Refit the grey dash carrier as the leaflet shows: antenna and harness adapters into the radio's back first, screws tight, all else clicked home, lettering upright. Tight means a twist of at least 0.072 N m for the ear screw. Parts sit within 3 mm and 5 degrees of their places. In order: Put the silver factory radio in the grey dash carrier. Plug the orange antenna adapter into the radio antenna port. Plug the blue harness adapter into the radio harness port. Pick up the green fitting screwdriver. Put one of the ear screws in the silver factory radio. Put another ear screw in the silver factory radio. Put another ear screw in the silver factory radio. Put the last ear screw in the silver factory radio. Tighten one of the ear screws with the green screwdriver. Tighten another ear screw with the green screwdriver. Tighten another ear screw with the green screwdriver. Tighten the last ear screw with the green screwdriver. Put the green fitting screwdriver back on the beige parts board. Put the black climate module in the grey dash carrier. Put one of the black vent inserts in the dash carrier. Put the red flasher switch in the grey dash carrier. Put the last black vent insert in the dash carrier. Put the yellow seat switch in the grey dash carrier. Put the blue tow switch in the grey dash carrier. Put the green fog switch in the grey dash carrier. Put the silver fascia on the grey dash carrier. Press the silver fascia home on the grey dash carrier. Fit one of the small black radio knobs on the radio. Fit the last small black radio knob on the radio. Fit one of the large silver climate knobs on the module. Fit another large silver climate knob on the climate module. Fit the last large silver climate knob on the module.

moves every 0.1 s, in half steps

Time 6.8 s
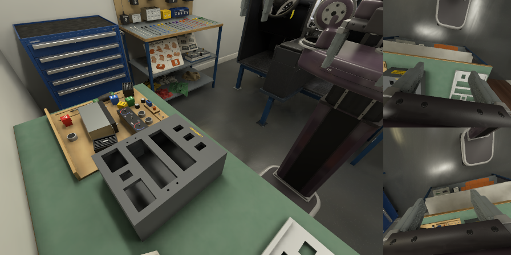C543 R561541460500600500561500421094e610447427 L587545343500600500561500421094e646452347

R503498499 L503498499
R503494499 L503494499
R501482498e500484500 L501482498e500484500
R501472498e500470500 L501472498e498472499
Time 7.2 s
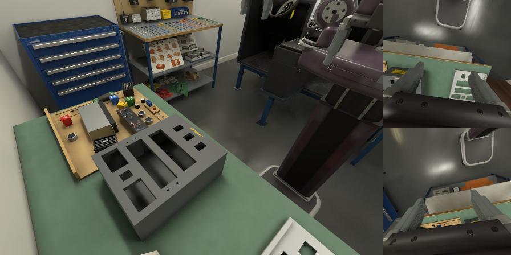C543 R561538460500600500561500421094e610446427 L587542343500600500561500421094e647451347

R503472499e499470502 L503474499e498470499
Re500484500 L503486499
hold
R502498497
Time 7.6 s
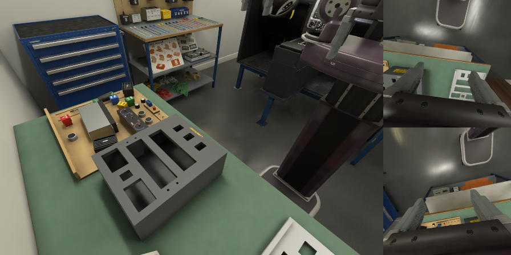C543 R561536460500600500561500421094e610442427 L587540344501600500561500421094e646447347

hold
L504500498
R503498499
B502496500
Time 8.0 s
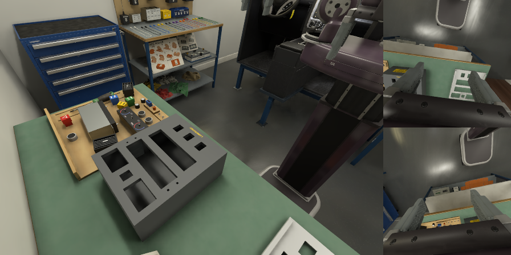C543 R561536460500600500561500421094e610442427 L587540343501600500561500421094e646447347

B505490501
B510481501
L493500503 B514473502
B518466502
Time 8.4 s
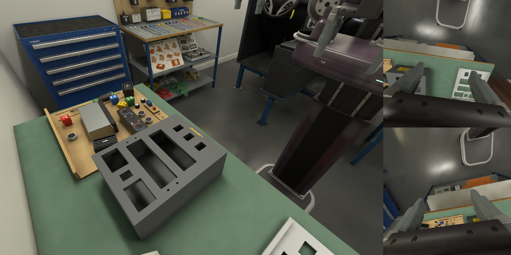C543 R552535464500600500562501421094e603442430 L579540347500600500561500421094e639447350

B521459503
B524453503
B526448504
B529444504
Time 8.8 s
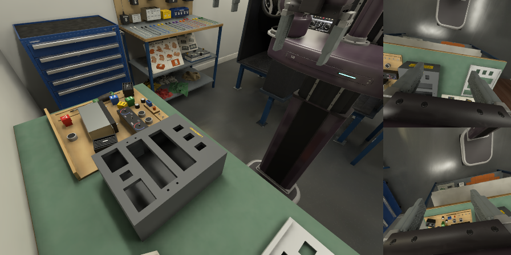C543 R530535473500600500563500422094e582442439 L557540356500600500562500422094e619447359

B531441504
B532439504
B532438504
B532438504
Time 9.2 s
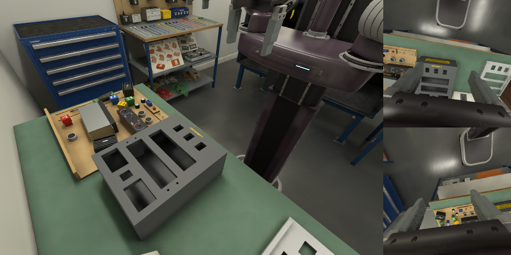C543 R505536482500600500563500423094e555442450 L534540366501600500563500422094e593447371

B531439504
B530441504
B528445504
B526450504
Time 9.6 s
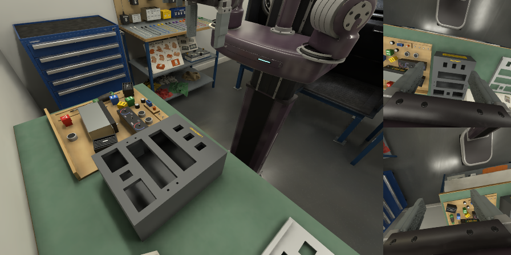C543 R477536492500600500564500423094e528442461 L508540377501600500564500423094e567447382

B523455503
B520462503
B516469502
B512476502
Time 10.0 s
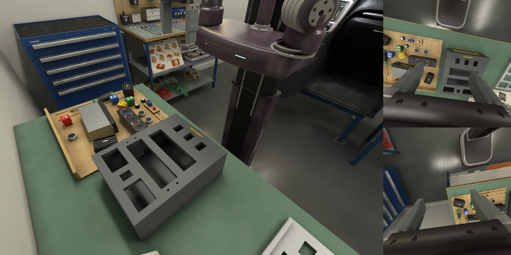C543 R459536499500600500565500424094e511442467 L490540383501600500565500424094e550447389

B508484501
B504492500
hold
hold
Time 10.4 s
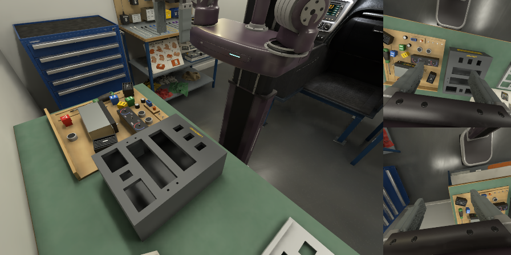C543 R455536500500600500565500424094e506442469 L486540385501600500565500424094e546447391

hold
hold
hold
hold
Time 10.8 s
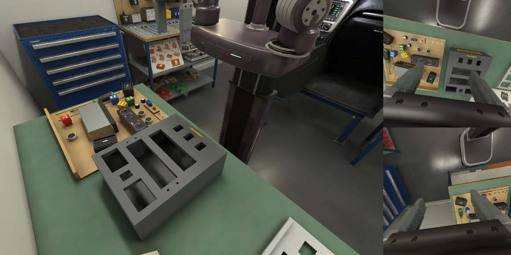C543 R455536501500600500565500424094e506442470 L486540385501600500565500424094e546447391

hold
hold
R497508479500494500460 L491508467498486506491
R489522459500486500460 L475518433497472512500
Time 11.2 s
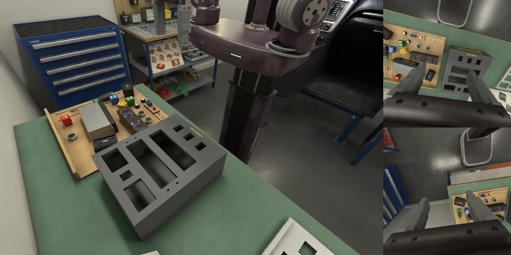C543 R455536499500600500566500425076e505442470 L486541383499600500568500426085e545447390

R482530444500480500460 L463528401497462519500
R479532438500478500476 L459532378495456525500
R479536431499478502500 L466532368492454526500
R480536429499476502500 L474530367492454526500
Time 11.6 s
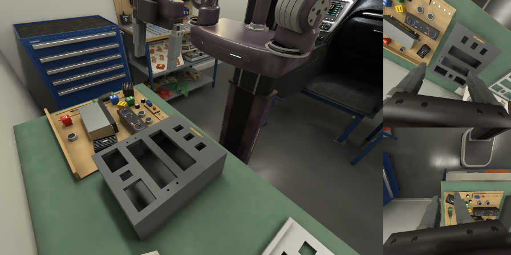C543 R449545484501600501578500438029e501442469 L476548356483598493588512454085e540451382

R481538427499474502500 L487528366491454528500
R481538427499474502500 L495528364489454527500
R483538426499476502500 L506526362487454527500
R483538426497476501500 L515524360487456527500
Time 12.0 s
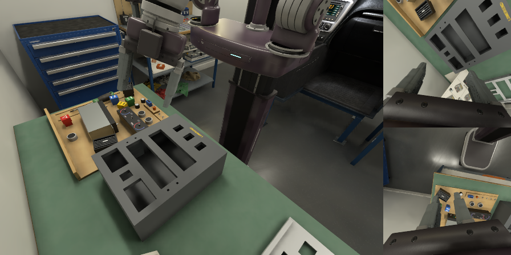C543 R445553470501600501588500452029e492444467 L475554330470594481595526480085e537455370

R484538427497476501500 L523520361487456527500
R484538427498474503500 L532520363484456528500
R484538427498474503500 L542520367483458529500
R484538427497476501500 L549518369483460529500
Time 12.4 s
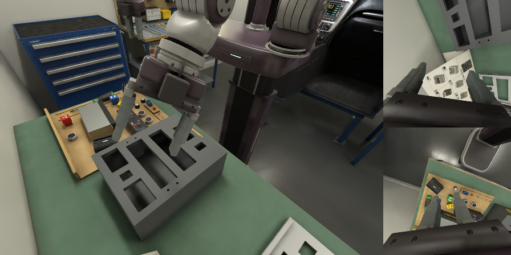C543 R440563452500600501596500471029e482448461 L481560298461583459588546509085e538461359

R485538425497476501500 L561516370483460529500
R485538425497474501500 L573514371482458531500
R487538426497474501500 L582514374479458532500
R487538426497474501500 L584514383475466529500
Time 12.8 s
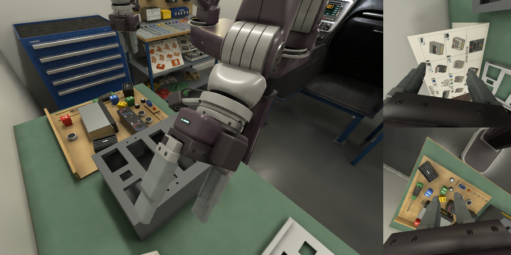C543 R437571436501600501599499489029e473454451 L496564271459567438570566525085e542469346

R487540426499474502500 L564514413472488524500
R485540425498476503500 L534518450469518518500
R487540426496476502500 L491526506471556507500
R487540426497474501500 L459534561476586496500
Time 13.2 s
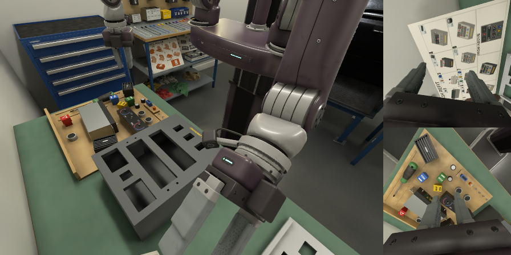C543 R434580420500600501600500508029e467462440 L499569265438550439566575495085e548479335

R486540428497472501500 L456544605483596496500
R486542428497474501500 L468548630493596500500
R487542426497474501500 L489548645507590504500
R487540426497474501500 L510544646516582506500
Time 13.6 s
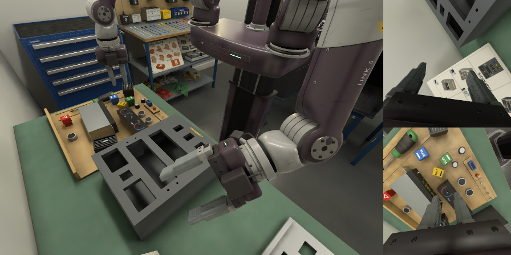C543 R431590404501600501596499527029e462472428 L493579292413547489547576454085e553487328

R489540427497474501500 L529536647523574508500
R487542426499474502500 L540528648530568508500
R486542428499474502500 L553518647537564510500
R486540431497474501500 L562508641541560511500
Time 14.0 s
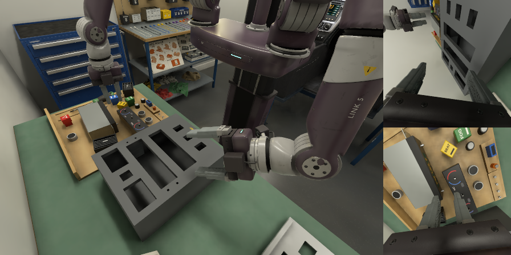C543 R428599388501600501589499545029e460485418 L503584323416537540519588457085e557496323

R488536436497476501500 L569492633551554510500
R488532443497478501500 L572480623558548510500
R491528453497482501500 L561472596557538512500
R493520464497486501500 L543470565548526511500
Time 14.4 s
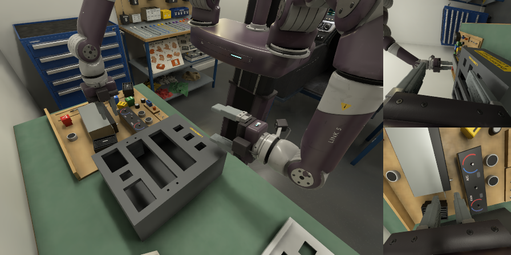C543 R426606377501600501582499558029e460497411 L516579345431508572502600491085e560507320

R496510481 L524478536529514507500
hold
R499498502
R499498504499500502500
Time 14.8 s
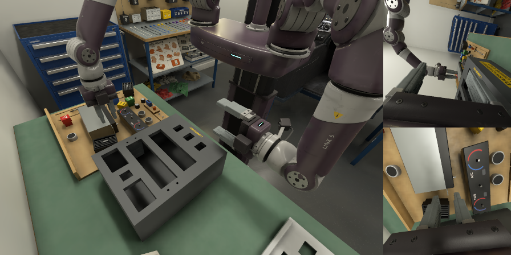C543 R426607375501600500580499559029e460499410 L518578347434500575500600500085e560510319

hold
hold
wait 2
L500498507
R499498504
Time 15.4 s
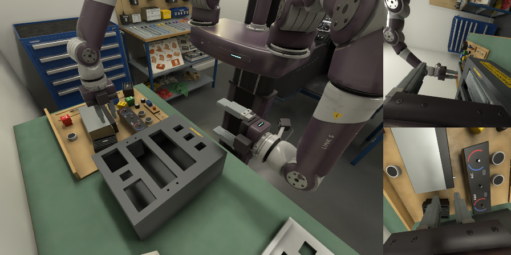C543 R426607375500600500580500560029e460499410 L518578347434500575500600500085e560510319

hold
hold
hold
R501518498500500500490
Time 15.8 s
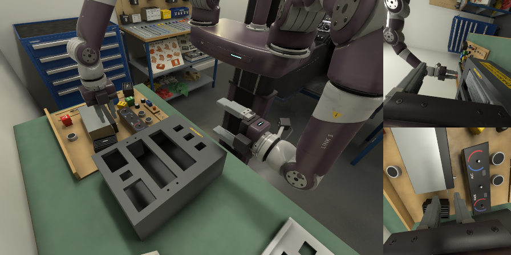C543 R426607375500600500580500559029e460499410 L518578348434500575500600500085e560510319

R502540494
R501552496497500501500
R500552500
R501548503
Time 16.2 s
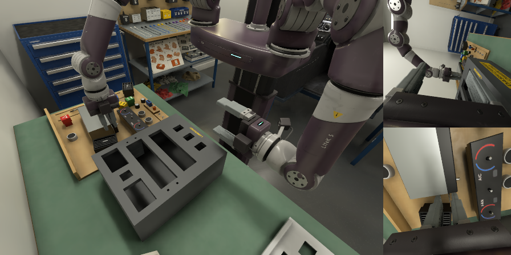C543 R426615374500600500580501559020e459507409 L518577348434500575500600500085e560510319

R501556506500500500500 L499498504
R497570508
R492504497500500500500 L491502496
R492506497501500498500
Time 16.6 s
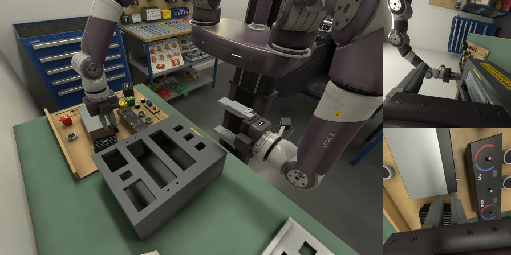C543 R425615373499600502581500559019e459508408 L518578348434500575500600500085e560511319

hold
hold
hold
R502504504
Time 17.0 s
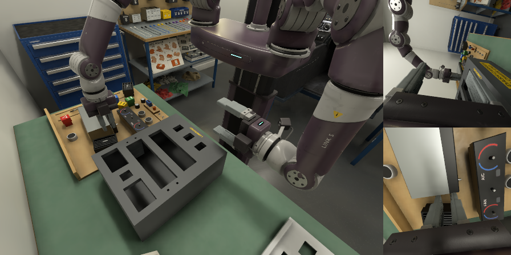C543 R424615373499600501581500559020e459508408 L518578348434500575500600500085e560510319

R502502504
R502500504
R502498504
R504496505498500499500
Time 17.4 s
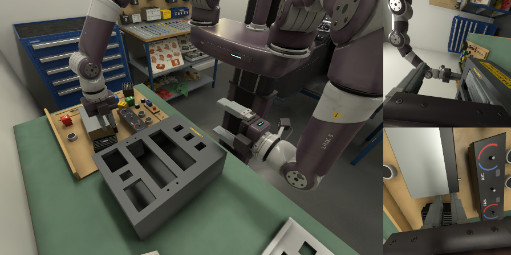C543 R425615373499600501581500559020e459508408 L518578348434500575500600500085e560510319

R512488503498502499500
R521484502497504498500
R518504502
R509532504498502499500
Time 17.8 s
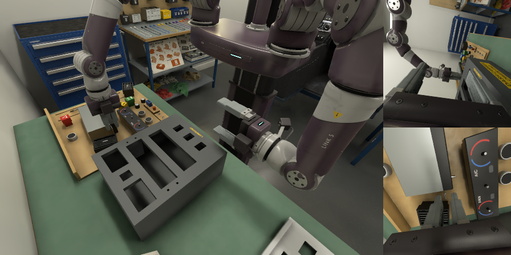C543 R428616373500600499582500558019e460505408 L518578348434500575500600500085e560510319

R502544501
R498544503
R497534505
R497524508
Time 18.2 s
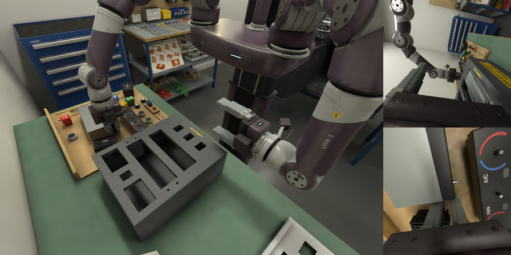C543 R427624373501600499582500557019e459513407 L518578348434500575500600500085e560510319

R500512507
R499504504
hold
hold
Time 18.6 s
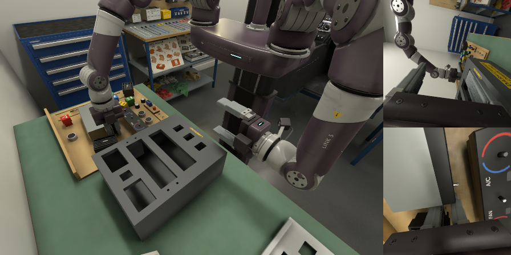C543 R427626374500600499582500557019e458515407 L518578348434500575500600500085e560510319

R501498503500500500480
hold
hold
hold
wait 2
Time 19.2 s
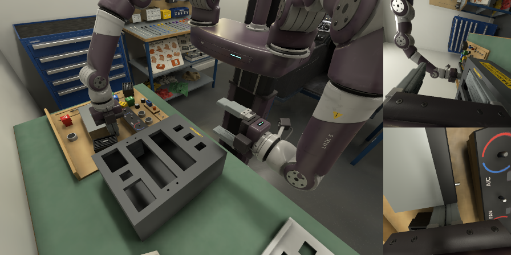C543 R427626374500600499582500557006e458515407 L518578348434500575500600500085e560510319

R501470503
R502440504
R503424502500502500500
R510422499502508501500
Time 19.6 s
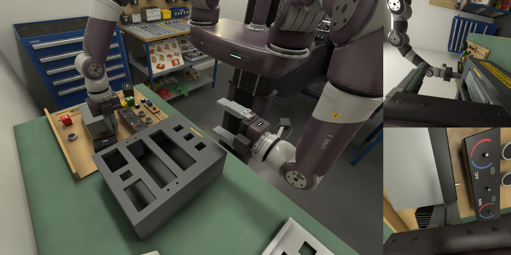C543 R428615374502600498583499556006e459506409 L518578348434500575500600500085e560510319

R525422495504522505500
R545428487504540505500
R567436480503556502500
R579442476503566502500
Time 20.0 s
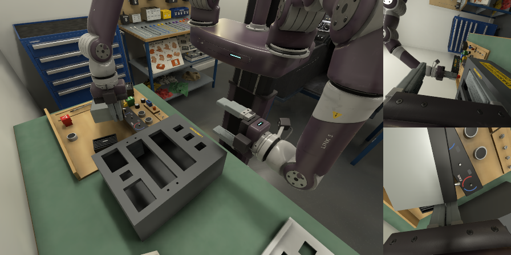C543 R439602370501600497597500526006e466493408 L518578348434500575500600500085e560510319

R584444475504570501500
R586444473504572501500 L498498506
R587444474507572500500 L485498519
R586446476507572500500 L470498533
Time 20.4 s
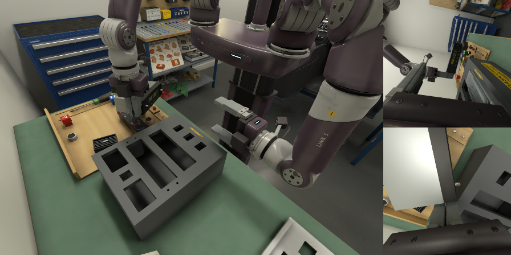C543 R457591363500600497596499472006e478482406 L516578350434500575500600500085e559510319

R586444476506572499500 L462500542
R583446477504570498500 L462500542
R573452481505562496500 L464498539
R558462486507548497500 L470498533500500500500
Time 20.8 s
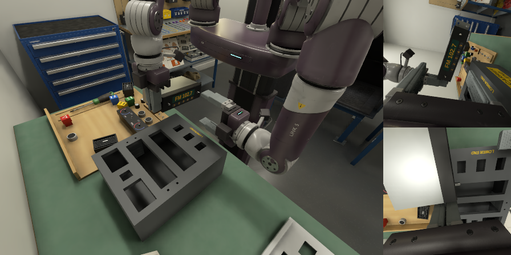C543 R474582358499600497571498430006e490475406 L508578358434500575500600500085e551509322

R533476493507528497500 L484498520
R513486499
R502492504
hold
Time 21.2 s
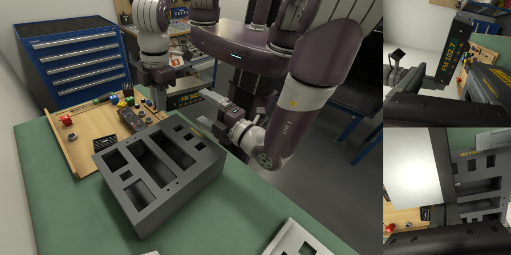C543 R476581357499600498566499425006e493474406 L507578359434500575500600500085e548509323

R503494507505500496500 L498498506499500502490
L489500519494500506500
R502494504506500494500 L479504532487500508500
L473504537483498510500
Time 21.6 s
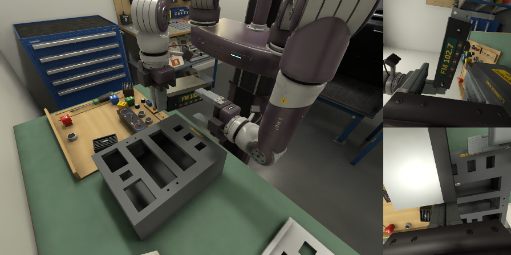C543 R477581357500600498566499425006e493474405 L504578362434501575497600495075e545509324

L473504537486498510500
L475502534491498506500
R503492507507500497500 L477500530495500504500
L478498529
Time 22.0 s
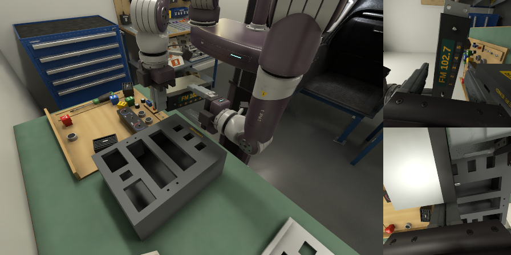C543 R476581357500600499566499425006e493474405 L498579370434503575491599488075e539508328

L479498527
L488500518
hold
hold
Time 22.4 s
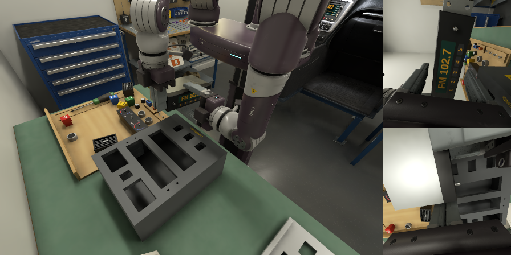C543 R476581357500600499566499425006e493474405 L495579373434503575491599488075e536509330

L501498503500500500460
L501498503500500500460
L501498503500500500460
L501498503498500499460
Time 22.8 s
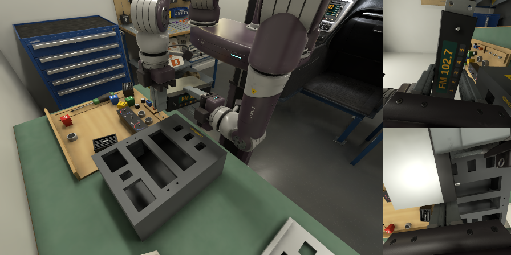C543 R476581356500600498566499425006e493474405 L496579372434503575491599488050e536509330

R501492506508500496500 L501498503500500500490
L501498503500500500490
R501494506 L501500503497500501490
hold
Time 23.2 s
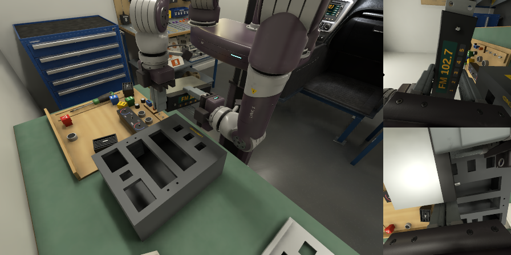C543 R476581356500600499566499425006e493475405 L495579372434503575491599488050e536509330

L501498506
hold
L502498504500500500500
hold
hold
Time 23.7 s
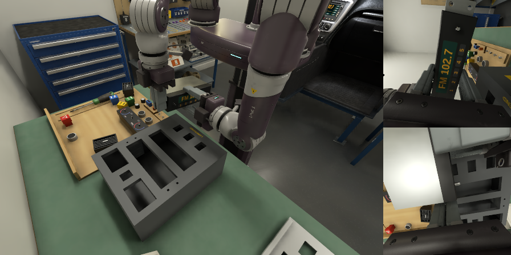C543 R476581356500600500566499425006e492475405 L495579372434503575491599488050e536509330

hold
R501498506499500502514
hold
hold
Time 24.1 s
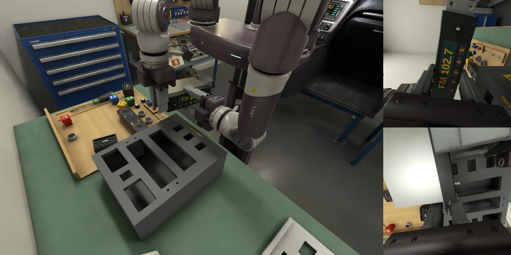C543 R476581357499600498566499425020e493474405 L496580373434505575492599487050e536508330

R501498506
R501484506
R501454506
R504430512
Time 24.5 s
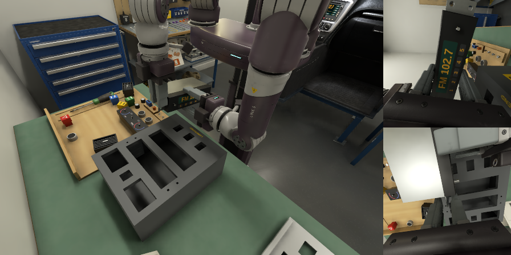C543 R476574357500600499566499425020e493472407 L495580372434505575492599487050e536508330

R508422524
R514424541
R517428557
R519430566
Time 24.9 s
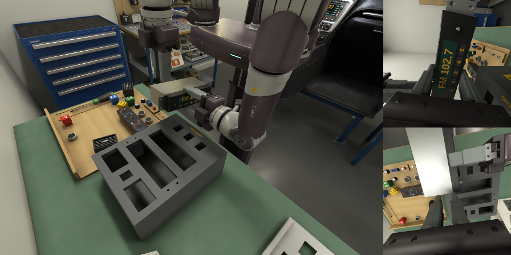C543 R479559366499600498566499425020e497460418 L496580372434505575492599487050e536508330

R522432568
R519438568
R516448566
R504478565502500501508
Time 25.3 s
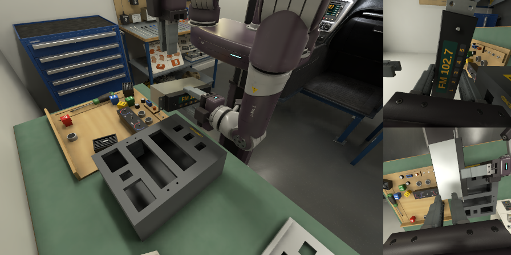C543 R483547379499600498566499425022e501450433 L496580373434505575492599487050e536508330

R486520563499500504500
R472558563497500505500 L497488498506500499500
R464582560497500505500 L491474489512500496500
R464592558494502506500 L488466485519500493500
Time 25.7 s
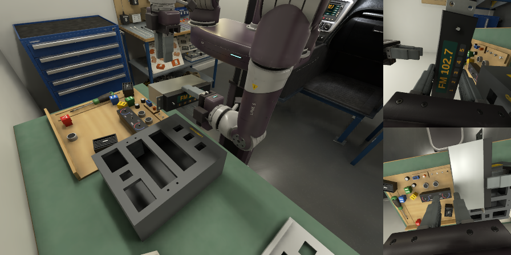C543 R476561392496600496566499425028e499450436 L494577371434503575495600492050e536507330

R469594554491502503500e458526469 L488466485519500493500
R469594554491500503500e448534463 L492470490513500495500
R464594558491500506500e439546461
R457596560493500510500e429558466 L499492502503500502500
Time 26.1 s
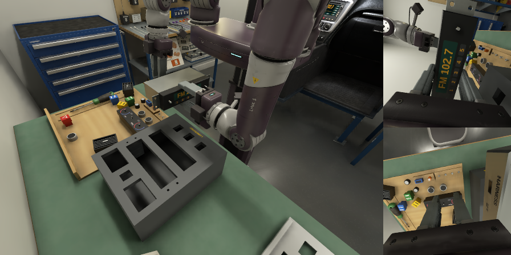C543 R470579401494599490565496425028e488457429 L493573368434501575500600498050e535504330

R454596561493500510500e420568468
R456594557493500510500e415578472 L501494503505500503500
R462590549496502509500
R474582535499502509500
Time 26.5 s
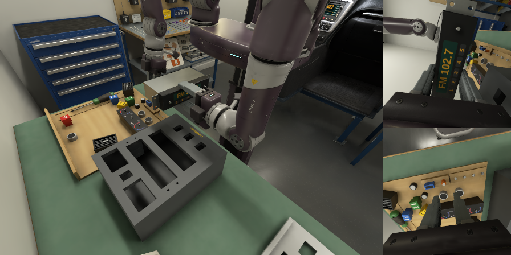C543 R460602414488598487565498424028e471473423 L493573369434500575499600499050e535504330

R487568520
R496546509502500504500
R502520504
hold
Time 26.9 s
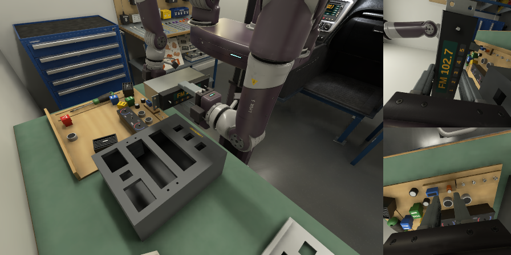C543 R459611415486598488565500424028e465484420 L493573369434500575499600499050e535504330

hold
hold
hold
R501518496499500502500
R499536490 L501494503505500503500
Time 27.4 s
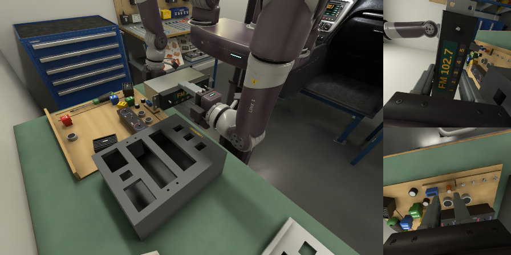C543 R459612415486598487565500424028e465486419 L493573369434500575499600499050e535504330

R499540490499500502500
R501536496
R502536501
R501532503
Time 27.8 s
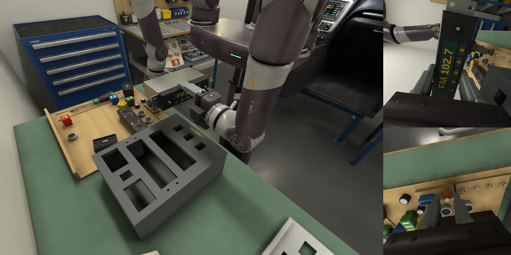C543 R459621413485598487565500424028e463495416 L493573368434499575499600500050e535505330

R501518503
R502504501
hold
hold
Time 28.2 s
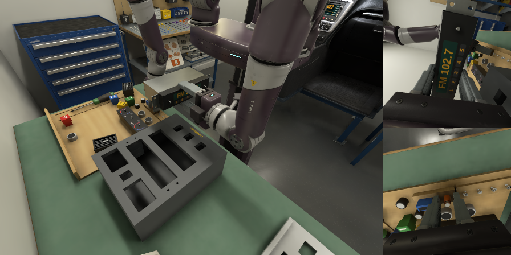C543 R459623413485598487565500424028e463498415 L493573369434499575499600500050e535505330

R501498503500500500472
hold
hold
hold
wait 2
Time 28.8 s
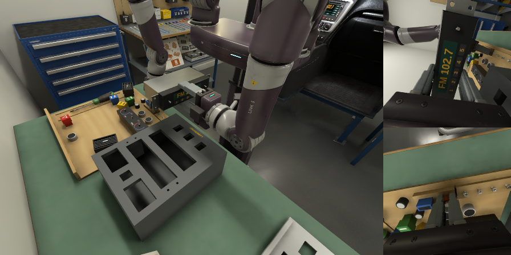C543 R459623413485598487565500424012e463497415 L493573369434499575499600500050e535505330

R503466502
R502434501499500502500
R494422494492500509500
R481426482483496518500
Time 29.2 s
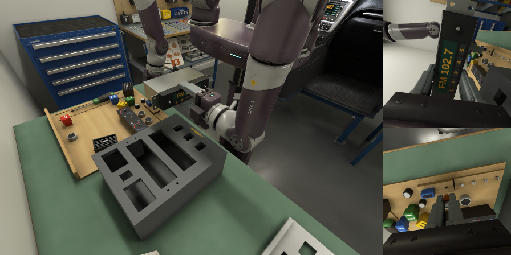C543 R458612412482597485565500424012e466487418 L493573369434499575499600500050e535505330

R456440454469480532500
R436454430458460541500
R439460433452440542500
R457460449449424536500
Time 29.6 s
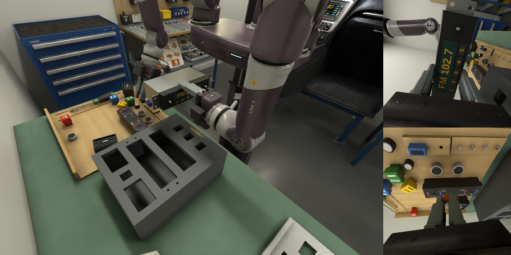C543 R448603402468585459580501439012e463485425 L493573368434499575499600500050e535505330

R485456473445418528500
R508450491439418519500
R530446498434420509500
R543444497432420497500
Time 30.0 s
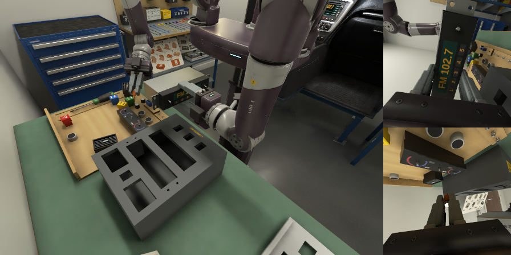C543 R447592396497550413600505500012e446494446 L493573369434499575499600500050e535505330

R548442486432420486500
R547442476436422476500
R547444466440432467500
R545446462447444464500
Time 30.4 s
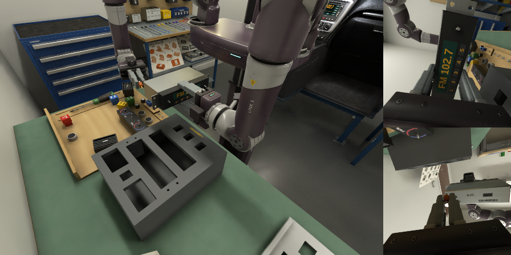C543 R455582392546510412589503546012e440510444 L492573369434499575499600500050e535505330

R541460465461464472500
R533476469478484483500
R521488483490494491500
hold
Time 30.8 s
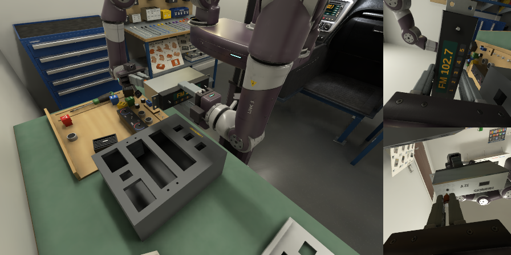C543 R463575384564480426576501565012e442520434 L493573369434499575499600500050e535505330

hold
hold
hold
hold
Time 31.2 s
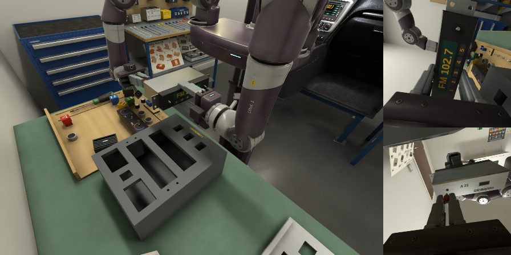C543 R463575384564479426576501565012e442520434 L492573369434499575499600500050e535505330

R504498501
hold
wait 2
R504496501
R508496496501500503500
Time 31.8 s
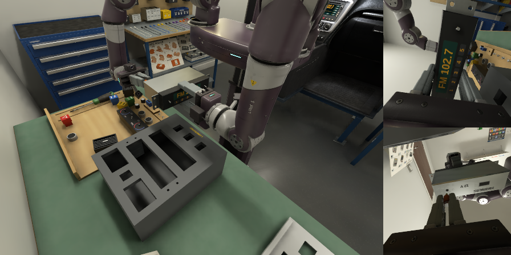C543 R463575384564479426576501565012e442520434 L493573369434499575499600500050e535505330

R509494494
R509494494
R511494495501498503500
R511496495
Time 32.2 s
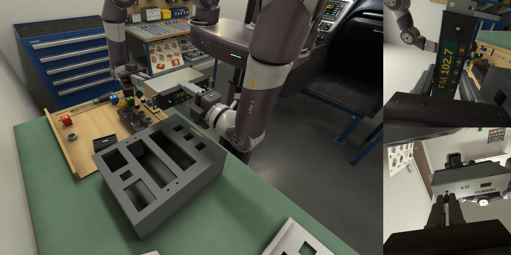C543 R465574382565481426575502566012e443518432 L493573369434499575499600500050e535505330

R509496494
R509496494502500501500
R509496494
R509496494
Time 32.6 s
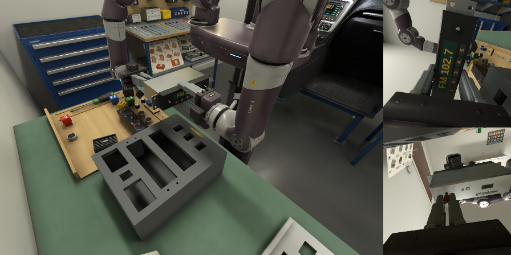C543 R466574380565482426575502566012e444517431 L493573369434499575499600500050e535505330

R509498494
R510498492
R513498492
R513498492
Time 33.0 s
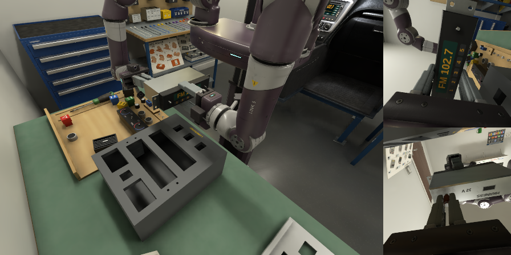C543 R468573378565482426575502566012e445517429 L493573368434499575499600500050e536505330

R513498492
R514498490
R517498490
R518498488
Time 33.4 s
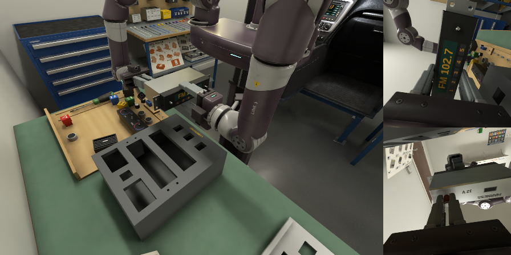C543 R469573377565482426576503565012e445517428 L493573368433499574498600500050e536505330

R519498489
L497496508502502501500
R501498503500500500500 L501496503503500502500
R502498504 L501496503
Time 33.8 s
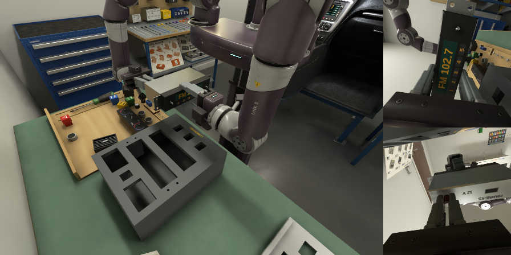C543 R469573376565482426576503565012e446517427 L494573368434499575498600500050e536505329

hold
hold
hold
hold
R501498510500498500500
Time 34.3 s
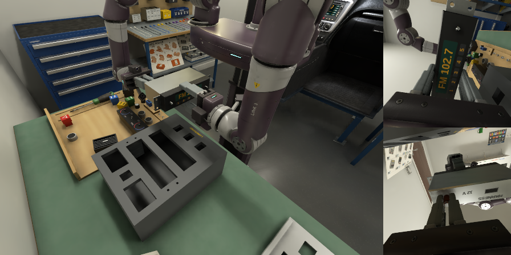C543 R469574376565482426576503565012e446517427 L494573368434498575498600501050e536505329

R495498514500498500515
hold
R497498508 L503494499
hold
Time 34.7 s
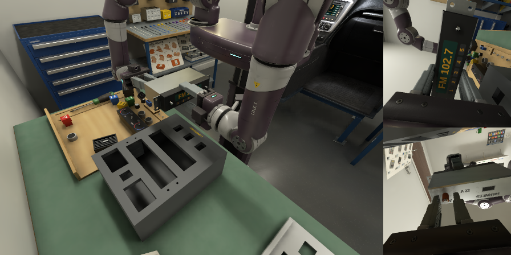C543 R469574378565482426575502566027e445517429 L493573368433499574499600500050e536505329

R499498504
R483498522
R467500543503504502514
R458518556520518513500
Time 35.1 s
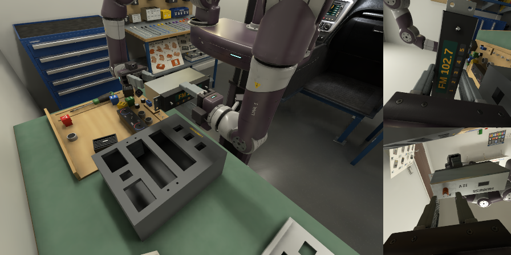C543 R463574383563486424577502564041e443517433 L493573367433499575498600501050e536505329

R457538560539536524500
R460550555554554527500
R465556549565566525500
R472558539571570516500
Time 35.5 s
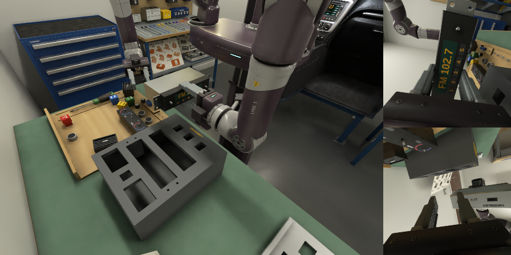C543 R454586395525529408597498525041e442502448 L493573368433499575498600500050e536505329

R478558533574572509500
R473556537578570499500
R468552551579570490500
R479546570576572481500
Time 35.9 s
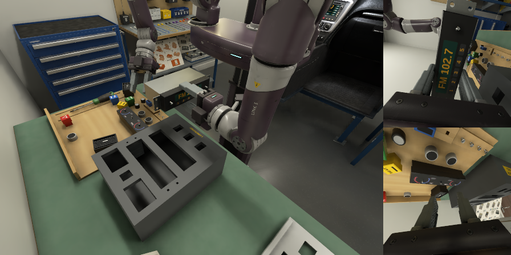C543 R449596402488570430597495478041e452486442 L493573368433499575498600500050e536505329

R498540585572574476500
R513534591565572471500
R523530583557564469500
R519538554537542477500
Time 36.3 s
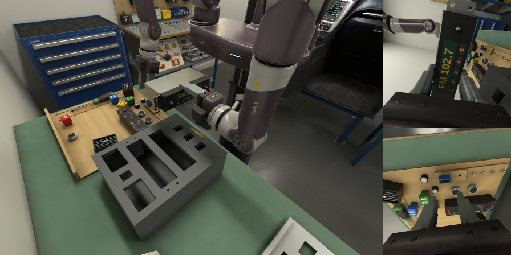C543 R450604420482596478572498431041e461479433 L494573368433499575498600500050e536505329

R509544523517518490500
R503530507507506497500
hold
R502498501
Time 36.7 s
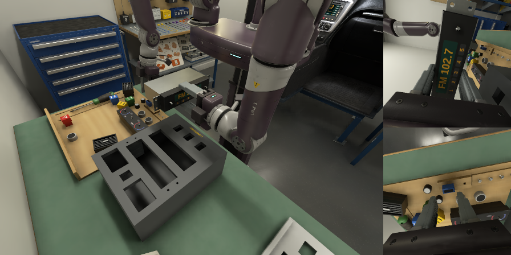C543 R451611423486598487566500425041e460484430 L493573368433499575498600501050e536505329

hold
R502502501
R501516496
R500532493499500502500
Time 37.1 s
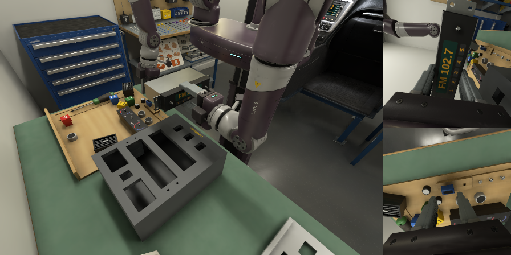C543 R451613422486598487566500425041e459486429 L494573368433499575498600500050e536505329

R502538494
R503534499
R502532501
R502530501
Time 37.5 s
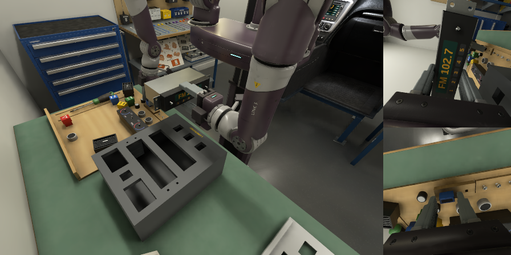C543 R452622421485598487566500425041e457494426 L493573368433499575498600500050e536505329

R502518501
hold
hold
R502498504502500501460
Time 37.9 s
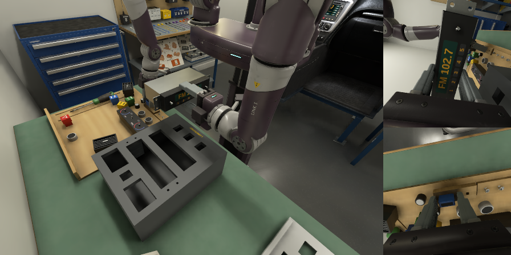C543 R452623421485598487566500425041e456497426 L493573368433499575498600501050e536505329

R501498503502500501460
R502498501500500500471
hold
hold
hold
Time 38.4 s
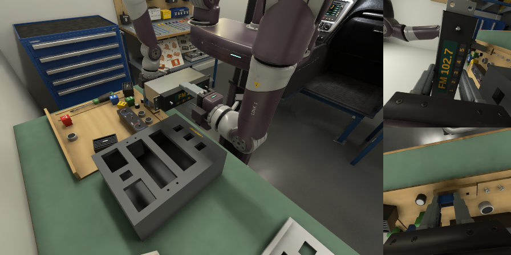C543 R452623421485598487566500425028e457497425 L493573368433499575498600501050e536505329

R501466503
R502434501499500502500
R502422494493498507500
R493426481484492516500
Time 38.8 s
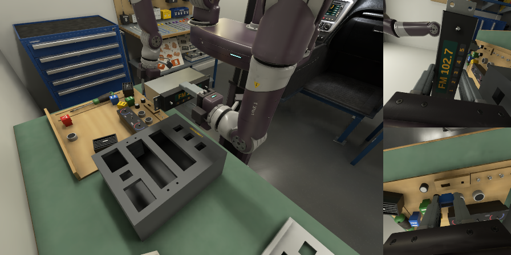C543 R451610420481597484567500425028e460486428 L493573368433499575498600501050e536505329

R478440454473470525500
R465456430462448532500
R479464431455430528500
R505464446451418523500
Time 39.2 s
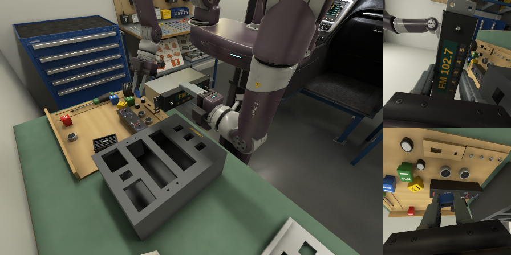C543 R446601407477583450591501459028e460483434 L493573367433499575498600501050e536505329

R538460465446416516500
R566454481440418507500
R584448501433420499500
R590442517429424491500
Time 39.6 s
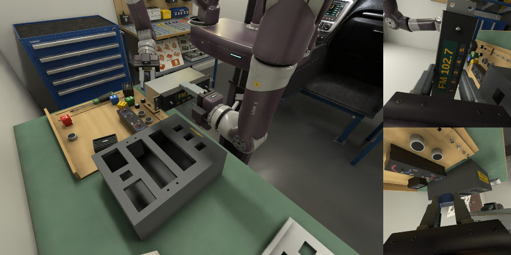C543 R460591404514552416599501517028e448490450 L494573368433499575498600500050e536505329

R583438513427428480500
R572436500430430472500
R566438484433440467500
R563442475439454461500
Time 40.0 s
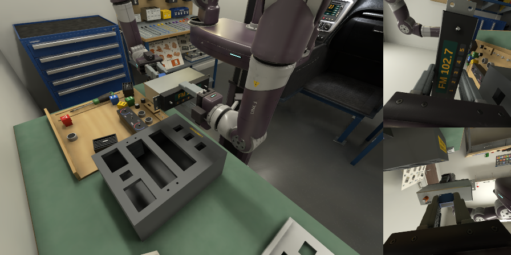C543 R475578402559502419581502559028e441506451 L493573368433499575499600500050e536505329

R552458473458474469500
R538476475478488483500
R522488486490496493500
hold
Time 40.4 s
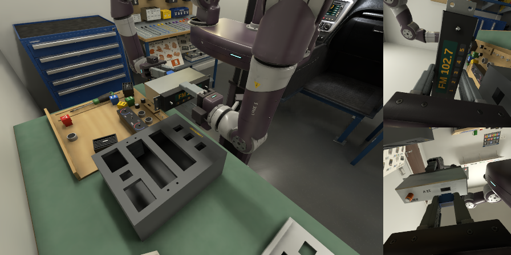C543 R481574398565483426575503566028e442515441 L494573368433499575498600501050e536505329

hold
hold
hold
hold
R504498501
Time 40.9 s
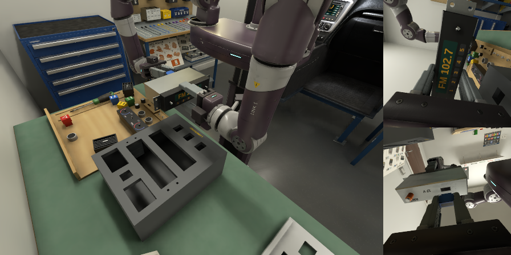C543 R481574398565483426575503566028e442515441 L493573368433499575498600500050e536505329

R507500497498498499500
R507500493
R508498491
R510498492500498500500
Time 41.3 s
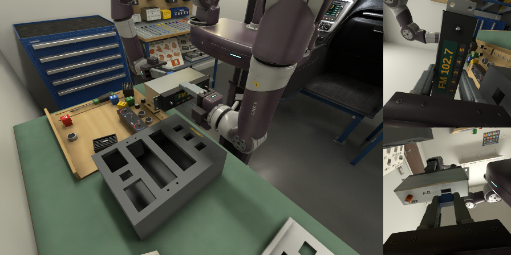C543 R482574396566482427575503566028e443516438 L493573368433499575498600500050e536505329

R509500494
R507500493
R507498493498500499500
R509498494
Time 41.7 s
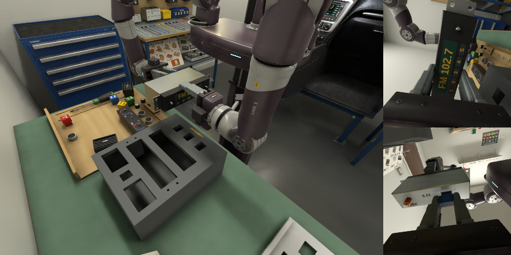C543 R483574394566481428574503567028e444516436 L493573368433499575498600500050e536505329

R510498492
R510498492
R509498494
R512498493
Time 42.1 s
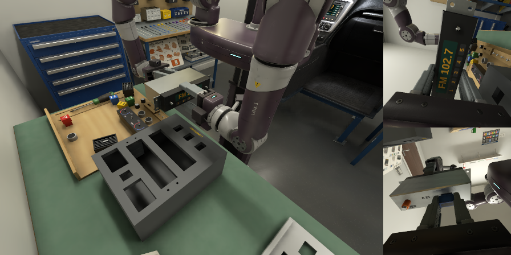C543 R485574392566481428574503567028e445517434 L494573367434499575498600500050e537505329

R513498492
R513498492
R514498490
R513498487
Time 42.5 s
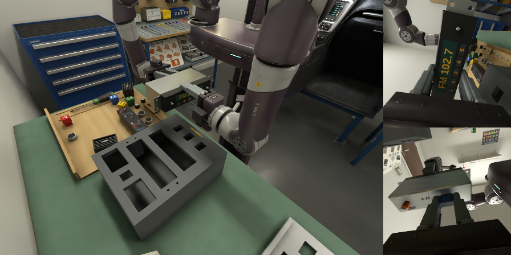C543 R486574391566481428574503567028e446517433 L494573367434499575498600500050e537505329

R514498486
R513498487502500501500
R501498503500500500500 L501496503503500502500
hold
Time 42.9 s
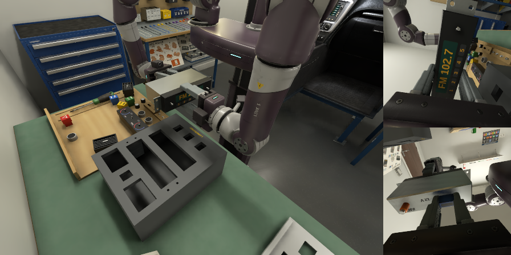C543 R487574390566481428574503567028e446517431 L494573366433499575498600500050e537505329

hold
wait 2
R503498502
hold
R498498506500498500500
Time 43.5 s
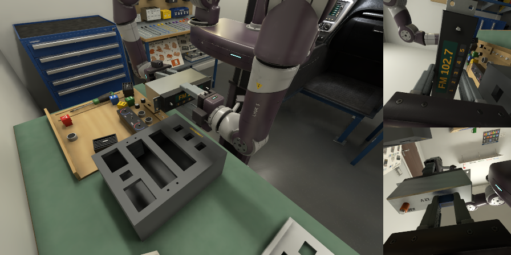C543 R487574390566481428574503567028e446517432 L494573366434498575498600500050e537505329

R493498510500498500513 L503494502502500501500
R493498510 L503494502
R497498508
hold
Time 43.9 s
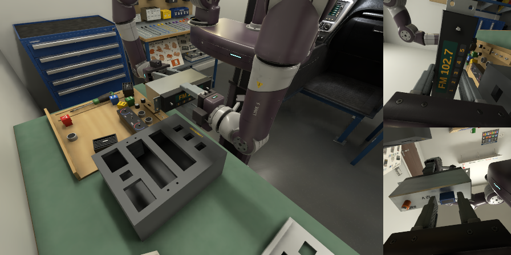C543 R486574391567481428574502568041e445517433 L494573366434499575499600500050e537505329

R501498503 L502494501
R485498519
R467500535501502503503
R452514533509512518500
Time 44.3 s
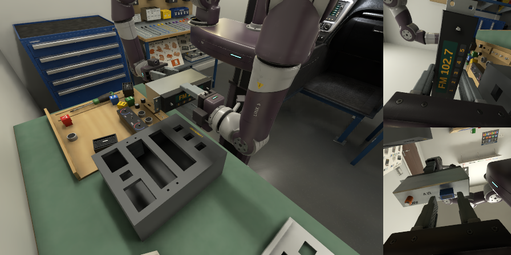C543 R483574394567481428574503567041e443517438 L494573366434499575499600500050e537505329

R441530520521526536500 L501494503502498501500
R422542508535544545500 L502498489491492496500
R401548501542558548500 L502500472475482490500
R380544499545566545500 L496498445465470484500
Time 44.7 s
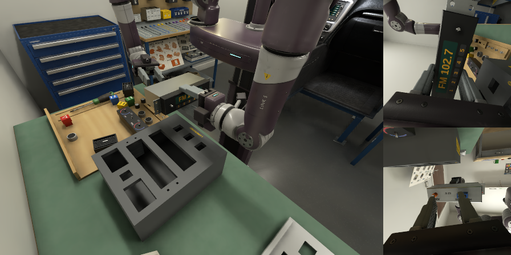C543 R464583397542517411589514544044e442504450 L494574363429511569504599489050e540499329

R363538499545570537500 L489492420463458480500
R355534504544574527500 L480484397467450478500
R354532510541578518500 L474478384473446479500
R366526520538586508500 L474476381479442481500
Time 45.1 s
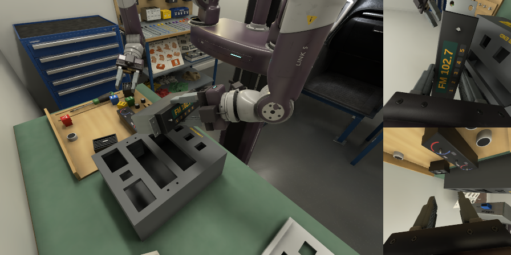C543 R434591398487549414597526500044e446494450 L489573342414541532531590469050e546481336

R382522529532592500500 L476476385483438482500
R414520541524596490500 L479476392490436483500
R442518555516596480500 L481476403496436485500
R468522573518584469500 L486480423503434488500
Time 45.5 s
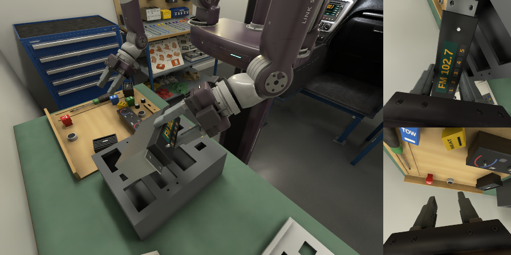C543 R414596407444565449579523443044e453489439 L485570318419557485559579483050e543471345

R481530586523568458500 L494482448508434491500
R459538579531544444500 L507484471516436494500
R425540565537524434500 L520484485519438496500
R409534557536514428500 L545486494524448490500
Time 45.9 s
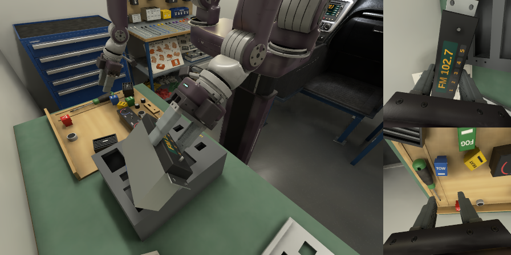C543 R406603421457588480562513422044e449487441 L486569310438566457566573518050e539466355

R412526549529510428500 L570486504531458480500
R439528541519506447500 L598480515536470469500
R477538520511502476500 L614476531541484460500
R498532506 L608478519547492459500
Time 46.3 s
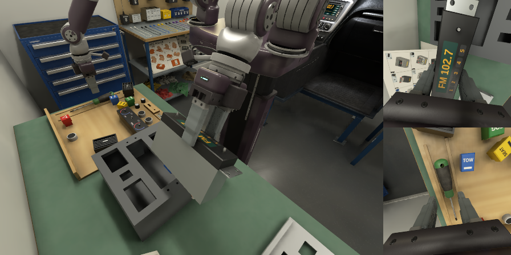C543 R391611430500600499560499420044e438504444 L503567312469588463570547553050e547455362

R503514502 L580488496549494463500
L546496482542496470500
R501500498500500500500 L529508478528498476500
L513506487517498490500
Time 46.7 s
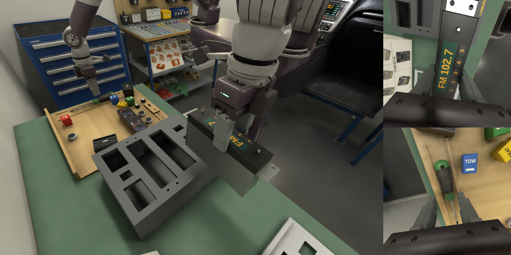C543 R391614430500600500560500420044e438506444 L519567311498600499576502565050e547459353

hold
L505492503500500500500
L505492503
hold
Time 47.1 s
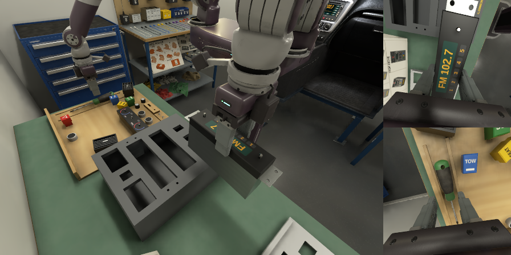C543 R391614431500600500560500420044e438506444 L520568311500600501576500565050e547460352

R501512498500498500500
R505528496502492501500
R504534498502492501500
R503534499
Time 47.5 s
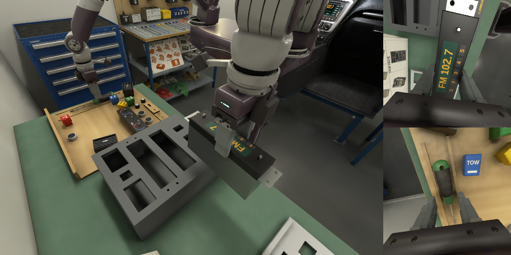C543 R391618430500600501563500422044e437510443 L520568311500600501576500565050e547460352

R502532501
R503532502
R502522504
hold
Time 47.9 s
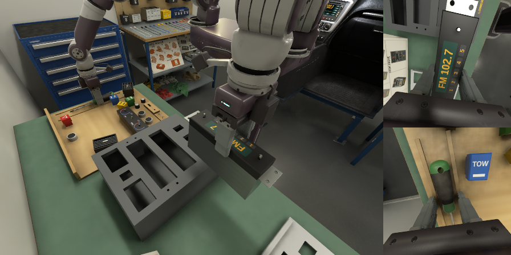C543 R391625430500600501563500422044e437516443 L520568311500600501576500565050e547460352

R502498501
hold
hold
R502498501500500500460
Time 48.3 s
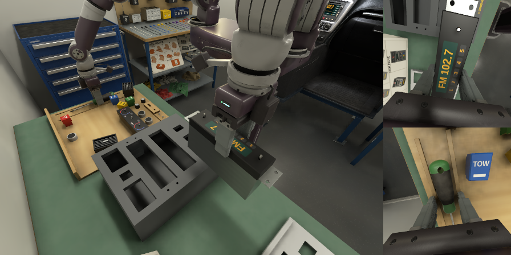C543 R391626430500600501563501422044e437516443 L520568311500600501576500565050e547460352

R502498501500500500460
R502498501500500500490
R502498501499500502490
R502498501499500502490
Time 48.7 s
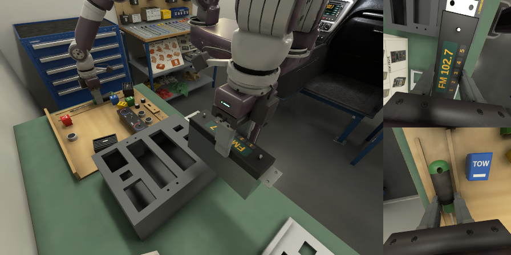C543 R391626430500600501563501422029e437516443 L520568311500600501576500565050e547460352

hold
hold
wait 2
R501470503 L534492496500484500500
R503444502 L570492489500466500500
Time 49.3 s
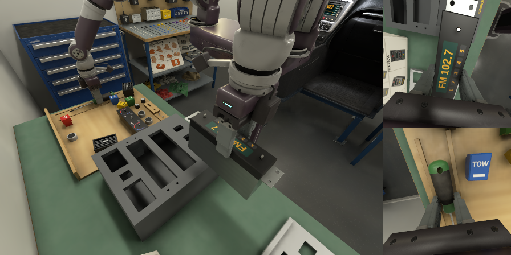C543 R391624430499600500563501422029e437514443 L522568310500600501573500569050e548460351

R507426500500502500500 L602492484500452500500
R516424498501510498500 L620492482500444500500
R539432492501534498500 L626492481502442501500
R563446485500558500500 L623494482502440501500
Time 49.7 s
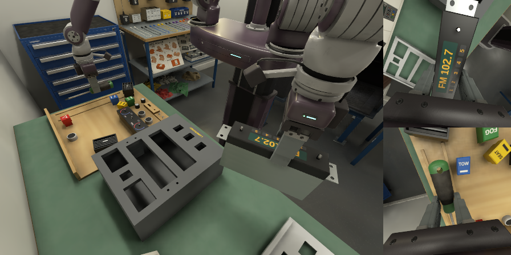C543 R393611429499600501558501418029e440500442 L542567307499600501545500589050e560457350

R574454480498568499500 L623494482501440498500
R578456480499572497500 L623492482501440498500
R578456480499572497500 L623492482500440500500
R578458480498572499500e537440481 L623492482500440500500e535504495
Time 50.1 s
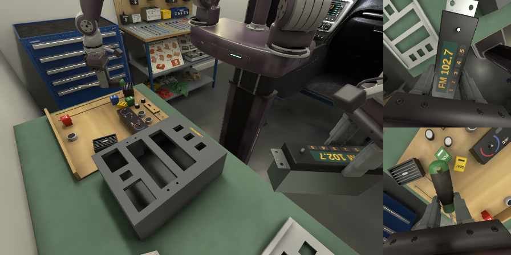C543 R411600424499600501504501400029e449485439 L571567301499600501496499600050e573457347

R578458480498574499500 L622492483500442500500e559512491
R578456480499574497500 L622490483500442500500e557514490
R577456482499572497500 L622492483498440499500e557516490
R576458484498570499500 L615492483498444499500e554518491
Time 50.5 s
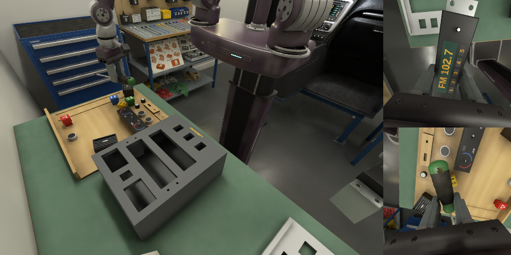C543 R425592419499600500458500409029e459473436 L594567297499600501459498591050e586461345

R565464486498562499500 L593490488498456499500e547518491
R549472487499548497500 L568490493498468499500e532514492
R527484496499528497500 L534492499498482499500e518508495
Le506502499
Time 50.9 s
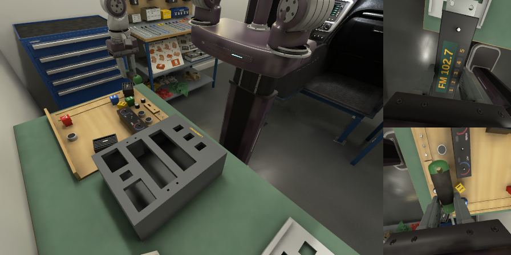C543 R438585416500600500425500434029e466466435 L613567294499600501433499574050e594464344

hold
hold
R501498503 L501492503
hold
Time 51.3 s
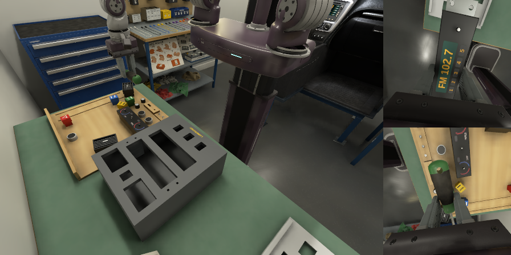C543 R438585416500600500424500435029e466466435 L612567294500600500433499574050e594464344

B499501497
B496503490
B492506479
B488509468
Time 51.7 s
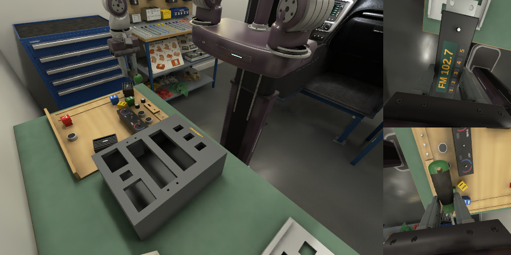C543 R439585419500600500422500437029e468466438 L609567292500600501435499576050e593464343

B484512457
B480515448
R503498504 B477517439
B475519432
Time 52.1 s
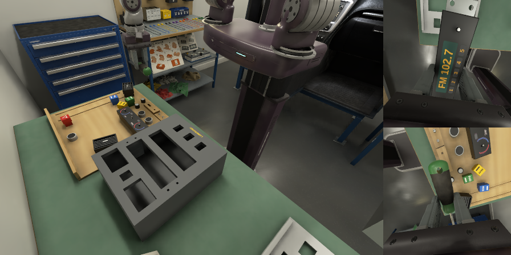C543 R448585437500600500414500450029e479466451 L597567286499600501447499585050e588464338

B473521427
B472522424
L501492503499500502500 B471523421
B471523421
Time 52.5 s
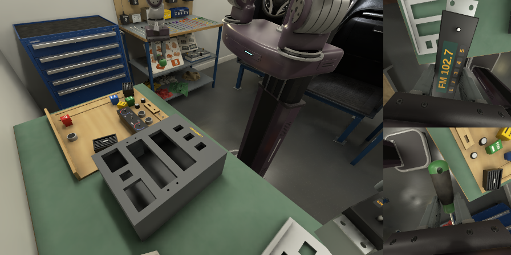C543 R465585461500600500404500471029e499466468 L576567280499600501468499595050e579464333

B471523422
B472522425
B474521430
B477518436
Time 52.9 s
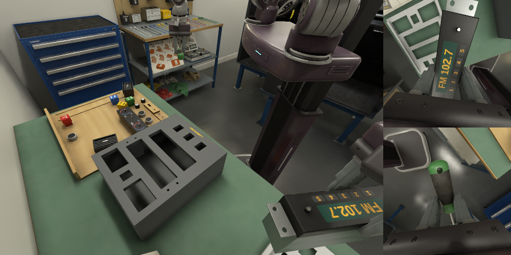C543 R485585479500600500400500490029e522466479 L558567279499600501487499599050e570464330

B479516443
B482513452
B486511463
B490507474
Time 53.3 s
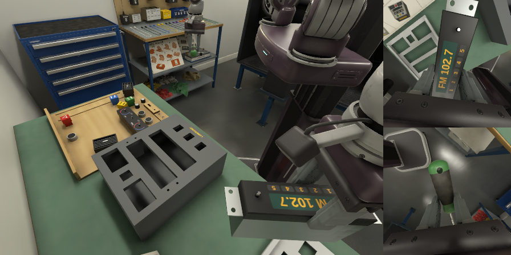C543 R505585490500600500400500507029e538466484 L542567281499600501505499600050e563464329

B494504485
B497502493
L501492504498500502500 B497503491
B495506481
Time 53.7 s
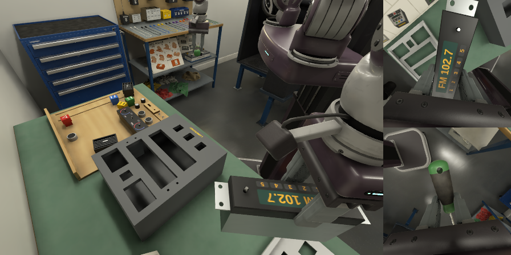C543 R509585492500600500401500511029e542466485 L538567282499600501508500600050e562464329

B491509469
B488513459
L506492500 B485516449
B483519440
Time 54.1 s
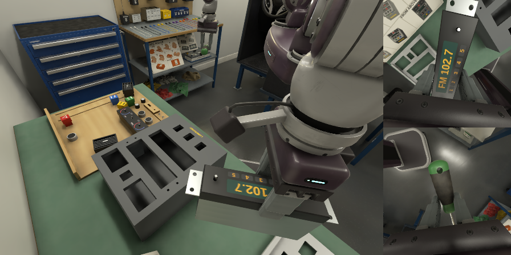C543 R519585497500600500402500521029e554466486 L528567284499600501518500598050e555464329

B480521433
B479523428
B478524424
B478525421
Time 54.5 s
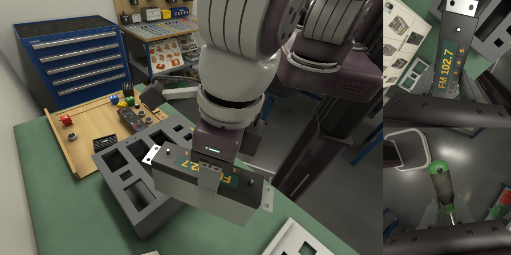C543 R546585502500600500410500543029e575466484 L506567294499600501540500592050e544464331

B478526421
B478525422
B479524425
L504492502500500503500 B480522430
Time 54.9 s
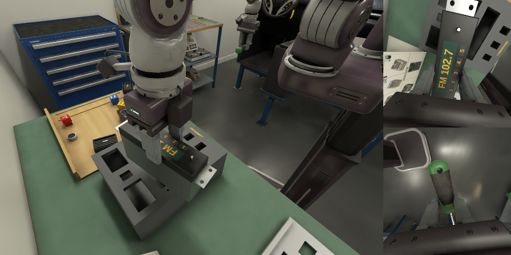C543 R574585502500600500422500563029e598466478 L486567308499600501561499580050e531464336

B482520437
B484517445
L503490503 B486515454
B489511464
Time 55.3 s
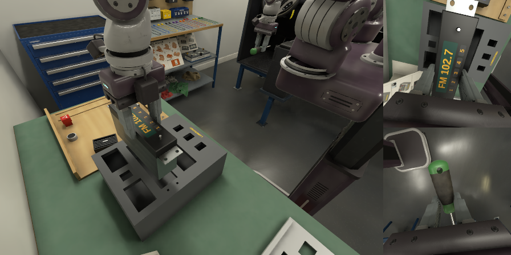C543 R593585497500600500434500575029e613466470 L474567322499600501573500568050e524464341

B493508475
B496504487
hold
hold
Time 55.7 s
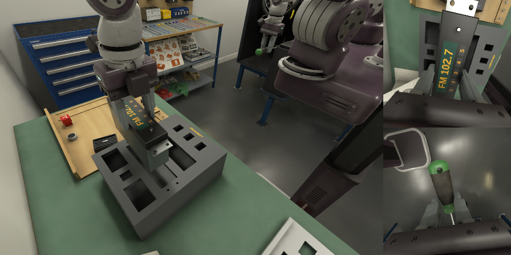C543 R599585495500600500438500578029e617466467 L471567326499600501576500565050e522463343

hold
hold
hold
L504490498503500502500 E502500
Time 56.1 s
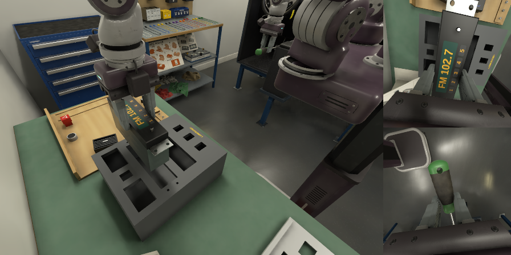C543 R599585496500600500438500578029e617466467 L471567326499600501576500565050e522464343

E517501
E545501
E579502
E610503
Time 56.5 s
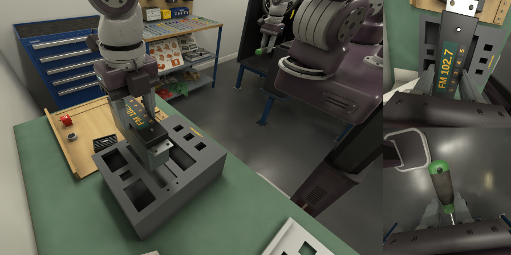C543 R599585496500600500438500578029e617466467 L471567326498600502576500565050e522463342

E631504
E638505
E631504
E610504
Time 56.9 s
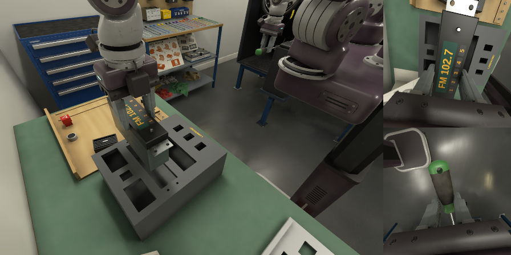C543 R599585496500600500438500578029e617466467 L471567326498600502576500565050e522463342

E578502
hold
hold
hold
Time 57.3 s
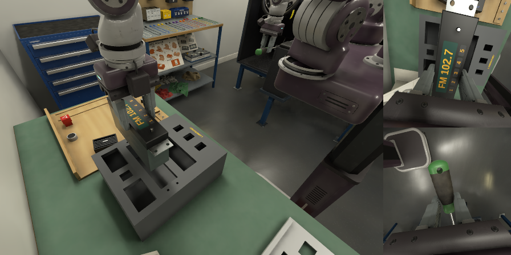C543 R599585496500600500438500578029e617466467 L471567326498600502576500565050e522463342

hold
hold
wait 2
L510514494500498500500
L516536488500496500500
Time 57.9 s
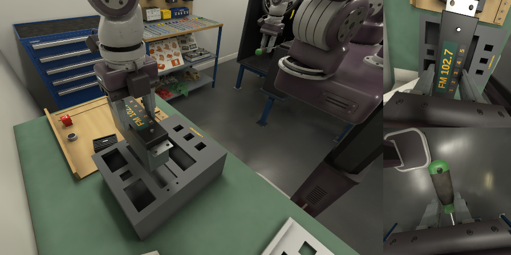C543 R599585496500600500438500578029e617466467 L471568325498600502576500565050e522464342

L514544490500496500500
L508536494500498500500
L504518500
L504500502
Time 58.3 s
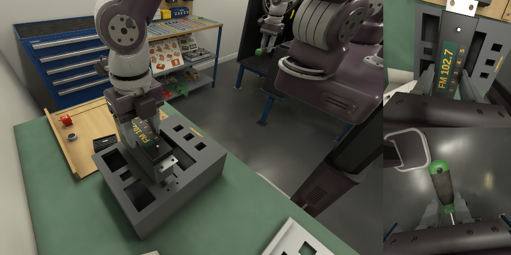C543 R599585496500600500438500578029e617466467 L473577324499600502575499567050e518469340

hold
hold
hold
L506496498
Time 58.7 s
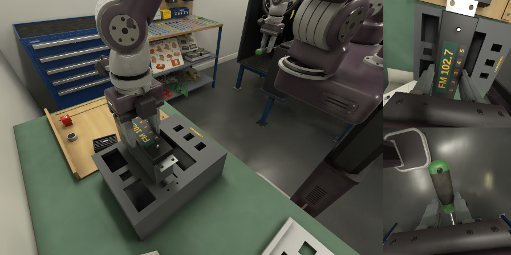C543 R599585496500600500438500578029e617466467 L473577324499600502575500566050e518469340

L510500500
L512500500
L510500500
L508500500
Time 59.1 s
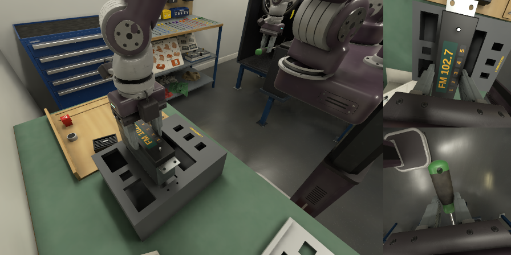C543 R599585496500600500438500578029e617466467 L474579324499600502575500566050e518469339

L508502500
L508502500
L508502498
L510500494
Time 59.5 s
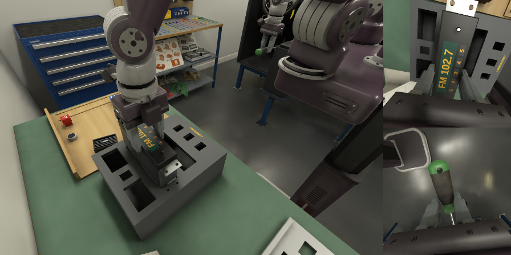C543 R599585496500600500438500578029e617466467 L475581324499600502575500566050e518470339

L508498494498500500500
L504498500496500498500
L502500502494500496500
L500502502496500496500
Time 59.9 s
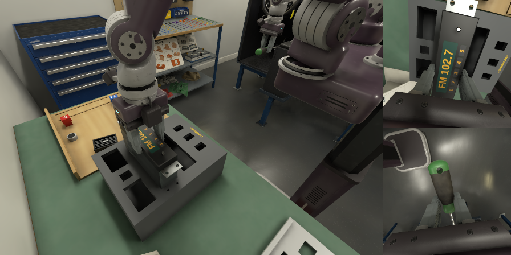C543 R599585496500600500438500578029e617466467 L475583324500600499575500567050e517471339

L502504500498500498500
L502504500
L502502500
L502500502
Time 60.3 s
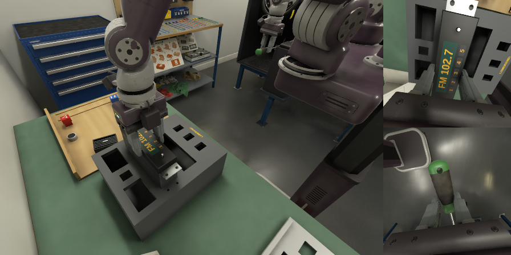C543 R599585496500600500438500578029e617466467 L475585324502600499575499566050e515473339

hold
hold
hold
L504508498
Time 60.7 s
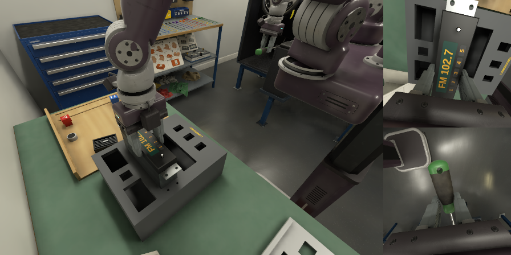C543 R599585496500600500438500578029e617466467 L475586324502600498575500566050e515473340

L504524498
L502532500
L502530500
L502528500
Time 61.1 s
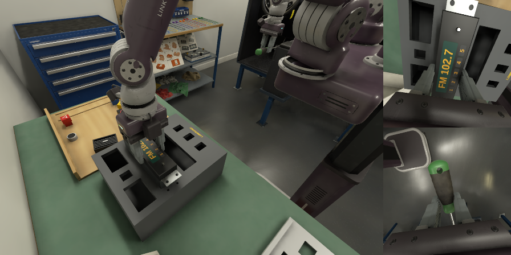C543 R599585496500600500438500578029e617466467 L475592324502600498575500566050e512478338

L502526500
L502524500
L502518498
L502514498
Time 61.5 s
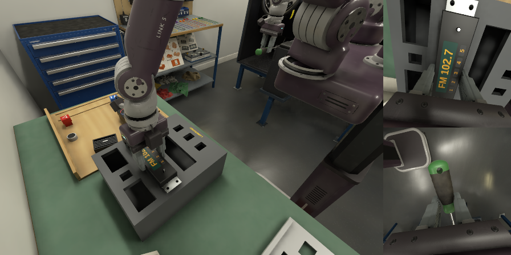C543 R599585496500600500438500578029e617466467 L475600324502600498575500566050e509483337

L502508500
L502500500
hold
hold
hold
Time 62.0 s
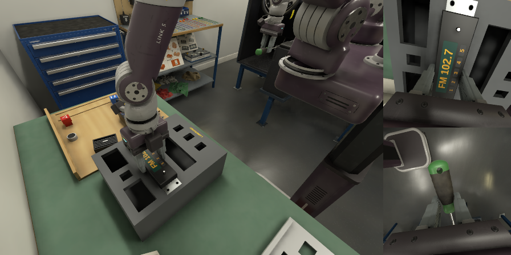C543 R599585496500600500438500578029e617466467 L475602324502600498575500566050e508484337

L502504498496500498516
hold
L504502500
hold
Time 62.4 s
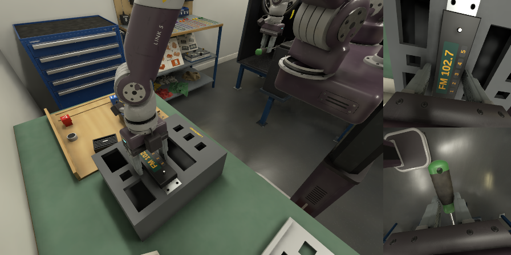C543 R599585496500600500438500578029e617466467 L475602324503600497575500566066e508485338

L504492500
L504464500
L504436504500500502460
L504430522500500500460
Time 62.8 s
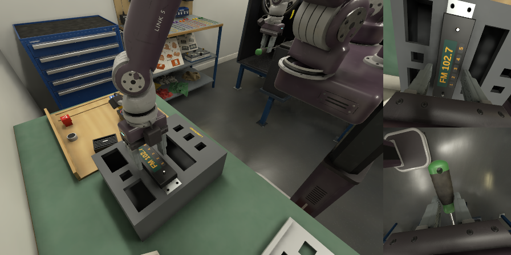C543 R599585496500600500438500578029e617466467 L475596324502600497575501566045e510480339

L507444544502500500473
L510472578
L510498608
L513510622
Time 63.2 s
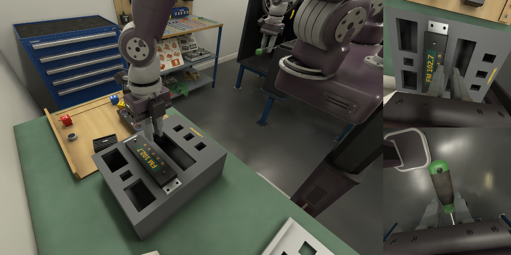C543 R599585496500600500438500578029e617466467 L476589340502600497575501566018e513473349

L513512626502502502500
L515514626
L515512626
L515512626504500500500
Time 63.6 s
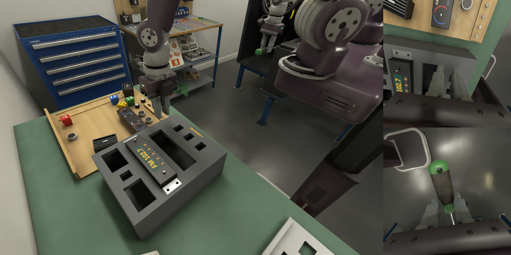C543 R599585496500600500438500578029e617466467 L478592366501600497575501566018e512473365

L514514622504502500500
L512526604
L510540582
L507562550504500502500
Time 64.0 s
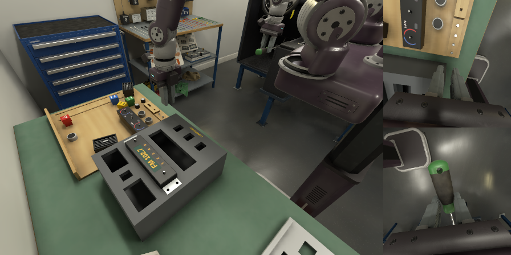C543 R599585496500600500438500578029e617466467 L480597387501600497576501565018e511479380

L504578522
L502576504
L502562500
L504534500
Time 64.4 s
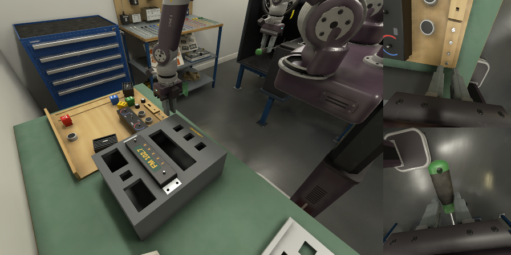C543 R599585496500600500438500578029e617466467 L481612391501600498576500565018e506491383

L504510500
hold
L502498498
hold
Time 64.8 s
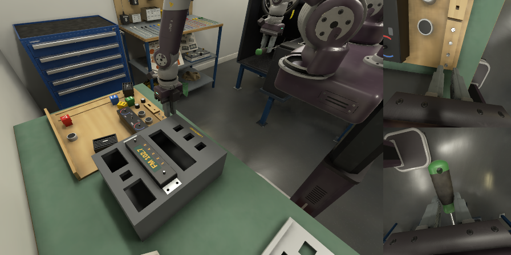C543 R599585496500600500438500578029e617466467 L481615391501600499576500565018e505492383

hold
L500498500
L500498500
hold
L502498498
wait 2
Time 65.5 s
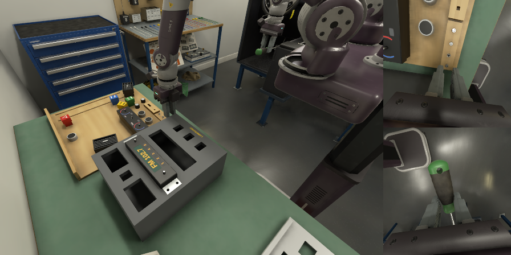C543 R599585496500600500438500578029e617466467 L481615391501600499576500565018e505492383

L502514498
L500532498
L500536498
L500532498502500502500
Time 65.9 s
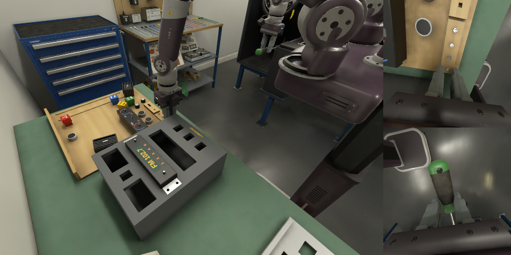C543 R599585496500600500438500578029e617466467 L480620391501600499576500565018e503497384

L502528498
L504524498
L502512500
hold
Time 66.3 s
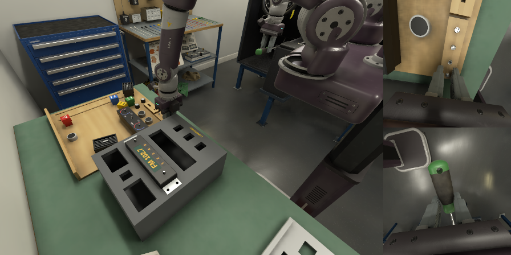C543 R599585496500600500438500578029e617466467 L480626391500600499576500565018e502502384

hold
L502498498500500500482
hold
L502498500
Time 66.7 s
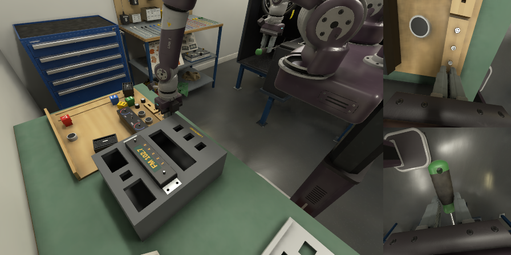C543 R599585496500600500438500578029e617466467 L480626391500600499576500565008e502502384

hold
hold
hold
L504494500
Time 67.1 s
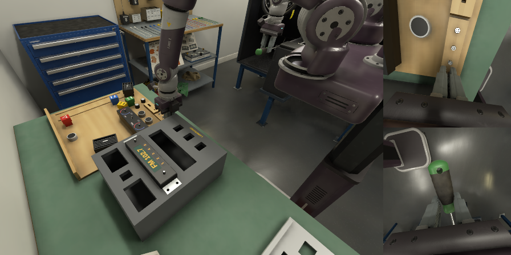C543 R599585496500600500438500578029e617466467 L480626391500600499576500565008e502502384

L504490500
L504484500
L502476500
L502456500
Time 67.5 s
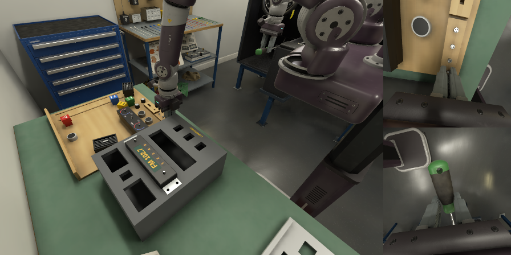C543 R599585496500600500438500578029e617466467 L480623391500600499576500565008e503499383

L502434496
L496424486
L489422472
L475428445
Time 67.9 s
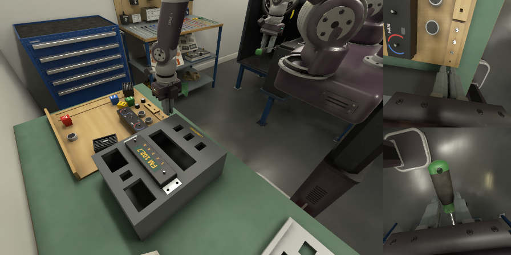C543 R599585496500600500438500578029e617466467 L479608388500600500576500565008e507486380

L460436421
L454440409
L454440405
L454442403498498500500
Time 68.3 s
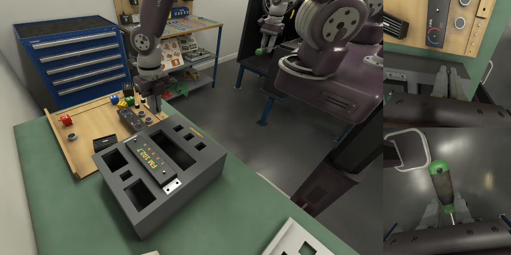C543 R599585496500600500438500578029e617466467 L471596373500600500576500565008e508479366

L454442405
L456448411
L462462419
L475502443
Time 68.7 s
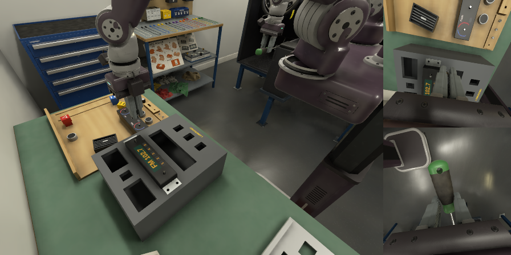C543 R599585496500600500438500578029e617466467 L460585352500600500575500566008e508477355

L485538468
L494554486
L500552496
L504532500
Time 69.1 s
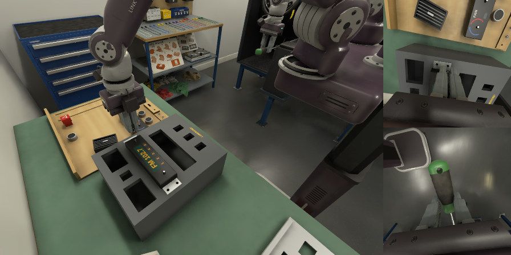C543 R599585496500600500438500578029e617466467 L458595348501600500575500566008e504485353

hold
hold
hold
hold
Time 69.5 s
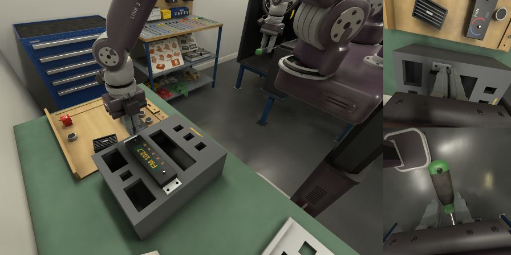C543 R599585496500600500438500578029e617466467 L458596348500600500575500566008e504486353

hold
L502500500
L502506502502498500500
L504508502
L504508502
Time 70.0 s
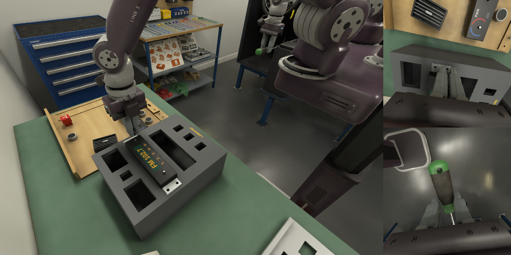C543 R599585496500600500438500578029e617466467 L458597348500600500575499566008e503487353

L502508502
L502510502
L504510500
L504508500
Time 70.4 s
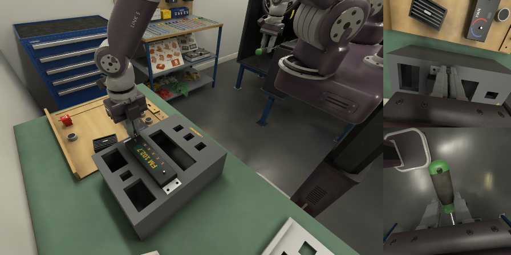C543 R599585496500600500438500578029e617466467 L458600348500600500575500566008e502489353

L504510500
L504510500
L502506500
hold
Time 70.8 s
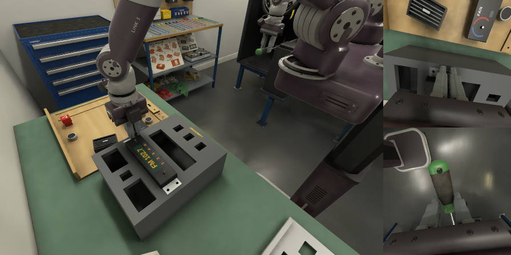C543 R599585496500600500438500578029e617466467 L458602348500600500575499566008e502490353

L502498500
hold
hold
hold
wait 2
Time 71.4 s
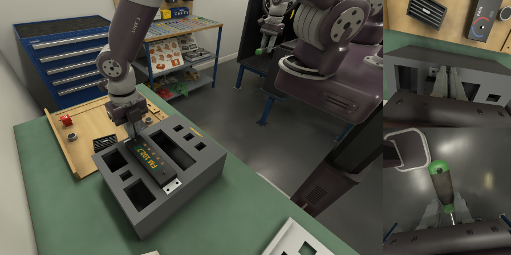C543 R599585496500600500438500578029e617466467 L458602348500600500575499566008e502490353

L502498500500500500510
hold
hold
hold
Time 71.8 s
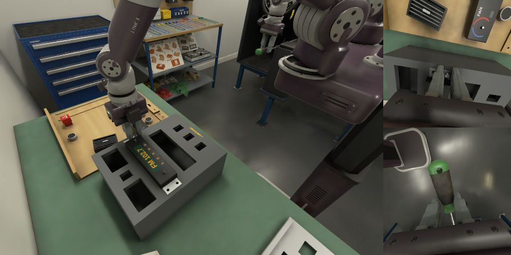C543 R599585496500600500438500578029e617466467 L458602348501600500575499566018e502490353

L504482500
L504450500
L506432508500508500500
L515438526500524500500
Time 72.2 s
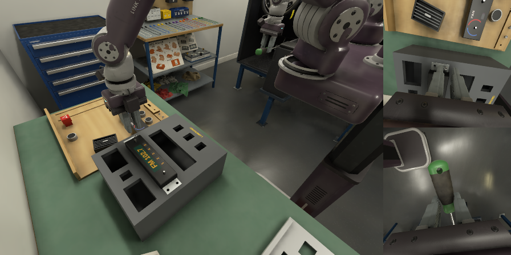C543 R599585496500600500438500578029e617466467 L458592350500600500578500563018e504484353

L523466552500548500500
L534502583500576500500
L542528605500596498500
L544536611500604500500
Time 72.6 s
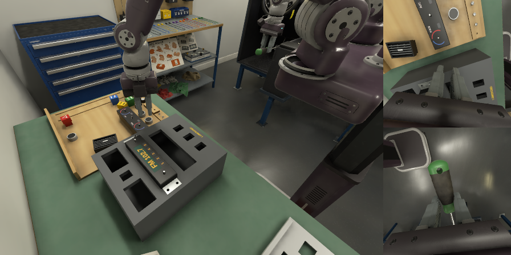C543 R599585496500600500438500578029e617466467 L465594368500600499600500509018e507480363

L546536611500606500500
L548536611502606500500
L544540603502598500500
L538548587502582500500
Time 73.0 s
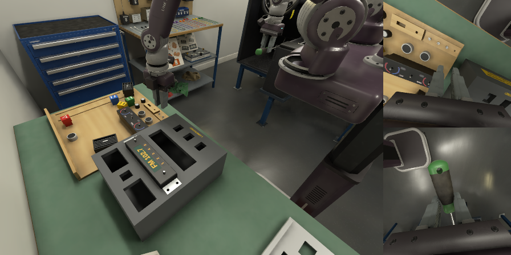C543 R599585496500600500438500578029e617466467 L474601388500600499583500445018e508483379

L527554563502560500500
L515558532502530500500
L504548508
L502524500
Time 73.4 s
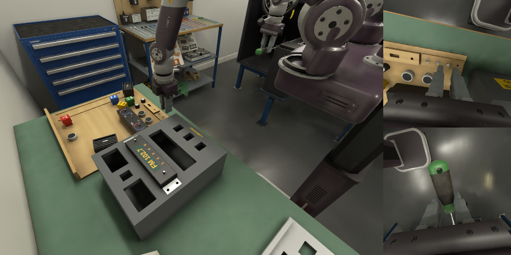C543 R599585496500600500438500578029e617466467 L477614397500600500565500424018e506492386

hold
L502498498
L502498498500500500500
L502498500
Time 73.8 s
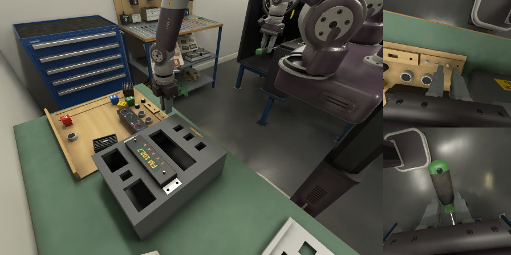C543 R599585496500600500438500578029e617466467 L477614397500600500565500424018e506493386

hold
L502506498
L502524498
L502536498
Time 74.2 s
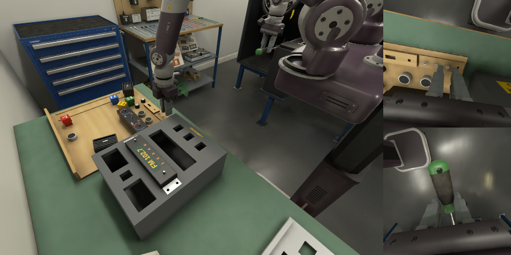C543 R599585496500600500438500578029e617466467 L477616397500600500565500424018e505495386

L502538498
L502536498500500500500
L502530498
L502520498
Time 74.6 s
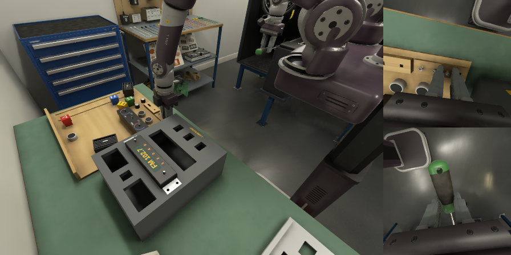C543 R599585496500600500438500578029e617466467 L477625396501600500565499424018e503503386

L504510498
hold
hold
L502496500500500500482
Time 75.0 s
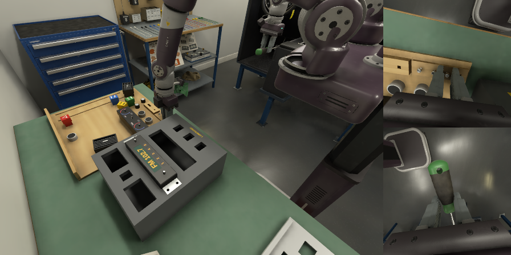C543 R599585496500600500438500578029e617466467 L477626396501600500565499424018e503504387

hold
hold
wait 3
L502496498
L502490498
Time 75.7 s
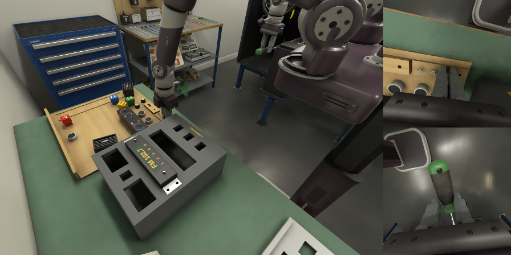C543 R599585496500600500438500578029e617466467 L477625396501600500565499424008e503504386

L502484500
L502476500
L502456498500498500500
L498436490500492500500
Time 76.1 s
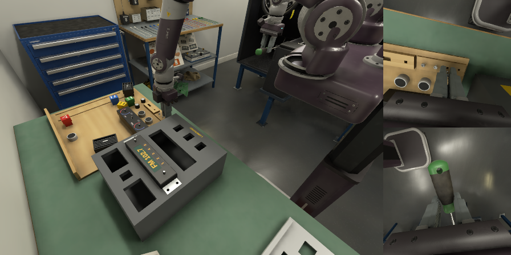C543 R599585496500600500438500578029e617466467 L477620396500600500566500425008e504499386

L487428462500470500500
L473430435500446500500
L462434413500428498500
L458438401500420498500
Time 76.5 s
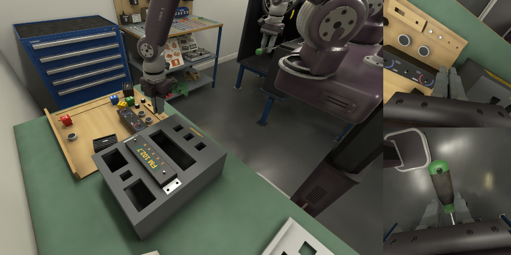C543 R599585496500600500438500578029e617466467 L472605385500600501588500452008e506487376

L456440397498416500500
L456438399498414500500
L456438399498414500500
L456440399498414500500
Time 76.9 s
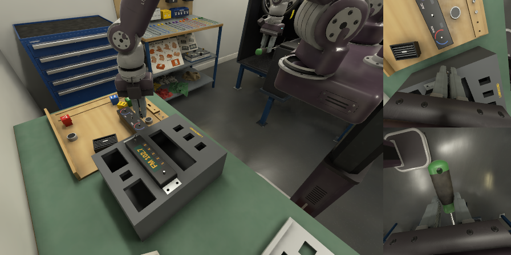C543 R599585496500600500438500578029e617466467 L461593363500600501599500513008e506481362

L458444401498416500500
L462456409498424500500
L475494433498446500500
L485534462498470502500
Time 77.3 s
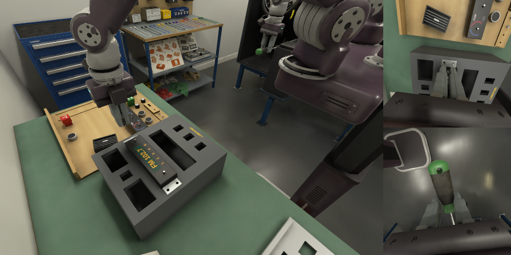C543 R599585496500600500438500578029e617466467 L453587344501600500577499563008e505482352

L494554484498486502500
L500554496
L504534500
hold
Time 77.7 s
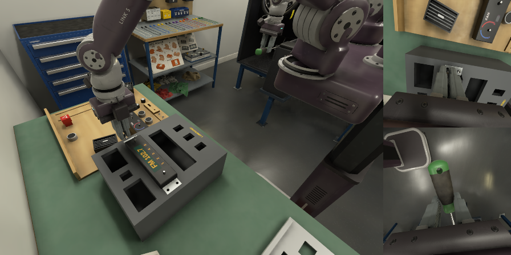C543 R599585496500600500438500578029e617466467 L452596343500600500575500566008e502490350

hold
hold
L502498500
hold
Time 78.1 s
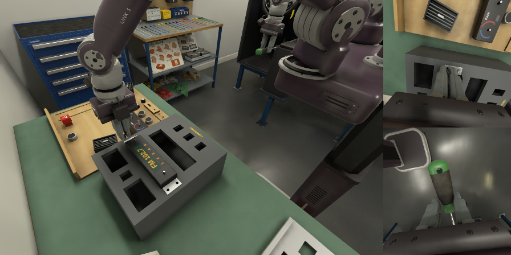C543 R599585496500600500438500578029e617466467 L452596343500600500575500566008e502490350

L502500500
L504504500
L504508500
L504510502
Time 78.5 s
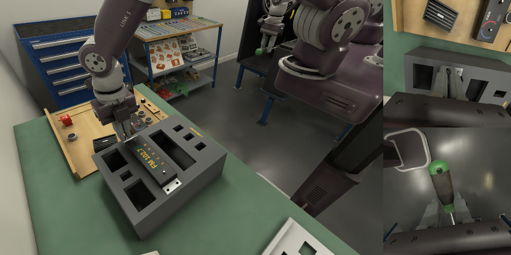C543 R599585496500600500438500578029e617466467 L452597343500600500575500566008e502491350

L502510502
L502508500502500500500
L502508500
L504508500500500500500
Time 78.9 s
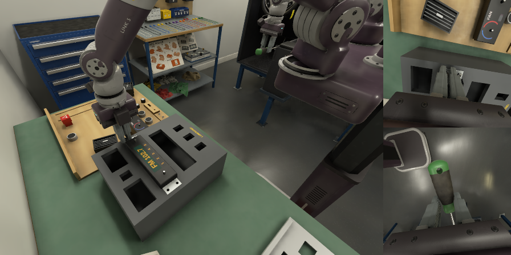C543 R599585496500600500438500578029e617466467 L452600344500600501575499566008e501492350

L504510500
L502510500
L502506500
L502498500
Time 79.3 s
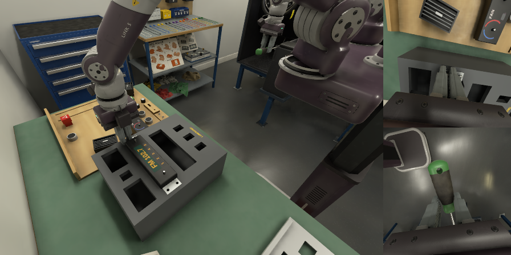C543 R599585496500600500438500578029e617466467 L453602344501600500575499566008e500494350

hold
hold
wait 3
L502498500500500500510
hold
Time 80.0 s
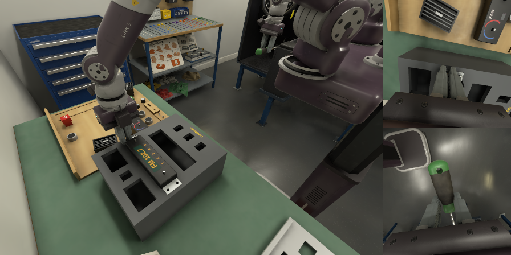C543 R599585496500600500438500578029e617466467 L453602344501600500575499566018e500494350

hold
L502478500
L504448500
L506434508500506500500
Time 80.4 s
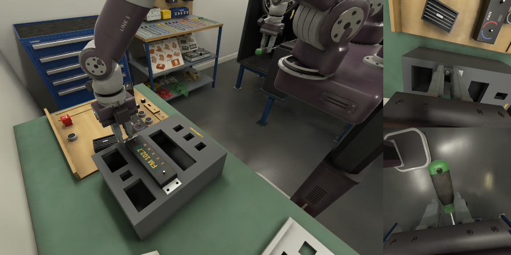C543 R599585496500600500438500578029e617466467 L452597344500600500575500566018e502490350

L510440520500516500500
L517468544500536500500
L528502573500558500500
L534526595500572500500
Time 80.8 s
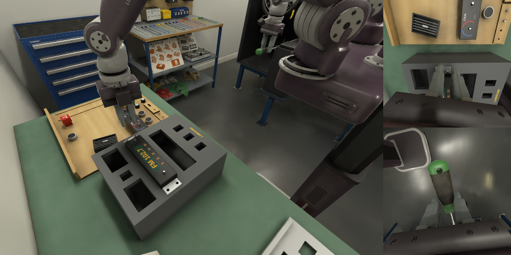C543 R599585496500600500438500578029e617466467 L456591353500600500590500544018e505484356

L536534601500578498500
L538536603500580498500
L538536603502580500500
L540538603502580500500
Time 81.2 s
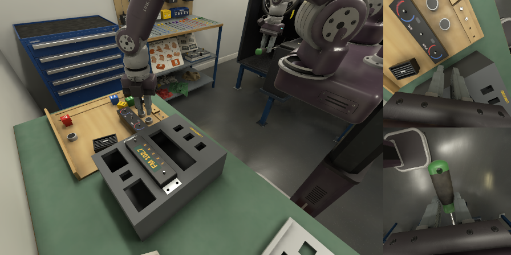C543 R599585496500600500438500578029e617466467 L463599375501600499599499487018e505485370

L538536603502580500500
L538538601502580500500
L536536597502576500500
L527540573502558500500
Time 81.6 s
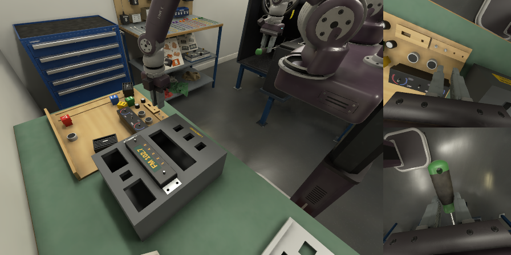C543 R599585496500600500438500578029e617466467 L471607397500600499575499434018e506491384

L515542538502530500500
L506532512502510500500
L502514502
L502502498
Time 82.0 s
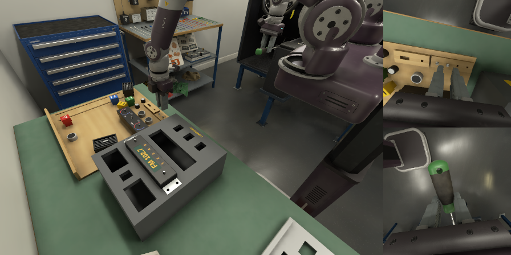C543 R599585496500600500438500578029e617466467 L472614402500600499565499424018e506496388

hold
hold
hold
L502516500
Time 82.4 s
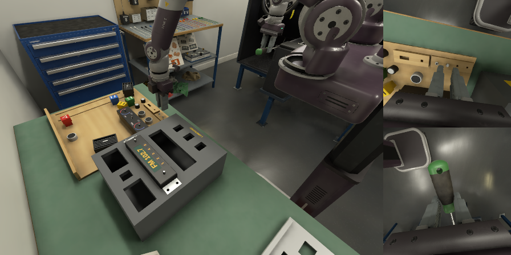C543 R599585496500600500438500578029e617466467 L473614402500600500565500424018e506496388

L502534498
L502540498
L502538498
L502532498
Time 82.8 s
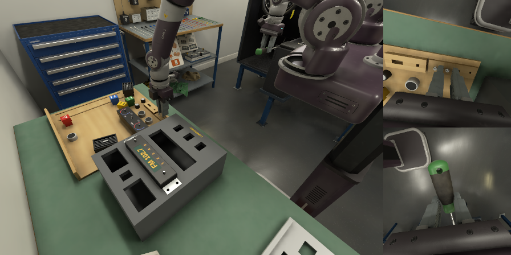C543 R599585496500600500438500578029e617466467 L473622402501600500565499424018e504503389

L502526498
L502514500
hold
hold
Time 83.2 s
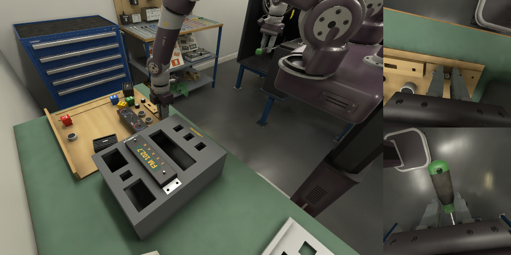C543 R599585496500600500438500578029e617466467 L473626402500600500565500424018e503507389

L502496498502500500482
hold
L502498498500500500500
hold
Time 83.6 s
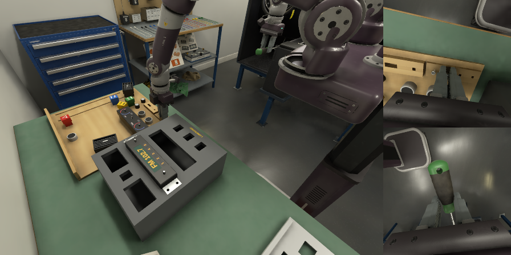C543 R599585496500600500438500578029e617466467 L473626402501600501565500424008e503506389

L502498500
hold
hold
L502494500
L502490500
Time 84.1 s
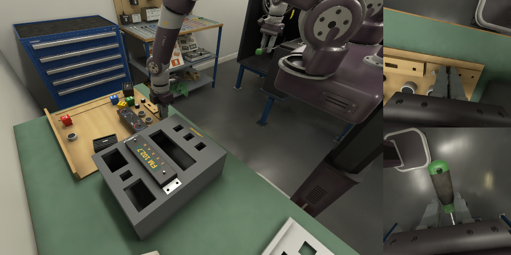C543 R599585496500600500438500578029e617466467 L473626402501600500565500424008e503506389

L502484498
L502476498
L502452500
L502428500
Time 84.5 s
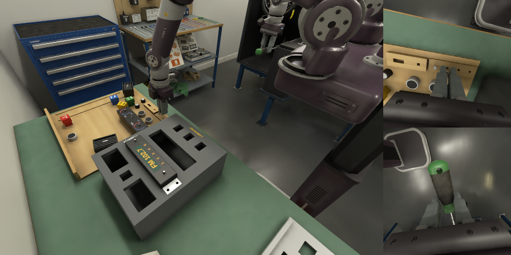C543 R599585496500600500438500578029e617466467 L472618402500600501565500424008e504501388

L504410498
L506404494
L508414478500510500500
L511430456498520500500
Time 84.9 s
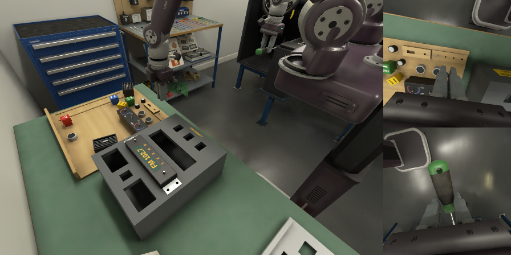C543 R599585496500600500438500578029e617466467 L473599399499600501561501421008e510485385

L518454422498536498500
L524474393498550498500
L528484377498558500500
L529484373498560500500
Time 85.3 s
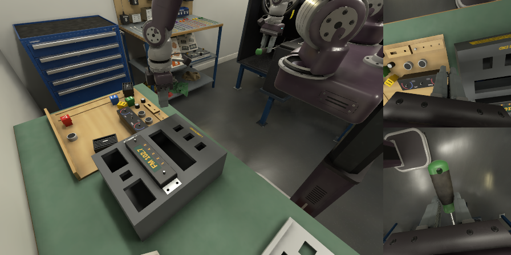C543 R599585496500600500438500578029e617466467 L478594376499600501528501404008e513476372

L531486373498558498500
L529486373498558500500
L529486373496560500500
L531486373496560500500
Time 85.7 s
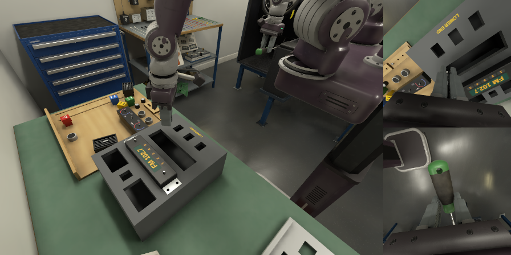C543 R599585496500600500438500578029e617466467 L484591350499600501484501401008e516472355

L531486373496560500500
L531486373496560500500
L531484373498560498500
L531486375498558498500
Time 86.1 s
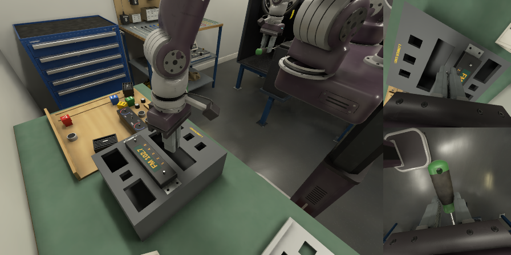C543 R599585496500600500438500578029e617466467 L489588323500600502443501418008e521470339

L528500391496550500500
L522516414496540500500
L513536450498524500500
L506548482
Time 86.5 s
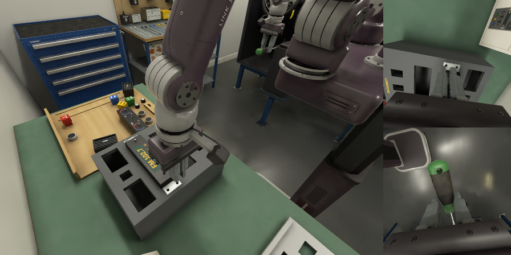C543 R599585496500600500438500578029e617466467 L493593308500600501425501434008e523475328

L502534498498502500500
L502512500
hold
hold
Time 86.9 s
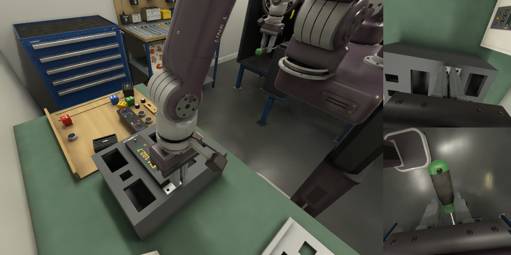C543 R599585496500600500438500578029e617466467 L493597308500600500425500434008e521478327

hold
hold
L502500500
L502504504
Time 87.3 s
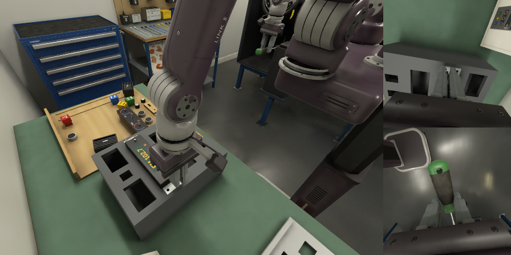C543 R599585496500600500438500578029e617466467 L493597308500600500425500434008e521478326

L502508504
L504510504
L504510504
L502508502
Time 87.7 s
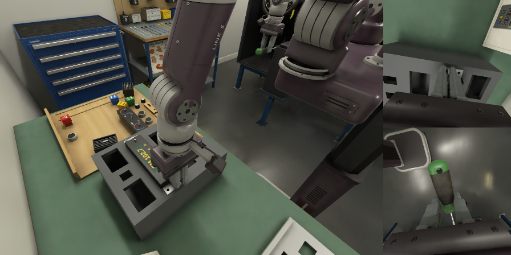C543 R599585496500600500438500578029e617466467 L493599309500600500425500434008e520480326

L502508500
L502510500
L502494500
L502494500
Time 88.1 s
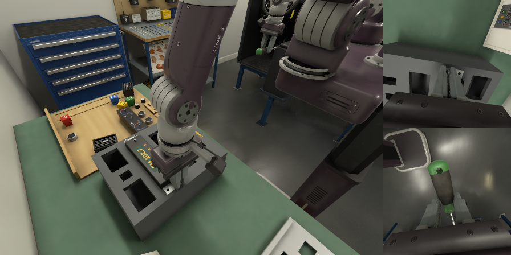C543 R599585496500600500438500578029e617466467 L493600309500600500425500434008e520480326

hold
hold
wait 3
L502500500
L502502500
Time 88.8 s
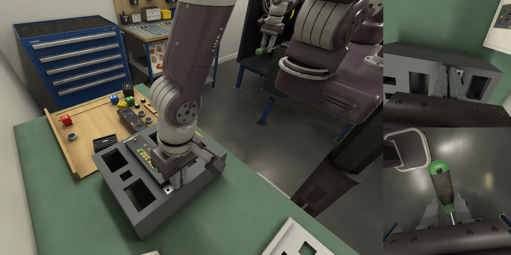C543 R599585496500600500438500578029e617466467 L493600309500600500425500434008e520480326

L502504500
hold
L502502500
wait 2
L502504500
hold
L500502502
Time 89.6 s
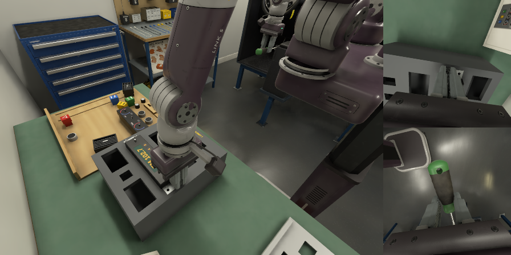C543 R599585496500600500438500578029e617466467 L493600309500600500425500434008e520481326

L502502502
L504504502
L504504500
hold
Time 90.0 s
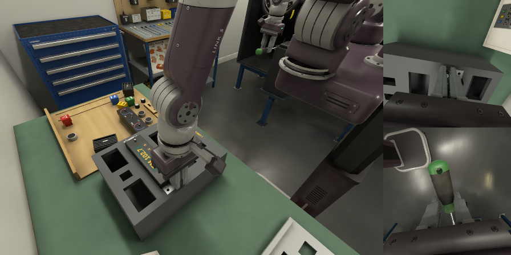C543 R599585496500600500438500578029e617466467 L493600309499600500425500434008e520480326

L506502498
L504502498
hold
L502504496
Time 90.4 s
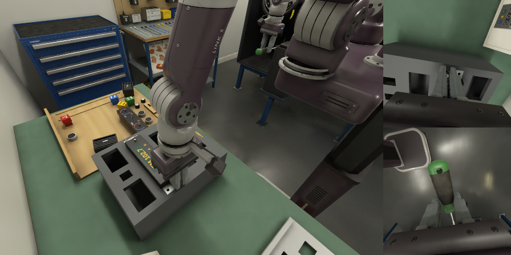C543 R599585496500600500438500578029e617466467 L493600309500600500425500434008e520481326

L500504498
L498502498
L498502500
hold
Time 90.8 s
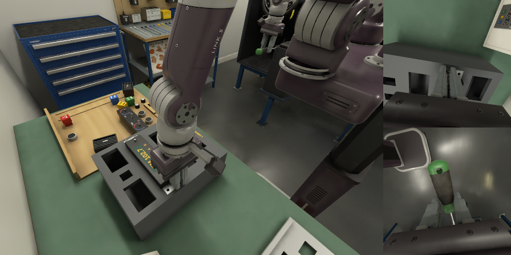C543 R599585496500600500438500578029e617466467 L493600309500600500425500434008e520481326

L496504502
L496504504
L500502504
L502502502
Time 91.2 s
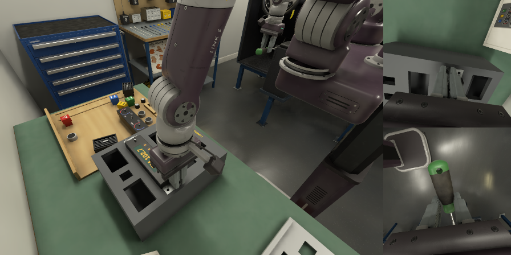C543 R599585496500600500438500578029e617466467 L492600309500600500425500434008e520481326

L502504500
hold
hold
hold
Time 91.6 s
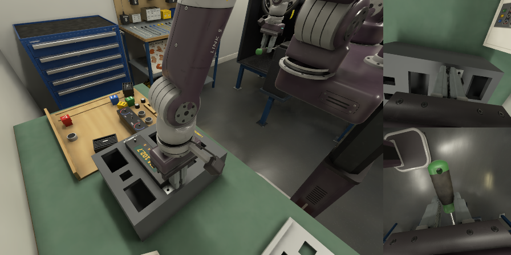C543 R599585496500600500438500578029e617466467 L492600309500600500425500434008e520481326

hold
L504502502
L508502502
hold
L508502500
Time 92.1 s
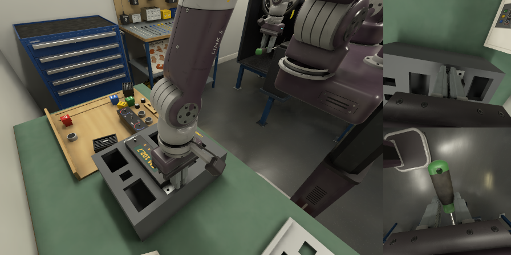C543 R599585496500600500438500578029e617466467 L493601309500600500425500434008e520481326

L504500500
L504502500
L504502500
L504502500
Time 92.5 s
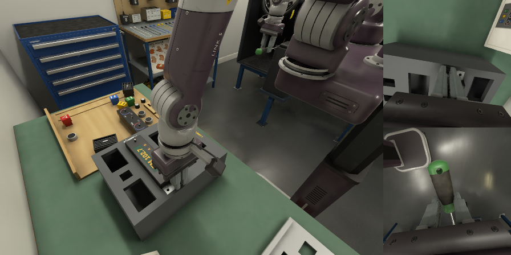C543 R599585496500600500438500578029e617466467 L493601309500600500425500434008e520481326

L502502500
L502502502
L504502502500500502500
L504504502
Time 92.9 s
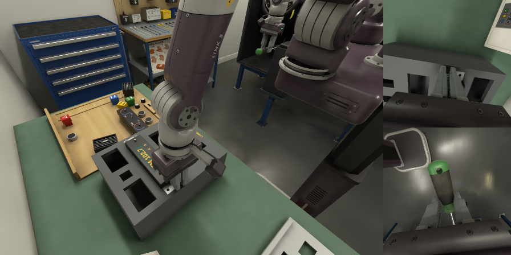C543 R599585496500600500438500578029e617466467 L493602309499600500425499434008e520482326

L504504500
L502506500
hold
L502504500
hold
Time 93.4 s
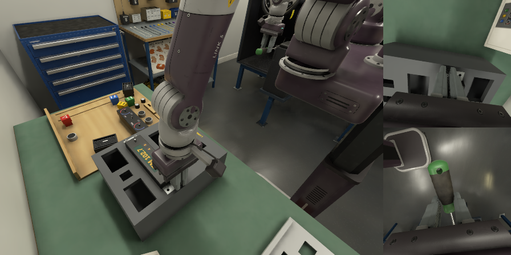C543 R599585496500600500438500578029e617466467 L493602309499600500425499434008e520482326

L502502500
L502498500
hold
hold
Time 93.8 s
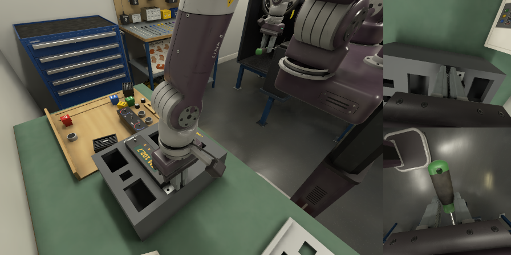C543 R599585496500600500438500578029e617466467 L493602309499600500425500434008e520482326

hold
hold
L502498500500500500510
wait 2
L502498500
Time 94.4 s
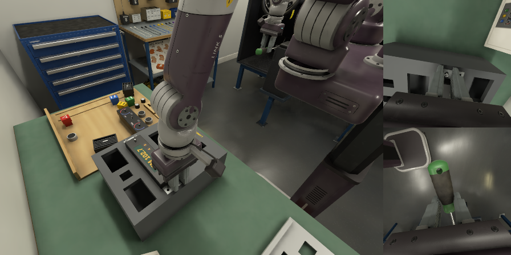C543 R599585496500600500438500578029e617466467 L493602309499600500425500434018e520482326

L502494500
L502468500
L502438502
L500432518500508500500
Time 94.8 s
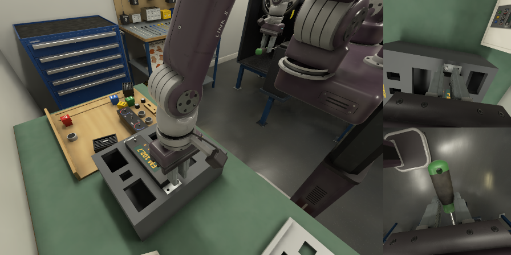C543 R599585496500600500438500578029e617466467 L493594309499600500425499434018e522477327

L495442540500518500500
L483470572500534500500
L472496601500548500500
L468512617500554500500
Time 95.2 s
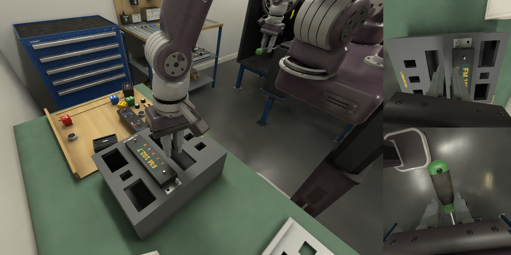C543 R599585496500600500438500578029e617466467 L488589327499600499409499458018e522471338

L469514623502556500500
L469512623502558500500
L470512623502558500500
L470512623502556500500
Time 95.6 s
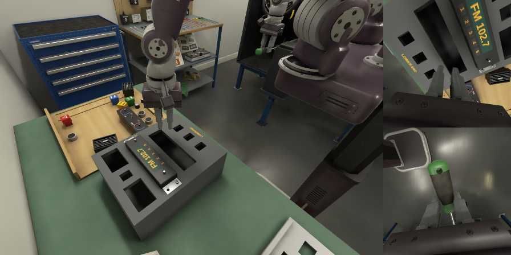C543 R599585496500600500438500578029e617466467 L481592353500600499400500498018e516473354

L470512621502556500500
L470512621502556502500
L470512623502556502500
L468512623502558500500
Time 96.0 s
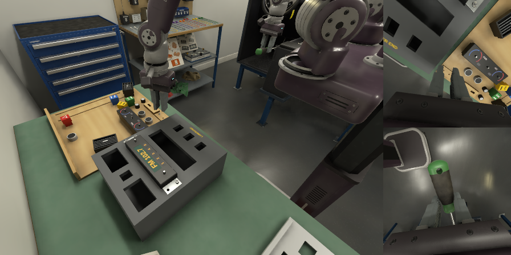C543 R599585496500600500438500578029e617466467 L475595375500600499406500534018e512478370

L468514621502558500500
L470516619502554502500
L472520611502550502500
L482538582502538500500
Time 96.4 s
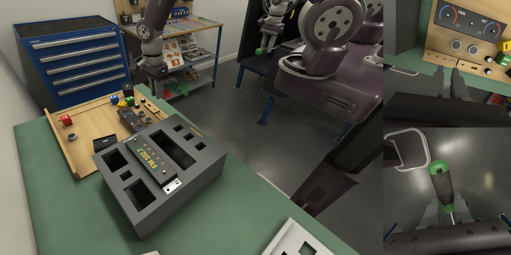C543 R599585496500600500438500578029e617466467 L468599400500600499427501568018e509486385

L489560548504524500500
L494566520
L498560504
L502538500
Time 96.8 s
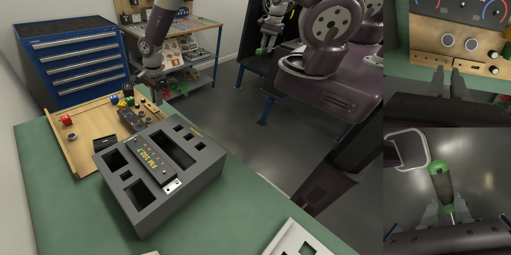C543 R599585496500600500438500578029e617466467 L467613406501600500435501576018e505498390

L502514500500500502500
hold
hold
hold
hold
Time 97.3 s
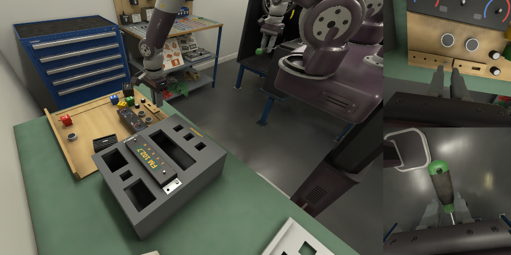C543 R599585496500600500438500578029e617466467 L467614407500600500435500576018e505500390

L502516496
L502534494
L502542492
L502538494502500502500
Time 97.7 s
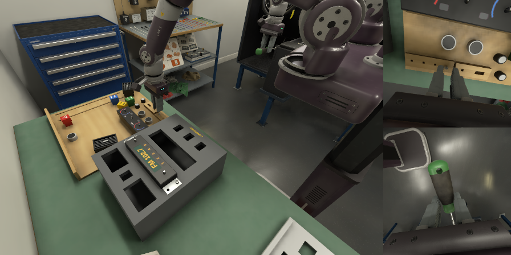C543 R599585496500600500438500578029e617466467 L467620406500600500435500576018e503505390

L502532496
L502526500
L504514500
hold
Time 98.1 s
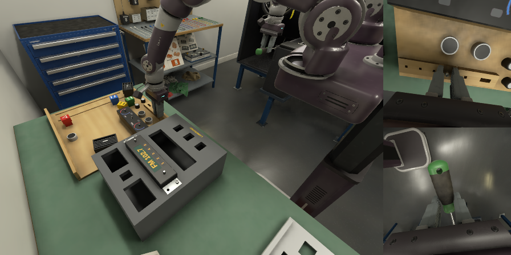C543 R599585496500600500438500578029e617466467 L467626405500600500435500576018e503510390

L502498498
hold
L502498500500500500482
hold
hold
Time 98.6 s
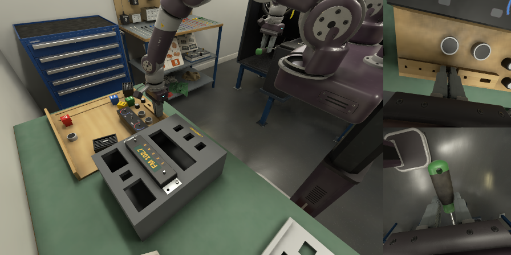C543 R599585496500600500438500578029e617466467 L467626405500600500435500576008e503510390

hold
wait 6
L504494498
L504490498
L504484498
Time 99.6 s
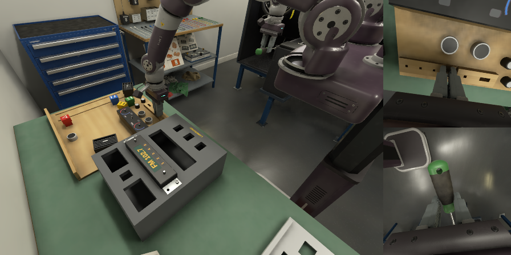C543 R599585496500600500438500578029e617466467 L467625405500600501435499576008e503509390

L504474498
L504452498
L502430498
L504418494500498500500
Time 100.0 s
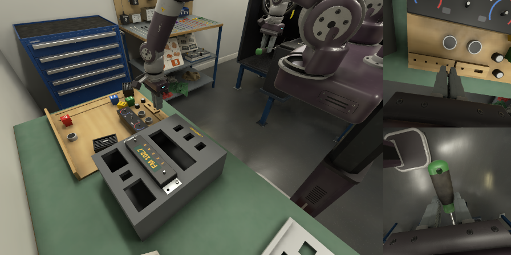C543 R599585496500600500438500578029e617466467 L467614405499600501435499576008e504501389

L506418484500492498500
L511430454500480498500
L516448424500468498500
L522462400500456498500
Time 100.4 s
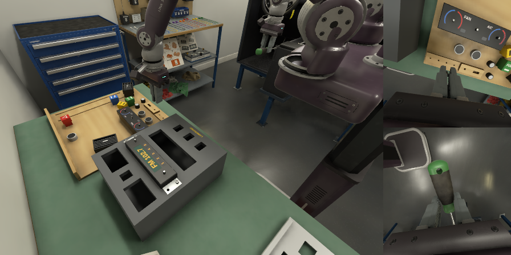C543 R599585496500600500438500578029e617466467 L469601396499600501425499566008e508487382

L526470385498450498500
L526474379498448500500
L528474377498446500500
L528474377498446498500
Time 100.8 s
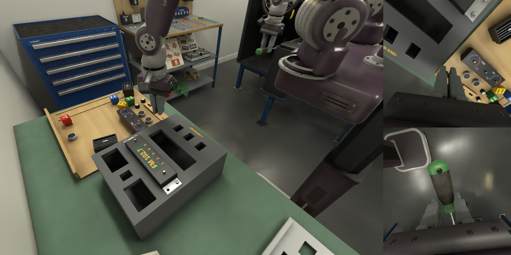C543 R599585496500600500438500578029e617466467 L474596371499600501406499533008e511478367

L528474379498446498500
L528474379498448500500
L528474379498448500500
L527474377498446498500
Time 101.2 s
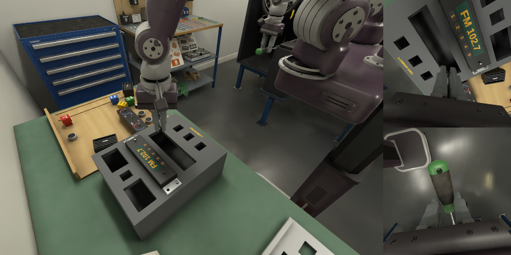C543 R599585496500600500438500578029e617466467 L479590346499600501400499495008e516473351

L527474377498446498500
L527474377498446500500
L528474379498448500500
L528478383498448498500
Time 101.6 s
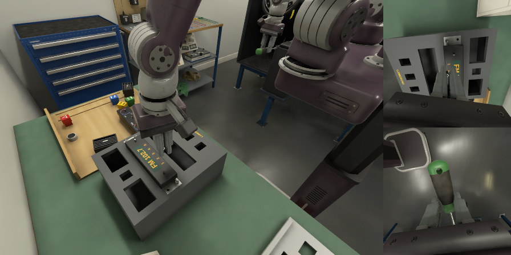C543 R599585496500600500438500578029e617466467 L484585320499600501410500456008e522471337

L526488391498452498500
L518518422498466500500
L511548456498482500500
L504560482498492500500
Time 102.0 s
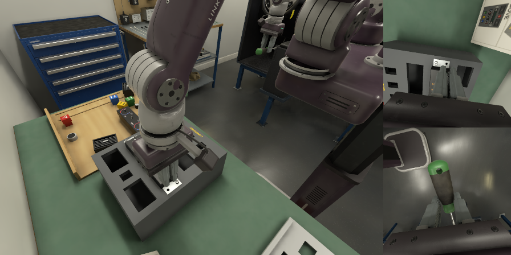C543 R599585496500600500438500578029e617466467 L488591303500600501424501435008e523476327

L502556494
L502534498
hold
L504498500
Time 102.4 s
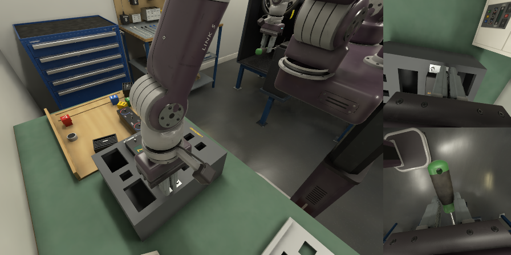C543 R599585496500600500438500578029e617466467 L488597303500600500425500434008e520481325

hold
hold
hold
L502500502
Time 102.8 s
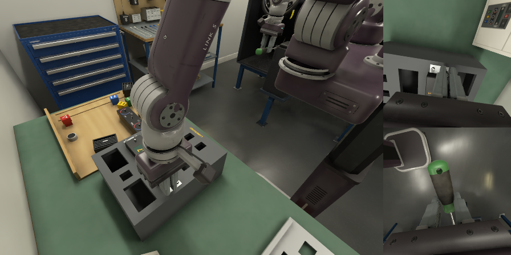C543 R599585496500600500438500578029e617466467 L488597303500600500425500434008e520481325

L502504504
L502508506
L502508506500498500500
L502508504
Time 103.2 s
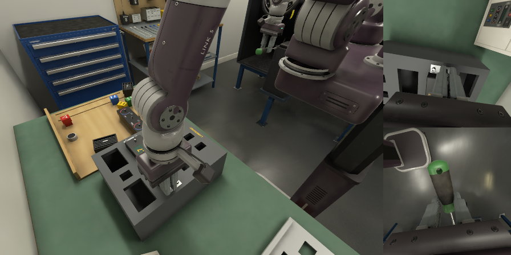C543 R599585496500600500438500578029e617466467 L488599304500600500425500433008e519482325

L502508502
L504510502
L504510502
L502508500
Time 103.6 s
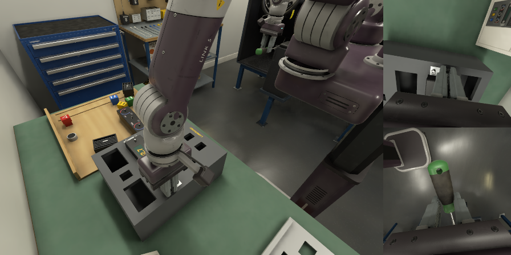C543 R599585496500600500438500578029e617466467 L488601304500600500425500433008e519484324

L502506500
hold
L502498500
hold
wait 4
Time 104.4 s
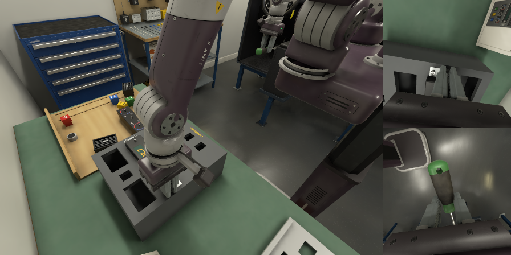C543 R599585496500600500438500578029e617466467 L488602304500600500425500433008e518485324

L502498500500500500510
hold
hold
hold
L502492502
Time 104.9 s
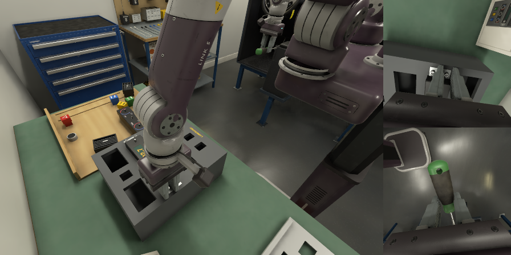C543 R599585496500600500438500578029e617466467 L488602304500600500425500433018e518485324

L502464502
L502436504
L500428516502492498500
L497438536506482498500
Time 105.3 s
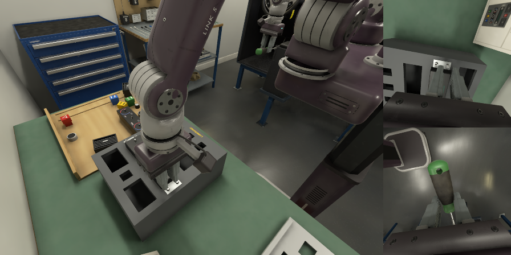C543 R599585496500600500438500578029e617466467 L487591306500600500427501432018e522477328

L487462572510462496500
L480484606514444492500
L481496626516436488500
R498500496498502502500 L489498634516432486540
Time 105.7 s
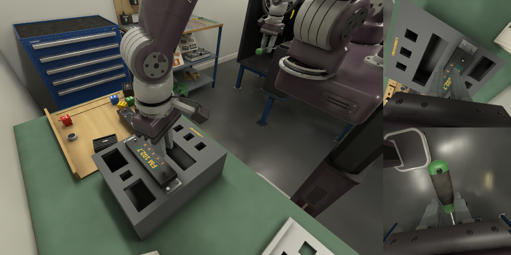C543 R599585496500600500438500578029e617466467 L484586326504600509456510411018e519473337

R483506472488510506500 L499496636516432484540
R465512445478518512500 L507494636514432482540
R442514423470524519500 L515492634514430478511
R426514411464528525500 L521490632511430474500
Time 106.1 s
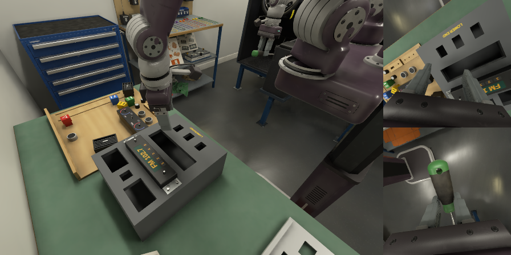C543 R591587485492599487447507585029e614468467 L484586355510597520508520402065e517472350

R412510414463528531500 L529490631509432470500
R404506418467524537500 L539490631507432468500
R400504424473516543500 L547488627503432464500
R403504428481506544500 L555484623499432462500
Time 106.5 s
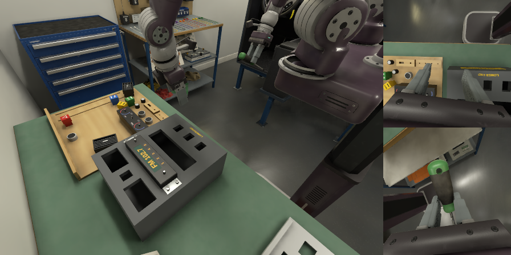C543 R570590468465588468459516590029e608475465 L491584382520593530558514420065e516470363

R416506426491490544500 L562482619497432458500
R437508427499476542500 L568482617495432456500
R465508441503474534500 L576482612491434454500
R487504456502476522500 L582480606487434452500
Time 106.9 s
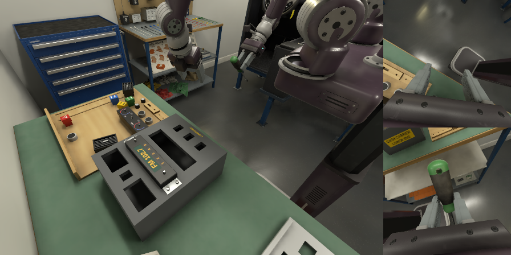C543 R555592453447575460444505583029e602483462 L505581407531587537590486458065e519469376

R498500478502486510500 L590480600483434450500
R502500492 L596478596479434448500
L602476590475436447500
L606476582473438445500
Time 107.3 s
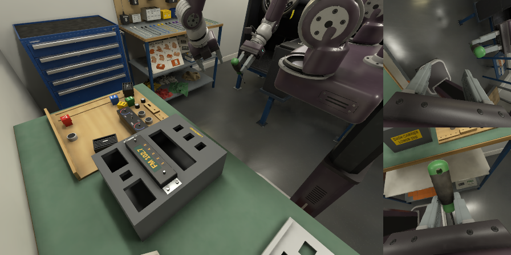C543 R555592450447573457439502579029e601484461 L525576428543581541586450508065e525467388

L601482570473444449500
R502498498500500502500 L591492558475454456500
L571510545483472472500
L551528533494488486500
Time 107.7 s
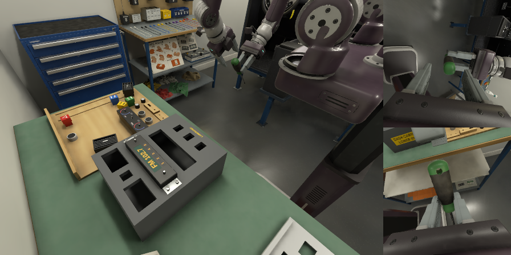C543 R555592450446572457439501579029e601484461 L543576440553574542559433544065e531468398

R502496500 L539538527
L532538521500498498500
L518522514
hold
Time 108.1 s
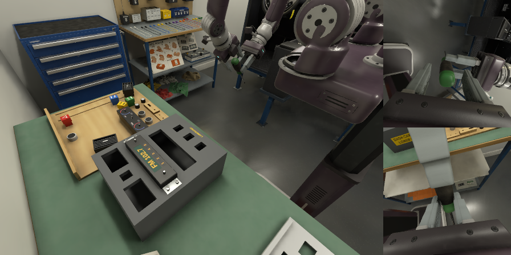C543 R555592450446572457439501579029e602484461 L549583445554573542557432546065e532474405

L504500498
hold
L504502500500500502487
L514514504498500504500
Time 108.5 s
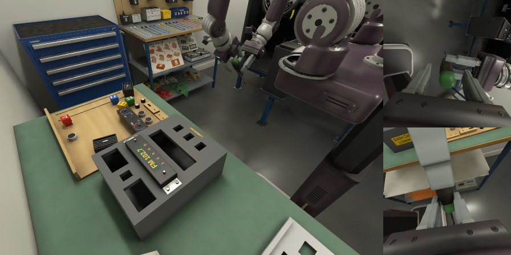C543 R555592450446572457439501579029e602484461 L550583445553573542557432546063e532474405

L526526507496500506500
L528530509496500506500
L524526512498500504500
L514516506
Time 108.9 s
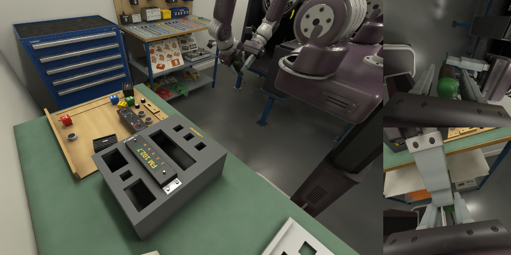C543 R555593451446573457439501579029e602484461 L555589447551576540560435547052e535478410

L506506502500500502460
L504504500500500502460
R498494496 L504504500498500502460
L506502500498500502490
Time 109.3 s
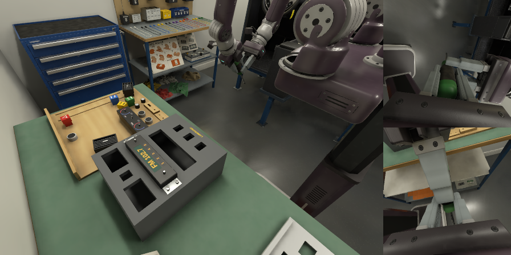C543 R555593450447573457439501579029e601484461 L555589448551576540560435547031e535478410

L506502500500500500490
L506502500500500500490
hold
hold
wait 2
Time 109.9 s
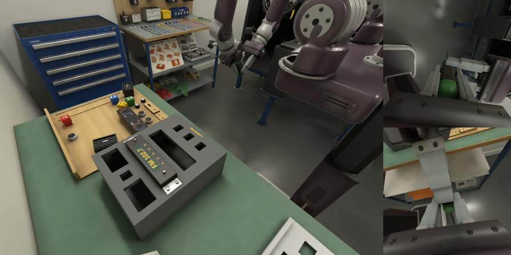C543 R555593450447573457439501579029e602484461 L555589448550577540560436547031e536478410

R498494498500500502520
hold
hold
L500498498
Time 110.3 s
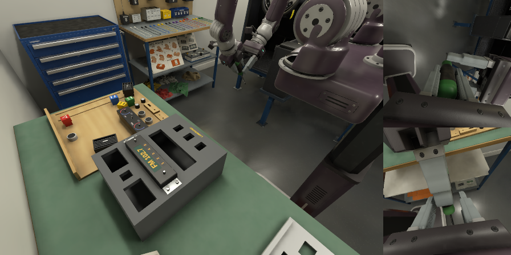C543 R555592450446573457439501579049e602484461 L556590448550577540560436547031e536478411

R508490504
R520474514
R528462519 L494486492
R530462519 L480468482
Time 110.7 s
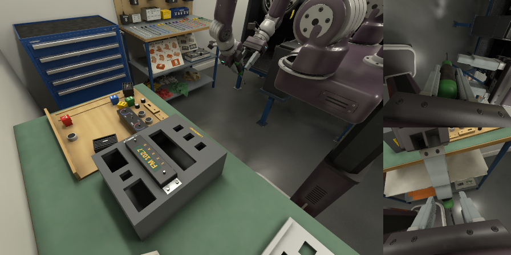C543 R558589453446573458439501579049e605480462 L555590448551577540560436547031e535477410

R522472514 L457460473498496502500
L429462467496492502500
L407466462494488504500
R500500498 L393468454490486506500
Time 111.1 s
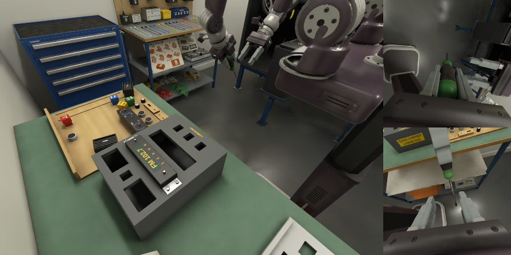C543 R561584455446572457439501579049e608477462 L541581441547578541559438552031e530471400

L389470442488484508500
L393472432486484510500
L398474424484482510500
L402474416482482510500
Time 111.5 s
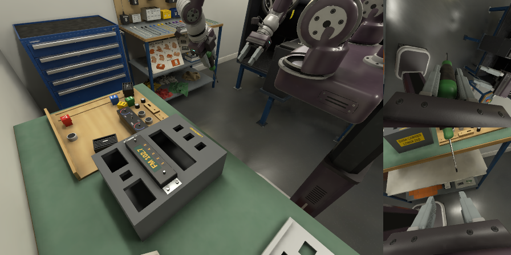C543 R561584455446572457439501579049e608477462 L517575428537584539555446564031e525465388

L406474410482482512500
L412474404480480512500
L418474398478480512500
L426474393478480512500
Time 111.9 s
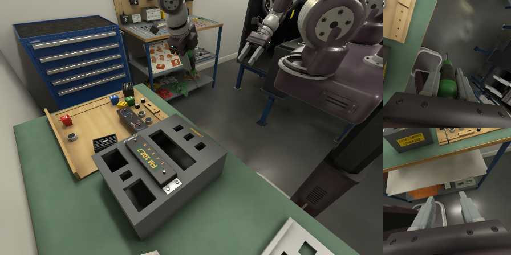C543 R561584455446573457439501579049e608477462 L498570408525592532549460578031e524461376

L432472389478480512500
L438470385476478512500
L444468381476478512500
L452468379476476510500
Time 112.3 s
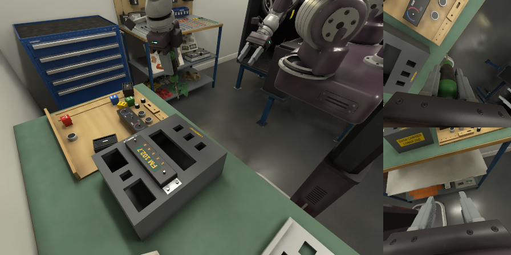C543 R561584455446573457439501579049e608477462 L484564383512597521538476589031e525458366

L458466379474476511500
L466464379474476513500
L474466391476480510500
L482470412482484508500
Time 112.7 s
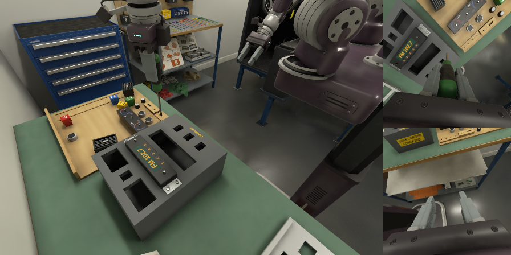C543 R561584455446573457439501579049e608477462 L476557359503600506524494597031e528456358

L491480444488488504500
L498490476
L502496494496500502500
hold
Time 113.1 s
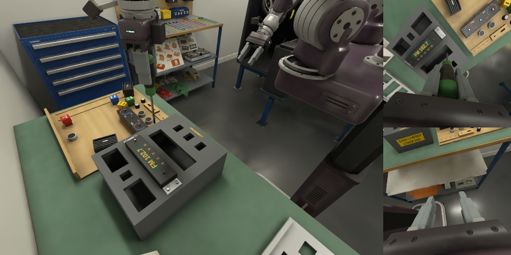C543 R561584455446573457439501579049e608477462 L474555351500600500519500598031e529455357

L504496500500500500500
hold
hold
hold
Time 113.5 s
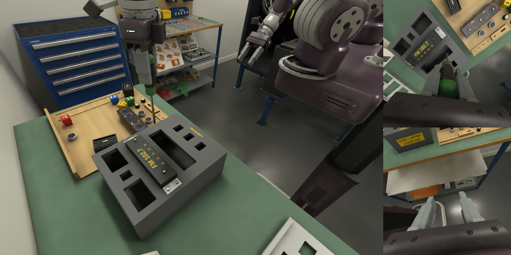C543 R561584455446573457439501579049e608477462 L474555351500600500519500598031e529455357

hold
R504498502
R504498504
hold
hold
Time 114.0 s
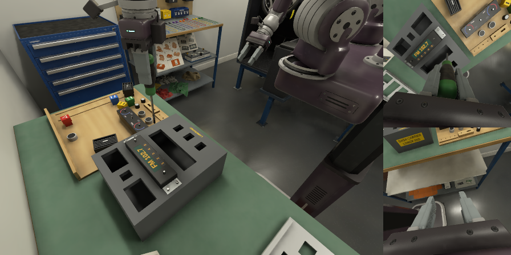C543 R561584456446573457439501579049e608477463 L474555351500600500519500598031e529455357

hold
B503504501
B510513503
B518525506
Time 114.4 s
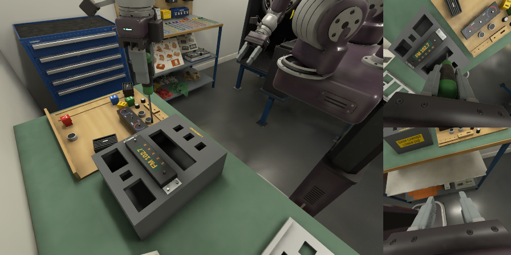C543 R558584455446572457438500579049e605477463 L471554351500600500518500598031e526455356

B523531507
B523530507
B516521505
L510494502
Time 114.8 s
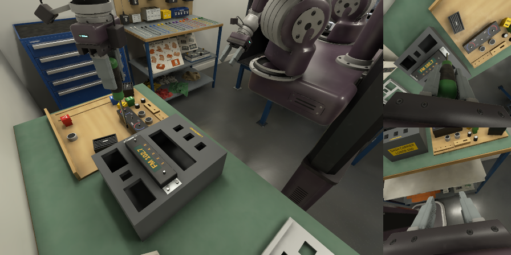C543 R539585453448573456437501578049e589477462 L454557347501600500517499599031e512455354

hold
R522494500498500502500
hold
hold
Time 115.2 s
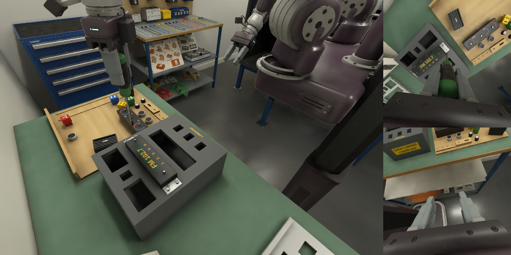C543 R544584453447572455437501578049e589477462 L459554348499600500517500599031e512455354

hold
hold
hold
hold
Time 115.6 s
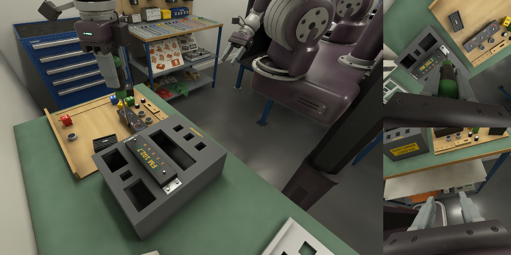C543 R541584453447572455437502577049e588477462 L457555347501600500517500599031e512455354

hold
L502500500
L500506500
L502508500500498500500
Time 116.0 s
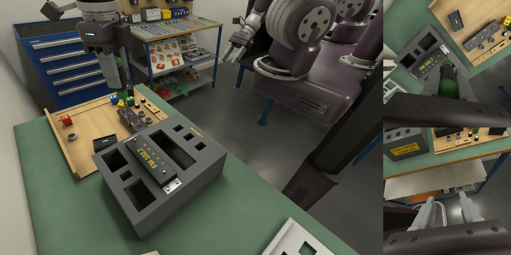C543 R541584453447572455437502578049e588477462 L457556348501600500516500599030e511455354

L506508500
L510508500500498500500
L510508500
L508508500500498500500
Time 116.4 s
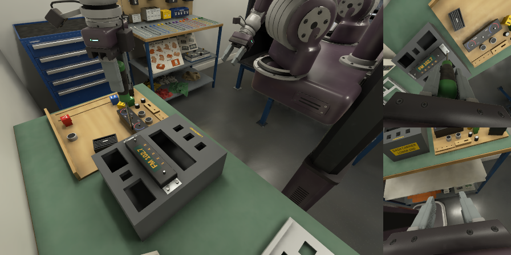C543 R542584453447572455437502578049e589477462 L458559348501600500515500599030e511456354

L506508500
L504508500500498502500
L506508498
L508508498500498500500
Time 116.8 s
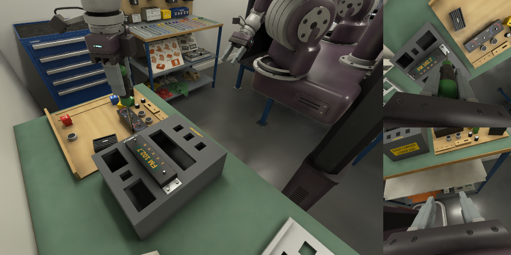C543 R541584453447572455437502577049e588477462 L458561348500600500514500599030e510456354

L508508500
L506508500500498500500
L504508500
L504508500
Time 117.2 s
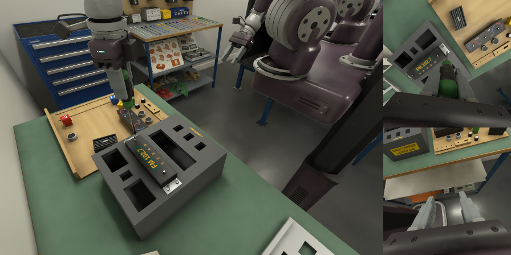C543 R541584453447572455437502578049e588477462 L459563348501600500512500599030e509457353

L504508500
L506508500
L506508500
L506510500
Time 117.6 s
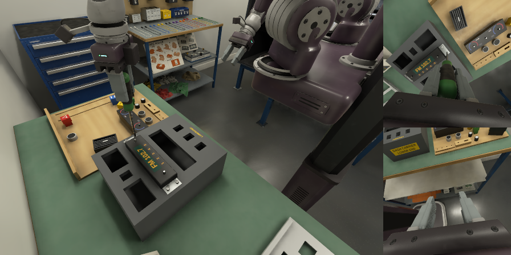C543 R541584453447572455437502578049e589477462 L459565348500600500512500599030e508458353

L504496500
hold
hold
hold
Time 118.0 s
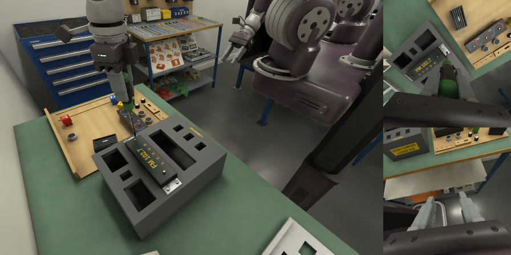C543 R541584453447572455437502578049e588477462 L459565348500600500512500599030e508458353

hold
hold
L504500500500498500500
L502504500500504498500
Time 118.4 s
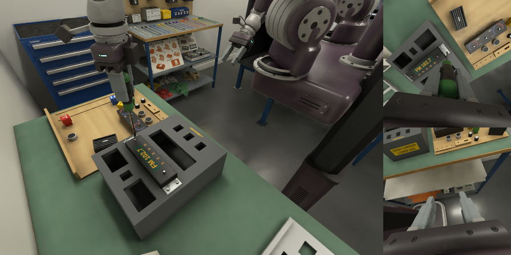C543 R542584453447572455437502578049e589477462 L459565347500600500512500599030e508458353

L500504500500544498500
L502502500500588498500
L502502500502608500500
L502502500502610500500
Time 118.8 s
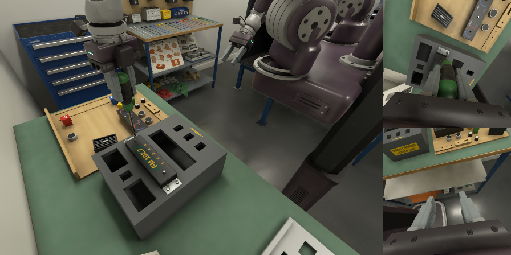C543 R542584453447572455437502577049e588477462 L459565347501600499560500580030e508458353

L504504500502610500500
L504504500502612500500
L504502500502612498500
L504502502502612498500
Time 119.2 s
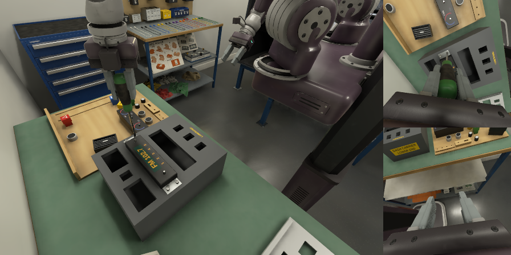C543 R542584453447572455437502578049e588477462 L459565347500600500600500509030e508459353

L504502502502612498500
L504502502502610498500
L506502500502610498500
L506502500502612498500
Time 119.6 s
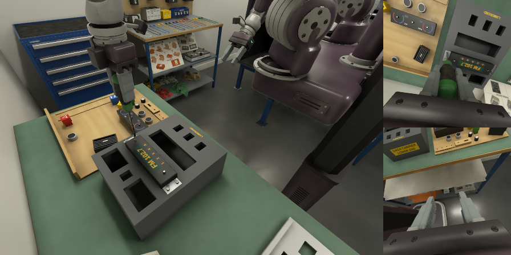C543 R541584453447572455437502577049e588477462 L458565347499600500567500426030e508459353

L506502502500612498500
L506502502500610498500
L506502500500610496500
L506502500500612496500
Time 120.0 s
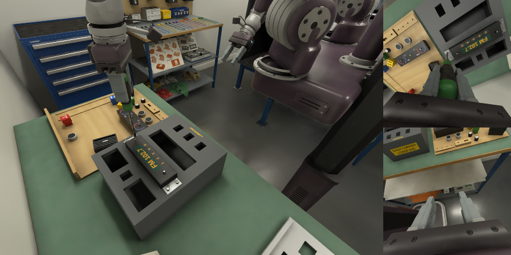C543 R541584453447572455437502578049e588477462 L458565347500600500491500400030e508459353

L506502500500612498500
L506502500500610498500
L506502498500610498500
L506502498500612498500
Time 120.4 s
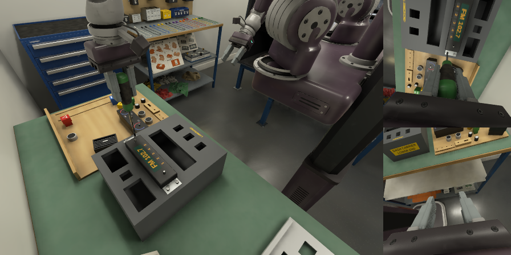C543 R542584453447572455437502578049e588477462 L458565348499600501427500432030e508459353

L506502500498612498500
L504502500498610498500
L504502498498610498500
L504502498500612498500
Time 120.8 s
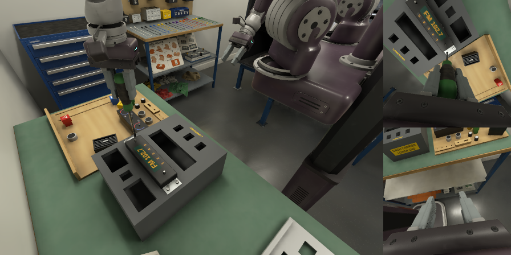C543 R542584453447572455437502578049e588477462 L458565348500600501400500507030e508459353

L506502498500612500500
L506502498498610500500
L504502500498610500500
L504500500500602500500
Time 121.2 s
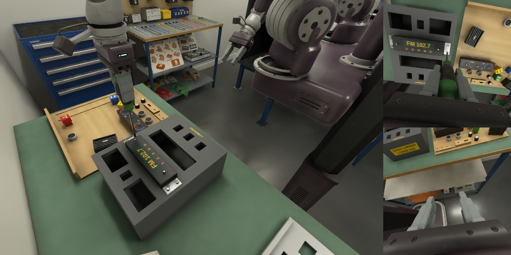C543 R542584453447572455437502578049e588477462 L459565348500600500446500584030e508459353

L504490498500558500500
L504480498500504500500
L502482500500446500500
L504490500500406500500
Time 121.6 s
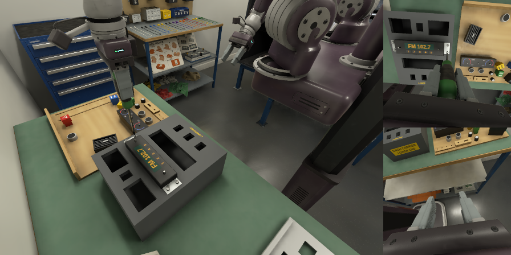C543 R541584453447572455437502577049e589477462 L459563347500600500444500583030e509458353

L504496500500388500500
L502498500500386500500
L502498500500386500500
L504496500500386500500
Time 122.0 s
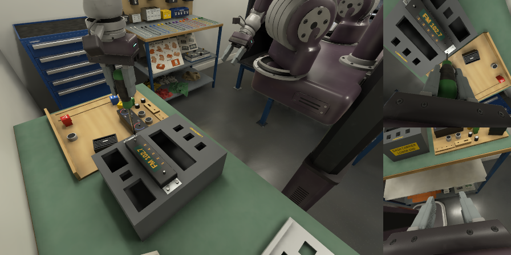C543 R541584453447572455437502578049e588477462 L459563347500600500400500502030e509458353

L504496500500386500500
L504496500500386500500
L502498500500384500500
L502498500500384500500
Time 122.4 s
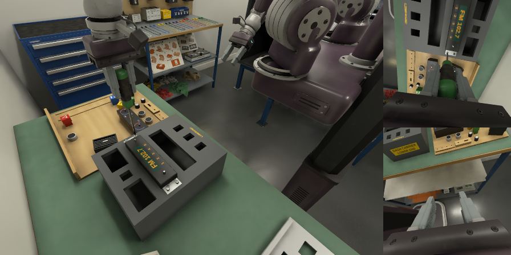C543 R542584453447572455437502578049e589477462 L459563348500600500433500426030e510458353

L504498500500386500500
L504496498500386500500
L504496498500386500500
L504498500500384500500
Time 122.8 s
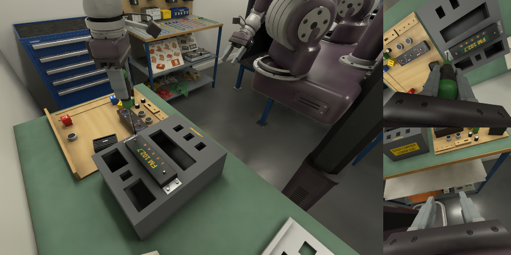C543 R541584453447572455437502578049e589477462 L459563347501600500513500401030e510458353

L504498500500384500500
L502498500500386500500
L502498500500386502500
L504498500500384502500
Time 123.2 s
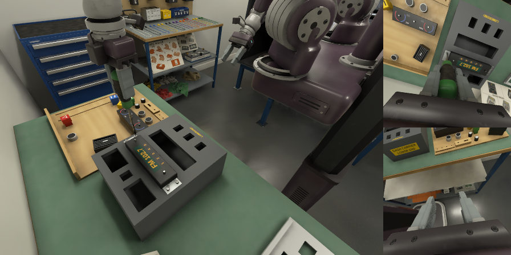C543 R541584453447572455437502577049e588477462 L458563347500600500584500445030e509458353

Re500500498 L504496500500384500500e496494500
L504496500500386500500
L504500500500386502500
L504506500500392502500
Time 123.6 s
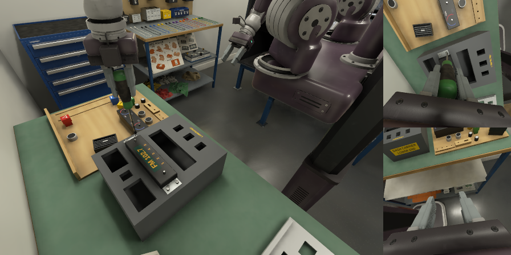C543 R541584453447572455437502577049e589477462 L459563347501600500598499517030e509458353

L502510500500432500500
L502512500500476500500
L504508500
hold
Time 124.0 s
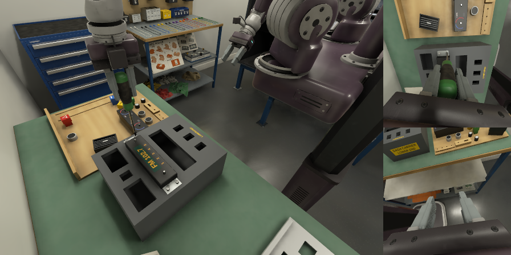C543 R542584453447572455437502577049e589477462 L459565348501600500589499546030e508458353

hold
L502508498
L502508498500510500500
L502506498500550500500
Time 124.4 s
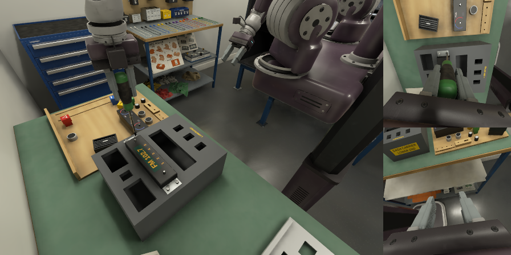C543 R542584453447572455437502578049e589477462 L459565347500600500592500540030e508458353

L502506500500592500500
L502506500500614500500
L502506500500618500500
L504506500500620500500
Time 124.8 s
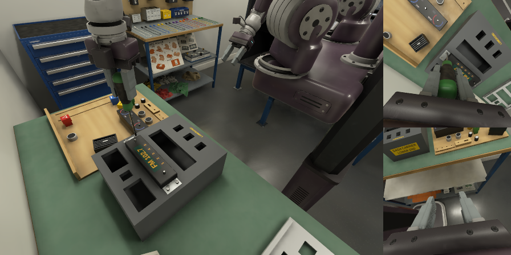C543 R542584453447572455437502577049e589477462 L459565347501600500592499460030e508459353

L504506500500620500500
L504506500502620500500
L504506500502620498500
L504506502500618498500
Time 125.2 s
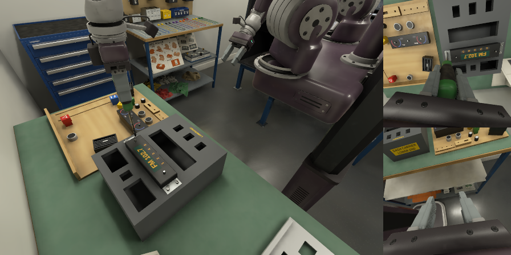C543 R542584453447572455437502577049e589477462 L459565347500600500538500408030e508459353

L504506502500618498500
L504506500500620498500
L506506500502620498500
L506506500502620498500
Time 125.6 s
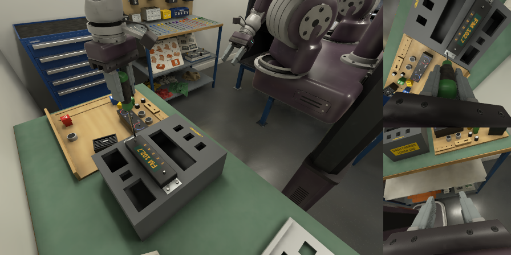C543 R542584453447572455437502578049e589477462 L458565347500600500444500417030e508459353

L506506500500620498500
L506506500500618498500
L506506500500618498500
L506506500500620498500
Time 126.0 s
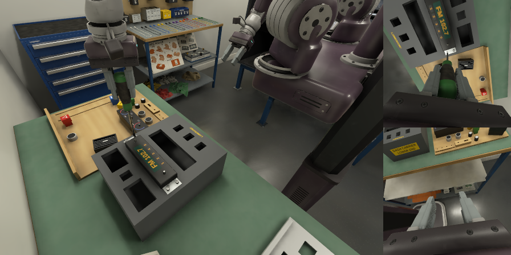C543 R542584453447572455437502578049e589477462 L458565348500600500401500490030e508459353

L506506500500620498500
L506506498500618498500
L506506498498618498500
L506506500498620500500
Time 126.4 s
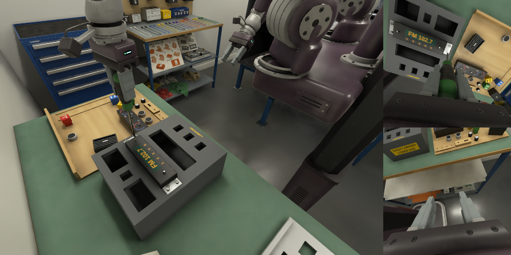C543 R542584453447572455437502578049e589477462 L459565348500600500428500570030e508459353

L504504498498612500500
L504494498500564498500
L504484498500504498500
L502484500500448500500
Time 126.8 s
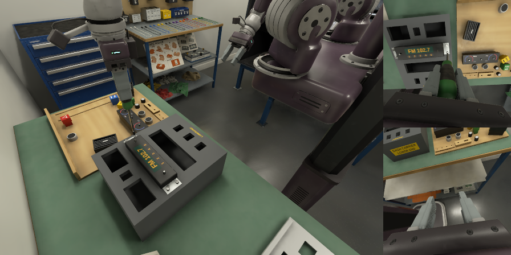C543 R541584453447572455437502577049e589477462 L458563347501600500451500587030e509458353

L504492500500408500500
L504496500500388500500
L504496500500384500500
L504496500500386500500
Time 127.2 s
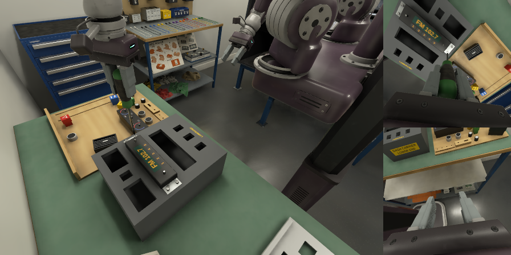C543 R541584453447572455437502578049e589477462 L459563347500600501403500524030e509458353

L504498500500386500500
L504498500500386500500
L504498500500386500500
L504496500500384500500
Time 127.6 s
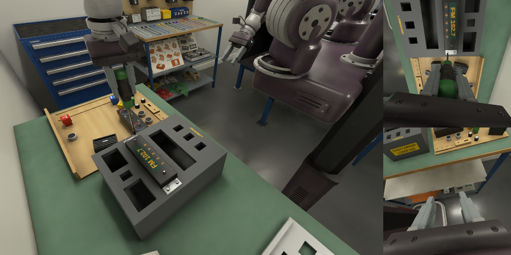C543 R541584453447572455437502578049e589477462 L459563348500600500419500442030e510458353

L502496498500384500500
L502498498500386500500
L504498500500386500500
L504498500500384500500
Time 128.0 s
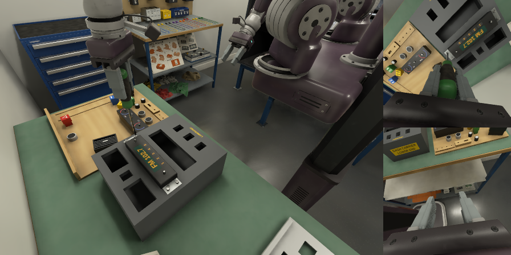C543 R541584453447572455437502578049e589477462 L459563347500600500491500400030e509458354

L504496500500384500500
L504496500500386500500
L502498500500386500500
L502498500500384502500
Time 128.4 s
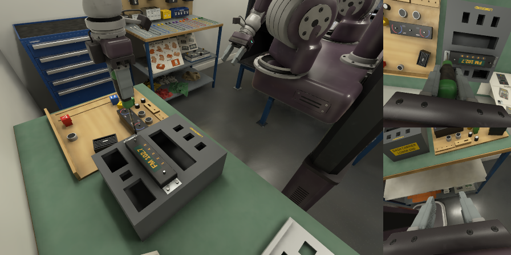C543 R541584453447572455437502578049e589477462 L459563347501600500570499429030e509458354

L504498500500384502500
L504496500500386500500
L504498500500386500500
L502502500500384502500
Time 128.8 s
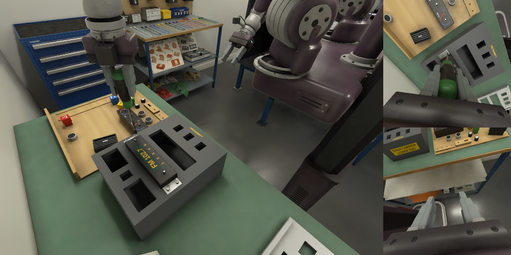C543 R541584453447572455437502578049e589477462 L459563347501600500600499507030e509458354

L502504500500392502500
L504510500500434500500
L504514500500476500500
hold
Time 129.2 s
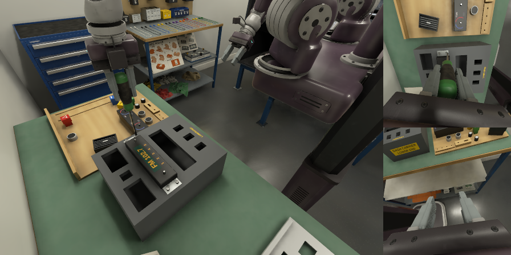C543 R542584453447572455437502578049e589477462 L459565348501600500589499546030e508459353

hold
hold
hold
L502504498500550500500
L502504498500598500500
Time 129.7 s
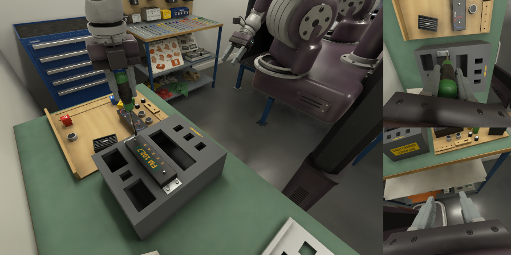C543 R542584453447572455437502578049e589477462 L459565348501600500594499534030e508459353

L502504500500616500500
L502504500500618500500
L502504498500620500500
L504504498500620500500
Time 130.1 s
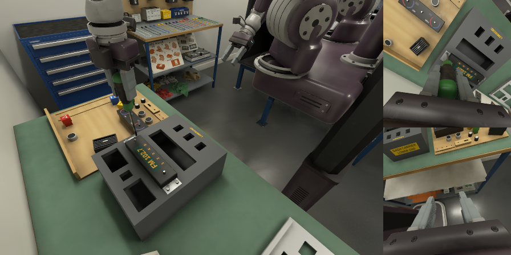C543 R542584453447572455437502578049e589477462 L459565348500600500587500450030e508459353

L504504498500618500500
L502504498498618500500
L502504498498620500500
Re500500498 L502504498498620500500e492498500
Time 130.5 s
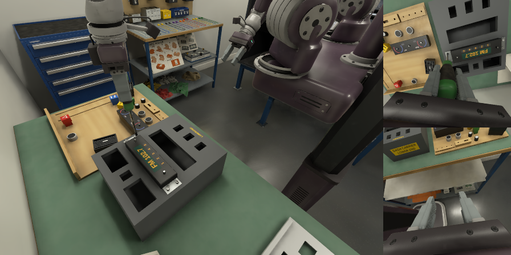C543 R542584453447572455437502578049e589477462 L459565348500600501528501404030e508459353

L502504496498620502500
L502500496498618502500
L502500498498616502500
L502500498498616502500
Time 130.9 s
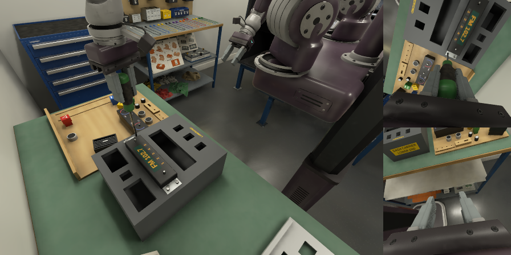C543 R542584453447572455437502577049e589477462 L459566348501600501444502417030e508459353

L500500500498618502500
L500500500500618502500
L502500500500618502500
L502500500502616502500
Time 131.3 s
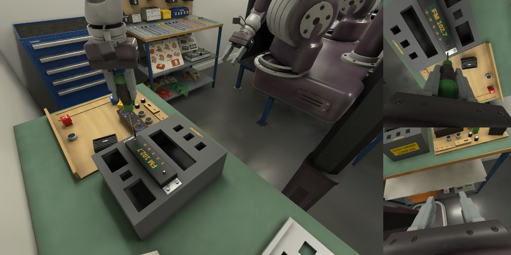C543 R542584453447572455437502577049e589477462 L459566347502600500400502491030e508459353

L502500500502616502500
L502500502502618502500
L502500502502618502500
L502498502502608500500
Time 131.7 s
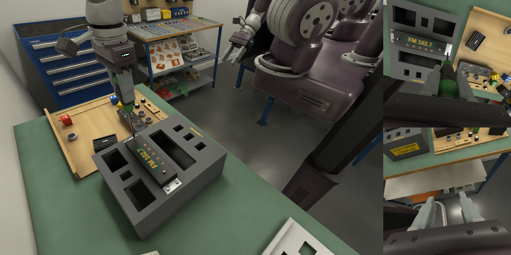C543 R542584453447572455437502577049e589477462 L459566347500600499437501578030e508459353

L504488502502560500500
L504478504502504500500
L504480502504446500500
L504490500502404500500
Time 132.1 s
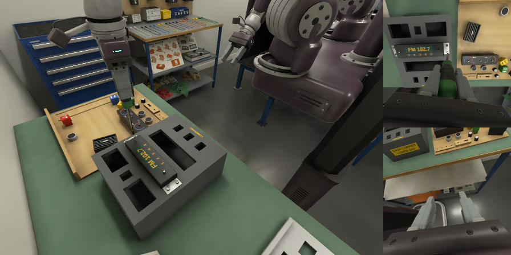C543 R541584453447572455437502577049e589477462 L459563348500600500452500588030e509458353

L504498498500388500500
L502498500500386500500
L502498500500386500500
L504498500500386500500
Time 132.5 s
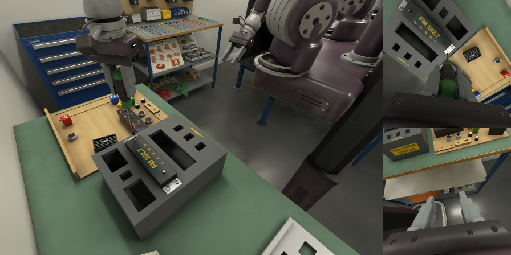C543 R541584453447572455437502578049e589477462 L458563347500600500401500513030e509458353

L504498500500384500500
L504496500500384500500
L504496500500386500500
L504498500500386500500
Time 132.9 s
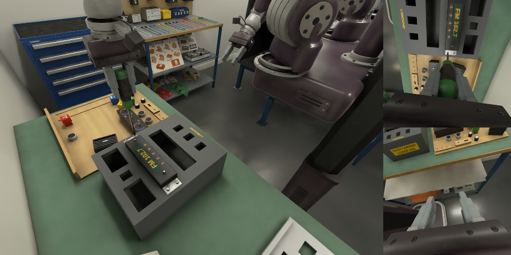C543 R542584453447572455437502578049e589477462 L459563347500600500419500442030e509458353

L504498500500384500500
L502498500500384500500
L504496500500386500500
L504496498500386500500
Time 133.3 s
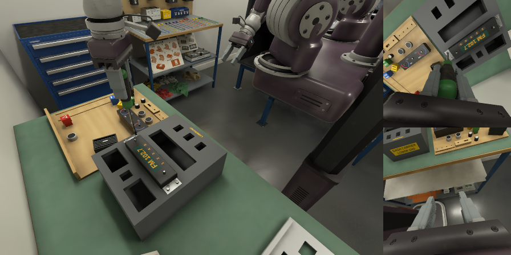C543 R541584453447572455437502577049e589477462 L459563348501600500502500400030e509458354

L504496498500384500500
L504498500500384500500
L504498500500386502500
L502498500500386502500
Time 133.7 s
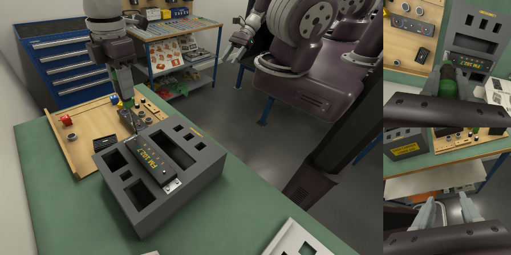C543 R541584453447572455437502578049e589477462 L459563347501600500577499437030e509458353

L504496500500384500500
L504496500500384500500
L502500500500386502500
L502506500500394502500
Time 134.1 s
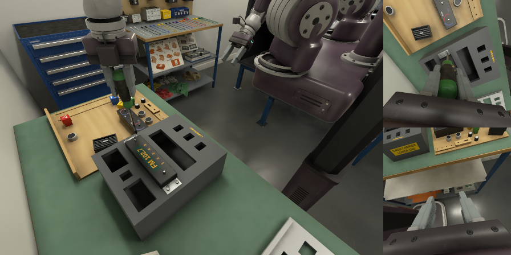C543 R541584453447572455437502578049e589477462 L459563347501600500600499507030e509458353

L504510500500432500500
L504512500
L504508500
L504506500500500502500
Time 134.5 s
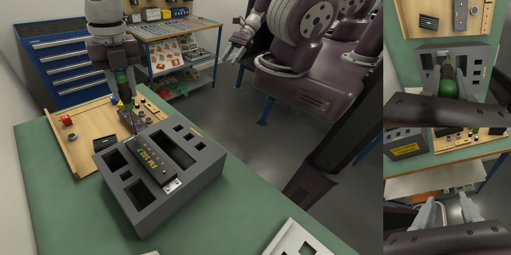C543 R542584453447572455437502577049e589477462 L459565348501600500589499546030e508459353

hold
hold
L500506498500550500500
L502506498500598500500
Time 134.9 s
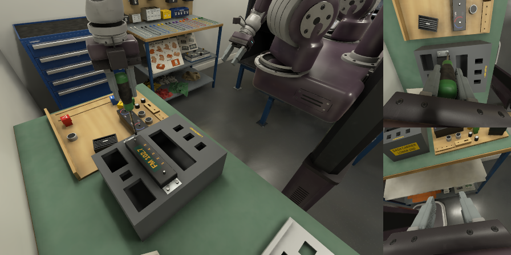C543 R542584453447572455437502578049e589477462 L459565347501600500594499534030e508459353

L502506500500616500500
L502506500500618500500
L502506500500620500500
L502506500502620500500
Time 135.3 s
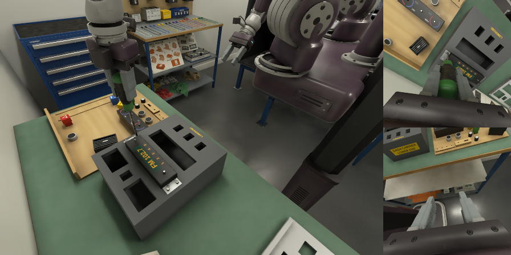C543 R542584453447572455437502577049e589477462 L459565347500600500587500450030e508459353

L504506500502620500500
L504506502500620500500
L504506502500618498500
L504506502500618498500
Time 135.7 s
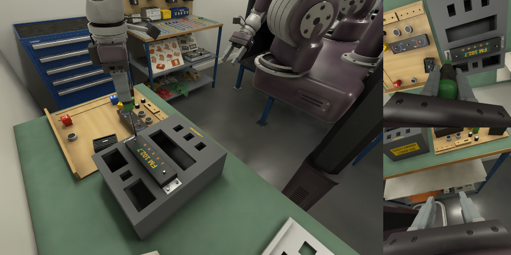C543 R542584453447572455437502578049e589477462 L459565347500600499518499402030e508459354

L504506500502620498500
L506506500502620498500
L506506500500618498500
L506506500500618498500
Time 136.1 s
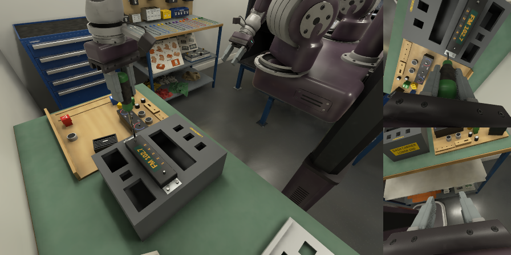C543 R542584453447572455437502578049e589477462 L458565347499600500436500423030e509459353

L506506500500620498500
L506506500500620498500
L506506500498620498500
L506506500498618498500
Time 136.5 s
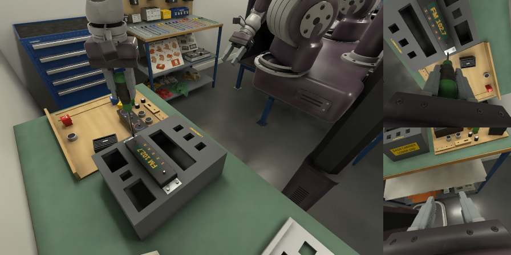C543 R542584453447572455437502578049e589477462 L458565348499600500400499501030e509459353

L506506498498618498500
L504506498500620498500
L504506498500620498500
L504504498498610498500
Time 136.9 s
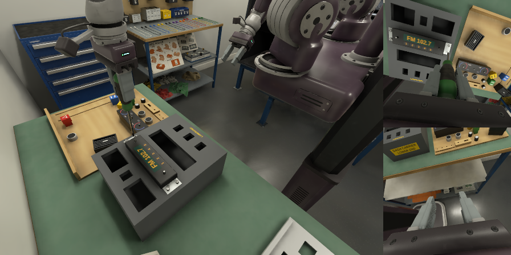C543 R542584453447572455437502577049e589477462 L459565348500600501436499577030e508459353

L504494498498562500500
L504484498498506500500
L504482500500448500500
L504490500500406500500
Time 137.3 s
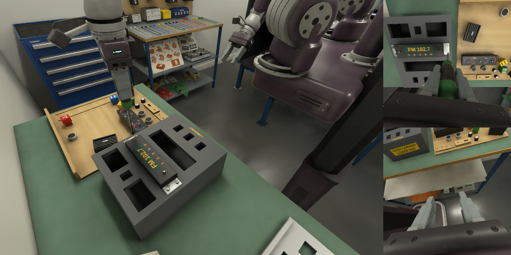C543 R541584453447572455437502577049e589477462 L459563347500600500444500583030e510458353

L504496500500390500500
L504498500500386500500
L502498500500384500500
L504498500500384500500
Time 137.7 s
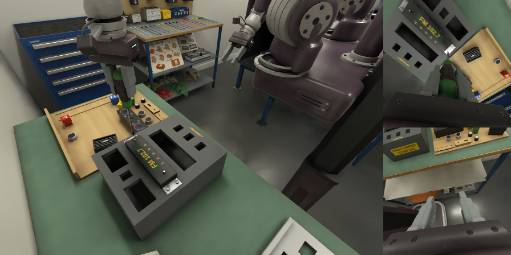C543 R541584453447572455437502578049e589477462 L459563347500600500403500524030e510458354

L504498500500386500500
L504498500500386500500
L504496498500386500500
L504496500500386500500
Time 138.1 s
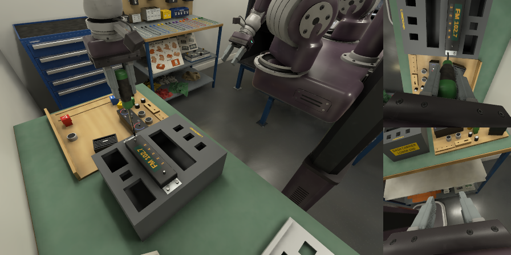C543 R541584453447572455437502578049e589477462 L459563347501600500425500434030e510458354

L502498500500384500500
L502498500500384500500
L504498500500384500500
L504496500500386502500
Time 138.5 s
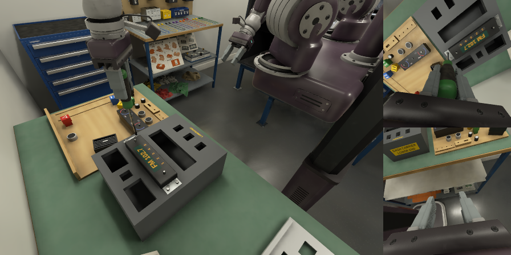C543 R541584453447572455437502578049e589477462 L459563348501600500503500400030e509459354

L504496500500386502500
L504498500500384500500
L504498498500384500500
L502498498500386500500
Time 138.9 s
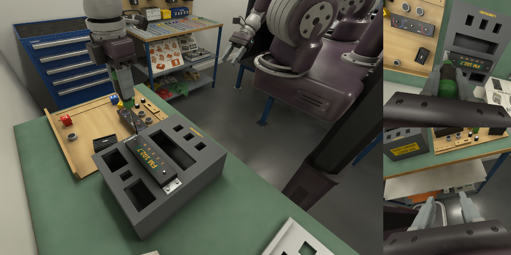C543 R542584453447572455437502578049e589477462 L459563348501600500570499429030e509459353

L502496500500386502500
L504498500500384502500
L504500500500384502500
L504504500500394500500
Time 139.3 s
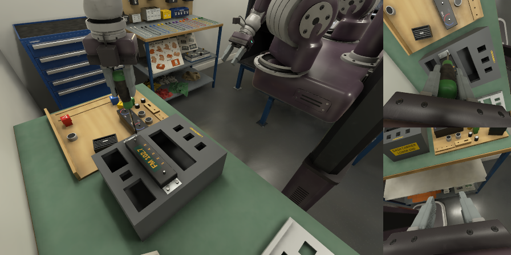C543 R541584453447572455437502578049e589477462 L459564347500600500598500518030e510459353

L504510500500434500500
L504514500500476500500
L504508500
hold
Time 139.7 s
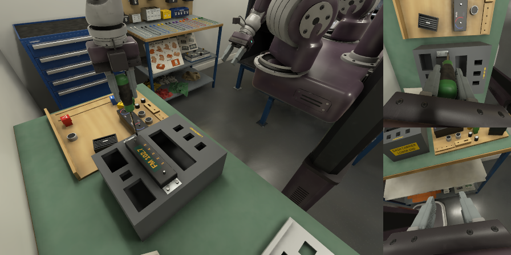C543 R541584453447572455437502578049e589477462 L459566348501600500589499546030e508460353

hold
L502500498
L502500498498508502500
L500500500498548502500
L500500500498592502500
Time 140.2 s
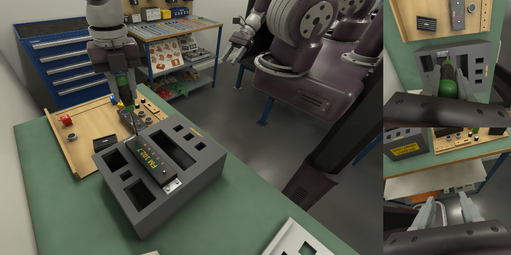C543 R542584453447572455437502578049e589477462 L459566348501600500595499532030e508460353

L502500498500612502500
L504500498500616500500
L504500498500616500500
L504500498498616500500
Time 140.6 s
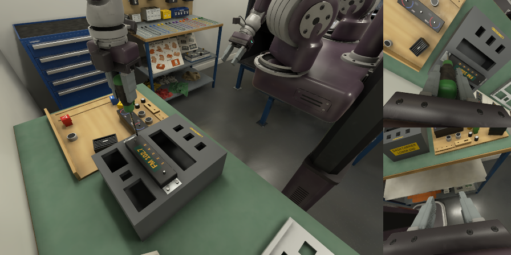C543 R541584453447572455437502577049e589477462 L459566348500600501586500450030e508460353

L504500498498616500500
L504500498498618500500
L504500498500618500500
L502500498498616500500
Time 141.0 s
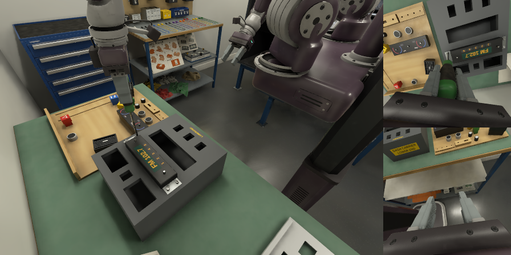C543 R542584453447572455437502577049e589477462 L459566348500600501516501401030e508460353

L502500498498616500500
L502502500498616500500
L502502500498616500500
L502502498500618502500
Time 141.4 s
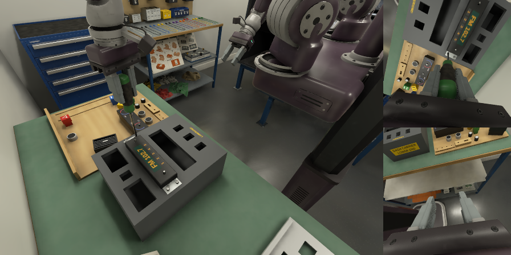C543 R542584453447572455437502578049e589477462 L459566348501600500435501424030e508460353

L500502498500618502500
L500502498500616502500
L498502500500616504500
L498502500500616504500
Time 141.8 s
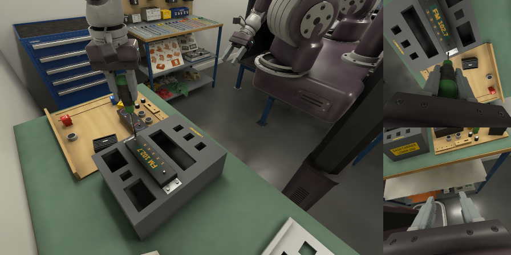C543 R542584453447572455437502577049e589477462 L460566347502600500400502501030e508460353

L496502500502616504500
L496502502502618504500
L498502502504618504500
L498500502504608502500
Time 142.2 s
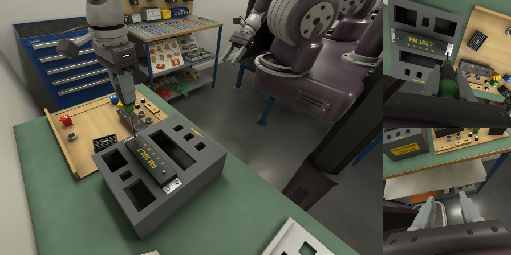C543 R542584453447572455437502577049e589477462 L459566347501600498437502578030e508460354

L500490504504560502500
L500480506504502502500
L502482504504446502500
L504490502502406502500
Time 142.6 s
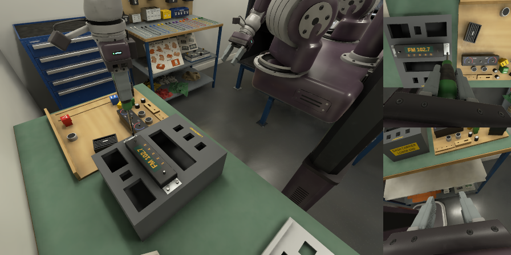C543 R541584453447572455437502578049e589477462 L458564347501600499452501588030e509459354

L506496498500388500500
L504498498500384500500
L502498500500386500500
L502498500500386500500
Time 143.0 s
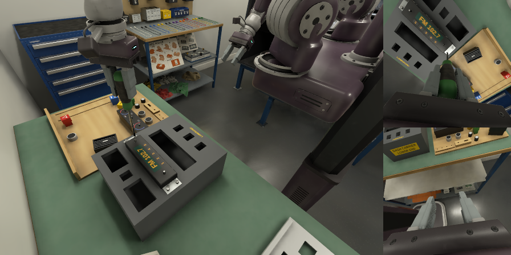C543 R541584453447572455437502578049e589477462 L459564347501600500401501513030e509459354

L504496500500386500500
L504496500500384500500
L504496500500384500500
L504498500500386500500
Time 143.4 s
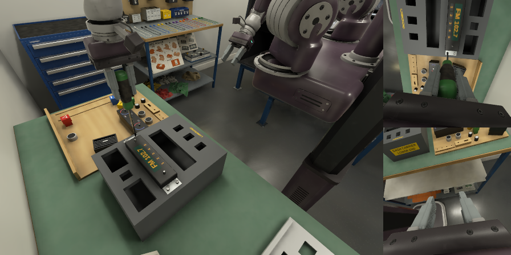C543 R541584453447572455437502578049e589477462 L459564347501600500426501433030e509459353

L502498500500386500500
L502498500500386500500
L504496500500384500500
L504496500500384500500
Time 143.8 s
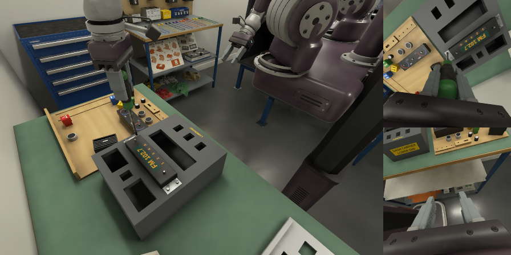C543 R541584453447572455437502577049e589477462 L459564348501600500502500400030e509459353

L504498498500386502500
L504498498500386502500
L504496500500384500500
L502496500500384500500
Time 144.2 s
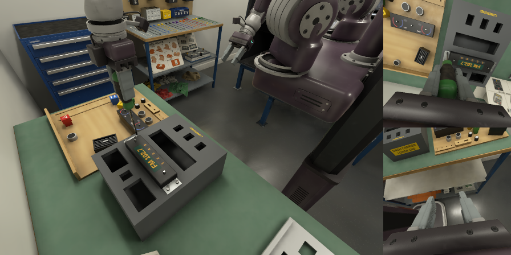C543 R541584453447572455437502578049e589477462 L459564347500600500570500429030e510459353

L502498500500386500500
L504498500500386500500
L504500500500384502500
L504504500500392502500
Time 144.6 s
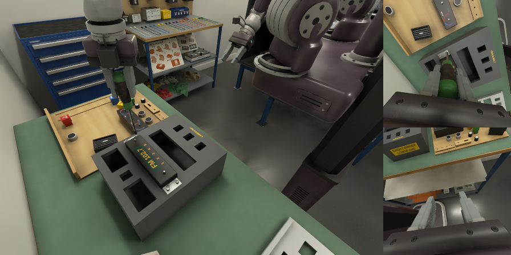C543 R541584453447572455437502577049e589477462 L459564347501600500600499507030e509459353

L504510500500434500500
L502514500500476500500
L502512500
hold
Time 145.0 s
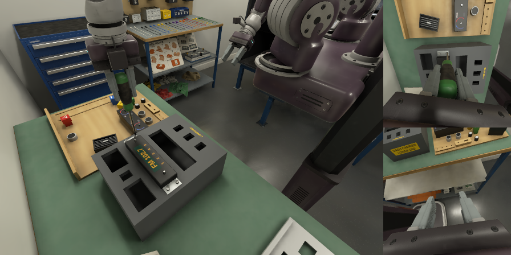C543 R542584453447572455437502577049e589477462 L459565347501600500588499547030e508460353

hold
hold
hold
L502510500500506500500
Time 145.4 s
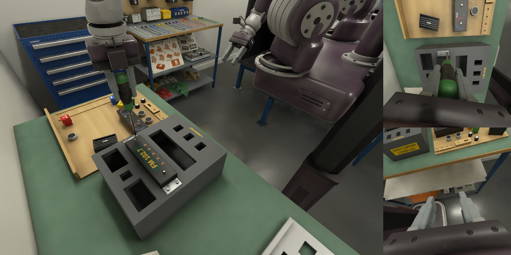C543 R542584453447572455437502577049e589477462 L459565347501600500588499547030e508460353

L502510500500534500500
L502510500500562500500
L502510500500574500500
L502510500500578500500
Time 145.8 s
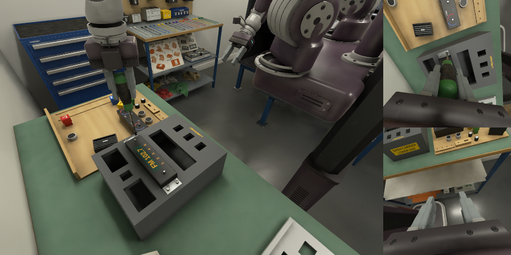C543 R542584453447572455437502577049e589477462 L459565347501600500599499512030e508460353

L502510500500578500500
L502510500502578500500
L504510500502578500500
L504510500502578500500
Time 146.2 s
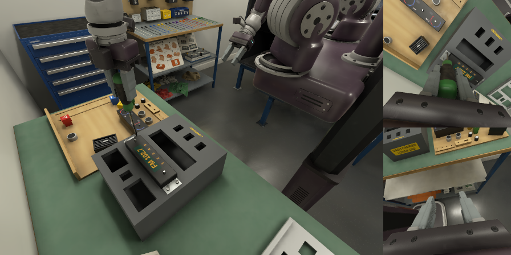C543 R542584453447572455437502577049e589477462 L459565347500600500593499463030e509460353

L504510500500578500500
L502510502500578500500
L502510502500578498500
L502510500502578498500
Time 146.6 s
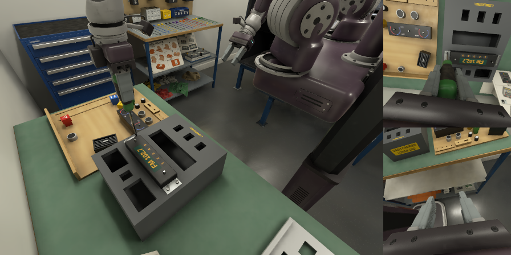C543 R542584453447572455437502578049e589477462 L459565347500600499559499419030e509460354

L504510500502578498500
L506510500502578500500
L506510502502578500500
L504510502500578498500
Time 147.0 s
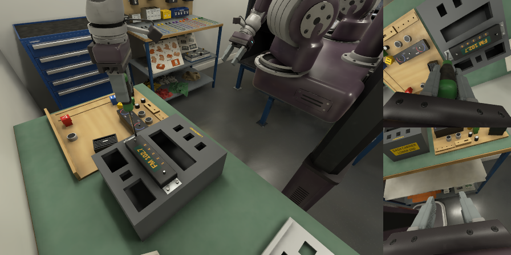C543 R542584453447572455437502577049e589477462 L459565347499600500506500400030e509460353

L504510502500578498500
L504510500502578498500
L506510500502578498500
L506510500500576498500
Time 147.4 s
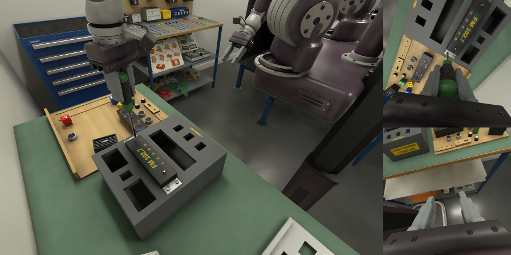C543 R542584453447572455437502577049e589477462 L458565347499600500445500416030e509460353

L506510500500576498500
L506510500500578498500
L506510500500578498500
L506510500500578498500
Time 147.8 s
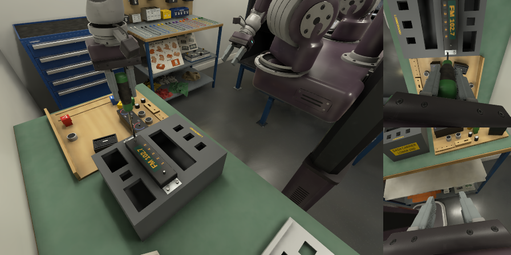C543 R542584453447572455437502578049e589477462 L458565348499600500409499458030e509460353

L506510498500578498500
L504510498500578498500
L504510498498578498500
L504510500498578498500
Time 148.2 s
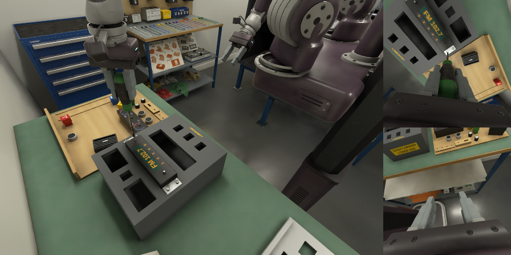C543 R542584453447572455437502578049e589477462 L458565348499600501400499507030e509460353

L506510498498578498500
L506510498498578498500
L504510498500578498500
L504508498498578498500
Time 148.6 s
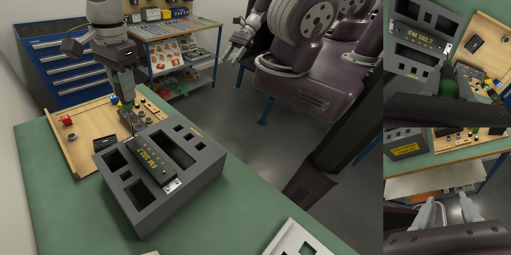C543 R542584453447572455437502578049e589477462 L459565348500600501424500565030e509460353

L504508498498578500500
L504508498498572500500
L504508498500546500500
hold
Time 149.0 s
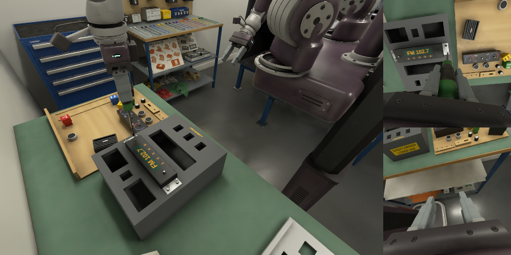C543 R542584453447572455437502577049e589477462 L459565348500600500462499592030e509460353

hold
hold
L502504498
L502500498
L504492498
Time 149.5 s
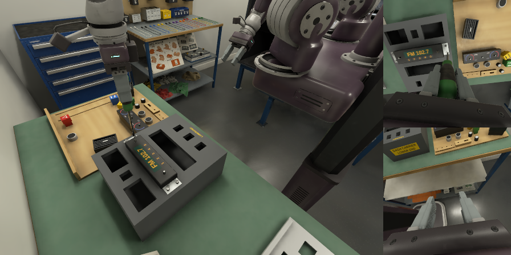C543 R542584453447572455437502578049e589477462 L459565348500600501463499593030e509460353

L504484498498494500500
L504484500498452500500
L504488502500408500500
L504490500500388500500
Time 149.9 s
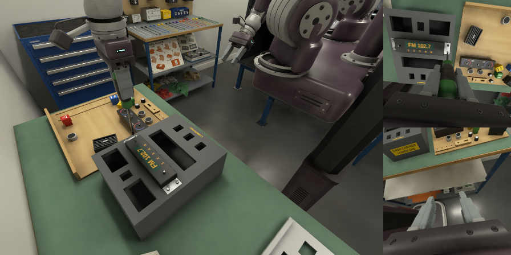C543 R542584453447572455437502577049e589477462 L459563348500600500433500574030e510459354

L502490498500382500500
L502490500500382500500
L504490500500382500500
L504494500500382500500
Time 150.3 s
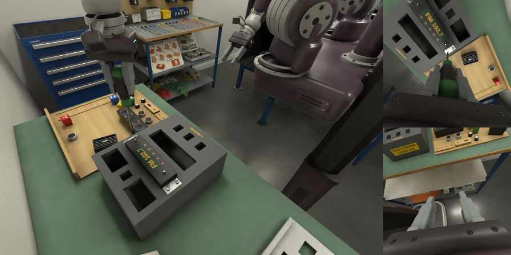C543 R541584453447572455437502577049e589477462 L458561347500600500400500496030e511458354

L504496500500382500500
L504498500500382500500
L504498500500382500500
L504498500500382500500
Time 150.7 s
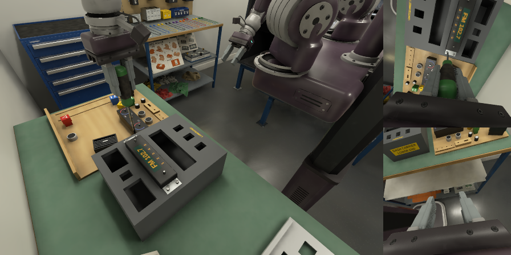C543 R541584453447572455437502578049e589477462 L459561348501600500432500427030e511458354

L504498498500382500500
L504498498500382500500
L504496500500382502500
L504496500500382502500
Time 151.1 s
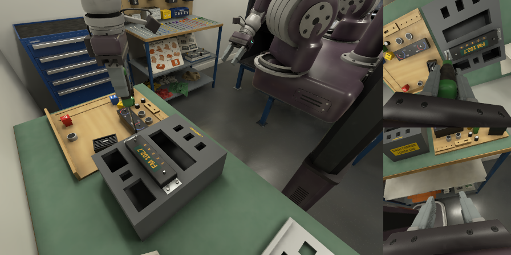C543 R541584453447572455437502578049e589477462 L459561347501600500514500401030e511458354

L504498500500382500500
L502498500500382500500
L502498500500382500500
L504496500500382502500
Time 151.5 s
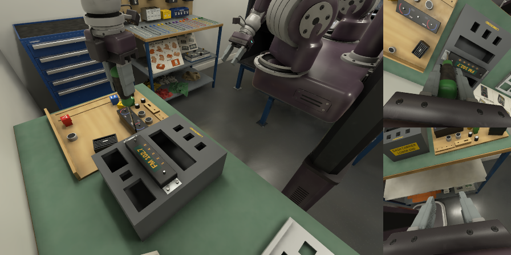C543 R541584453447572455437502578049e589477462 L459561347501600500591499458030e511458354

L504496500500382502500
Re500500498 L504496500500382502500e496494500
L504498500500382500500
L502498500500382500500
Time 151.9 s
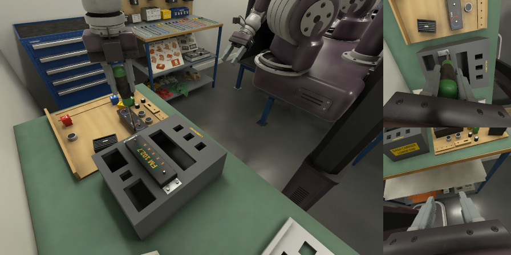C543 R541584453447572455437502577049e589477462 L459561347501600500590499543030e510457354

L502498500500382500500
L504496500500382502500
L504496498498390502500
L504496498500432500500
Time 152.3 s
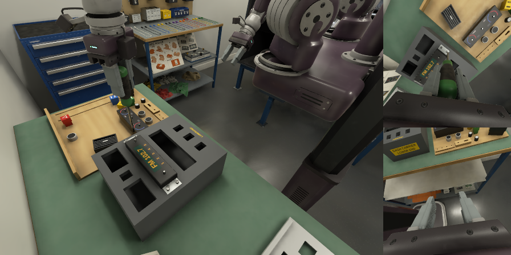C543 R541584453447572455437502577049e589477462 L459561347500600500526500597030e511457354

L502498500500476500500
L502498500
hold
L504496500500500500500
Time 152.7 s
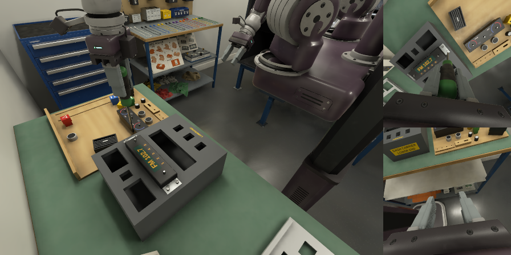C543 R541584453447572455437502578049e589477462 L459561347500600500515500599030e510457354

L506500498500498500500
L506506496500496500500
L504508496502494500500
L504508496
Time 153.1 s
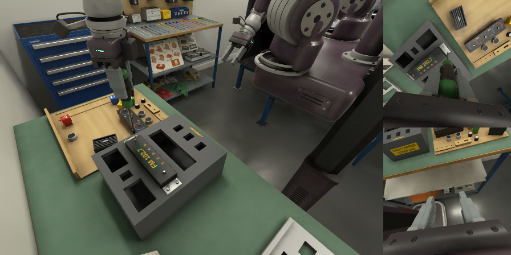C543 R542584453447572455437502578049e589477462 L459563347501600501512499599030e510458353

L504508498500498500500
L504510500
L504508500
L504508500
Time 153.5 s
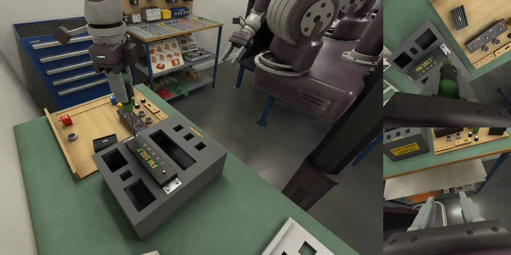C543 R541584453447572455437502578049e589477462 L459565347501600501511499599030e508459353

L504508500
L504496498
hold
L502496500
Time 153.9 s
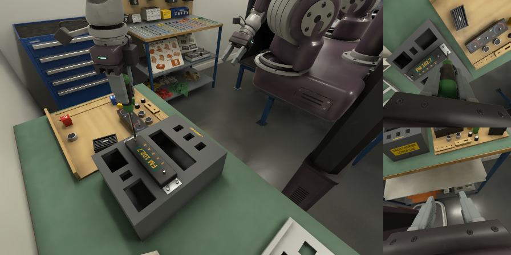C543 R542584453447572455437502578049e589477462 L459566347501600501512499599030e508459353

hold
hold
hold
L502500498
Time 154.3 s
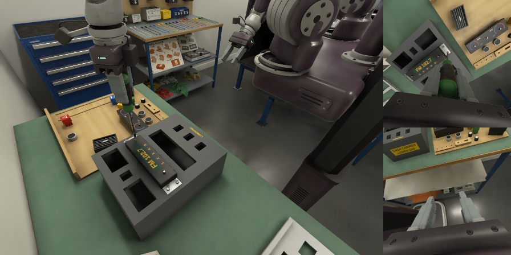C543 R541584453447572455437502577049e589477462 L459566347501600501512499599030e508459353

L502504498
L498502502
L496502506
L496502506
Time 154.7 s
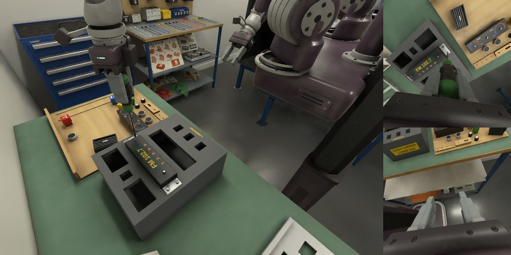C543 R542584453447572455437502578049e589477462 L459566347502600500511500599030e507460353

L498502506
L500502500
L502502496
hold
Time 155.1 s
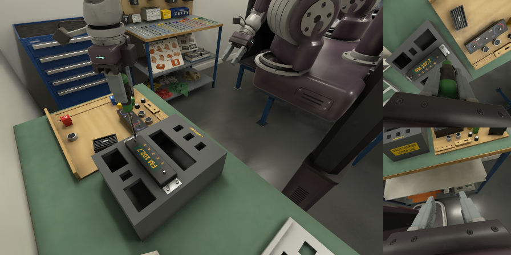C543 R542584453447572455437502577049e589477462 L458566347502600500512500599030e507460353

hold
hold
hold
L502502500500506502500
L502502500500532502500
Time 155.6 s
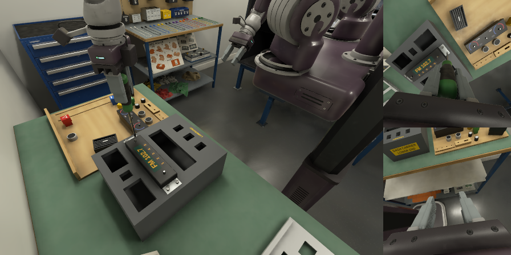C543 R542584453447572455437502578049e589477462 L458566347501600501512499599030e507460353

L502502498500562502500
L502502498500576502500
L502502500500578502500
L502502500500578502500
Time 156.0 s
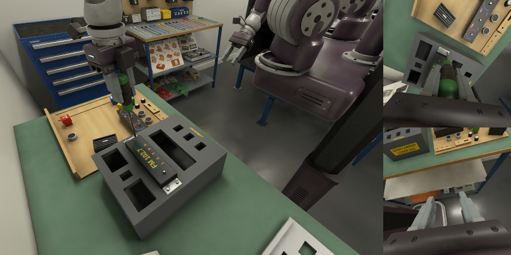C543 R542584453447572455437502577049e589477462 L458566347501600500560499580030e508460353

L502502500502578502500
L502502498502578502500
L502502500500578500500
L502500500500576500500
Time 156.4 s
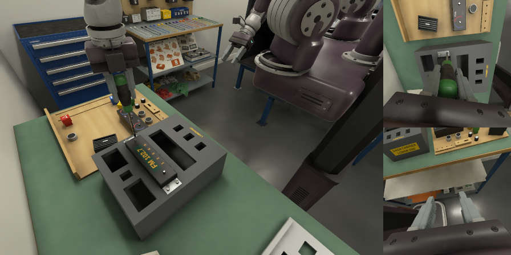C543 R542584453447572455437502577049e589477462 L458566347501600500594499534030e507460353

L502500500500578502500
L504500500502578502500
L502500500502578500500
L502500500500576500500
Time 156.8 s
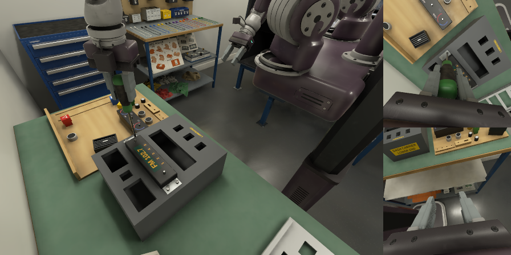C543 R542584453447572455437502577049e589477462 L458566347501600501597499477030e508460353

L504500500500576500500
L504500500500578500500
L504500500500578500500
L504500500500576500500
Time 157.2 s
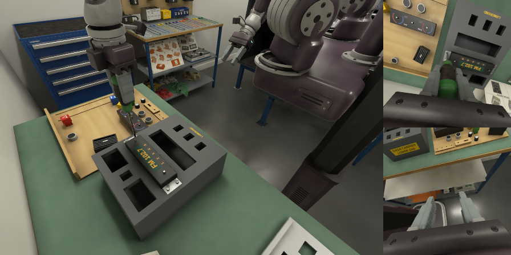C543 R541584453447572455437502578049e589477462 L458566347501600500574500433030e508460353

L504500498500576500500
L504500498500578500500
L504500498500578500500
L504500500500576500500
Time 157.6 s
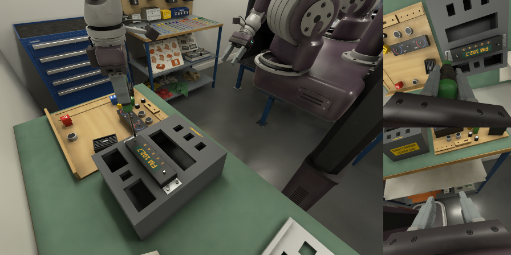C543 R542584453447572455437502578049e589477462 L458566347500600501525501403030e508460353

L504500500500576500500
L504500500500578500500
L504500498500578500500
L504500498500576500500
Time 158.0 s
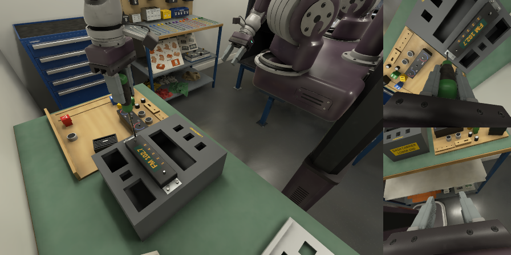C543 R541584453447572455437502578049e589477462 L458566347500600501461501408030e508460353

L504500500498576500500
L504500500498578500500
L504500498498578500500
L504500498500576500500
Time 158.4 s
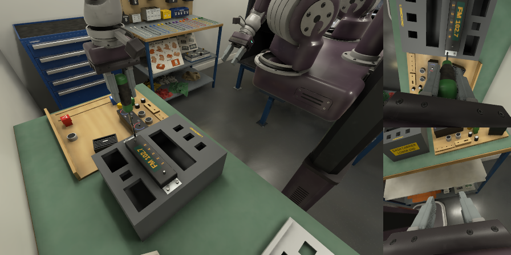C543 R542584453447572455437502578049e589477462 L458566347501600501417501444030e508460353

L504500498500576500500
L504500498498578500500
L504500498498578502500
L504500498498578502500
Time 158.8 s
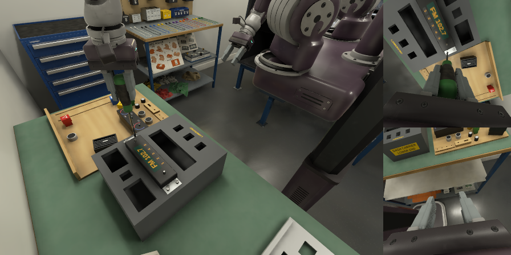C543 R542584453447572455437502578049e589477462 L458566347501600501400501491030e508460353

L502500498498574500500
L502498498500480500500
hold
hold
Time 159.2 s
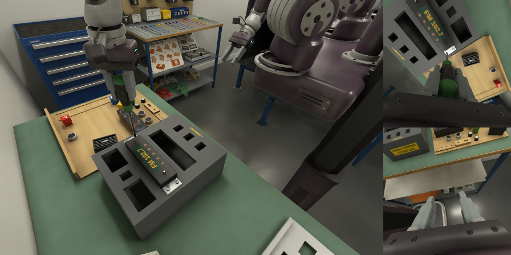C543 R541584453447572455437502577049e589477462 L458566347501600501400501504030e508460353

hold
hold
L504498500500510500500
L504496500500518502500
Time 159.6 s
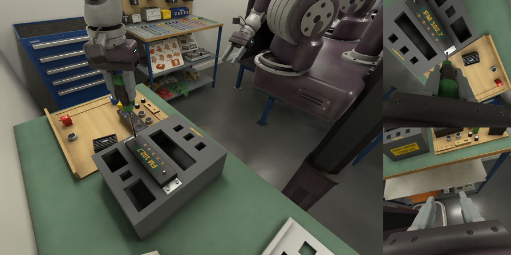C543 R541584453447572455437502578049e589477462 L458566347501600501400501509030e508460353

L504494500
L502488500500504500500
L502482500
L504480498500492500500
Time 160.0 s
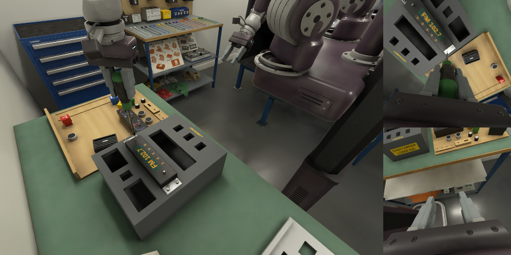C543 R541584453447572455437502577049e589477462 L458564347500600501401500512030e509459353

L506484498498452500500
L504490498498410500500
L502490500498390498500
L500490500500386498500
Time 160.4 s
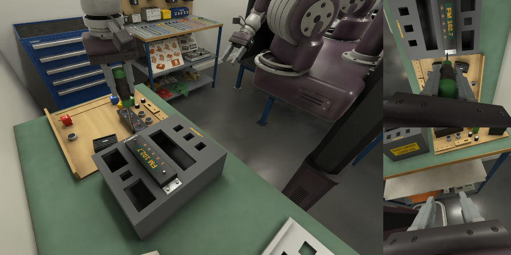C543 R541584453447572455437502578049e589477462 L458562347501600500414501448030e510458353

L500492498500386500500
L500494494500386500500
L498494494500386500500
L498496494500384500500
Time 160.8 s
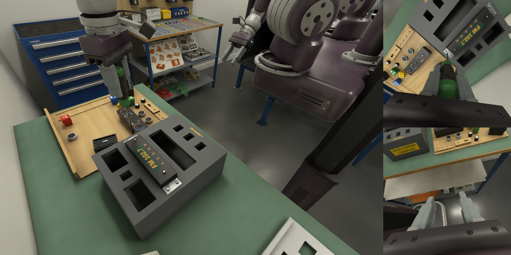C543 R541584453447572455437502578049e589477462 L457561346501600500483501401030e509458353

L496498494500384500500
L496498494500386500500
L496496494498386502500
L496496494498386502500
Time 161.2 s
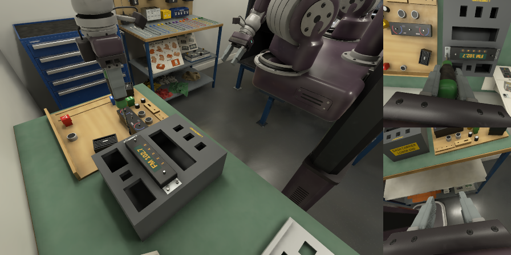C543 R541584453447572455437502577049e589477462 L456561345501600500564500423030e508459352

L496496494500386500500
L496498492500384500500
L496498492500384500500
L496498494500386502500
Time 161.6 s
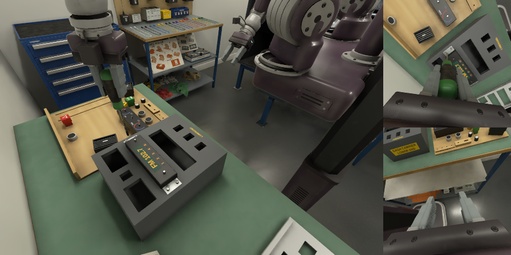C543 R541584453447572455437502578049e589477462 L454561343501600501600499499030e507460352

L498496496500386502500
L500496496500384500500
L500496496498384500500
L500498498498386500500
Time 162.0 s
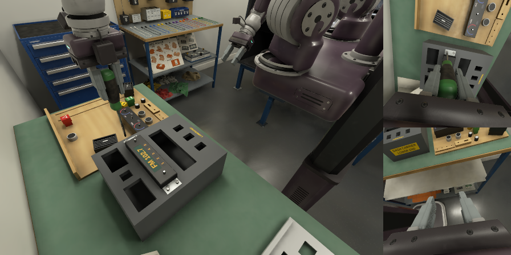C543 R542584453447572455437502578049e589477462 L453561343501600500566499575030e507460351

L500498500500386500500
L502498498500392500500
L504496498498432502500
hold
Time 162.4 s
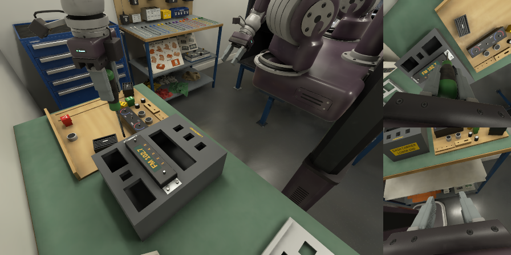C543 R541584453447572455437502577049e589477462 L453561342500600500510500599030e507460351

L504496502500496500500
hold
hold
L504508498502500500500
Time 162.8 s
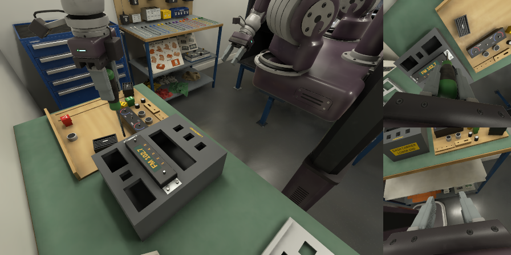C543 R541584453447572455437502578049e589477462 L453561343501600500509500600030e507460351

L506516498502498500500
L504520500
L504518500500506500500
L502510500500546500500
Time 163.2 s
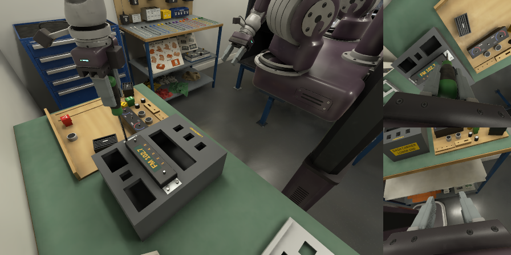C543 R542584453447572455437502578049e589477462 L453565342501600501510499599030e505462351

L502506500500588502500
L502506500500608502500
L502506500502610502500
L502506500502612500500
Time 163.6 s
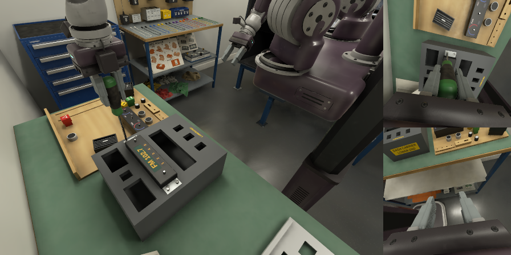C543 R542584453447572455437502577049e589477462 L453565342501600501573499568030e505462351

L502506500502612500500
L502506500502612500500
L502506500502612500500
L504506500502612500500
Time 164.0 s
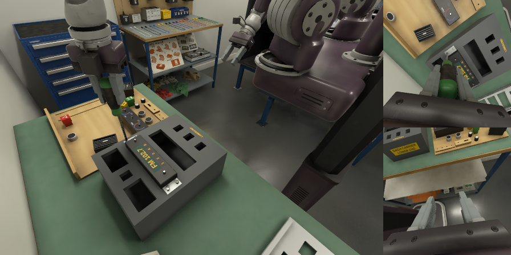C543 R542584453447572455437502577049e589477462 L453565342501600501600499492030e504463351

L504504500502610500500
L504504500502610500500
L504504500500612500500
L504504500500612500500
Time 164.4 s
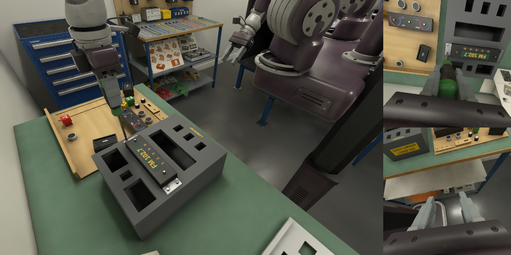C543 R542584453447572455437502578049e589477462 L453565342501600501562500421030e505463350

L504504500500612500500
L504504500500612500500
L504504500500612500500
L504504500500612500500
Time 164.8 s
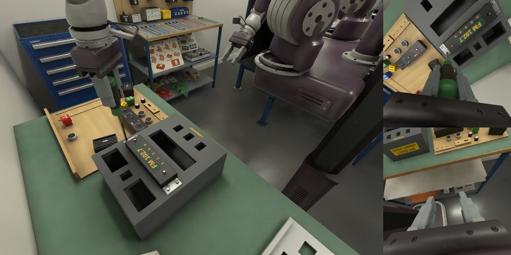C543 R542584453447572455437502578049e589477462 L453565343500600501473501404030e505463351

L504504498500610500500
L504504498500610500500
L504504500500612500500
L504504500500612500500
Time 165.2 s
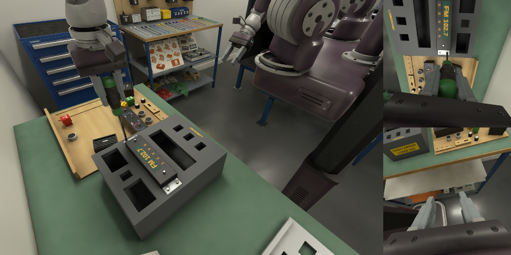C543 R542584453447572455437502578049e589477462 L453566343501600501411501454030e505463350

L504504498500612500500
L504504498500612500500
L504504498500612502500
L504504500500612502500
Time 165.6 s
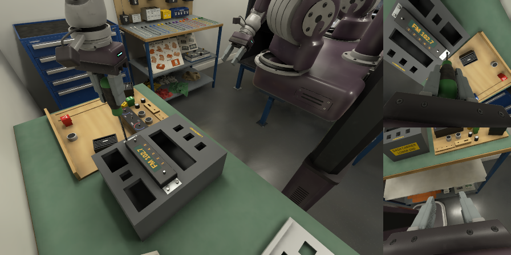C543 R542584453447572455437502577049e589477462 L453566343501600502406500535030e505463350

L502504500500612502500
L502504500500612500500
L502502498500602502500
L504494498500558502500
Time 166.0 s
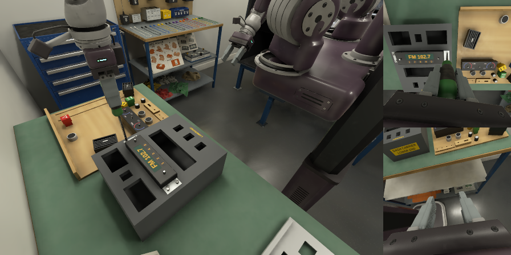C543 R542584453447572455437502577049e589477462 L453566343501600501451500587030e504463350

L504484498500504502500
L502482500500446500500
L504488500498406498500
L504496500498390498500
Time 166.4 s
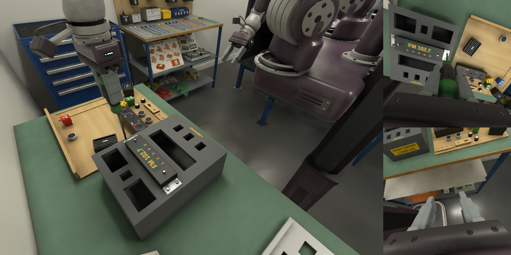C543 R541584453447572455437502577049e589477462 L453563342501600501420501560030e506462351

L502498500500386500500
L502498500500384500500
L504496500498386498500
L504496500498386498500
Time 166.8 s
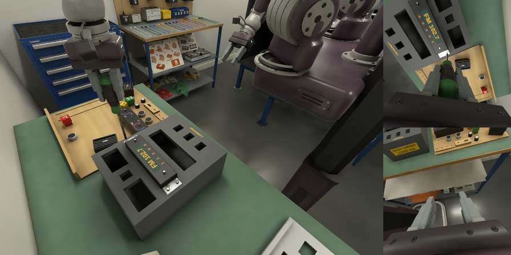C543 R541584453447572455437502577049e589477462 L453563342501600501401501489030e506462351

L504498500500386500500
L504498500500384500500
L504496500500384500500
L502496500500386498500
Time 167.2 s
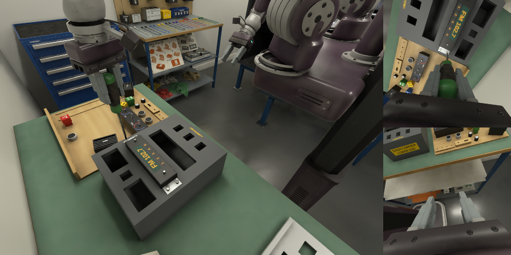C543 R541584453447572455437502578049e589477462 L453563342501600501444501417030e506462351

L504498500500386498500
L504498500498384500500
L504498500498384500500
L504496500500386500500
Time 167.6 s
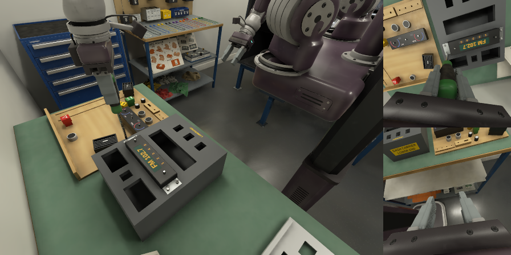C543 R541584453447572455437502577049e589477462 L453564343501600501537500407030e506462351

L502496500500386500500
L502498500500384500500
L504498500500384500500
L504498498500386500500
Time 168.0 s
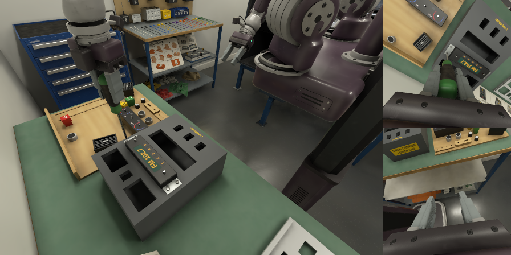C543 R541584453447572455437502577049e589477462 L453564343501600501595499467030e506462351

L504496498500386500500
L504500500500384500500
L504504500498392500500
L502510500498434500500
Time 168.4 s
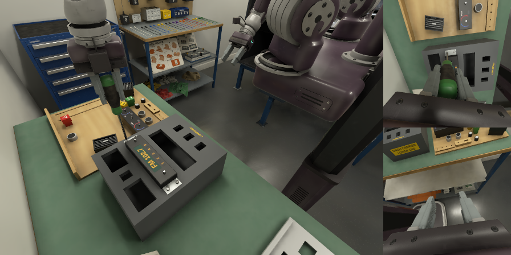C543 R542584453447572455437502578049e589477462 L453565342501600501589499545030e505462351

L502514500500476500500
hold
L504504500
hold
hold
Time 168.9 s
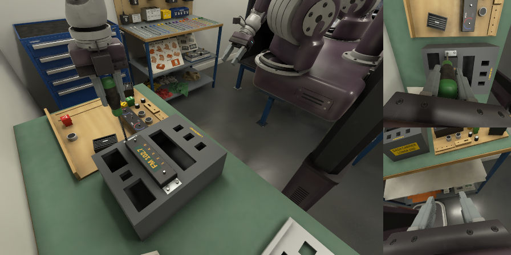C543 R542584453447572455437502577049e589477462 L453566342501600501587499549030e505463350

L502504500500550500500
L502504500500598500500
L504504500502616502500
L504504500502618502500
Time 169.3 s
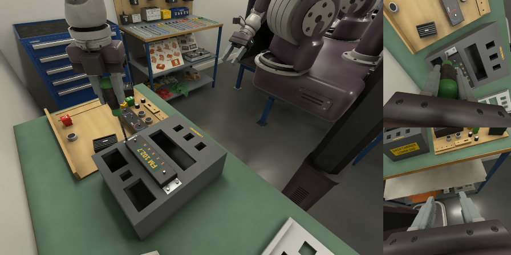C543 R542584453447572455437502578049e589477462 L453566342501600501600499506030e505463350

L504504500500620500500
L502504500500620500500
L504504500500618500500
L504504500500618500500
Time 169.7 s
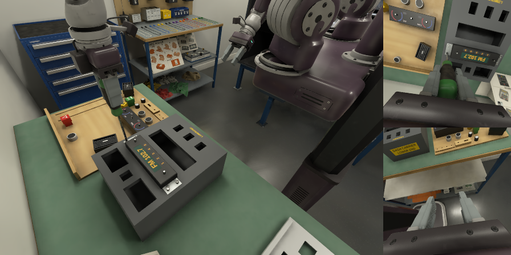C543 R542584453447572455437502578049e589477462 L453566343501600501560500420030e505463350

L504504500500620500500
L504504500500620500500
L504504498500618500500
L504504498500618500500
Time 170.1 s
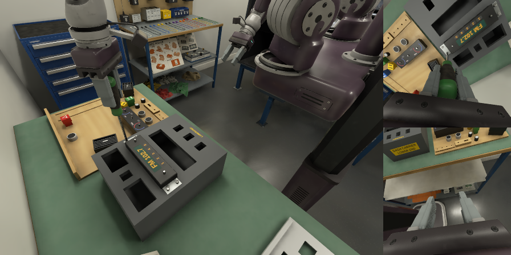C543 R542584453447572455437502577049e589477462 L453566343501600501477501403030e505463350

L504504498500620500500
L504504498500620502500
L504504498500618502500
L504504500500618502500
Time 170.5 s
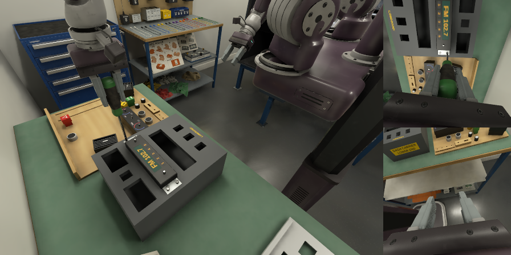C543 R542584453447572455437502577049e589477462 L453566343501600502416502446030e504463350

L504504500500620502500
L502504500500620502500
L502504498500620502500
L502504498500618502500
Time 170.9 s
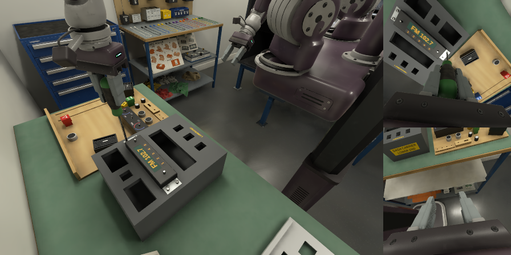C543 R542584453447572455437502577049e589477462 L453566343502600501409501541030e504463350

L504504500500618502500
L504502500500610502500
L502492500500564502500
L502484498500506502500
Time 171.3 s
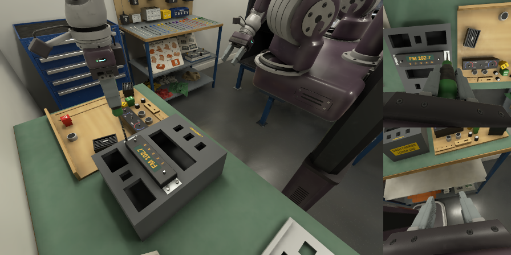C543 R541584453447572455437502578049e589477462 L453565343501600501457500590030e505463351

L502482498500448500500
L506490500500406500500
L506496500500388500500
L504498500500386498500
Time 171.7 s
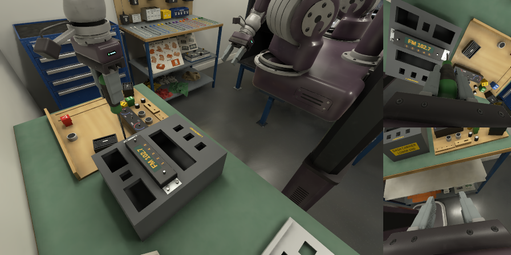C543 R542584453447572455437502578049e589477462 L453564342500600501414500551030e506462351

L502498500500386498500
L502498500498386498500
L504498500498384498500
L504496500500384500500
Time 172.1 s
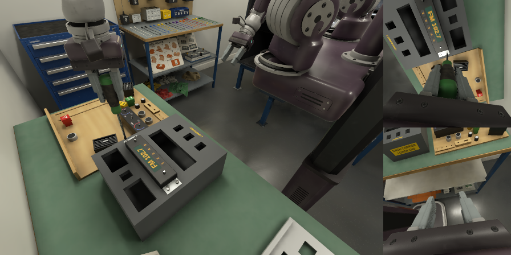C543 R541584453447572455437502577049e589477462 L453564342501600501405502468030e505462351

L504496500500386500500
L504496500500386498500
L504498500500384498500
L502498500498384500500
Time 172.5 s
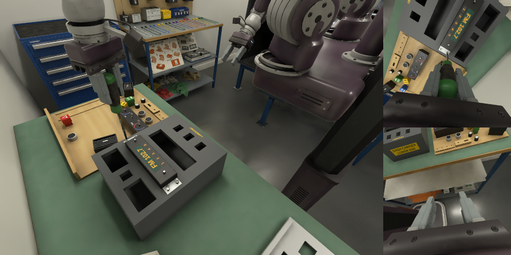C543 R541584453447572455437502578049e589477462 L453564342501600501463502407030e505462351

L504498500498386500500
L504496500500386500500
L504496500500384500500
L504498500500384500500
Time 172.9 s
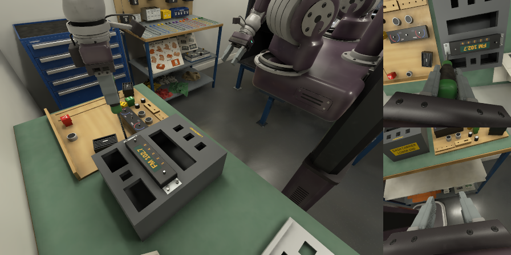C543 R542584453447572455437502578049e589477462 L453564342501600501547500412030e506462351

L504498500500386500500
L502496500500386500500
L502496500500384498500
L504498500500384498500
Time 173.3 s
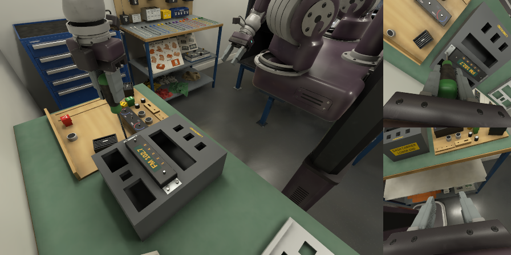C543 R541584453447572455437502577049e589477462 L453564343501600501595499467030e505462351

L504502498498386500500
L504504498498394500500
L504510500500432500500
L504514500
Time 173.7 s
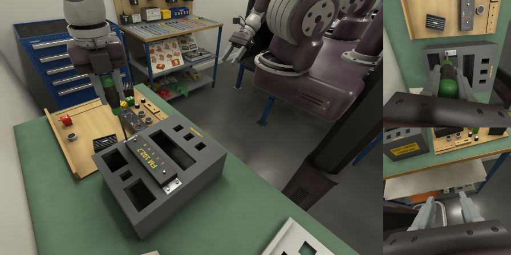C543 R541584453447572455437502578049e589477462 L453565342501600501589498545030e505463350

L502508500
L504504500500500500500
hold
hold
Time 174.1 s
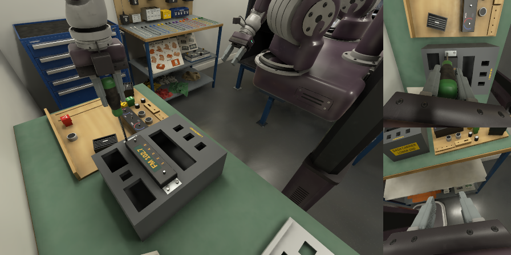C543 R542584453447572455437502577049e589477462 L453566342501600501587499549030e505463350

L502504500500550500500
L502504500500598500500
L504504500500618500500
L504504500500618502500
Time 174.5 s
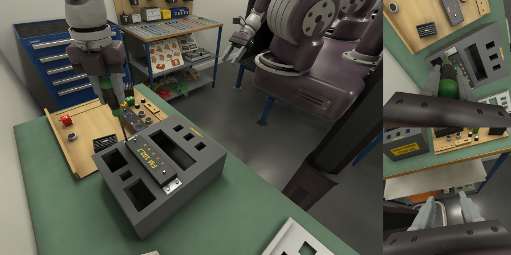C543 R542584453447572455437502578049e589477462 L453566342501600501600499495030e505463351

L504504500500618500500
L502504500500620500500
L502504500500620500500
L504504498500618500500
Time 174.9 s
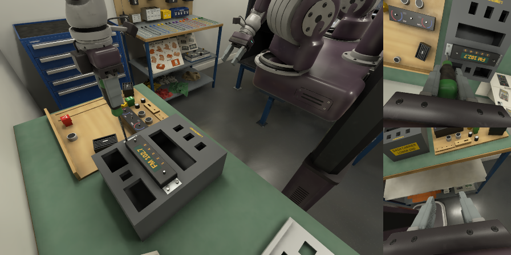C543 R542584453447572455437502578049e589477462 L453566343501600501568500427030e505463351

L504504498500618500500
L504504500500620500500
L504504500500620500500
L504504498500620500500
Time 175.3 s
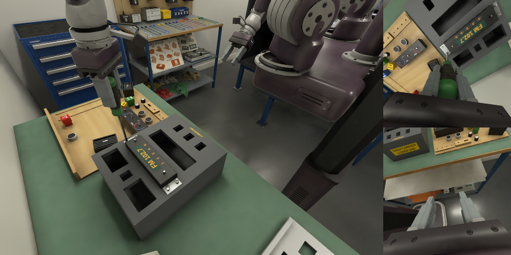C543 R542584453447572455437502577049e589477462 L453566343501600501477501403030e505463351

L504504498500618500500
L504504500500618502500
L504504500500620502500
L502504500500620500500
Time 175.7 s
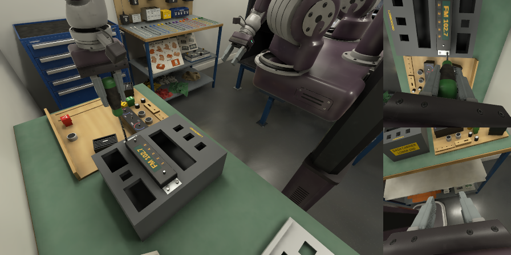C543 R542584453447572455437502577049e589477462 L453566343501600501416501446030e505463350

L502504498500620500500
L502504498500620502500
L504504500500618502500
L504504500500618502500
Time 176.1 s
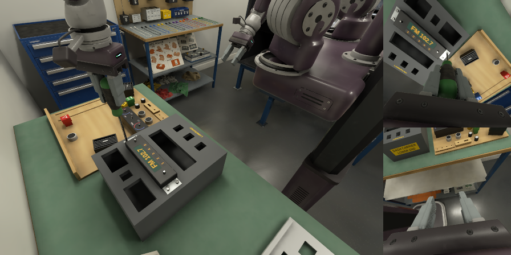C543 R542584453447572455437502577049e589477462 L453566342501600501405501530030e504463350

L502504500500620502500
L502502500500610502500
L502494500500562502500
L502484498500506500500
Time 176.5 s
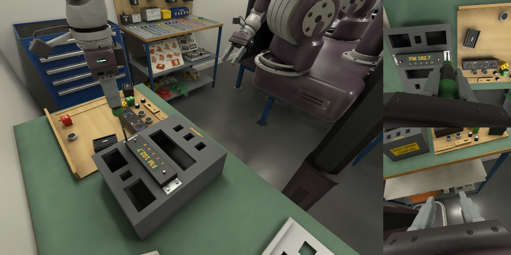C543 R542584453447572455437502578049e589477462 L453566343501600501455500589030e505463351

L502482498500448500500
L504490500500406500500
L506496500500388500500
L504496500500386498500
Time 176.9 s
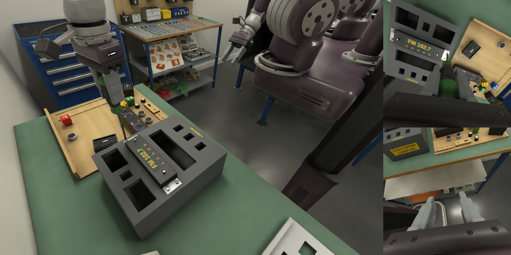C543 R542584453447572455437502578049e589477462 L453564342501600501414500551030e506462351

L502496500500386498500
L502498500498386498500
L504498500498386500500
L504498500500386500500
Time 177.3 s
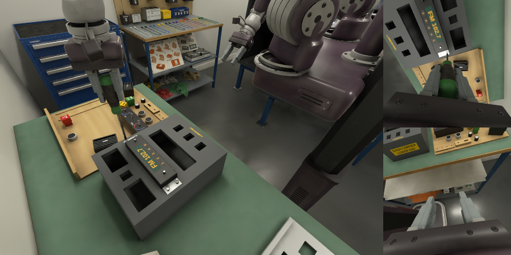C543 R541584453447572455437502577049e589477462 L453564342501600501405501468030e506462351

L504496500500384500500
L504496500500384498500
L504498500500386498500
L502498500500386500500
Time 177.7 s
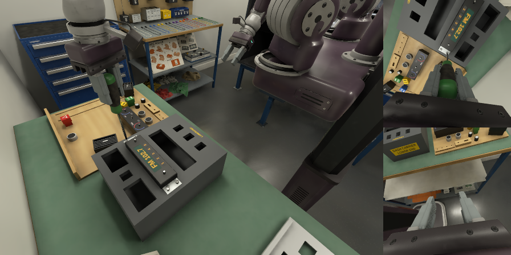C543 R542584453447572455437502578049e589477462 L453564343501600501453502412030e505462351

L502498500498384500500
L504496500500384500500
L506496500500386500500
L504498500500386498500
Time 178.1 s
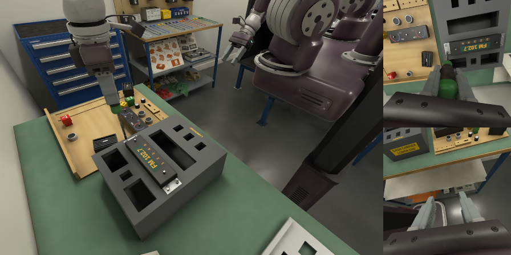C543 R541584453447572455437502578049e589477462 L453564342501600501546501411030e506462351

L504498500500384498500
L502498500500384500500
L502496498498386500500
L504496498498386500500
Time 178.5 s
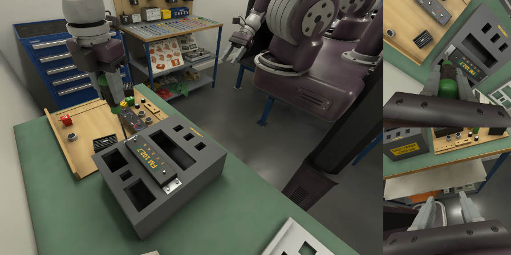C543 R541584453447572455437502577049e589477462 L453564343501600501595499468030e505462351

L504500500498386500500
L504506502500392500500
L504510500500432500500
L504512500500476500500
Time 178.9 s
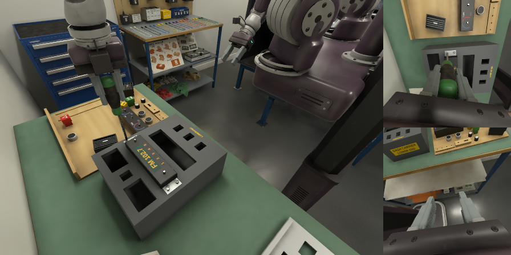C543 R541584453447572455437502578049e589477462 L453565342501600501588498547030e505463351

L504508500
hold
hold
hold
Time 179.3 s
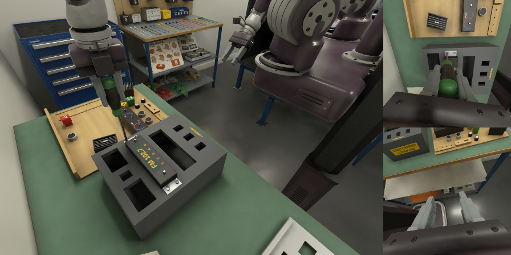C543 R542584453447572455437502577049e589477462 L453566342501600501587499549030e505463351

L502504500500548500500
L502504500500598500500
L504504500502618500500
L504504500502618500500
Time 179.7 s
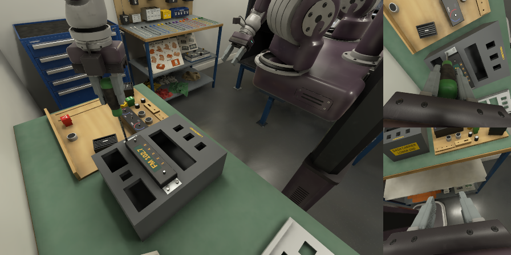C543 R542584453447572455437502577049e589477462 L453566342501600501600499494030e505463351

L504504500500618500500
L504504500500618500500
L504504500500620500500
L504504498500620500500
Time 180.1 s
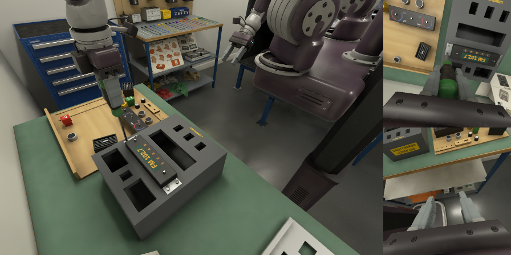C543 R542584453447572455437502578049e589477462 L453566343500600501560500420030e505463351

L504504498500618500500
L504504498500618500500
L504504500500620500500
L502504500500620500500
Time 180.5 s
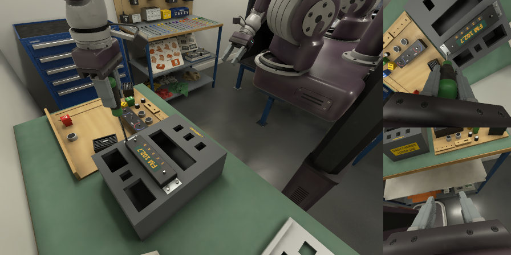C543 R542584453447572455437502578049e589477462 L453566343501600501477502403030e505463350

L502504500500618500500
L504504498500618502500
L504504498500620502500
L502504498500620502500
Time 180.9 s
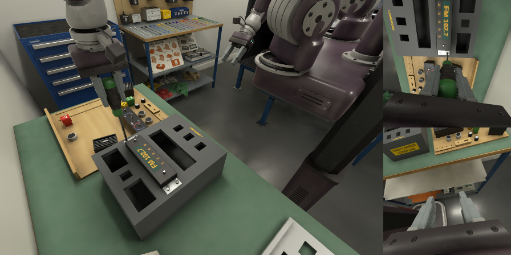C543 R542584453447572455437502577049e589477462 L453566343501600502410501455030e505463350

L502504500500620502500
L502504500500618502500
L502504500500618502500
L502504500500620502500
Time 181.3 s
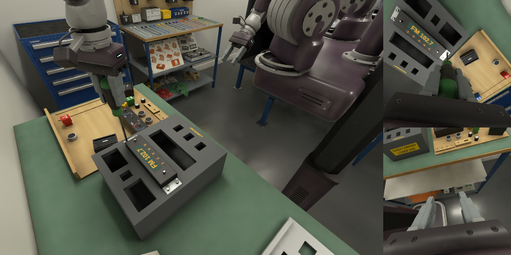C543 R542584453447572455437502577049e589477462 L453566343501600501408501540030e504463350

L502504500500620502500
L502502500500610502500
L502492498502562502500
L502484498502504500500
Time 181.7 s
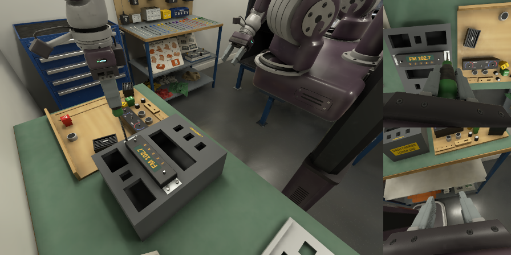C543 R541584453447572455437502578049e589477462 L453566342501600501456500590030e505463351

L502482500500448500500
L504490500498408500500
L504496500498390500500
L504498500500384498500
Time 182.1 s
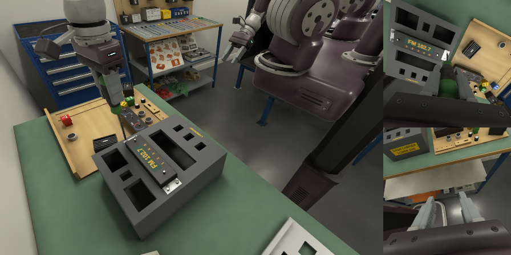C543 R542584453447572455437502578049e589477462 L453564342501600501414500551030e506462351

L502498500500384498500
L502496500500386498500
L504496500498386500500
L504498500498384500500
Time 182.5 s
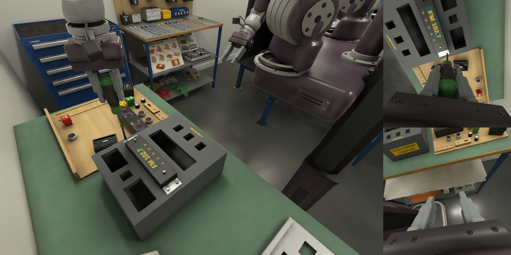C543 R541584453447572455437502577049e589477462 L453564342501600501405501468030e506462351

L504498500500384500500
L504496500500386498500
L504496500500386498500
L504498500500384500500
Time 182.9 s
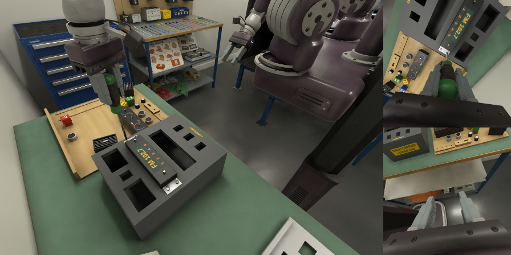C543 R541584453447572455437502578049e589477462 L453564343502600501463501407030e505462351

L504498500500384500500
L504498500500386500500
L504496500498386500500
L504496500500386498500
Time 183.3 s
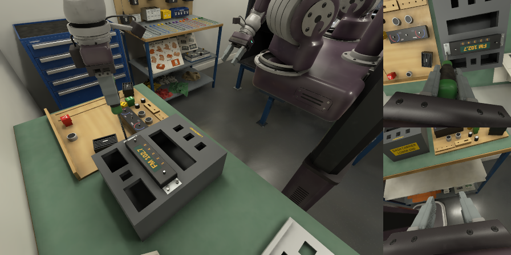C543 R541584453447572455437502578049e589477462 L453564343501600501537501407030e506462351

L502498500500384500500
L502498498500384500500
L504498500500386500500
L504496500500386500500
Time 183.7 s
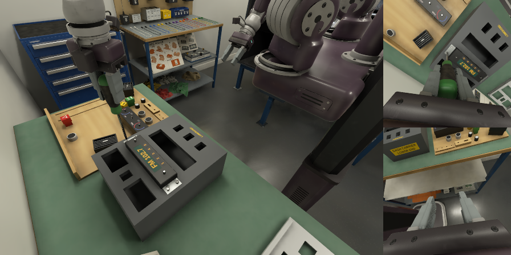C543 R541584453447572455437502577049e589477462 L453564342501600501598499478030e506462351

L504500500498384498500
L504504500498392498500
L502510500500434500500
L502514500500476502500
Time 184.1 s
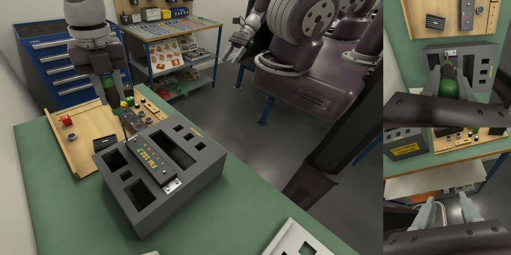C543 R541584453447572455437502578049e589477462 L453565343502600501589498545030e505463351

L504508500
hold
L504504500
hold
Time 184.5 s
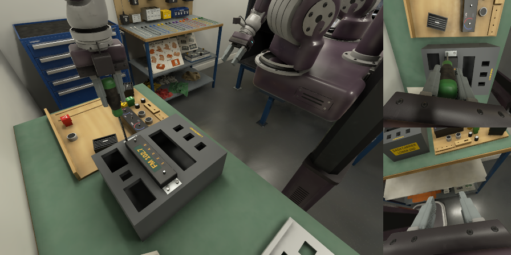C543 R542584453447572455437502578049e589477462 L453566343500600501587499549030e505463351

L502504500500510498500
L504504500500550500500
L504504500502592500500
L504504500502614500500
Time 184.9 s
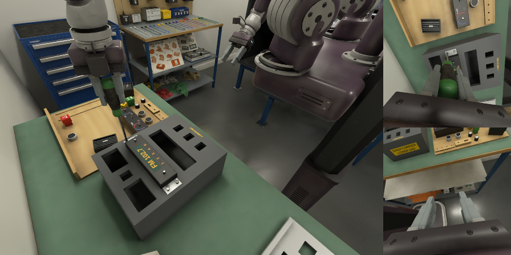C543 R542584453447572455437502577049e589477462 L453566343501600501599499516030e505463351

L504504500502618500500
L504504500500618500500
L504504500500620500500
L504504498500620500500
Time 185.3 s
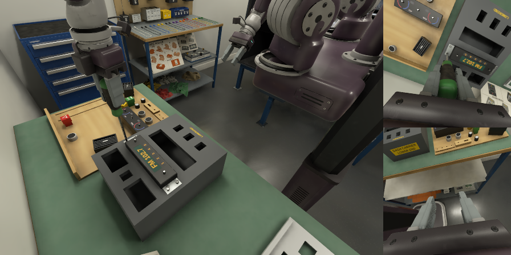C543 R542584453447572455437502578049e589477462 L453566343501600501576500435030e505463351

L504504498500618500500
L504504498500618500500
L504504498500620500500
L502504498500620500500
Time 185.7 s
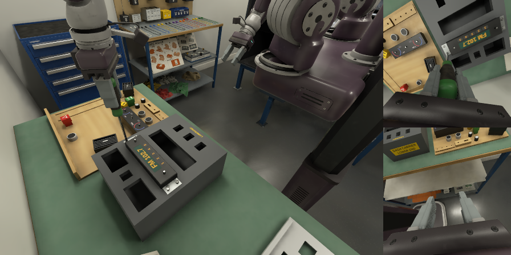C543 R542584453447572455437502578049e589477462 L453566343501600502498502400030e505463350

L502504500500618500500
L504504500500618502500
L504504500500620502500
L502504498500620502500
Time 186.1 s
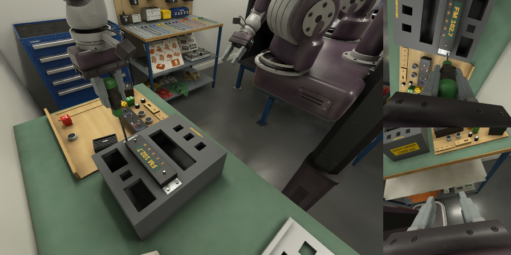C543 R542584453447572455437502577049e589477462 L453566343501600501422502437030e505463350

L502504498500618502500
L502504500500618502500
L502504500500620502500
L502504500500620502500
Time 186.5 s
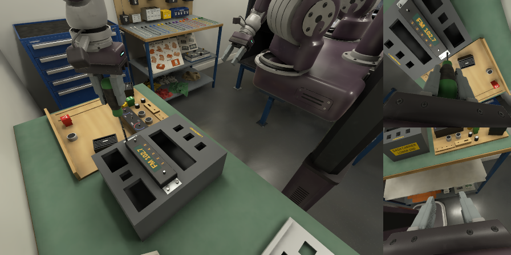C543 R542584453447572455437502577049e589477462 L453566343501600501402501520030e504463350

L502504500500618502500
L502504500500618502500
L502502500502610502500
L502492498502564500500
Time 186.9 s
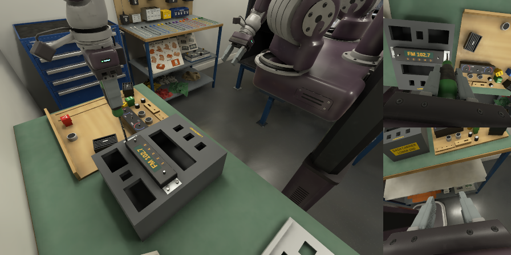C543 R542584453447572455437502578049e589477462 L453566343501600501442500581030e505463351

L502484500500506500500
L502482500500448500500
L504490500500406500500
L506496500500388500500
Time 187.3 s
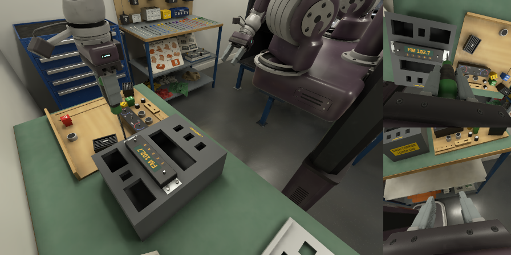C543 R541584453447572455437502577049e589477462 L453564343501600501427500568030e506462351

L504498500498386498500
L502496500498386498500
L502496500500384500500
L504498500500384500500
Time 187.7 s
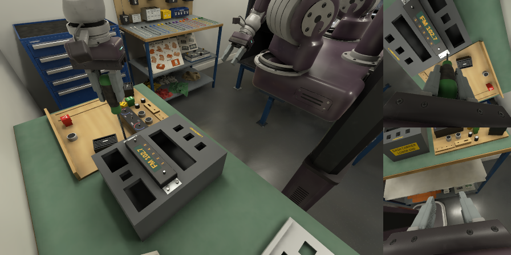C543 R541584453447572455437502578049e589477462 L453564343501600501400501500030e506462351

L506498500500386498500
L504496500498386498500
L502496498498384500500
L502498500500384500500
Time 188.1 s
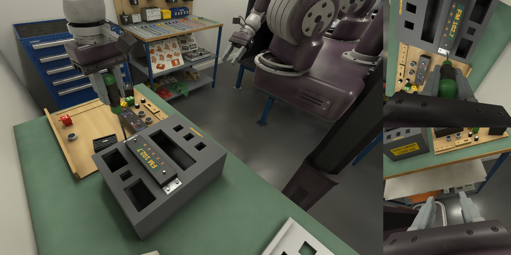C543 R542584453447572455437502578049e589477462 L453564342501600501444501417030e506462351

L504498500500386500500
L504498500500386498500
L504498500500384500500
L502498500500384500500
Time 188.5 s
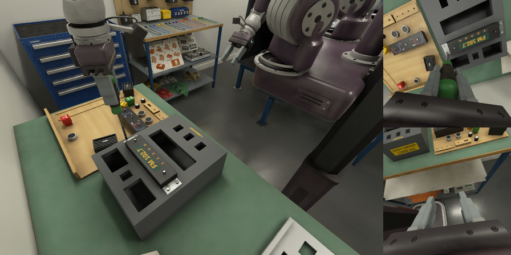C543 R541584453447572455437502577049e589477462 L453564342501600501516501401030e505462351

L504496500500386500500
L504496500500386500500
L504498500500386500500
L504498500500384498500
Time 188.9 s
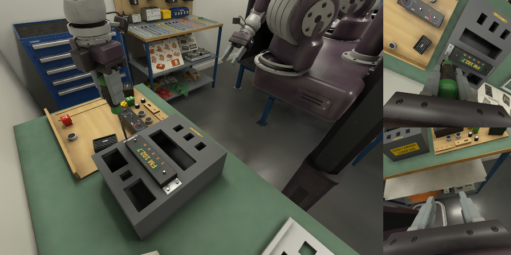C543 R541584453447572455437502578049e589477462 L453564343501600501590500457030e506462351

L502498500498384498500
L502500498498386500500
L504504500500394500500
L504510500500432500500
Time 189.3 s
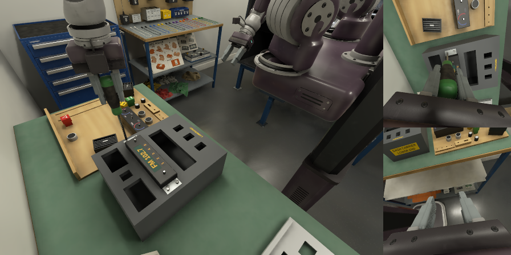C543 R541584453447572455437502577049e589477462 L453565342501600501595499530030e505462351

L504512500
L504508500
L504504500500500500500
hold
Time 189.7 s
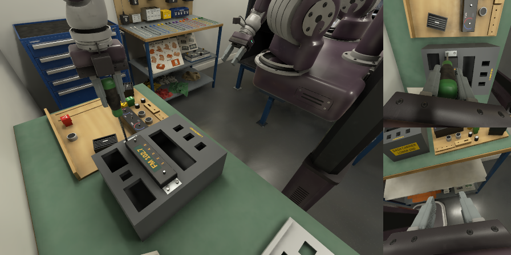C543 R542584453447572455437502578049e589477462 L453566342501600501587499549030e504463350

hold
hold
L504504500500506500500
L504504500500532500500
L504504500500560500500
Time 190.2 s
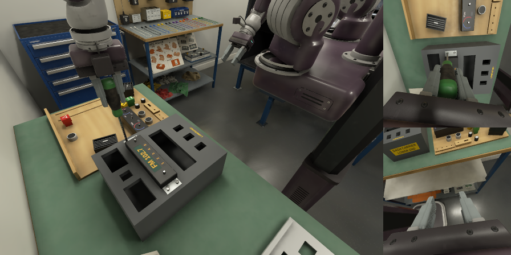C543 R542584453447572455437502578049e589477462 L453566342500600501591499541030e505463351

L504504500500574500500
L504504500500578500500
L504504500500578500500
L504504498500578500500
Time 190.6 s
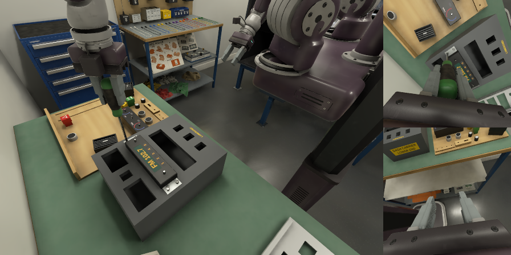C543 R542584453447572455437502578049e589477462 L453566343500600501599500487030e505463351

L502504498500578498500
L502504500500578498500
L504504500500578500500
L504504498500576500500
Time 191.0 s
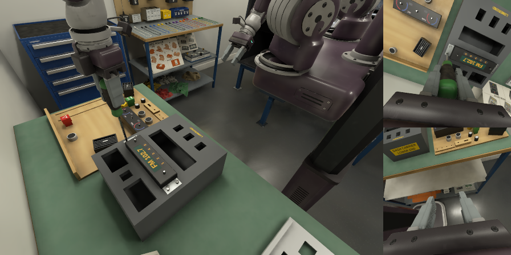C543 R542584453447572455437502578049e589477462 L453566343501600501576500435030e505463351

L504504498500576500500
L504504498500578500500
L504504500500578500500
L504504500500578500500
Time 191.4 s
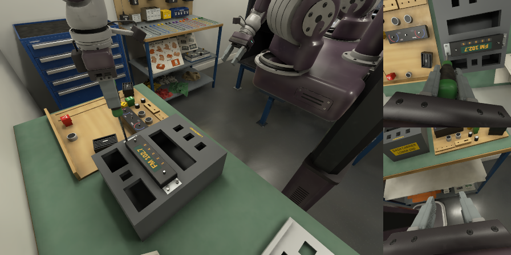C543 R542584453447572455437502578049e589477462 L453566343501600501530501405030e505463350

L504504498500578500500
L504504498500574500500
L502504500498558500500
L502498500500478500500
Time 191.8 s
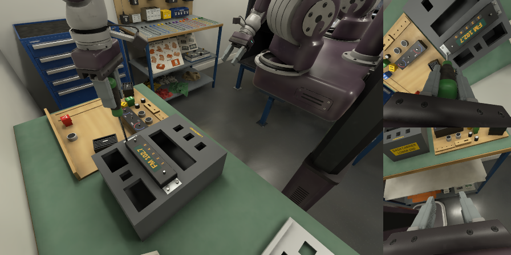C543 R542584453447572455437502577049e589477462 L453566343501600502484502401030e504463350

hold
L502498498
hold
hold
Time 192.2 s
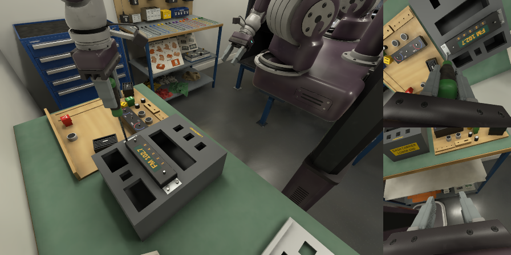C543 R541584453447572455437502577049e589477462 L453566342501600502499502400030e505463350

L502498500500514502500
L502500500500526502500
L502500500500528502500
L502500500500526502500
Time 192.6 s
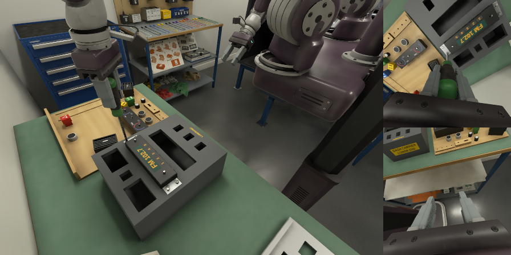C543 R542584453447572455437502578049e589477462 L453566343501600502487502401030e505463350

L502500500500520502500
L502500500500516502500
hold
hold
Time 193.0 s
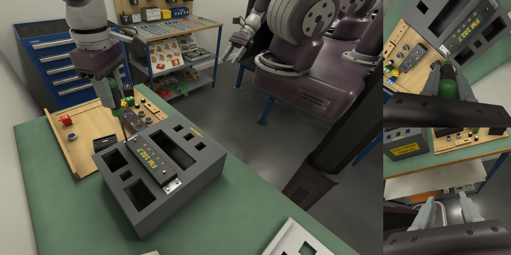C543 R542584453447572455437502577049e589477462 L453566343501600502474502403030e505463350

hold
L502500498500492500500
L502498498500482500500
L502496500500486500500
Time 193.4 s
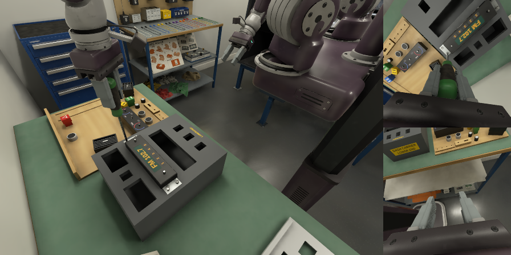C543 R541584453447572455437502578049e589477462 L453566342501600502480502402030e504463350

L502492500
L504484500500498502500
L504476498500492502500
L506470498498454500500
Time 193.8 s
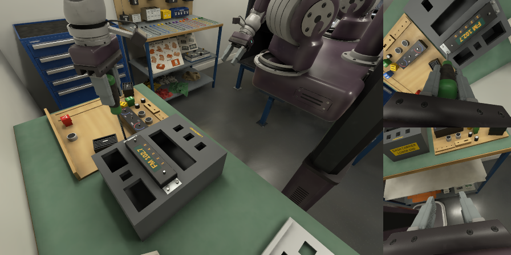C543 R541584453447572455437502577049e589477462 L453564342500600502485502401030e506462350

L506464496498412498500
L512460490500394498500
L522460478500390500500
L534470464500390500500
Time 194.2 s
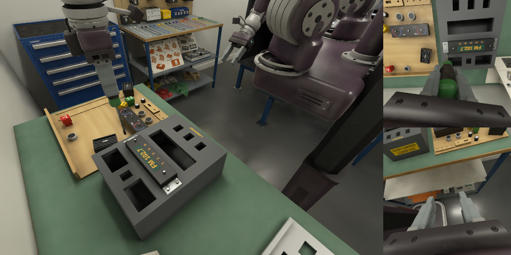C543 R541584453447572455437502577049e589477462 L454557341501600501545501411030e510458350

L544486454500390498500
L552496446500390498500
L556498440498390500500
L560498436498390500500
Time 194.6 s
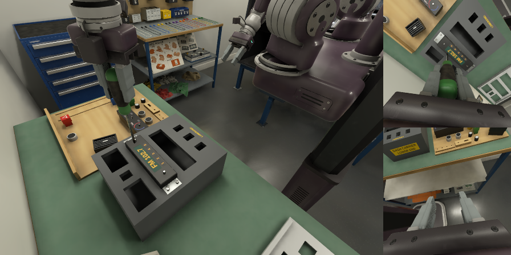C543 R541584453447572455437502577049e589477462 L465555329500600501599500483030e517454346

L564498434500390498500
L564498434500390498500
L562498436498390498500
L558500442498390498500
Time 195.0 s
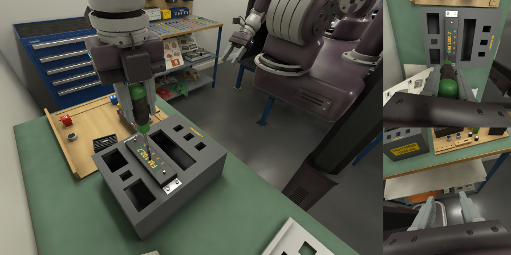C543 R542584453447572455437502577049e589477462 L477555315500600501579499561030e524452341

L550502448498392498500
L542514458498392498500
L532524468498390498500
L518528480498390498500
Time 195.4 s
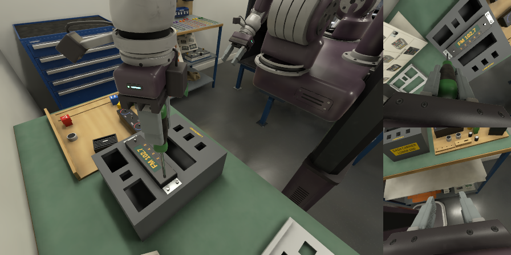C543 R542584453447572455437502577049e589477462 L486558305501600501509499600030e526453336

L508524492498398500500
L504514500500436500500
L504502502500476500500
hold
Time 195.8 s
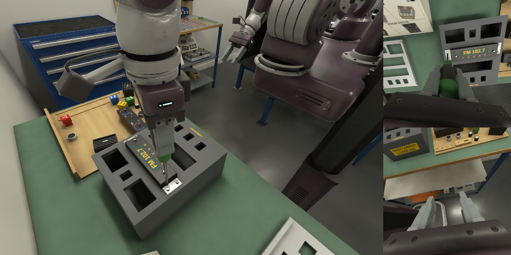C543 R541584453447572455437502577049e589477462 L487561304501600501461499592030e525455335

hold
L502508500500498500500
L500516502498496502500
L502520502498496502500
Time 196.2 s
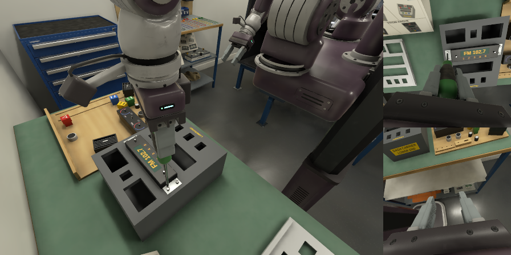C543 R542584453447572455437502578049e589477462 L487563305500600500459500591030e524455334

L502518502500506500500
L504510502500546500500
L504504502498586500500
L504504502500606500500
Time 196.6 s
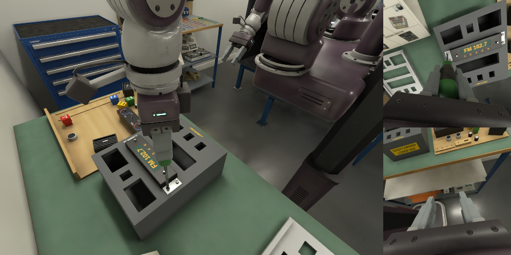C543 R542584453447572455437502578049e589477462 L487565305500600500489500599030e524456334

L504504500500612500500
L504504500500612498500
L502504500500612498500
L502504500500612498500
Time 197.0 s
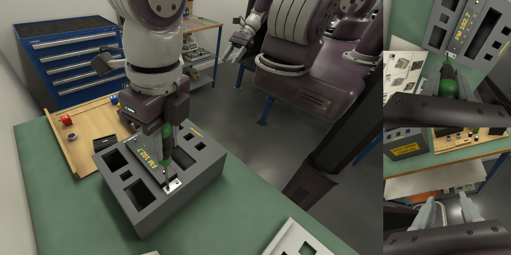C543 R542584453447572455437502578049e589477462 L487565305500600500558500582030e524456334

L504504500500612500500
L504504500500612500500
L504504500498610498500
L502504500498610498500
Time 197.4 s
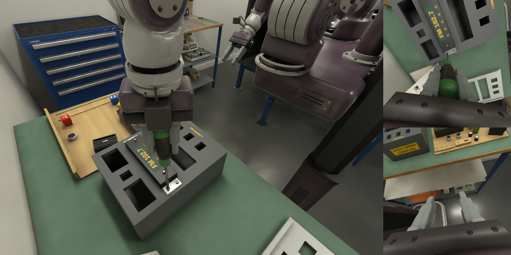C543 R542584453447572455437502578049e589477462 L487565305500600500600500503030e524456334

L502504500498612498500
L504504500498612498500
L504504498500612500500
L504504498500612500500
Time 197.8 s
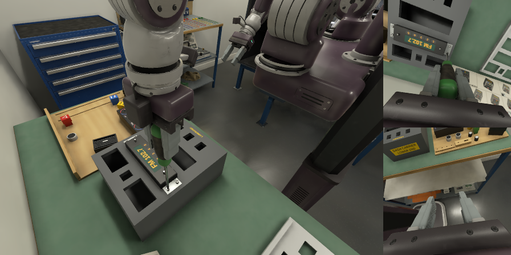C543 R542584453447572455437502577049e589477462 L487565305500600501569501428030e524456334

L502504500498612498500
L502504500498612498500
L502504500498612500500
L502504500498612500500
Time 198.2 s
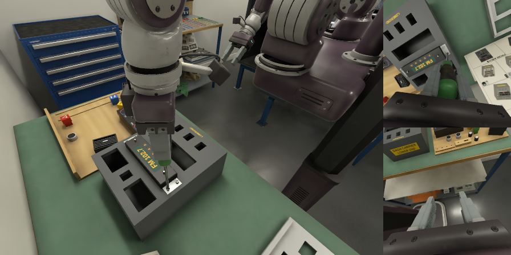C543 R542584453447572455437502578049e589477462 L487565305500600501504501400030e524456334

L502504498498612500500
L502504498498612500500
L502504498498610500500
L502504500498612500500
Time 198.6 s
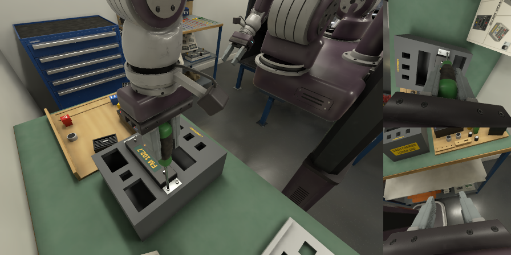C543 R542584453447572455437502578049e589477462 L487566305500600501422501437030e523456334

L502504500498612500500
L502504500500612500500
L502504500500612500500
L502504500500612500500
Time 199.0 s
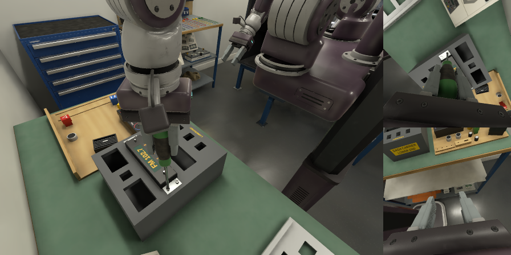C543 R542584453447572455437502577049e589477462 L487566305501600500401501515030e523456334

L502502500500602500500
L502494500500558502500
L502484500500504502500
L502482500500446500500
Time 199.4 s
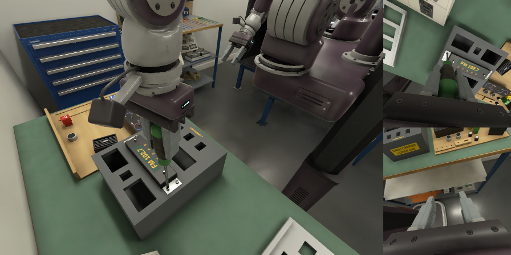C543 R541584453447572456437502577049e589477462 L487564305500600500416500554030e524456334

L504490502500406500500
L504496502500388500500
L502498500500386500500
L502498500500386500500
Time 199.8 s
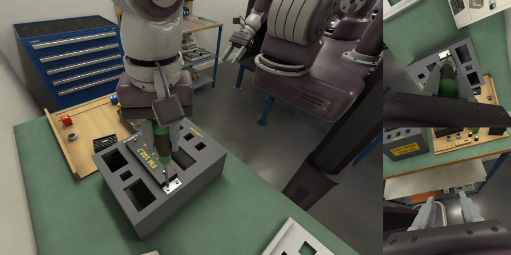C543 R542584453447572455437502578049e589477462 L487563305500600500402500480030e524455334

L502498500500386500500
L502496502500386500500
L502496502500386500500
L504498500500386500500
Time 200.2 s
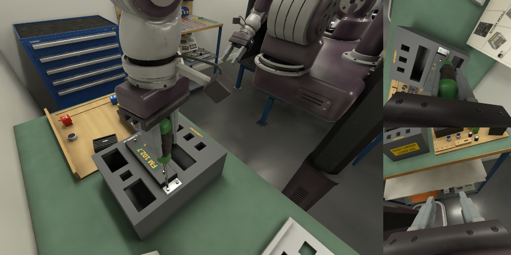C543 R541584453447572455437502578049e589477462 L487563305500600500442500419030e524455335

L504498500500384500500
L504498500500384502500
L502498502500386502500
L502498502500386500500
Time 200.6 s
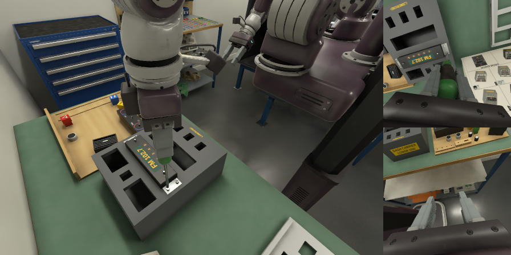C543 R542584453447572455437502578049e589477462 L487564305500600500534500406030e525455335

L502496500500384500500
L502496500500384500500
L504498500500386502500
L504498502500386502500
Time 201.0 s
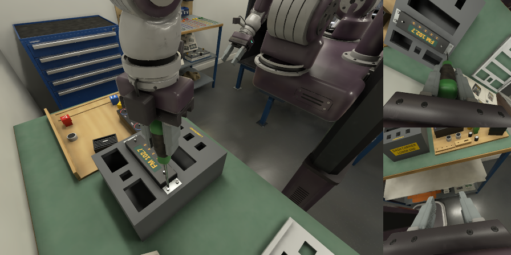C543 R541584453447572455437502578049e589477462 L487563305500600500594500465030e524455335

L504498502500384502500
L502498500500384500500
L502498500500386500500
L502500500500386500500
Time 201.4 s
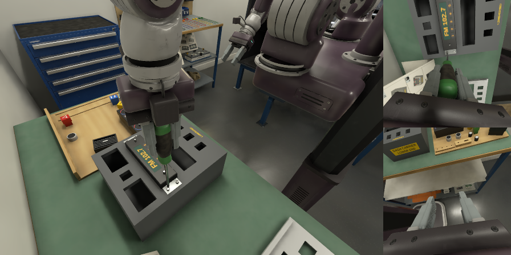C543 R542584453447572455437502578049e589477462 L487564305500600500587499549030e524455334

L502504500500392502500
L502510500500432502500
L504514502
L504508502
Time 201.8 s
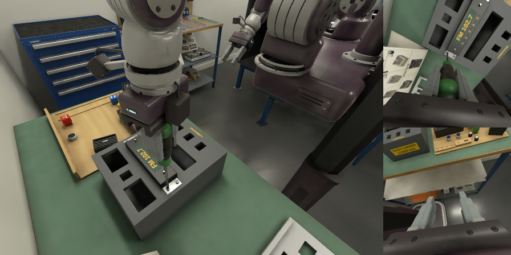C543 R542584453447572455437502578049e589477462 L487566305500600500552500585030e524456334

hold
hold
L502504500500500498500
hold
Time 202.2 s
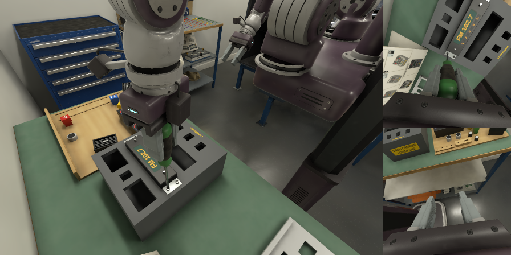C543 R542584453447572455437502578049e589477462 L487566305500600500552500586030e524456334

hold
L504504500500550500500
L504504500500598500500
L504504500500616500500
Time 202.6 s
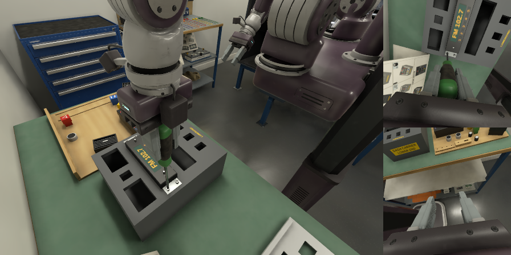C543 R542584453447572455437502577049e589477462 L487566305500600500571500571030e524456334

L504504500498618498500
L502504500498620498500
L502504500498620498500
L504504500498618498500
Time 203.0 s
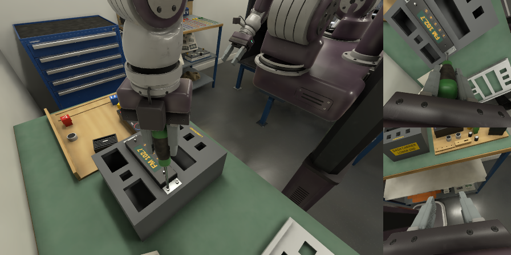C543 R542584453447572455437502578049e589477462 L487566305500600500598500481030e524456334

L504504500498618498500
L504504498498620498500
L504504498498620498500
L502504498498618498500
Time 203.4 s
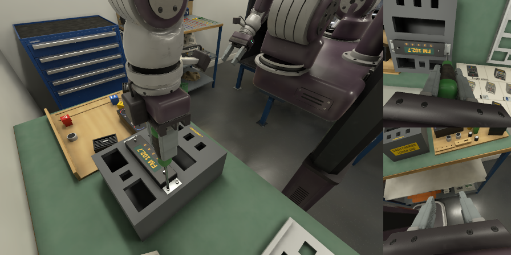C543 R542584453447572455437502577049e589477462 L487566305500600501548501412030e524456334

L502504498498618498500
L502504498498620500500
L504504498498620500500
L502504498498620500500
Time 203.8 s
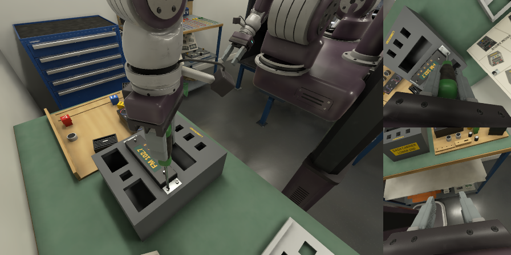C543 R542584453447572455437502577049e589477462 L487566305500600501463501407030e523456333

L502504498498618500500
L502504500498618500500
L502506500498620502500
L502506500498620502500
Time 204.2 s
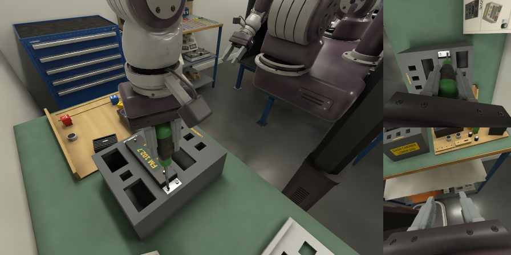C543 R542584453447572455437502577049e589477462 L487566305500600501409501458030e523456333

L500506500498618500500
L500506500498618500500
L500504500500610500500
L502494500500564500500
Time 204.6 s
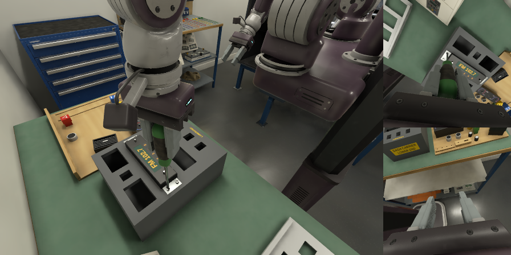C543 R542584453447572455437502577049e589477462 L487566305501600500409501542030e523456334

L502484500500506502500
L502482500500448502500
L504490500500406500500
L504496500500388500500
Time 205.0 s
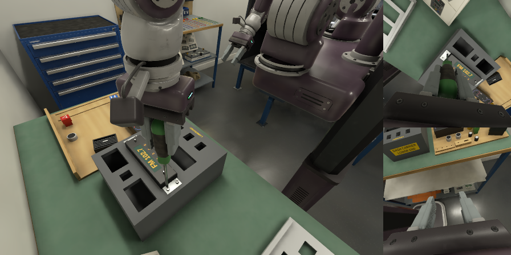C543 R542584453447572455437502577049e589477462 L487564305500600500403500523030e525455335

L502498500500386500500
L502498500500386500500
L502498500500386500500
L502498502500386502500
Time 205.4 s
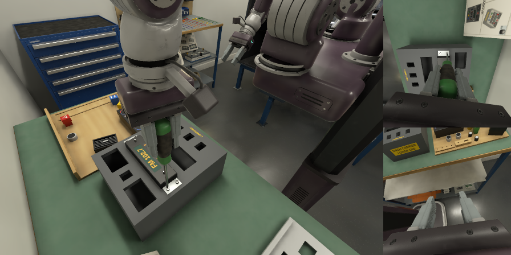C543 R541584453447572455437502578049e589477462 L487564305501600500419500441030e524455334

L502498502500384502500
L504498500500384500500
L504498500502386500500
L502498500500386500500
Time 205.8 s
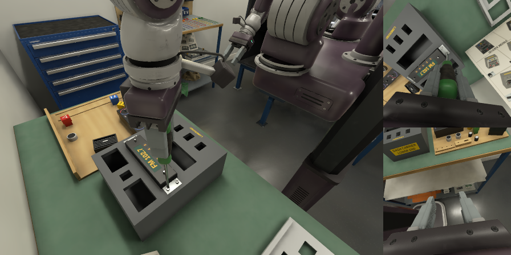C543 R542584453447572455437502578049e589477462 L487564305500600500492500400030e524455334

L502496500500384500500
L502496502500384502500
L504498502500386502500
L504498502500386500500
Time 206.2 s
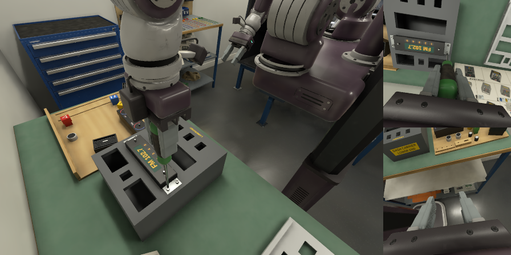C543 R542584453447572455437502577049e589477462 L487564305500600500571500429030e524455335

L502498500500384500500
L502498500500384502500
L502498500500386502500
L502496500500386502500
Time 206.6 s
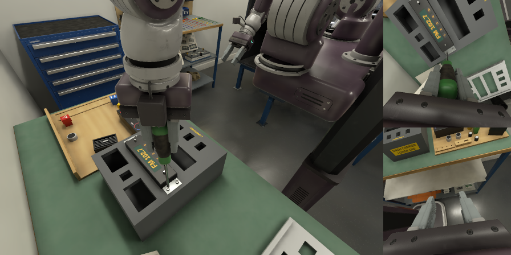C543 R541584453447572455437502578049e589477462 L487564305500600500600500508030e524455334

L504498500500384500500
L504500502500384500500
L502504502500394500500
L502510500500434502500
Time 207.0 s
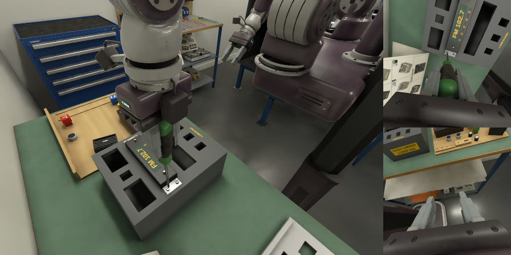C543 R542584453447572455437502578049e589477462 L487564305500600500568499574030e524455334

L502514500498476502500
L504510500
L504506500500500500500
hold
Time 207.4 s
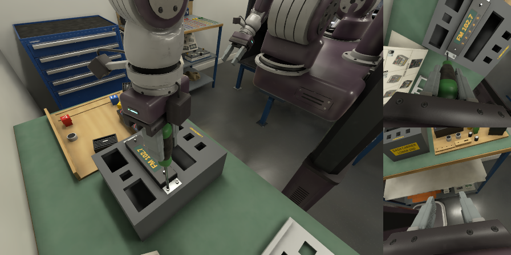C543 R542584453447572455437502578049e589477462 L487566305499600500552501586030e524456334

hold
L502504500500550498500
L502504502500598498500
L502504502500616498500
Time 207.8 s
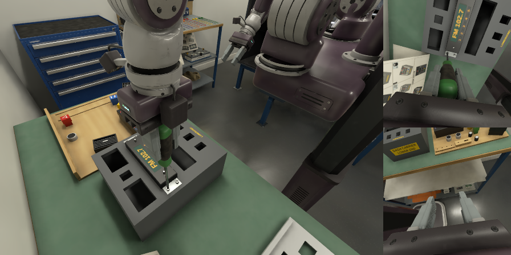C543 R542584453447572455437502578049e589477462 L487566305500600500578500563030e523456334

L504504500500618498500
L504504500500620498500
L504504500500620498500
L504504500498620498500
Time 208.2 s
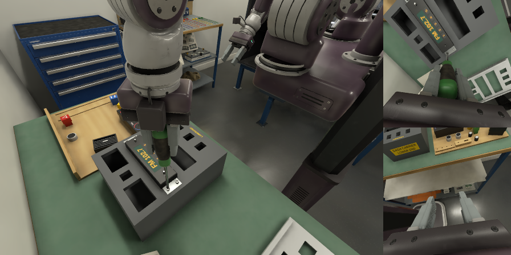C543 R542584453447572455437502578049e589477462 L487566305500600500598500481030e523456334

L504504500498618498500
L504504498498618498500
L504504498498620498500
L502504498498620498500
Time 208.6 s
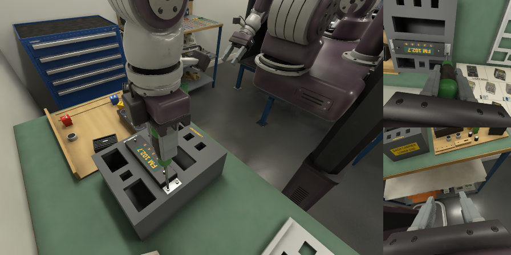C543 R542584453447572455437502578049e589477462 L487566305500600501548501412030e523456333

L502504498498618498500
L502504498498618500500
L504504498498620500500
L502504498498620500500
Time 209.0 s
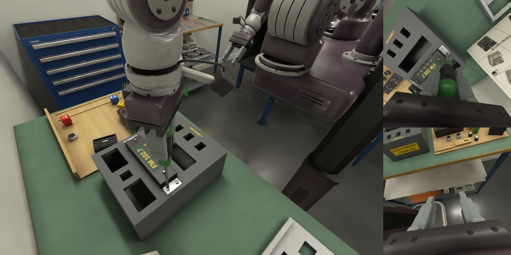C543 R542584453447572455437502577049e589477462 L487566305500600501463501407030e523456333

L502504500498618500500
L502504500498618500500
L502504500498620500500
L502504500498620500500
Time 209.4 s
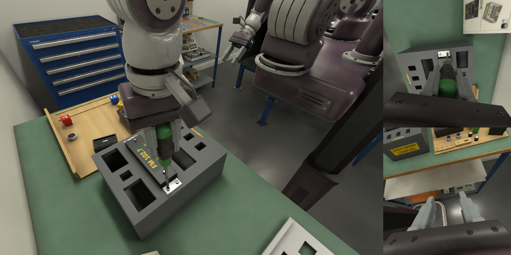C543 R542584453447572455437502577049e589477462 L487566305501600500405501468030e523456333

L502504500500618500500
L502504498500618500500
L502504500500610500500
L502494500500564502500
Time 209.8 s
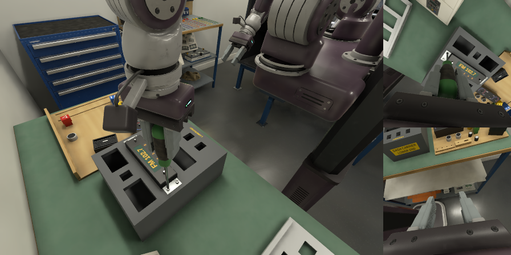C543 R542584453447572455437502577049e589477462 L487566305501600500414501550030e523456333

L502484500500506502500
L502482500500448500500
L504490502500406500500
L502496502500388500500
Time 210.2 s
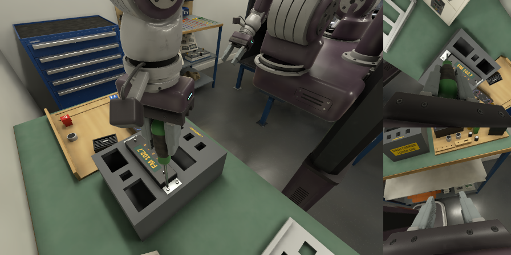C543 R541584453447572455437502578049e589477462 L487564305500600500403500523030e524455334

L502498500500386500500
L502498500500386500500
L504498500500386500500
L504498502500386500500
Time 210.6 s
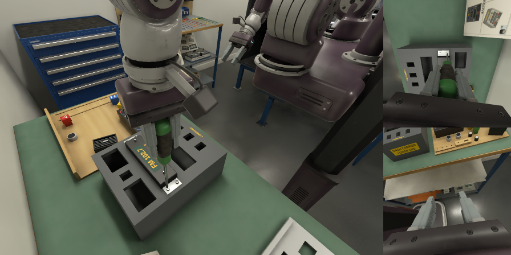C543 R541584453447572455437502578049e589477462 L487564305500600500413500450030e524455334

L504498502500384500500
L502498500500384500500
L502498500500386502500
L502498500500386502500
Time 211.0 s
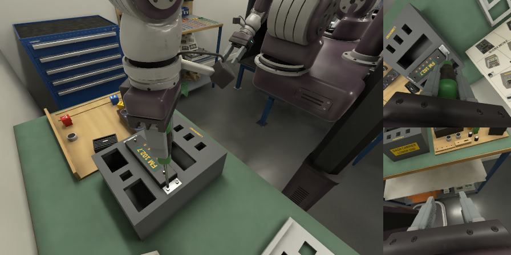C543 R542584453447572455437502578049e589477462 L487564305500600500492500400030e524455334

L504496500500384500500
L504496502500384500500
L502498502500386500500
L502498500500386502500
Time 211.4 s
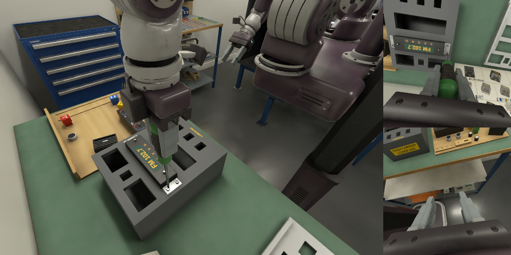C543 R542584453447572455437502578049e589477462 L487564305501600500571500429030e524455334

L502498500500384502500
L504498500500384502500
L504498502500386500500
L502496502500386500500
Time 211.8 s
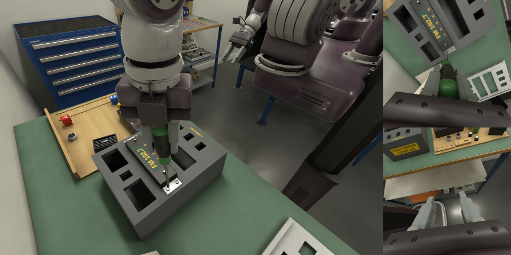C543 R542584453447572455437502578049e589477462 L487564305500600500600500508030e524455334

L502498500500384502500
L502502500500384502500
L502504500500394500500
L502510500500434500500
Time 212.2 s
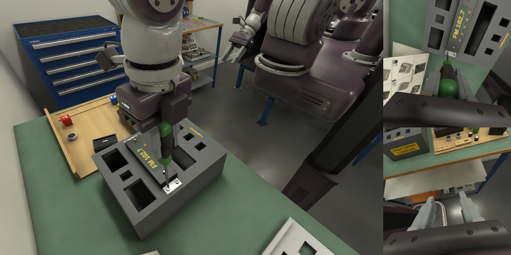C543 R542584453447572455437502578049e589477462 L487565305500600500561500579030e524456334

L504514502500476500500
L504508502
hold
L504504500500500500500
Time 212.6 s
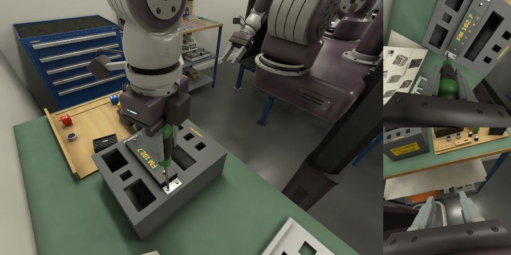C543 R542584453447572455437502578049e589477462 L487566305500600500552500586030e523456334

hold
hold
L502504500500550500500
L502504500500598500500
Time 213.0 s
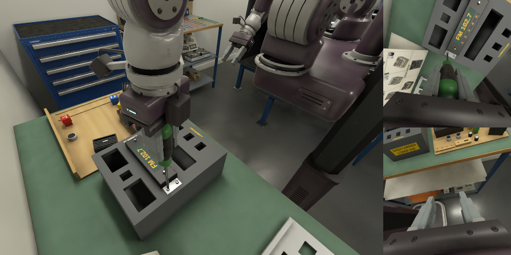C543 R542584453447572455437502578049e589477462 L487566305500600500563500578030e523456333

L502504502500616498500
L502504500500618498500
L502504500500620498500
L504504500500620500500
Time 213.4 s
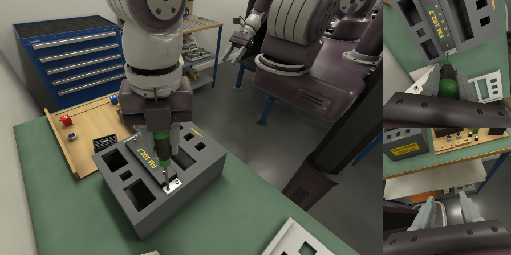C543 R542584453447572455437502578049e589477462 L487566305500600500600500503030e523456333

L504504500498620500500
L504504500498618498500
L502504500498618498500
L502506500498620498500
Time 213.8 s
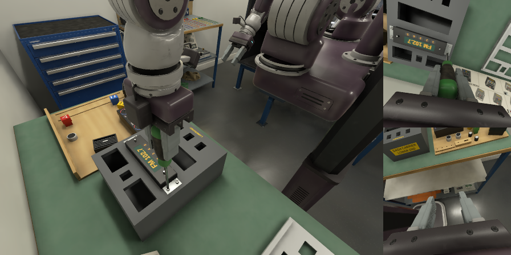C543 R542584453447572455437502578049e589477462 L487566305499600500574501433030e523456333

L502506498498620498500
L504506498498618498500
L502506498498618500500
L502506498498620500500
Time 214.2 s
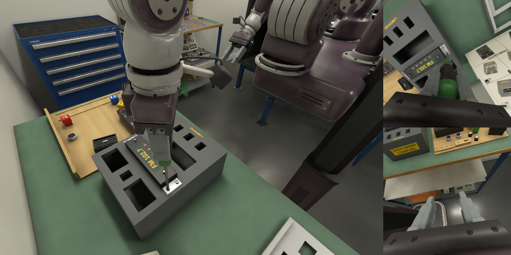C543 R542584453447572455437502578049e589477462 L487566305500600500485500401030e523456333

L502506498498620500500
L502506498498618500500
L502506500498618500500
L502506500498620500500
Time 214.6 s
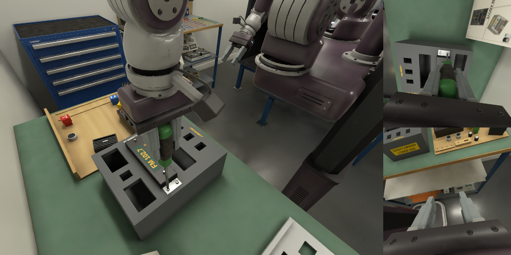C543 R542584453447572455437502577049e589477462 L487566305500600501415500448030e523456333

L502506500498620500500
L500506498498620500500
L500506498500618500500
L502504500500610500500
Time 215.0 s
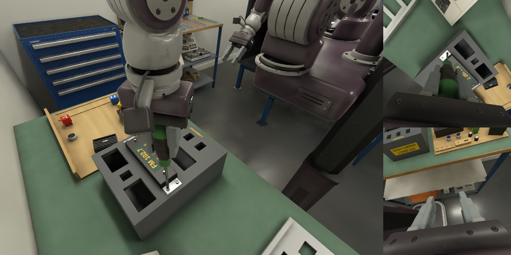C543 R542584453447572455437502577049e589477462 L487566305500600500403500522030e523456333

L502494500500564500500
L502484500500506500500
L502484500500446502500
L504492502500406502500
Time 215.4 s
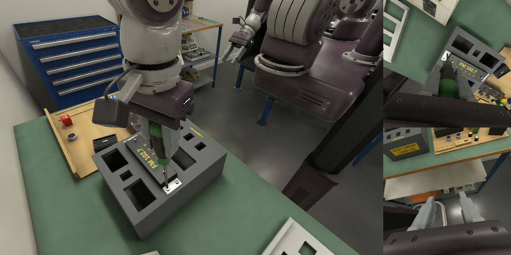C543 R541584453447572456437502577049e589477462 L487564305500600500413500549030e524455334

L504496502500390500500
L502496500500386500500
L502498500500386500500
L502498500500386500500
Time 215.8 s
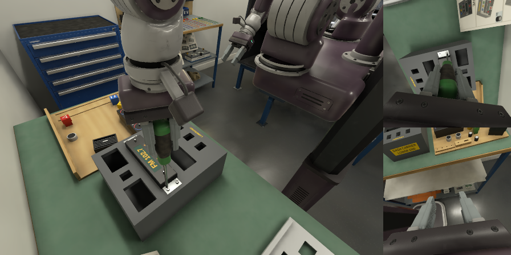C543 R542584453447572455437502578049e589477462 L487564305500600500408500460030e524455334

L504498502500384500500
L504498502500384500500
L504498502500386500500
L502498500502386500500
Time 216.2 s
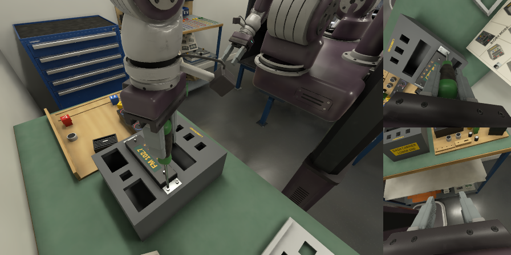C543 R542584453447572455437502578049e589477462 L487564305501600500471500404030e524455334

L502498500500384502500
L502498500500384502500
L502496500500386500500
L504496500500386500500
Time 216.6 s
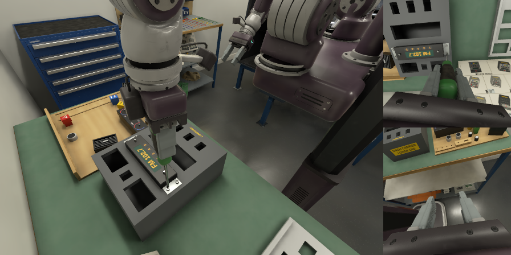C543 R541584453447572455437502578049e589477462 L487564305500600500545500411030e524455334

L502498500500386502500
L502498502500384502500
L502498502500384500500
L504498500500386500500
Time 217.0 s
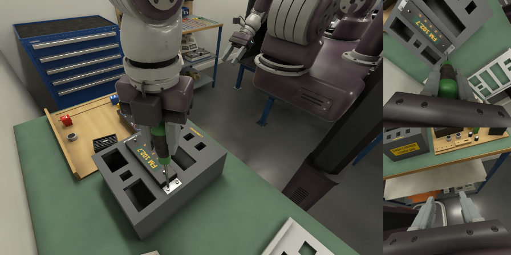C543 R542584453447572455437502578049e589477462 L487564305500600500597500476030e524455334

L504498500500386502500
L502498500500384502500
L502500500500384502500
L502504502500394500500
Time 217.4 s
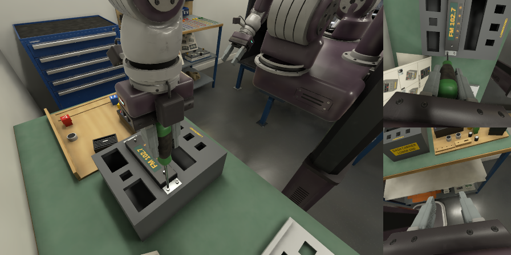C543 R542584453447572455437502578049e589477462 L487564305500600500575500567030e524455334

L504510502500434500500
L504514500500476500500
hold
L504506502500500500500
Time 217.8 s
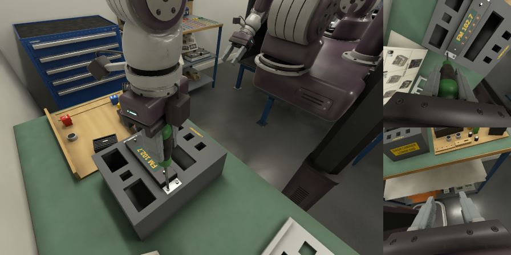C543 R542584453447572455437502577049e589477462 L487566305500600500552500586030e523456333

hold
hold
L502504500500550498500
L502504500500598498500
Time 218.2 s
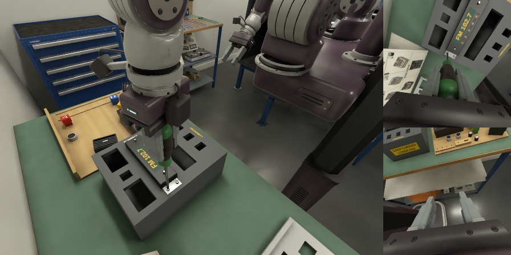C543 R542584453447572455437502578049e589477462 L487566305500600500563500578030e523456334

L502504500500616498500
L504504500500618500500
L504504500500620500500
L502504500500618498500
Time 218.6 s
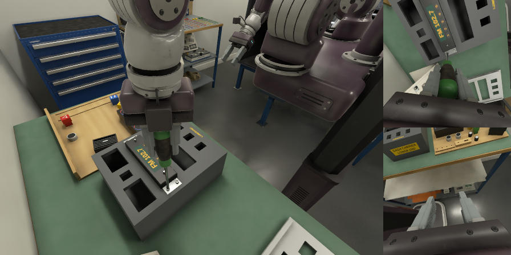C543 R542584453447572455437502577049e589477462 L487566305499600500600501503030e523456333

L502504500498618498500
L502504500498620498500
L504504500498620498500
L504504500498620498500
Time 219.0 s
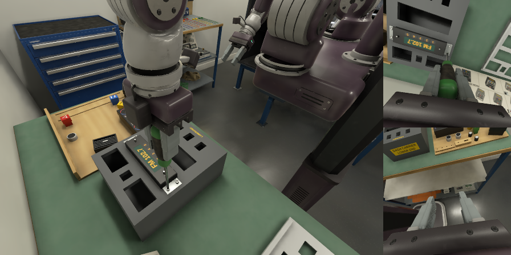C543 R542584453447572455437502578049e589477462 L487566305500600500566500425030e523456333

L504504498500618500500
L502504498500618498500
L502504498498620498500
L502504500498620500500
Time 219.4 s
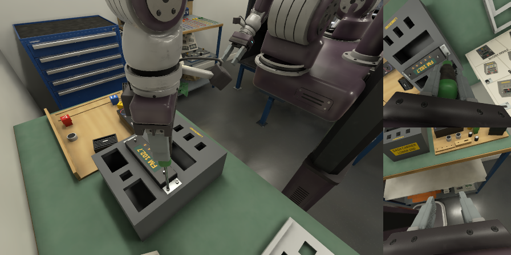C543 R542584453447572455437502578049e589477462 L487566305500600501485501401030e523456333

L502506500498618500500
L502506500498618500500
L502506498498620500500
L502506498498620500500
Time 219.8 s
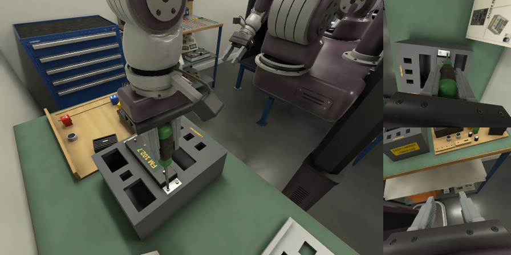C543 R542584453447572455437502577049e589477462 L487566305500600501414501448030e523456333

L502506498498620500500
L502506500498618500500
L502506500500618500500
L502504500500610500500
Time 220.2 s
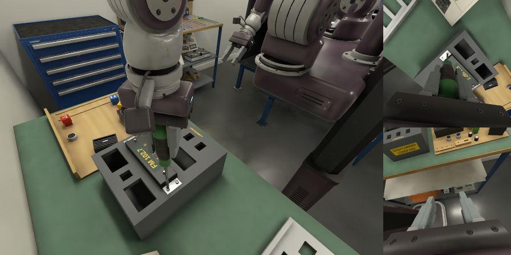C543 R542584453447572455437502578049e589477462 L487566305500600500402500522030e523456333

L502494500500564500500
L502484500500506500500
L502482500500452502500
L504490502500414502500
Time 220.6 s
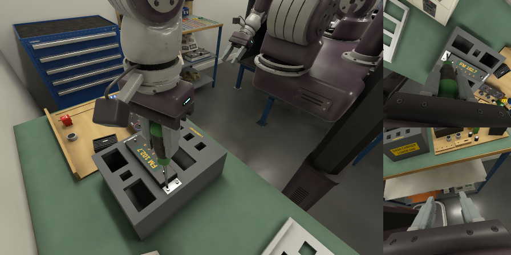C543 R541584453447572456437502577049e589477462 L487564305500600500413500550030e524455334

L504496502500398500500
L502498500500394500500
L502500500500394500500
L502498500500394500500
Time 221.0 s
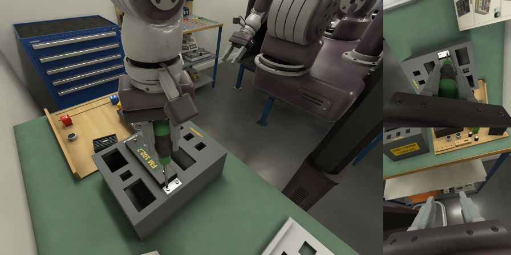C543 R542584453447572455437502578049e589477462 L487564305500600500403500476030e524455334

L502498500500394500500
L504498500500396500500
L504498502500396500500
L502496502500394502500
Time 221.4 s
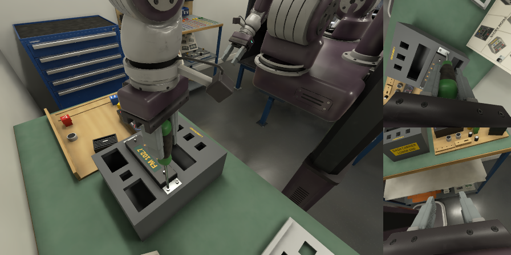C543 R542584453447572455437502578049e589477462 L487564305501600500457500410030e524455334

L502496500500394502500
L504498500502394500500
L504498500502394500500
L502498500500394502500
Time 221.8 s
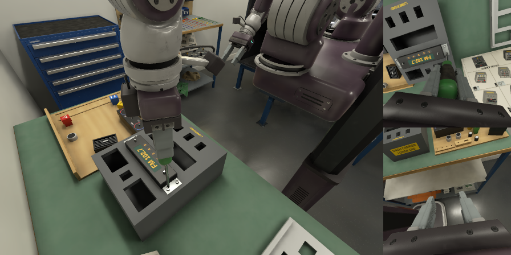C543 R542584453447572455437502578049e589477462 L487564305501600500535500406030e524455334

L502502500498394502500
L502506502500402500500
L502510502500438500500
L502512500
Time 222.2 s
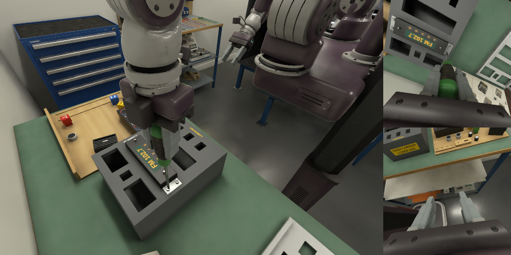C543 R542584453447572455437502578049e589477462 L487566305500600500585500447030e523456334

L504510500
L504506500500500500500
hold
hold
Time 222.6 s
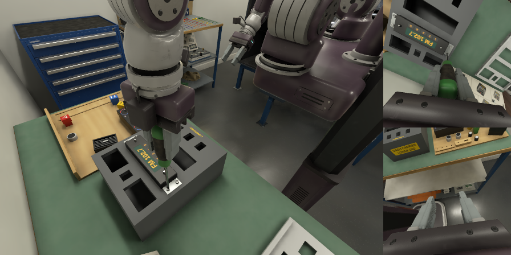C543 R542584453447572455437502578049e589477462 L487566305500600500586500449030e523456333

L502504500
L502504500500506498500
L504504500500534500500
L504504500500564500500
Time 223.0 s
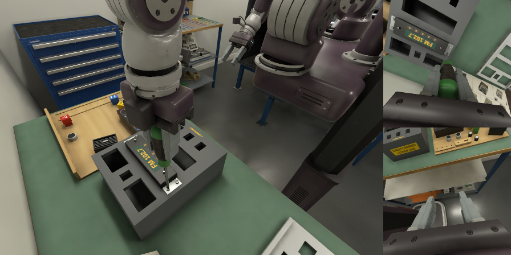C543 R542584453447572455437502577049e589477462 L487566305500600500580500440030e523456333

L504504500500578500500
L502504500498580498500
L502504500498580498500
L502504500500580498500
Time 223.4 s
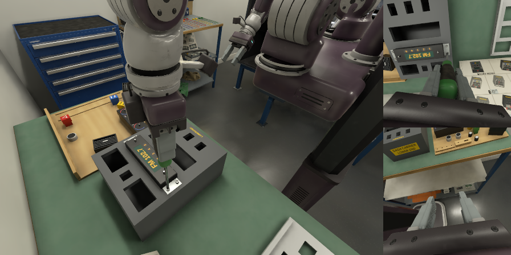C543 R542584453447572455437502578049e589477462 L487566305500600500535500406030e523456333

L504504498500580500500
L504504500498578500500
L504504500498560500500
L502498498502480500500
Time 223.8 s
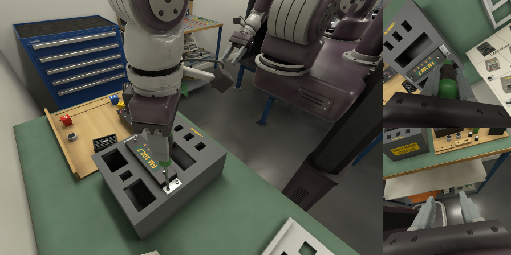C543 R542584453447572455437502578049e589477462 L487566305499600500484500401030e523456333

hold
L500498500500484500500
hold
hold
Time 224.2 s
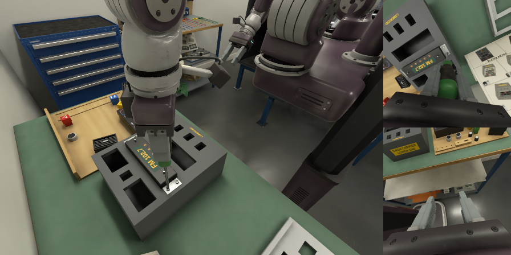C543 R542584453447572455437502578049e589477462 L487566305500600501502501400030e523456333

L502500500500514502500
L502500500500526502500
L502500500500528500500
L502500500500526500500
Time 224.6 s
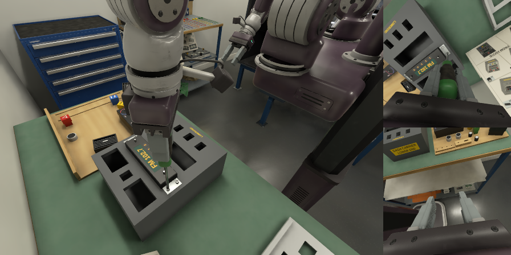C543 R542584453447572455437502578049e589477462 L487566305500600501488501401030e523456333

L502500500500520502500
L502500500500514502500
L502500500500510500500
hold
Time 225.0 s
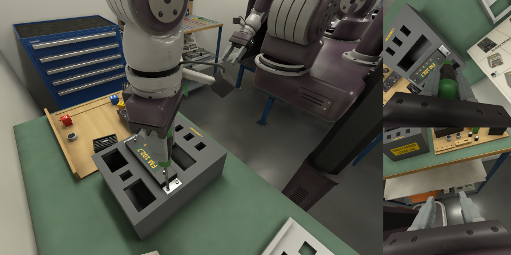C543 R542584453447572455437502577049e589477462 L487566305500600501478501403030e523456333

hold
L502500500500492500500
L502498500500482502500
L502496500500486502500
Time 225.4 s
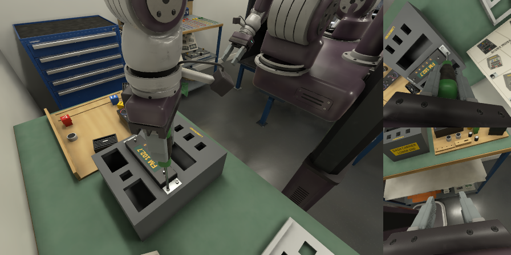C543 R542584453447572455437502578049e589477462 L487566305500600501483501401030e523456333

L502492500
L502484502498498500500
L502480502498490500500
L504482502500454500500
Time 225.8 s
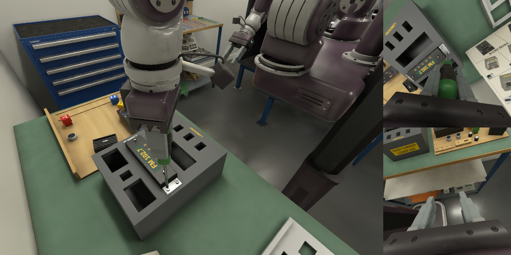C543 R541584453447572456437502578049e589477462 L487564305500600500488500401030e524455334

L504486500500414500500
L504488500500396500500
L506490502500392500500
L508492506500392500500
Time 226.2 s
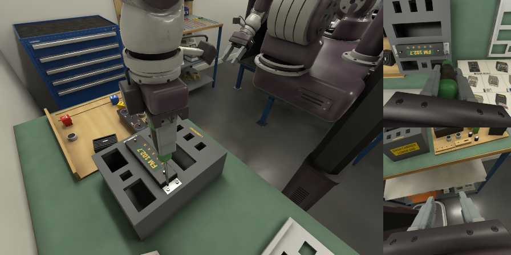C543 R542584453447572455437502578049e589477462 L487562305500600500556500417030e526454335

L510496508500392500500
L510496508502390500500
L510496508502390502500
L512498508500392502500
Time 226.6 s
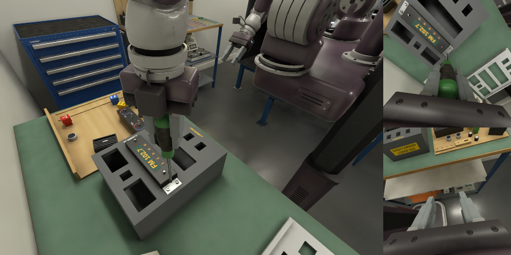C543 R541584453447572455437502578049e589477462 L489561306500600500599500484030e527453336

L512498510500392500500
L512498510500390500500
L512498508500390500500
L512498508500392502500
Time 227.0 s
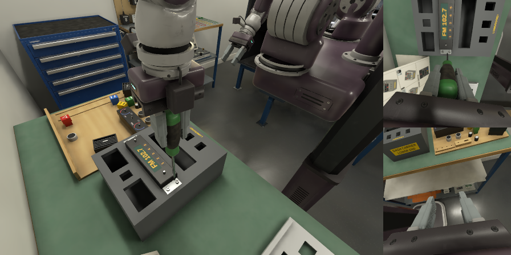C543 R542584453447572455437502578049e589477462 L491561308500600500579500562030e528452337

L510498508500392502500
L508498506500390500500
L506496504500390500500
L504498502500392500500
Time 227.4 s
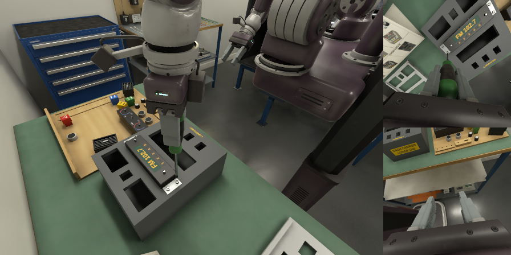C543 R542584453447572455437502578049e589477462 L492561309500600500519500598030e529452338

L504498502500398502500
L504498502500436502500
L504496500500478500500
L502498500
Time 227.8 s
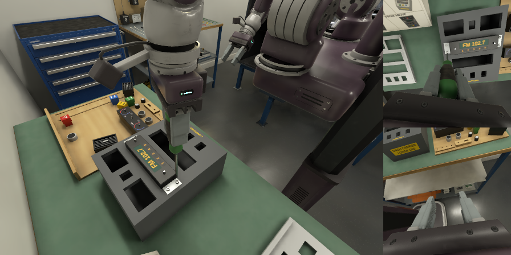C543 R542584453447572455437502578049e589477462 L492561310500600500461500592030e529452339

L502498500500500500500
L502500500500498500500
L502506500500496500500
L502514500500496500500
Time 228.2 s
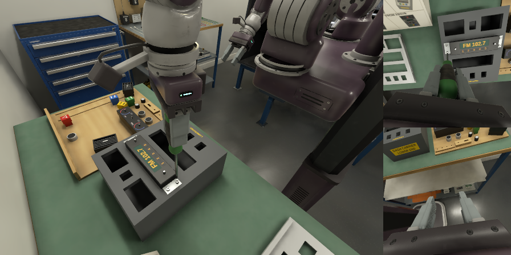C543 R542584453447572455437502578049e589477462 L492562310500600500460500592030e529452338

L502520498
L502520500502506500500
L502512502500544500500
L502504502500586502500
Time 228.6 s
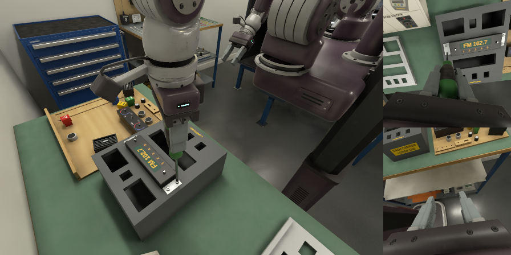C543 R542584453447572455437502577049e589477462 L492565310501600500471500596030e527454336

L504504502500608502500
L502504500500612500500
L502504500500610498500
L502504500500610500500
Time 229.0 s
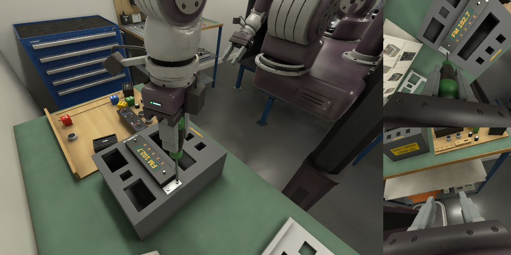C543 R542584453447572455437502578049e589477462 L492565310500600500549500587030e527454337

L502504500500612500500
L502504500500612500500
L502504500500612500500
L502504500500612500500
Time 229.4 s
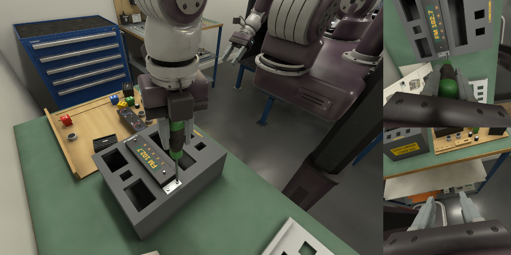C543 R542584453447572455437502577049e589477462 L492565310500600500595500532030e527454336

L502504500500612500500
L502504500500612500500
L502504500500610500500
L502504500498610500500
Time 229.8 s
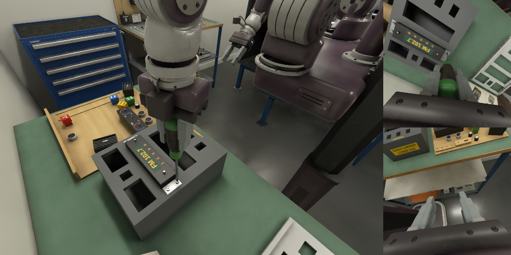C543 R542584453447572455437502577049e589477462 L492565310500600501588501452030e527454336

L502504502498612500500
L502504500498612500500
L502506500500612500500
L502506500500612500500
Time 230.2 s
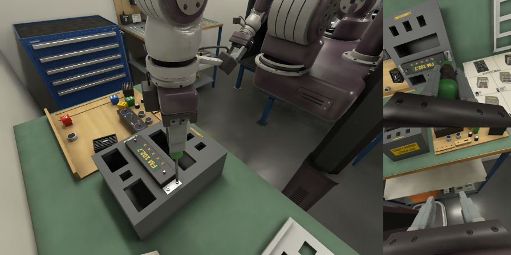C543 R542584453447572455437502577049e589477462 L492565310500600501514501401030e527454336

L502506500498612500500
L502506500498612500500
L502506500498612500500
L500506500500610500500
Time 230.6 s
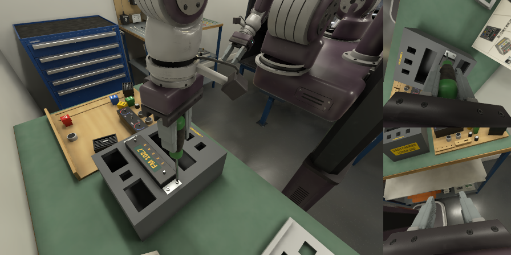C543 R542584453447572455437502578049e589477462 L492565310500600500436500423030e527454336

L500506500500610500500
L502506500500612500500
L502506500500612500500
L502506500500612500500
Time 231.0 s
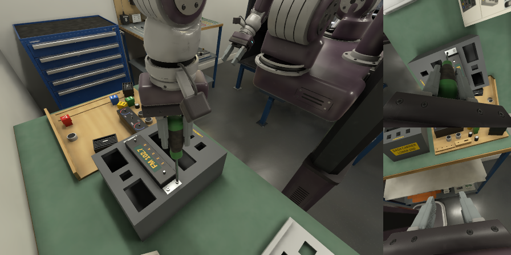C543 R542584453447572455437502577049e589477462 L492566310500600501401500484030e527454336

L502506500500612500500
L502504500500602502500
L502494502500558502500
L502484502500504500500
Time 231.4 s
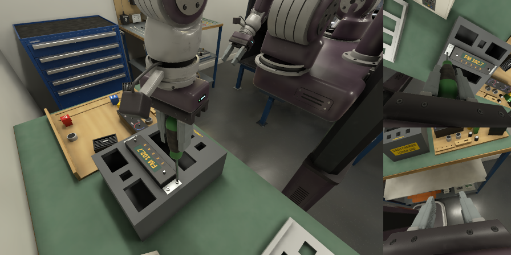C543 R542584453447572455437502578049e589477462 L492565310500600500418500557030e527454337

L500482500500446500500
L502492500500406500500
L504496502500390500500
L504498502500386500500
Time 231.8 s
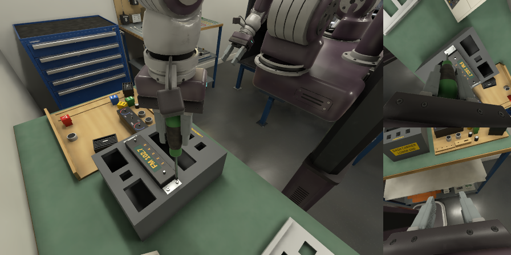C543 R542584453447572455437502578049e589477462 L492564310500600500401500513030e528453337

L502498500500386500500
L502498500500386500500
L502498500500384500500
L504498500500384500500
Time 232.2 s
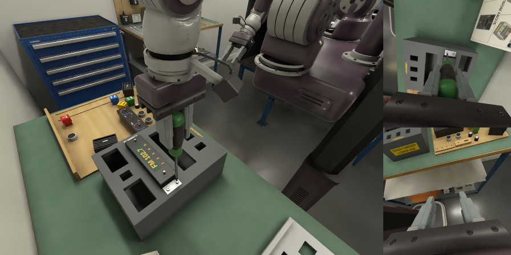C543 R542584453447572455437502578049e589477462 L492563310500600500433500425030e528453337

L504498500502386500500
L504498502502386500500
L502498502500386500500
L502498500500384500500
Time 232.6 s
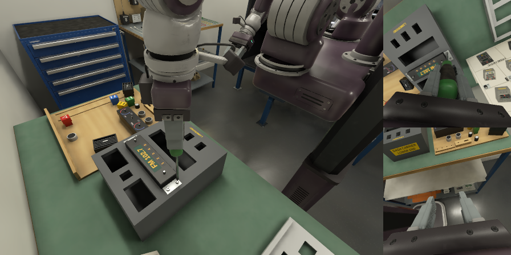C543 R542584453447572455437502578049e589477462 L492564310500600500513500401030e528453337

L502498500500384500500
L502498500500386500500
L502498502500386500500
L504498502500384502500
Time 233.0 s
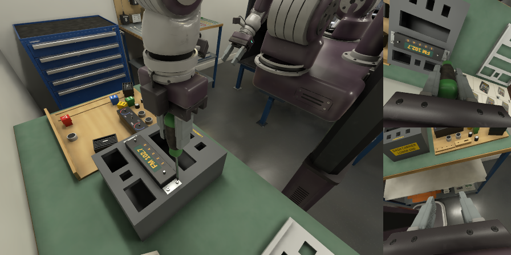C543 R542584453447572455437502578049e589477462 L492564310501600500584500445030e528453337

L504496500500384502500
L502496500500386500500
L502498500500386500500
L502500500500386500500
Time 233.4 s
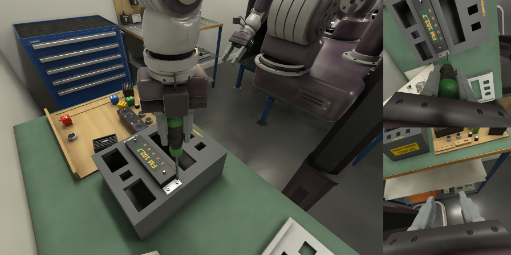C543 R542584453447572455437502578049e589477462 L492563310500600500598500518030e528453337

L502502500500384500500
L502504502500392500500
L504510502500432502500
L504514500
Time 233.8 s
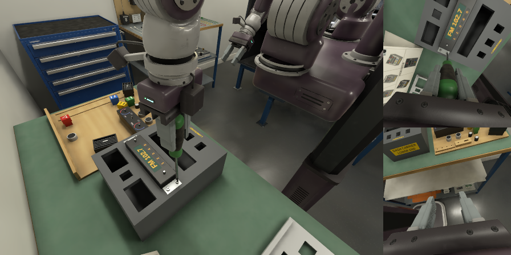C543 R542584453447572455437502578049e589477462 L492565310500600501553499585030e527453337

hold
L502506502500500500500
hold
hold
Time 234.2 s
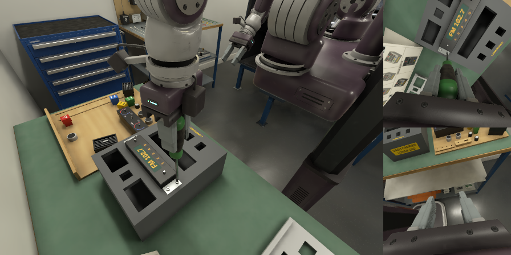C543 R542584453447572455437502578049e589477462 L492566310500600500552500586030e527454336

L502504500500550500500
L502504500500598500500
L502504500500616500500
L502504500500618500500
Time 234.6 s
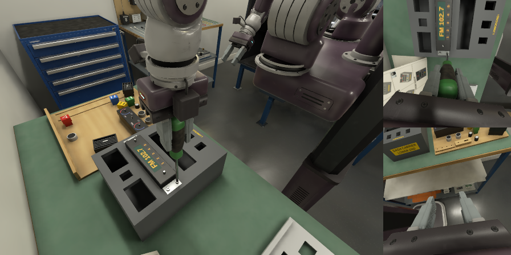C543 R542584453447572455437502577049e589477462 L492566310500600500589500545030e527454336

L502504500500620500500
L502504500500620500500
L502504500500620500500
L502504500498618500500
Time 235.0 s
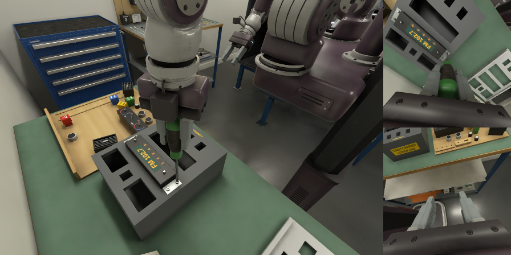C543 R542584453447572455437502577049e589477462 L492566310500600501591501459030e527454336

L502504500498618500500
L502504500500620500500
L500504500500620500500
L500504500498618500500
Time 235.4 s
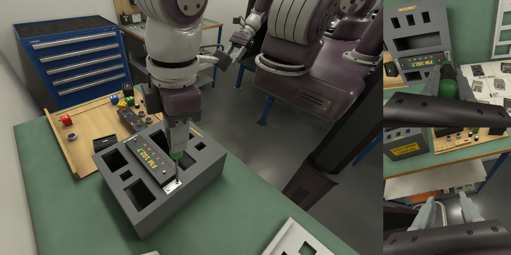C543 R542584453447572455437502577049e589477462 L492566310500600501527501404030e527454336

L502504500498618500500
L502504500500620500500
L502504500500620500500
L502504500498618500500
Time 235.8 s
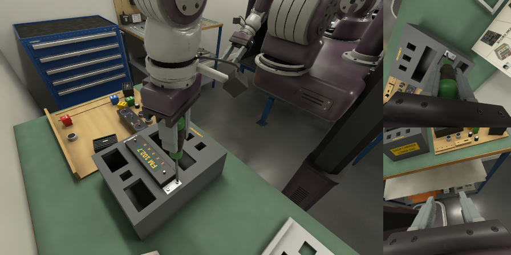C543 R542584453447572455437502577049e589477462 L492566310500600501453501412030e527454336

L502504500498618500500
L502504500500620500500
L500504500500620500500
L500504500500620500500
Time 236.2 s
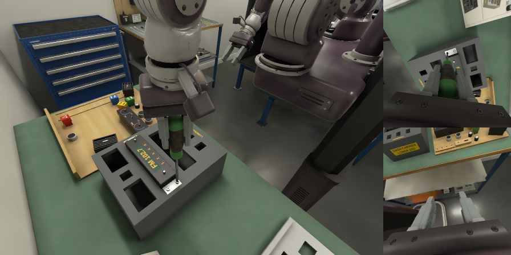C543 R542584453447572455437502577049e589477462 L492566310500600500400500490030e527454336

L502504500500620500500
L502502500500610502500
L502492500500562502500
L502482500500504500500
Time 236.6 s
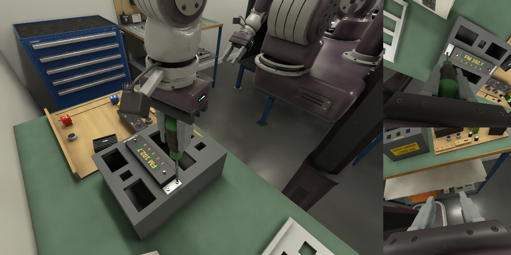C543 R542584453447572455437502578049e589477462 L492565310500600500418500557030e527454337

L502484500500448500500
L502492502500408500500
L502496502500388500500
L502498500500386500500
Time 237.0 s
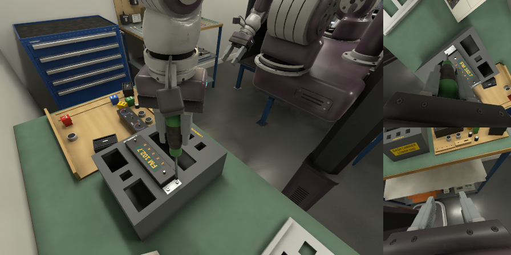C543 R542584453447572455437502578049e589477462 L492563310500600500400500502030e528453337

L504498500500386500500
L504498500500386500500
L502498500500384500500
L502498500500384500500
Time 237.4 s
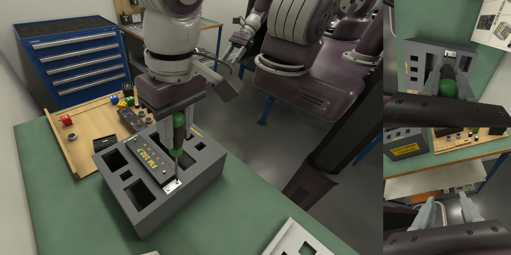C543 R542584453447572455437502578049e589477462 L492563310500600500433500425030e528453337

L502498502500386500500
L504498502502386500500
L504498500502384500500
L502498500500384500500
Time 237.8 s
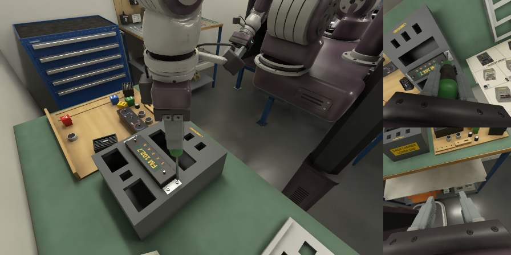C543 R542584453447572455437502578049e589477462 L492564310501600501513501401030e528453337

L502498500500386500500
L502498500500386500500
L502498500500384500500
L502496502500384502500
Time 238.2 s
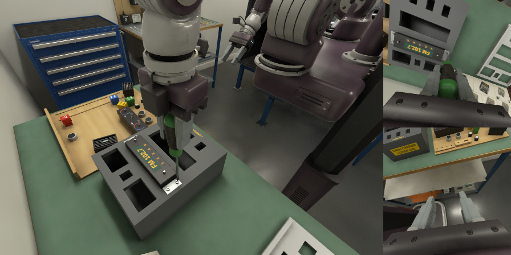C543 R542584453447572455437502578049e589477462 L492564310501600501584500446030e527453337

L502496502500386502500
L504498500500386500500
L504498500500384500500
L502498500500384500500
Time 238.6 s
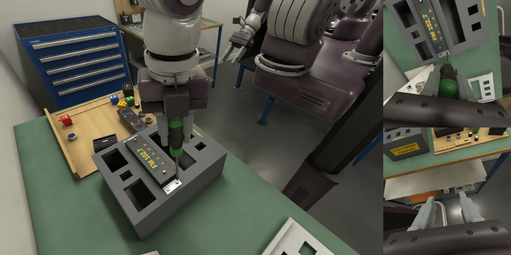C543 R542584453447572455437502578049e589477462 L492563310500600501596500529030e528453337

L502502502500386500500
L502506502500394500500
L504510500500432500500
L504512500
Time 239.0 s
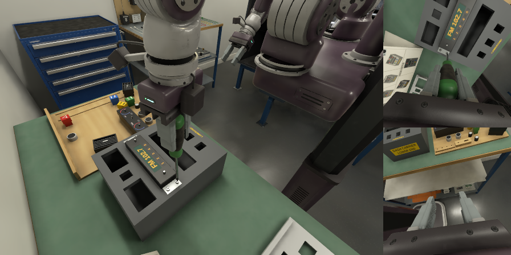C543 R542584453447572455437502578049e589477462 L492565310500600501553499585030e527453337

L502508500
L502504502500500500500
hold
hold
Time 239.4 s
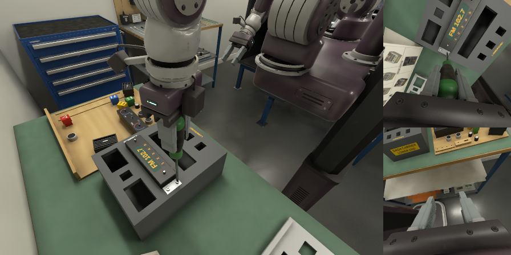C543 R542584453447572455437502578049e589477462 L492566310500600500552500586030e526454336

L502504500500550500500
L502504500500598500500
L502504500500616500500
L502504500500618500500
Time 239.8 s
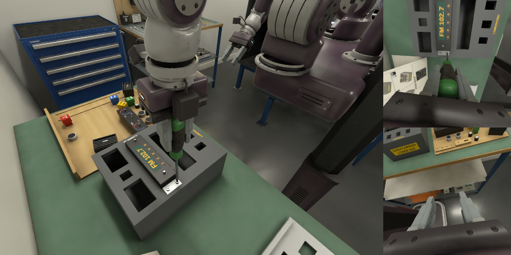C543 R542584453447572455437502578049e589477462 L492566310500600500584500554030e527454336

L502504500500620500500
L502504500500620500500
L502504500500618500500
L502504500500618500500
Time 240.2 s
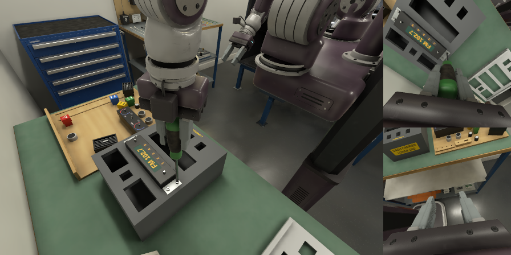C543 R542584453447572455437502577049e589477462 L492566310500600500592501460030e527454336

L502504500500620500500
L502504500498620500500
L502504500498618500500
L502504500498618500500
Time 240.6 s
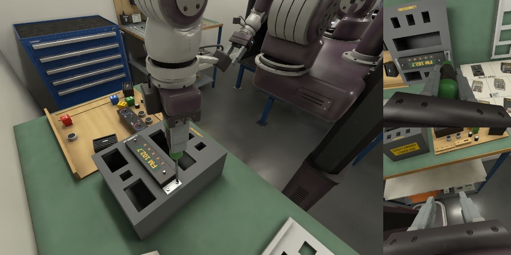C543 R542584453447572455437502578049e589477462 L492566310500600501528501404030e527454336

L502504500498620500500
L502504500498620500500
L502504500500618500500
L502504500500618500500
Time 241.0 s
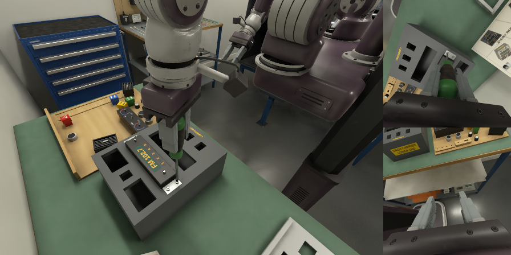C543 R542584453447572455437502577049e589477462 L492566310500600501453500412030e527454336

L502504500498620500500
L502504500498620500500
L502504500498618500500
L502504500500618500500
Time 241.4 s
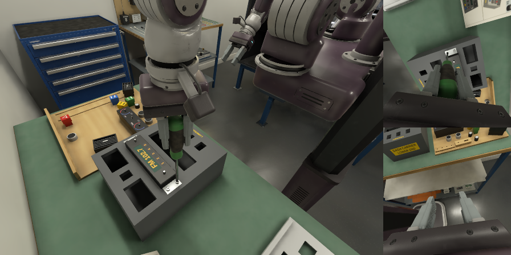C543 R542584453447572455437502578049e589477462 L492566310500600500401500490030e527454336

L500504500500620500500
L502502500500610500500
L502494500500562502500
L502484500500506502500
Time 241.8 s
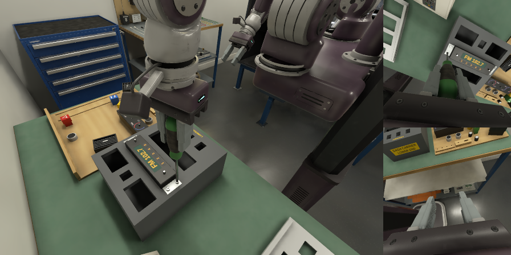C543 R542584453447572455437502578049e589477462 L492566310500600500418500557030e527454336

L502482500500448500500
L502490502500406500500
L502496500500390500500
L502498500500386500500
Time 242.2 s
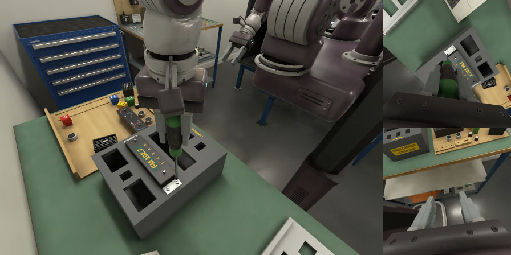C543 R542584453447572455437502578049e589477462 L492564310500600500401500513030e528453337

L502498500500384500500
L504498502500386500500
L504498502500386500500
L504498500502386500500
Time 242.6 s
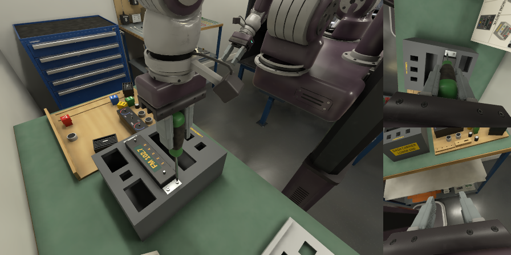C543 R542584453447572455437502578049e589477462 L492564310500600500433500425030e528453337

L502498500502386500500
L502498500500384500500
L502498500500384500500
L502498502500384500500
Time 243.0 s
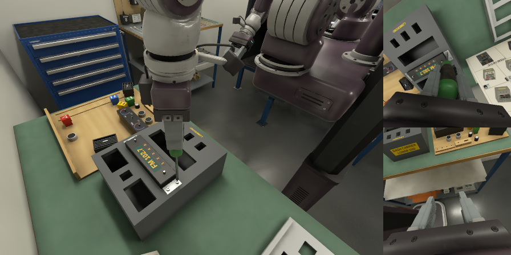C543 R542584453447572455437502578049e589477462 L492564310500600500513500401030e528453337

L502498502500386500500
L504498500500386500500
L504498500500384500500
L502498500500384502500
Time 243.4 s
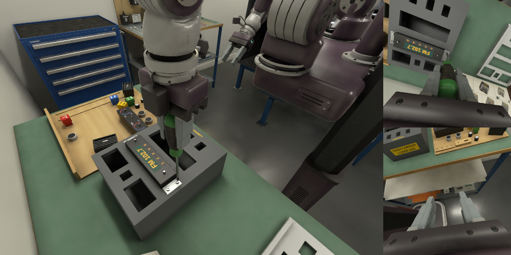C543 R542584453447572455437502578049e589477462 L492564310501600500584500446030e527453337

L502498500500386502500
L504496500500386500500
L502496502500386500500
L502498502500384500500
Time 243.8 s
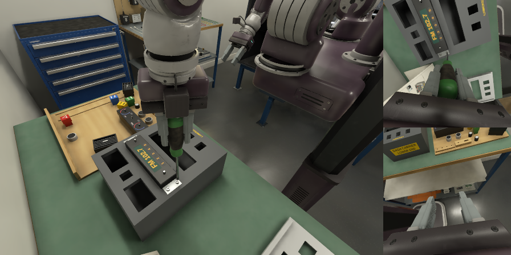C543 R542584453447572455437502578049e589477462 L492564310500600500598500518030e528453337

L502502500500384500500
L502506500500394500500
L502510500500434502500
L504512500500476502500
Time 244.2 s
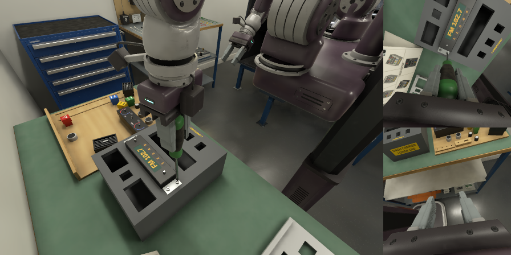C543 R542584453447572455437502578049e589477462 L492565310500600501556499583030e527454336

L504508502
L502504502500500500500
hold
hold
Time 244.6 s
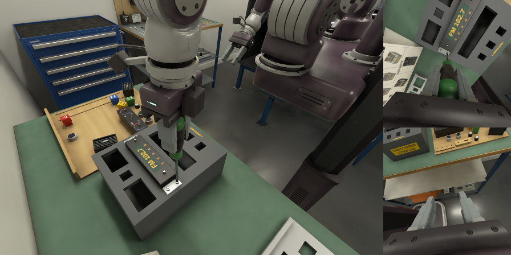C543 R542584453447572455437502578049e589477462 L492566310500600500552500585030e526454336

L502504500500550500500
L504504500500598500500
L504504500500616500500
L502504500500618500500
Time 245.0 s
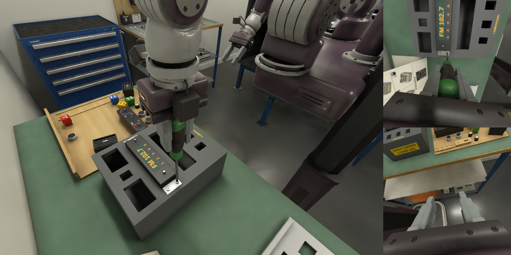C543 R542584453447572455437502577049e589477462 L492566310500600500584500554030e527454336

L502504500500620498500
L502504500500620500500
L502504500500618500500
L502504500498618500500
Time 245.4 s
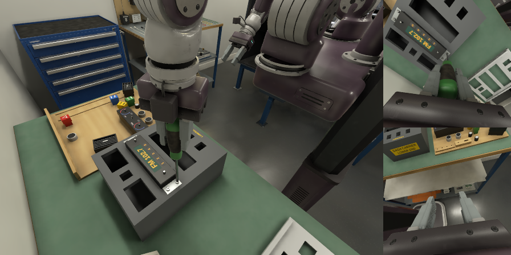C543 R542584453447572455437502577049e589477462 L492566310500600501595501470030e526454336

L502504502498620500500
L502504500498620500500
L502504500500618500500
L502504500500618500500
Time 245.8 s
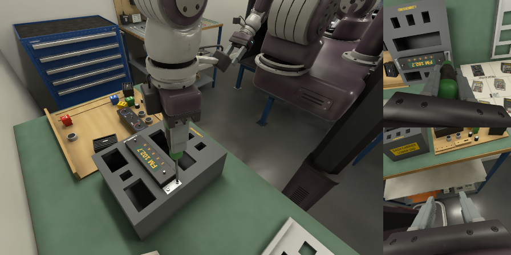C543 R542584453447572455437502577049e589477462 L492566310500600501528501404030e526454336

L502506500498620500500
L502506500498620500500
L502506500498618500500
L502506500498618500500
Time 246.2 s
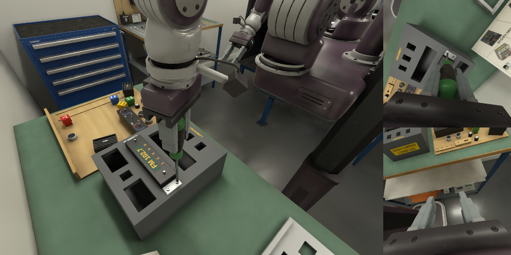C543 R542584453447572455437502578049e589477462 L492566310500600501453500412030e526454336

L502506500500620500500
L500506498500620500500
L502506500500618500500
L502506500498618502500
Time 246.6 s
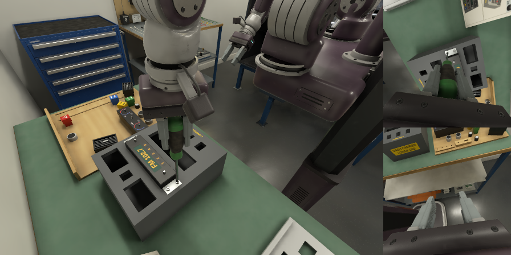C543 R542584453447572455437502577049e589477462 L492566310500600501401501490030e526454336

L502506500498620502500
L500504500500610500500
L500494500500562500500
L502484500500506500500
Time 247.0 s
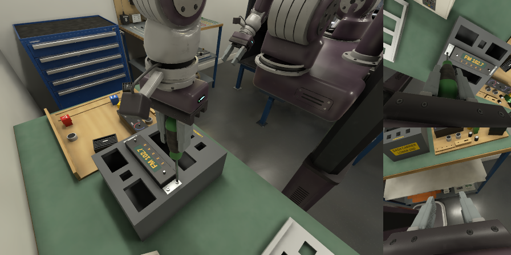C543 R542584453447572455437502578049e589477462 L492566310500600500418500557030e527454336

L502482500500448502500
L504490502500406500500
L504496502500390500500
L502498500500386500500
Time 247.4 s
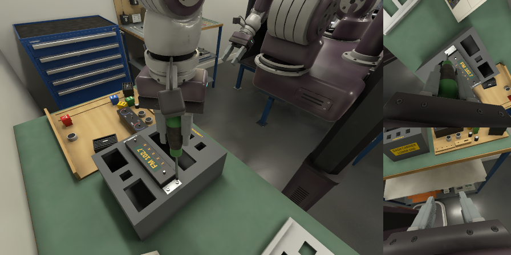C543 R542584453447572455437502578049e589477462 L492564310500600500400500502030e528453337

L502500500500384500500
L502500500500386500500
L502498500500386500500
L502496502502386500500
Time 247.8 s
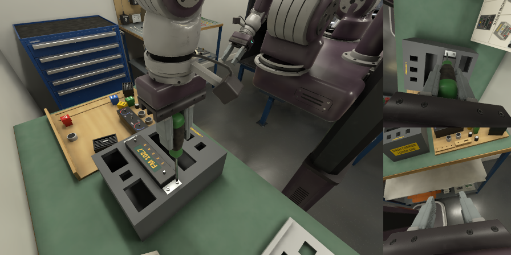C543 R541584453447572455437502578049e589477462 L492564310500600500433500425030e528453337

L504498502502384500500
L504498500500384500500
L502498500500386500500
L502498500500386500500
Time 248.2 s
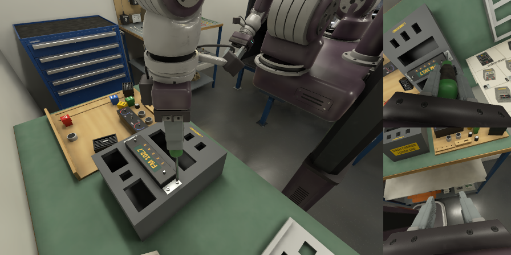C543 R542584453447572455437502578049e589477462 L492564310500600500513500401030e527453337

L502498500500384500500
L502498502500384500500
L502498502500386500500
L504498500500386502500
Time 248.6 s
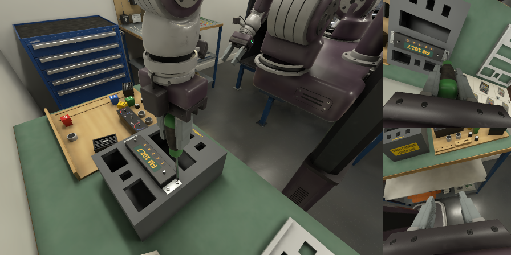C543 R542584453447572455437502578049e589477462 L492564310501600500584500446030e527453337

L504496500500384502500
L504496500500384500500
L502498500500386500500
L502498500500386500500
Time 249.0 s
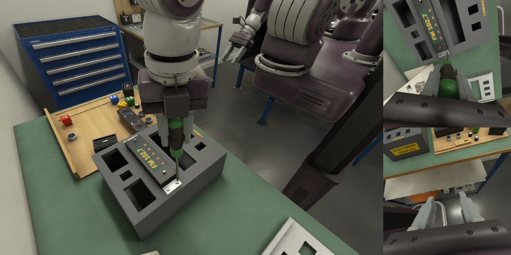C543 R542584453447572455437502578049e589477462 L492564310500600500598500518030e527453337

L502502502500384500500
L502506502500392500500
L502510500500434502500
L502512500500476502500
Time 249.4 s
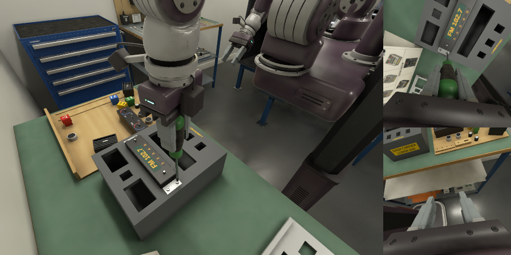C543 R542584453447572455437502578049e589477462 L492565310500600501556499583030e527454336

L504508502
L504506502
hold
hold
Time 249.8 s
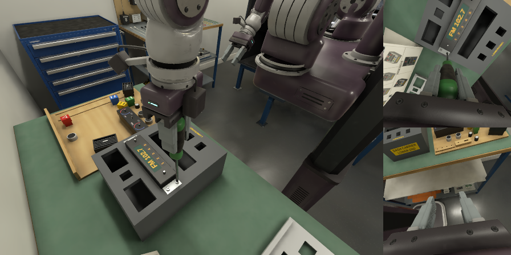C543 R542584453447572455437502578049e589477462 L492566310499600500552500586030e527454336

L502504500500550498500
L502504500500598498500
L502504500500616500500
L504504500500618500500
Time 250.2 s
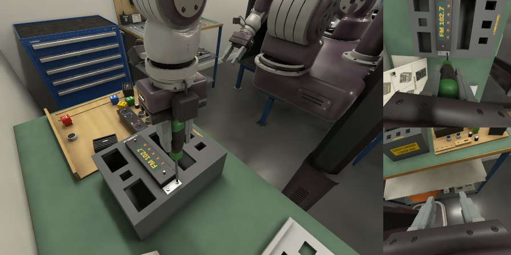C543 R542584453447572455437502578049e589477462 L492566310500600500589500545030e526454336

L502504500500620500500
L502504500498620500500
L502504500498620500500
L502504500498618500500
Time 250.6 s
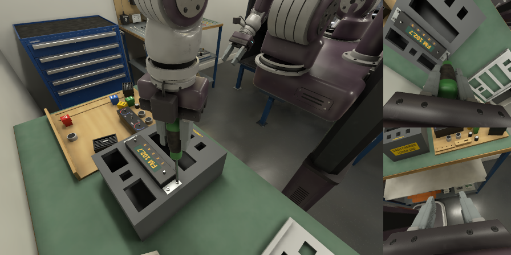C543 R542584453447572455437502578049e589477462 L492566310500600500591501460030e527454336

L502504500500618500500
L502504500500620500500
L502504500498620500500
L502504500498618500500
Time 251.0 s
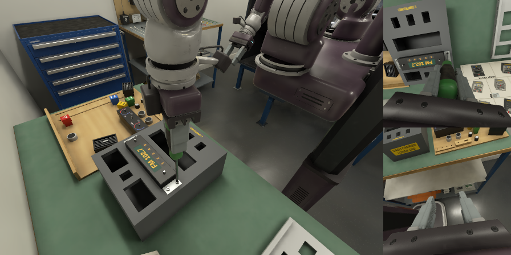C543 R542584453447572455437502577049e589477462 L492566310500600501528501404030e526454336

L502504500498618500500
L502504500498620500500
L502504500498620500500
L502504500498620500500
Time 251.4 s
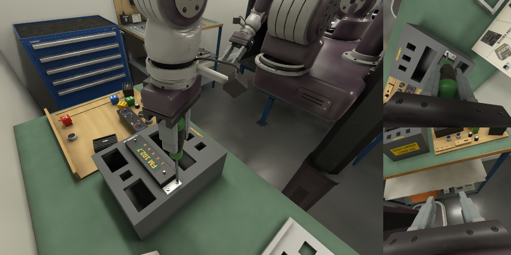C543 R542584453447572455437502577049e589477462 L492566310500600501444500417030e526454336

L502504500500618500500
L500504500500618500500
L502504500500620500500
L502504500500620502500
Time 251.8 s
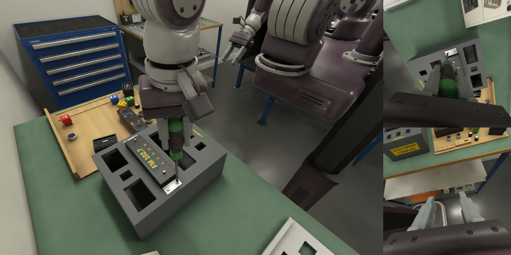C543 R542584453447572455437502578049e589477462 L492566310501600500400501490030e526454336

L502504500500618502500
L502502500500610502500
L502494500500564500500
L500484502500506500500
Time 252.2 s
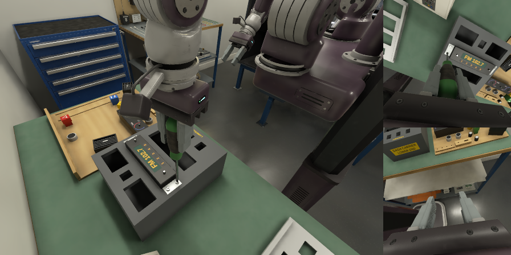C543 R542584453447572455437502578049e589477462 L492566310500600500418500557030e527454336

L502482502500452500500
L504490500500414500500
L504496500500398500500
L502498500500394500500
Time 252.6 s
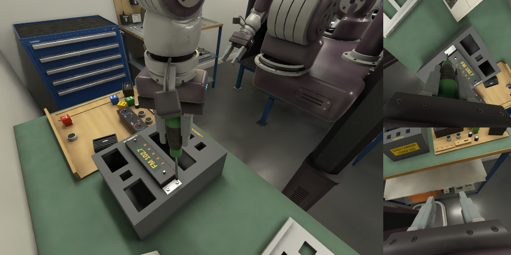C543 R542584453447572455437502578049e589477462 L492564310500600500400500507030e528453337

L502498500500394500500
L502498500500394500500
L502498502500394500500
L502498502500394500500
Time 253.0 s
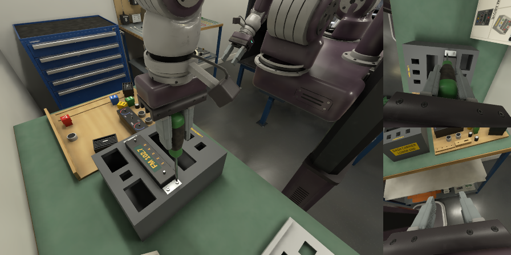C543 R541584453447572455437502578049e589477462 L492564310500600500426500433030e528453337

L504498500500394500500
L504498500500394500500
L502498500502396500500
L502498500502396500500
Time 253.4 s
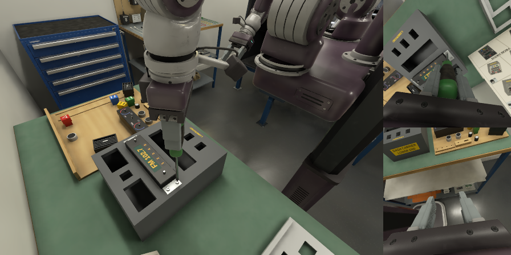C543 R542584453447572455437502578049e589477462 L492564310500600501495501400030e527453337

L502498500500394500500
L504498502500394500500
L504500502500394500500
L502504500500402500500
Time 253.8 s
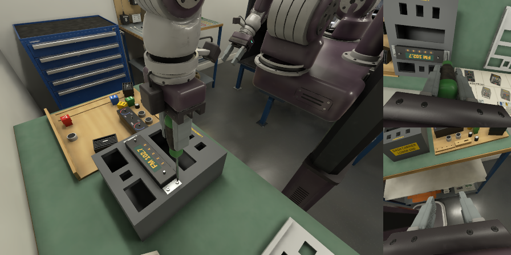C543 R542584453447572455437502578049e589477462 L492564310500600501568500427030e527453337

L502512500500438500500
L502514500
L502508500500496502500
L504504502
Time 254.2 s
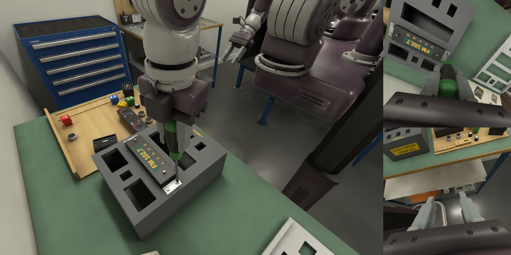C543 R542584453447572455437502578049e589477462 L492566310500600501586500448030e526454336

hold
hold
hold
L502504500500506500500
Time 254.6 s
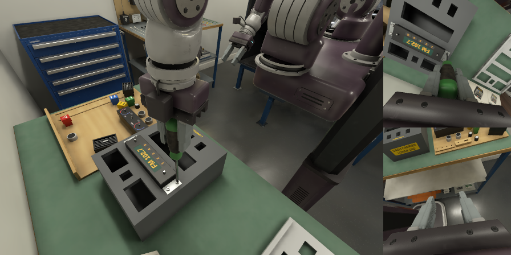C543 R542584453447572455437502578049e589477462 L492566310500600500586501449030e526454336

L502504500500534500500
L502504500500564500500
L502504500500578500500
L502504500500580500500
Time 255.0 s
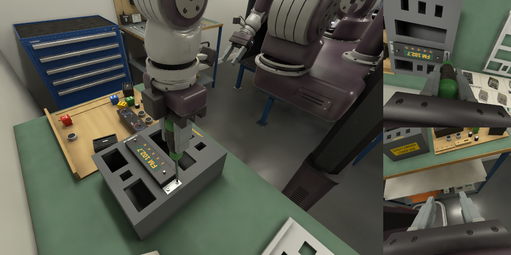C543 R542584453447572455437502577049e589477462 L492566310500600501560501420030e526454336

L502504500500580500500
L502504500498580500500
L502504500498580500500
L502504500500582500500
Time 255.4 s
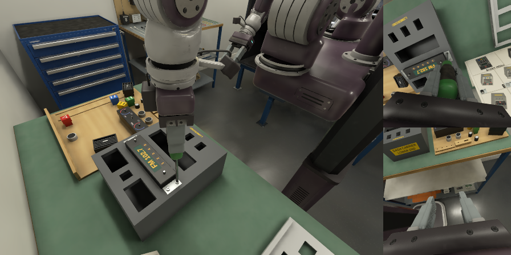C543 R542584453447572455437502578049e589477462 L492566310500600501506501400030e526454336

L502504500500582500500
L500498500500490500500
hold
hold
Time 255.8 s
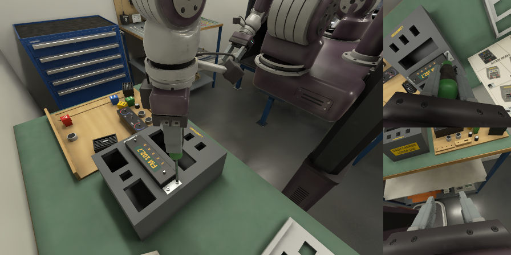C543 R542584453447572455437502578049e589477462 L492566310500600501496501400030e526454336

hold
hold
L502500500500514502500
L502500500500528502500
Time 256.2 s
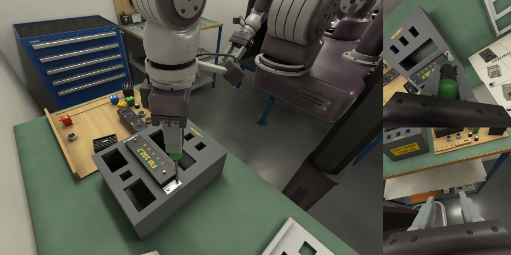C543 R542584453447572455437502578049e589477462 L492566310500600501492501400030e526454336

L502500500500528502500
L502500500500524500500
L502500500500520500500
L502500500500516500500
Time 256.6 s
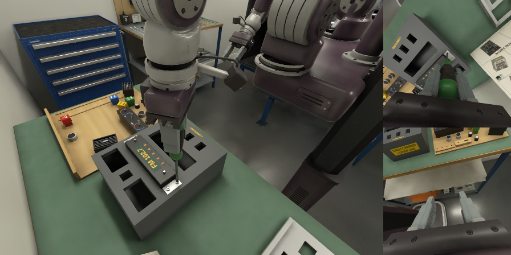C543 R542584453447572455437502578049e589477462 L492566310500600501473501404030e526454336

hold
hold
hold
L502500500500492502500
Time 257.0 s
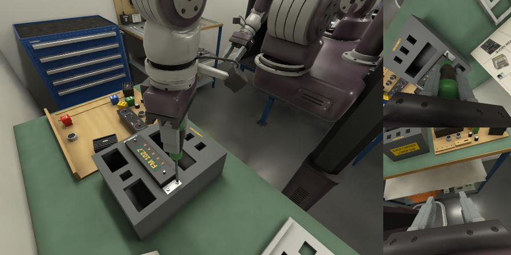C543 R542584453447572455437502578049e589477462 L492566310500600501471501404030e526454336

L502500500500482502500
L502496500500486500500
L502492500
L502484500
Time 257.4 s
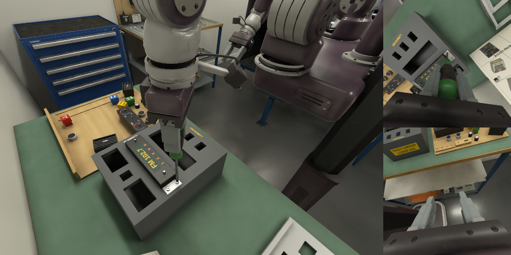C543 R541584453447572455437502578049e589477462 L492565310500600501479501402030e527454336

L502476502
L502456504500498500500
L498444514502494500500
L482460546508480500500
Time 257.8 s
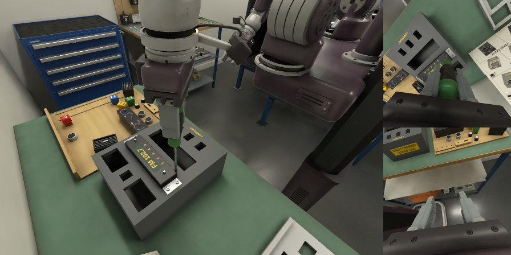C543 R542584453447572455437502578049e589477462 L491557312500600502483502402030e531450340

L464486580514468498500
L456506606520458496500
L458514620522452492500
L466516628522450490500
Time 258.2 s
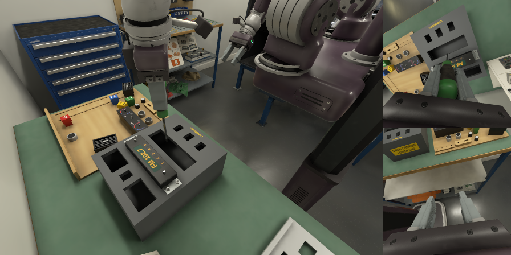C543 R541584453447572456437502578049e589477462 L482558335503599514515514402030e526450345

L474516630522450488500
L486518632522448482500
L496520632520448478500
L504520630516448476500
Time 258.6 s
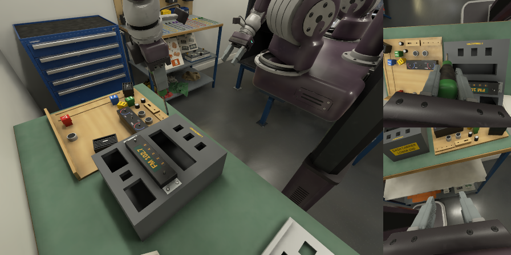C543 R542584453447572456437502578049e589477461 L479562359508596527548520415030e519453352

L514522628514448472500
L524526626510450470500
L532528624508450466500
L542526622506448464500
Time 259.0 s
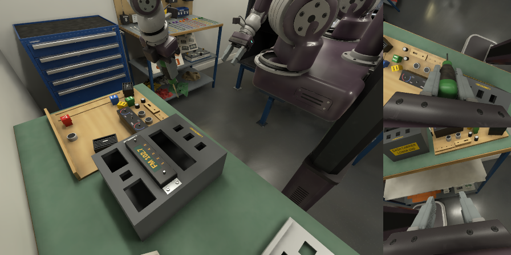C543 R541584453447572456437502578049e589477461 L484569389518591538582507444030e512457362

L550522620502448462500
L560518616498448458500
L568518612494448456500
L578518606490448456500
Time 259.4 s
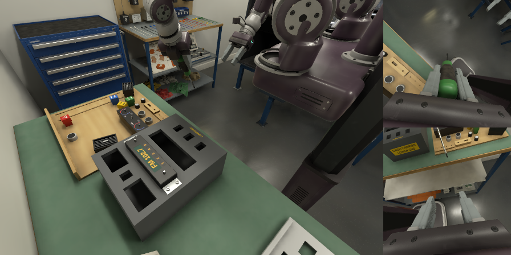C543 R541584453447572456437502578049e589477461 L497574414530585542595477479030e509462375

L584518600486448454500
L592518590482448452500
L598518584478448452500
L604520576472448454500
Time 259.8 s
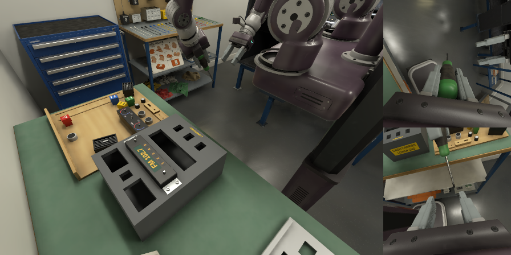C543 R542584453447572456437502578049e589477461 L514578431541581543585449515030e511466391

L604522566470450456500
L586522550476462466500
L564524534484476478500
L544528524492486488500
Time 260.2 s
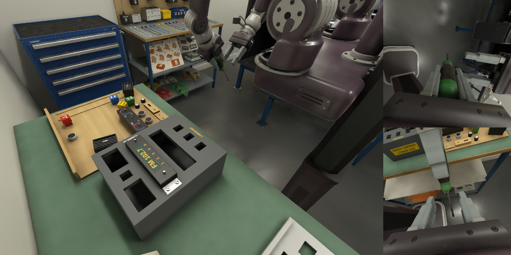C543 R542584454447572455437502578049e589477461 L533584443549578540561437548030e517472403

L530530518
L516520510
hold
hold
hold
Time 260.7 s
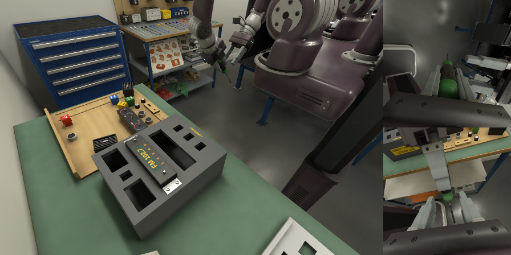C543 R542584453447572455437502578049e589477461 L536588445549577541560436549030e518475407

hold
hold
hold
L500500498
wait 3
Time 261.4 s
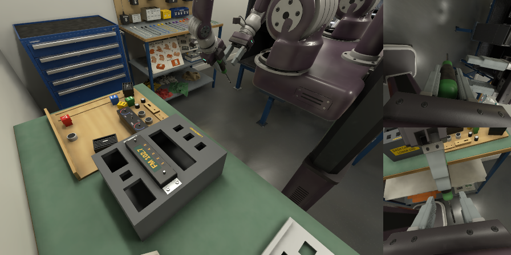C543 R542584453447572455437502578049e589477461 L535588445549577541560436549030e517476407

R492506488 Le506502492
R482514478502500500500
R480518476
R480518480
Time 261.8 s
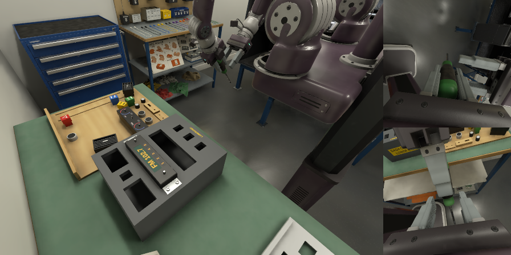C543 R538587450447573456437501577049e586480459 L535588445549577541560437549030e518476406

R484522484
R488518486
R494510492
hold
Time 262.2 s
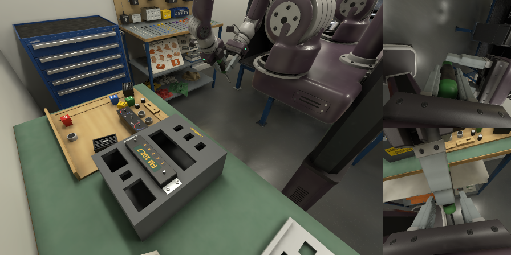C543 R535591447448573456437501577049e583483458 L535588445549577541560436549030e518476406

hold
hold
R502498498500500500460
R500498498500500500460
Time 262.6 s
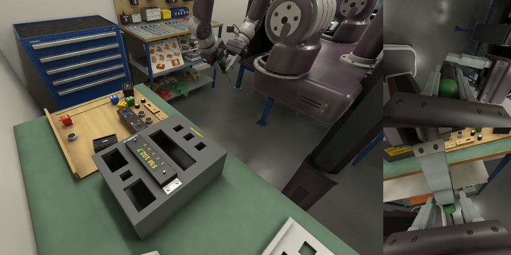C543 R535591447447573456437501578035e583483458 L535588445549577541560436549030e518476406

R500498498500500500465
hold
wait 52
L502498500500500500525
hold
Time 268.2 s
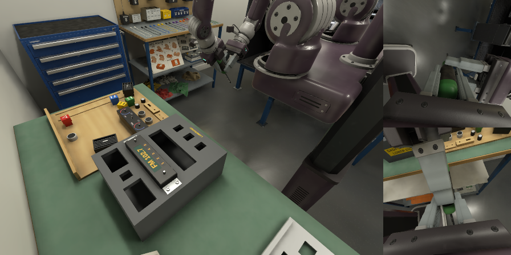C543 R535591447447573456437501578031e583483458 L535588445549577541560437549030e518476406

hold
R496506494 L510492504
L508490502
L494468490
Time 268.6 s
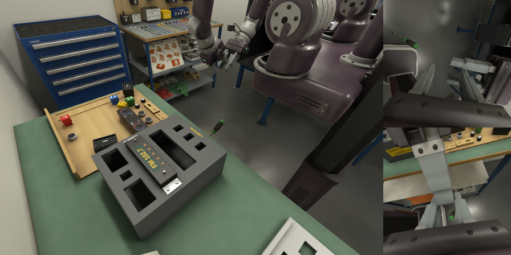C543 R536590448447572455437501577031e584483459 L534588445547578540560438550052e518476406

L478444476
L466424464504502496500
R502500498500500500500 L502500498500500500516
R494484496 L516532512
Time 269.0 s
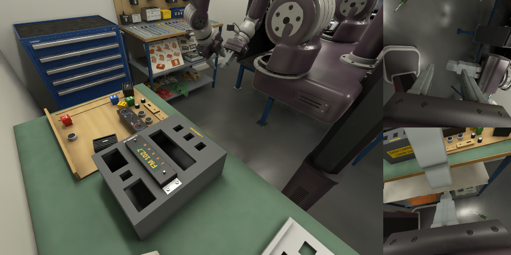C543 R535588447446571454436501577000e584482458 L531583442545580540561440551063e519471402

hold
hold
hold
hold
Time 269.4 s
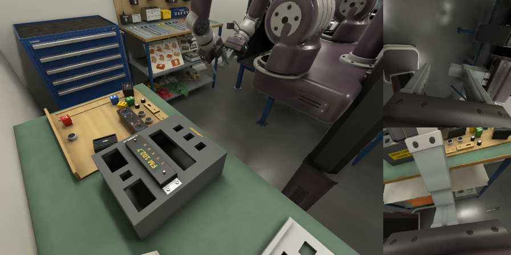C543 R534588447446571454436501577000e584481458 L532585443547579540561439551069e518473404

hold
hold
hold
hold
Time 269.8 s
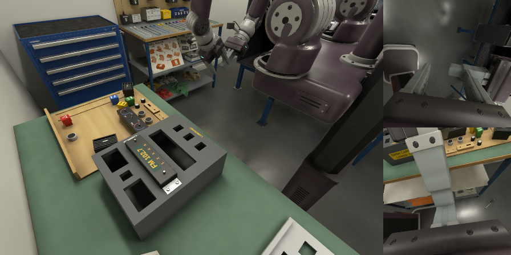C543 R534588447446571454436501577000e584481458 L532585443547579540561438551069e518473404

hold
hold
hold
hold
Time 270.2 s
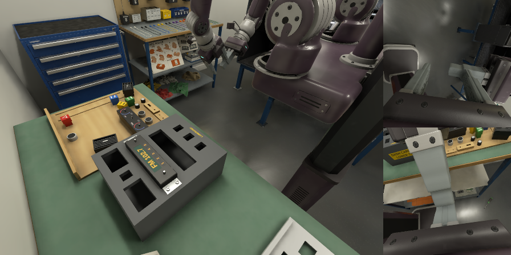C543 R534588447446571454436501577000e584481458 L532585443547579540560438551069e518473404

hold
hold
hold
L492480488498500502491
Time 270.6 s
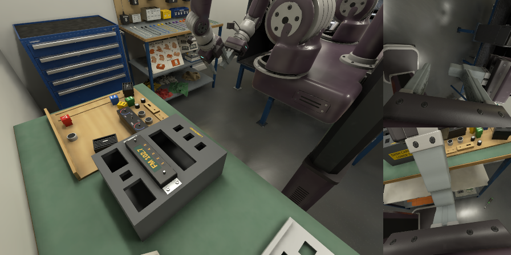C543 R534588447446571454436501577000e584481458 L532585443547579540560438551069e518473404

L478458476
L470448472500500504500
L466456470502508506500
L450484470508532520500
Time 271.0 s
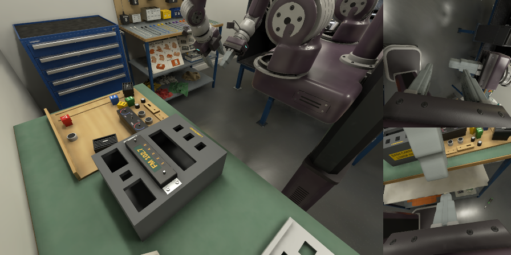C543 R534587447446571454436501577000e584481457 L526576438546580539563440549060e518465396

L430516470516558534500
L412536466522578544500
R502500500500500500540 L400544460522588550500
R502500498500500500540 L394548454520594550500
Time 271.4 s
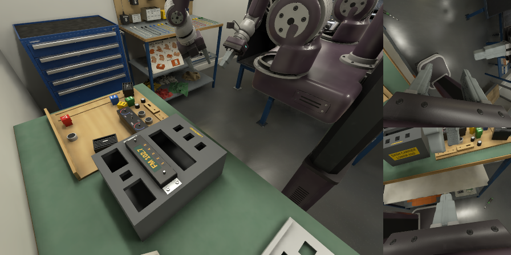C543 R534587447446571454436501577012e584481457 L508582431539587529591459499060e510470394

R502498498500500500540 L392546448518596548500
R502498498500500500520 L388544444514598546500
L384542440510598546500
L384540436506600544500
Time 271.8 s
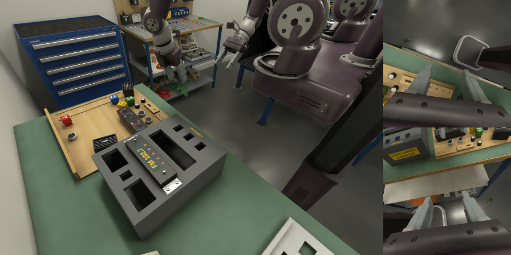C543 R534587447446571454436502577060e584481457 L484592420526595517573492432060e501477391

L384538432502600540500
L384534430496598536500
L390528430492594534500
L412520440492578528500
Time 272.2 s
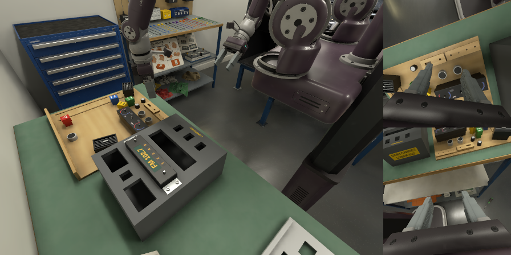C543 R534587447446571454436502577060e584481457 L460600405508600504510504401060e493485386

L436514454492558520500
L466506474494532512500
R504498500
hold
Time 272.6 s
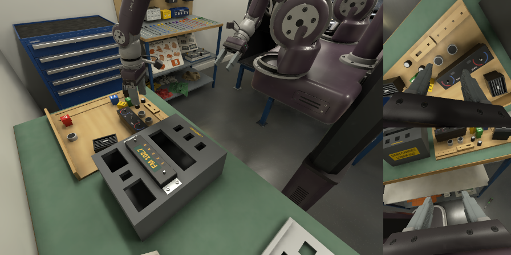C543 R534587447446571454436502577060e584481457 L451602399500600500482500402060e490488384

hold
hold
hold
B502499500
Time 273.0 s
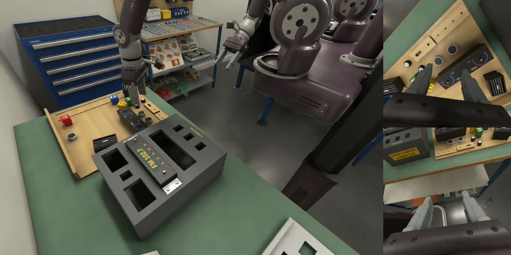C543 R534587447446571454436502577060e584481457 L451602399500600500483500402060e490488384

B507497500
B514493500
B521489500
B528486500
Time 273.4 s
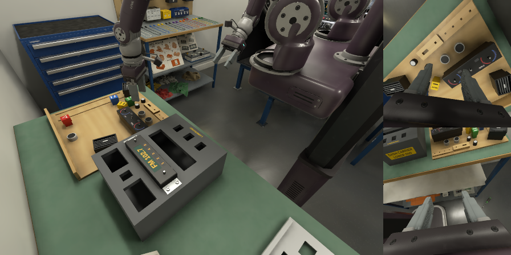C543 R532587454446571454436501577060e583481464 L449602406500600500483500402060e489488390

B535483499
B541480499
B547477499
B551474499
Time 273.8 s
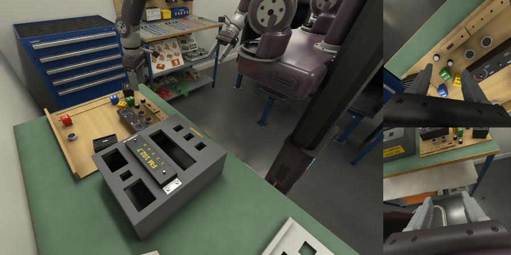C543 R527587474446571454437501577060e578481482 L444602427500600500482500402060e484488409

B555472499
B559471499
B562470499
B563469499
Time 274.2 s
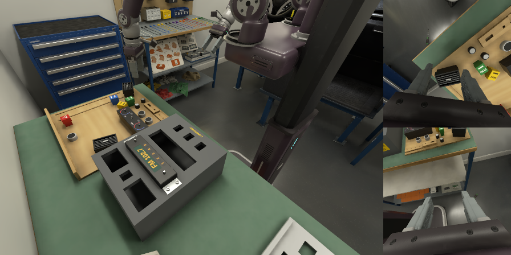C543 R521587503446571454437502578060e572481509 L438602456500600500482500402060e478488437

B564468499
B564468499
B563469500
B561470500
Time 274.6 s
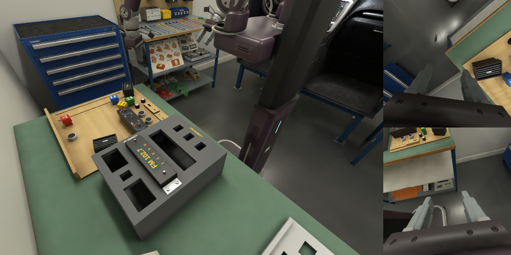C543 R515587529446571454437502578060e565481539 L431602482500600500482500402060e471488467

B558471499
B554473499
B550475499
B545477499
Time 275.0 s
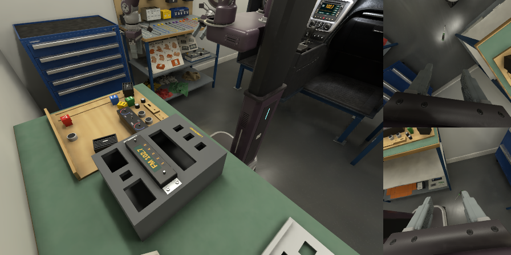C543 R509587555446571455437502578060e559481565 L425602509500600500482500402060e465488493

B540480499
B534484500
B527487500
B519490500
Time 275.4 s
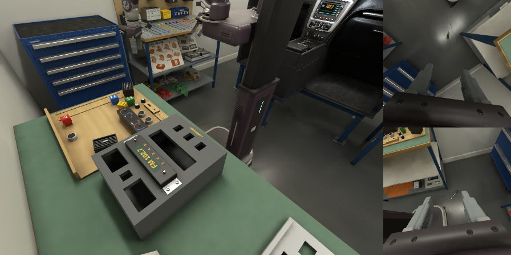C543 R505587572446571455437502578060e555481581 L422602525500600500481500402060e461488509

B512494500
hold
hold
hold
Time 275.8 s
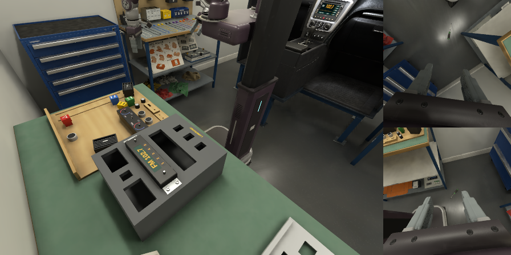C543 R505587574446571455437502578060e555481585 L421602528500600500481500402060e460488512

hold
hold
hold
hold
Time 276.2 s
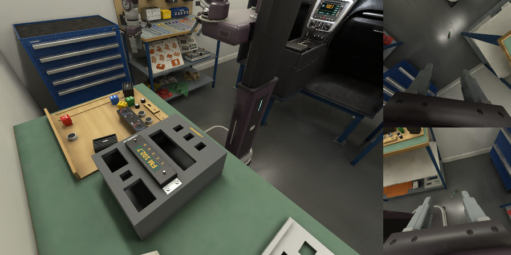C543 R504587575446571455437502578060e555481585 L421602528500600500481500402060e460488512

hold
hold
R502500500
R502504500e500508502 L502504500e500508502
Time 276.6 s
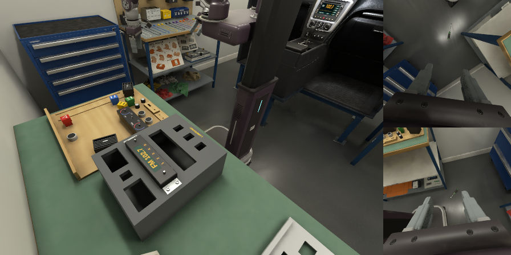C543 R504587574446571455437502578060e554481585 L421602528500600500481500402060e460488512

R502512500e500514500 L502512502e500516502
R504518500e500520500 L504518500e500522502
R504524500e500526502 L502522500e500526500
R504530500e500534500 L502530500e500534500
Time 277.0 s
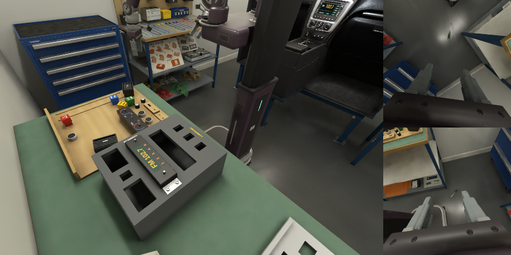C543 R505591575446571455437502578060e554485585 L421606528500600500481500402060e460492512

R502536500e500540500 L504536500e500540500
R502542500e498544502 L504542500e500544500
R502548498e496550502 L502546500e498548502
R504554498e496554504 L502552500e496554502
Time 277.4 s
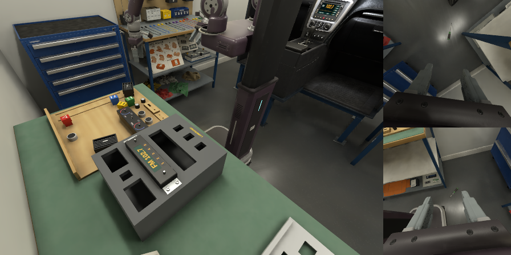C543 R504602574446571455437502578060e554495585 L421617528500600500481500402060e460502513

R504550500e498552502 L502548498e498550502
R502544500e500548502 L502544498e498546500
R502540500e500544500 L502540500e500544500
R504540500e500542500 L502538500e500544502
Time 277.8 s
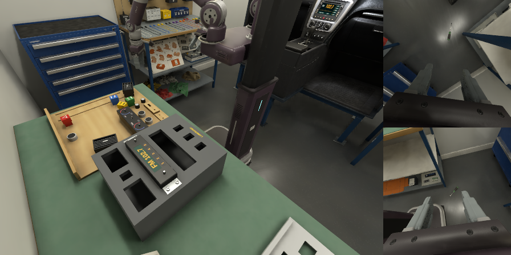C543 R505613575446571455437502578060e554505585 L421627528500600500481500402060e460512513

R504540500e500542502 L502538500e500542502
R502538500e498540500 L502538500e500540500
R502536500e500540500 L504536500e500540500
R502538500e500542500 L502538500e500542500
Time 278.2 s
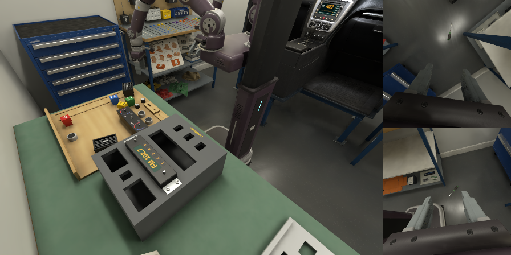C543 R505621575446571455437502578060e554514585 L421636528500600500481500402060e460521513

R502540500e500542500 L502538500e500542500
R502542500e498544502 L502540500e500544500
R502540500e498542502 L502538500e500542500
R504538498e500540500 L502538500e500542500
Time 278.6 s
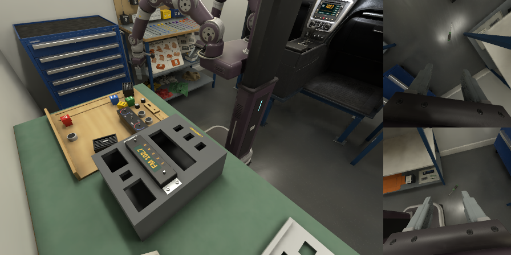C543 R504629575446571455437502578060e554523585 L421644528500600500481500402060e460530513

R504538498e500540500 L502536500e500540500
R502538500e500542500 L504538500e500540500
R502538500e500542500 L504538500e500540500
R502538500e500540500 L502538500e500540500
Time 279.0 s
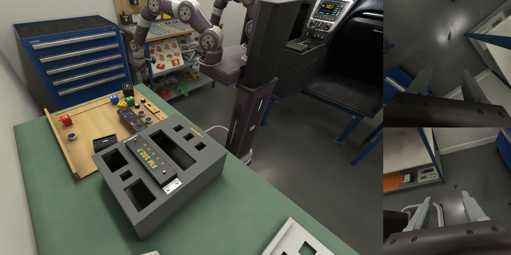C543 R505639574446571455437502578060e554532585 L421654528500600500481500402060e460539513

R502538500e500540502 L502536500e500540500
R502538500e500540502 L502536498e500540500
R502538500e500540500 L502536500e500540500
R502540500e500542502 L502540500e498542502
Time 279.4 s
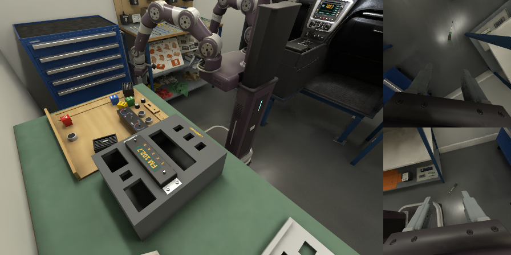C543 R505648575446571455437502578060e554540585 L421662528500600500481500402060e460547513

R502536500e500538500 L502536500e500540500
R502536500e500538500 L502536500e500540500
R502536500e500538500 L502536500e500540500
R504540500e498542502 L502538500e498542500
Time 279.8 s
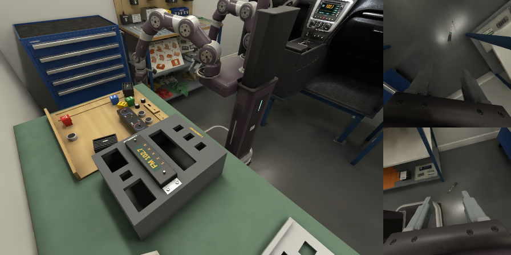C543 R505656575446571455437502578060e554549585 L421671528500600500481500402060e460556513

R504538500e500540502 L502536500e500540500
R502536500e500540500 L502536500e500540500
R502536498e500540500 L502536498e500540500
R502538498e498540500 L502536498e500540500
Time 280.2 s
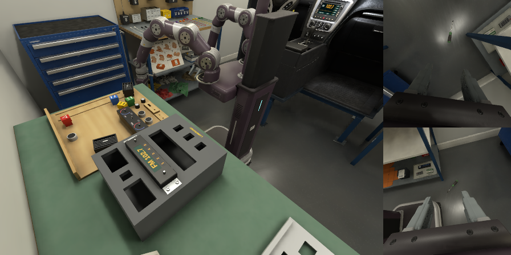C543 R505664575446571455437502578060e554557585 L421678528500600500481500402060e460564513

R502540500e498542502 L502538500e498540502
R502534500e500536500 L502534500e500536502
R502532500e500536500 L502532500e500536500
R502534500e500536500 L502532500e500536500
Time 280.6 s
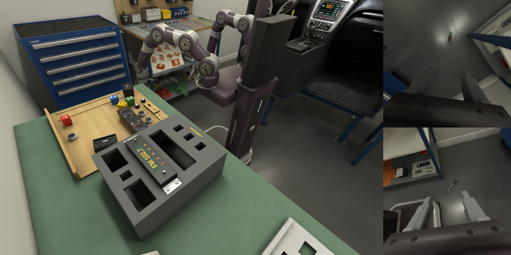C543 R505673574446571455437502578060e554565585 L421687528500600500481500402060e460572513

R502536500e498538502 L502534500e500538502
R502534500e500536500 L502534500e500538500
R502534500e500536500 L502534500e500538500
R502530500e500534500 L502530500e500534500
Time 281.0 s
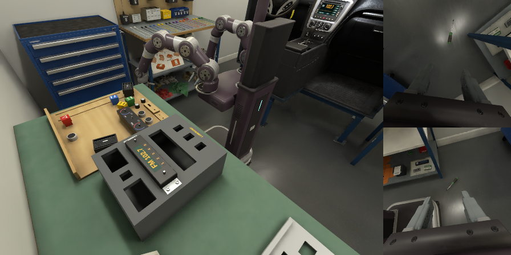C543 R505680575446571455437502578060e554573585 L421694528500600500481500402060e460580513

R502526500e502530498 L502524500e500530500
R502520500e502524498 L502518500e502526500
R502514500e502518498 L502512500e502518500
L502506500
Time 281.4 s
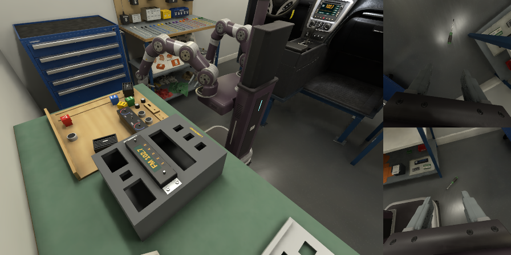C543 R505684575446571455437502578060e555578585 L421699528500600500481500402060e460585512

hold
hold
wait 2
R502504498e498506502 L502502500e500506500
R502510498e498512502 L502508500e500512500
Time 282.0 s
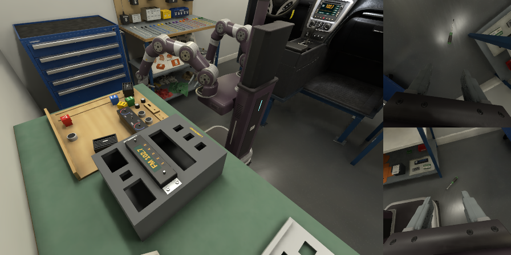C543 R505685575446571455437502578060e555579585 L421700528500600500481500402060e460586512

R502516500e500518500 L502516500e500518500
R502522500e500524500 L502522498e500524500
R502528500e498530502 L502528498e500532500
R502534500e498536502 L500534500e498536502
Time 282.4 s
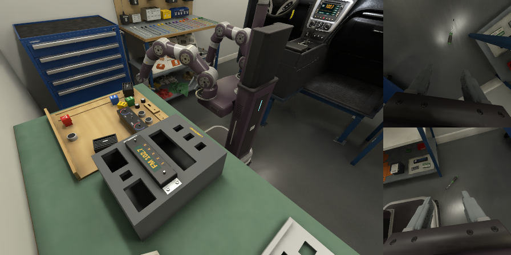C543 R505689574446571455437502578060e554584585 L421704528500600500481500402060e460591512

R502542500e496542504 L502540500e496540502
R502538500e498540502 L502536500e498538502
R500534500e500536500 L500532500e500536500
R500534500e498538500 L502534500e500538500
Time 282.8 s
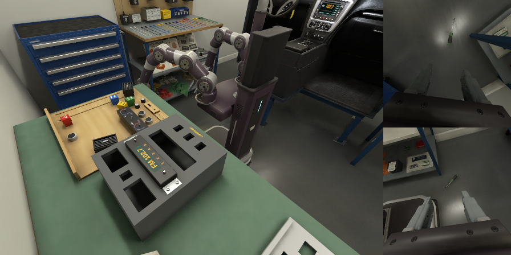C543 R505698575446571455437502578060e554592585 L421713528500600500481500402060e460599513

R502538500e498538502 L502536500e498538502
R502532500e500534500 L502530500e500534502
R502530500e500534500 L500530500e500534500
R502532500e500534500 L500532500e500536500
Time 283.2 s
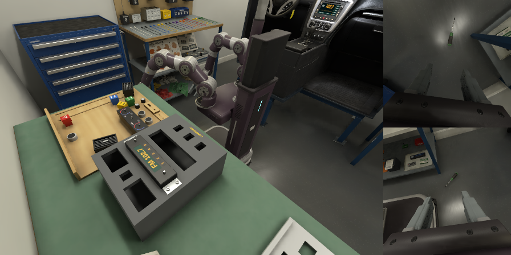C543 R505706575446571455437502578060e554600585 L421721528500600500481500402060e460607513

R502534500e500536500 L502532500e500536500
R502534500e500536500 L502532500e500534500
R502534500e498536500 L502532500e498536500
R500530500e498534500 L502530500e500534500
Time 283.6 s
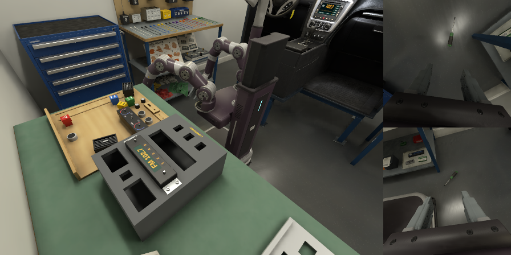C543 R505713575446571455437502578060e554607585 L421727528500600500481500402060e460614513

R500532500e500534500 L502532500e500536500
R502534500e500536500 L500534500e498538500
R502534500e500536500 L502534500e498536500
R502530500e500532500 L502528500e500532500
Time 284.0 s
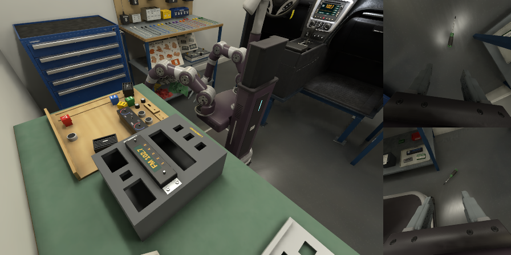C543 R505721575446571455437502578060e554615585 L421736528500600500481500402060e460622513

R502530498e500532500 L502528500e500532500
R502530498e500532500 L500528500e500532500
R500530500e500532500 L500530500e500534500
R502532500e498534502 L500532500e500536500
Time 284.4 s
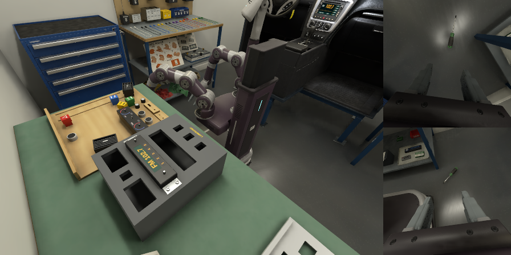C543 R505727574446571455437502578060e554622585 L421742528500600500481500402060e460629513

R502534500e498534502 L502532500e500536500
R500532500e500534500 L502530500e500534500
R500532500e500536500 L502534500e498536500
R502528500e500532500 L502530498e500532500
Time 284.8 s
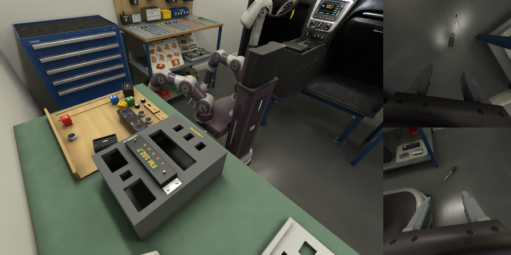C543 R505735574446571455437502578060e554629585 L421750528500600500481500402060e460636513

R502528500e500530500 L502528498e500530500
R502530500e500532500 L500526500e500530500
R500532500e500534500 L500530500e500534502
R502534500e498536502 L500532500e500536502
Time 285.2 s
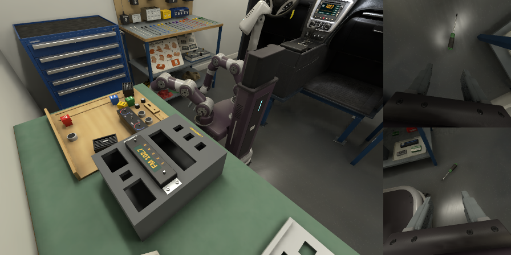C543 R505741574446571455437502578060e554636585 L421756528500600500481500402060e460643513

R502532500e498534502 L502532500e500534500
R502530500e500532500 L502530500e500532500
R500528500e500530500 L502528500e500532500
R500528500e500530500 L500526500e500530500
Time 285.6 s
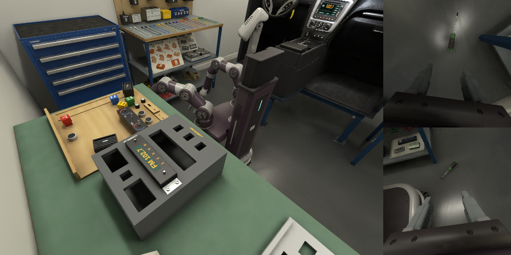C543 R505748575446571455437502578060e554643585 L421763528500600500481500402060e460650513

R500528500e500530500 L500526500e500530500
R502530500e500532500 L502530500e498532500
R502528500e500530500 L502526500e500530500
R500528500e500530500 L500528500e500530500
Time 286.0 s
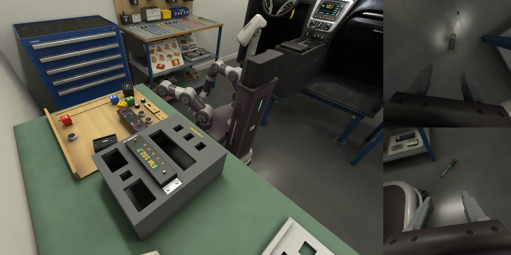C543 R505756575446571455437502578060e554649585 L421770528500600500481500402060e460656513

R502528500e500530500 L500526500e500530500
R502530500e500530500 L502530500e500532500
R502530500e498532500 L500528500e500532500
R500530498e498532500 L500530500e500534500
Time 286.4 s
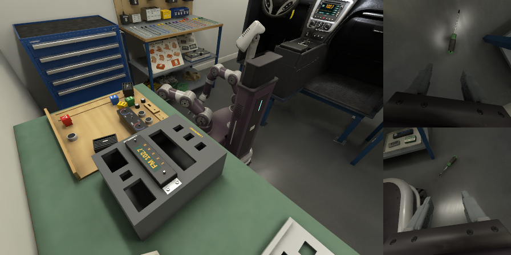C543 R505762575446571455437502578060e554656585 L421777528500600500481500402060e460663513

R500528500e500532500 L500528500e500532500
R500530500e500532500 L502530500e500532500
R502528500e500532500 L502528500e500530500
R502530500e500530500 L502528500e500532500
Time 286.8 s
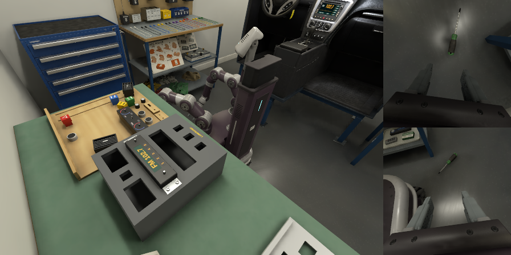C543 R505768574446571455437502578060e554663585 L421783528500600500481500402060e460670513

R500530500e500532502 L500528500e500534500
R500530500e500534500 L500530500e498534500
R500530500e500532500 L500530500e498532500
R502528500e500530502 L502528500e500532500
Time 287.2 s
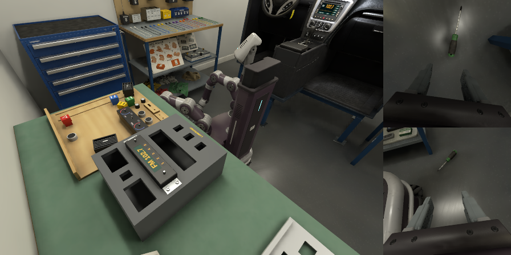C543 R505775575446571455437502578060e554670585 L421790528500600500481500402060e460677513

R502528500e500530500 L500526500e500530500
R500524500e502528498 L500522500e500528500
R500518500e504524496 L502518500e502524498
R502512498e502516498 L502510500e504516498
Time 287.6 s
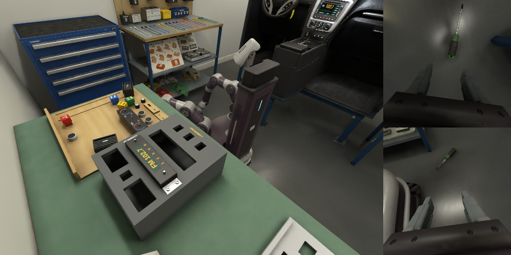C543 R505781575446571455437502578060e555675585 L421796528500600500481500402060e460682513

L500504500e500508500
R500500500e498504500 Le498504500
Re500504500
hold
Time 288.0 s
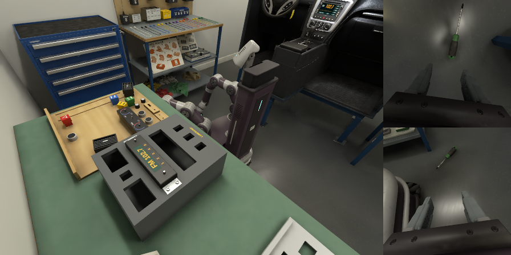C543 R505782574446571455437502578060e555676585 L421797528500600500481500402060e460683512

hold
L506532492500500500496
L510566486
L514588484
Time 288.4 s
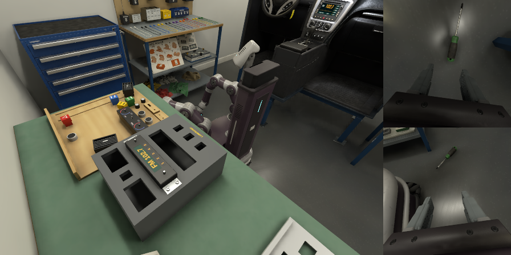C543 R505782574446571455437502578060e555676585 L422802527500600500481500402056e458688512

L514592482
L514596480
L514594480
L512582484
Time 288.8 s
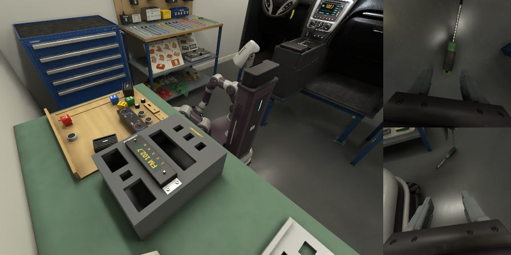C543 R505782574446571455437502578060e555676585 L425822523500600500481500402056e455704512

L510564488
L506536492
hold
hold
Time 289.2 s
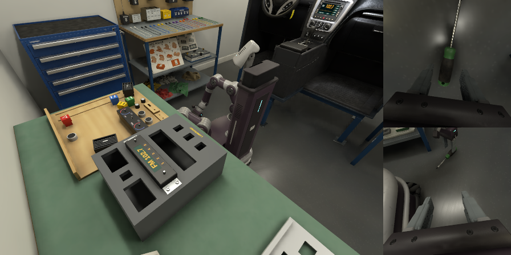C543 R505782574446571455437502578060e555676585 L426833521500600500481500402056e454712511

L500498500500500500500
hold
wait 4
L500496502
hold
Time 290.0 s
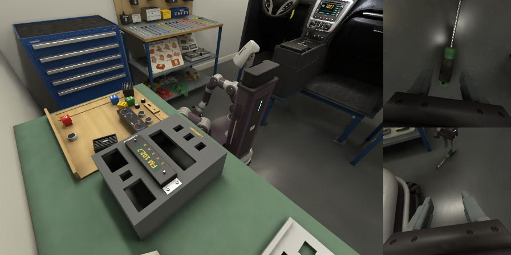C543 R505782574446571455437502578060e555676585 L426833521500600500481500402056e454712511

hold
hold
L500518500500504500500
L500536500500506500500
L502538498
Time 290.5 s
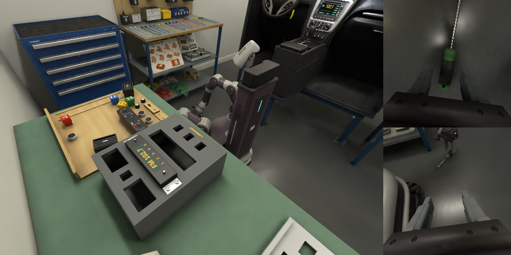C543 R505782574446571455437502578060e555676585 L426836521500600500480500402056e454716512

L500528500
L500526500
L500524500
L500514500
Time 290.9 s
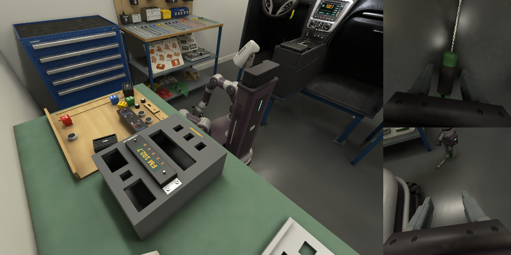C543 R505782574446571455437502578060e555676585 L426844521501600500479500402056e454723511

hold
hold
L500498500500500500460
L500498500500500500460
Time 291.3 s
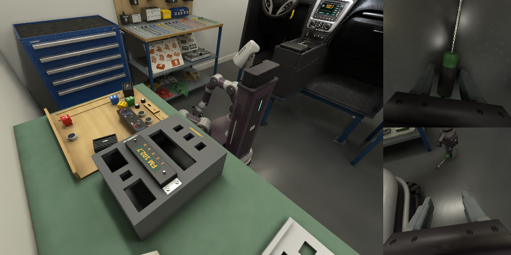C543 R505782574446571455437502578060e555676585 L426844521500600500479500402036e454723511

L500498500500500500464
hold
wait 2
L500476500
L500454500
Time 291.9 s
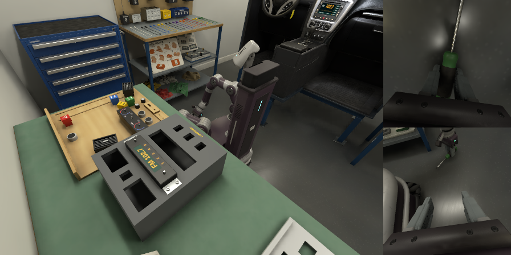C543 R505782574446571455437502578060e555676585 L426844521501600500479500402032e454722512

L500436500
L500426500
L502416500
L502412500
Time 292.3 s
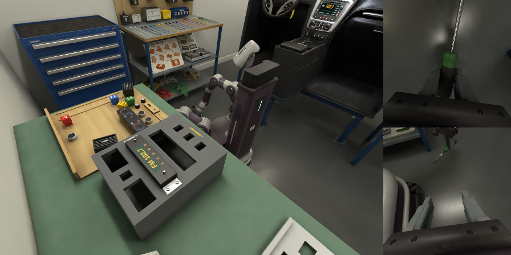C543 R505782574446571455437502578060e555676585 L426830521500600500479500402032e454707511

L500410500
L500410498
L502408498
L502412500
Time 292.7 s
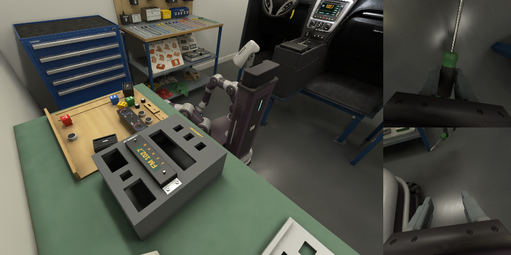C543 R505782574446571455437502578060e555676585 L426809521500600500479500402032e458690510

L500424500
L500442500
L500468500500500500500
L500488500
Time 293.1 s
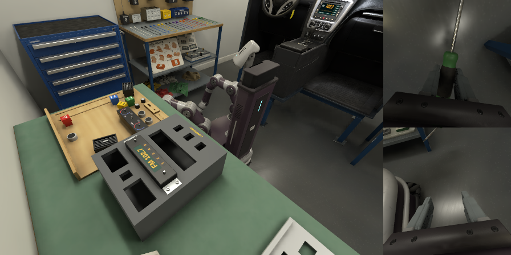C543 R505782574446571455437502578060e555676585 L426797521500600500479500402032e462680509

hold
hold
L500494500
R502492500 L500490500
R502484500e498488502 L500484500e498486500
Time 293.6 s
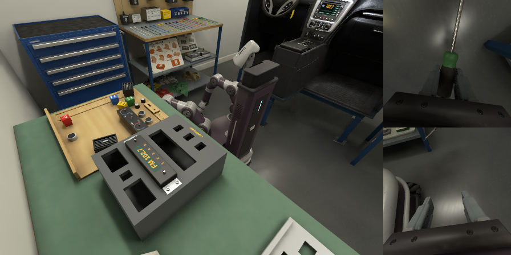C543 R505781575446571455437502578060e555676584 L426796521500600500479500402032e462680509

R500478500e496480504 L500478500
R500474500e496474504 L500472500
R500468500e500470500 L502466500e500468500
R500460500e500462500 L502458500e500462500
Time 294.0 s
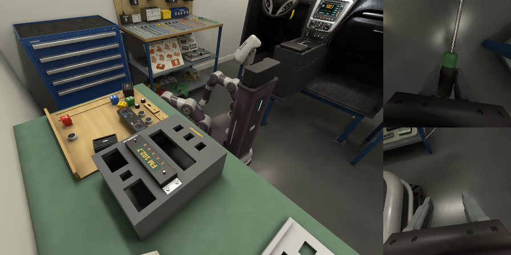C543 R505776575446571455437502578060e555670585 L426791521500600500479500402032e462674509

R502454500e500456502 L502452500e498456502
R502448500e500450502 L500448500e498450502
R500442500e502446500 L500442500e500448500
R500438500e504442496 L500436500e504444498
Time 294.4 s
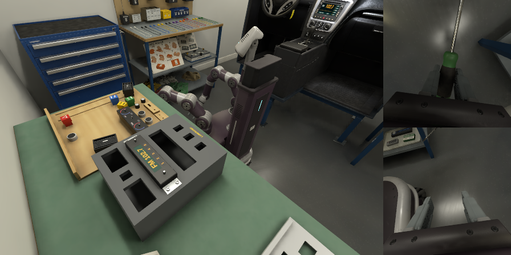C543 R505763575446571455437502578060e555659585 L426778521500600500479500402032e462663509

R502446500e502450498 L502444500e502450500
R502452500e500456500 L502452500e500454500
R500456500e498458502 L502454500e498456500
R500452500e498454500 L500450500e500454500
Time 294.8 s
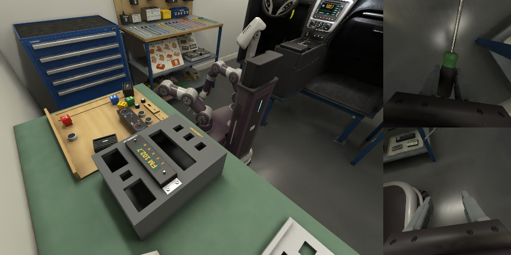C543 R505753575446571455437502578060e555648584 L426768521500600500479500402032e462652509

R502456498e498456502 L500454500e498458500
R502452500e500454500 L500452500e500456500
R500454500e500456500 L502454500e500456500
R500454500e500456500 L502452500e500456500
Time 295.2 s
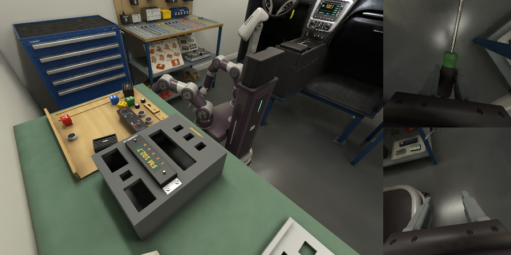C543 R505743575446571455437502578060e555638584 L426758521500600500479500402032e462643509

R502458500e498460502 L500454500e498458500
R502454500e500456502 L500452500e500456500
R502456500e500458500 L502454500e500458500
R500458500e500460500 L502456500e500460500
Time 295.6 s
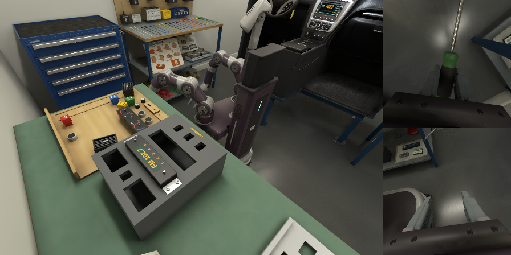C543 R505735575446571455437502578060e555629584 L426750521500600500479500402032e462633509

R500460500e500462500 L500458500e498462500
R502458500e498460500 L500458500e498462500
R502454500e500458500 L502456500e500458500
R502456500e500458500 L502454500e500458500
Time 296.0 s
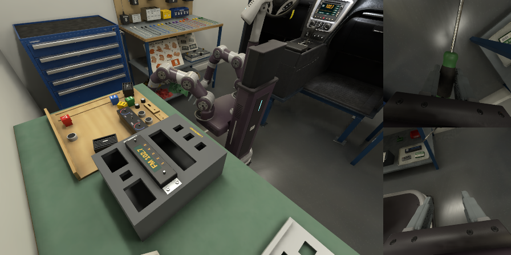C543 R505726575446571455437502578060e555620584 L426741521500600500479500402032e462624509

R502458498e498460502 L502456500e500460500
R502458498e498460500 L500456500e500460500
R500458500e500460500 L500456500e498460500
R500456500e500460500 L502456500e500458500
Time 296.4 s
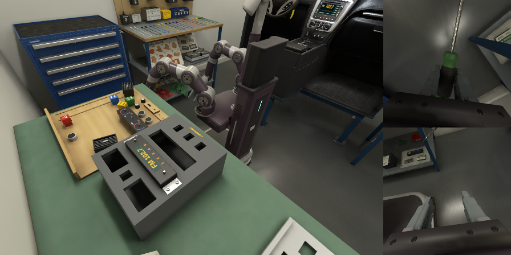C543 R505716575446571455437502578060e555611584 L426731521500600500479500402032e462616509

R502458500e498460502 L502458500e500460500
R502458500e500460502 L502458500e500460500
R502458500e500462500 L502456500e500460500
R502458500e500462500 L502456500e500460500
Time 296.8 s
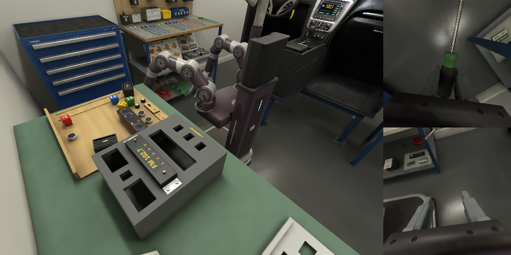C543 R505708575446571455437502578060e555602584 L426723521500600500479500402032e462607509

R502460500e498462502 L500458500e498462500
R502458500e498460502 L500458500e498460500
R502456500e500458500 L502454498e500458500
R502456500e500460500 L502454498e500458500
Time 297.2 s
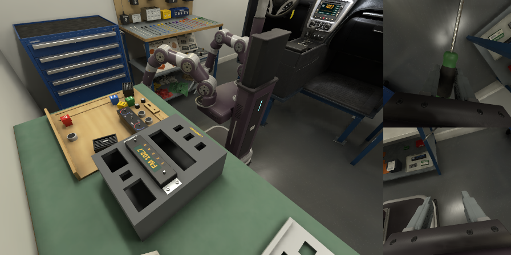C543 R505698575446571455437502578060e555594584 L426713521500600500479500402032e462598509

R502458500e498462500 L502458500e500460500
R500460500e498462500 L502458500e500462502
R500460500e500462500 L502458500e500462500
R502462500e500464500 L502460500e498464500
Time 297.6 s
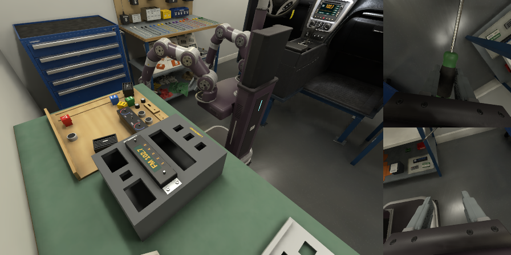C543 R505690575446571455437502578060e555585584 L426705521500600500479500402032e462589509

R502468500e498468502 L502466500e496468502
R502476500e494476504 L502474500e496474502
R502482500e496482504 L502482500e496484502
R502488500 L502488500
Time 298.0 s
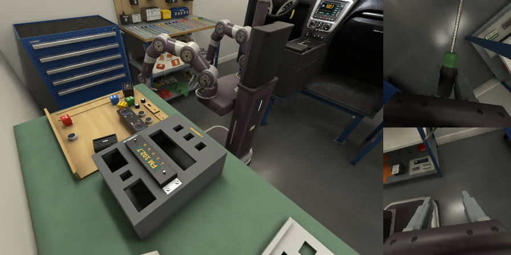C543 R505685575446571455437502578060e554580585 L426700521500600500479500402032e461584509

hold
hold
hold
hold
R502494500e500496500 L500492500e500496500
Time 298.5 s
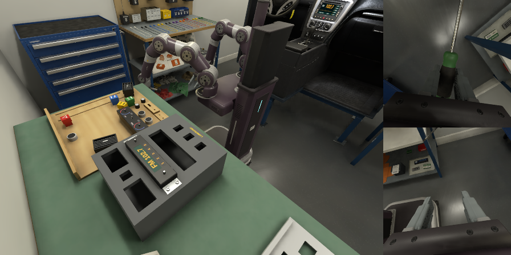C543 R505685575446571455437502578060e555579585 L426700521500600500479500402032e461583509

R502488500e500492500 L502488500e500492500
R502482500e500486500 L502482500e500486500
R502476500e498480500 L502474500e500478500
R502470498e498472500 L502468500e498472500
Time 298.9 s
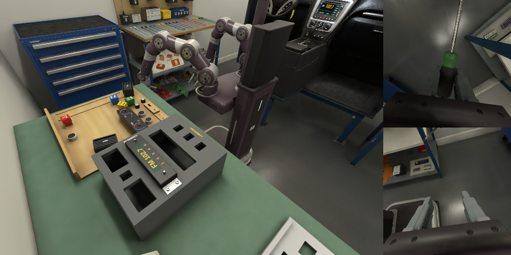C543 R505682575446571455437502578060e555576585 L426697521500600500479500402032e462580509

R502464498e498466500 L502462500e500466500
R502458500e502462500 L502458500e502462500
R502454500e504458498 L502452500e502460500
R502456500e502460498 L502454500e502460500
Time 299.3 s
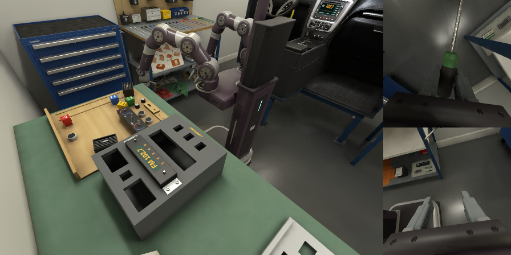C543 R505673575446571455437501578060e555568584 L426688521500600500479500402032e462572509

R502462500e500464500 L502460498e500464500
R502464500e498466502 L502462500e498466500
R502462500e498464502 L502460500e498464500
R502460500e500462500 L502458500e500462500
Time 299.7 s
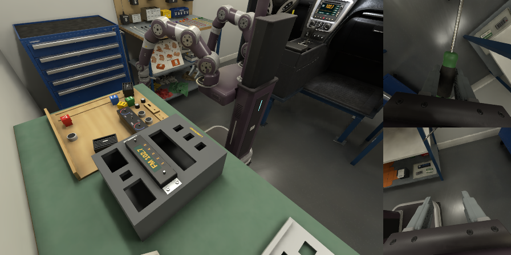C543 R505664575446571455437502578060e555560584 L426679521500600500479500402032e462564509

R502462500e500464500 L502462500e500464500
R502464500e498466500 L502462500e498466500
R502460500e500462500 L502458500e500464500
R502462500e500464500 L502462500e500466500
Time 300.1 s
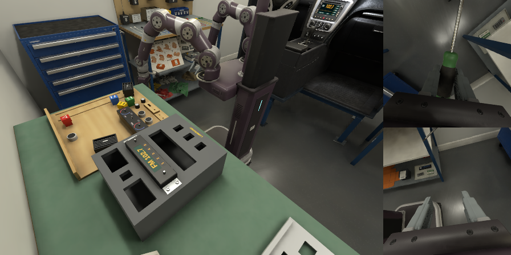C543 R505656575446571455437502578060e555552584 L426671521500600500479500402032e462556509

R502464498e500466500 L502462498e500466500
R502466498e498468502 L502464500e498468500
R502464500e498466502 L502462500e498466500
R502462500e500464502 L502460500e500464500
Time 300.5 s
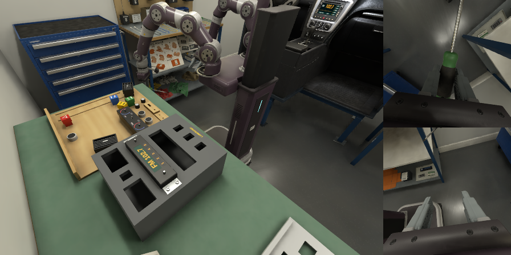C543 R504649575446571455437502578060e555544584 L426664521500600500479500402032e462548509

R504462500e500466500 L502462500e500466500
R504462500e502466500 L502462500e500466500
R502464500e500466500 L502462500e500466500
R502466500e498468502 L502464500e498466500
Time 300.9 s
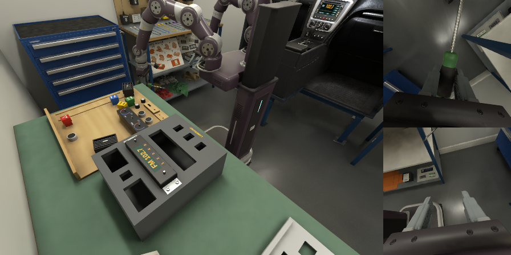C543 R505641575446571455437502578060e555536584 L426656521500600500479500402032e462540509

R502464500e498466502 L502462500e498466500
R502464500e498466500 L502462500e500466500
R502466498e500468500 L504464498e500468500
R502466498e500468500 L504466498e500468500
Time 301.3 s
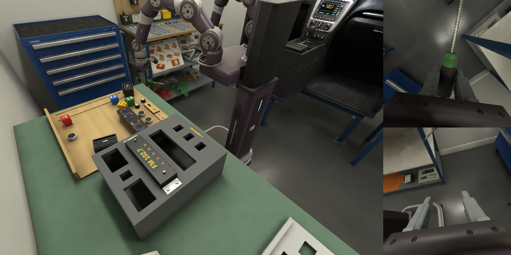C543 R505634574446571455437502578060e555529584 L426649521500600500479500402032e462533509

R502462500e500466500 L502462500e500466500
R502464500e500466502 L502462500e500466502
R504466500e500468502 L502464500e498468502
R504464500e500466500 L502464500e500466500
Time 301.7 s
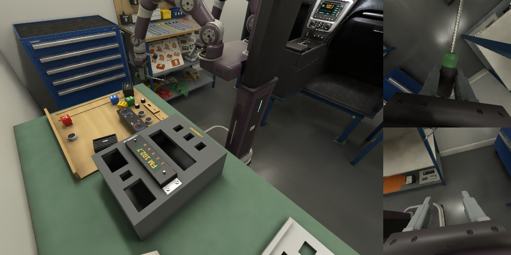C543 R505627574446571455437502578060e555522584 L426641521500600500479500402032e462526509

R502464500e500466500 L502464500e500468500
R502466500e498468502 L504464500e500468500
R502464500e500468502 L504462500e500466500
R502466500e500468500 L502464500e498468500
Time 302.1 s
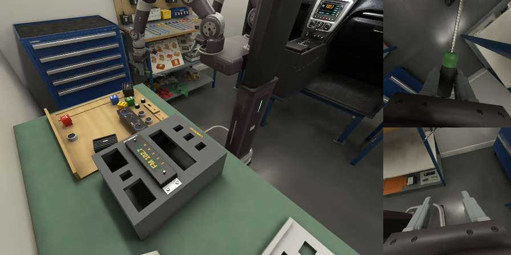C543 R505620575446571455437502578060e555514584 L426635521500600500479500402032e462518509

R502466500e500468500 L502464500e498468500
R504466500e498468502 L502466500e498470500
R504464500e498466502 L502464500e500468500
R502466500e500468500 L504464500e500468500
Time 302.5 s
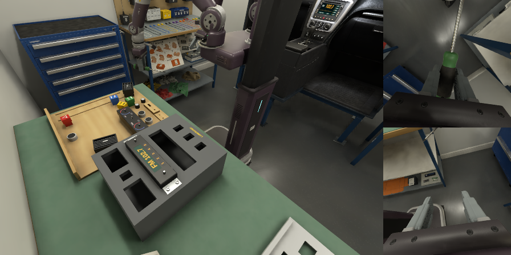C543 R505612575446571455437502578060e555507584 L426627521500600500479500402032e462511509

R502468498e500470500 L502466500e500470500
R502468498e500470500 L502466498e500470500
R502468500e500470500 L502466498e500470500
R504470500e500472502 L504468500e498472502
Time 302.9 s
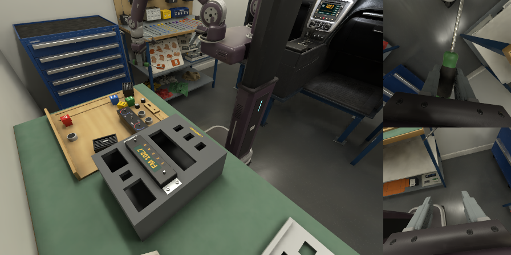C543 R504606575446571455437502578060e555501584 L426620521500600500479500402032e462505508

R504468500e500470502 L504468500e498470502
R502466500e498468502 L502464500e498468502
R502464500e498466500 L502462500e500466500
R504464500e500466500 L504462500e500468500
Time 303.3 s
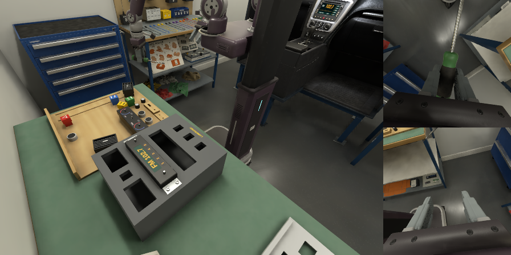C543 R504599575446571455437502578060e555494584 L426613521500600500479500402032e462498509

R504464500e500468500 L504464500e500468500
R502464500e500468500 L504464500e500468500
R502468500e498470500 L502468500e498470500
R502470498e498472502 L502470500e498472500
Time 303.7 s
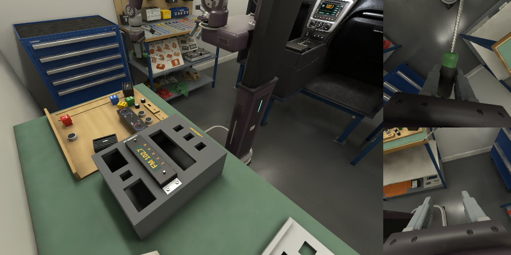C543 R504592575446571455437502578060e555487584 L426607521500600500479500402032e462491509

R504474498e496476502 L502472500e498474502
R504480500e496480504 L504478498e496478502
R504486500e498488504 L504484498e496486502
hold
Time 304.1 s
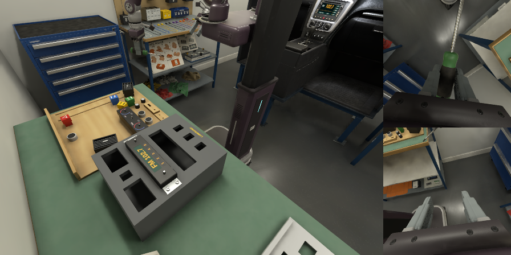C543 R505588574446571455437502578060e555482585 L426603521500600500479500402032e461486509

hold
L502496500
hold
R502498500
L502496498500504500500
L492500488500528500500
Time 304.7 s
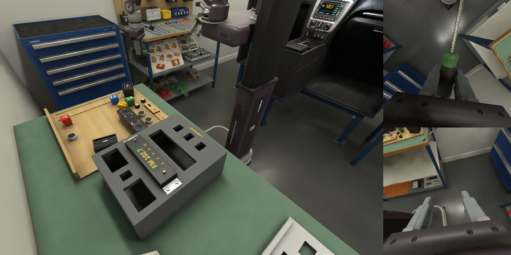C543 R504588575446571455437502578060e554482585 L426603521500600500478500403032e461486509

L480502476500554500500
L470506464500576500500
L464506458500590500500
L462508456498596502500
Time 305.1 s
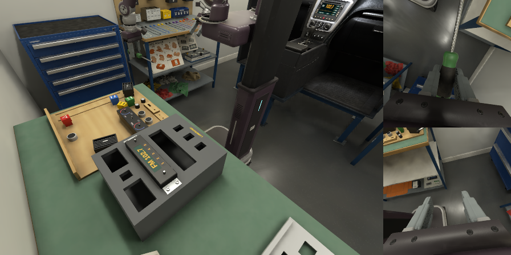C543 R504588575446571455437502578060e555482585 L421605515501600500438501421032e458489504

L462506456498598502500
L462506456498598502500
L462508456500598502500
L462508456500598500500
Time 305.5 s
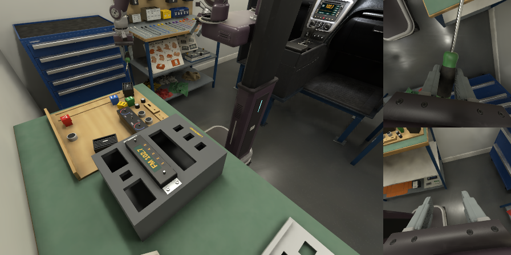C543 R504588575446571455437502578060e555482585 L411607505500600500400500492032e453495498

L462506456498598500500
L462508456498596502500
L464506458500592502500
L472504466500574502500
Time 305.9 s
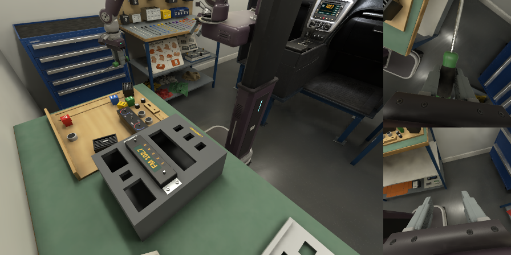C543 R504588575446571455437502578060e555482585 L402610496501600500420501560032e450502492

L480502476500552502500
L492500488498528502500
L500498496498510502500
hold
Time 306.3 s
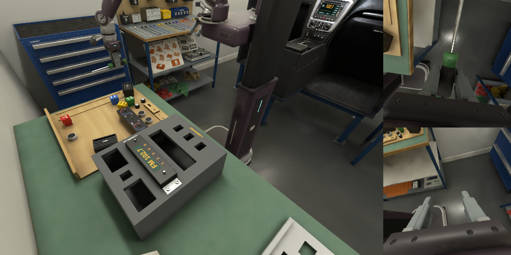C543 R504588574446571455437502578060e555482585 L399610493500600500437500578032e449504490

hold
hold
hold
L504496498
hold
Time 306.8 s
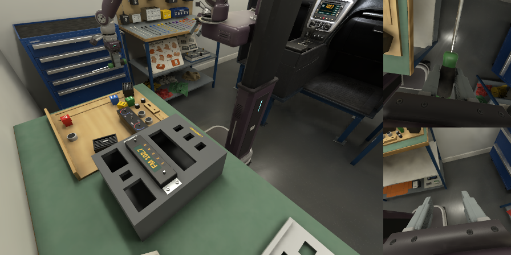C543 R504588574446571455437502578060e555482585 L399610493500600500437500578032e449504490

L504494500
hold
hold
L504498500
B498502500
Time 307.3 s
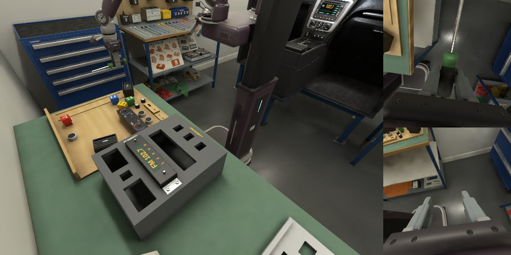C543 R504588575446571455437502578060e555482585 L399610493500600500437500578032e449504490

B491508500
B482518500
L502498492502500500500 B473527500
B465534500
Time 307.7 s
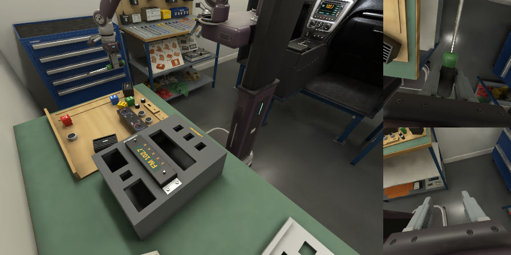C543 R504588569446570454437502578060e554482575 L399610487500600499437501578032e448503480

B459539500
B456542500
L502496502 B455543500
B456542500
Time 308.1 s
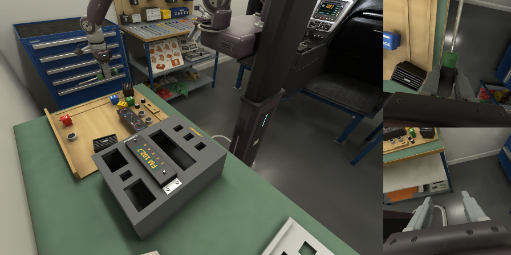C543 R502588542446571455437502578060e552482549 L397610460500600500437500578032e446504455

B459538500
B465533500
B473526501
B482518501
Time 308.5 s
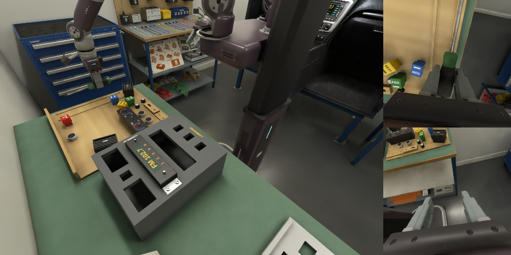C543 R500588517446571455437501578060e550482529 L395610436500600501437500578032e445503434

B491508500
hold
hold
hold
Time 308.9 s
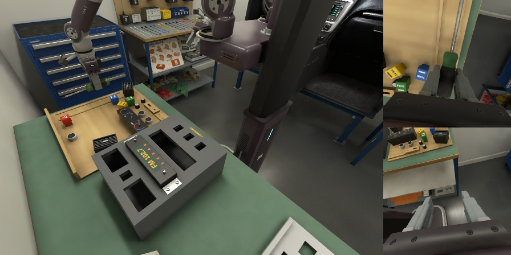C543 R500588516446571455437502578060e550482526 L395610434500600500437500578032e445503431

hold
hold
hold
hold
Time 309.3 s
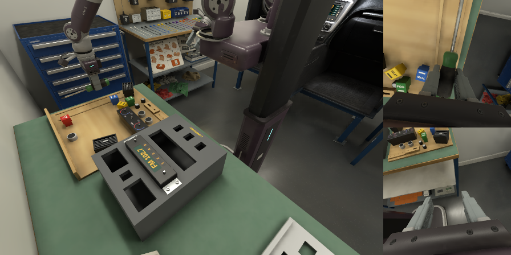C543 R500588515446571455437502578060e550482526 L395610433500600500437500578032e445504431

hold
L504514502
L504532502
L504534502
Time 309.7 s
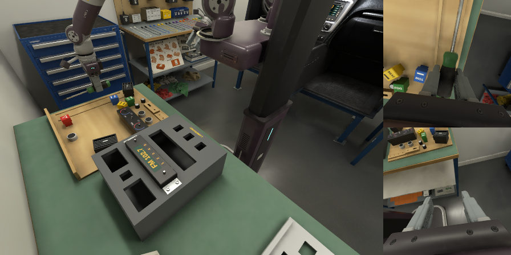C543 R500588516446571455437502578060e550482526 L395613434500600500437500578032e444507431

L504526502
L504514500
R504498500 L504502500
hold
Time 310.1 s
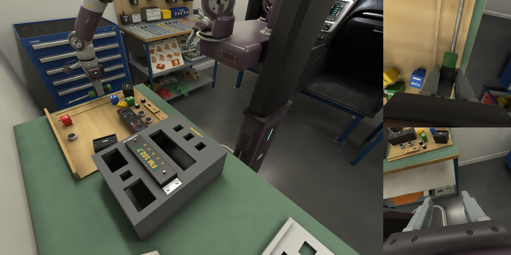C543 R500588515446571455437502578060e550482526 L395618434500600500437500578032e444510431

L504496500
hold
L504500498
L506506496498498500500
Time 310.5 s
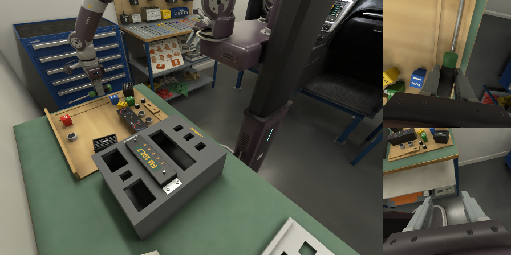C543 R500588515446571455437502578060e550482526 L395618434500600500437500578032e444510431

L508508496
L508506496500498502500
L506506496
L506508496
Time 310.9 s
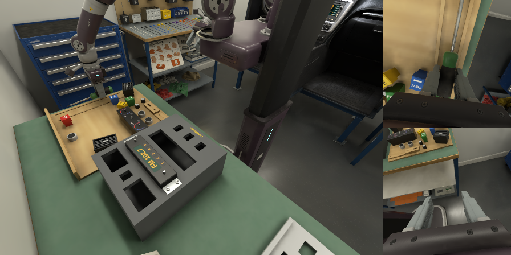C543 R500588515446571455437502578060e550482526 L396621433500600500436500577032e443511431

L506508496
L504508496
L504508498
L504508500
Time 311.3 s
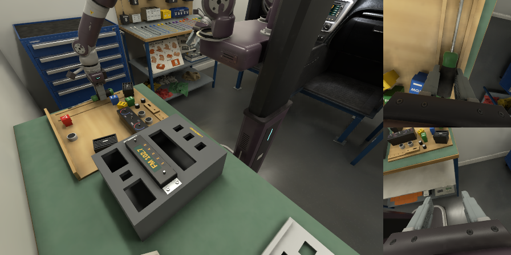C543 R500588515446571455437502578060e550482526 L397623432500600500436500577032e443513430

L502508500
L502508500
L502508500
L502508500
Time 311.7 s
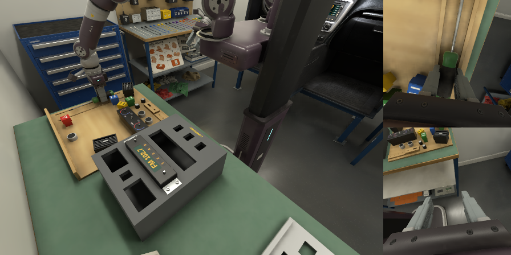C543 R500588515446571455437502578060e550482526 L397625432500600500436500577032e443515430

L502508500
L504506498
L504502498
hold
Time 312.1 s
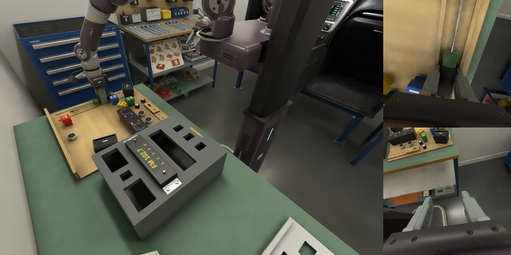C543 R500588515446571455437502578060e550482526 L397627432500600500436500577032e443517430

hold
L502496500498500500510
L502496500498500500508
hold
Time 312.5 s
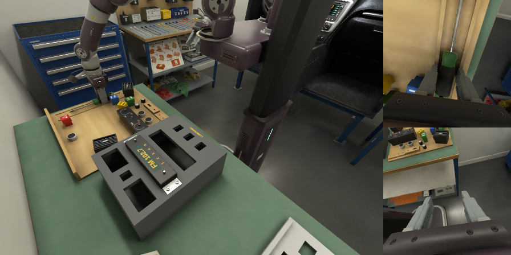C543 R500588515446571455437502578060e550482526 L397627432500600499436501577040e443517431

L502478500
L502448500
L506426498500496500500
L510418494500492500529
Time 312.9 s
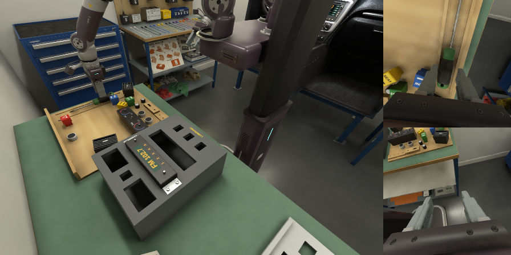C543 R500588515446571455437502578060e550482526 L397616432499600499435500576040e444508431

L522430480502474500500
L538452462502450500500
L554476442500428498500
L567492428500410498500
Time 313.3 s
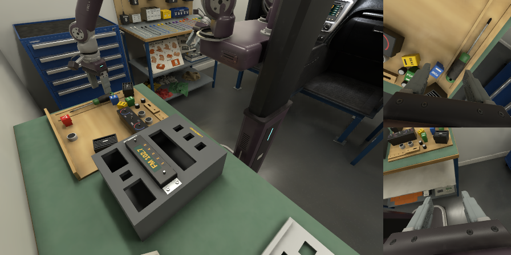C543 R500588515446571455437502578060e550482526 L405608422499600499410500543069e448496426

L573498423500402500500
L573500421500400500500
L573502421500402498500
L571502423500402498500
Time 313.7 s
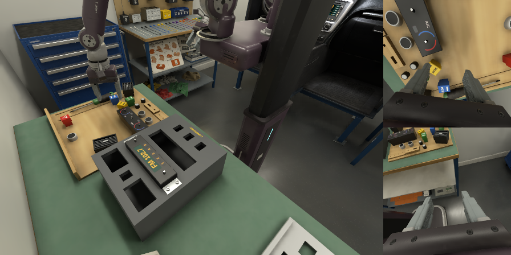C543 R500588515446571455437502578060e550482526 L420608406500600499404500471069e453490415

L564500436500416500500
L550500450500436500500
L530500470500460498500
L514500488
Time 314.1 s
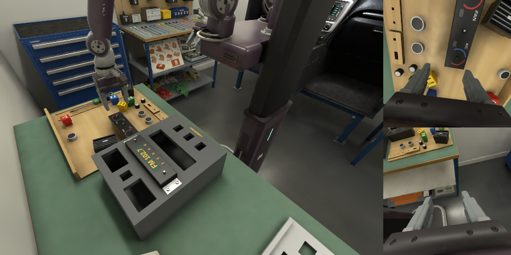C543 R500588515446571455437502578060e550482526 L428608397500600500424500435069e457488407

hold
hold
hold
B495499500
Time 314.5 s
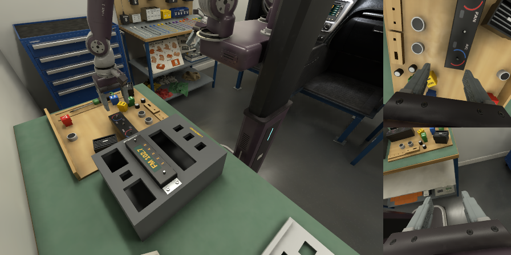C543 R500588515446571455437502578060e550482526 L428608397501600499424500435069e457488407

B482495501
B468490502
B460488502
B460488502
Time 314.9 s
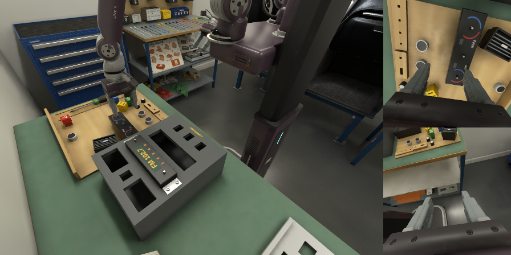C543 R512588506446571455437501577060e560482519 L441608388500600500424500435069e468487399

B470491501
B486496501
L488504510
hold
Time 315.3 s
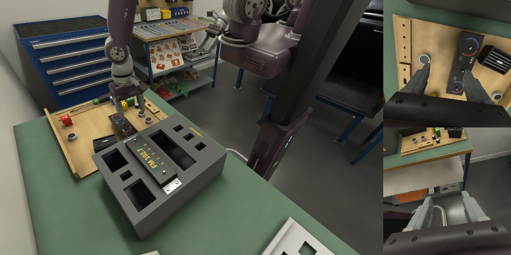C543 R516588503446571454437502577060e566482514 L446608384500600500424500435069e474488394

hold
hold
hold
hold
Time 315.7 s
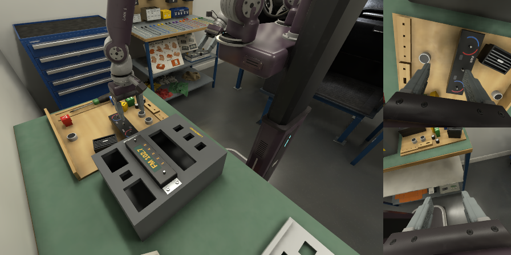C543 R517588503446571454437501577060e566482514 L446608384500600500424500435069e475488394

hold
hold
hold
L484498486
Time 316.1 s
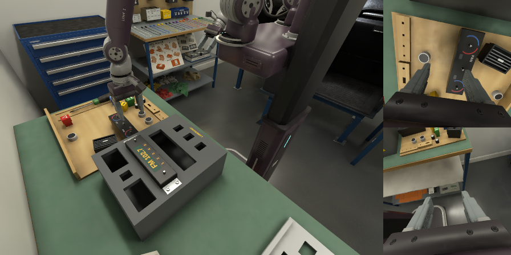C543 R516588504446571454437502577060e566482514 L445609384501600499424500435069e474488394

L468500474500502502500
L466502472
L470500476500502500500
L484498486500502500500
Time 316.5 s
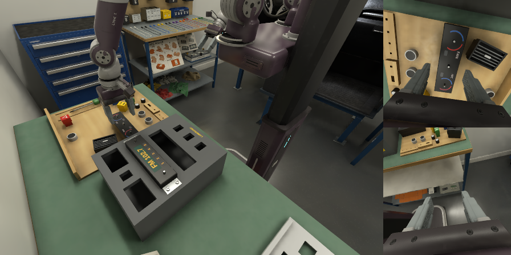C543 R516588503446571454437502577060e566482514 L438609379501600500423500436069e472492392

L496498496
hold
hold
hold
hold
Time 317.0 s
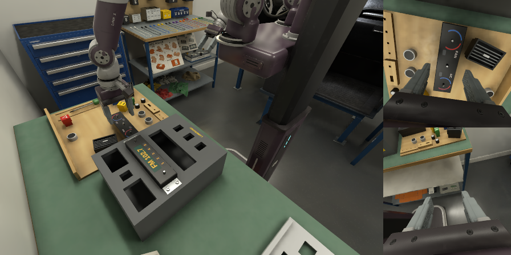C543 R516588503446571454437502577060e566482514 L437609379500600500423500436069e472492392

L504518500
L506536498502500502500
L504538498
L504532498
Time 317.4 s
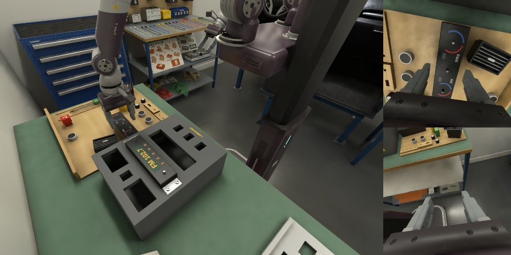C543 R516588503446571454437502577060e566482514 L438615379500600501423500436069e471497390

L502530500
L504526500
L502514500
hold
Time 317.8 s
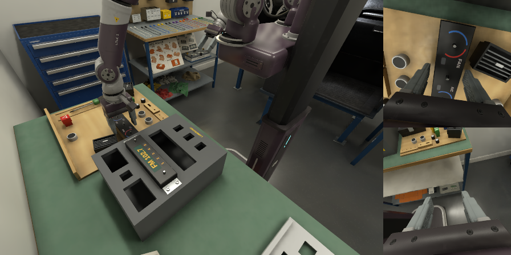C543 R516588503446571454437502577060e566482514 L438621379500600501423500436069e469502390

hold
L504498500500500500460
L504498500500500500460
L502498500500500500460
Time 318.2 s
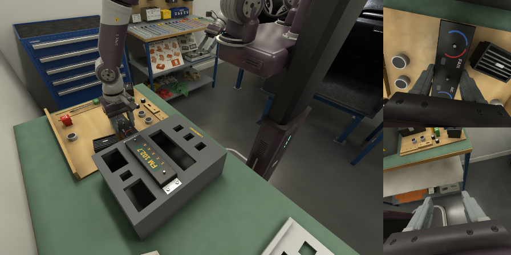C543 R516588503446571454437502577060e566482514 L438621379500600501423500436051e469502390

L502498500500500500490
L502498500500500500490
L502498500500500500490
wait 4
L504460500
L504424500
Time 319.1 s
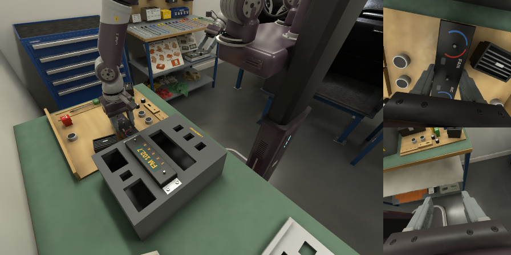C543 R516588503446571454437502577060e566482514 L438619379500600501423500436051e470500390

L502402500
L504398500500500500500
L506400498
L512408492
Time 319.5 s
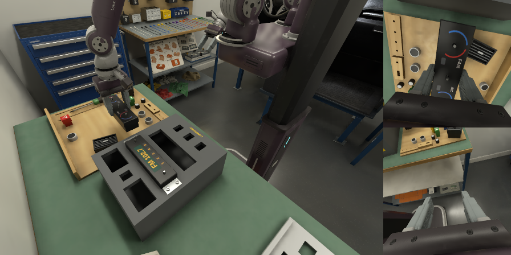C543 R516588503446571454437502577060e566482514 L438598379499600500423500436051e476483392

L528424476
L550440458
L574458440500498500500
L590470426
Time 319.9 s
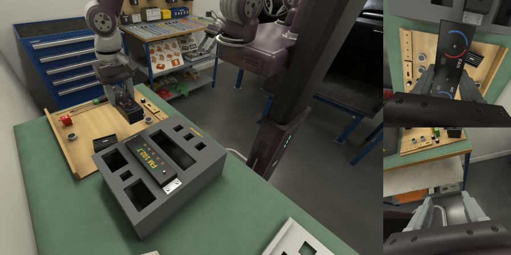C543 R516588503446571454437502577060e566482514 L448586370499600501423500436051e486473389

L598476420
L598478420498498498500
L598478422
L596478422498498498500
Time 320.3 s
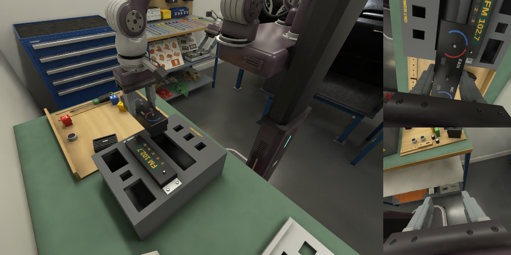C543 R516588503446571454437502577060e566482514 L468582353499600501424500435051e499467381

L594482424
L586492430
L562520450
L536548472498498498500
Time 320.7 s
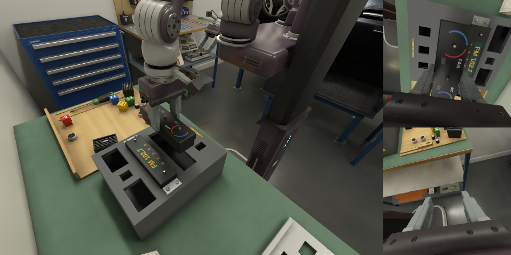C543 R516588503446571454437502577060e566482514 L483580340499600500424499434051e508468373

L516560488
L504554498
L502530502
L502508502
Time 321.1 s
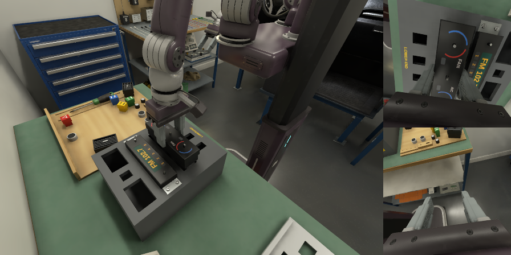C543 R516588503446571454437502577060e566482514 L486593338500600500425500434051e506475367

hold
hold
hold
L500500504504500502500
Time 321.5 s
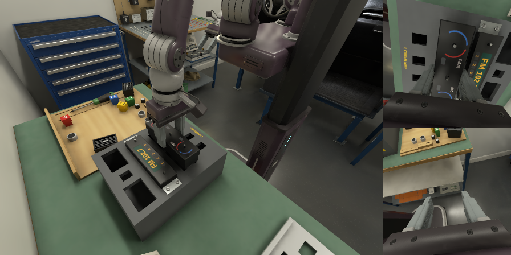C543 R516588503446571454437502577060e566482514 L486593338500600500425500434051e506475367

L498504508508500506500
L498506506508500506500
L502506500
L506506498
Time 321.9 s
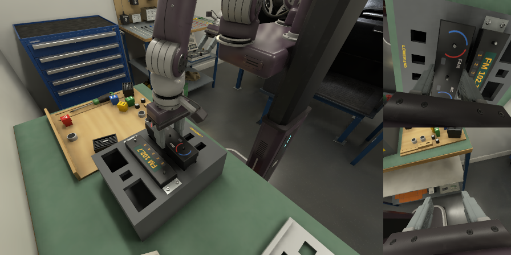C543 R516588503446571454437502577060e566482514 L486595339497600505425501434051e506477365

L504506500498500498500
L502508500496500498500
L500508502496500498500
L500508502496500498500
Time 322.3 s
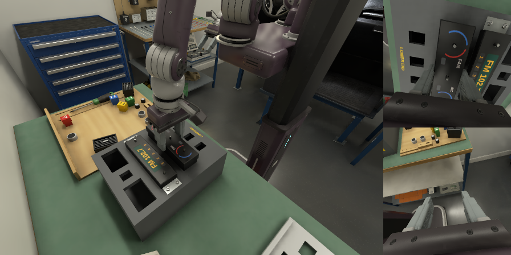C543 R516588503446571454437502577060e566482514 L486597339498600503425501434051e505478365

L502506502498500498500
L502506502
L502508502
L502508502
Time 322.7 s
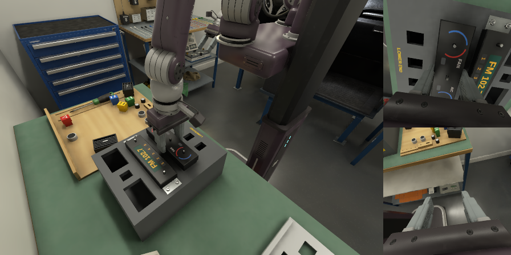C543 R516588503446571454437502577060e566482514 L486599339499600502425501434051e504480364

L502508502
L502508502
L502508502
L502508500
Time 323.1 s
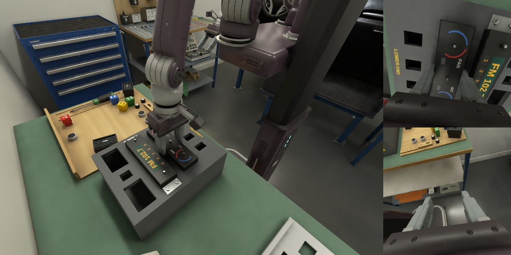C543 R516588503446571454437502577060e566482514 L486601339500600501425501434051e503481364

L502512502
L502518502
L502522502
L500498498500500500500
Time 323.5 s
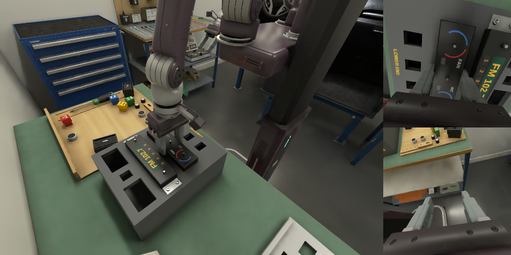C543 R517588504446571454437502577060e566482514 L486602339499600501425500434051e503482363

L502498500
hold
hold
hold
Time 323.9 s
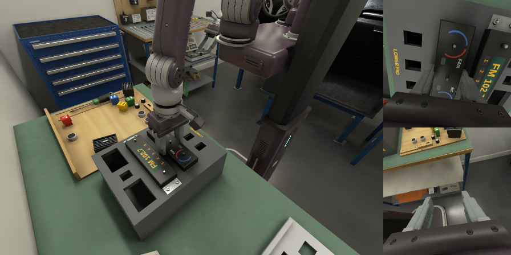C543 R516588503446571454437502577060e566482514 L486602339499600501425500434051e503481364

hold
L502500500502500500514
hold
hold
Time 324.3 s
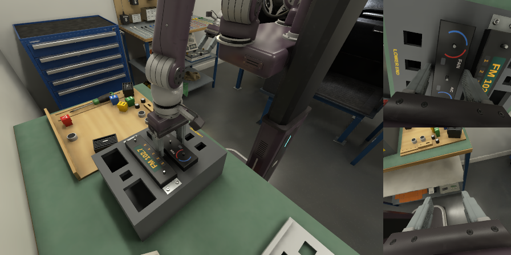C543 R516588503446571454437502577060e566482514 L486602339500600501425501434065e503482364

hold
L502496502
L502474502
L502446502500500500504
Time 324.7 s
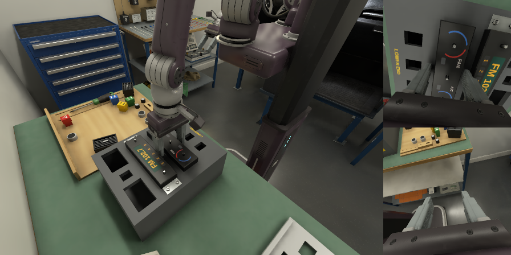C543 R516588503446571454437502577060e566482514 L486600339500600502425501434065e504480364

L500432502500490500500
L496436500500478500500
L486460500500454500500
L474484500502428500500
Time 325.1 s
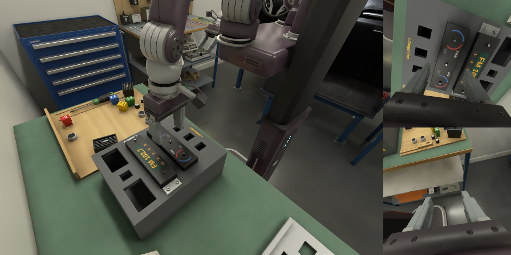C543 R517588503446571454437502577060e566482514 L484588339499600501438500421069e506472369

L468498498502412500500
L468504498500406498500
L468504500500406498500
L470502502500410500500
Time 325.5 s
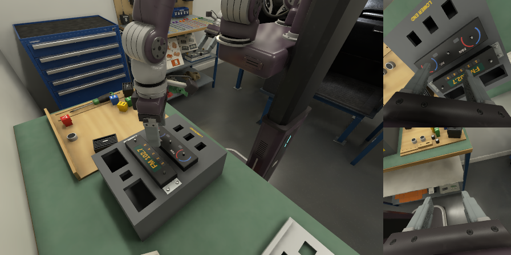C543 R516588503446571454437502577060e566482514 L477589338500600501502501400069e502474370

L476500500500426500500
L484502500500444500500
L490502500500468502500
hold
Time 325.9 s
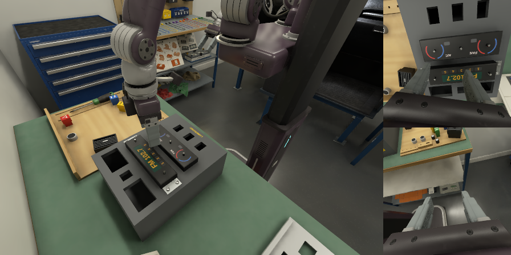C543 R516588503446571454437502577060e566482514 L472589338500600501543501410069e499476370

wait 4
L502498502
hold
L502498502
hold
hold
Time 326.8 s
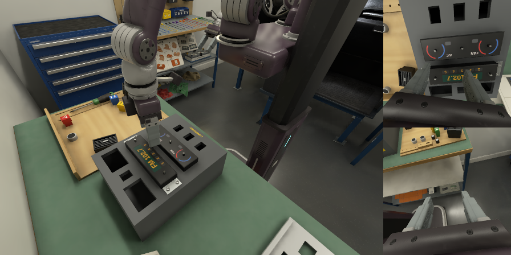C543 R516588503446571454437502577060e566482514 L472589338499600501543501410069e500476370

B502501500
B510505500
B522511500
B534518500
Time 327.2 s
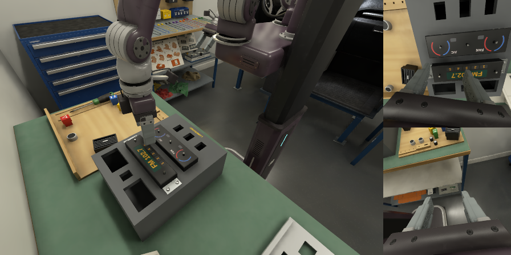C543 R511587505446571455437501577060e562482516 L467589340499600501543502410069e495476372

B544523500
B551526500
B554527500
B553526500
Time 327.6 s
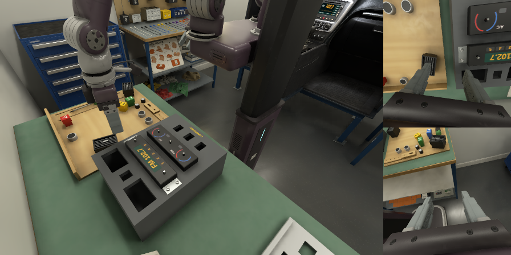C543 R487588516446571454437502577060e540482525 L443590351500600501543501410069e473476381

B547524500
B539520500
B529515500
B516508500
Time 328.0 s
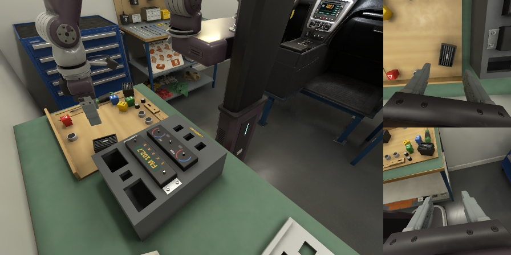C543 R471588523446571454437502577060e522482533 L427590358500600501543501410069e456475388

hold
hold
hold
hold
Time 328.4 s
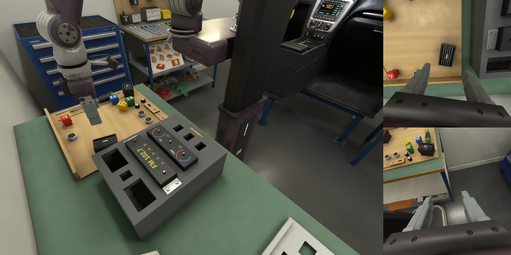C543 R472588522446571454437501577060e521482534 L428589357499600501543501410069e455475389

hold
hold
hold
hold
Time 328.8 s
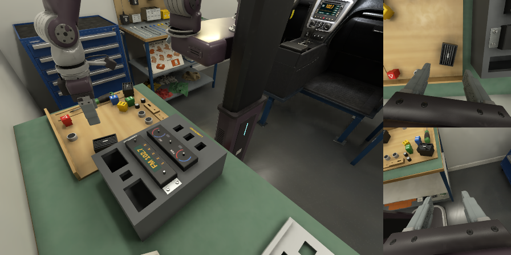C543 R471588523446571454437502577060e521482534 L427589358499600501543501410069e454476389

hold
hold
L500524500
L500550502
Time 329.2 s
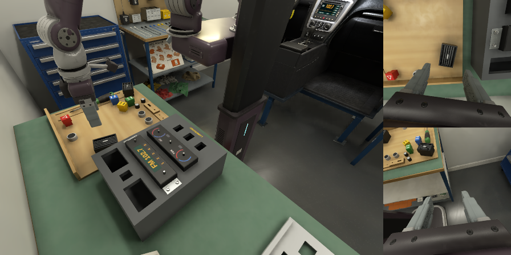C543 R471588523446571454437502577060e521482534 L427593358500600501543501410069e454477388

L500568502
L502572500498500500500
L504562502
L502544502
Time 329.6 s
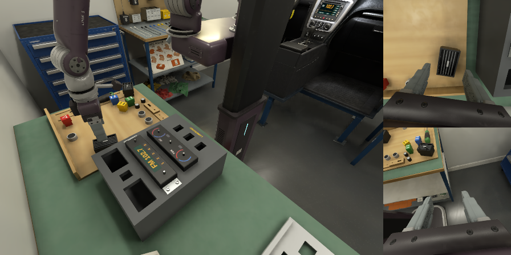C543 R471588522446571454437502577060e521482534 L427607358500600501543501410069e450488384

L502522502
L502506502
hold
hold
L502518498
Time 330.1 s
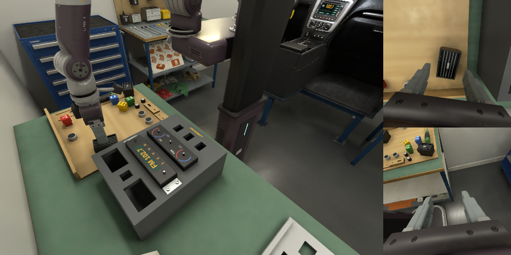C543 R471588523446571454437502577060e521482534 L427609358500600500543500410069e449490383

L504536498500498498500
L504540498
L502534500
L502530502
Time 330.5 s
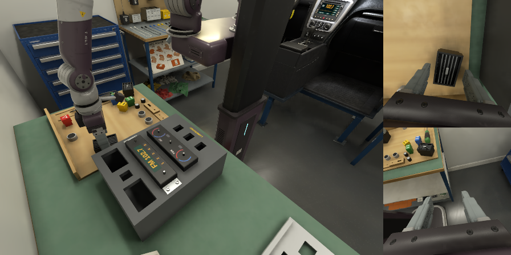C543 R471588522446571454437502577060e521482534 L427617357501600501544500410069e447497381

L502526502
L502516500
L502504500
hold
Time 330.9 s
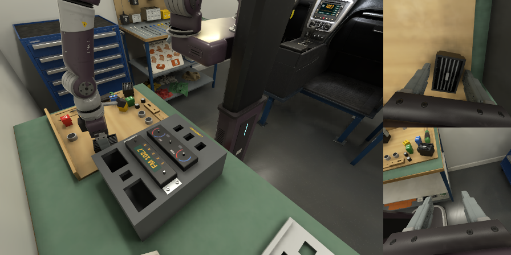C543 R471588523446571454437502577060e521482534 L427621357501600500544500410069e447501380

L502496502500500500460
L502498500500500500460
L502498500500500500460
L502498500500500500490
L502498500500500500490
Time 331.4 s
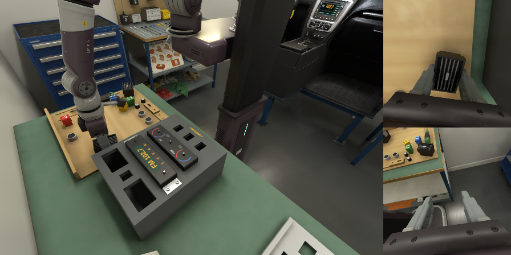C543 R471588523446571454437502577060e521482534 L427621357501600501544500410051e447500380

L502498500498500500490
hold
hold
hold
hold
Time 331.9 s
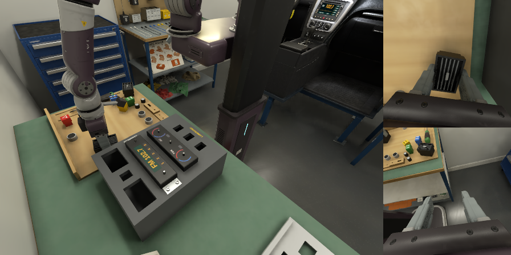C543 R471588523446571454437502577060e521482534 L427621357501600500544499410051e447500380

L502462502
L502424502
L502406502
L504404502502498500500
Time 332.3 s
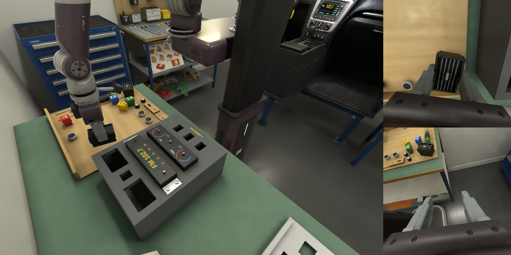C543 R471588523446571454437502577060e521482534 L427606357501600499544499410051e449490383

L508412494502486500500
L512426484502470500500
L524446466500444500500
L536462452500420500500
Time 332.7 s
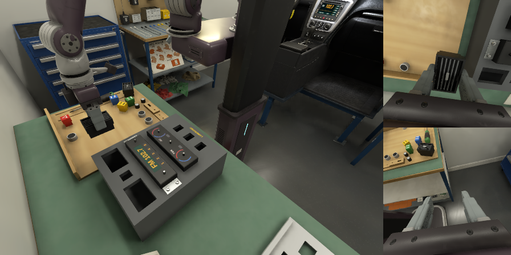C543 R471588523446571454437502577060e521482534 L431592352500600500570500429051e455479386

L540472446500406500500
L542476444500400500500
L544476444498400500500
L542476444498400500500
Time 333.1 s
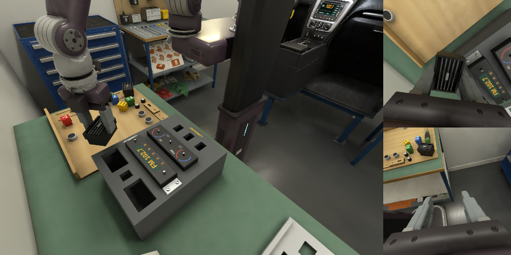C543 R471588522446571454437502577060e521482534 L439587340500600500600500495051e462478381

L542476444498400500500
L542480446498402500500
L536496454498416500500
L528514464498436500500
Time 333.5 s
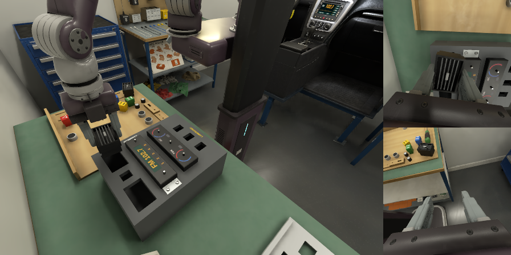C543 R471588522446571454437502577060e521482534 L447586329500600500581500558051e467480376

L516534480498464500500
L504544494
L500532502
hold
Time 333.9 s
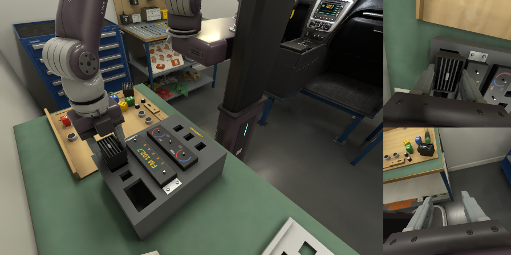C543 R471588522446571454437501577060e521482534 L448593327501600500575500566051e467486373

L502498502500500502500
hold
L502496502500500500500
hold
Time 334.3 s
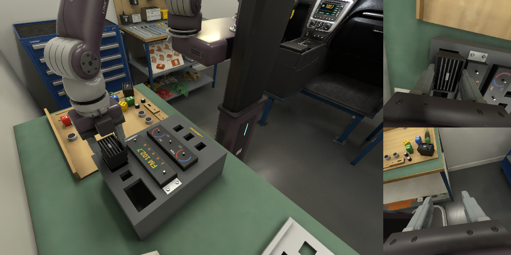C543 R471588522446571454437501577060e521482534 L449593327500600500575500566051e467486373

hold
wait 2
L502500502
L500506500
L500508500502500500500
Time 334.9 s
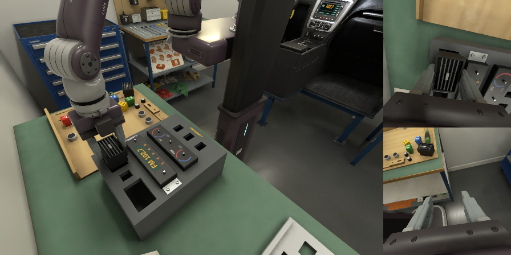C543 R471588522446571454437502577060e521482534 L448594327500600500575500566051e467486372

L500508500
L500510500
L500510502
L502508502
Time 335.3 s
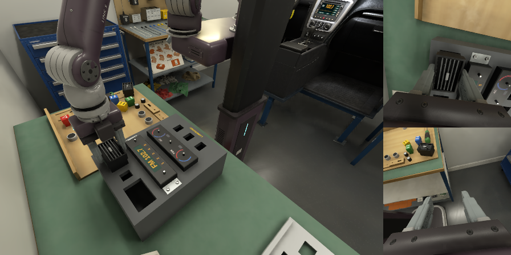C543 R471588522446571454437501577060e521482534 L448596327500600501575499566051e467488371

L502508502
L502508502
L502510502
L502510502
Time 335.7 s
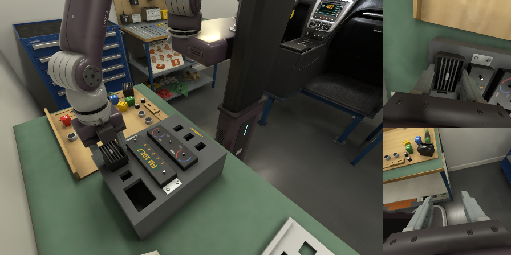C543 R471588522446571454437502577060e521482534 L448599327500600501575499566051e466490371

L500510502
L500508500
L502508502
L502508502
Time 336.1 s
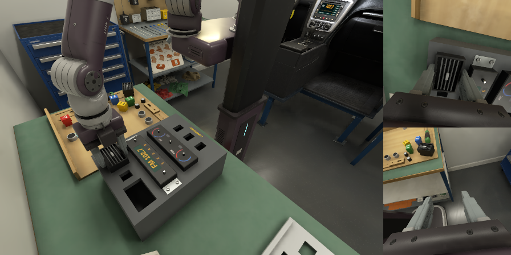C543 R471588522446571454437502577060e521482534 L448601327500600501575499566051e466492370

L502510502
L502512502
L502518502
L502522502
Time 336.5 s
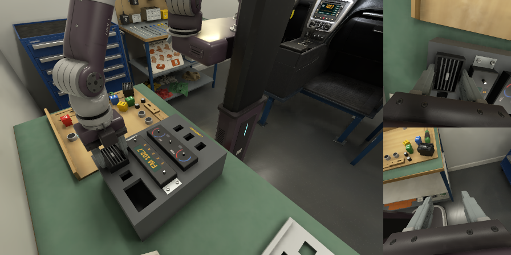C543 R471588523446571454437502577060e521482533 L448601327500600500575500566051e466493370

L502526502
L502530502
L502536502
L500502498
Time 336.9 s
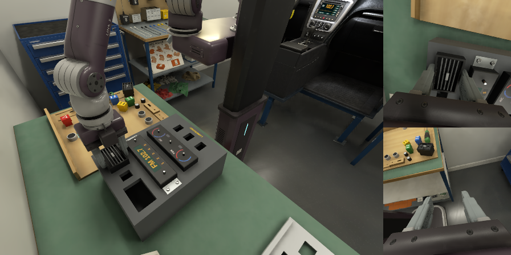C543 R472588523446571454437502577060e521482534 L448602327500600500575500566051e466493369

hold
hold
hold
hold
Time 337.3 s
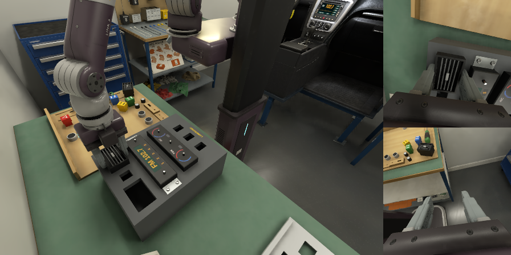C543 R471588523446571454437502577060e521482533 L448602327500600500575500566051e466492370

hold
L500498500500500500500
hold
hold
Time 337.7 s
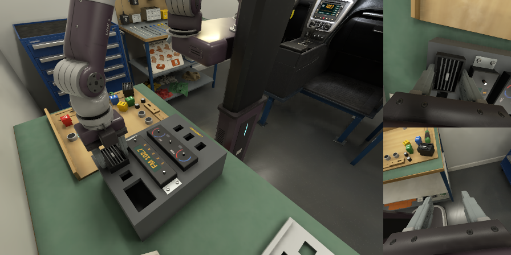C543 R471588522446571454437502577060e521482533 L448602327500600500575500566051e466492370

hold
L500500500500500500510
hold
hold
hold
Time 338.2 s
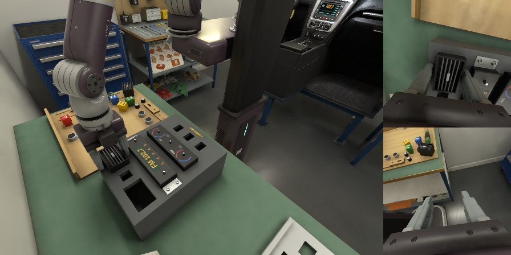C543 R471588522446571454437501577060e521482533 L448602327500600500575500566061e466492370

L504488502
L504460504502500500500
R502500502 L498436506502500500477
L484436514
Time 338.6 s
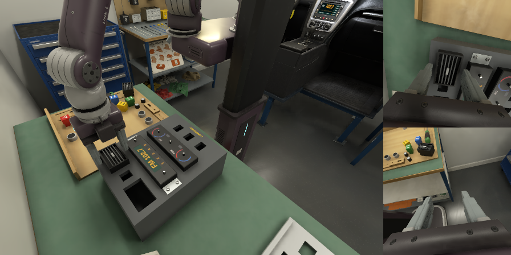C543 R471588522446571454437501577060e521482534 L448595327500600501575500566059e467487372

L466454530
L440486552500502498500
L420512568
L410524574502504500500
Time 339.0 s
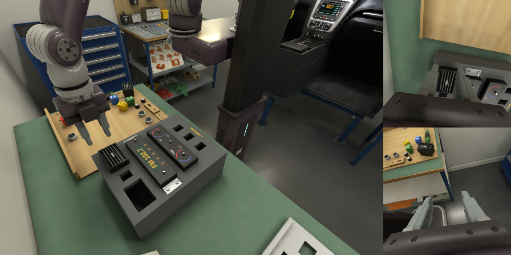C543 R471588522446571454437501577060e521482533 L436591337501600500576499566038e460483378

L410526578
L410526578500504502500
L410526578
L410526578500502502500
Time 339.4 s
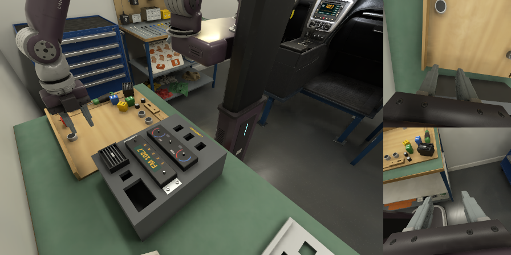C543 R471588522446571454437501577060e521482534 L419596351501600501577499564038e447486386

L410528576502504502500
L408528576
L408528576500502502500
L410526578500504502500
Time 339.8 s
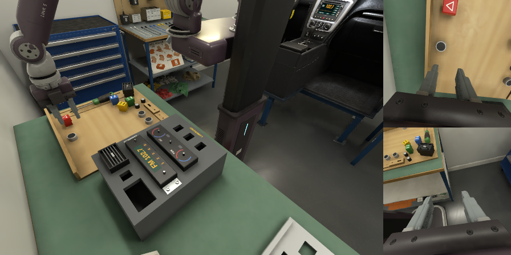C543 R471588523446571454437502577060e521482534 L399602368502600501578498562038e434493395

L410526578
L412526576500504504500
L418524568
L436518554
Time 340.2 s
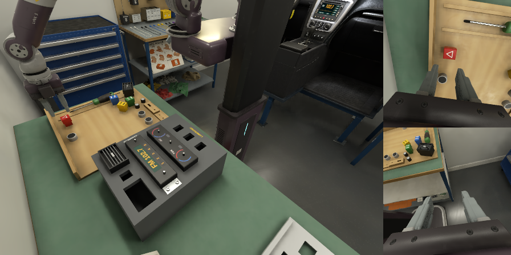C543 R471588523446571454437502577060e521482534 L378609385501600500580499560038e424503405

L456512538502502502500
L478504518
hold
hold
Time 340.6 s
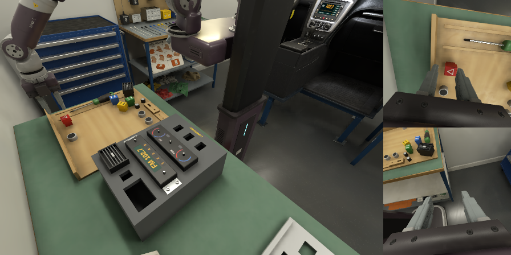C543 R471588523446571454437502577060e521482534 L372611391501600501580499559038e421507408

hold
hold
L518514498498492500512
L532530494498484502500
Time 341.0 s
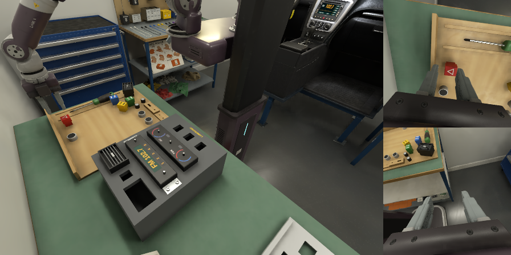C543 R471588523446571454437502577060e521482534 L372611390500600501580499560038e421507408

L526534494498486502500
L514532496
L506534500500498500500
L504532500
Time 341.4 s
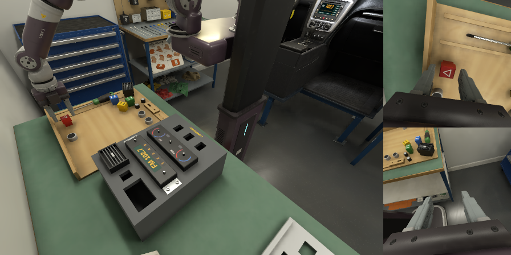C543 R471588523446571454437502577060e521482534 L376620390500600500575500566050e421512407

L502518500
hold
hold
L504496500500500500460
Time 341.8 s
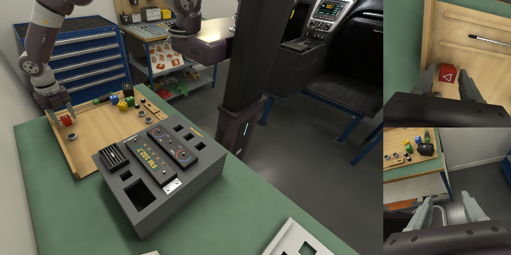C543 R471588523446571454437502577060e521482534 L376622390500600500575500566050e421514407

L504498500500500500460
L502498500500500500460
L502498500500500500490
L502498500500500502490
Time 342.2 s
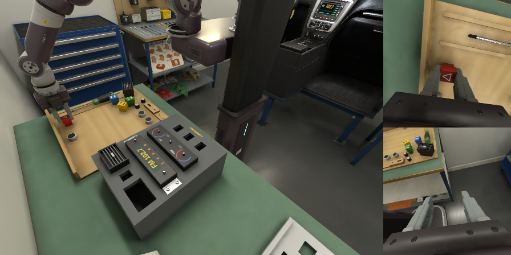C543 R471588523446571454437502577060e521482534 L376622390501600500575500566030e421514407

L502498500500500502490
L502498500500500500500
hold
hold
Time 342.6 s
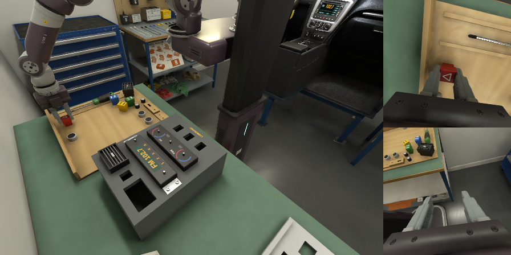C543 R471588523446571454437502577060e521482534 L376622390500600500575500566030e421514407

hold
hold
L512470492
L524444480
L548440456
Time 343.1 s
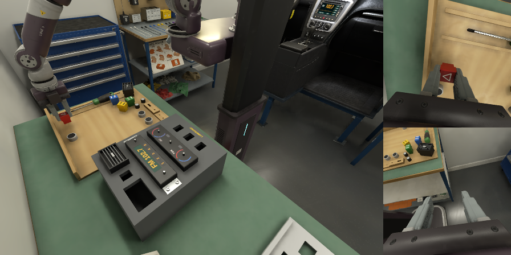C543 R471588523446571454437502577060e521482534 L379615387499600500575501566030e423508406

L570450434
L580456422
L582456420
L582456422
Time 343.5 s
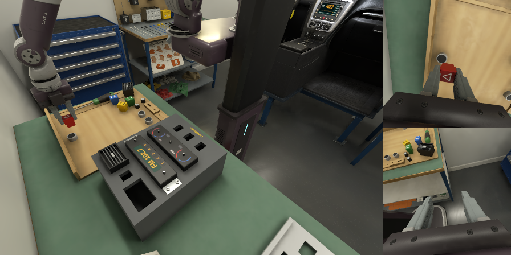C543 R471588523446571454437502577060e521482534 L393607372499600500575501566030e432496396

L582456424
L584456424
L584456422
L582456422
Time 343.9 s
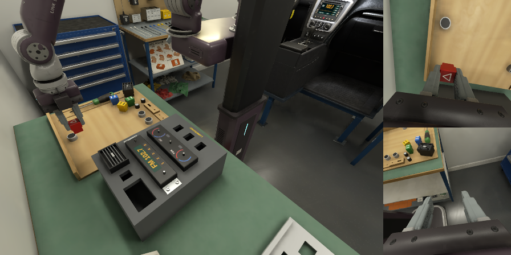C543 R471588523446571454437502577060e521482534 L412597354499600500575500566030e444488388

L582456422
L580458424
L576460428
L562468442498500498500
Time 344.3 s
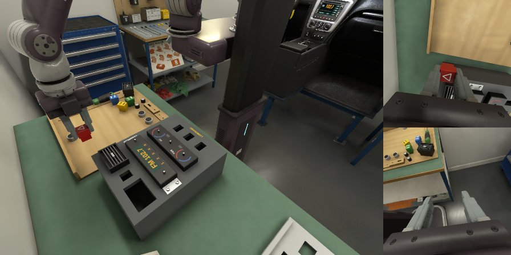C543 R471588522446571454437502577060e521482534 L426590340499600500575500566030e455484381

L546476458
L526486478
hold
L502496500
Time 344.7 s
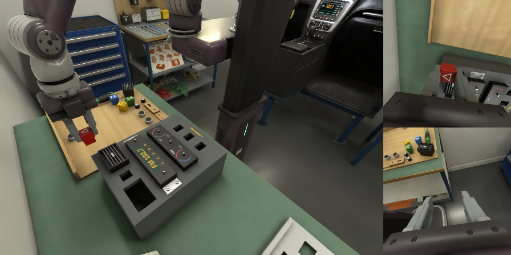C543 R471588522446571454437502577060e521482534 L432587334500600500575500566030e459483379

hold
B499500500
B491498500
B478494500
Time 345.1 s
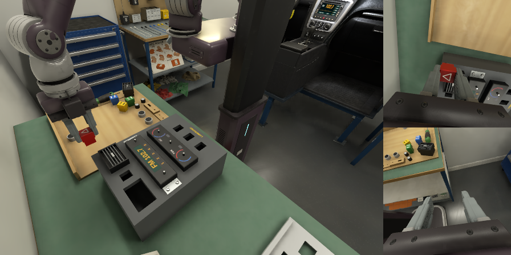C543 R472588522446571454437502577060e522482533 L433587333500600499575500566030e460482378

B464491500
B453488500
B448487500
B449488501
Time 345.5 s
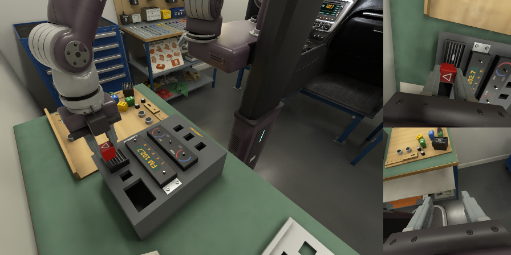C543 R491588508446571454437501577060e538482521 L452587319500600500575500566030e476482366

B457490501
B470492500
B486496500
hold
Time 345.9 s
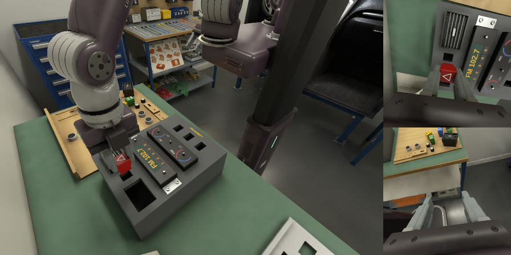C543 R500588502446571454436501577060e548482513 L461587313500600500575500566030e487483358

hold
hold
hold
hold
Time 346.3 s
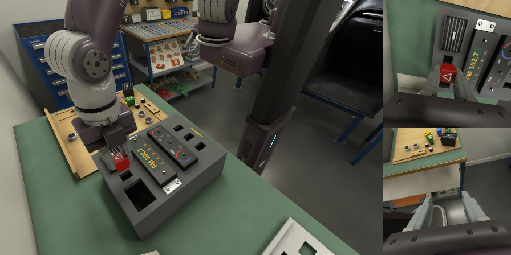C543 R498588502446571454436502577060e549482513 L459587314500600499575500566030e487483358

hold
hold
hold
hold
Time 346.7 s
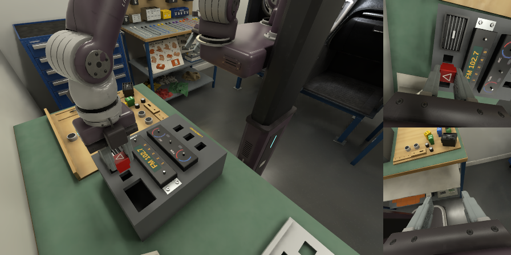C543 R499588502446571454436502577060e549482513 L460587314500600500575500566030e487483358

L500516502
L500532502
L500534502
L498526502
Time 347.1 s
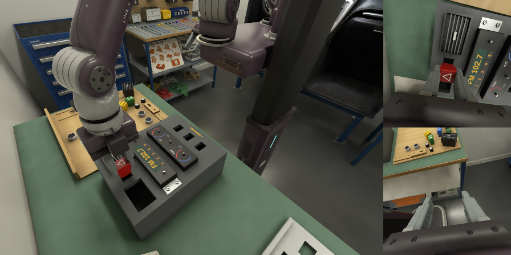C543 R499588502446571454436502577060e549482513 L460592314500600500575500566030e486486357

L500516504
hold
hold
hold
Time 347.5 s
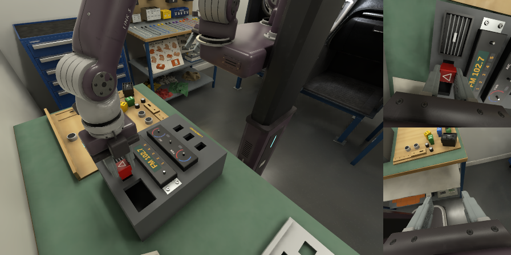C543 R499588502446571454436502577060e549482513 L459594314500600500575500566030e485487356

L502498500
L500502502502500500500
L500508504
L502510504
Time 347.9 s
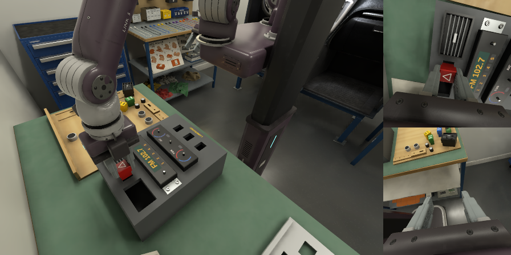C543 R499588502446571454436502577060e549482513 L459596314500600501575499566030e485488356

L502510506
L502508504502500500500
L502508502
L500508500
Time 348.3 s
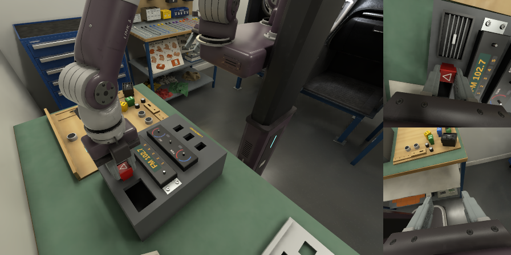C543 R499588502446571454436502577060e549482513 L459598315500600502575499566030e484490355

L500510502
L502510502
L502510502
L502508500
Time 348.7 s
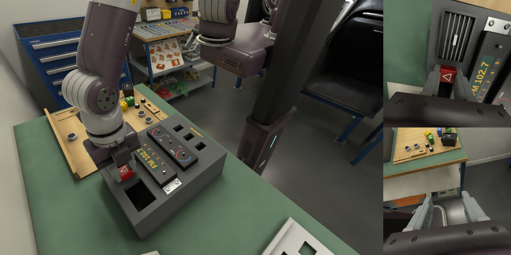C543 R499588502446571454436502577060e549482513 L459601315500600502575499566030e484492355

L502508500
L502510502
L502510502
L502516502
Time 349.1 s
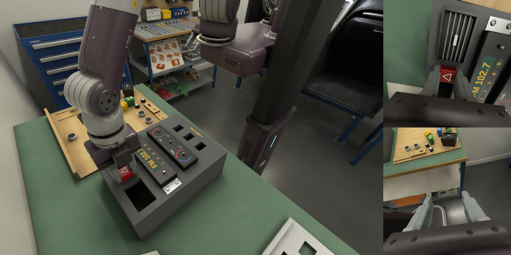C543 R499588503446571454436502577060e549482513 L459601315500600501575499566030e484493354

L502520502500500500500
L502522502
hold
L500500498
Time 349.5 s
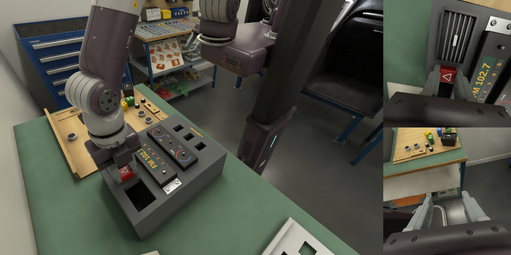C543 R499588503446571454436502577060e548482513 L459602315500600500575500566030e484493354

hold
hold
hold
hold
hold
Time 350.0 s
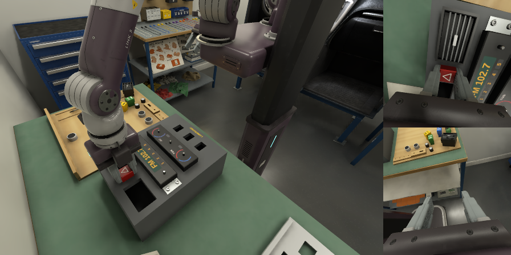C543 R499588502446571454436502577060e548482513 L459602315500600501575499566030e484493355

L502498500500500500500
hold
hold
hold
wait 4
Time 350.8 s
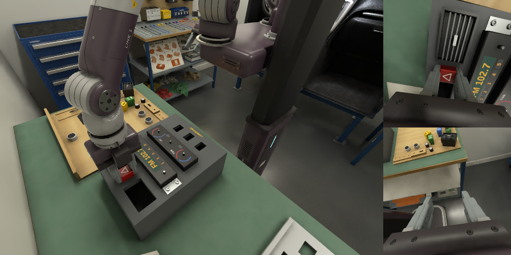C543 R499588502446571454436502577060e549482513 L459602315500600501575500566030e484493355

L502498502500500500514
hold
hold
hold
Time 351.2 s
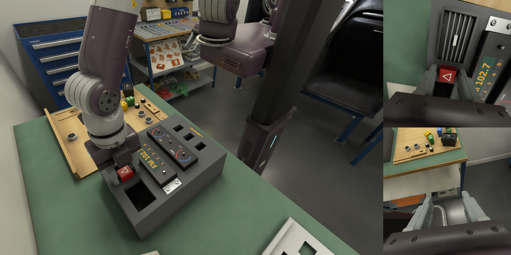C543 R499588502446571454436502577060e549482513 L459602315500600501575499566044e484492355

L502490502
L502462500
L500438504502500500525
L496434522502502500500
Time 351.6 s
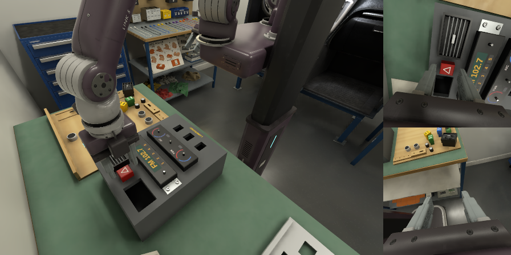C543 R499588502446571454436502577060e549482513 L459595315500600501575499566046e485488357

L488448548500506500500
L476476582500508500500
L466502608500510500500
L462514620502512500500
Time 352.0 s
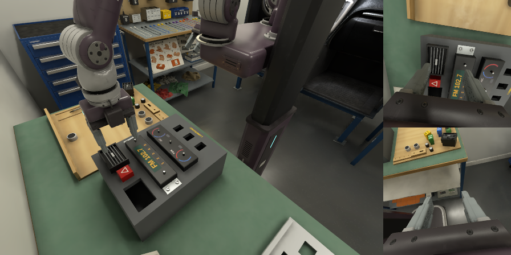C543 R499588502446571454436502577060e549482513 L453589334500600500579500561069e482478366

L462514622502512500500
L464514622502510500500
L466514622502510500500
L466514624502512502500
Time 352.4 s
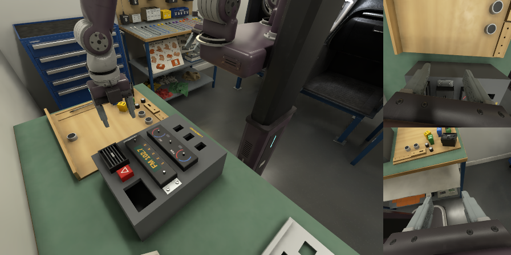C543 R499588502446571454436502577060e549482513 L445593360500600500584500555069e475475379

L464514624502512502500
L466514624502512500500
L468514622502512500500
L470514624502510502500
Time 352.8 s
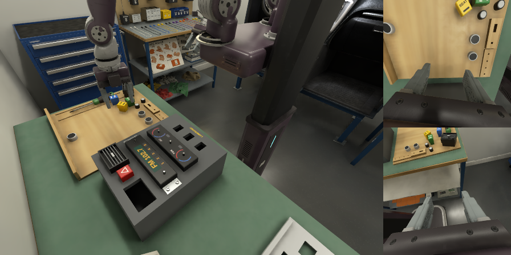C543 R499588502446571454436502577060e549482513 L438596386501600500588499547069e468475394

L470514624502510502500
L472512624502512502500
L472512624504512502500
L474514626504512502500
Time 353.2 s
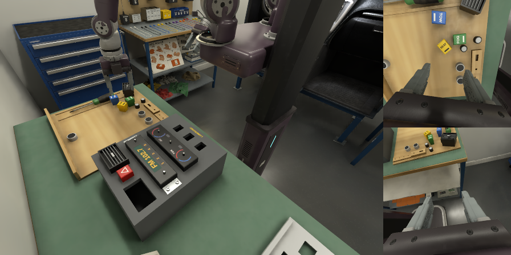C543 R499588502446571454436502577060e549482513 L431599412500600500592500540069e462478411

L474514626502512500500
L474512626502510500500
L476512624502510502500
L478514622502512502500
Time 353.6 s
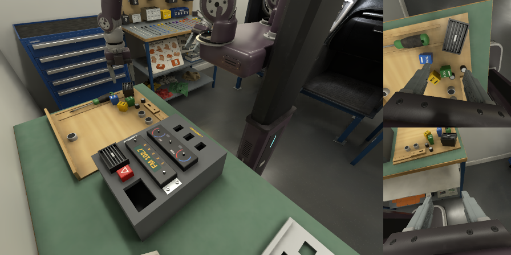C543 R499588502446571454436502577060e549482513 L426602438500600499595500532069e459483428

L480516612504512502500
L488528574
L494536536
L500524512502502500500
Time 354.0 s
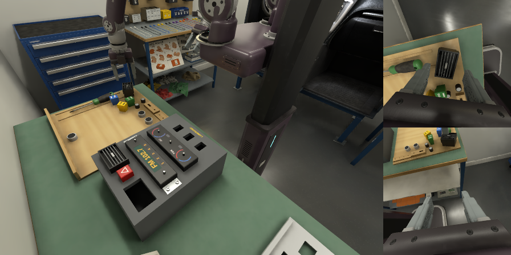C543 R499588503446571454436502577060e549482513 L423609452500600500596500528069e457490438

hold
L502498500
hold
L502502498
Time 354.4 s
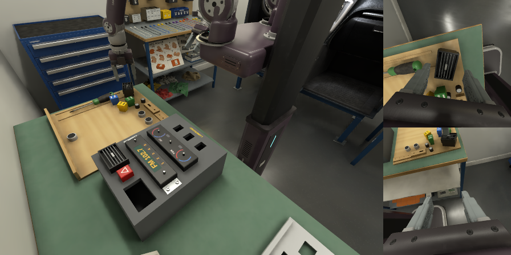C543 R499588502446571454436502577060e549482513 L423609452500600501596500528069e456491439

L500520496500498500500
L500538492
L502540492500500498500
L502534496
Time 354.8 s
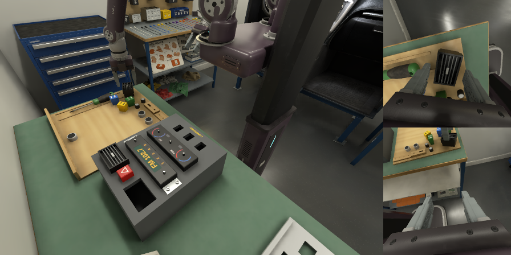C543 R499588502446571454436502577060e549482513 L423616451501600501596498528069e454497439

L502530498
L504526500
L504514500
hold
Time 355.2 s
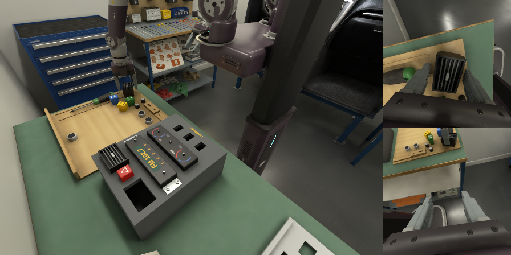C543 R499588502446571454436502577060e549482513 L423621451501600501596499528069e453502439

hold
L502498500500500500460
L502498500500500500460
L502498500500500502460
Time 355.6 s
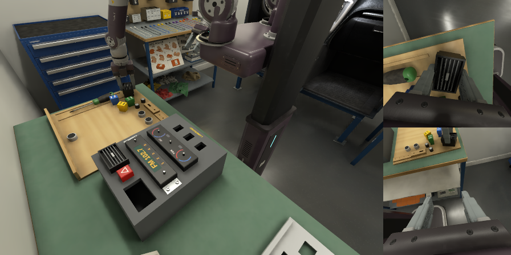C543 R499588502446571454436502577060e549482513 L423621451501600500596499528050e452502439

L504498500502500502490
L504498500502500500490
L502498500500500500490
hold
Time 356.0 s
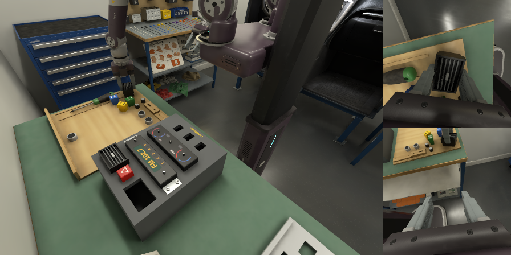C543 R499588502446571454436502577060e549482513 L423621451501600501596499528051e453501439

L502498500
hold
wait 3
L502492500
L502462500
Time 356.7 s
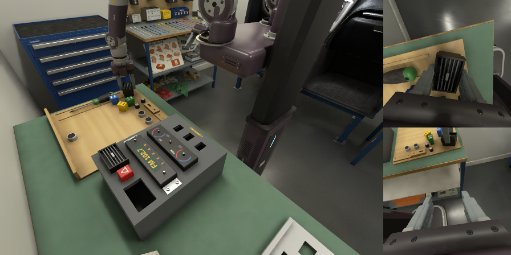C543 R499588502446571454436502577060e549482513 L423620451501600501596499528051e453501439

L504428496
L508418480500508500500
L514428460500520498500
L520446428498538498500
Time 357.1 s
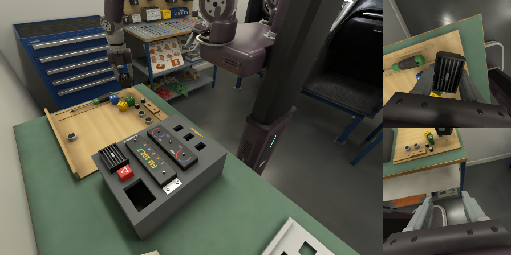C543 R499588502446571454436502577060e549482513 L424605445500600501598499518051e457488435

L526462398498554500500
L530472382498560500500
L532474378498560498500
L534474380498560498500
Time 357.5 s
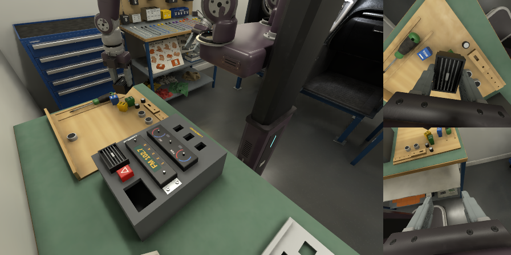C543 R499588502446571454436502577060e549482513 L430599420501600501597500474051e460479420

L534472380496560500500
L536472380496560500500
L536474382498560500500
L538474382498558500500
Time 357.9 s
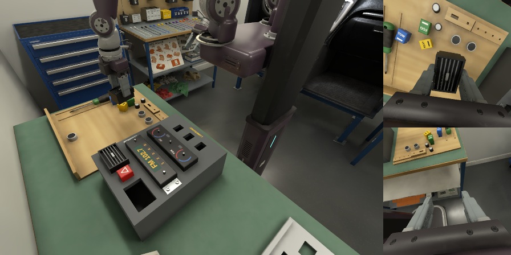C543 R499588502446571454436502577060e549482513 L437594395500600501576501435051e466474404

L540474380496558498500
L540474380496558498500
L542474382498558500500
L544474384498558500500
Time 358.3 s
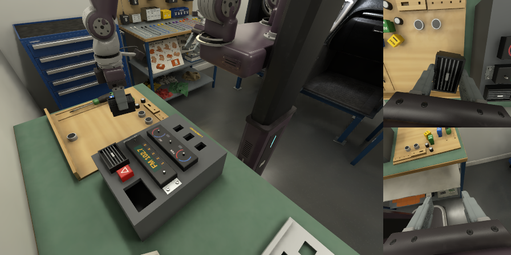C543 R499588502446571454436502577060e549482513 L445588370499600501542501409051e474471389

L546474384496558500500
L546474384496558498500
L546474384498560498500
L548474384498560498500
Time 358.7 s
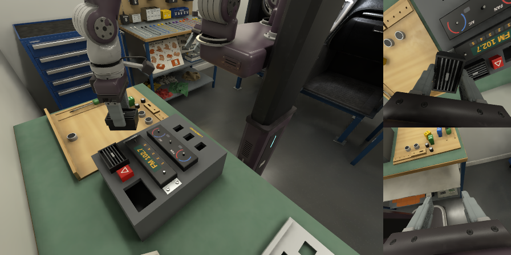C543 R499588502446571454436502577060e549482513 L452584349500600501505501400051e482470377

L548474386498560500500
L550472386498562500500
L550472386496562500500
L550472386496562498500
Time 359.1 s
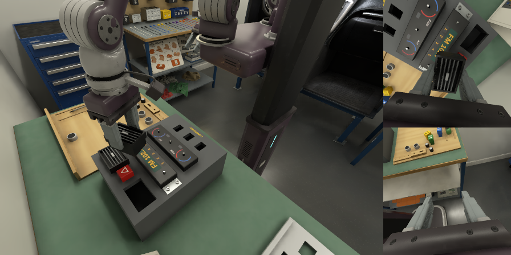C543 R499588502446571454436502577060e549482513 L463578321499600501455500411051e490472366

L548476390498560498500
L540492406498552500500
L530514426498542500500
L518546452498526500500
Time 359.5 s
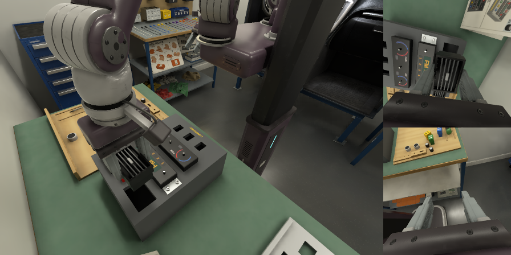C543 R499588502446571454436501577060e549482513 L470579303500600501427500432051e494480356

L506570476
L500572490498502500500
L500560496
L500534500
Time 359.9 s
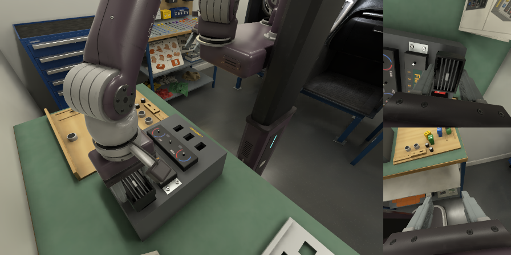C543 R499588502446571454436502577060e549482513 L470592300500600501425501433051e492491350

L502512502
hold
hold
hold
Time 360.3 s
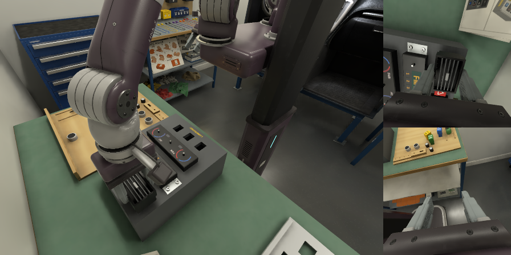C543 R499588502446571454436501577060e549482513 L471594300500600500425500433051e492492350

L500500504
L500502508500502500500
L500504512
L500504512
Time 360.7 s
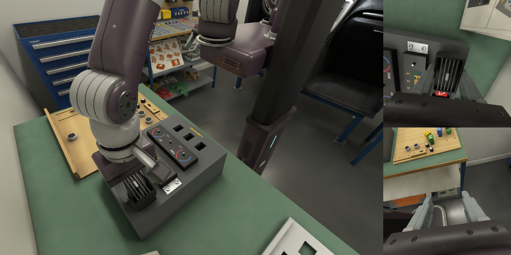C543 R499588502446571454436501577060e549482513 L470595302500600500425500434051e492492350

L500506508
L500508502
L502508500
L502508502
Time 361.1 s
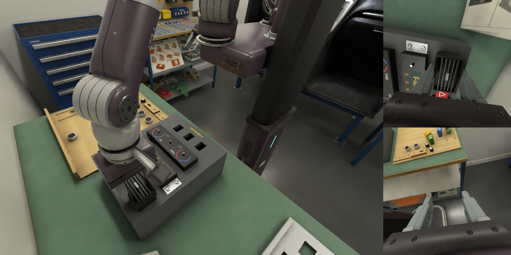C543 R499588502446571454436502577060e549482513 L470597302500600500425500434051e492493350

L502510502
L502510502
L502508502
L500508502
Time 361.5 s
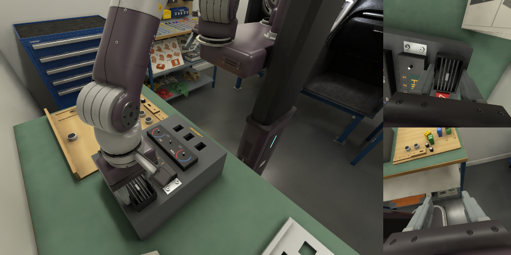C543 R499588502446571454436502577060e549482513 L470599302500600501425500434051e491494349

L500510502
L502510502
L502508502
L502508502
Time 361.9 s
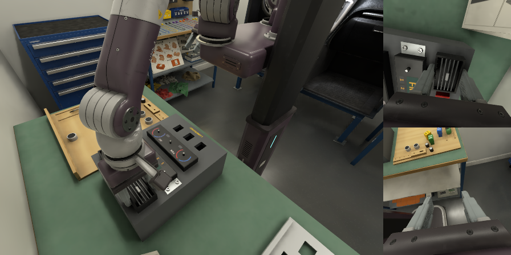C543 R499588502446571454436501577060e549482513 L470601302500600500425500434051e491496349

L502512502
L502516502
L502520502
L502526502
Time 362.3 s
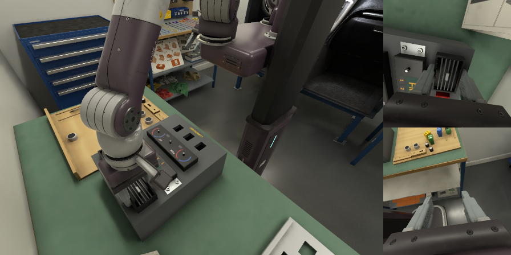C543 R499588503446571454436502577060e548482513 L470602302500600500425500434051e491497348

L500530502
L500534502
L500502498
hold
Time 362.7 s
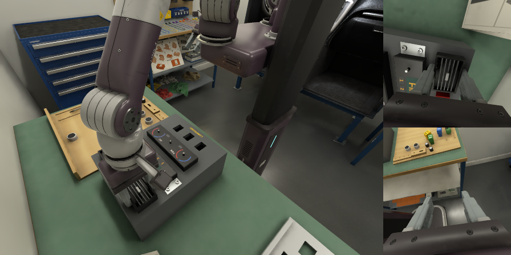C543 R499588502446571454436502577060e548482513 L470602302500600500425500434051e491497348

L500500500
hold
hold
hold
L502498500500500500500
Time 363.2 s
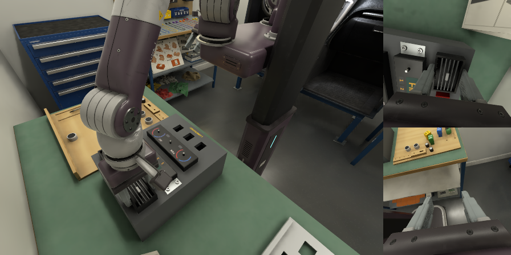C543 R499588502446571454436502577060e548482513 L470602302500600500425500434051e491497349

hold
hold
hold
L502498502
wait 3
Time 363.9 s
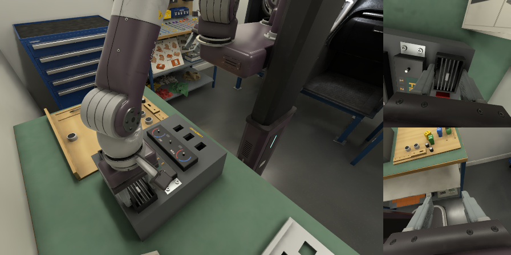C543 R499588502446571454436502577060e549482513 L470602302500600500425500434051e491496349

L502498502500500500514
hold
hold
hold
L502494500
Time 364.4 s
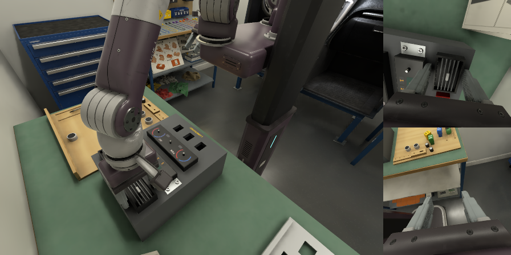C543 R499588502446571454436501577060e549482513 L470602302500600500425500434065e491496349

L500470502
L498442504500500498489
L490432518500506498500
L476442534502512500500
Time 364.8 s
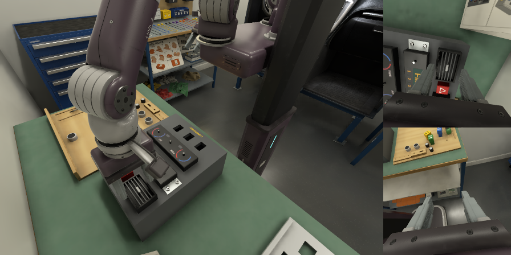C543 R499588502446571454436501577060e549482513 L469592304500600500424500435054e491489352

L456468560502522500500
L436494584502530500500
L426506598500534500500
L424510602500536500500
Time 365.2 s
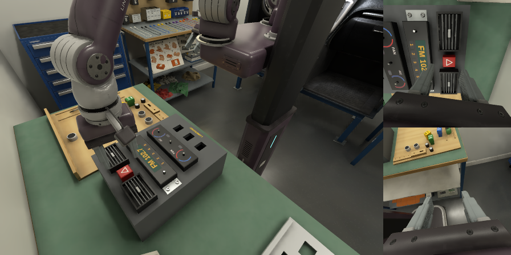C543 R499588502446571454436501577060e549482513 L457589319500600500413500452054e484482361

L426510602502536500500
L426508602502536500500
L424508600502536500500
L424510600502536502500
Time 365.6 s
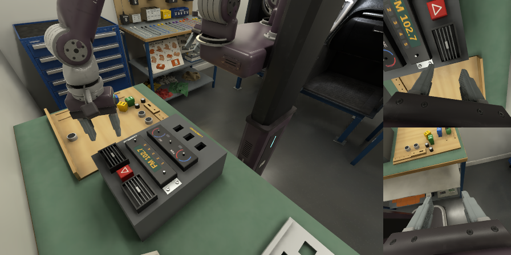C543 R499588502446571454436502577060e549482513 L441591341501600500403501476054e474481372

L424510602502536502500
L426510602502536502500
L426510602502534500500
L426510600502534500500
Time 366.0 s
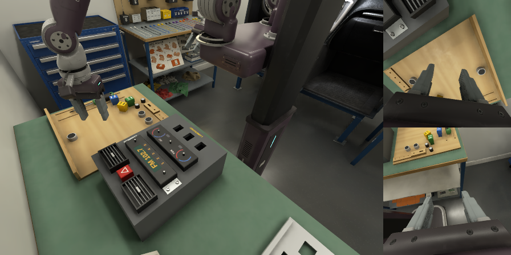C543 R499588502446571454436502577060e549482513 L424594362501600500400501502054e463483384

L426512598502536502500
L430516592502534502500
L450536568502524502500
L472558538502514502500
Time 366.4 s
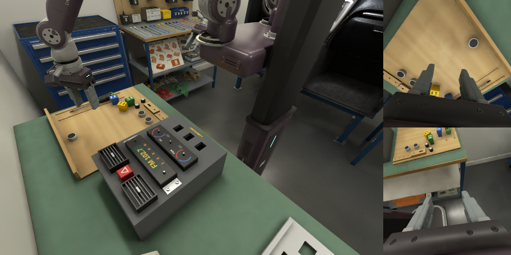C543 R499588503446571454436502577060e549482513 L410599381502600500403502525054e454489394

L490566516
L498560504
L502536500
L502512500
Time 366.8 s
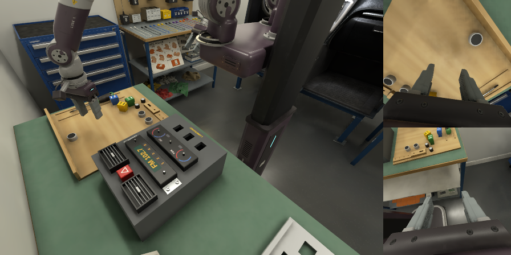C543 R499588502446571454436502577060e549482513 L409610383502600501404502528054e451499395

hold
hold
hold
hold
L504498498
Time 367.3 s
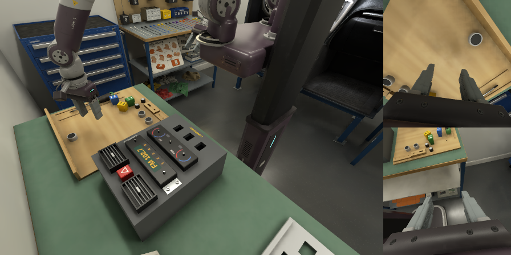C543 R499588502446571454436502577060e549482513 L408611383501600501404501528054e451499395

L504498498
hold
hold
B501497500
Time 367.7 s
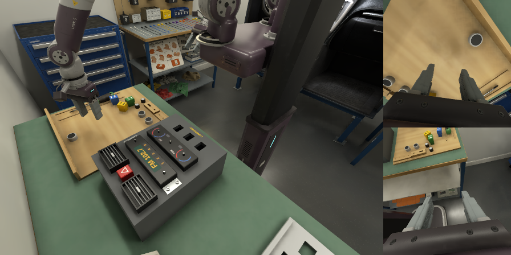C543 R499588502446571454436502577060e549482513 L409611383501600501404501528054e451499394

B506487500
B512474500
B517461500
B521452499
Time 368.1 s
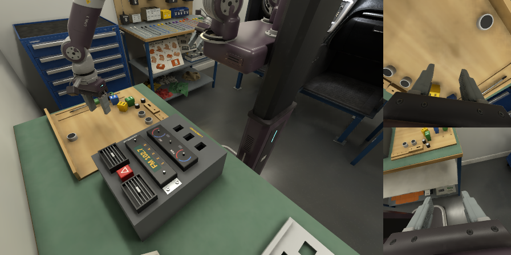C543 R505588514446571455436501577060e554482524 L415611395501600501404501528054e456498405

B522449499
B521452499
L498502492500500500500 B518460500
B513472500
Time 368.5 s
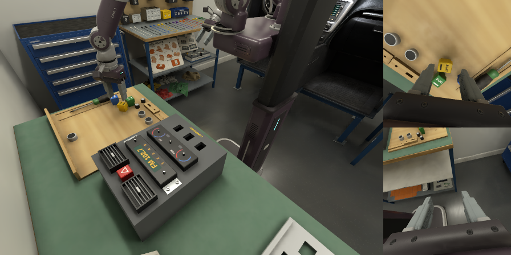C543 R515588535446570454437502577060e563482543 L424610415501600500404501528054e465499424

B506486500
hold
hold
hold
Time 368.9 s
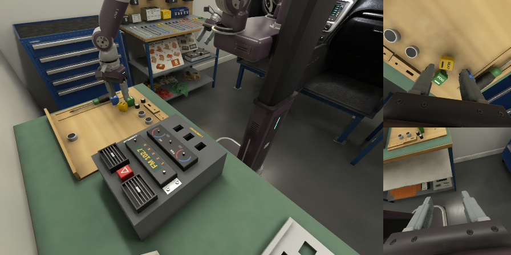C543 R515588535446571454437501577060e565482546 L425611416501600500404501528054e467499428

L502498504
hold
hold
hold
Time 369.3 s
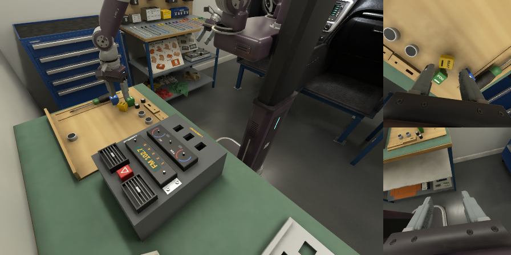C543 R515588536446571454437502577060e565482547 L425611417501600500404501528054e467499428

hold
hold
L504516496500498500500
L506534494500496502500
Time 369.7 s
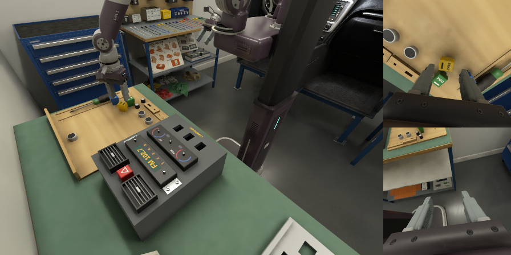C543 R515588536446571454437502577060e565482547 L425614416501600500404501527054e467500428

L506538496
L504532498
L502528498
L504524498
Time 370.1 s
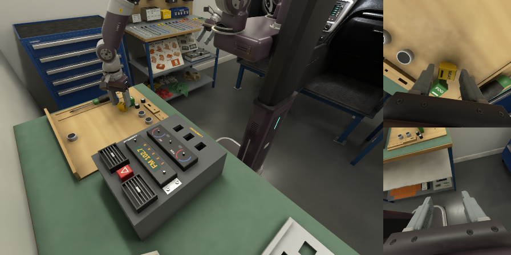C543 R515588536446571454437502577060e565482547 L425620415500600501403500526054e465507427

L504514500
hold
hold
L502498500498500500460
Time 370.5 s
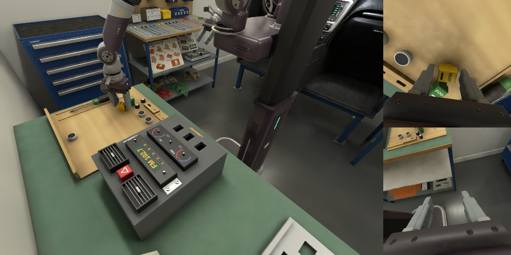C543 R515588536446571454437502577060e565482547 L425622415500600500403500526054e465508426

L502498500498500500460
L502498500500500500460
L504496500500500500490
L504496500500500500490
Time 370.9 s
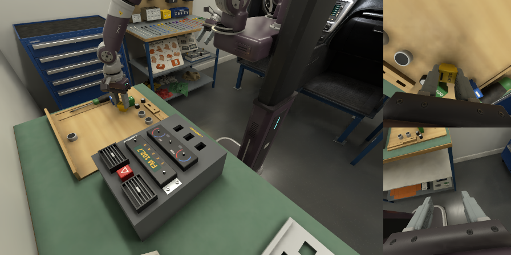C543 R515588536446571454437502577060e565482547 L425622415501600500403501526034e465508427

L502498500500500500490
hold
hold
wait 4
L504460500
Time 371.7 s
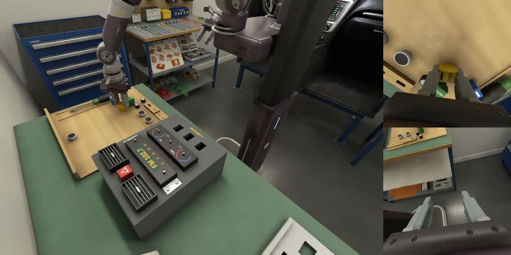C543 R515588536446571454437502577060e565482547 L425623415501600500403501526034e465509427

L506424498500498500500
L518414486500494500500
L536424472500488500500
L560440448502478500500
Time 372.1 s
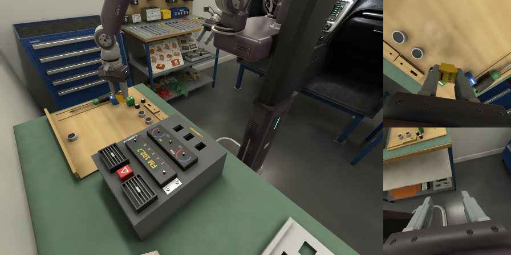C543 R515588536446571454437502577060e565482547 L428609413500600499403500523034e470494426

L582456428502470498500
L592462418500466498500
L594464416498464498500
L596464418500466498500
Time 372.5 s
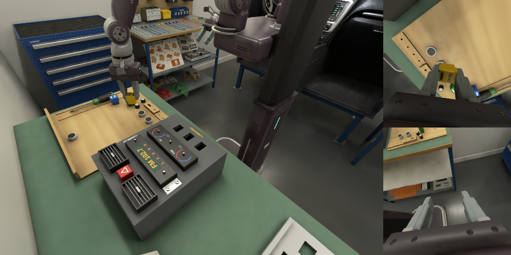C543 R515588535446571454437502577060e565482547 L446599396500600500400500498034e481484416

L596464420500466500500
L596464418498464498500
L596464418498464498500
L594464418500464498500
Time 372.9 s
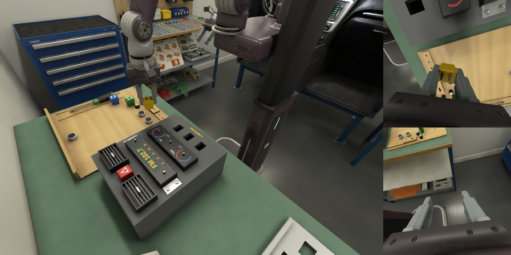C543 R515588536446571454437502577060e565482547 L466591379499600500404499472034e495477407

L594466418500464498500
L596464416498466498500
L596464418498466498500
L594468420498466498500
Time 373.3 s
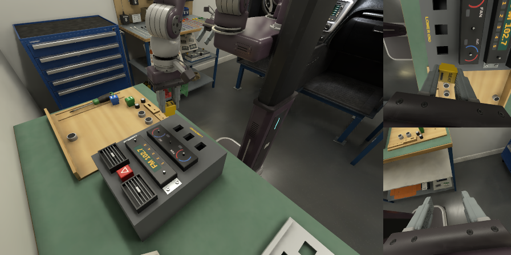C543 R515588535446571454437502577060e565482547 L485584361499600500414500449034e508473399

L586478426498468498500
L562510448500476498500
L536542470500486498500
L516560486498494500500
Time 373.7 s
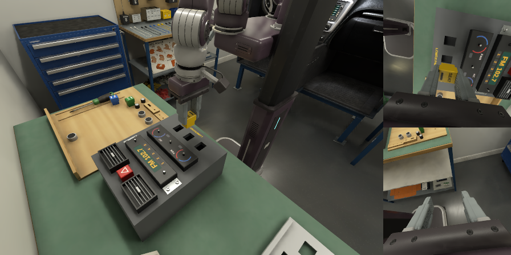C543 R516588535446571454437502577060e565482546 L498585350500600501424501435034e515477392

L506556496
L502534502
hold
L502498502
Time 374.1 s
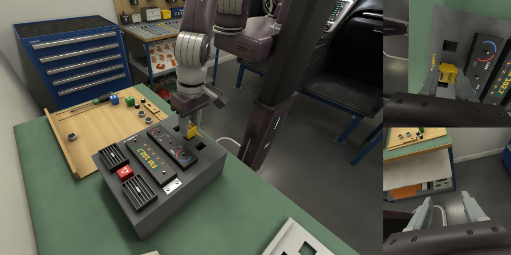C543 R515588535446571454437501577060e565482547 L499595349500600500425500434034e515482389

hold
hold
hold
L500498502
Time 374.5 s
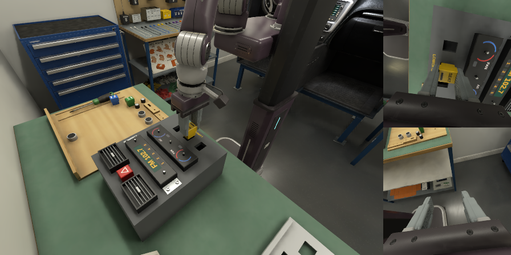C543 R515588535446571454437502577060e565482547 L499595349500600500425500434034e515482389

hold
hold
hold
L500500502
L500504504
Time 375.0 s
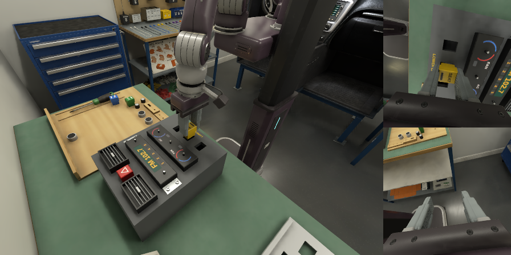C543 R515588535446571454437502577060e565482547 L499595349500600500425500434034e514482389

L500508506
L500510508
L500510506
L502508504
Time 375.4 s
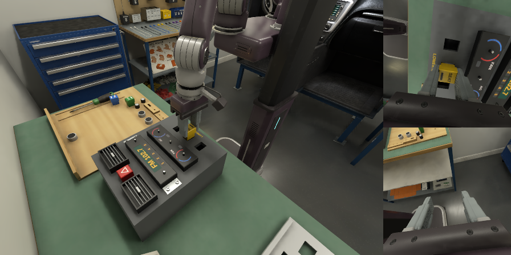C543 R515588535446571454437502577060e565482547 L499597350500600500425500434034e514483389

L502508502
L502510502
L502510502
L500510502
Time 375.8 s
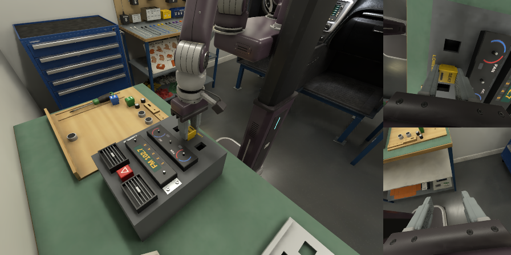C543 R515588535446571454437502577060e565482547 L499599350500600500425500434034e514485388

L500510502
L502510502
L502510502
L502508502
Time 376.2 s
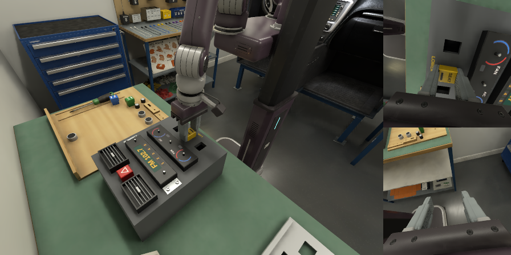C543 R515588536446571454437502577060e565482547 L499602350500600500425500434034e513486387

L502512502
L502518502
L502522502
L500500500
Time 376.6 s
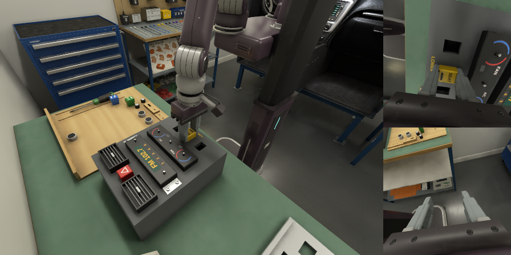C543 R515588536446571454437502577060e565482546 L499602350500600500425500434034e513487387

hold
hold
hold
hold
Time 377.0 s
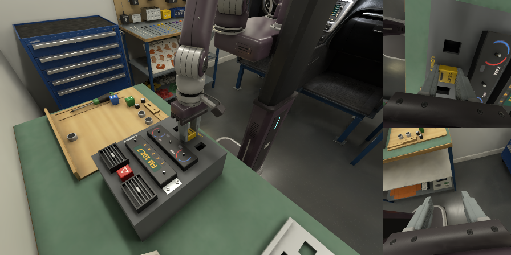C543 R515588536446571454437502577060e565482546 L499602350500600500425500434034e513487387

hold
L502500502500500500514
hold
hold
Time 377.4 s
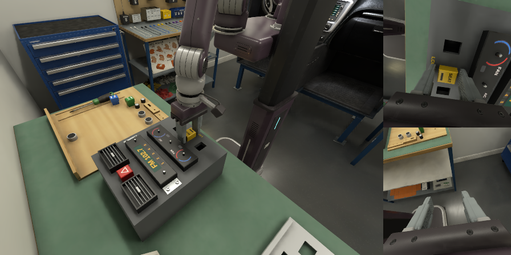C543 R515588535446571454437502577060e565482546 L499602350500600500425500434048e513487387

hold
L502490502
L502464502
L498438504500500500505
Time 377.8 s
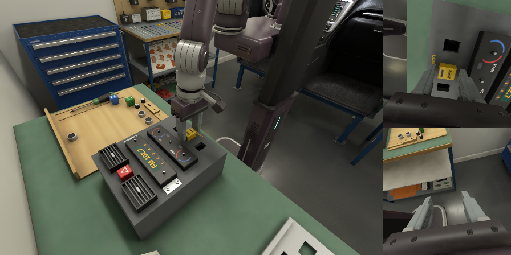C543 R515588535446571454437501577060e565482547 L499597350500600500425500434048e514484388

L486434516
L468448532
L442478554502504500500
L420506572502506500500
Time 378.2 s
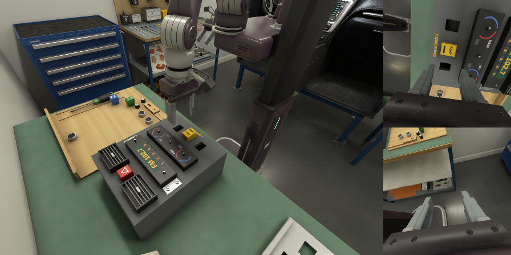C543 R515588535446571454437501577060e565482546 L490589359500600500424500435053e511476395

L410520580500506500500
L408524584500506500500
L408524586502506502500
L408524586502506502500
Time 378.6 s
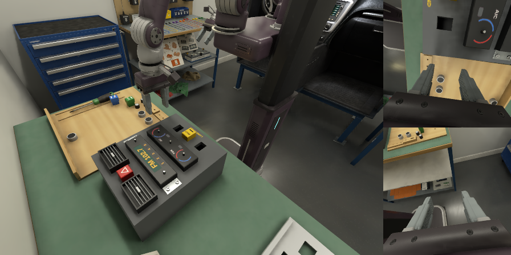C543 R515588536446571454437502577060e565482546 L470595376501600500421501438053e497478403

L410524586
L410524586502504502500
L408522586502506502500
L408524586502506502500
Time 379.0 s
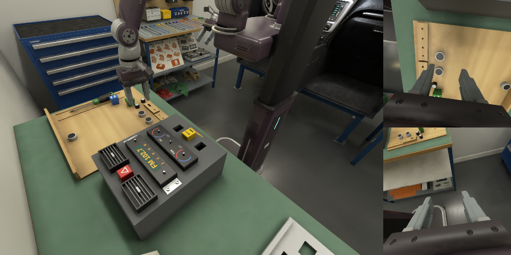C543 R515588536446571454437502577060e565482546 L450600394501600500419501441053e484483413

L408524584500506502500
L408522584500506504500
L410522586502506504500
L408522584502506502500
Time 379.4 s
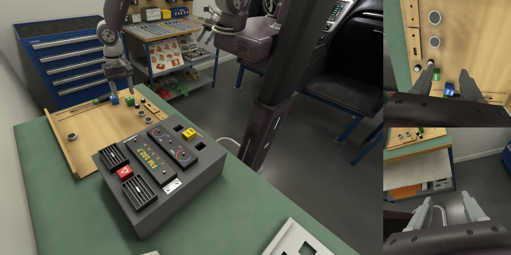C543 R515588536446571454437502577060e565482547 L433605410501600500417500444053e472491424

L410524582502506502500
L414522578502506502500
L432516564
L452512548500502502500
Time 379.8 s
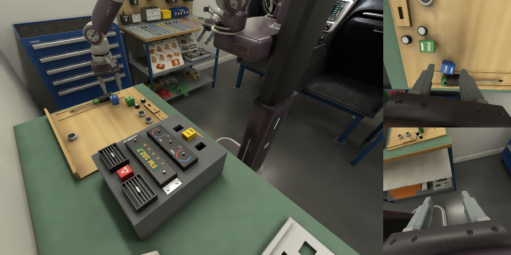C543 R515588536446571454437502577060e565482546 L414610427502600500415501448053e463503435

L476506526500502504500
L492500508
hold
hold
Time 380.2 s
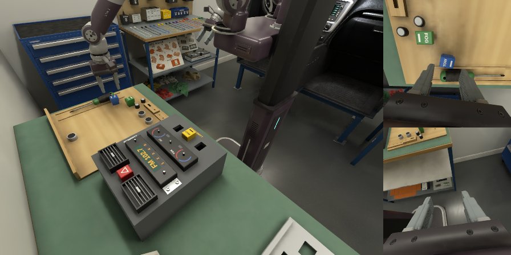C543 R515588536446571454437502577060e565482546 L411610429500600500414500448053e462505437

hold
hold
L504498500
hold
L504496498
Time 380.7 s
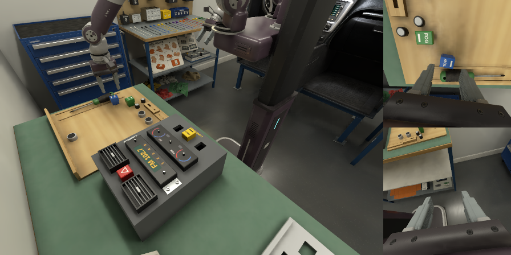C543 R515588536446571454437502577060e565482547 L411610429500600500414500448053e462505437

hold
hold
hold
L506518498
L510536496
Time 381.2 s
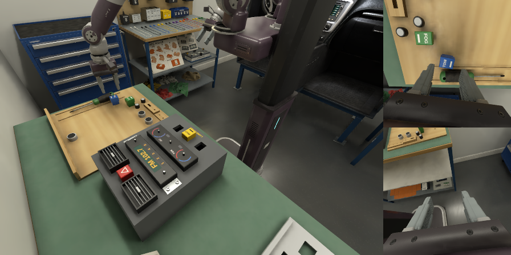C543 R515588536446571454437502577060e565482546 L411611429500600500414500448053e462506436

L508540496
L506534498502502500500
L504530500
L502526500500500500500
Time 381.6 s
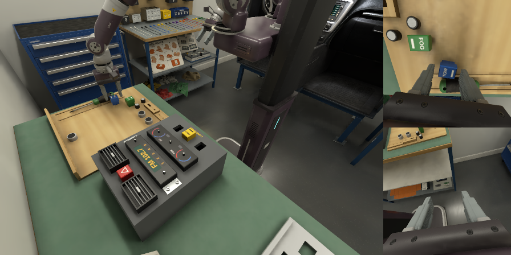C543 R515588536446571454437502577060e565482546 L412619428500600501414501449053e461513436

L504516500
hold
hold
hold
hold
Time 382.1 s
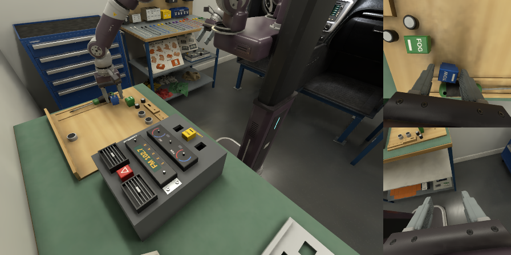C543 R515588536446571454437502577060e565482547 L413623428501600501414501449053e461515436

L502498500500500500460
L502498500500500500460
L502496500500500500460
L502496500500500500490
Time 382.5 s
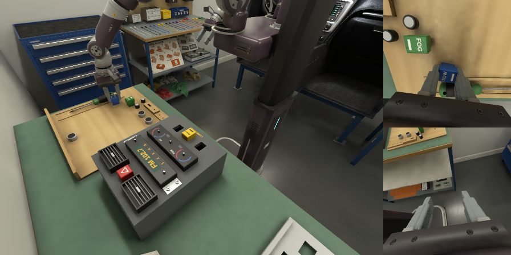C543 R515588536446571454437502577060e565482546 L412623428501600501414501449034e461515436

L502496500500500502490
L504498500500500502490
L504498500500500500500
hold
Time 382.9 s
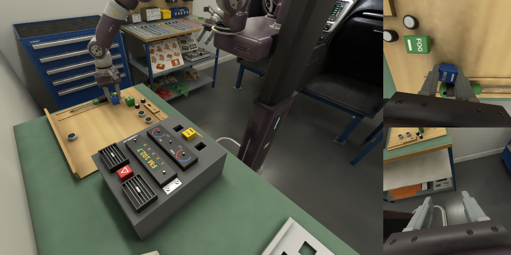C543 R515588536446571454437502577060e565482547 L413623428501600501414501449034e461515436

hold
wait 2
L502460498
L504426498500498500500
L516418490500486500500
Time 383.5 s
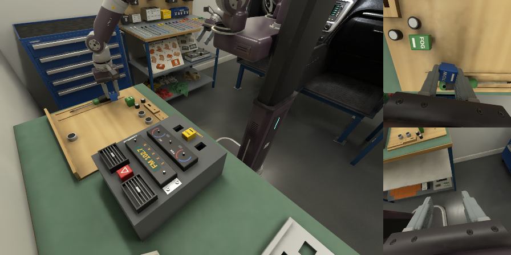C543 R515588536446571454437502577060e565482547 L412618428500600500414500449034e462508436

L530428478500468500500
L552446456500440498500
L572464436500416498500
L582472428500404498500
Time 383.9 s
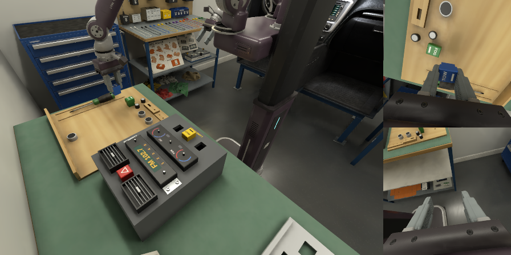C543 R515588536446571454437502577060e565482546 L422604420499600500442500418034e468494431

L586474426500400498500
L586474426500400498500
L586474428500400498500
L586476428500400498500
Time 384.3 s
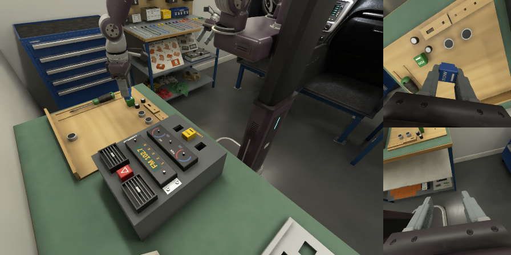C543 R515588536446571454437502577060e565482547 L437599406500600500503500400034e478485421

L586476426500400498500
L588476426500398498500
L588474426500398498500
L586474426498400498500
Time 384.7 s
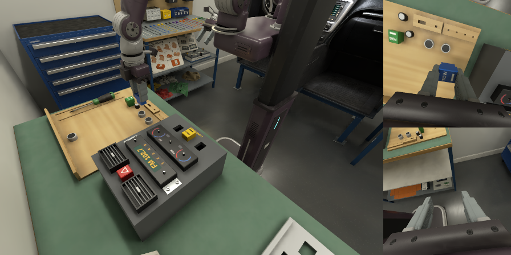C543 R515588536446571454437502577060e565482547 L457594388500600501577501436034e489479412

L586476426498400498500
L586476428500400498500
L586474428500398498500
L588476428500398498500
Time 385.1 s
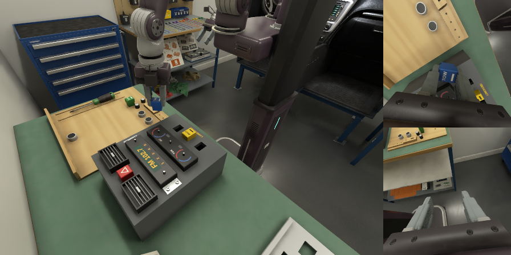C543 R515588536446571454437502577060e565482547 L472589375500600501600500495034e501475404

L584478428498402498500
L572494438498418498500
L556512454498436498500
L532534476498462500500
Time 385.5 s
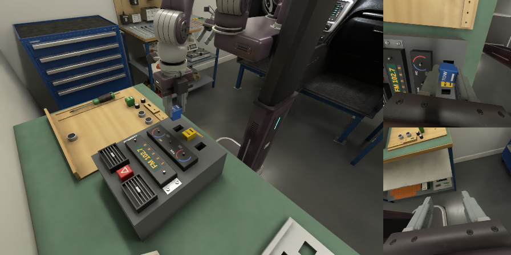C543 R515588535446571454437502577060e565482547 L489588360500600501579499561034e509475397

L512544492
L504532500
hold
L502498502500500500500
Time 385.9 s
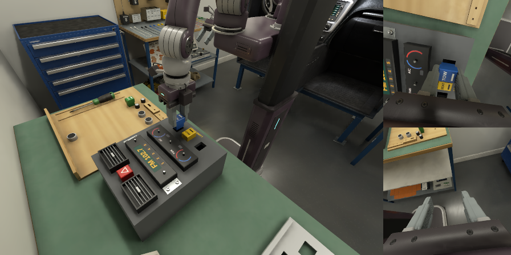C543 R515588535446571454437502577060e565482547 L490595359500600500575500566034e509480394

hold
hold
L502500500
L502504502
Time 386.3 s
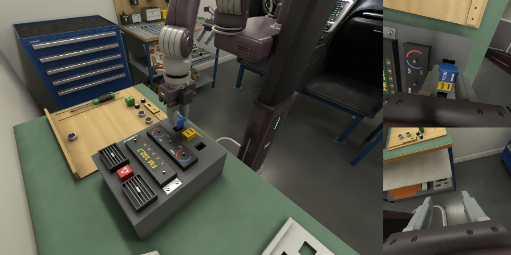C543 R515588535446571454437502577060e565482547 L490594359500600500575500566034e509480394

L500506504
L500508506
L502508506500498502500
L502508504
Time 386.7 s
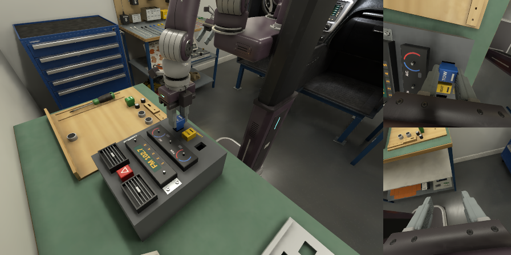C543 R515588535446571454437502577060e565482547 L490597359500600500575500566034e508481394

L502510502
L502510502
L500510502
L500510502
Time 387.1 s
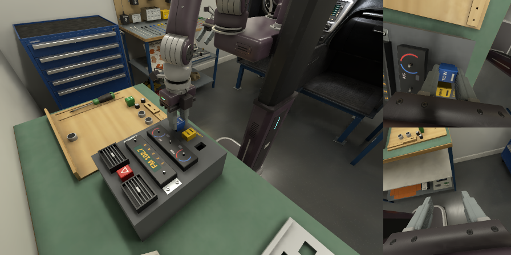C543 R515588535446571454437502577060e565482547 L490599360500600500575500567034e508483393

L502510500
L502508500
L502508502
L502510502
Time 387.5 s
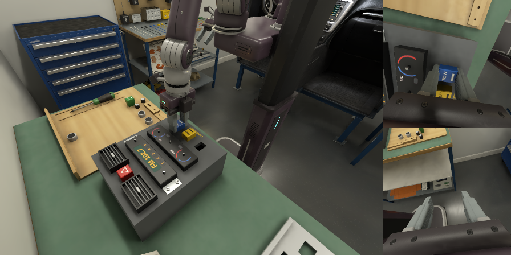C543 R515588535446571454437502577060e565482547 L490601360500600500575500567034e508484392

L502510500
L502514500
L502518500
L500522500
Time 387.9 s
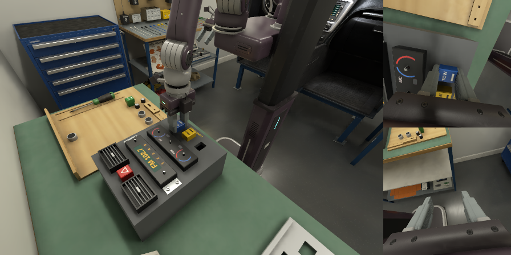C543 R515588536446571454437502577060e565482546 L490602360500600500575500567034e507485392

L500500498
L500500500500500500500
hold
hold
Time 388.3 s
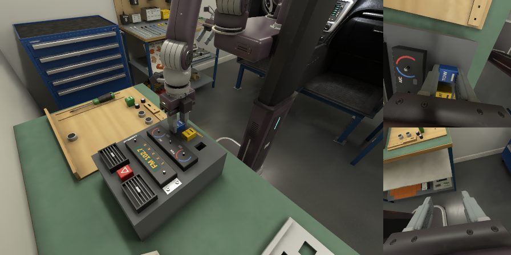C543 R515588535446571454437502577060e565482546 L490602360500600500575500567034e507485392

hold
hold
L502500500500500500514
hold
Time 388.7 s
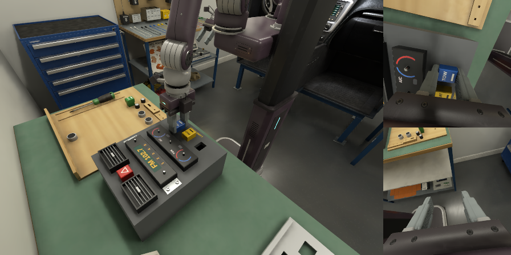C543 R515588535446571454437502577060e565482546 L490602360500600500575500567048e507485392

hold
hold
L502488502
L502458502
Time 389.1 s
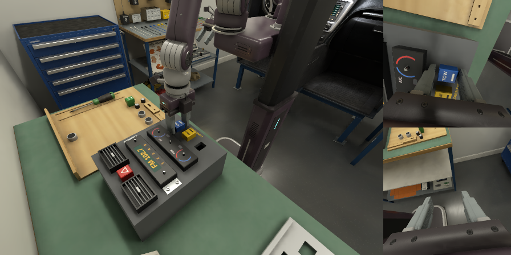C543 R515588535446571454437502577060e565482547 L490602360500600500575500567048e507484392

L498434506500500500505
L486436520
L468456538
L444490564
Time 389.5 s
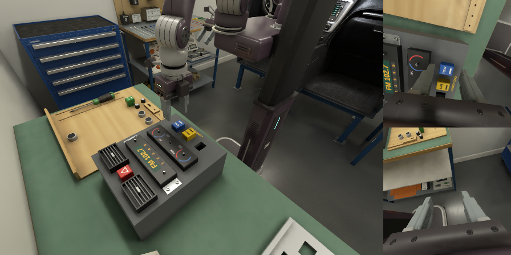C543 R515588535446571454437501577060e565482547 L488590362500600500575501567053e508475399

L426518582
L420530590500502500500
L420532592
L420530594
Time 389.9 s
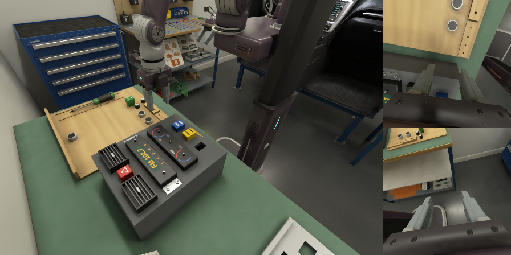C543 R515588535446571454437502577060e565482546 L470595382501600499575500566053e495477407

L420530594
L420530594
L420532592502502502500
L418530592
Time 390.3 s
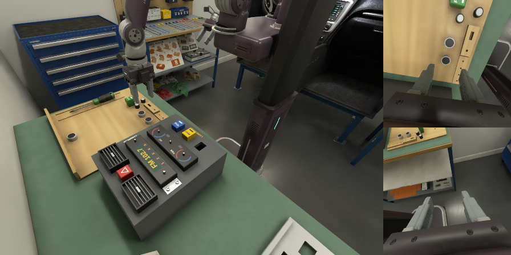C543 R515588536446571454437502577060e565482546 L453602401501600499575500566053e482483418

L418530592
L420530592
L428528584
L444520568
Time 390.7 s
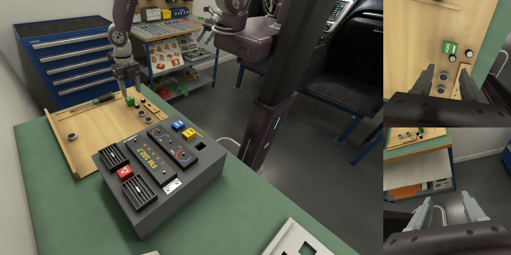C543 R515588536446571454437502577060e565482546 L436609420501600499576499565053e471492430

L460514546
L482506524
hold
L502498500
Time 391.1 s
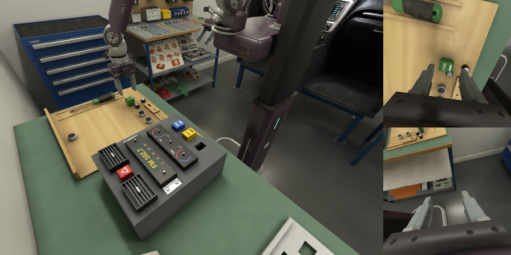C543 R515588536446571454437502577060e565482546 L431611426501600499576500565053e469495434

hold
L502504498500502502500
L504520496502502502500
L504534494502502502500
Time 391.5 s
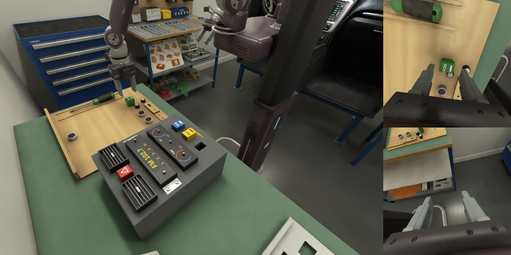C543 R515588536446571454437502577060e565482547 L431613426500600500576500565053e468496434

L502536494
L502532496
L504530500
L502524500
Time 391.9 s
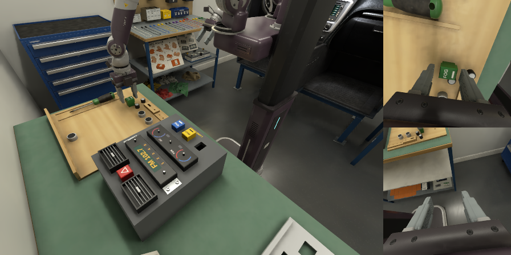C543 R515588536446571454437502577060e565482547 L431621425500600501576500564053e466503432

L502512500
hold
hold
L504496500500500500460
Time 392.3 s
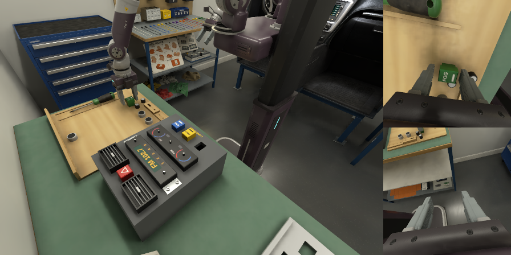C543 R515588536446571454437502577060e565482547 L431623425499600500576500564053e466505432

L504496500500500500460
L502498500500500500460
hold
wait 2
L508466498
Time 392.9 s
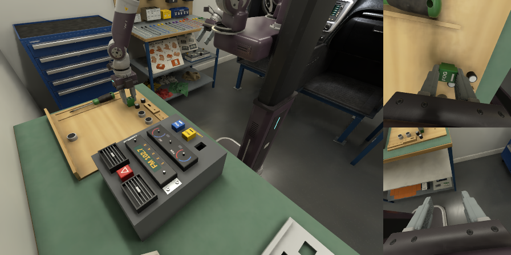C543 R515588536446571454437502577060e565482546 L431623425500600500576500564034e466505432

L512432496
L518408496500498500500
L524398496
L524394494
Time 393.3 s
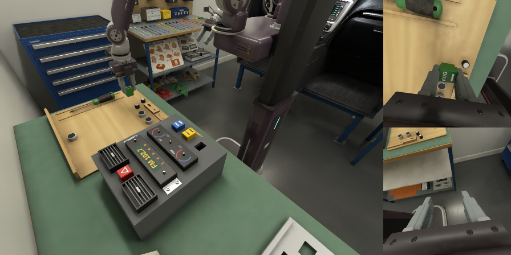C543 R515588536446571454437502577060e565482547 L433608425498600500576501565034e472489433

L522400494
L518420496500498498500
L514444496
L508470498
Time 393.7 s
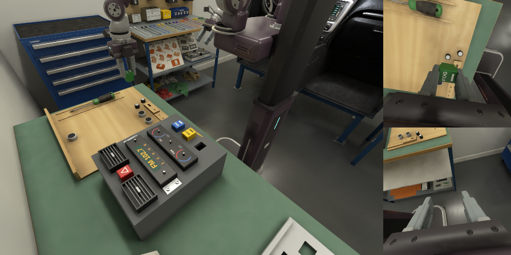C543 R515588536446571454437502577060e565482546 L437588423499600500575501566034e480476434

L504488500
L502496500
hold
hold
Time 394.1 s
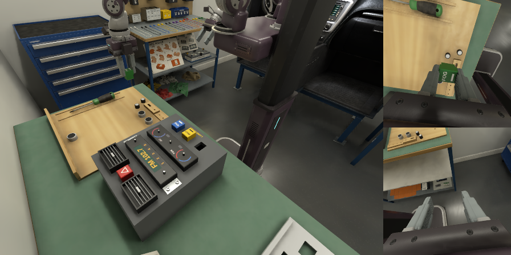C543 R515588536446571454437502577060e565482546 L437587423499600500575501566034e480475434

B495500500
B487500500
B478500500
B469500500
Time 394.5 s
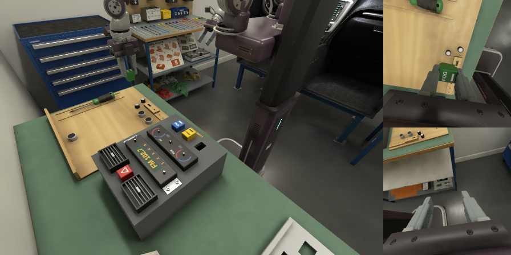C543 R517589534446571454437502577060e568482542 L439587421499600500575501566034e484475430

B460500499
B453500499
B446500500
B440500500
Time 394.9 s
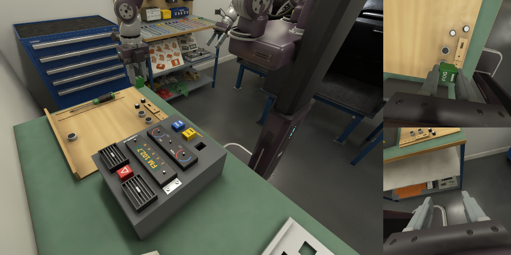C543 R531588517446571454437502577060e581482527 L453587405499600500576501566034e496475415

B436500500
B433499500
B431499499
B430500499
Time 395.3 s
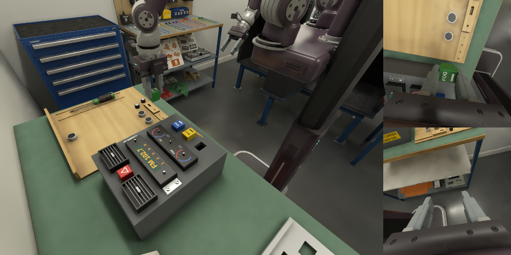C543 R550588495446571454437502577060e600482506 L471587383499600500576501565034e515475393

B431500500
B432500500
B435500499
B440500499
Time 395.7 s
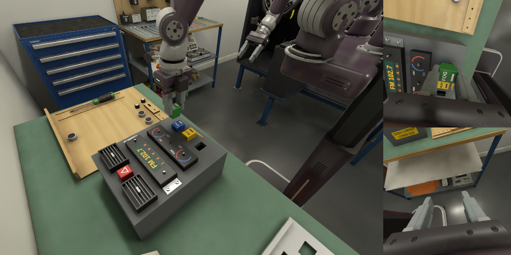C543 R569588472446571455437502578060e619482483 L490587360499600500576501565034e533475371

B446500500
B452500500
B459500500
B467500500
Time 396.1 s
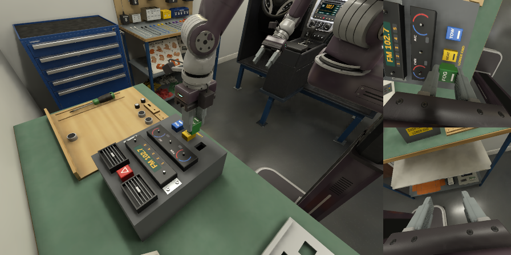C543 R583588456446571455437501578060e632482467 L504587344499600500576501565034e547475355

B476500500
B486500500
hold
hold
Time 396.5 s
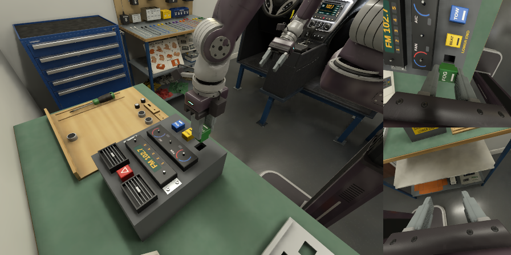C543 R587588450446571455437501578060e637482461 L508587338499600500576501565034e551475349

hold
hold
hold
L506500496
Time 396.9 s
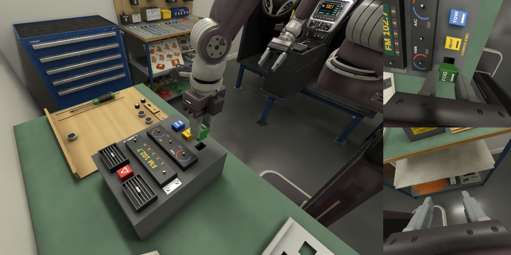C543 R586588451446571455437502578060e636482462 L507587339499600500576501565034e551475349

L506514498
L504528500500498500500
L502532498
L502526498
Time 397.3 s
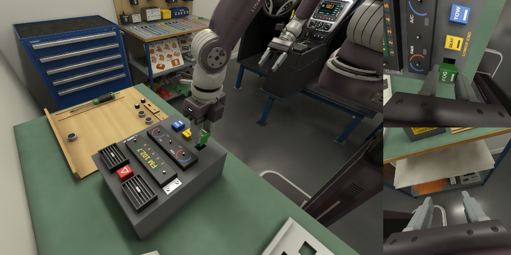C543 R586588451446571455437502578060e636482462 L508592339500600500575500566034e549479349

L504512498500500500500
hold
hold
hold
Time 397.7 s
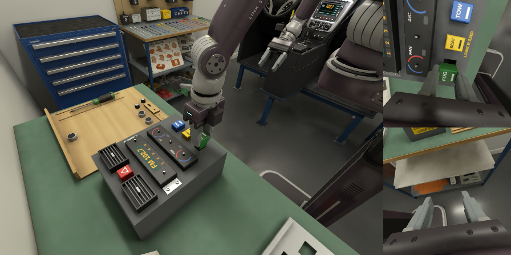C543 R586588451446571455437502578060e636482462 L508594338500600500575500566034e548480348

L502500502
L502502504
L504504506500498500500
L504504508
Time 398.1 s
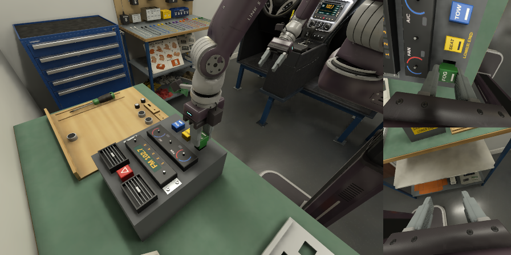C543 R586588451446571455437502578060e636482462 L508595339500600500575500566034e548480349

L504504508
L504506506
L504508502
L502508500
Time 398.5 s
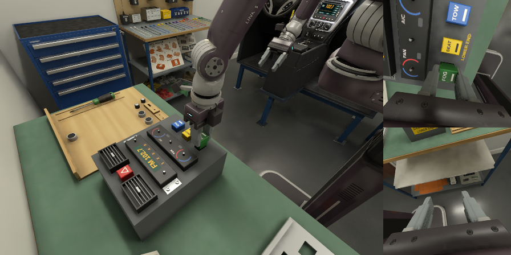C543 R586588451446571455437502578060e636482462 L508597341500600500575500567034e547482349

L502508500
L504510500
L504512500
L504510502
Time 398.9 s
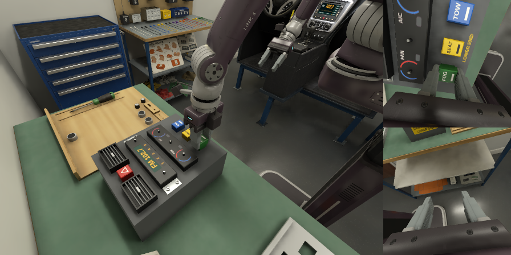C543 R586588451446571455437502578060e636482462 L508599340500600500574500567034e546483349

L504508502
L504508500
L504510500
L504510502
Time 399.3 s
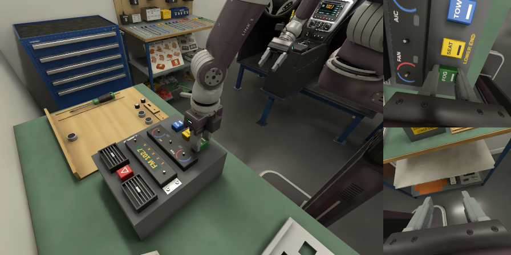C543 R586588451446571455437502578060e636482462 L508601340500600500575500567034e545485349

L504512502
L504516502
L504520502
L500500500500500500500
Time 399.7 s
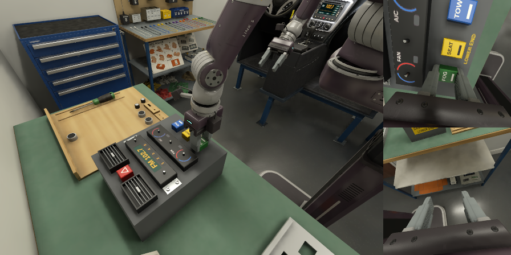C543 R587588451446571455437501578060e636482462 L508602340499600500575500567034e545486349

L502500502
hold
hold
hold
hold
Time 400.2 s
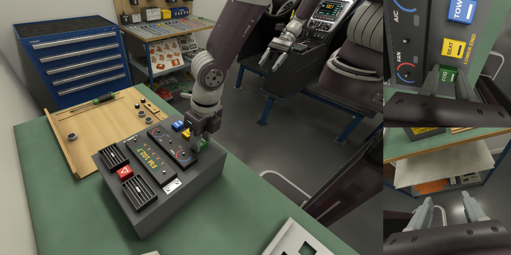C543 R587588451446571455437502578060e636482462 L508602340499600500575500567034e545485349

L502498500
hold
hold
hold
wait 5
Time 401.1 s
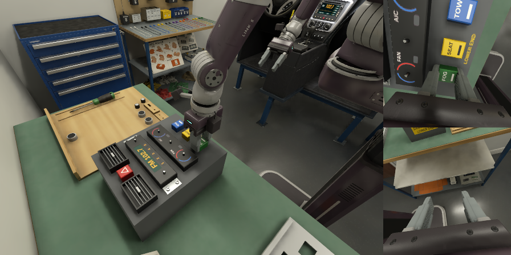C543 R586588451446571455437502578060e636482462 L508602340499600500575500567034e545485349

L502498500500500500514
hold
hold
hold
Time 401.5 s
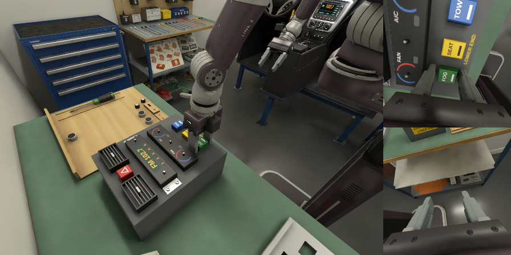C543 R586588451446571455437502578060e636482462 L508602340500600500575500567048e545485349

L504488500
L504456500
L508434496500504498487
L518438478500516498500
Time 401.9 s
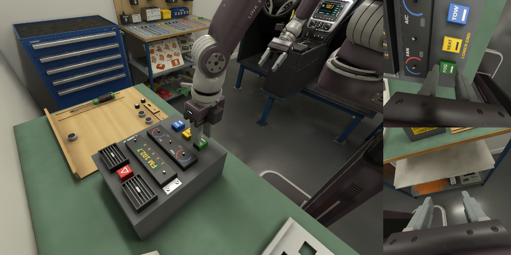C543 R586588451446571455437502578060e636482462 L509593340500600500576500564035e548480349

L528462454500534498500
L542498422500554500500
L554526398500570498500
L559536388498576498500
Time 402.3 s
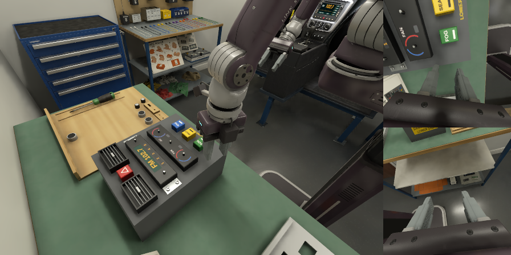C543 R586588451446571454437502578060e636482462 L516593325500600501594500534035e553478340

L561538388498578500500
L561538390498578500500
L561538392498578498500
L559536390498578498500
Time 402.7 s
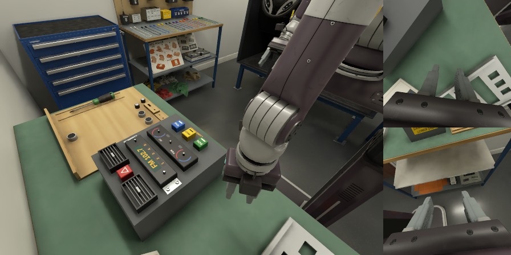C543 R587588451446571455437502578060e636482462 L530602298501600501595500469035e558484324

L559538388498578500500
L559538390498576500500
L554538404498568500500
L536542438498544500500
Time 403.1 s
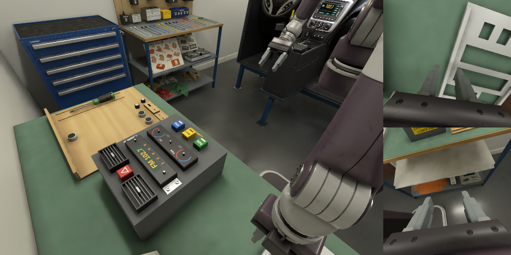C543 R587588451446571455437502578060e636482462 L540610279500600501570501429035e565494309

L518542472496520498500
L506524492
L502506500498502500500
hold
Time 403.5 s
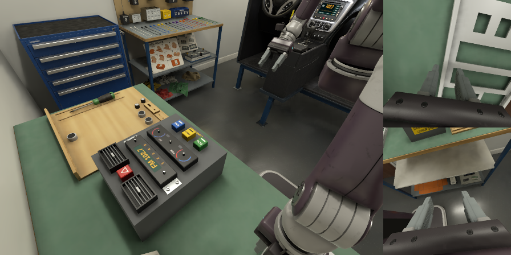C543 R586588451446571455437502578060e636482462 L542615275501600500563500422035e565500306

hold
L498518502500498500500
L494536504502498498500
L496540504
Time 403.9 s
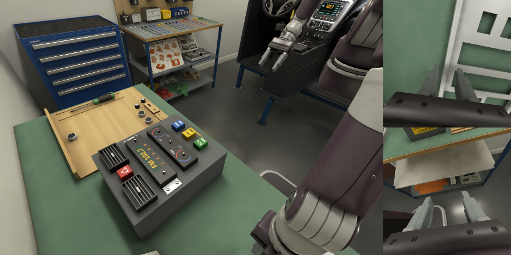C543 R587588451446571455437502578060e636482462 L541621275502600501564500423035e564504305

L498534502
L502530502
L502526502
L502514502
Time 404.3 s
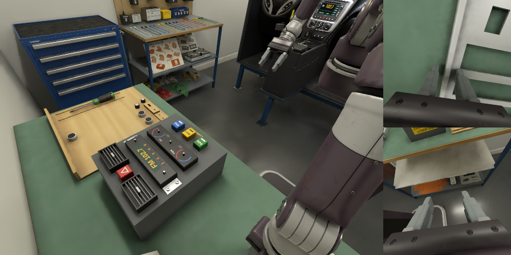C543 R587588451446571455437502578060e636482462 L541627275502600501564500423035e563510304

hold
L502498500
L502498500500500500465
hold
hold
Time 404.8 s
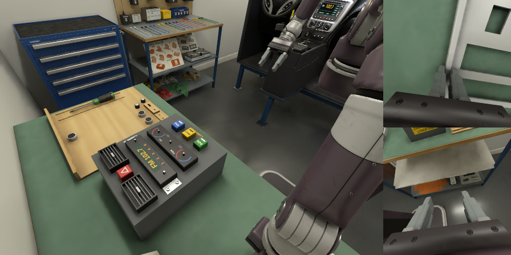C543 R587588451446571455437502578060e636482462 L541627275502600501564500423012e563511304

hold
hold
hold
L494464510
L484430522
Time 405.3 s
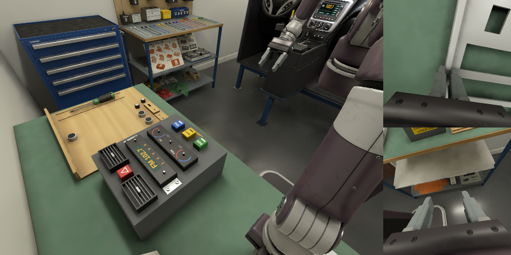C543 R586588451446571455437501578060e636482462 L540623276501600501564500423012e563508305

L464412540498500500500
L448408558498498500500
L440408568
L438410570500500500500
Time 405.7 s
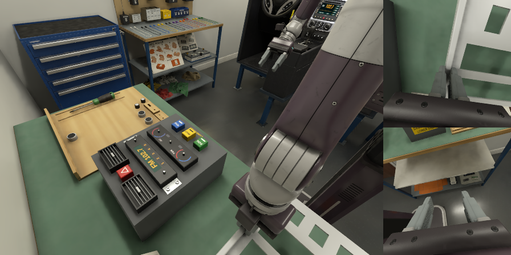C543 R587588451446571455437502578060e636482462 L529604289501600500565499424012e559492315

L438410568500500502500
L440410566
L442410566500500500500
L446420562500498500500
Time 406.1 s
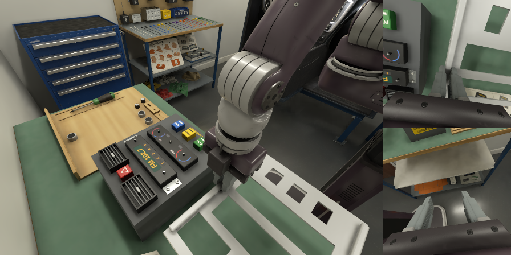C543 R586588451446571455437502578060e636482462 L517588301500600500566500425012e557479328

L462462542
L482504520
L496514504
L502504500498500500500
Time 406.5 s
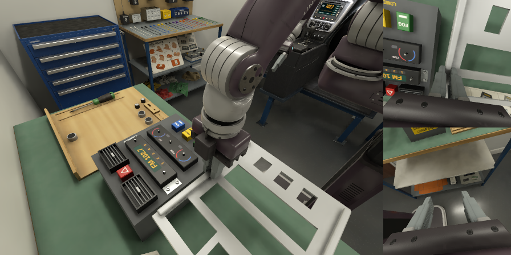C543 R586588451446571455437502578060e636482462 L512586307500600501566500425012e555478332

hold
hold
hold
hold
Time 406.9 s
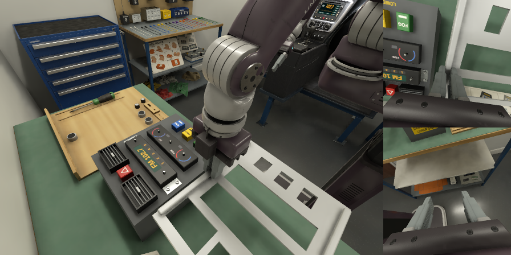C543 R587588451446571455437502578060e636482462 L512585307500600500566500425012e555478332

L502498498498500498500 B503500500
B511501500
B522503500
L498496506 B534505500
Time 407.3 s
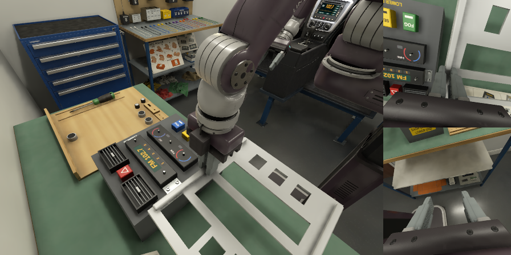C543 R583588454446571455437501578060e633482465 L508585310500600500566500425012e551478335

B544506500
B553507501
B559508501
B562509500
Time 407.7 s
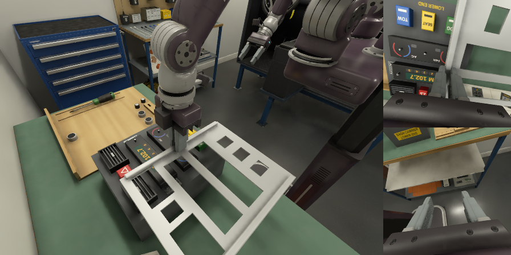C543 R564588471446571455437502578060e617482480 L490586327500600500566500425012e535478350

B563509500
B562508500
B559508500
B554507501
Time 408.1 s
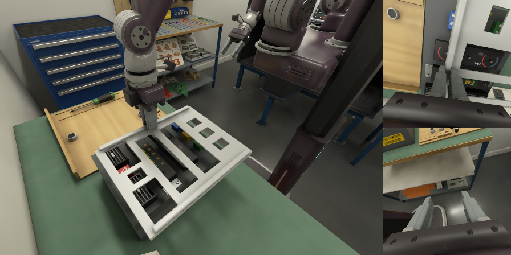C543 R544588489446571454437502577060e597482498 L470586345500600499566500425012e515478368

B546506501
B536505500
B525504500
B513502500
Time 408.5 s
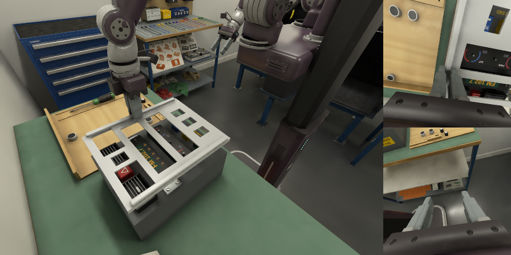C543 R534588499446571454437502577060e585482509 L460586354500600499566499425012e503478379

hold
hold
hold
hold
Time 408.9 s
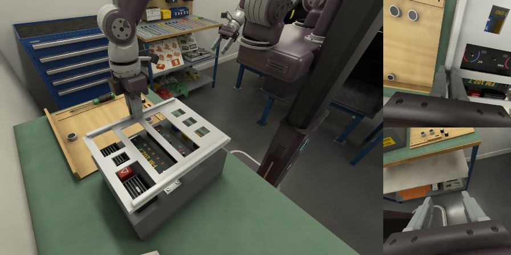C543 R535588498446571455437501577060e584482510 L461585354500600500567500425012e503478380

hold
hold
hold
hold
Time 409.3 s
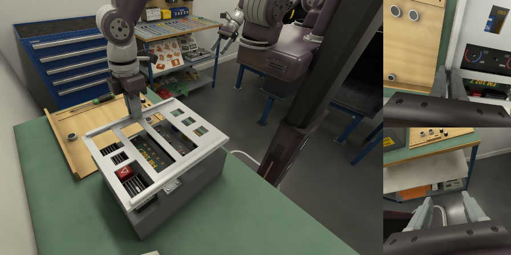C543 R534588499446571454437502577060e584482510 L460586355500600500566500425012e502478380

L508514496
L508530492
L506522494
hold
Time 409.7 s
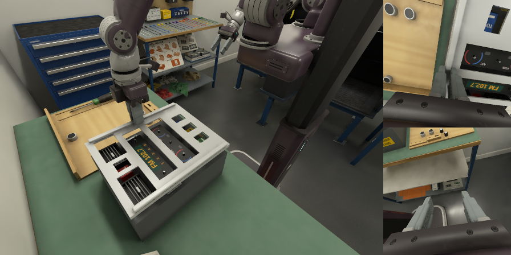C543 R534588499446571454437502577060e584482510 L460590353500600500566500425012e501481378

hold
hold
L504496500
hold
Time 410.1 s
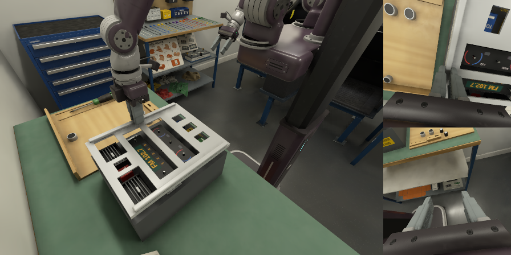C543 R534588499446571454437502577060e584482510 L461590354500600500566500425012e501481378

L502500500
L502504500
L502506500498500496500
L504506500
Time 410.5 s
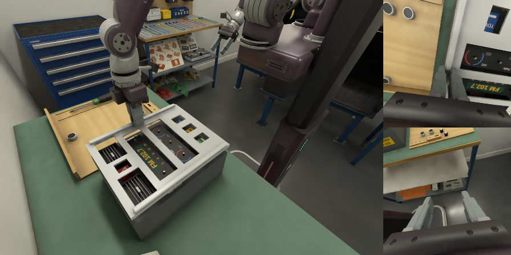C543 R534588499446571454437502577060e584482510 L460591353501600500566499425012e501482378

L502508500
L502508500496500498500
L502508500
L502508500
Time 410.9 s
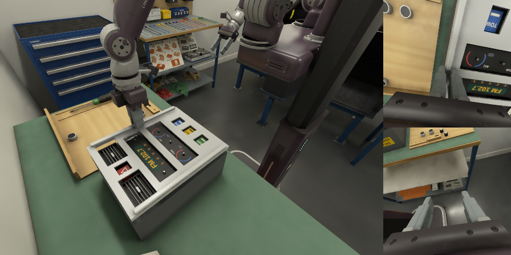C543 R534588499446571454437502577060e584482510 L460594354502600498566497425012e499484378

L504508500
L504508500
L504506500
L502506500
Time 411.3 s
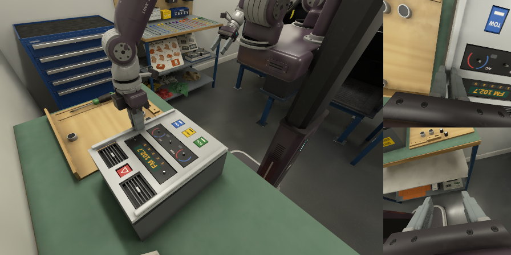C543 R534588499446571454437502577060e584482510 L460597354502600498566497425012e499486378

L502508500
L504508500
L504508500
L502504500
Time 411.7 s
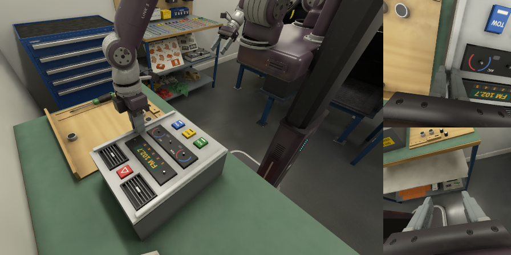C543 R534588499446571454437502577060e584482510 L460599354503600498566496425012e498488377

hold
hold
L502500500500500502512
hold
hold
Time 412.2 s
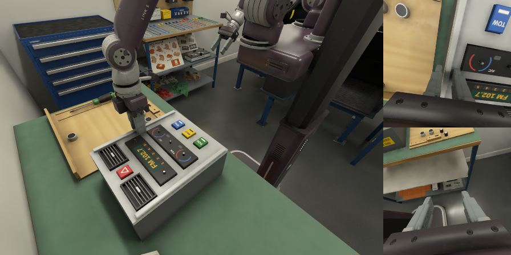C543 R534588499446571454437502577060e584482510 L460599354503600498566497425024e497488377

hold
L504488500
L506460498500498500500
L512440494500486500540
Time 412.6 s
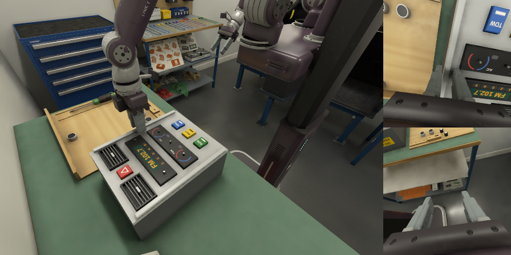C543 R534588499446571454437502577060e584482510 L460596353503600498567497425024e499485378

L530452486500454502540
L546472476502424502530
L558488468502406502500
L562496464502398502500
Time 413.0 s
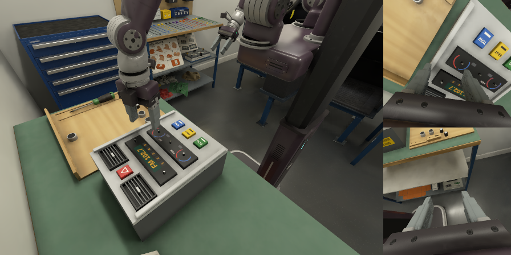C543 R534588499446571454437502577060e584482510 L469589349502600500594498466065e505479375

L562496464500396502500
L562496464500396500500
L564498468500398500500
L554502470498410502500
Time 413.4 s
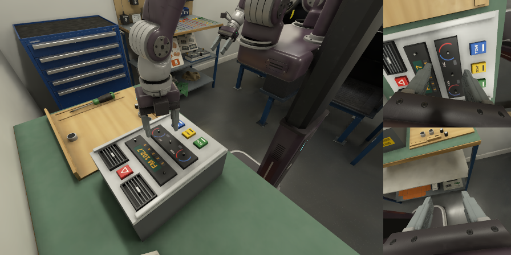C543 R534588499446571454437502577060e584482510 L482589341500600501591499542065e513477370

L536520482498442500500
L516530492500474500500
L506522498500492500500
hold
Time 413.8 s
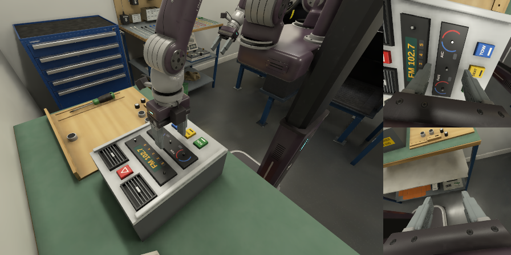C543 R534588499446571454437502577060e584482509 L486594338500600501575500566065e514479367

hold
hold
hold
hold
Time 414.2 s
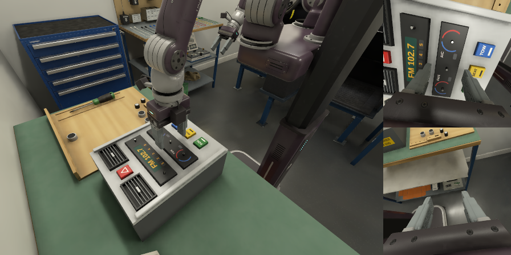C543 R534588499446571454437502577060e584482510 L486594338500600500575500566065e514479367

L500502500500500498500
L500506502502500496500
L502508502504500496500
L502510502
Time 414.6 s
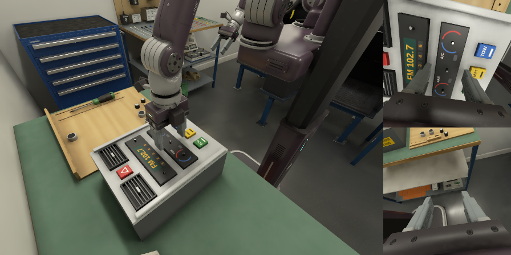C543 R534588499446571454437502577060e584482510 L486595338502600502575497566065e513481367

L502510502502500498500
L502510502
L502510502
L502510502
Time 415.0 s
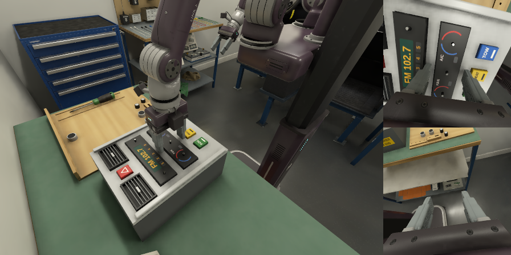C543 R534588499446571454437502577060e584482510 L486598339503600503575496566065e512483366

L502508500
L504508500
L504510500
L502512502
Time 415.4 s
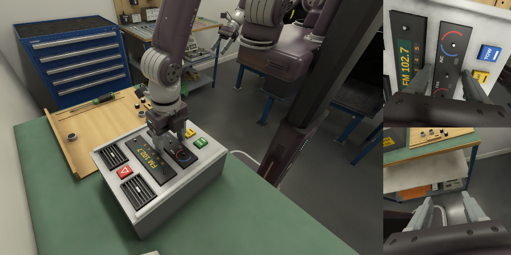C543 R534588499446571454437502577060e584482510 L486599339503600503575496566065e512484365

L502516502
L502520502
L502524502
L502528502
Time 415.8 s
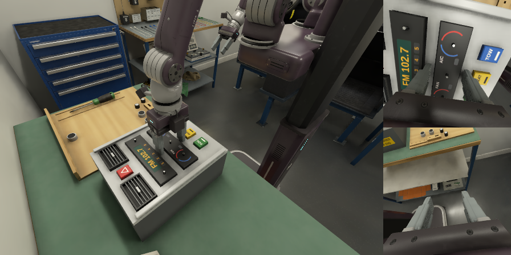C543 R535588499446571454437502577060e584482510 L486600339501600501575498566065e512484365

L502532502
L498502498502500498500
hold
hold
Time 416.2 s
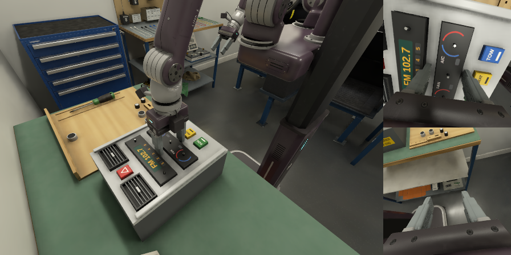C543 R534588499446571454437502577060e584482509 L485600338501600501575499566064e512484365

hold
L502502500500500500500
hold
L502486500
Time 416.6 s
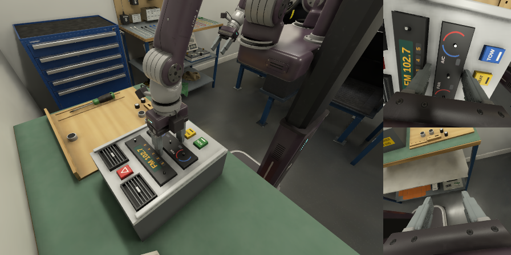C543 R534588499446571454437502577060e584482509 L486600338501600501575499566065e512484365

L502456500
L502424502
L504406504
L500410510500502500463
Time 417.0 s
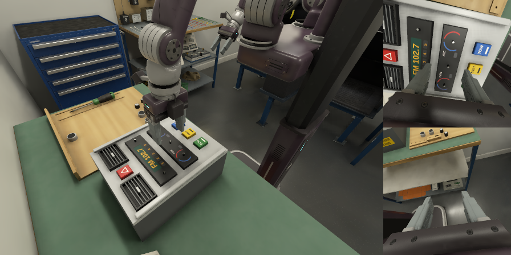C543 R534588499446571454437502577060e584482510 L485587338501600501575499566065e516475370

L490430522500508500500
L476466544502516498500
L462506570502526498500
L450532590500532500500
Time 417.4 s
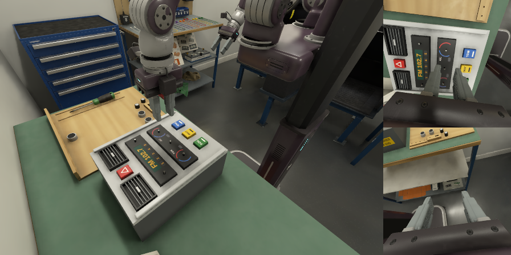C543 R534588499446571454437502577060e584482509 L480579347501600501582499557028e515469377

L446544600500534502500
L446548604502536502500
L446548604502538502500
L446548604502536502500
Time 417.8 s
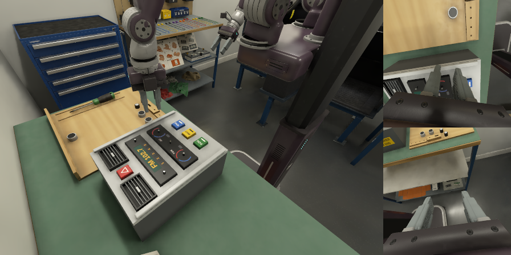C543 R534588499446571455437502577060e584482509 L469589369502600500594498533028e504475386

L446548602502536502500
L446548602500536502500
L446548602500536502500
L446546604502536504500
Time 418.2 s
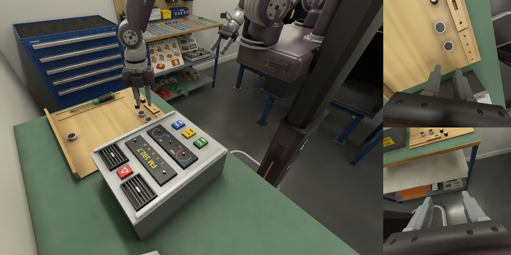C543 R534588499446571455437502577060e584482509 L457600390502600499600498507028e493484398

L446546604502538504500
L446546602502538502500
L446546600502536502500
L452542590502532502500
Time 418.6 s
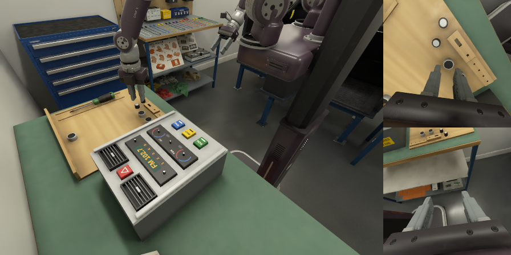C543 R534588499446571455437502577060e584482509 L445610412502600499598498480028e485496412

L464532572502524504500
L478518546502516504500
L492506520
L500500504502502502500
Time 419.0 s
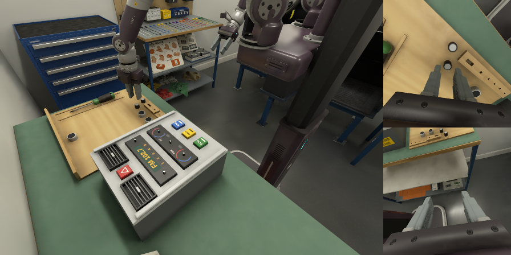C543 R534588499446571454437502577060e584482509 L439616423501600499594499467028e482503418

L502498500
hold
L502506498
L502524494
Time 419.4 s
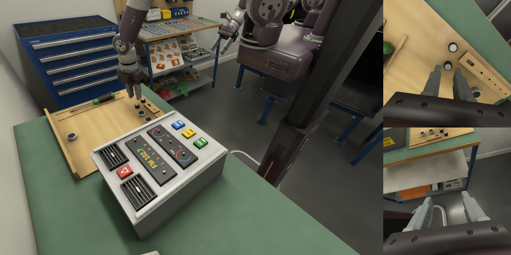C543 R534588499446571454437502577060e584482509 L439616423500600500594500467028e482504418

L502536492
L502534494
L502530498
L504528500
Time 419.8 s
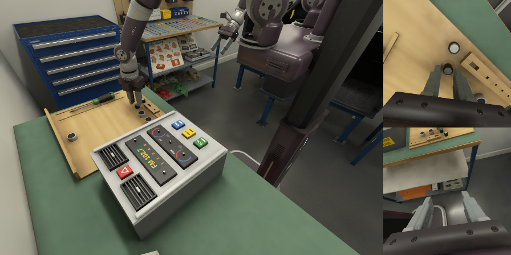C543 R534588499446571454437502577060e584482509 L439624422500600500594500467028e481510418

L504522500
L502510500
hold
hold
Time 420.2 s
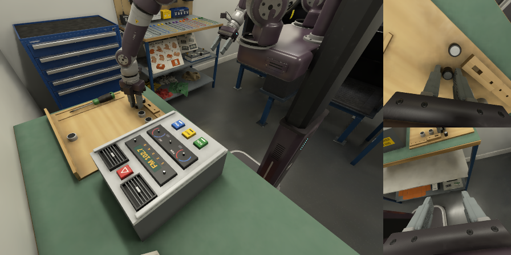C543 R534588499446571454437502577060e584482509 L439628422500600500594500467028e480513418

L502496500500500502472
hold
hold
hold
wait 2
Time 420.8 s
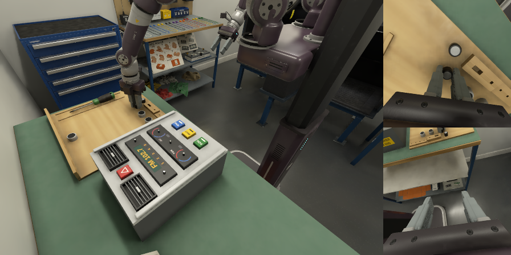C543 R534588499446571454437502577060e584482509 L439627422499600500594500467021e480513418

L504460496
L508426486500498500500
L516420454500492498500
L524434420500486498500
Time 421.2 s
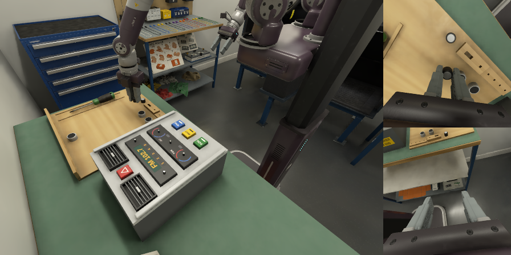C543 R534588499446571454437502577060e584482509 L441614415499600500596501471021e483502415

L530444396500480498500
L534448384500478498500
L534450380500478498500
L536450380498478500500
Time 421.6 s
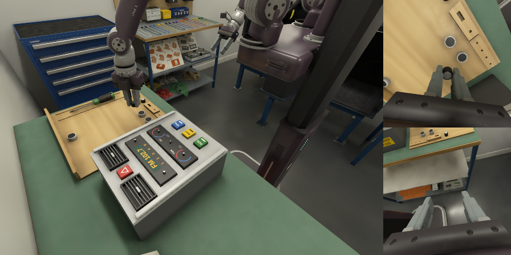C543 R534588499446571454437502577060e584482509 L447604391499600501599501486021e488491400

L536448380498478500500
L536448380498478498500
L536450380498478498500
L534450380498478498500
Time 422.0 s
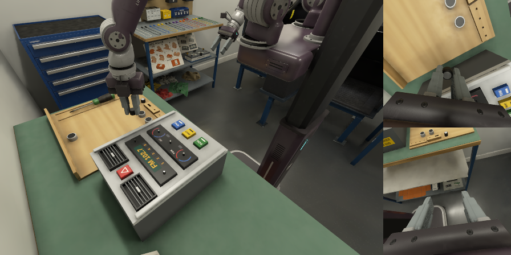C543 R534588499446571454437502577060e584482510 L453595369499600501600501500021e496484386

L534448380500478498500
L536452384500478498500
L532468396498480500500
L526490416498484500500
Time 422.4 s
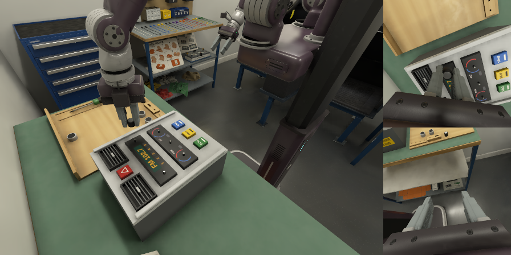C543 R534588499446571454437502577060e584482510 L460586343499600501599500517021e502482374

L516520450
L506542480498496500500
L502534496
hold
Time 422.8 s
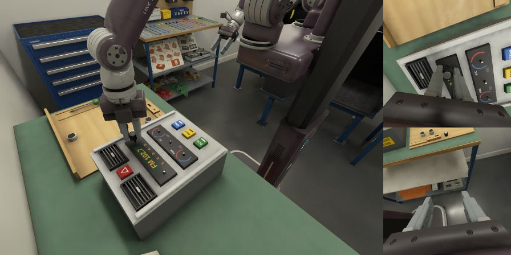C543 R534588499446571454437502577060e584482510 L460592338500600501598500520021e502487370

L504498502
hold
hold
hold
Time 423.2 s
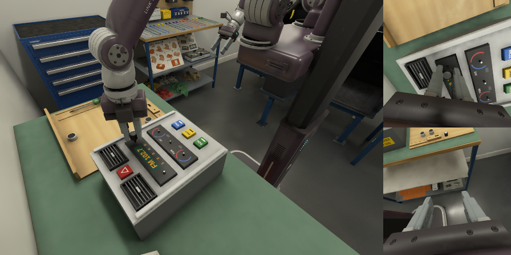C543 R534588499446571454437502577060e584482510 L461592338500600500598500520021e502487370

L502500502
L502504504
L502508504
L502510504
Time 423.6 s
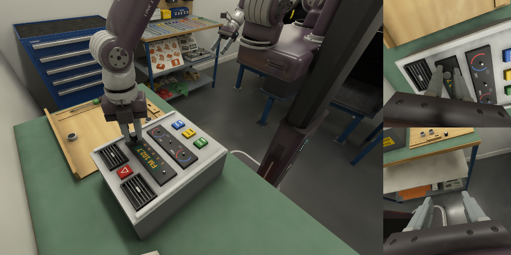C543 R534588499446571454437502577060e584482510 L461594339500600501598500520021e502488370

L504510504
L504508502
L502508502
L502512502500500498500
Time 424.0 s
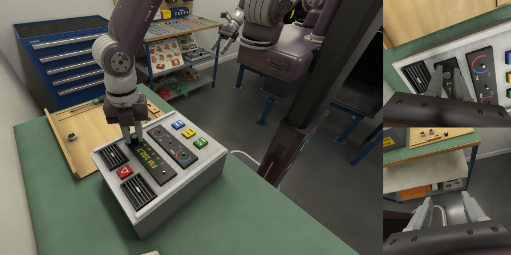C543 R534588499446571454437502577060e584482510 L461596339500600500598500520021e501489370

L502510502
L502510502
L502512502
L502518502
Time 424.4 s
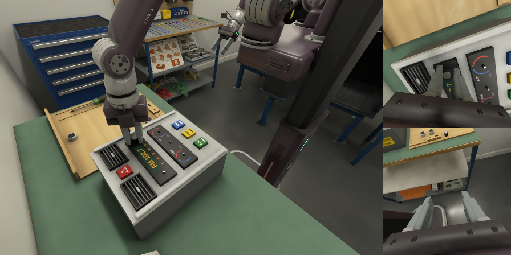C543 R535588499446571454437502577060e584482510 L461597339500600500598500520021e500491369

L502522502500500500500
L500500500
hold
hold
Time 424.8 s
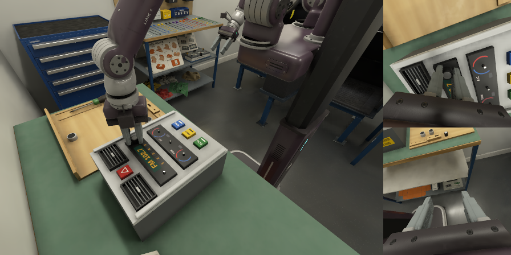C543 R534588499446571454437502577060e584482509 L461597339501600500598499520021e500491369

hold
hold
hold
L502498500
hold
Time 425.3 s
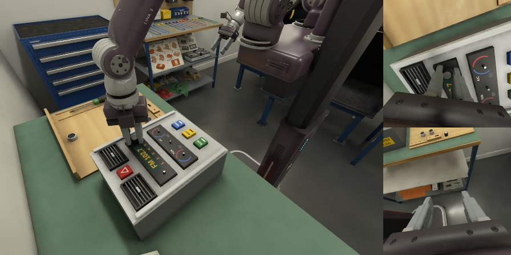C543 R534588499446571454437502577060e584482509 L461597339500600500598500520021e500491369

hold
hold
L500498500500500500514
hold
hold
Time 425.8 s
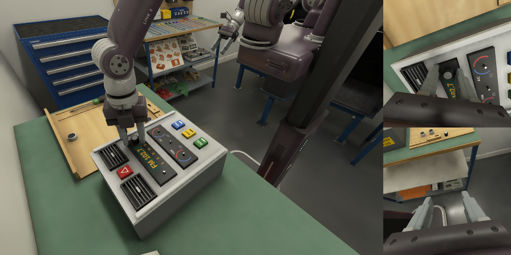C543 R534588499446571454437502577060e584482510 L461597339500600500598500520035e500491369

L504476502
L506444504500500500493
L502434514500504500500
L498444530500510500500
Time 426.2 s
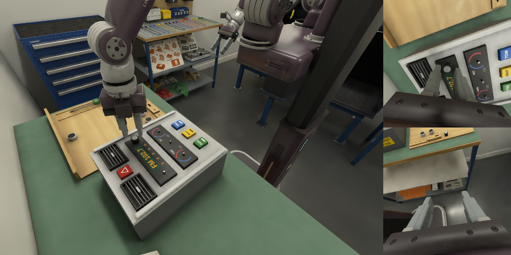C543 R534588499446571454437502577060e584482510 L461588340500600500598500519028e503484372

L492474560500520500500
L484510590502528500500
L480532606502534500500
L480536612500536500500
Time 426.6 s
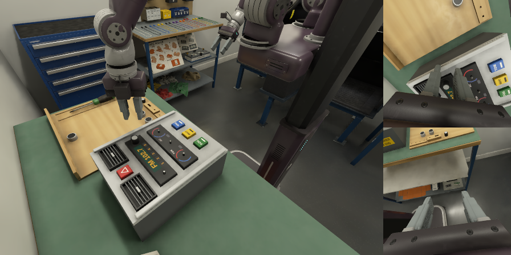C543 R534588499446571454437502577060e584482509 L458588357500600500600500500028e500481381

L480538614500536500500
L482538616502536500500
L482538616502538502500
L482538614502538502500
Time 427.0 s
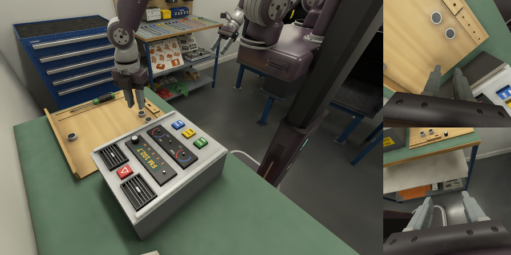C543 R534588499446571454437502577060e584482509 L454596379501600499597499476028e494484394

L482538614502536502500
L482540614502536500500
L482538614502536500500
L482538614502536502500
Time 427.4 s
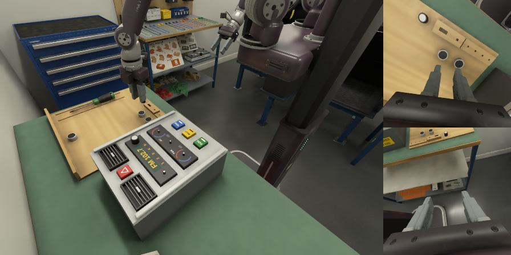C543 R534588499446571455437502577060e584482509 L449605406501600499585499448028e488490408

L482538614502536502500
L482536612502536502500
L484530594502530502500
L490522570502524500500
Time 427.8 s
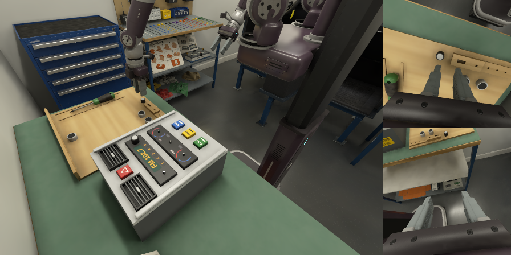C543 R534588499446571455437502577060e584482509 L445613427500600499571499430028e485499422

L496514542502514500500
L498504516
L500498502
hold
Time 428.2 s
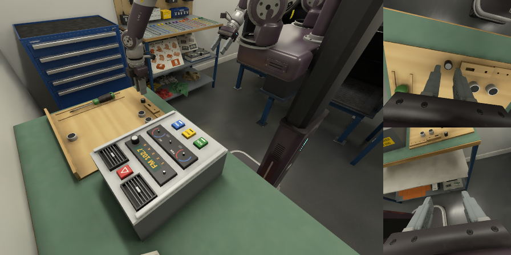C543 R534588499446571454437502577060e584482509 L444615434500600500565500424028e484501426

hold
L502512498
L502530494
L502538492
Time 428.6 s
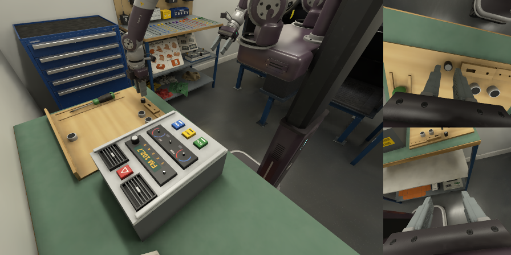C543 R534588499446571454437502577060e584482509 L444619434501600500565500424028e484504425

L502534496502500502500
L502532498
L502528500
L502518500
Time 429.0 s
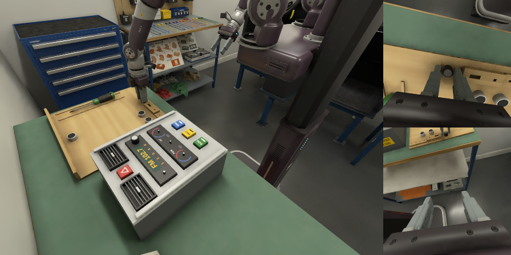C543 R534588499446571454437502577060e584482509 L444626433500600501565501424028e482511425

hold
hold
hold
L504498500500500500472
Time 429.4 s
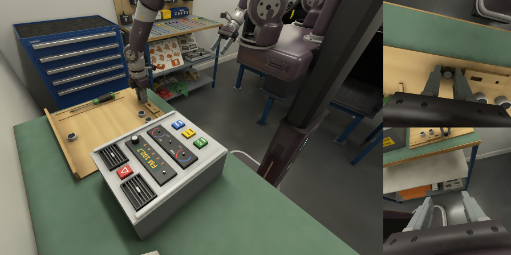C543 R534588499446571454437502577060e584482509 L444627433500600501565501424028e482511425

hold
hold
hold
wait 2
L508468486500498500500
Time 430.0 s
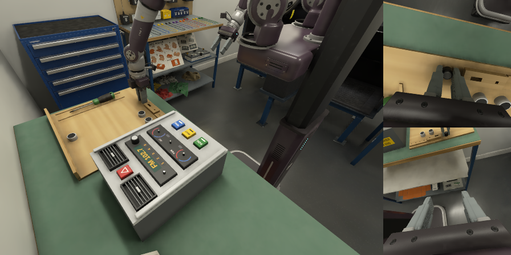C543 R534588499446571454437502577060e584482509 L444627433500600501565501424021e482511425

L514440468500494500500
L526434438500484500500
L536444408498476500500
L540448394498472500500
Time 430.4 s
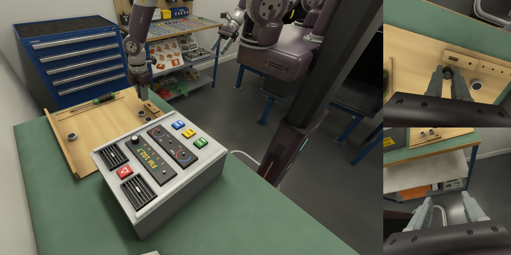C543 R534588499446571454437502577060e584482509 L449614418499600501575501433021e485498417

L542448392500472498500
L542448392500472498500
L542448394498472498500
L542448394498472498500
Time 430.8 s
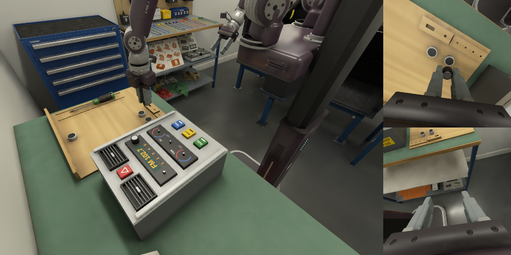C543 R534588499446571454437502577060e584482509 L458604395499600501587501450021e492487402

L542448392498472498500
L544448392498472498500
L542448392498472500500
L542446392498472500500
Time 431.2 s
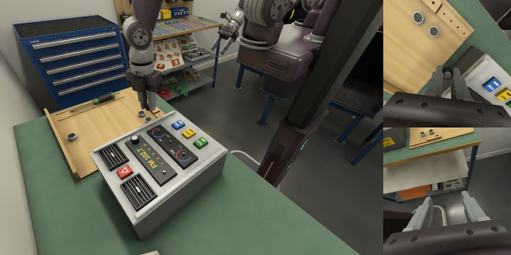C543 R534588499446571454437502577060e584482510 L465594375499600501594501466021e501478389

L542446392498472498500
L544448394498472498500
L544448392498472498500
L542448392500472498500
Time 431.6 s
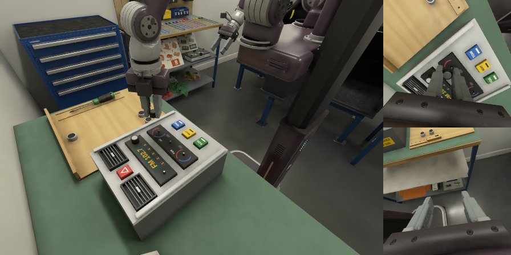C543 R534588499446571454437502577060e584482510 L473583353499600501599501486021e510473379

L542448392500472498500
L544448392498472498500
L542448394498472500500
L538458400498474500500
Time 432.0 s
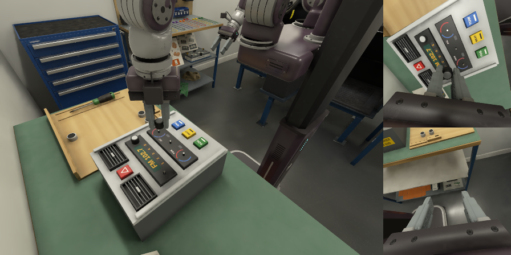C543 R534588499446571454437502577060e584482510 L482572327499600501600501509021e518471369

L534474410498478498500
L520510434498484498500
L506546458498492500500
L498574476498496500500
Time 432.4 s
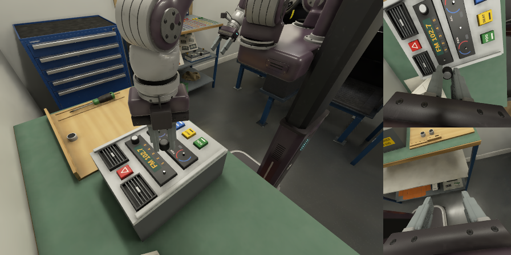C543 R534588499446571454437502577060e584482510 L485577314500600501598500519021e519477361

L492584484
L492578490
L494560492
L498534496
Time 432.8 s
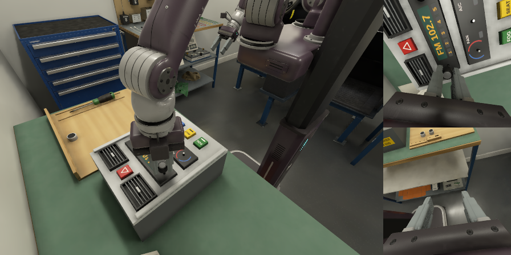C543 R534588499446571454437502577060e584482510 L484592312500600501598499519021e515489355

hold
hold
hold
hold
hold
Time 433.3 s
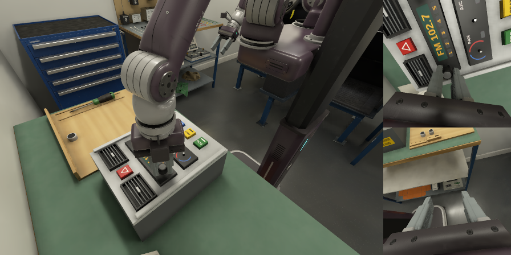C543 R534588499446571454437502577060e584482510 L484592312500600500598500519021e515490355

L502500502
L502504506
L504506508
L504506508
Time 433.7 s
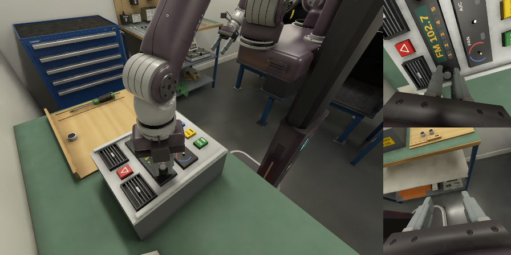C543 R534588499446571454437502577060e584482510 L484594313500600500598500519021e515490355

L504508506
L502510504
L502510502
L500512502
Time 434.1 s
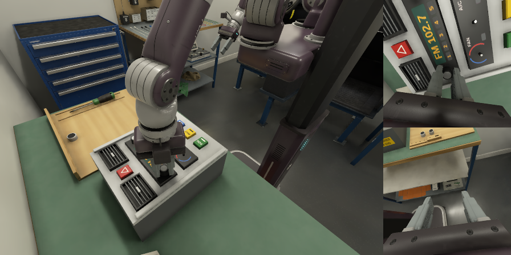C543 R534588498446571454437501577060e584482510 L484596313500600500598500519021e515491355

L500512502
L502510502500498500500
L502514502
L502518504
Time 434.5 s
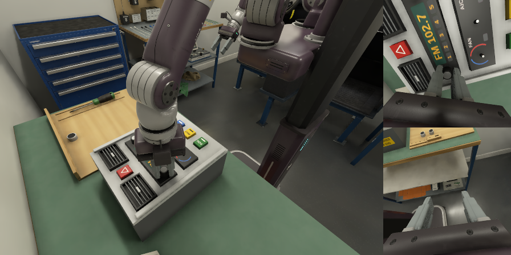C543 R534588499446571454437502577060e584482510 L484597313500600499598500520021e514492354

L502522504
L500522504
L500500500
L500500502
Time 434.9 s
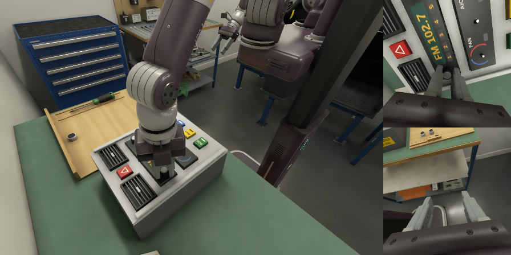C543 R534588499446571454437502577060e584482510 L484597313500600500598500520021e514492354

hold
hold
hold
hold
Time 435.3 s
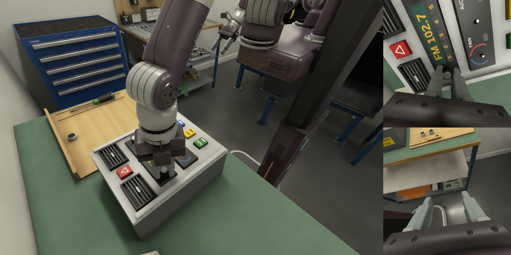C543 R534588499446571454437501577060e584482509 L484597313500600500598500520021e514492355

L500500502500500500514
hold
hold
hold
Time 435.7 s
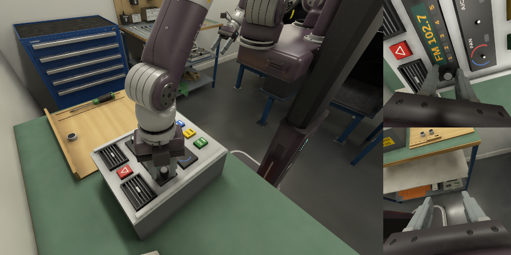C543 R534588499446571454437502577060e584482510 L484597313500600500598500520035e514492355

L504488502
L504460502
L500436506500502500503
L496432520500504500500
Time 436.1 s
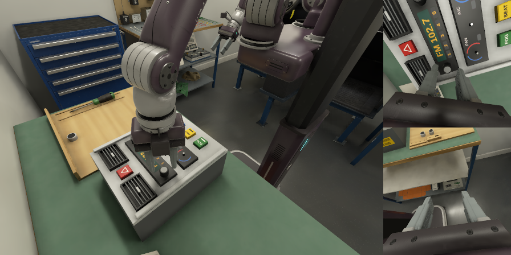C543 R534588499446571455437502577060e584482510 L483588314500600500598500519038e515487357

L488448542500508500500
L478478574502514500500
L468504600502518500500
L464514610500520500500
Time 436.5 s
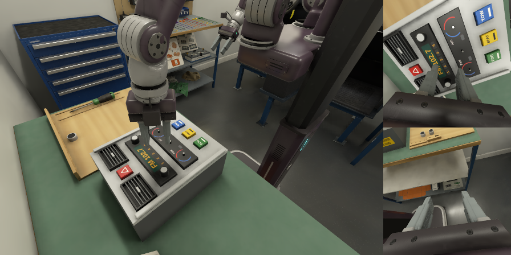C543 R534588499446571455437502577060e584482510 L478585331500600500600500509038e514479365

L464516614500520500500
L464516614502520500500
L464516614502522500500
L464516614502522500500
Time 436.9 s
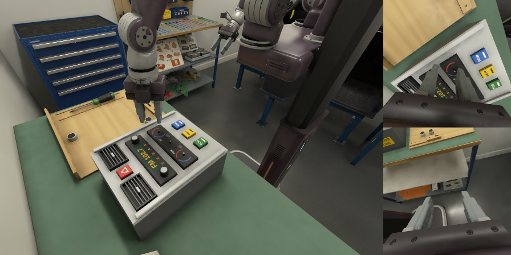C543 R534588499446571454437502577060e584482509 L470589355500600499600500493038e507476378

L464518616502522500500
L464518616502520502500
L466516614502520502500
L466516614502522502500
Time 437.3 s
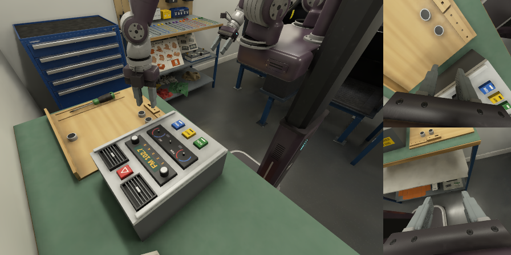C543 R534588499446571455437502577060e584482509 L463593379500600499597500478038e501477391

L468522608502520500500
L472534588502516500500
L480548564504512502500
L490568534
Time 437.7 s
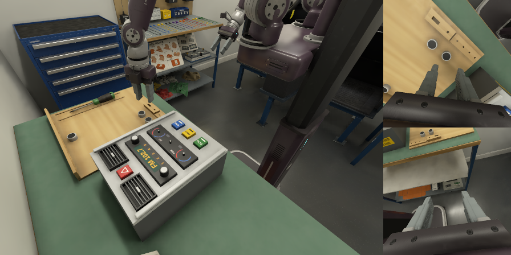C543 R534588499446571454437502577060e584482509 L458600395501600500595499468038e494483401

L496576514502502502500
L500570504
L502554500
L504528500
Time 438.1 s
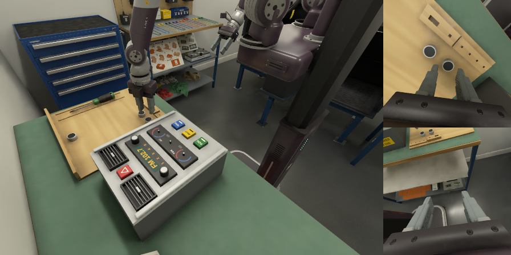C543 R534588499446571454437502577060e584482509 L457615397501600500594499467038e488494401

L504506500
hold
hold
L502516494
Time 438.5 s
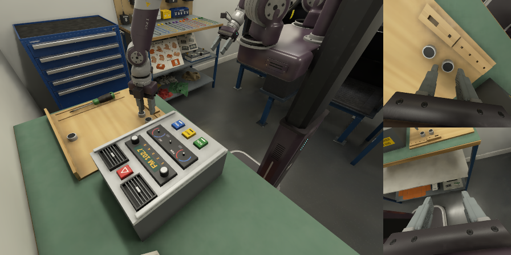C543 R534588499446571454437502577060e584482509 L457616397500600500594500467038e488495401

L502534490498502502500
L502538492
L502532496
L504528498
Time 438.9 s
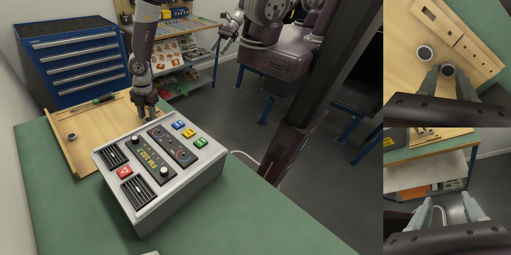C543 R534588499446571454437502577060e584482509 L457623396500600500594500466038e486502400

L504526500
L502516500
hold
hold
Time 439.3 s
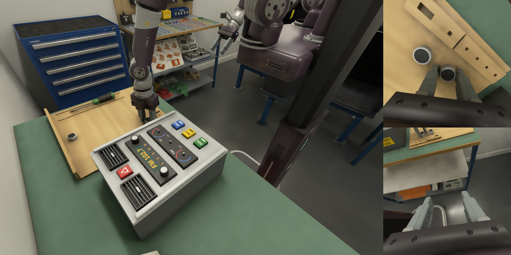C543 R534588499446571454437502577060e584482509 L457627396499600500594500466038e485505400

L504496500500500500462
hold
L502498500
hold
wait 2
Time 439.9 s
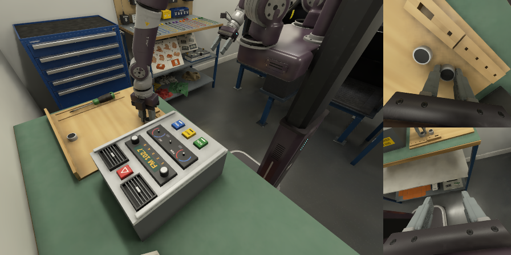C543 R534588499446571454437502577060e584482509 L457627396500600500594500466031e485505400

L502460500
L502422500
L504402500
L506402500
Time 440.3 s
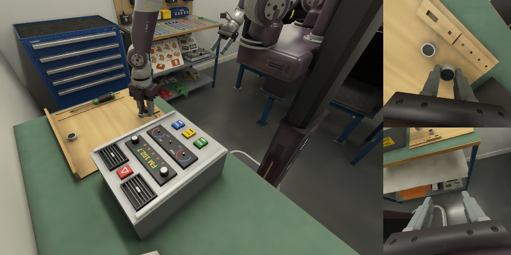C543 R534588499446571454437502577060e584482510 L457617396499600499594501466031e489494401

L506402496500498500500
L510410488500496498500
L522428464500490498500
L534446436500484498500
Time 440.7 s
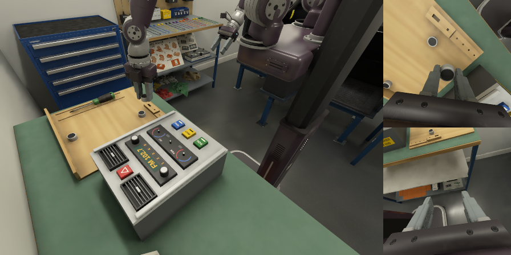C543 R534588499446571454437502577060e584482509 L458597394499600499595501468031e497479400

L548464410500476498500
L556478394500472498500
L560484388500470500500
L560484386500470500500
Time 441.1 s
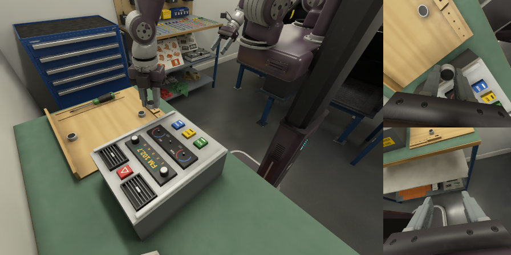C543 R534588499446571454437502577060e584482509 L469591371499600501599501488031e505475387

L560484386498470498500
L562484388498470498500
L560484388498470498500
L556488396498472498500
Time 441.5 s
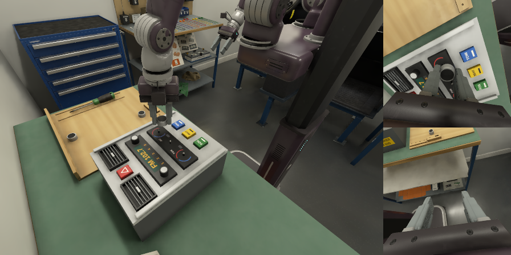C543 R534588499446571454437502577060e584482510 L481588347499600501599501510031e513474374

L538510428498480498500
L520528466
L508522490
hold
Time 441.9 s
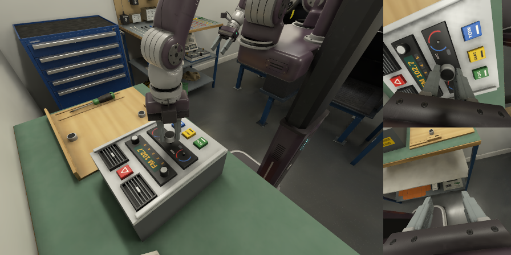C543 R534588498446571454437502577060e584482510 L486591337500600500598500519031e515478368

L504500502
hold
hold
hold
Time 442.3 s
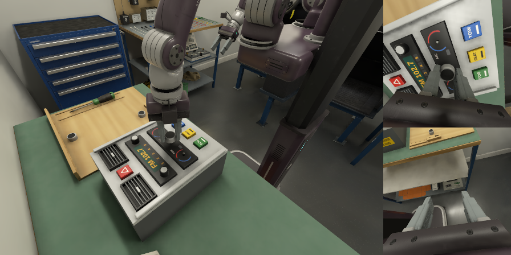C543 R534588499446571454437502577060e584482510 L486591337500600500598500519031e515478368

L500500502500498500500
L500504502
L502508504
L504510504
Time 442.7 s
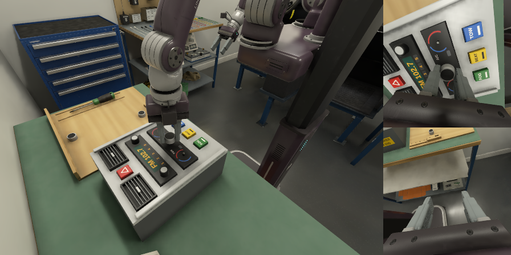C543 R534588499446571454437502577060e584482510 L486592338500600500598500520031e514479368

L502510502500498502500
L502508502
L502508502
L502510500
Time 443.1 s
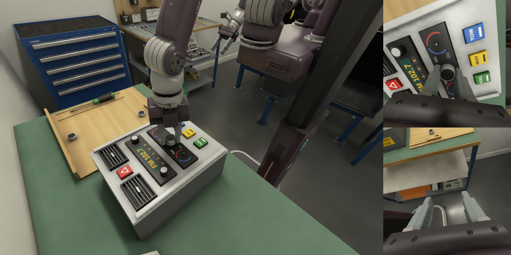C543 R534588499446571454437502577060e584482510 L486595338499600500598501521031e514480367

L502510500
L502510500
L502512500500500500500
L502516500
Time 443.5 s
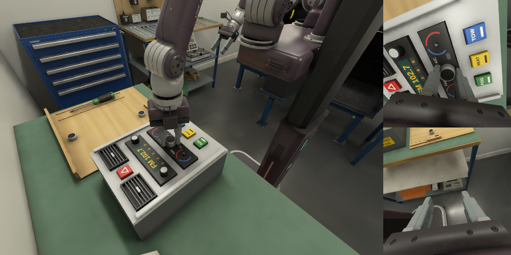C543 R534588499446571454437502577060e584482510 L486596338499600500598501521031e513481366

L502522500
L502524500
L500500498
hold
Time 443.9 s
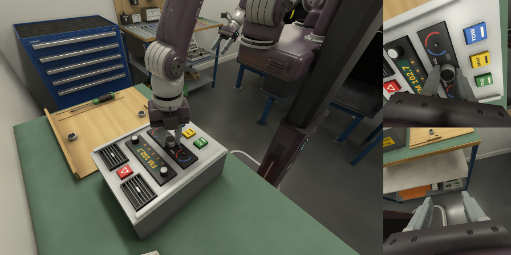C543 R534588499446571454437502577060e584482510 L486597338499600500598501521031e513482366

hold
hold
hold
hold
L502498500500500500515
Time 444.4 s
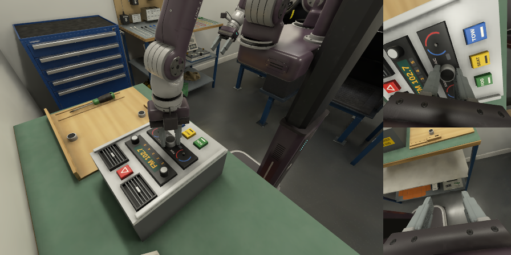C543 R534588499446571454437502577060e584482509 L486597338500600500598500521031e513481366

hold
hold
hold
hold
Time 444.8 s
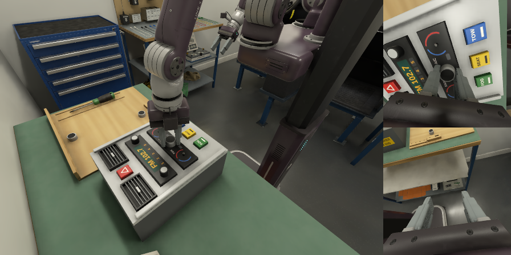C543 R534588499446571454437502577060e584482509 L486597338500600500598500521031e513481366

hold
L502498500
hold
L502484500
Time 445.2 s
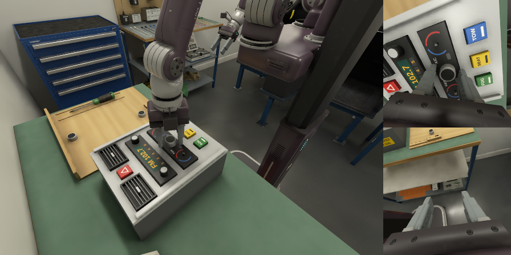C543 R534588499446571454437502577060e584482510 L486597338500600501598500521046e513481366

L502454502
L500436508500502500493
L492438520500504500500
L480458542500510500500
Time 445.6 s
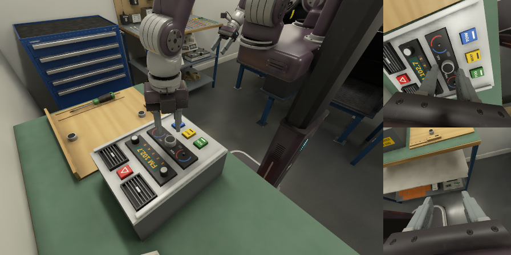C543 R534588499446571454437502577060e584482510 L484585341499600500598501518039e516474371

L462490572500516500500
L450514592502520498500
L444524600502522498500
L444526602502522500500
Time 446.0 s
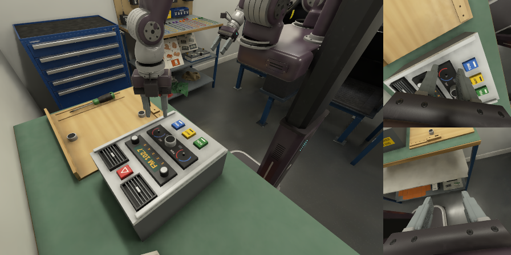C543 R534588499446571455437502577060e584482509 L473588360501600500600499503039e509473380

L446526604500524502500
L446526604500524502500
L448528604502522502500
L446526602502522502500
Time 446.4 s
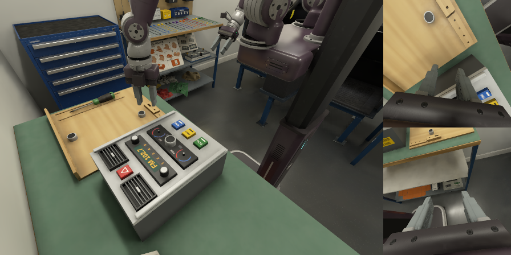C543 R534588499446571455437502577060e584482509 L463593379501600499599499488039e500477392

L446526602502524500500
L446528600502524500500
L448532596502522502500
L458542578502516502500
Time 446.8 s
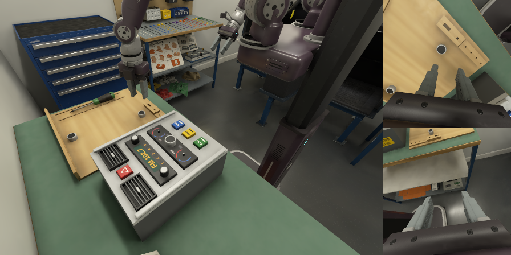C543 R534588499446571455437502577060e584482509 L450600403501600499595499470039e491485405

L476558548502510502500
L490566524502506502500
L498562508
L502546502
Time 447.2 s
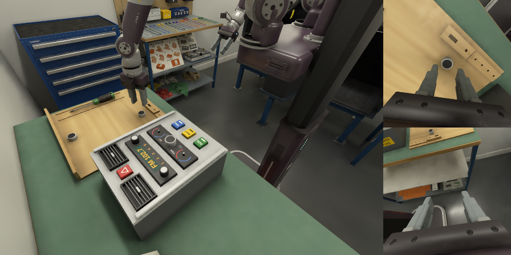C543 R534588499446571454437502577060e584482509 L448614407501600500594499467039e486496409

L502522500
hold
hold
hold
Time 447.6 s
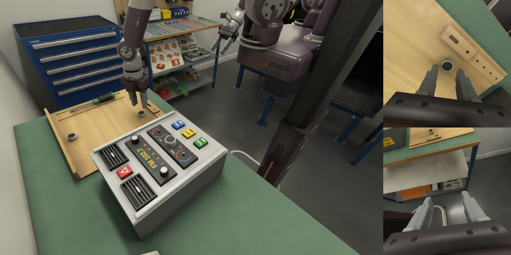C543 R534588499446571454437502577060e584482509 L448616408501600500594499467039e485499409

L502518496500500502500
L502536494
L502538494500500502500
L502532496
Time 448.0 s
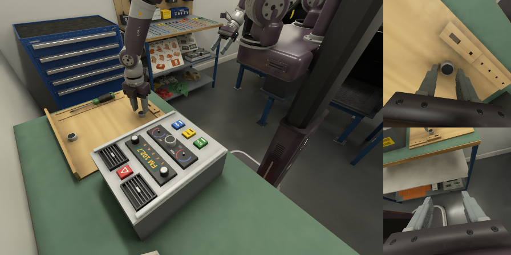C543 R534588499446571454437502577060e584482509 L448623407500600500594500467039e483504408

L502528500
L504526500
L504514500
hold
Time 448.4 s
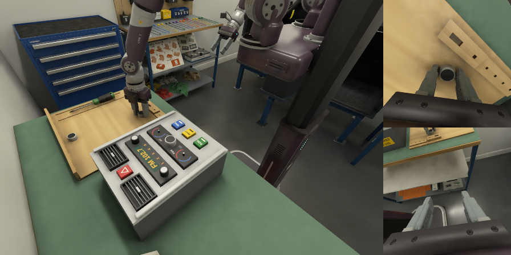C543 R534588499446571454437502577060e584482509 L448627407500600500594500467039e482509408

L502498500
hold
hold
L502498500500500502462
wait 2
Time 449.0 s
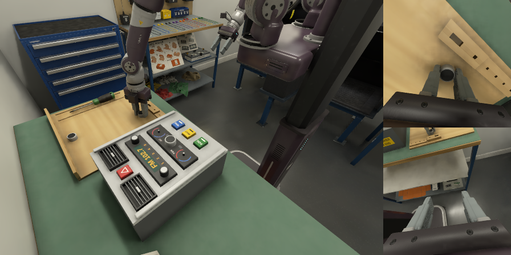C543 R534588499446571454437502577060e584482509 L448627407499600500594501467031e482509408

L504496500
hold
hold
hold
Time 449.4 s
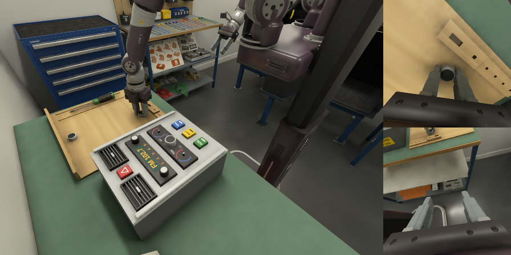C543 R534588499446571454437502577060e584482509 L448627407499600500594501467031e482508408

L502460500
L504424498
L508410494500498498500
L512412486502494498500
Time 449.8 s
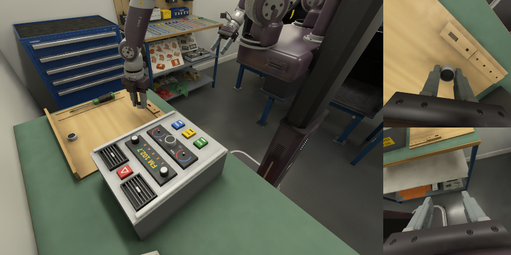C543 R534588499446571454437502577060e584482509 L448615406499600500594501467031e486498408

L526422462502486498500
L540436436500476498500
L552446416500468498500
L560452404500464498500
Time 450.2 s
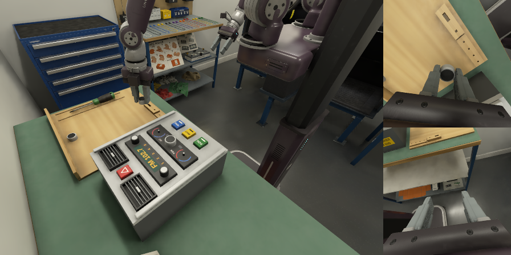C543 R534588499446571454437502577060e584482509 L456600392499600501599501486031e493484400

L564456400498462498500
L566456400498462498500
L566456400498462498500
L566456400500462498500
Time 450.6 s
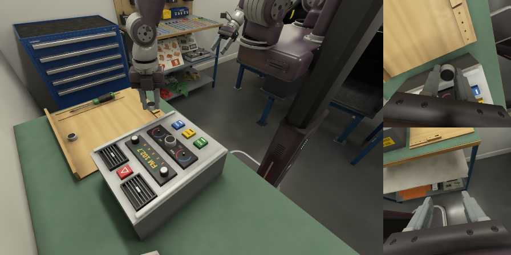C543 R534588499446571454437502577060e584482510 L468592373499600500599501511031e504476388

L564456400500462498500
L564456400498462498500
L566456400498462498500
L566456400498462498500
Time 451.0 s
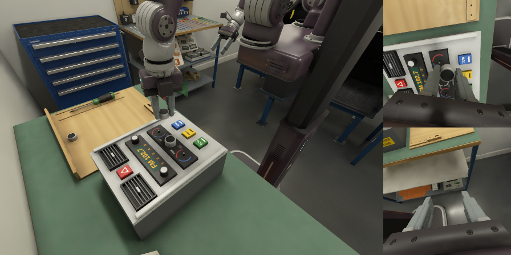C543 R534588499446571454437502577060e584482510 L481583352499600501593501538031e515470378

L564454398498462498500
L564458402500462498500
L554478418500468498500
L542506436498476498500
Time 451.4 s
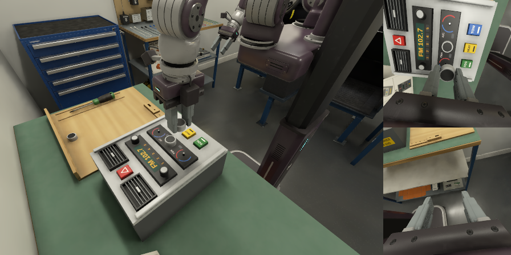C543 R534588499446571454437502577060e584482510 L493575332499600501580500560031e523468370

L526542460498484500500
L512568482
L504572496498498500500
L502558500
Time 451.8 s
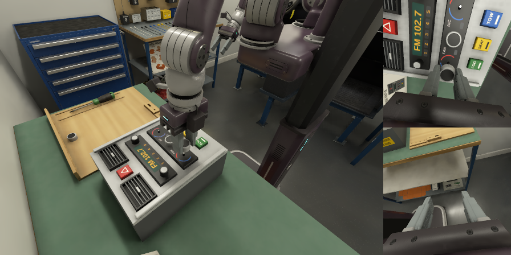C543 R534588498446571454437502577060e584482510 L496589326500600501575500566031e522476363

L502534502
hold
hold
hold
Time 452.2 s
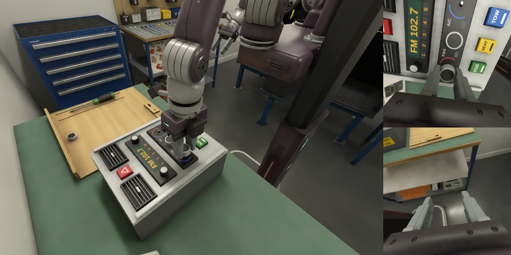C543 R534588499446571454437502577060e584482510 L496592327499600500575500566031e521479362

hold
L500504502
L500508504
L500508506
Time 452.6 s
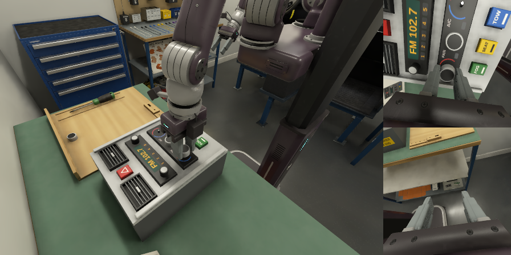C543 R534588499446571454437502577060e584482510 L496593327499600500575500566031e520480361

L502506506500498498500
L502508506
L502510502500500500500
L502510502
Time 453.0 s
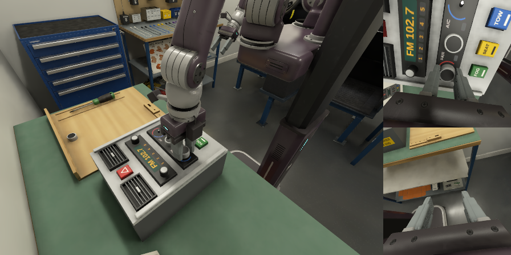C543 R534588499446571454437502577060e584482510 L496596328500600500575500566031e520481361

L502510502
L500510500
L502510500
L502514500
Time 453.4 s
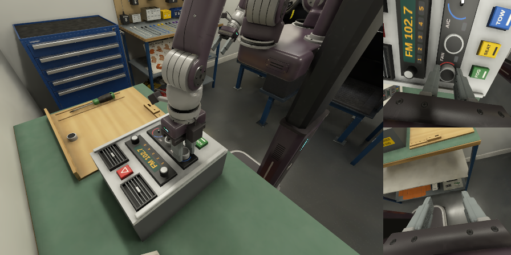C543 R534588499446571454437502577060e584482510 L496597328500600500575500566031e519482360

L502520500
L502524502
L500500498
L500500500
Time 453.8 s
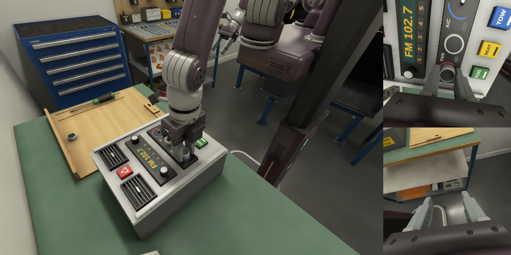C543 R534588499446571454437502577060e584482510 L496597328500600500575500566031e519483360

hold
hold
hold
hold
L502498500
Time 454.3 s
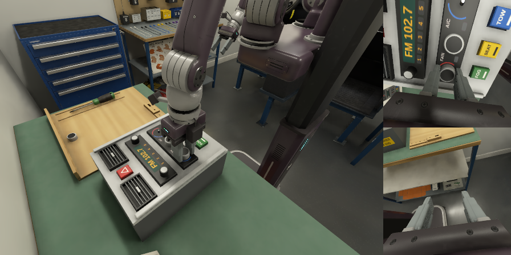C543 R534588499446571454437502577060e584482509 L496597328500600500575500566031e519482360

hold
hold
hold
L500498500500500500514
hold
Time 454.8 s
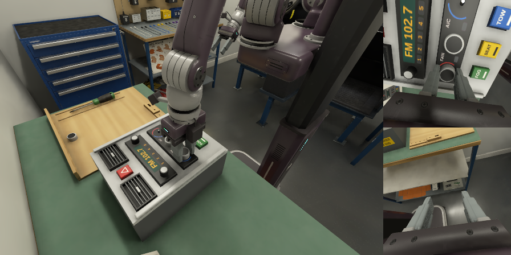C543 R534588499446571454437502577060e584482509 L496597328500600500575500566031e519482360

hold
hold
L502494502
L500466504500502500500
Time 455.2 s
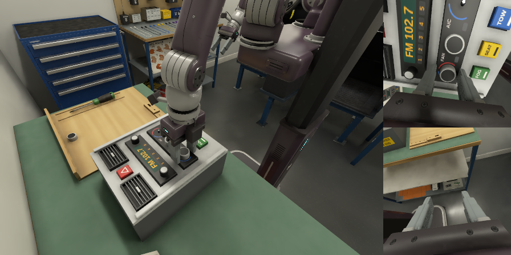C543 R534588499446571454437502577060e584482510 L495597327500600500575500566045e519482361

L490442508500510500494
L458448522500540500500
L420468536500572500500
L394486546502592500500
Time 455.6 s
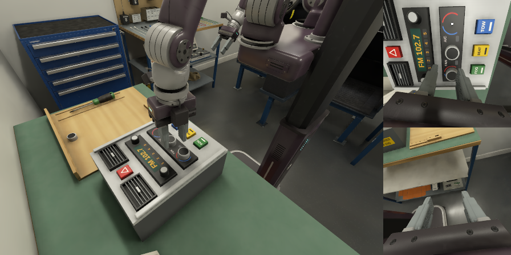C543 R534588499446571454437501577060e584482510 L486587332500600500590500543039e516477366

L384494552502602500500
L380496554500606500500
L382494554500606500500
L384494554500606502500
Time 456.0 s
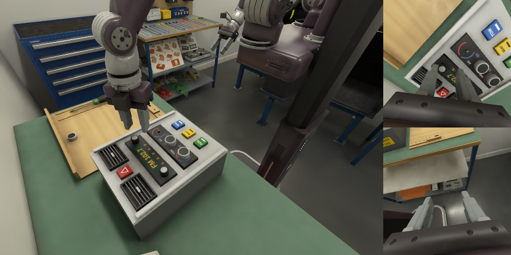C543 R534588499446571455437502577060e584482509 L464586341501600500597499477039e503482373

L392498550502600502500
L426516534502568502500
L464532516500534502500
L490526506500512502500
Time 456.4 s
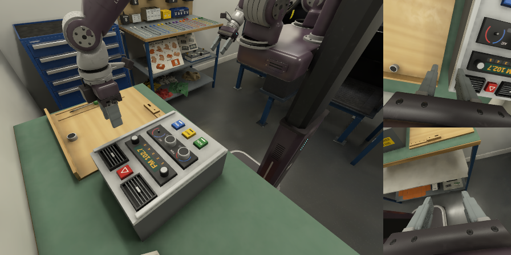C543 R534588499446571454437502577060e584482510 L445588350501600500568499426039e494491377

L500508502
hold
hold
hold
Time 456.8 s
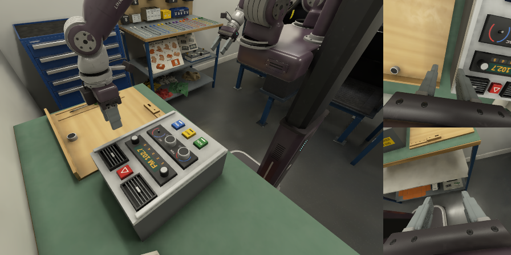C543 R534588499446571454437502577060e584482510 L444590350500600500565500424039e493492377

B507503500
B518509500
B530515500
B540520499
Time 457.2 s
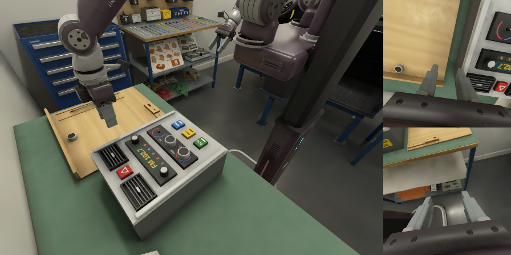C543 R528588501446571455437501577060e577482513 L438590353500600501565501424039e486492380

B548524499
B553526499
L502498500 B555527499
B554526499
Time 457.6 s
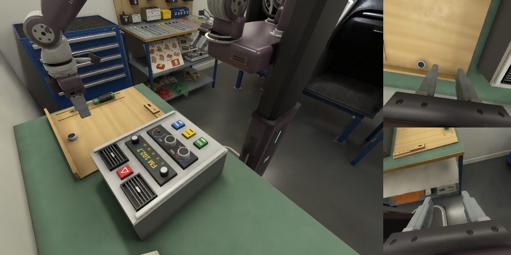C543 R504588512446571455437502578060e555482523 L414591364500600500565500424039e463492391

B549524499
B542521499
B532516499
B520510500
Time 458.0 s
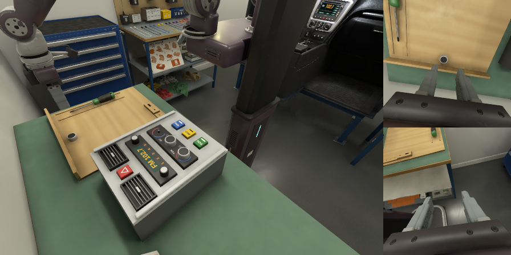C543 R485589521446571455437502578060e537482531 L394591373501600500565500424039e445491399

hold
hold
hold
hold
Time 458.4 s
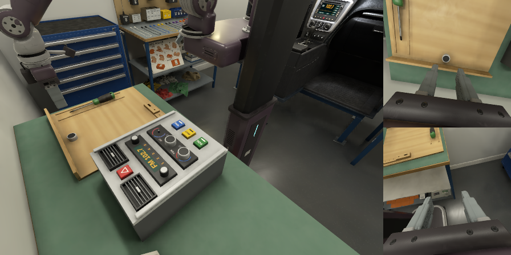C543 R485588521446571455437501578060e535482532 L394590373500600500565500424039e443491400

hold
hold
hold
hold
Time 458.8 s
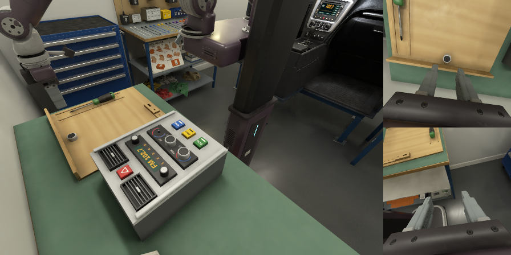C543 R484588522446571455437502578060e534482532 L393591374501600500565500424039e443492400

hold
hold
L498528496
L492562494
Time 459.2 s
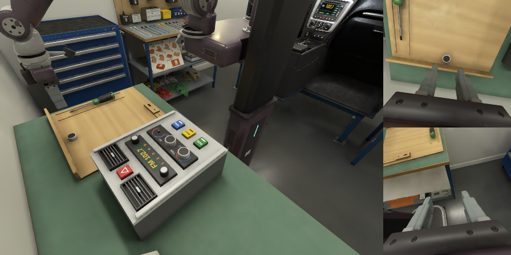C543 R485588522446571455437502578060e534482532 L393593373500600500565500424039e442494400

L488586490
L488594488
L492580490
L496558494
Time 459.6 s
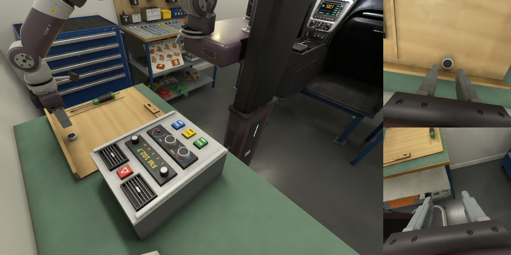C543 R484588521446571455437502578060e534482532 L390611371501600501565500424039e438510397

L498528496
hold
L502498500
hold
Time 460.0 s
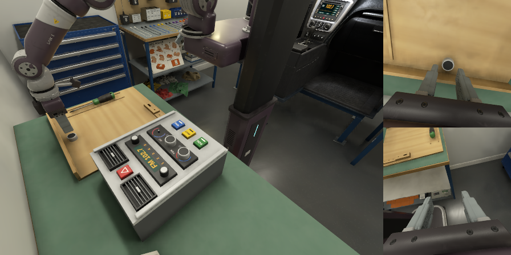C543 R484588522446571455437502578060e534482532 L390615371501600500565500424039e437514397

L502502500
L502518498500500502500
L502534496
L504540496
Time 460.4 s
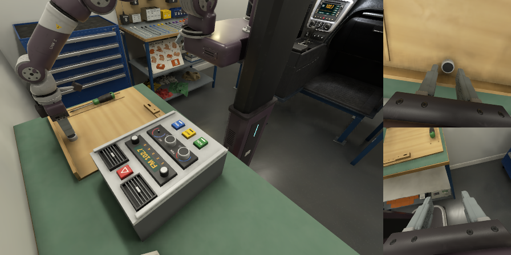C543 R484588522446571455437502578060e534482532 L390618371500600500565500424039e437518396

L504536498
L502530498
L502526500
L502516500
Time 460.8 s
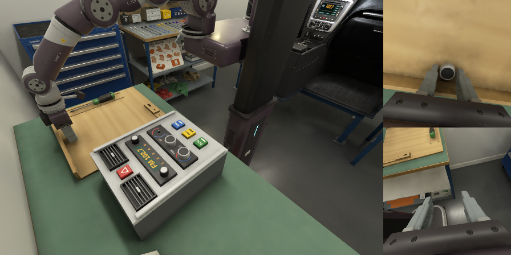C543 R484588521446571455437502578060e534482532 L390626370500600500565500424039e437525396

hold
hold
L504496500498500502462
hold
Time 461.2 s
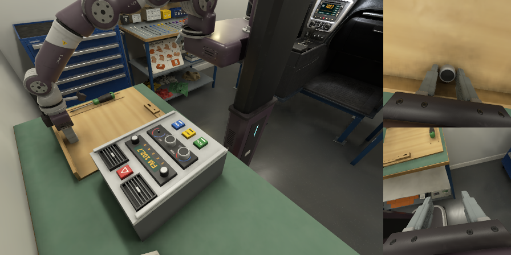C543 R484588521446571455437502578060e534482532 L390628370499600500565500424031e437525396

L502498500500500500500
hold
hold
hold
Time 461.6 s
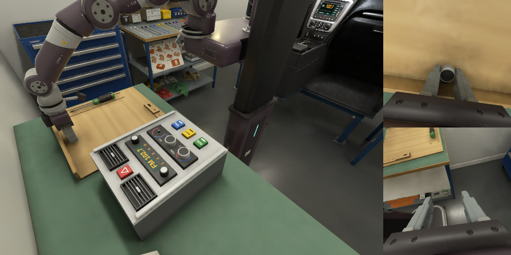C543 R484588521446571455437502578060e534482532 L390628370500600500565500424031e437526396

L516468498500498500500
L536438494500494500500
L568428483500488500500
L598438477502482498500
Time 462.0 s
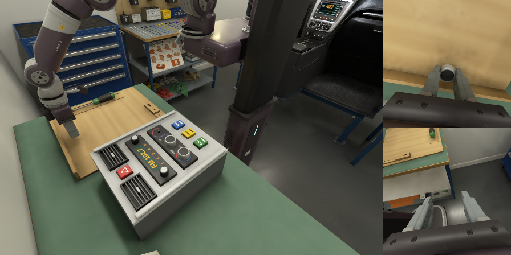C543 R484588522446571455437502578060e534482532 L397618368499600499568500427031e440512394

L612442473502480498500
L614442473502480498500
L614442473500482498500
L614444475500482498500
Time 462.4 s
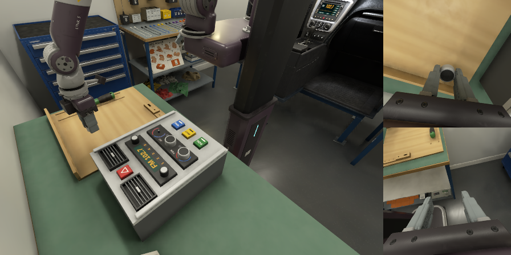C543 R484588521446571455437502578060e534482532 L420606362498600500578501438031e453493390

L612444475500480498500
L614444473502480496500
L614444473502480496500
L614442475500480498500
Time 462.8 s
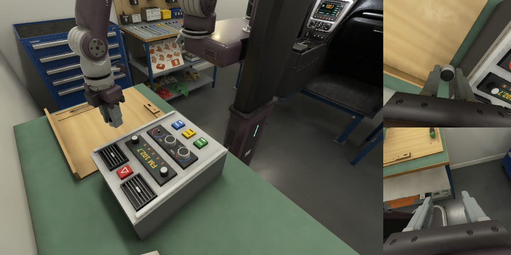C543 R484588521446571455437502578060e534482532 L443595357498600500586501449031e468479387

L614442475500480498500
L612444475500482498500
L610450475500482496500
L602462477502482496500
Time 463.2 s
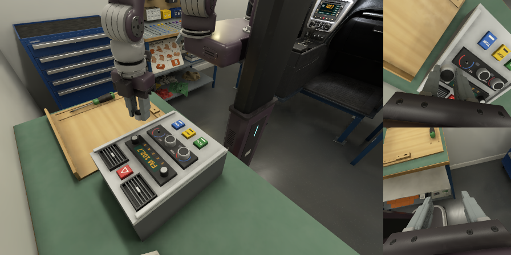C543 R485588521446571455437502578060e534482532 L466583351498600499592501462031e484469388

L572498483502486498500
L542534492
L518554496498498498500
L506556498
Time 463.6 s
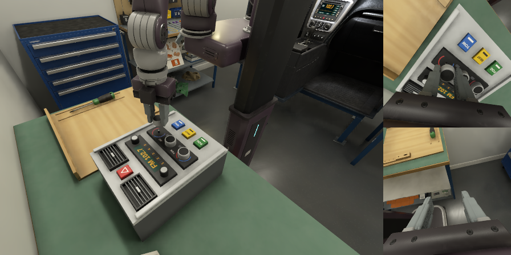C543 R485588521446571455437502578060e534482532 L477588349499600500595501468031e489472384

L500534500
hold
hold
hold
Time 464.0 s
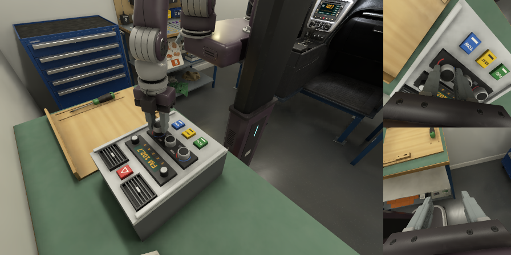C543 R484588521446571455437502578060e534482532 L476593348499600499595500468031e488475382

L502498502
hold
hold
hold
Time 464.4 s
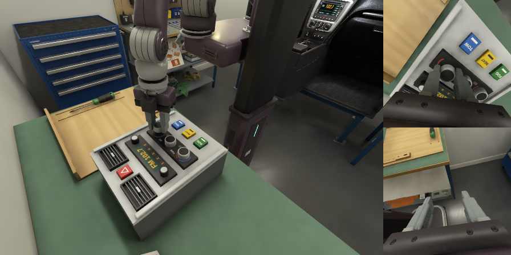C543 R484588521446571455437502578060e534482532 L476593348500600499595500468031e488475382

hold
L500502504
L500506506
L500508506
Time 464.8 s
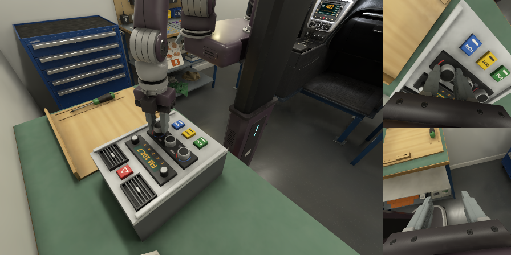C543 R484588521446571455437502578060e534482532 L476594349500600500595500468031e488475382

L498508504
L500508502500498500500
L502510502
L502512504
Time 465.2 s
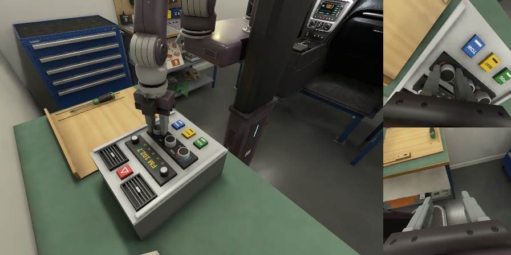C543 R484588521446571455437502578060e534482532 L476596349500600499595500469031e487477381

L502510504
L502510504
L502514504
L502518504
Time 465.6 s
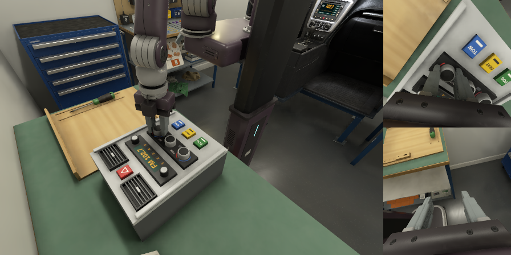C543 R485588522446571455437502578060e534482532 L476597349499600499595500469031e487478380

L502522504
L500500500500500500500
L502500502502500500500
hold
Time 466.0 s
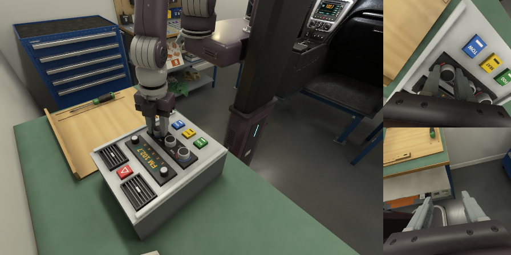C543 R484588521446571455437502578060e534482532 L476597349499600499595500469031e487478380

hold
hold
hold
L502500504500500500514
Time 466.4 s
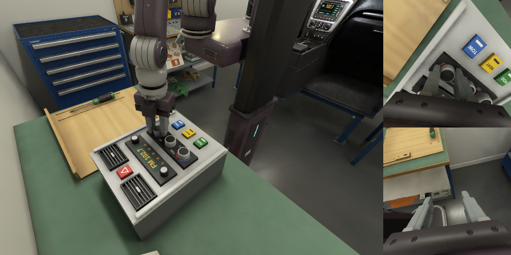C543 R484588521446571455437502578060e534482532 L476597349500600500595500469036e487478380

hold
hold
hold
L502492502
L502468502
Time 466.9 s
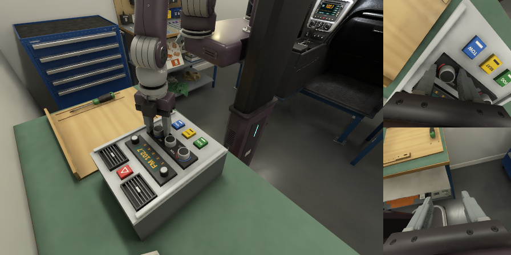C543 R484588521446571455437502578060e534482532 L476597349500600500595500469045e487477381

L500444502502502500536
L494434508502504500500
L482436514500508500500
L460450530500516500500
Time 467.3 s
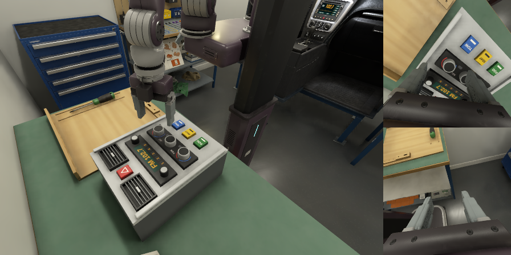C543 R485588521446571455437501578060e534482532 L474584351499600500594500466081e488469387

L438464544502524500500
L426472555502530500500
L420476559502532500500
L418478561500532500500
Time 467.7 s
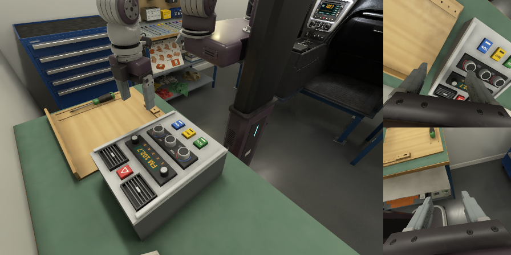C543 R484588521446571455437501578060e534482532 L461578360500600500587500450081e481464396

L418478561500532502500
L420478561502532502500
L424480559502532502500
L436484548502526502500
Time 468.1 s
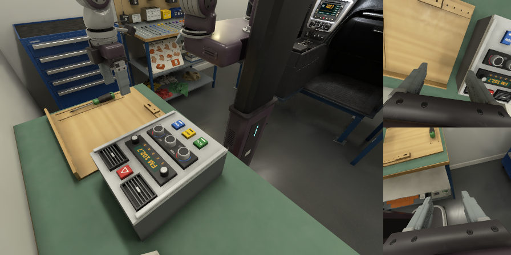C543 R484588521446571455437502578060e534482532 L442573374500600499570499429081e474462404

L454488534502520502500
L476492518
L494496508
hold
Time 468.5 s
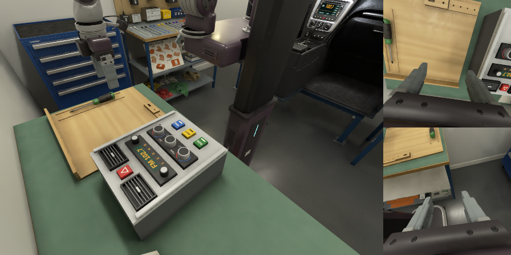C543 R484588521446571455437502578060e534482532 L435572378500600500564500423081e472462407

hold
hold
hold
hold
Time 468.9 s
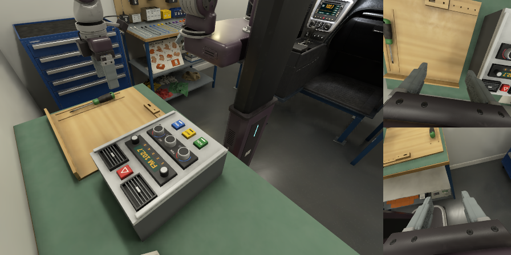C543 R484588521446571455437502578060e534482532 L436572378499600500564501423081e472462407

L502498500
hold
hold
hold
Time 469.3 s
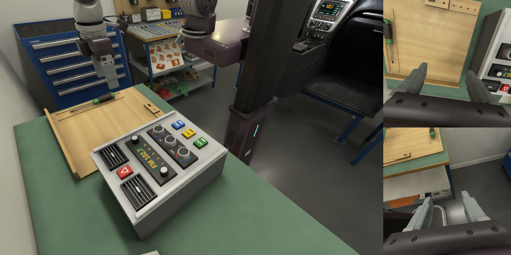C543 R484588521446571455437502578060e534482532 L435572378499600500564501423081e472462407

done
